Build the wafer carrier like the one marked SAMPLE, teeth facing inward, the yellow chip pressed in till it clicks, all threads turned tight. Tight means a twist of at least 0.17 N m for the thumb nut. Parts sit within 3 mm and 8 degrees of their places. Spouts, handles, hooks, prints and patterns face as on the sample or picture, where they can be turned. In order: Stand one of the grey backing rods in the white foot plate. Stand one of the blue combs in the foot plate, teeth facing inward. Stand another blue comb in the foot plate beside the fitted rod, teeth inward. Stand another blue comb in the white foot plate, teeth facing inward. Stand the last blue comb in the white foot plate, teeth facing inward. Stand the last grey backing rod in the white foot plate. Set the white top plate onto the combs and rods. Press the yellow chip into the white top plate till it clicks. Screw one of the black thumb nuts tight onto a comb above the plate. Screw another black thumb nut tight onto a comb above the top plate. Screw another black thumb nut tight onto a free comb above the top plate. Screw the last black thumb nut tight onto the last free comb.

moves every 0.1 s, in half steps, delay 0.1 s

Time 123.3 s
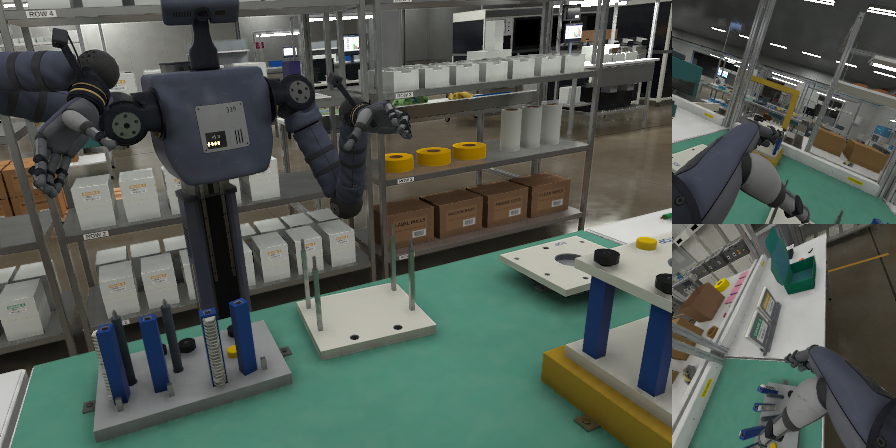C520 R397538442554552434416539463096t515488623i521606624m504606625r487607622l472604602e315504494 L517545498474537411417539541096t515512623i521394624m504394625r487393622l472396602e502608590

hold
R500496500 L500496500
R500486500e500486500 L500486500e500486500
R500472500e500472500 L500472500e499472502
R500460500e500460500 L499460502e500460500
R499450502e501456503 L501450503e504456493
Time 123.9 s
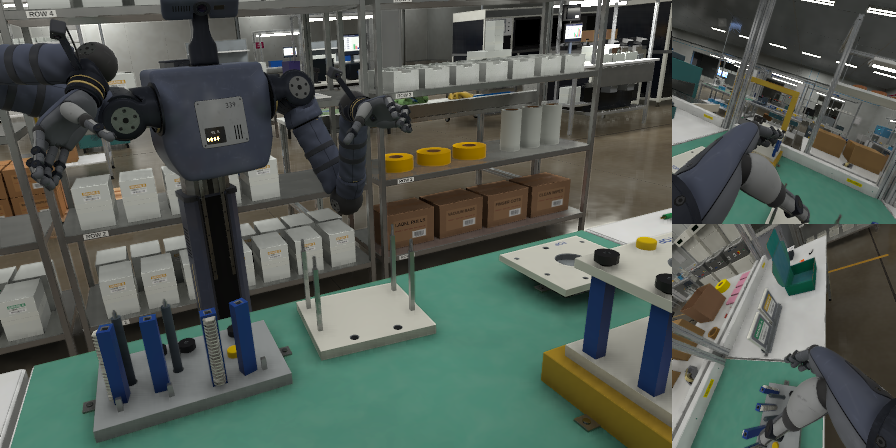C520 R397534442554552434416540463096t515488623i521606624m504606625r487607622l472604602e315501494 L517541498474537411417539541096t515512623i521394624m504394625r487393622l472396602e502605589

R500450500e501454503 L500450500e504454493
R500452500e500456500 L500452500e503456495
R500458500e500458500 L500458500e501458498
R500462500e500460500 L500460500e499460502
R502462501e501460498 L500462500e498460503
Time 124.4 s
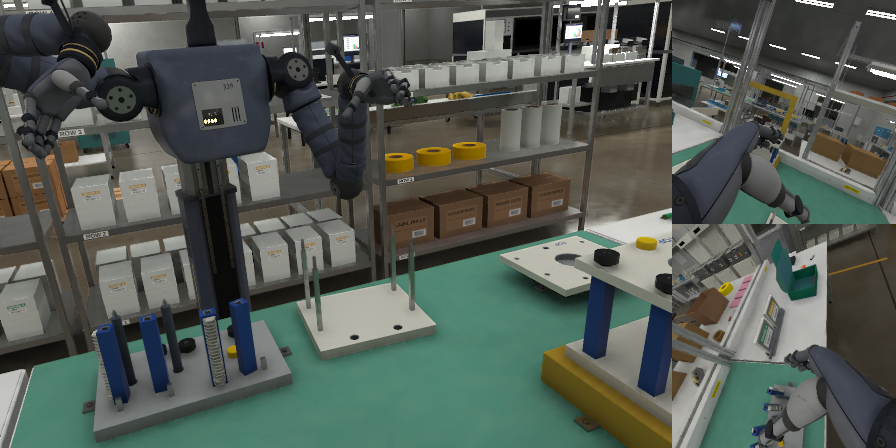C520 R397520442554552434416540463096t515488623i521606624m504606625r487607622l472604602e315487494 L517527498474537411417539541096t515512623i521394624m504394625r487393622l472396602e503591588

R502460501e501460498 L500460500e498460503
R500456500e500458500 L500458500e500458500
R500456500e499458502 L500456500e501458498
R499458502e499458502 L500458500e500458500
R499460502e500458500 L500460500e498460503
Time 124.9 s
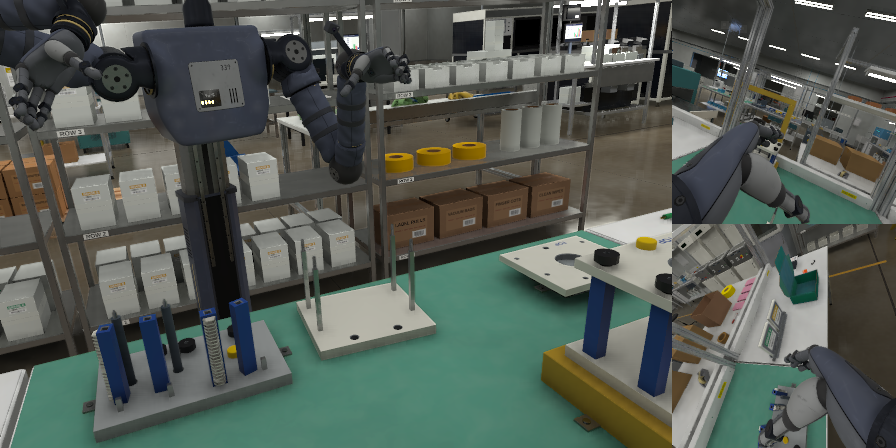C520 R397510442554552434416540463096t515488623i521606624m504606625r487607622l472604602e315478494 L517517498474537411417539541096t515512623i521394624m504394625r487393622l472396602e503582588

R500460500e500458500 L502462501e497460505
R500468500e499462497 L502466501e494462508
R500478500e499472497 L500478500e493472510
hold
hold
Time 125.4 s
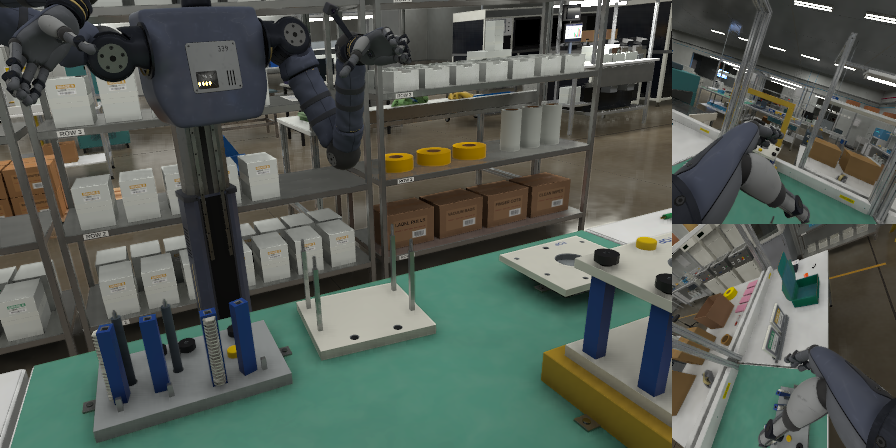C520 R397502442554552434416539463096t515488623i521606624m504606625r487607622l472604602e315468494 L517509498474537411417539541096t515512623i521394624m504394625r487393622l472396602e502572590

L500500500
hold
hold
B502500501
B510500505
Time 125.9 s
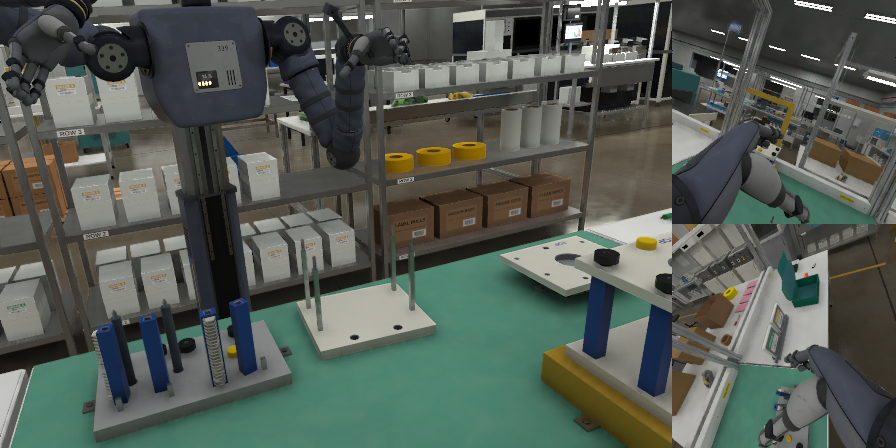C520 R397502442554552434416540463096t515488623i521606624m504606625r487607622l472604602e315468494 L517509498474537411417539541096t515512623i521394624m504394625r487393622l472396602e502572590

B525500511
B540501518
B551501524
R513506487 L512508489 B556501526
R508502496 B558501526
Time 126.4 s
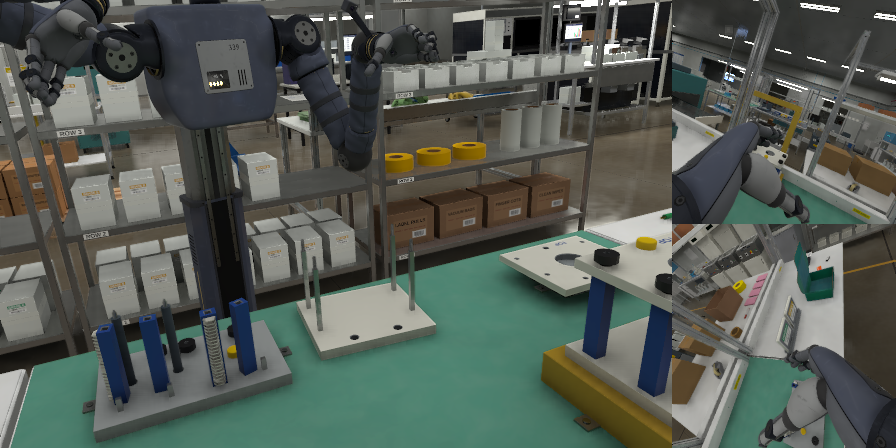C520 R415502426558552437418540458096t515488623i521606624m504606625r487607622l472604602e328468477 L532509489479537409415539536096t515512623i521394624m504394625r487393622l472396602e510572582

B554501526
B546501522
B534501515
R494498506 L495496504 B519500508
hold
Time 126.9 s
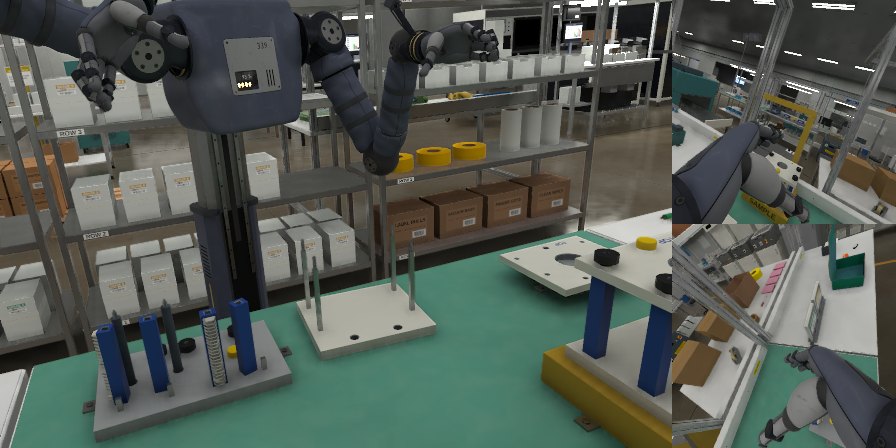C520 R443502406562552442422539452096t515488623i521606624m504606625r487607622l472604602e353467448 L554510479486537408412538529096t515512623i521394624m504394625r487393622l472396602e526572569

hold
hold
hold
R506502494
hold
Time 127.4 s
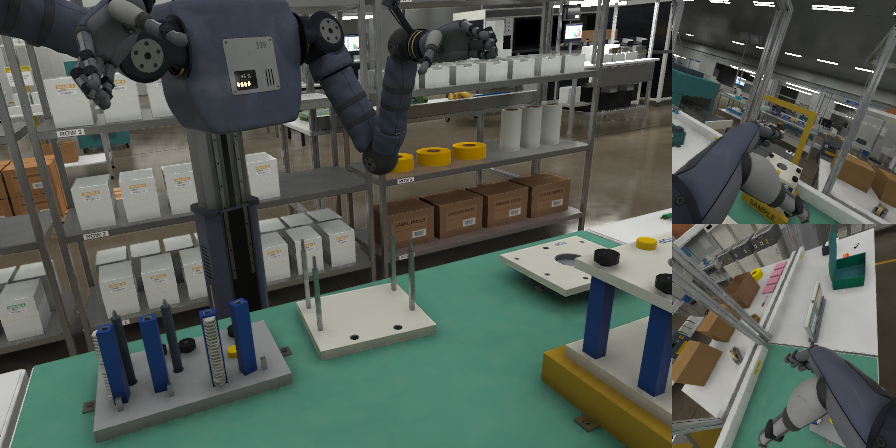C520 R442502407563552442422539452096t515488623i521606624m504606625r487607622l472604602e354468447 L553509479486537408413539529096t515512623i521394624m504394625r487393622l472396602e526572568

hold
hold
hold
hold
hold
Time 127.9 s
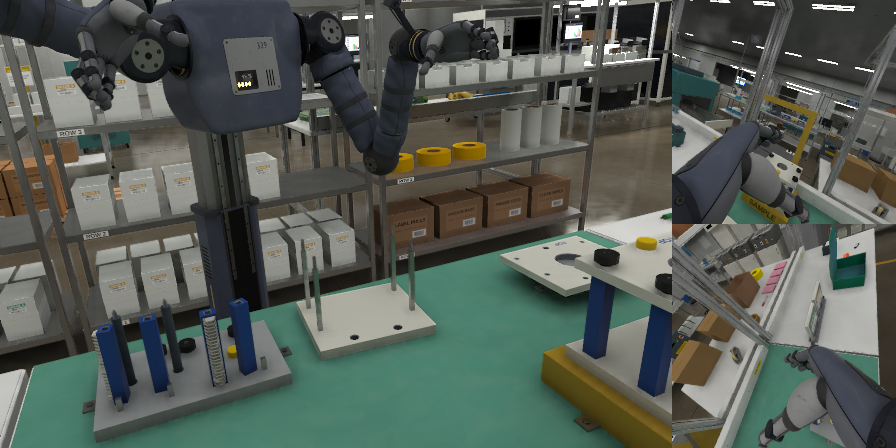C520 R442502407563552442422540452096t515488623i521606624m504606625r487607622l472604602e354468447 L553509479486537408413539529096t515512623i521394624m504394625r487393622l472396602e527572568

Rr500499500
Ri501500500m501500500r500480501l501492504
Ri502500500m502500500r501448487l503463506
Ri502500500r502438457l507439486
Rr502459447l506447460
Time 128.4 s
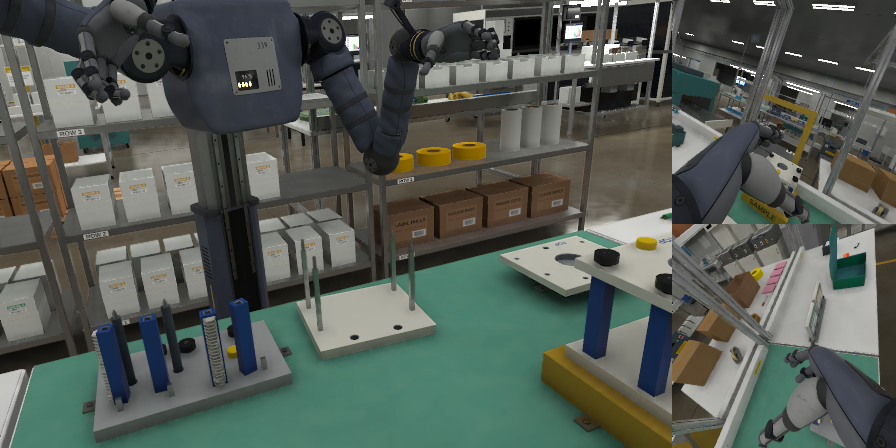C520 R442502407563552442422540452096t515488623i522605624m505606625r488567616l474579609e354468447 L553509479486537408413539529096t515512623i521394624m504394625r487393622l472396602e527572568

Rr502486461l505474456
Rr501499488l501496474
Rr500500498
Rr500500498
Rr500501497l500500498 Lr500502500
Rr500500498 Li501500500m501500500r500520501l501508504
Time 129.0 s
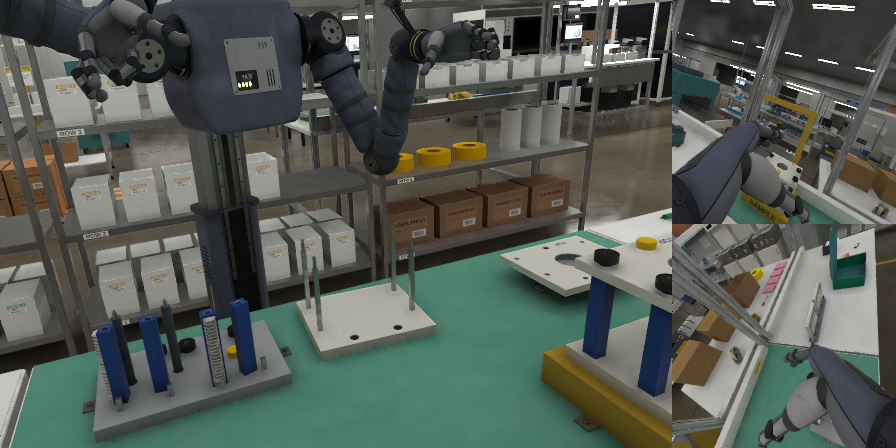C520 R442502407563552442422540452096t515488623i523606624m506606625r490540569l479539563e354468447 L554509479486537408412539529096t515512623i521394624m504394625r487393622l472396602e527572568

Rr500500498l500500498 Li502500500m502500500r501551487l503537506
Rr500500499l500500498 Li502500500r502562457l507561486
Lr502541448l506553460
Lr502515463l504526456
Lr501501487l500504474
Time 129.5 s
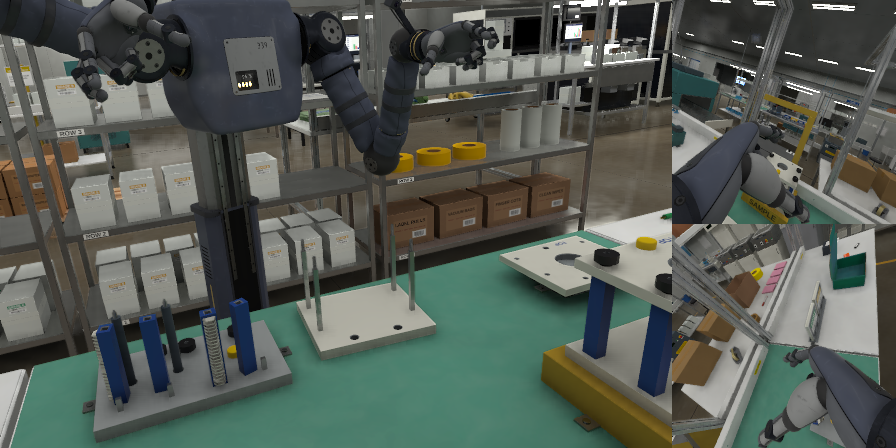C520 R442502407562552442422540452096t515488623i523606624m506606625r490540566l479539560e354468447 L554509479486537408412539529096t515512623i523394624m506394625r489459583l478457589e527572568

Ll500500492
Lr500499496l501500495
R502502501501500498500
R504506501503500495500 Lr500500498l500499497
R509512501507500490500 Lr500500499
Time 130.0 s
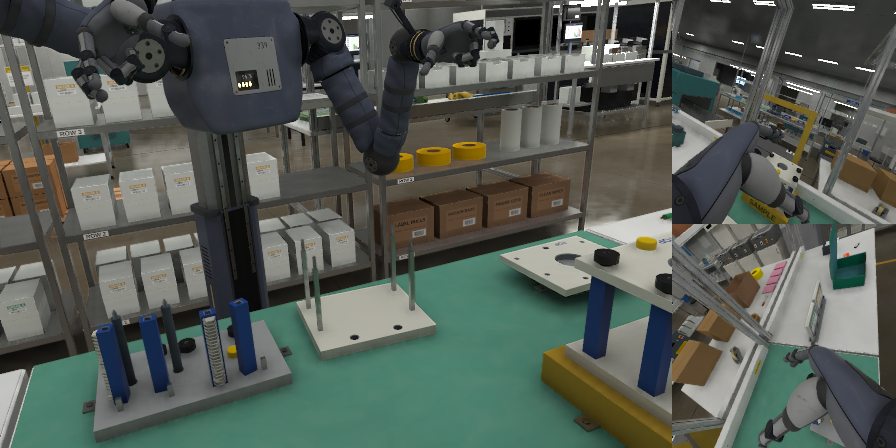C520 R442502407563552442422540452096t515488623i523606624m506606625r490540566l479539560e354468447 L554509479486537408412539529096t515512623i523394624m506394625r490460567l479462561e527572568

R512516503511500483500
R517522504514500476500e490520501
R520526506518502469500e488526499
R525530509523502465500e487530498
R532534514529502460500e487536498
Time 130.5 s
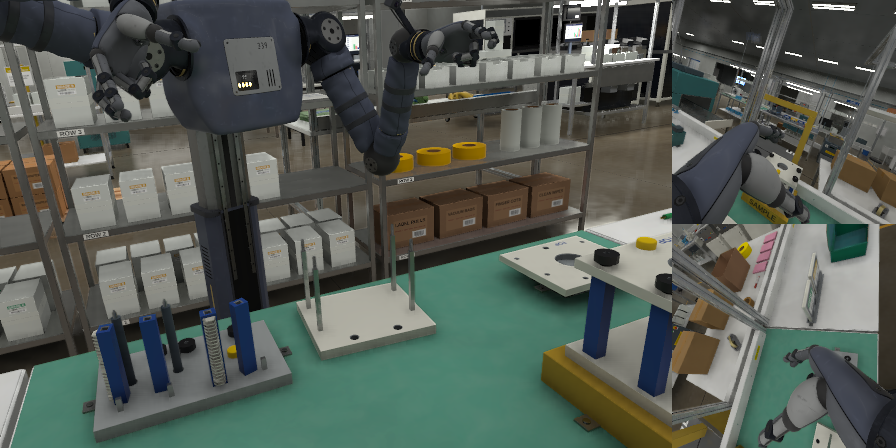C520 R446507408571546447431558457096t515488623i523606624m506606625r490540566l479539560e353472447 L554509479486537408412539529096t515512623i523394624m506394625r490460566l479461560e527572568

R536534515533504455500e487540498
R539532517537508448500e482550498
R542528521543510442500e483552501
R544524525548510439500e483556503
R545516526553512435500
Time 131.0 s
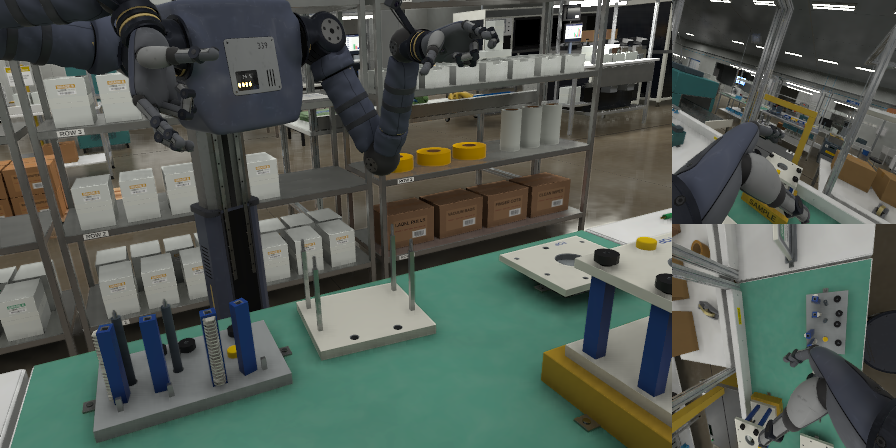C520 R457515412585526454463592486096t515488623i523606624m506606625r490540566l479539560e349483446 L554509479486537408412539529096t515512623i523394624m506394625r490460566l479461560e527572568

R545510526558516431500
R543502522564518430500
R540494520571518427500
R534486513574518425500
R526478508578518423500
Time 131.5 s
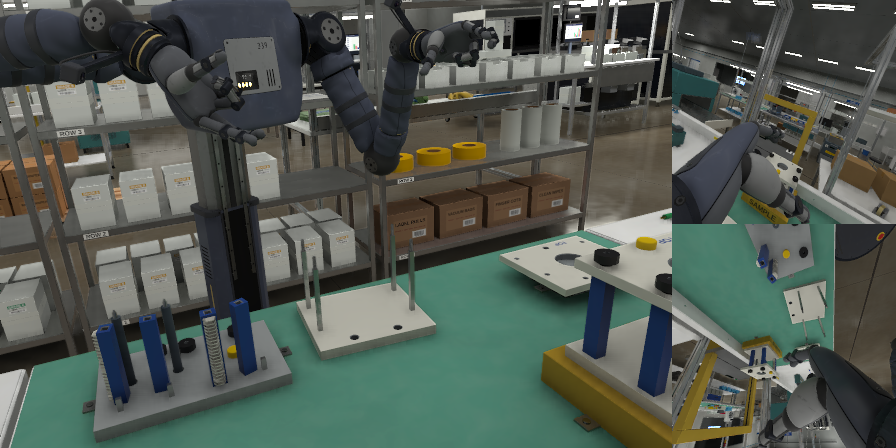C520 R468515418585499447527588540096t515488623i523606624m506606625r490540566l479539560e346499448 L554509479486537408412539529096t515512623i523394624m506394625r490460566l479461560e527572568

R517472499582518420500
R508470491586518418500e498586525
R499470480587518416500e502578526
R486474471586516415500e504576529
R473480465584514414500e508576532
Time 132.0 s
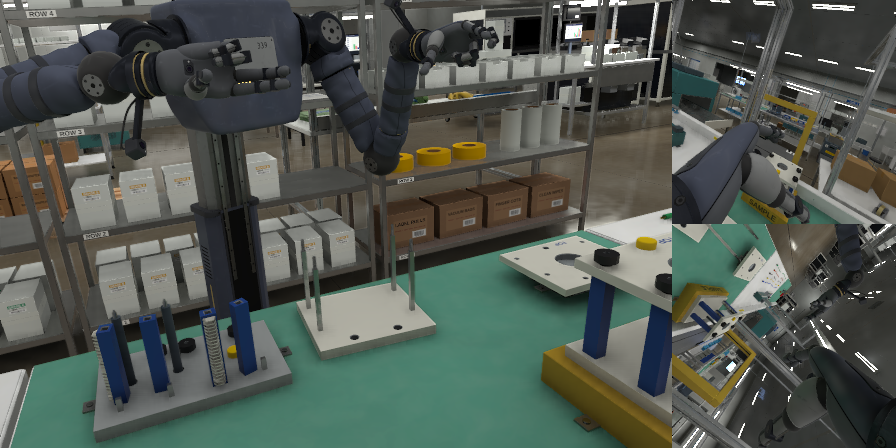C520 R471508416568491427573500568096t515488623i523606624m506606625r490540566l479539560e345520453 L553509479486537408413539529096t515512623i523394624m506394625r490460566l479461560e527572568

R460490456585514413500e511574534
R449502451582516410500e513574538
R440518450576516411500e518572541
R432532450572518411500e522570543
R426548455566520412500e524566543
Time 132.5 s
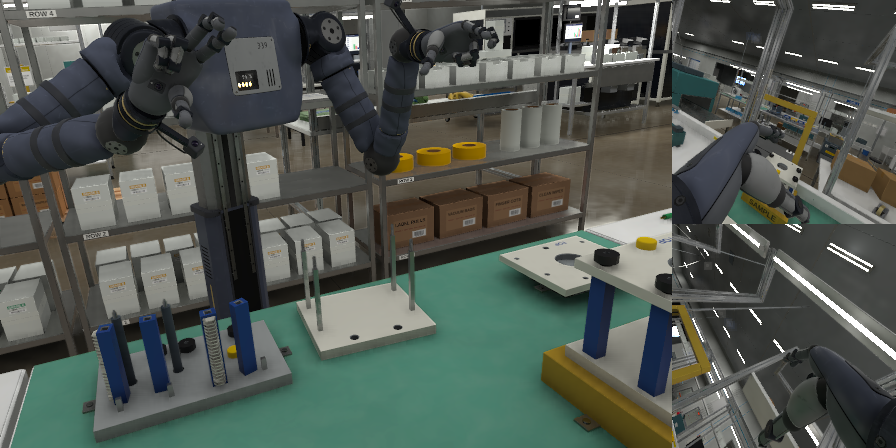C520 R459508403554503416539411522096t515488623i523606624m506606625r490540566l479539560e348540463 L554509479486537408413539529096t515512623i523394624m506394625r490460566l479461560e527572568

R424562463562522414500e524560543
R425576472557524415500e527558542
R427584483552528419500e530554542
R430590494546530425500e532548543
R436594505541532431500e530544542
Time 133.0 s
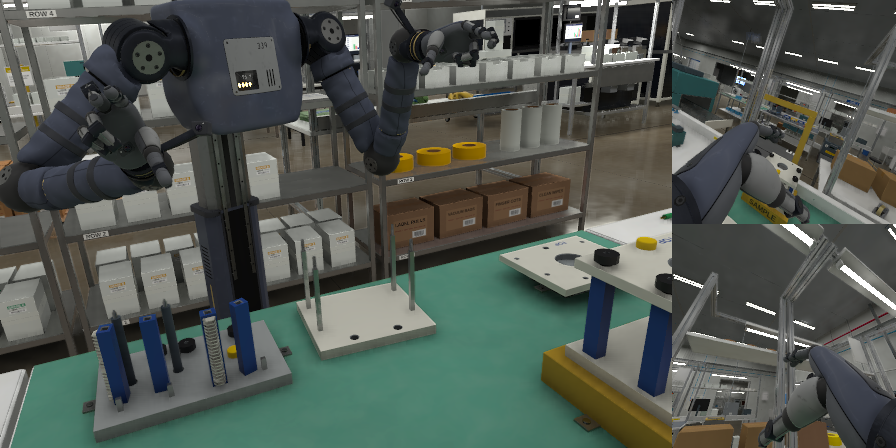C520 R437528394542514410454418466096t515488623i523606624m506606625r490540566l479539560e356558477 L554509479486537408412539529096t515512623i523394624m506394625r490460566l479461560e527572568

R443596517537534438500e531540540
R449594526533534443500e530536537
R455590535529534450500e529532536
R462582539525534456500e528528533
R469574542523532462500e526522529
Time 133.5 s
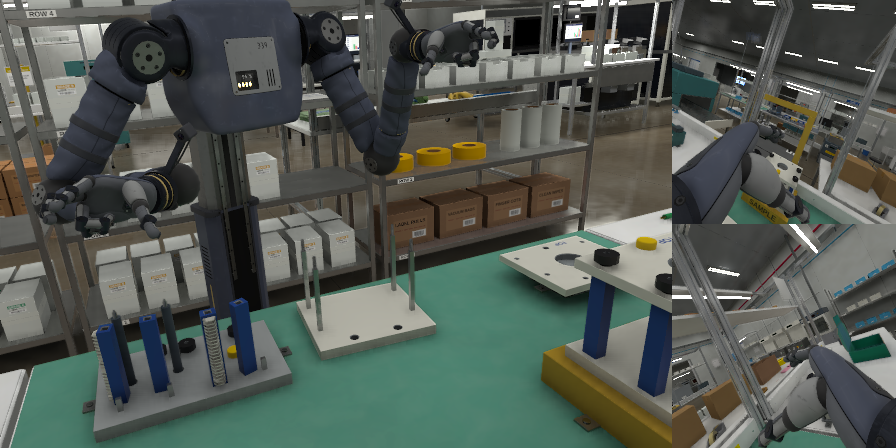C520 R424551399526523406414462467096t515488623i523606624m506606625r490540566l479539560e362565485 L554509479486537408412539529096t515512623i523394624m506394625r490460566l479461560e527572568

R475564544518530469500e524520526
R479556542517526475500e522518522
R484546538514524478500e518514519
R488538533511520483500e516510516
R492528526508514488500e511508512
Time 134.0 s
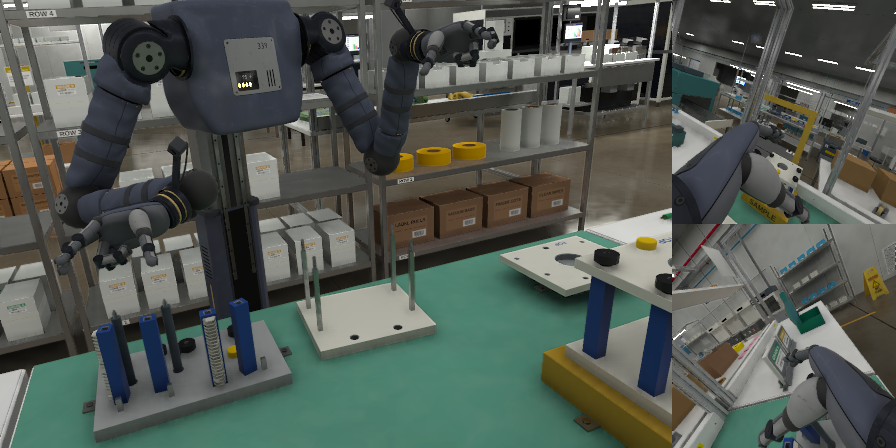C520 R416568410509533406401493488096t515488623i523606624m506606625r490540566l479539560e368570492 L554509479486537408412539529096t515512623i523394624m506394625r490460566l479461560e527572567

R495520518507510493500e509506508
R498510511505506496500e505502503
hold
hold
hold
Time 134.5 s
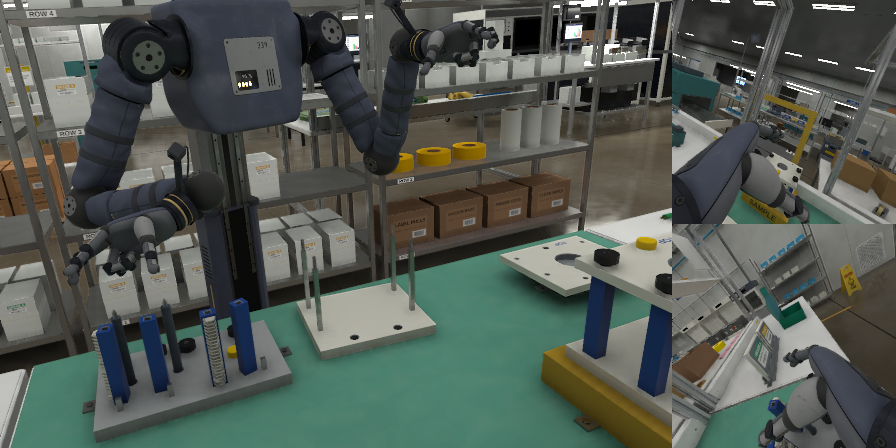C520 R415573415504538407400500496096t515488623i523606624m506606625r490540566l479539560e369571494 L554509479486537408412539529096t515512623i523394624m506394625r490460566l479461560e526572568

R500514500t500508501i500489501m500492500e507506519 L498514506503502502500t500492501i500511501m500508500
R500530500t500512501i500485501m500488500e516512537 L497530512507506504500t500488501i500515501m500512500
R500534500498500499500t500512501i501487500m500488500e520514545 L494548520510510507500t500488501i501513500m500512500
R500530500t500512500i501489500m500488500e520512542 L491564528513514509500t500488500i501511500m500512500
R499518502t500513500i500488500m500488500e517508533 L490580532517516511500t500487500i500512500m500512500
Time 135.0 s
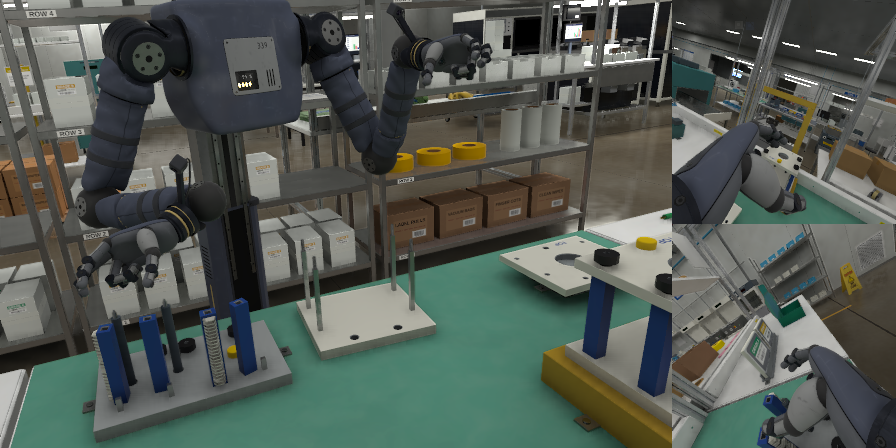C520 R415579414504537407400500496077t515500624i524590625m506594625r490540566l479539560e372573500 L552517482480541411413534536077t515500624i524410625m506406625r490460566l479461560e526573573

Rt500512500i500488500m500488500e513506523 L491590535518518512500t500488500i500512500m500512500
R500500500t500512500i500488500m500488500e514504519 L488594535520518513500t500488500i500512500m500512500
Rt500511500i500489500m500488500e513504516 L489594534520518513500t500489500i500511500m500512500
Rt500510500i500495500m500489500 L490594532520518513500t500490500i500505500m500511500
Rt500502500i500497500m501495500 L490592532518518512500t500498500i500503500m500505500
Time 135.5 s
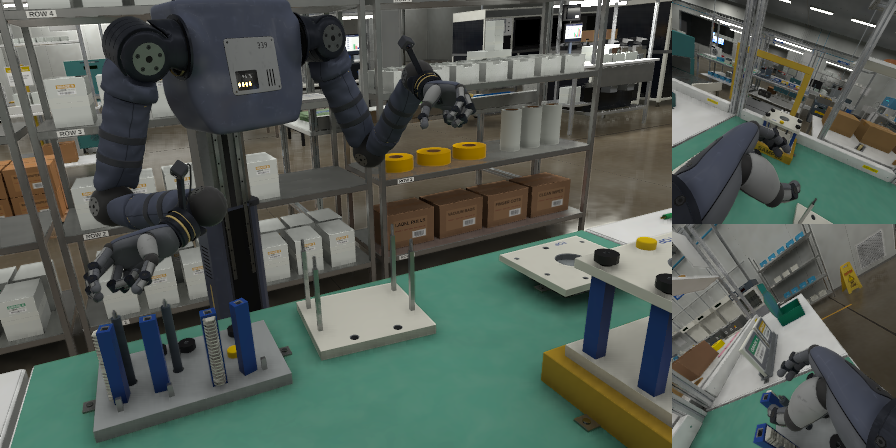C520 R415580415504537407400500496039t515519624i524571625m506574625r490540566l479539560e376575507 L549541492461552424417516554039t515481624i524429625m506426625r490460566l479461560e521573595

R500500500t500503500m501497500 L490584529517516511500t500497500m501503500
Ri500498500l500500499 L493574524515514510500i500502500
Rt501511498i499494499m500494498r500500498l500501498 L495554518512510508500t501490498i499506499m500506498r500500498l500500498
Rt500503500i500498500m500498500r499500500l500500499 L497536512509508504500t500497500i500502500m500502500r499500500l501500500
Rt500499500i500501500m500501500r500500501 L497518505t500501500i500499500m500499500r500500501
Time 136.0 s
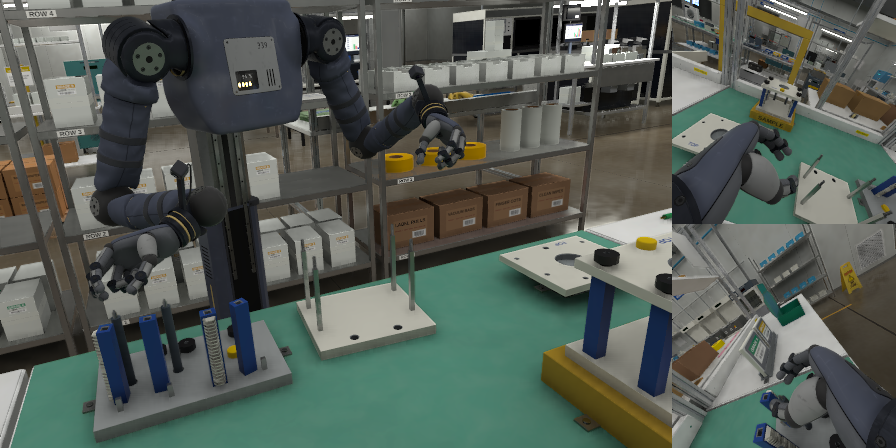C520 R415580415504537407400500496025t516527624i523567625m507567624r490540565l478539559e376575507 L546560499447557437424501565025t516474624i523433625m506433624r490460565l479461559e518570608

Rt499496501r500500501l501500501 Lt499503501r500500501l500500501
hold
hold
hold
R499516494e513504513
R498532489e522506524
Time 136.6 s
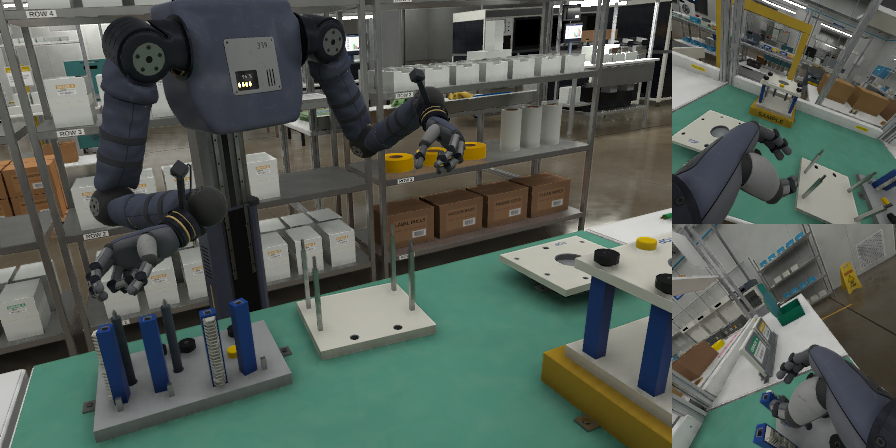C520 R415580415504537407400500496031t515524625i524569625m507570625r490540566l479539560e376575507 L546562499446558438425500566030t515476625i524431625m507430625r490460566l478461560e519569609

R498546484502500501500
R499552483
R499546483
R499534487
R499518494 L500500500
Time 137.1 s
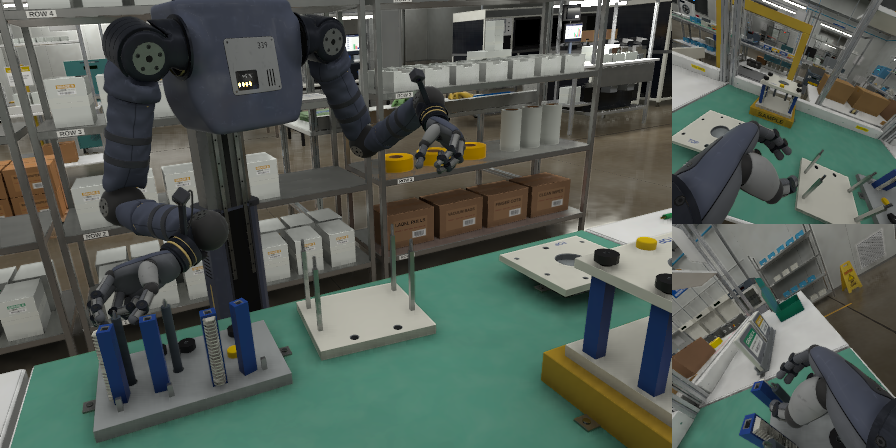C520 R415591411504538407400500496031t515524625i524569625m507570625r490540566l479539560e380576509 L546562499446558438425500566030t515476625i524431625m507430625r490460566l478461560e519569609

R500506500500500500500
hold
R500500500
hold
L500500500
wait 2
Rt500507500i500495500m500495500
hold
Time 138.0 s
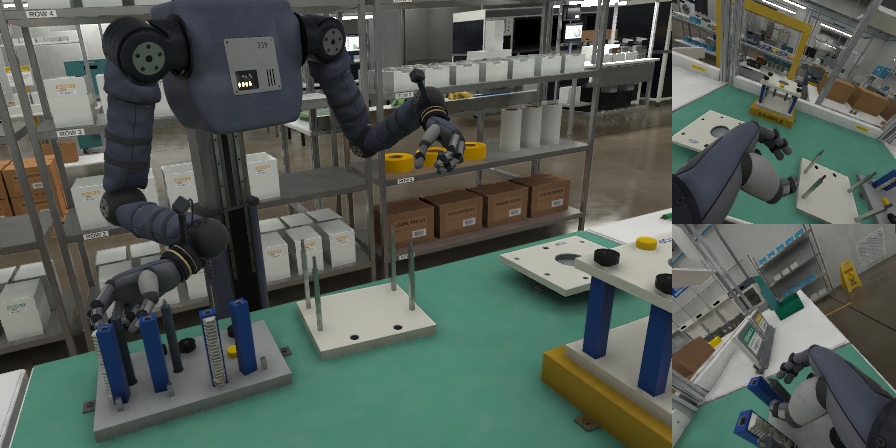C520 R415594410504538407400500496031t515524625i524569625m507570625r490540566l479539560e381576509 L546562499446558438425500566030t515476625i524431625m507430625r490460566l478461560e519569609

Rt500506500i500495500m500495500
Rt500505500i500495500m500495500
Rt500505500i500495500m500495500
Rt500505500i500495500m500495500
Rt500505500i500495500m500495500
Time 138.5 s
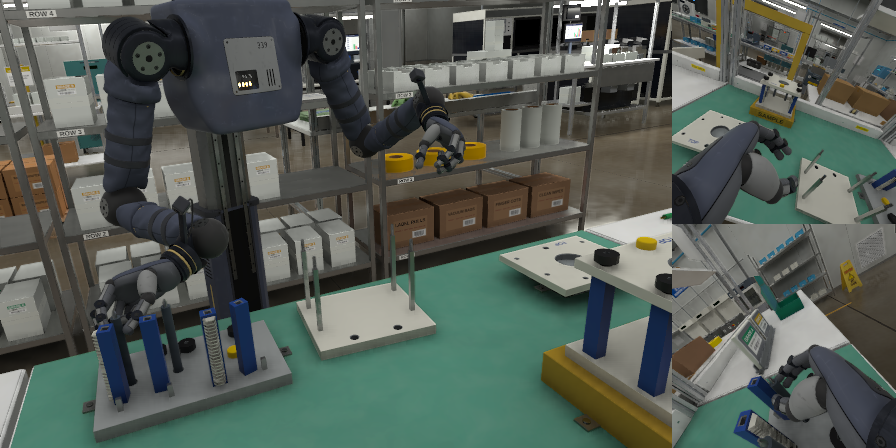C520 R415594410504538407400500496014t515533625i524561625m507562625r490540566l479539560e381576509 L546562499446558438425500566030t515476625i524431625m507430625r490460566l478461560e519569609

Rt500501500i500499500m499500500
Rt501507498i499498499m499498499r500500499l500500499
Rt501513496i499496498m499496498r500500497l500500497
Rt501516494i499493497m500493497
Rt501514495r500500497l501500497
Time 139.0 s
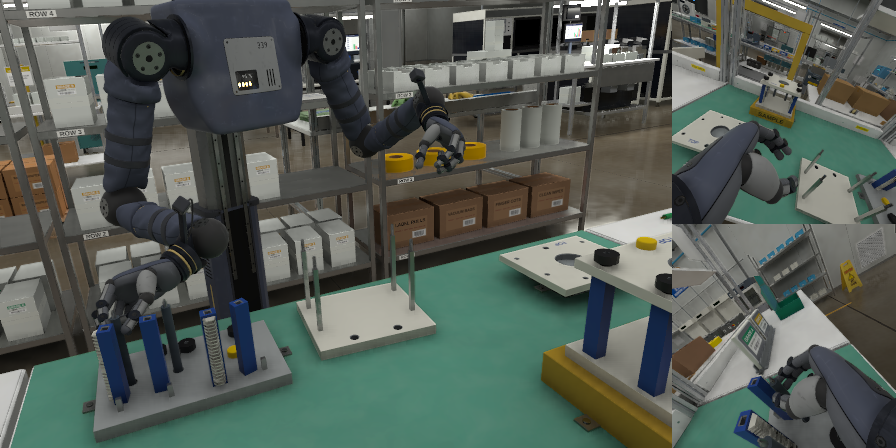C520 R415594410504538407400500496010t515535625i524560625m506560625r490540565l479539558e381576509 L546562499446558438425500566030t515476625i524431625m507430625r490460566l478461560e519569609

R500492500t501514495i499492498m500492497r500500497l501501498
R500476500l501501498
R500458500r500500497l500500498
R500446500500498500500e493498493
R500430500500494500500r500501497l500500498e482496488
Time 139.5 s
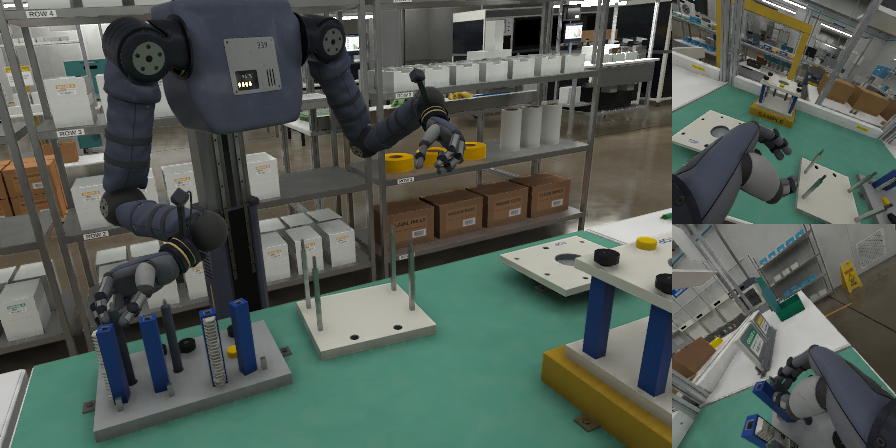C520 R415589410504538407400500496008t515536624i524559626m507560625r490540561l479540555e381576509 L546562499446558438425500566030t515476625i524431625m507430625r490460566l478461560e519569609

R498410499500486500500e470490487
R498398499500480500500e467488485
R502392501500478500500r500501498l500501498e467488478
R519398501499476502500e482492466
R547412498499472502500e501500455
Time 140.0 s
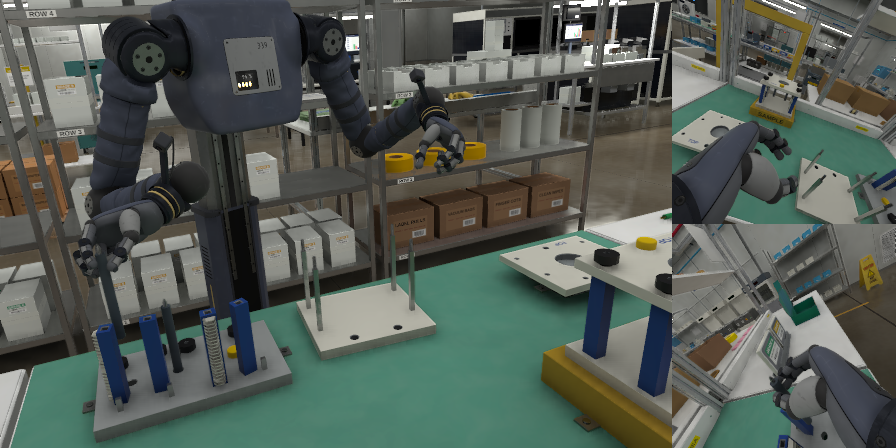C520 R415565410516538409402500483008t515536624i524559626m507560625r490541558l479540552e374574505 L546562499446558438425500566030t515476625i524431625m507430625r490460566l478461560e519569609

R573438498500472500500r499501499l500501500e525508452
R594464500500474500500e544512455
R604484500500476500500e553514464
R607496502500476500500e556514470
R605500508498476499500e554512476
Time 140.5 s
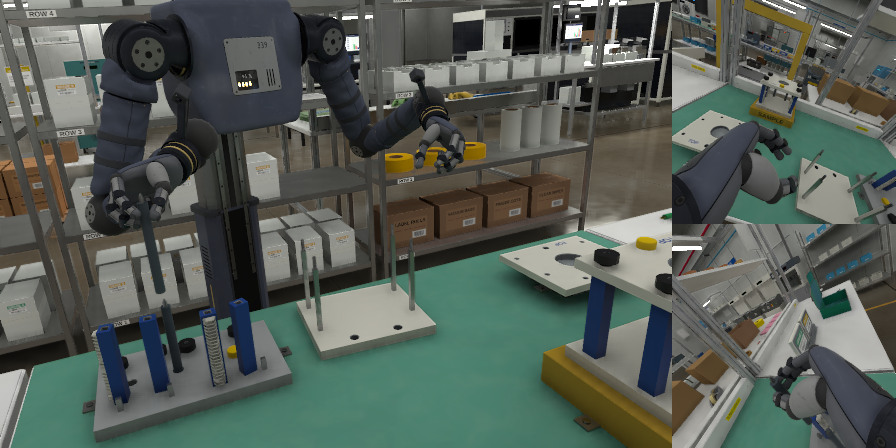C520 R436551410537539416409499460008t515536624i524559626m507560625r490542556l478542551e382576493 L546562499446558438425500566030t515476625i524431625m507430625r490460566l478461560e519569609

R604500517498476499500e553510482
R601500529500476500500e550508490
R598500541500476500500e547506498
R593500548500476500500e540504501
R589502555500476500500e529498481
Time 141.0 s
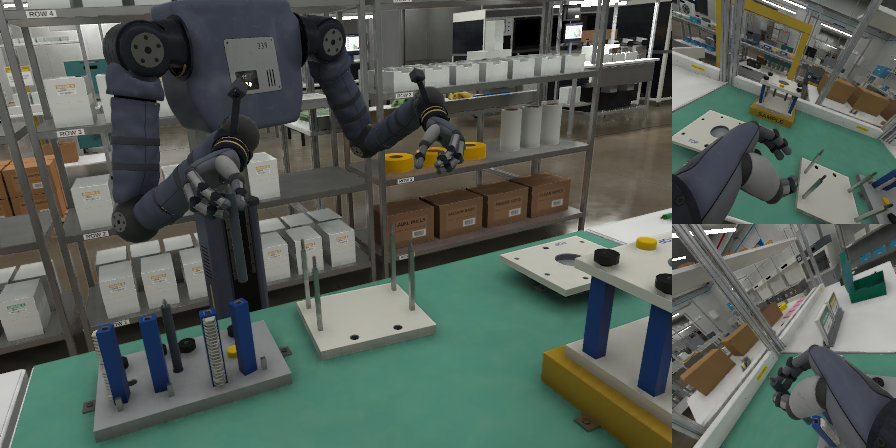C520 R464551416554538425419499441008t515536624i524559626m507560625r490542556l478542551e396579489 L546562499446558438425500566030t515476625i524431625m507430625r490460566l478461560e519569609

R588510556500476500500e527498482
R588518552502476501500e526496476
R589530547503476499500e525494473
R589540540500476500500e522494478
R589548533500476500500e520492470
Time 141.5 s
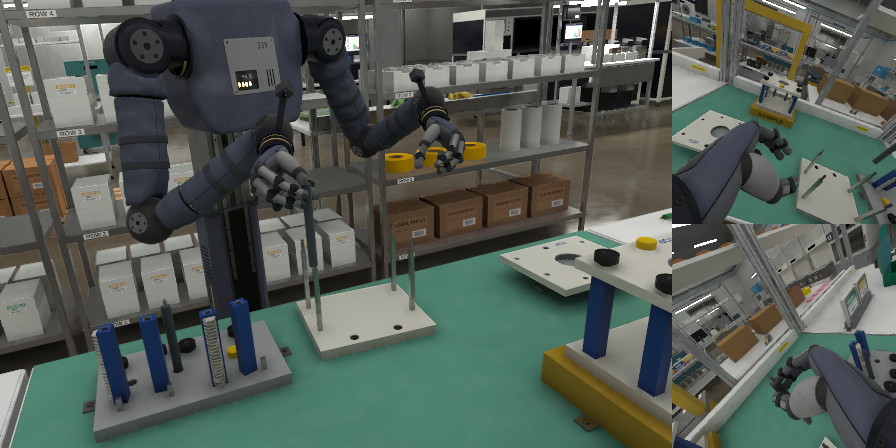C520 R489554431569539438433499425008t515536624i524559626m507560625r490542556l478542551e404578484 L546562499446558438425500566030t515476625i524431625m507430625r490460566l478461560e519569609

R588552527500476500500e523492472
R579560522502478501500e521496487
R572568519503480499500e519500501
R553574514501486498500e509500504
R529580510500492500500e498502506
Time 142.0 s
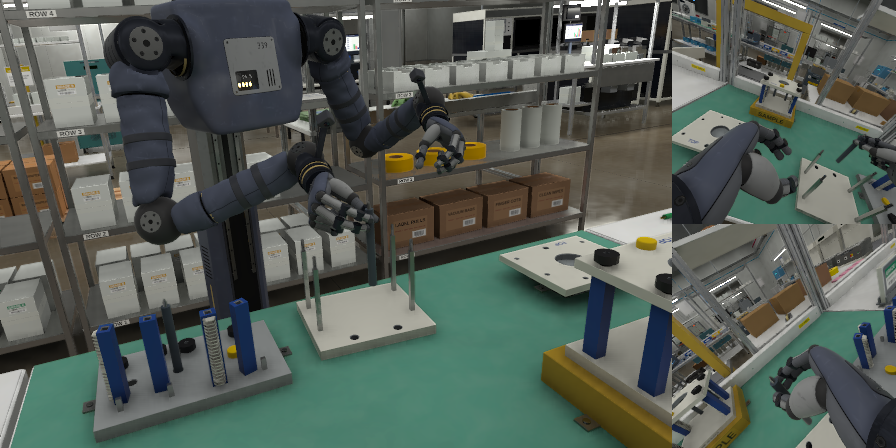C520 R511570439579539453450500414008t515536624i524559626m507560625r490542556l478542551e410577480 L546562499446558438425500566030t515476625i524431625m507430625r490460566l478461560e519569609

R511572505
R502554501502498501500
R498530499
R498512499
Rt502514496i498492497m499492496r500501500
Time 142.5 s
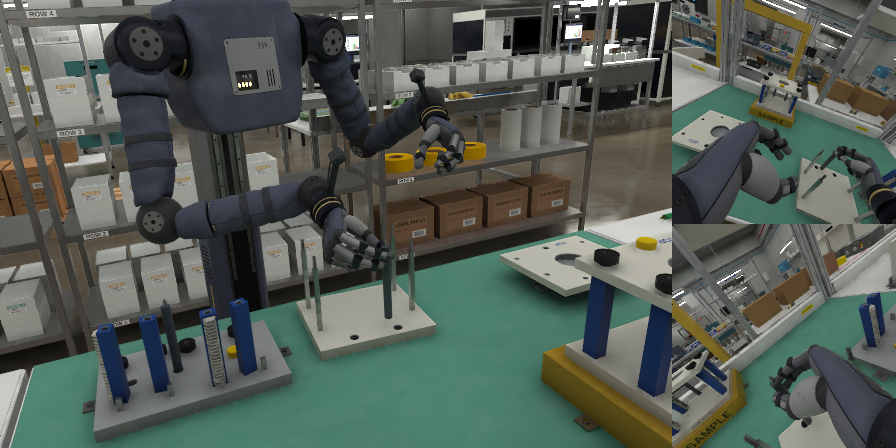C520 R516586440581539457453500412008t515536624i524559626m507560625r490542556l478542551e410577482 L546562499446558438425500566030t515476625i524431625m507430625r490460566l478461560e519569609

hold
hold
hold
R501500498 L500500500
R507502497
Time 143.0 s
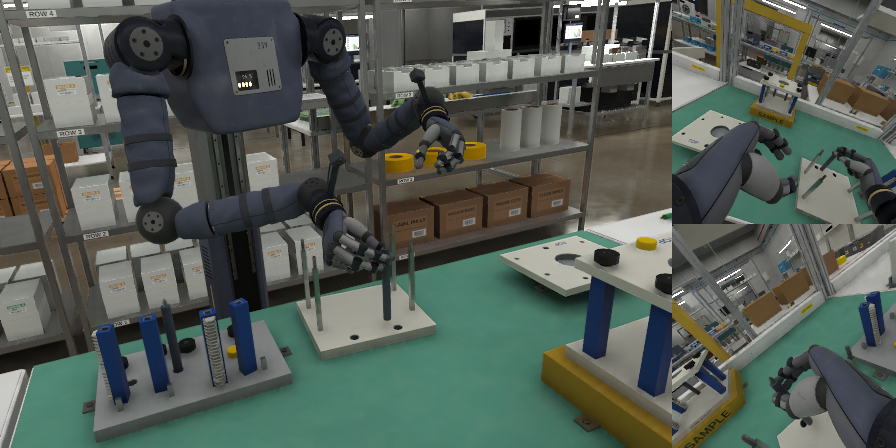C520 R516586440581539457453500412008t515535625i523558625m506559625r490543556l478542551e410577482 L546562499446558438425500566030t515476625i524431625m507430625r490460566l478461560e519569609

R509502497
R511502495
R509502494
R508504496502500501500
R509504497
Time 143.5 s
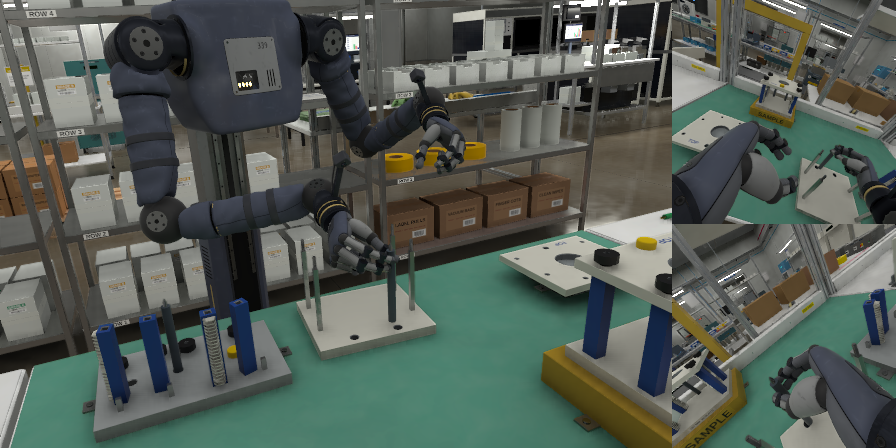C520 R518587439581539457453500412008t515535625i523558625m506559625r490543556l478542551e412577482 L546562499446558438425500566030t515476625i524431625m507430625r490460566l478461560e519569609

R509504497
R507506497
R504510498
R501510498
R500512500
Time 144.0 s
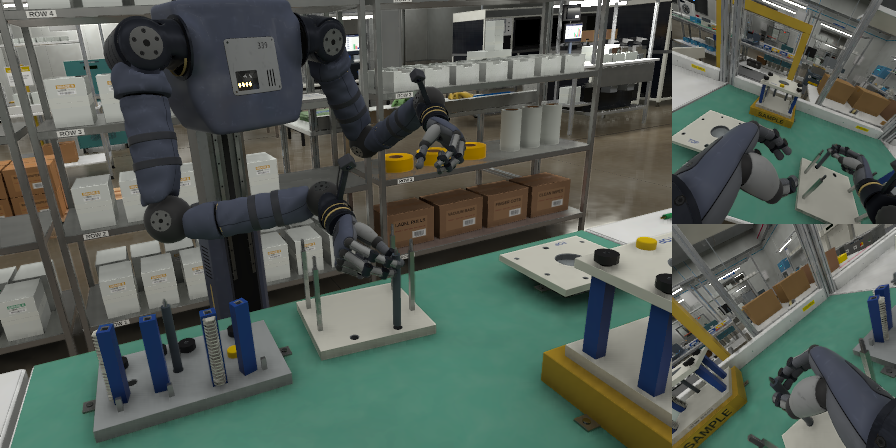C520 R520588438581540457453500412008t515535625i523558625m506559625r490543556l478542551e414577482 L546562499446558438425500566030t515476625i524431625m507430625r490460566l478461560e519569609

R499512502
R499512502
R500512500
R500512500
R500510500
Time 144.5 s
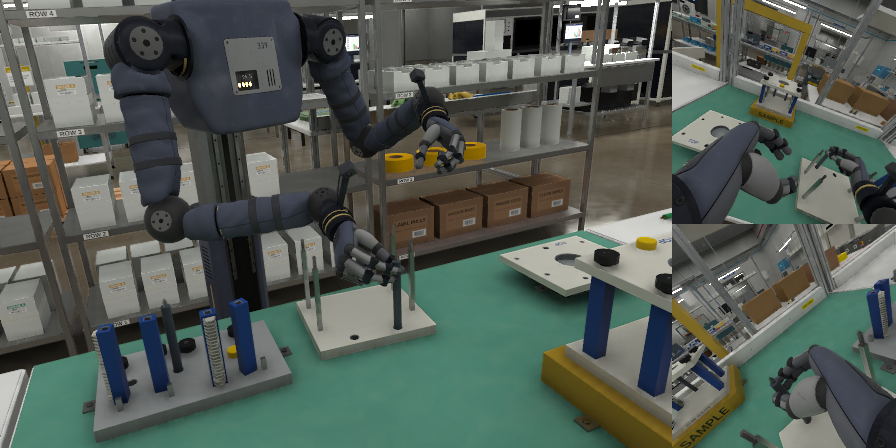C520 R520592438581540457453500412008t515535625i523558625m506559625r490543556l478542551e414577483 L546562499446558438425500566030t515476625i524431625m507430625r490460566l478461560e519569609

hold
hold
Rt501514496i499494498m500494498
R498502499t500506498i499497499m500497499e498498492
R498504499t500499500i500501500m500501500
R498502499t500498500i500502500m500502500
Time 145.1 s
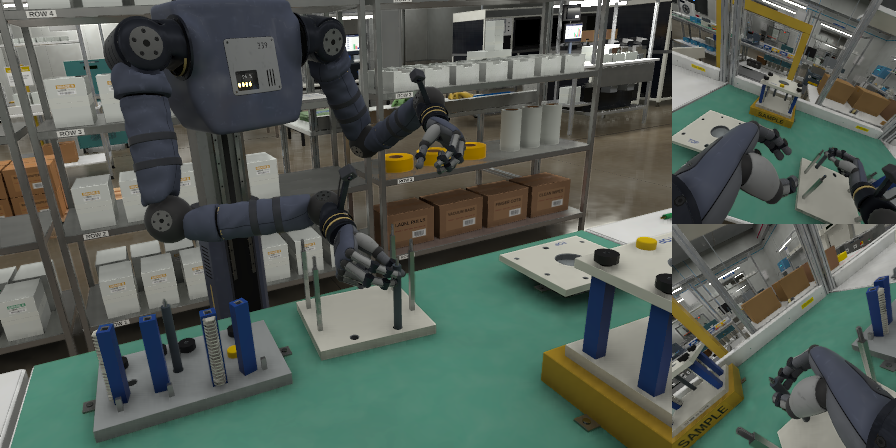C520 R520593438581540457453500412009t515535625i523558625m506559625r490543556l478542551e414577482 L546562499446558438425500566030t515476625i524431625m507430625r490460566l478461560e519569609

R495486504t500497500i500503500m500503500
R491466506t500496500i500504500m500504500
R484444509t500491500i500509500m500509500r500499502l500499501
R477432509501498503500t500487499i500513500m500514500r500500504l501498505
R467434499501490510500m500510500r500499504l500499503e467492473
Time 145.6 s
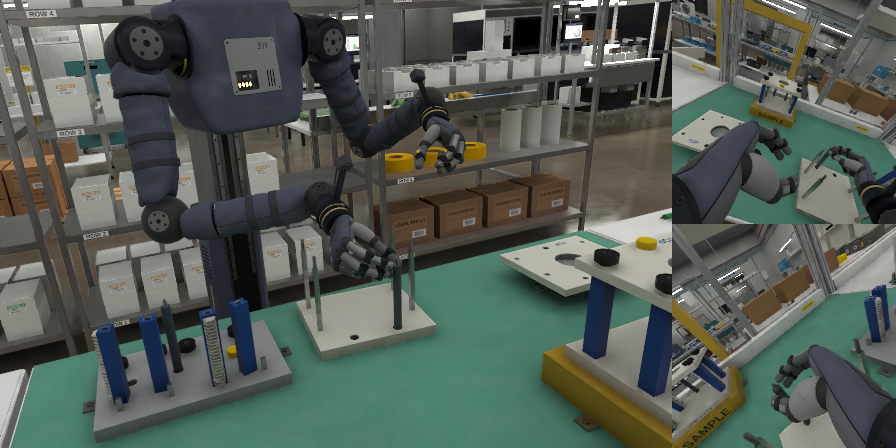C520 R518587439581540457453500412021t515529625i523564625m506565625r490543557l478542551e412577482 L546562499446558438425500566030t515476625i524431625m507430625r490460566l478461560e519569609

R457446485500482514500r500497504l501499505e450486452
R442466468499476519500r500498504l501499504e426478441
R428484457500474522500r500499505e406466435
R420492454502472523500l500500502e394452432
R417494454502472523500l500500501e391438432
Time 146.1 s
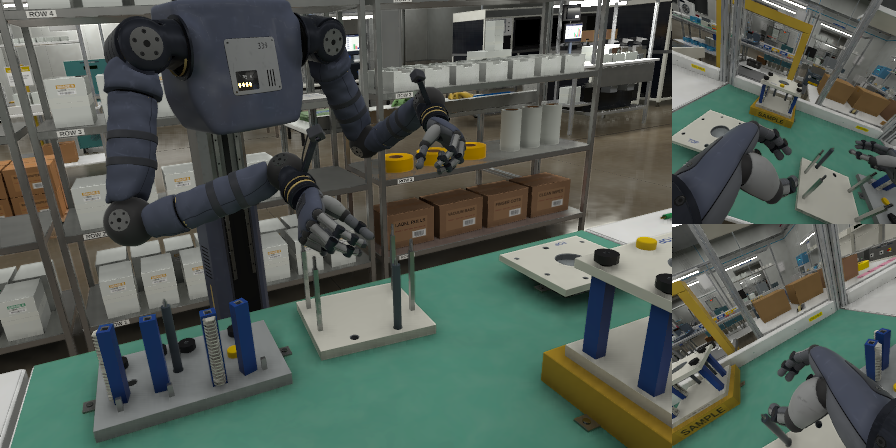C520 R505575435580552470468495405041t515519624i523575625m506575625r490540564l479539558e396572470 L546562499446558438425500566030t515476625i524431625m507430625r490460566l478461560e519569609

R417496454502472523500e392424435
R419496453502472523500e395408437
R419498453502472523500e401394443
R419498453502474523500e407384452
R419498453502474523500e416374460
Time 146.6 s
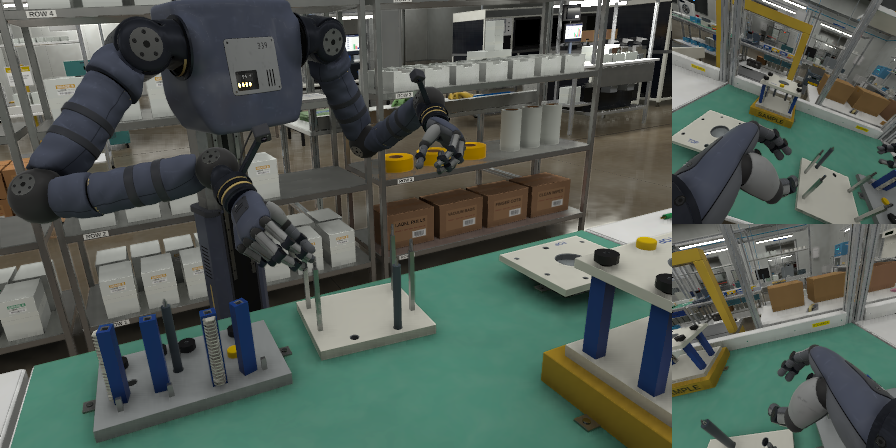C520 R482575423573568491496492400041t515518624i523575625m506575625r490540566l479539559e368551453 L546562499446558438425500566030t515476625i524431625m507430625r490460566l478461560e519569609

R419498453502472523500
R419498453502472523500
R419498453502472523500
R419500453502472523500
R424504456502474523500
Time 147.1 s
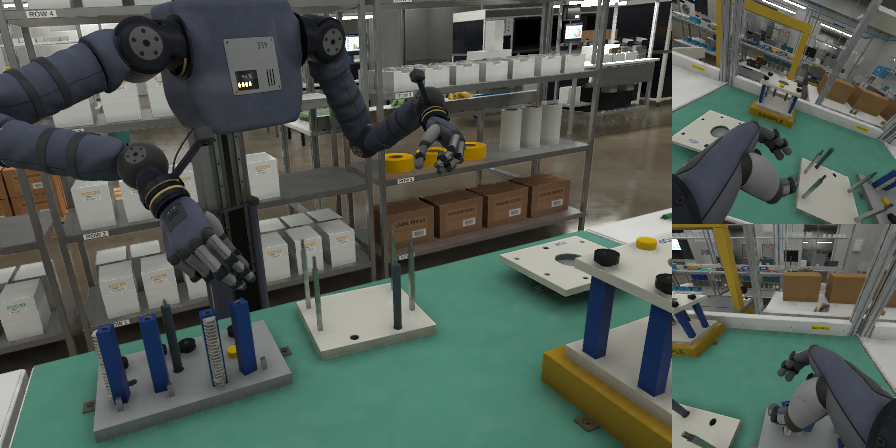C520 R460575411557582509522495403041t515518624i523575625m506575625r490540566l479539559e351518446 L546562499446558438425500566030t515476625i524431625m507430625r490460566l478461560e519569609

R446526469502482516500
R472550484501488510500
R493564496501494506500
R504560501
R507548504
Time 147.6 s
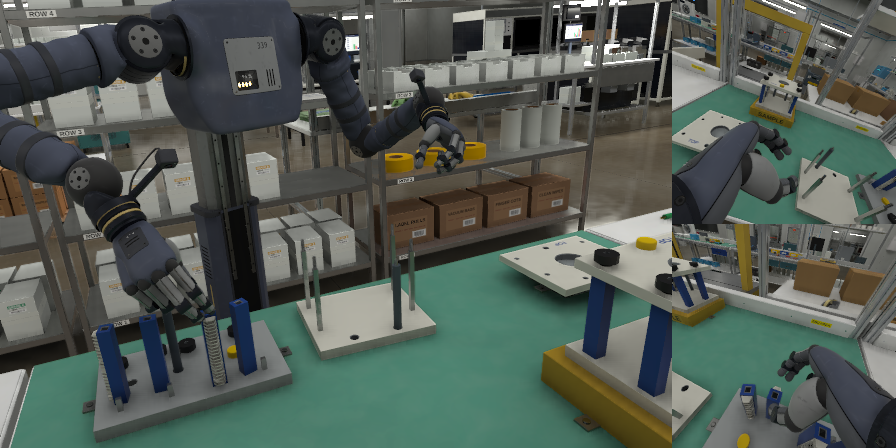C520 R448584404544588517537500407041t515518624i523575625m506575625r490540566l479539559e348511446 L546562499446558438425500566030t515476625i524431625m507430625r490460566l478461560e519569609

R505534503
R503518502
R502506501
hold
hold
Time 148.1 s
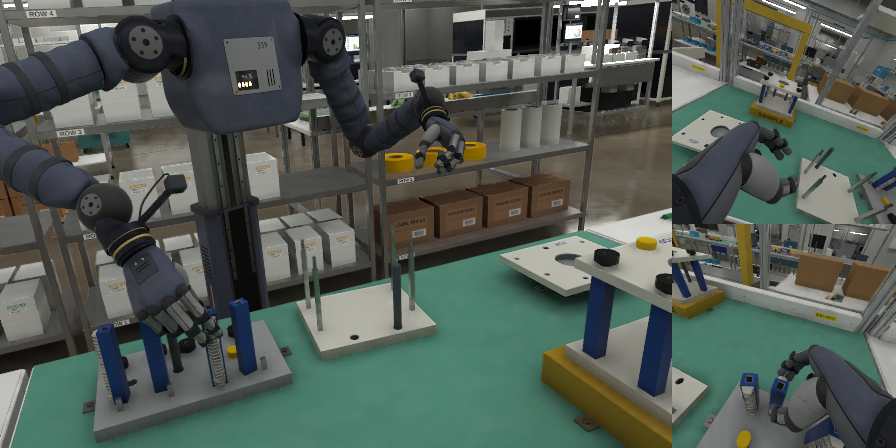C520 R449592405544588517537500407041t515518624i523575625m506575625r490540566l479539559e350517446 L546562499446558438425500566030t515476625i524431625m507430625r490460566l478461560e519569609

R500500500
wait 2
Rt500502500i500498500m500498500
Rt500504500i500495500m500495500
hold
Rt500504500i500495500m500495500
Rt500503500i500495500m500495500
Rt500503500i500495500m500495500
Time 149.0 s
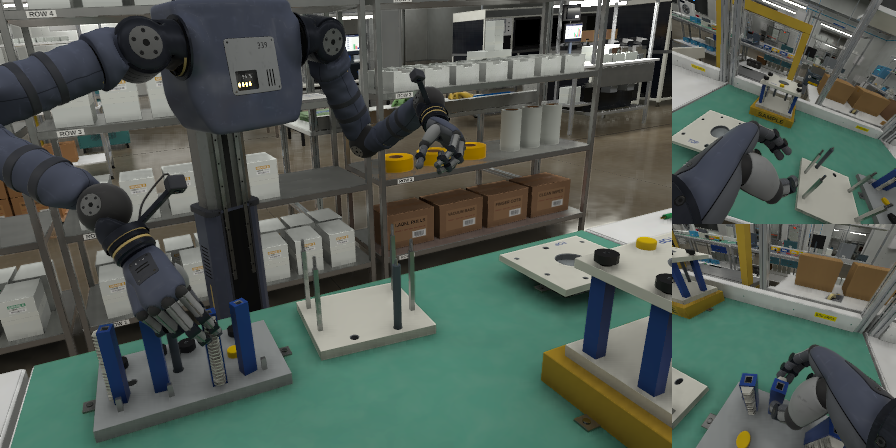C520 R449592405544588517537500407031t515523624i523569625m506569625r490540566l479539559e350517446 L546562499446558438425500566030t515476625i524431625m507430625r490460566l478461560e519569609

Rt500503500i500495500m500495500
Rt500503500i500495500m500495500
Rt500504500i500495500m500495500
Rt500499500i500500499m500495500
Rt500505499i500497499m500498499
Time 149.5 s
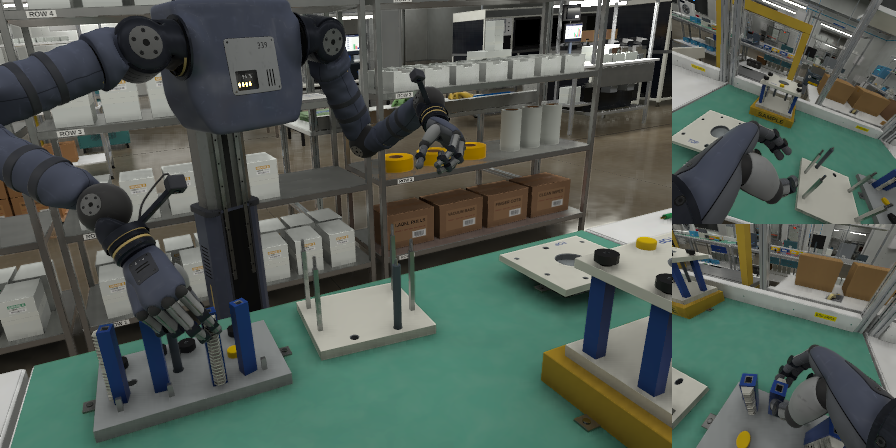C520 R449592405544588517537500407022t515525624i524563626m506562626r490540566l479539559e350517446 L546562499446558438425500566030t515476625i524431625m507430625r490460566l478461560e519569609

Rt501514497i499494498m500496498r500501498l500500498
Rt501517496i499492498m500495497r500500497l501500497
R500486500t502513497m500496498r500500497
R500470500t502513497i499491498m500494498r500500497l501501497
R500444500500494500500t502514496i498490497m499493497r500500497
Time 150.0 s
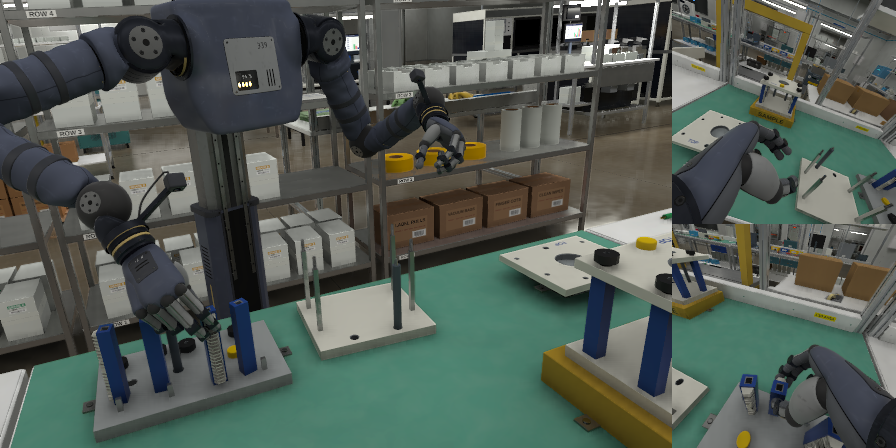C520 R449589405544588517537500407020t515527624i524563625m507562625r490540562l479539556e350515446 L546562499446558438425500566030t515476625i524431625m507430625r490460566l478461560e519569609

R502426501500484500500l500500498
R501418498500474500500t503516496r500501497l500500498
R501420498500468500500t503518495i499489497m500492497l500500498
R503422499500464500500t503519494i499488496r500501497l500501498
R505424503500462500500m500491496l500501498
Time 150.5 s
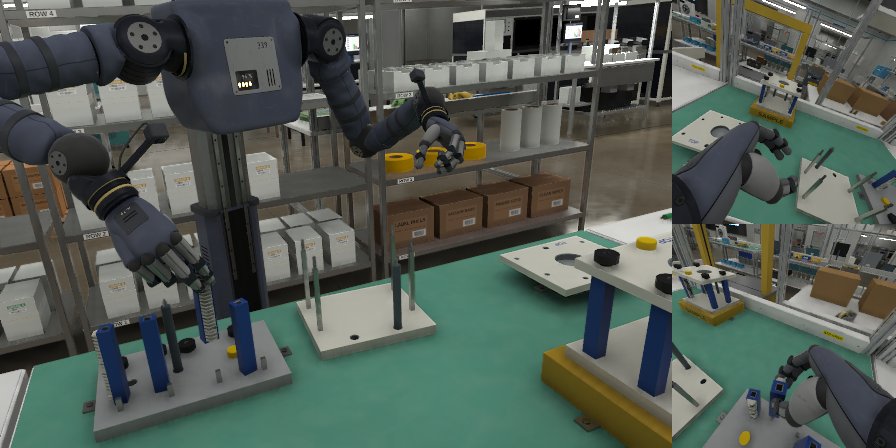C520 R449569405538589527557500418019t514527624i524562626m506561625r490541558l479540553e347504446 L546562499446558438425500566030t515476625i524431625m507430625r490460566l478461560e519569609

R509432511501462498500r500501498
R515444520501462498500l500501499
R523456530500462500500
R528466538500462500500
R533480548500462500500
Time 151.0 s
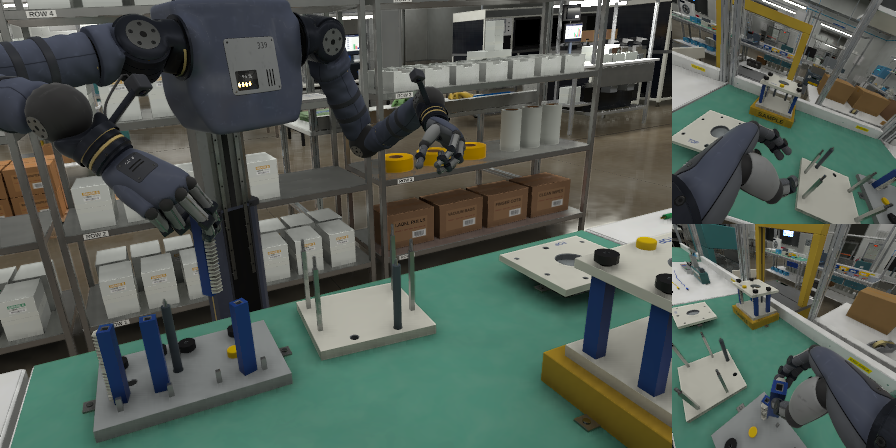C520 R452556410528589537580500440019t514527624i525562626m507561625r490542556l478542551e349505445 L546562499446558438425500566030t515476625i524431625m507430625r490460566l478461560e519569609

R538490559500462500500t504519495r499501499
R543496565502464501500
R543498565502464501500
R544500568501462498500
R544500568501462498500
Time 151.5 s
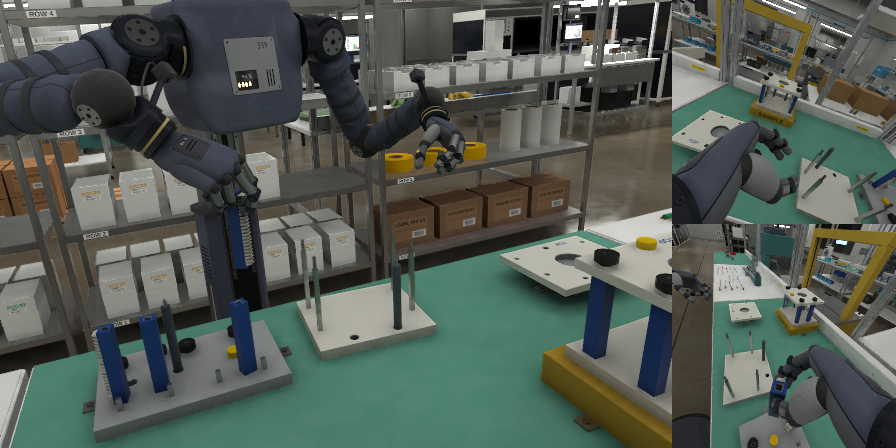C520 R462553427514588545595500470019t515527624i525562626m507561625r489543556l478542551e357515440 L546562499446558438425500566030t515476625i524431625m507430625r490460566l478461560e519569609

R544500568500464500500e552532477
R544500568500464500500e559532477
R544500568500464500500
R544500568500464500500
R543500565500464500500
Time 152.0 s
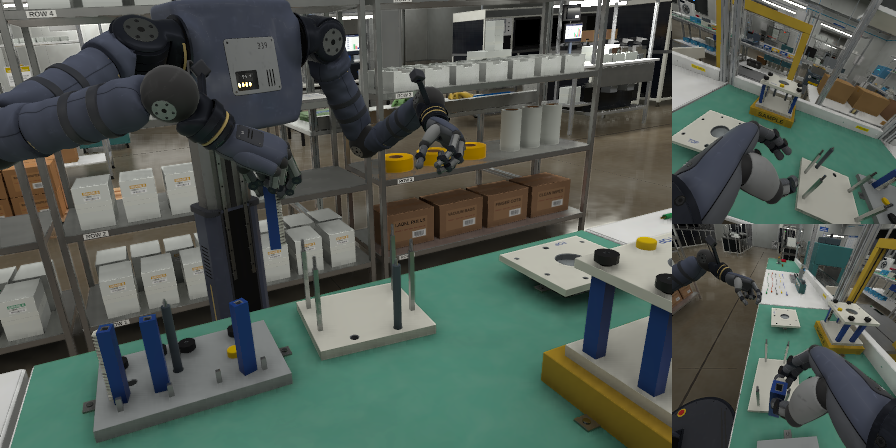C520 R473554445498588547600500504019t515527624i525562626m507561625r489543556l478542551e372525434 L546562499446558438425500566030t515476625i524431625m507430625r490460566l478461560e519569609

R540502563500466500500t505520494i497488496
R532504550500474500500
R523504534500482500500
R512502518501490498500
R503500507
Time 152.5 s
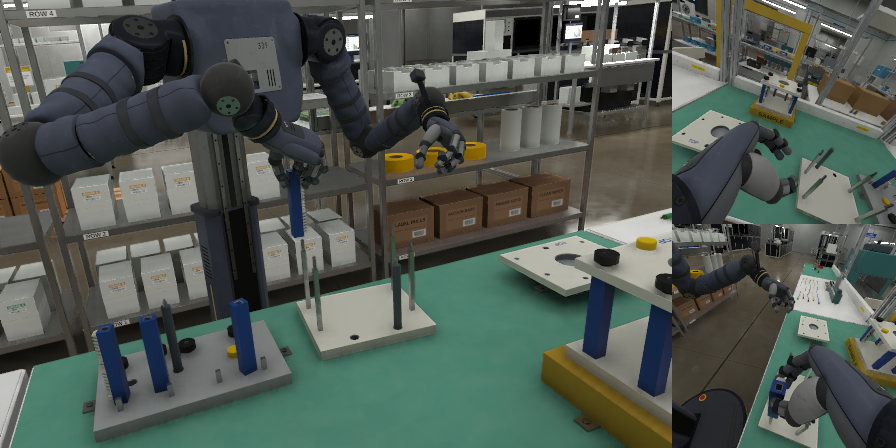C520 R482555458487588545596500528019t516527624i524562626m506561625r489543556l478542551e388532431 L546562499446558438425500566030t515476625i524431625m507430625r490460566l478461560e519569609

hold
hold
hold
R503502499502506501500t502520495m499492497
R504508501503510499500
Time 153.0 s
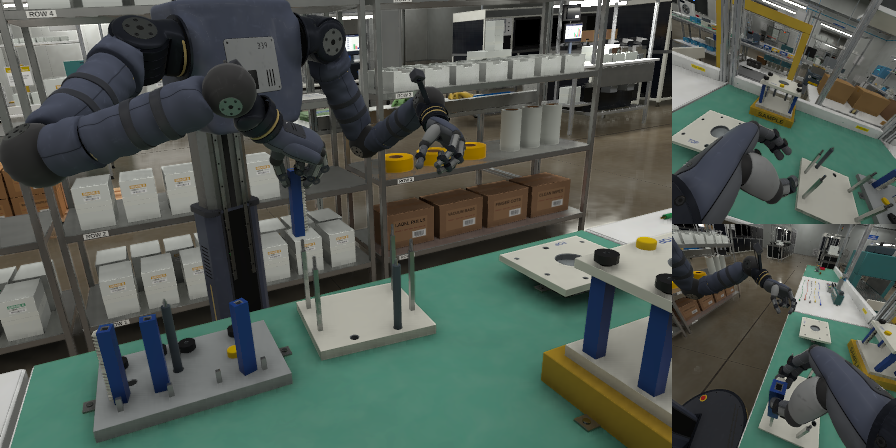C520 R482555458487588545596499529019t516527624i524562626m506561625r489543556l478542551e389532431 L546562499446558438425500566030t515476625i524431625m507430625r490460566l478461560e519569609

R503516502503510499500
R502524501
R500530500500502500500
R502534501
R500534500
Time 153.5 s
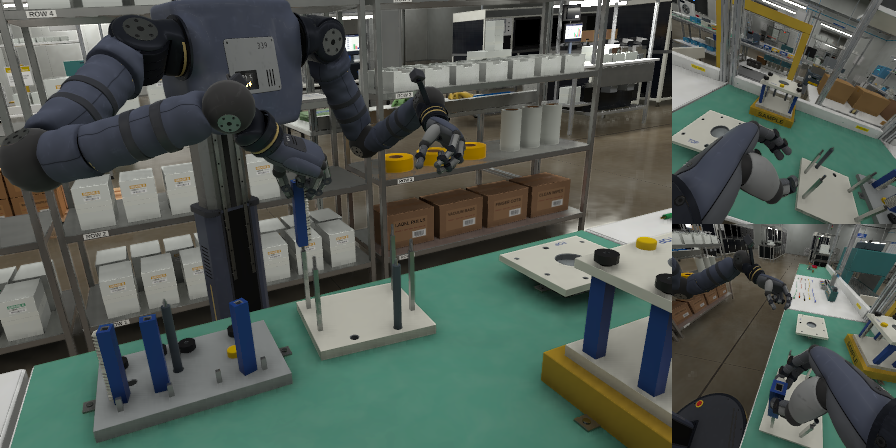C520 R482560458490588547597499523019t515527625i524562626m506561625r489543556l478542551e387534433 L546562499446558438425500566030t515476625i524431625m507430625r490460566l478461560e519569609

R500536500
R500548500
R500560500
R500574500
R500580500e497522515
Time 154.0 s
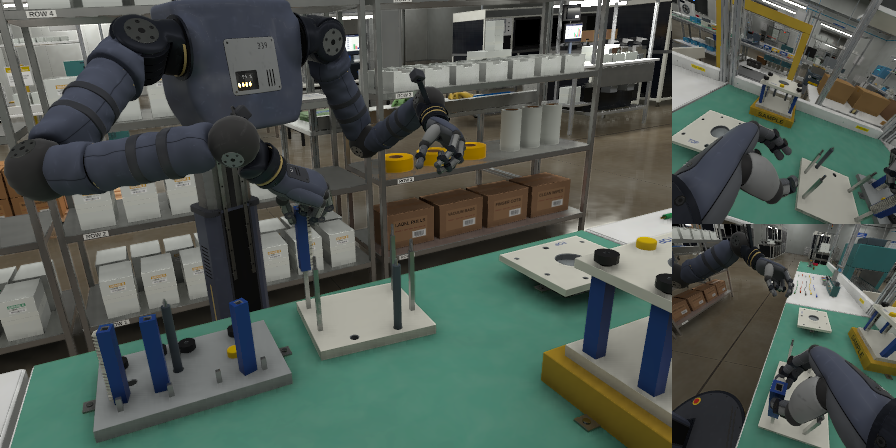C520 R483573458490588547597499523019t515527625i524562626m506561625r489543556l478542551e386539435 L546562499446558438425500566030t515476625i524431625m507430625r490460566l478461560e519569609

R500578500e500520514
R500570500
R499552502
R499532502
R500514500
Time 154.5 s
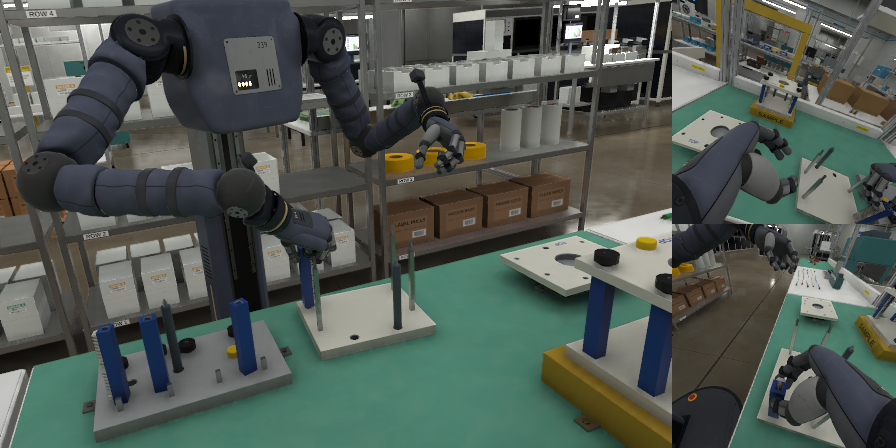C520 R483591458490588547597499523019t515527625i524562626m506561625r489543556l478542551e387544439 L546562499446558438425500566030t515476625i524431625m507430625r490460566l478461560e518569609

R500504500
hold
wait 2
R500502500t501510497i499493498m500496498
Rt499500500i500499500m500499500
R500504500t500498500i500502500m500502500
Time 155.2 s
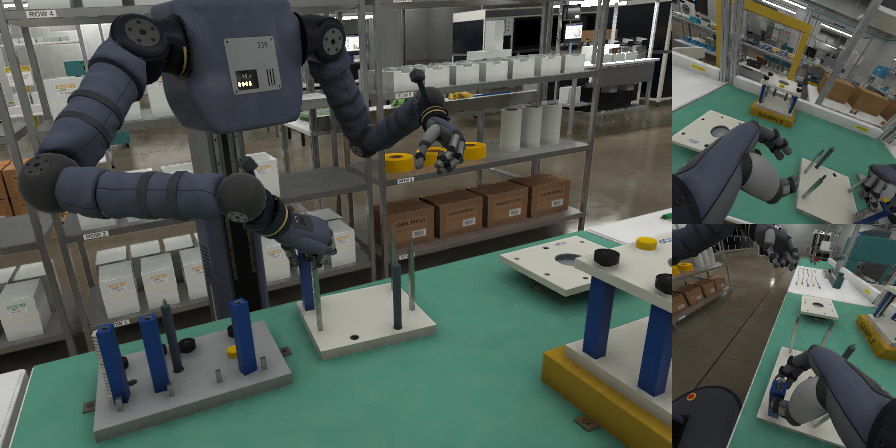C520 R483592458490588547597499523020t515527624i524562626m506561625r489543556l478542551e387545440 L546562499446558438425500566030t515476625i524431625m507430625r490460566l478461560e518569609

R500502500t500498500i500503500m500503500
R499486497t500497500i500504500m500505500
R501464496t500493500i500508500m500510500r500499502l500499501
R501442491t500493500i500510500m500512500r501497503l500500503
R500430486500502500500t500496500r500498506l500499503
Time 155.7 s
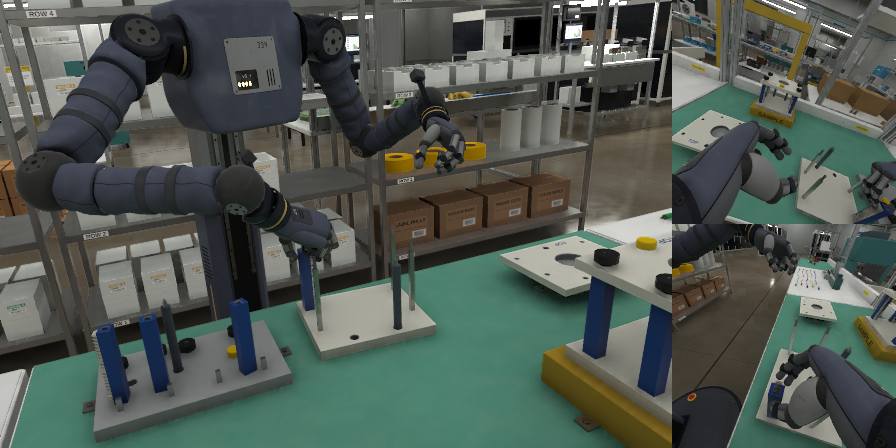C520 R483588458490588547597499523034t515521625i524570626m506569625r490542557l478541552e387544439 L546562499446558438425500566030t515476625i524431625m507430625r490460566l478461560e518569609

R491436470503514499500r500499504l501498506
R478452457503524499500
R470470451504532498500r500500502l500500503
R467484449506534499500r500500502l500500502
R467492449506536499500r500500502
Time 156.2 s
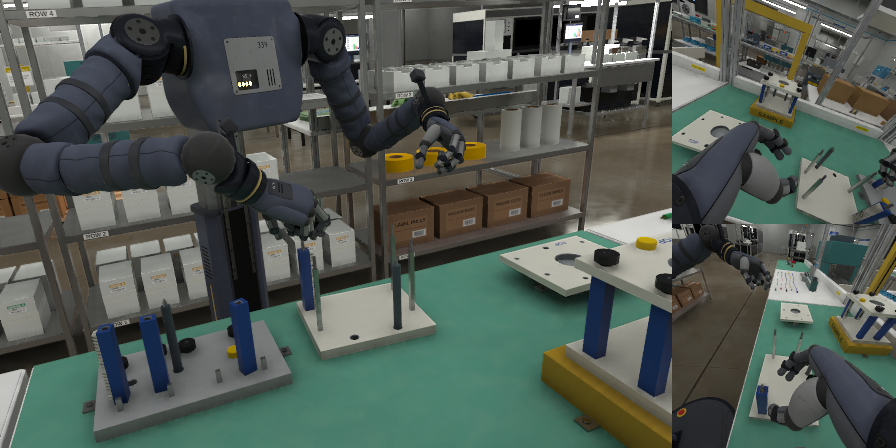C520 R478575448500587550600498504042t515518625i524576626m506575625r490540562l478540558e379537437 L546562499446558438425500566030t515476625i524431625m507430625r490460566l478461560e518569609

R467492449506536499500r500500502
R467494449506536499500r500500502l501500501
R467496449506534499500r500500502
R467498449504534498500
R467500449503536499500e459464511
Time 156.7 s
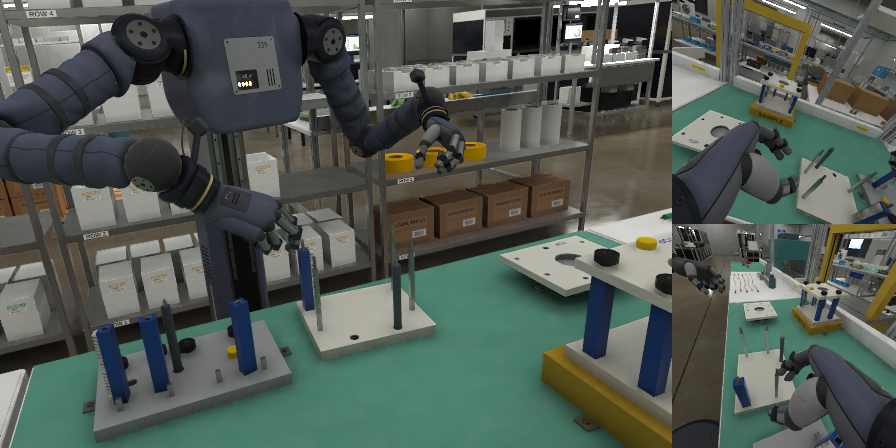C520 R470573434517584552596497472042t515518625i524576626m506575625r490540565l479539560e365529440 L546562499446558438425500566030t515476625i524431625m507430625r490460566l478461560e518569609

R468504450504536501500e463460509
R467506452506536499500
R467508452504536498500
R468508450504534498500
R468510450506534499500
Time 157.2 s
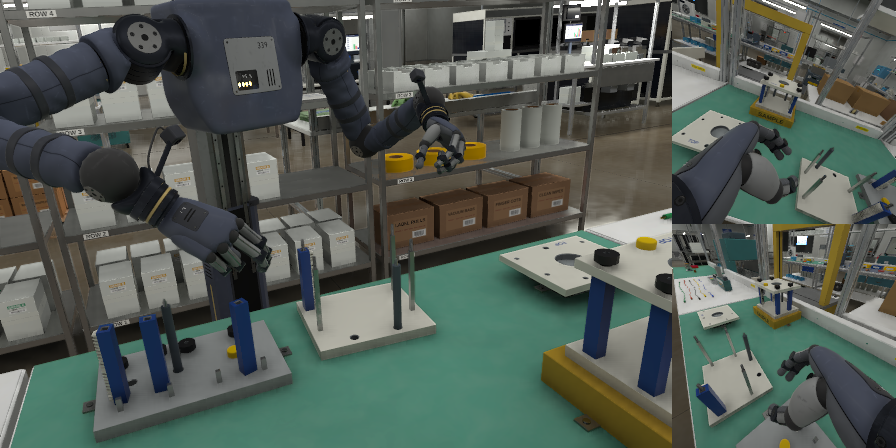C520 R462574421535582546581498442042t515518625i524576626m506575625r490540566l479539560e355520443 L546562499446558438425500566030t515476625i524431625m507430625r490460566l478461560e519569609

R469514453504534501500
R478532464503528499500
R488548478501522498500
R500558493
R507558504
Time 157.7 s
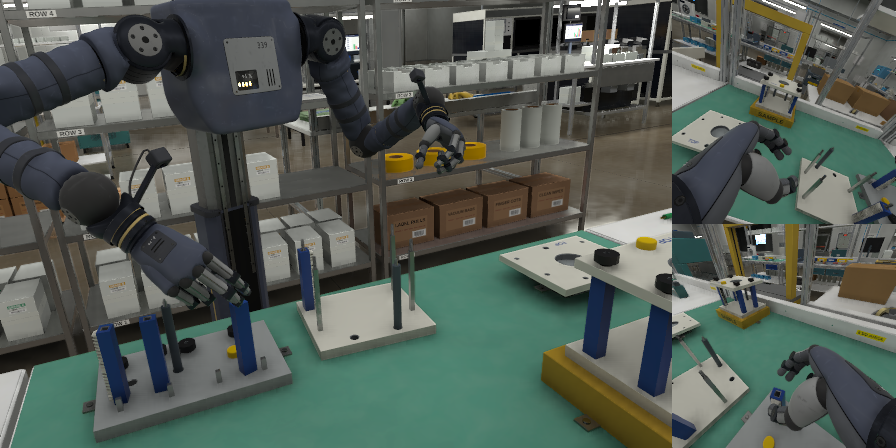C520 R457582411547580538564500423042t515518625i524576626m506575625r490540566l479539560e352517445 L546562499446558438425500566030t515476625i524431625m507430625r490460566l478461560e519569609

R507548507
R506534506
R503518502
hold
R500500500
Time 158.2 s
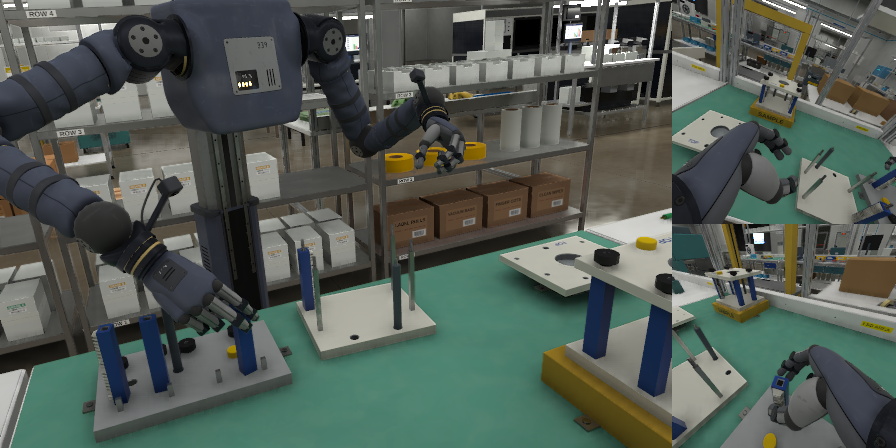C520 R459592412547580538564499423042t515518625i524576626m506575625r490540566l479539560e354524445 L546562499446558438425500566030t515476625i524431625m507430625r490460566l478461560e519569609

hold
R500500500
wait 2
Rt500506500i500493500m501495500
hold
Rt500506500i500493500m500495500
Rt500505500i500492500m500495500
Rt500505500i500493500m500495500
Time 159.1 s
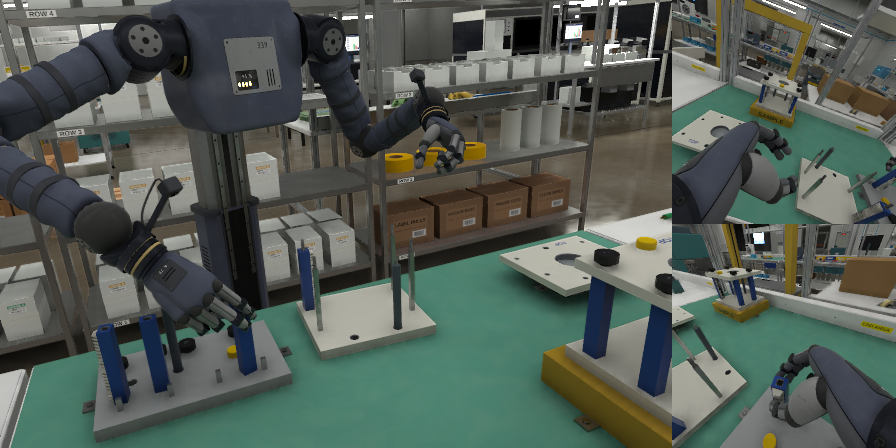C520 R459592412546580538564499423030t515524625i524568626m506570625r490540566l479539560e354524445 L546562499446558438425500566030t515476625i524431625m507430625r490460566l478461560e519569609

Rt500505500i500492499m500495500
Rt500500499i500497499m500495500
Rm500495500
Ri499499499m500494499
Rt501511498i499495499m500498499l500500499
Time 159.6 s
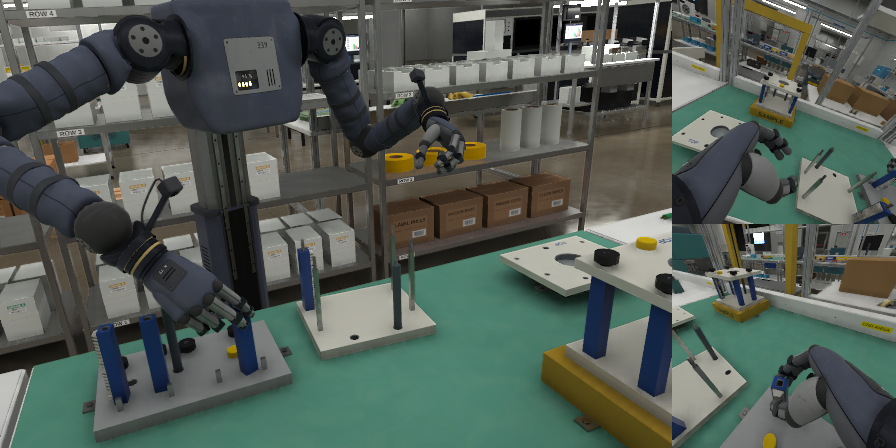C520 R459592412546580538564499423024t515524624i524563626m506563626r490540566l479539560e354524445 L546562499446558438425500566030t515476625i524431625m507430625r490460566l478461560e519569609

Rt502519496i499492498m499496498r500500497l500500497
Rt502525493i498489496m499493496
R500492500t502522494i498488496m499491496r500500497l501500497
R500476500r500500497l501501498
R508458506500496500500l501501498
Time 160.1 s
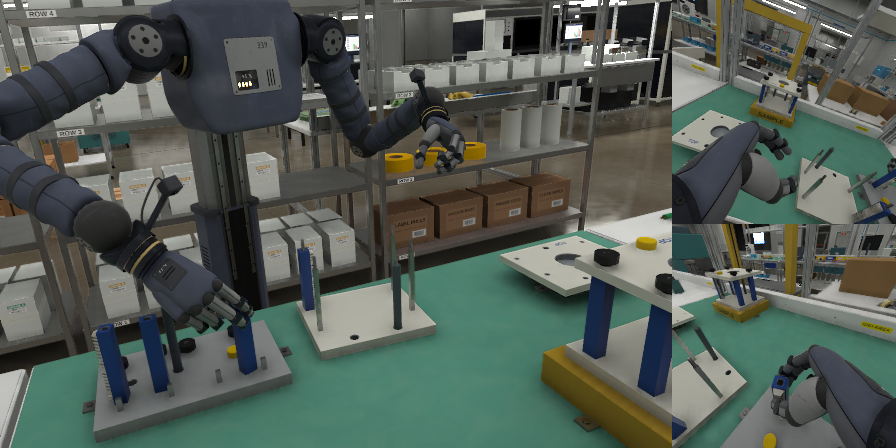C520 R459591412546580538564499423021t514527624i524562626m506563625r490540562l479539556e354524445 L546562499446558438425500566030t515476625i524431625m507430625r490460566l478461560e519569609

R523442513502490501500i498488496m500491496r500500497l500500498
R543440522502480501500l500500498
R562448530500470500500r500501497l500500498
R572456536500464500500
R574458537500464500500r500501498l500501498
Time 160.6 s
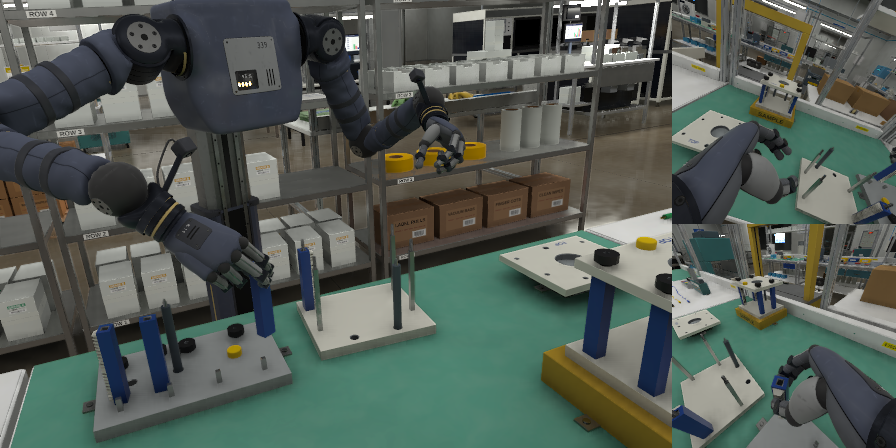C520 R469577417539580546576500435021t514527624i524562626m506563625r490541558l479540553e358524443 L546562499446558438425500566030t515476625i524431625m507430625r490460566l478461560e519569609

R574458537501464498500
R575458538501464498500e578528470
R575460538500464500500r500501499l500501499
R575462538500464500500
R577466540500464500500
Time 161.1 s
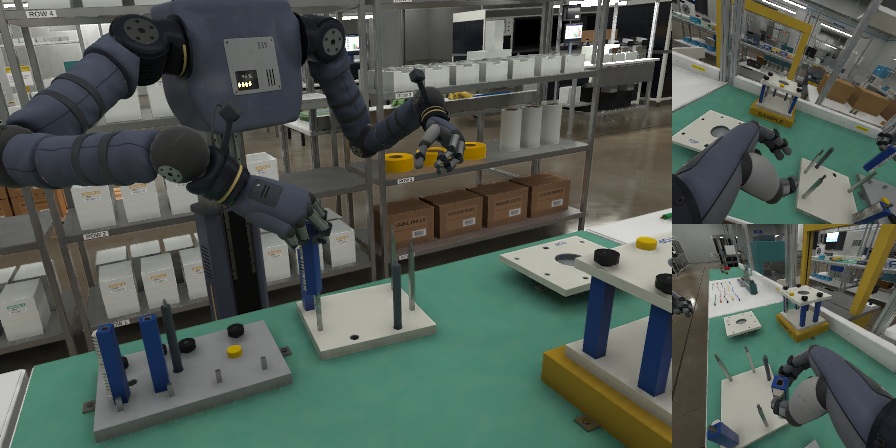C520 R490565429520580557595500467021t514527624i524562626m506563625r490542556l478542551e382534434 L546562499446558438425500566030t515476625i524431625m507430625r490460566l478461560e519569609

R579470541498464499500t503521494r499501499
R580474542498464499500
R579476543500464500500
R579478543500464500500
R582480543500466500500
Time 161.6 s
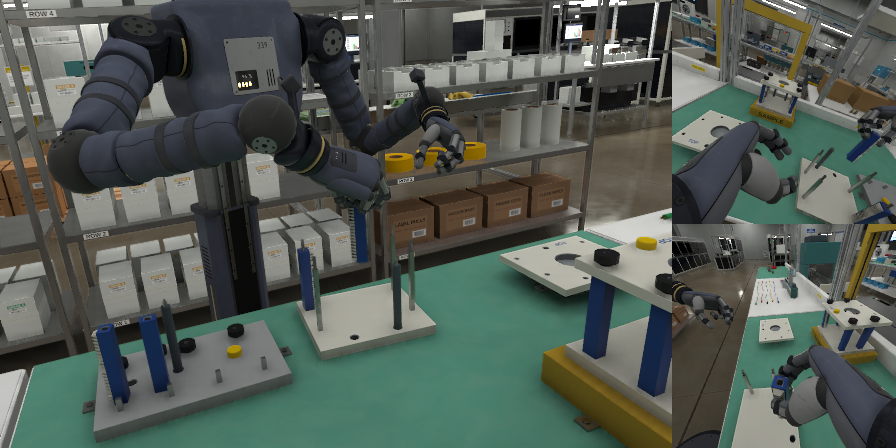C520 R508559439501580560600500498021t514527624i524562626m506563625r489543556l478542551e405536431 L546562499446558438425500566030t515476625i524431625m507430625r490460566l478461560e519569609

R579482543500466500500
R574484540500468500500e610472516
R561486534498474499500e591470515
R544488525498480499500
R526494515500488500500
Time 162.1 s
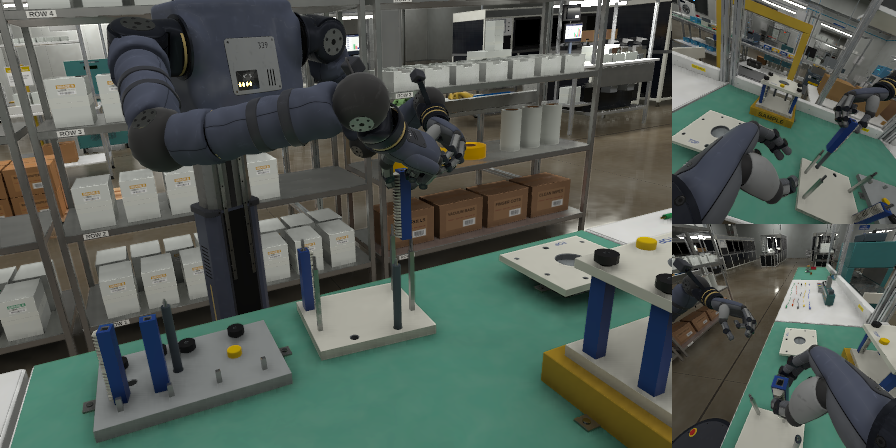C520 R527555450483580558596500528021t514527624i524562626m506563625r489543556l478542551e438529435 L546562499446558438425500566030t515476625i524431625m507430625r490460566l478461560e519569609

hold
hold
hold
hold
hold
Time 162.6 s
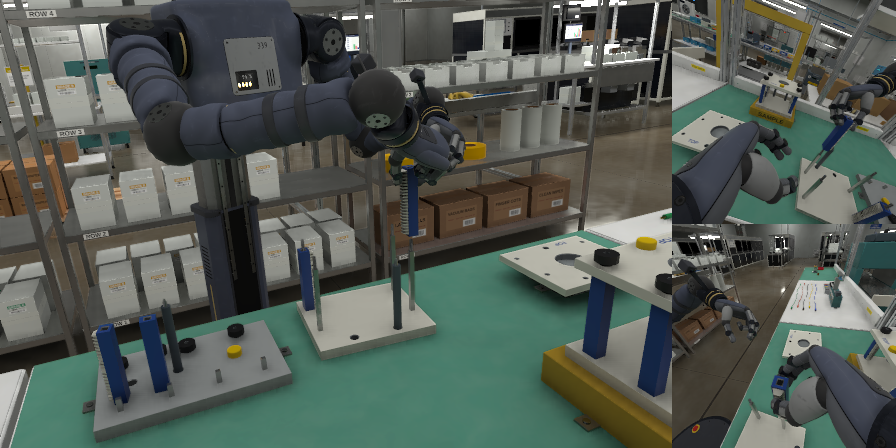C520 R529555451482580557596500529021t514527624i524562626m506563625r489543556l478542551e440528436 L546562499446558438425500566030t515476625i524431625m507430625r490460566l478461560e519569609

R501506503500504500500
R501516503502506501500
R501526503502506501500
R500532500
R500536500
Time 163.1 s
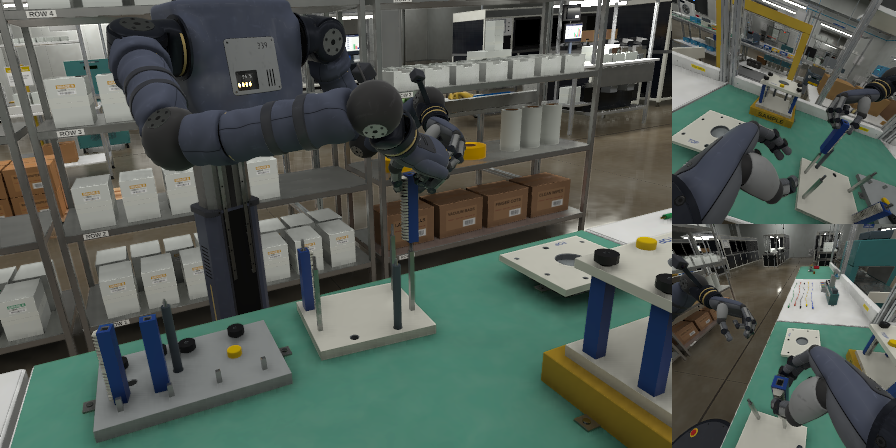C520 R529559451484579559597501526021t514527624i524562626m506563625r489543556l478542551e439530436 L546562499446558438425500566030t515476625i524431625m507430625r490460566l478461560e519569609

R500538500
R500546500
R500556500
R499572502
R500584500
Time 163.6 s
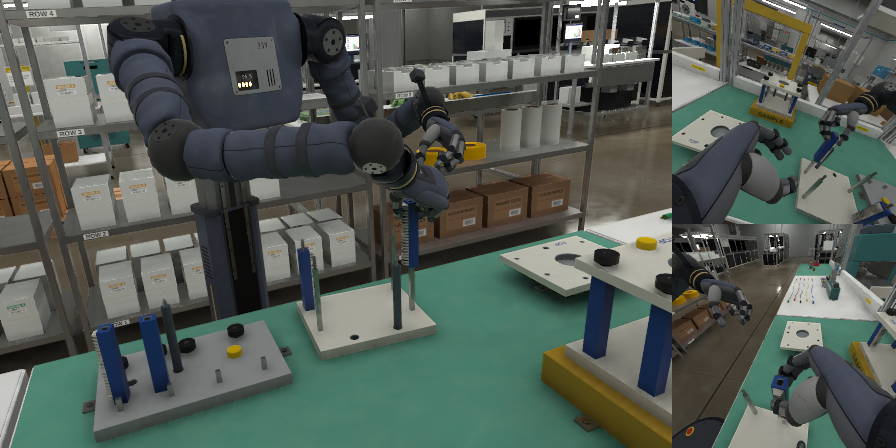C520 R529571451484579559597501526021t515527624i524562626m506563625r489543556l478542551e439535439 L546562499446558438425500566030t515476625i524431625m507430625r490460566l478461560e519569609

R500586500
R500578500t503521494i498487496m500492497
R500558500
R500536500
R500518500
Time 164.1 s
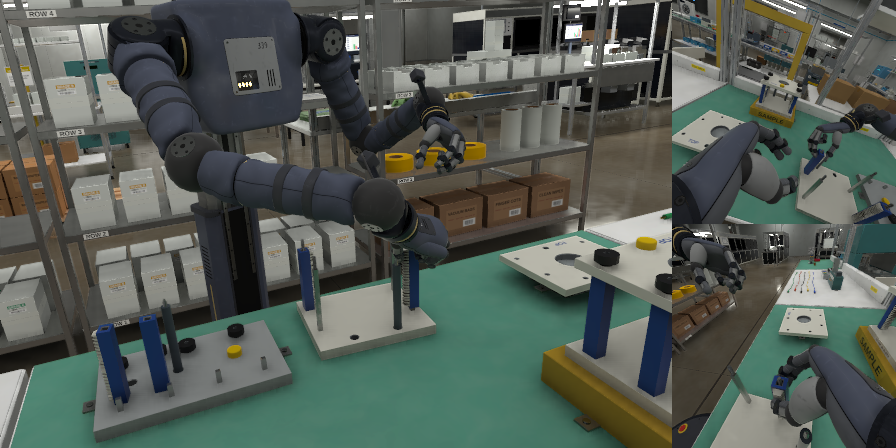C520 R529591451484579559597501526021t515527624i524562626m507563625r489543556l478542551e443542445 L546562499446558438425500566030t515476625i524431625m507430625r490460566l478461560e519569609

hold
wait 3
R500500500t502511498i499493498m500496499
R500502500t499500500i500499500m500499500
Rt500499500i500502500m500501500
R500500500t500498500i500503500m500503500
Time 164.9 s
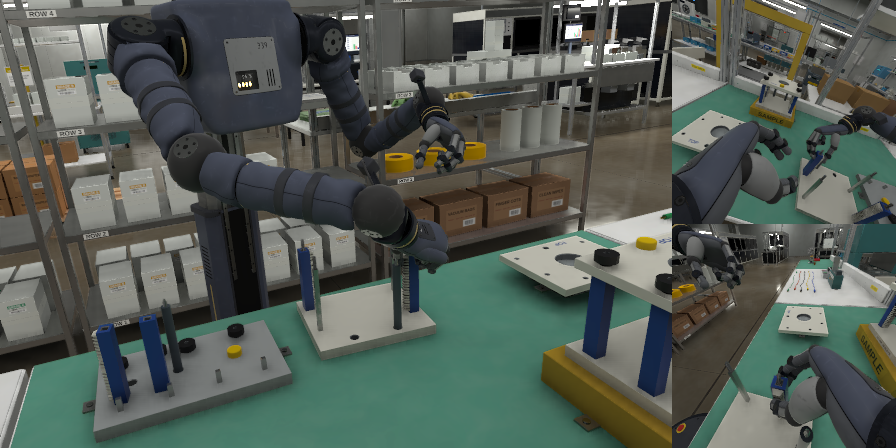C520 R529592451484579559597501526023t515525625i524562626m507563626r489543556l478542551e443542446 L546562499446558438425500566030t515476625i524431625m507430625r490460566l478461560e519569609

R499484497t500497500i500504500m500504500e497490491
R502462494t500493500i500510500m500508500r500499502l500499501e494482484
R502438487t500494500m500508500r500498506l501497503e491476477
R493426481501504498500t500498500r500499504l500499504
R462436470504516498500r500499503l501499503
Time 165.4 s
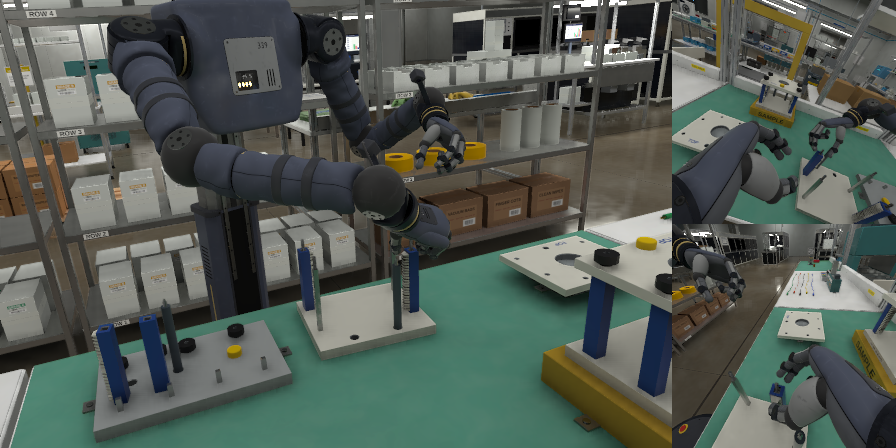C520 R529583449484579559597500526039t515519625i524573626m507573625r490541559l478540553e442539443 L546562499446558438425500566030t515476625i524431625m507430625r490460566l478461560e519569609

R427458461505528496500m499500500r500499505l501499505
R404478457507534497500
R396486457508536496500r500500504l501500504
R397490460508538496500e356508492
R400490462508538496500l500500501e360498500
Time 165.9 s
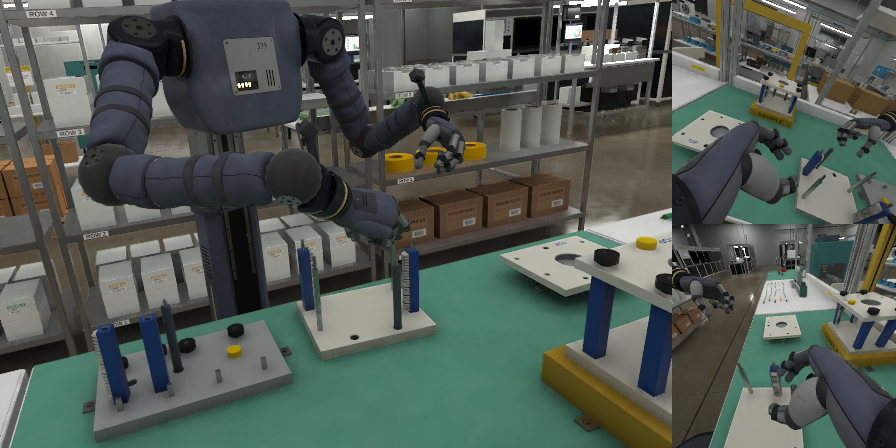C520 R509574439504577564600496498039t515520625i524574626m506573626r490540565l479539559e413542435 L546562499446558438425500566030t515476625i524431625m507430625r490460566l478461560e519569609

R402490463508536496500e368490510
R401490460508536496500e374482519
R401490460508536496500e378472524
R400492462508536496500e383462527
R400496462508538496500
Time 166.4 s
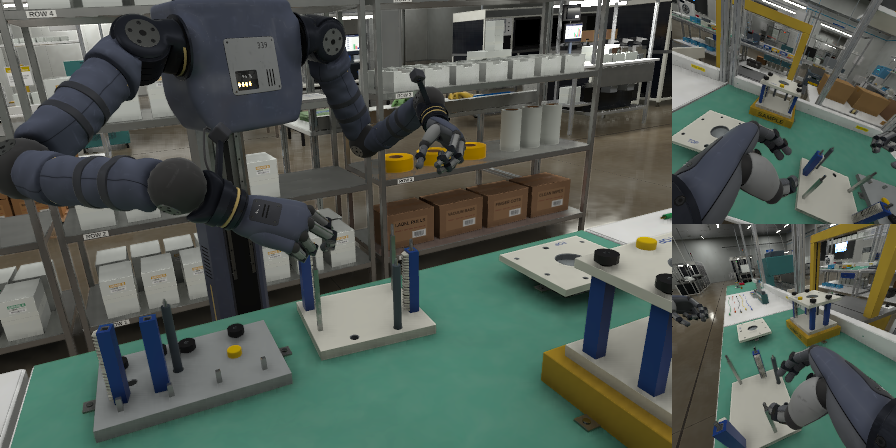C520 R483571428529572563593494464039t515520625i524574626m506573625r490540566l478539560e378538438 L546562499446558438425500566030t515476625i524431625m507430625r490460566l478461560e519569609

R401498460508538496500
R403502462508536496500
R405504463507536497500
R417508469507530497500
R430510475505526496500e459434518
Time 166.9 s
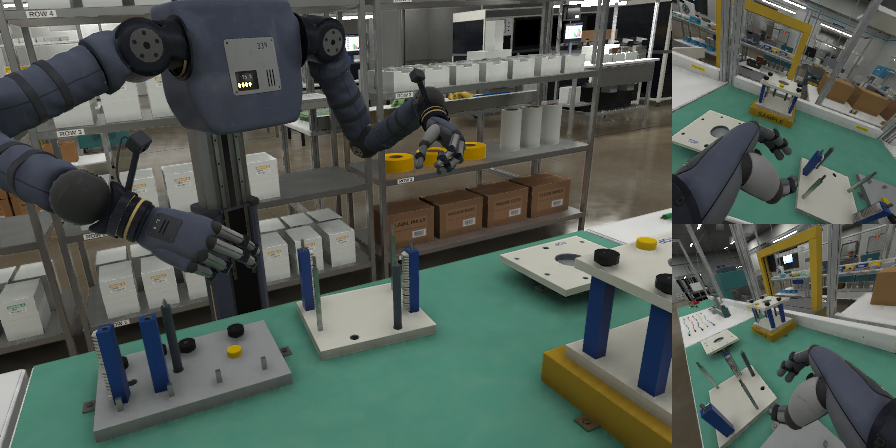C520 R458571417552567553575494434039t515520625i524574626m506573625r490540566l478539560e351523447 L546562499446558438425500566030t515476625i524431625m507430625r490460566l478461560e519569609

R438510478504524498500
R447508482504520498500
R460508488504514498500
R466506489504512498500
R467506488503512499500
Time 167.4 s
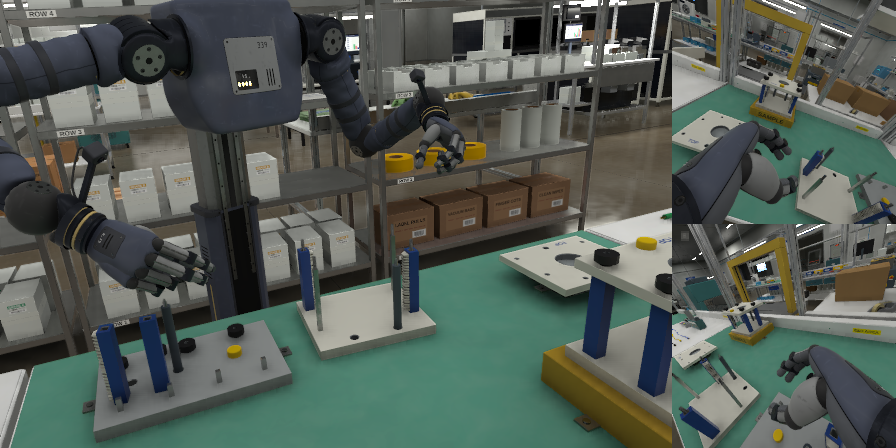C520 R445573412563564545562494422039t515520625i524574626m506573625r490540566l478539560e344509451 L546562499446558438425500566030t515476625i524431625m507430625r490460566l478461560e518569609

R466506489503512499500e479510527
R463506487504514498500e474526538
R440508479505524496500e466544561
R415512469507532497500e461552580
R401514465507538497500e465554588
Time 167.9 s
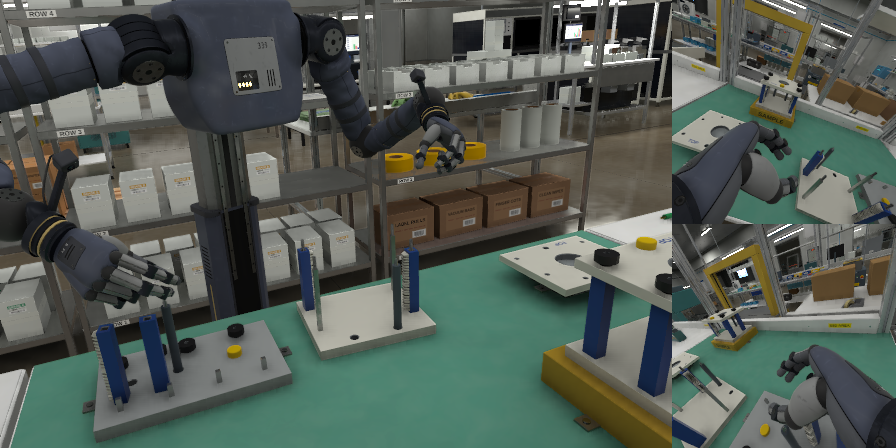C520 R433574407571561535547496412039t515520625i524574626m506573625r490540566l478539560e338513460 L546562499446558438425500566030t515476625i524431625m507430625r490460566l478461560e519569609

R404516464505538496500e476554583
R419526470505534496500e489554567
R440540474505528496500e503558550
R476554486504516498500e514560529
R506560499
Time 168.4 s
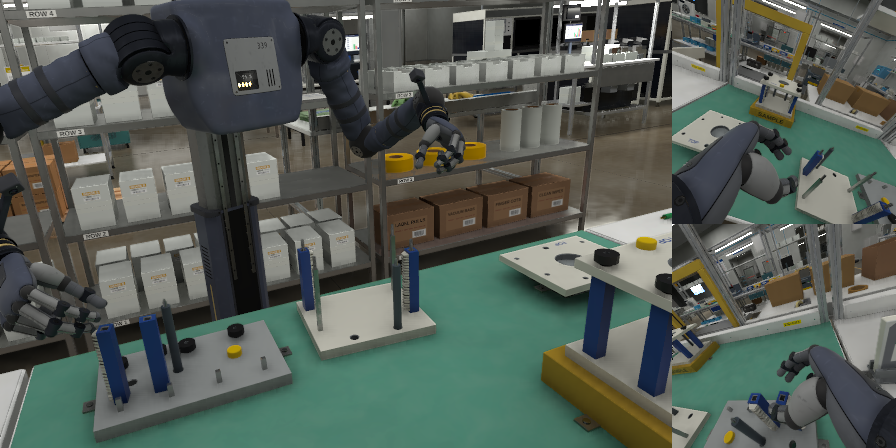C520 R412583398581557515519500402039t515520625i524574626m506573625r490540566l478539560e334531481 L546562499446558438425500566030t515476625i524431625m507430625r490460566l478461560e519569609

R515550503
R513536502
R508520503
R502508501
hold
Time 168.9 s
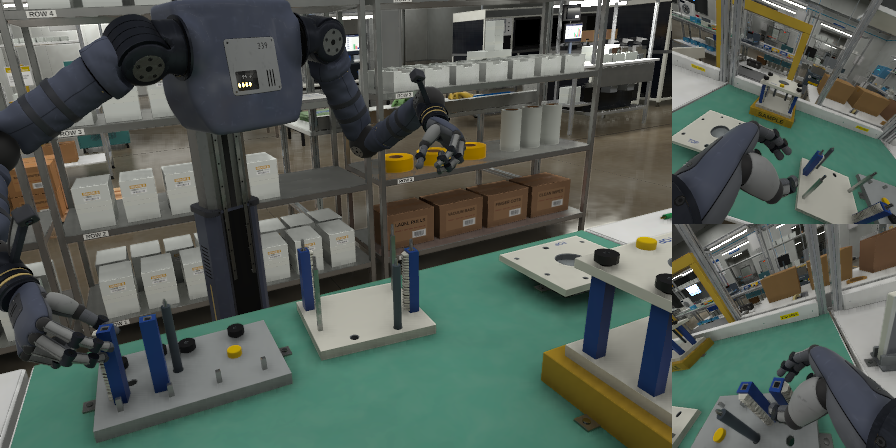C520 R415592398581557515519500402039t515520625i524574626m506573625r490540566l478539560e337537481 L546562499446558438425500566030t515476625i524431625m507430625r490460566l478461560e519569609

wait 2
Rt500506500i499493500m500495500
hold
Rt500506500i500493500m500495500
Rt500506500i500493500m500495500
Rt500506500i500493500m500495500
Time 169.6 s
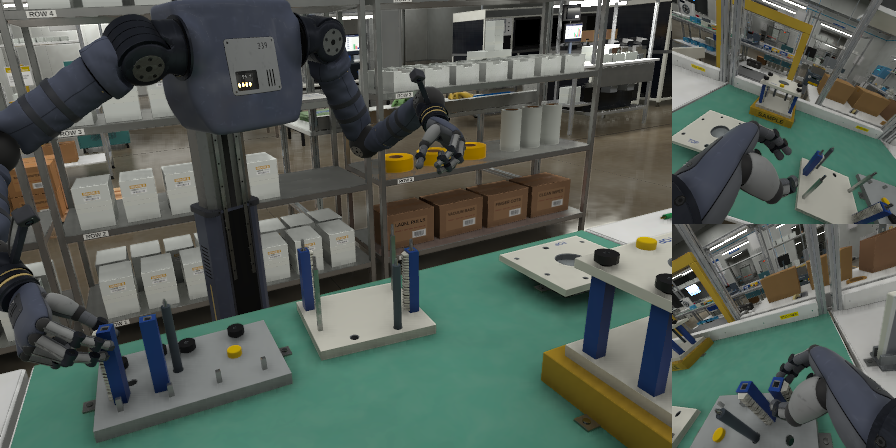C520 R415592398581557515519500402028t515525625i524567626m506569626r490540566l478539560e337537481 L546562499446558438425500566030t515476625i524431625m507430625r490460566l478461560e519569609

Rt500506500i500493500m500495500
Rt500500499i500497499m500494499
Rt500500499m500494500
Rt501509498i499494498m500498499
Rt502519496i499492498m500497498r500500498l501501498
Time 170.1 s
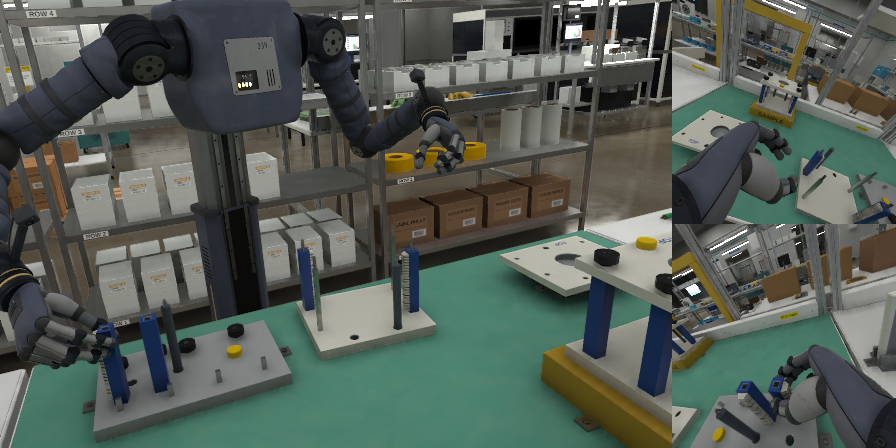C520 R415592398581557515519500402020t514527625i524561626m506561626r490540566l478539560e337537481 L546562499446558438425500566030t515476625i524431625m507430625r490460566l478461560e519569609

Rt503525492i498489497m500494496r500500497
Rt502524492i498487496m500491496l501500497
R500490500t502522493r500500497l501500498
R500474500i497486495r500500497l500500498
R500450500l500500498
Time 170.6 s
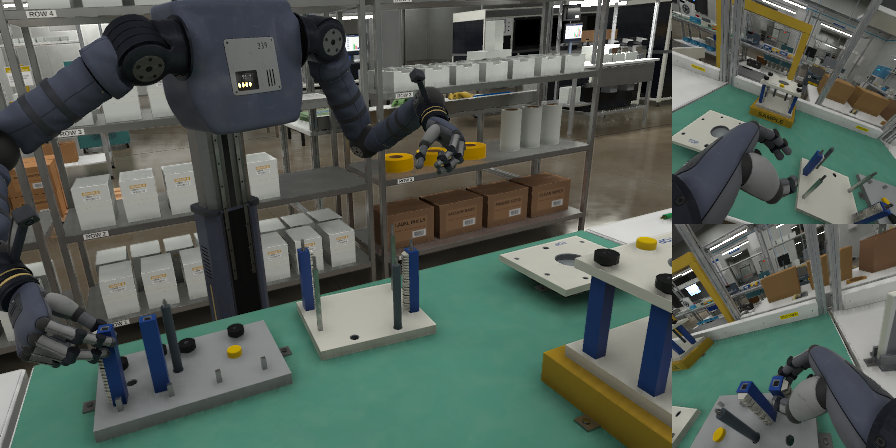C520 R415591398581557515519500402016t514531625i525561626m507563625r490540563l479539557e337537481 L546562499446558438425500566030t515476625i524431625m507430625r490460566l478461560e519569609

R500424500t504522493r500500497l500500498
R500406500500498500500
R503394502r500501497l500501498e481452504
R515392510500496500500e487472513
R533400522e491486513
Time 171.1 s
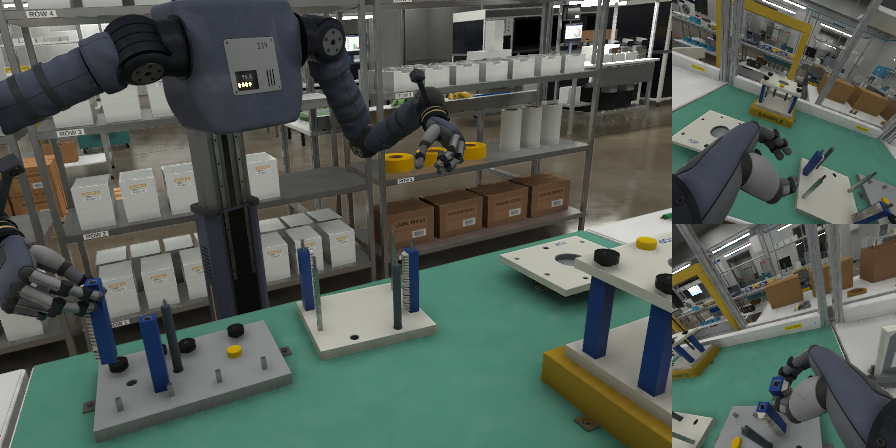C520 R415571398580558516519500402017t514530625i523561626m507563625r490540559l478540554e331524480 L546562499446558438425500566030t515476625i524431625m507430625r490460566l478461560e519569609

R555424537501496498500m499490496r500501498l500501498e496498509
R576454551e502508501
R591478558501498498500e507516493
R595492563500498500500i499487496r500502499e517536489
R593498562500498500500e524548485
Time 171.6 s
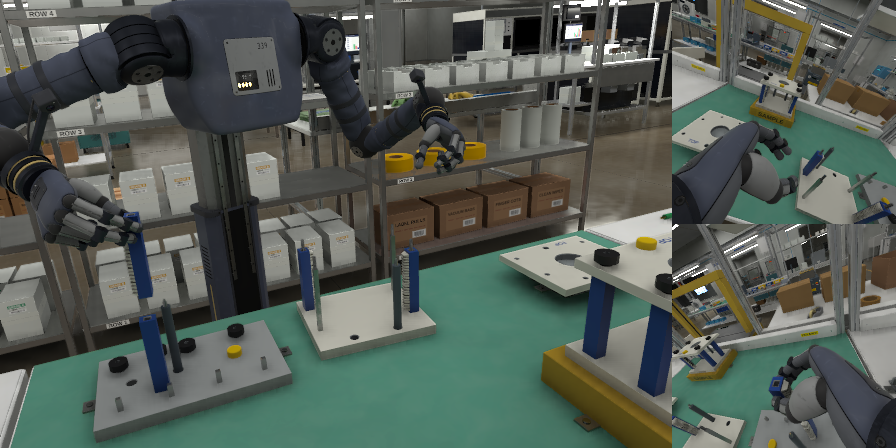C520 R431554409580557518522500402017t514530625i523561626m506562625r490542556l478541551e331523481 L546562499446558438425500566030t515476625i524431625m507430625r490460566l478461560e519569609

R593500562500498500500e529550478
R593500562
R593500562500498500500
R593500562
R593500562500498500500
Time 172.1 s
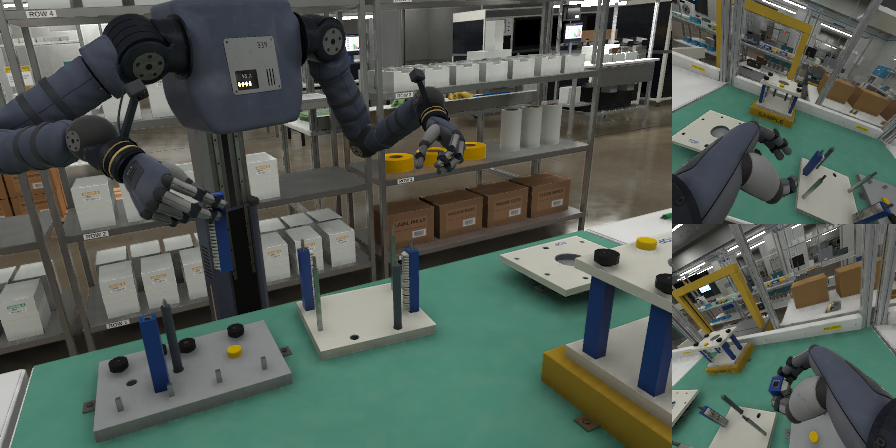C520 R456554426579558520524500403016t514530625i525561626m506562625r490543556l478541551e340538476 L546562499446558438425500566030t515476625i524431625m507430625r490460566l478461560e518569609

R593498562
R593498562500496500500
R594500565
R594500565
R594500565500498500500
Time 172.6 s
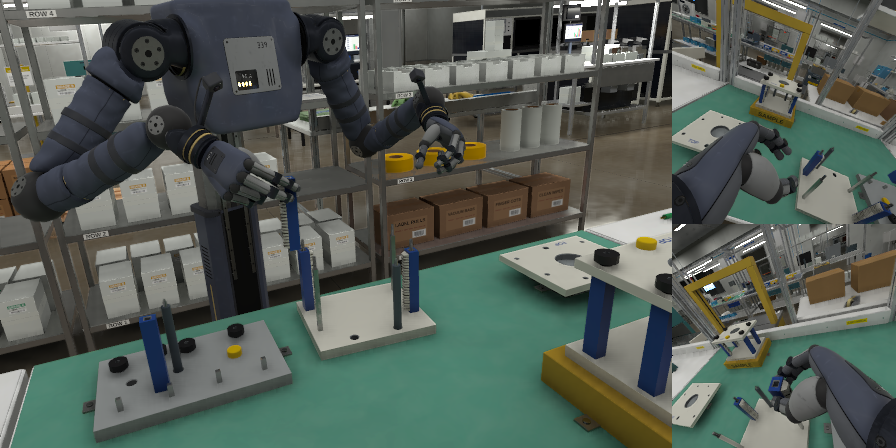C520 R481554443579557521526500403016t514530625i525561626m506562625r490543556l478541551e364561471 L546562499446558438425500566030t515476625i524431625m507430625r490460566l478461560e518569609

R595502563500496500500
R595502563t505522492e615544519
R592502564500498500500e611534524
R589500562500498500500e603524530
R582502557500496500500e587512517
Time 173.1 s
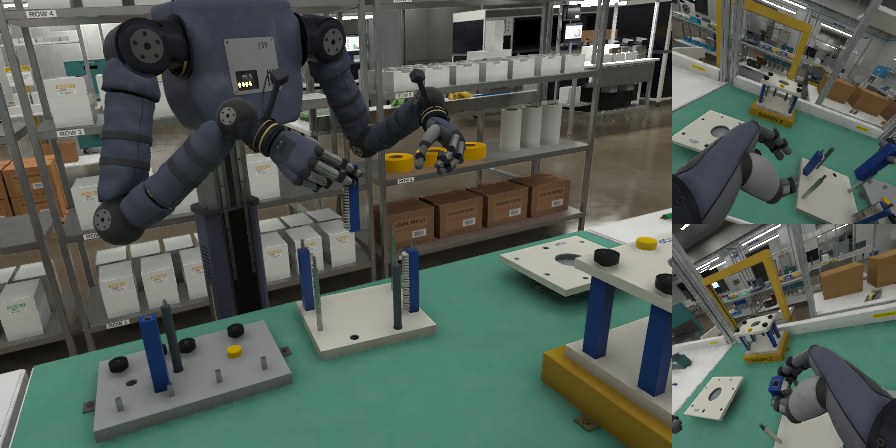C520 R506554460579557523528500404017t515530625i525561626m506562625r490543556l478541551e396575476 L546562499446558438425500566030t515476625i524431625m507430625r490460566l478461560e519569609

R567502547e565500500
R547502531e543494483
R525500517e523492480
R508500506
hold
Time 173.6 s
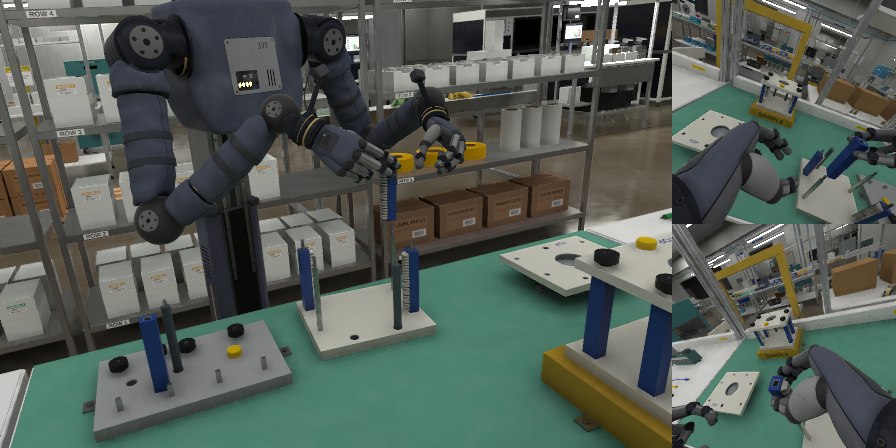C520 R522555471578558524529500404017t516530625i525561626m506562625r490543556l478541551e412575476 L546562499446558438425500566030t515476625i524431625m507430625r490460566l478461560e519569609

hold
hold
R500500500
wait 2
R499502502501504496500e496500502
R499506502502510494500e492502504
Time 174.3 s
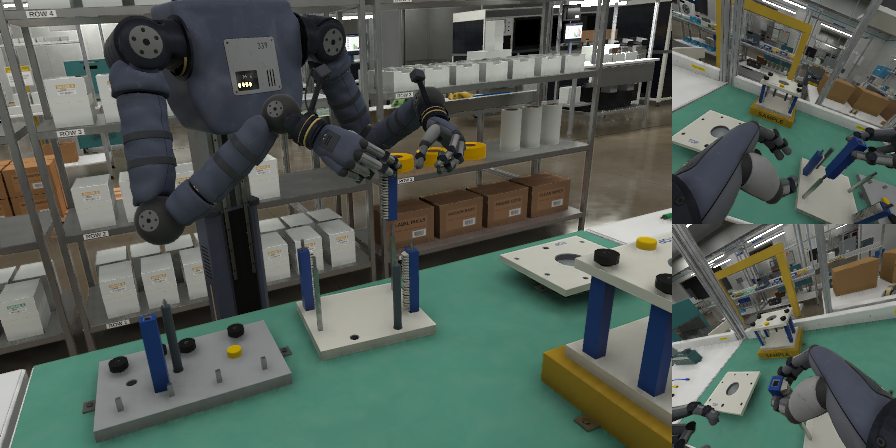C520 R522555471578557524529500404017t516530625i525561626m506562625r490543556l478541551e412575476 L546562499446558438425500566030t515476625i524431625m507430625r490460566l478461560e519569609

R499516502503508495500
R499524502502504497500
R500530500
R500532500500502500500
R500536500
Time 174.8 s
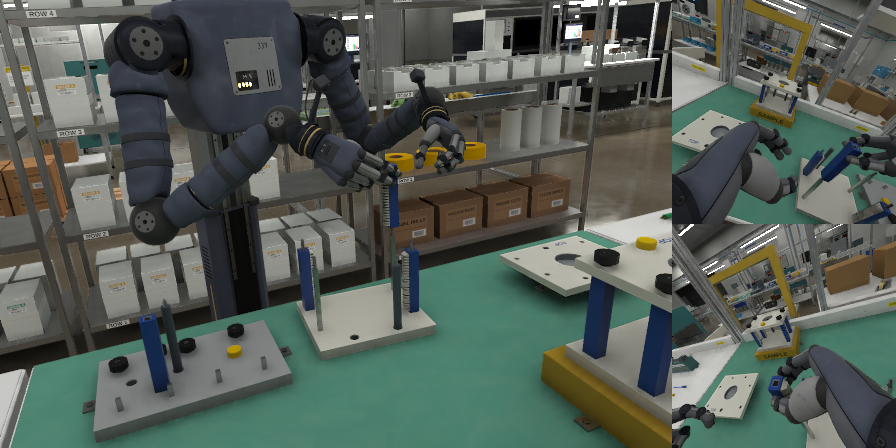C520 R522560471581554521524501403017t516530625i525561626m506562625r490543556l478541551e407577479 L546562499446558438425500566030t515476625i524431625m507430625r490460566l478461560e519569609

R499538502
R500548500e475500505
R500560500
R498574499
R499582502t503522493i497486495
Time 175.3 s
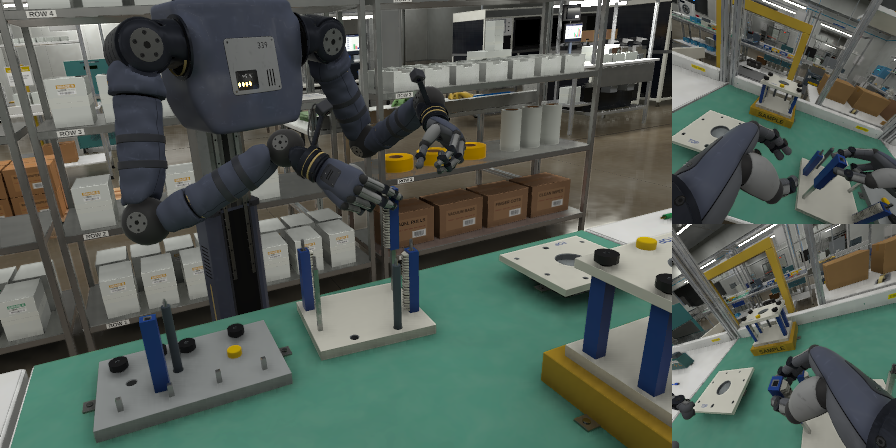C520 R522571471581554520524501403017t516530625i525561626m506562625r490543556l478541551e402577481 L546562499446558438425500566030t515476625i524431625m507430625r490460566l478461560e519569609

R499578502e479504517
R500568500
R500552500
R499534502
R499516502
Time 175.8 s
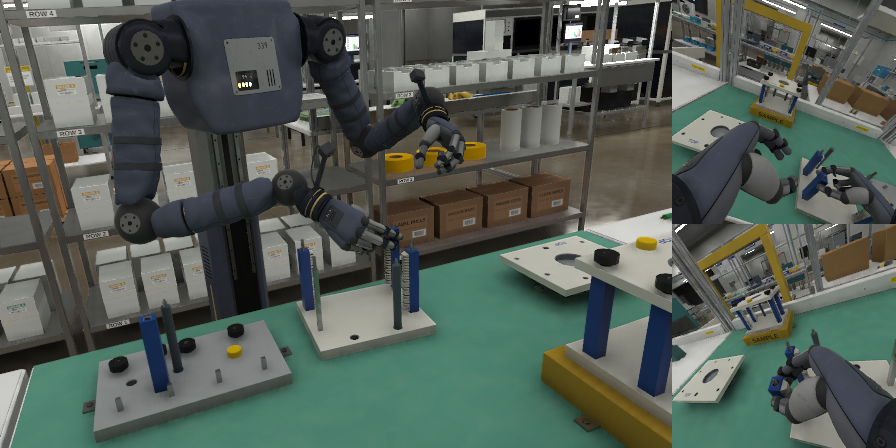C520 R522590471581554521524501403017t515530625i525561626m506562625r490543556l478541551e397578486 L546562499446558438425500566030t515476625i524431625m507430625r490460566l478461560e519569609

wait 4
R500500500t502511497i498493498m500495498
Rt501500500i500499500m500499500
R500502500t500499500i500502500m500502500
R499500502t500498500i500503500m500503500
R494484501t500497500i500504500m500504500
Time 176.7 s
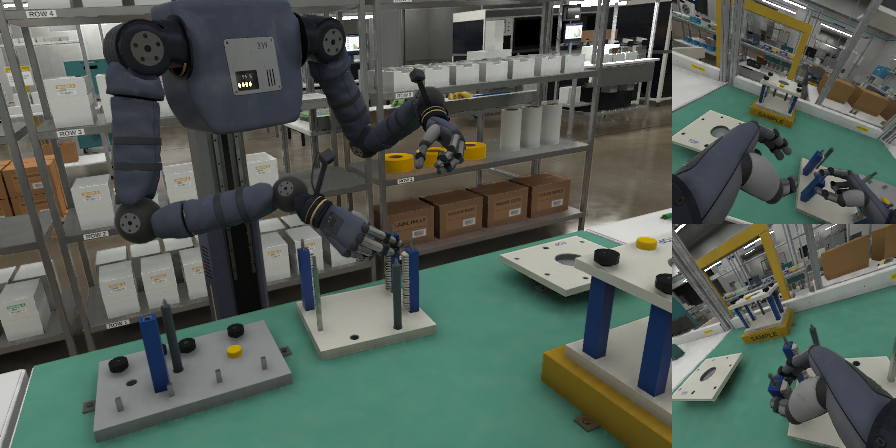C520 R522593471582554520524501403021t515528625i525563626m507564626r490543556l478541551e397578487 L546562499446558438425500566030t515476625i524431625m507430625r490460566l478461560e519569609

R489464498t500493500i500510499m500507500r500499502l500499501
R481442492500498500500t500493500i499510499m500509500r500496503l501497503e488490471
R471430486499496502500i499507499m500506499r500499505l501498505e481484453
R455442470495484504500m500502500r500499504l501499503e457468423
R442462454491472503500r500501505l500500502e430446396
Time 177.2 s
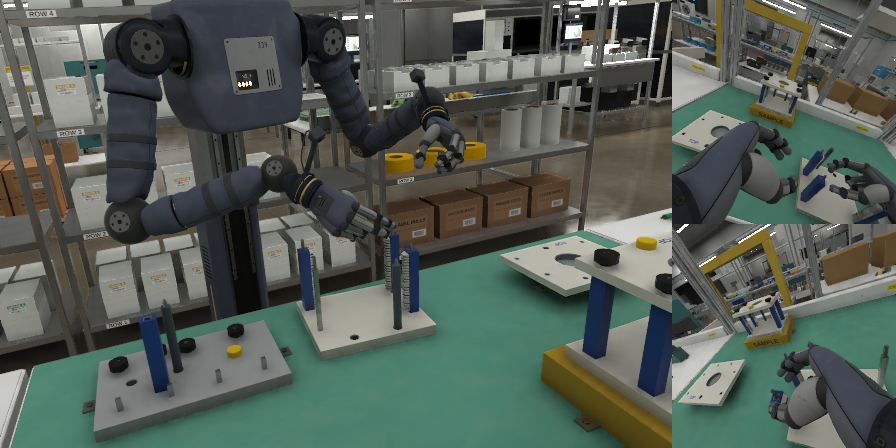C520 R517580470581555522526501404038t515521625i524574625m507573625r490541560l479539555e395576482 L546562499446558438425500566030t515476625i524431625m507430625r490460566l478461560e519569609

R436476445489466505500i500499500r500499505l500501503e418422382
R434482444489464505500e417404387
R436484445489464505500r500500502l500500503e423388396
R437486446489464505500r500500501
R437486446491464506500
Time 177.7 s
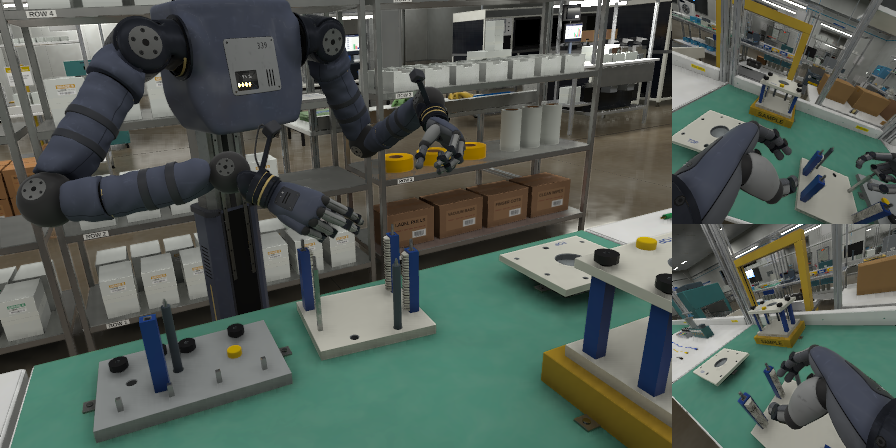C520 R500575456568562540555493417038t515520625i524573625m507573626r490540565l478539559e375555454 L546562499446558438425500566030t515476625i524431625m507430625r490460566l478461560e519569609

R441486448491466506500
R451488458492474504500
R467492471495482504500
R475496481496484502500
R478496483496486502500
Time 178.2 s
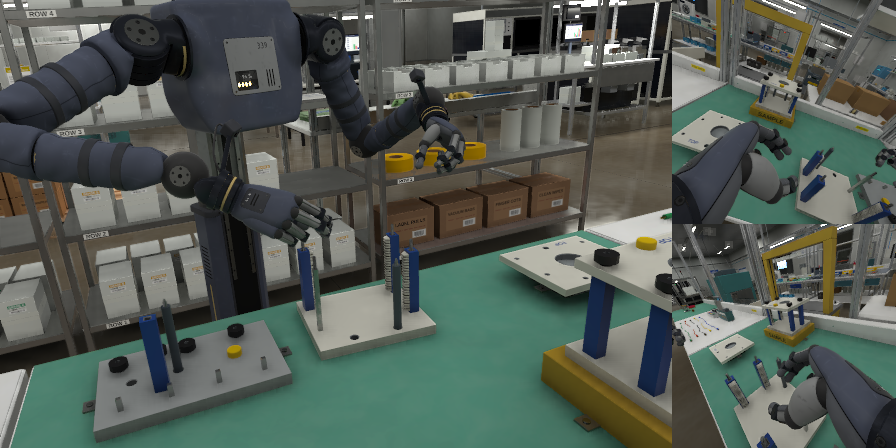C520 R487572446554567550574490433038t515520625i524573625m507573626r490540566l478539559e365526438 L546562499446558438425500566030t515476625i524431625m507430625r490460566l478461560e519569609

R477496480496488502500
R476498479498488503500
R475496476496486502500
R475496481496484502500
R476496482496484502500
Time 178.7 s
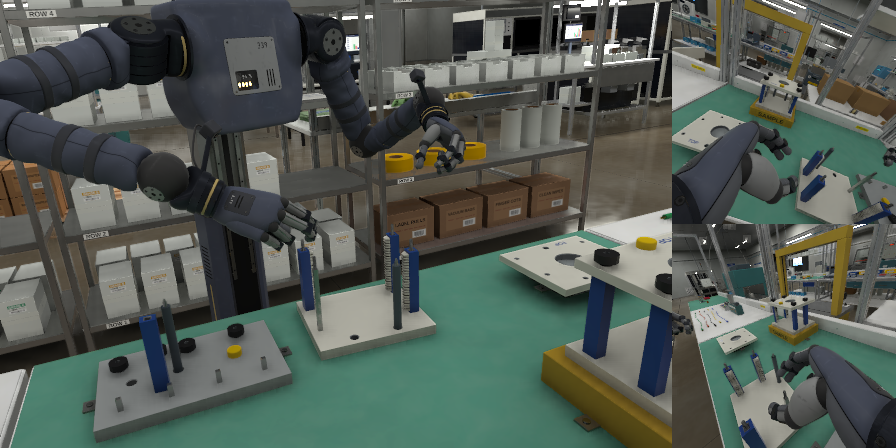C520 R480571440547570553581489443038t515520625i524573625m507573626r490540566l478539559e363514436 L546562499446558438425500566030t515476625i524431625m507430625r490460566l478461560e519569609

R476496482496484502500
R464496471493478503500
R450498457491470503500
R440500450489466505500
R438502449489464505500
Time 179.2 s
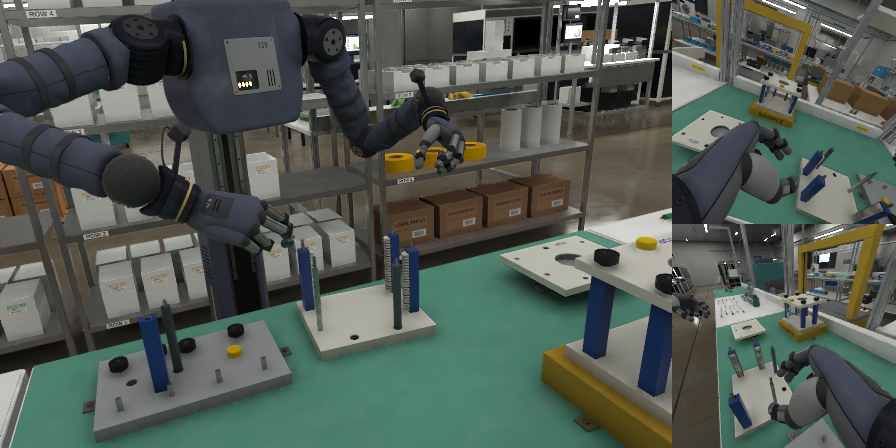C520 R469571432533575557592489461038t515520625i524573625m507573626r490540566l478539559e360515438 L546562499446558438425500566030t515476625i524431625m507430625r490460566l478461560e519569609

R438504449489464505500
R440506450488464507500
R440506450488464507500
R438506449488464507500
R437508450488464507500
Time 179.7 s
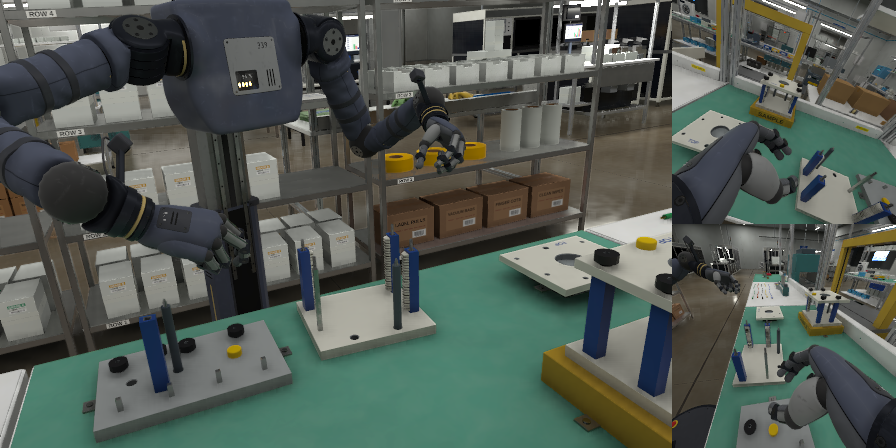C520 R452572418511582556599491494038t515520625i524573625m507573626r490540566l478539559e362516437 L546562499446558438425500566030t515476625i524431625m507430625r490460566l478461560e519569609

R439510452491464506500
R440508450491464506500e538502480
R439508452488464507500
R445522460488468507500
R457544474492476504500
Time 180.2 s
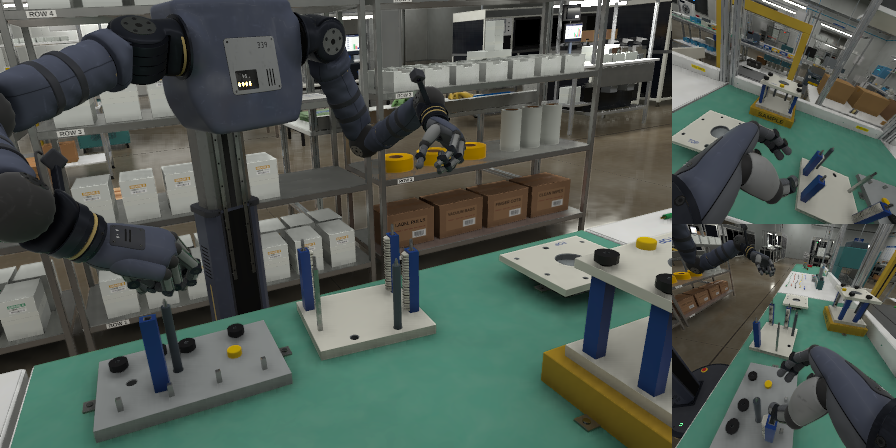C520 R434575404489587547596497527038t515520625i524573625m507573626r490540566l478539559e370517433 L546562499446558438425500566030t515476625i524431625m507430625r490460566l478461560e518569609

R473558489495486504500
R487562501
R496554507
R497542508500500500500
R499524504
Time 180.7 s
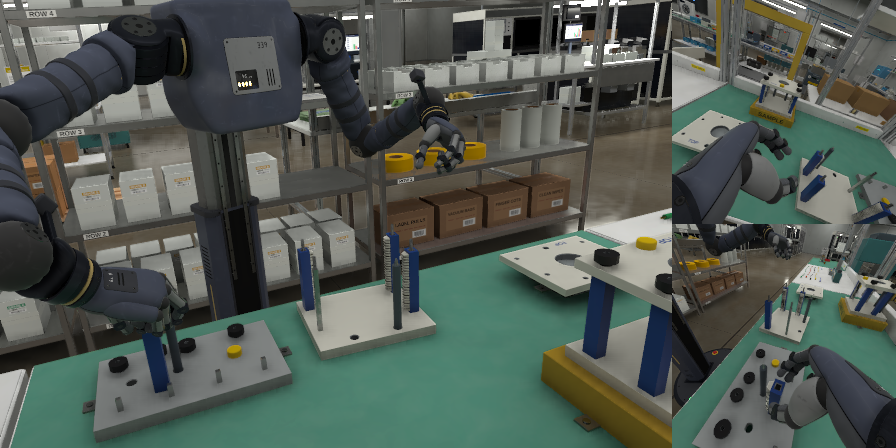C520 R429590403484588544594500535038t515520625i524573625m507573626r490540566l478539559e376523432 L546562499446558438425500566030t515476625i524431625m507430625r490460566l478461560e518569609

R501510503
hold
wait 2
R500500500t500507500i500495500m500494500
hold
Rt500506500i500495500m500494500
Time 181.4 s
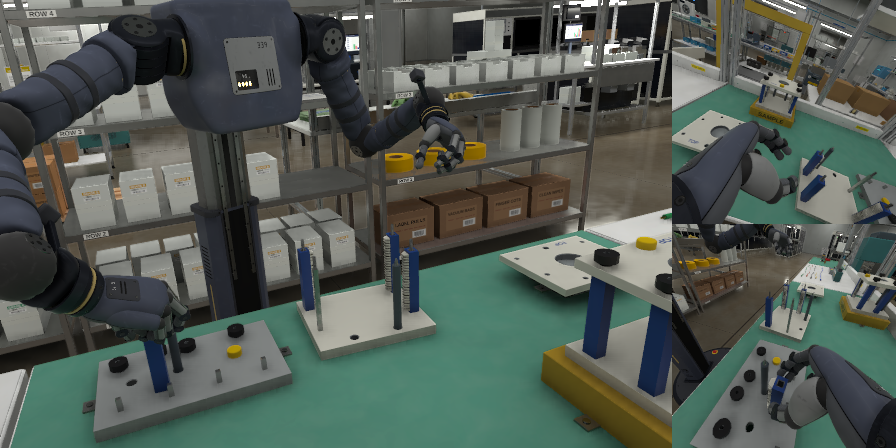C520 R429591403484588544594500535035t515521625i524572625m507572626r490540566l478539559e376524432 L546562499446558438425500566030t515476625i524431625m507430625r490460566l478461560e518569609

Rt500506500i500495500m500494500
Rt500506500i500495500m500494500
Rt500506500i500495500m500494500
Rt500501499i500494500m500499499
Rt500508497i499497499m499496498l501500500
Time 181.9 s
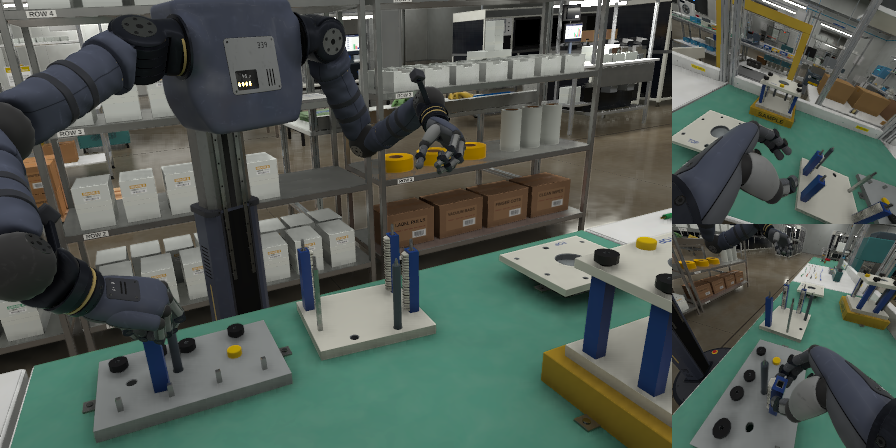C520 R429591403484588544594500535019t515529625i524564626m507563626r490540566l478539559e376524432 L546562499446558438425500566030t515476625i524431625m507430625r490460566l478461560e518569609

Rt501516495i498495498m499493497r500500497l501500498
Rt502523493i498492497m499490496
R500494500t502522493r500500497l501500497
R500480500i499490497m500489496r500500497
R503462502500502500500l501500498
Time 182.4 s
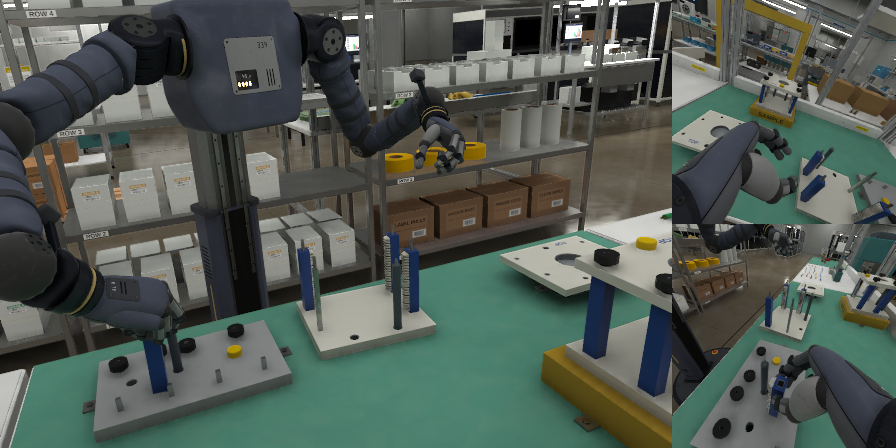C520 R429591403484588544594500535017t515531624i524563625m506563625r491540563l479539557e376524432 L546562499446558438425500566030t515476625i524431625m507430625r490460566l478461560e518569609

R510442507500510500500r500500497l500500498
R515432510500520500500m499489495l500500498
R522434514500530500500r499500497l500500498
R525442519500536500500
R527446521501538498500r500501498l500501498
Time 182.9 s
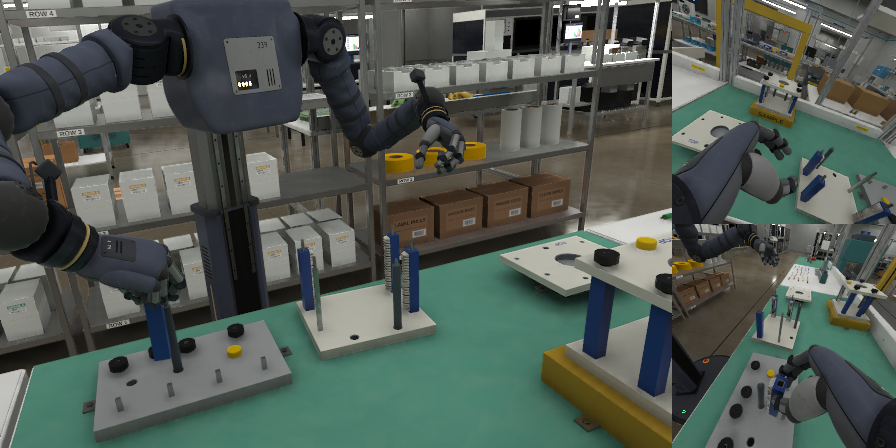C520 R432577405489588545597500522017t515531624i524563625m506562626r490540559l479539554e367517434 L546562499446558438425500566030t515476625i524431625m507430625r490460566l478461560e518569609

R530446520501536498500
R530446520500536500500
R532450521500538500500r499501499l500501499
R532454521501538498500
R533458522500536500500
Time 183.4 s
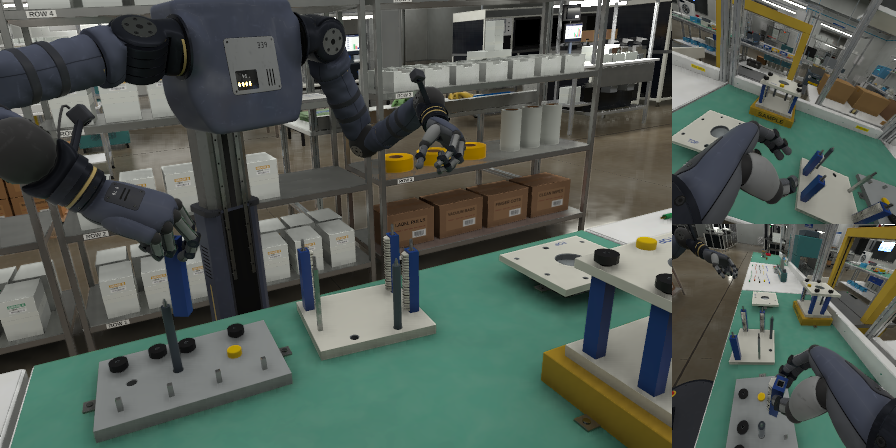C520 R441563410505589546599500488017t515531624i524563625m506562626r490541557l479540552e356508440 L546562499446558438425500566030t515476625i524431625m507430625r490460566l478461560e518569609

R537464524500536500500r500502499l500501500
R540470527500538500500
R543478529500538500500
R547486531500538500500
R552494535501536498500
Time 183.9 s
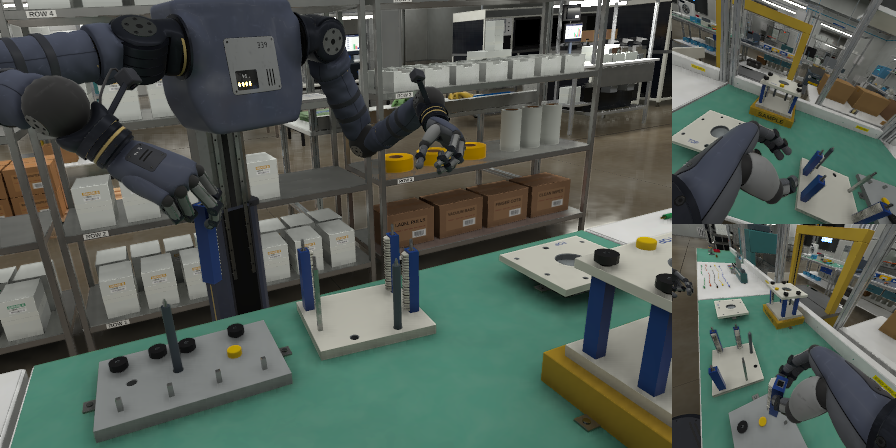C520 R452554417520589541590500456017t515531624i524563625m506562626r490543556l478542551e350503444 L546562499446558438425500566030t515476625i524431625m507430625r490460566l478461560e518569609

R553498536503536499500
R553500536502538501500
R553500536500538500500
R555500537500538500500e535520473
R556500535500538500500
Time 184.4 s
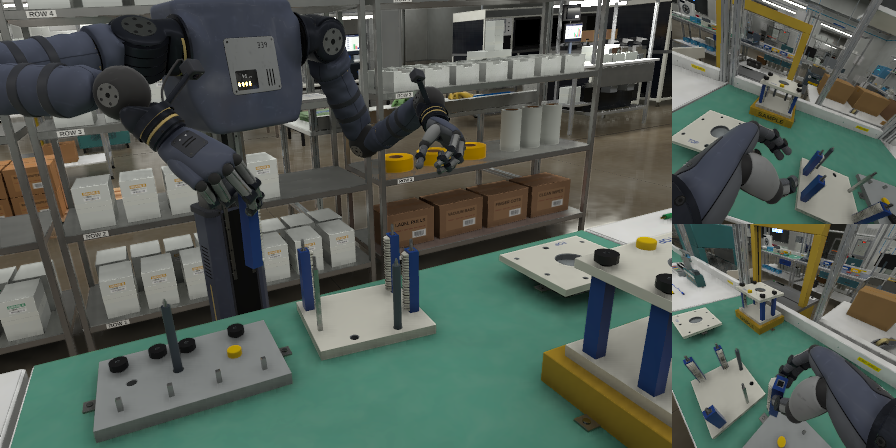C520 R466553426533588533570501429017t515531624i524563625m506562626r490543556l478542551e353505441 L546562499446558438425500566030t515476625i524431625m507430625r490460566l478461560e518569609

R555498532498538499500
R554500534500538500500
R553502533500536500500
R548504530500532500500
R535504523500526500500
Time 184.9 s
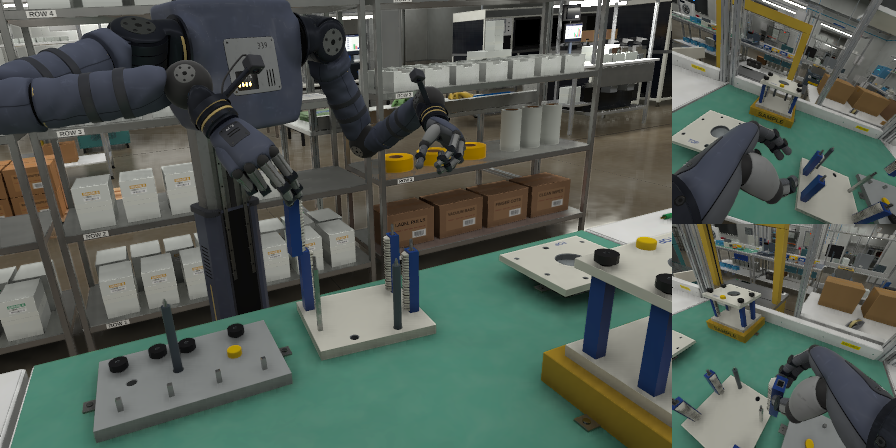C520 R481553435542588520543500410017t515531624i524563625m506562626r490543556l478542551e370516432 L546562499446558438425500566030t515476625i524431625m507430625r490460566l478461560e519569609

R522504514500516500500
R509502508500508500500
hold
hold
hold
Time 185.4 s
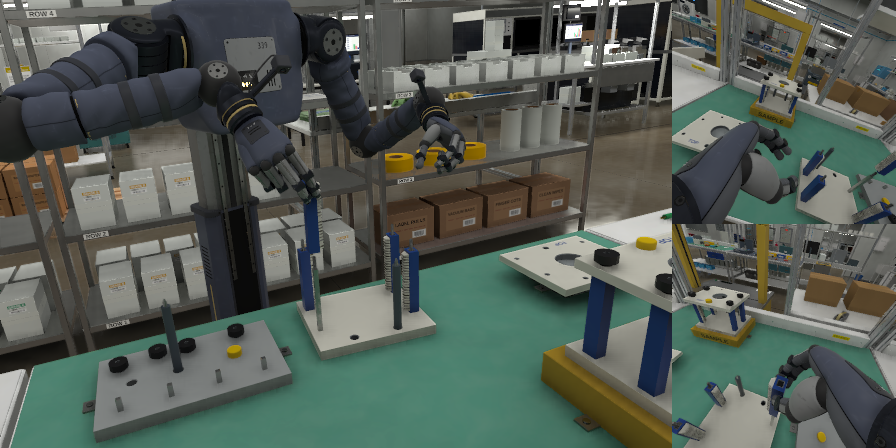C520 R486554439545588514530500405017t515531624i524563625m506562626r490543556l478542551e381522429 L546562499446558438425500566030t515476625i524431625m507430625r490460566l478461560e519569609

hold
R500508500497498498500
R497518501495496497500
R496528502
R497534501
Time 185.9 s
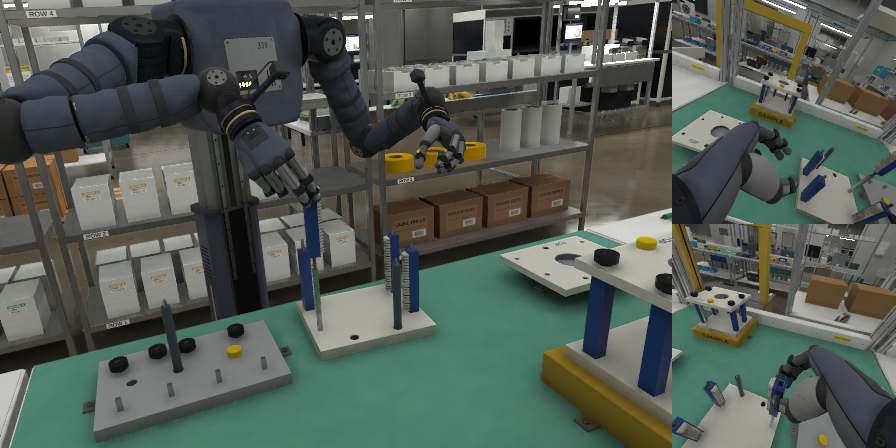C520 R486557438546588513531498405017t515531624i524563625m506562626r490543556l478542551e380523430 L546562499446558438425500566030t515476625i524431625m507430625r490460566l478461560e519569609

R500536500
R502538501
R500546500
R500558500
R499572502e498522511
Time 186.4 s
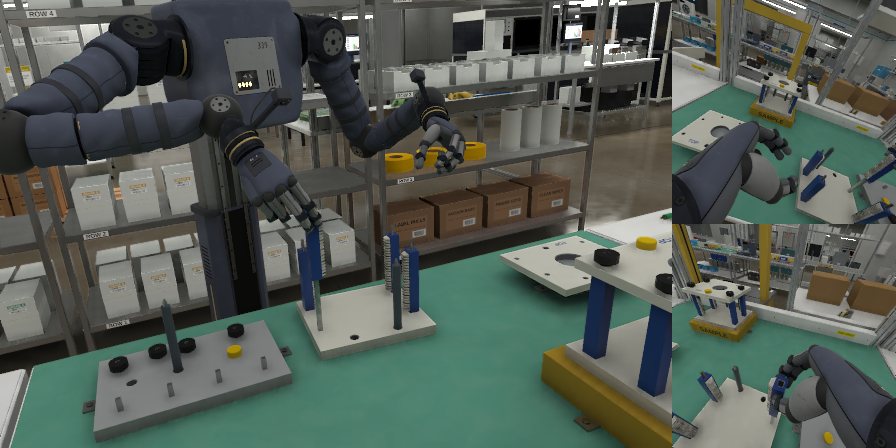C520 R486568439546588513532498405017t515531624i524563625m506562626r490543556l478542551e378527432 L546562499446558438425500566030t515476625i524431625m507430625r490460566l478461560e519569609

R500582500e499526512
R500584500e500530514
R499578502e502532516
R497556501e502522511
R500536500
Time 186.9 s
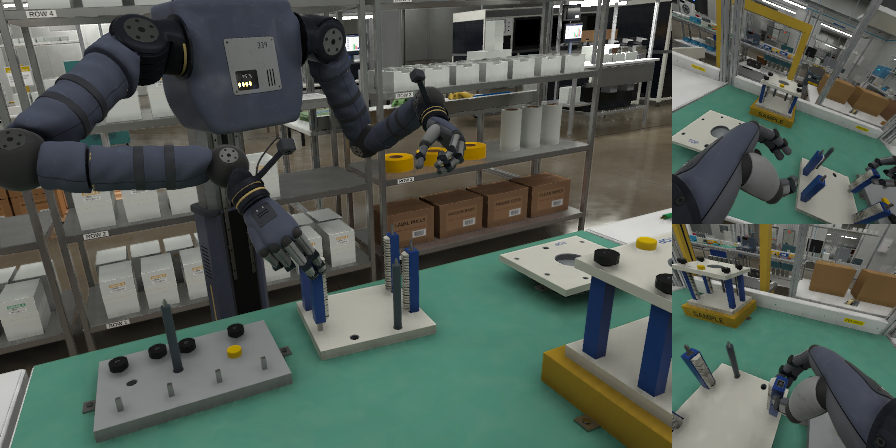C520 R486589439545588513532498405017t515531624i524563625m506562626r490543556l478542551e378534436 L546562499446558438425500566030t515476625i524431625m507430625r490460566l478461560e519569609

R500516500
R500506500
hold
hold
hold
Re496510507
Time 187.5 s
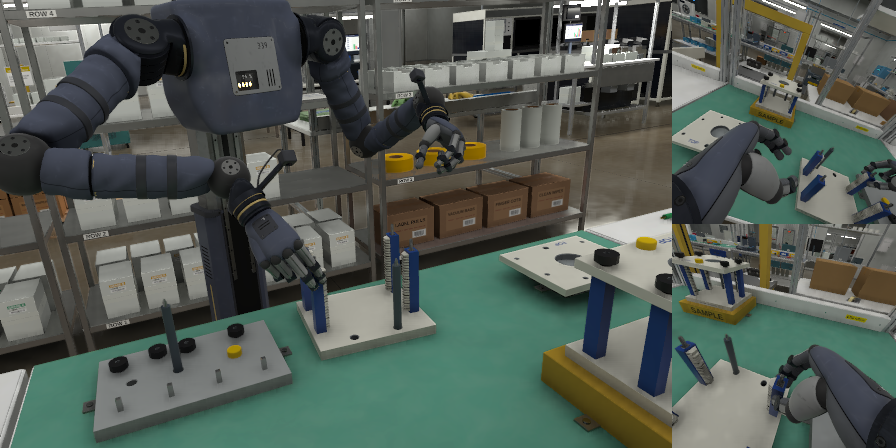C520 R486592439546588513531498405017t515531624i524563625m506562625r490543556l478542551e379536437 L546562499446558438425500566030t515476625i524431625m507430625r490460566l478461560e519569609

Re491526521
Re486540532
Re487546537
Re489548541
Re492548545
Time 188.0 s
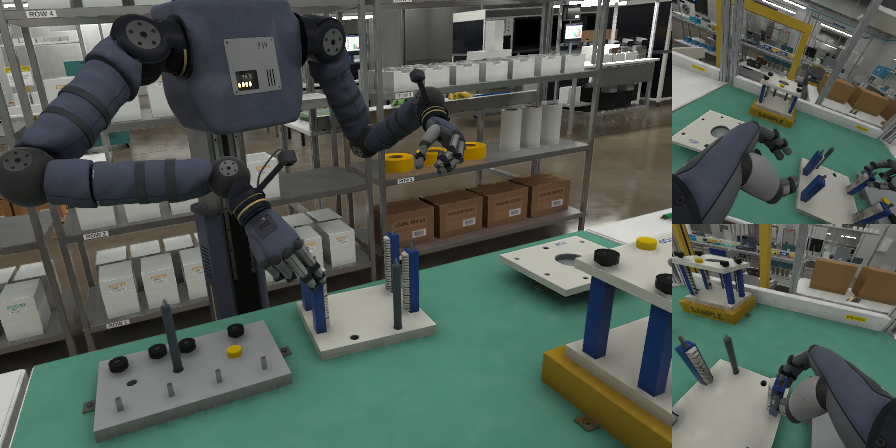C520 R486592439546588513531498405017t515531624i524563625m506562625r490543556l478542551e376546444 L546562499446558438425500566030t515476625i524431625m507430625r490460566l478461560e519569609

R502500501e494550549
Re497550551
Re499550555
Re503550560
Re508552563
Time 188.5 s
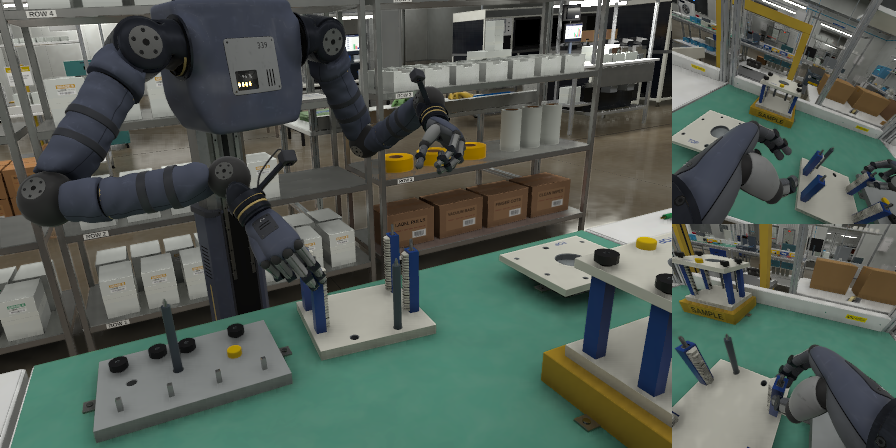C520 R486592439546588513532498405017t515531624i524563625m506562625r490543556l478542551e375557455 L546562499446558438425500566030t515476625i524431625m507430625r490460566l478461560e519569609

Re513550567
Re517550572
Re524546576
Rt501517495i498491497m500491497e529542575
Rt500507498i499496499m500496499e522528553
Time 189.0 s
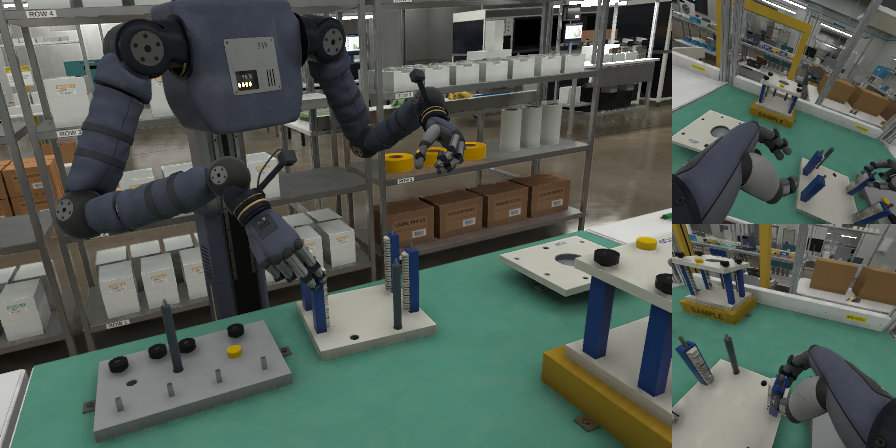C520 R486592439546588513531498405017t515531624i524563625m506562625r490543556l478542551e379569473 L546562499446558438425500566030t515476625i524431625m507430625r490460566l478461560e519569609

R500502500t500499500i500501500m500501500
Rt500498500i501502500m500502500
Rt500497500i500503500m500503500
R497490501t500497500i500504500m500504500
R496470499t500493500i500507500m500507500r500498503l501498502
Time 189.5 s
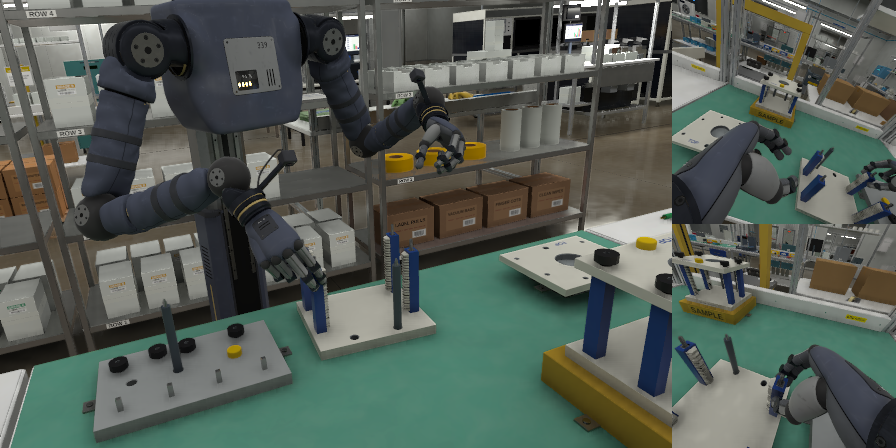C520 R486592439546588513531498405022t515528625i524565625m507565626r490543556l478542551e382573480 L546562499446558438425500566030t515476625i524431625m507430625r490460566l478461560e519569609

R494446498i500505500r500497504l500499502
R489432495t500496500r500498506l501498506
R467436485504494493500l500500504
R444452472510488485500l500499502
R425470462515482481500r500500502l500500502
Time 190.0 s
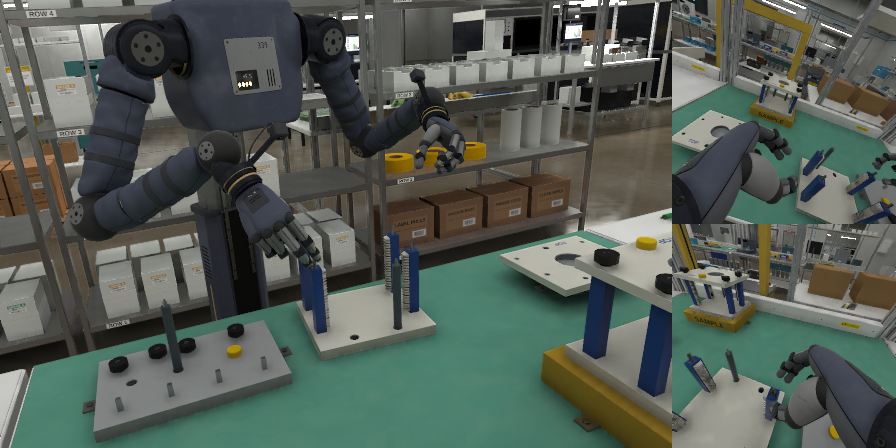C520 R482579437547587514533498405035t515522625i524571626m507572626r490540562l479540556e380571475 L546562499446558438425500566030t515476625i524431625m507430625r490460566l478461560e519569609

R417484459517480478500r500500502
R415494458517478475500r500500502
R418500457517480475500r500500502l500500501e408424501
R419502455518480476500e440452510
R419506455518480476500l501500501e472480517
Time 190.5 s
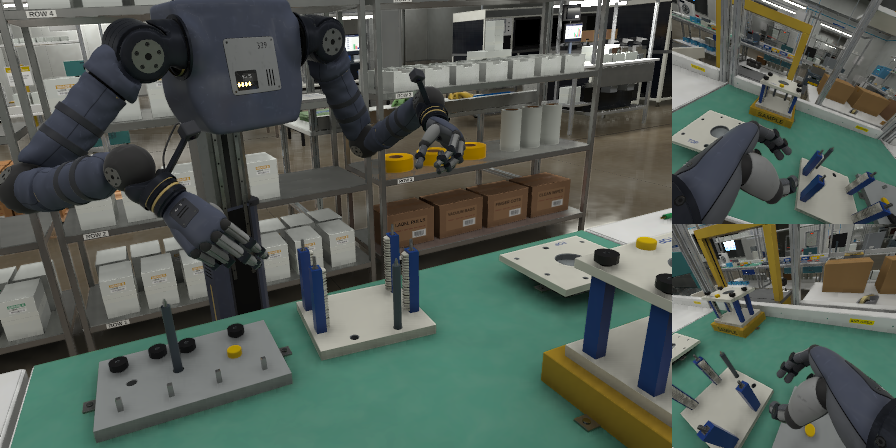C520 R461574427558573535549503413035t515521625i524571626m507572626r490540565l478540558e353552472 L546562499446558438425500566030t515476625i524431625m507430625r490460566l478461560e519569609

R419512455517480475500e494502516
R420516458517480475500
R421520459518478473500l500499501
R421522459517478475500
R432532464514480478500
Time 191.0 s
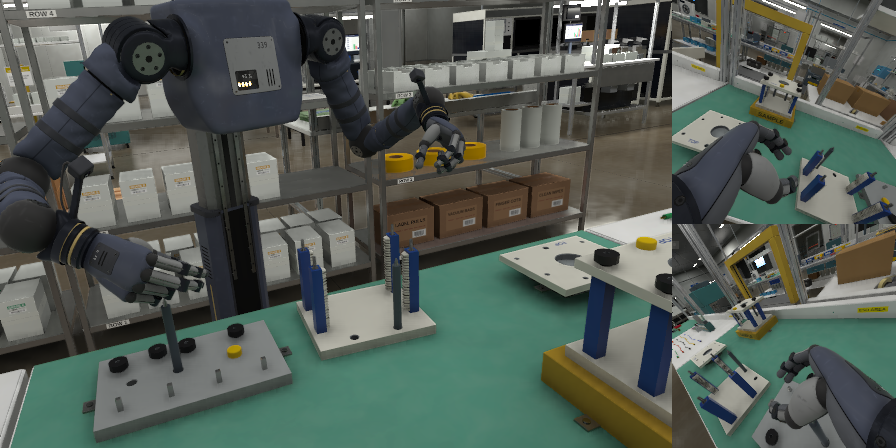C520 R440577416564552557565503424035t515521625i524571626m507572626r490540566l479539559e352552474 L546562499446558438425500566030t515476625i524431625m507430625r490460566l478461560e519569609

R447544474512484482500
R476554493508490488500
R501556510
R512548515
R509536511
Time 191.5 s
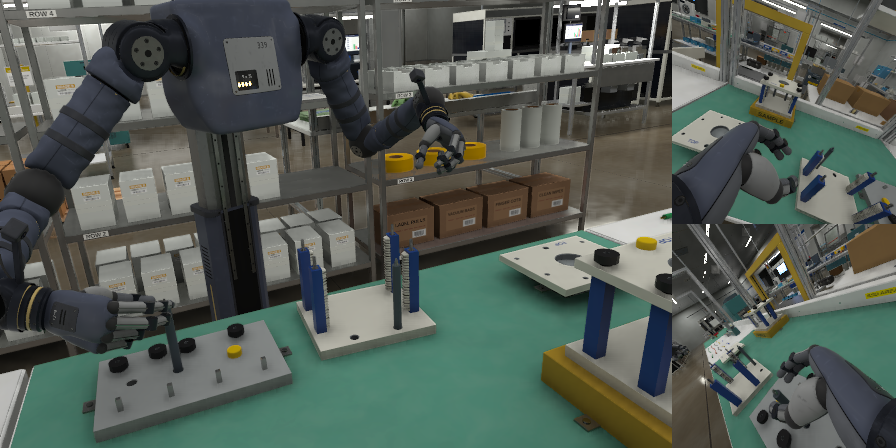C520 R429588412563537568574500432035t515521625i524571626m507572626r490540566l479539560e360557469 L546562499446558438425500566030t515476625i524431625m507430625r490460566l478461560e519569609

R506522506
hold
R500502500
hold
hold
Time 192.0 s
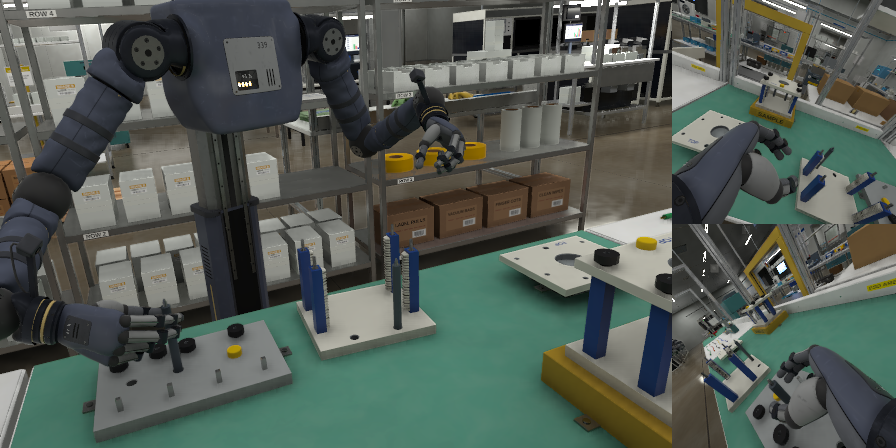C520 R431594414563538568574500432035t515521625i524571626m507572626r490540566l479539560e362559470 L546562499446558438425500566030t515476625i524431625m507430625r490460566l478461560e519569609

Rt500506500i500494500m500494500
hold
Rt500506500i500494500m500494500
Rt500505500i500494500m500493500
Rt500505500i500494500m500494500
Rt500505500i500494500m500493500
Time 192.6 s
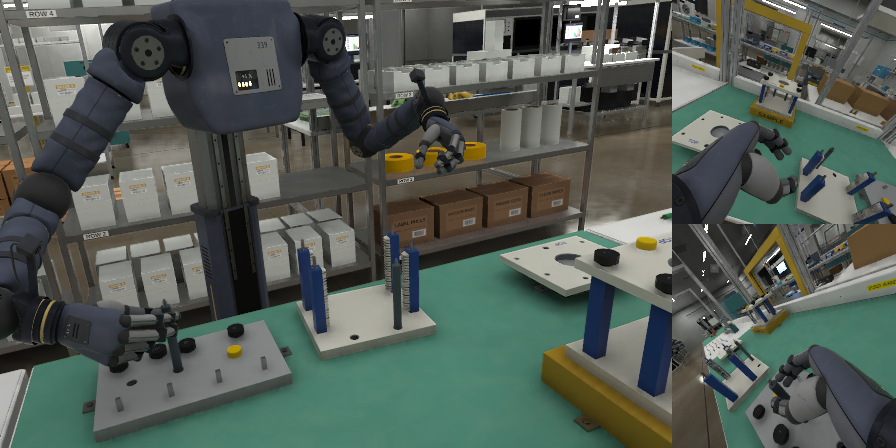C520 R431593414563538568573500432019t515529625i524563626m507563626r490540566l479539560e362559470 L546562499446558438425500566030t515476625i524431625m507430625r490460566l478461560e519569609

Rt500505500i500494500m500493500
Rt500505500i500494500m500493500
Rt500501500i500493500m500499499
Rt501507498i499497499m499496498l500500499
Rt501513496i498496498m499494497r500500498l500501498
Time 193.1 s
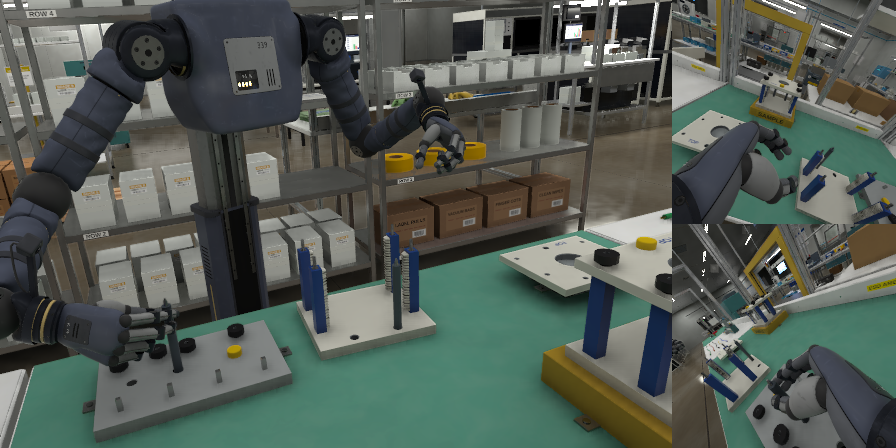C520 R431593414563538568573500432011t515531626i525556627m507557626r490540566l479539560e362559470 L546562499446558438425500566030t515476625i524431625m507430625r490460566l478461560e519569609

Rt502519493i498494496m499492496r500500497l501500497
R500494500t502517494r500500497l501501497
R500480500r500500497
R503462502t501516495r500500497l501500498
R512450503500498500500r500500497l500500498
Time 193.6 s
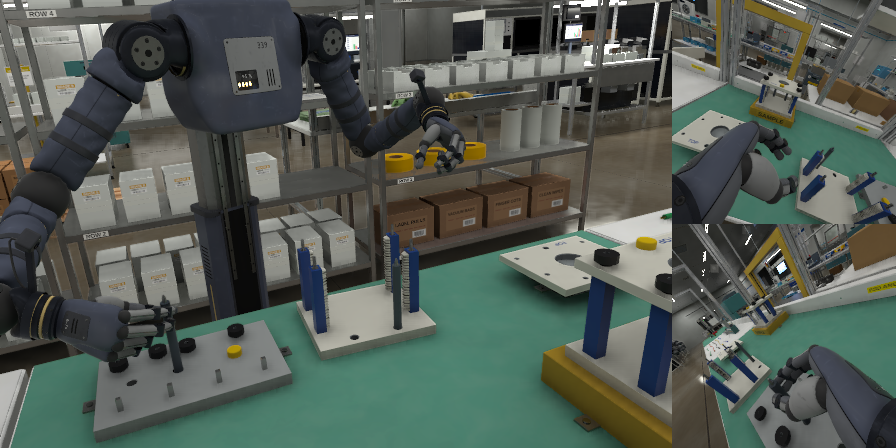C520 R431591413563538568573500432008t515533624i524557625m506556626r490540562l479540556e361558470 L546562499446558438425500566030t515476625i524431625m507430625r490460566l478461560e519569609

R530450506500496500500
R565460510500492500500r500501497l500500498
R594472515500490500500
R608478519500490500500r500501498l500501498e538510472
R609482520500490500500
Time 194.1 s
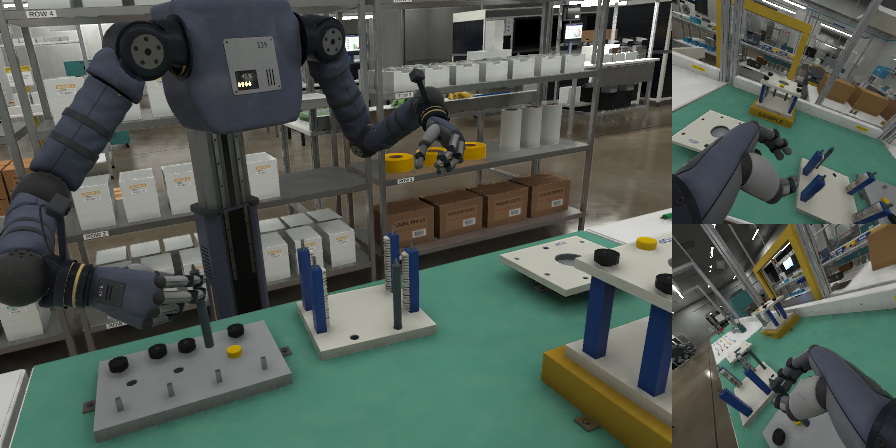C520 R446580416558538572578500437008t515533624i524557625m506556626r490541558l479540553e363558468 L546562499446558438425500566030t515476625i524431625m507430625r490460566l478461560e519569609

R608486519500490500500r499501498
R610490519500488500500
R610498519500488500500r500501499l500501499
R610502519498490499500
R609508520498490499500
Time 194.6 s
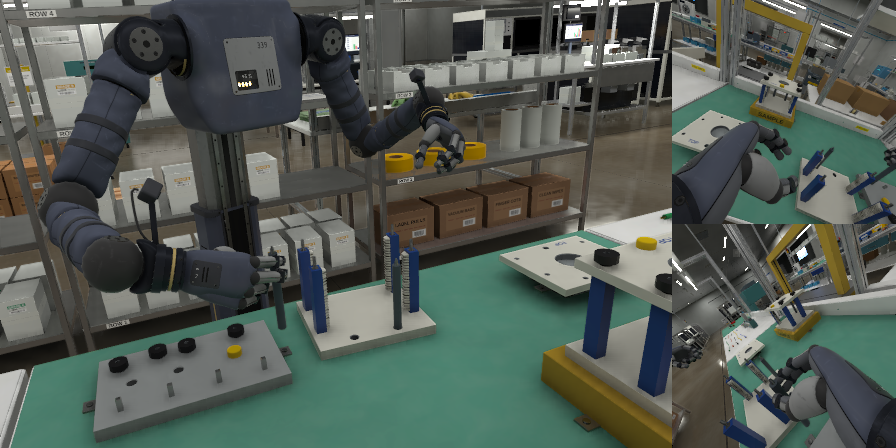C520 R475578422550538578584500446008t515533624i524557625m506556626r490542556l478541552e379562459 L546562499446558438425500566030t515476625i524431625m507430625r490460566l478461560e519569609

R605512520499490502500
R594516517499492502500
R573522513497494501500
R539528507
R511526502500500500500
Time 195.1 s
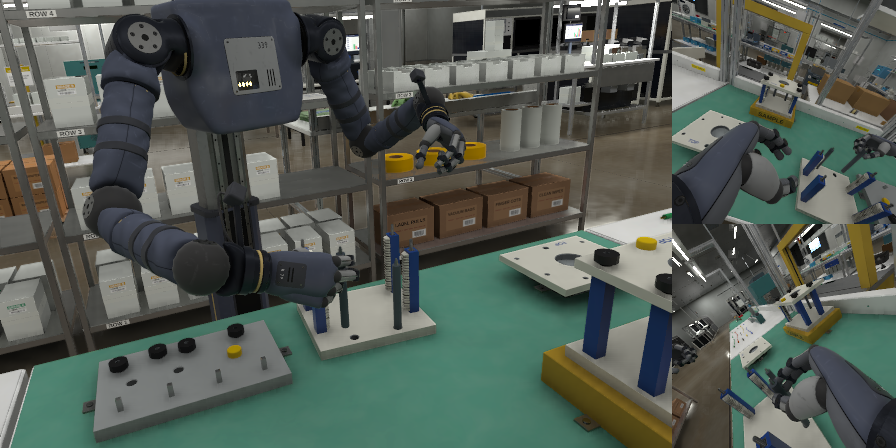C520 R499583426543539581588500453008t515533624i524557625m506556626r490542556l478542551e402564455 L546562499446558438425500566030t515476625i524431625m507430625r490460566l478461560e518569609

R500516500
hold
hold
R500500500
hold
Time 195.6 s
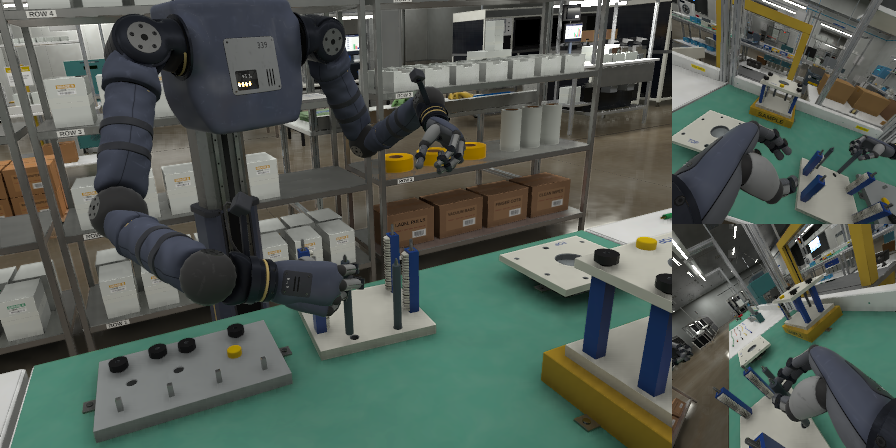C520 R499585426543539581588500453008t515533624i524557625m506556626r490542556l478542551e403564455 L546562499446558438425500566030t515476625i524431625m507430625r490460566l478461560e519569609

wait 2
R501500503
R503502507497500501500
R505504511
R505504511497500501500
R505506511497500501500t500516495i498492497m500493497r499501499
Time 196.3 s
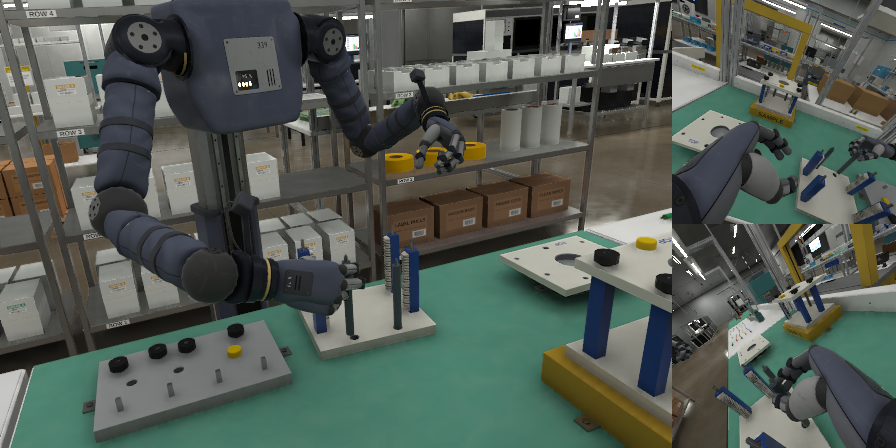C520 R500586428543540581588500453008t515533624i524557625m506556626r490542556l478542551e402565456 L546562499446558438425500566030t515476625i524431625m507430625r490460566l478461560e519569609

R503506509
R503506509497500501500
R504506508
R504508505
R501510503
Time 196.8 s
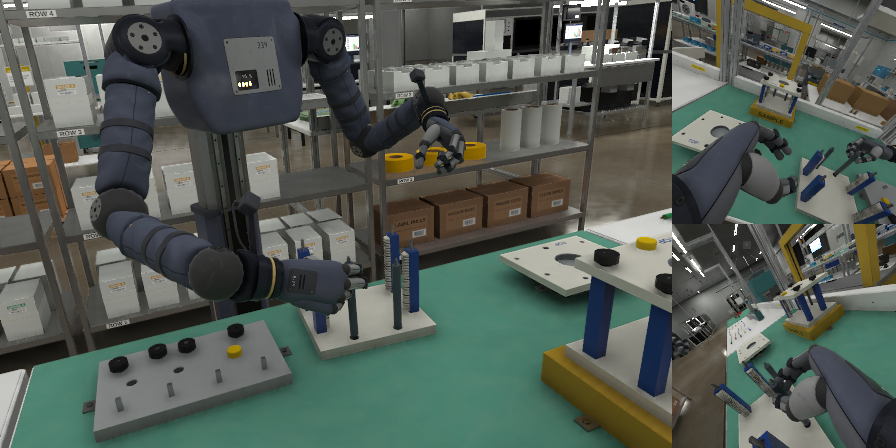C520 R501588430543542580588499453008t514533624i523557625m506557626r490543556l478542551e402565457 L546562499446558438425500566030t515476625i524431625m507430625r490460566l478461560e519569609

R500512500
R500512500
R500510500
R500512500
R500512500
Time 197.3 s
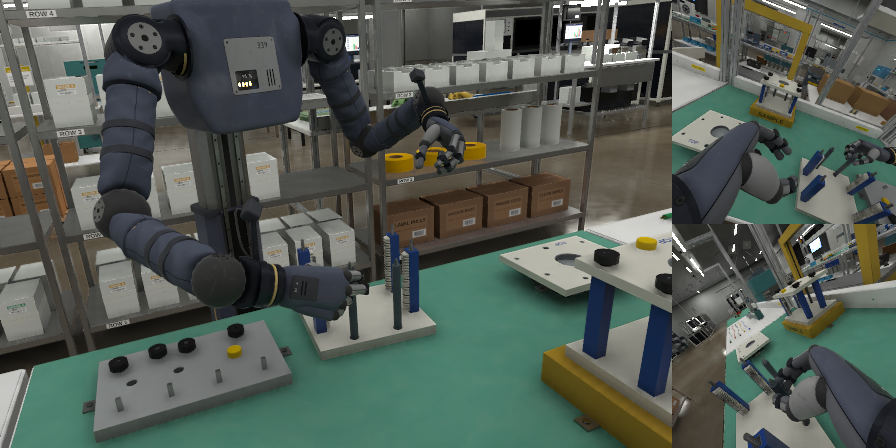C520 R501591430543542580588499453008t514533624i523557625m506557626r489543556l478542551e403566458 L546562499446558438425500566030t515476625i524431625m507430625r490460566l478461560e519569609

R500510500
R500506500
hold
hold
R500504500t500510497i499495498m500496498 L514506497503502495500t500506500i500494500m500494500
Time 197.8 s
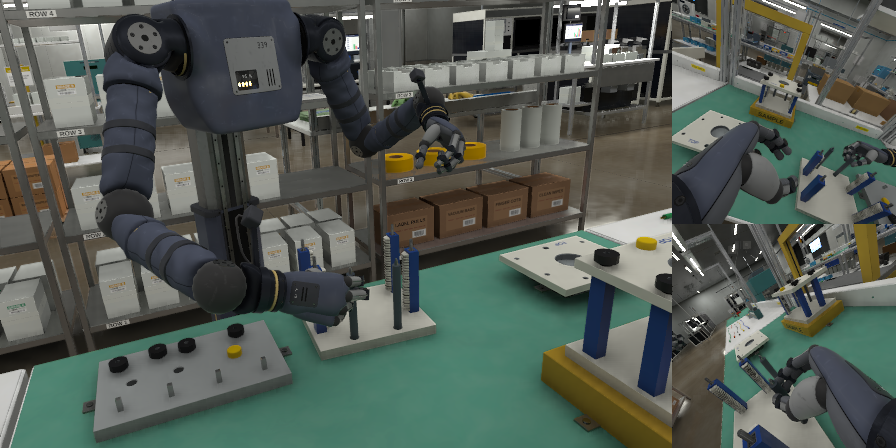C520 R501593430543542580588499453008t514533624i523557625m506557626r489543556l478542551e404566458 L546562499446558438425500566030t515476625i524431625m507430625r490460566l478461560e519569609

Rt500502500i500499500m500499500 L532512495507506490500t500515500i500485500m500485500
R500504500t500499500i500501500m500501500 L553522492513510484500t500522500i500478500m500478500
R500502500t500498500i500502500m500502500 L570528489517512478500t500518500i500483500
R498488496t499497500i500504500m500504500 L578532487519514472500
R493468488t500494500i500507500m500508500r500499501l500499501 L578534487519516472500e559478470
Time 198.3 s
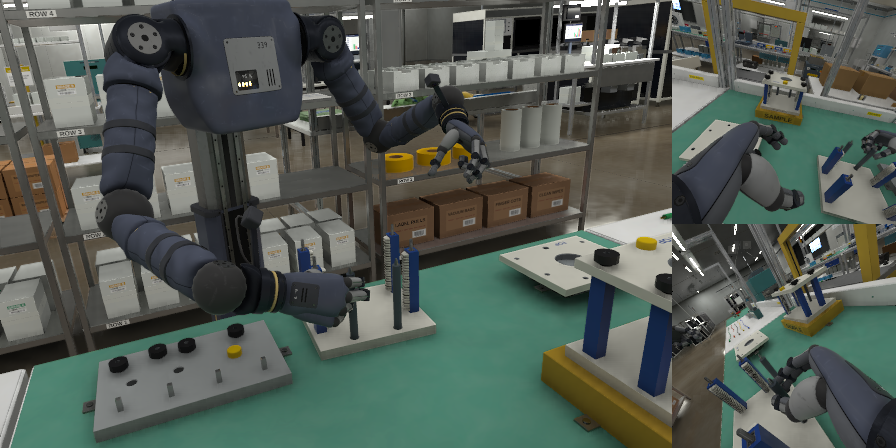C520 R501593430543542580588499453013t515531625i523559625m507559626r489543556l478542551e404566458 L559568498451571449430503572074t515497625i524409626m507409625r490460566l478461560e529566606

R486444481497498501500t500487500i500514500m500515500r500499502l500500503 L575536488519516472500
R478434478493498503500t500491499m500512499r500500505l500499504 L573538489519514472500
R463456483484498506500r500499504 L573540489519514472500
R451486491473498511500t500499500r500498506l501498505e442480485 L572544490519514472500
R445506497468496515500r500499505l501498503 L570546489520514470500
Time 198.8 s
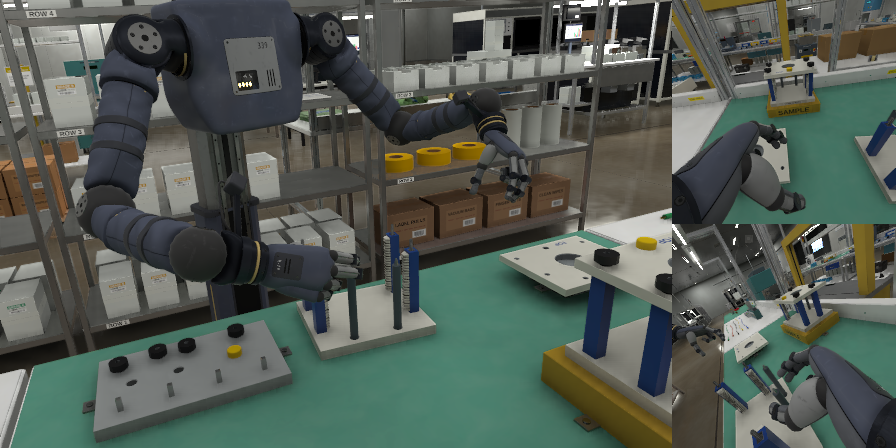C520 R495582426541550576589498454038t515520624i523573625m507573625r490541560l478540555e398563454 L579579495465589469443506582077t515500625i524408625m507407625r490460566l478461560e543559598

R445514499468496515500r500499505l501499503 L567548490520514470500
R447518500468496515500r500500502 L567550490519514472500
R447518500467494514500r500500501l501500501 L565554488519514472500
R448520502466494515500 L564552487519514472500
R450524500467496517500 L559548491518514473500
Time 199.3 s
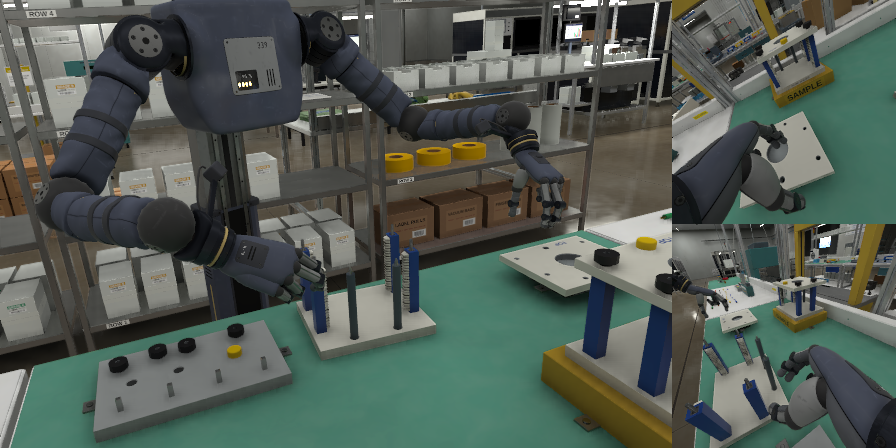C520 R480586425529576558591497458039t515520625i523573625m507574625r490540566l479539559e382558453 L598593493487599490456503590077t515500625i524408625m507407625r490460566l478461560e551555587

R450526500468496515500 L546536492513510480500
R451526501468496515500 L529524496509506487500
R453526502467496514500 L514512497
R452528504467496514500 L504504501
R452530504468496515500 L500500500501500498500
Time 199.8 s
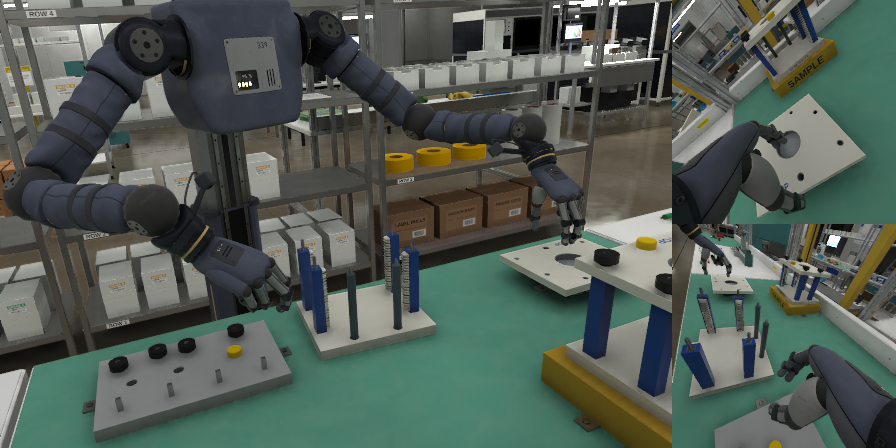C520 R467594424516593532593497462039t515520625i523573625m507574625r490540566l479539559e369553455 L608600492499600500463500593077t515500625i524408625m507407625r490460566l478461560e553553578

R453532502468496515500
R456532502468496515500
R460530502471496514500
R470522502478498512500
R478514500484498506500
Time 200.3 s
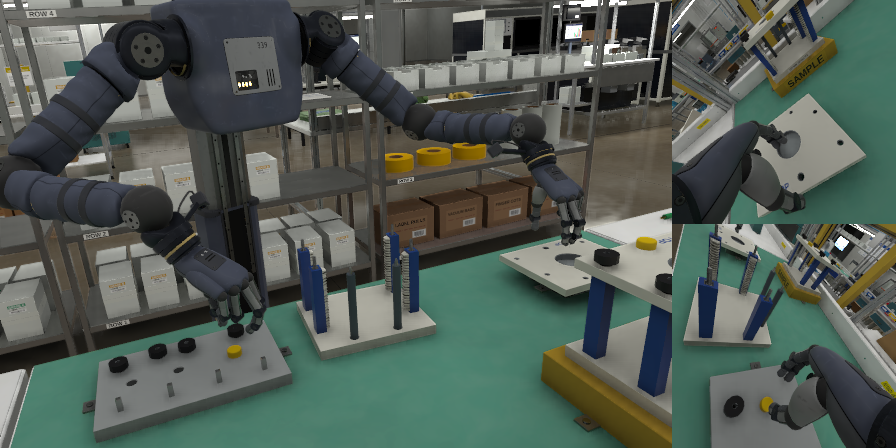C520 R454602423502600505594500466039t515520625i523573625m507574625r490540566l479539559e358548460 L608600492500600500463500593077t515500625i524408625m507407625r490460566l478461560e553553578

R488508499
R497504501497500501500
R500500500499500502500
hold
hold
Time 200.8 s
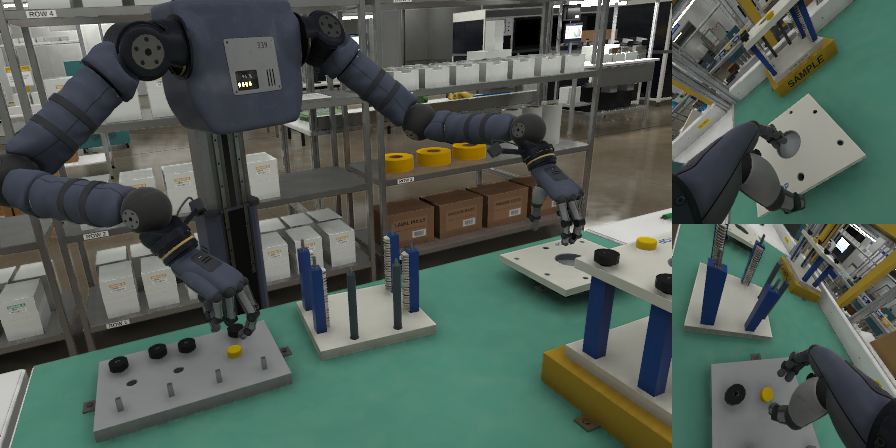C520 R452604423500600500594500466039t515520625i523573625m507574625r490540566l479539559e356548461 L608600492500600500463500593077t515500625i524408625m507407625r490460566l478461560e553553578

L499514502
L499528502
L500538500
L500540500
L500538500
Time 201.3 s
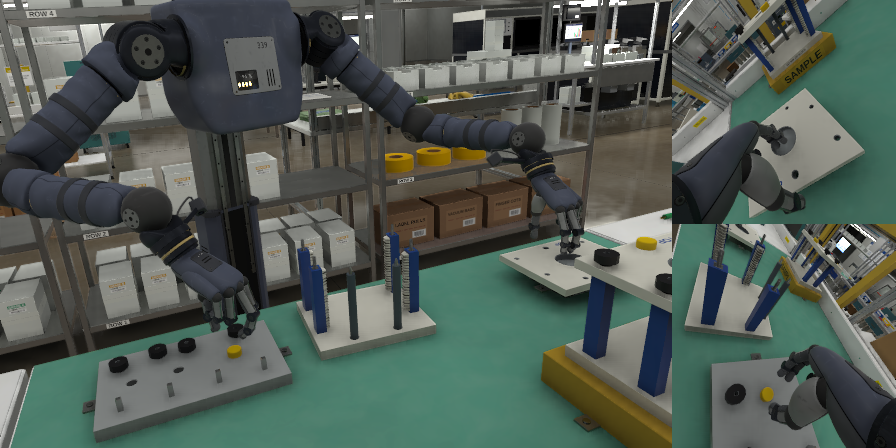C520 R452604423500600500594500466039t515520625i523573625m507574625r490540566l479539559e356548461 L608606492500600500463500593077t515500625i524408625m507407625r490460566l478461560e552554578

L500528500
L500514500
hold
Lm500499501
Lm500499501
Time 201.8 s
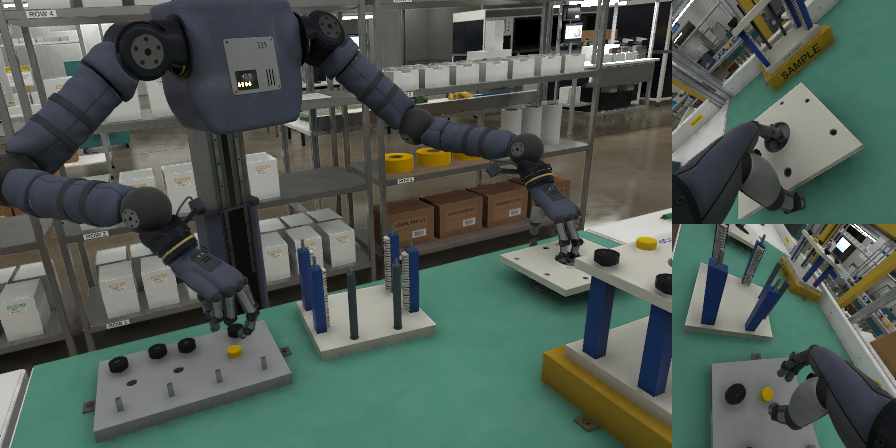C520 R452604423500600500594500466039t515520625i523573625m507574625r490540566l479539559e356548461 L608611492500600500463500593077t515500625i524408625m506408625r490460566l478461560e551555576

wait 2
Lt500496500i500505500m500505501
Lm500505500
Li500505500
Lt500497500i500505500m500505500
Lt500497500i500505500m500505500
Lt500497500i500505500m500505500
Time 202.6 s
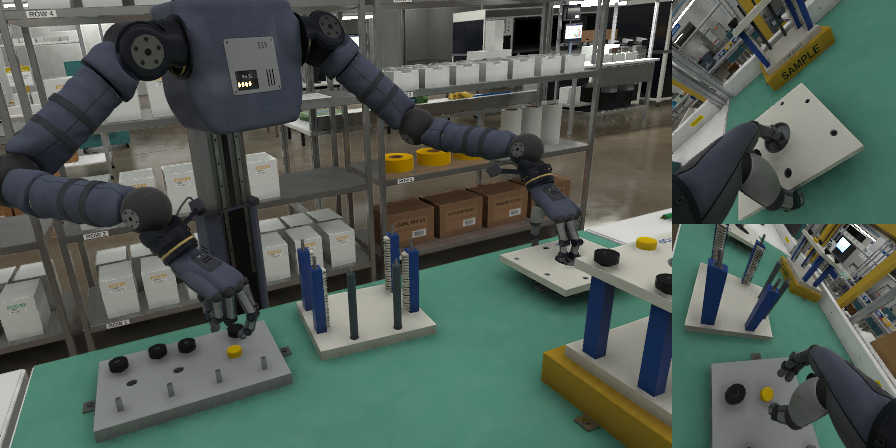C520 R452604423500600500594500466039t515520625i523573625m507574625r490540566l479539559e356548461 L608611492500600500463501593069t515496625i524413625m506411625r490460566l478461560e551555576

Lt500497500i500505500m500505500
Lt500497500i500505500m500505501
Lt500496500i500505500m500505501
Li500499500m500505500
Lt500501500i500499500m500505500
Lm500505500
Lt501484499i499509500m500508499r500500499l501500499
Lt502466494i499517498m499516496r500500497l501500497
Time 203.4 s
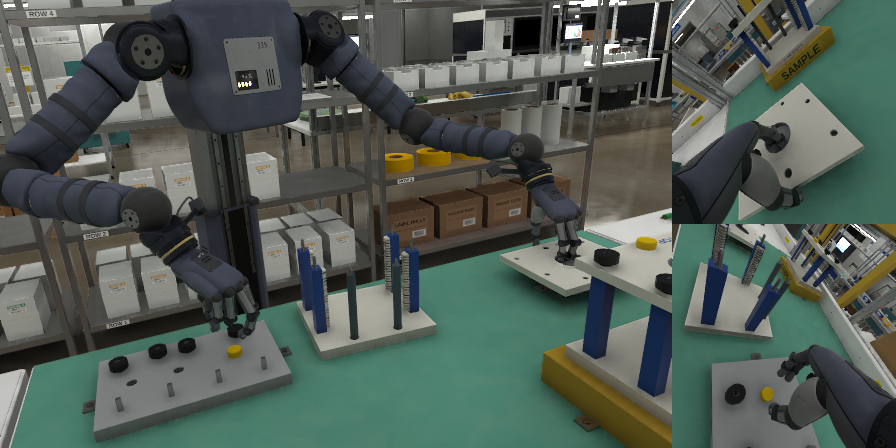C520 R452604423500600500594500466039t515520625i523573625m507574625r490540566l479539559e356548461 L608611492500600499463501593060t515493625i524417625m506418625r490460566l478461560e551555576

Lt504454487i498523495m499522493
Li498523495r500500497l501500497
L501498503500500500500t504454486i498526495m499525493r500500497l501500498
L499482502496500499500r500500497l500500498
L491460499494500498500r500500497l500500498
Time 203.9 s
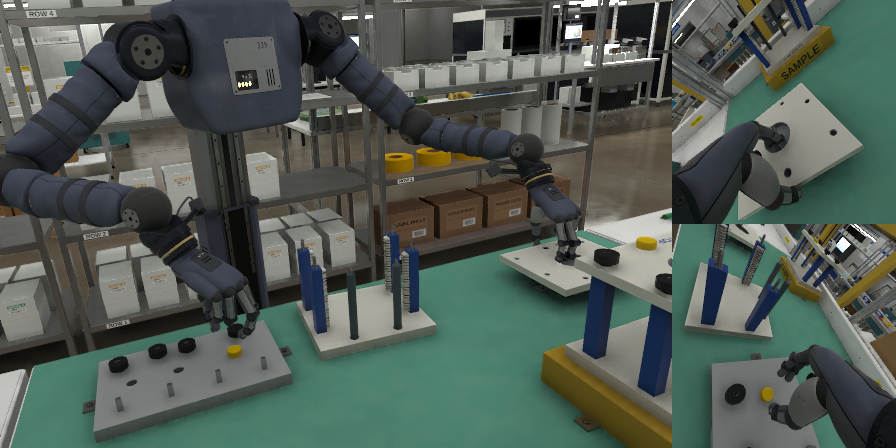C520 R452604423500600500594500466039t515520625i523573625m507574625r490540566l479539559e356548461 L608611492500600499463501593055t515489625i523419625m507419625r490460562l479461556e551555577

L477434494492500497500
L457416488r500499497l500499498
L438410485495502497500
L426414482
L425418483r500499498l500499498
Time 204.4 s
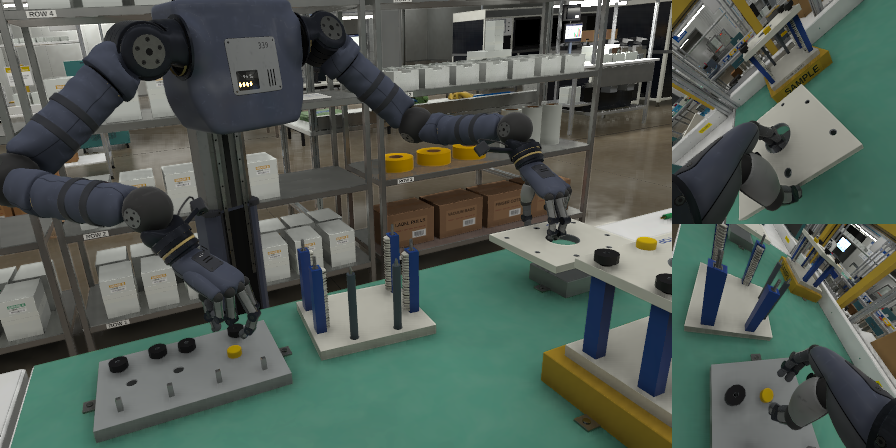C520 R452604423500600500594500467039t515520625i523573625m507574625r490540566l479539559e356548461 L599596490501600496463504593054t515489625i523419626m507419626r490459558l479460553e551555583

L421422481497504501500
L420428480
L414436478r499499499l500499500
L407446476496502499500
L401460475497504498500
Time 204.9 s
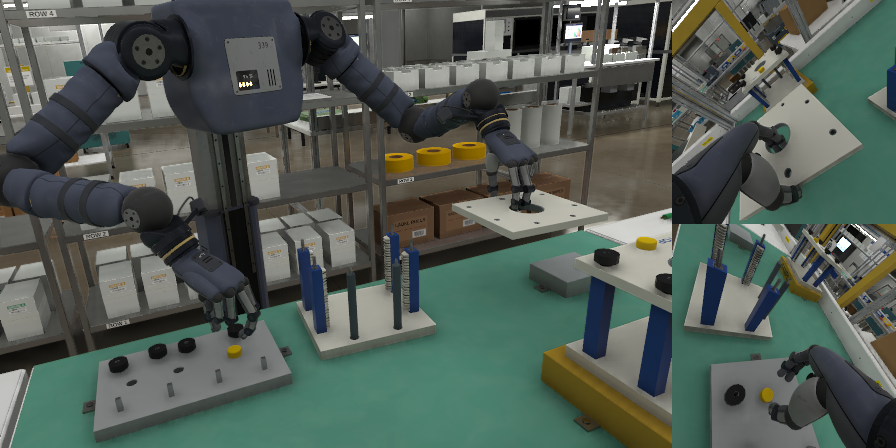C520 R452604423500600500594500466039t515520625i523573625m507574625r490540566l479539559e356548461 L576577484501600496465504594054t515489625i523419626m507419626r490458556l478458551e550556582

L399474475498504499500
L396484476
L396490476497502501500
L396494476
L397494474496502499500
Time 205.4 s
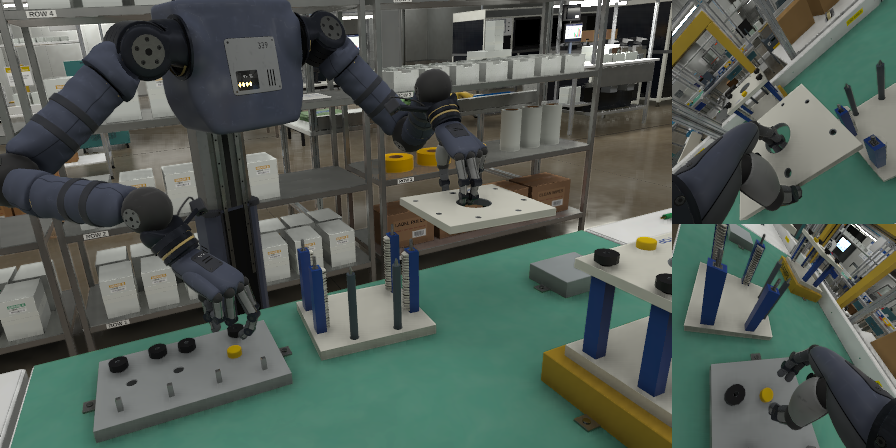C520 R452604423500600500594500466039t515520625i523573625m507574625r490540566l479539559e356548461 L552572478501600497467504594054t515489625i523419626m507419626r490458556l478458551e546560575

L397494474496504499500
L396494476
L396496476496502499500
L396496476496502499500
L402496478497502498500
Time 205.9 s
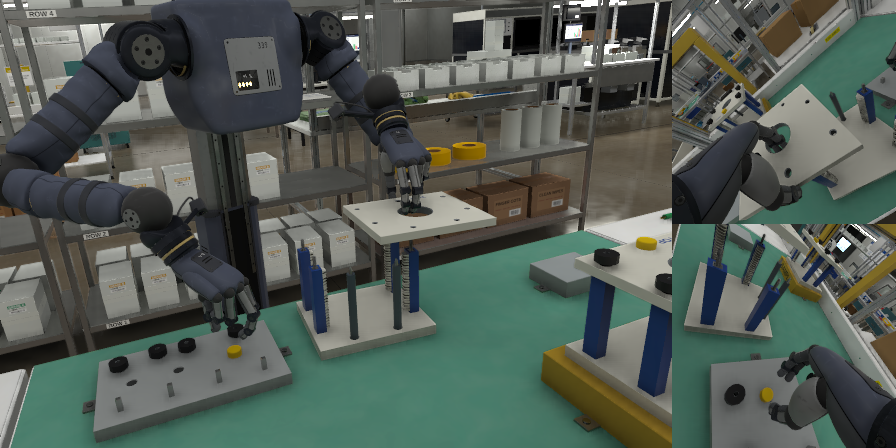C520 R452604423500600500594500466039t515520625i523573625m507574625r490540566l479539559e356548461 L524573471501600496469505595054t515489625i523419626m507419626r490458556l478458551e535566563

L411496479497502498500
L429498484496502499500e482498466
L449498490e509488475
L474498495e520484485
L491496499e520486492
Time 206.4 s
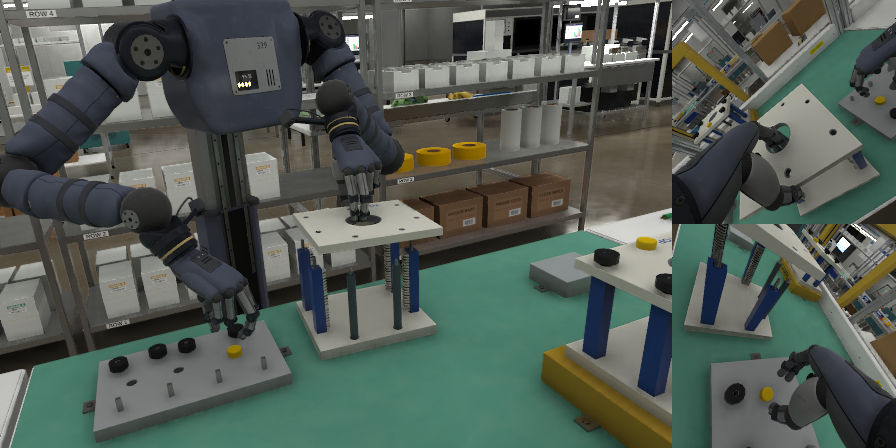C520 R452604423500600500594500466039t515520625i523573625m507574625r490540566l479539559e356548461 L502573466501600495470505595054t515489625i523419626m507419626r490458556l478458551e530567552

Le516490498
hold
L499494502
hold
Lt503454486i500525495r500499500
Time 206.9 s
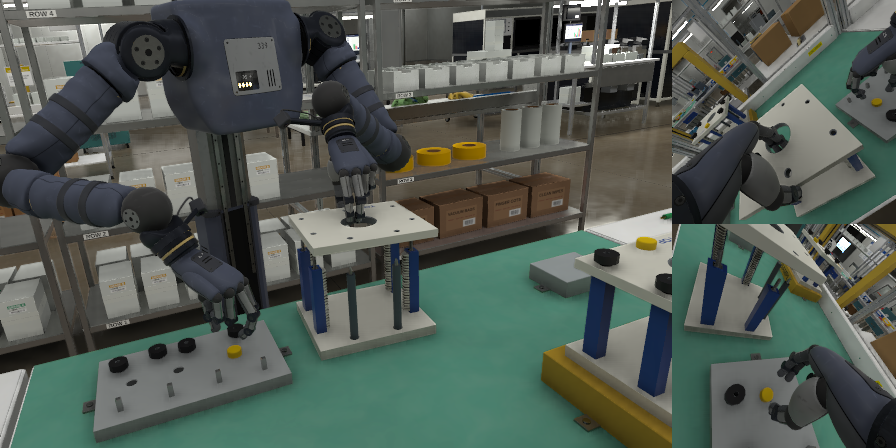C520 R452604423500600500594500466039t515520625i523573625m507574625r490540566l479539559e356548461 L502573466501600495470505595054t515489625i523419626m507419626r490458556l478458551e531566552

hold
hold
hold
hold
L499492502
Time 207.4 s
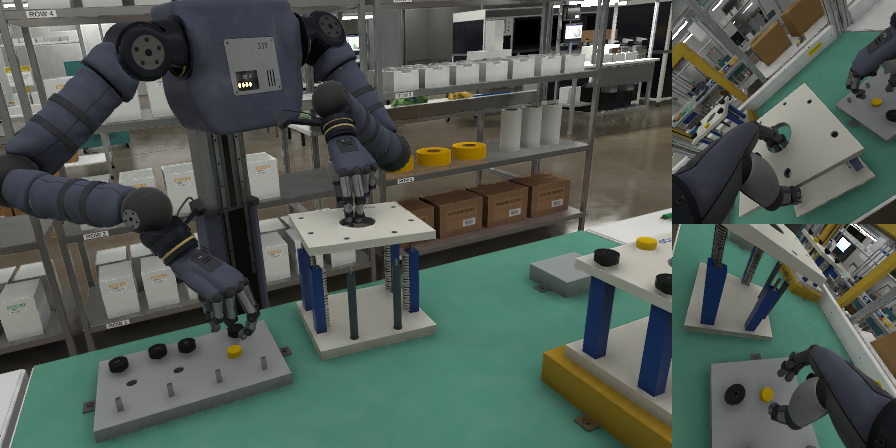C520 R452604423500600500594500466039t515520625i523573625m507574625r490540566l479539559e356548461 L502573466501600495470505595055t513489625i524419626m507419626r490457556l478458551e531566552

hold
hold
L499494502t506454486i498524495m498526491
hold
L499496502
L499504502498498496500
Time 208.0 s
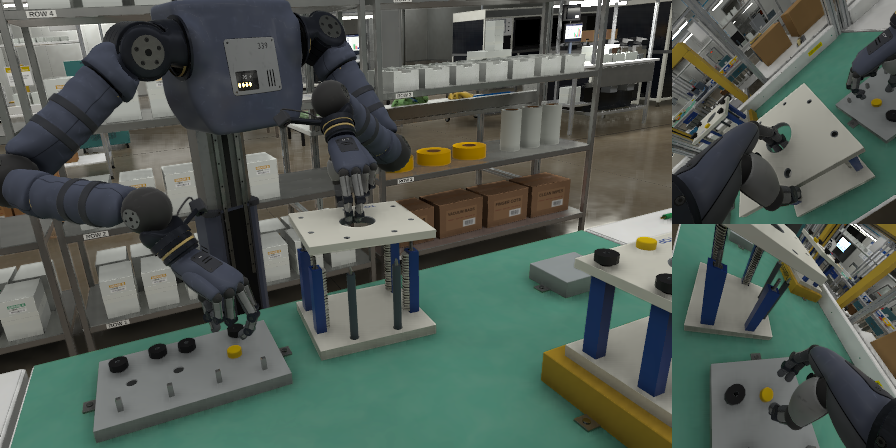C520 R452604423500600500594500466039t515520625i523573625m507574625r490540566l479539559e356548461 L502573466501600495470505595055t514489625i524419626m507419626r490457556l478458551e531566552

L497512501499496497500
L494514501499496497500
L494514501499496497500
L499514502
L499514502
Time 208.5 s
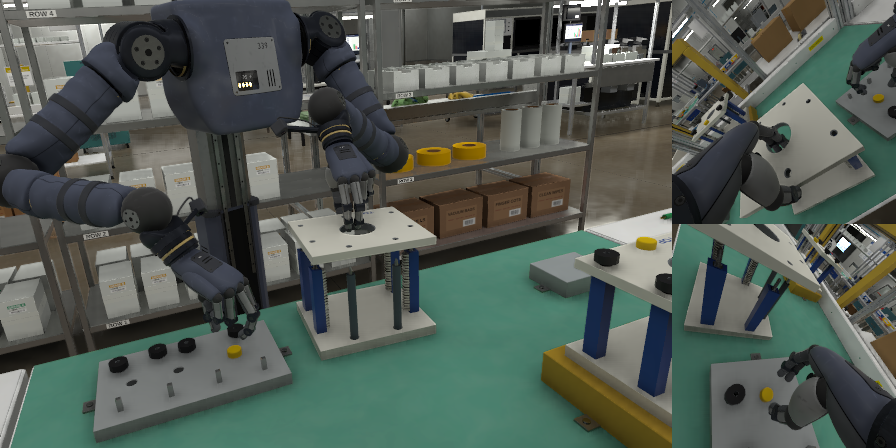C520 R452604423500600500594500466039t515520625i523573625m507574625r490540566l479539559e356548461 L501577466503600497468504595055t514489625i524419626m507419626r490457556l478458551e530567552

L500512500497500498500
L500510500
L499512502
L499512502t506454486
L499512502
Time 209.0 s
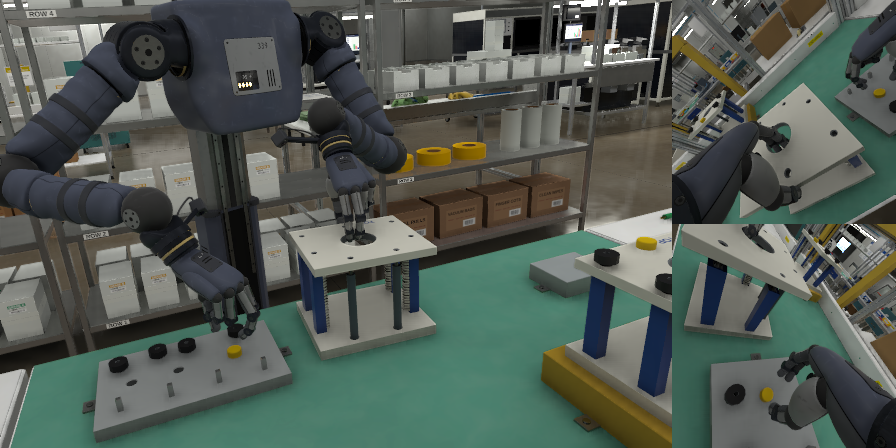C520 R452604423500600500594500466039t515520625i523573625m507574625r490540566l479539559e356548461 L501582466504600497467504594055t514489625i524419626m507419626r490457556l478458551e529568554

L499508502
L499502502
hold
hold
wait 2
R501510503 L499502502500498500500t503475496i499513498m499514496
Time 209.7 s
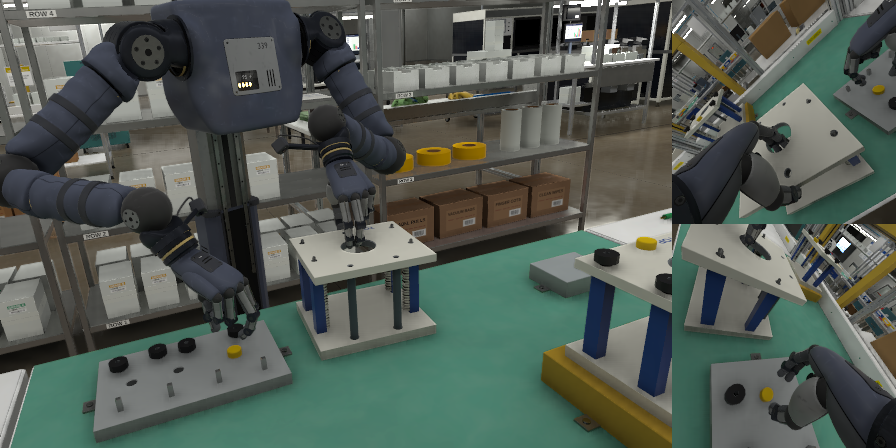C520 R452604423500600500594500466039t515520625i523573625m507574625r490540566l479539559e356548461 L501585466503600497468504595055t514489625i524419626m507419626r490457556l478458551e529568555

R501524503 L499504502t499500500i500501500m500501500
R500534500 L501504503t500501500i500498500m500499500
R500538500 L501506503t500502500i500497500m500497500
R500532500 Lt501503500i500496500m500497500
R500524500 L502502501t501508500i500493500m500493500r500501502l500501501
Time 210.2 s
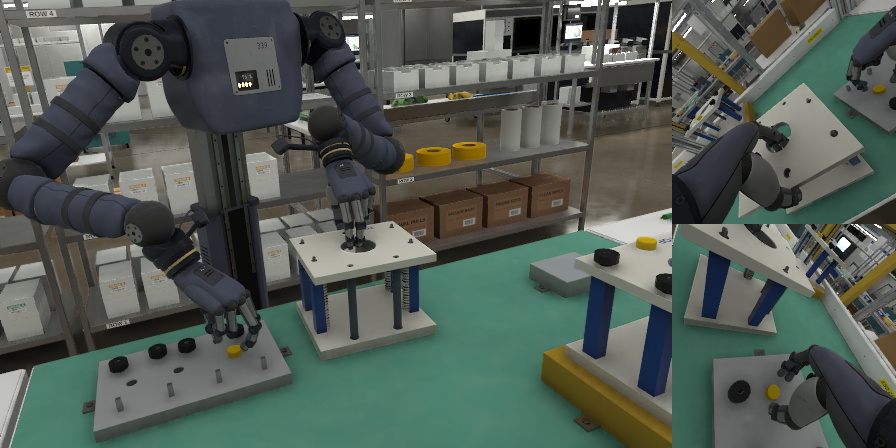C520 R452610423500600500594500466039t515520625i523573625m507574625r490540566l479539559e358550463 L501585466503600497467504594060t514492624i524417626m507417626r490457556l478458551e529569555

R500512500 L502482501t501508500i500490500m499490500r500500504l501502505
R500504500 L506462502499502502500t501505500i500495500m499494500r500501503l500501503
L533452508498504511500t500500499m499499499r500502506l501502504
L565456517497506519500t500499500r500502505l501502503
L595468527496506528500t500499500r500501505l501501503e561476563
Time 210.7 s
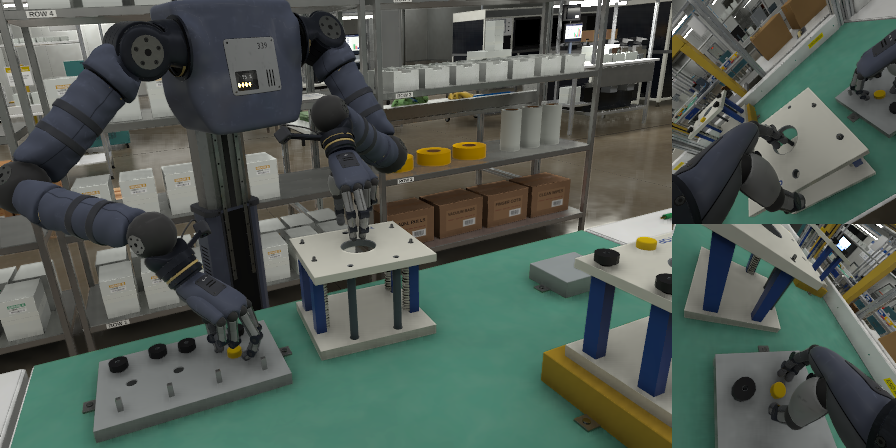C520 R452614423500600500594500466039t515520625i523573625m507574625r490540566l479539559e358552463 L504579467500600496468504595076t515499624i524408626m506408626r490459561l478460555e531567555

L610480530495508533500t500499500r500500502
R502500501 L614488531494508534500r500500502l500500502
L614494531494508534500
L613498530492508533500l500500501
L613502530492508533500
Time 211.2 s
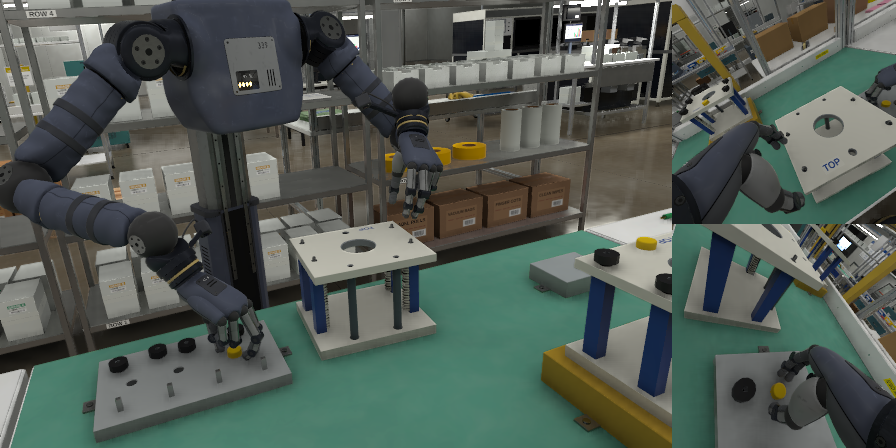C520 R452614423500600500594500466039t515520625i523573625m507574625r490540566l479539559e358552463 L531574474472596493474500597074t515497624i524408626m506409625r490460566l479461559e546560574

L614504531493508536500
L613504530493508536500
L603510526493508532500
L588518523496506528500
L562520515496506521500
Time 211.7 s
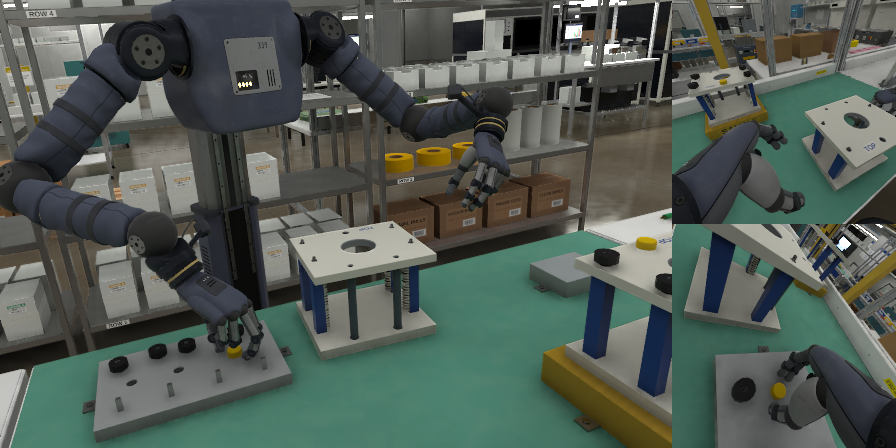C520 R452614423500600500594500466039t515520625i523573625m507574625r490540566l479539559e358552463 L560575482443582490482500598074t515497624i524408626m506409625r490460566l478461559e552554581

L538520511497504515500
L518512505
hold
L500500500
hold
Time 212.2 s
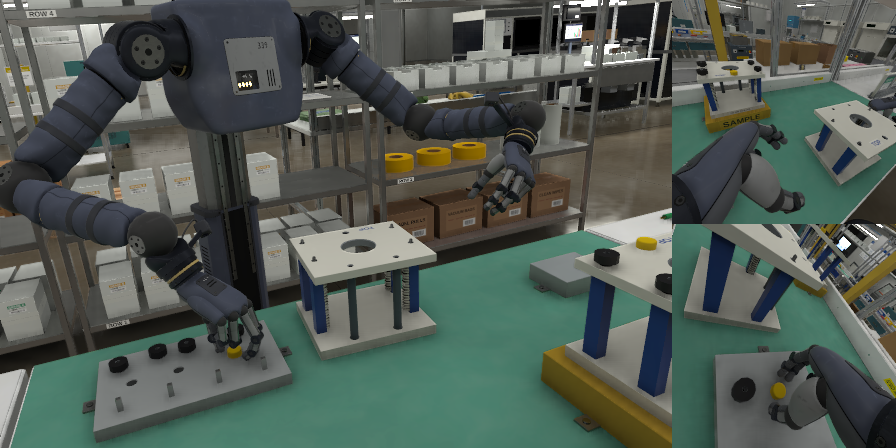C520 R452614423500600500594500466039t515520625i523573625m507574625r490540566l479539559e358552463 L569578484434574490484500599074t515497624i524408626m506409625r490460566l478461559e553553577

L500502500
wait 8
Rt500506500i500495500m500495500
hold
Rt500506500i500495500m500495500
Rt500505500i500495500m500495500
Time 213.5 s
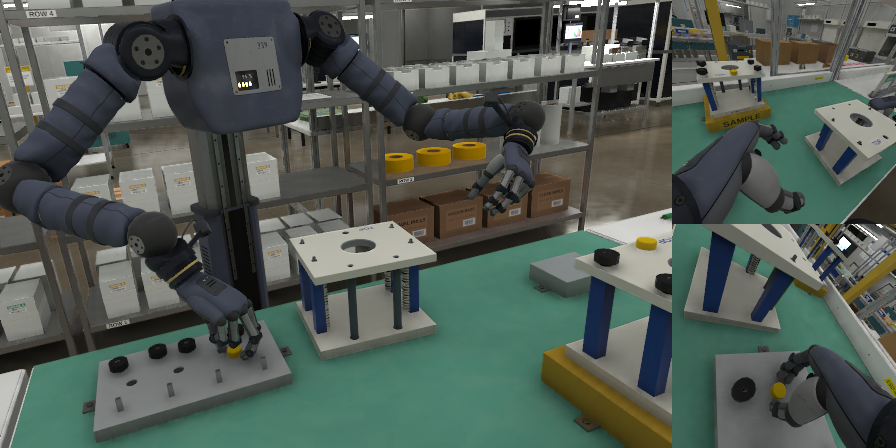C520 R452614423500600500594500466030t515525625i523569625m507569625r490540566l479539559e358552463 L569578484434574490484500599074t515497624i524408626m506409625r490460566l478461559e553553577

Rt500505500i500495500m500495500
Rt500505500i500495500m500495500
Rt500505500i500495500m500495500
Rt500500499i500495500m500495500
Ri500499500m500495500
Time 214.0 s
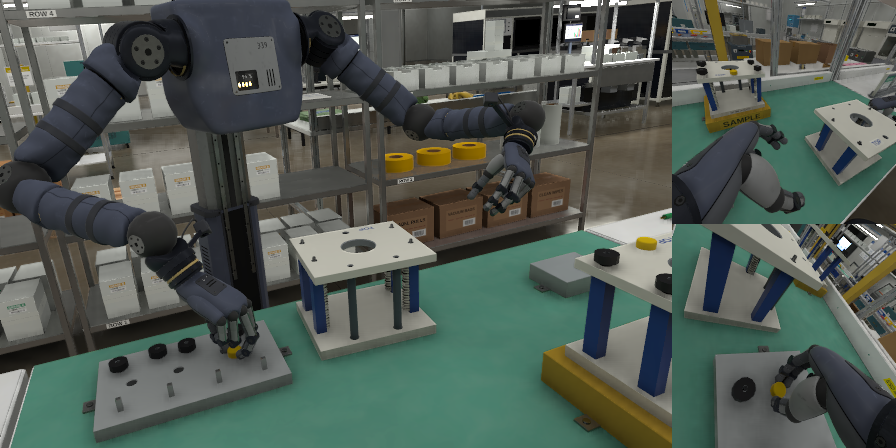C520 R452614423500600500594500466018t515529625i524563626m507562625r490540566l479539559e358552463 L569578484434574490484500599074t515497624i524408626m506409625r490460566l478461559e553553577

Rt501508498i500498499m500499499
Rt501516496i499496498m499498498r500500498l500501498
Rt502520495i499493498m499496498r500500497l501500497
R500490500t501517495m499494497l501500497
R500474500i499491497m500493497r500500497l501501498
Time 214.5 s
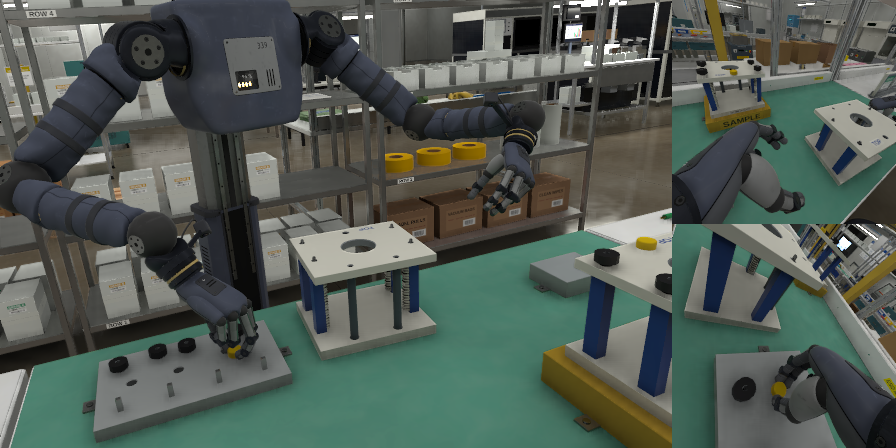C520 R452614423500600500594500466015t515532624i524562626m506562625r490540564l479539557e358552463 L569578484434574490484500599074t515497624i524408626m506409625r490460566l478461559e553553577

R508452506t502516495m500492497r500500497l500500498
R518432517t502517495i498490497l500500498
R530418527r500500497l500500498 L500500500
R539408536l500501498
R543404541
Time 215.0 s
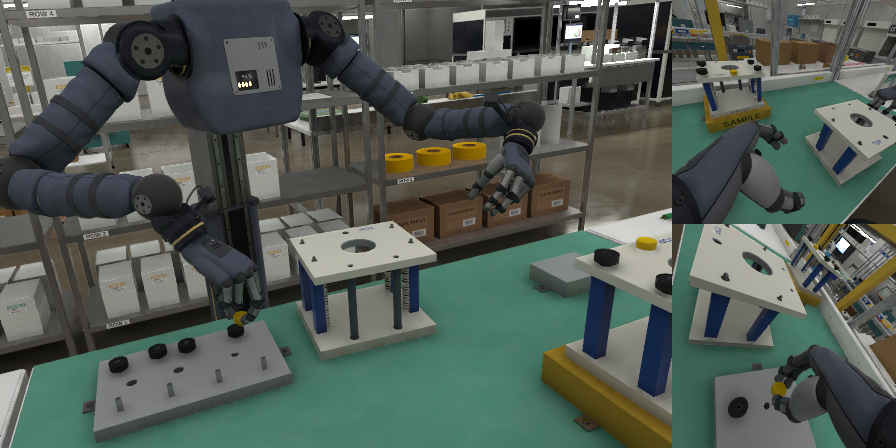C520 R458595428500600499594500466015t514532624i524562626m506561625r490540559l479540553e359549460 L569578484434574490484500599074t515497624i524408626m506409625r490460566l478461559e553553577

R546406543r500501498l500501498
R553418550
R564434559
R573458568t503517495r500501499l500501499
R579482572
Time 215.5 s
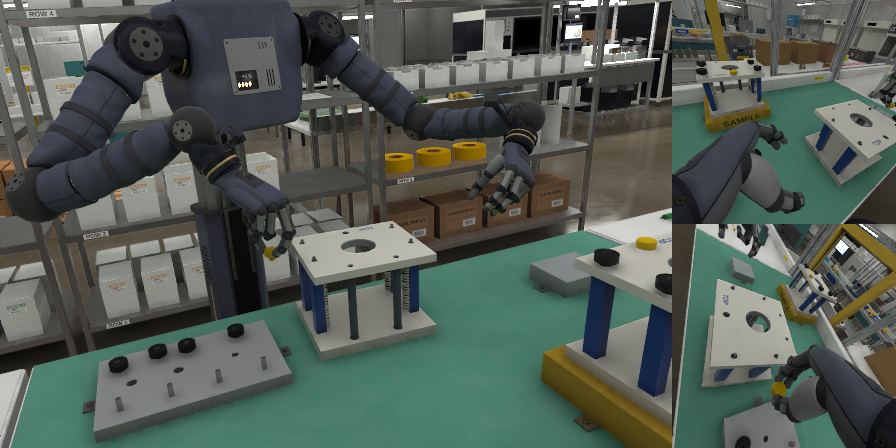C520 R471576441500600500594500466015t514532624i524562626m506561625r490541557l478541551e370553454 L569578484434574490484500599074t515497624i524408626m506409625r490460566l478461559e553553577

R583496577
R583502577r500501499
R580504575
R574504569
R559502556
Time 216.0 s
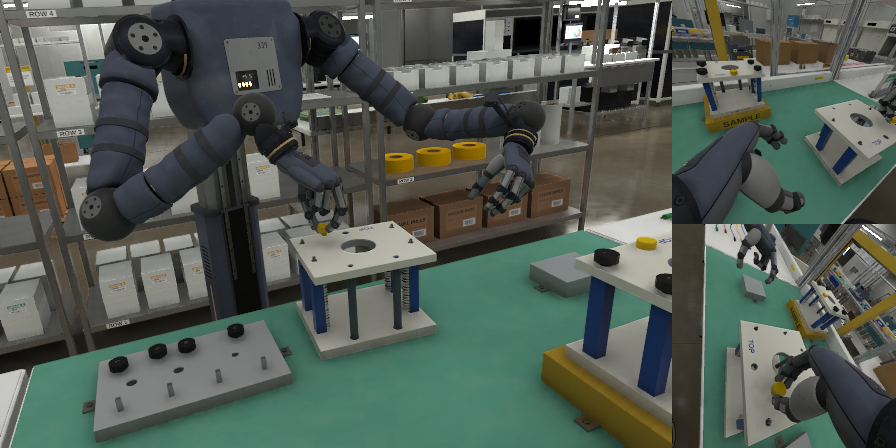C520 R493575461500600500594500466015t515532625i524562626m506561625r490542556l478542551e398565457 L569578484434574490484500599074t515497624i524408626m506409625r490460566l478461559e553553577

R541502539
R523502523
hold
R502500501
hold
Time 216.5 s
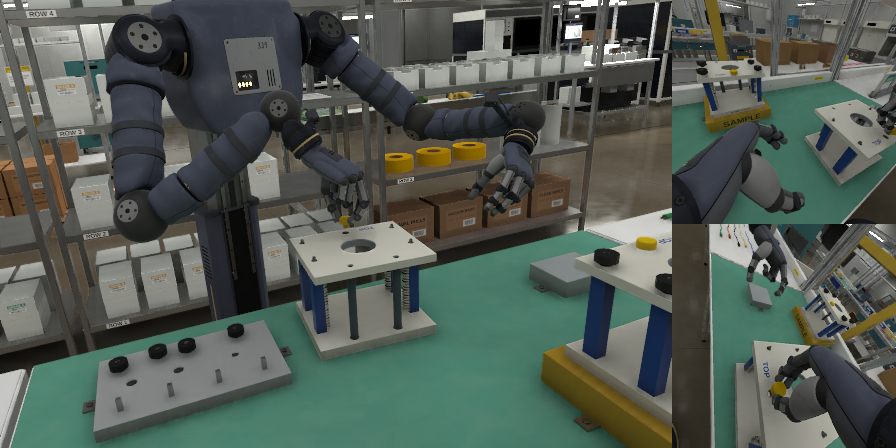C520 R501576468500600500594500466015t515532625i524562626m506561625r490542556l478542551e410568460 L569578484434574490484500599074t515497624i524408626m506409625r490460566l478461559e553553577

hold
hold
R497506501
R496512502
R497516501
R500514500
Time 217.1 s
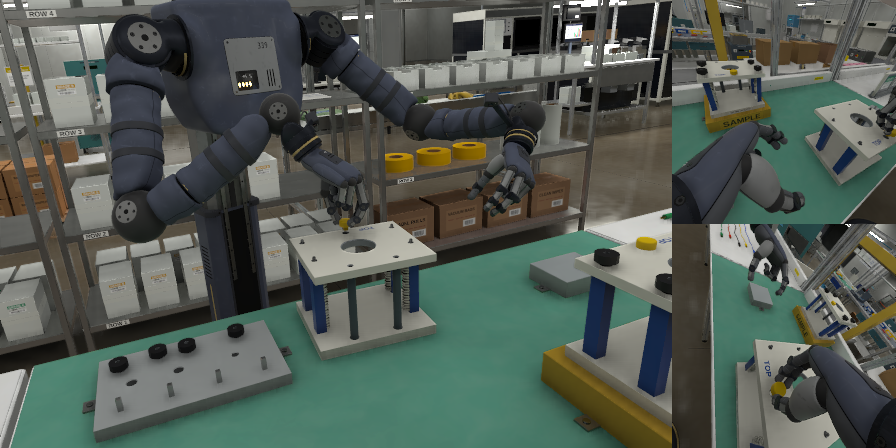C520 R500578469500600500594500467015t515532625i524562626m506561625r490542556l478542551e409568461 L569578484434574490484500599074t515497624i524408626m506409625r490460566l478461559e553553577

R500508500
hold
hold
R500504500t503526490i497485494m500488494l501500501
R500506500t504534485i497481492m499484492
R498510499t504535484i497480492
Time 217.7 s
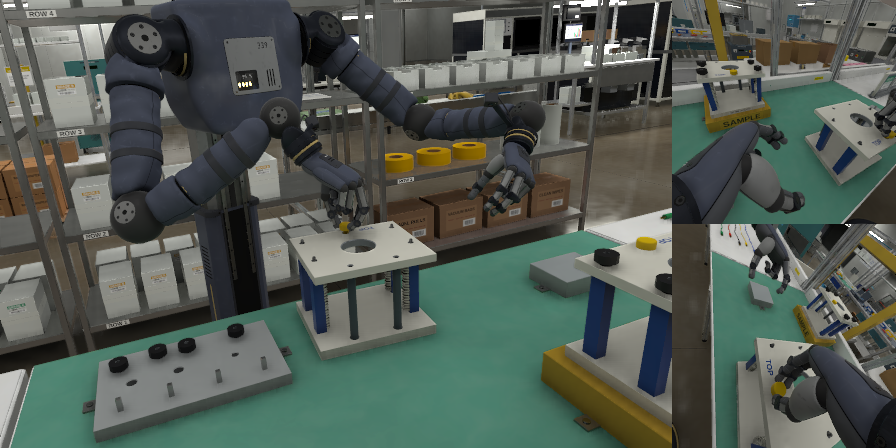C520 R501579468500600500594500466014t515532624i524562626m506561625r490542556l478542551e408568461 L569578484434574490484500599074t515497624i524408626m506409625r490460566l478461559e553553577

R497514501i497481492m499484491
R497518501t506534484r499501500l500500499
R498522499m500483491
R498526499
R498526499
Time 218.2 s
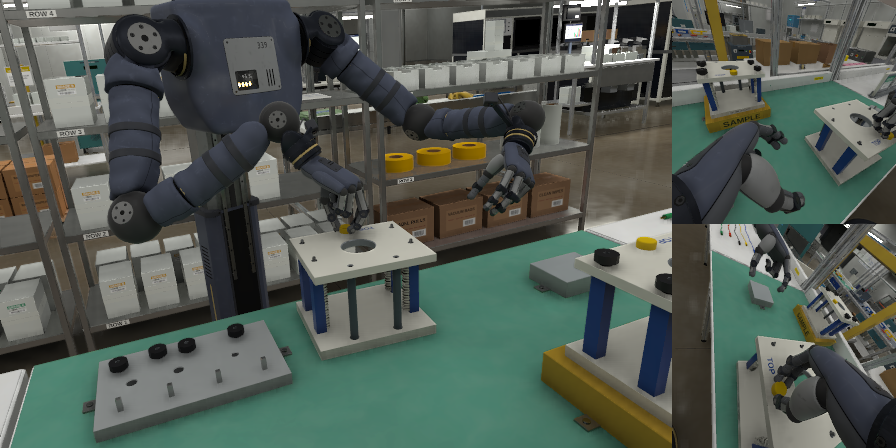C520 R500581468501600500594499466013t513533624i526560625m506562625r490543556l478542551e406569462 L569578484434574490484500599074t515497624i524408626m506409625r490460566l478461559e553553577

R497526501t506535483i495484493m498484492
hold
hold
hold
R498520496t505526490i497487496m500487495
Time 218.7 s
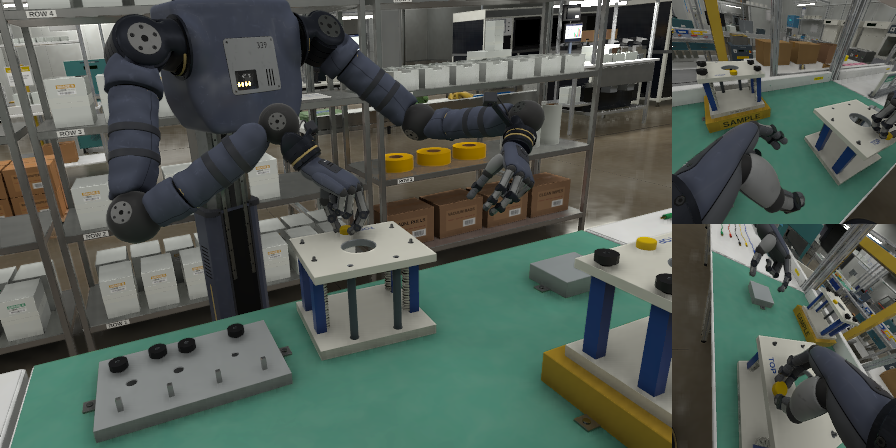C520 R500581469501600499594499467013t512534623i524561625m505562625r489543556l478542551e406569462 L569578485434574489484500599074t515497624i524408626m506409625r490460566l478461559e553553577

R499514497t502509498i499495499m500495499
R501508496t500499500i500501500m500501500
R499502497t500498500i500502500m500502500
R499494497t500497500i500503500m500503500
R499482497t500496500i500504500m500504500
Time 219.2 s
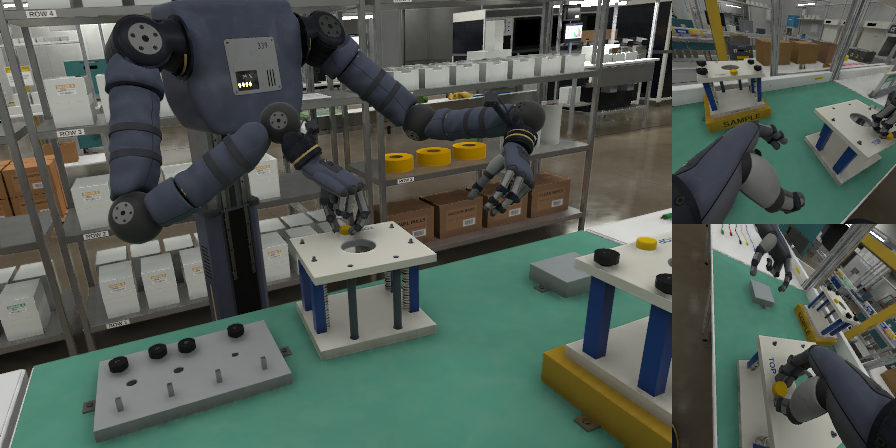C520 R500581469500600500594500467018t512531624i524564625m505564625r489543556l478542551e407569462 L569578484434574490484500599074t515497624i524408626m506409625r490460566l478461559e553553577

R491464492t502487500i500513500m500512500r500498503l500498504
R476456486500498500500i500511500m501510500r500499503l500499503
R445470468500496500500t502491500r500498506l501498506
R419488448500494500500t502497500r500499503l501499503
R403500440500492500500r500500502
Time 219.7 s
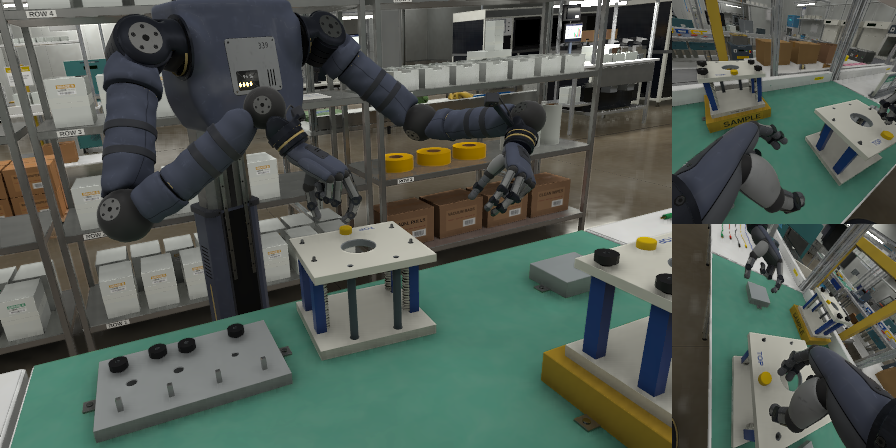C520 R492573463500600500595500468042t514518624i524576625m506576625r490541561l478540555e404566458 L569578484434574490484500599074t515497624i524408626m506409625r490460566l478461559e553553577

R401502439500492500500r500500502l500500502
R405510441500492500500l500500503
R410522444502492501500r500500502l500500502e376444509
R420546451502492501500r500500502l501500502e387446521
R429568455500492500500e406450526
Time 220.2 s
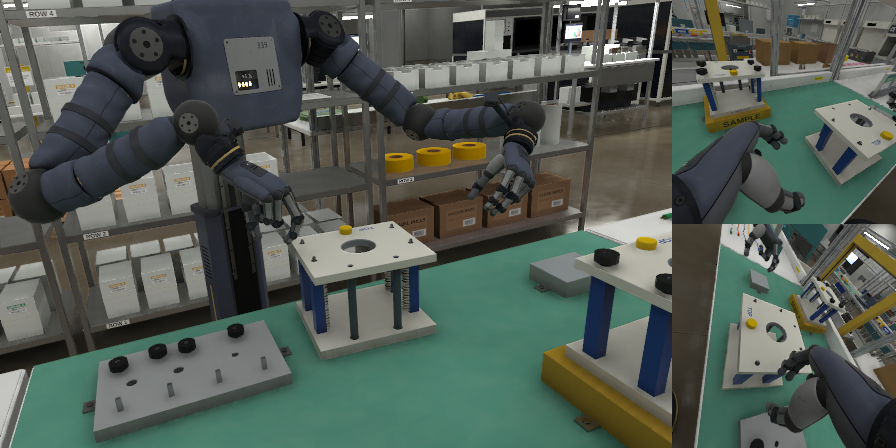C520 R467577448500600500597500476043t515518624i524576625m506576625r490541564l478539559e371554455 L569578484434574490484500599074t515497624i524408626m506409625r490460566l478461559e553553577

R439586462500492500500
R447594467500494500500r500499501
R454594472500494500500
R461590476500494500500
R476576486
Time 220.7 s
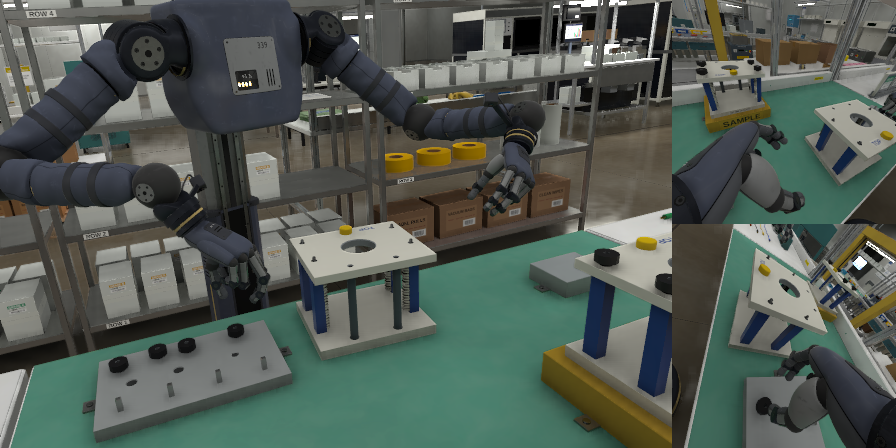C520 R453600438500600501598500482043t515518624i524576625m506576625r490540566l479539560e353544462 L569578484434574490484500599074t515497624i524408626m506409625r490460566l478461559e553553577

R489562495
R498548499497500501500
R500536500
R502520501500500500500
hold
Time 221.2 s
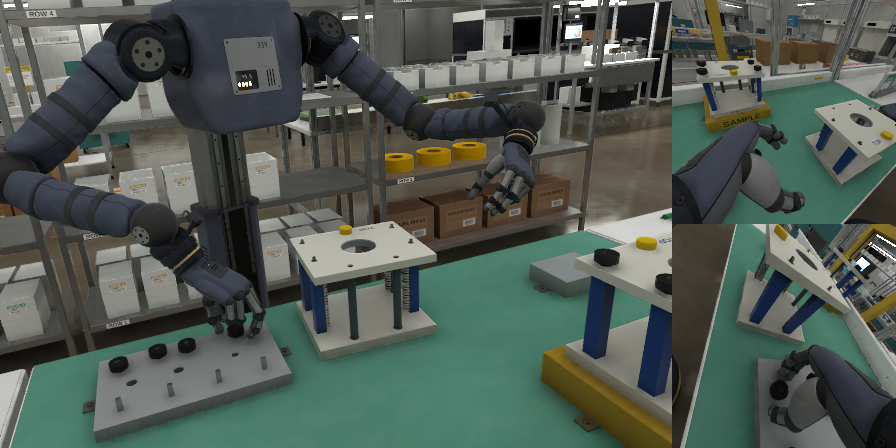C520 R450614437500600500599500483043t515518624i524576625m506576625r490540566l479539560e353547465 L569578484434574490484500599074t515497624i524408626m506409625r490460566l478461559e553553577

hold
R500500500
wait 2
Rt500504500i499495500m500496500
hold
Rt500504500i500495500m500496500
Rt500503500i500495500m500496500
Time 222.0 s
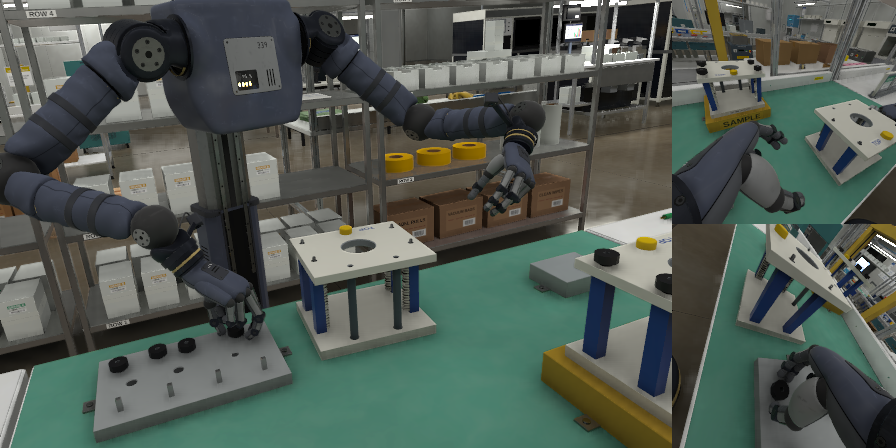C520 R450614437500600500599500483036t515521624i523572625m506572625r490540566l479539560e353548465 L569578484434574490484500599074t515497624i524408626m506409625r490460566l478461559e553553577

Rt500503500i500495500m500496500
Rt500503500i500495500m500496500
Rt500503500i500495500m500496500
Rt500503500i500495500m500496500
Rt500503500i500495500m500496500
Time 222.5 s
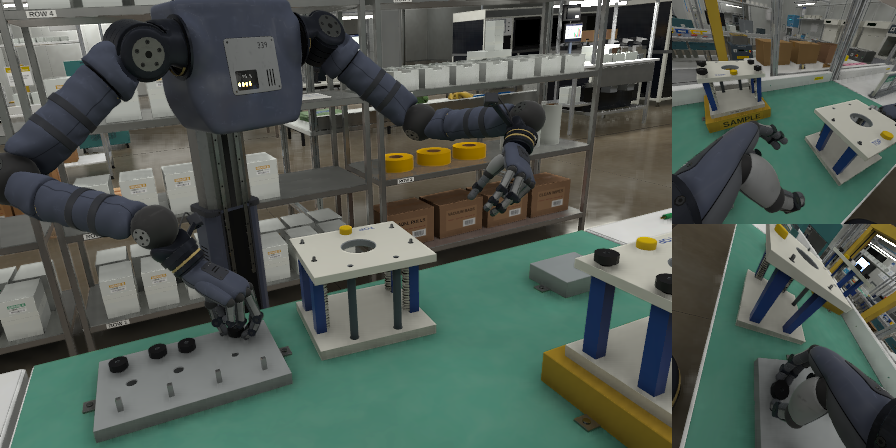C520 R450614437500600500599500483026t515525624i524565626m506566625r490540566l479539560e353548465 L569578484434574490484500599074t515497624i524408626m506409625r490460566l478461559e553553577

Rt500499500i500500499m500496500
Ri500501499m500496500
Rt500501500i500498500m500501500
Rt500507499i499496500m500499499r500500499l500500499
Rt501512498i499493499m500497499r500500497l500500497
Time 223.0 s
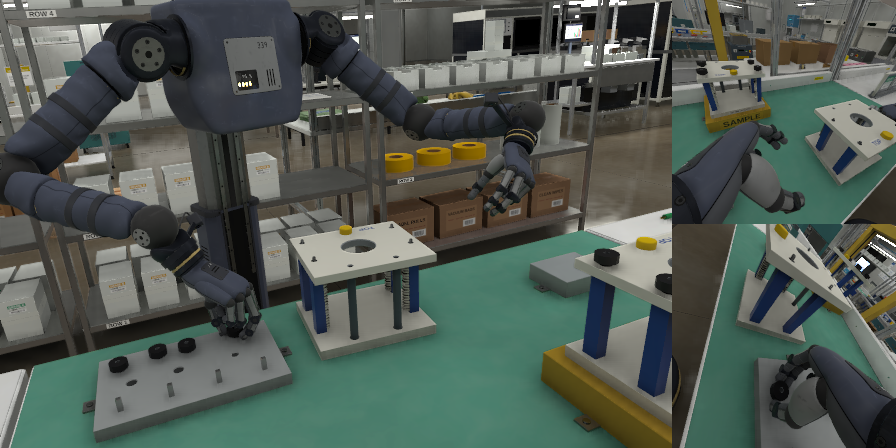C520 R450614437500600500599500483025t515524624i524564625m506563625r490540566l479539560e353548465 L569578484434574490484500599074t515497624i524408626m506409625r490460566l478461559e553553577

Rt501514497i499493498m500494498l501500497
Ri499492498r500500497
R500492500t501513497m500494498r500500497l501501497
R499478502
R507458504500494500500r500500497l500500498
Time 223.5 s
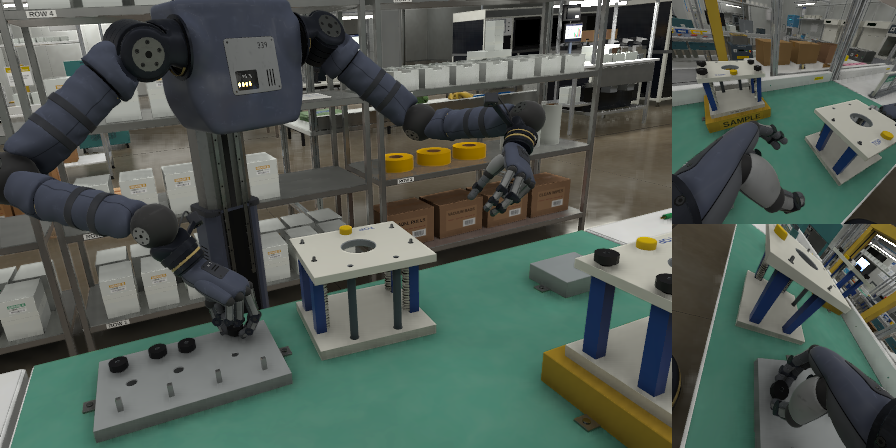C520 R450613437500600500599500483022t515526624i524563626m506562625r490540561l479540555e353548465 L569578484434574490484500599074t515497624i524408626m506409625r490460566l478461559e553553577

R519442508500484500500r500501497l500500498
R532432514500474500500
R538430518500468500500r500501498l500501498
R542430521500464500500
R544430520500464500500
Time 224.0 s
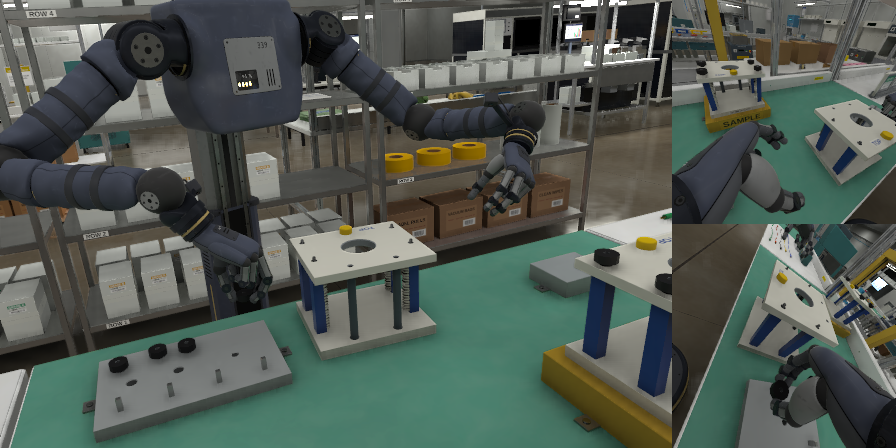C520 R457597440500600500600500503022t515526624i524563626m506562625r490541558l478540553e355543457 L569578484434574490484500599074t515497624i524408626m506409625r490460566l478461559e553553577

R546432521500464500500t502514497r500501499l500501499
R545434523500464500500
R548440522502464501500
R551446525503464499500t502513497i499492498r500501499
R557456526501464498500
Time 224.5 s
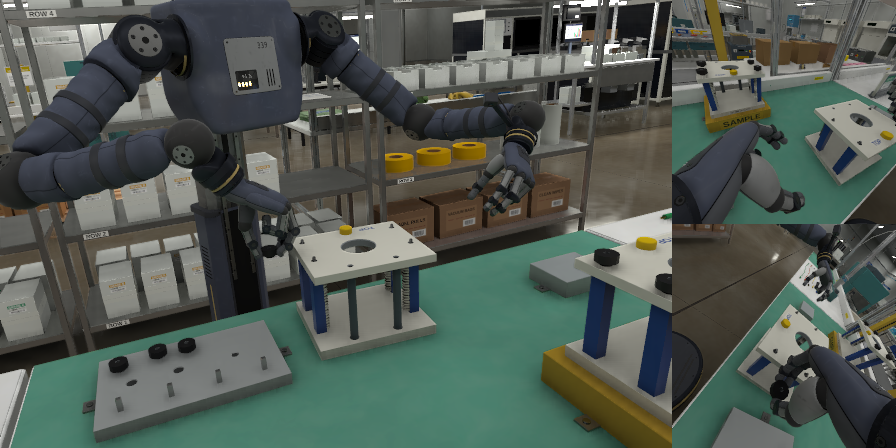C520 R470579446500600500593500536022t515526624i524563626m506562625r490542557l478541551e369545447 L569578484434574490484500599074t515497624i524408626m506409625r490460566l478461559e553553577

R560468528500464500500
R567478533500464500500
R573490535500464500500
R575496536500464500500
R575498536500464500500
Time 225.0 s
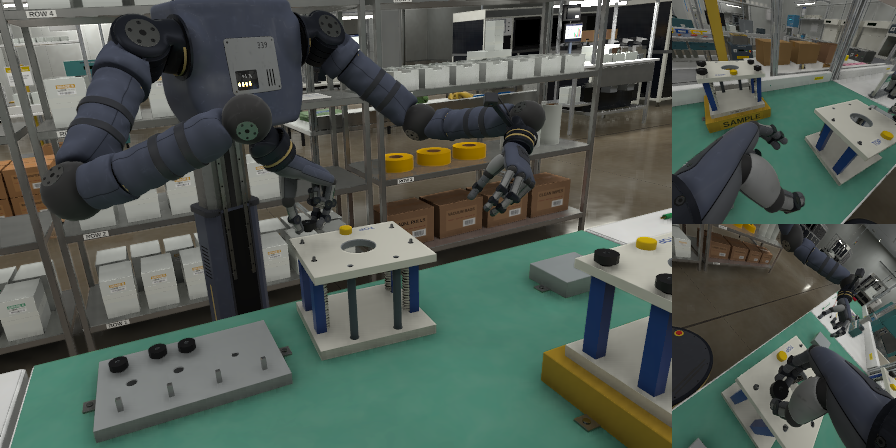C520 R489573456500600500574500568022t515526624i524563626m506562625r490543556l478541551e399550440 L569578484434574490484500599074t515497624i524408626m506409625r490460566l478461559e553553577

R576500537500464500500
R576500537501464498500
R575500536501464498500
R575502536500464500500
R572506536500466500500
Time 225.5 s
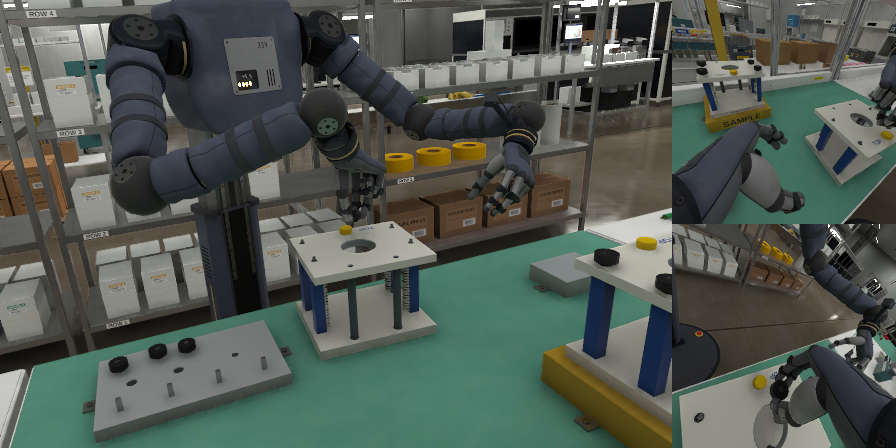C520 R507573464500600500550500587022t515526624i524563626m506562625r490543556l478541551e421549441 L569578484434574490484500599074t515497624i524408626m506409625r490460566l478461559e553553577

R567512533500466500500
R556516528498472499500
R538516518498480499500
R522510510501488498500
R508504503
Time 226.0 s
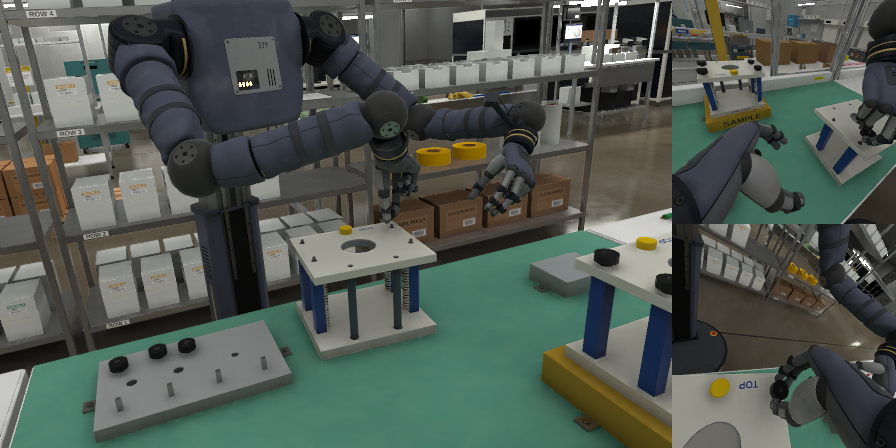C520 R522577471499600500526500596022t515526624i524563626m506562625r490543556l478541551e442545447 L569578484434574490484500599074t515497624i524408626m506409625r490460566l478461559e553553577

hold
hold
hold
hold
R501504503
R502510504
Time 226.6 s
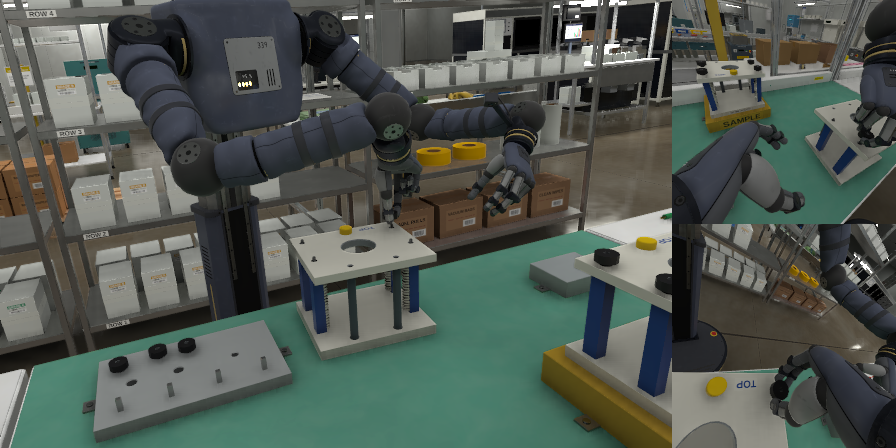C520 R523577472500600500525500597022t515526624i524563626m506562625r490543556l478541551e444544448 L569578484434574490484500599074t515497624i524408626m506409625r490460566l478461559e553553577

R503512502i498491497m499495498
R503512502
R502512501
R500510500
hold
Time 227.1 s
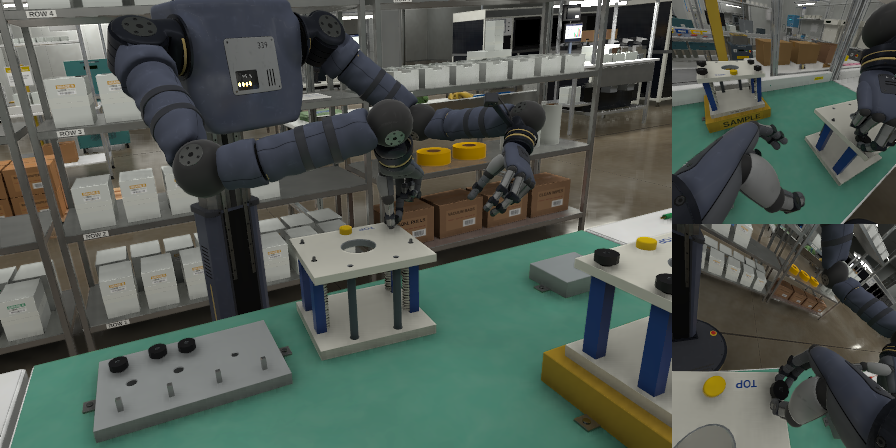C520 R523580472500600501526500597021t515526624i524563626m506562625r490543556l478541551e444545449 L569578484434574490484500599074t515497624i524408626m506409625r490460566l478461559e553553577

hold
R500506500
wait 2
Rt501510498i499494498m500497499
R498506499t500503500i500498500m500499500
R498508499t500499500i500501500m500501500
R500506500t500498500i500502500m500502500
R502498508t500497500i500503500m500504500
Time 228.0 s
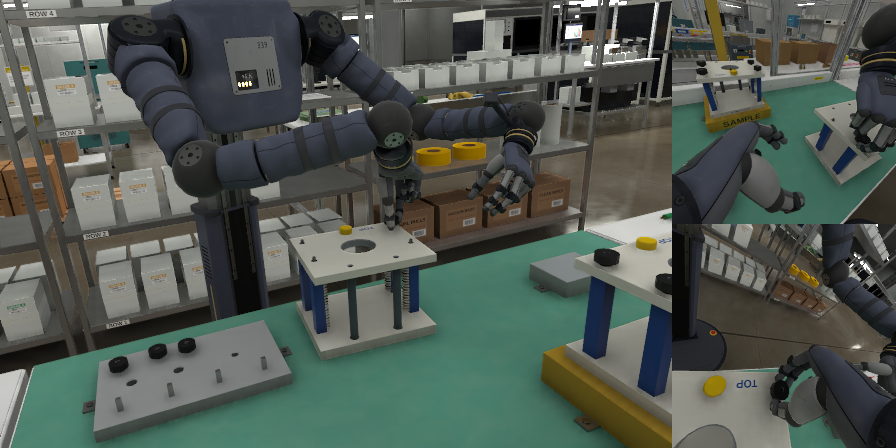C520 R523580472500600500525499597023t515525625i524564626m506562625r490543556l478541551e444545449 L569578484434574490484500599074t515497624i524408626m506409625r490460566l478461559e553553577

R502486518t500496500i500504500m500504500
R489486527t500493499i500510499m500510500r500500503l500499501
R479492532t501495499r500499504l501498505
R485498536t502500499i500506500m501507500r500498507l500499504
R502498537t502504499r500499504l500499503
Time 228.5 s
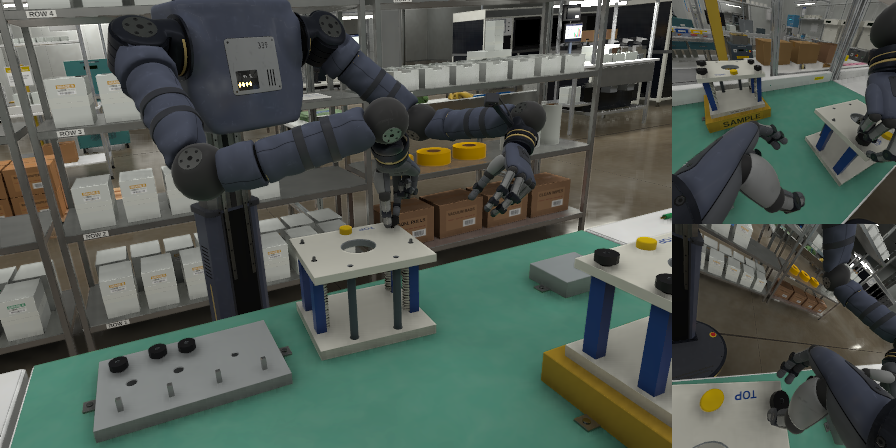C520 R522579477500600500526500597046t514512624i524573625m506572625r490542559l478540553e442547449 L569578484434574490484500599074t515497624i524408626m506409625r490460566l478461559e553553577

R522500529t500507499r499501503l500500502
R538500516t497509500r500500502
R543498497t493508500r500500502l501500502
R540500476t490504501
R522502460498498499500t487497501r500499501l500500502
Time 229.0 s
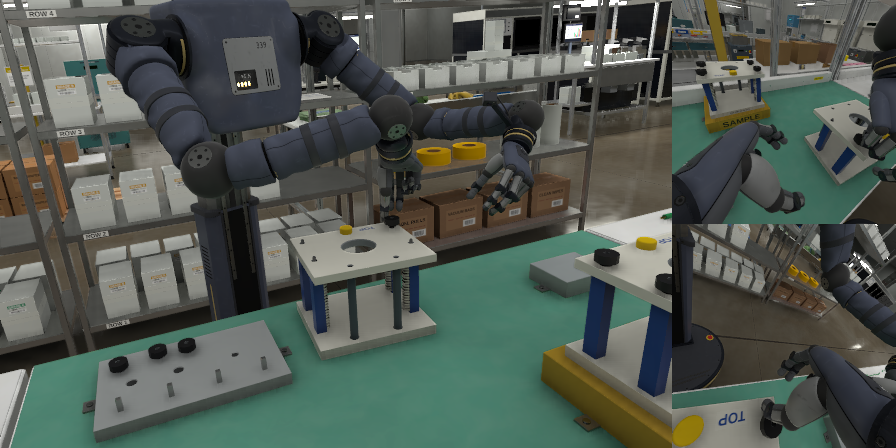C520 R526579483500600501526499597037t525523623i524575626m507575625r490541564l478540557e447547452 L569578484434574490484500599074t515497624i524408626m506409625r490460566l478461559e553553577

R498504456t489492501r500499501
R476504464t493490501r500499501l500500501
R461500483t498491500
R462500506t503496500
R470500523t505498500
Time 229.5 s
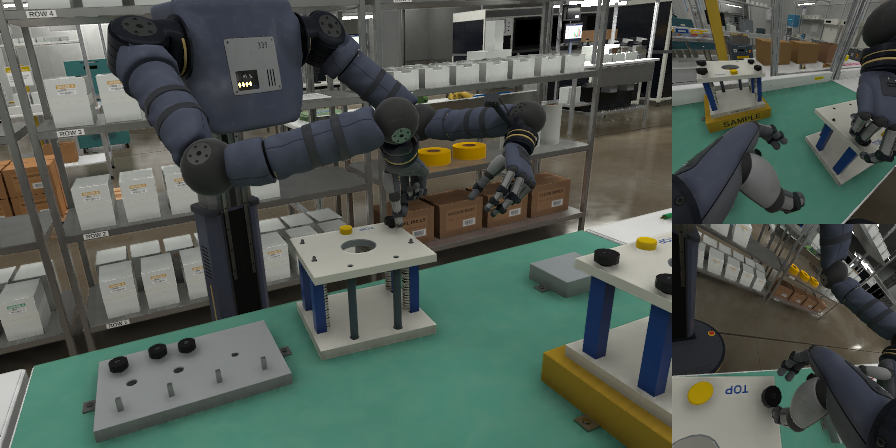C520 R524579475500600500525500597045t508515624i524575626m507575625r490540566l478539559e444546449 L569578484434574490484500599074t515497624i524408626m506409625r490460566l478461559e553553577

R487500534t506501501
R504500537t505505501
R523500530t503508500
R537502517t499512500
R544502498t494511499
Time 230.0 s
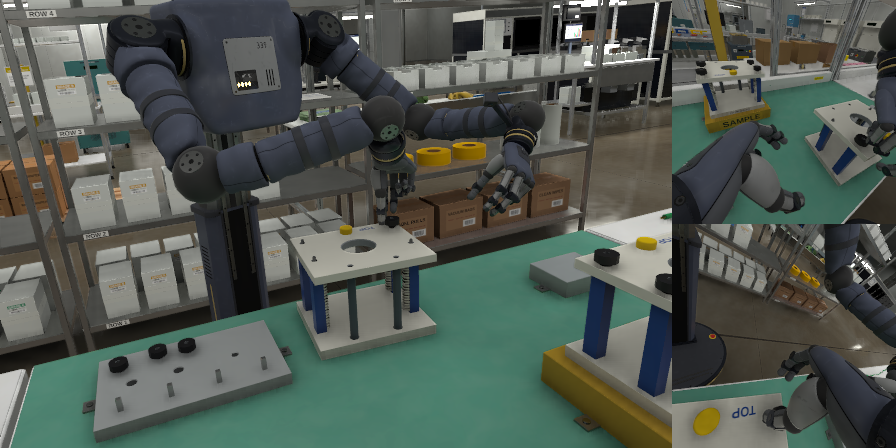C520 R522579481500600500526500597050t521510625i524575626m507575625r490540566l478539559e444548451 L569578484434574490484500599074t515497624i524408626m506409625r490460566l478461559e553553577

R541502479t491508499
R526502462
R503502456t488493501
R477502463t491488501
R460502480t495487501
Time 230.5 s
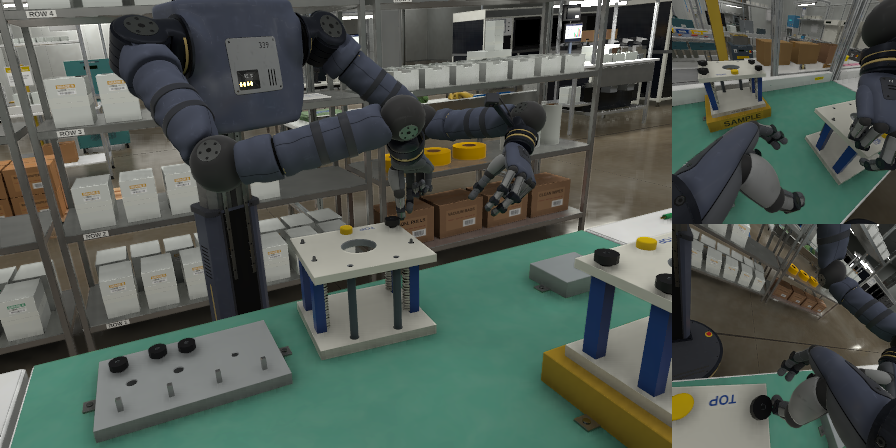C520 R529579478500600500525500597031t514529622i524575626m507575625r490540566l478539559e449544452 L570579484434574489484500599074t515497624i524408626m506409625r490460566l478461559e553553577

R457502503t500489501
R467500524t504494501
R487500534t506498501
R505500535t507503501
R523502530t505508501
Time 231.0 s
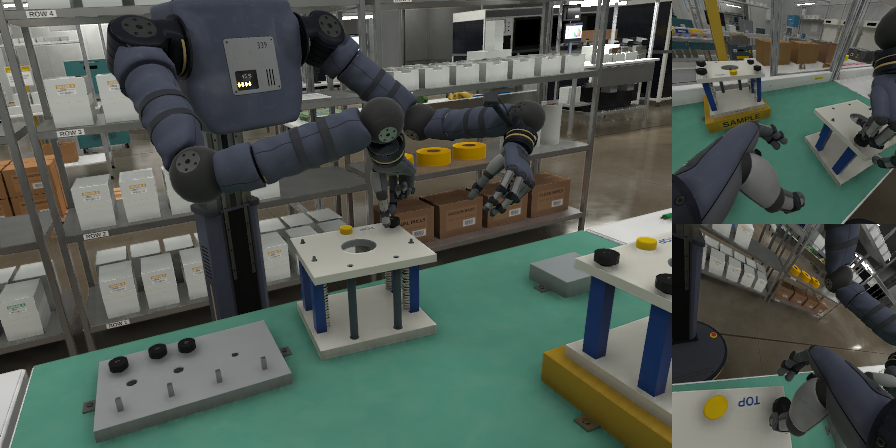C520 R521579478500600500525500597052t511508624i524575626m507575625r490540566l478539559e442548450 L569578484434574490484500599074t515497624i524408626m506409625r490460566l478461559e553553577

R537502520t501512500
R543500500t496513500
R545500480t492512499
R531502461t485507500
R511502452t483497500
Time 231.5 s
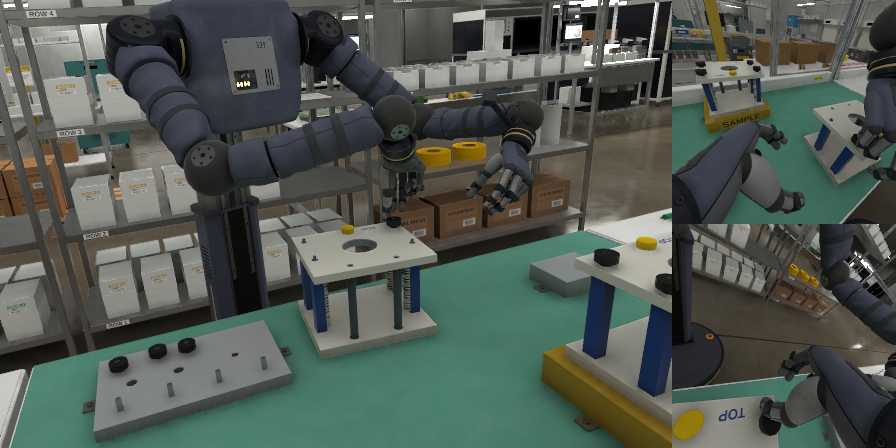C520 R527579482499600500526500597036t529524624i524575626m507575625r490540566l478539559e449546453 L568578484434575490484500599074t515497624i524408626m506409625r490460566l478461559e553553577

R480504458t485489501
R460504466t490480503
R460506473t499477503 L493498496
R472510477t508478504
R491510489t509488501
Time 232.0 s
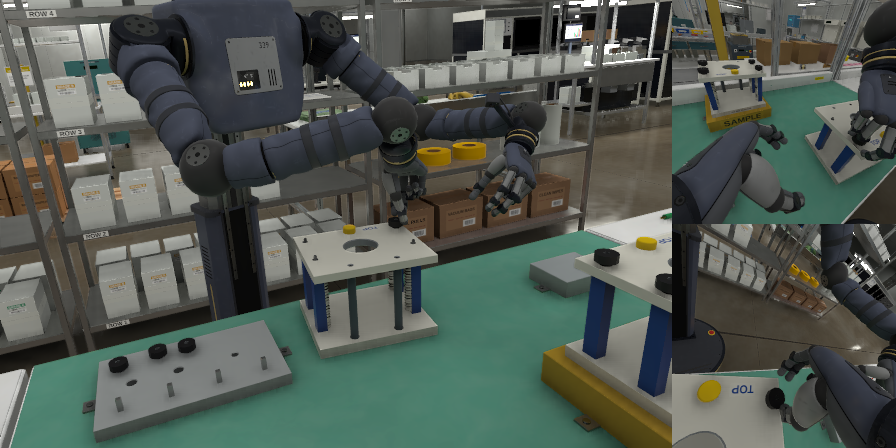C520 R525580474500600500525500597040t502520623i524575626m507575625r490540566l478539559e445546450 L569578484434574490484500599074t515497624i524408626m506409625r490460566l478461559e553553577

Rt508503501
Rt506508500
L502500501
Rt502504500
Rt501502500
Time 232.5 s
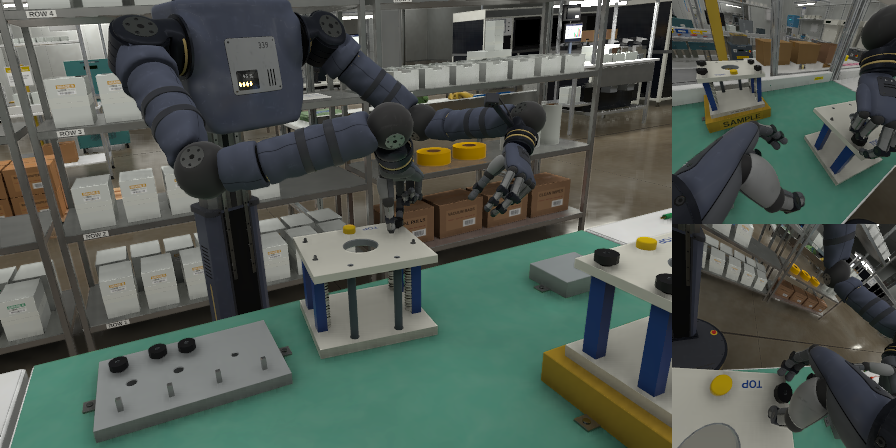C520 R523581472500600500525500597042t514518624i524575626m507575625r490540566l478539559e444546449 L569578484434574490484500599074t515497624i524408626m506409625r490460566l478461559e553553577

hold
hold
R509496508
R513492516
R500494522
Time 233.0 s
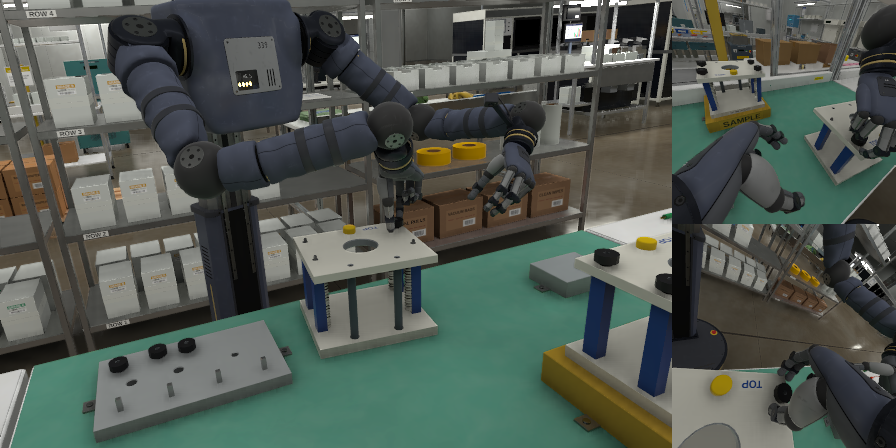C520 R524581473500600500525500597041t515519624i524575626m507575625r490540566l478539559e444546450 L569578484434574490484500599074t515497624i524408626m506409625r490460566l478461559e553553577

R482498527
R487498534t500505500
R502498537t500507500
R522500532t499508499
R538500518t496508499
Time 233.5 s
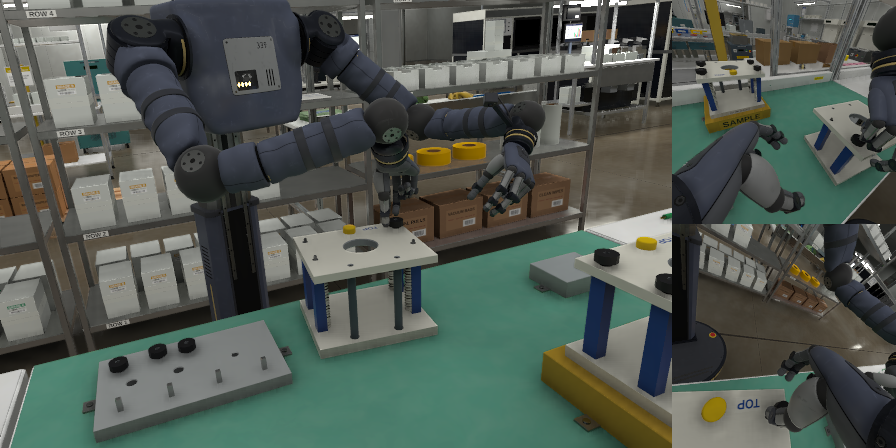C520 R523580479500600500525500597046t518514625i524575626m507575625r490540566l478539559e444548451 L569578484434574490484500599074t515497624i524408626m506409625r490460566l478461559e553553577

R544500496t493506499
R540500476t490501500
R520502460t492496500
R496500456t496495500
R473498468t500495500
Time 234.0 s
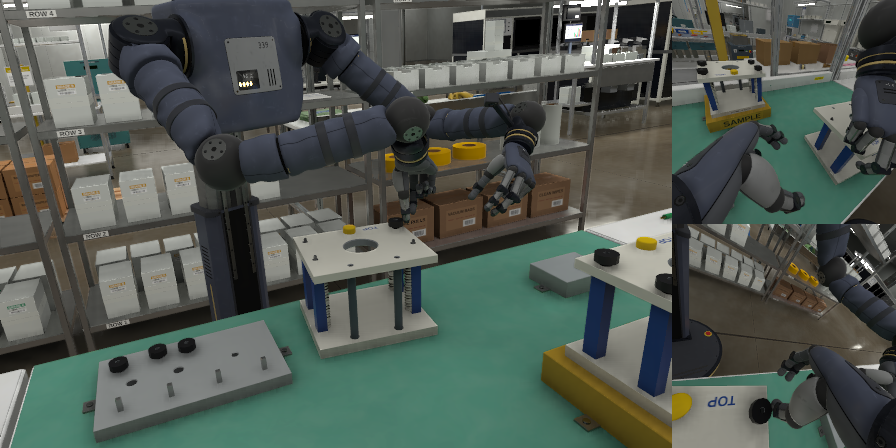C520 R531580478500600500525500597036t513524624i524575626m507575625r490540566l478539559e451544453 L569578484434574490484500599074t515497624i524408626m506409625r490460566l478461559e553553577

R461500483t503497501
R469504489t504498501
R486506488t505500501
R498504492t502500500
R501502496
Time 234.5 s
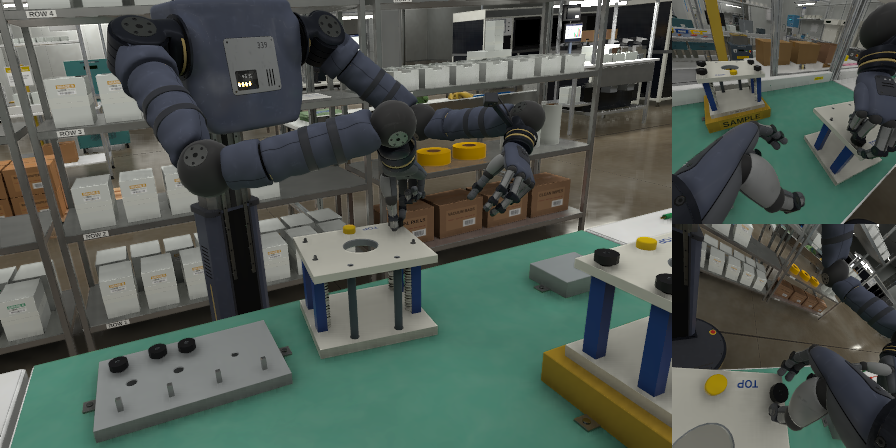C520 R525580472500600500525500597041t515519625i524575626m507575625r490540566l478539559e445546450 L569578484434574490484500599074t515497624i524408626m506409625r490460566l478461559e553553577

hold
hold
hold
R501500498500504500500t500505500i500494500m500496500
R502500497500508500500
R499500497500510500500t500505500i500494500m500496500
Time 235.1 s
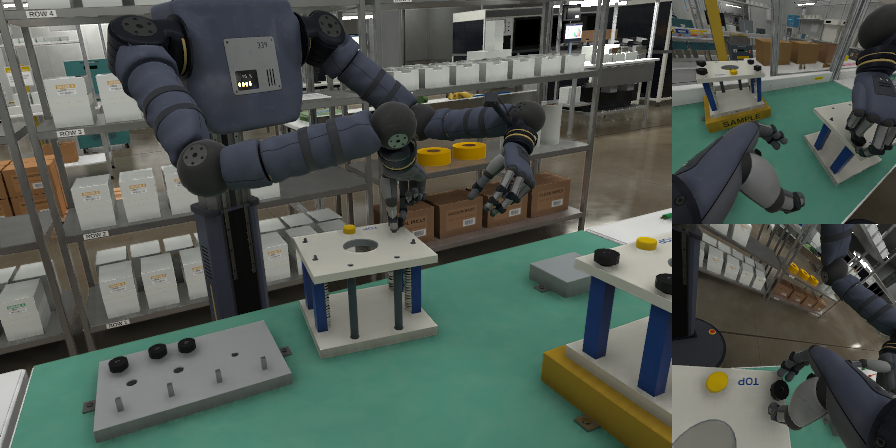C520 R525581472500600500527500596036t516521625i524572626m507573625r490540566l478539559e445546450 L569578484434574490484500599074t515497624i524408626m506409625r490460566l478461559e553553577

R498500499500510500500t499504500i500494500m500496500
R500500500500510500500t499504500i500494500m500496500
R500498500500510500500t500504500i500494500m500496501
R500498500500512500500t500505500i499499500m500496501
R500500500500520500500t500500499m500495500
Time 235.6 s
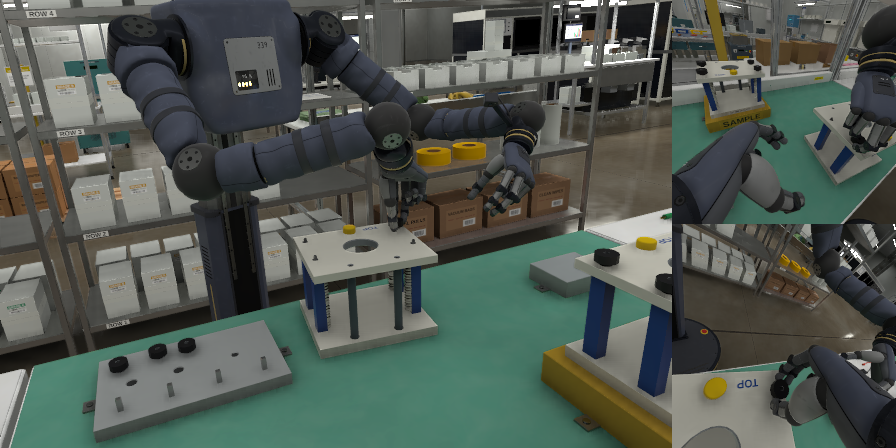C520 R525581471500600500536500593025t515526625i525565626m507567626r490540566l478539559e443547450 L569578484434574490484500599074t515497624i524408626m506409625r490460566l478461559e553553577

R500500500500554500500m500494499
R500500500500590500500t501503499i500497499m500499499
R497500501498610499500t502516497i499491498m499495498r500500499l501500499
R497500501498614499500t504528491i498486495m499489495r500500497l501500497
R499500502500614500500t506535486i497481493m499485493
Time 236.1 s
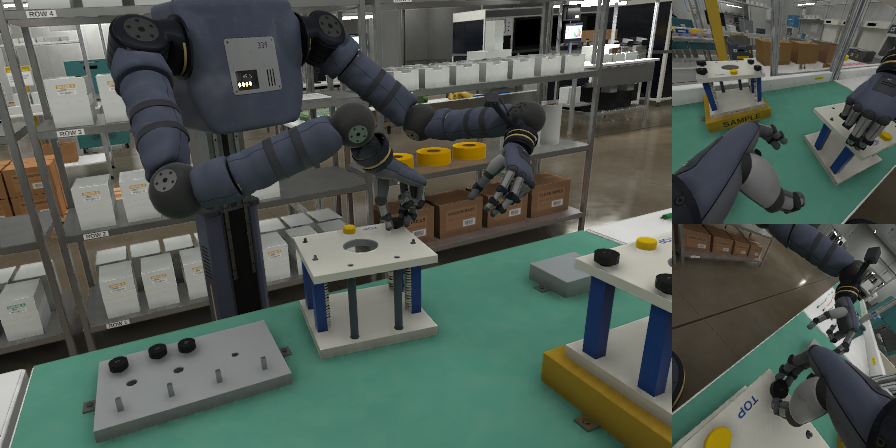C520 R525581471500600500587500549021t513528624i524565626m506563625r490540565l479539559e432554450 L569578484434574490484500599074t515497624i524408626m506409625r490460566l478461559e553553577

R501500503500614500500r500500497
R502498504498614499500r500500497l500500498
R502498504498614499500l500500498
R503498502498616499500t510533487r500500497l500501498
R503498502499608502500
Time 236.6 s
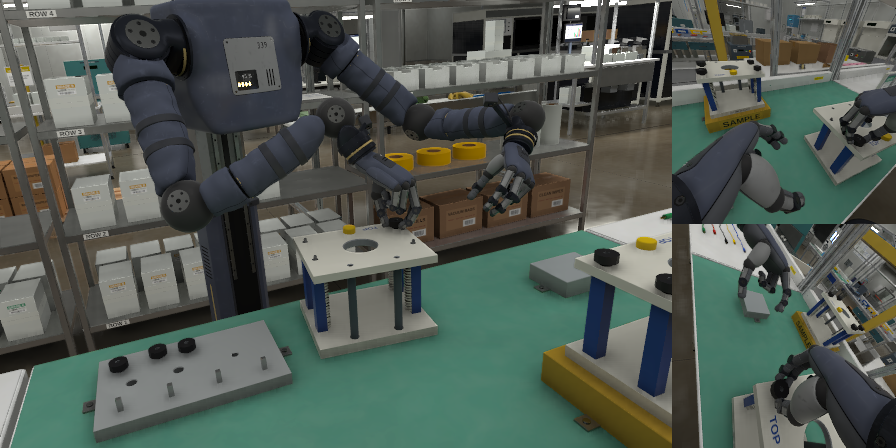C520 R525581471500600501587500450018t509530624i524563625m506562625r490540561l479540555e430565464 L569578484434574490484500599074t515497624i524408626m506409625r490460566l478461559e553553577

R503498502499570502500t514533486r500501497l500501498
R502498501
Rt519533486m499485493l500501498
Rr499501499l500501498
Rt520533486
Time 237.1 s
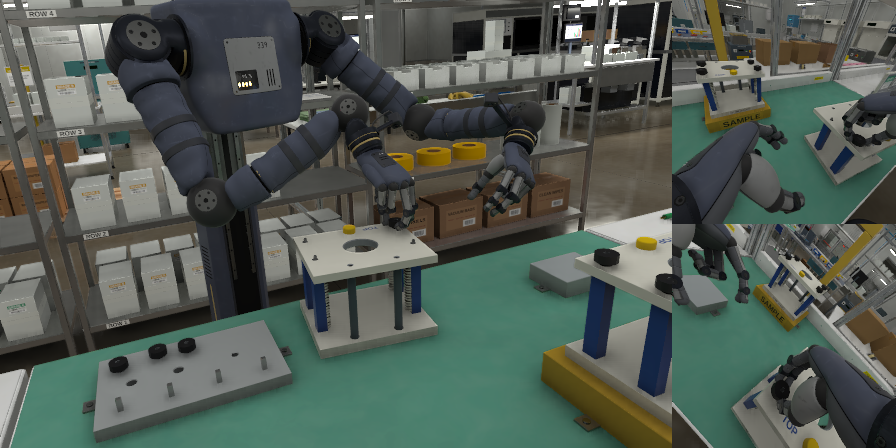C520 R525581471500600500560500420017t506530623i524562625m506563625r490541557l478541552e438568475 L569578484434574490484500599074t515497624i524408626m506409625r490460566l478461559e553553577

hold
Rt511518495i498491497m500492497
R502496501500496500500t499500500i500499500m501500500r501500500l500500501
R502496501500490500500t499499500i500501500m500502500
R502496501500486500500t500498500i500503500m500503500
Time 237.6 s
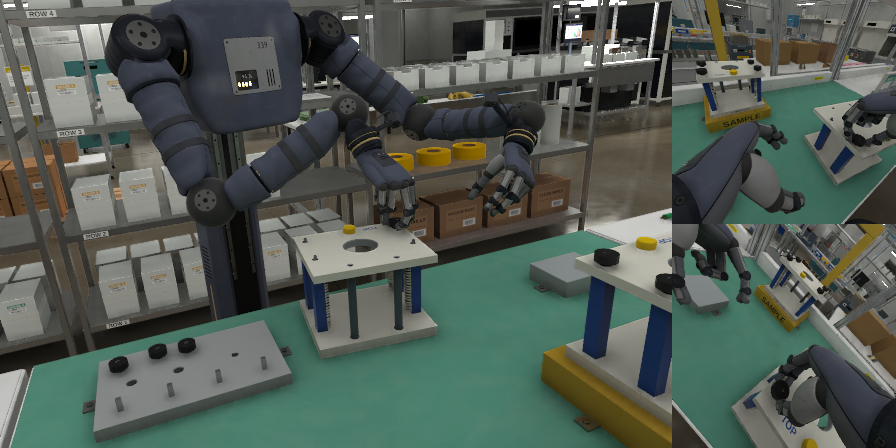C520 R525581471500600500562500421021t506528624i525563625m506564625r490541557l478542551e438568475 L569578484434574490484500599074t515497624i524408626m506409625r490460566l478461559e553553577

R500496500500462500500t501497500i500504500m499503500
R500498500500424500500t503493500i500508500m500507500r500499502l500499501
R498500499500396500500t507490500i500509500m500509500r499500504l501498504
R498502499500386500500t507493500i499507500m501507500r499499503l500499503
R498500499502386501500t505498500m501504500r500500506l500500503
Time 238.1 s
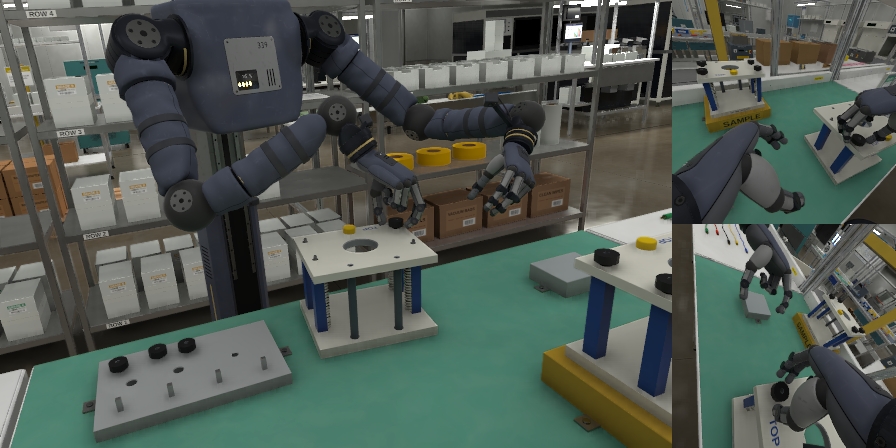C520 R525580471500600499596500471039t511519624i524573625m505573625r490541560l478540554e431565465 L569578484434574490484500599074t515497624i524408626m506409625r490460566l478461559e553553577

R498500499502388501500l500500503
R500498500503412499500t501501501r500500504l500500502
R500498500502454497500t501500501l500500502
R500500500501486498500r500500501l501499502
Rr500500501l501500501
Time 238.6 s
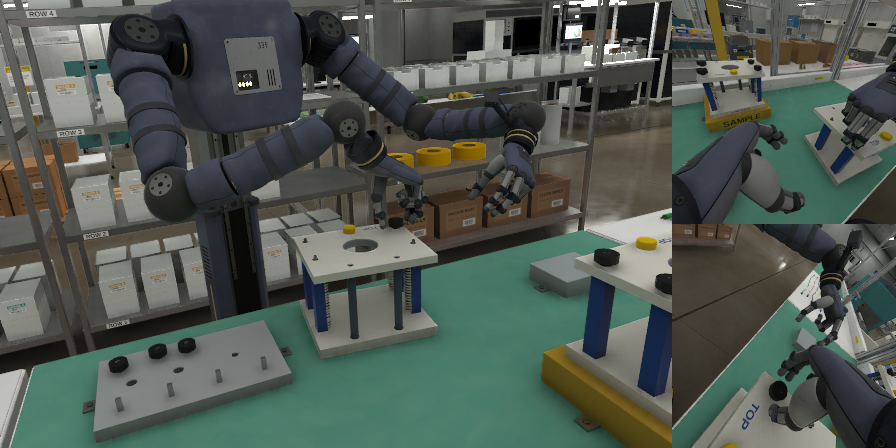C520 R525580471500600500591500541042t514518625i524575625m506575625r490540565l478540558e429556451 L569578484434574490484500599074t515497624i524408626m506409625r490460566l478461559e553553577

Rl501499501
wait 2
R497502501500504500500t501506500i500495500m500495500
R497502501500508500500
R498502499500510500500t500506500i500495500m500495500
R498500499500510500500t500505500i500495500m500495500
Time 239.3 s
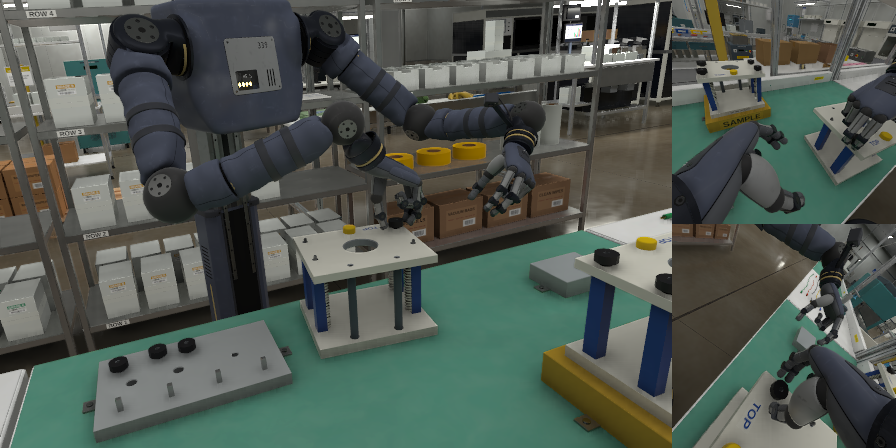C520 R525580471500600500592500539034t515522625i524571625m506571625r490540566l479539559e429556451 L569578484434574490484500599074t515497624i524408626m506409625r490460566l478461559e553553577

R498500499500510500500t500505500i500495500m500495500
R500500500500508500500t500505500i500495500m500495500
R500500500500510500500t500503500i500497500m500495500
R500500500500518500500t500501499i500500499m500495500
R500500500500540500500t501508498i499496499m500498499
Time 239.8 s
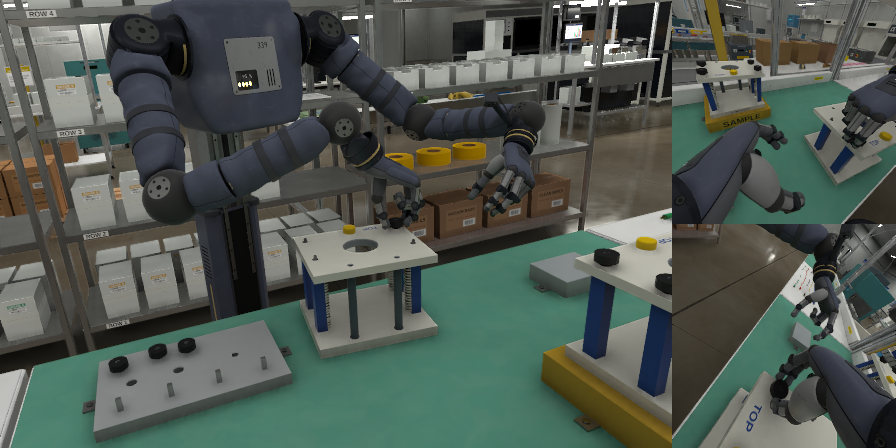C520 R525581471500600500595500530024t515527625i524566626m506565625r490540566l479539559e428558452 L569578484434574490484500599074t515497624i524408626m506409625r490460566l478461559e553553577

R500500500500562500500t502521493i499490497m500493496r500500498l500500498
R499500502500572500500t504527491i498486496m499490495r500500497
R499500502500570500500t506529490i498486496m499488495l501500497
R502498501500546500500t509530489i497484495m499487495r500500497
Rt512532487i497483494m500485493r500500497l501501498
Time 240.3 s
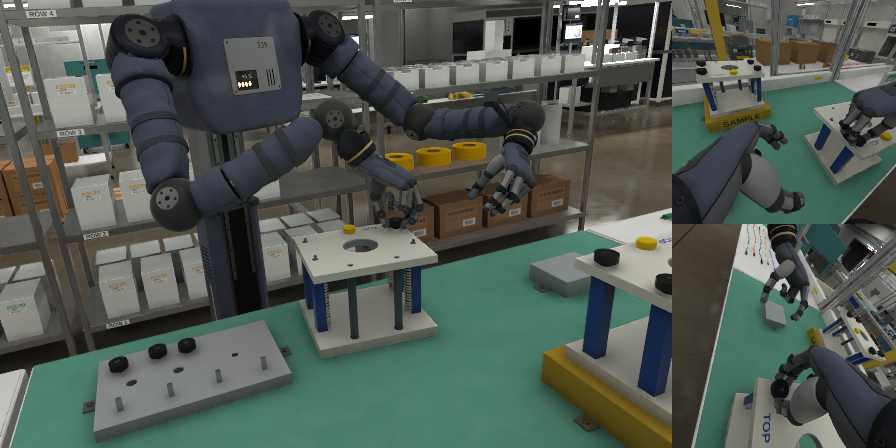C520 R524581471500600501598500479018t509530624i525564625m506563625r490540564l479539557e428564460 L569578484434574490484500599074t515497624i524408626m506409625r490460566l478461559e553553577

Rt514532486r500500497l500500498
Rt515533486r500500497l500500498
Rt512525491i497488496m499489495
R502498501498492499500t504509498i498496499m499496499r500500501l500501500
R500496500500484500500t499499500i500501500m500501500l500500501
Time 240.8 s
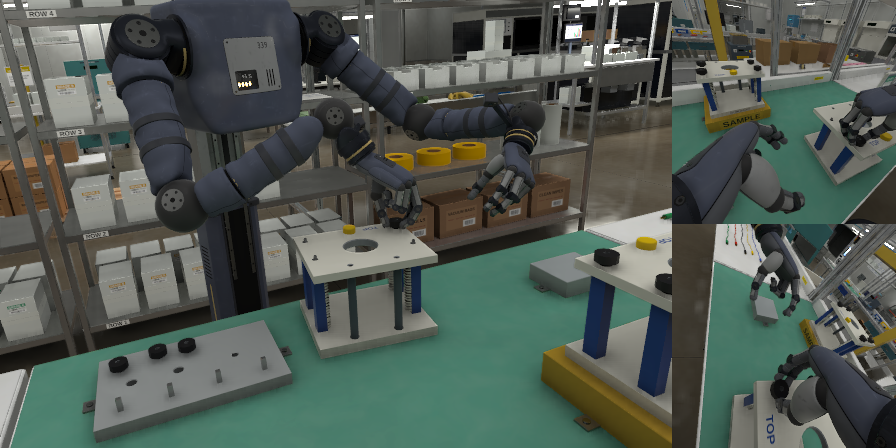C520 R525581471500600501596500472017t508530624i526563625m506563624r491540560l479539554e429564461 L569578484434574490484500599074t515497624i524408626m506409625r490460566l478461559e553553577

R500496500500488500500t500498500i500502500m500502500
R500492500t500497500i500503500m500503500
R499482502500508500500t500497500i500504500m500504500
R497472501500516500500t504490500i499510500m500510500r500500502l500500502
R483462493499514502500t505491500r500500503e506488484
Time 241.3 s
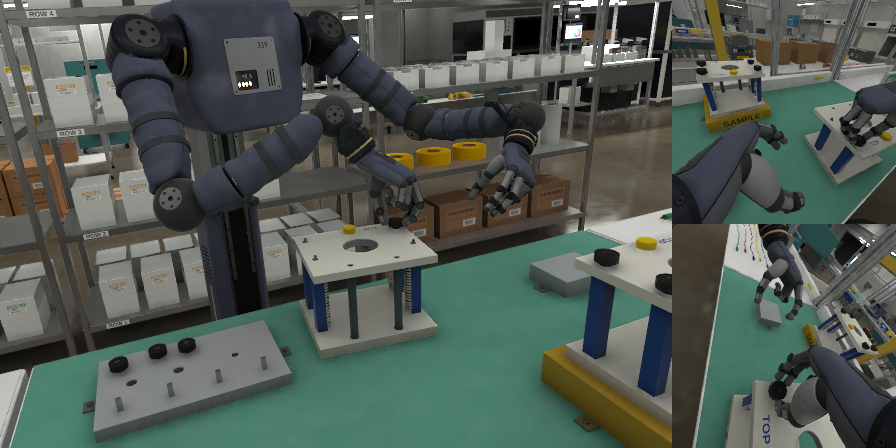C520 R525579471501600500597500477025t507526624i525567625m506567625r491540561l479539555e429563460 L569578484434574490484500599074t515497624i524408626m506409625r490460566l478461559e553553577

R465456484t506494500i499506500r499501503e488482468
R437468468500502500500i499502500r500500502l500500502e454490464
R414486459r500500502e422500469
R402496456502502501500m500501500l500500502
R402498456
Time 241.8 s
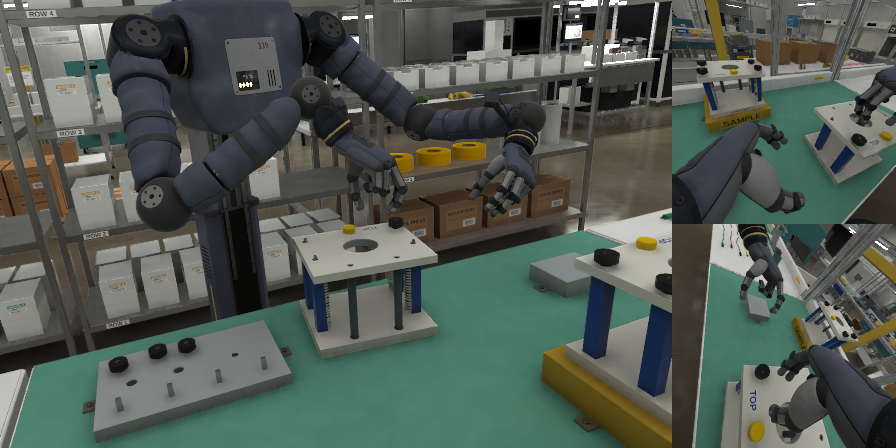C520 R513571465501600500596499471042t514518624i524575625m506575625r490540565l478539558e421561453 L569578484434574490484500599074t515497624i524408626m506409625r490460566l478461559e553553577

R404500457t501500500
R405502455
R403502454500502500500
R403500454
R404502457
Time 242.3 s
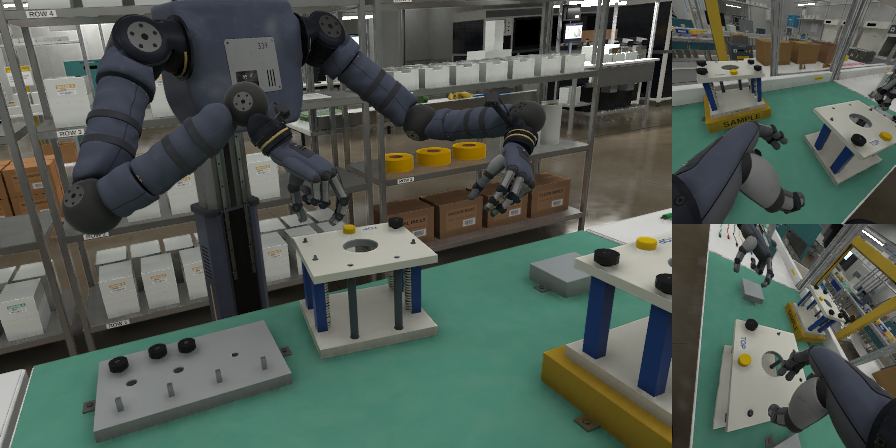C520 R487570453501600500595499469043t515518624i524575625m506576625r490540566l478539559e392558449 L569578484434574490484500599074t515497624i524408626m506409625r490460566l478461559e553553577

R404506457
R406516457501502503500
R409528456
R414544459500502500500
R419558463
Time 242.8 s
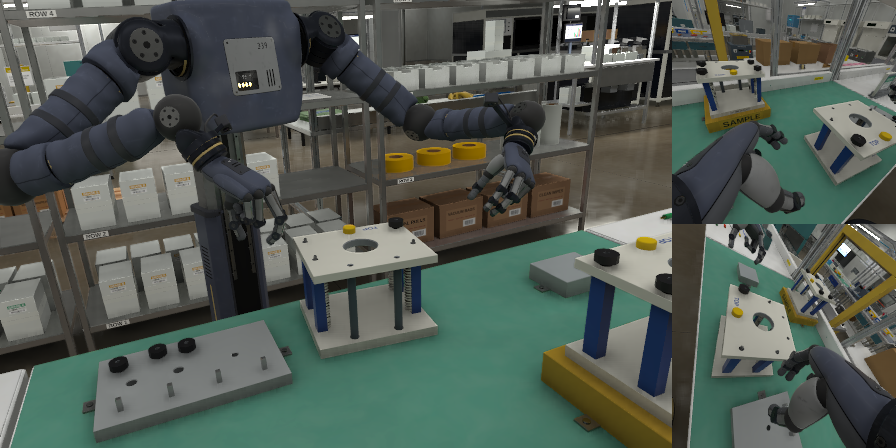C520 R459575440500600500595500468043t515518624i524575625m506576625r490540566l478539559e354537453 L569578484434574490484500599074t515497624i524408626m506409625r490460566l478461559e553553577

R427568465500502500500
R432574469
R435578471
R438580470500502500500
R443576474
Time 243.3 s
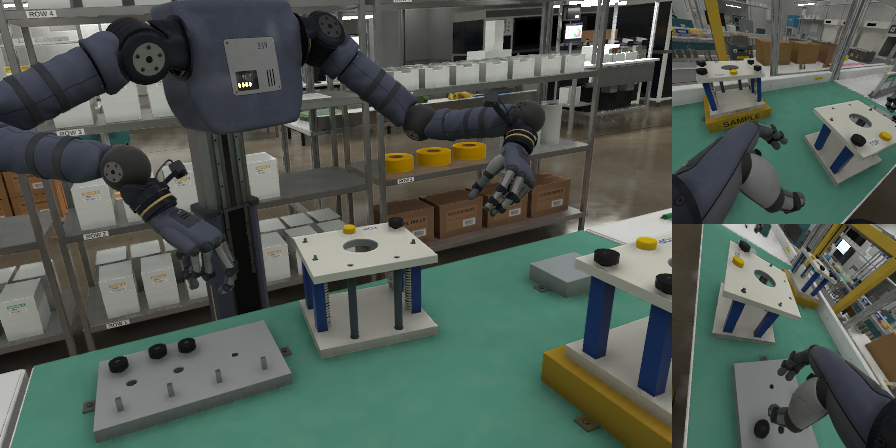C520 R442592432500600500595500467043t515518624i524575625m506576625r490540566l478539559e343524457 L569578484434574490484500599074t515497624i524408626m506409625r490460566l478461559e553553577

R451570477
R468562486
R489554495
R500544500
R502534501
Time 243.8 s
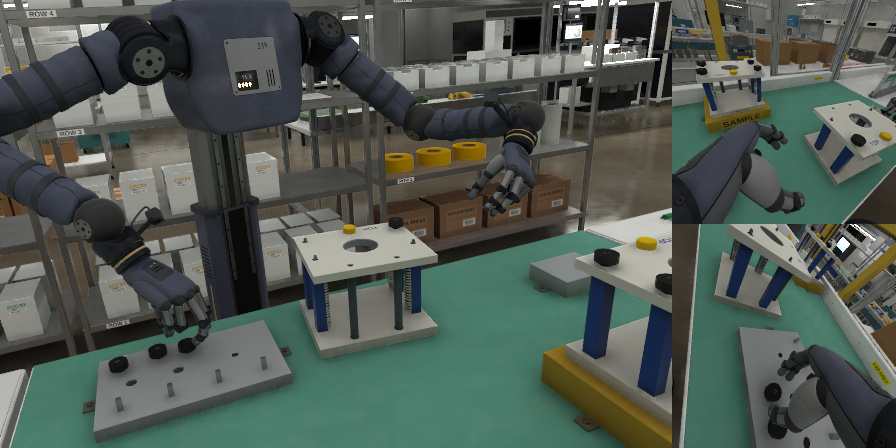C520 R431610427501600500594500467043t515518624i524575625m506576625r490540566l478539559e342525459 L569578484434574490484500599074t515497624i524408626m506409625r490460566l478461559e553553577

R499518502
R500506500
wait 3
Rt500505500i500495500m500496500
hold
Rm500496500
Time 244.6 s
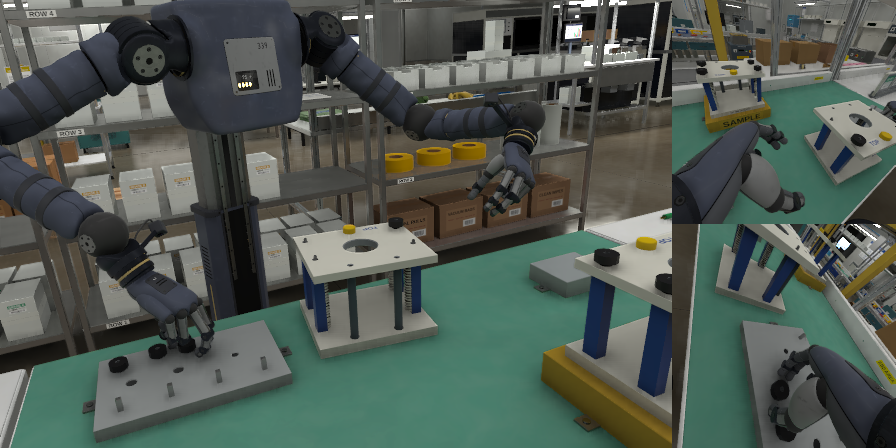C520 R432614428501600500594500467042t515518624i524575625m506575625r490540566l478539559e343529461 L569578484434574490484500599074t515497624i524408626m506409625r490460566l478461559e553553577

Rt500503500i500495500m500496500
Rt500503500i500495500m500496500
Ri500495500m500496500
Rt500503500i500495500m500496500
Rt500503500i500495500m500496500
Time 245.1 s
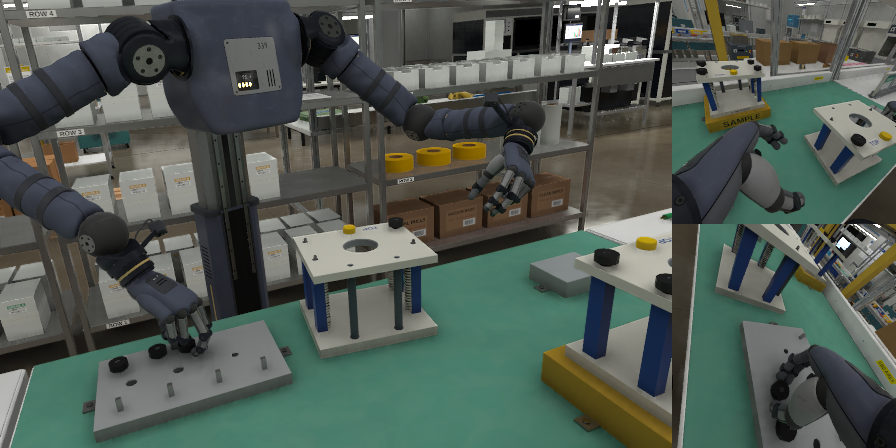C520 R432614428500600500594500467029t515523624i524567625m506568625r490540566l478539559e343529461 L569578484434574490484500599074t515497624i524408626m506409625r490460566l478461559e553553577

Rt500504500i500495500m500496500
Rt500501500m500496500
Rt500499500i499500499m500496500
Rt500501500i499498499m500501500
Rt501507499i499496499m500500499
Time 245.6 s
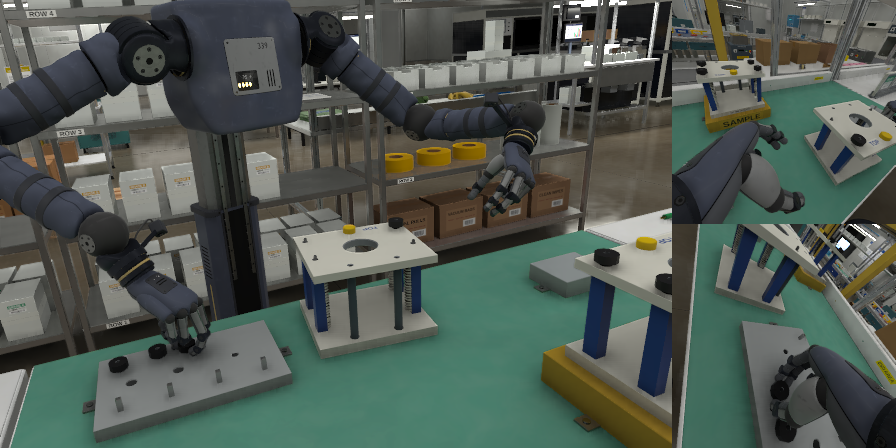C520 R432614428501600500594499467024t515524624i524563626m506563625r490540566l478539559e343529461 L569578484434574490484500599074t515497624i524408626m506409625r490460566l478461559e553553577

Rt501512498i499493499m500497499r500500497l501500498
Rt501514497i499492498m500494498
Rr500500497l501501497
R500494500t502513497i499492498m500494498r500500497
R500478500r500500497l500500498
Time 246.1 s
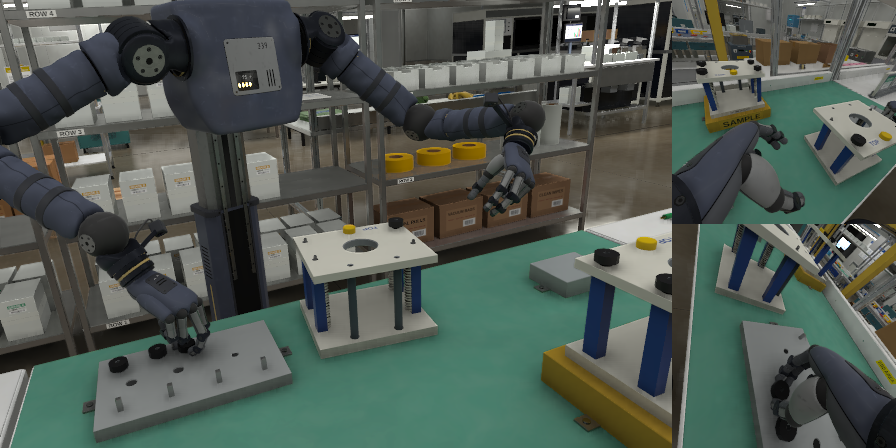C520 R432614428500600500594500467022t514526624i524563626m506563625r490540563l479540557e343529461 L569578484434574490484500599074t515497624i524408626m506409625r490460566l478461559e553553577

R511458502500496500500r500500497l500500498
R529440507499488502500
R548430511500478500500m500495498r500501497l500501498
R563424513500472500500
R571422516500468500500
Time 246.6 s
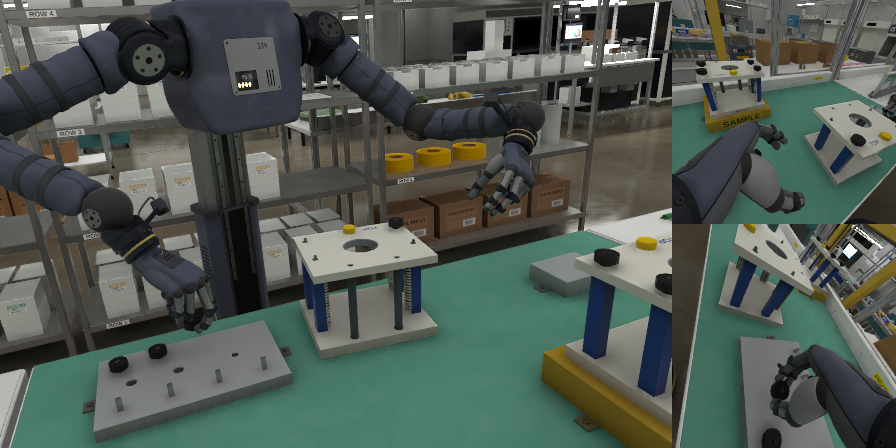C520 R437602429500600500597500475021t515526624i524563626m506562625r491540559l479541554e344523456 L569578484434574490484500599074t515497624i524408626m506409625r490460566l478461559e553553577

R574422518500466500500r499501498l500501498
R577426518500466500500
R583432520501464498500
R591444522501464498500r500502499
R598458522500464500500
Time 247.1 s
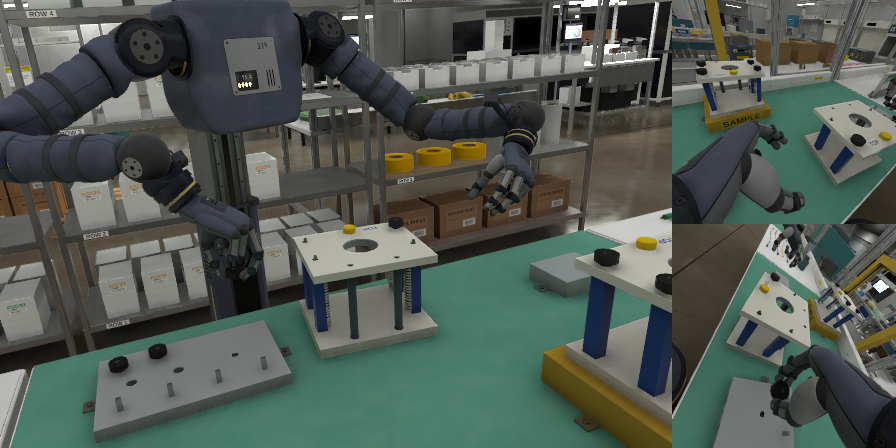C520 R457583434500600500600500505021t515526624i524563626m506562625r490541556l478542551e356534449 L569578484434574490484500599074t515497624i524408626m506409625r490460566l478461559e553553577

R603474523500466500500
R604486524501466498500
R604496524501468498500
R604498524500468500500
R606500525500468500500
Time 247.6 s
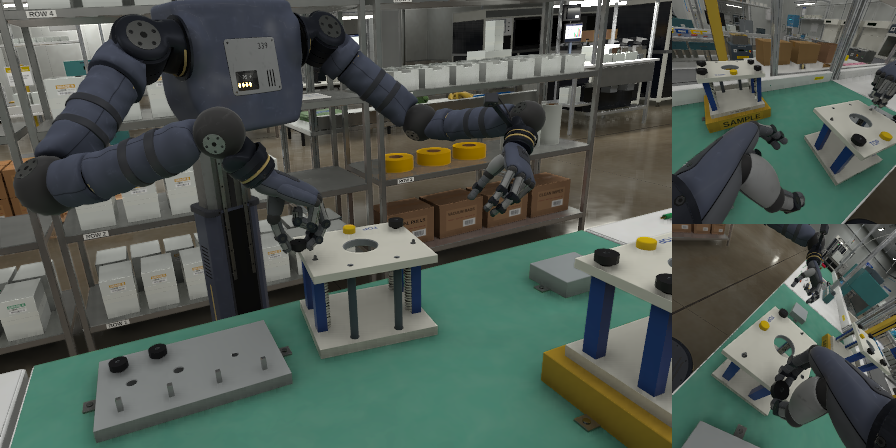C520 R484576440500600500593500537021t515526624i524563626m506562625r490543556l478542551e387547441 L569578484434574490484500599074t515497624i524408626m506409625r490460566l478461559e553553577

R606498525498468499500
R604500524498466499500
R604500524500466500500
R600500524501470498500
R591502522499472497500
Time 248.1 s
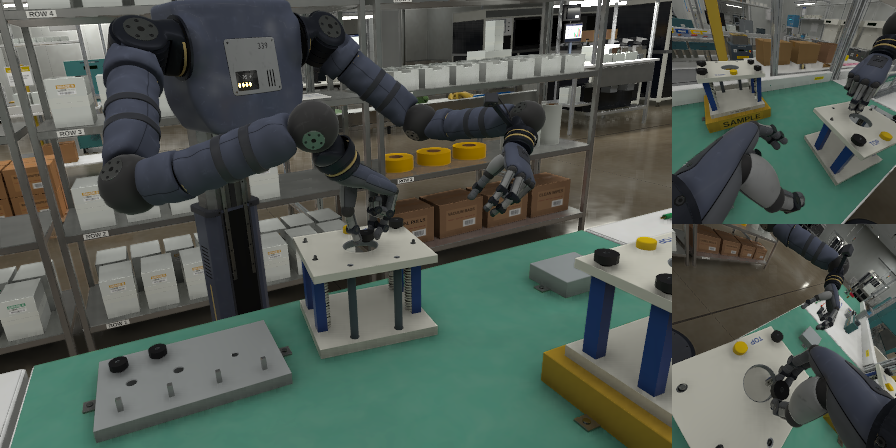C520 R512576447499600500577500564021t515526624i524562626m506562625r490543556l478542551e421547440 L569578484434574490484500599074t515497624i524408626m506409625r490460566l478461559e553553577

R573504517498478499500
R550504512498484499500
R527502506500492500500
R511500502
hold
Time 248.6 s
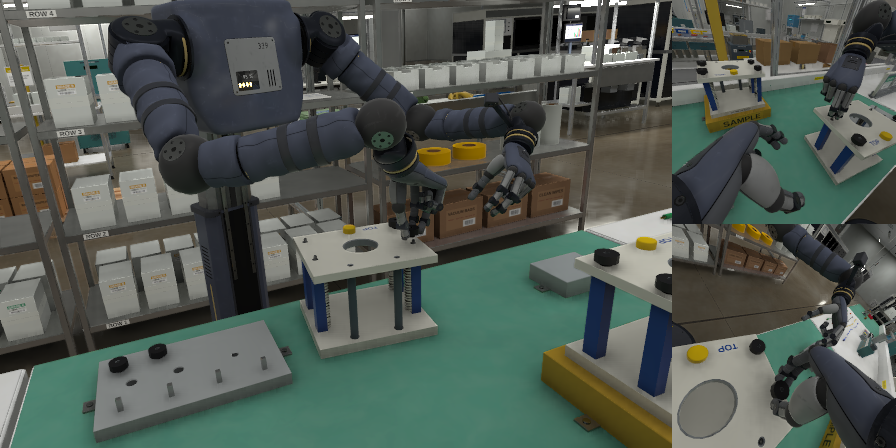C520 R530577451499600500564500577021t515526624i524563626m506562625r490543556l478542551e441542444 L569578484434574490484500599074t515497624i524408626m506409625r490460566l478461559e553553577

R500500500499500497500
R499500502
hold
hold
hold
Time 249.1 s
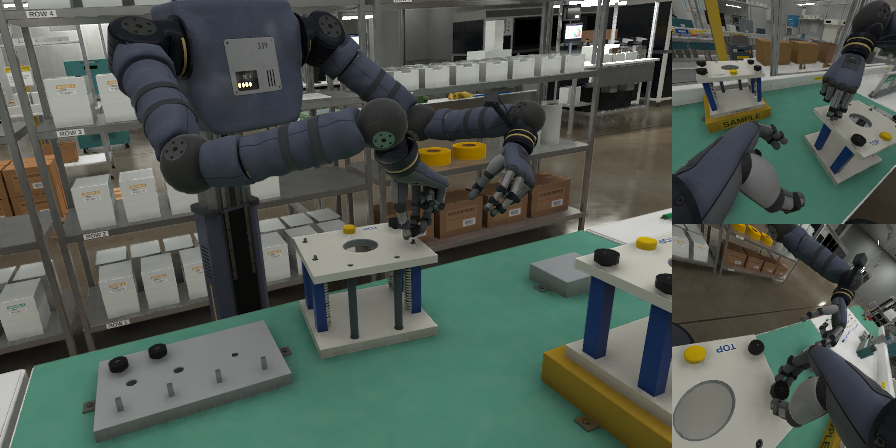C520 R530577451501600500564500577021t515526624i524562626m506562625r490543556l478542551e441542444 L569578484434574490484500599074t515497624i524408626m506409625r490460566l478461559e553553577

R500506500
R501512503
R501516503
R502514501
R500508500
hold
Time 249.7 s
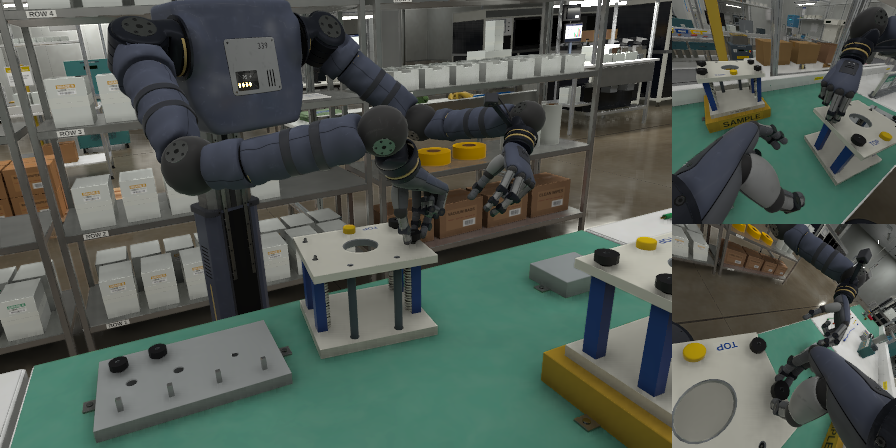C520 R530580451500600500564500577021t515526624i524563626m506563625r490543556l478542551e441543445 L569578484434574490484500599074t515497624i524408626m506409625r490460566l478461559e553553577

hold
L500500500
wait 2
R500504500t501507499i500496499m500497499
R500506500t501500500i500499500m500499500
Rt500499500i500502500m500502500
Rt500498500i499503500m500503500
R506498506t500497500i500504500m500504500
R512488515t500492500i500510500m500509500r500499502l500499501
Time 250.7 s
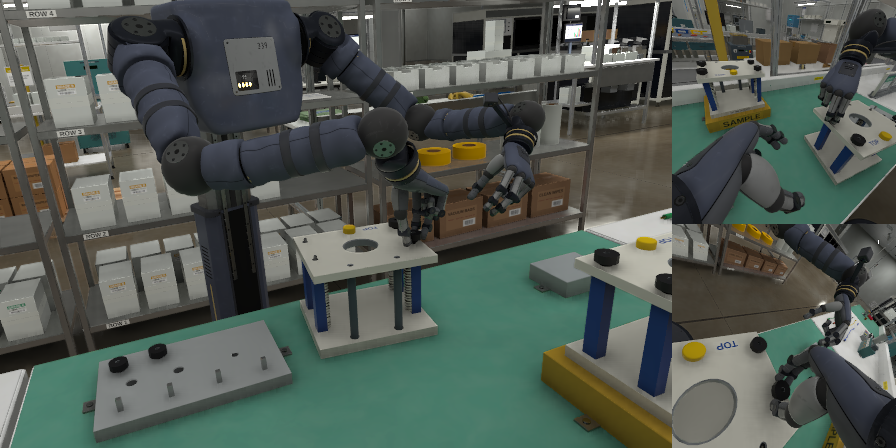C520 R530581451500600500564500577025t515524625i524564626m506565625r490543556l478542551e441543445 L569578484434574490484500599074t515497624i524408626m506409625r490460566l478461559e553553577

R504486527m500509500r500497503l501498505
R495492535t500496499r500498506l500499503
R502498537r500499504l501498504
R517500533t501504499l501498503
R532498517t500507500r500500502
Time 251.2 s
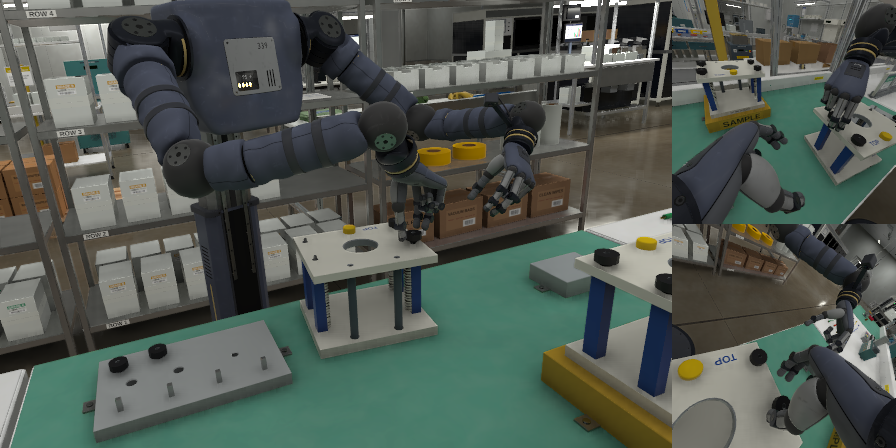C520 R531579458500600500564500577049t515510624i524574626m506574625r490540561l478540555e441544446 L569578484434574490484500599074t515497624i524408626m506409625r490460566l478461559e553553577

R542498499t498509500r500500502l500500502
R538500480t493510500r500500502
R526500462t490506500r500500502l500500501
R503502452t487499500r500500502l500500501
R480504458t489493500r500500502l500500501
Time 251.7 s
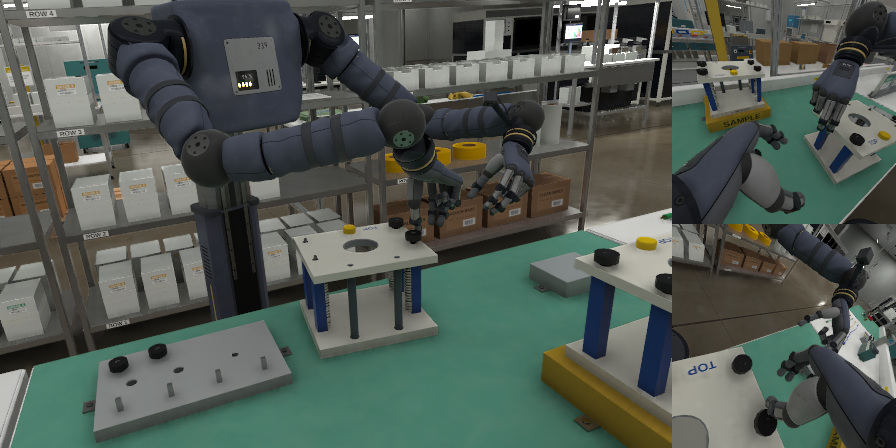C520 R539579458500600500564500576033t520526623i524574626m506575625r490540564l479539558e449541448 L569578485434574489484500599074t515497624i524408626m506409625r490460566l478461559e553553577

R462502477t493490501
R457500500t497490501
R468500522t501492501
R482500534t504495500
R502500537t506499500
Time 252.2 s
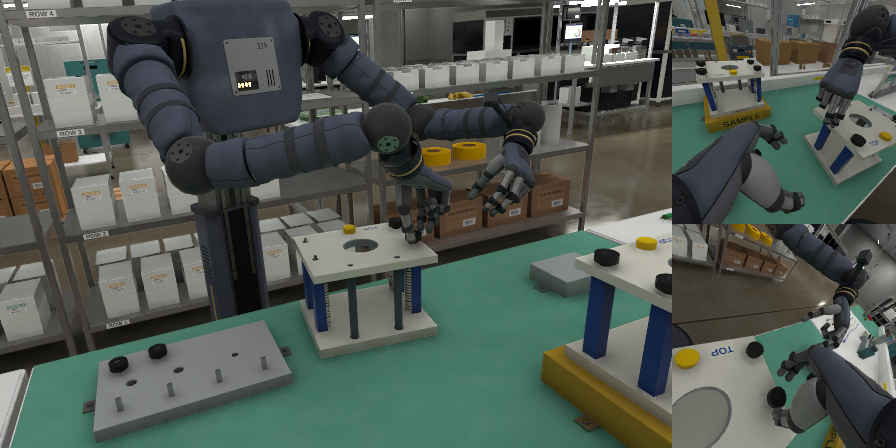C520 R531579454501600500564500577045t507514624i524574626m506575625r490540566l478539559e442543446 L569578484434574490484500599074t515497624i524408626m506409625r490460566l478461559e553553577

R519500532t507503500
R534500518t505508500
R542500499t501512500
R539500478t495513500
R529500464t492512500
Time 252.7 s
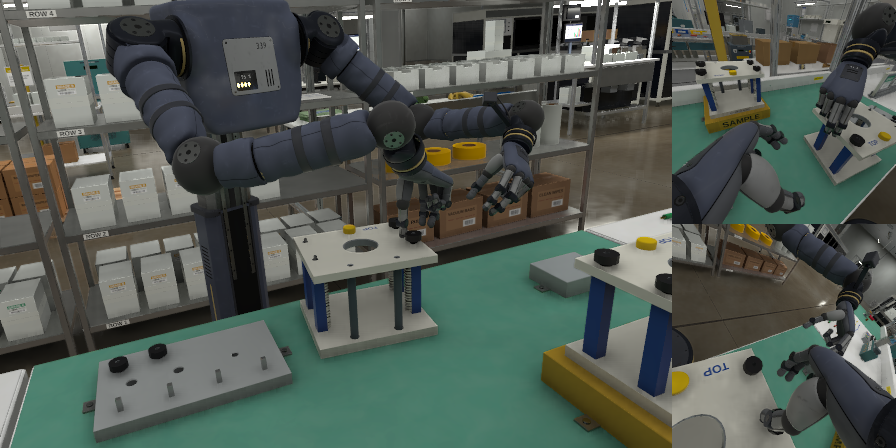C520 R535579460500600500564500576050t526509624i524574626m506575625r490540566l478539559e446543448 L568578484434574490484500599074t515497624i524408626m506409625r490460566l478461559e553553577

R510502453498498499500t486507500
R487502455t485498501
R466504472t484490502
R455504492t487481503
R456504509t495475504 L492496497
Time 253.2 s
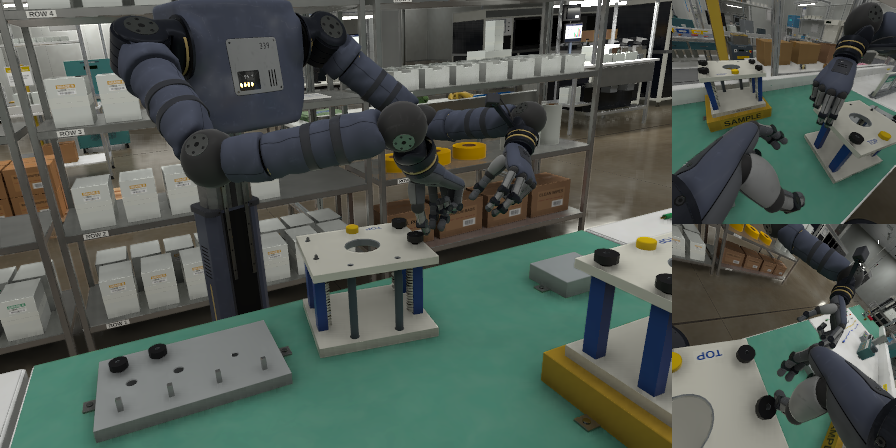C520 R537579454501600500564500577022t511538620i524574626m506575625r490540566l478539559e446542447 L570579484434574489484500599074t515497624i524408626m506409625r490460566l478461559e553553577

R466504523t501472504
R484508530t510473504
R509512530t517484503
R530512516t519493502 L503500502
R540512498t522500502
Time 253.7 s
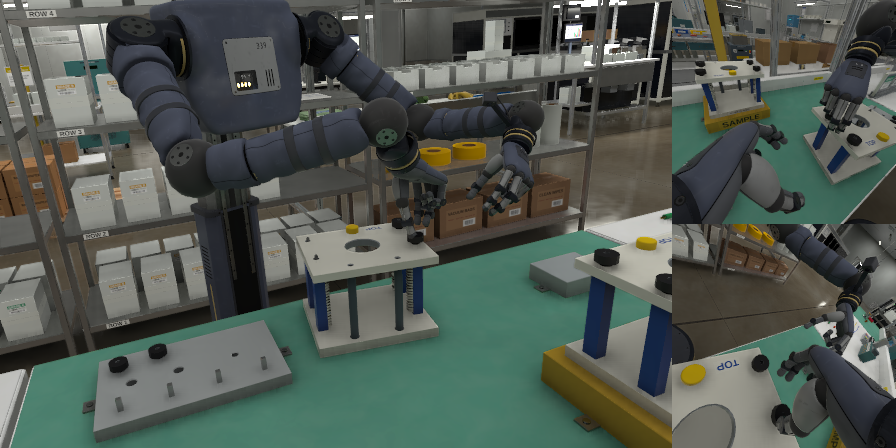C520 R532578459501600499564500577053t499506622i524574626m506575625r490540566l478539559e443544447 L568578484434574490484500599074t515497624i524408626m506409625r490460566l478461559e553553577

R532512481t521508502
R521514473t515514501
R501514469t508517500 L502502501
R483514472t503519500 L503502499
R468516483t497518500
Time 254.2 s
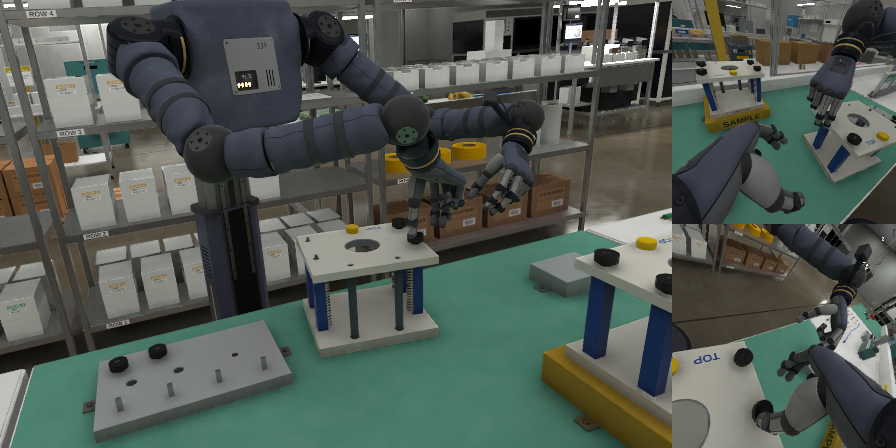C520 R538578455499600498564502577055t526505624i524574626m506575625r490540566l478539559e449540448 L569578484434574490484500599074t515497624i524408626m506409625r490460566l478461559e553553577

R460516499t495513500 L501500496
R463518519t497509500e458524491
R475518534t498505500
R499518540t500502500
R525506534t497498500
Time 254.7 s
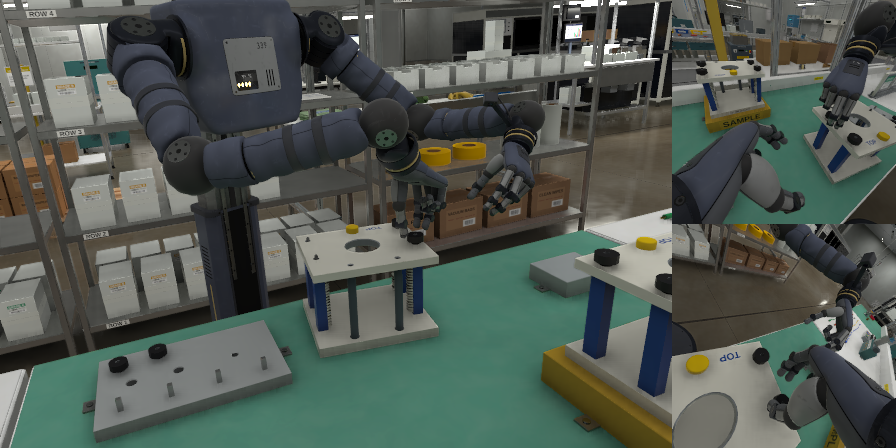C520 R530579456500600499564501577037t519523624i524574626m506575625r490540566l478539559e441544446 L569578484434574490484500599074t515497624i524408626m506409625r490460566l478461559e553553577

R543498522t497496500
R550498505
R543498476t498497500
R526500450
R496500442
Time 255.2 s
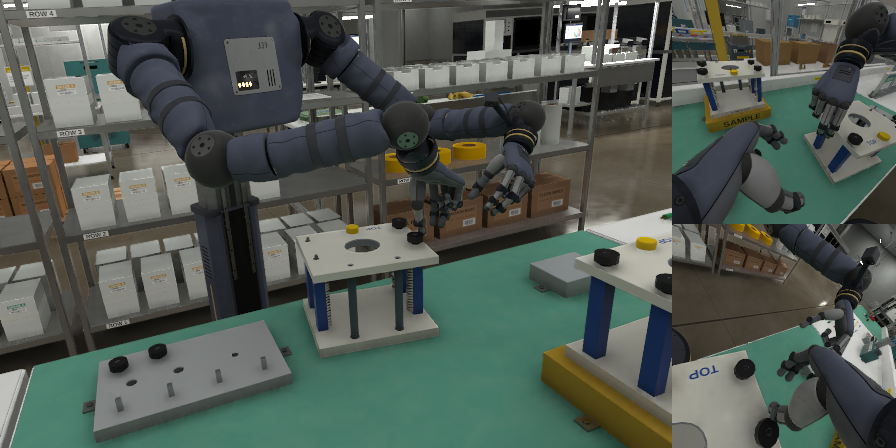C520 R540580460500600500564500577039t516520624i524574626m506575625r490540566l478539559e450541450 L569578484434574490484500599074t515497624i524408626m506409625r490460566l478461559e553553577

R467500452
R448502477
R443504503
R460504509
hold
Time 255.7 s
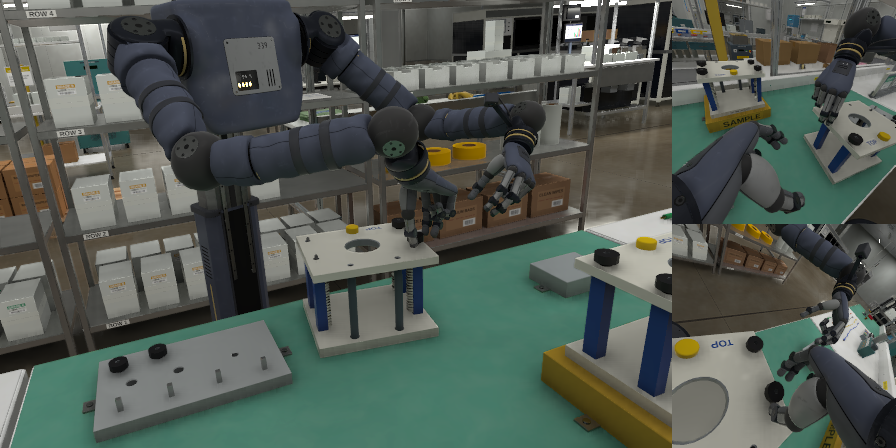C520 R532580451500600500564500577040t515519624i524574626m506575625r490540566l478539559e443542446 L569578484434574490484500599074t515497624i524408626m506409625r490460566l478461559e553553577

R500500500
hold
hold
hold
hold
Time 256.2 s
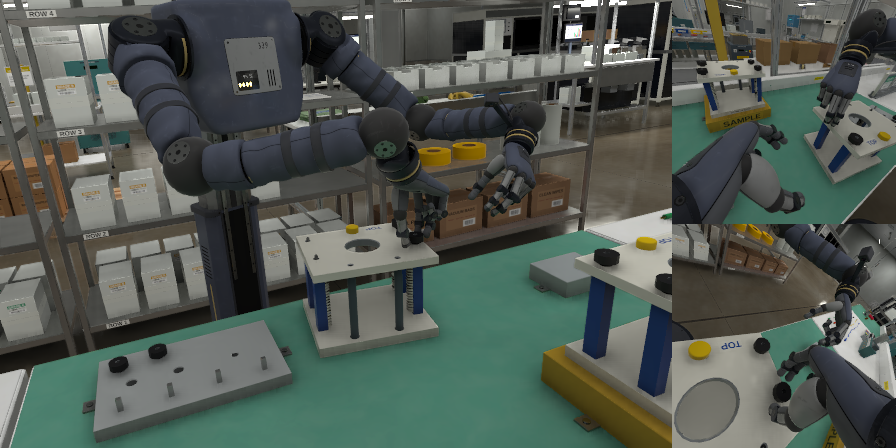C520 R530581451500600500564500577040t515519624i524574626m506575625r490540566l478539559e441543445 L569578484434574490484500599074t515497624i524408626m506409625r490460566l478461559e553553577

hold
R509496504
R517494511
R509496523
R497498534
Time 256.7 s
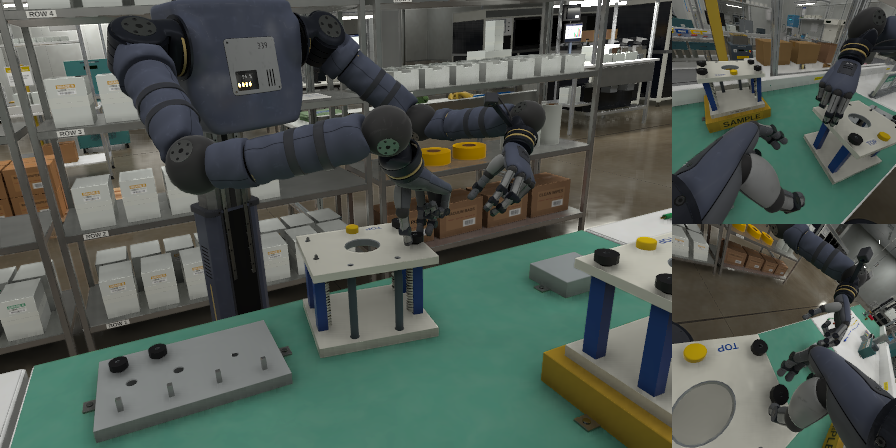C520 R532580452500600500564500577042t515518624i524574626m506575625r490540566l478539559e443543446 L569578484434574490484500599074t515497624i524408626m506409625r490460566l478461559e553553577

R503500538t501505500
R520500535t501508500
R537498517t500510500
R544500496t496511499
R536500471t492508499
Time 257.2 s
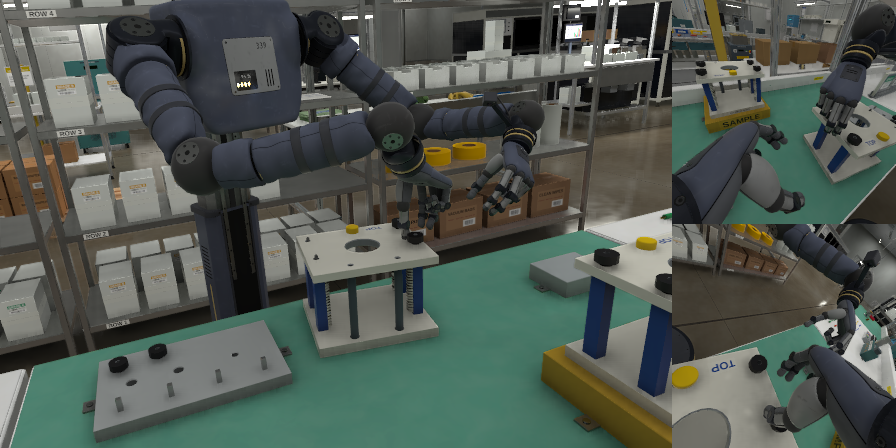C520 R534580459500600500564500577043t522516625i524574626m506575625r490540566l478539559e445544448 L568578484434574490484500599074t515497624i524408626m506409625r490460566l478461559e553553577

R517502456t489502500
R490504457t493497500
R471502468t496495501
R460498492t499494501
R458498515t501493501
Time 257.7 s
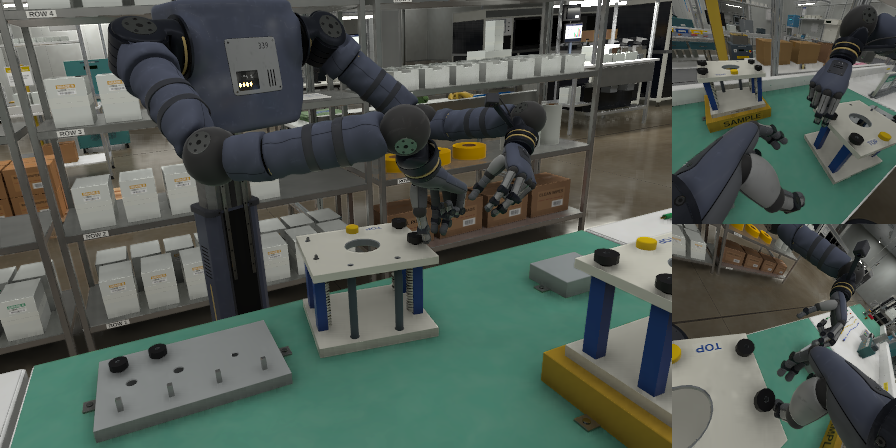C520 R537580451500600500564500577034t511525623i524574626m506575625r490540566l478539559e448540447 L569578484434574490484500599074t515497624i524408626m506409625r490460566l478461559e553553577

R472500534t504495500
R487500542t506499500
R488500525t507503500
R486500500t505506500
R497502472t502504500 L500500500
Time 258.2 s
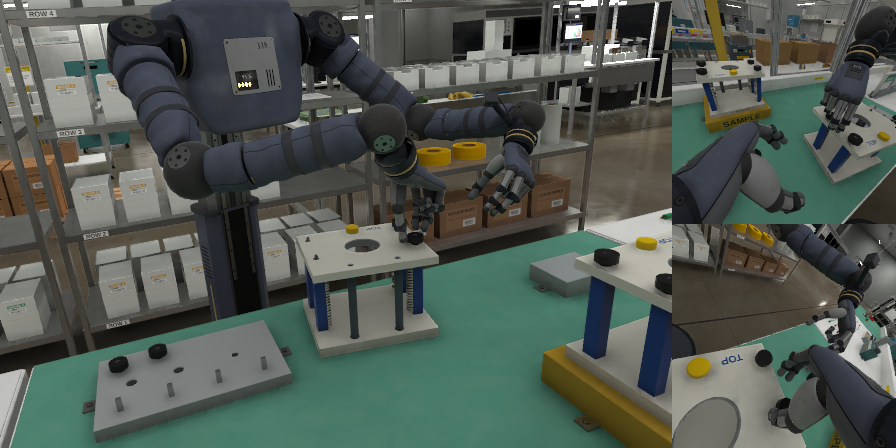C520 R530580457500600500564500577044t514515624i524574626m506575625r490540566l478539559e441545446 L569578484434574490484500599074t515497624i524408626m506409625r490460566l478461559e553553577

R512504457
R512502467t499500500
R506500487t499500500
hold
hold
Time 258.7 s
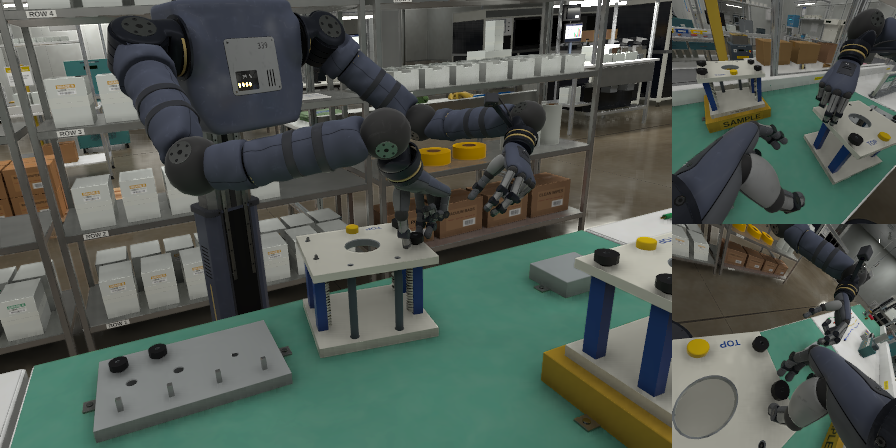C520 R531581450500600500564500577041t515519624i524574626m506575625r490540566l478539559e442543446 L569578484434574490484500599074t515497624i524408626m506409625r490460566l478461559e553553577

hold
hold
hold
hold
R498500499500488500500t500504500i500494499m500496500
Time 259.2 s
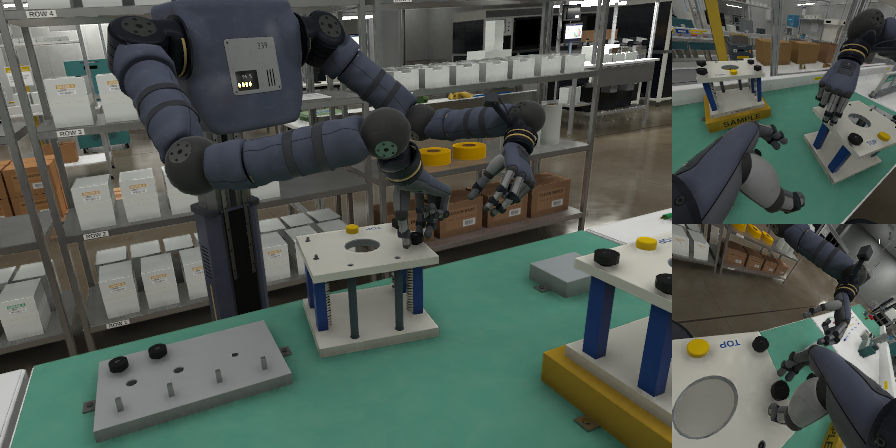C520 R531581450500600500564500577041t515519624i524574626m506575625r490540566l478539559e442543446 L569578484434574490484500599074t515497624i524408626m506409625r490460566l478461559e553553577

R499500497500476500500t500505500
R501500496500464500500t500505500i500494500m500496500
R501500498500458500500t500504500i500496500m500496500
R500500500500464500500t500504500i500496500m500496500
R500500500500472500500t500504500i499500500m500496500
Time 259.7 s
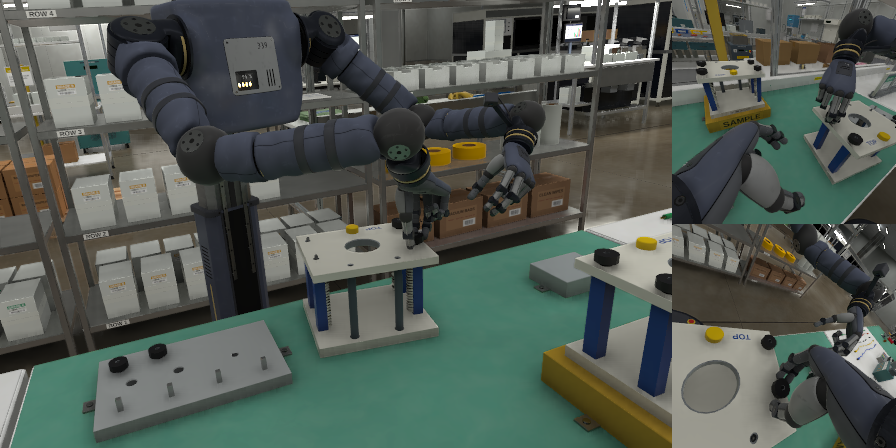C520 R531581450500600500544500590030t515524624i524568625m506570625r490540566l478539559e448539447 L569578484434574490484500599074t515497624i524408626m506409625r490460566l478461559e553553577

R500498500500482500500t500505500m500496500
R498500499500500500500t500505500m500496500
R500500500500544500500t500501500i500499500m500501500e455526484
R500500500500588500500t501512496i500493498m500495498r500500499l501501499
R496500502500608500500t502525491i499487496m499489495r500500497l501501498
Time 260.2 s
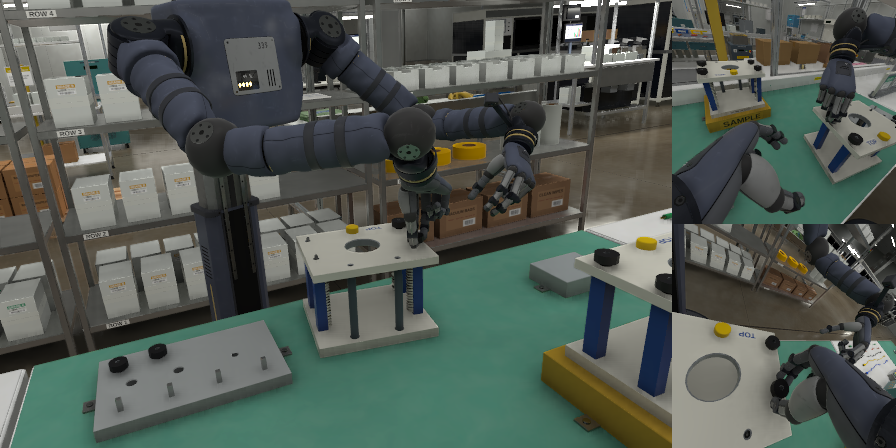C520 R531581450500600500543500590024t515528625i523568626m506566625r490540566l478539559e449538446 L569578484434574490484500599074t515497624i524408626m506409625r490460566l478461559e553553577

R496500502500610500500t505533486i498483495m499485494l501500497
R498500503501610498500m499486494r500500497l500500497
R499498504501610498500i497482494m500486494r500500497
R501498506500610500500t507531487r500500497l500500498e485544536
R502498504498612499500r500500497l501501498
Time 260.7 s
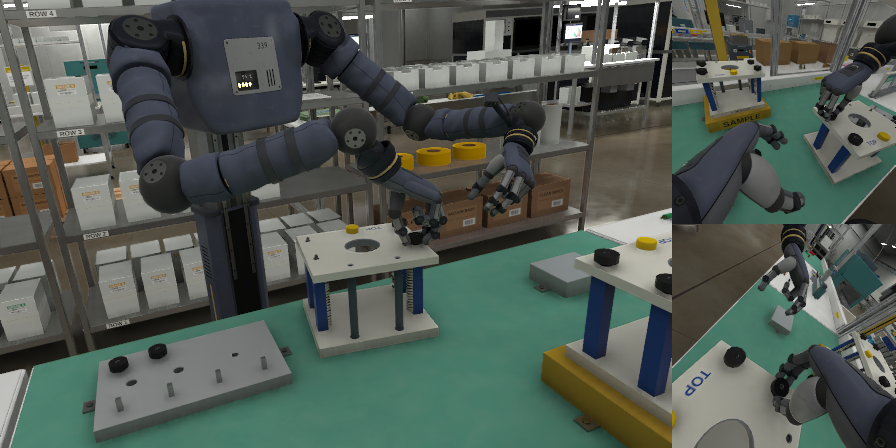C520 R530581449500600500599500513019t513531624i524566625m506563624r490540562l479539556e430551446 L569578484434574490484500599074t515497624i524408626m506409625r490460566l478461559e553553577

R504498505498614499500
R505498503498612499500r500501497l500501498
R505498503498578499500
R506498502498534499500
R504498501499508502500t508532486r499501499l500501498
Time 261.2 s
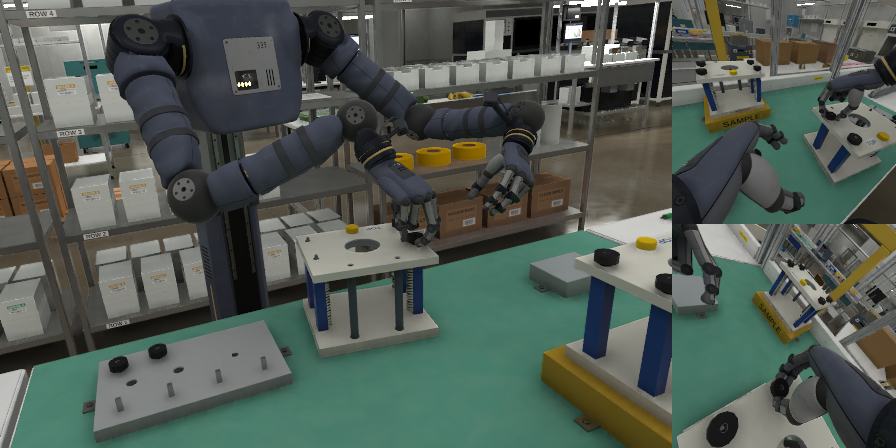C520 R530581450501600500568500427019t513530624i524565625m507563624r491541557l479541552e437560460 L569578484434574490484500599074t515497624i524408626m506409625r490460566l478461559e553553577

hold
hold
R506498502500538500500t508532486r500501499
R506498502500578500500e557496541
R506498502500594500500e570474525
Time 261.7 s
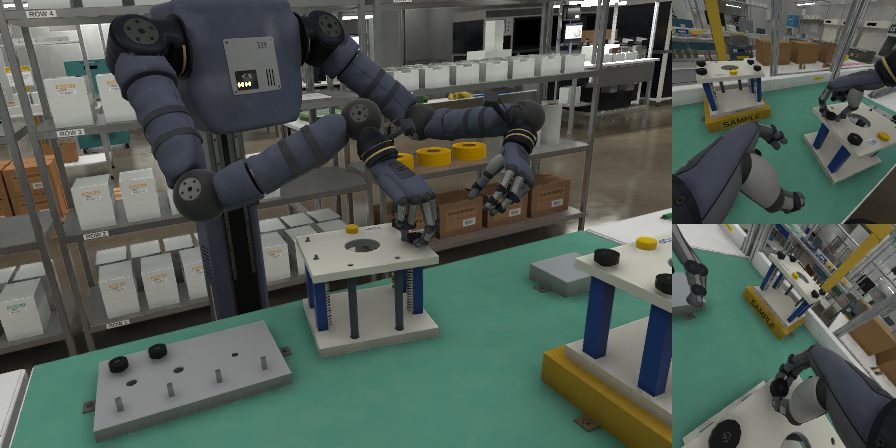C520 R530581450500600501560500420019t514530624i524565625m507562624r490542556l478542551e440560462 L569578484434574490484500599074t515497624i524408626m506409625r490460566l478461559e553553577

R507498500497588501500e568456507
R506496499497558501500
Rt509533486m499488495r500501500e522484500
hold
hold
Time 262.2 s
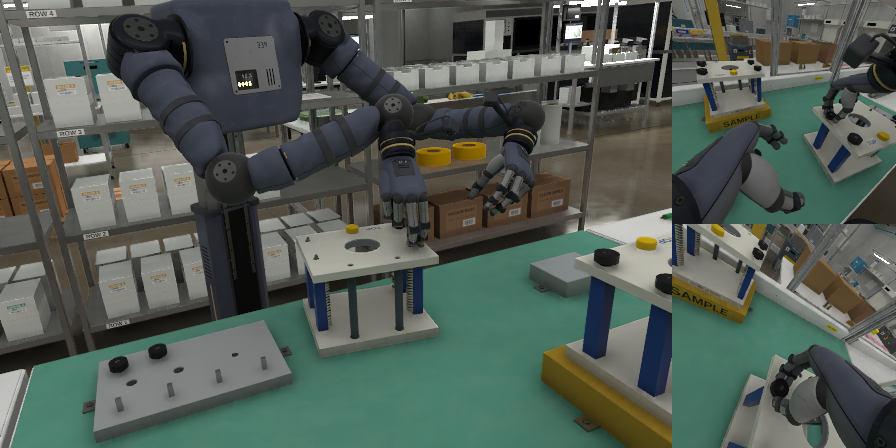C520 R530581450500600500504500400019t514530624i524565625m506562624r490543556l478542551e452554465 L569578484434574490484500599074t515497624i524408626m506409625r490460566l478461559e553553577

R507498497500510500500e512490501
R507498497500520500500e519484501
R507498497500524500500e522482500
R507498497498524499500e522480500
R513496502498522499500e523454472
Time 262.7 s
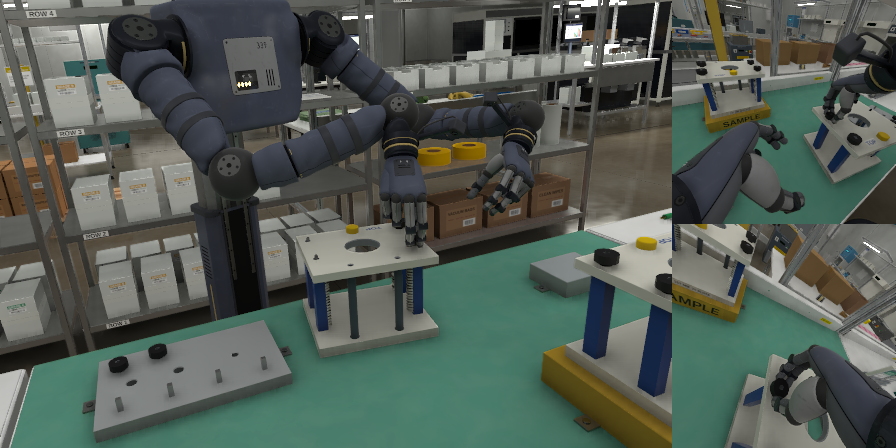C520 R530581450500600500493500400019t515530624i524565625m506562624r490543556l478542551e454552465 L569578484434574490484500599074t515497624i524408626m506409625r490460566l478461559e553553577

R508496498500528500500e531410436
R505498496500546500500e543386440
R504498493500558500500e549398473
R504496493500540500500e534442496
Re514476500
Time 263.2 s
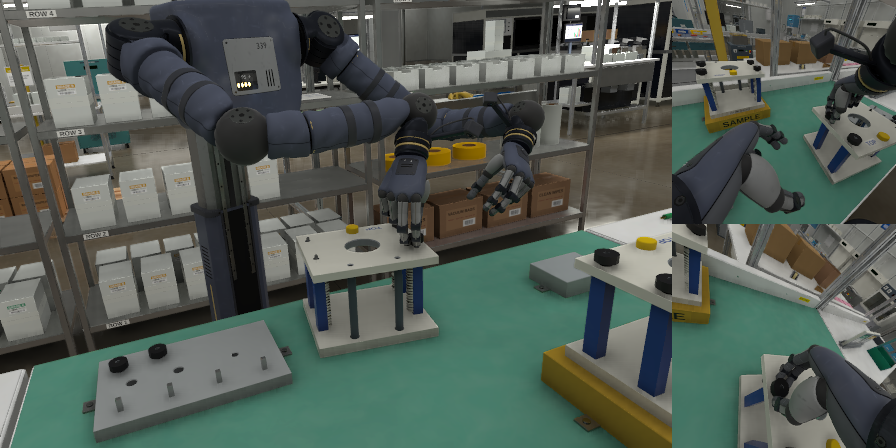C520 R530581451500600500460500408019t514530624i524566625m506562624r490543556l478542551e463532455 L569578484434574490484500599074t515497624i524408626m506409625r490460566l478461559e553553577

hold
hold
R504496493500498500500t507524491i498487496m500492496
R504494493500494500500t502507498i499496499m500498499e499486490
R504494493500486500500t500499500i500501500m500501500e497480483
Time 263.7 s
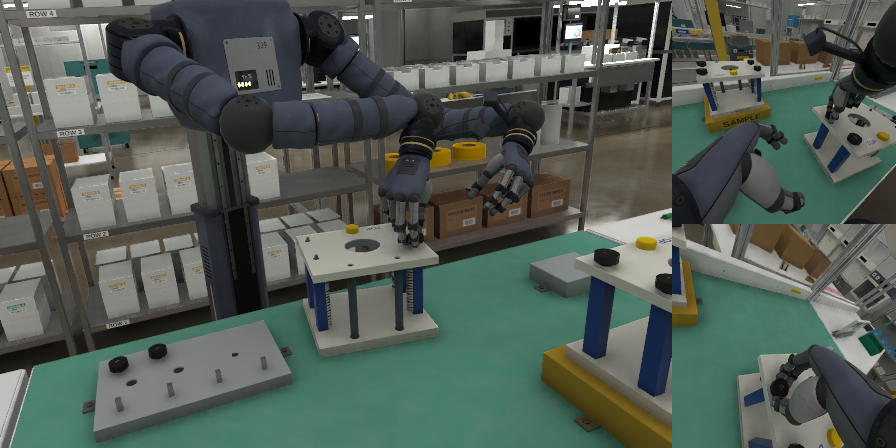C520 R530581451500600501455501411019t515530624i523566625m506563624r490543556l478542551e464529454 L569578484434574490484500599074t515497624i524408626m506409625r490460566l478461559e553553577

R504494493500476500500t500498500i500502500m500502500
R503494495498442499500t500498500i500503500m500503500
R502496497498408499500t501497500i500505500m500504500
R499498497500390500500t501491500i500509500m500510500r500500503l500499501
R497500498500386500500t501490499i500505500m501509500r500498506l500498505
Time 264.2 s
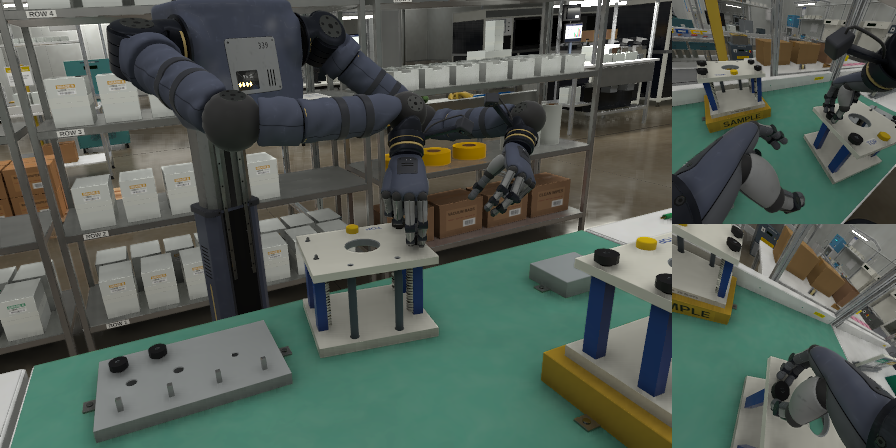C520 R531580450501600500495500400028t514525624i523569625m505567625r490543556l478542551e457526446 L569578484434574490484500599074t515497624i524408626m506409625r490460566l478461559e553553577

R497500501500386500500t501494500i500503500r500499504l500499504e420468437
R499500502500386500500t500499500r500498505l501499506
R500498500500388500500t500502500r500498504
R500500500502390501500t500502500l501499504
R501498498502404501500r500500502l500500502e461464476
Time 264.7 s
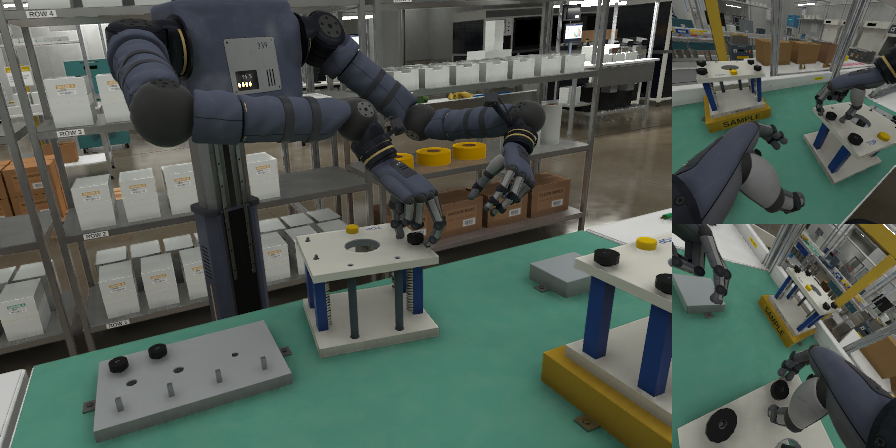C520 R531580450499600500588500453043t515518624i523575625m506575625r490540564l479539558e434518430 L569578484434574490484500599074t515497624i524408626m506409625r490460566l478461559e553553577

R502498497501420498500l500500501
R501498498501428498500r500500501
R501500498501430498500
R502498497501432498500
R501498498500432500500
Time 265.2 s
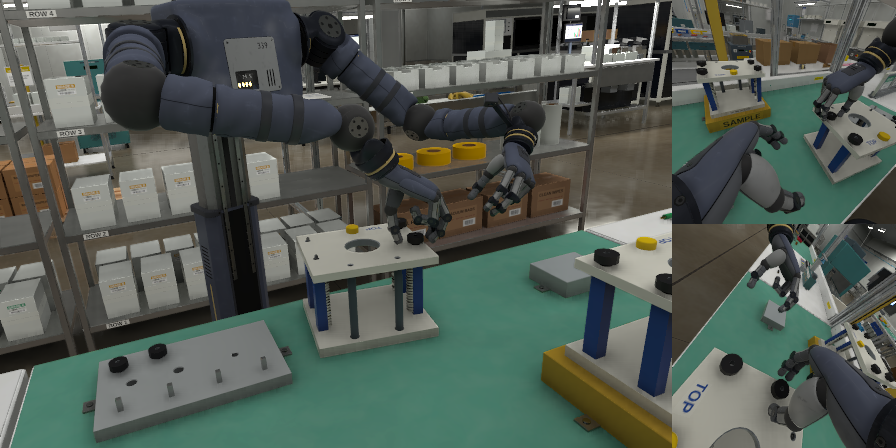C520 R531580450500600500597500523042t515518624i523575625m506575625r490540566l479539559e432514428 L569578484434574490484500599074t515497624i524408626m506409625r490460566l478461559e553553577

R500498500500444500500
R501500503501468498500
R499500502
R497498501500498500500
R498500499
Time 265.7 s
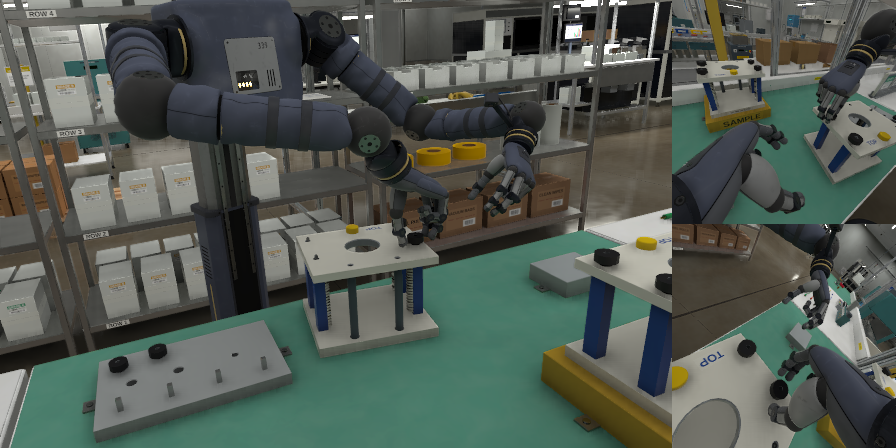C520 R531580450500600500585500553042t515518624i523575625m506575625r490540566l479539559e434517429 L569578484434574490484500599074t515497624i524408626m506409625r490460566l478461559e553553577

hold
hold
hold
R500502500500504500500t500505500i500495500m500496500
R500502500500508500500
R500502500500510500500i500495500m500496500
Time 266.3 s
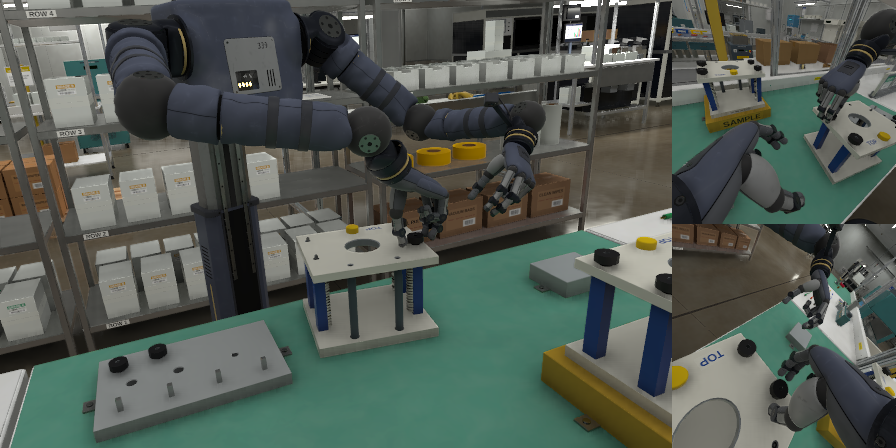C520 R531580450500600500585500553040t515519624i523574625m506575625r490540566l479539559e434517429 L569578484434574490484500599074t515497624i524408626m506409625r490460566l478461559e553553577

R500500500500510500500t500504500i500495500m500496500
R500500500500508500500i500495500m500496500
R500500500500508500500t500504500i500495500m500496500
R500500500500512500500t500504500i500495500m500496500e498488496
R500500500500518500500t500501500i501500500m500496500
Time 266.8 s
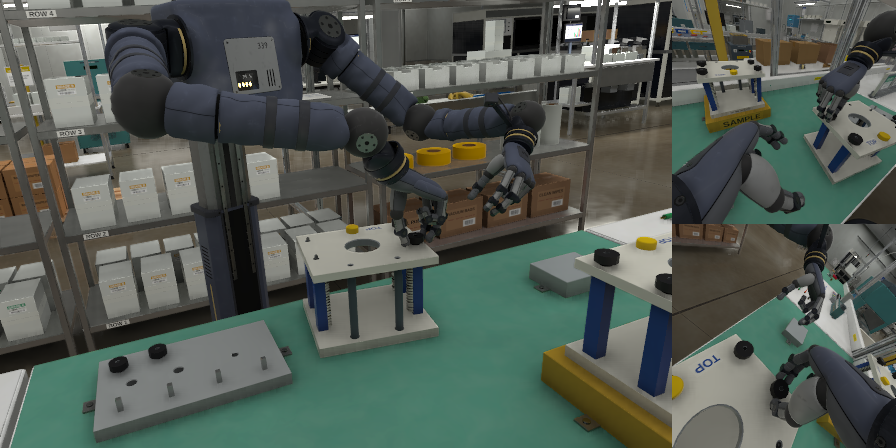C520 R531581450500600500589500545027t515525624i524566625m506568625r490540566l479539559e434516429 L569578484434574490484500599074t515497624i524408626m506409625r490460566l478461559e553553577

R500500500500536500500t500499500i500501500m500496501
R498500499500554500500m500496501e487490494
R499500502500566500500m500495500e487524501
R499500502500572500500t501510498i499494499m500496498e493542507
R500500500500554500500t502523494i499488497m499490495r500500497l500500498
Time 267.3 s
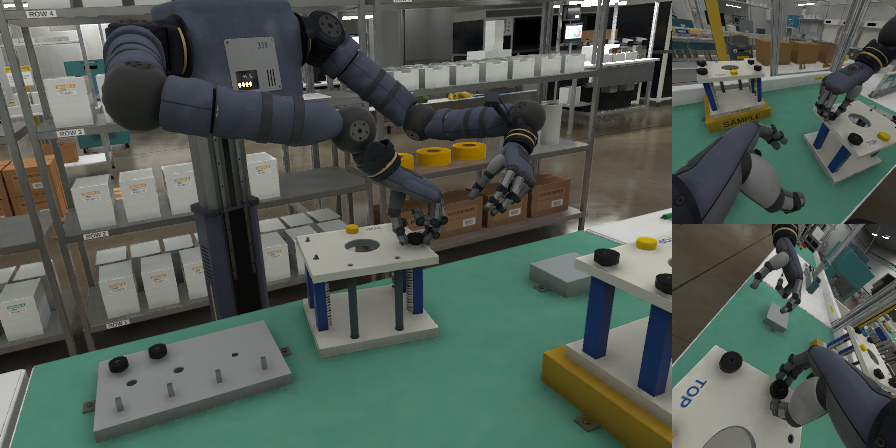C520 R531581450500600500600500509025t515525624i524567626m506564626r490540566l479539559e431515428 L569578484434574490484500599074t515497624i524408626m506409625r490460566l478461559e553553577

R500500500498524499500t504533487i498483494m499485492l501500497
Rt504533487r500500497
R502498501500502500500t505532488i497484495m500486494r500500497l501501497
Rt505533487i497483494m500485493r500500497
Rr500500497l500500498
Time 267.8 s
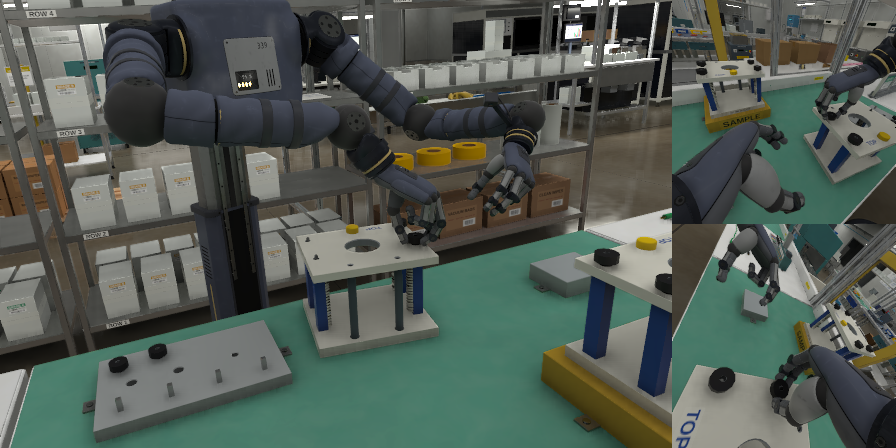C520 R531581450500600500599500485019t514528624i524564625m506561625r490540562l479539556e431519429 L569578484434574490484500599074t515497624i524408626m506409625r490460566l478461559e553553577

Rr500500497l500500498
R501500503500526500500t506534486l500500498
R501500503500564500500
R502498501500588500500r499501498l500501498
R503498502500594500500e554526531
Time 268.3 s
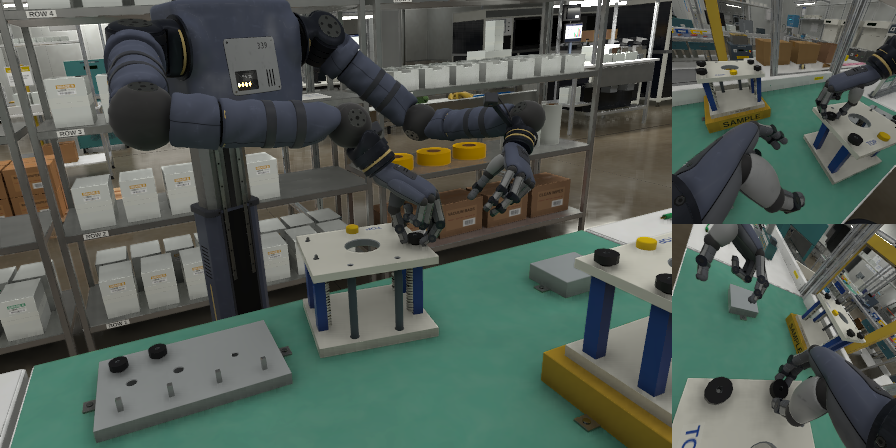C520 R531581450500600500593500464019t514528624i524563625m508561625r491540558l479540553e433521430 L569578484434574490484500599074t515497624i524408626m506409625r490460566l478461559e553553577

R503498502498570499500
R503498502498532499500t507534486m498486494r500502499l500501499
hold
hold
R504498501500530500500
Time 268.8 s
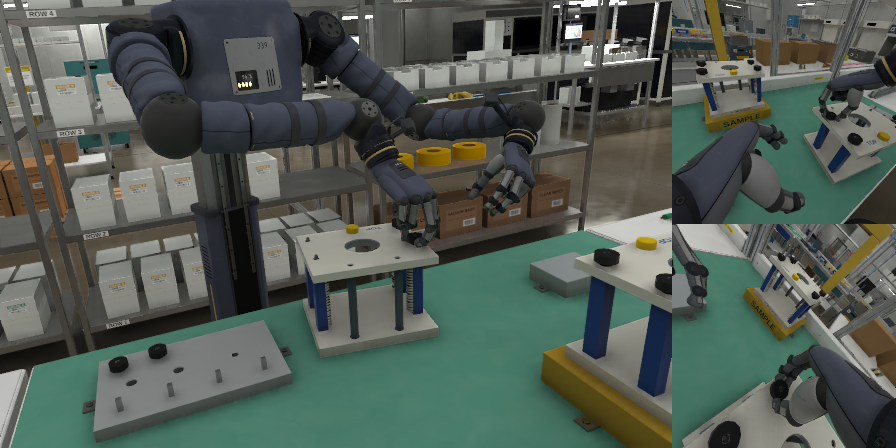C520 R530581450500600500566500425019t513528624i524563625m506561625r490542556l478542551e440526435 L569578484434574490484500599074t515497624i524408626m506409625r490460566l478461559e553553577

R504498501500562500500
R504498501499576502500e559514542
R504498501499572502500
R504498501498546499500t508535486r500501500
hold
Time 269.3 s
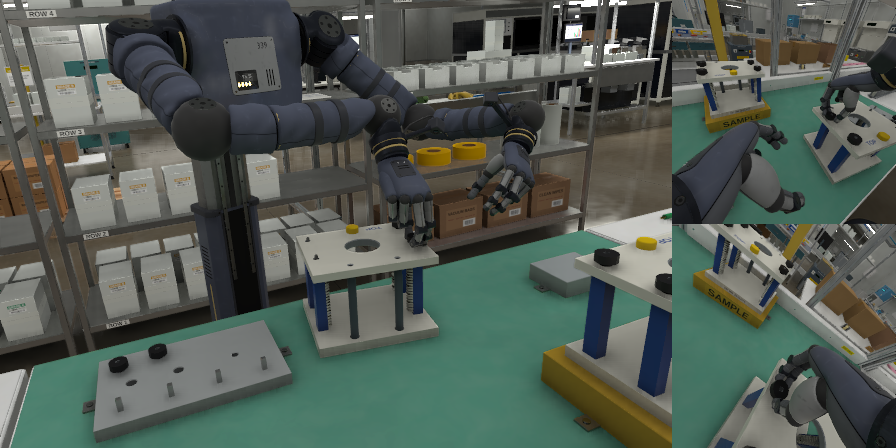C520 R530581450500600500519500402019t513528624i524563625m506561625r490542556l478542551e451529443 L569578484434574490484500599074t515497624i524408626m506409625r490460566l478461559e553553577

hold
R506498499
R506498499500506500500
R506498499500532500500
R507498497500558500500t509535485i497483493e544504539
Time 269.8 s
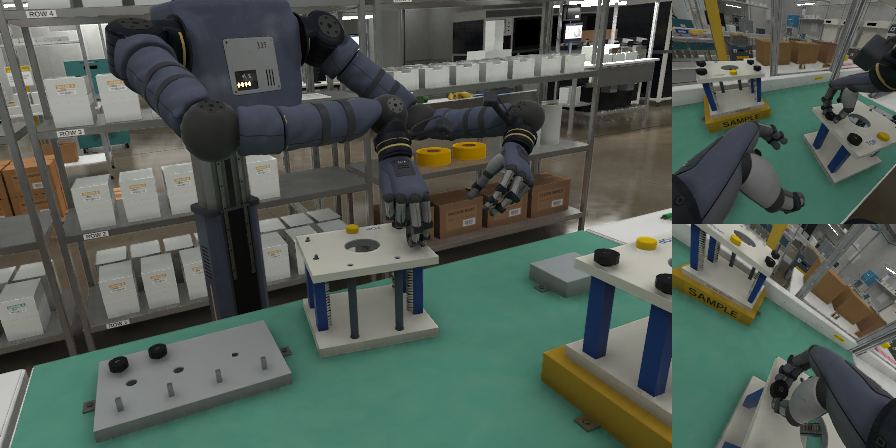C520 R530581450500600500515500401019t514528624i524563625m506561625r490543556l478542551e452530444 L569578484434574490484500599074t515497624i524408626m506409625r490460566l478461559e553553577

R507498497500572500500
R506498499500572500500e553486543
R507498497500546500500
R507498497498518499500
R505498496
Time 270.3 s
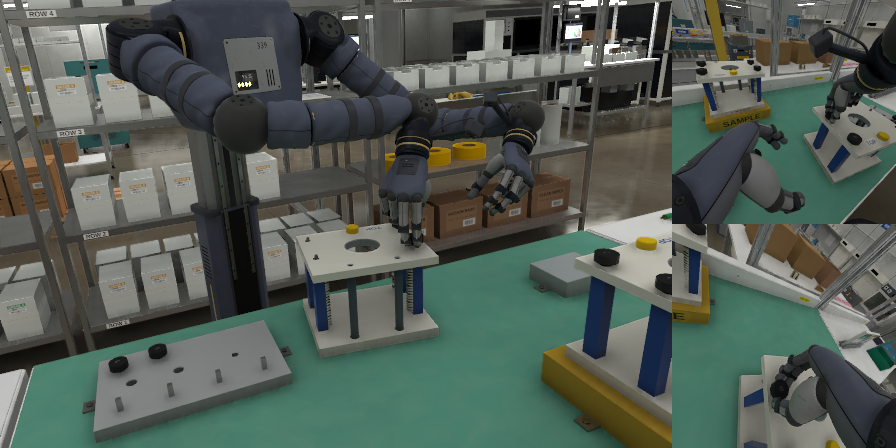C520 R530581450500600500463500407019t513528624i524563625m506561625r490543556l478542551e462529453 L569578484434574490484500599074t515497624i524408626m506409625r490460566l478461559e553553577

hold
R505498496500504500500
R505498496500528500500e523478513
R505498496500548500500e538464523
R506498494500538500500
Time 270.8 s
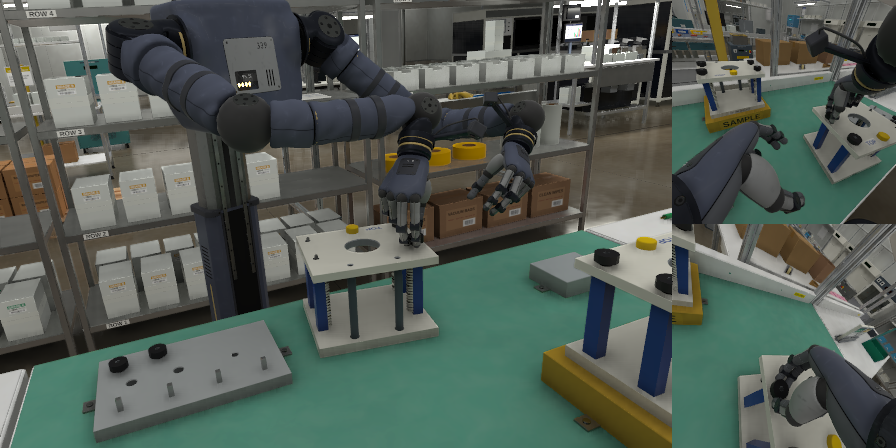C520 R530581450500600500454500411019t514528624i524564625m506561625r490543556l478542551e464528454 L569578484434574490484500599074t515497624i524408626m506409625r490460566l478461559e553553577

hold
Rt511534485
hold
Rt509526490i498486495m500489495
R506496494498496499500t503509498i499495499m500496499e503488495
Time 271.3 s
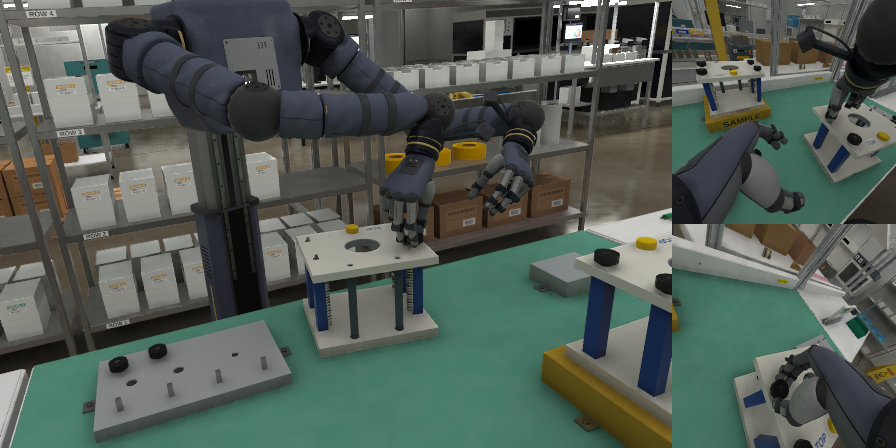C520 R530581451500600501441500420019t513528624i524564625m506562625r490543556l478542551e468525457 L569578484434574490484500599074t515497624i524408626m506409625r490460566l478461559e553553577

R506496494498492499500t499499500i500501500m500501500e499482490
R504496493500488500500t499498500i500502500m500502500e499480487
R503496495500478500500t500497500i500503500m500503500e493482481
R502496497500442500500t501497500i500504500m500503500
R501498498500406500500t502491500i500510500m500511499r500498503l500498504
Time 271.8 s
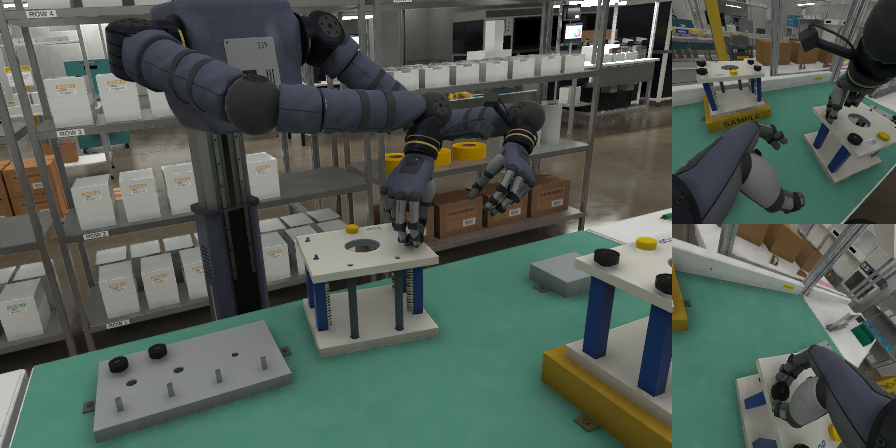C520 R531580450500600500449500414026t512525624i524566625m506566626r490543556l478542551e467522454 L569578484434574490484500599074t515497624i524408626m506409625r490460566l478461559e553553577

R497500501502390501500t502493500i500507500m500511499r500497504l500499503
R496500499502388501500t502496500i500505500m500507499r500498506l501498506
R498500499500388500500t501500500m500501500
R499500502500396500500l500500503
R499500502501434498500r500500502l500500502e450484467
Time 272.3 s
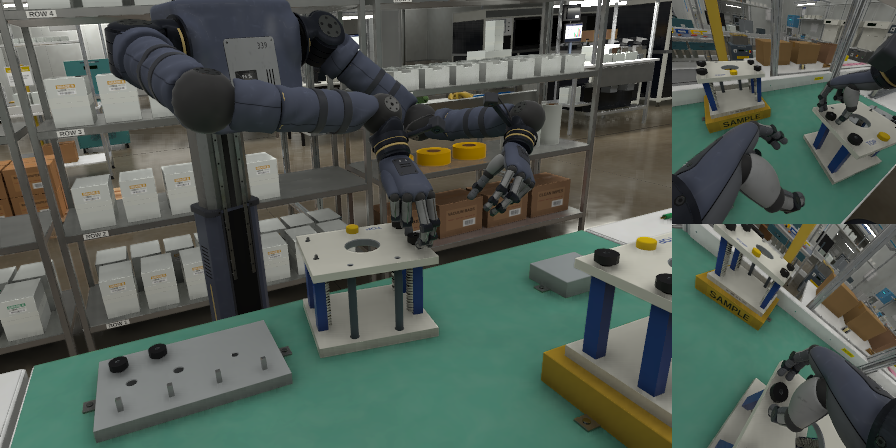C520 R531580450500600500541500409043t515518624i524575625m506576625r490540562l479539557e450517437 L569578484434574490484500599074t515497624i524408626m506409625r490460566l478461559e553553577

R500500500503474499500r500500502l500500502
Rr500500502
R501500498500500500500r500500502
hold
hold
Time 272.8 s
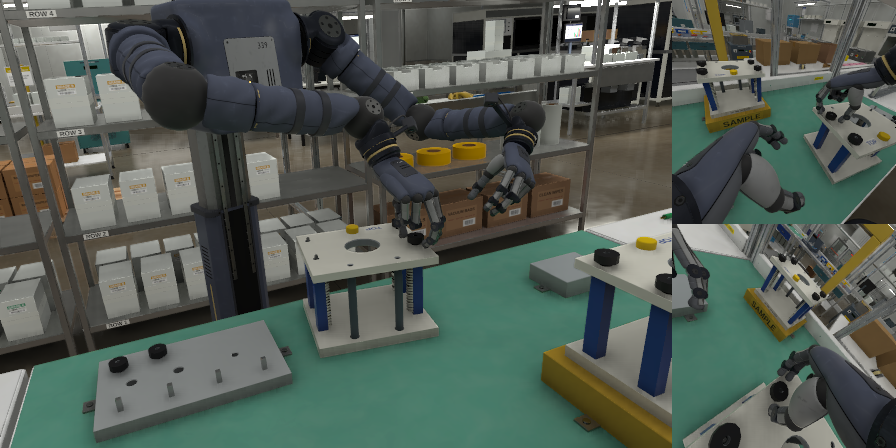C520 R531580450500600500566500425042t515518624i524575625m506575625r490540565l478539559e443515433 L569578484434574490484500599074t515497624i524408626m506409625r490460566l478461559e553553577

hold
R499500502500504500500t500505500i500495500m500495500
R499502502500508500500
R500502500500510500500t500505500i500495500m500495500
R500500500500510500500t500504500i500495500m500495500
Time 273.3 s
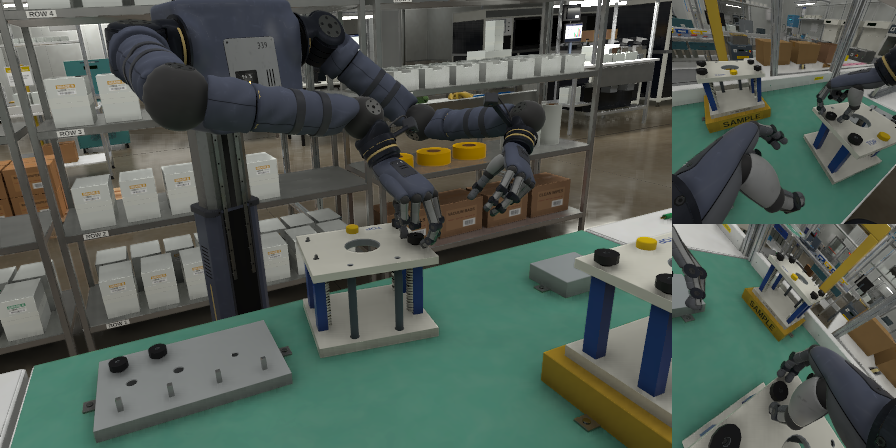C520 R531580450500600500564500423035t515522624i524571625m506572625r490540566l478539559e444515433 L569578484434574490484500599074t515497624i524408626m506409625r490460566l478461559e553553577

R500500500500510500500t500504500i500495500m500495500
R498500499500510500500t500504500i500495500m500495500
R500500500500510500500t500499500i500495500m500495500
R500500500500518500500i500495500m500495500
R500500500500540500500i500499500m500495500
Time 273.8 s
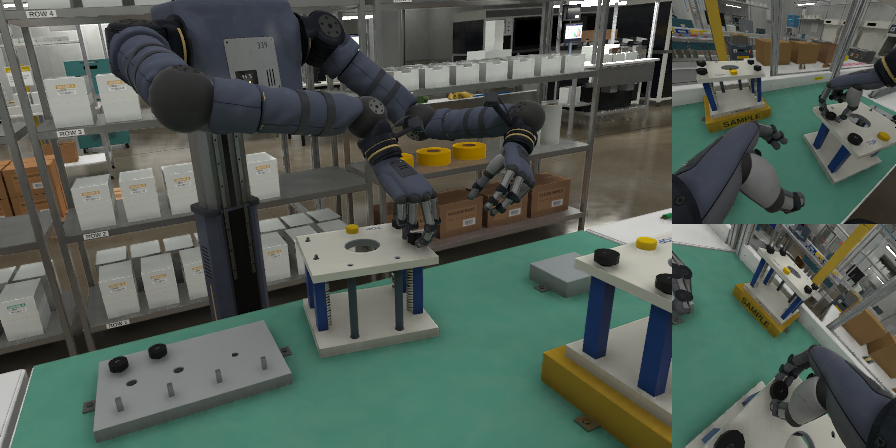C520 R531580450500600500557500418025t515524625i524564626m506564625r490540566l478539559e445516434 L569578484434574490484500599074t515497624i524408626m506409625r490460566l478461559e553553577

R500500500500562500500t501502500i499498500m500499500e544512532
R502500501500572500500t502516497i499493498m500495498r500500499l501500499
R501500503500570500500t503528492i498487496m500490495r500500497l501500497
R499500502499546502500t505535487i497484494m499485492
Ri497484493m499484491r500500497
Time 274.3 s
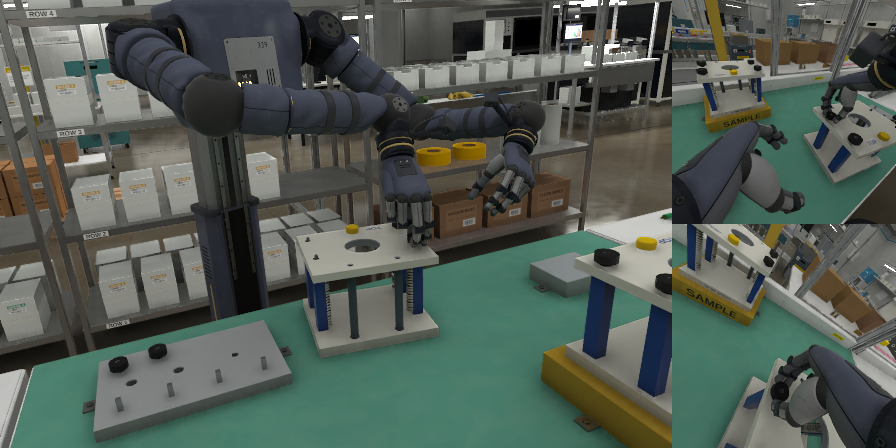C520 R531581450500600500508500400021t513526624i524561626m506562626r490540565l479539558e455520442 L569578484434574490484500599074t515497624i524408626m506409625r490460566l478461559e553553577

Rt508534487i497482493m499481491r500500497l500500498
Rl500500498
Rm500482492r500500497l500501498
hold
R500498500500518500500t508535486r500501497l500501498
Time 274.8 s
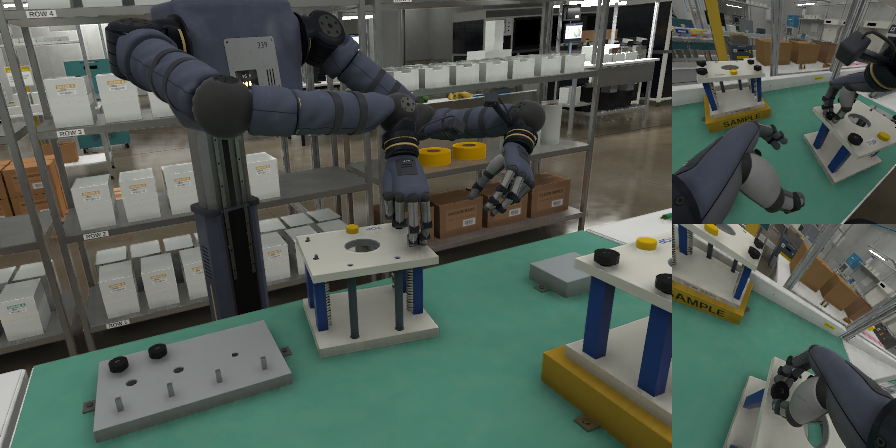C520 R531581450500600500501500400019t512527624i525560625m505561625r490540560l479540555e457521444 L569578484434574490484500599074t515497624i524408626m506409625r490460566l478461559e553553577

R500498500501546498500e532506528
R500500500498568499500
R500500500500576500500t509535486r499501498l500501498e547500548
R500498500500560500500
R500498500500530500500e521490519
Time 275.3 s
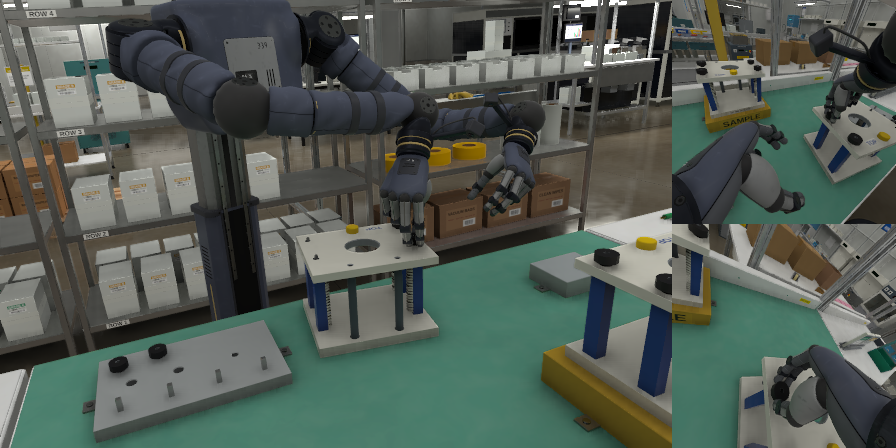C520 R531581450500600500459500409019t511527624i525559625m507562626r490541557l478541552e464522452 L569578484434574490484500599074t515497624i524408626m506409625r490460566l478461559e553553577

Rt513535486m498481490r500502499
hold
hold
hold
R501498498500496500500t510527491i496487495m502487494
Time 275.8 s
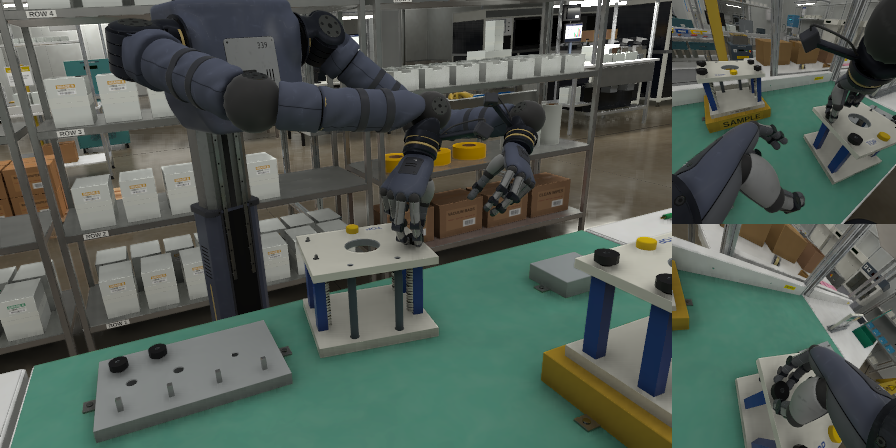C520 R531581450500600500448500415018t511527624i526560625m502560625r490543556l478542551e467521454 L569578484434574490484500599074t515497624i524408626m506409625r490460566l478461559e553553577

R501496498500492500500t504509498i498495498m501496498
R501496498500488500500t500499500i500501500m500501500
R501496498500478500500t500498500i500502500m500502500
R503496499500442500500t500497500i500503500m500503500
R500498500500408500500t500497500i500504500m499503500e446476437
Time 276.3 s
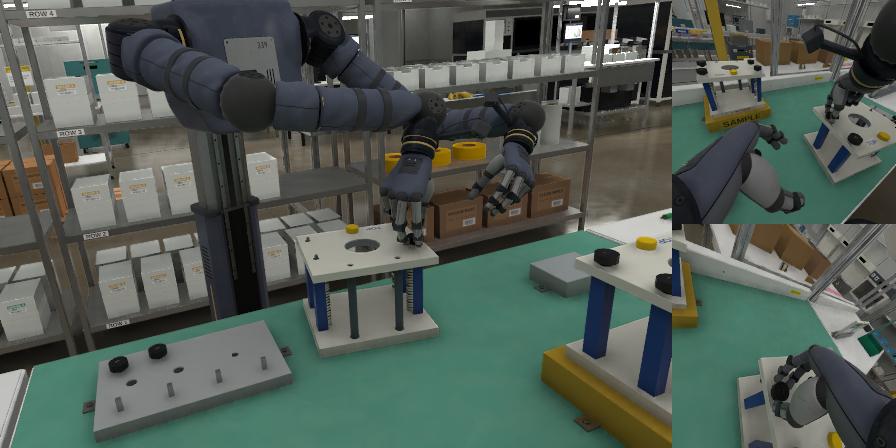C520 R531580450500600500457500410023t511525624i525562626m502562625r490543556l478542551e465520452 L569578484434574490484500599074t515497624i524408626m506409625r490460566l478461559e553553577

R497500501500390500500t502491500i500513500m501512500r500498504l500498504
R496500499500388500500t503494500i499511500m503512500l500499503e423470432
R498500499501388498500t503497500m503508500r500498507l501498506
R500500500503396499500m503502500r500500504e428470449
R499500502500434500500t501501500i499501500r500500502l500500503
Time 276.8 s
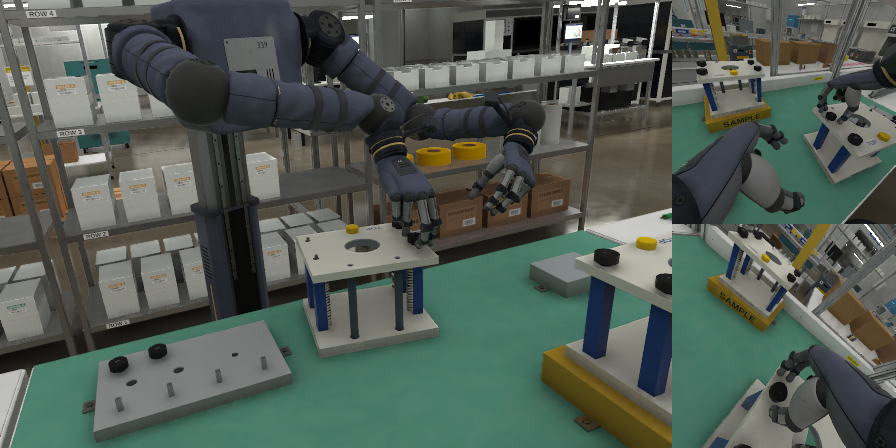C520 R531580450500600500548500412042t513517624i525574625m505575626r490541560l478540555e448514435 L569578484434574490484500599074t515497624i524408626m506409625r490460566l478461559e553553577

R500500500500474500500t501501500r500500502l500500502
Rr500500502
hold
R500500500r500500502l501500501
R500500500501500498500
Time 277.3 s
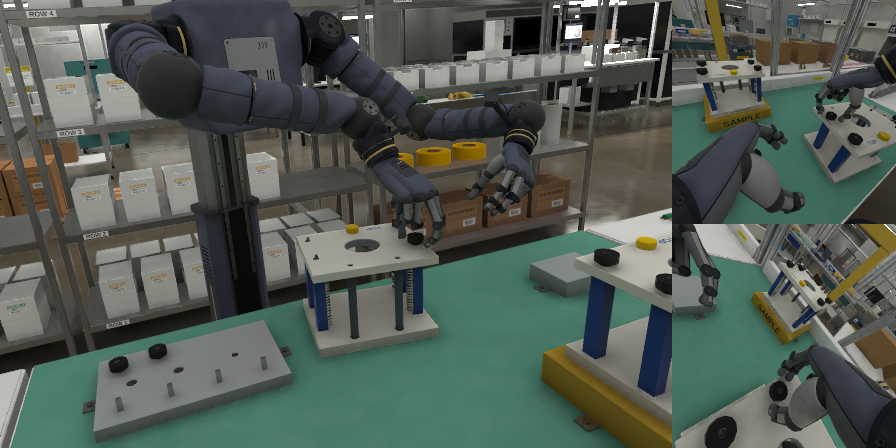C520 R531580450500600500572500431042t515518624i524575625m506575626r490541564l478539559e442511432 L569578484434574490484500599074t515497624i524408626m506409625r490460566l478461559e553553577

Rr500499501
hold
Rt500504500i500496500m500495500
R499502502500504500500t500505500i500495500
R497504501500508500500t500505500i500495500m500495500
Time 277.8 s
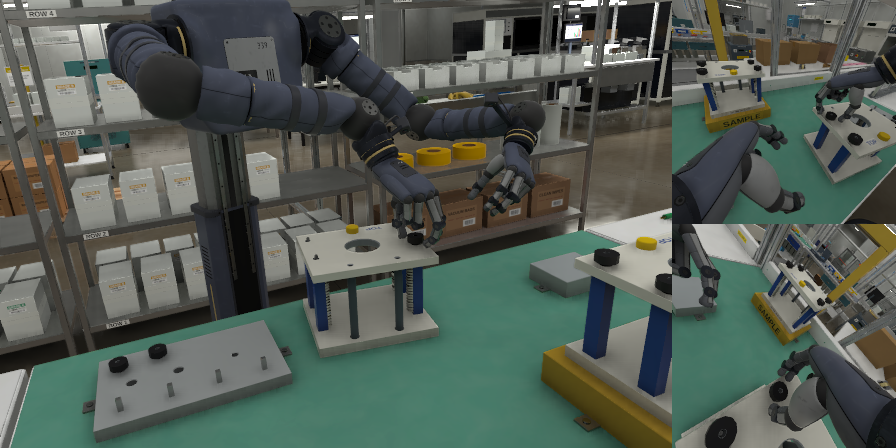C520 R531580450500600500572500431040t515519624i524575625m506574626r490540566l479539559e442511432 L569578484434574490484500599074t515497624i524408626m506409625r490460566l478461559e553553577

R497502501500510500500t500504500i500495500m500495500
R500500500500510500500t500504500i500495500m500495500
R502500501500510500500t500504500i500495500m500494500
R500500500500510500500t500499500i500495500m500494500
R500498500500510500500t501499500i500495500m500494500
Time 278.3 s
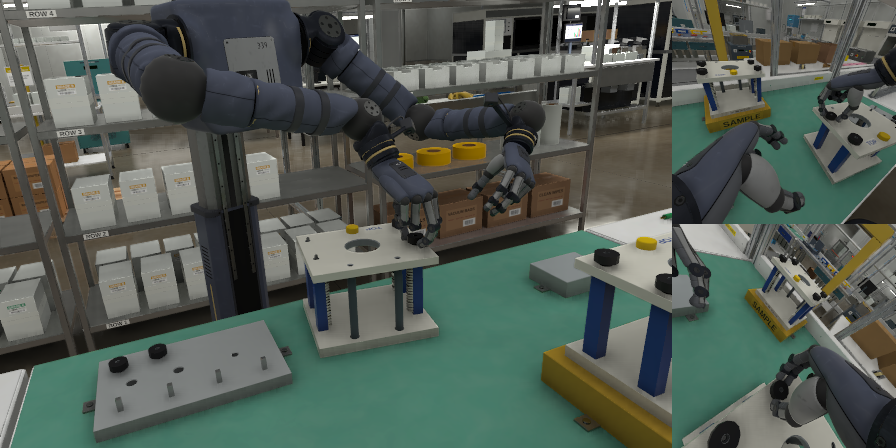C520 R531581450500600500566500425025t514525625i524566626m506564626r490540566l479539559e444512433 L569578484434574490484500599074t515497624i524408626m506409625r490460566l478461559e553553577

R500500500500516500500t501502499i500499499m500499499
R499500502500540500500t502516497i499494498m500494497r500500499l500500499
R499500502500562500500t503528492i498489496m499489494r500500497l500500497e547514531
R502498501499574502500t505535487i498484494m499484492
R502498501499572502500t507532487r500500497l501500497
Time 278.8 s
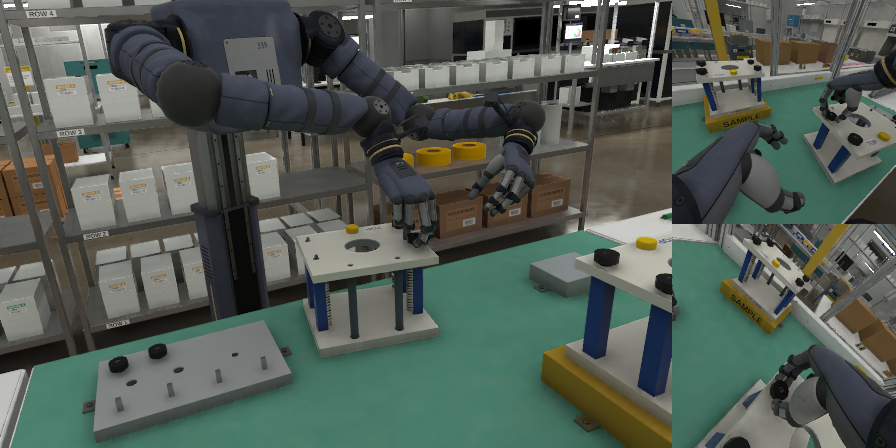C520 R531581450501600501542500409021t512527624i524563625m506562625r490540565l479539558e449515436 L569578484434574490484500599074t515497624i524408626m506409625r490460566l478461559e553553577

R501498498500546500500t510533487i497483494m499483492r500500497l501501498
Rt514532488m499482492l501501498
R498498499t516532488i496485495r500500497l500500498
hold
Rt517533486i496485494r500501497l500500498
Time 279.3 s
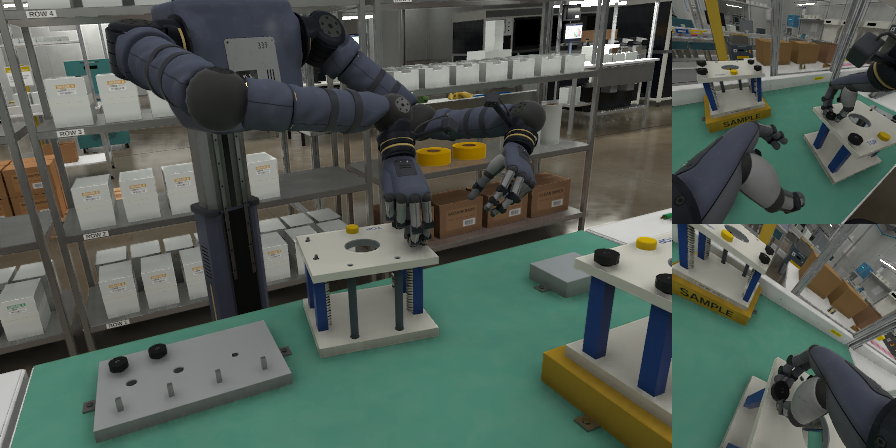C520 R531581450500600500510500400017t507529623i525561625m505561625r490540560l479540554e456518442 L569578484434574490484500599074t515497624i524408626m506409625r490460566l478461559e553553577

hold
R500498500500496500500t509518495i498492497m500491496r500500499
R500496500500488500500t499500500i500499500m500499500r500499501l500500501
R500496500500486500500t499499500i500501500m500501500
R500494500t499498500i500502500m500502500r500500501
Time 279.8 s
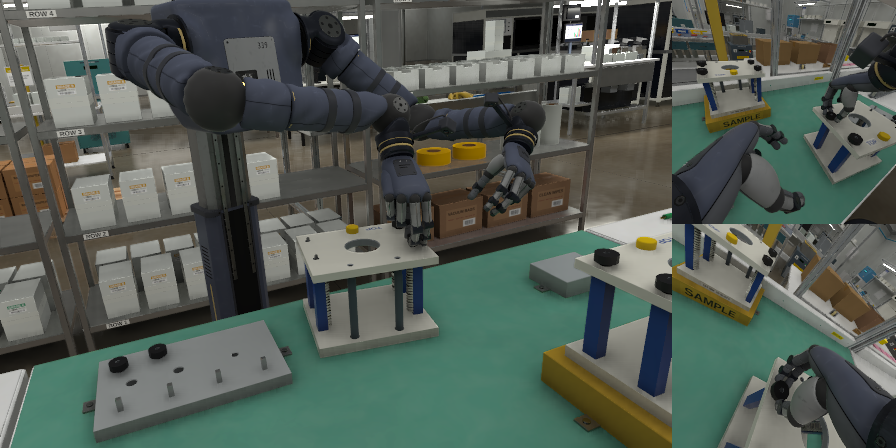C520 R531581450500600500515500401020t508528624i524562625m505562625r491540558l479540553e455517441 L569578484434574490484500599074t515497624i524408626m506409625r490460566l478461559e553553577

R500488500500504500500t500497500i500503500m500504500
R500478500500514500500t502494500i500508500m500508500r500500502l500500502e509488504
R491466496t506491500i500511500m501511500r500500503l500500503e503476495
R477456487500498500500t506494500r500500504l500500503
R452460470500486500500t505497500m501505500r499501503l500500503
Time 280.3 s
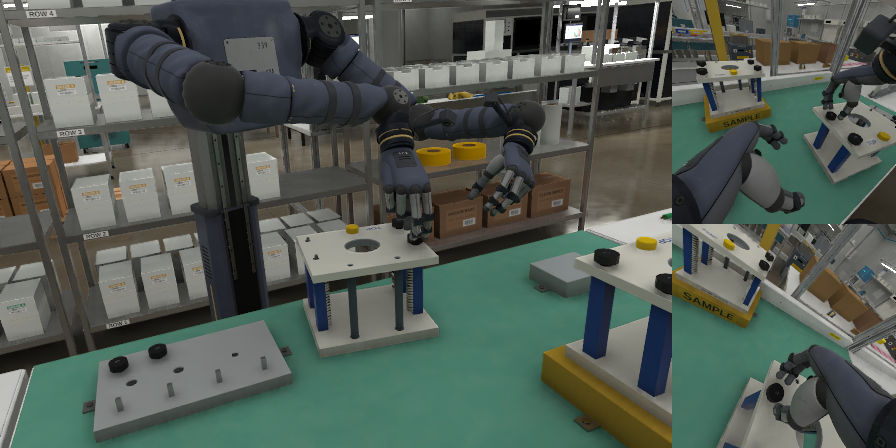C520 R530576450500600500512500401035t509520624i524571625m505571626r491540561l478540555e455514440 L569578484434574490484500599074t515497624i524408626m506409625r490460566l478461559e553553577

R425476457500478500500i499502500r499501503
R409492449500474500500r500500502
R404498450502472501500r500500502l500500501e385480449
R404500457502472501500t501501500
R401500465500474500500r500500501
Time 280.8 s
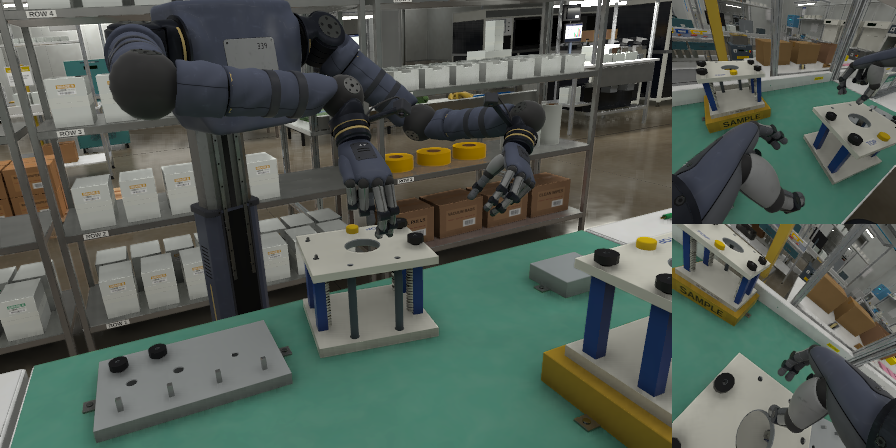C520 R511570439500600500531500405043t514517624i523576625m506575626r490540565l478540558e432509427 L569578484434574490484500599074t515497624i524408626m506409625r490460566l478461559e553553577

R400502474500474500500l501499501
R394500482500474500500e370484493
R393500491502474501500e366478502
R394500496502474501500
R396502498500474500500
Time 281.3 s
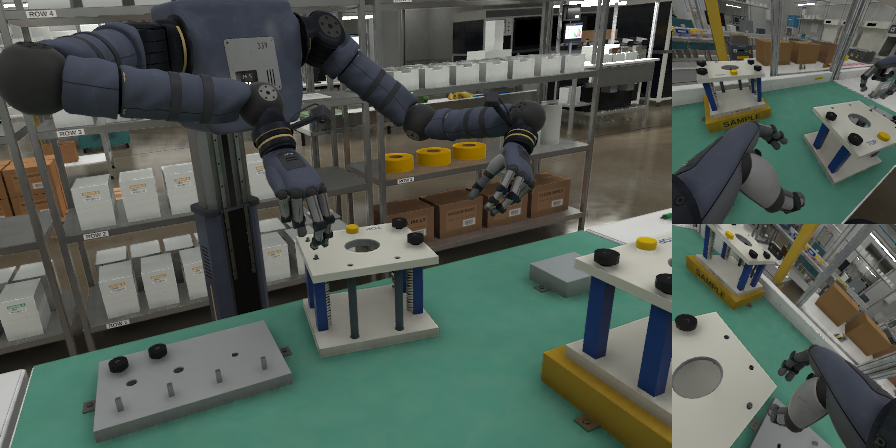C520 R484570432501600500553500415043t515518624i523576625m506575626r490540566l479539560e397505423 L569578484434574490484500599074t515497624i524408626m506409625r490460566l478461559e553553577

R393506498500474500500
R394514496500474500500
R398524494500474500500
R403538490500472500500
R410552488502472501500
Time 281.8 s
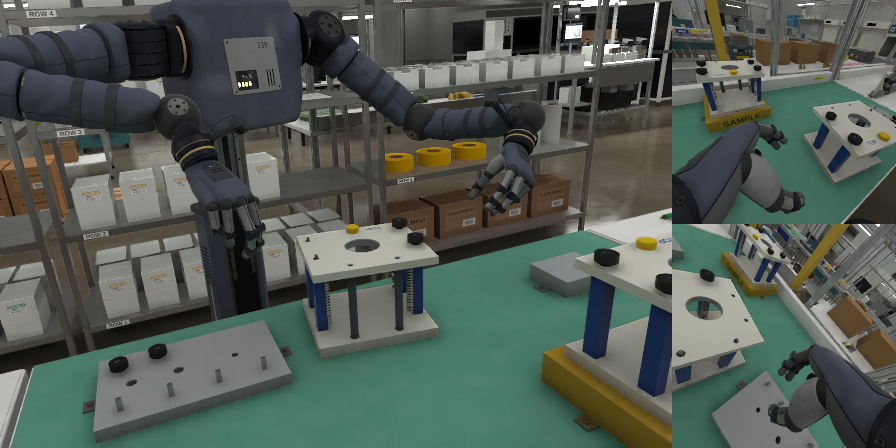C520 R456573431501600500572499431043t515518624i523576625m506575626r490540566l479539560e361502435 L569578484434574490484500599074t515497624i524408626m506409625r490460566l478461559e553553577

R416564485502474501500
R422570484500474500500
R425574483500474500500
R427574483500474500500
R432572483500476500500
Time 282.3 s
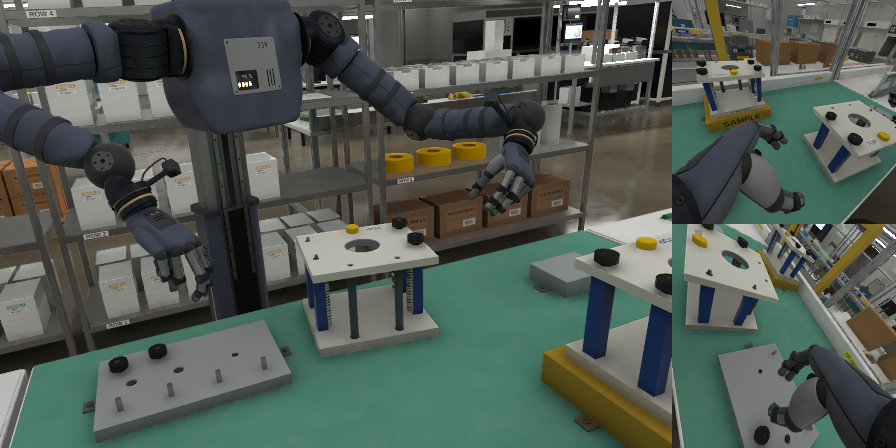C520 R434590428500600500587500451043t515518624i523576625m506575626r490540566l479539560e344501449 L569578484434574490484500599074t515497624i524408626m506409625r490460566l478461559e553553577

R440570486500478500500
R456564490498484499500
R478558493497492501500
R492548497499496502500
R500538500
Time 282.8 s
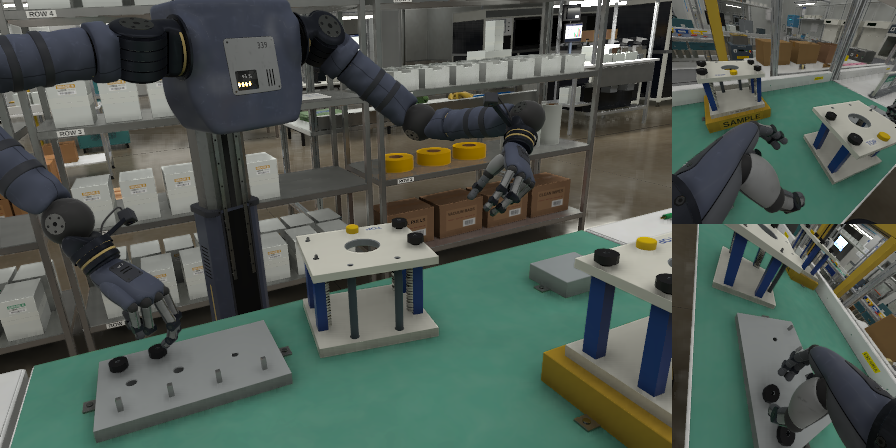C520 R420608424500600500594500466043t515518624i523576625m506575626r490540566l479539560e345502448 L569578484434574490484500599074t515497624i524408626m506409625r490460566l478461559e553553577

R502524501500500500500
R502512501
R500502500
hold
hold
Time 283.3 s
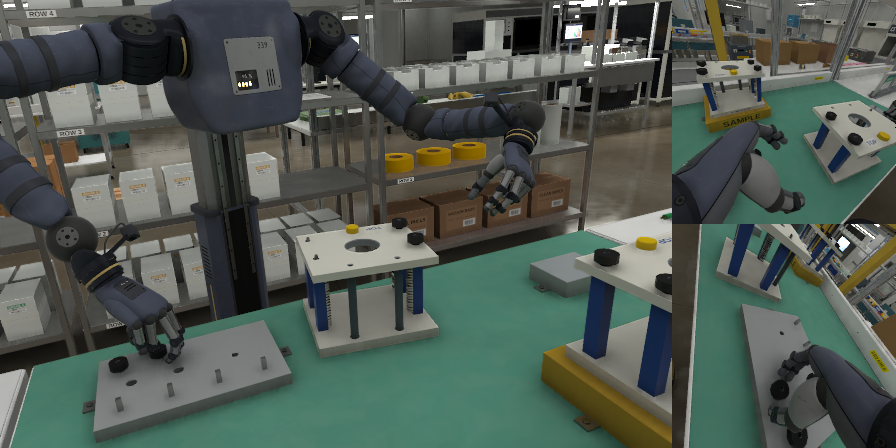C520 R420614425500600500594500466043t515518624i523576625m506575625r490540566l479539560e348505446 L569578484434574490484500599074t515497624i524408626m506409625r490460566l478461559e553553577

hold
Rt500504500i500495500m500495500
hold
Rt500504500i500495500m500495500
Rt500504500i500495500m500495500
Ri500495500m500495500
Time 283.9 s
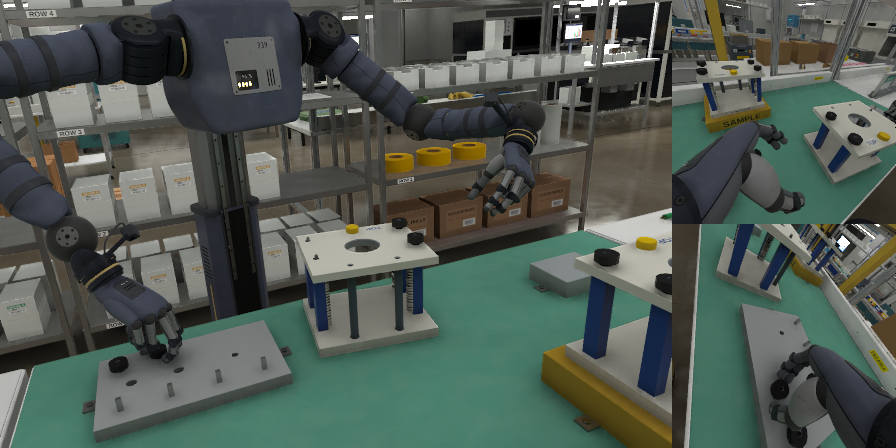C520 R420614424500600500594500466034t515521624i523571625m506571625r490540566l479539560e348505446 L569578484434574490484500599074t515497624i524408626m506409625r490460566l478461559e553553577

Rt500503500i500495500m500495500
Rt500503500i500495500m500495500
Rt500504500i500495500m500495500
Rt500499500i500499500m500495500
Rt500501500i500499500m500499500
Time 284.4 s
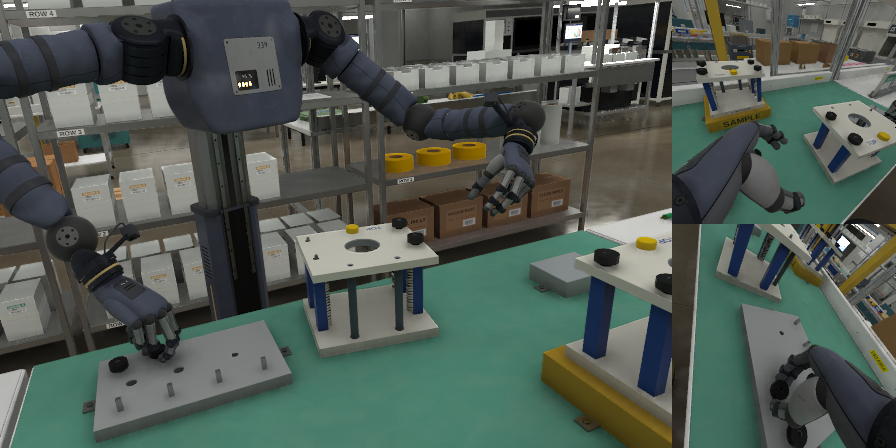C520 R420614424500600500594500466024t515525624i524564626m506563626r490540566l479539560e348505446 L569578484434574490484500599074t515497624i524408626m506409625r490460566l478461559e553553577

Rt501507499i500497499m500498499r500500499l500500499
Rt501513497i499494498m500497498r500500497l500500497
Rm500496498l501500497
Rt501512497i499493498m500494497r500500497
R500492500m500494498r500500497l501501497
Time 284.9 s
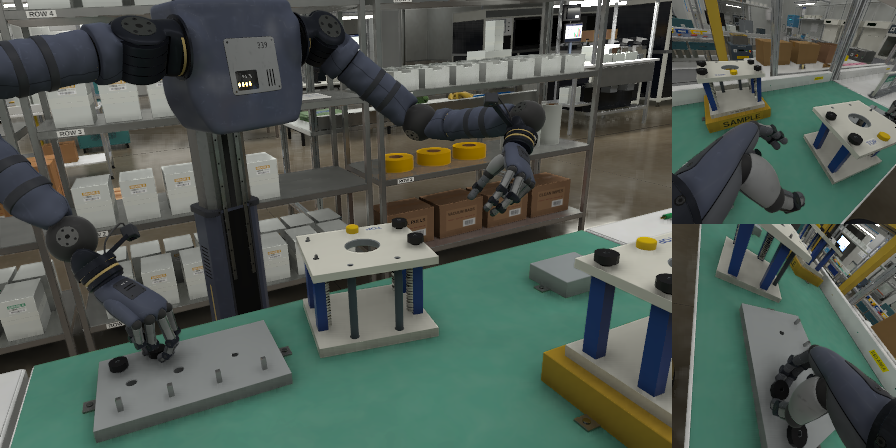C520 R420614424500600500594500466022t515526624i524564625m506562625r490540564l479539557e348505446 L569578484434574490484500599074t515497624i524408626m506409625r490460566l478461559e553553577

R500476500
R503466499500498500500t501512497r500500497l500500498
R507466504500492500500r500500497l500500498
R512470508500488500500t501513497i499493498l500500498
R513470509500486500500m499494497r500501498l500501498
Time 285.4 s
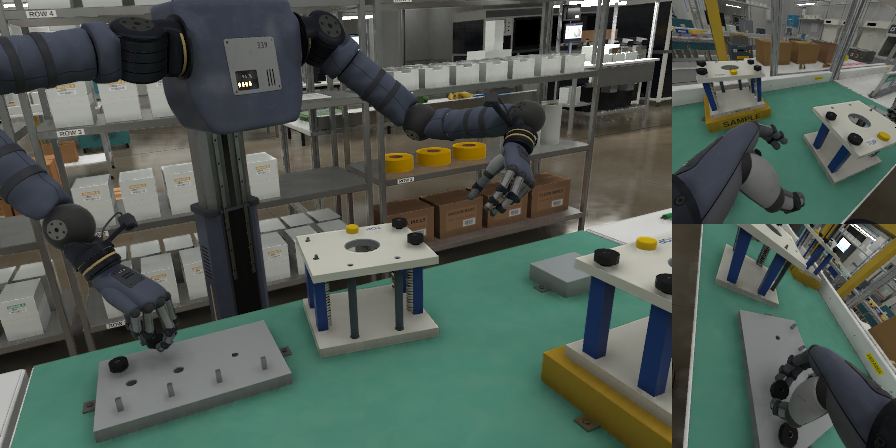C520 R421608425500600500595500468022t515526624i524563625m507562625r490540559l479540554e346502448 L569578484434574490484500599074t515497624i524408626m506409625r490460566l478461559e553553577

R515468510502482501500
R524456514502474501500
R531446518501466498500m500494498r499501499l500501499
R534442521501462498500
R536442522500462500500
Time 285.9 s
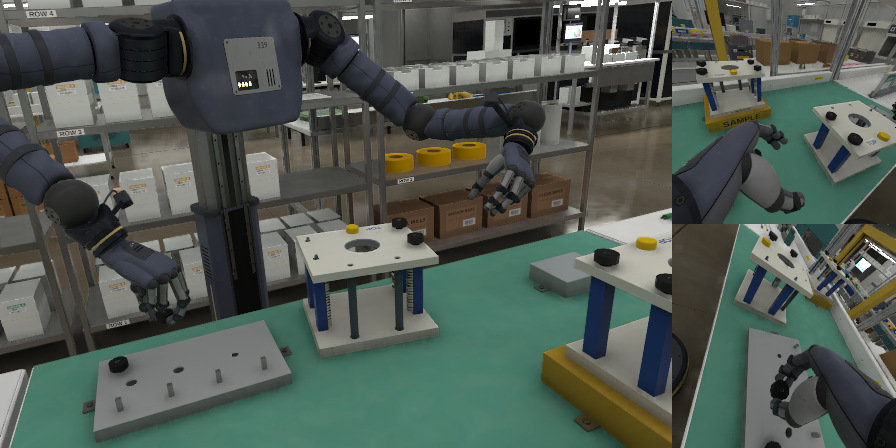C520 R426598428500600500599500488021t515526624i524563625m506562625r490541557l479541552e344500450 L569578484434574490484500599074t515497624i524408626m506409625r490460566l478461559e553553577

R536444522500462500500r500501499
R537448520500464500500
R539452521500464500500
R539458524500464500500
R544464525501462498500
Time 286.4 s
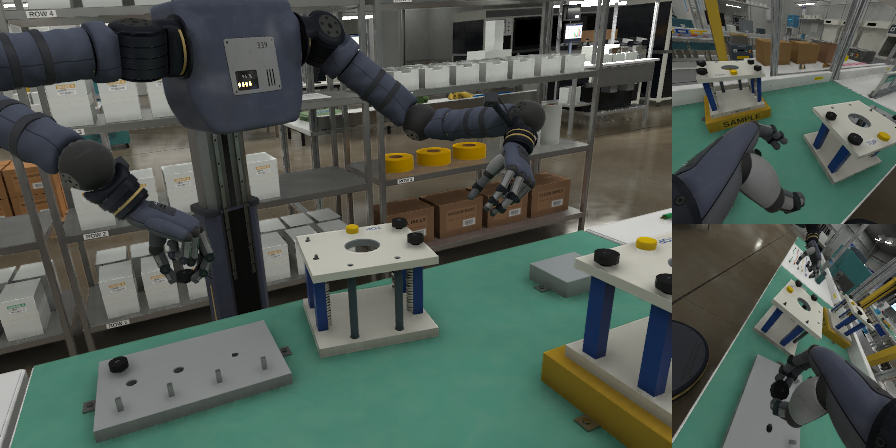C520 R436583433500600500597500523021t515526624i524563625m506562625r490542556l478541551e346500448 L569578484434574490484500599074t515497624i524408626m506409625r490460566l478461559e553553577

R547470527503462499500e540502462 Le501500498
R550480529502464501500e552500455
R555488530500464500500
R557496533500464500500
R559498535500464500500
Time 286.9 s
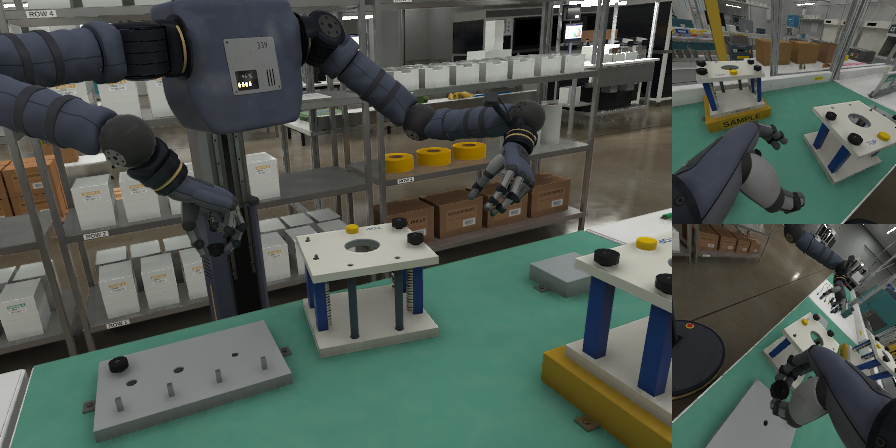C520 R449576441500600500584500554021t515526624i524563625m506562625r490542556l478541551e357501438 L569578484434574490484500599074t515497624i524408626m506409625r490460566l478461559e553553577

R560500536500464500500
R560500536500464500500
R561498534500464500500e584504465
R560500533500464500500e590502469
R559500535501462498500e589504475
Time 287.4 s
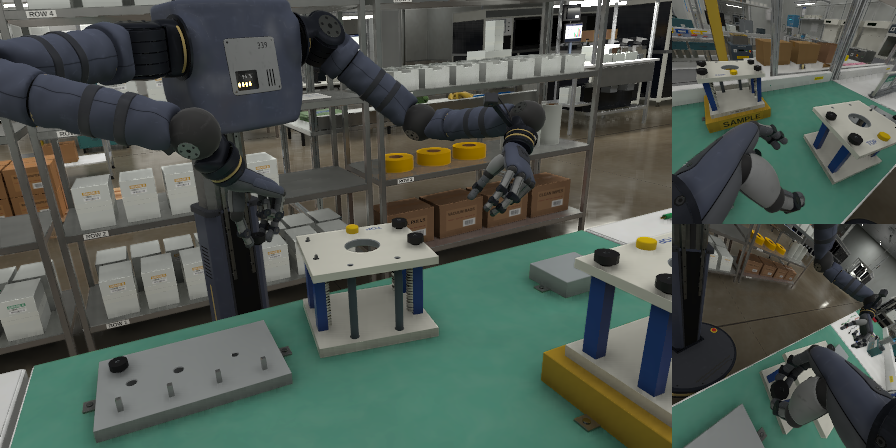C520 R466576451500600500558500581021t515526624i524563625m506562625r490542556l478541551e383503425 L569578484434574490484500599074t515497624i524408626m506409625r490460566l478461559e553553577

R559500535501464498500
R557502533500466500500
R549504531498468499500
R538504523498476499500
R524502514500486500500
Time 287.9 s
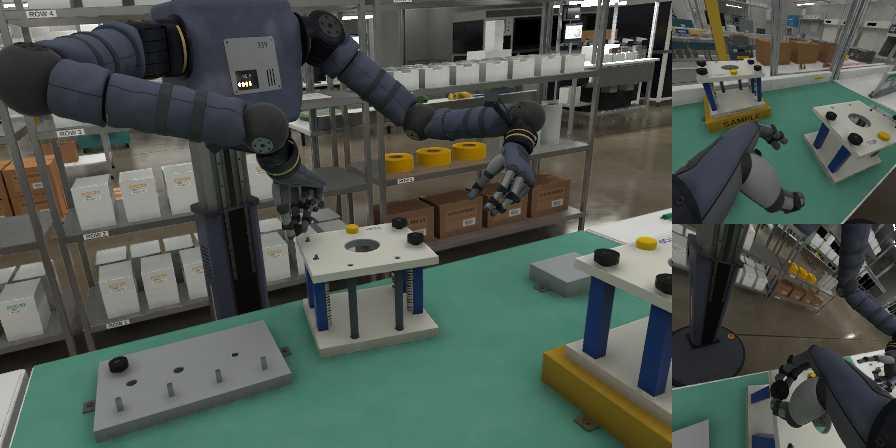C520 R480577459500600500532500595021t515526624i524563625m506562625r490542556l478541551e401506422 L569578484434574490484500599074t515497624i524408626m506409625r490460566l478461559e553553577

R510502507500494500500
hold
hold
R500500500
hold
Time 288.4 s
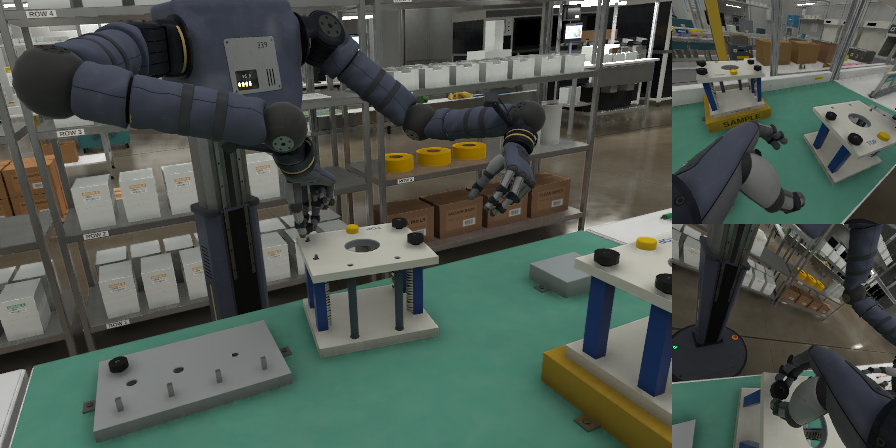C520 R483577461500600500526500597021t515526624i524563625m506562625r490542556l478541551e406507422 L569578484434574490484500599074t515497624i524408626m506409625r490460566l478461559e553553577

hold
hold
R501506503t502514497i498492498r500501499
R502512504
R502516504
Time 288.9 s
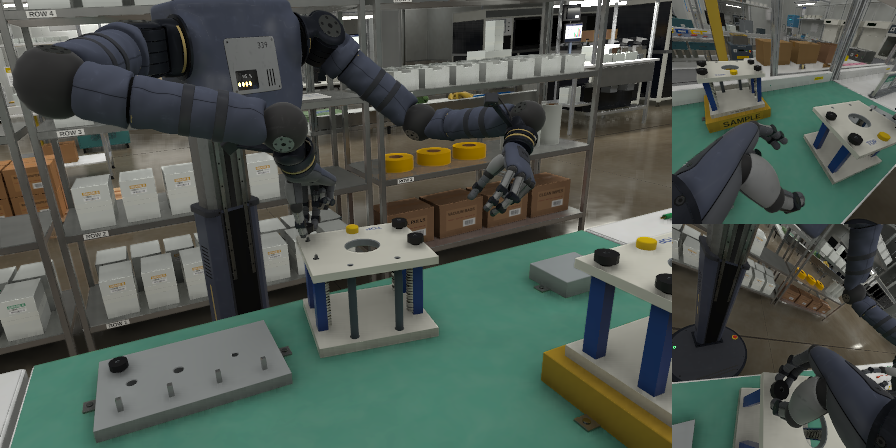C520 R483578461500600500526500597021t515526624i524563625m506562625r490542556l478541551e407507422 L569578484434574490484500599074t515497624i524408626m506409625r490460566l478461559e553553577

R502514501
R500508500
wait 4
Rt501507499i500496499m500497499
R500504500t500501500i500499500m500499500
Rt500499500i500502500m500502500
Rt500498500i500503500m500503500
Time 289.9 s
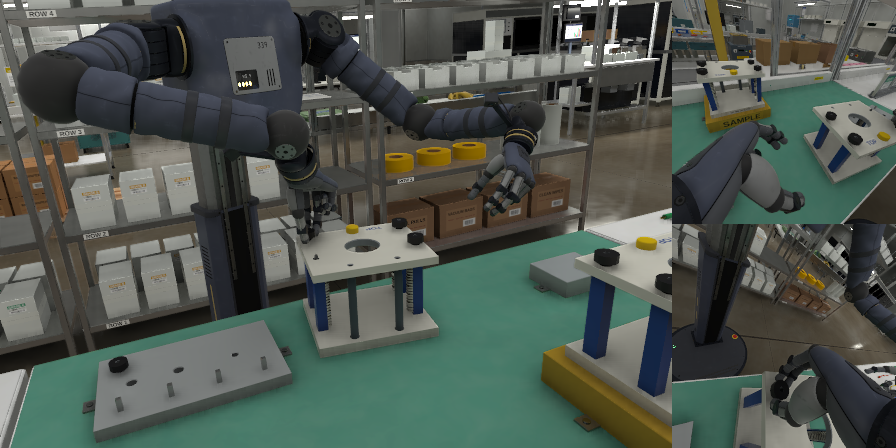C520 R484580462500600500526500597022t515525625i524563626m506562625r490543556l478541551e407508423 L569578484434574490484500599074t515497624i524408626m506409625r490460566l478461559e553553577

R502496508t500497500i500504500m500504500
R502486518t500493500i500509500m500511500r500499502l500499501e506490499
R491486525500498500500t500493500r500498506l501497503e497486498
R480494530t500496499r500498506l500498505e487492498
R485498536r500497504e496498499
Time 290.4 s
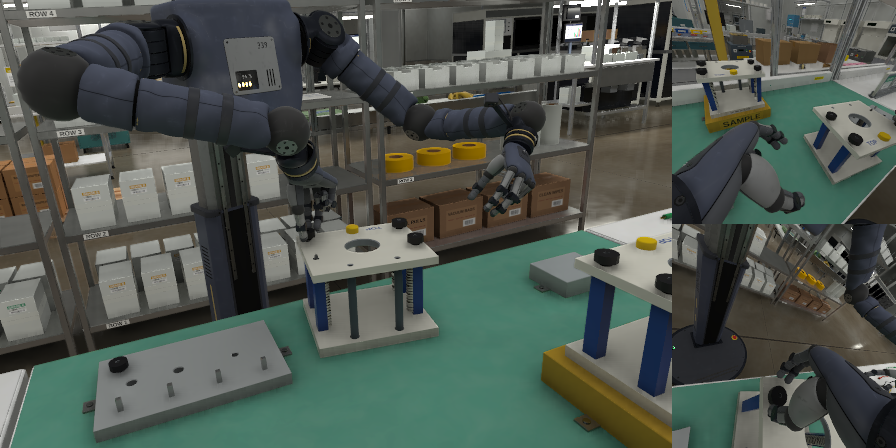C520 R483579464500600500525500597042t514515625i524573626m506572625r490542558l478540552e408507422 L569578484434574490484500599074t515497624i524408626m506409625r490460566l478461559e553553577

R502500537t501503499r500500504l500500502e510498499
R524500528t500506500l501500502
R542498513t497508500r500501503
R545498494t493507500r500500502l500500502
R539500473t490504500l500500502
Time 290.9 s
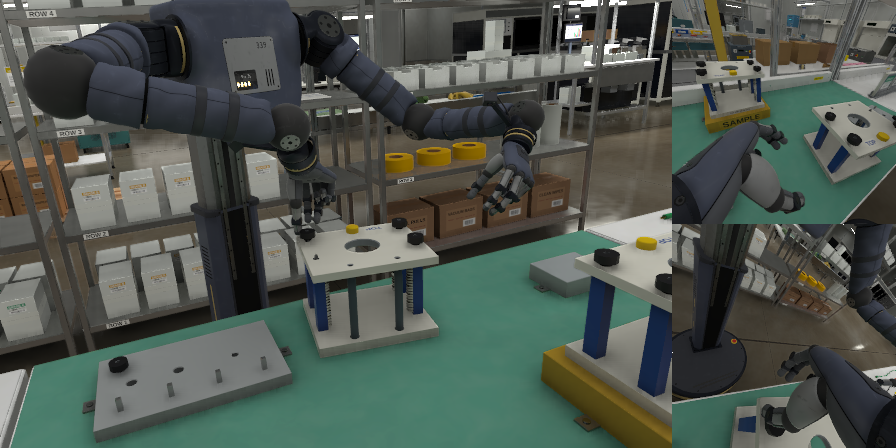C520 R485579472499600500526500597040t526519624i524574626m506575625r490540565l479539557e413507423 L568578484434574490484500599074t515497624i524408626m506409625r490460566l478461559e553553577

R521500458t487496500
R498502456t491490501
R473502468t495489501
R461502486t498491501l500500501
R463500509t501494500e468494498
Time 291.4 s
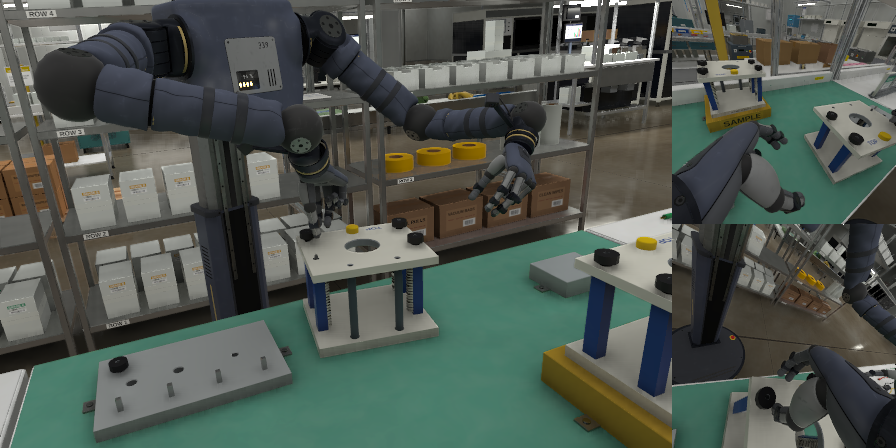C520 R487579464500600500525500597040t510519624i524574626m506575625r490540566l479539559e411508423 L569578484434574490484500599074t515497624i524408626m506409625r490460566l478461559e553553577

R473500525t503497500e479492498
R491500535t504500500e498494499
R508500534t504504500e519500501
R525500527t503509500e531504501
R542500513t499512500e539504502
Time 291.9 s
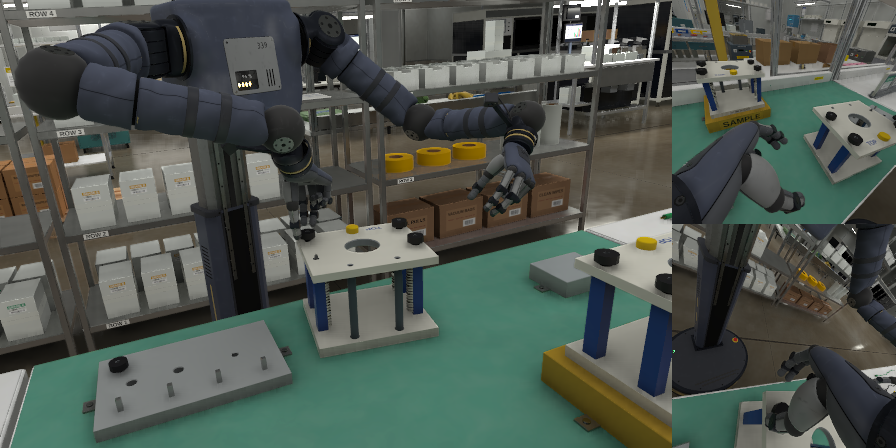C520 R482579470500600500525500597053t516506624i524574626m506575625r490540566l478539560e408507422 L569578484434574490484500599074t515497624i524408626m506409625r490460566l478461559e553553577

R545500494t494513500e532504502
R542500473t490509500e521502502
R525500459t485502500
R500502454t485492501
R473504468t490488501
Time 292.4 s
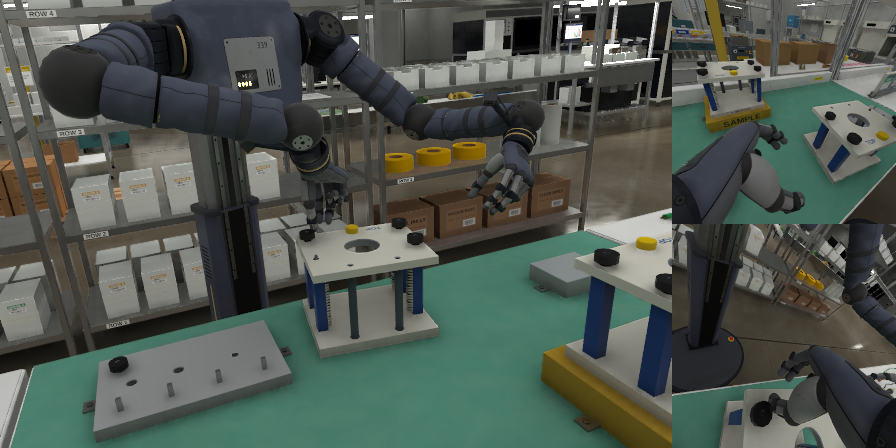C520 R489579467500600500525500597030t515529623i524574626m506575625r490540566l478539560e413508423 L570578485434574489484500599074t515497624i524408626m506409625r490460566l478461559e553553577

R459502489t495488501
R461500512t500491501
R472500527t505495501
R493500536t507501501
R513500538t507506501e522498500
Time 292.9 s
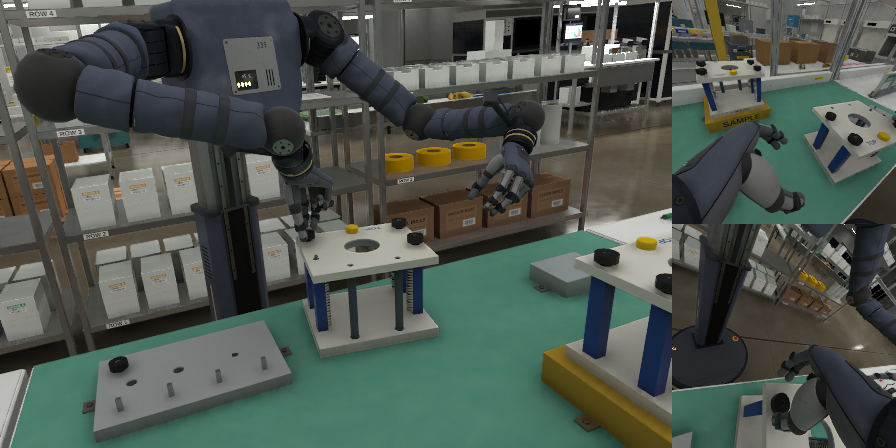C520 R481579466500600500525500597050t507509624i524574626m506575625r490540566l478539560e406508422 L569578484434574490484500599074t515497624i524408626m506409625r490460566l478461559e553553577

R531500526t504510500e538498501
R544500510t499513499e539504502
R546500490501500498500t493513499e532502502
R539500471t487511499
R523500458t483503500
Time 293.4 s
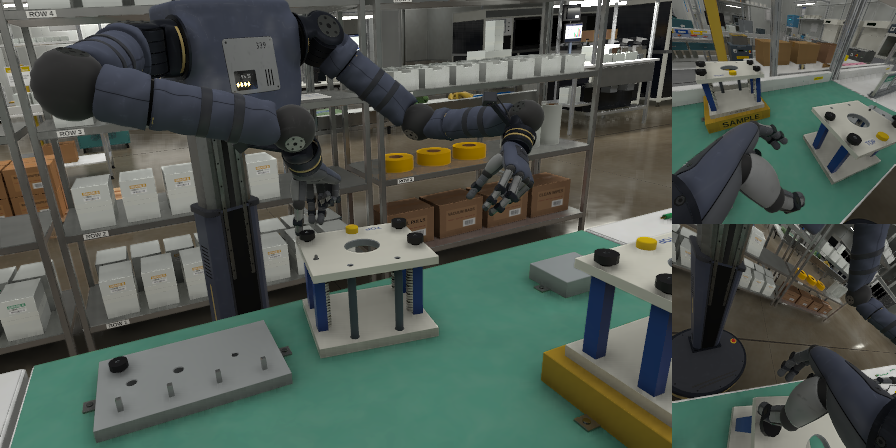C520 R486579471499600500526500597040t530519624i524574626m506575625r490540566l478539560e413508423 L568578484434575490484500599074t515497624i524408626m506409625r490460566l478461559e553553577

R497502457t485492501
R471502471t492488501
R458502491t497489501
R461500515t502491501
R476500532t506496501
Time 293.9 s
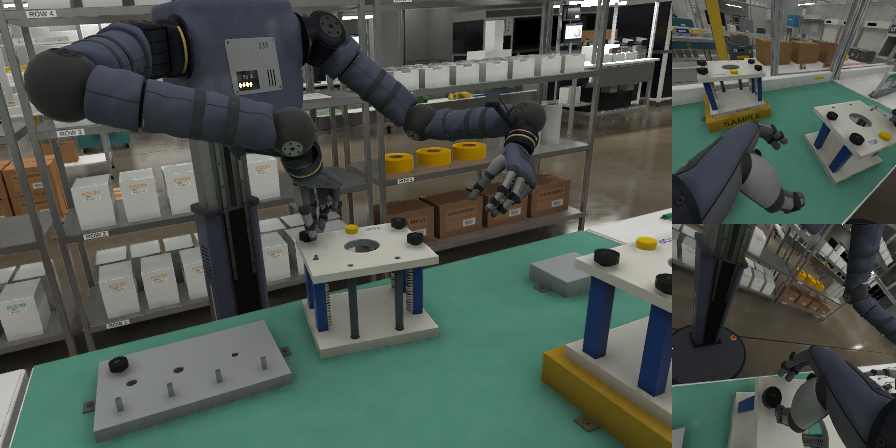C520 R483580464500600500526500597044t505516623i524574626m506575625r490540566l478539560e407508422 L569578484434574490484500599074t515497624i524408626m506409625r490460566l478461559e553553577

R498500539t508501501
R518500538t507507501
R534500525t503511500e538498501
R548500508t497513500
R547500483t492510499
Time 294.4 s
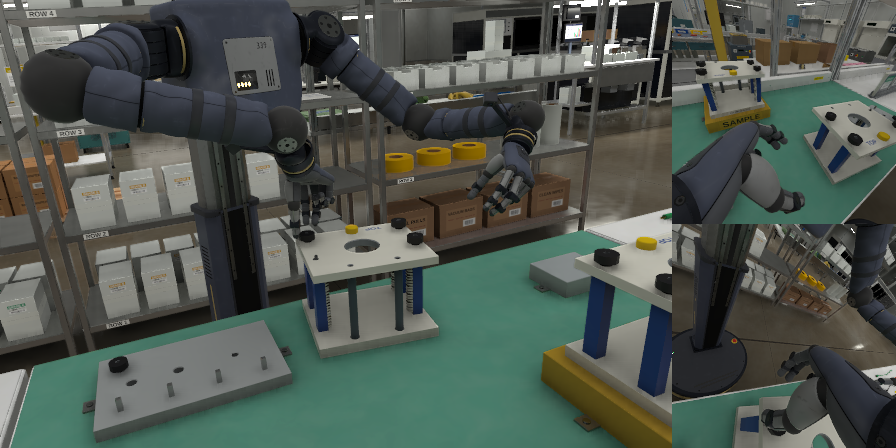C520 R483580472499600500526500597048t523511625i524574626m506575625r490540566l478539560e410508423 L569578484434574490484500599074t515497624i524408626m506409625r490460566l478461559e553553577

R541500465t487505500
R514502454t487496500
R487504455t491491501
R469504467t496493501
R465504481t502496501
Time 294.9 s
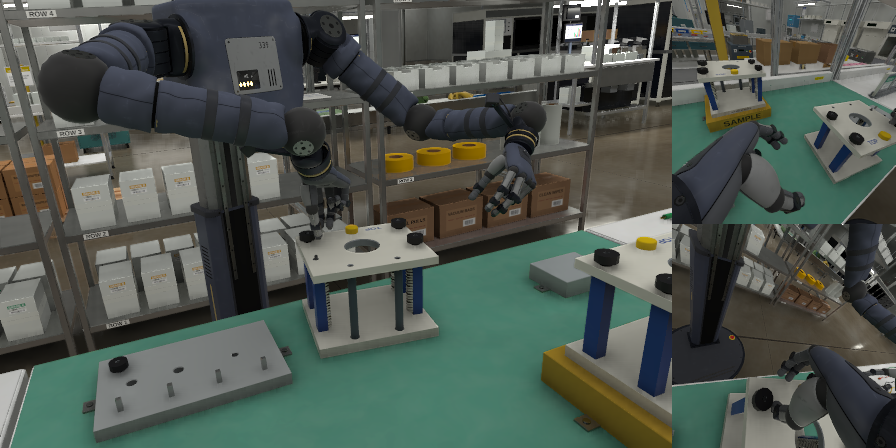C520 R489580464500600500526500597038t512522624i524574626m506575625r490540566l478539560e412509423 L569579484434574490484500599074t515497624i524408626m506409625r490460566l478461559e553553577

R478502493t504499500
Rt504501500
hold
hold
hold
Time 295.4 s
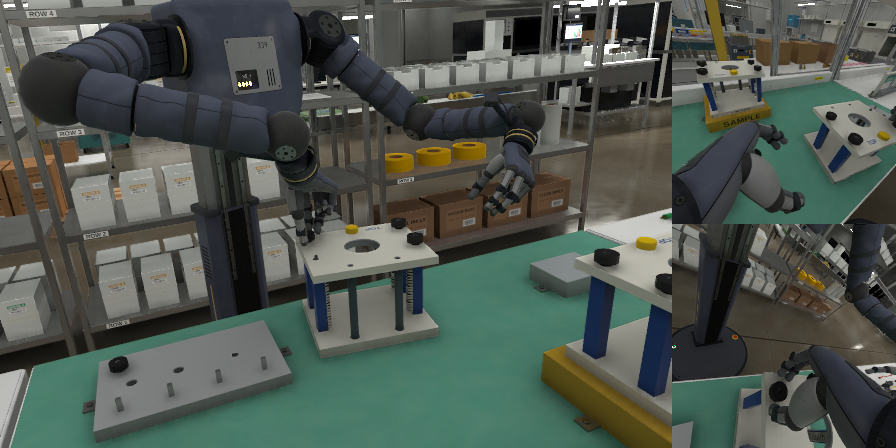C520 R484580462500600500525500597041t514519624i524574626m506575625r490540566l478539560e407509423 L569578484434574490484500599074t515497624i524408626m506409625r490460566l478461559e553553577

hold
hold
R500500500
Rt500504500i500495500m500496500
R498500496500504500500t500505500i500494500m500495500e498492499
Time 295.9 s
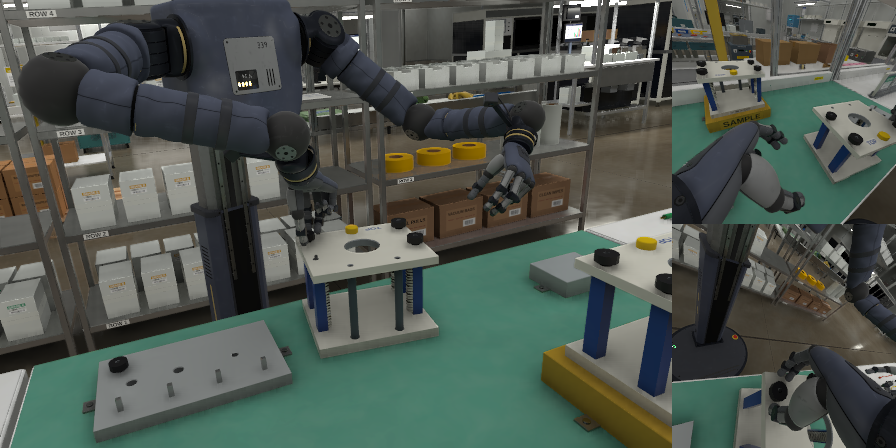C520 R484580461500600500525500597040t515519624i524574626m506575625r490540566l478539560e407509423 L569578484434574490484500599074t515497624i524408626m506409625r490460566l478461559e553553577

R494500494500508500500t500505500i500494500m500495500
R496500495500510500500t500505500i500494500m500495500
R498500499500510500500t500504500i500494500m500495500
R500500500500508500500t500504500i500498500m500495500
R501500498500510500500t500505500m500495500
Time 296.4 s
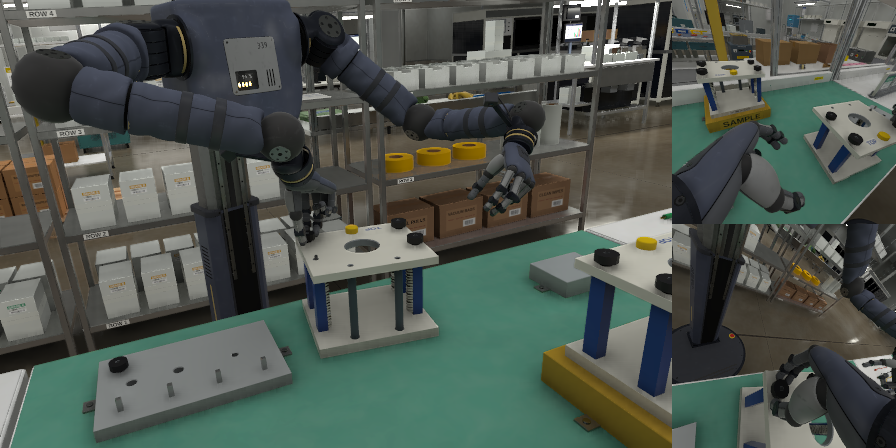C520 R483580461500600500532500595026t515526625i524566626m506567625r490540566l478539560e406508423 L569578484434574490484500599074t515497624i524408626m506409625r490460566l478461559e553553577

R501500498500512500500t500501500i500496499m500499500
R498500499500518500500t501513496i499490497m500494497r500500499l501500499
R498500499498540499500t502523492i498485496m500489495r500500497l501500497
R501500498498564499500t503525491i497485495m500487494e458482501
R500500500500572500500t505522492m499489495r500500497l501500497
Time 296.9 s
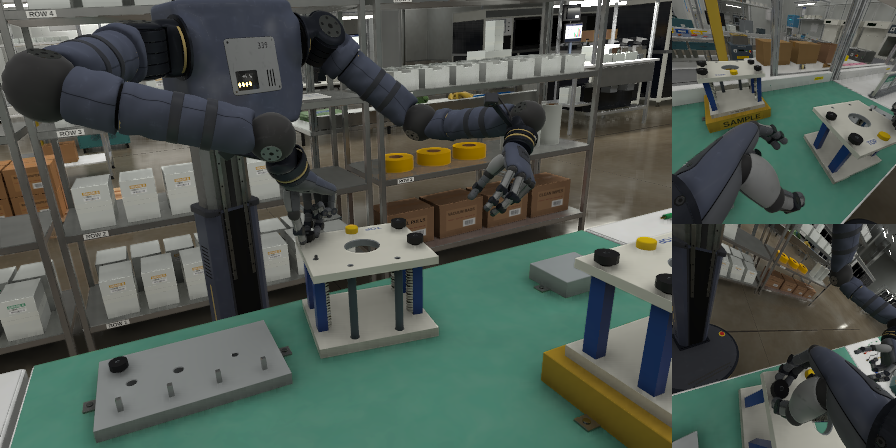C520 R483581461500600500549500587021t513529624i525565626m506565625r490540565l479539559e401507423 L569578484434574490484500599074t515497624i524408626m506409625r490460566l478461559e553553577

R498500499500570500500t506523492r500500497l501500497
R501500498500568500500t507526491i497484495m499487495
R501500498500566500500t508529489i497483494m500486494r500500497l500500498e467518507
R501498498500558500500t509532487i497482494m500485494r500500497l500500498e464544510
R502498497500534500500
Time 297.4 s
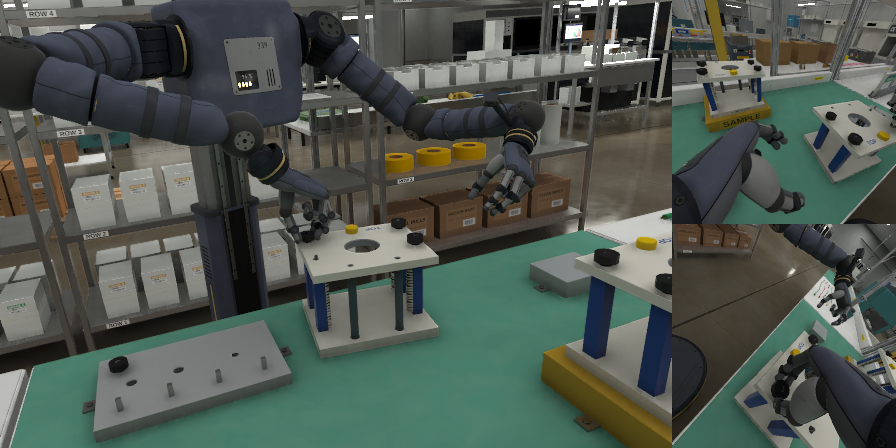C520 R483581461500600500591500542020t511529624i525563625m506564625r491540560l479539554e392505423 L569578484434574490484500599074t515497624i524408626m506409625r490460566l478461559e553553577

Rt511532487m499485493r499501498l500501498
R502498497498502499500
hold
Rt512532486r500501499l500501499
R502500497500510500500
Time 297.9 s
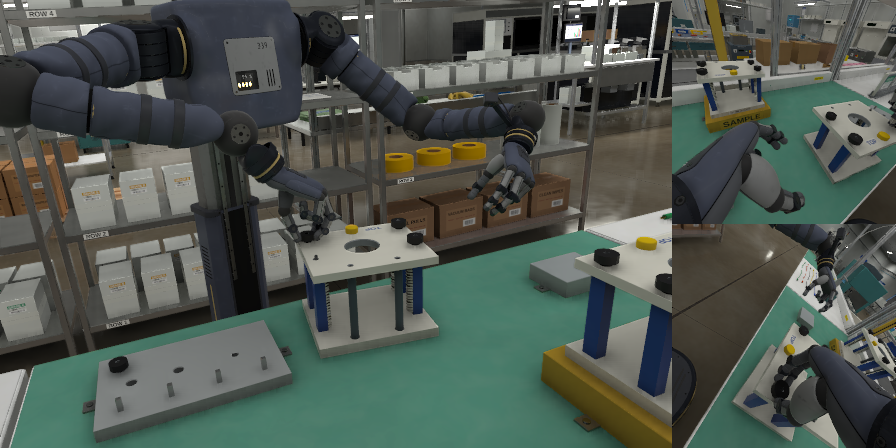C520 R483581461500600500596500529019t511529624i526562625m506564625r490541557l479540552e389509424 L569578484434574490484500599074t515497624i524408626m506409625r490460566l478461559e553553577

R501500498499538502500
R501500498499564502500t512532486i495483493r500501499l500501499
R501500498500576500500
R502498497498570499500
R502498497498542499500t514532486r500501500
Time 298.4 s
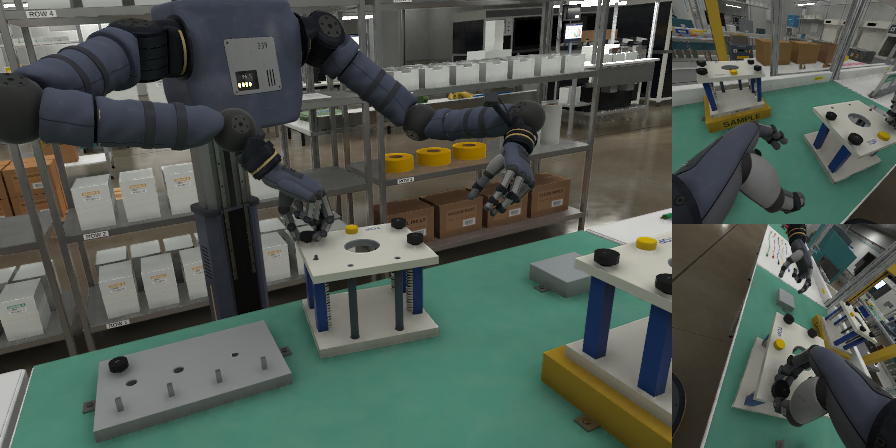C520 R483581461500600500600501491019t511529624i524563625m506564625r490542556l478542551e389516426 L569578484434574490484500599074t515497624i524408626m506409625r490460566l478461559e553553577

hold
hold
R502500494500544500500
R502498494500580500500
R501498496500564500500e547534505
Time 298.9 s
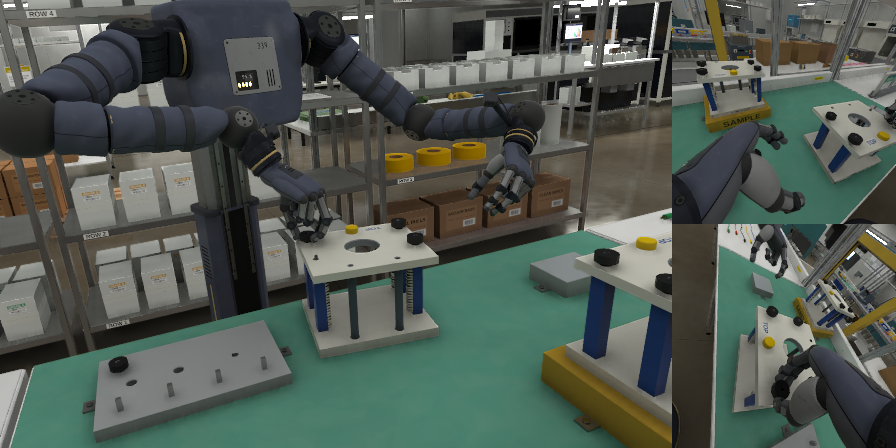C520 R483581461500600500593500463019t512529624i524562625m506564625r490543556l478542551e392522427 L569578484434574490484500599074t515497624i524408626m506409625r490460566l478461559e553553577

hold
Rt516533486
hold
R499498494499508502500
R499498494499532502500t517533486m499484493
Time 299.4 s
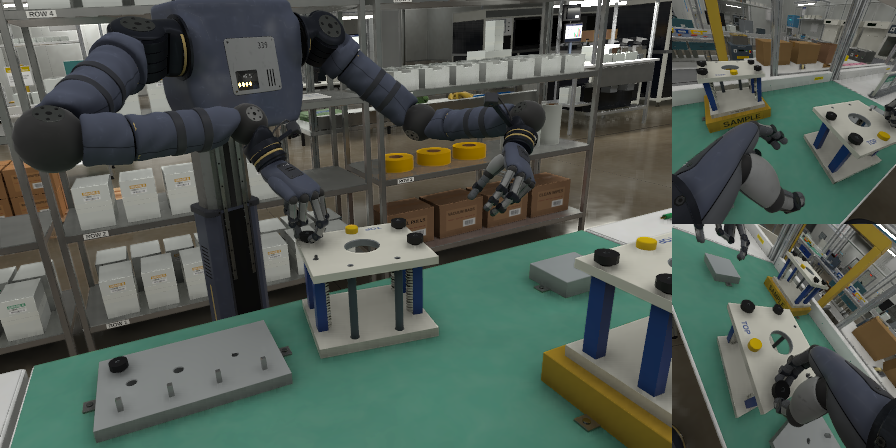C520 R483581461501600501580500440019t511529624i524562625m506564625r490543556l478542550e397526427 L569578484434574490484500599074t515497624i524408626m506409625r490460566l478461559e553553577

R499498494499552502500
R499498494499542502500t518533485
hold
hold
hold
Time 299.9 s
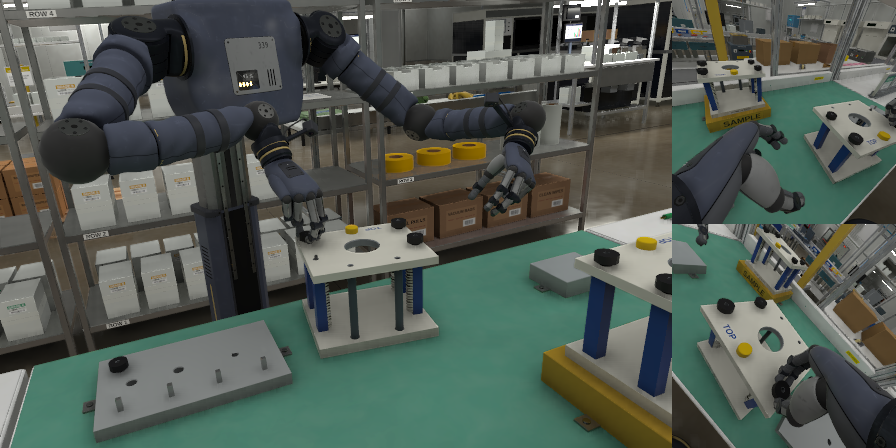C520 R483580461500600500562500421019t511529624i524562625m505565625r490543556l478542550e404531429 L569578484434574490484500599074t515497624i524408626m506409625r490460566l478461559e553553577

R498500499500500500500t519534485
hold
hold
hold
R500500500500500500500
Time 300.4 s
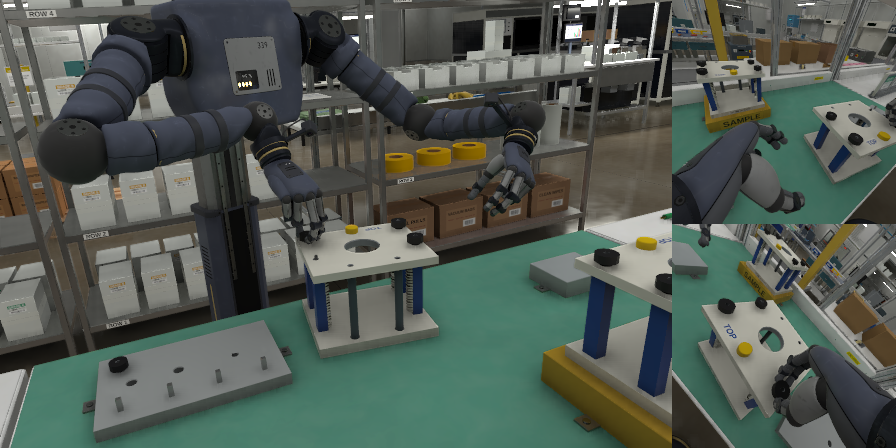C520 R483581461501600501563500422019t511529624i524562625m505564625r490543556l478542550e404531429 L569578484434574490484500599074t515497624i524408626m506409625r490460566l478461559e553553577

hold
hold
hold
R499498497499498502500t514525491i497488495m501489495
R499496494499492502500t505507499i499496499m500497499
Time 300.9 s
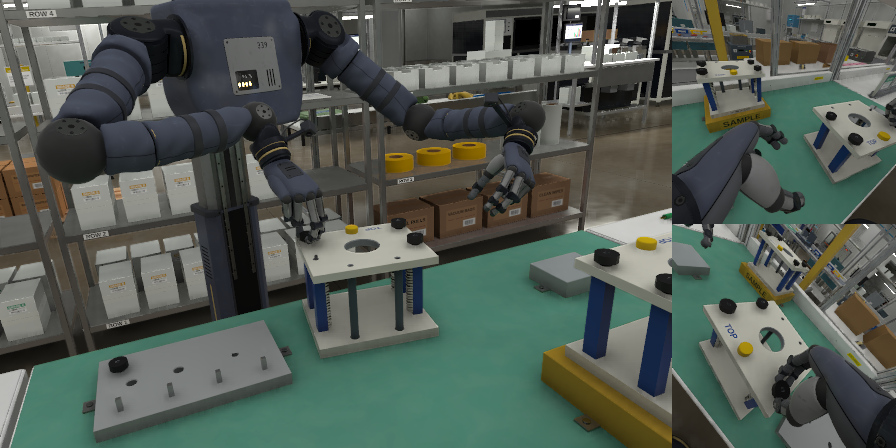C520 R483581461501600500564500423019t511529624i524562625m505564625r490543556l478542550e404531429 L569578484434574490484500599074t515497624i524408626m506409625r490460566l478461559e553553577

R499496494500492500500t500499500i500501500m500501500
R499492494500500500500t500498500i500502500m499502500
R499482497500512500500t500498499i500504500m499504500
R498472499500516500500t500497499i500504500m500505500
R490460486t502491500i500511500m501510500r500498504l500499501
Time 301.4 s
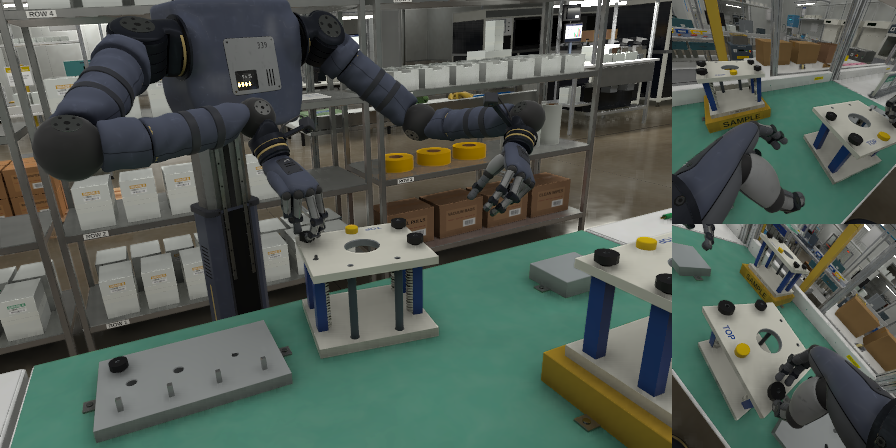C520 R483578460500600500564500423027t512525624i525566625m504568625r490543556l478542550e403530428 L569578484434574490484500599074t515497624i524408626m506409625r490460566l478461559e553553577

R477454470500496500500t503492501i499509500m501507500r500499504l501498505
R456466447500488500500t503495501m501504500r500498507l500498504
R438486427500484500500m501501500l501499506
R429496419500484500500t501501500r500499505e364438517
R423500424500484500500r500500502l501500504
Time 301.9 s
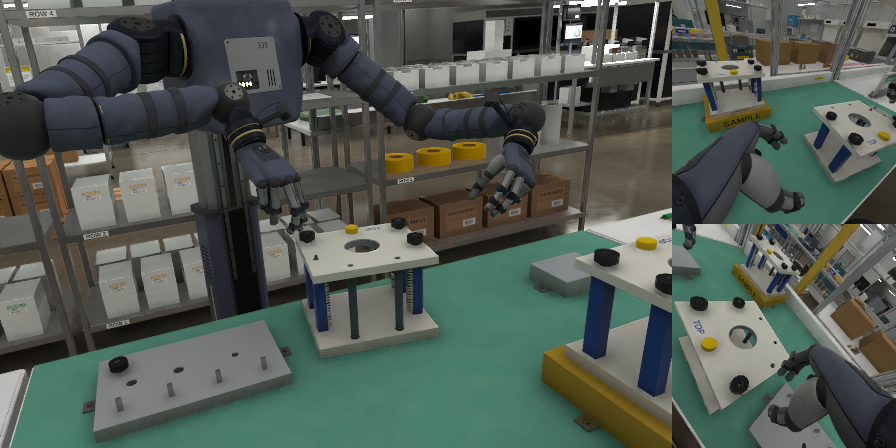C520 R473570447500600500569500427043t515517625i524575625m506575625r490540563l479539557e387521427 L569578484434574490484500599074t515497624i524408626m506409625r490460566l478461559e553553577

R418500435500484500500r500500502l500500502
R410500447500484500500
R403498462500484500500
R396502471500484500500
R396512476500484500500
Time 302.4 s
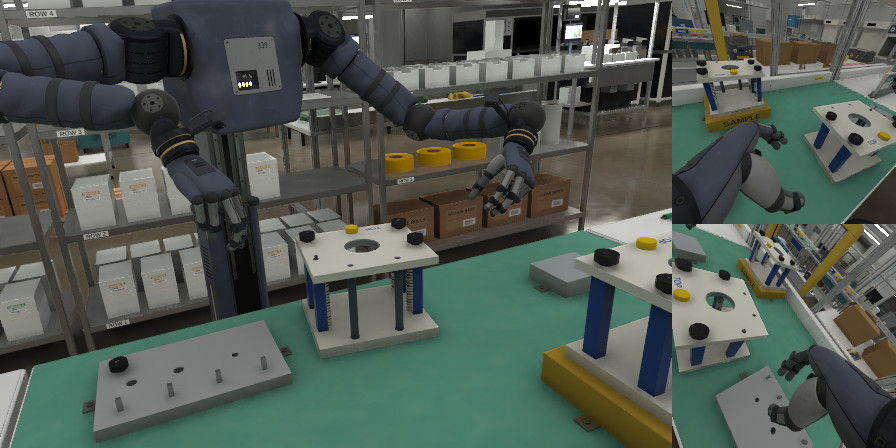C520 R449570433500600500579500438043t515518624i524575625m506576625r490540566l479539559e354505441 L569578484434574490484500599074t515497624i524408626m506409625r490460566l478461559e553553577

R399522478501482498500
R407538476501482498500
R415552472500482500500
R427568468500484500500
R437576468500484500500
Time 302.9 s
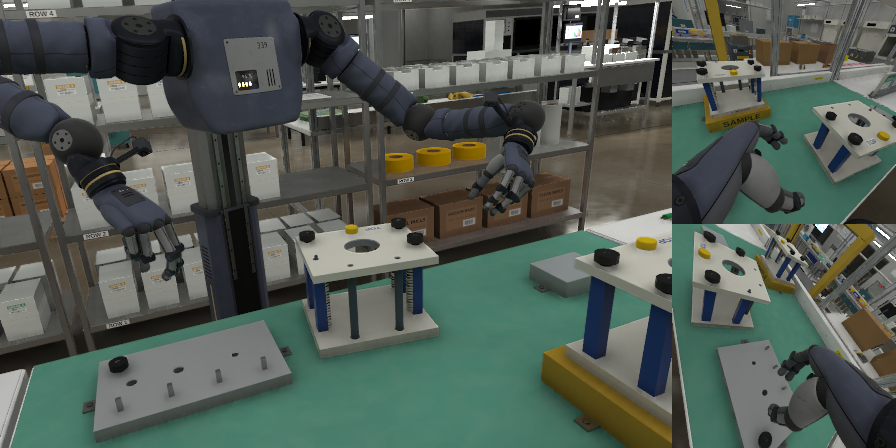C520 R424580426500600500588500452043t515518624i524575625m506576625r490540566l479539559e337491458 L569578484434574490484500599074t515497624i524408626m506409625r490460566l478461559e553553577

R448570473500486500500
R460558478500488500500
R467552481499490502500e506520487
R469550482499490502500e504526491
R472548481500492500500e505528489
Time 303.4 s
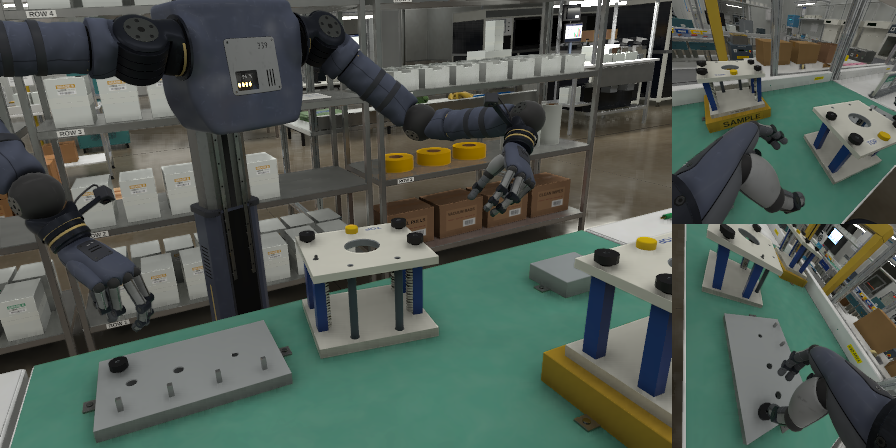C520 R412597420500600500592500461043t515518624i524575625m506576625r490540566l479539559e340493455 L569578484434574490484500599074t515497624i524408626m506409625r490460566l478461559e553553577

R471548483500492500500e507528490 Le499500502
R481550489
R492548494498496499500
R496546499
R500536500
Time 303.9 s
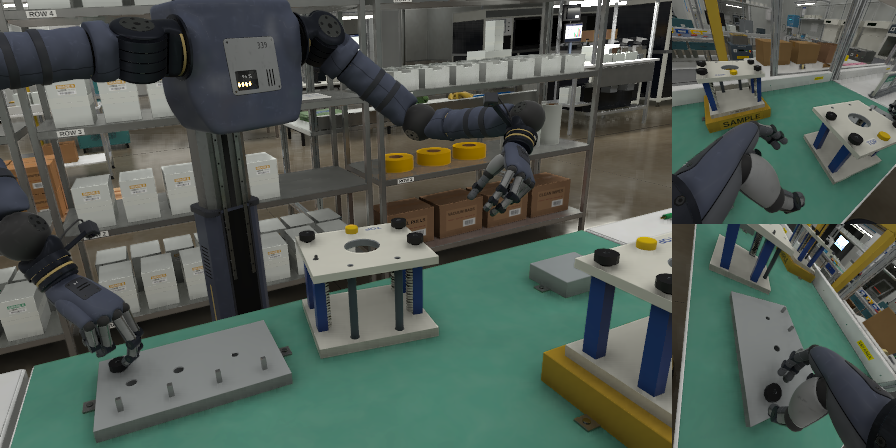C520 R407611416500600500594500466043t515518624i524575625m506576625r490540566l479539559e343501450 L569578484434574490484500599074t515497624i524408626m506409625r490460566l478461559e553553577

R501524503
hold
hold
R500500500500500500500
hold
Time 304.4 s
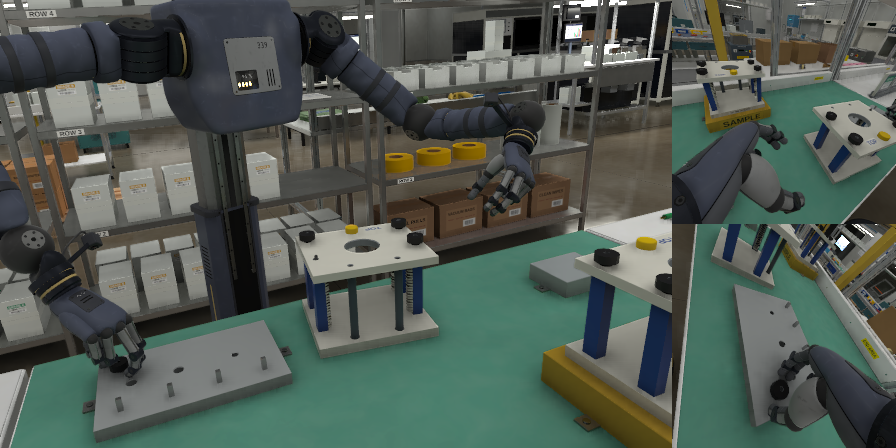C520 R407614416500600500594500466043t515518624i524575625m506576625r490540566l479539559e345502449 L569578484434574490484500599074t515497624i524408626m506409625r490460566l478461559e553553577

hold
Rt500502500i500499500m500499500
Rt500505500i500495500m500495500
hold
Rt500505500i500495500m500495500
Rt500505500i500495500m500495500
Ri500495500
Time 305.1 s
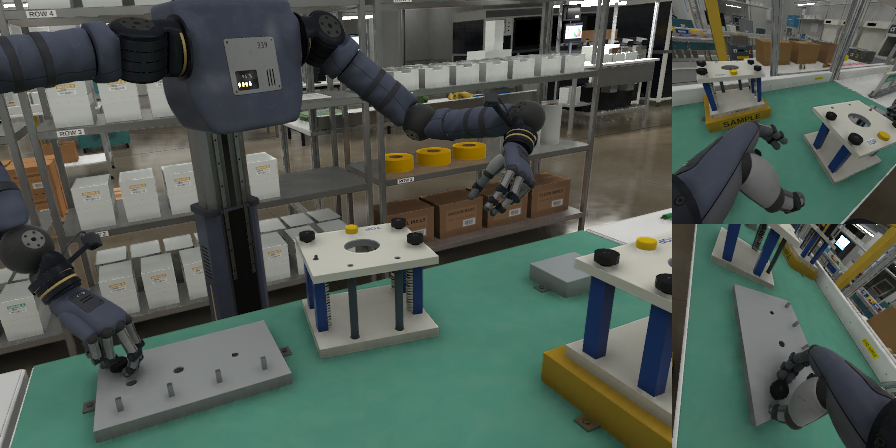C520 R407614416500600500594500466035t515521625i524570625m506571625r490540566l479539559e345502449 L569578484434574490484500599074t515497624i524408626m506409625r490460566l478461559e553553577

Rt500506500i500495500m500495500
Rt500506500i500495500m500495500
Rt500507499i500495500m500495500
Rt500508499i500495500m500495500
Rt500503499i500499500m500495500
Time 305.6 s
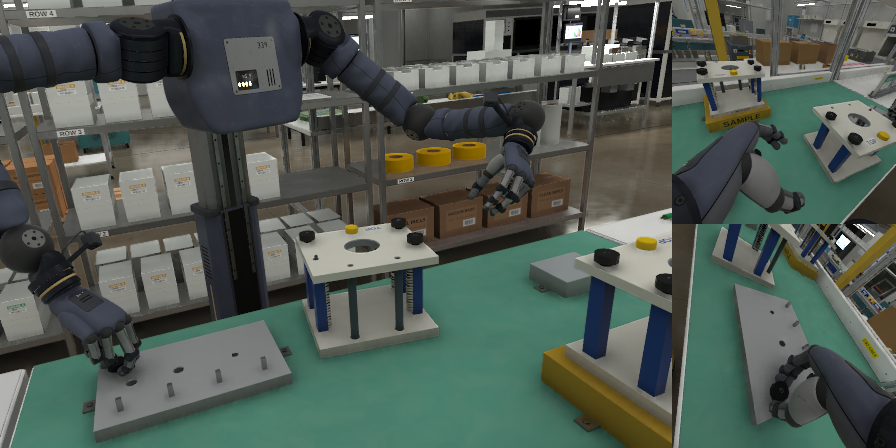C520 R407614417500600500594500466024t515523625i524563626m506562625r490540566l479539559e345502449 L569578484434574490484500599074t515497624i524408626m506409625r490460566l478461559e553553577

Rt500504499i500498499m500500499
Rt501510498i499497499m500499499r500500499
Rt501515497i499495498m500497498r500500497l500500497
Rt501517496i499493498m500495498l501500497
R503490499r500500497
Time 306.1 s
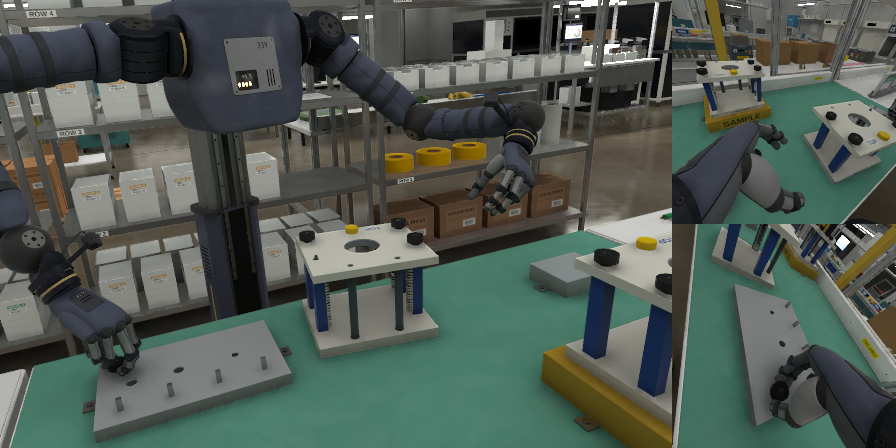C520 R407614417500600500594500466022t515524624i524562625m506562625r490540565l479539559e345502449 L569578484434574490484500599074t515497624i524408626m506409625r490460566l478461559e553553577

R503472499r500500497l501501498
R512452503500492500500t502514497m499494498l500500498
R525440509500482500500i498492498r500500497l500500498
R538434511500474500500r500500497l500500498
R549430513500468500500
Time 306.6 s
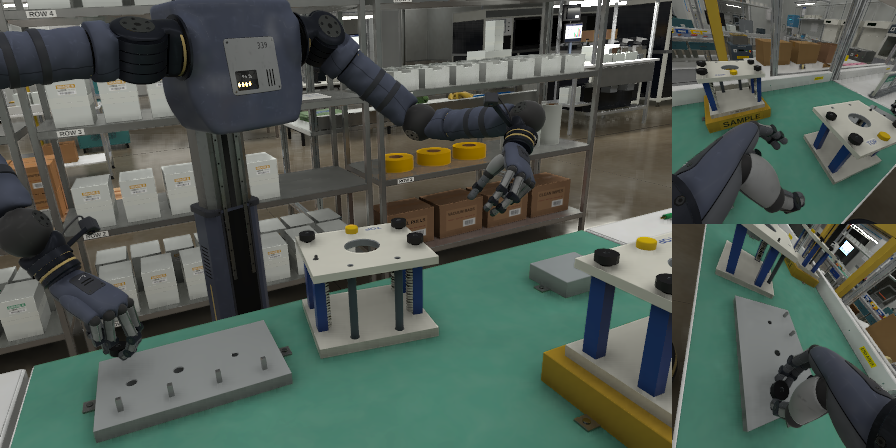C520 R410605417500600500596500472021t515526624i524563626m506562625r491540560l479540555e342499452 L569578484434574490484500599074t515497624i524408626m506409625r490460566l478461559e553553577

R555428515500464500500r500501498l500501498
R557428516500462500500
R557432516500462500500
R561438517501462498500t501514497r499501499l500501499
R564448519501464498500
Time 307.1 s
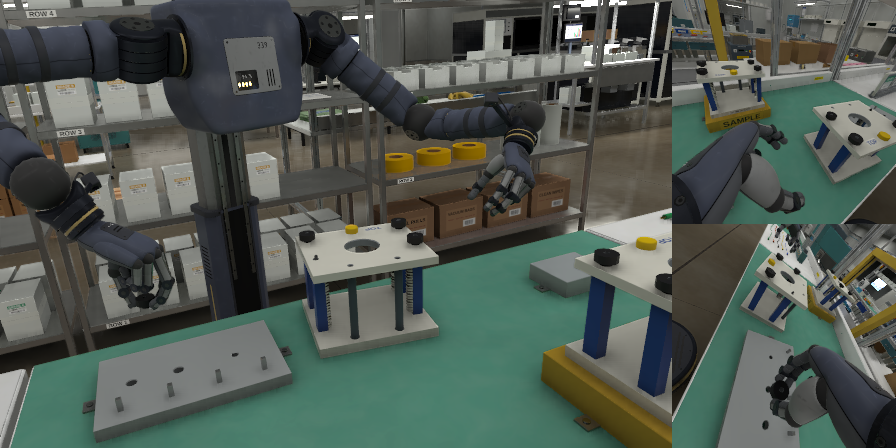C520 R424587421500600499600500505021t515526624i524563626m506561625r491541558l479541552e342498452 L569578484434574490484500599074t515497624i524408626m506409625r490460566l478461559e553553577

R570456521500464500500
R575468521500462500500r500501499
R581482523502462501500
R587492525502462501500
R590498524501464498500
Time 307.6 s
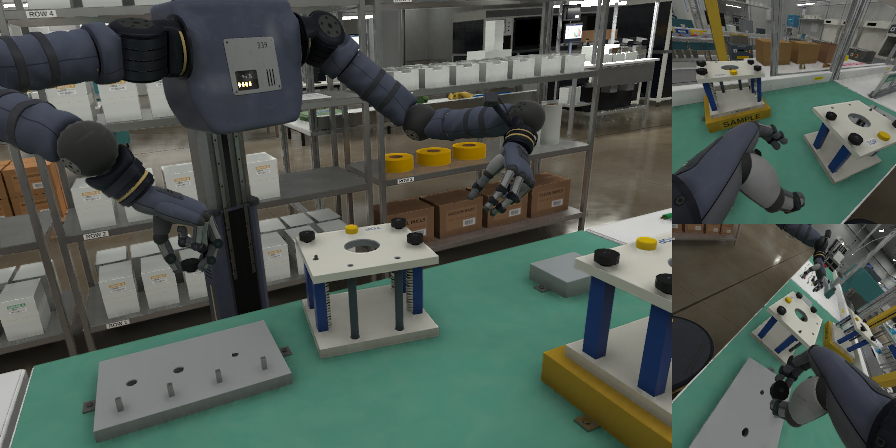C520 R443576427500600500592500538021t515526625i524563626m506561625r490542556l478542551e352503442 L569578484434574490484500599074t515497624i524408626m506409625r490460566l478461559e553553577

R589500526501464498500
R589500526500464500500
R589500526498462499500
R589500526498462499500
R586500526500464500500
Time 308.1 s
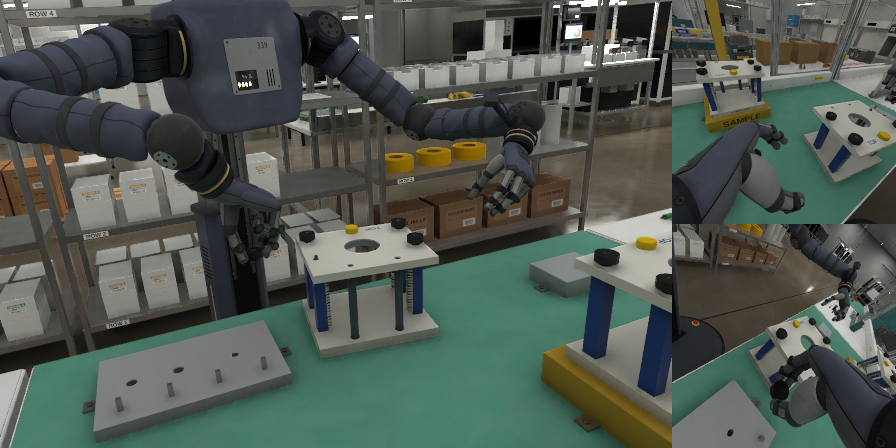C520 R466576434500600500574500567021t515526625i524563626m506561625r490542556l478542551e375511429 L569578484434574490484500599074t515497624i524408626m506409625r490460566l478461559e553553577

R584502525500466500500
R570504521500470500500e591510486
R550504515500478500500t500514497r500501499
R528502509498488499500
R511502505
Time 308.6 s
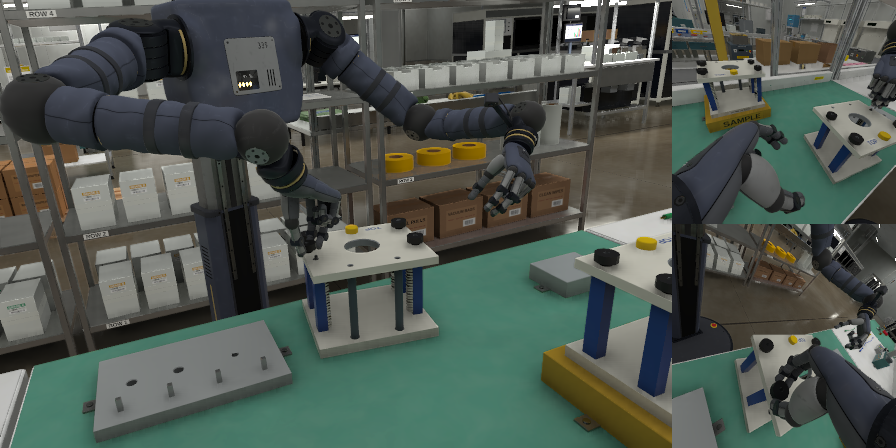C520 R486577439500600500552500586021t515526625i524563626m506561625r490542556l478542551e400515424 L569578484434574490484500599074t515497624i524408626m506409625r490460566l478461559e553553577

hold
hold
hold
hold
R501504503
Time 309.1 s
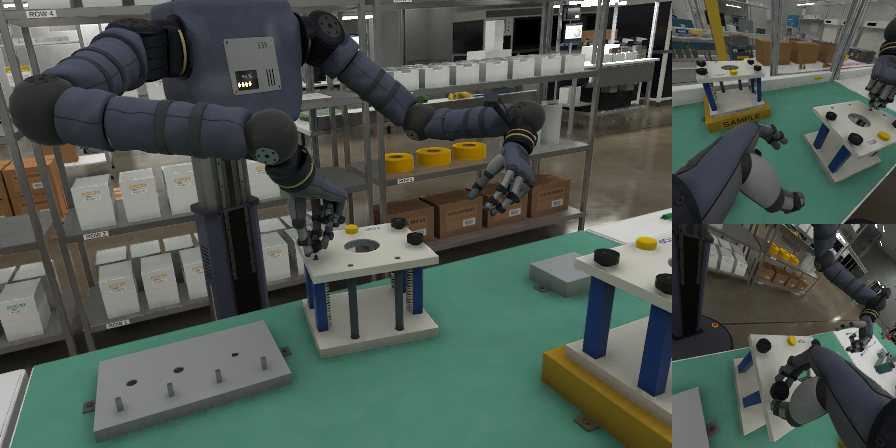C520 R488577440500600500550500587021t514525625i524562626m506561625r490543556l478542551e402516424 L569578484434574490484500599074t515497624i524408626m506409625r490460566l478461559e553553577

R501508506
R501510506
R501512503
R500512500
R500510500
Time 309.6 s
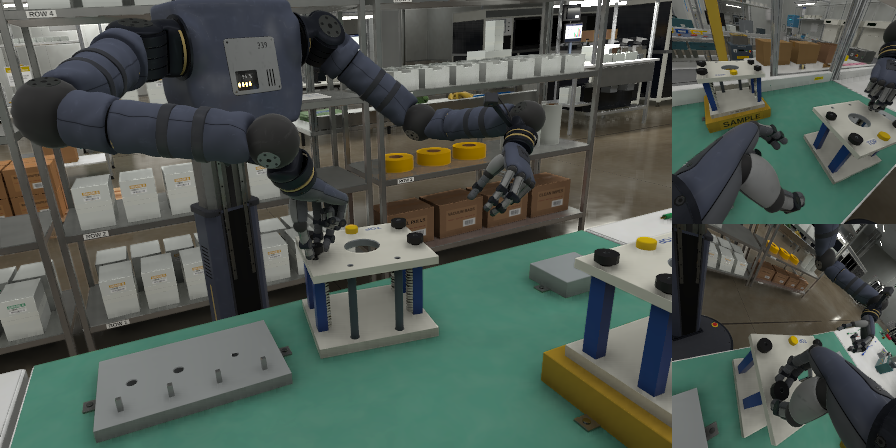C520 R488579441500600500550500587021t514525625i524562626m506561625r490543556l478542551e402517424 L569578484434574490484500599074t515497624i524408626m506409625r490460566l478461559e553553577

hold
R498504499
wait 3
Rt501507499i499496499m500497499
R498506499t499500500i500499500m500499500
Rt500499500i500502500m500502500
R500506500t500498500i500503500m500503500
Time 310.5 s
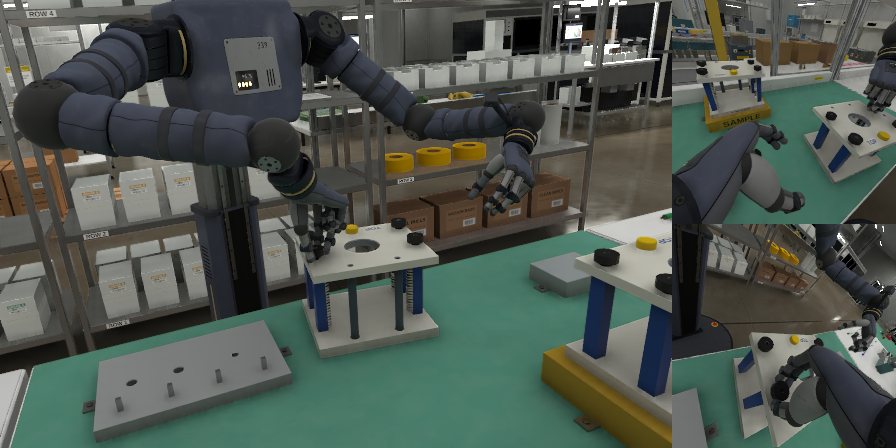C520 R488580441500600500550500587022t514525625i523563626m506561625r490543556l478542551e402518424 L569578484434574490484500599074t515497624i524408626m506409625r490460566l478461559e553553577

R503496507502498501500t500497500i500504500m500504500
R507486514t501493500i500509500m500509500r500499502l500499502
R499486526500500500500t502492499i500510499m500510500r500497503l500499504
R489494534r500498506l500499503
R494498537t503500499i500503500r500499504l501499505
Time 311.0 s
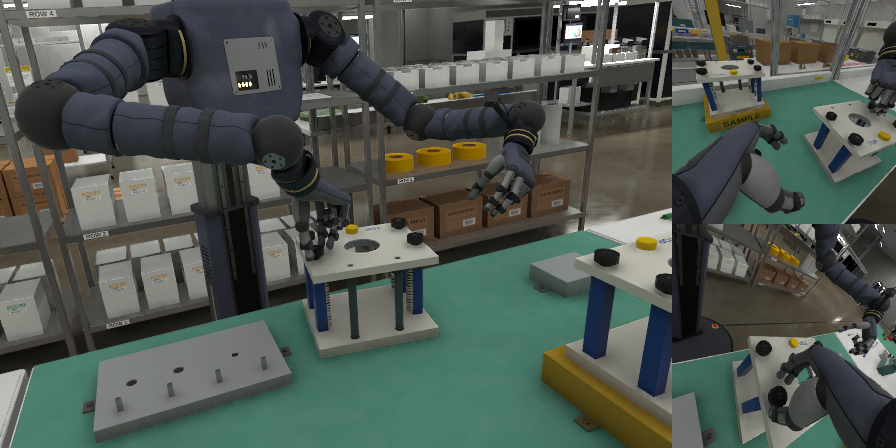C520 R488579444500600500550500587046t513512625i524573625m506572625r490541558l478540554e402517424 L569578484434574490484500599074t515497624i524408626m506409625r490460566l478461559e553553577

R511498534t503504499m501501500
R529498522t501507499r500500502l501499504
R542500506t498508500r500500502l500500502
R542500485t494509500r500500502e534494499
R533500465t491505501r500500502l500500501e527494499
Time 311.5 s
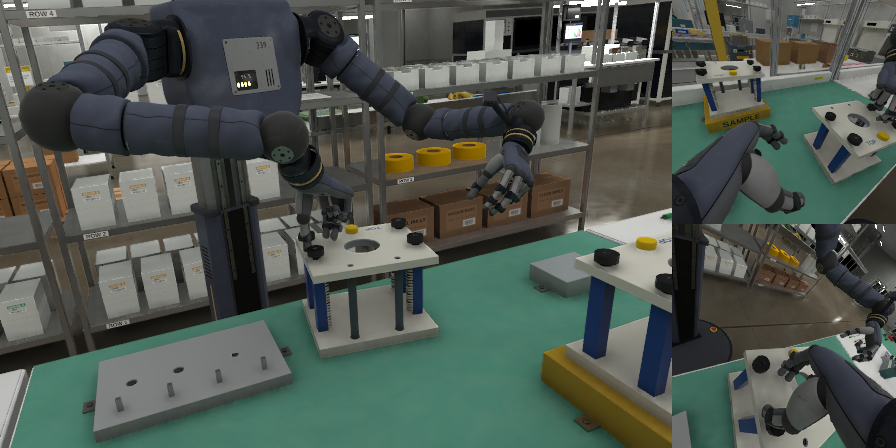C520 R491579450499600501550500587045t526515623i524575626m507574625r490540563l479539559e406518425 L569578484434574490484500599074t515497624i524408626m506409625r490460566l478461559e553553577

R512500453t488498501r500500502
R486504457t489492501r500500502
R466504472t492489501
R457502493t496490501
R464500517t500492501
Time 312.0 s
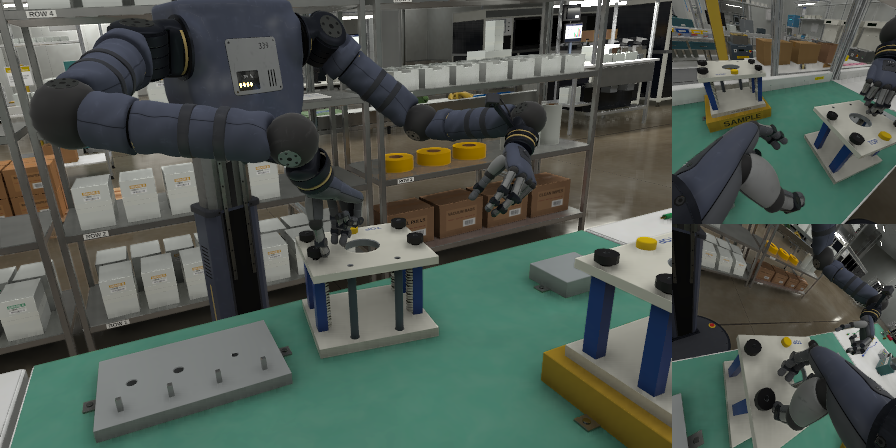C520 R493579443500600500550500587038t510521624i524575626m507574625r490540566l479539560e406518424 L569579484434574490484500599074t515497624i524408626m506409625r490460566l478461559e553553577

R478500533t503495501
R497500537t505499500
R517500533t506504500
R533500519t505509500
R543500505t501514500
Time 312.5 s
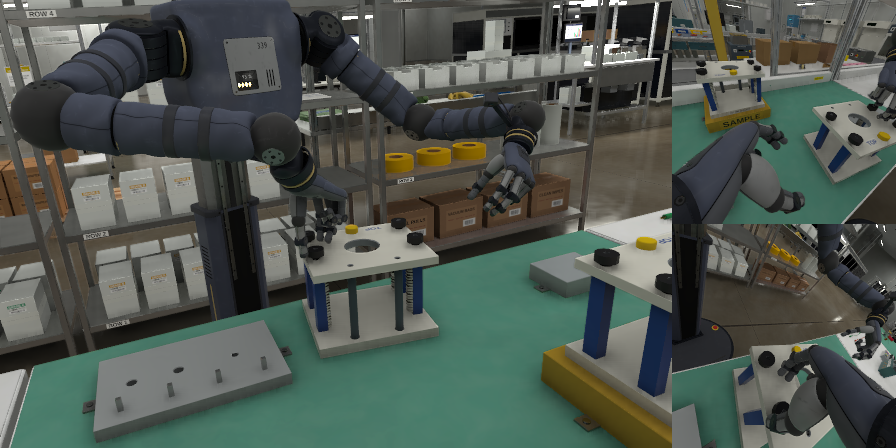C520 R488579449500600500550500587055t515505624i524575626m507574625r490540566l479539560e402518424 L569578484434574490484500599074t515497624i524408626m506409625r490460566l478461559e553553577

R543498483t495515499e536498500
R536498468t489514499e529496500
R519500457t484509499e510496499
R495502461t487503500
R470502473t488494501
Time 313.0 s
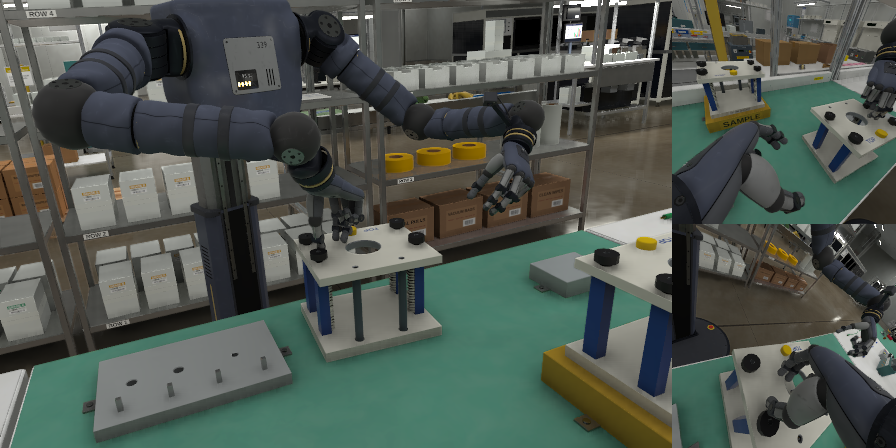C520 R495579446500600501550500587032t521528623i524575626m507574625r490540566l479539560e409518424 L569578484434574490484500599074t515497624i524408626m506409625r490460566l478461559e553553577

R456502490t491486502
R458502505t495478504
R470502516t499473505 L496498495
R493506522t501471504
R515508520t502474502 L501502496
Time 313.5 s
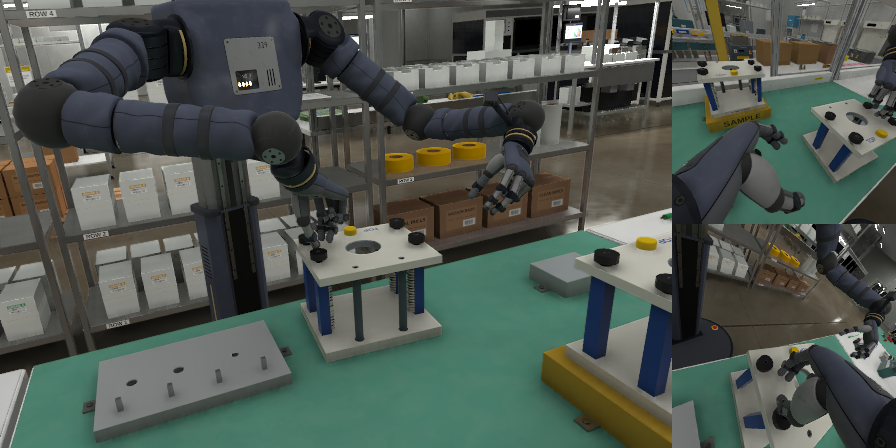C520 R488578447500600500549500587030t509529622i524575626m507574625r490540566l479539560e401517424 L569578485434574489484500599074t515497624i524408626m506409625r490460566l478461559e553553577

R536502515t504496500 L503502499
R542500502t504507500
R534500482t500513500e534496499
R523500465t495511499
R505500457t494505499
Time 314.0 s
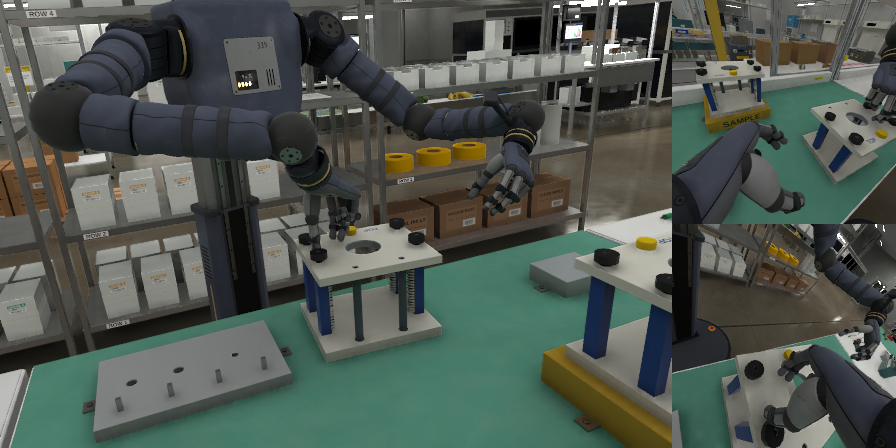C520 R494580449499600500550500587042t520517625i524575626m507574625r490540566l479539560e408518424 L569578484434574490484500599074t515497624i524408626m506409625r490460566l478461559e553553577

R483502460t494498500
R465504477t495491502
R456504494t498484503
R457504510t501477504
R467506517t503472505
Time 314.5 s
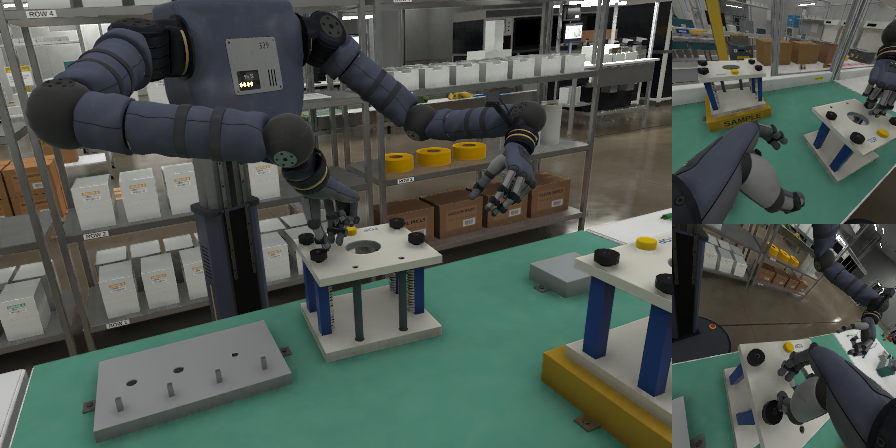C520 R492579445500600500549500587022t511538620i524575626m507574625r490540566l479539560e405518424 L570578485434574489484500599074t515497624i524408626m506409625r490460566l478461559e553553577

R491506521t502472504 L496500495
R518502524t501488501
R537500517t501504499 L503502502
R544500503t501509499
R536498478t499509499e536498500
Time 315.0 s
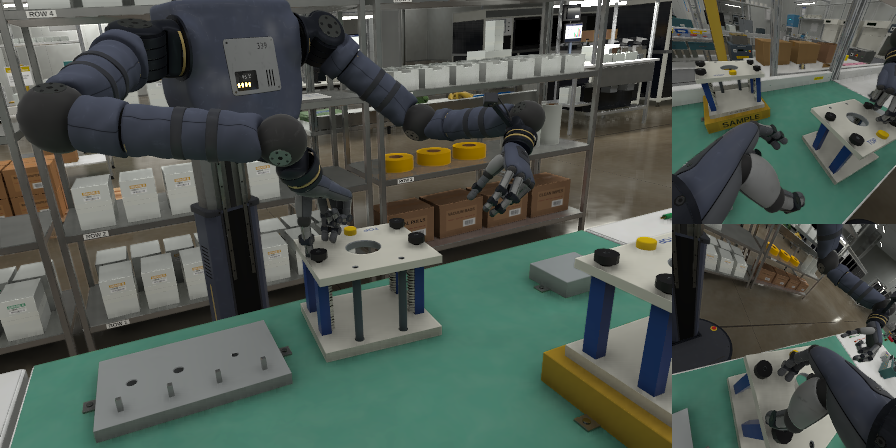C520 R491580450500600500550500587049t516511625i524575626m507574625r490540566l479539560e405519425 L569578484434574490484500599074t515497624i524408626m506409625r490460566l478461559e553553577

R520500460t497505500e522496500
R496502456e498496499
R475504462t497496501e479496498
R457506471t499490501
R447510482t502483502
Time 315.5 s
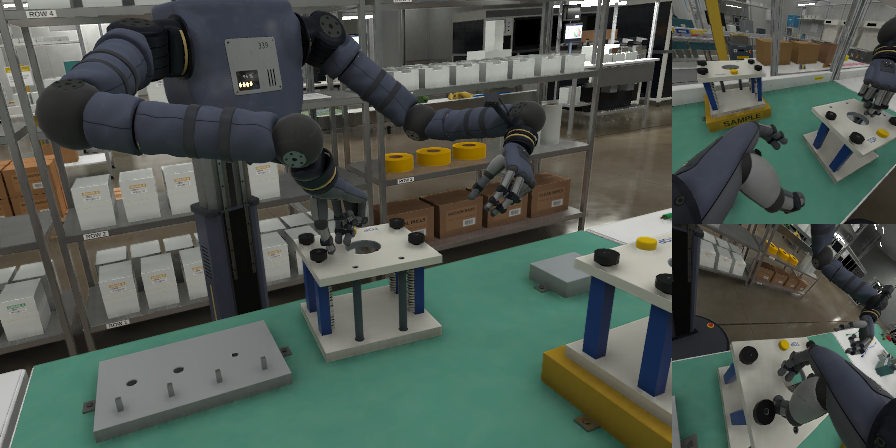C520 R495579443501600500549500587026t510534622i524575626m507574625r490540566l479539560e407518424 L570578484434574489484500599074t515497624i524408626m506409625r490460566l478461559e553553577

R453512488t508478504 L495498497
Rt510475504
R478510493t513474504 L493498496
Rt517478502
Rt519487501
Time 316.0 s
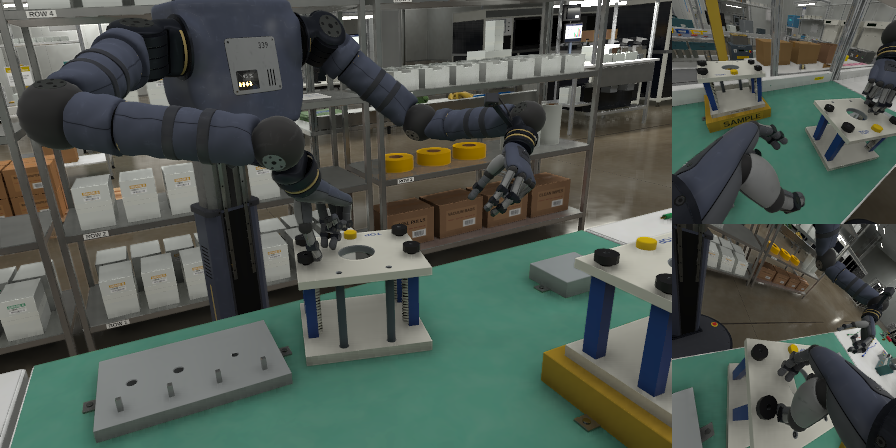C520 R489580441501600499549500587042t505518623i524575626m507574625r490540566l479539560e403518424 L569578484434574490484500599074t515497624i524408626m506409625r490460566l478461559e553553577

R494504506t515498500 L501498503
Rt508505500
Rt503508501
R501500503t502511501 L501500503
Rt501514501
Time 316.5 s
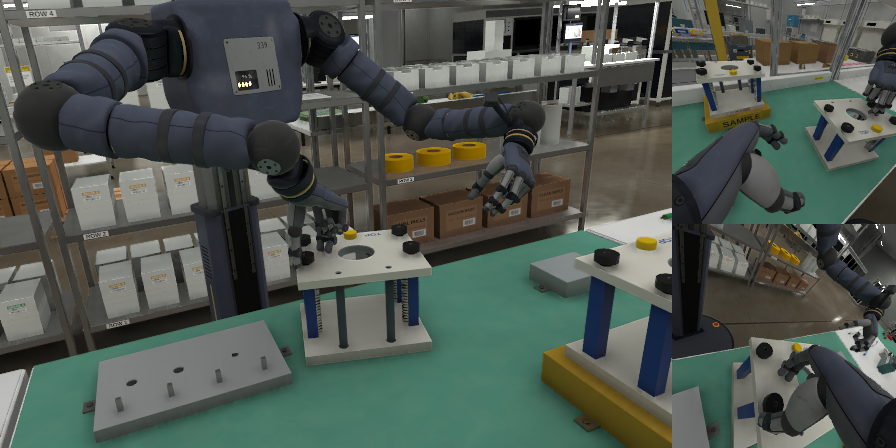C520 R488581440500600500550500587056t524504624i524575626m507574625r490540566l479539560e402518424 L569578484434574490484500599074t515497624i524408626m506409625r490460566l478461559e553553577

Rt496517500
Rt494518499
Rt493520499 L500500500
Rt495521498
R507498507t493523498
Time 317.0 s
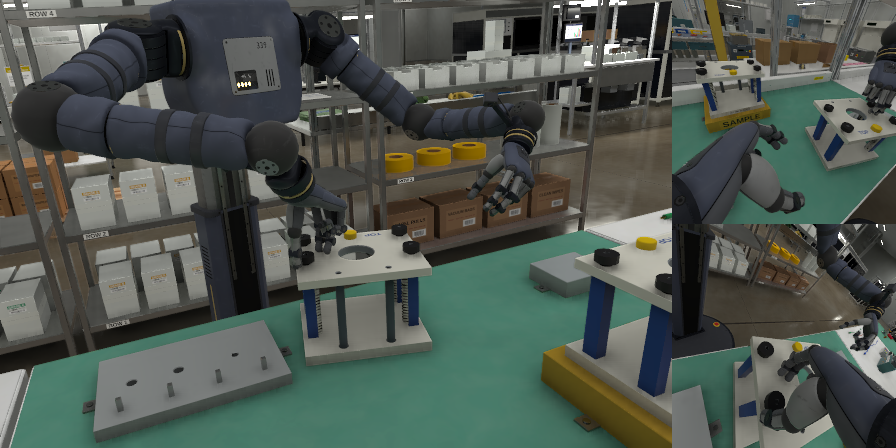C520 R487581440500600500550500587052t522508625i524575626m507574625r490540566l479539560e402518424 L569578484434574490484500599074t515497624i524408626m506409625r490460566l478461559e553553577

Rt493524497
Rt493526496
Rt496527496
R499494504t501527496
R485490497t507523496i500499500
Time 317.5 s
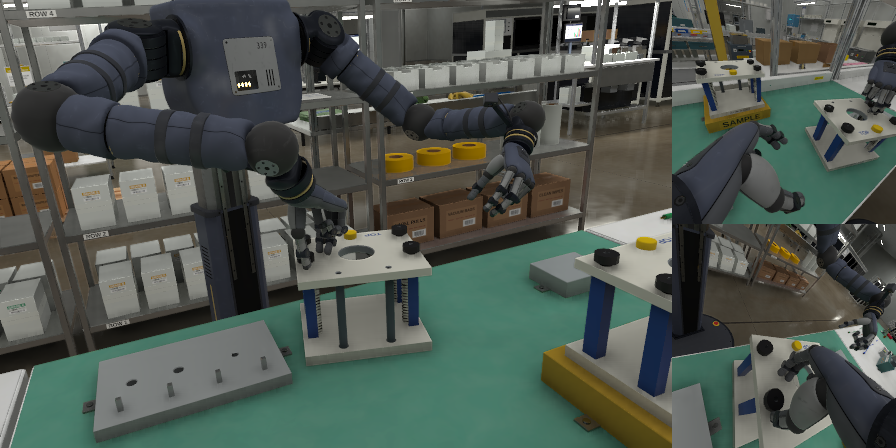C520 R488581439500600500550500587040t506520624i524575626m507574625r490540566l479539560e402518424 L569578484434574490484499599074t515497624i524408626m506409625r490460566l478461559e553553577

R472490505t511514497
R470492523t511507498
R480496537t513504499 L494496501
R500496539t512500500
R518498531t513499501i500501500
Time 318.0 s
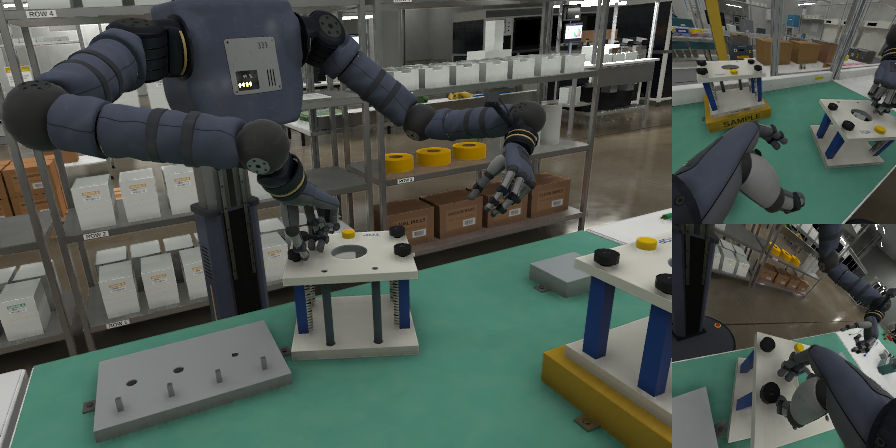C520 R484580441501600500550500587028t509531622i524574626m507574625r490540566l479539560e398517425 L569578484434574490484500599074t515497624i524408626m506409625r490460566l478461559e553553577

R528498519t513497501
R530500498t510495501e533498498
R527500477t501492502 L499498502
R515500467t494491502 L500500500
R499500466t493493501
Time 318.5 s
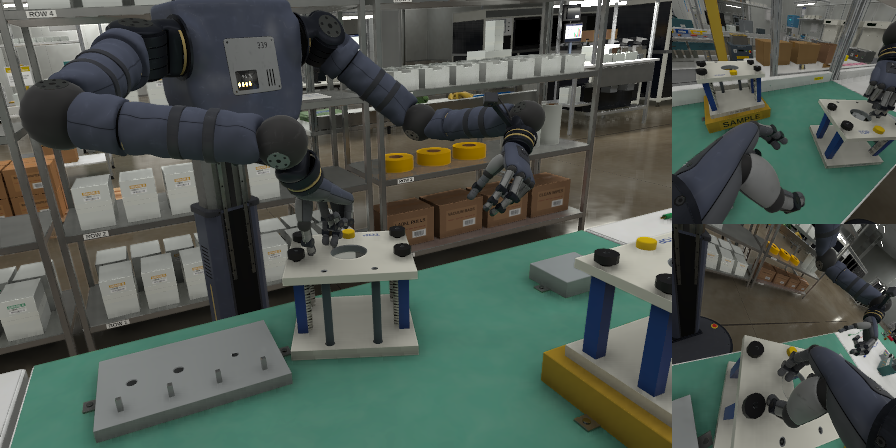C520 R491580443500600500550500587034t523526623i524575626m507574625r490540566l479539560e405518424 L569578484434574490484500599074t515497624i524408626m506409625r490460566l478461559e553553577

R481500475t495496500
R466500487
R462500503
R465500520t499500500
R481500533
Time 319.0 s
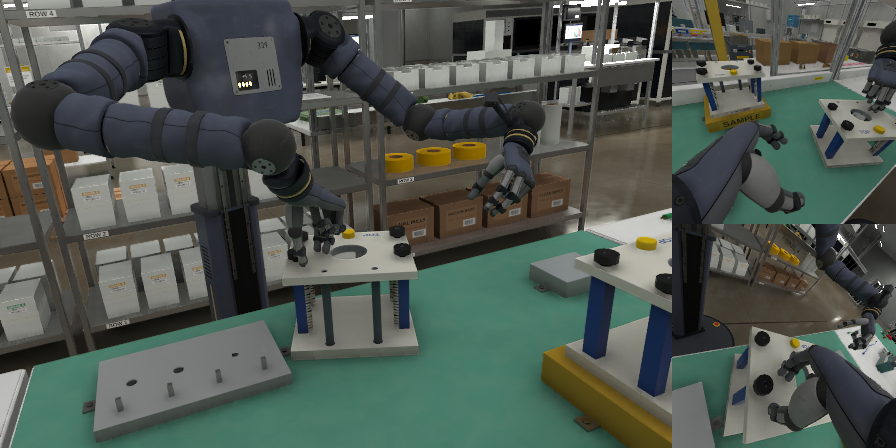C520 R486580438500600500550500587041t516519624i524575626m507574625r490540566l479539560e400518424 L569578484434574490484500599074t515497624i524408626m506409625r490460566l478461559e553553577

R496500538
R517500533
R534500528t503507500e536500497
R547500517t505512500e547502498
R551500503t507513500e550506500
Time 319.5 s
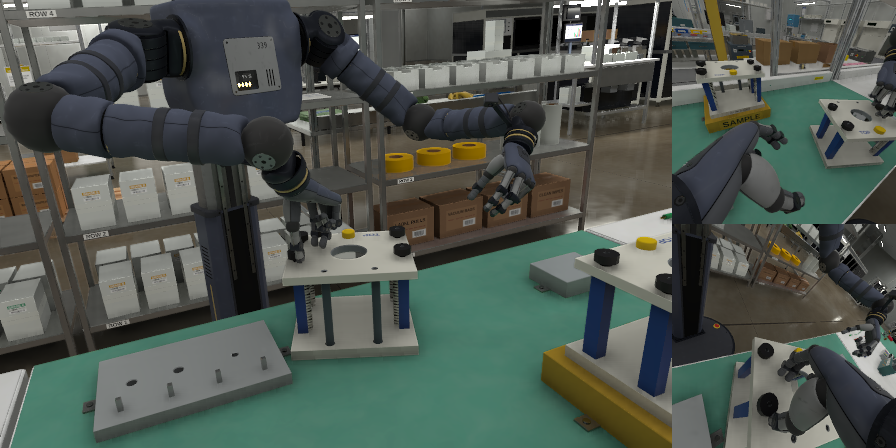C520 R487580445500600500550500587050t510510624i524575626m507574625r490540566l479539560e400518424 L569578484434574490484500599074t515497624i524408626m506409625r490460566l478461559e553553577

R537500477t503506500e536502500
R518500455t500499500
R491500448
R471500457
R455502477
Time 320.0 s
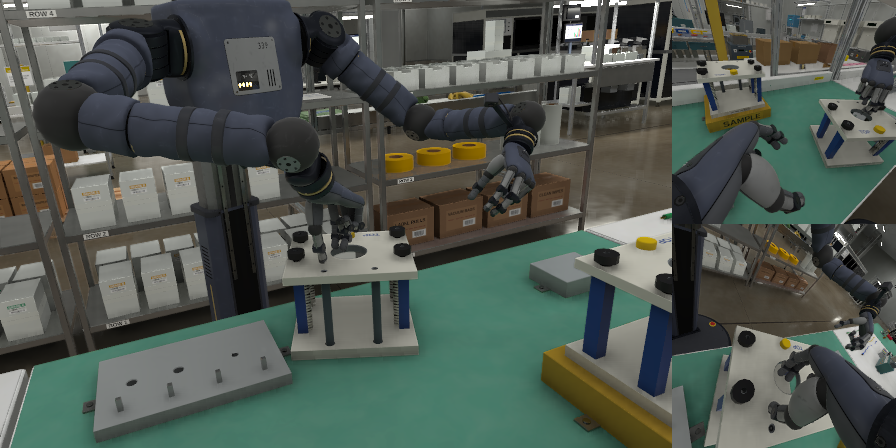C520 R494580438500600500549500587040t516520624i524575626m507574625r490540566l479539560e408518424 L569578484434574490484500599074t515497624i524408626m506409625r490460566l478461559e553553577

R451504498
R462504506
hold
hold
hold
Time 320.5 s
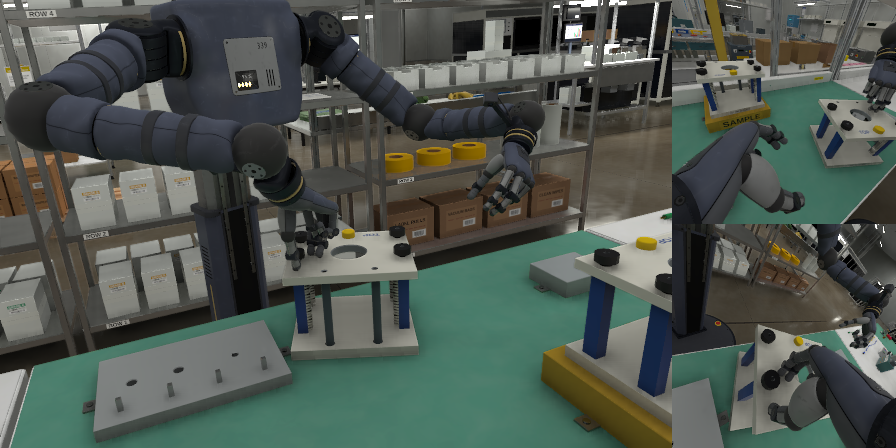C520 R484581436500600500550500587041t515519624i524575626m507574625r490540566l479539560e399518425 L569578484434574490484500599074t515497624i524408626m506409625r490460566l478461559e553553577

hold
hold
hold
R487496523
R477492545e473492501
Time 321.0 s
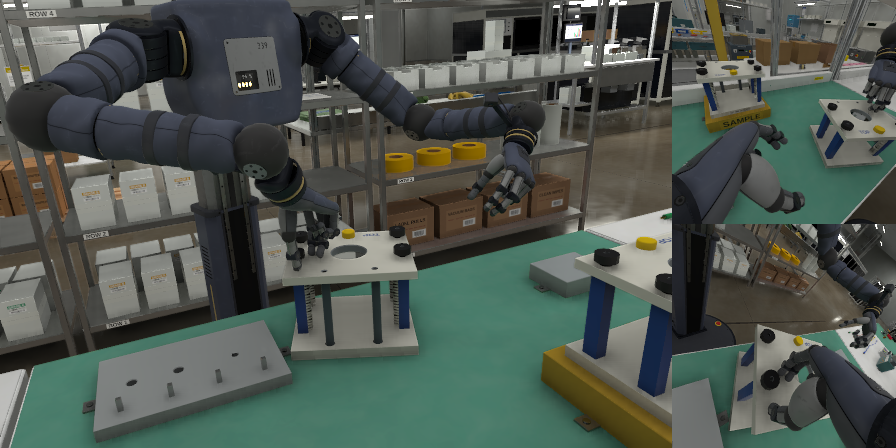C520 R484581436500600500550500587041t515519624i524575626m507574625r490540566l479539560e399518425 L569578484434574490484500599074t515497624i524408626m506409625r490460566l478461559e553553577

R474494550e470490502
R479496542e477492502
R493500539
R514500536t501508500
R533500522t499508499
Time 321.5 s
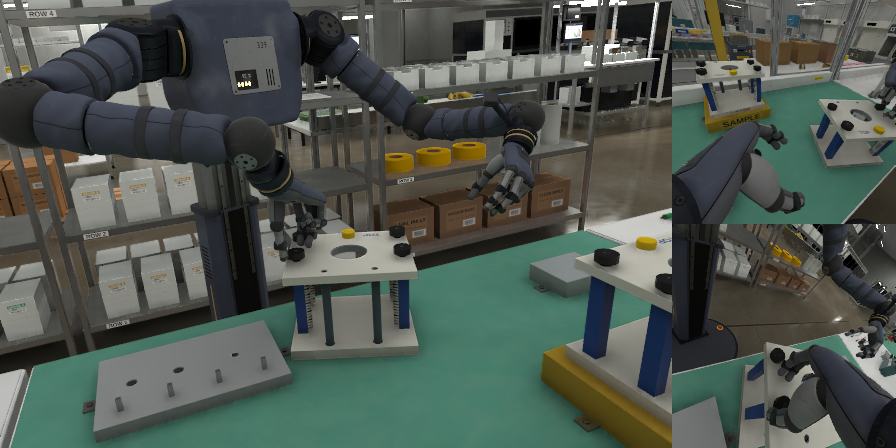C520 R479580446500600500550500587046t516513625i524575626m507574625r490540566l479539560e393516425 L569578484434574490484500599074t515497624i524408626m506409625r490460566l478461559e553553577

R544498506t497509499
R540500483t493507499
R531500465t489502499
R506502458t491496500
R484502463t495493501
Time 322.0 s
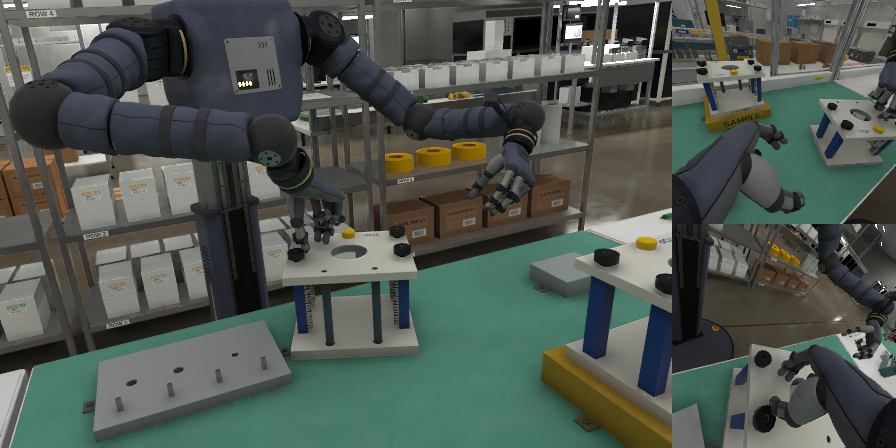C520 R488580446500600500550500587033t514527623i524575626m507574625r490540566l479539560e401518425 L569578484434574490484500599074t515497624i524408626m506409625r490460566l478461559e553553577

R468500479t498493501
R462500499t501494501
R467500521t503496501
R477500535t506499501
R497500541t507503500e496496499
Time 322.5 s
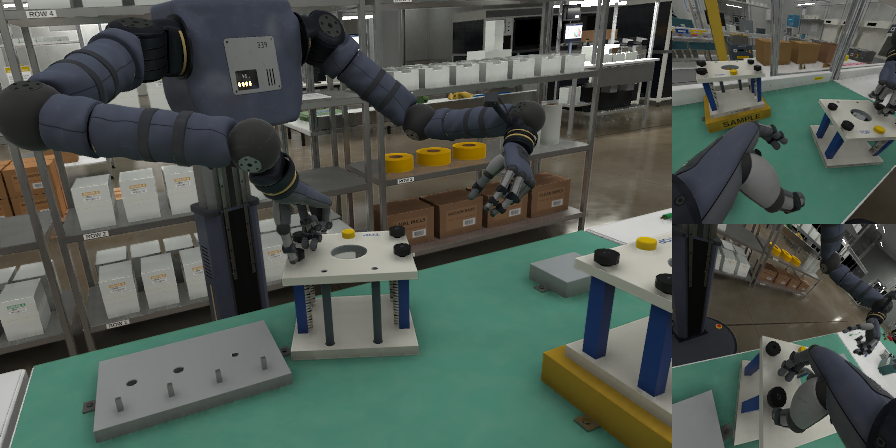C520 R481580443500600500550500587045t508514624i524575626m507574625r490540566l479539560e395517425 L569578484434574490484500599074t515497624i524408626m506409625r490460566l478461559e553553577

R518500538t506507500e517498497
R538500523t503509499
R549500506t499510499
R546500482t494509499
R532500459
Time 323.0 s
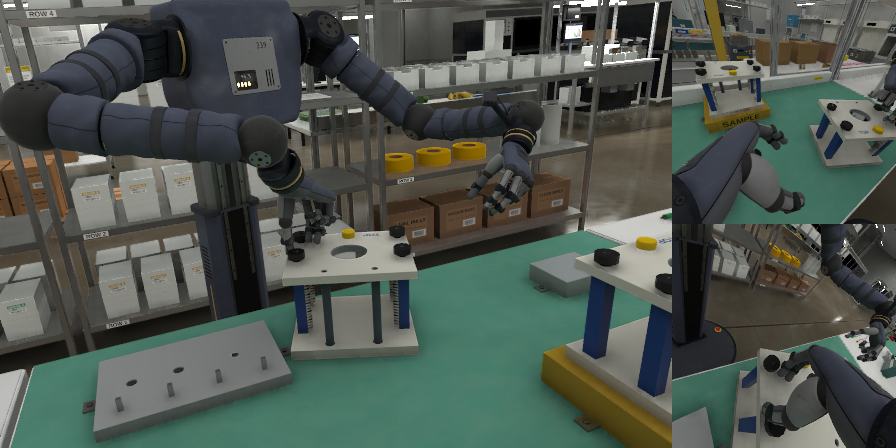C520 R484580450499600500550500587040t525519624i523574626m507574625r490540566l479539560e398518425 L568578484434574490484500599074t515497624i524408626m506409625r490460566l478461559e553553577

R508500448t491498500
R486502449t494495501
R464504471t497495501
R452504497t501496501
R465502505t502497500
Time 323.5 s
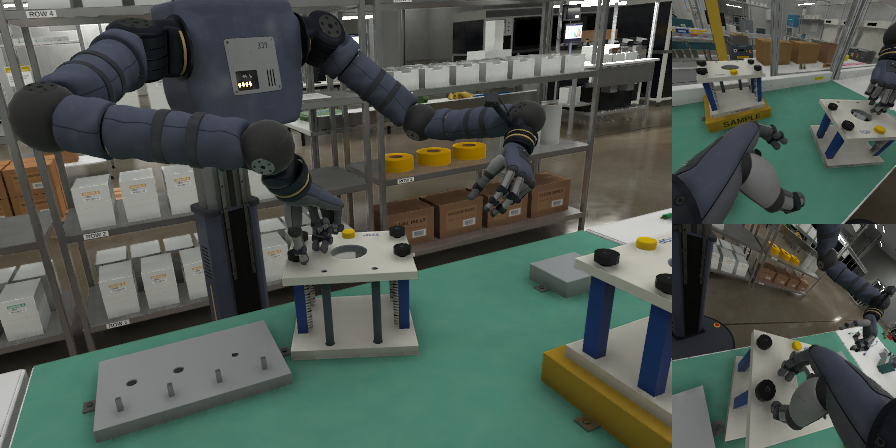C520 R485581439500600500550500587037t513522624i524575626m507574625r490540566l479539560e399518425 L569578484434574490484500599074t515497624i524408626m506409625r490460566l478461559e553553577

Rt502498500
R500500500
hold
hold
hold
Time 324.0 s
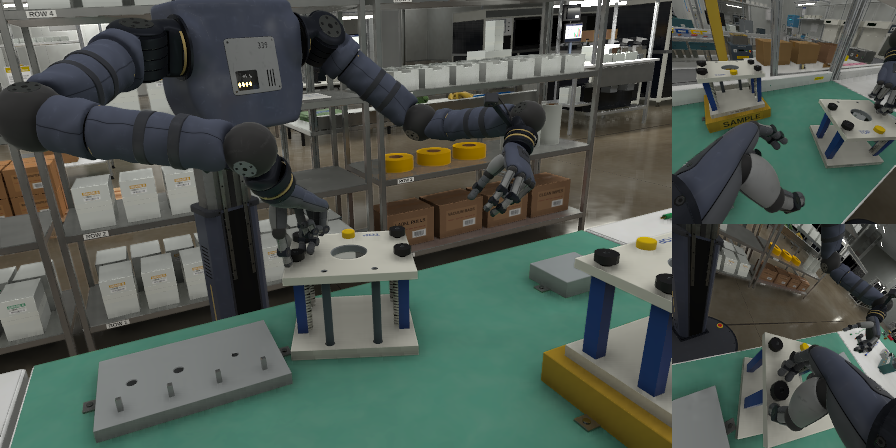C520 R480581440500600500550500587040t515519624i524575626m507574625r490540566l479539560e395518425 L569578484434574490484500599074t515497624i524408626m506409625r490460566l478461559e553553577

R499500502
hold
R499500497500502500500t500505500i500495500m500495500
R499500494500506500500
R498500496500508500500t500505500i500494500m500495500e494490498
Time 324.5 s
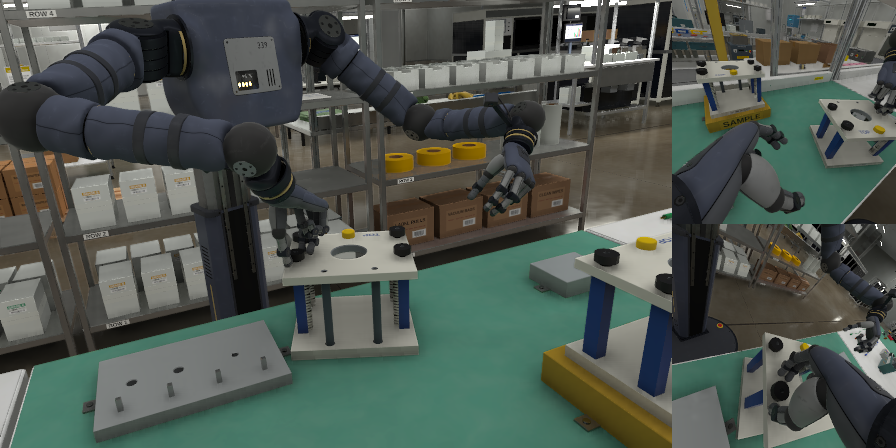C520 R480581440500600500550500587039t515520624i524574626m507573625r490540566l479539560e394518425 L569578484434574490484500599074t515497624i524408626m506409625r490460566l478461559e553553577

R498500499500508500500t500504500i500494500m500495500e491490499
R500498500500510500500t500504500i500494500m500495500
R500500500500510500500t500504500i500494500m500495500
R500500500500510500500t500501500i500499500m500495500
R500500500500512500500t501506499i499496499m500497499
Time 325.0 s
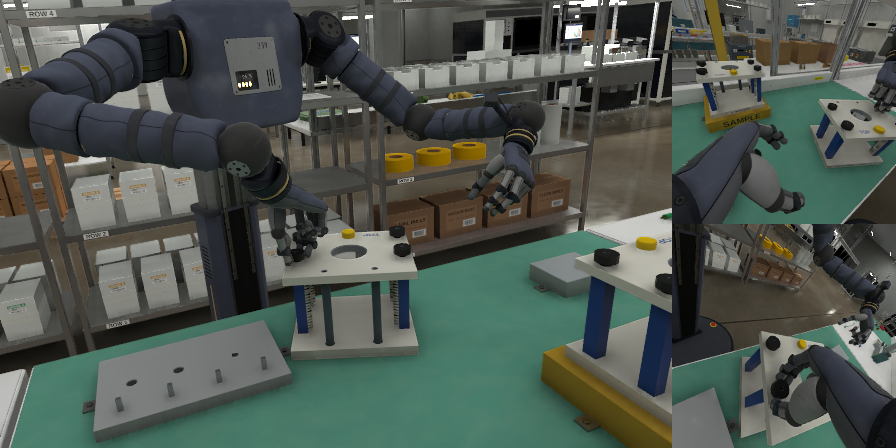C520 R480581439500600500557500582024t515526624i524566626m507566625r490540566l479539560e393516425 L569578484434574490484500599074t515497624i524408626m506409625r490460566l478461559e553553577

R498500499500528500500t502519494i498490496m499492496r500500497l500500498
R498502499500554500500t503531488i498484494m499487493l501500497
R500500500498572499500t504532487i498483494m499486493r500500497
R500500500498578499500t504532487i498482494m499486494r500500497l501501497
R500500500500578500500r500500497
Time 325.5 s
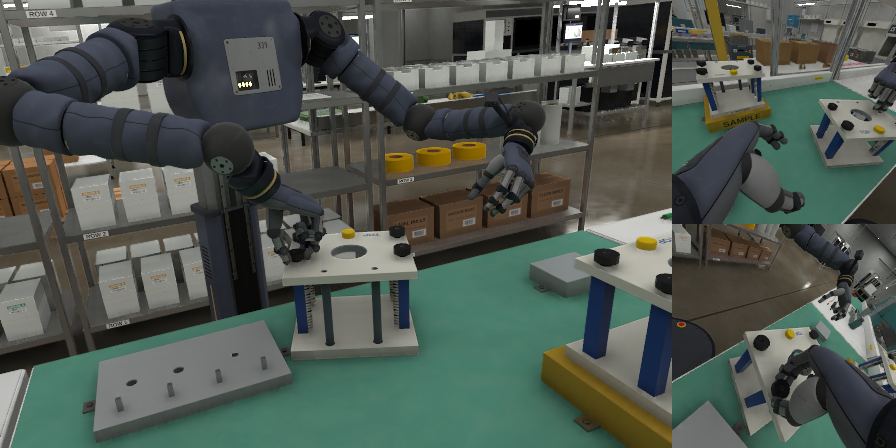C520 R480581439500600500587500550020t515529624i524564625m506563624r490540563l479539557e382514427 L569578484434574490484500599074t515497624i524408626m506409625r490460566l478461559e553553577

R502500501500576500500r500500497l500500498e469512513
R503498499501562498500r500500497l500500498e477530516
R503498499501534498500
Rr500501497l500501498
hold
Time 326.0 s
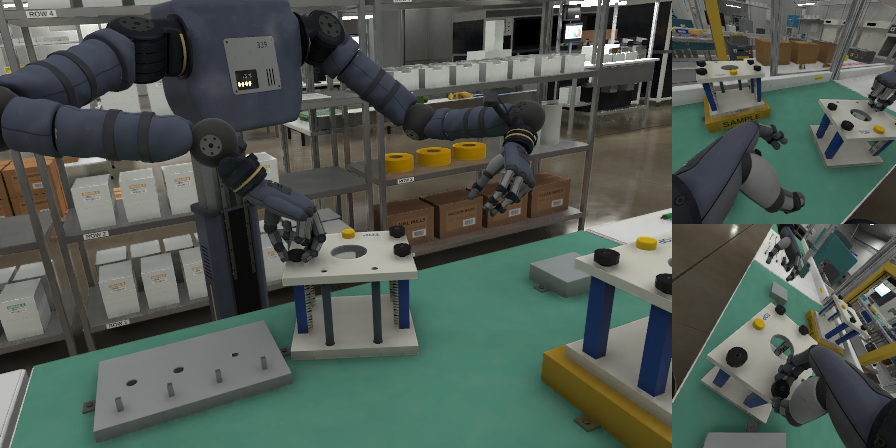C520 R480581439500600500600500503019t514529624i525563625m505563624r491540559l479540553e378518430 L569578484434574490484500599074t515497624i524408626m506409625r490460566l478461559e553553577

hold
R502500501499534502500r499501499l500501498e496530509
R502500501499570502500e497560519
R502500501500590500500
R501500498500592500500t507532486r500502499
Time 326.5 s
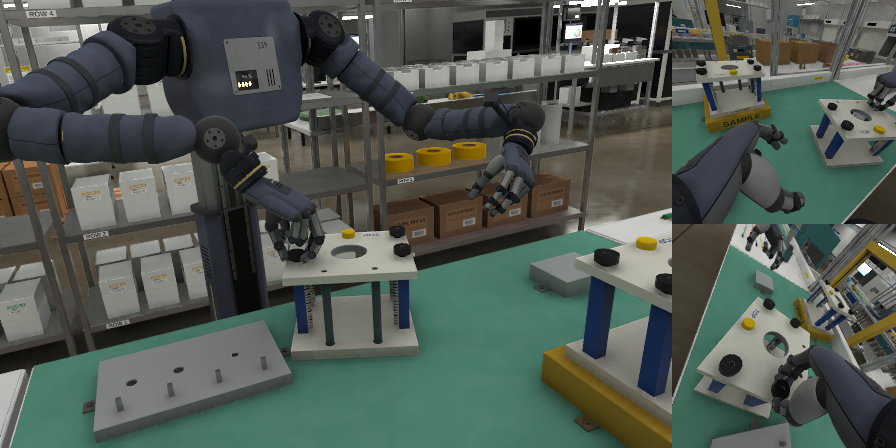C520 R480581440500600500598500479019t513529624i525563625m505563624r490542556l478542551e377524431 L569578484434574490484500599074t515497624i524408626m506409625r490460566l478461559e553553577

R503498499498566499500
hold
R503498499500506500500
hold
R503498499499502502500
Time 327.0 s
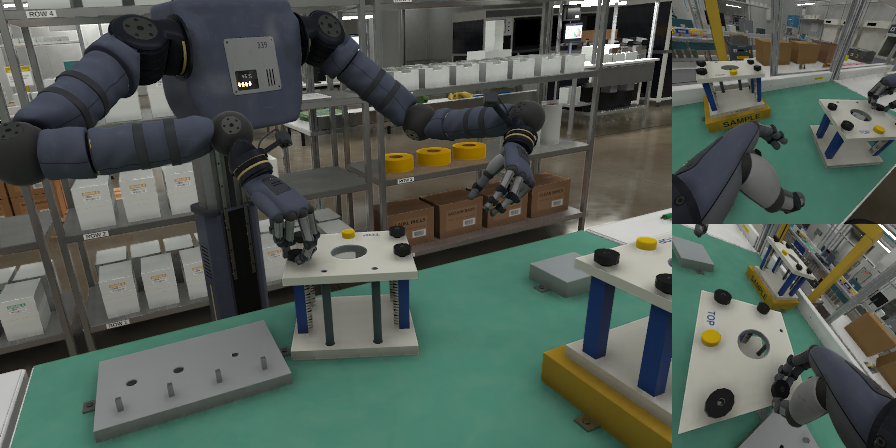C520 R480581440501600500578500437019t514528624i525563625m505563624r490543556l478542550e381532433 L569578484434574490484500599074t515497624i524408626m506409625r490460566l478461559e553553577

R503500499499526502500
R503500499500554500500
R503498499500572500500
R503498499501574503500
R503498499501552503500i496483493
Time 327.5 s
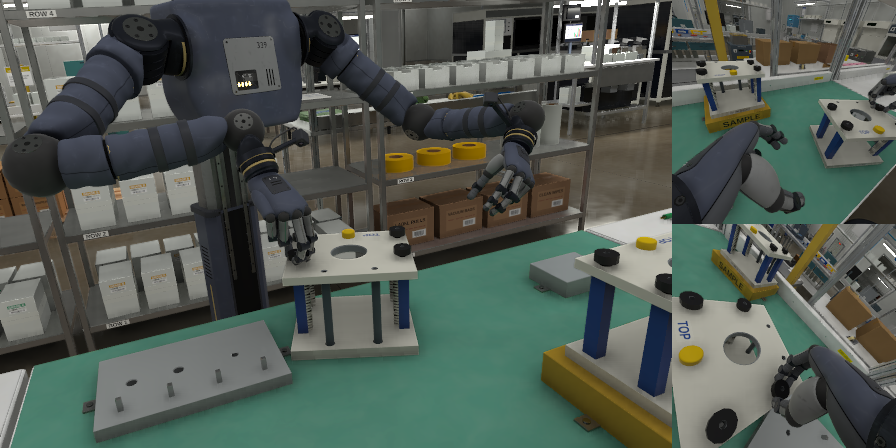C520 R479581440501600500548500412019t514528624i525563625m505562624r490543556l478542550e392541435 L569578484434574490484500599074t515497624i524408626m506409625r490460566l478461559e553553577

R503498499499522502500
hold
hold
R503498499500532500500e534512503
R503498499502560501500
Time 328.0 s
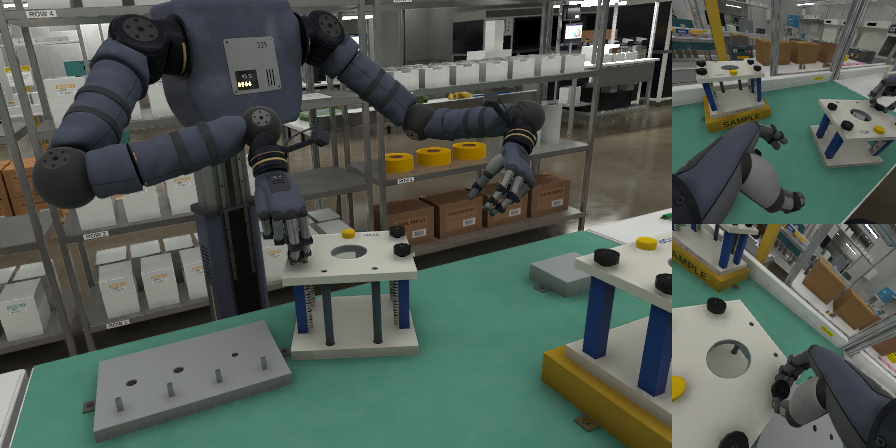C520 R480581440501600500533500406019t514528624i524563625m505562624r490543556l478542550e395543436 L569578484434574490484500599074t515497624i524408626m506409625r490460566l478461559e553553577

R504498501501560503500e567508501
R504498501501550503500t508533486e561448466
R503498499500544500500e562406447
R501498498500536500500e549416459
R502498497501520503500
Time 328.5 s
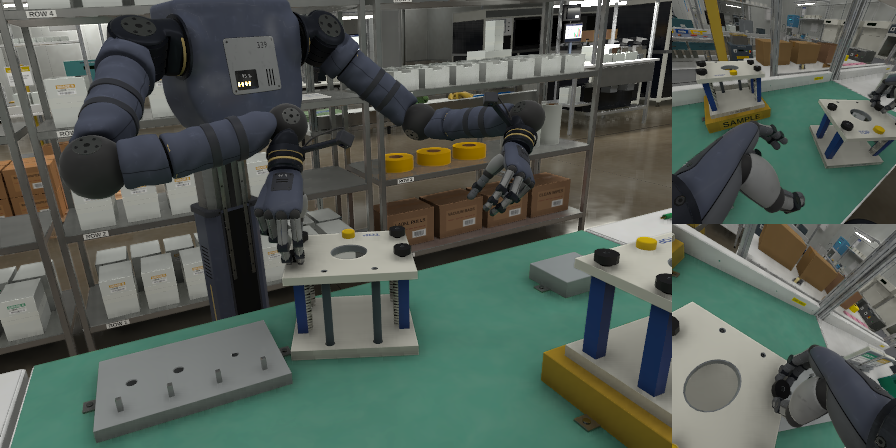C520 R480581440501600500487500401019t514529624i524563625m505563624r490543556l478542550e410536431 L569578484434574490484500599074t515497624i524408626m506409625r490460566l478461559e553553577

hold
hold
hold
R504500498500538500500e546446485
R504498498500576500500e580412481
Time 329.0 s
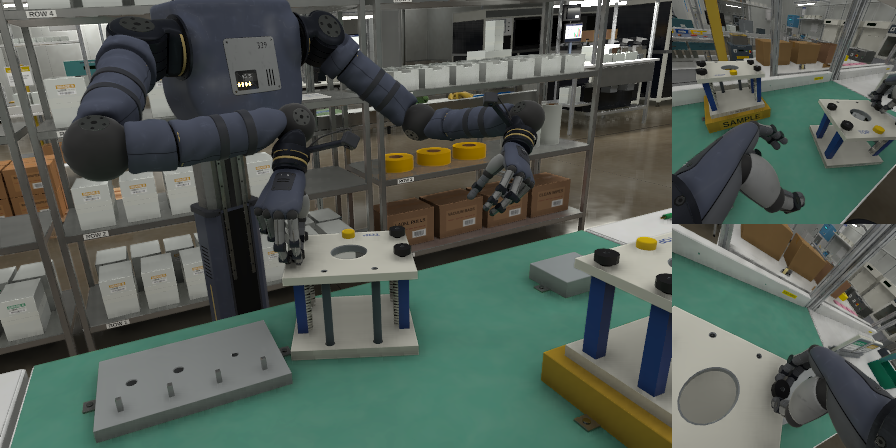C520 R480581440500600500478500402019t515528624i524563625m505562624r490543556l478542550e413531429 L569578484434574490484500599074t515497624i524408626m506409625r490460566l478461559e553553577

R504498498499564502500e562436491
R502496497501528503500
R502496497
hold
R502498497500504500500
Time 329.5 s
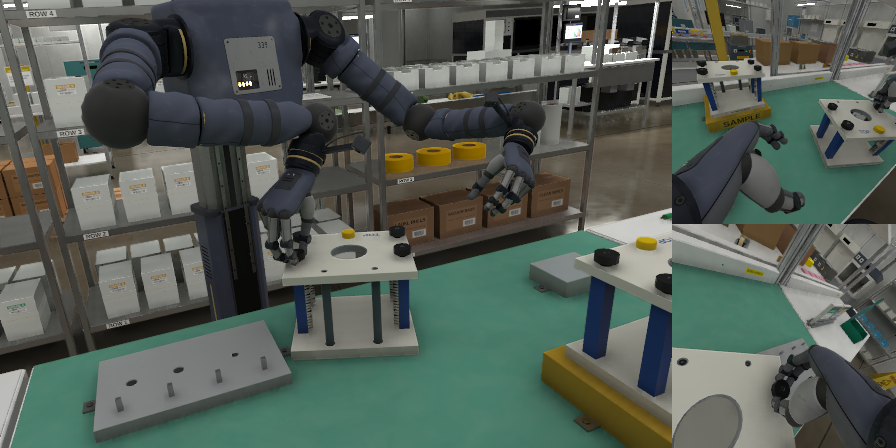C520 R480581440500600500443500418019t515529624i524563625m505563624r490543556l478542550e424519427 L569578484434574490484500599074t515497624i524408626m506409625r490460566l478461559e553553577

R502498497499524502500e517484499
R502498497501546503500e531476501
R502498497502540501500t506532487i496481493
R502498497500520500500
hold
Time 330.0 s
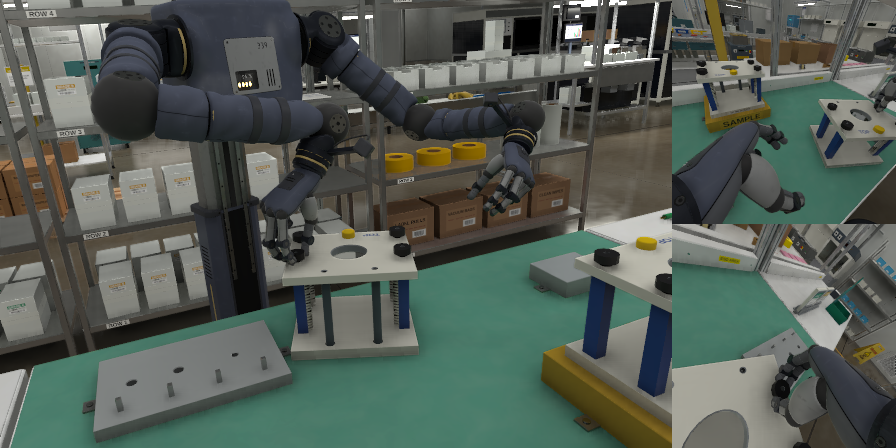C520 R480581440500600500426500432019t515529624i524563625m505563624r490543556l478542550e428517427 L569578484434574490484500599074t515497624i524408626m506409625r490460566l478461559e553553577

hold
hold
R502496497502496501500t505528489i499484494m501489495e504484498
R502496497502490501500t502512497i499493498m501495498e503474495
R502494497500486500500t500499500i500501500m500501500
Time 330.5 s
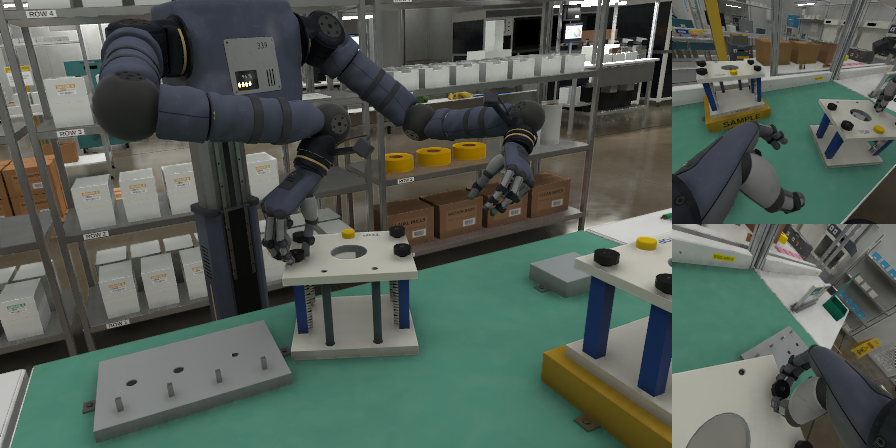C520 R480581440500600500425500433020t515529624i523564625m505563624r490543556l478542550e428516427 L569578484434574490484500599074t515497624i524408626m506409625r490460566l478461559e553553577

R502494497500478500500t500498500i499502500m499502500
R502496497500444500500t501498500i499503500m499503500
R501498498501406503500t501497500i499504500m500503500e461462483
R497498501501388503500t500491500i500509500m501509500r500498504l500499503
R496498502500388500500t500491500i501507500e427456483
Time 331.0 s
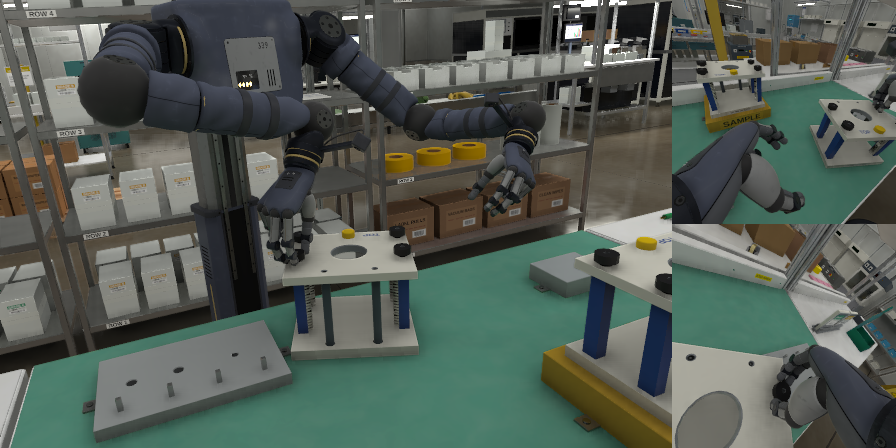C520 R480581439500600500460500409027t516525624i522568625m505567625r490543556l478542550e424510425 L569578484434574490484500599074t515497624i524408626m506409625r490460566l478461559e553553577

R497500501500388500500t500495500i502505500m501506500r500498507l501498506
R497500501500396500500r500500504l500499503e412460491
R497500501500434500500t500501500r500500504
R500500500500474500500l500500502
Rr500500502
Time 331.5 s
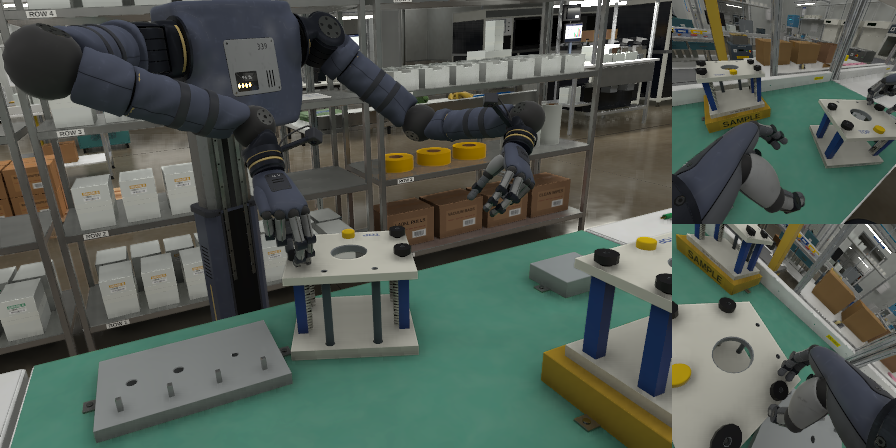C520 R480580439500600500548500412042t515518624i524575626m506575625r490541563l478540556e405500422 L569578484434574490484500599074t515497624i524408626m506409625r490460566l478461559e553553577

Rr500500502
Rl500500502
Rr500499501
Rl501500501
hold
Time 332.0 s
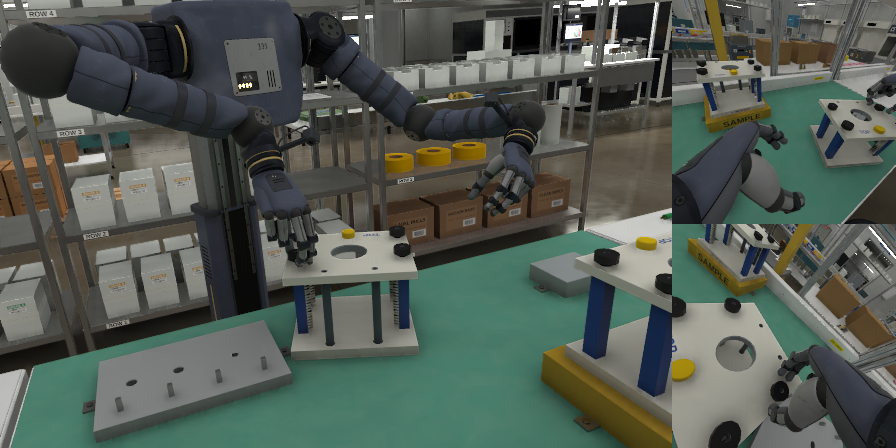C520 R480580439500600500549500413042t515518624i524575626m506575625r490541566l478539559e404500422 L569578484434574490484500599074t515497624i524408626m506409625r490460566l478461559e553553577

Rt500504500i500495500m500496500
R500500500500504500500
R498502499500508500500t500504500i500495500m500495500
R498502499500508500500t500504500i500494500m500495500
R498502499500508500500i500494500m501496500
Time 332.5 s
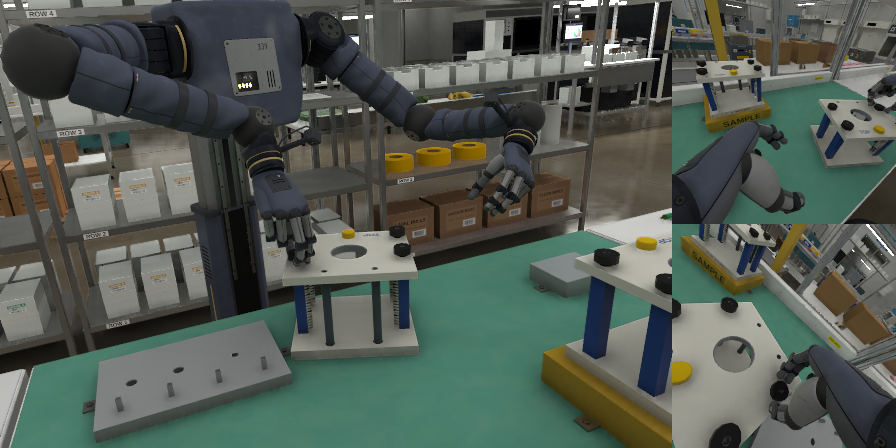C520 R480581439500600500545500411033t515522624i524570626m506570625r490540566l479540559e405500422 L569578484434574490484500599074t515497624i524408626m506409625r490460566l478461559e553553577

R499500502500510500500t500503500i500494500m501495500
R499500502500510500500t500499500i500494500m500495500
R502500501500512500500i500497500m500495500
R500500500500518500500i500499499m500495500
R499500502500538500500m500498500
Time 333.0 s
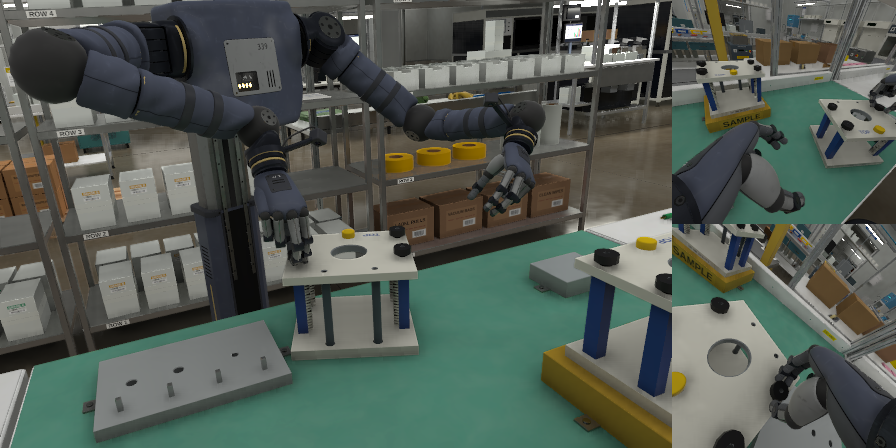C520 R480581439500600500536500407025t515523624i524563626m506563625r490540566l479540559e407502422 L569578484434574490484500599074t515497624i524408626m506409625r490460566l478461559e553553577

R499500502500562500500t501513498i499492498m499495498r500500499l500500499e556520506
R502500501500574500500t502524493i498486496m499491495r500500497l500500497
R502500501500570500500t503533488i497481494m499485492
R500498500500544500500r500500497
R500498500t505532488i497482493m500485493r500500497l501501498
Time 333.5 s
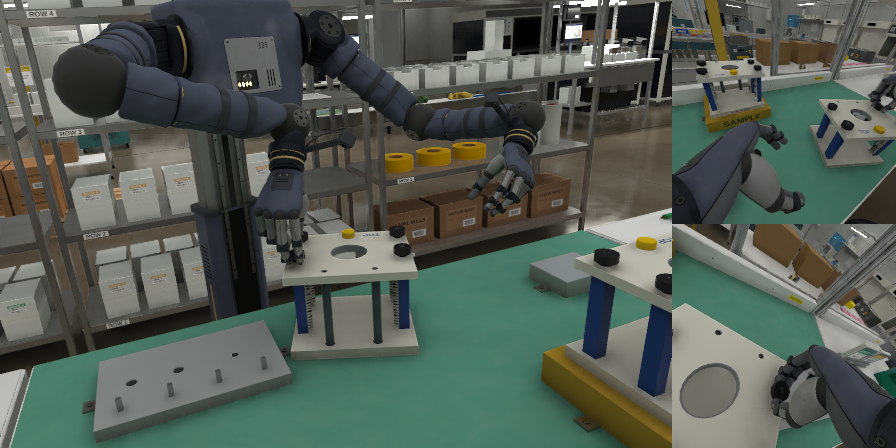C520 R480581439500600500482500402020t514527624i524561625m506561625r490540563l479540557e419507423 L569578484434574490484500599074t515497624i524408626m506409625r490460566l478461559e553553577

Rl501501498
Ri496482493r500500497l500501498
hold
R502498501500514500500r500501497l500500498e515496503
R502498501500548500500
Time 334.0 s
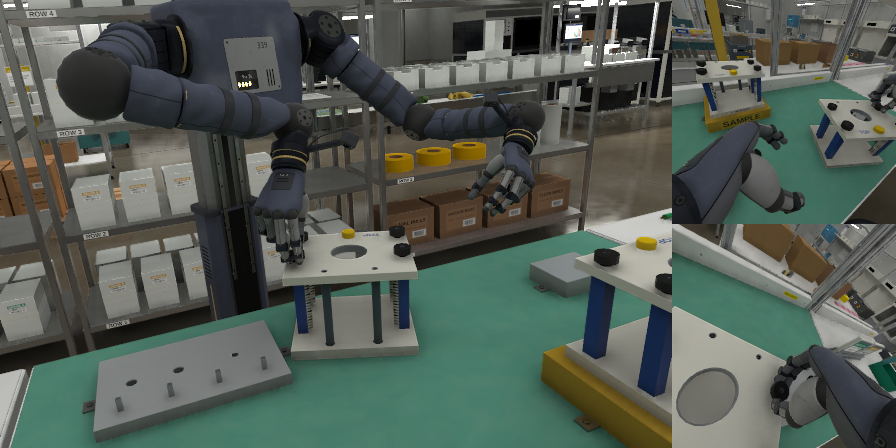C520 R479581439500600500479500402020t514526624i525561625m507561625r490540559l479541554e420508424 L569578484434574490484500599074t515497624i524408626m506409625r490460566l478461559e553553577

R502500501500576500500t506532488l500501498e543518512
R502500501500588500500r499501498e552496513
R502498501499576502500e547474510
R503498499500544500500
Rt508532488r500502499l500500499
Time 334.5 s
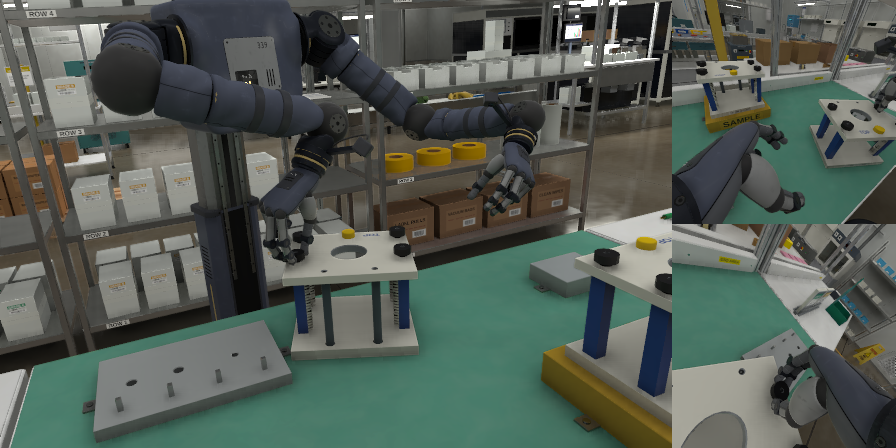C520 R479581439500600500425500434020t514527624i525561626m507562625r490542556l478542552e430508426 L569578484434574490484500599074t515497624i524408626m506409625r490460566l478461559e553553577

hold
hold
hold
R504498498500496500500t505528490i497484494m498487494e503484499
R504496498500492500500t502512497i498493498m499494498e507476500
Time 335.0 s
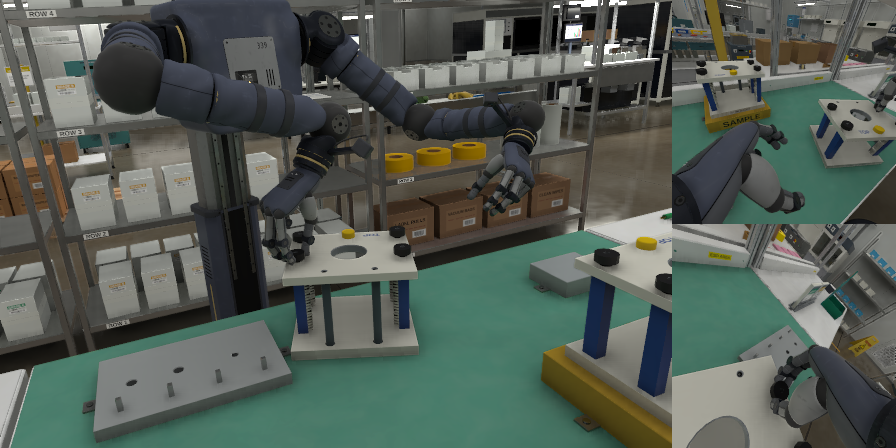C520 R479581439500600500424500435020t515526624i525561626m507561625r490543556l478542551e431507426 L569578484434574490484500599074t515497624i524408626m506409625r490460566l478461559e553553577

R504496498500486500500t500499500i500501500m501500500e507474500
R503496499500476500500t500498500i500502500m501502500
R503496499500442500500t500497500i500503500m501503500e487468494
R501498498501406498500t500496499i500503499m500503499
R500498500501388498500t500492500i500511499m500511499r500498504l500499503
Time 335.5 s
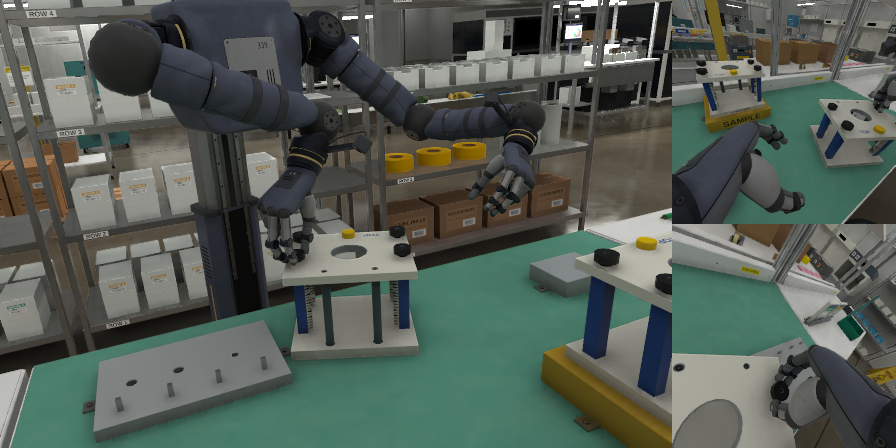C520 R480580439500600500448500414026t515523624i525564626m507565626r490543556l478542551e431501426 L569578484434574490484500599074t515497624i524408626m506409625r490460566l478461559e553553577

R497500501500386500500t500495501i499511500m499511500
R498500499500388500500m499508500r500498507l501498506
R499500502500396500500m499502500r500500504l501499503e404488489
R499500502500434500500t500501500r500500504l500500503e425506493
R497500501501474498500r500500502l500500502
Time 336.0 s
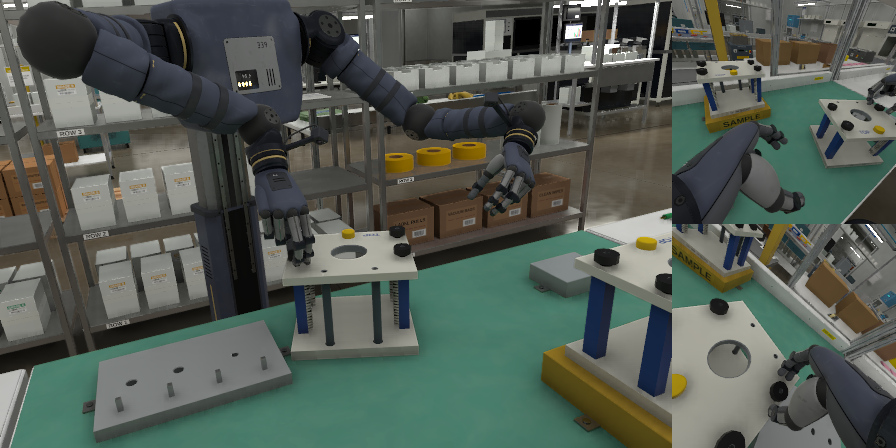C520 R480580439499600500543500410043t515518625i524575626m506576625r490541562l478540556e412494422 L569578484434574490484500599074t515497624i524408626m506409625r490460566l478461559e553553577

Rr500500502e483514501
Rr500500502
Rl501500501
Rr500499501
Rr500499501
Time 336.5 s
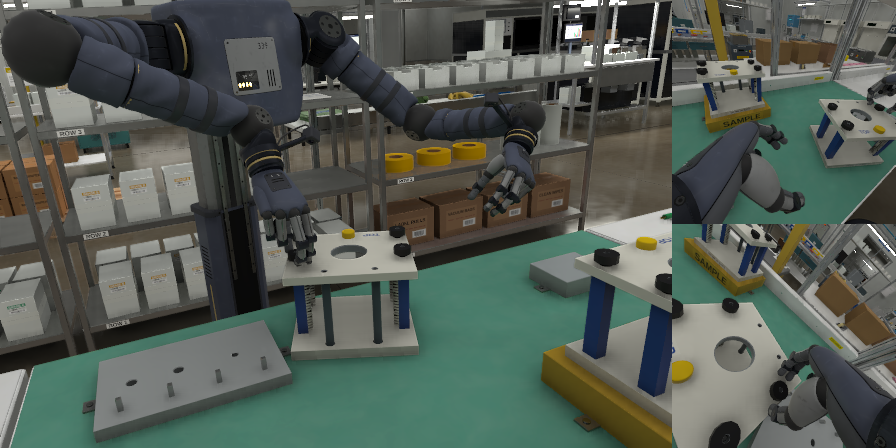C520 R480580439500600501547500412042t515518625i524575626m506576625r490541565l479540558e406496422 L569578484434574490484500599074t515497624i524408626m506409625r490460566l478461559e553553577

Rl500499501
Rt500505500i500495500m500497501
R503502499500504500500t500506500i500494500m500496501
R503504499500508500500t500506500i500494500m500495500
R500502500500508500500t500506500i500494500m500494500
R499500502500508500500t500505500i500494500m500494500
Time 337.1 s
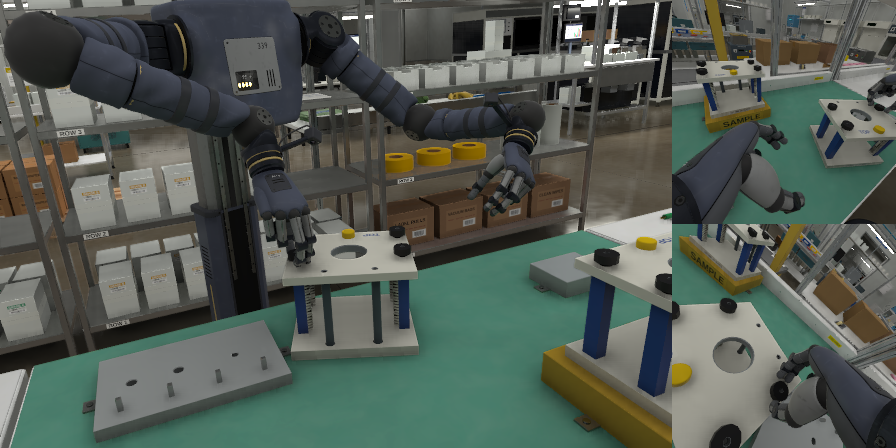C520 R480580439500600500545500410032t515523625i524570626m506572626r490540566l479539560e407497422 L569578484434574490484500599074t515497624i524408626m506409625r490460566l478461559e553553577

R500500500499510502500t500500499i500494500m500495500
R500500500500510500500i500494500m500494500
R500500500500512500500i500499500m500494500
R500500500500518500500m500494499
R500500500500538500500t501501500i500497499m500499499e538510504
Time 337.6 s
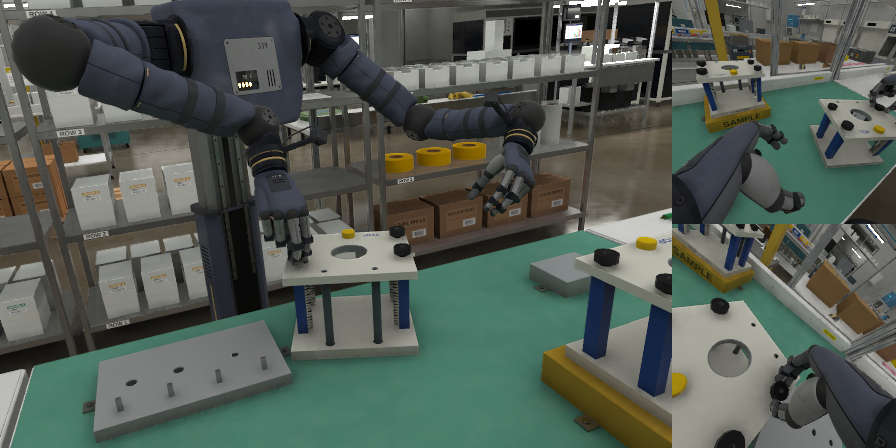C520 R480581439500600500536500407024t514524624i524563626m506563626r490540566l479539560e409498422 L569578484434574490484500599074t515497624i524408626m506409625r490460566l478461559e553553577

R499500502500562500500t502514497i499490497m500494497r500500498l500501499
R501500503500574500500t503524493i498486496m500490495r500500497l501500497
R502500501499570502500t503528491i497485495m499487494l501501497e552524508
R502500501499544502500t504529490i497484494m499486493r500500497
Rt505532488i497483493m499484492r500500497l501500498
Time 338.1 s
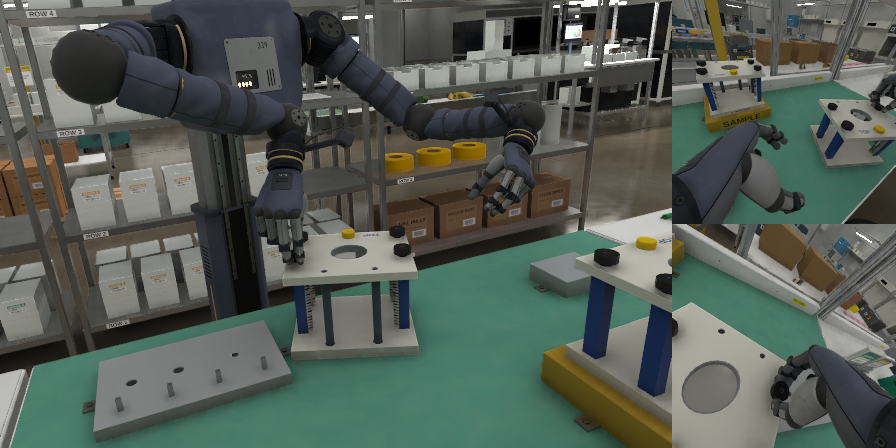C520 R480581439500600500485500401020t514526624i524561626m506562625r490540564l479539557e421503423 L569578484434574490484500599074t515497624i524408626m506409625r490460566l478461559e553553577

Rr500500497l500500498
Rr500500497l500500498
R500500500500506500500r500500497l500500498
R500500500500538500500
R500500500500570500500t506531488r500501498l500501498
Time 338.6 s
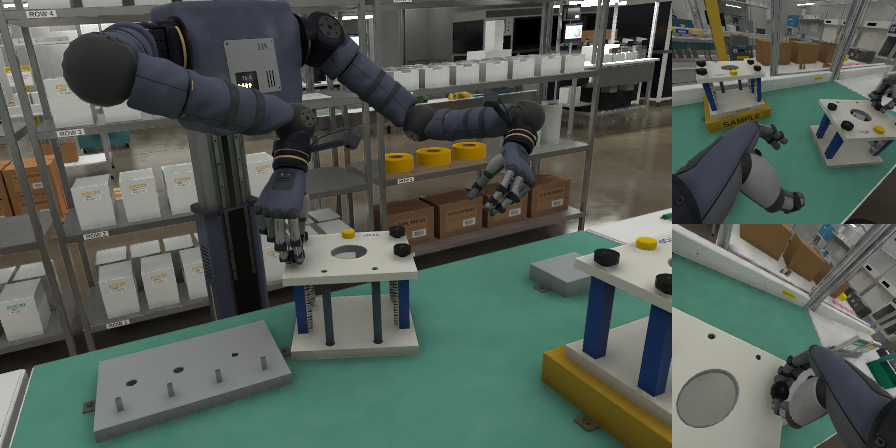C520 R480581439500600500473500404019t513527624i525560625m506562625r490540559l479540554e424505424 L569578484434574490484500599074t515497624i524408626m506409625r490460566l478461559e554553577

R500500500500586500500e544508513
R502500501500584500500e545476511
R502498501500554500500t507531488m499484493r499501499l500501499
R502498501500520500500
Rt510531488r500501499l500501499
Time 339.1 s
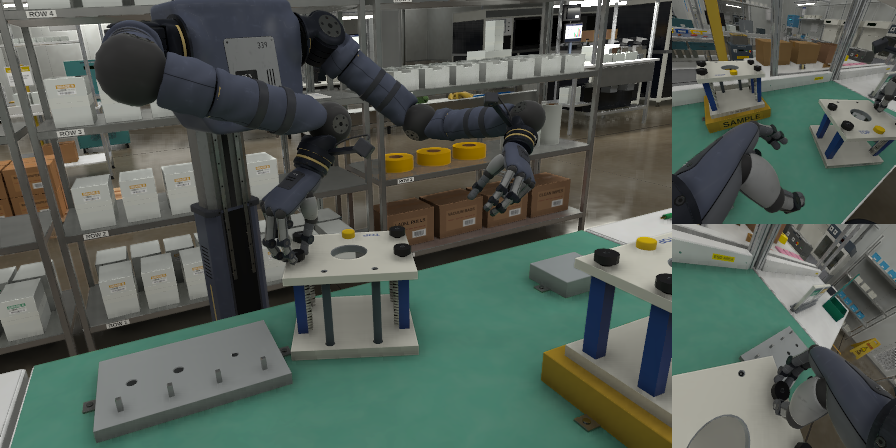C520 R480581439500600500423500436019t511527623i525560625m506563625r490541557l478541552e432505426 L569578484434574490484500599074t515497624i524408626m506409625r490460566l478461559e553553577

hold
Rt508524492i496487495m500487494r500501499
R500498500500496500500t502508498i499496498m500496498r499500500
R500498500500492500500t499499500i500501500m500501500
R500496500500488500500t500498500i501502500m500502500r500499501
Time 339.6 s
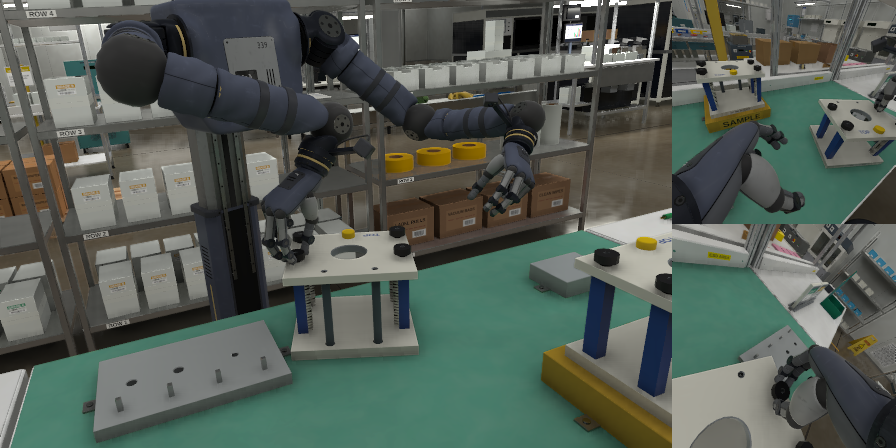C520 R480581439500600500424500436020t511527623i524561625m505563625r490542556l478542551e432505427 L569578484434574490484500599074t515497624i524408626m506409625r490460566l478461559e553553577

R500496500500478500500t500497500i500503500m500503500e497486498
R500498500500444500500t500497500i500503500m500504500
R500500500500408500500t502491500i500512500m500510500r500499504l500500503e469464489
R498500499500390500500t503494501i499511500m501509500l501498505
R497498501501386498500t503497501r500500507l501497504e437456487
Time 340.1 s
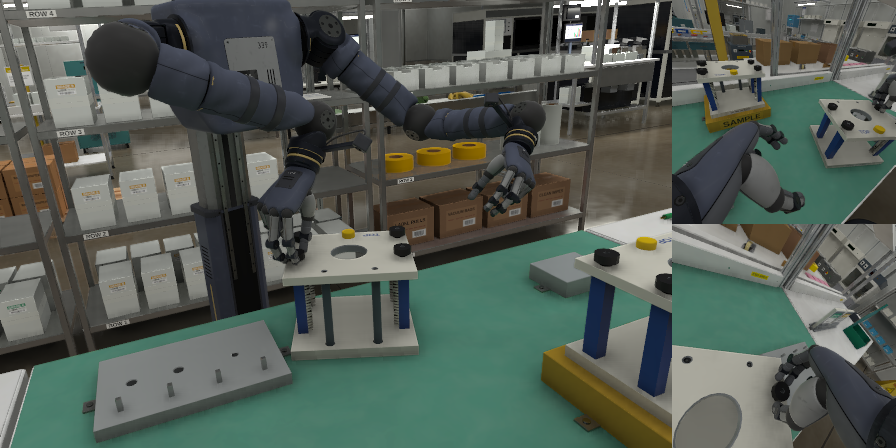C520 R480580439500600500466500406037t512519624i525570625m505572626r490540559l478542553e426498424 L569578484434574490484500599074t515497624i524408626m506409625r490460566l478461559e553553577

R499500502501388498500r500500505l501498504
R499500502500396500500t501501500r500501503l500499504e402490488
R499500502500434500500r500500502l500500503
R498498499500474500500t501500500
hold
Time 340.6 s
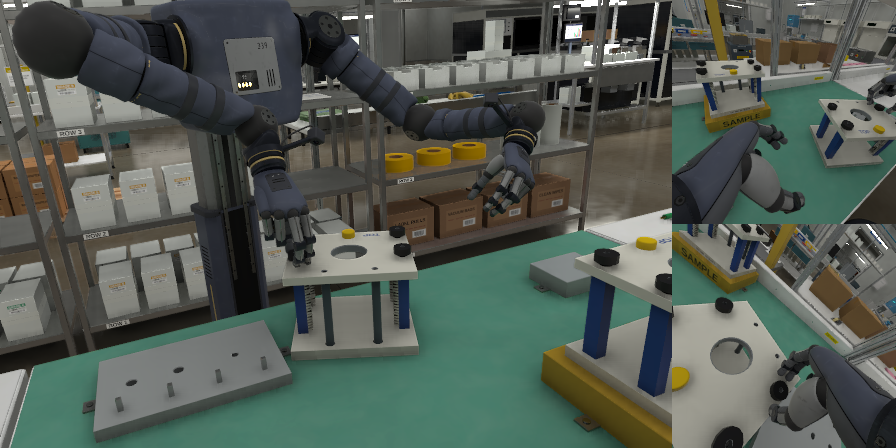C520 R480580439500600500545500411042t514519624i524575625m506575626r490540565l479539559e409494422 L569578484434574490484500599074t515497624i524408626m506409625r490460566l478461559e553553577

hold
hold
hold
hold
hold
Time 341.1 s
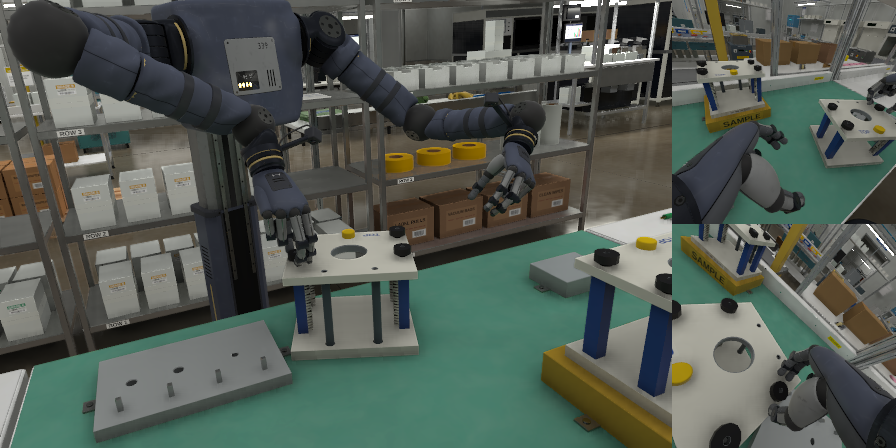C520 R480580439500600500546500411042t515518624i524575625m506575626r490540566l479539559e409494422 L569578484434574490484500599074t515497624i524408626m506409625r490460566l478461559e553553577

R500502500500504500500t500504500i500496500m500495500
R500504500500508500500t500505500i500495500
R500504500500510500500t500505500i500495500m500494500
R500502500500510500500t500505500i500495500m500494500
R500500500500510500500t500504500i500495500m500494500
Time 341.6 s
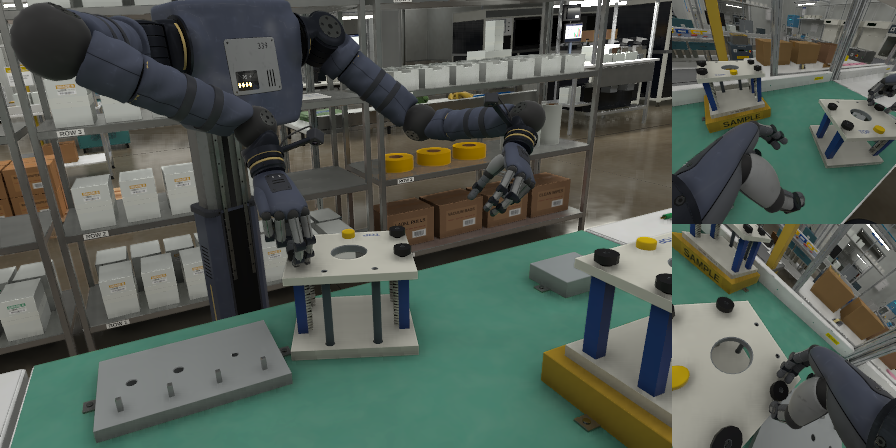C520 R480581439500600500542500409033t515522624i524571625m506570626r490540566l479539559e410494422 L569578484434574490484500599074t515497624i524408626m506409625r490460566l478461559e553553577

R500500500500510500500t500504500i500495500m500494500
R500500500500510500500t500499500i500495500m500494500
R500500500500516500500t500499500i500495500m501494500
R500500500500538500500i500495500m500499500
R500500500500562500500t501514497i499495498m500494497r500500499l500500499e553520507
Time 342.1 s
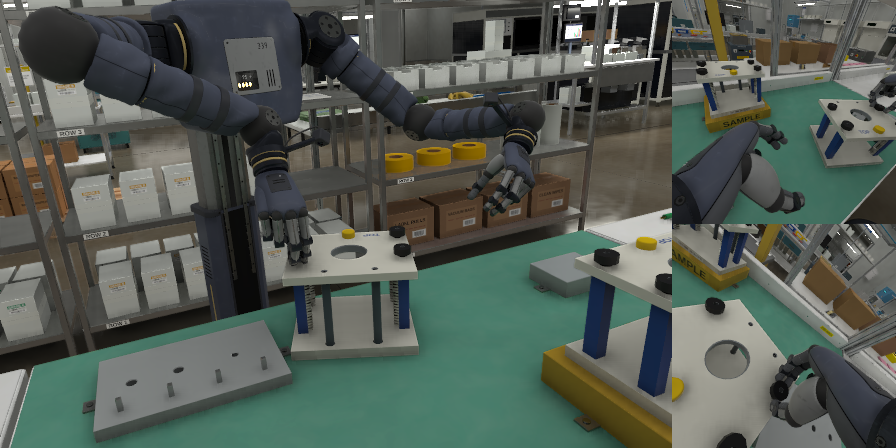C520 R480581439500600500531500405024t514524625i524564626m506562626r490540566l479539559e412496422 L569578484434574490484500599074t515497624i524408626m506409625r490460566l478461559e553553577

R501500503500574500500t503528492i498491496m499489494r500500497l501500498
R501498503500570500500t505537486i497486494m499483491l501500497
R500498500499544502500t508535487r500500497
R498498499499518502500t510534487i497485495m499481491r500500497l501500497
Rr500500497
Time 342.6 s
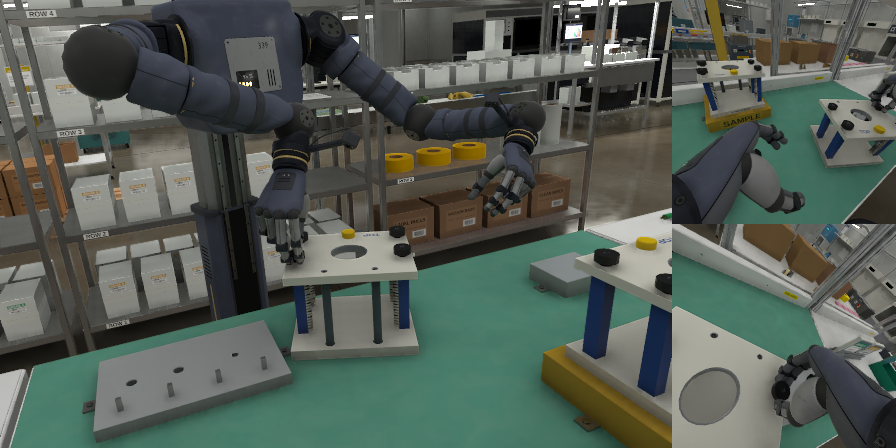C520 R480581439500600500478500402019t509528624i524561625m506563626r490540563l479539556e423502424 L569578484434574490484500599074t515497624i524408626m506409625r490460566l478461559e553553577

Rt512534487r500500497l500500498
R498498499500504500500r500501497l500500498
R498498499500528500500e518502505
R498498499500550500500t513534486r500501498l500501498
R500498500500540500500
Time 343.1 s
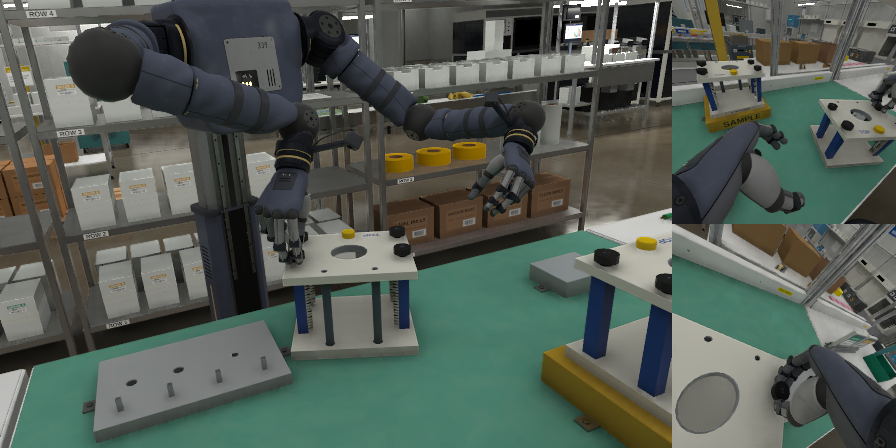C520 R480581439500600500468500405019t509527624i524560625m505562626r490541558l479539553e425502424 L569578484434574490484500599074t515497624i524408626m506409625r490460566l478461559e553553577

hold
Rt514534486r499501499l500501499
R498498499500502500500
R498498499500500500500t512526491i497489496m500485493r500501499
R500498500500492500500t504509498i499496499m500495498r501500500
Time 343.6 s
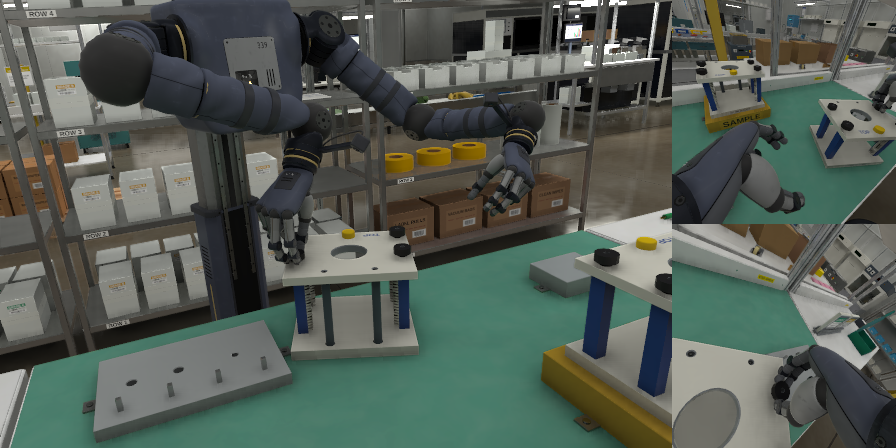C520 R480581439500600500453500412019t510528624i524560625m505562626r490542557l478541551e428504425 L569578484434574490484500599074t515497624i524408626m506409625r490460566l478461559e553553577

R500496500500484500500t500499500i500501500m500501500r501499501l500499501
Rt500498500i500502500m499502500r500499501
R497492501t500498500i500503500m500503500
R497482501500508500500t500497500i500504500m500504500
R492470504500516500500t503491500i500512500m500511500r500500502l500500503
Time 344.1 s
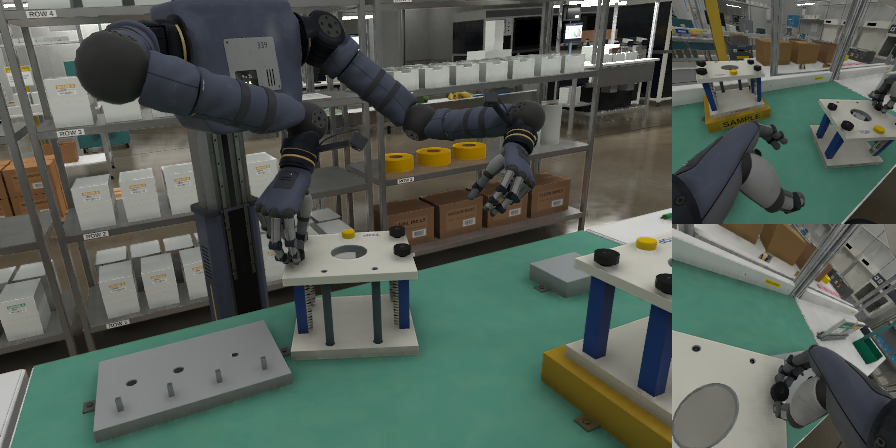C520 R480580439500600500459500409025t509524624i524563625m505565626r491541557l478540552e426503425 L569578484434574490484500599074t515497624i524408626m506409625r490460566l478461559e553553577

R473456515500514500500t504484499i500519500m500518499r499501504l501499503e486478496
R449446526t504487500i499517500m501516499r500499506e474450492 Le500500500
R426446535r500499504l501499504e466430494
R416448540t502498500r500498503e457436495
R418452539t501500500r500500502l500500503e456448497
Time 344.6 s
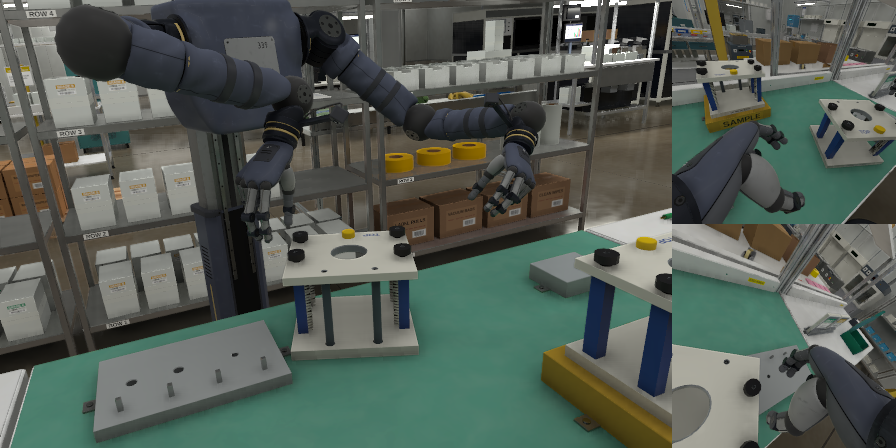C520 R470569444500600500452500412060t514509624i524583625m506584625r490540563l479539556e421494423 L569578484434574490484500599074t515497624i524408626m506409625r490460566l478461559e553553577

R428458536r500500502e466446501
R446468527l500500501e476456503
R464480517l500500501e482476502
R482490509
hold
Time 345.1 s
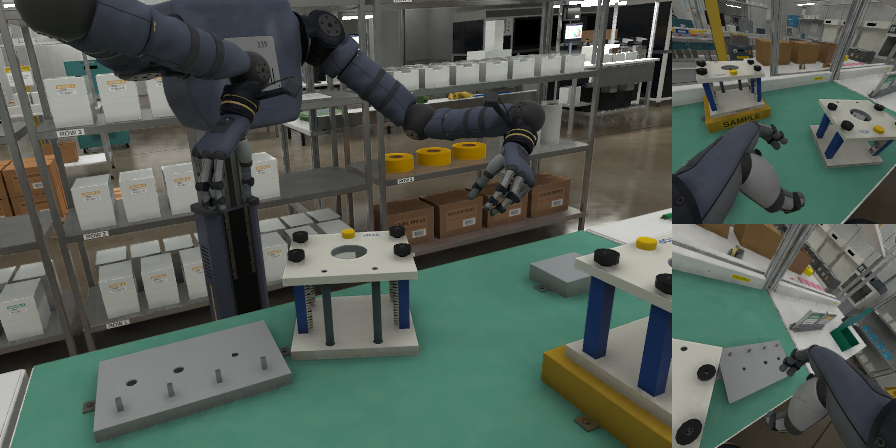C520 R453559452500600500452500412061t515509624i524584625m506585625r490540565l479539559e413482424 L569578484434574490484500599074t515497624i524408626m506409625r490460566l478461559e553553577

hold
hold
R500500500
hold
hold
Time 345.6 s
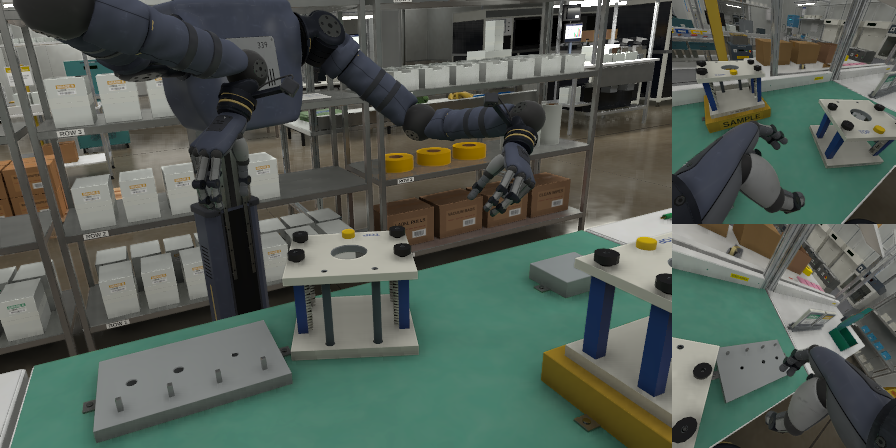C520 R453558452500600500452500412061t515509624i524584625m506585625r490540566l478539559e413482424 L569578484434574490484500599074t515497624i524408626m506409625r490460566l478461559e553553577

hold
hold
hold
hold
hold
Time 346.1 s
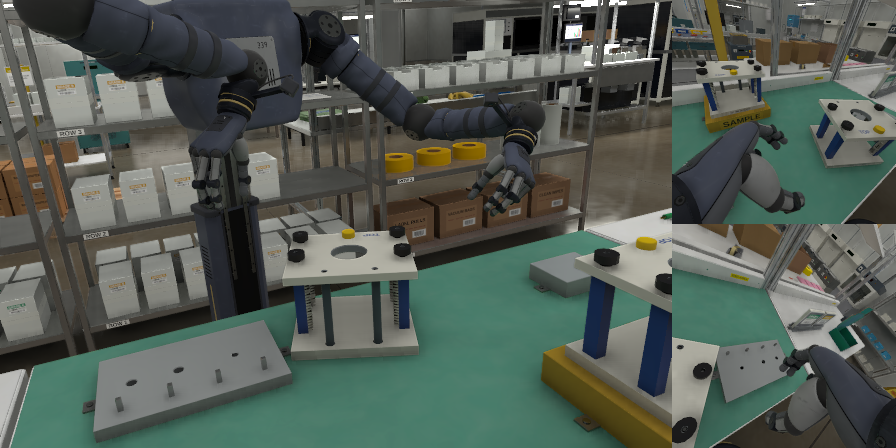C520 R453558452500600500452500412061t515509624i524584625m506585625r490540566l478539559e413482424 L569578484434574490484500599074t515497624i524408626m506409625r490460566l478461559e553553577

done
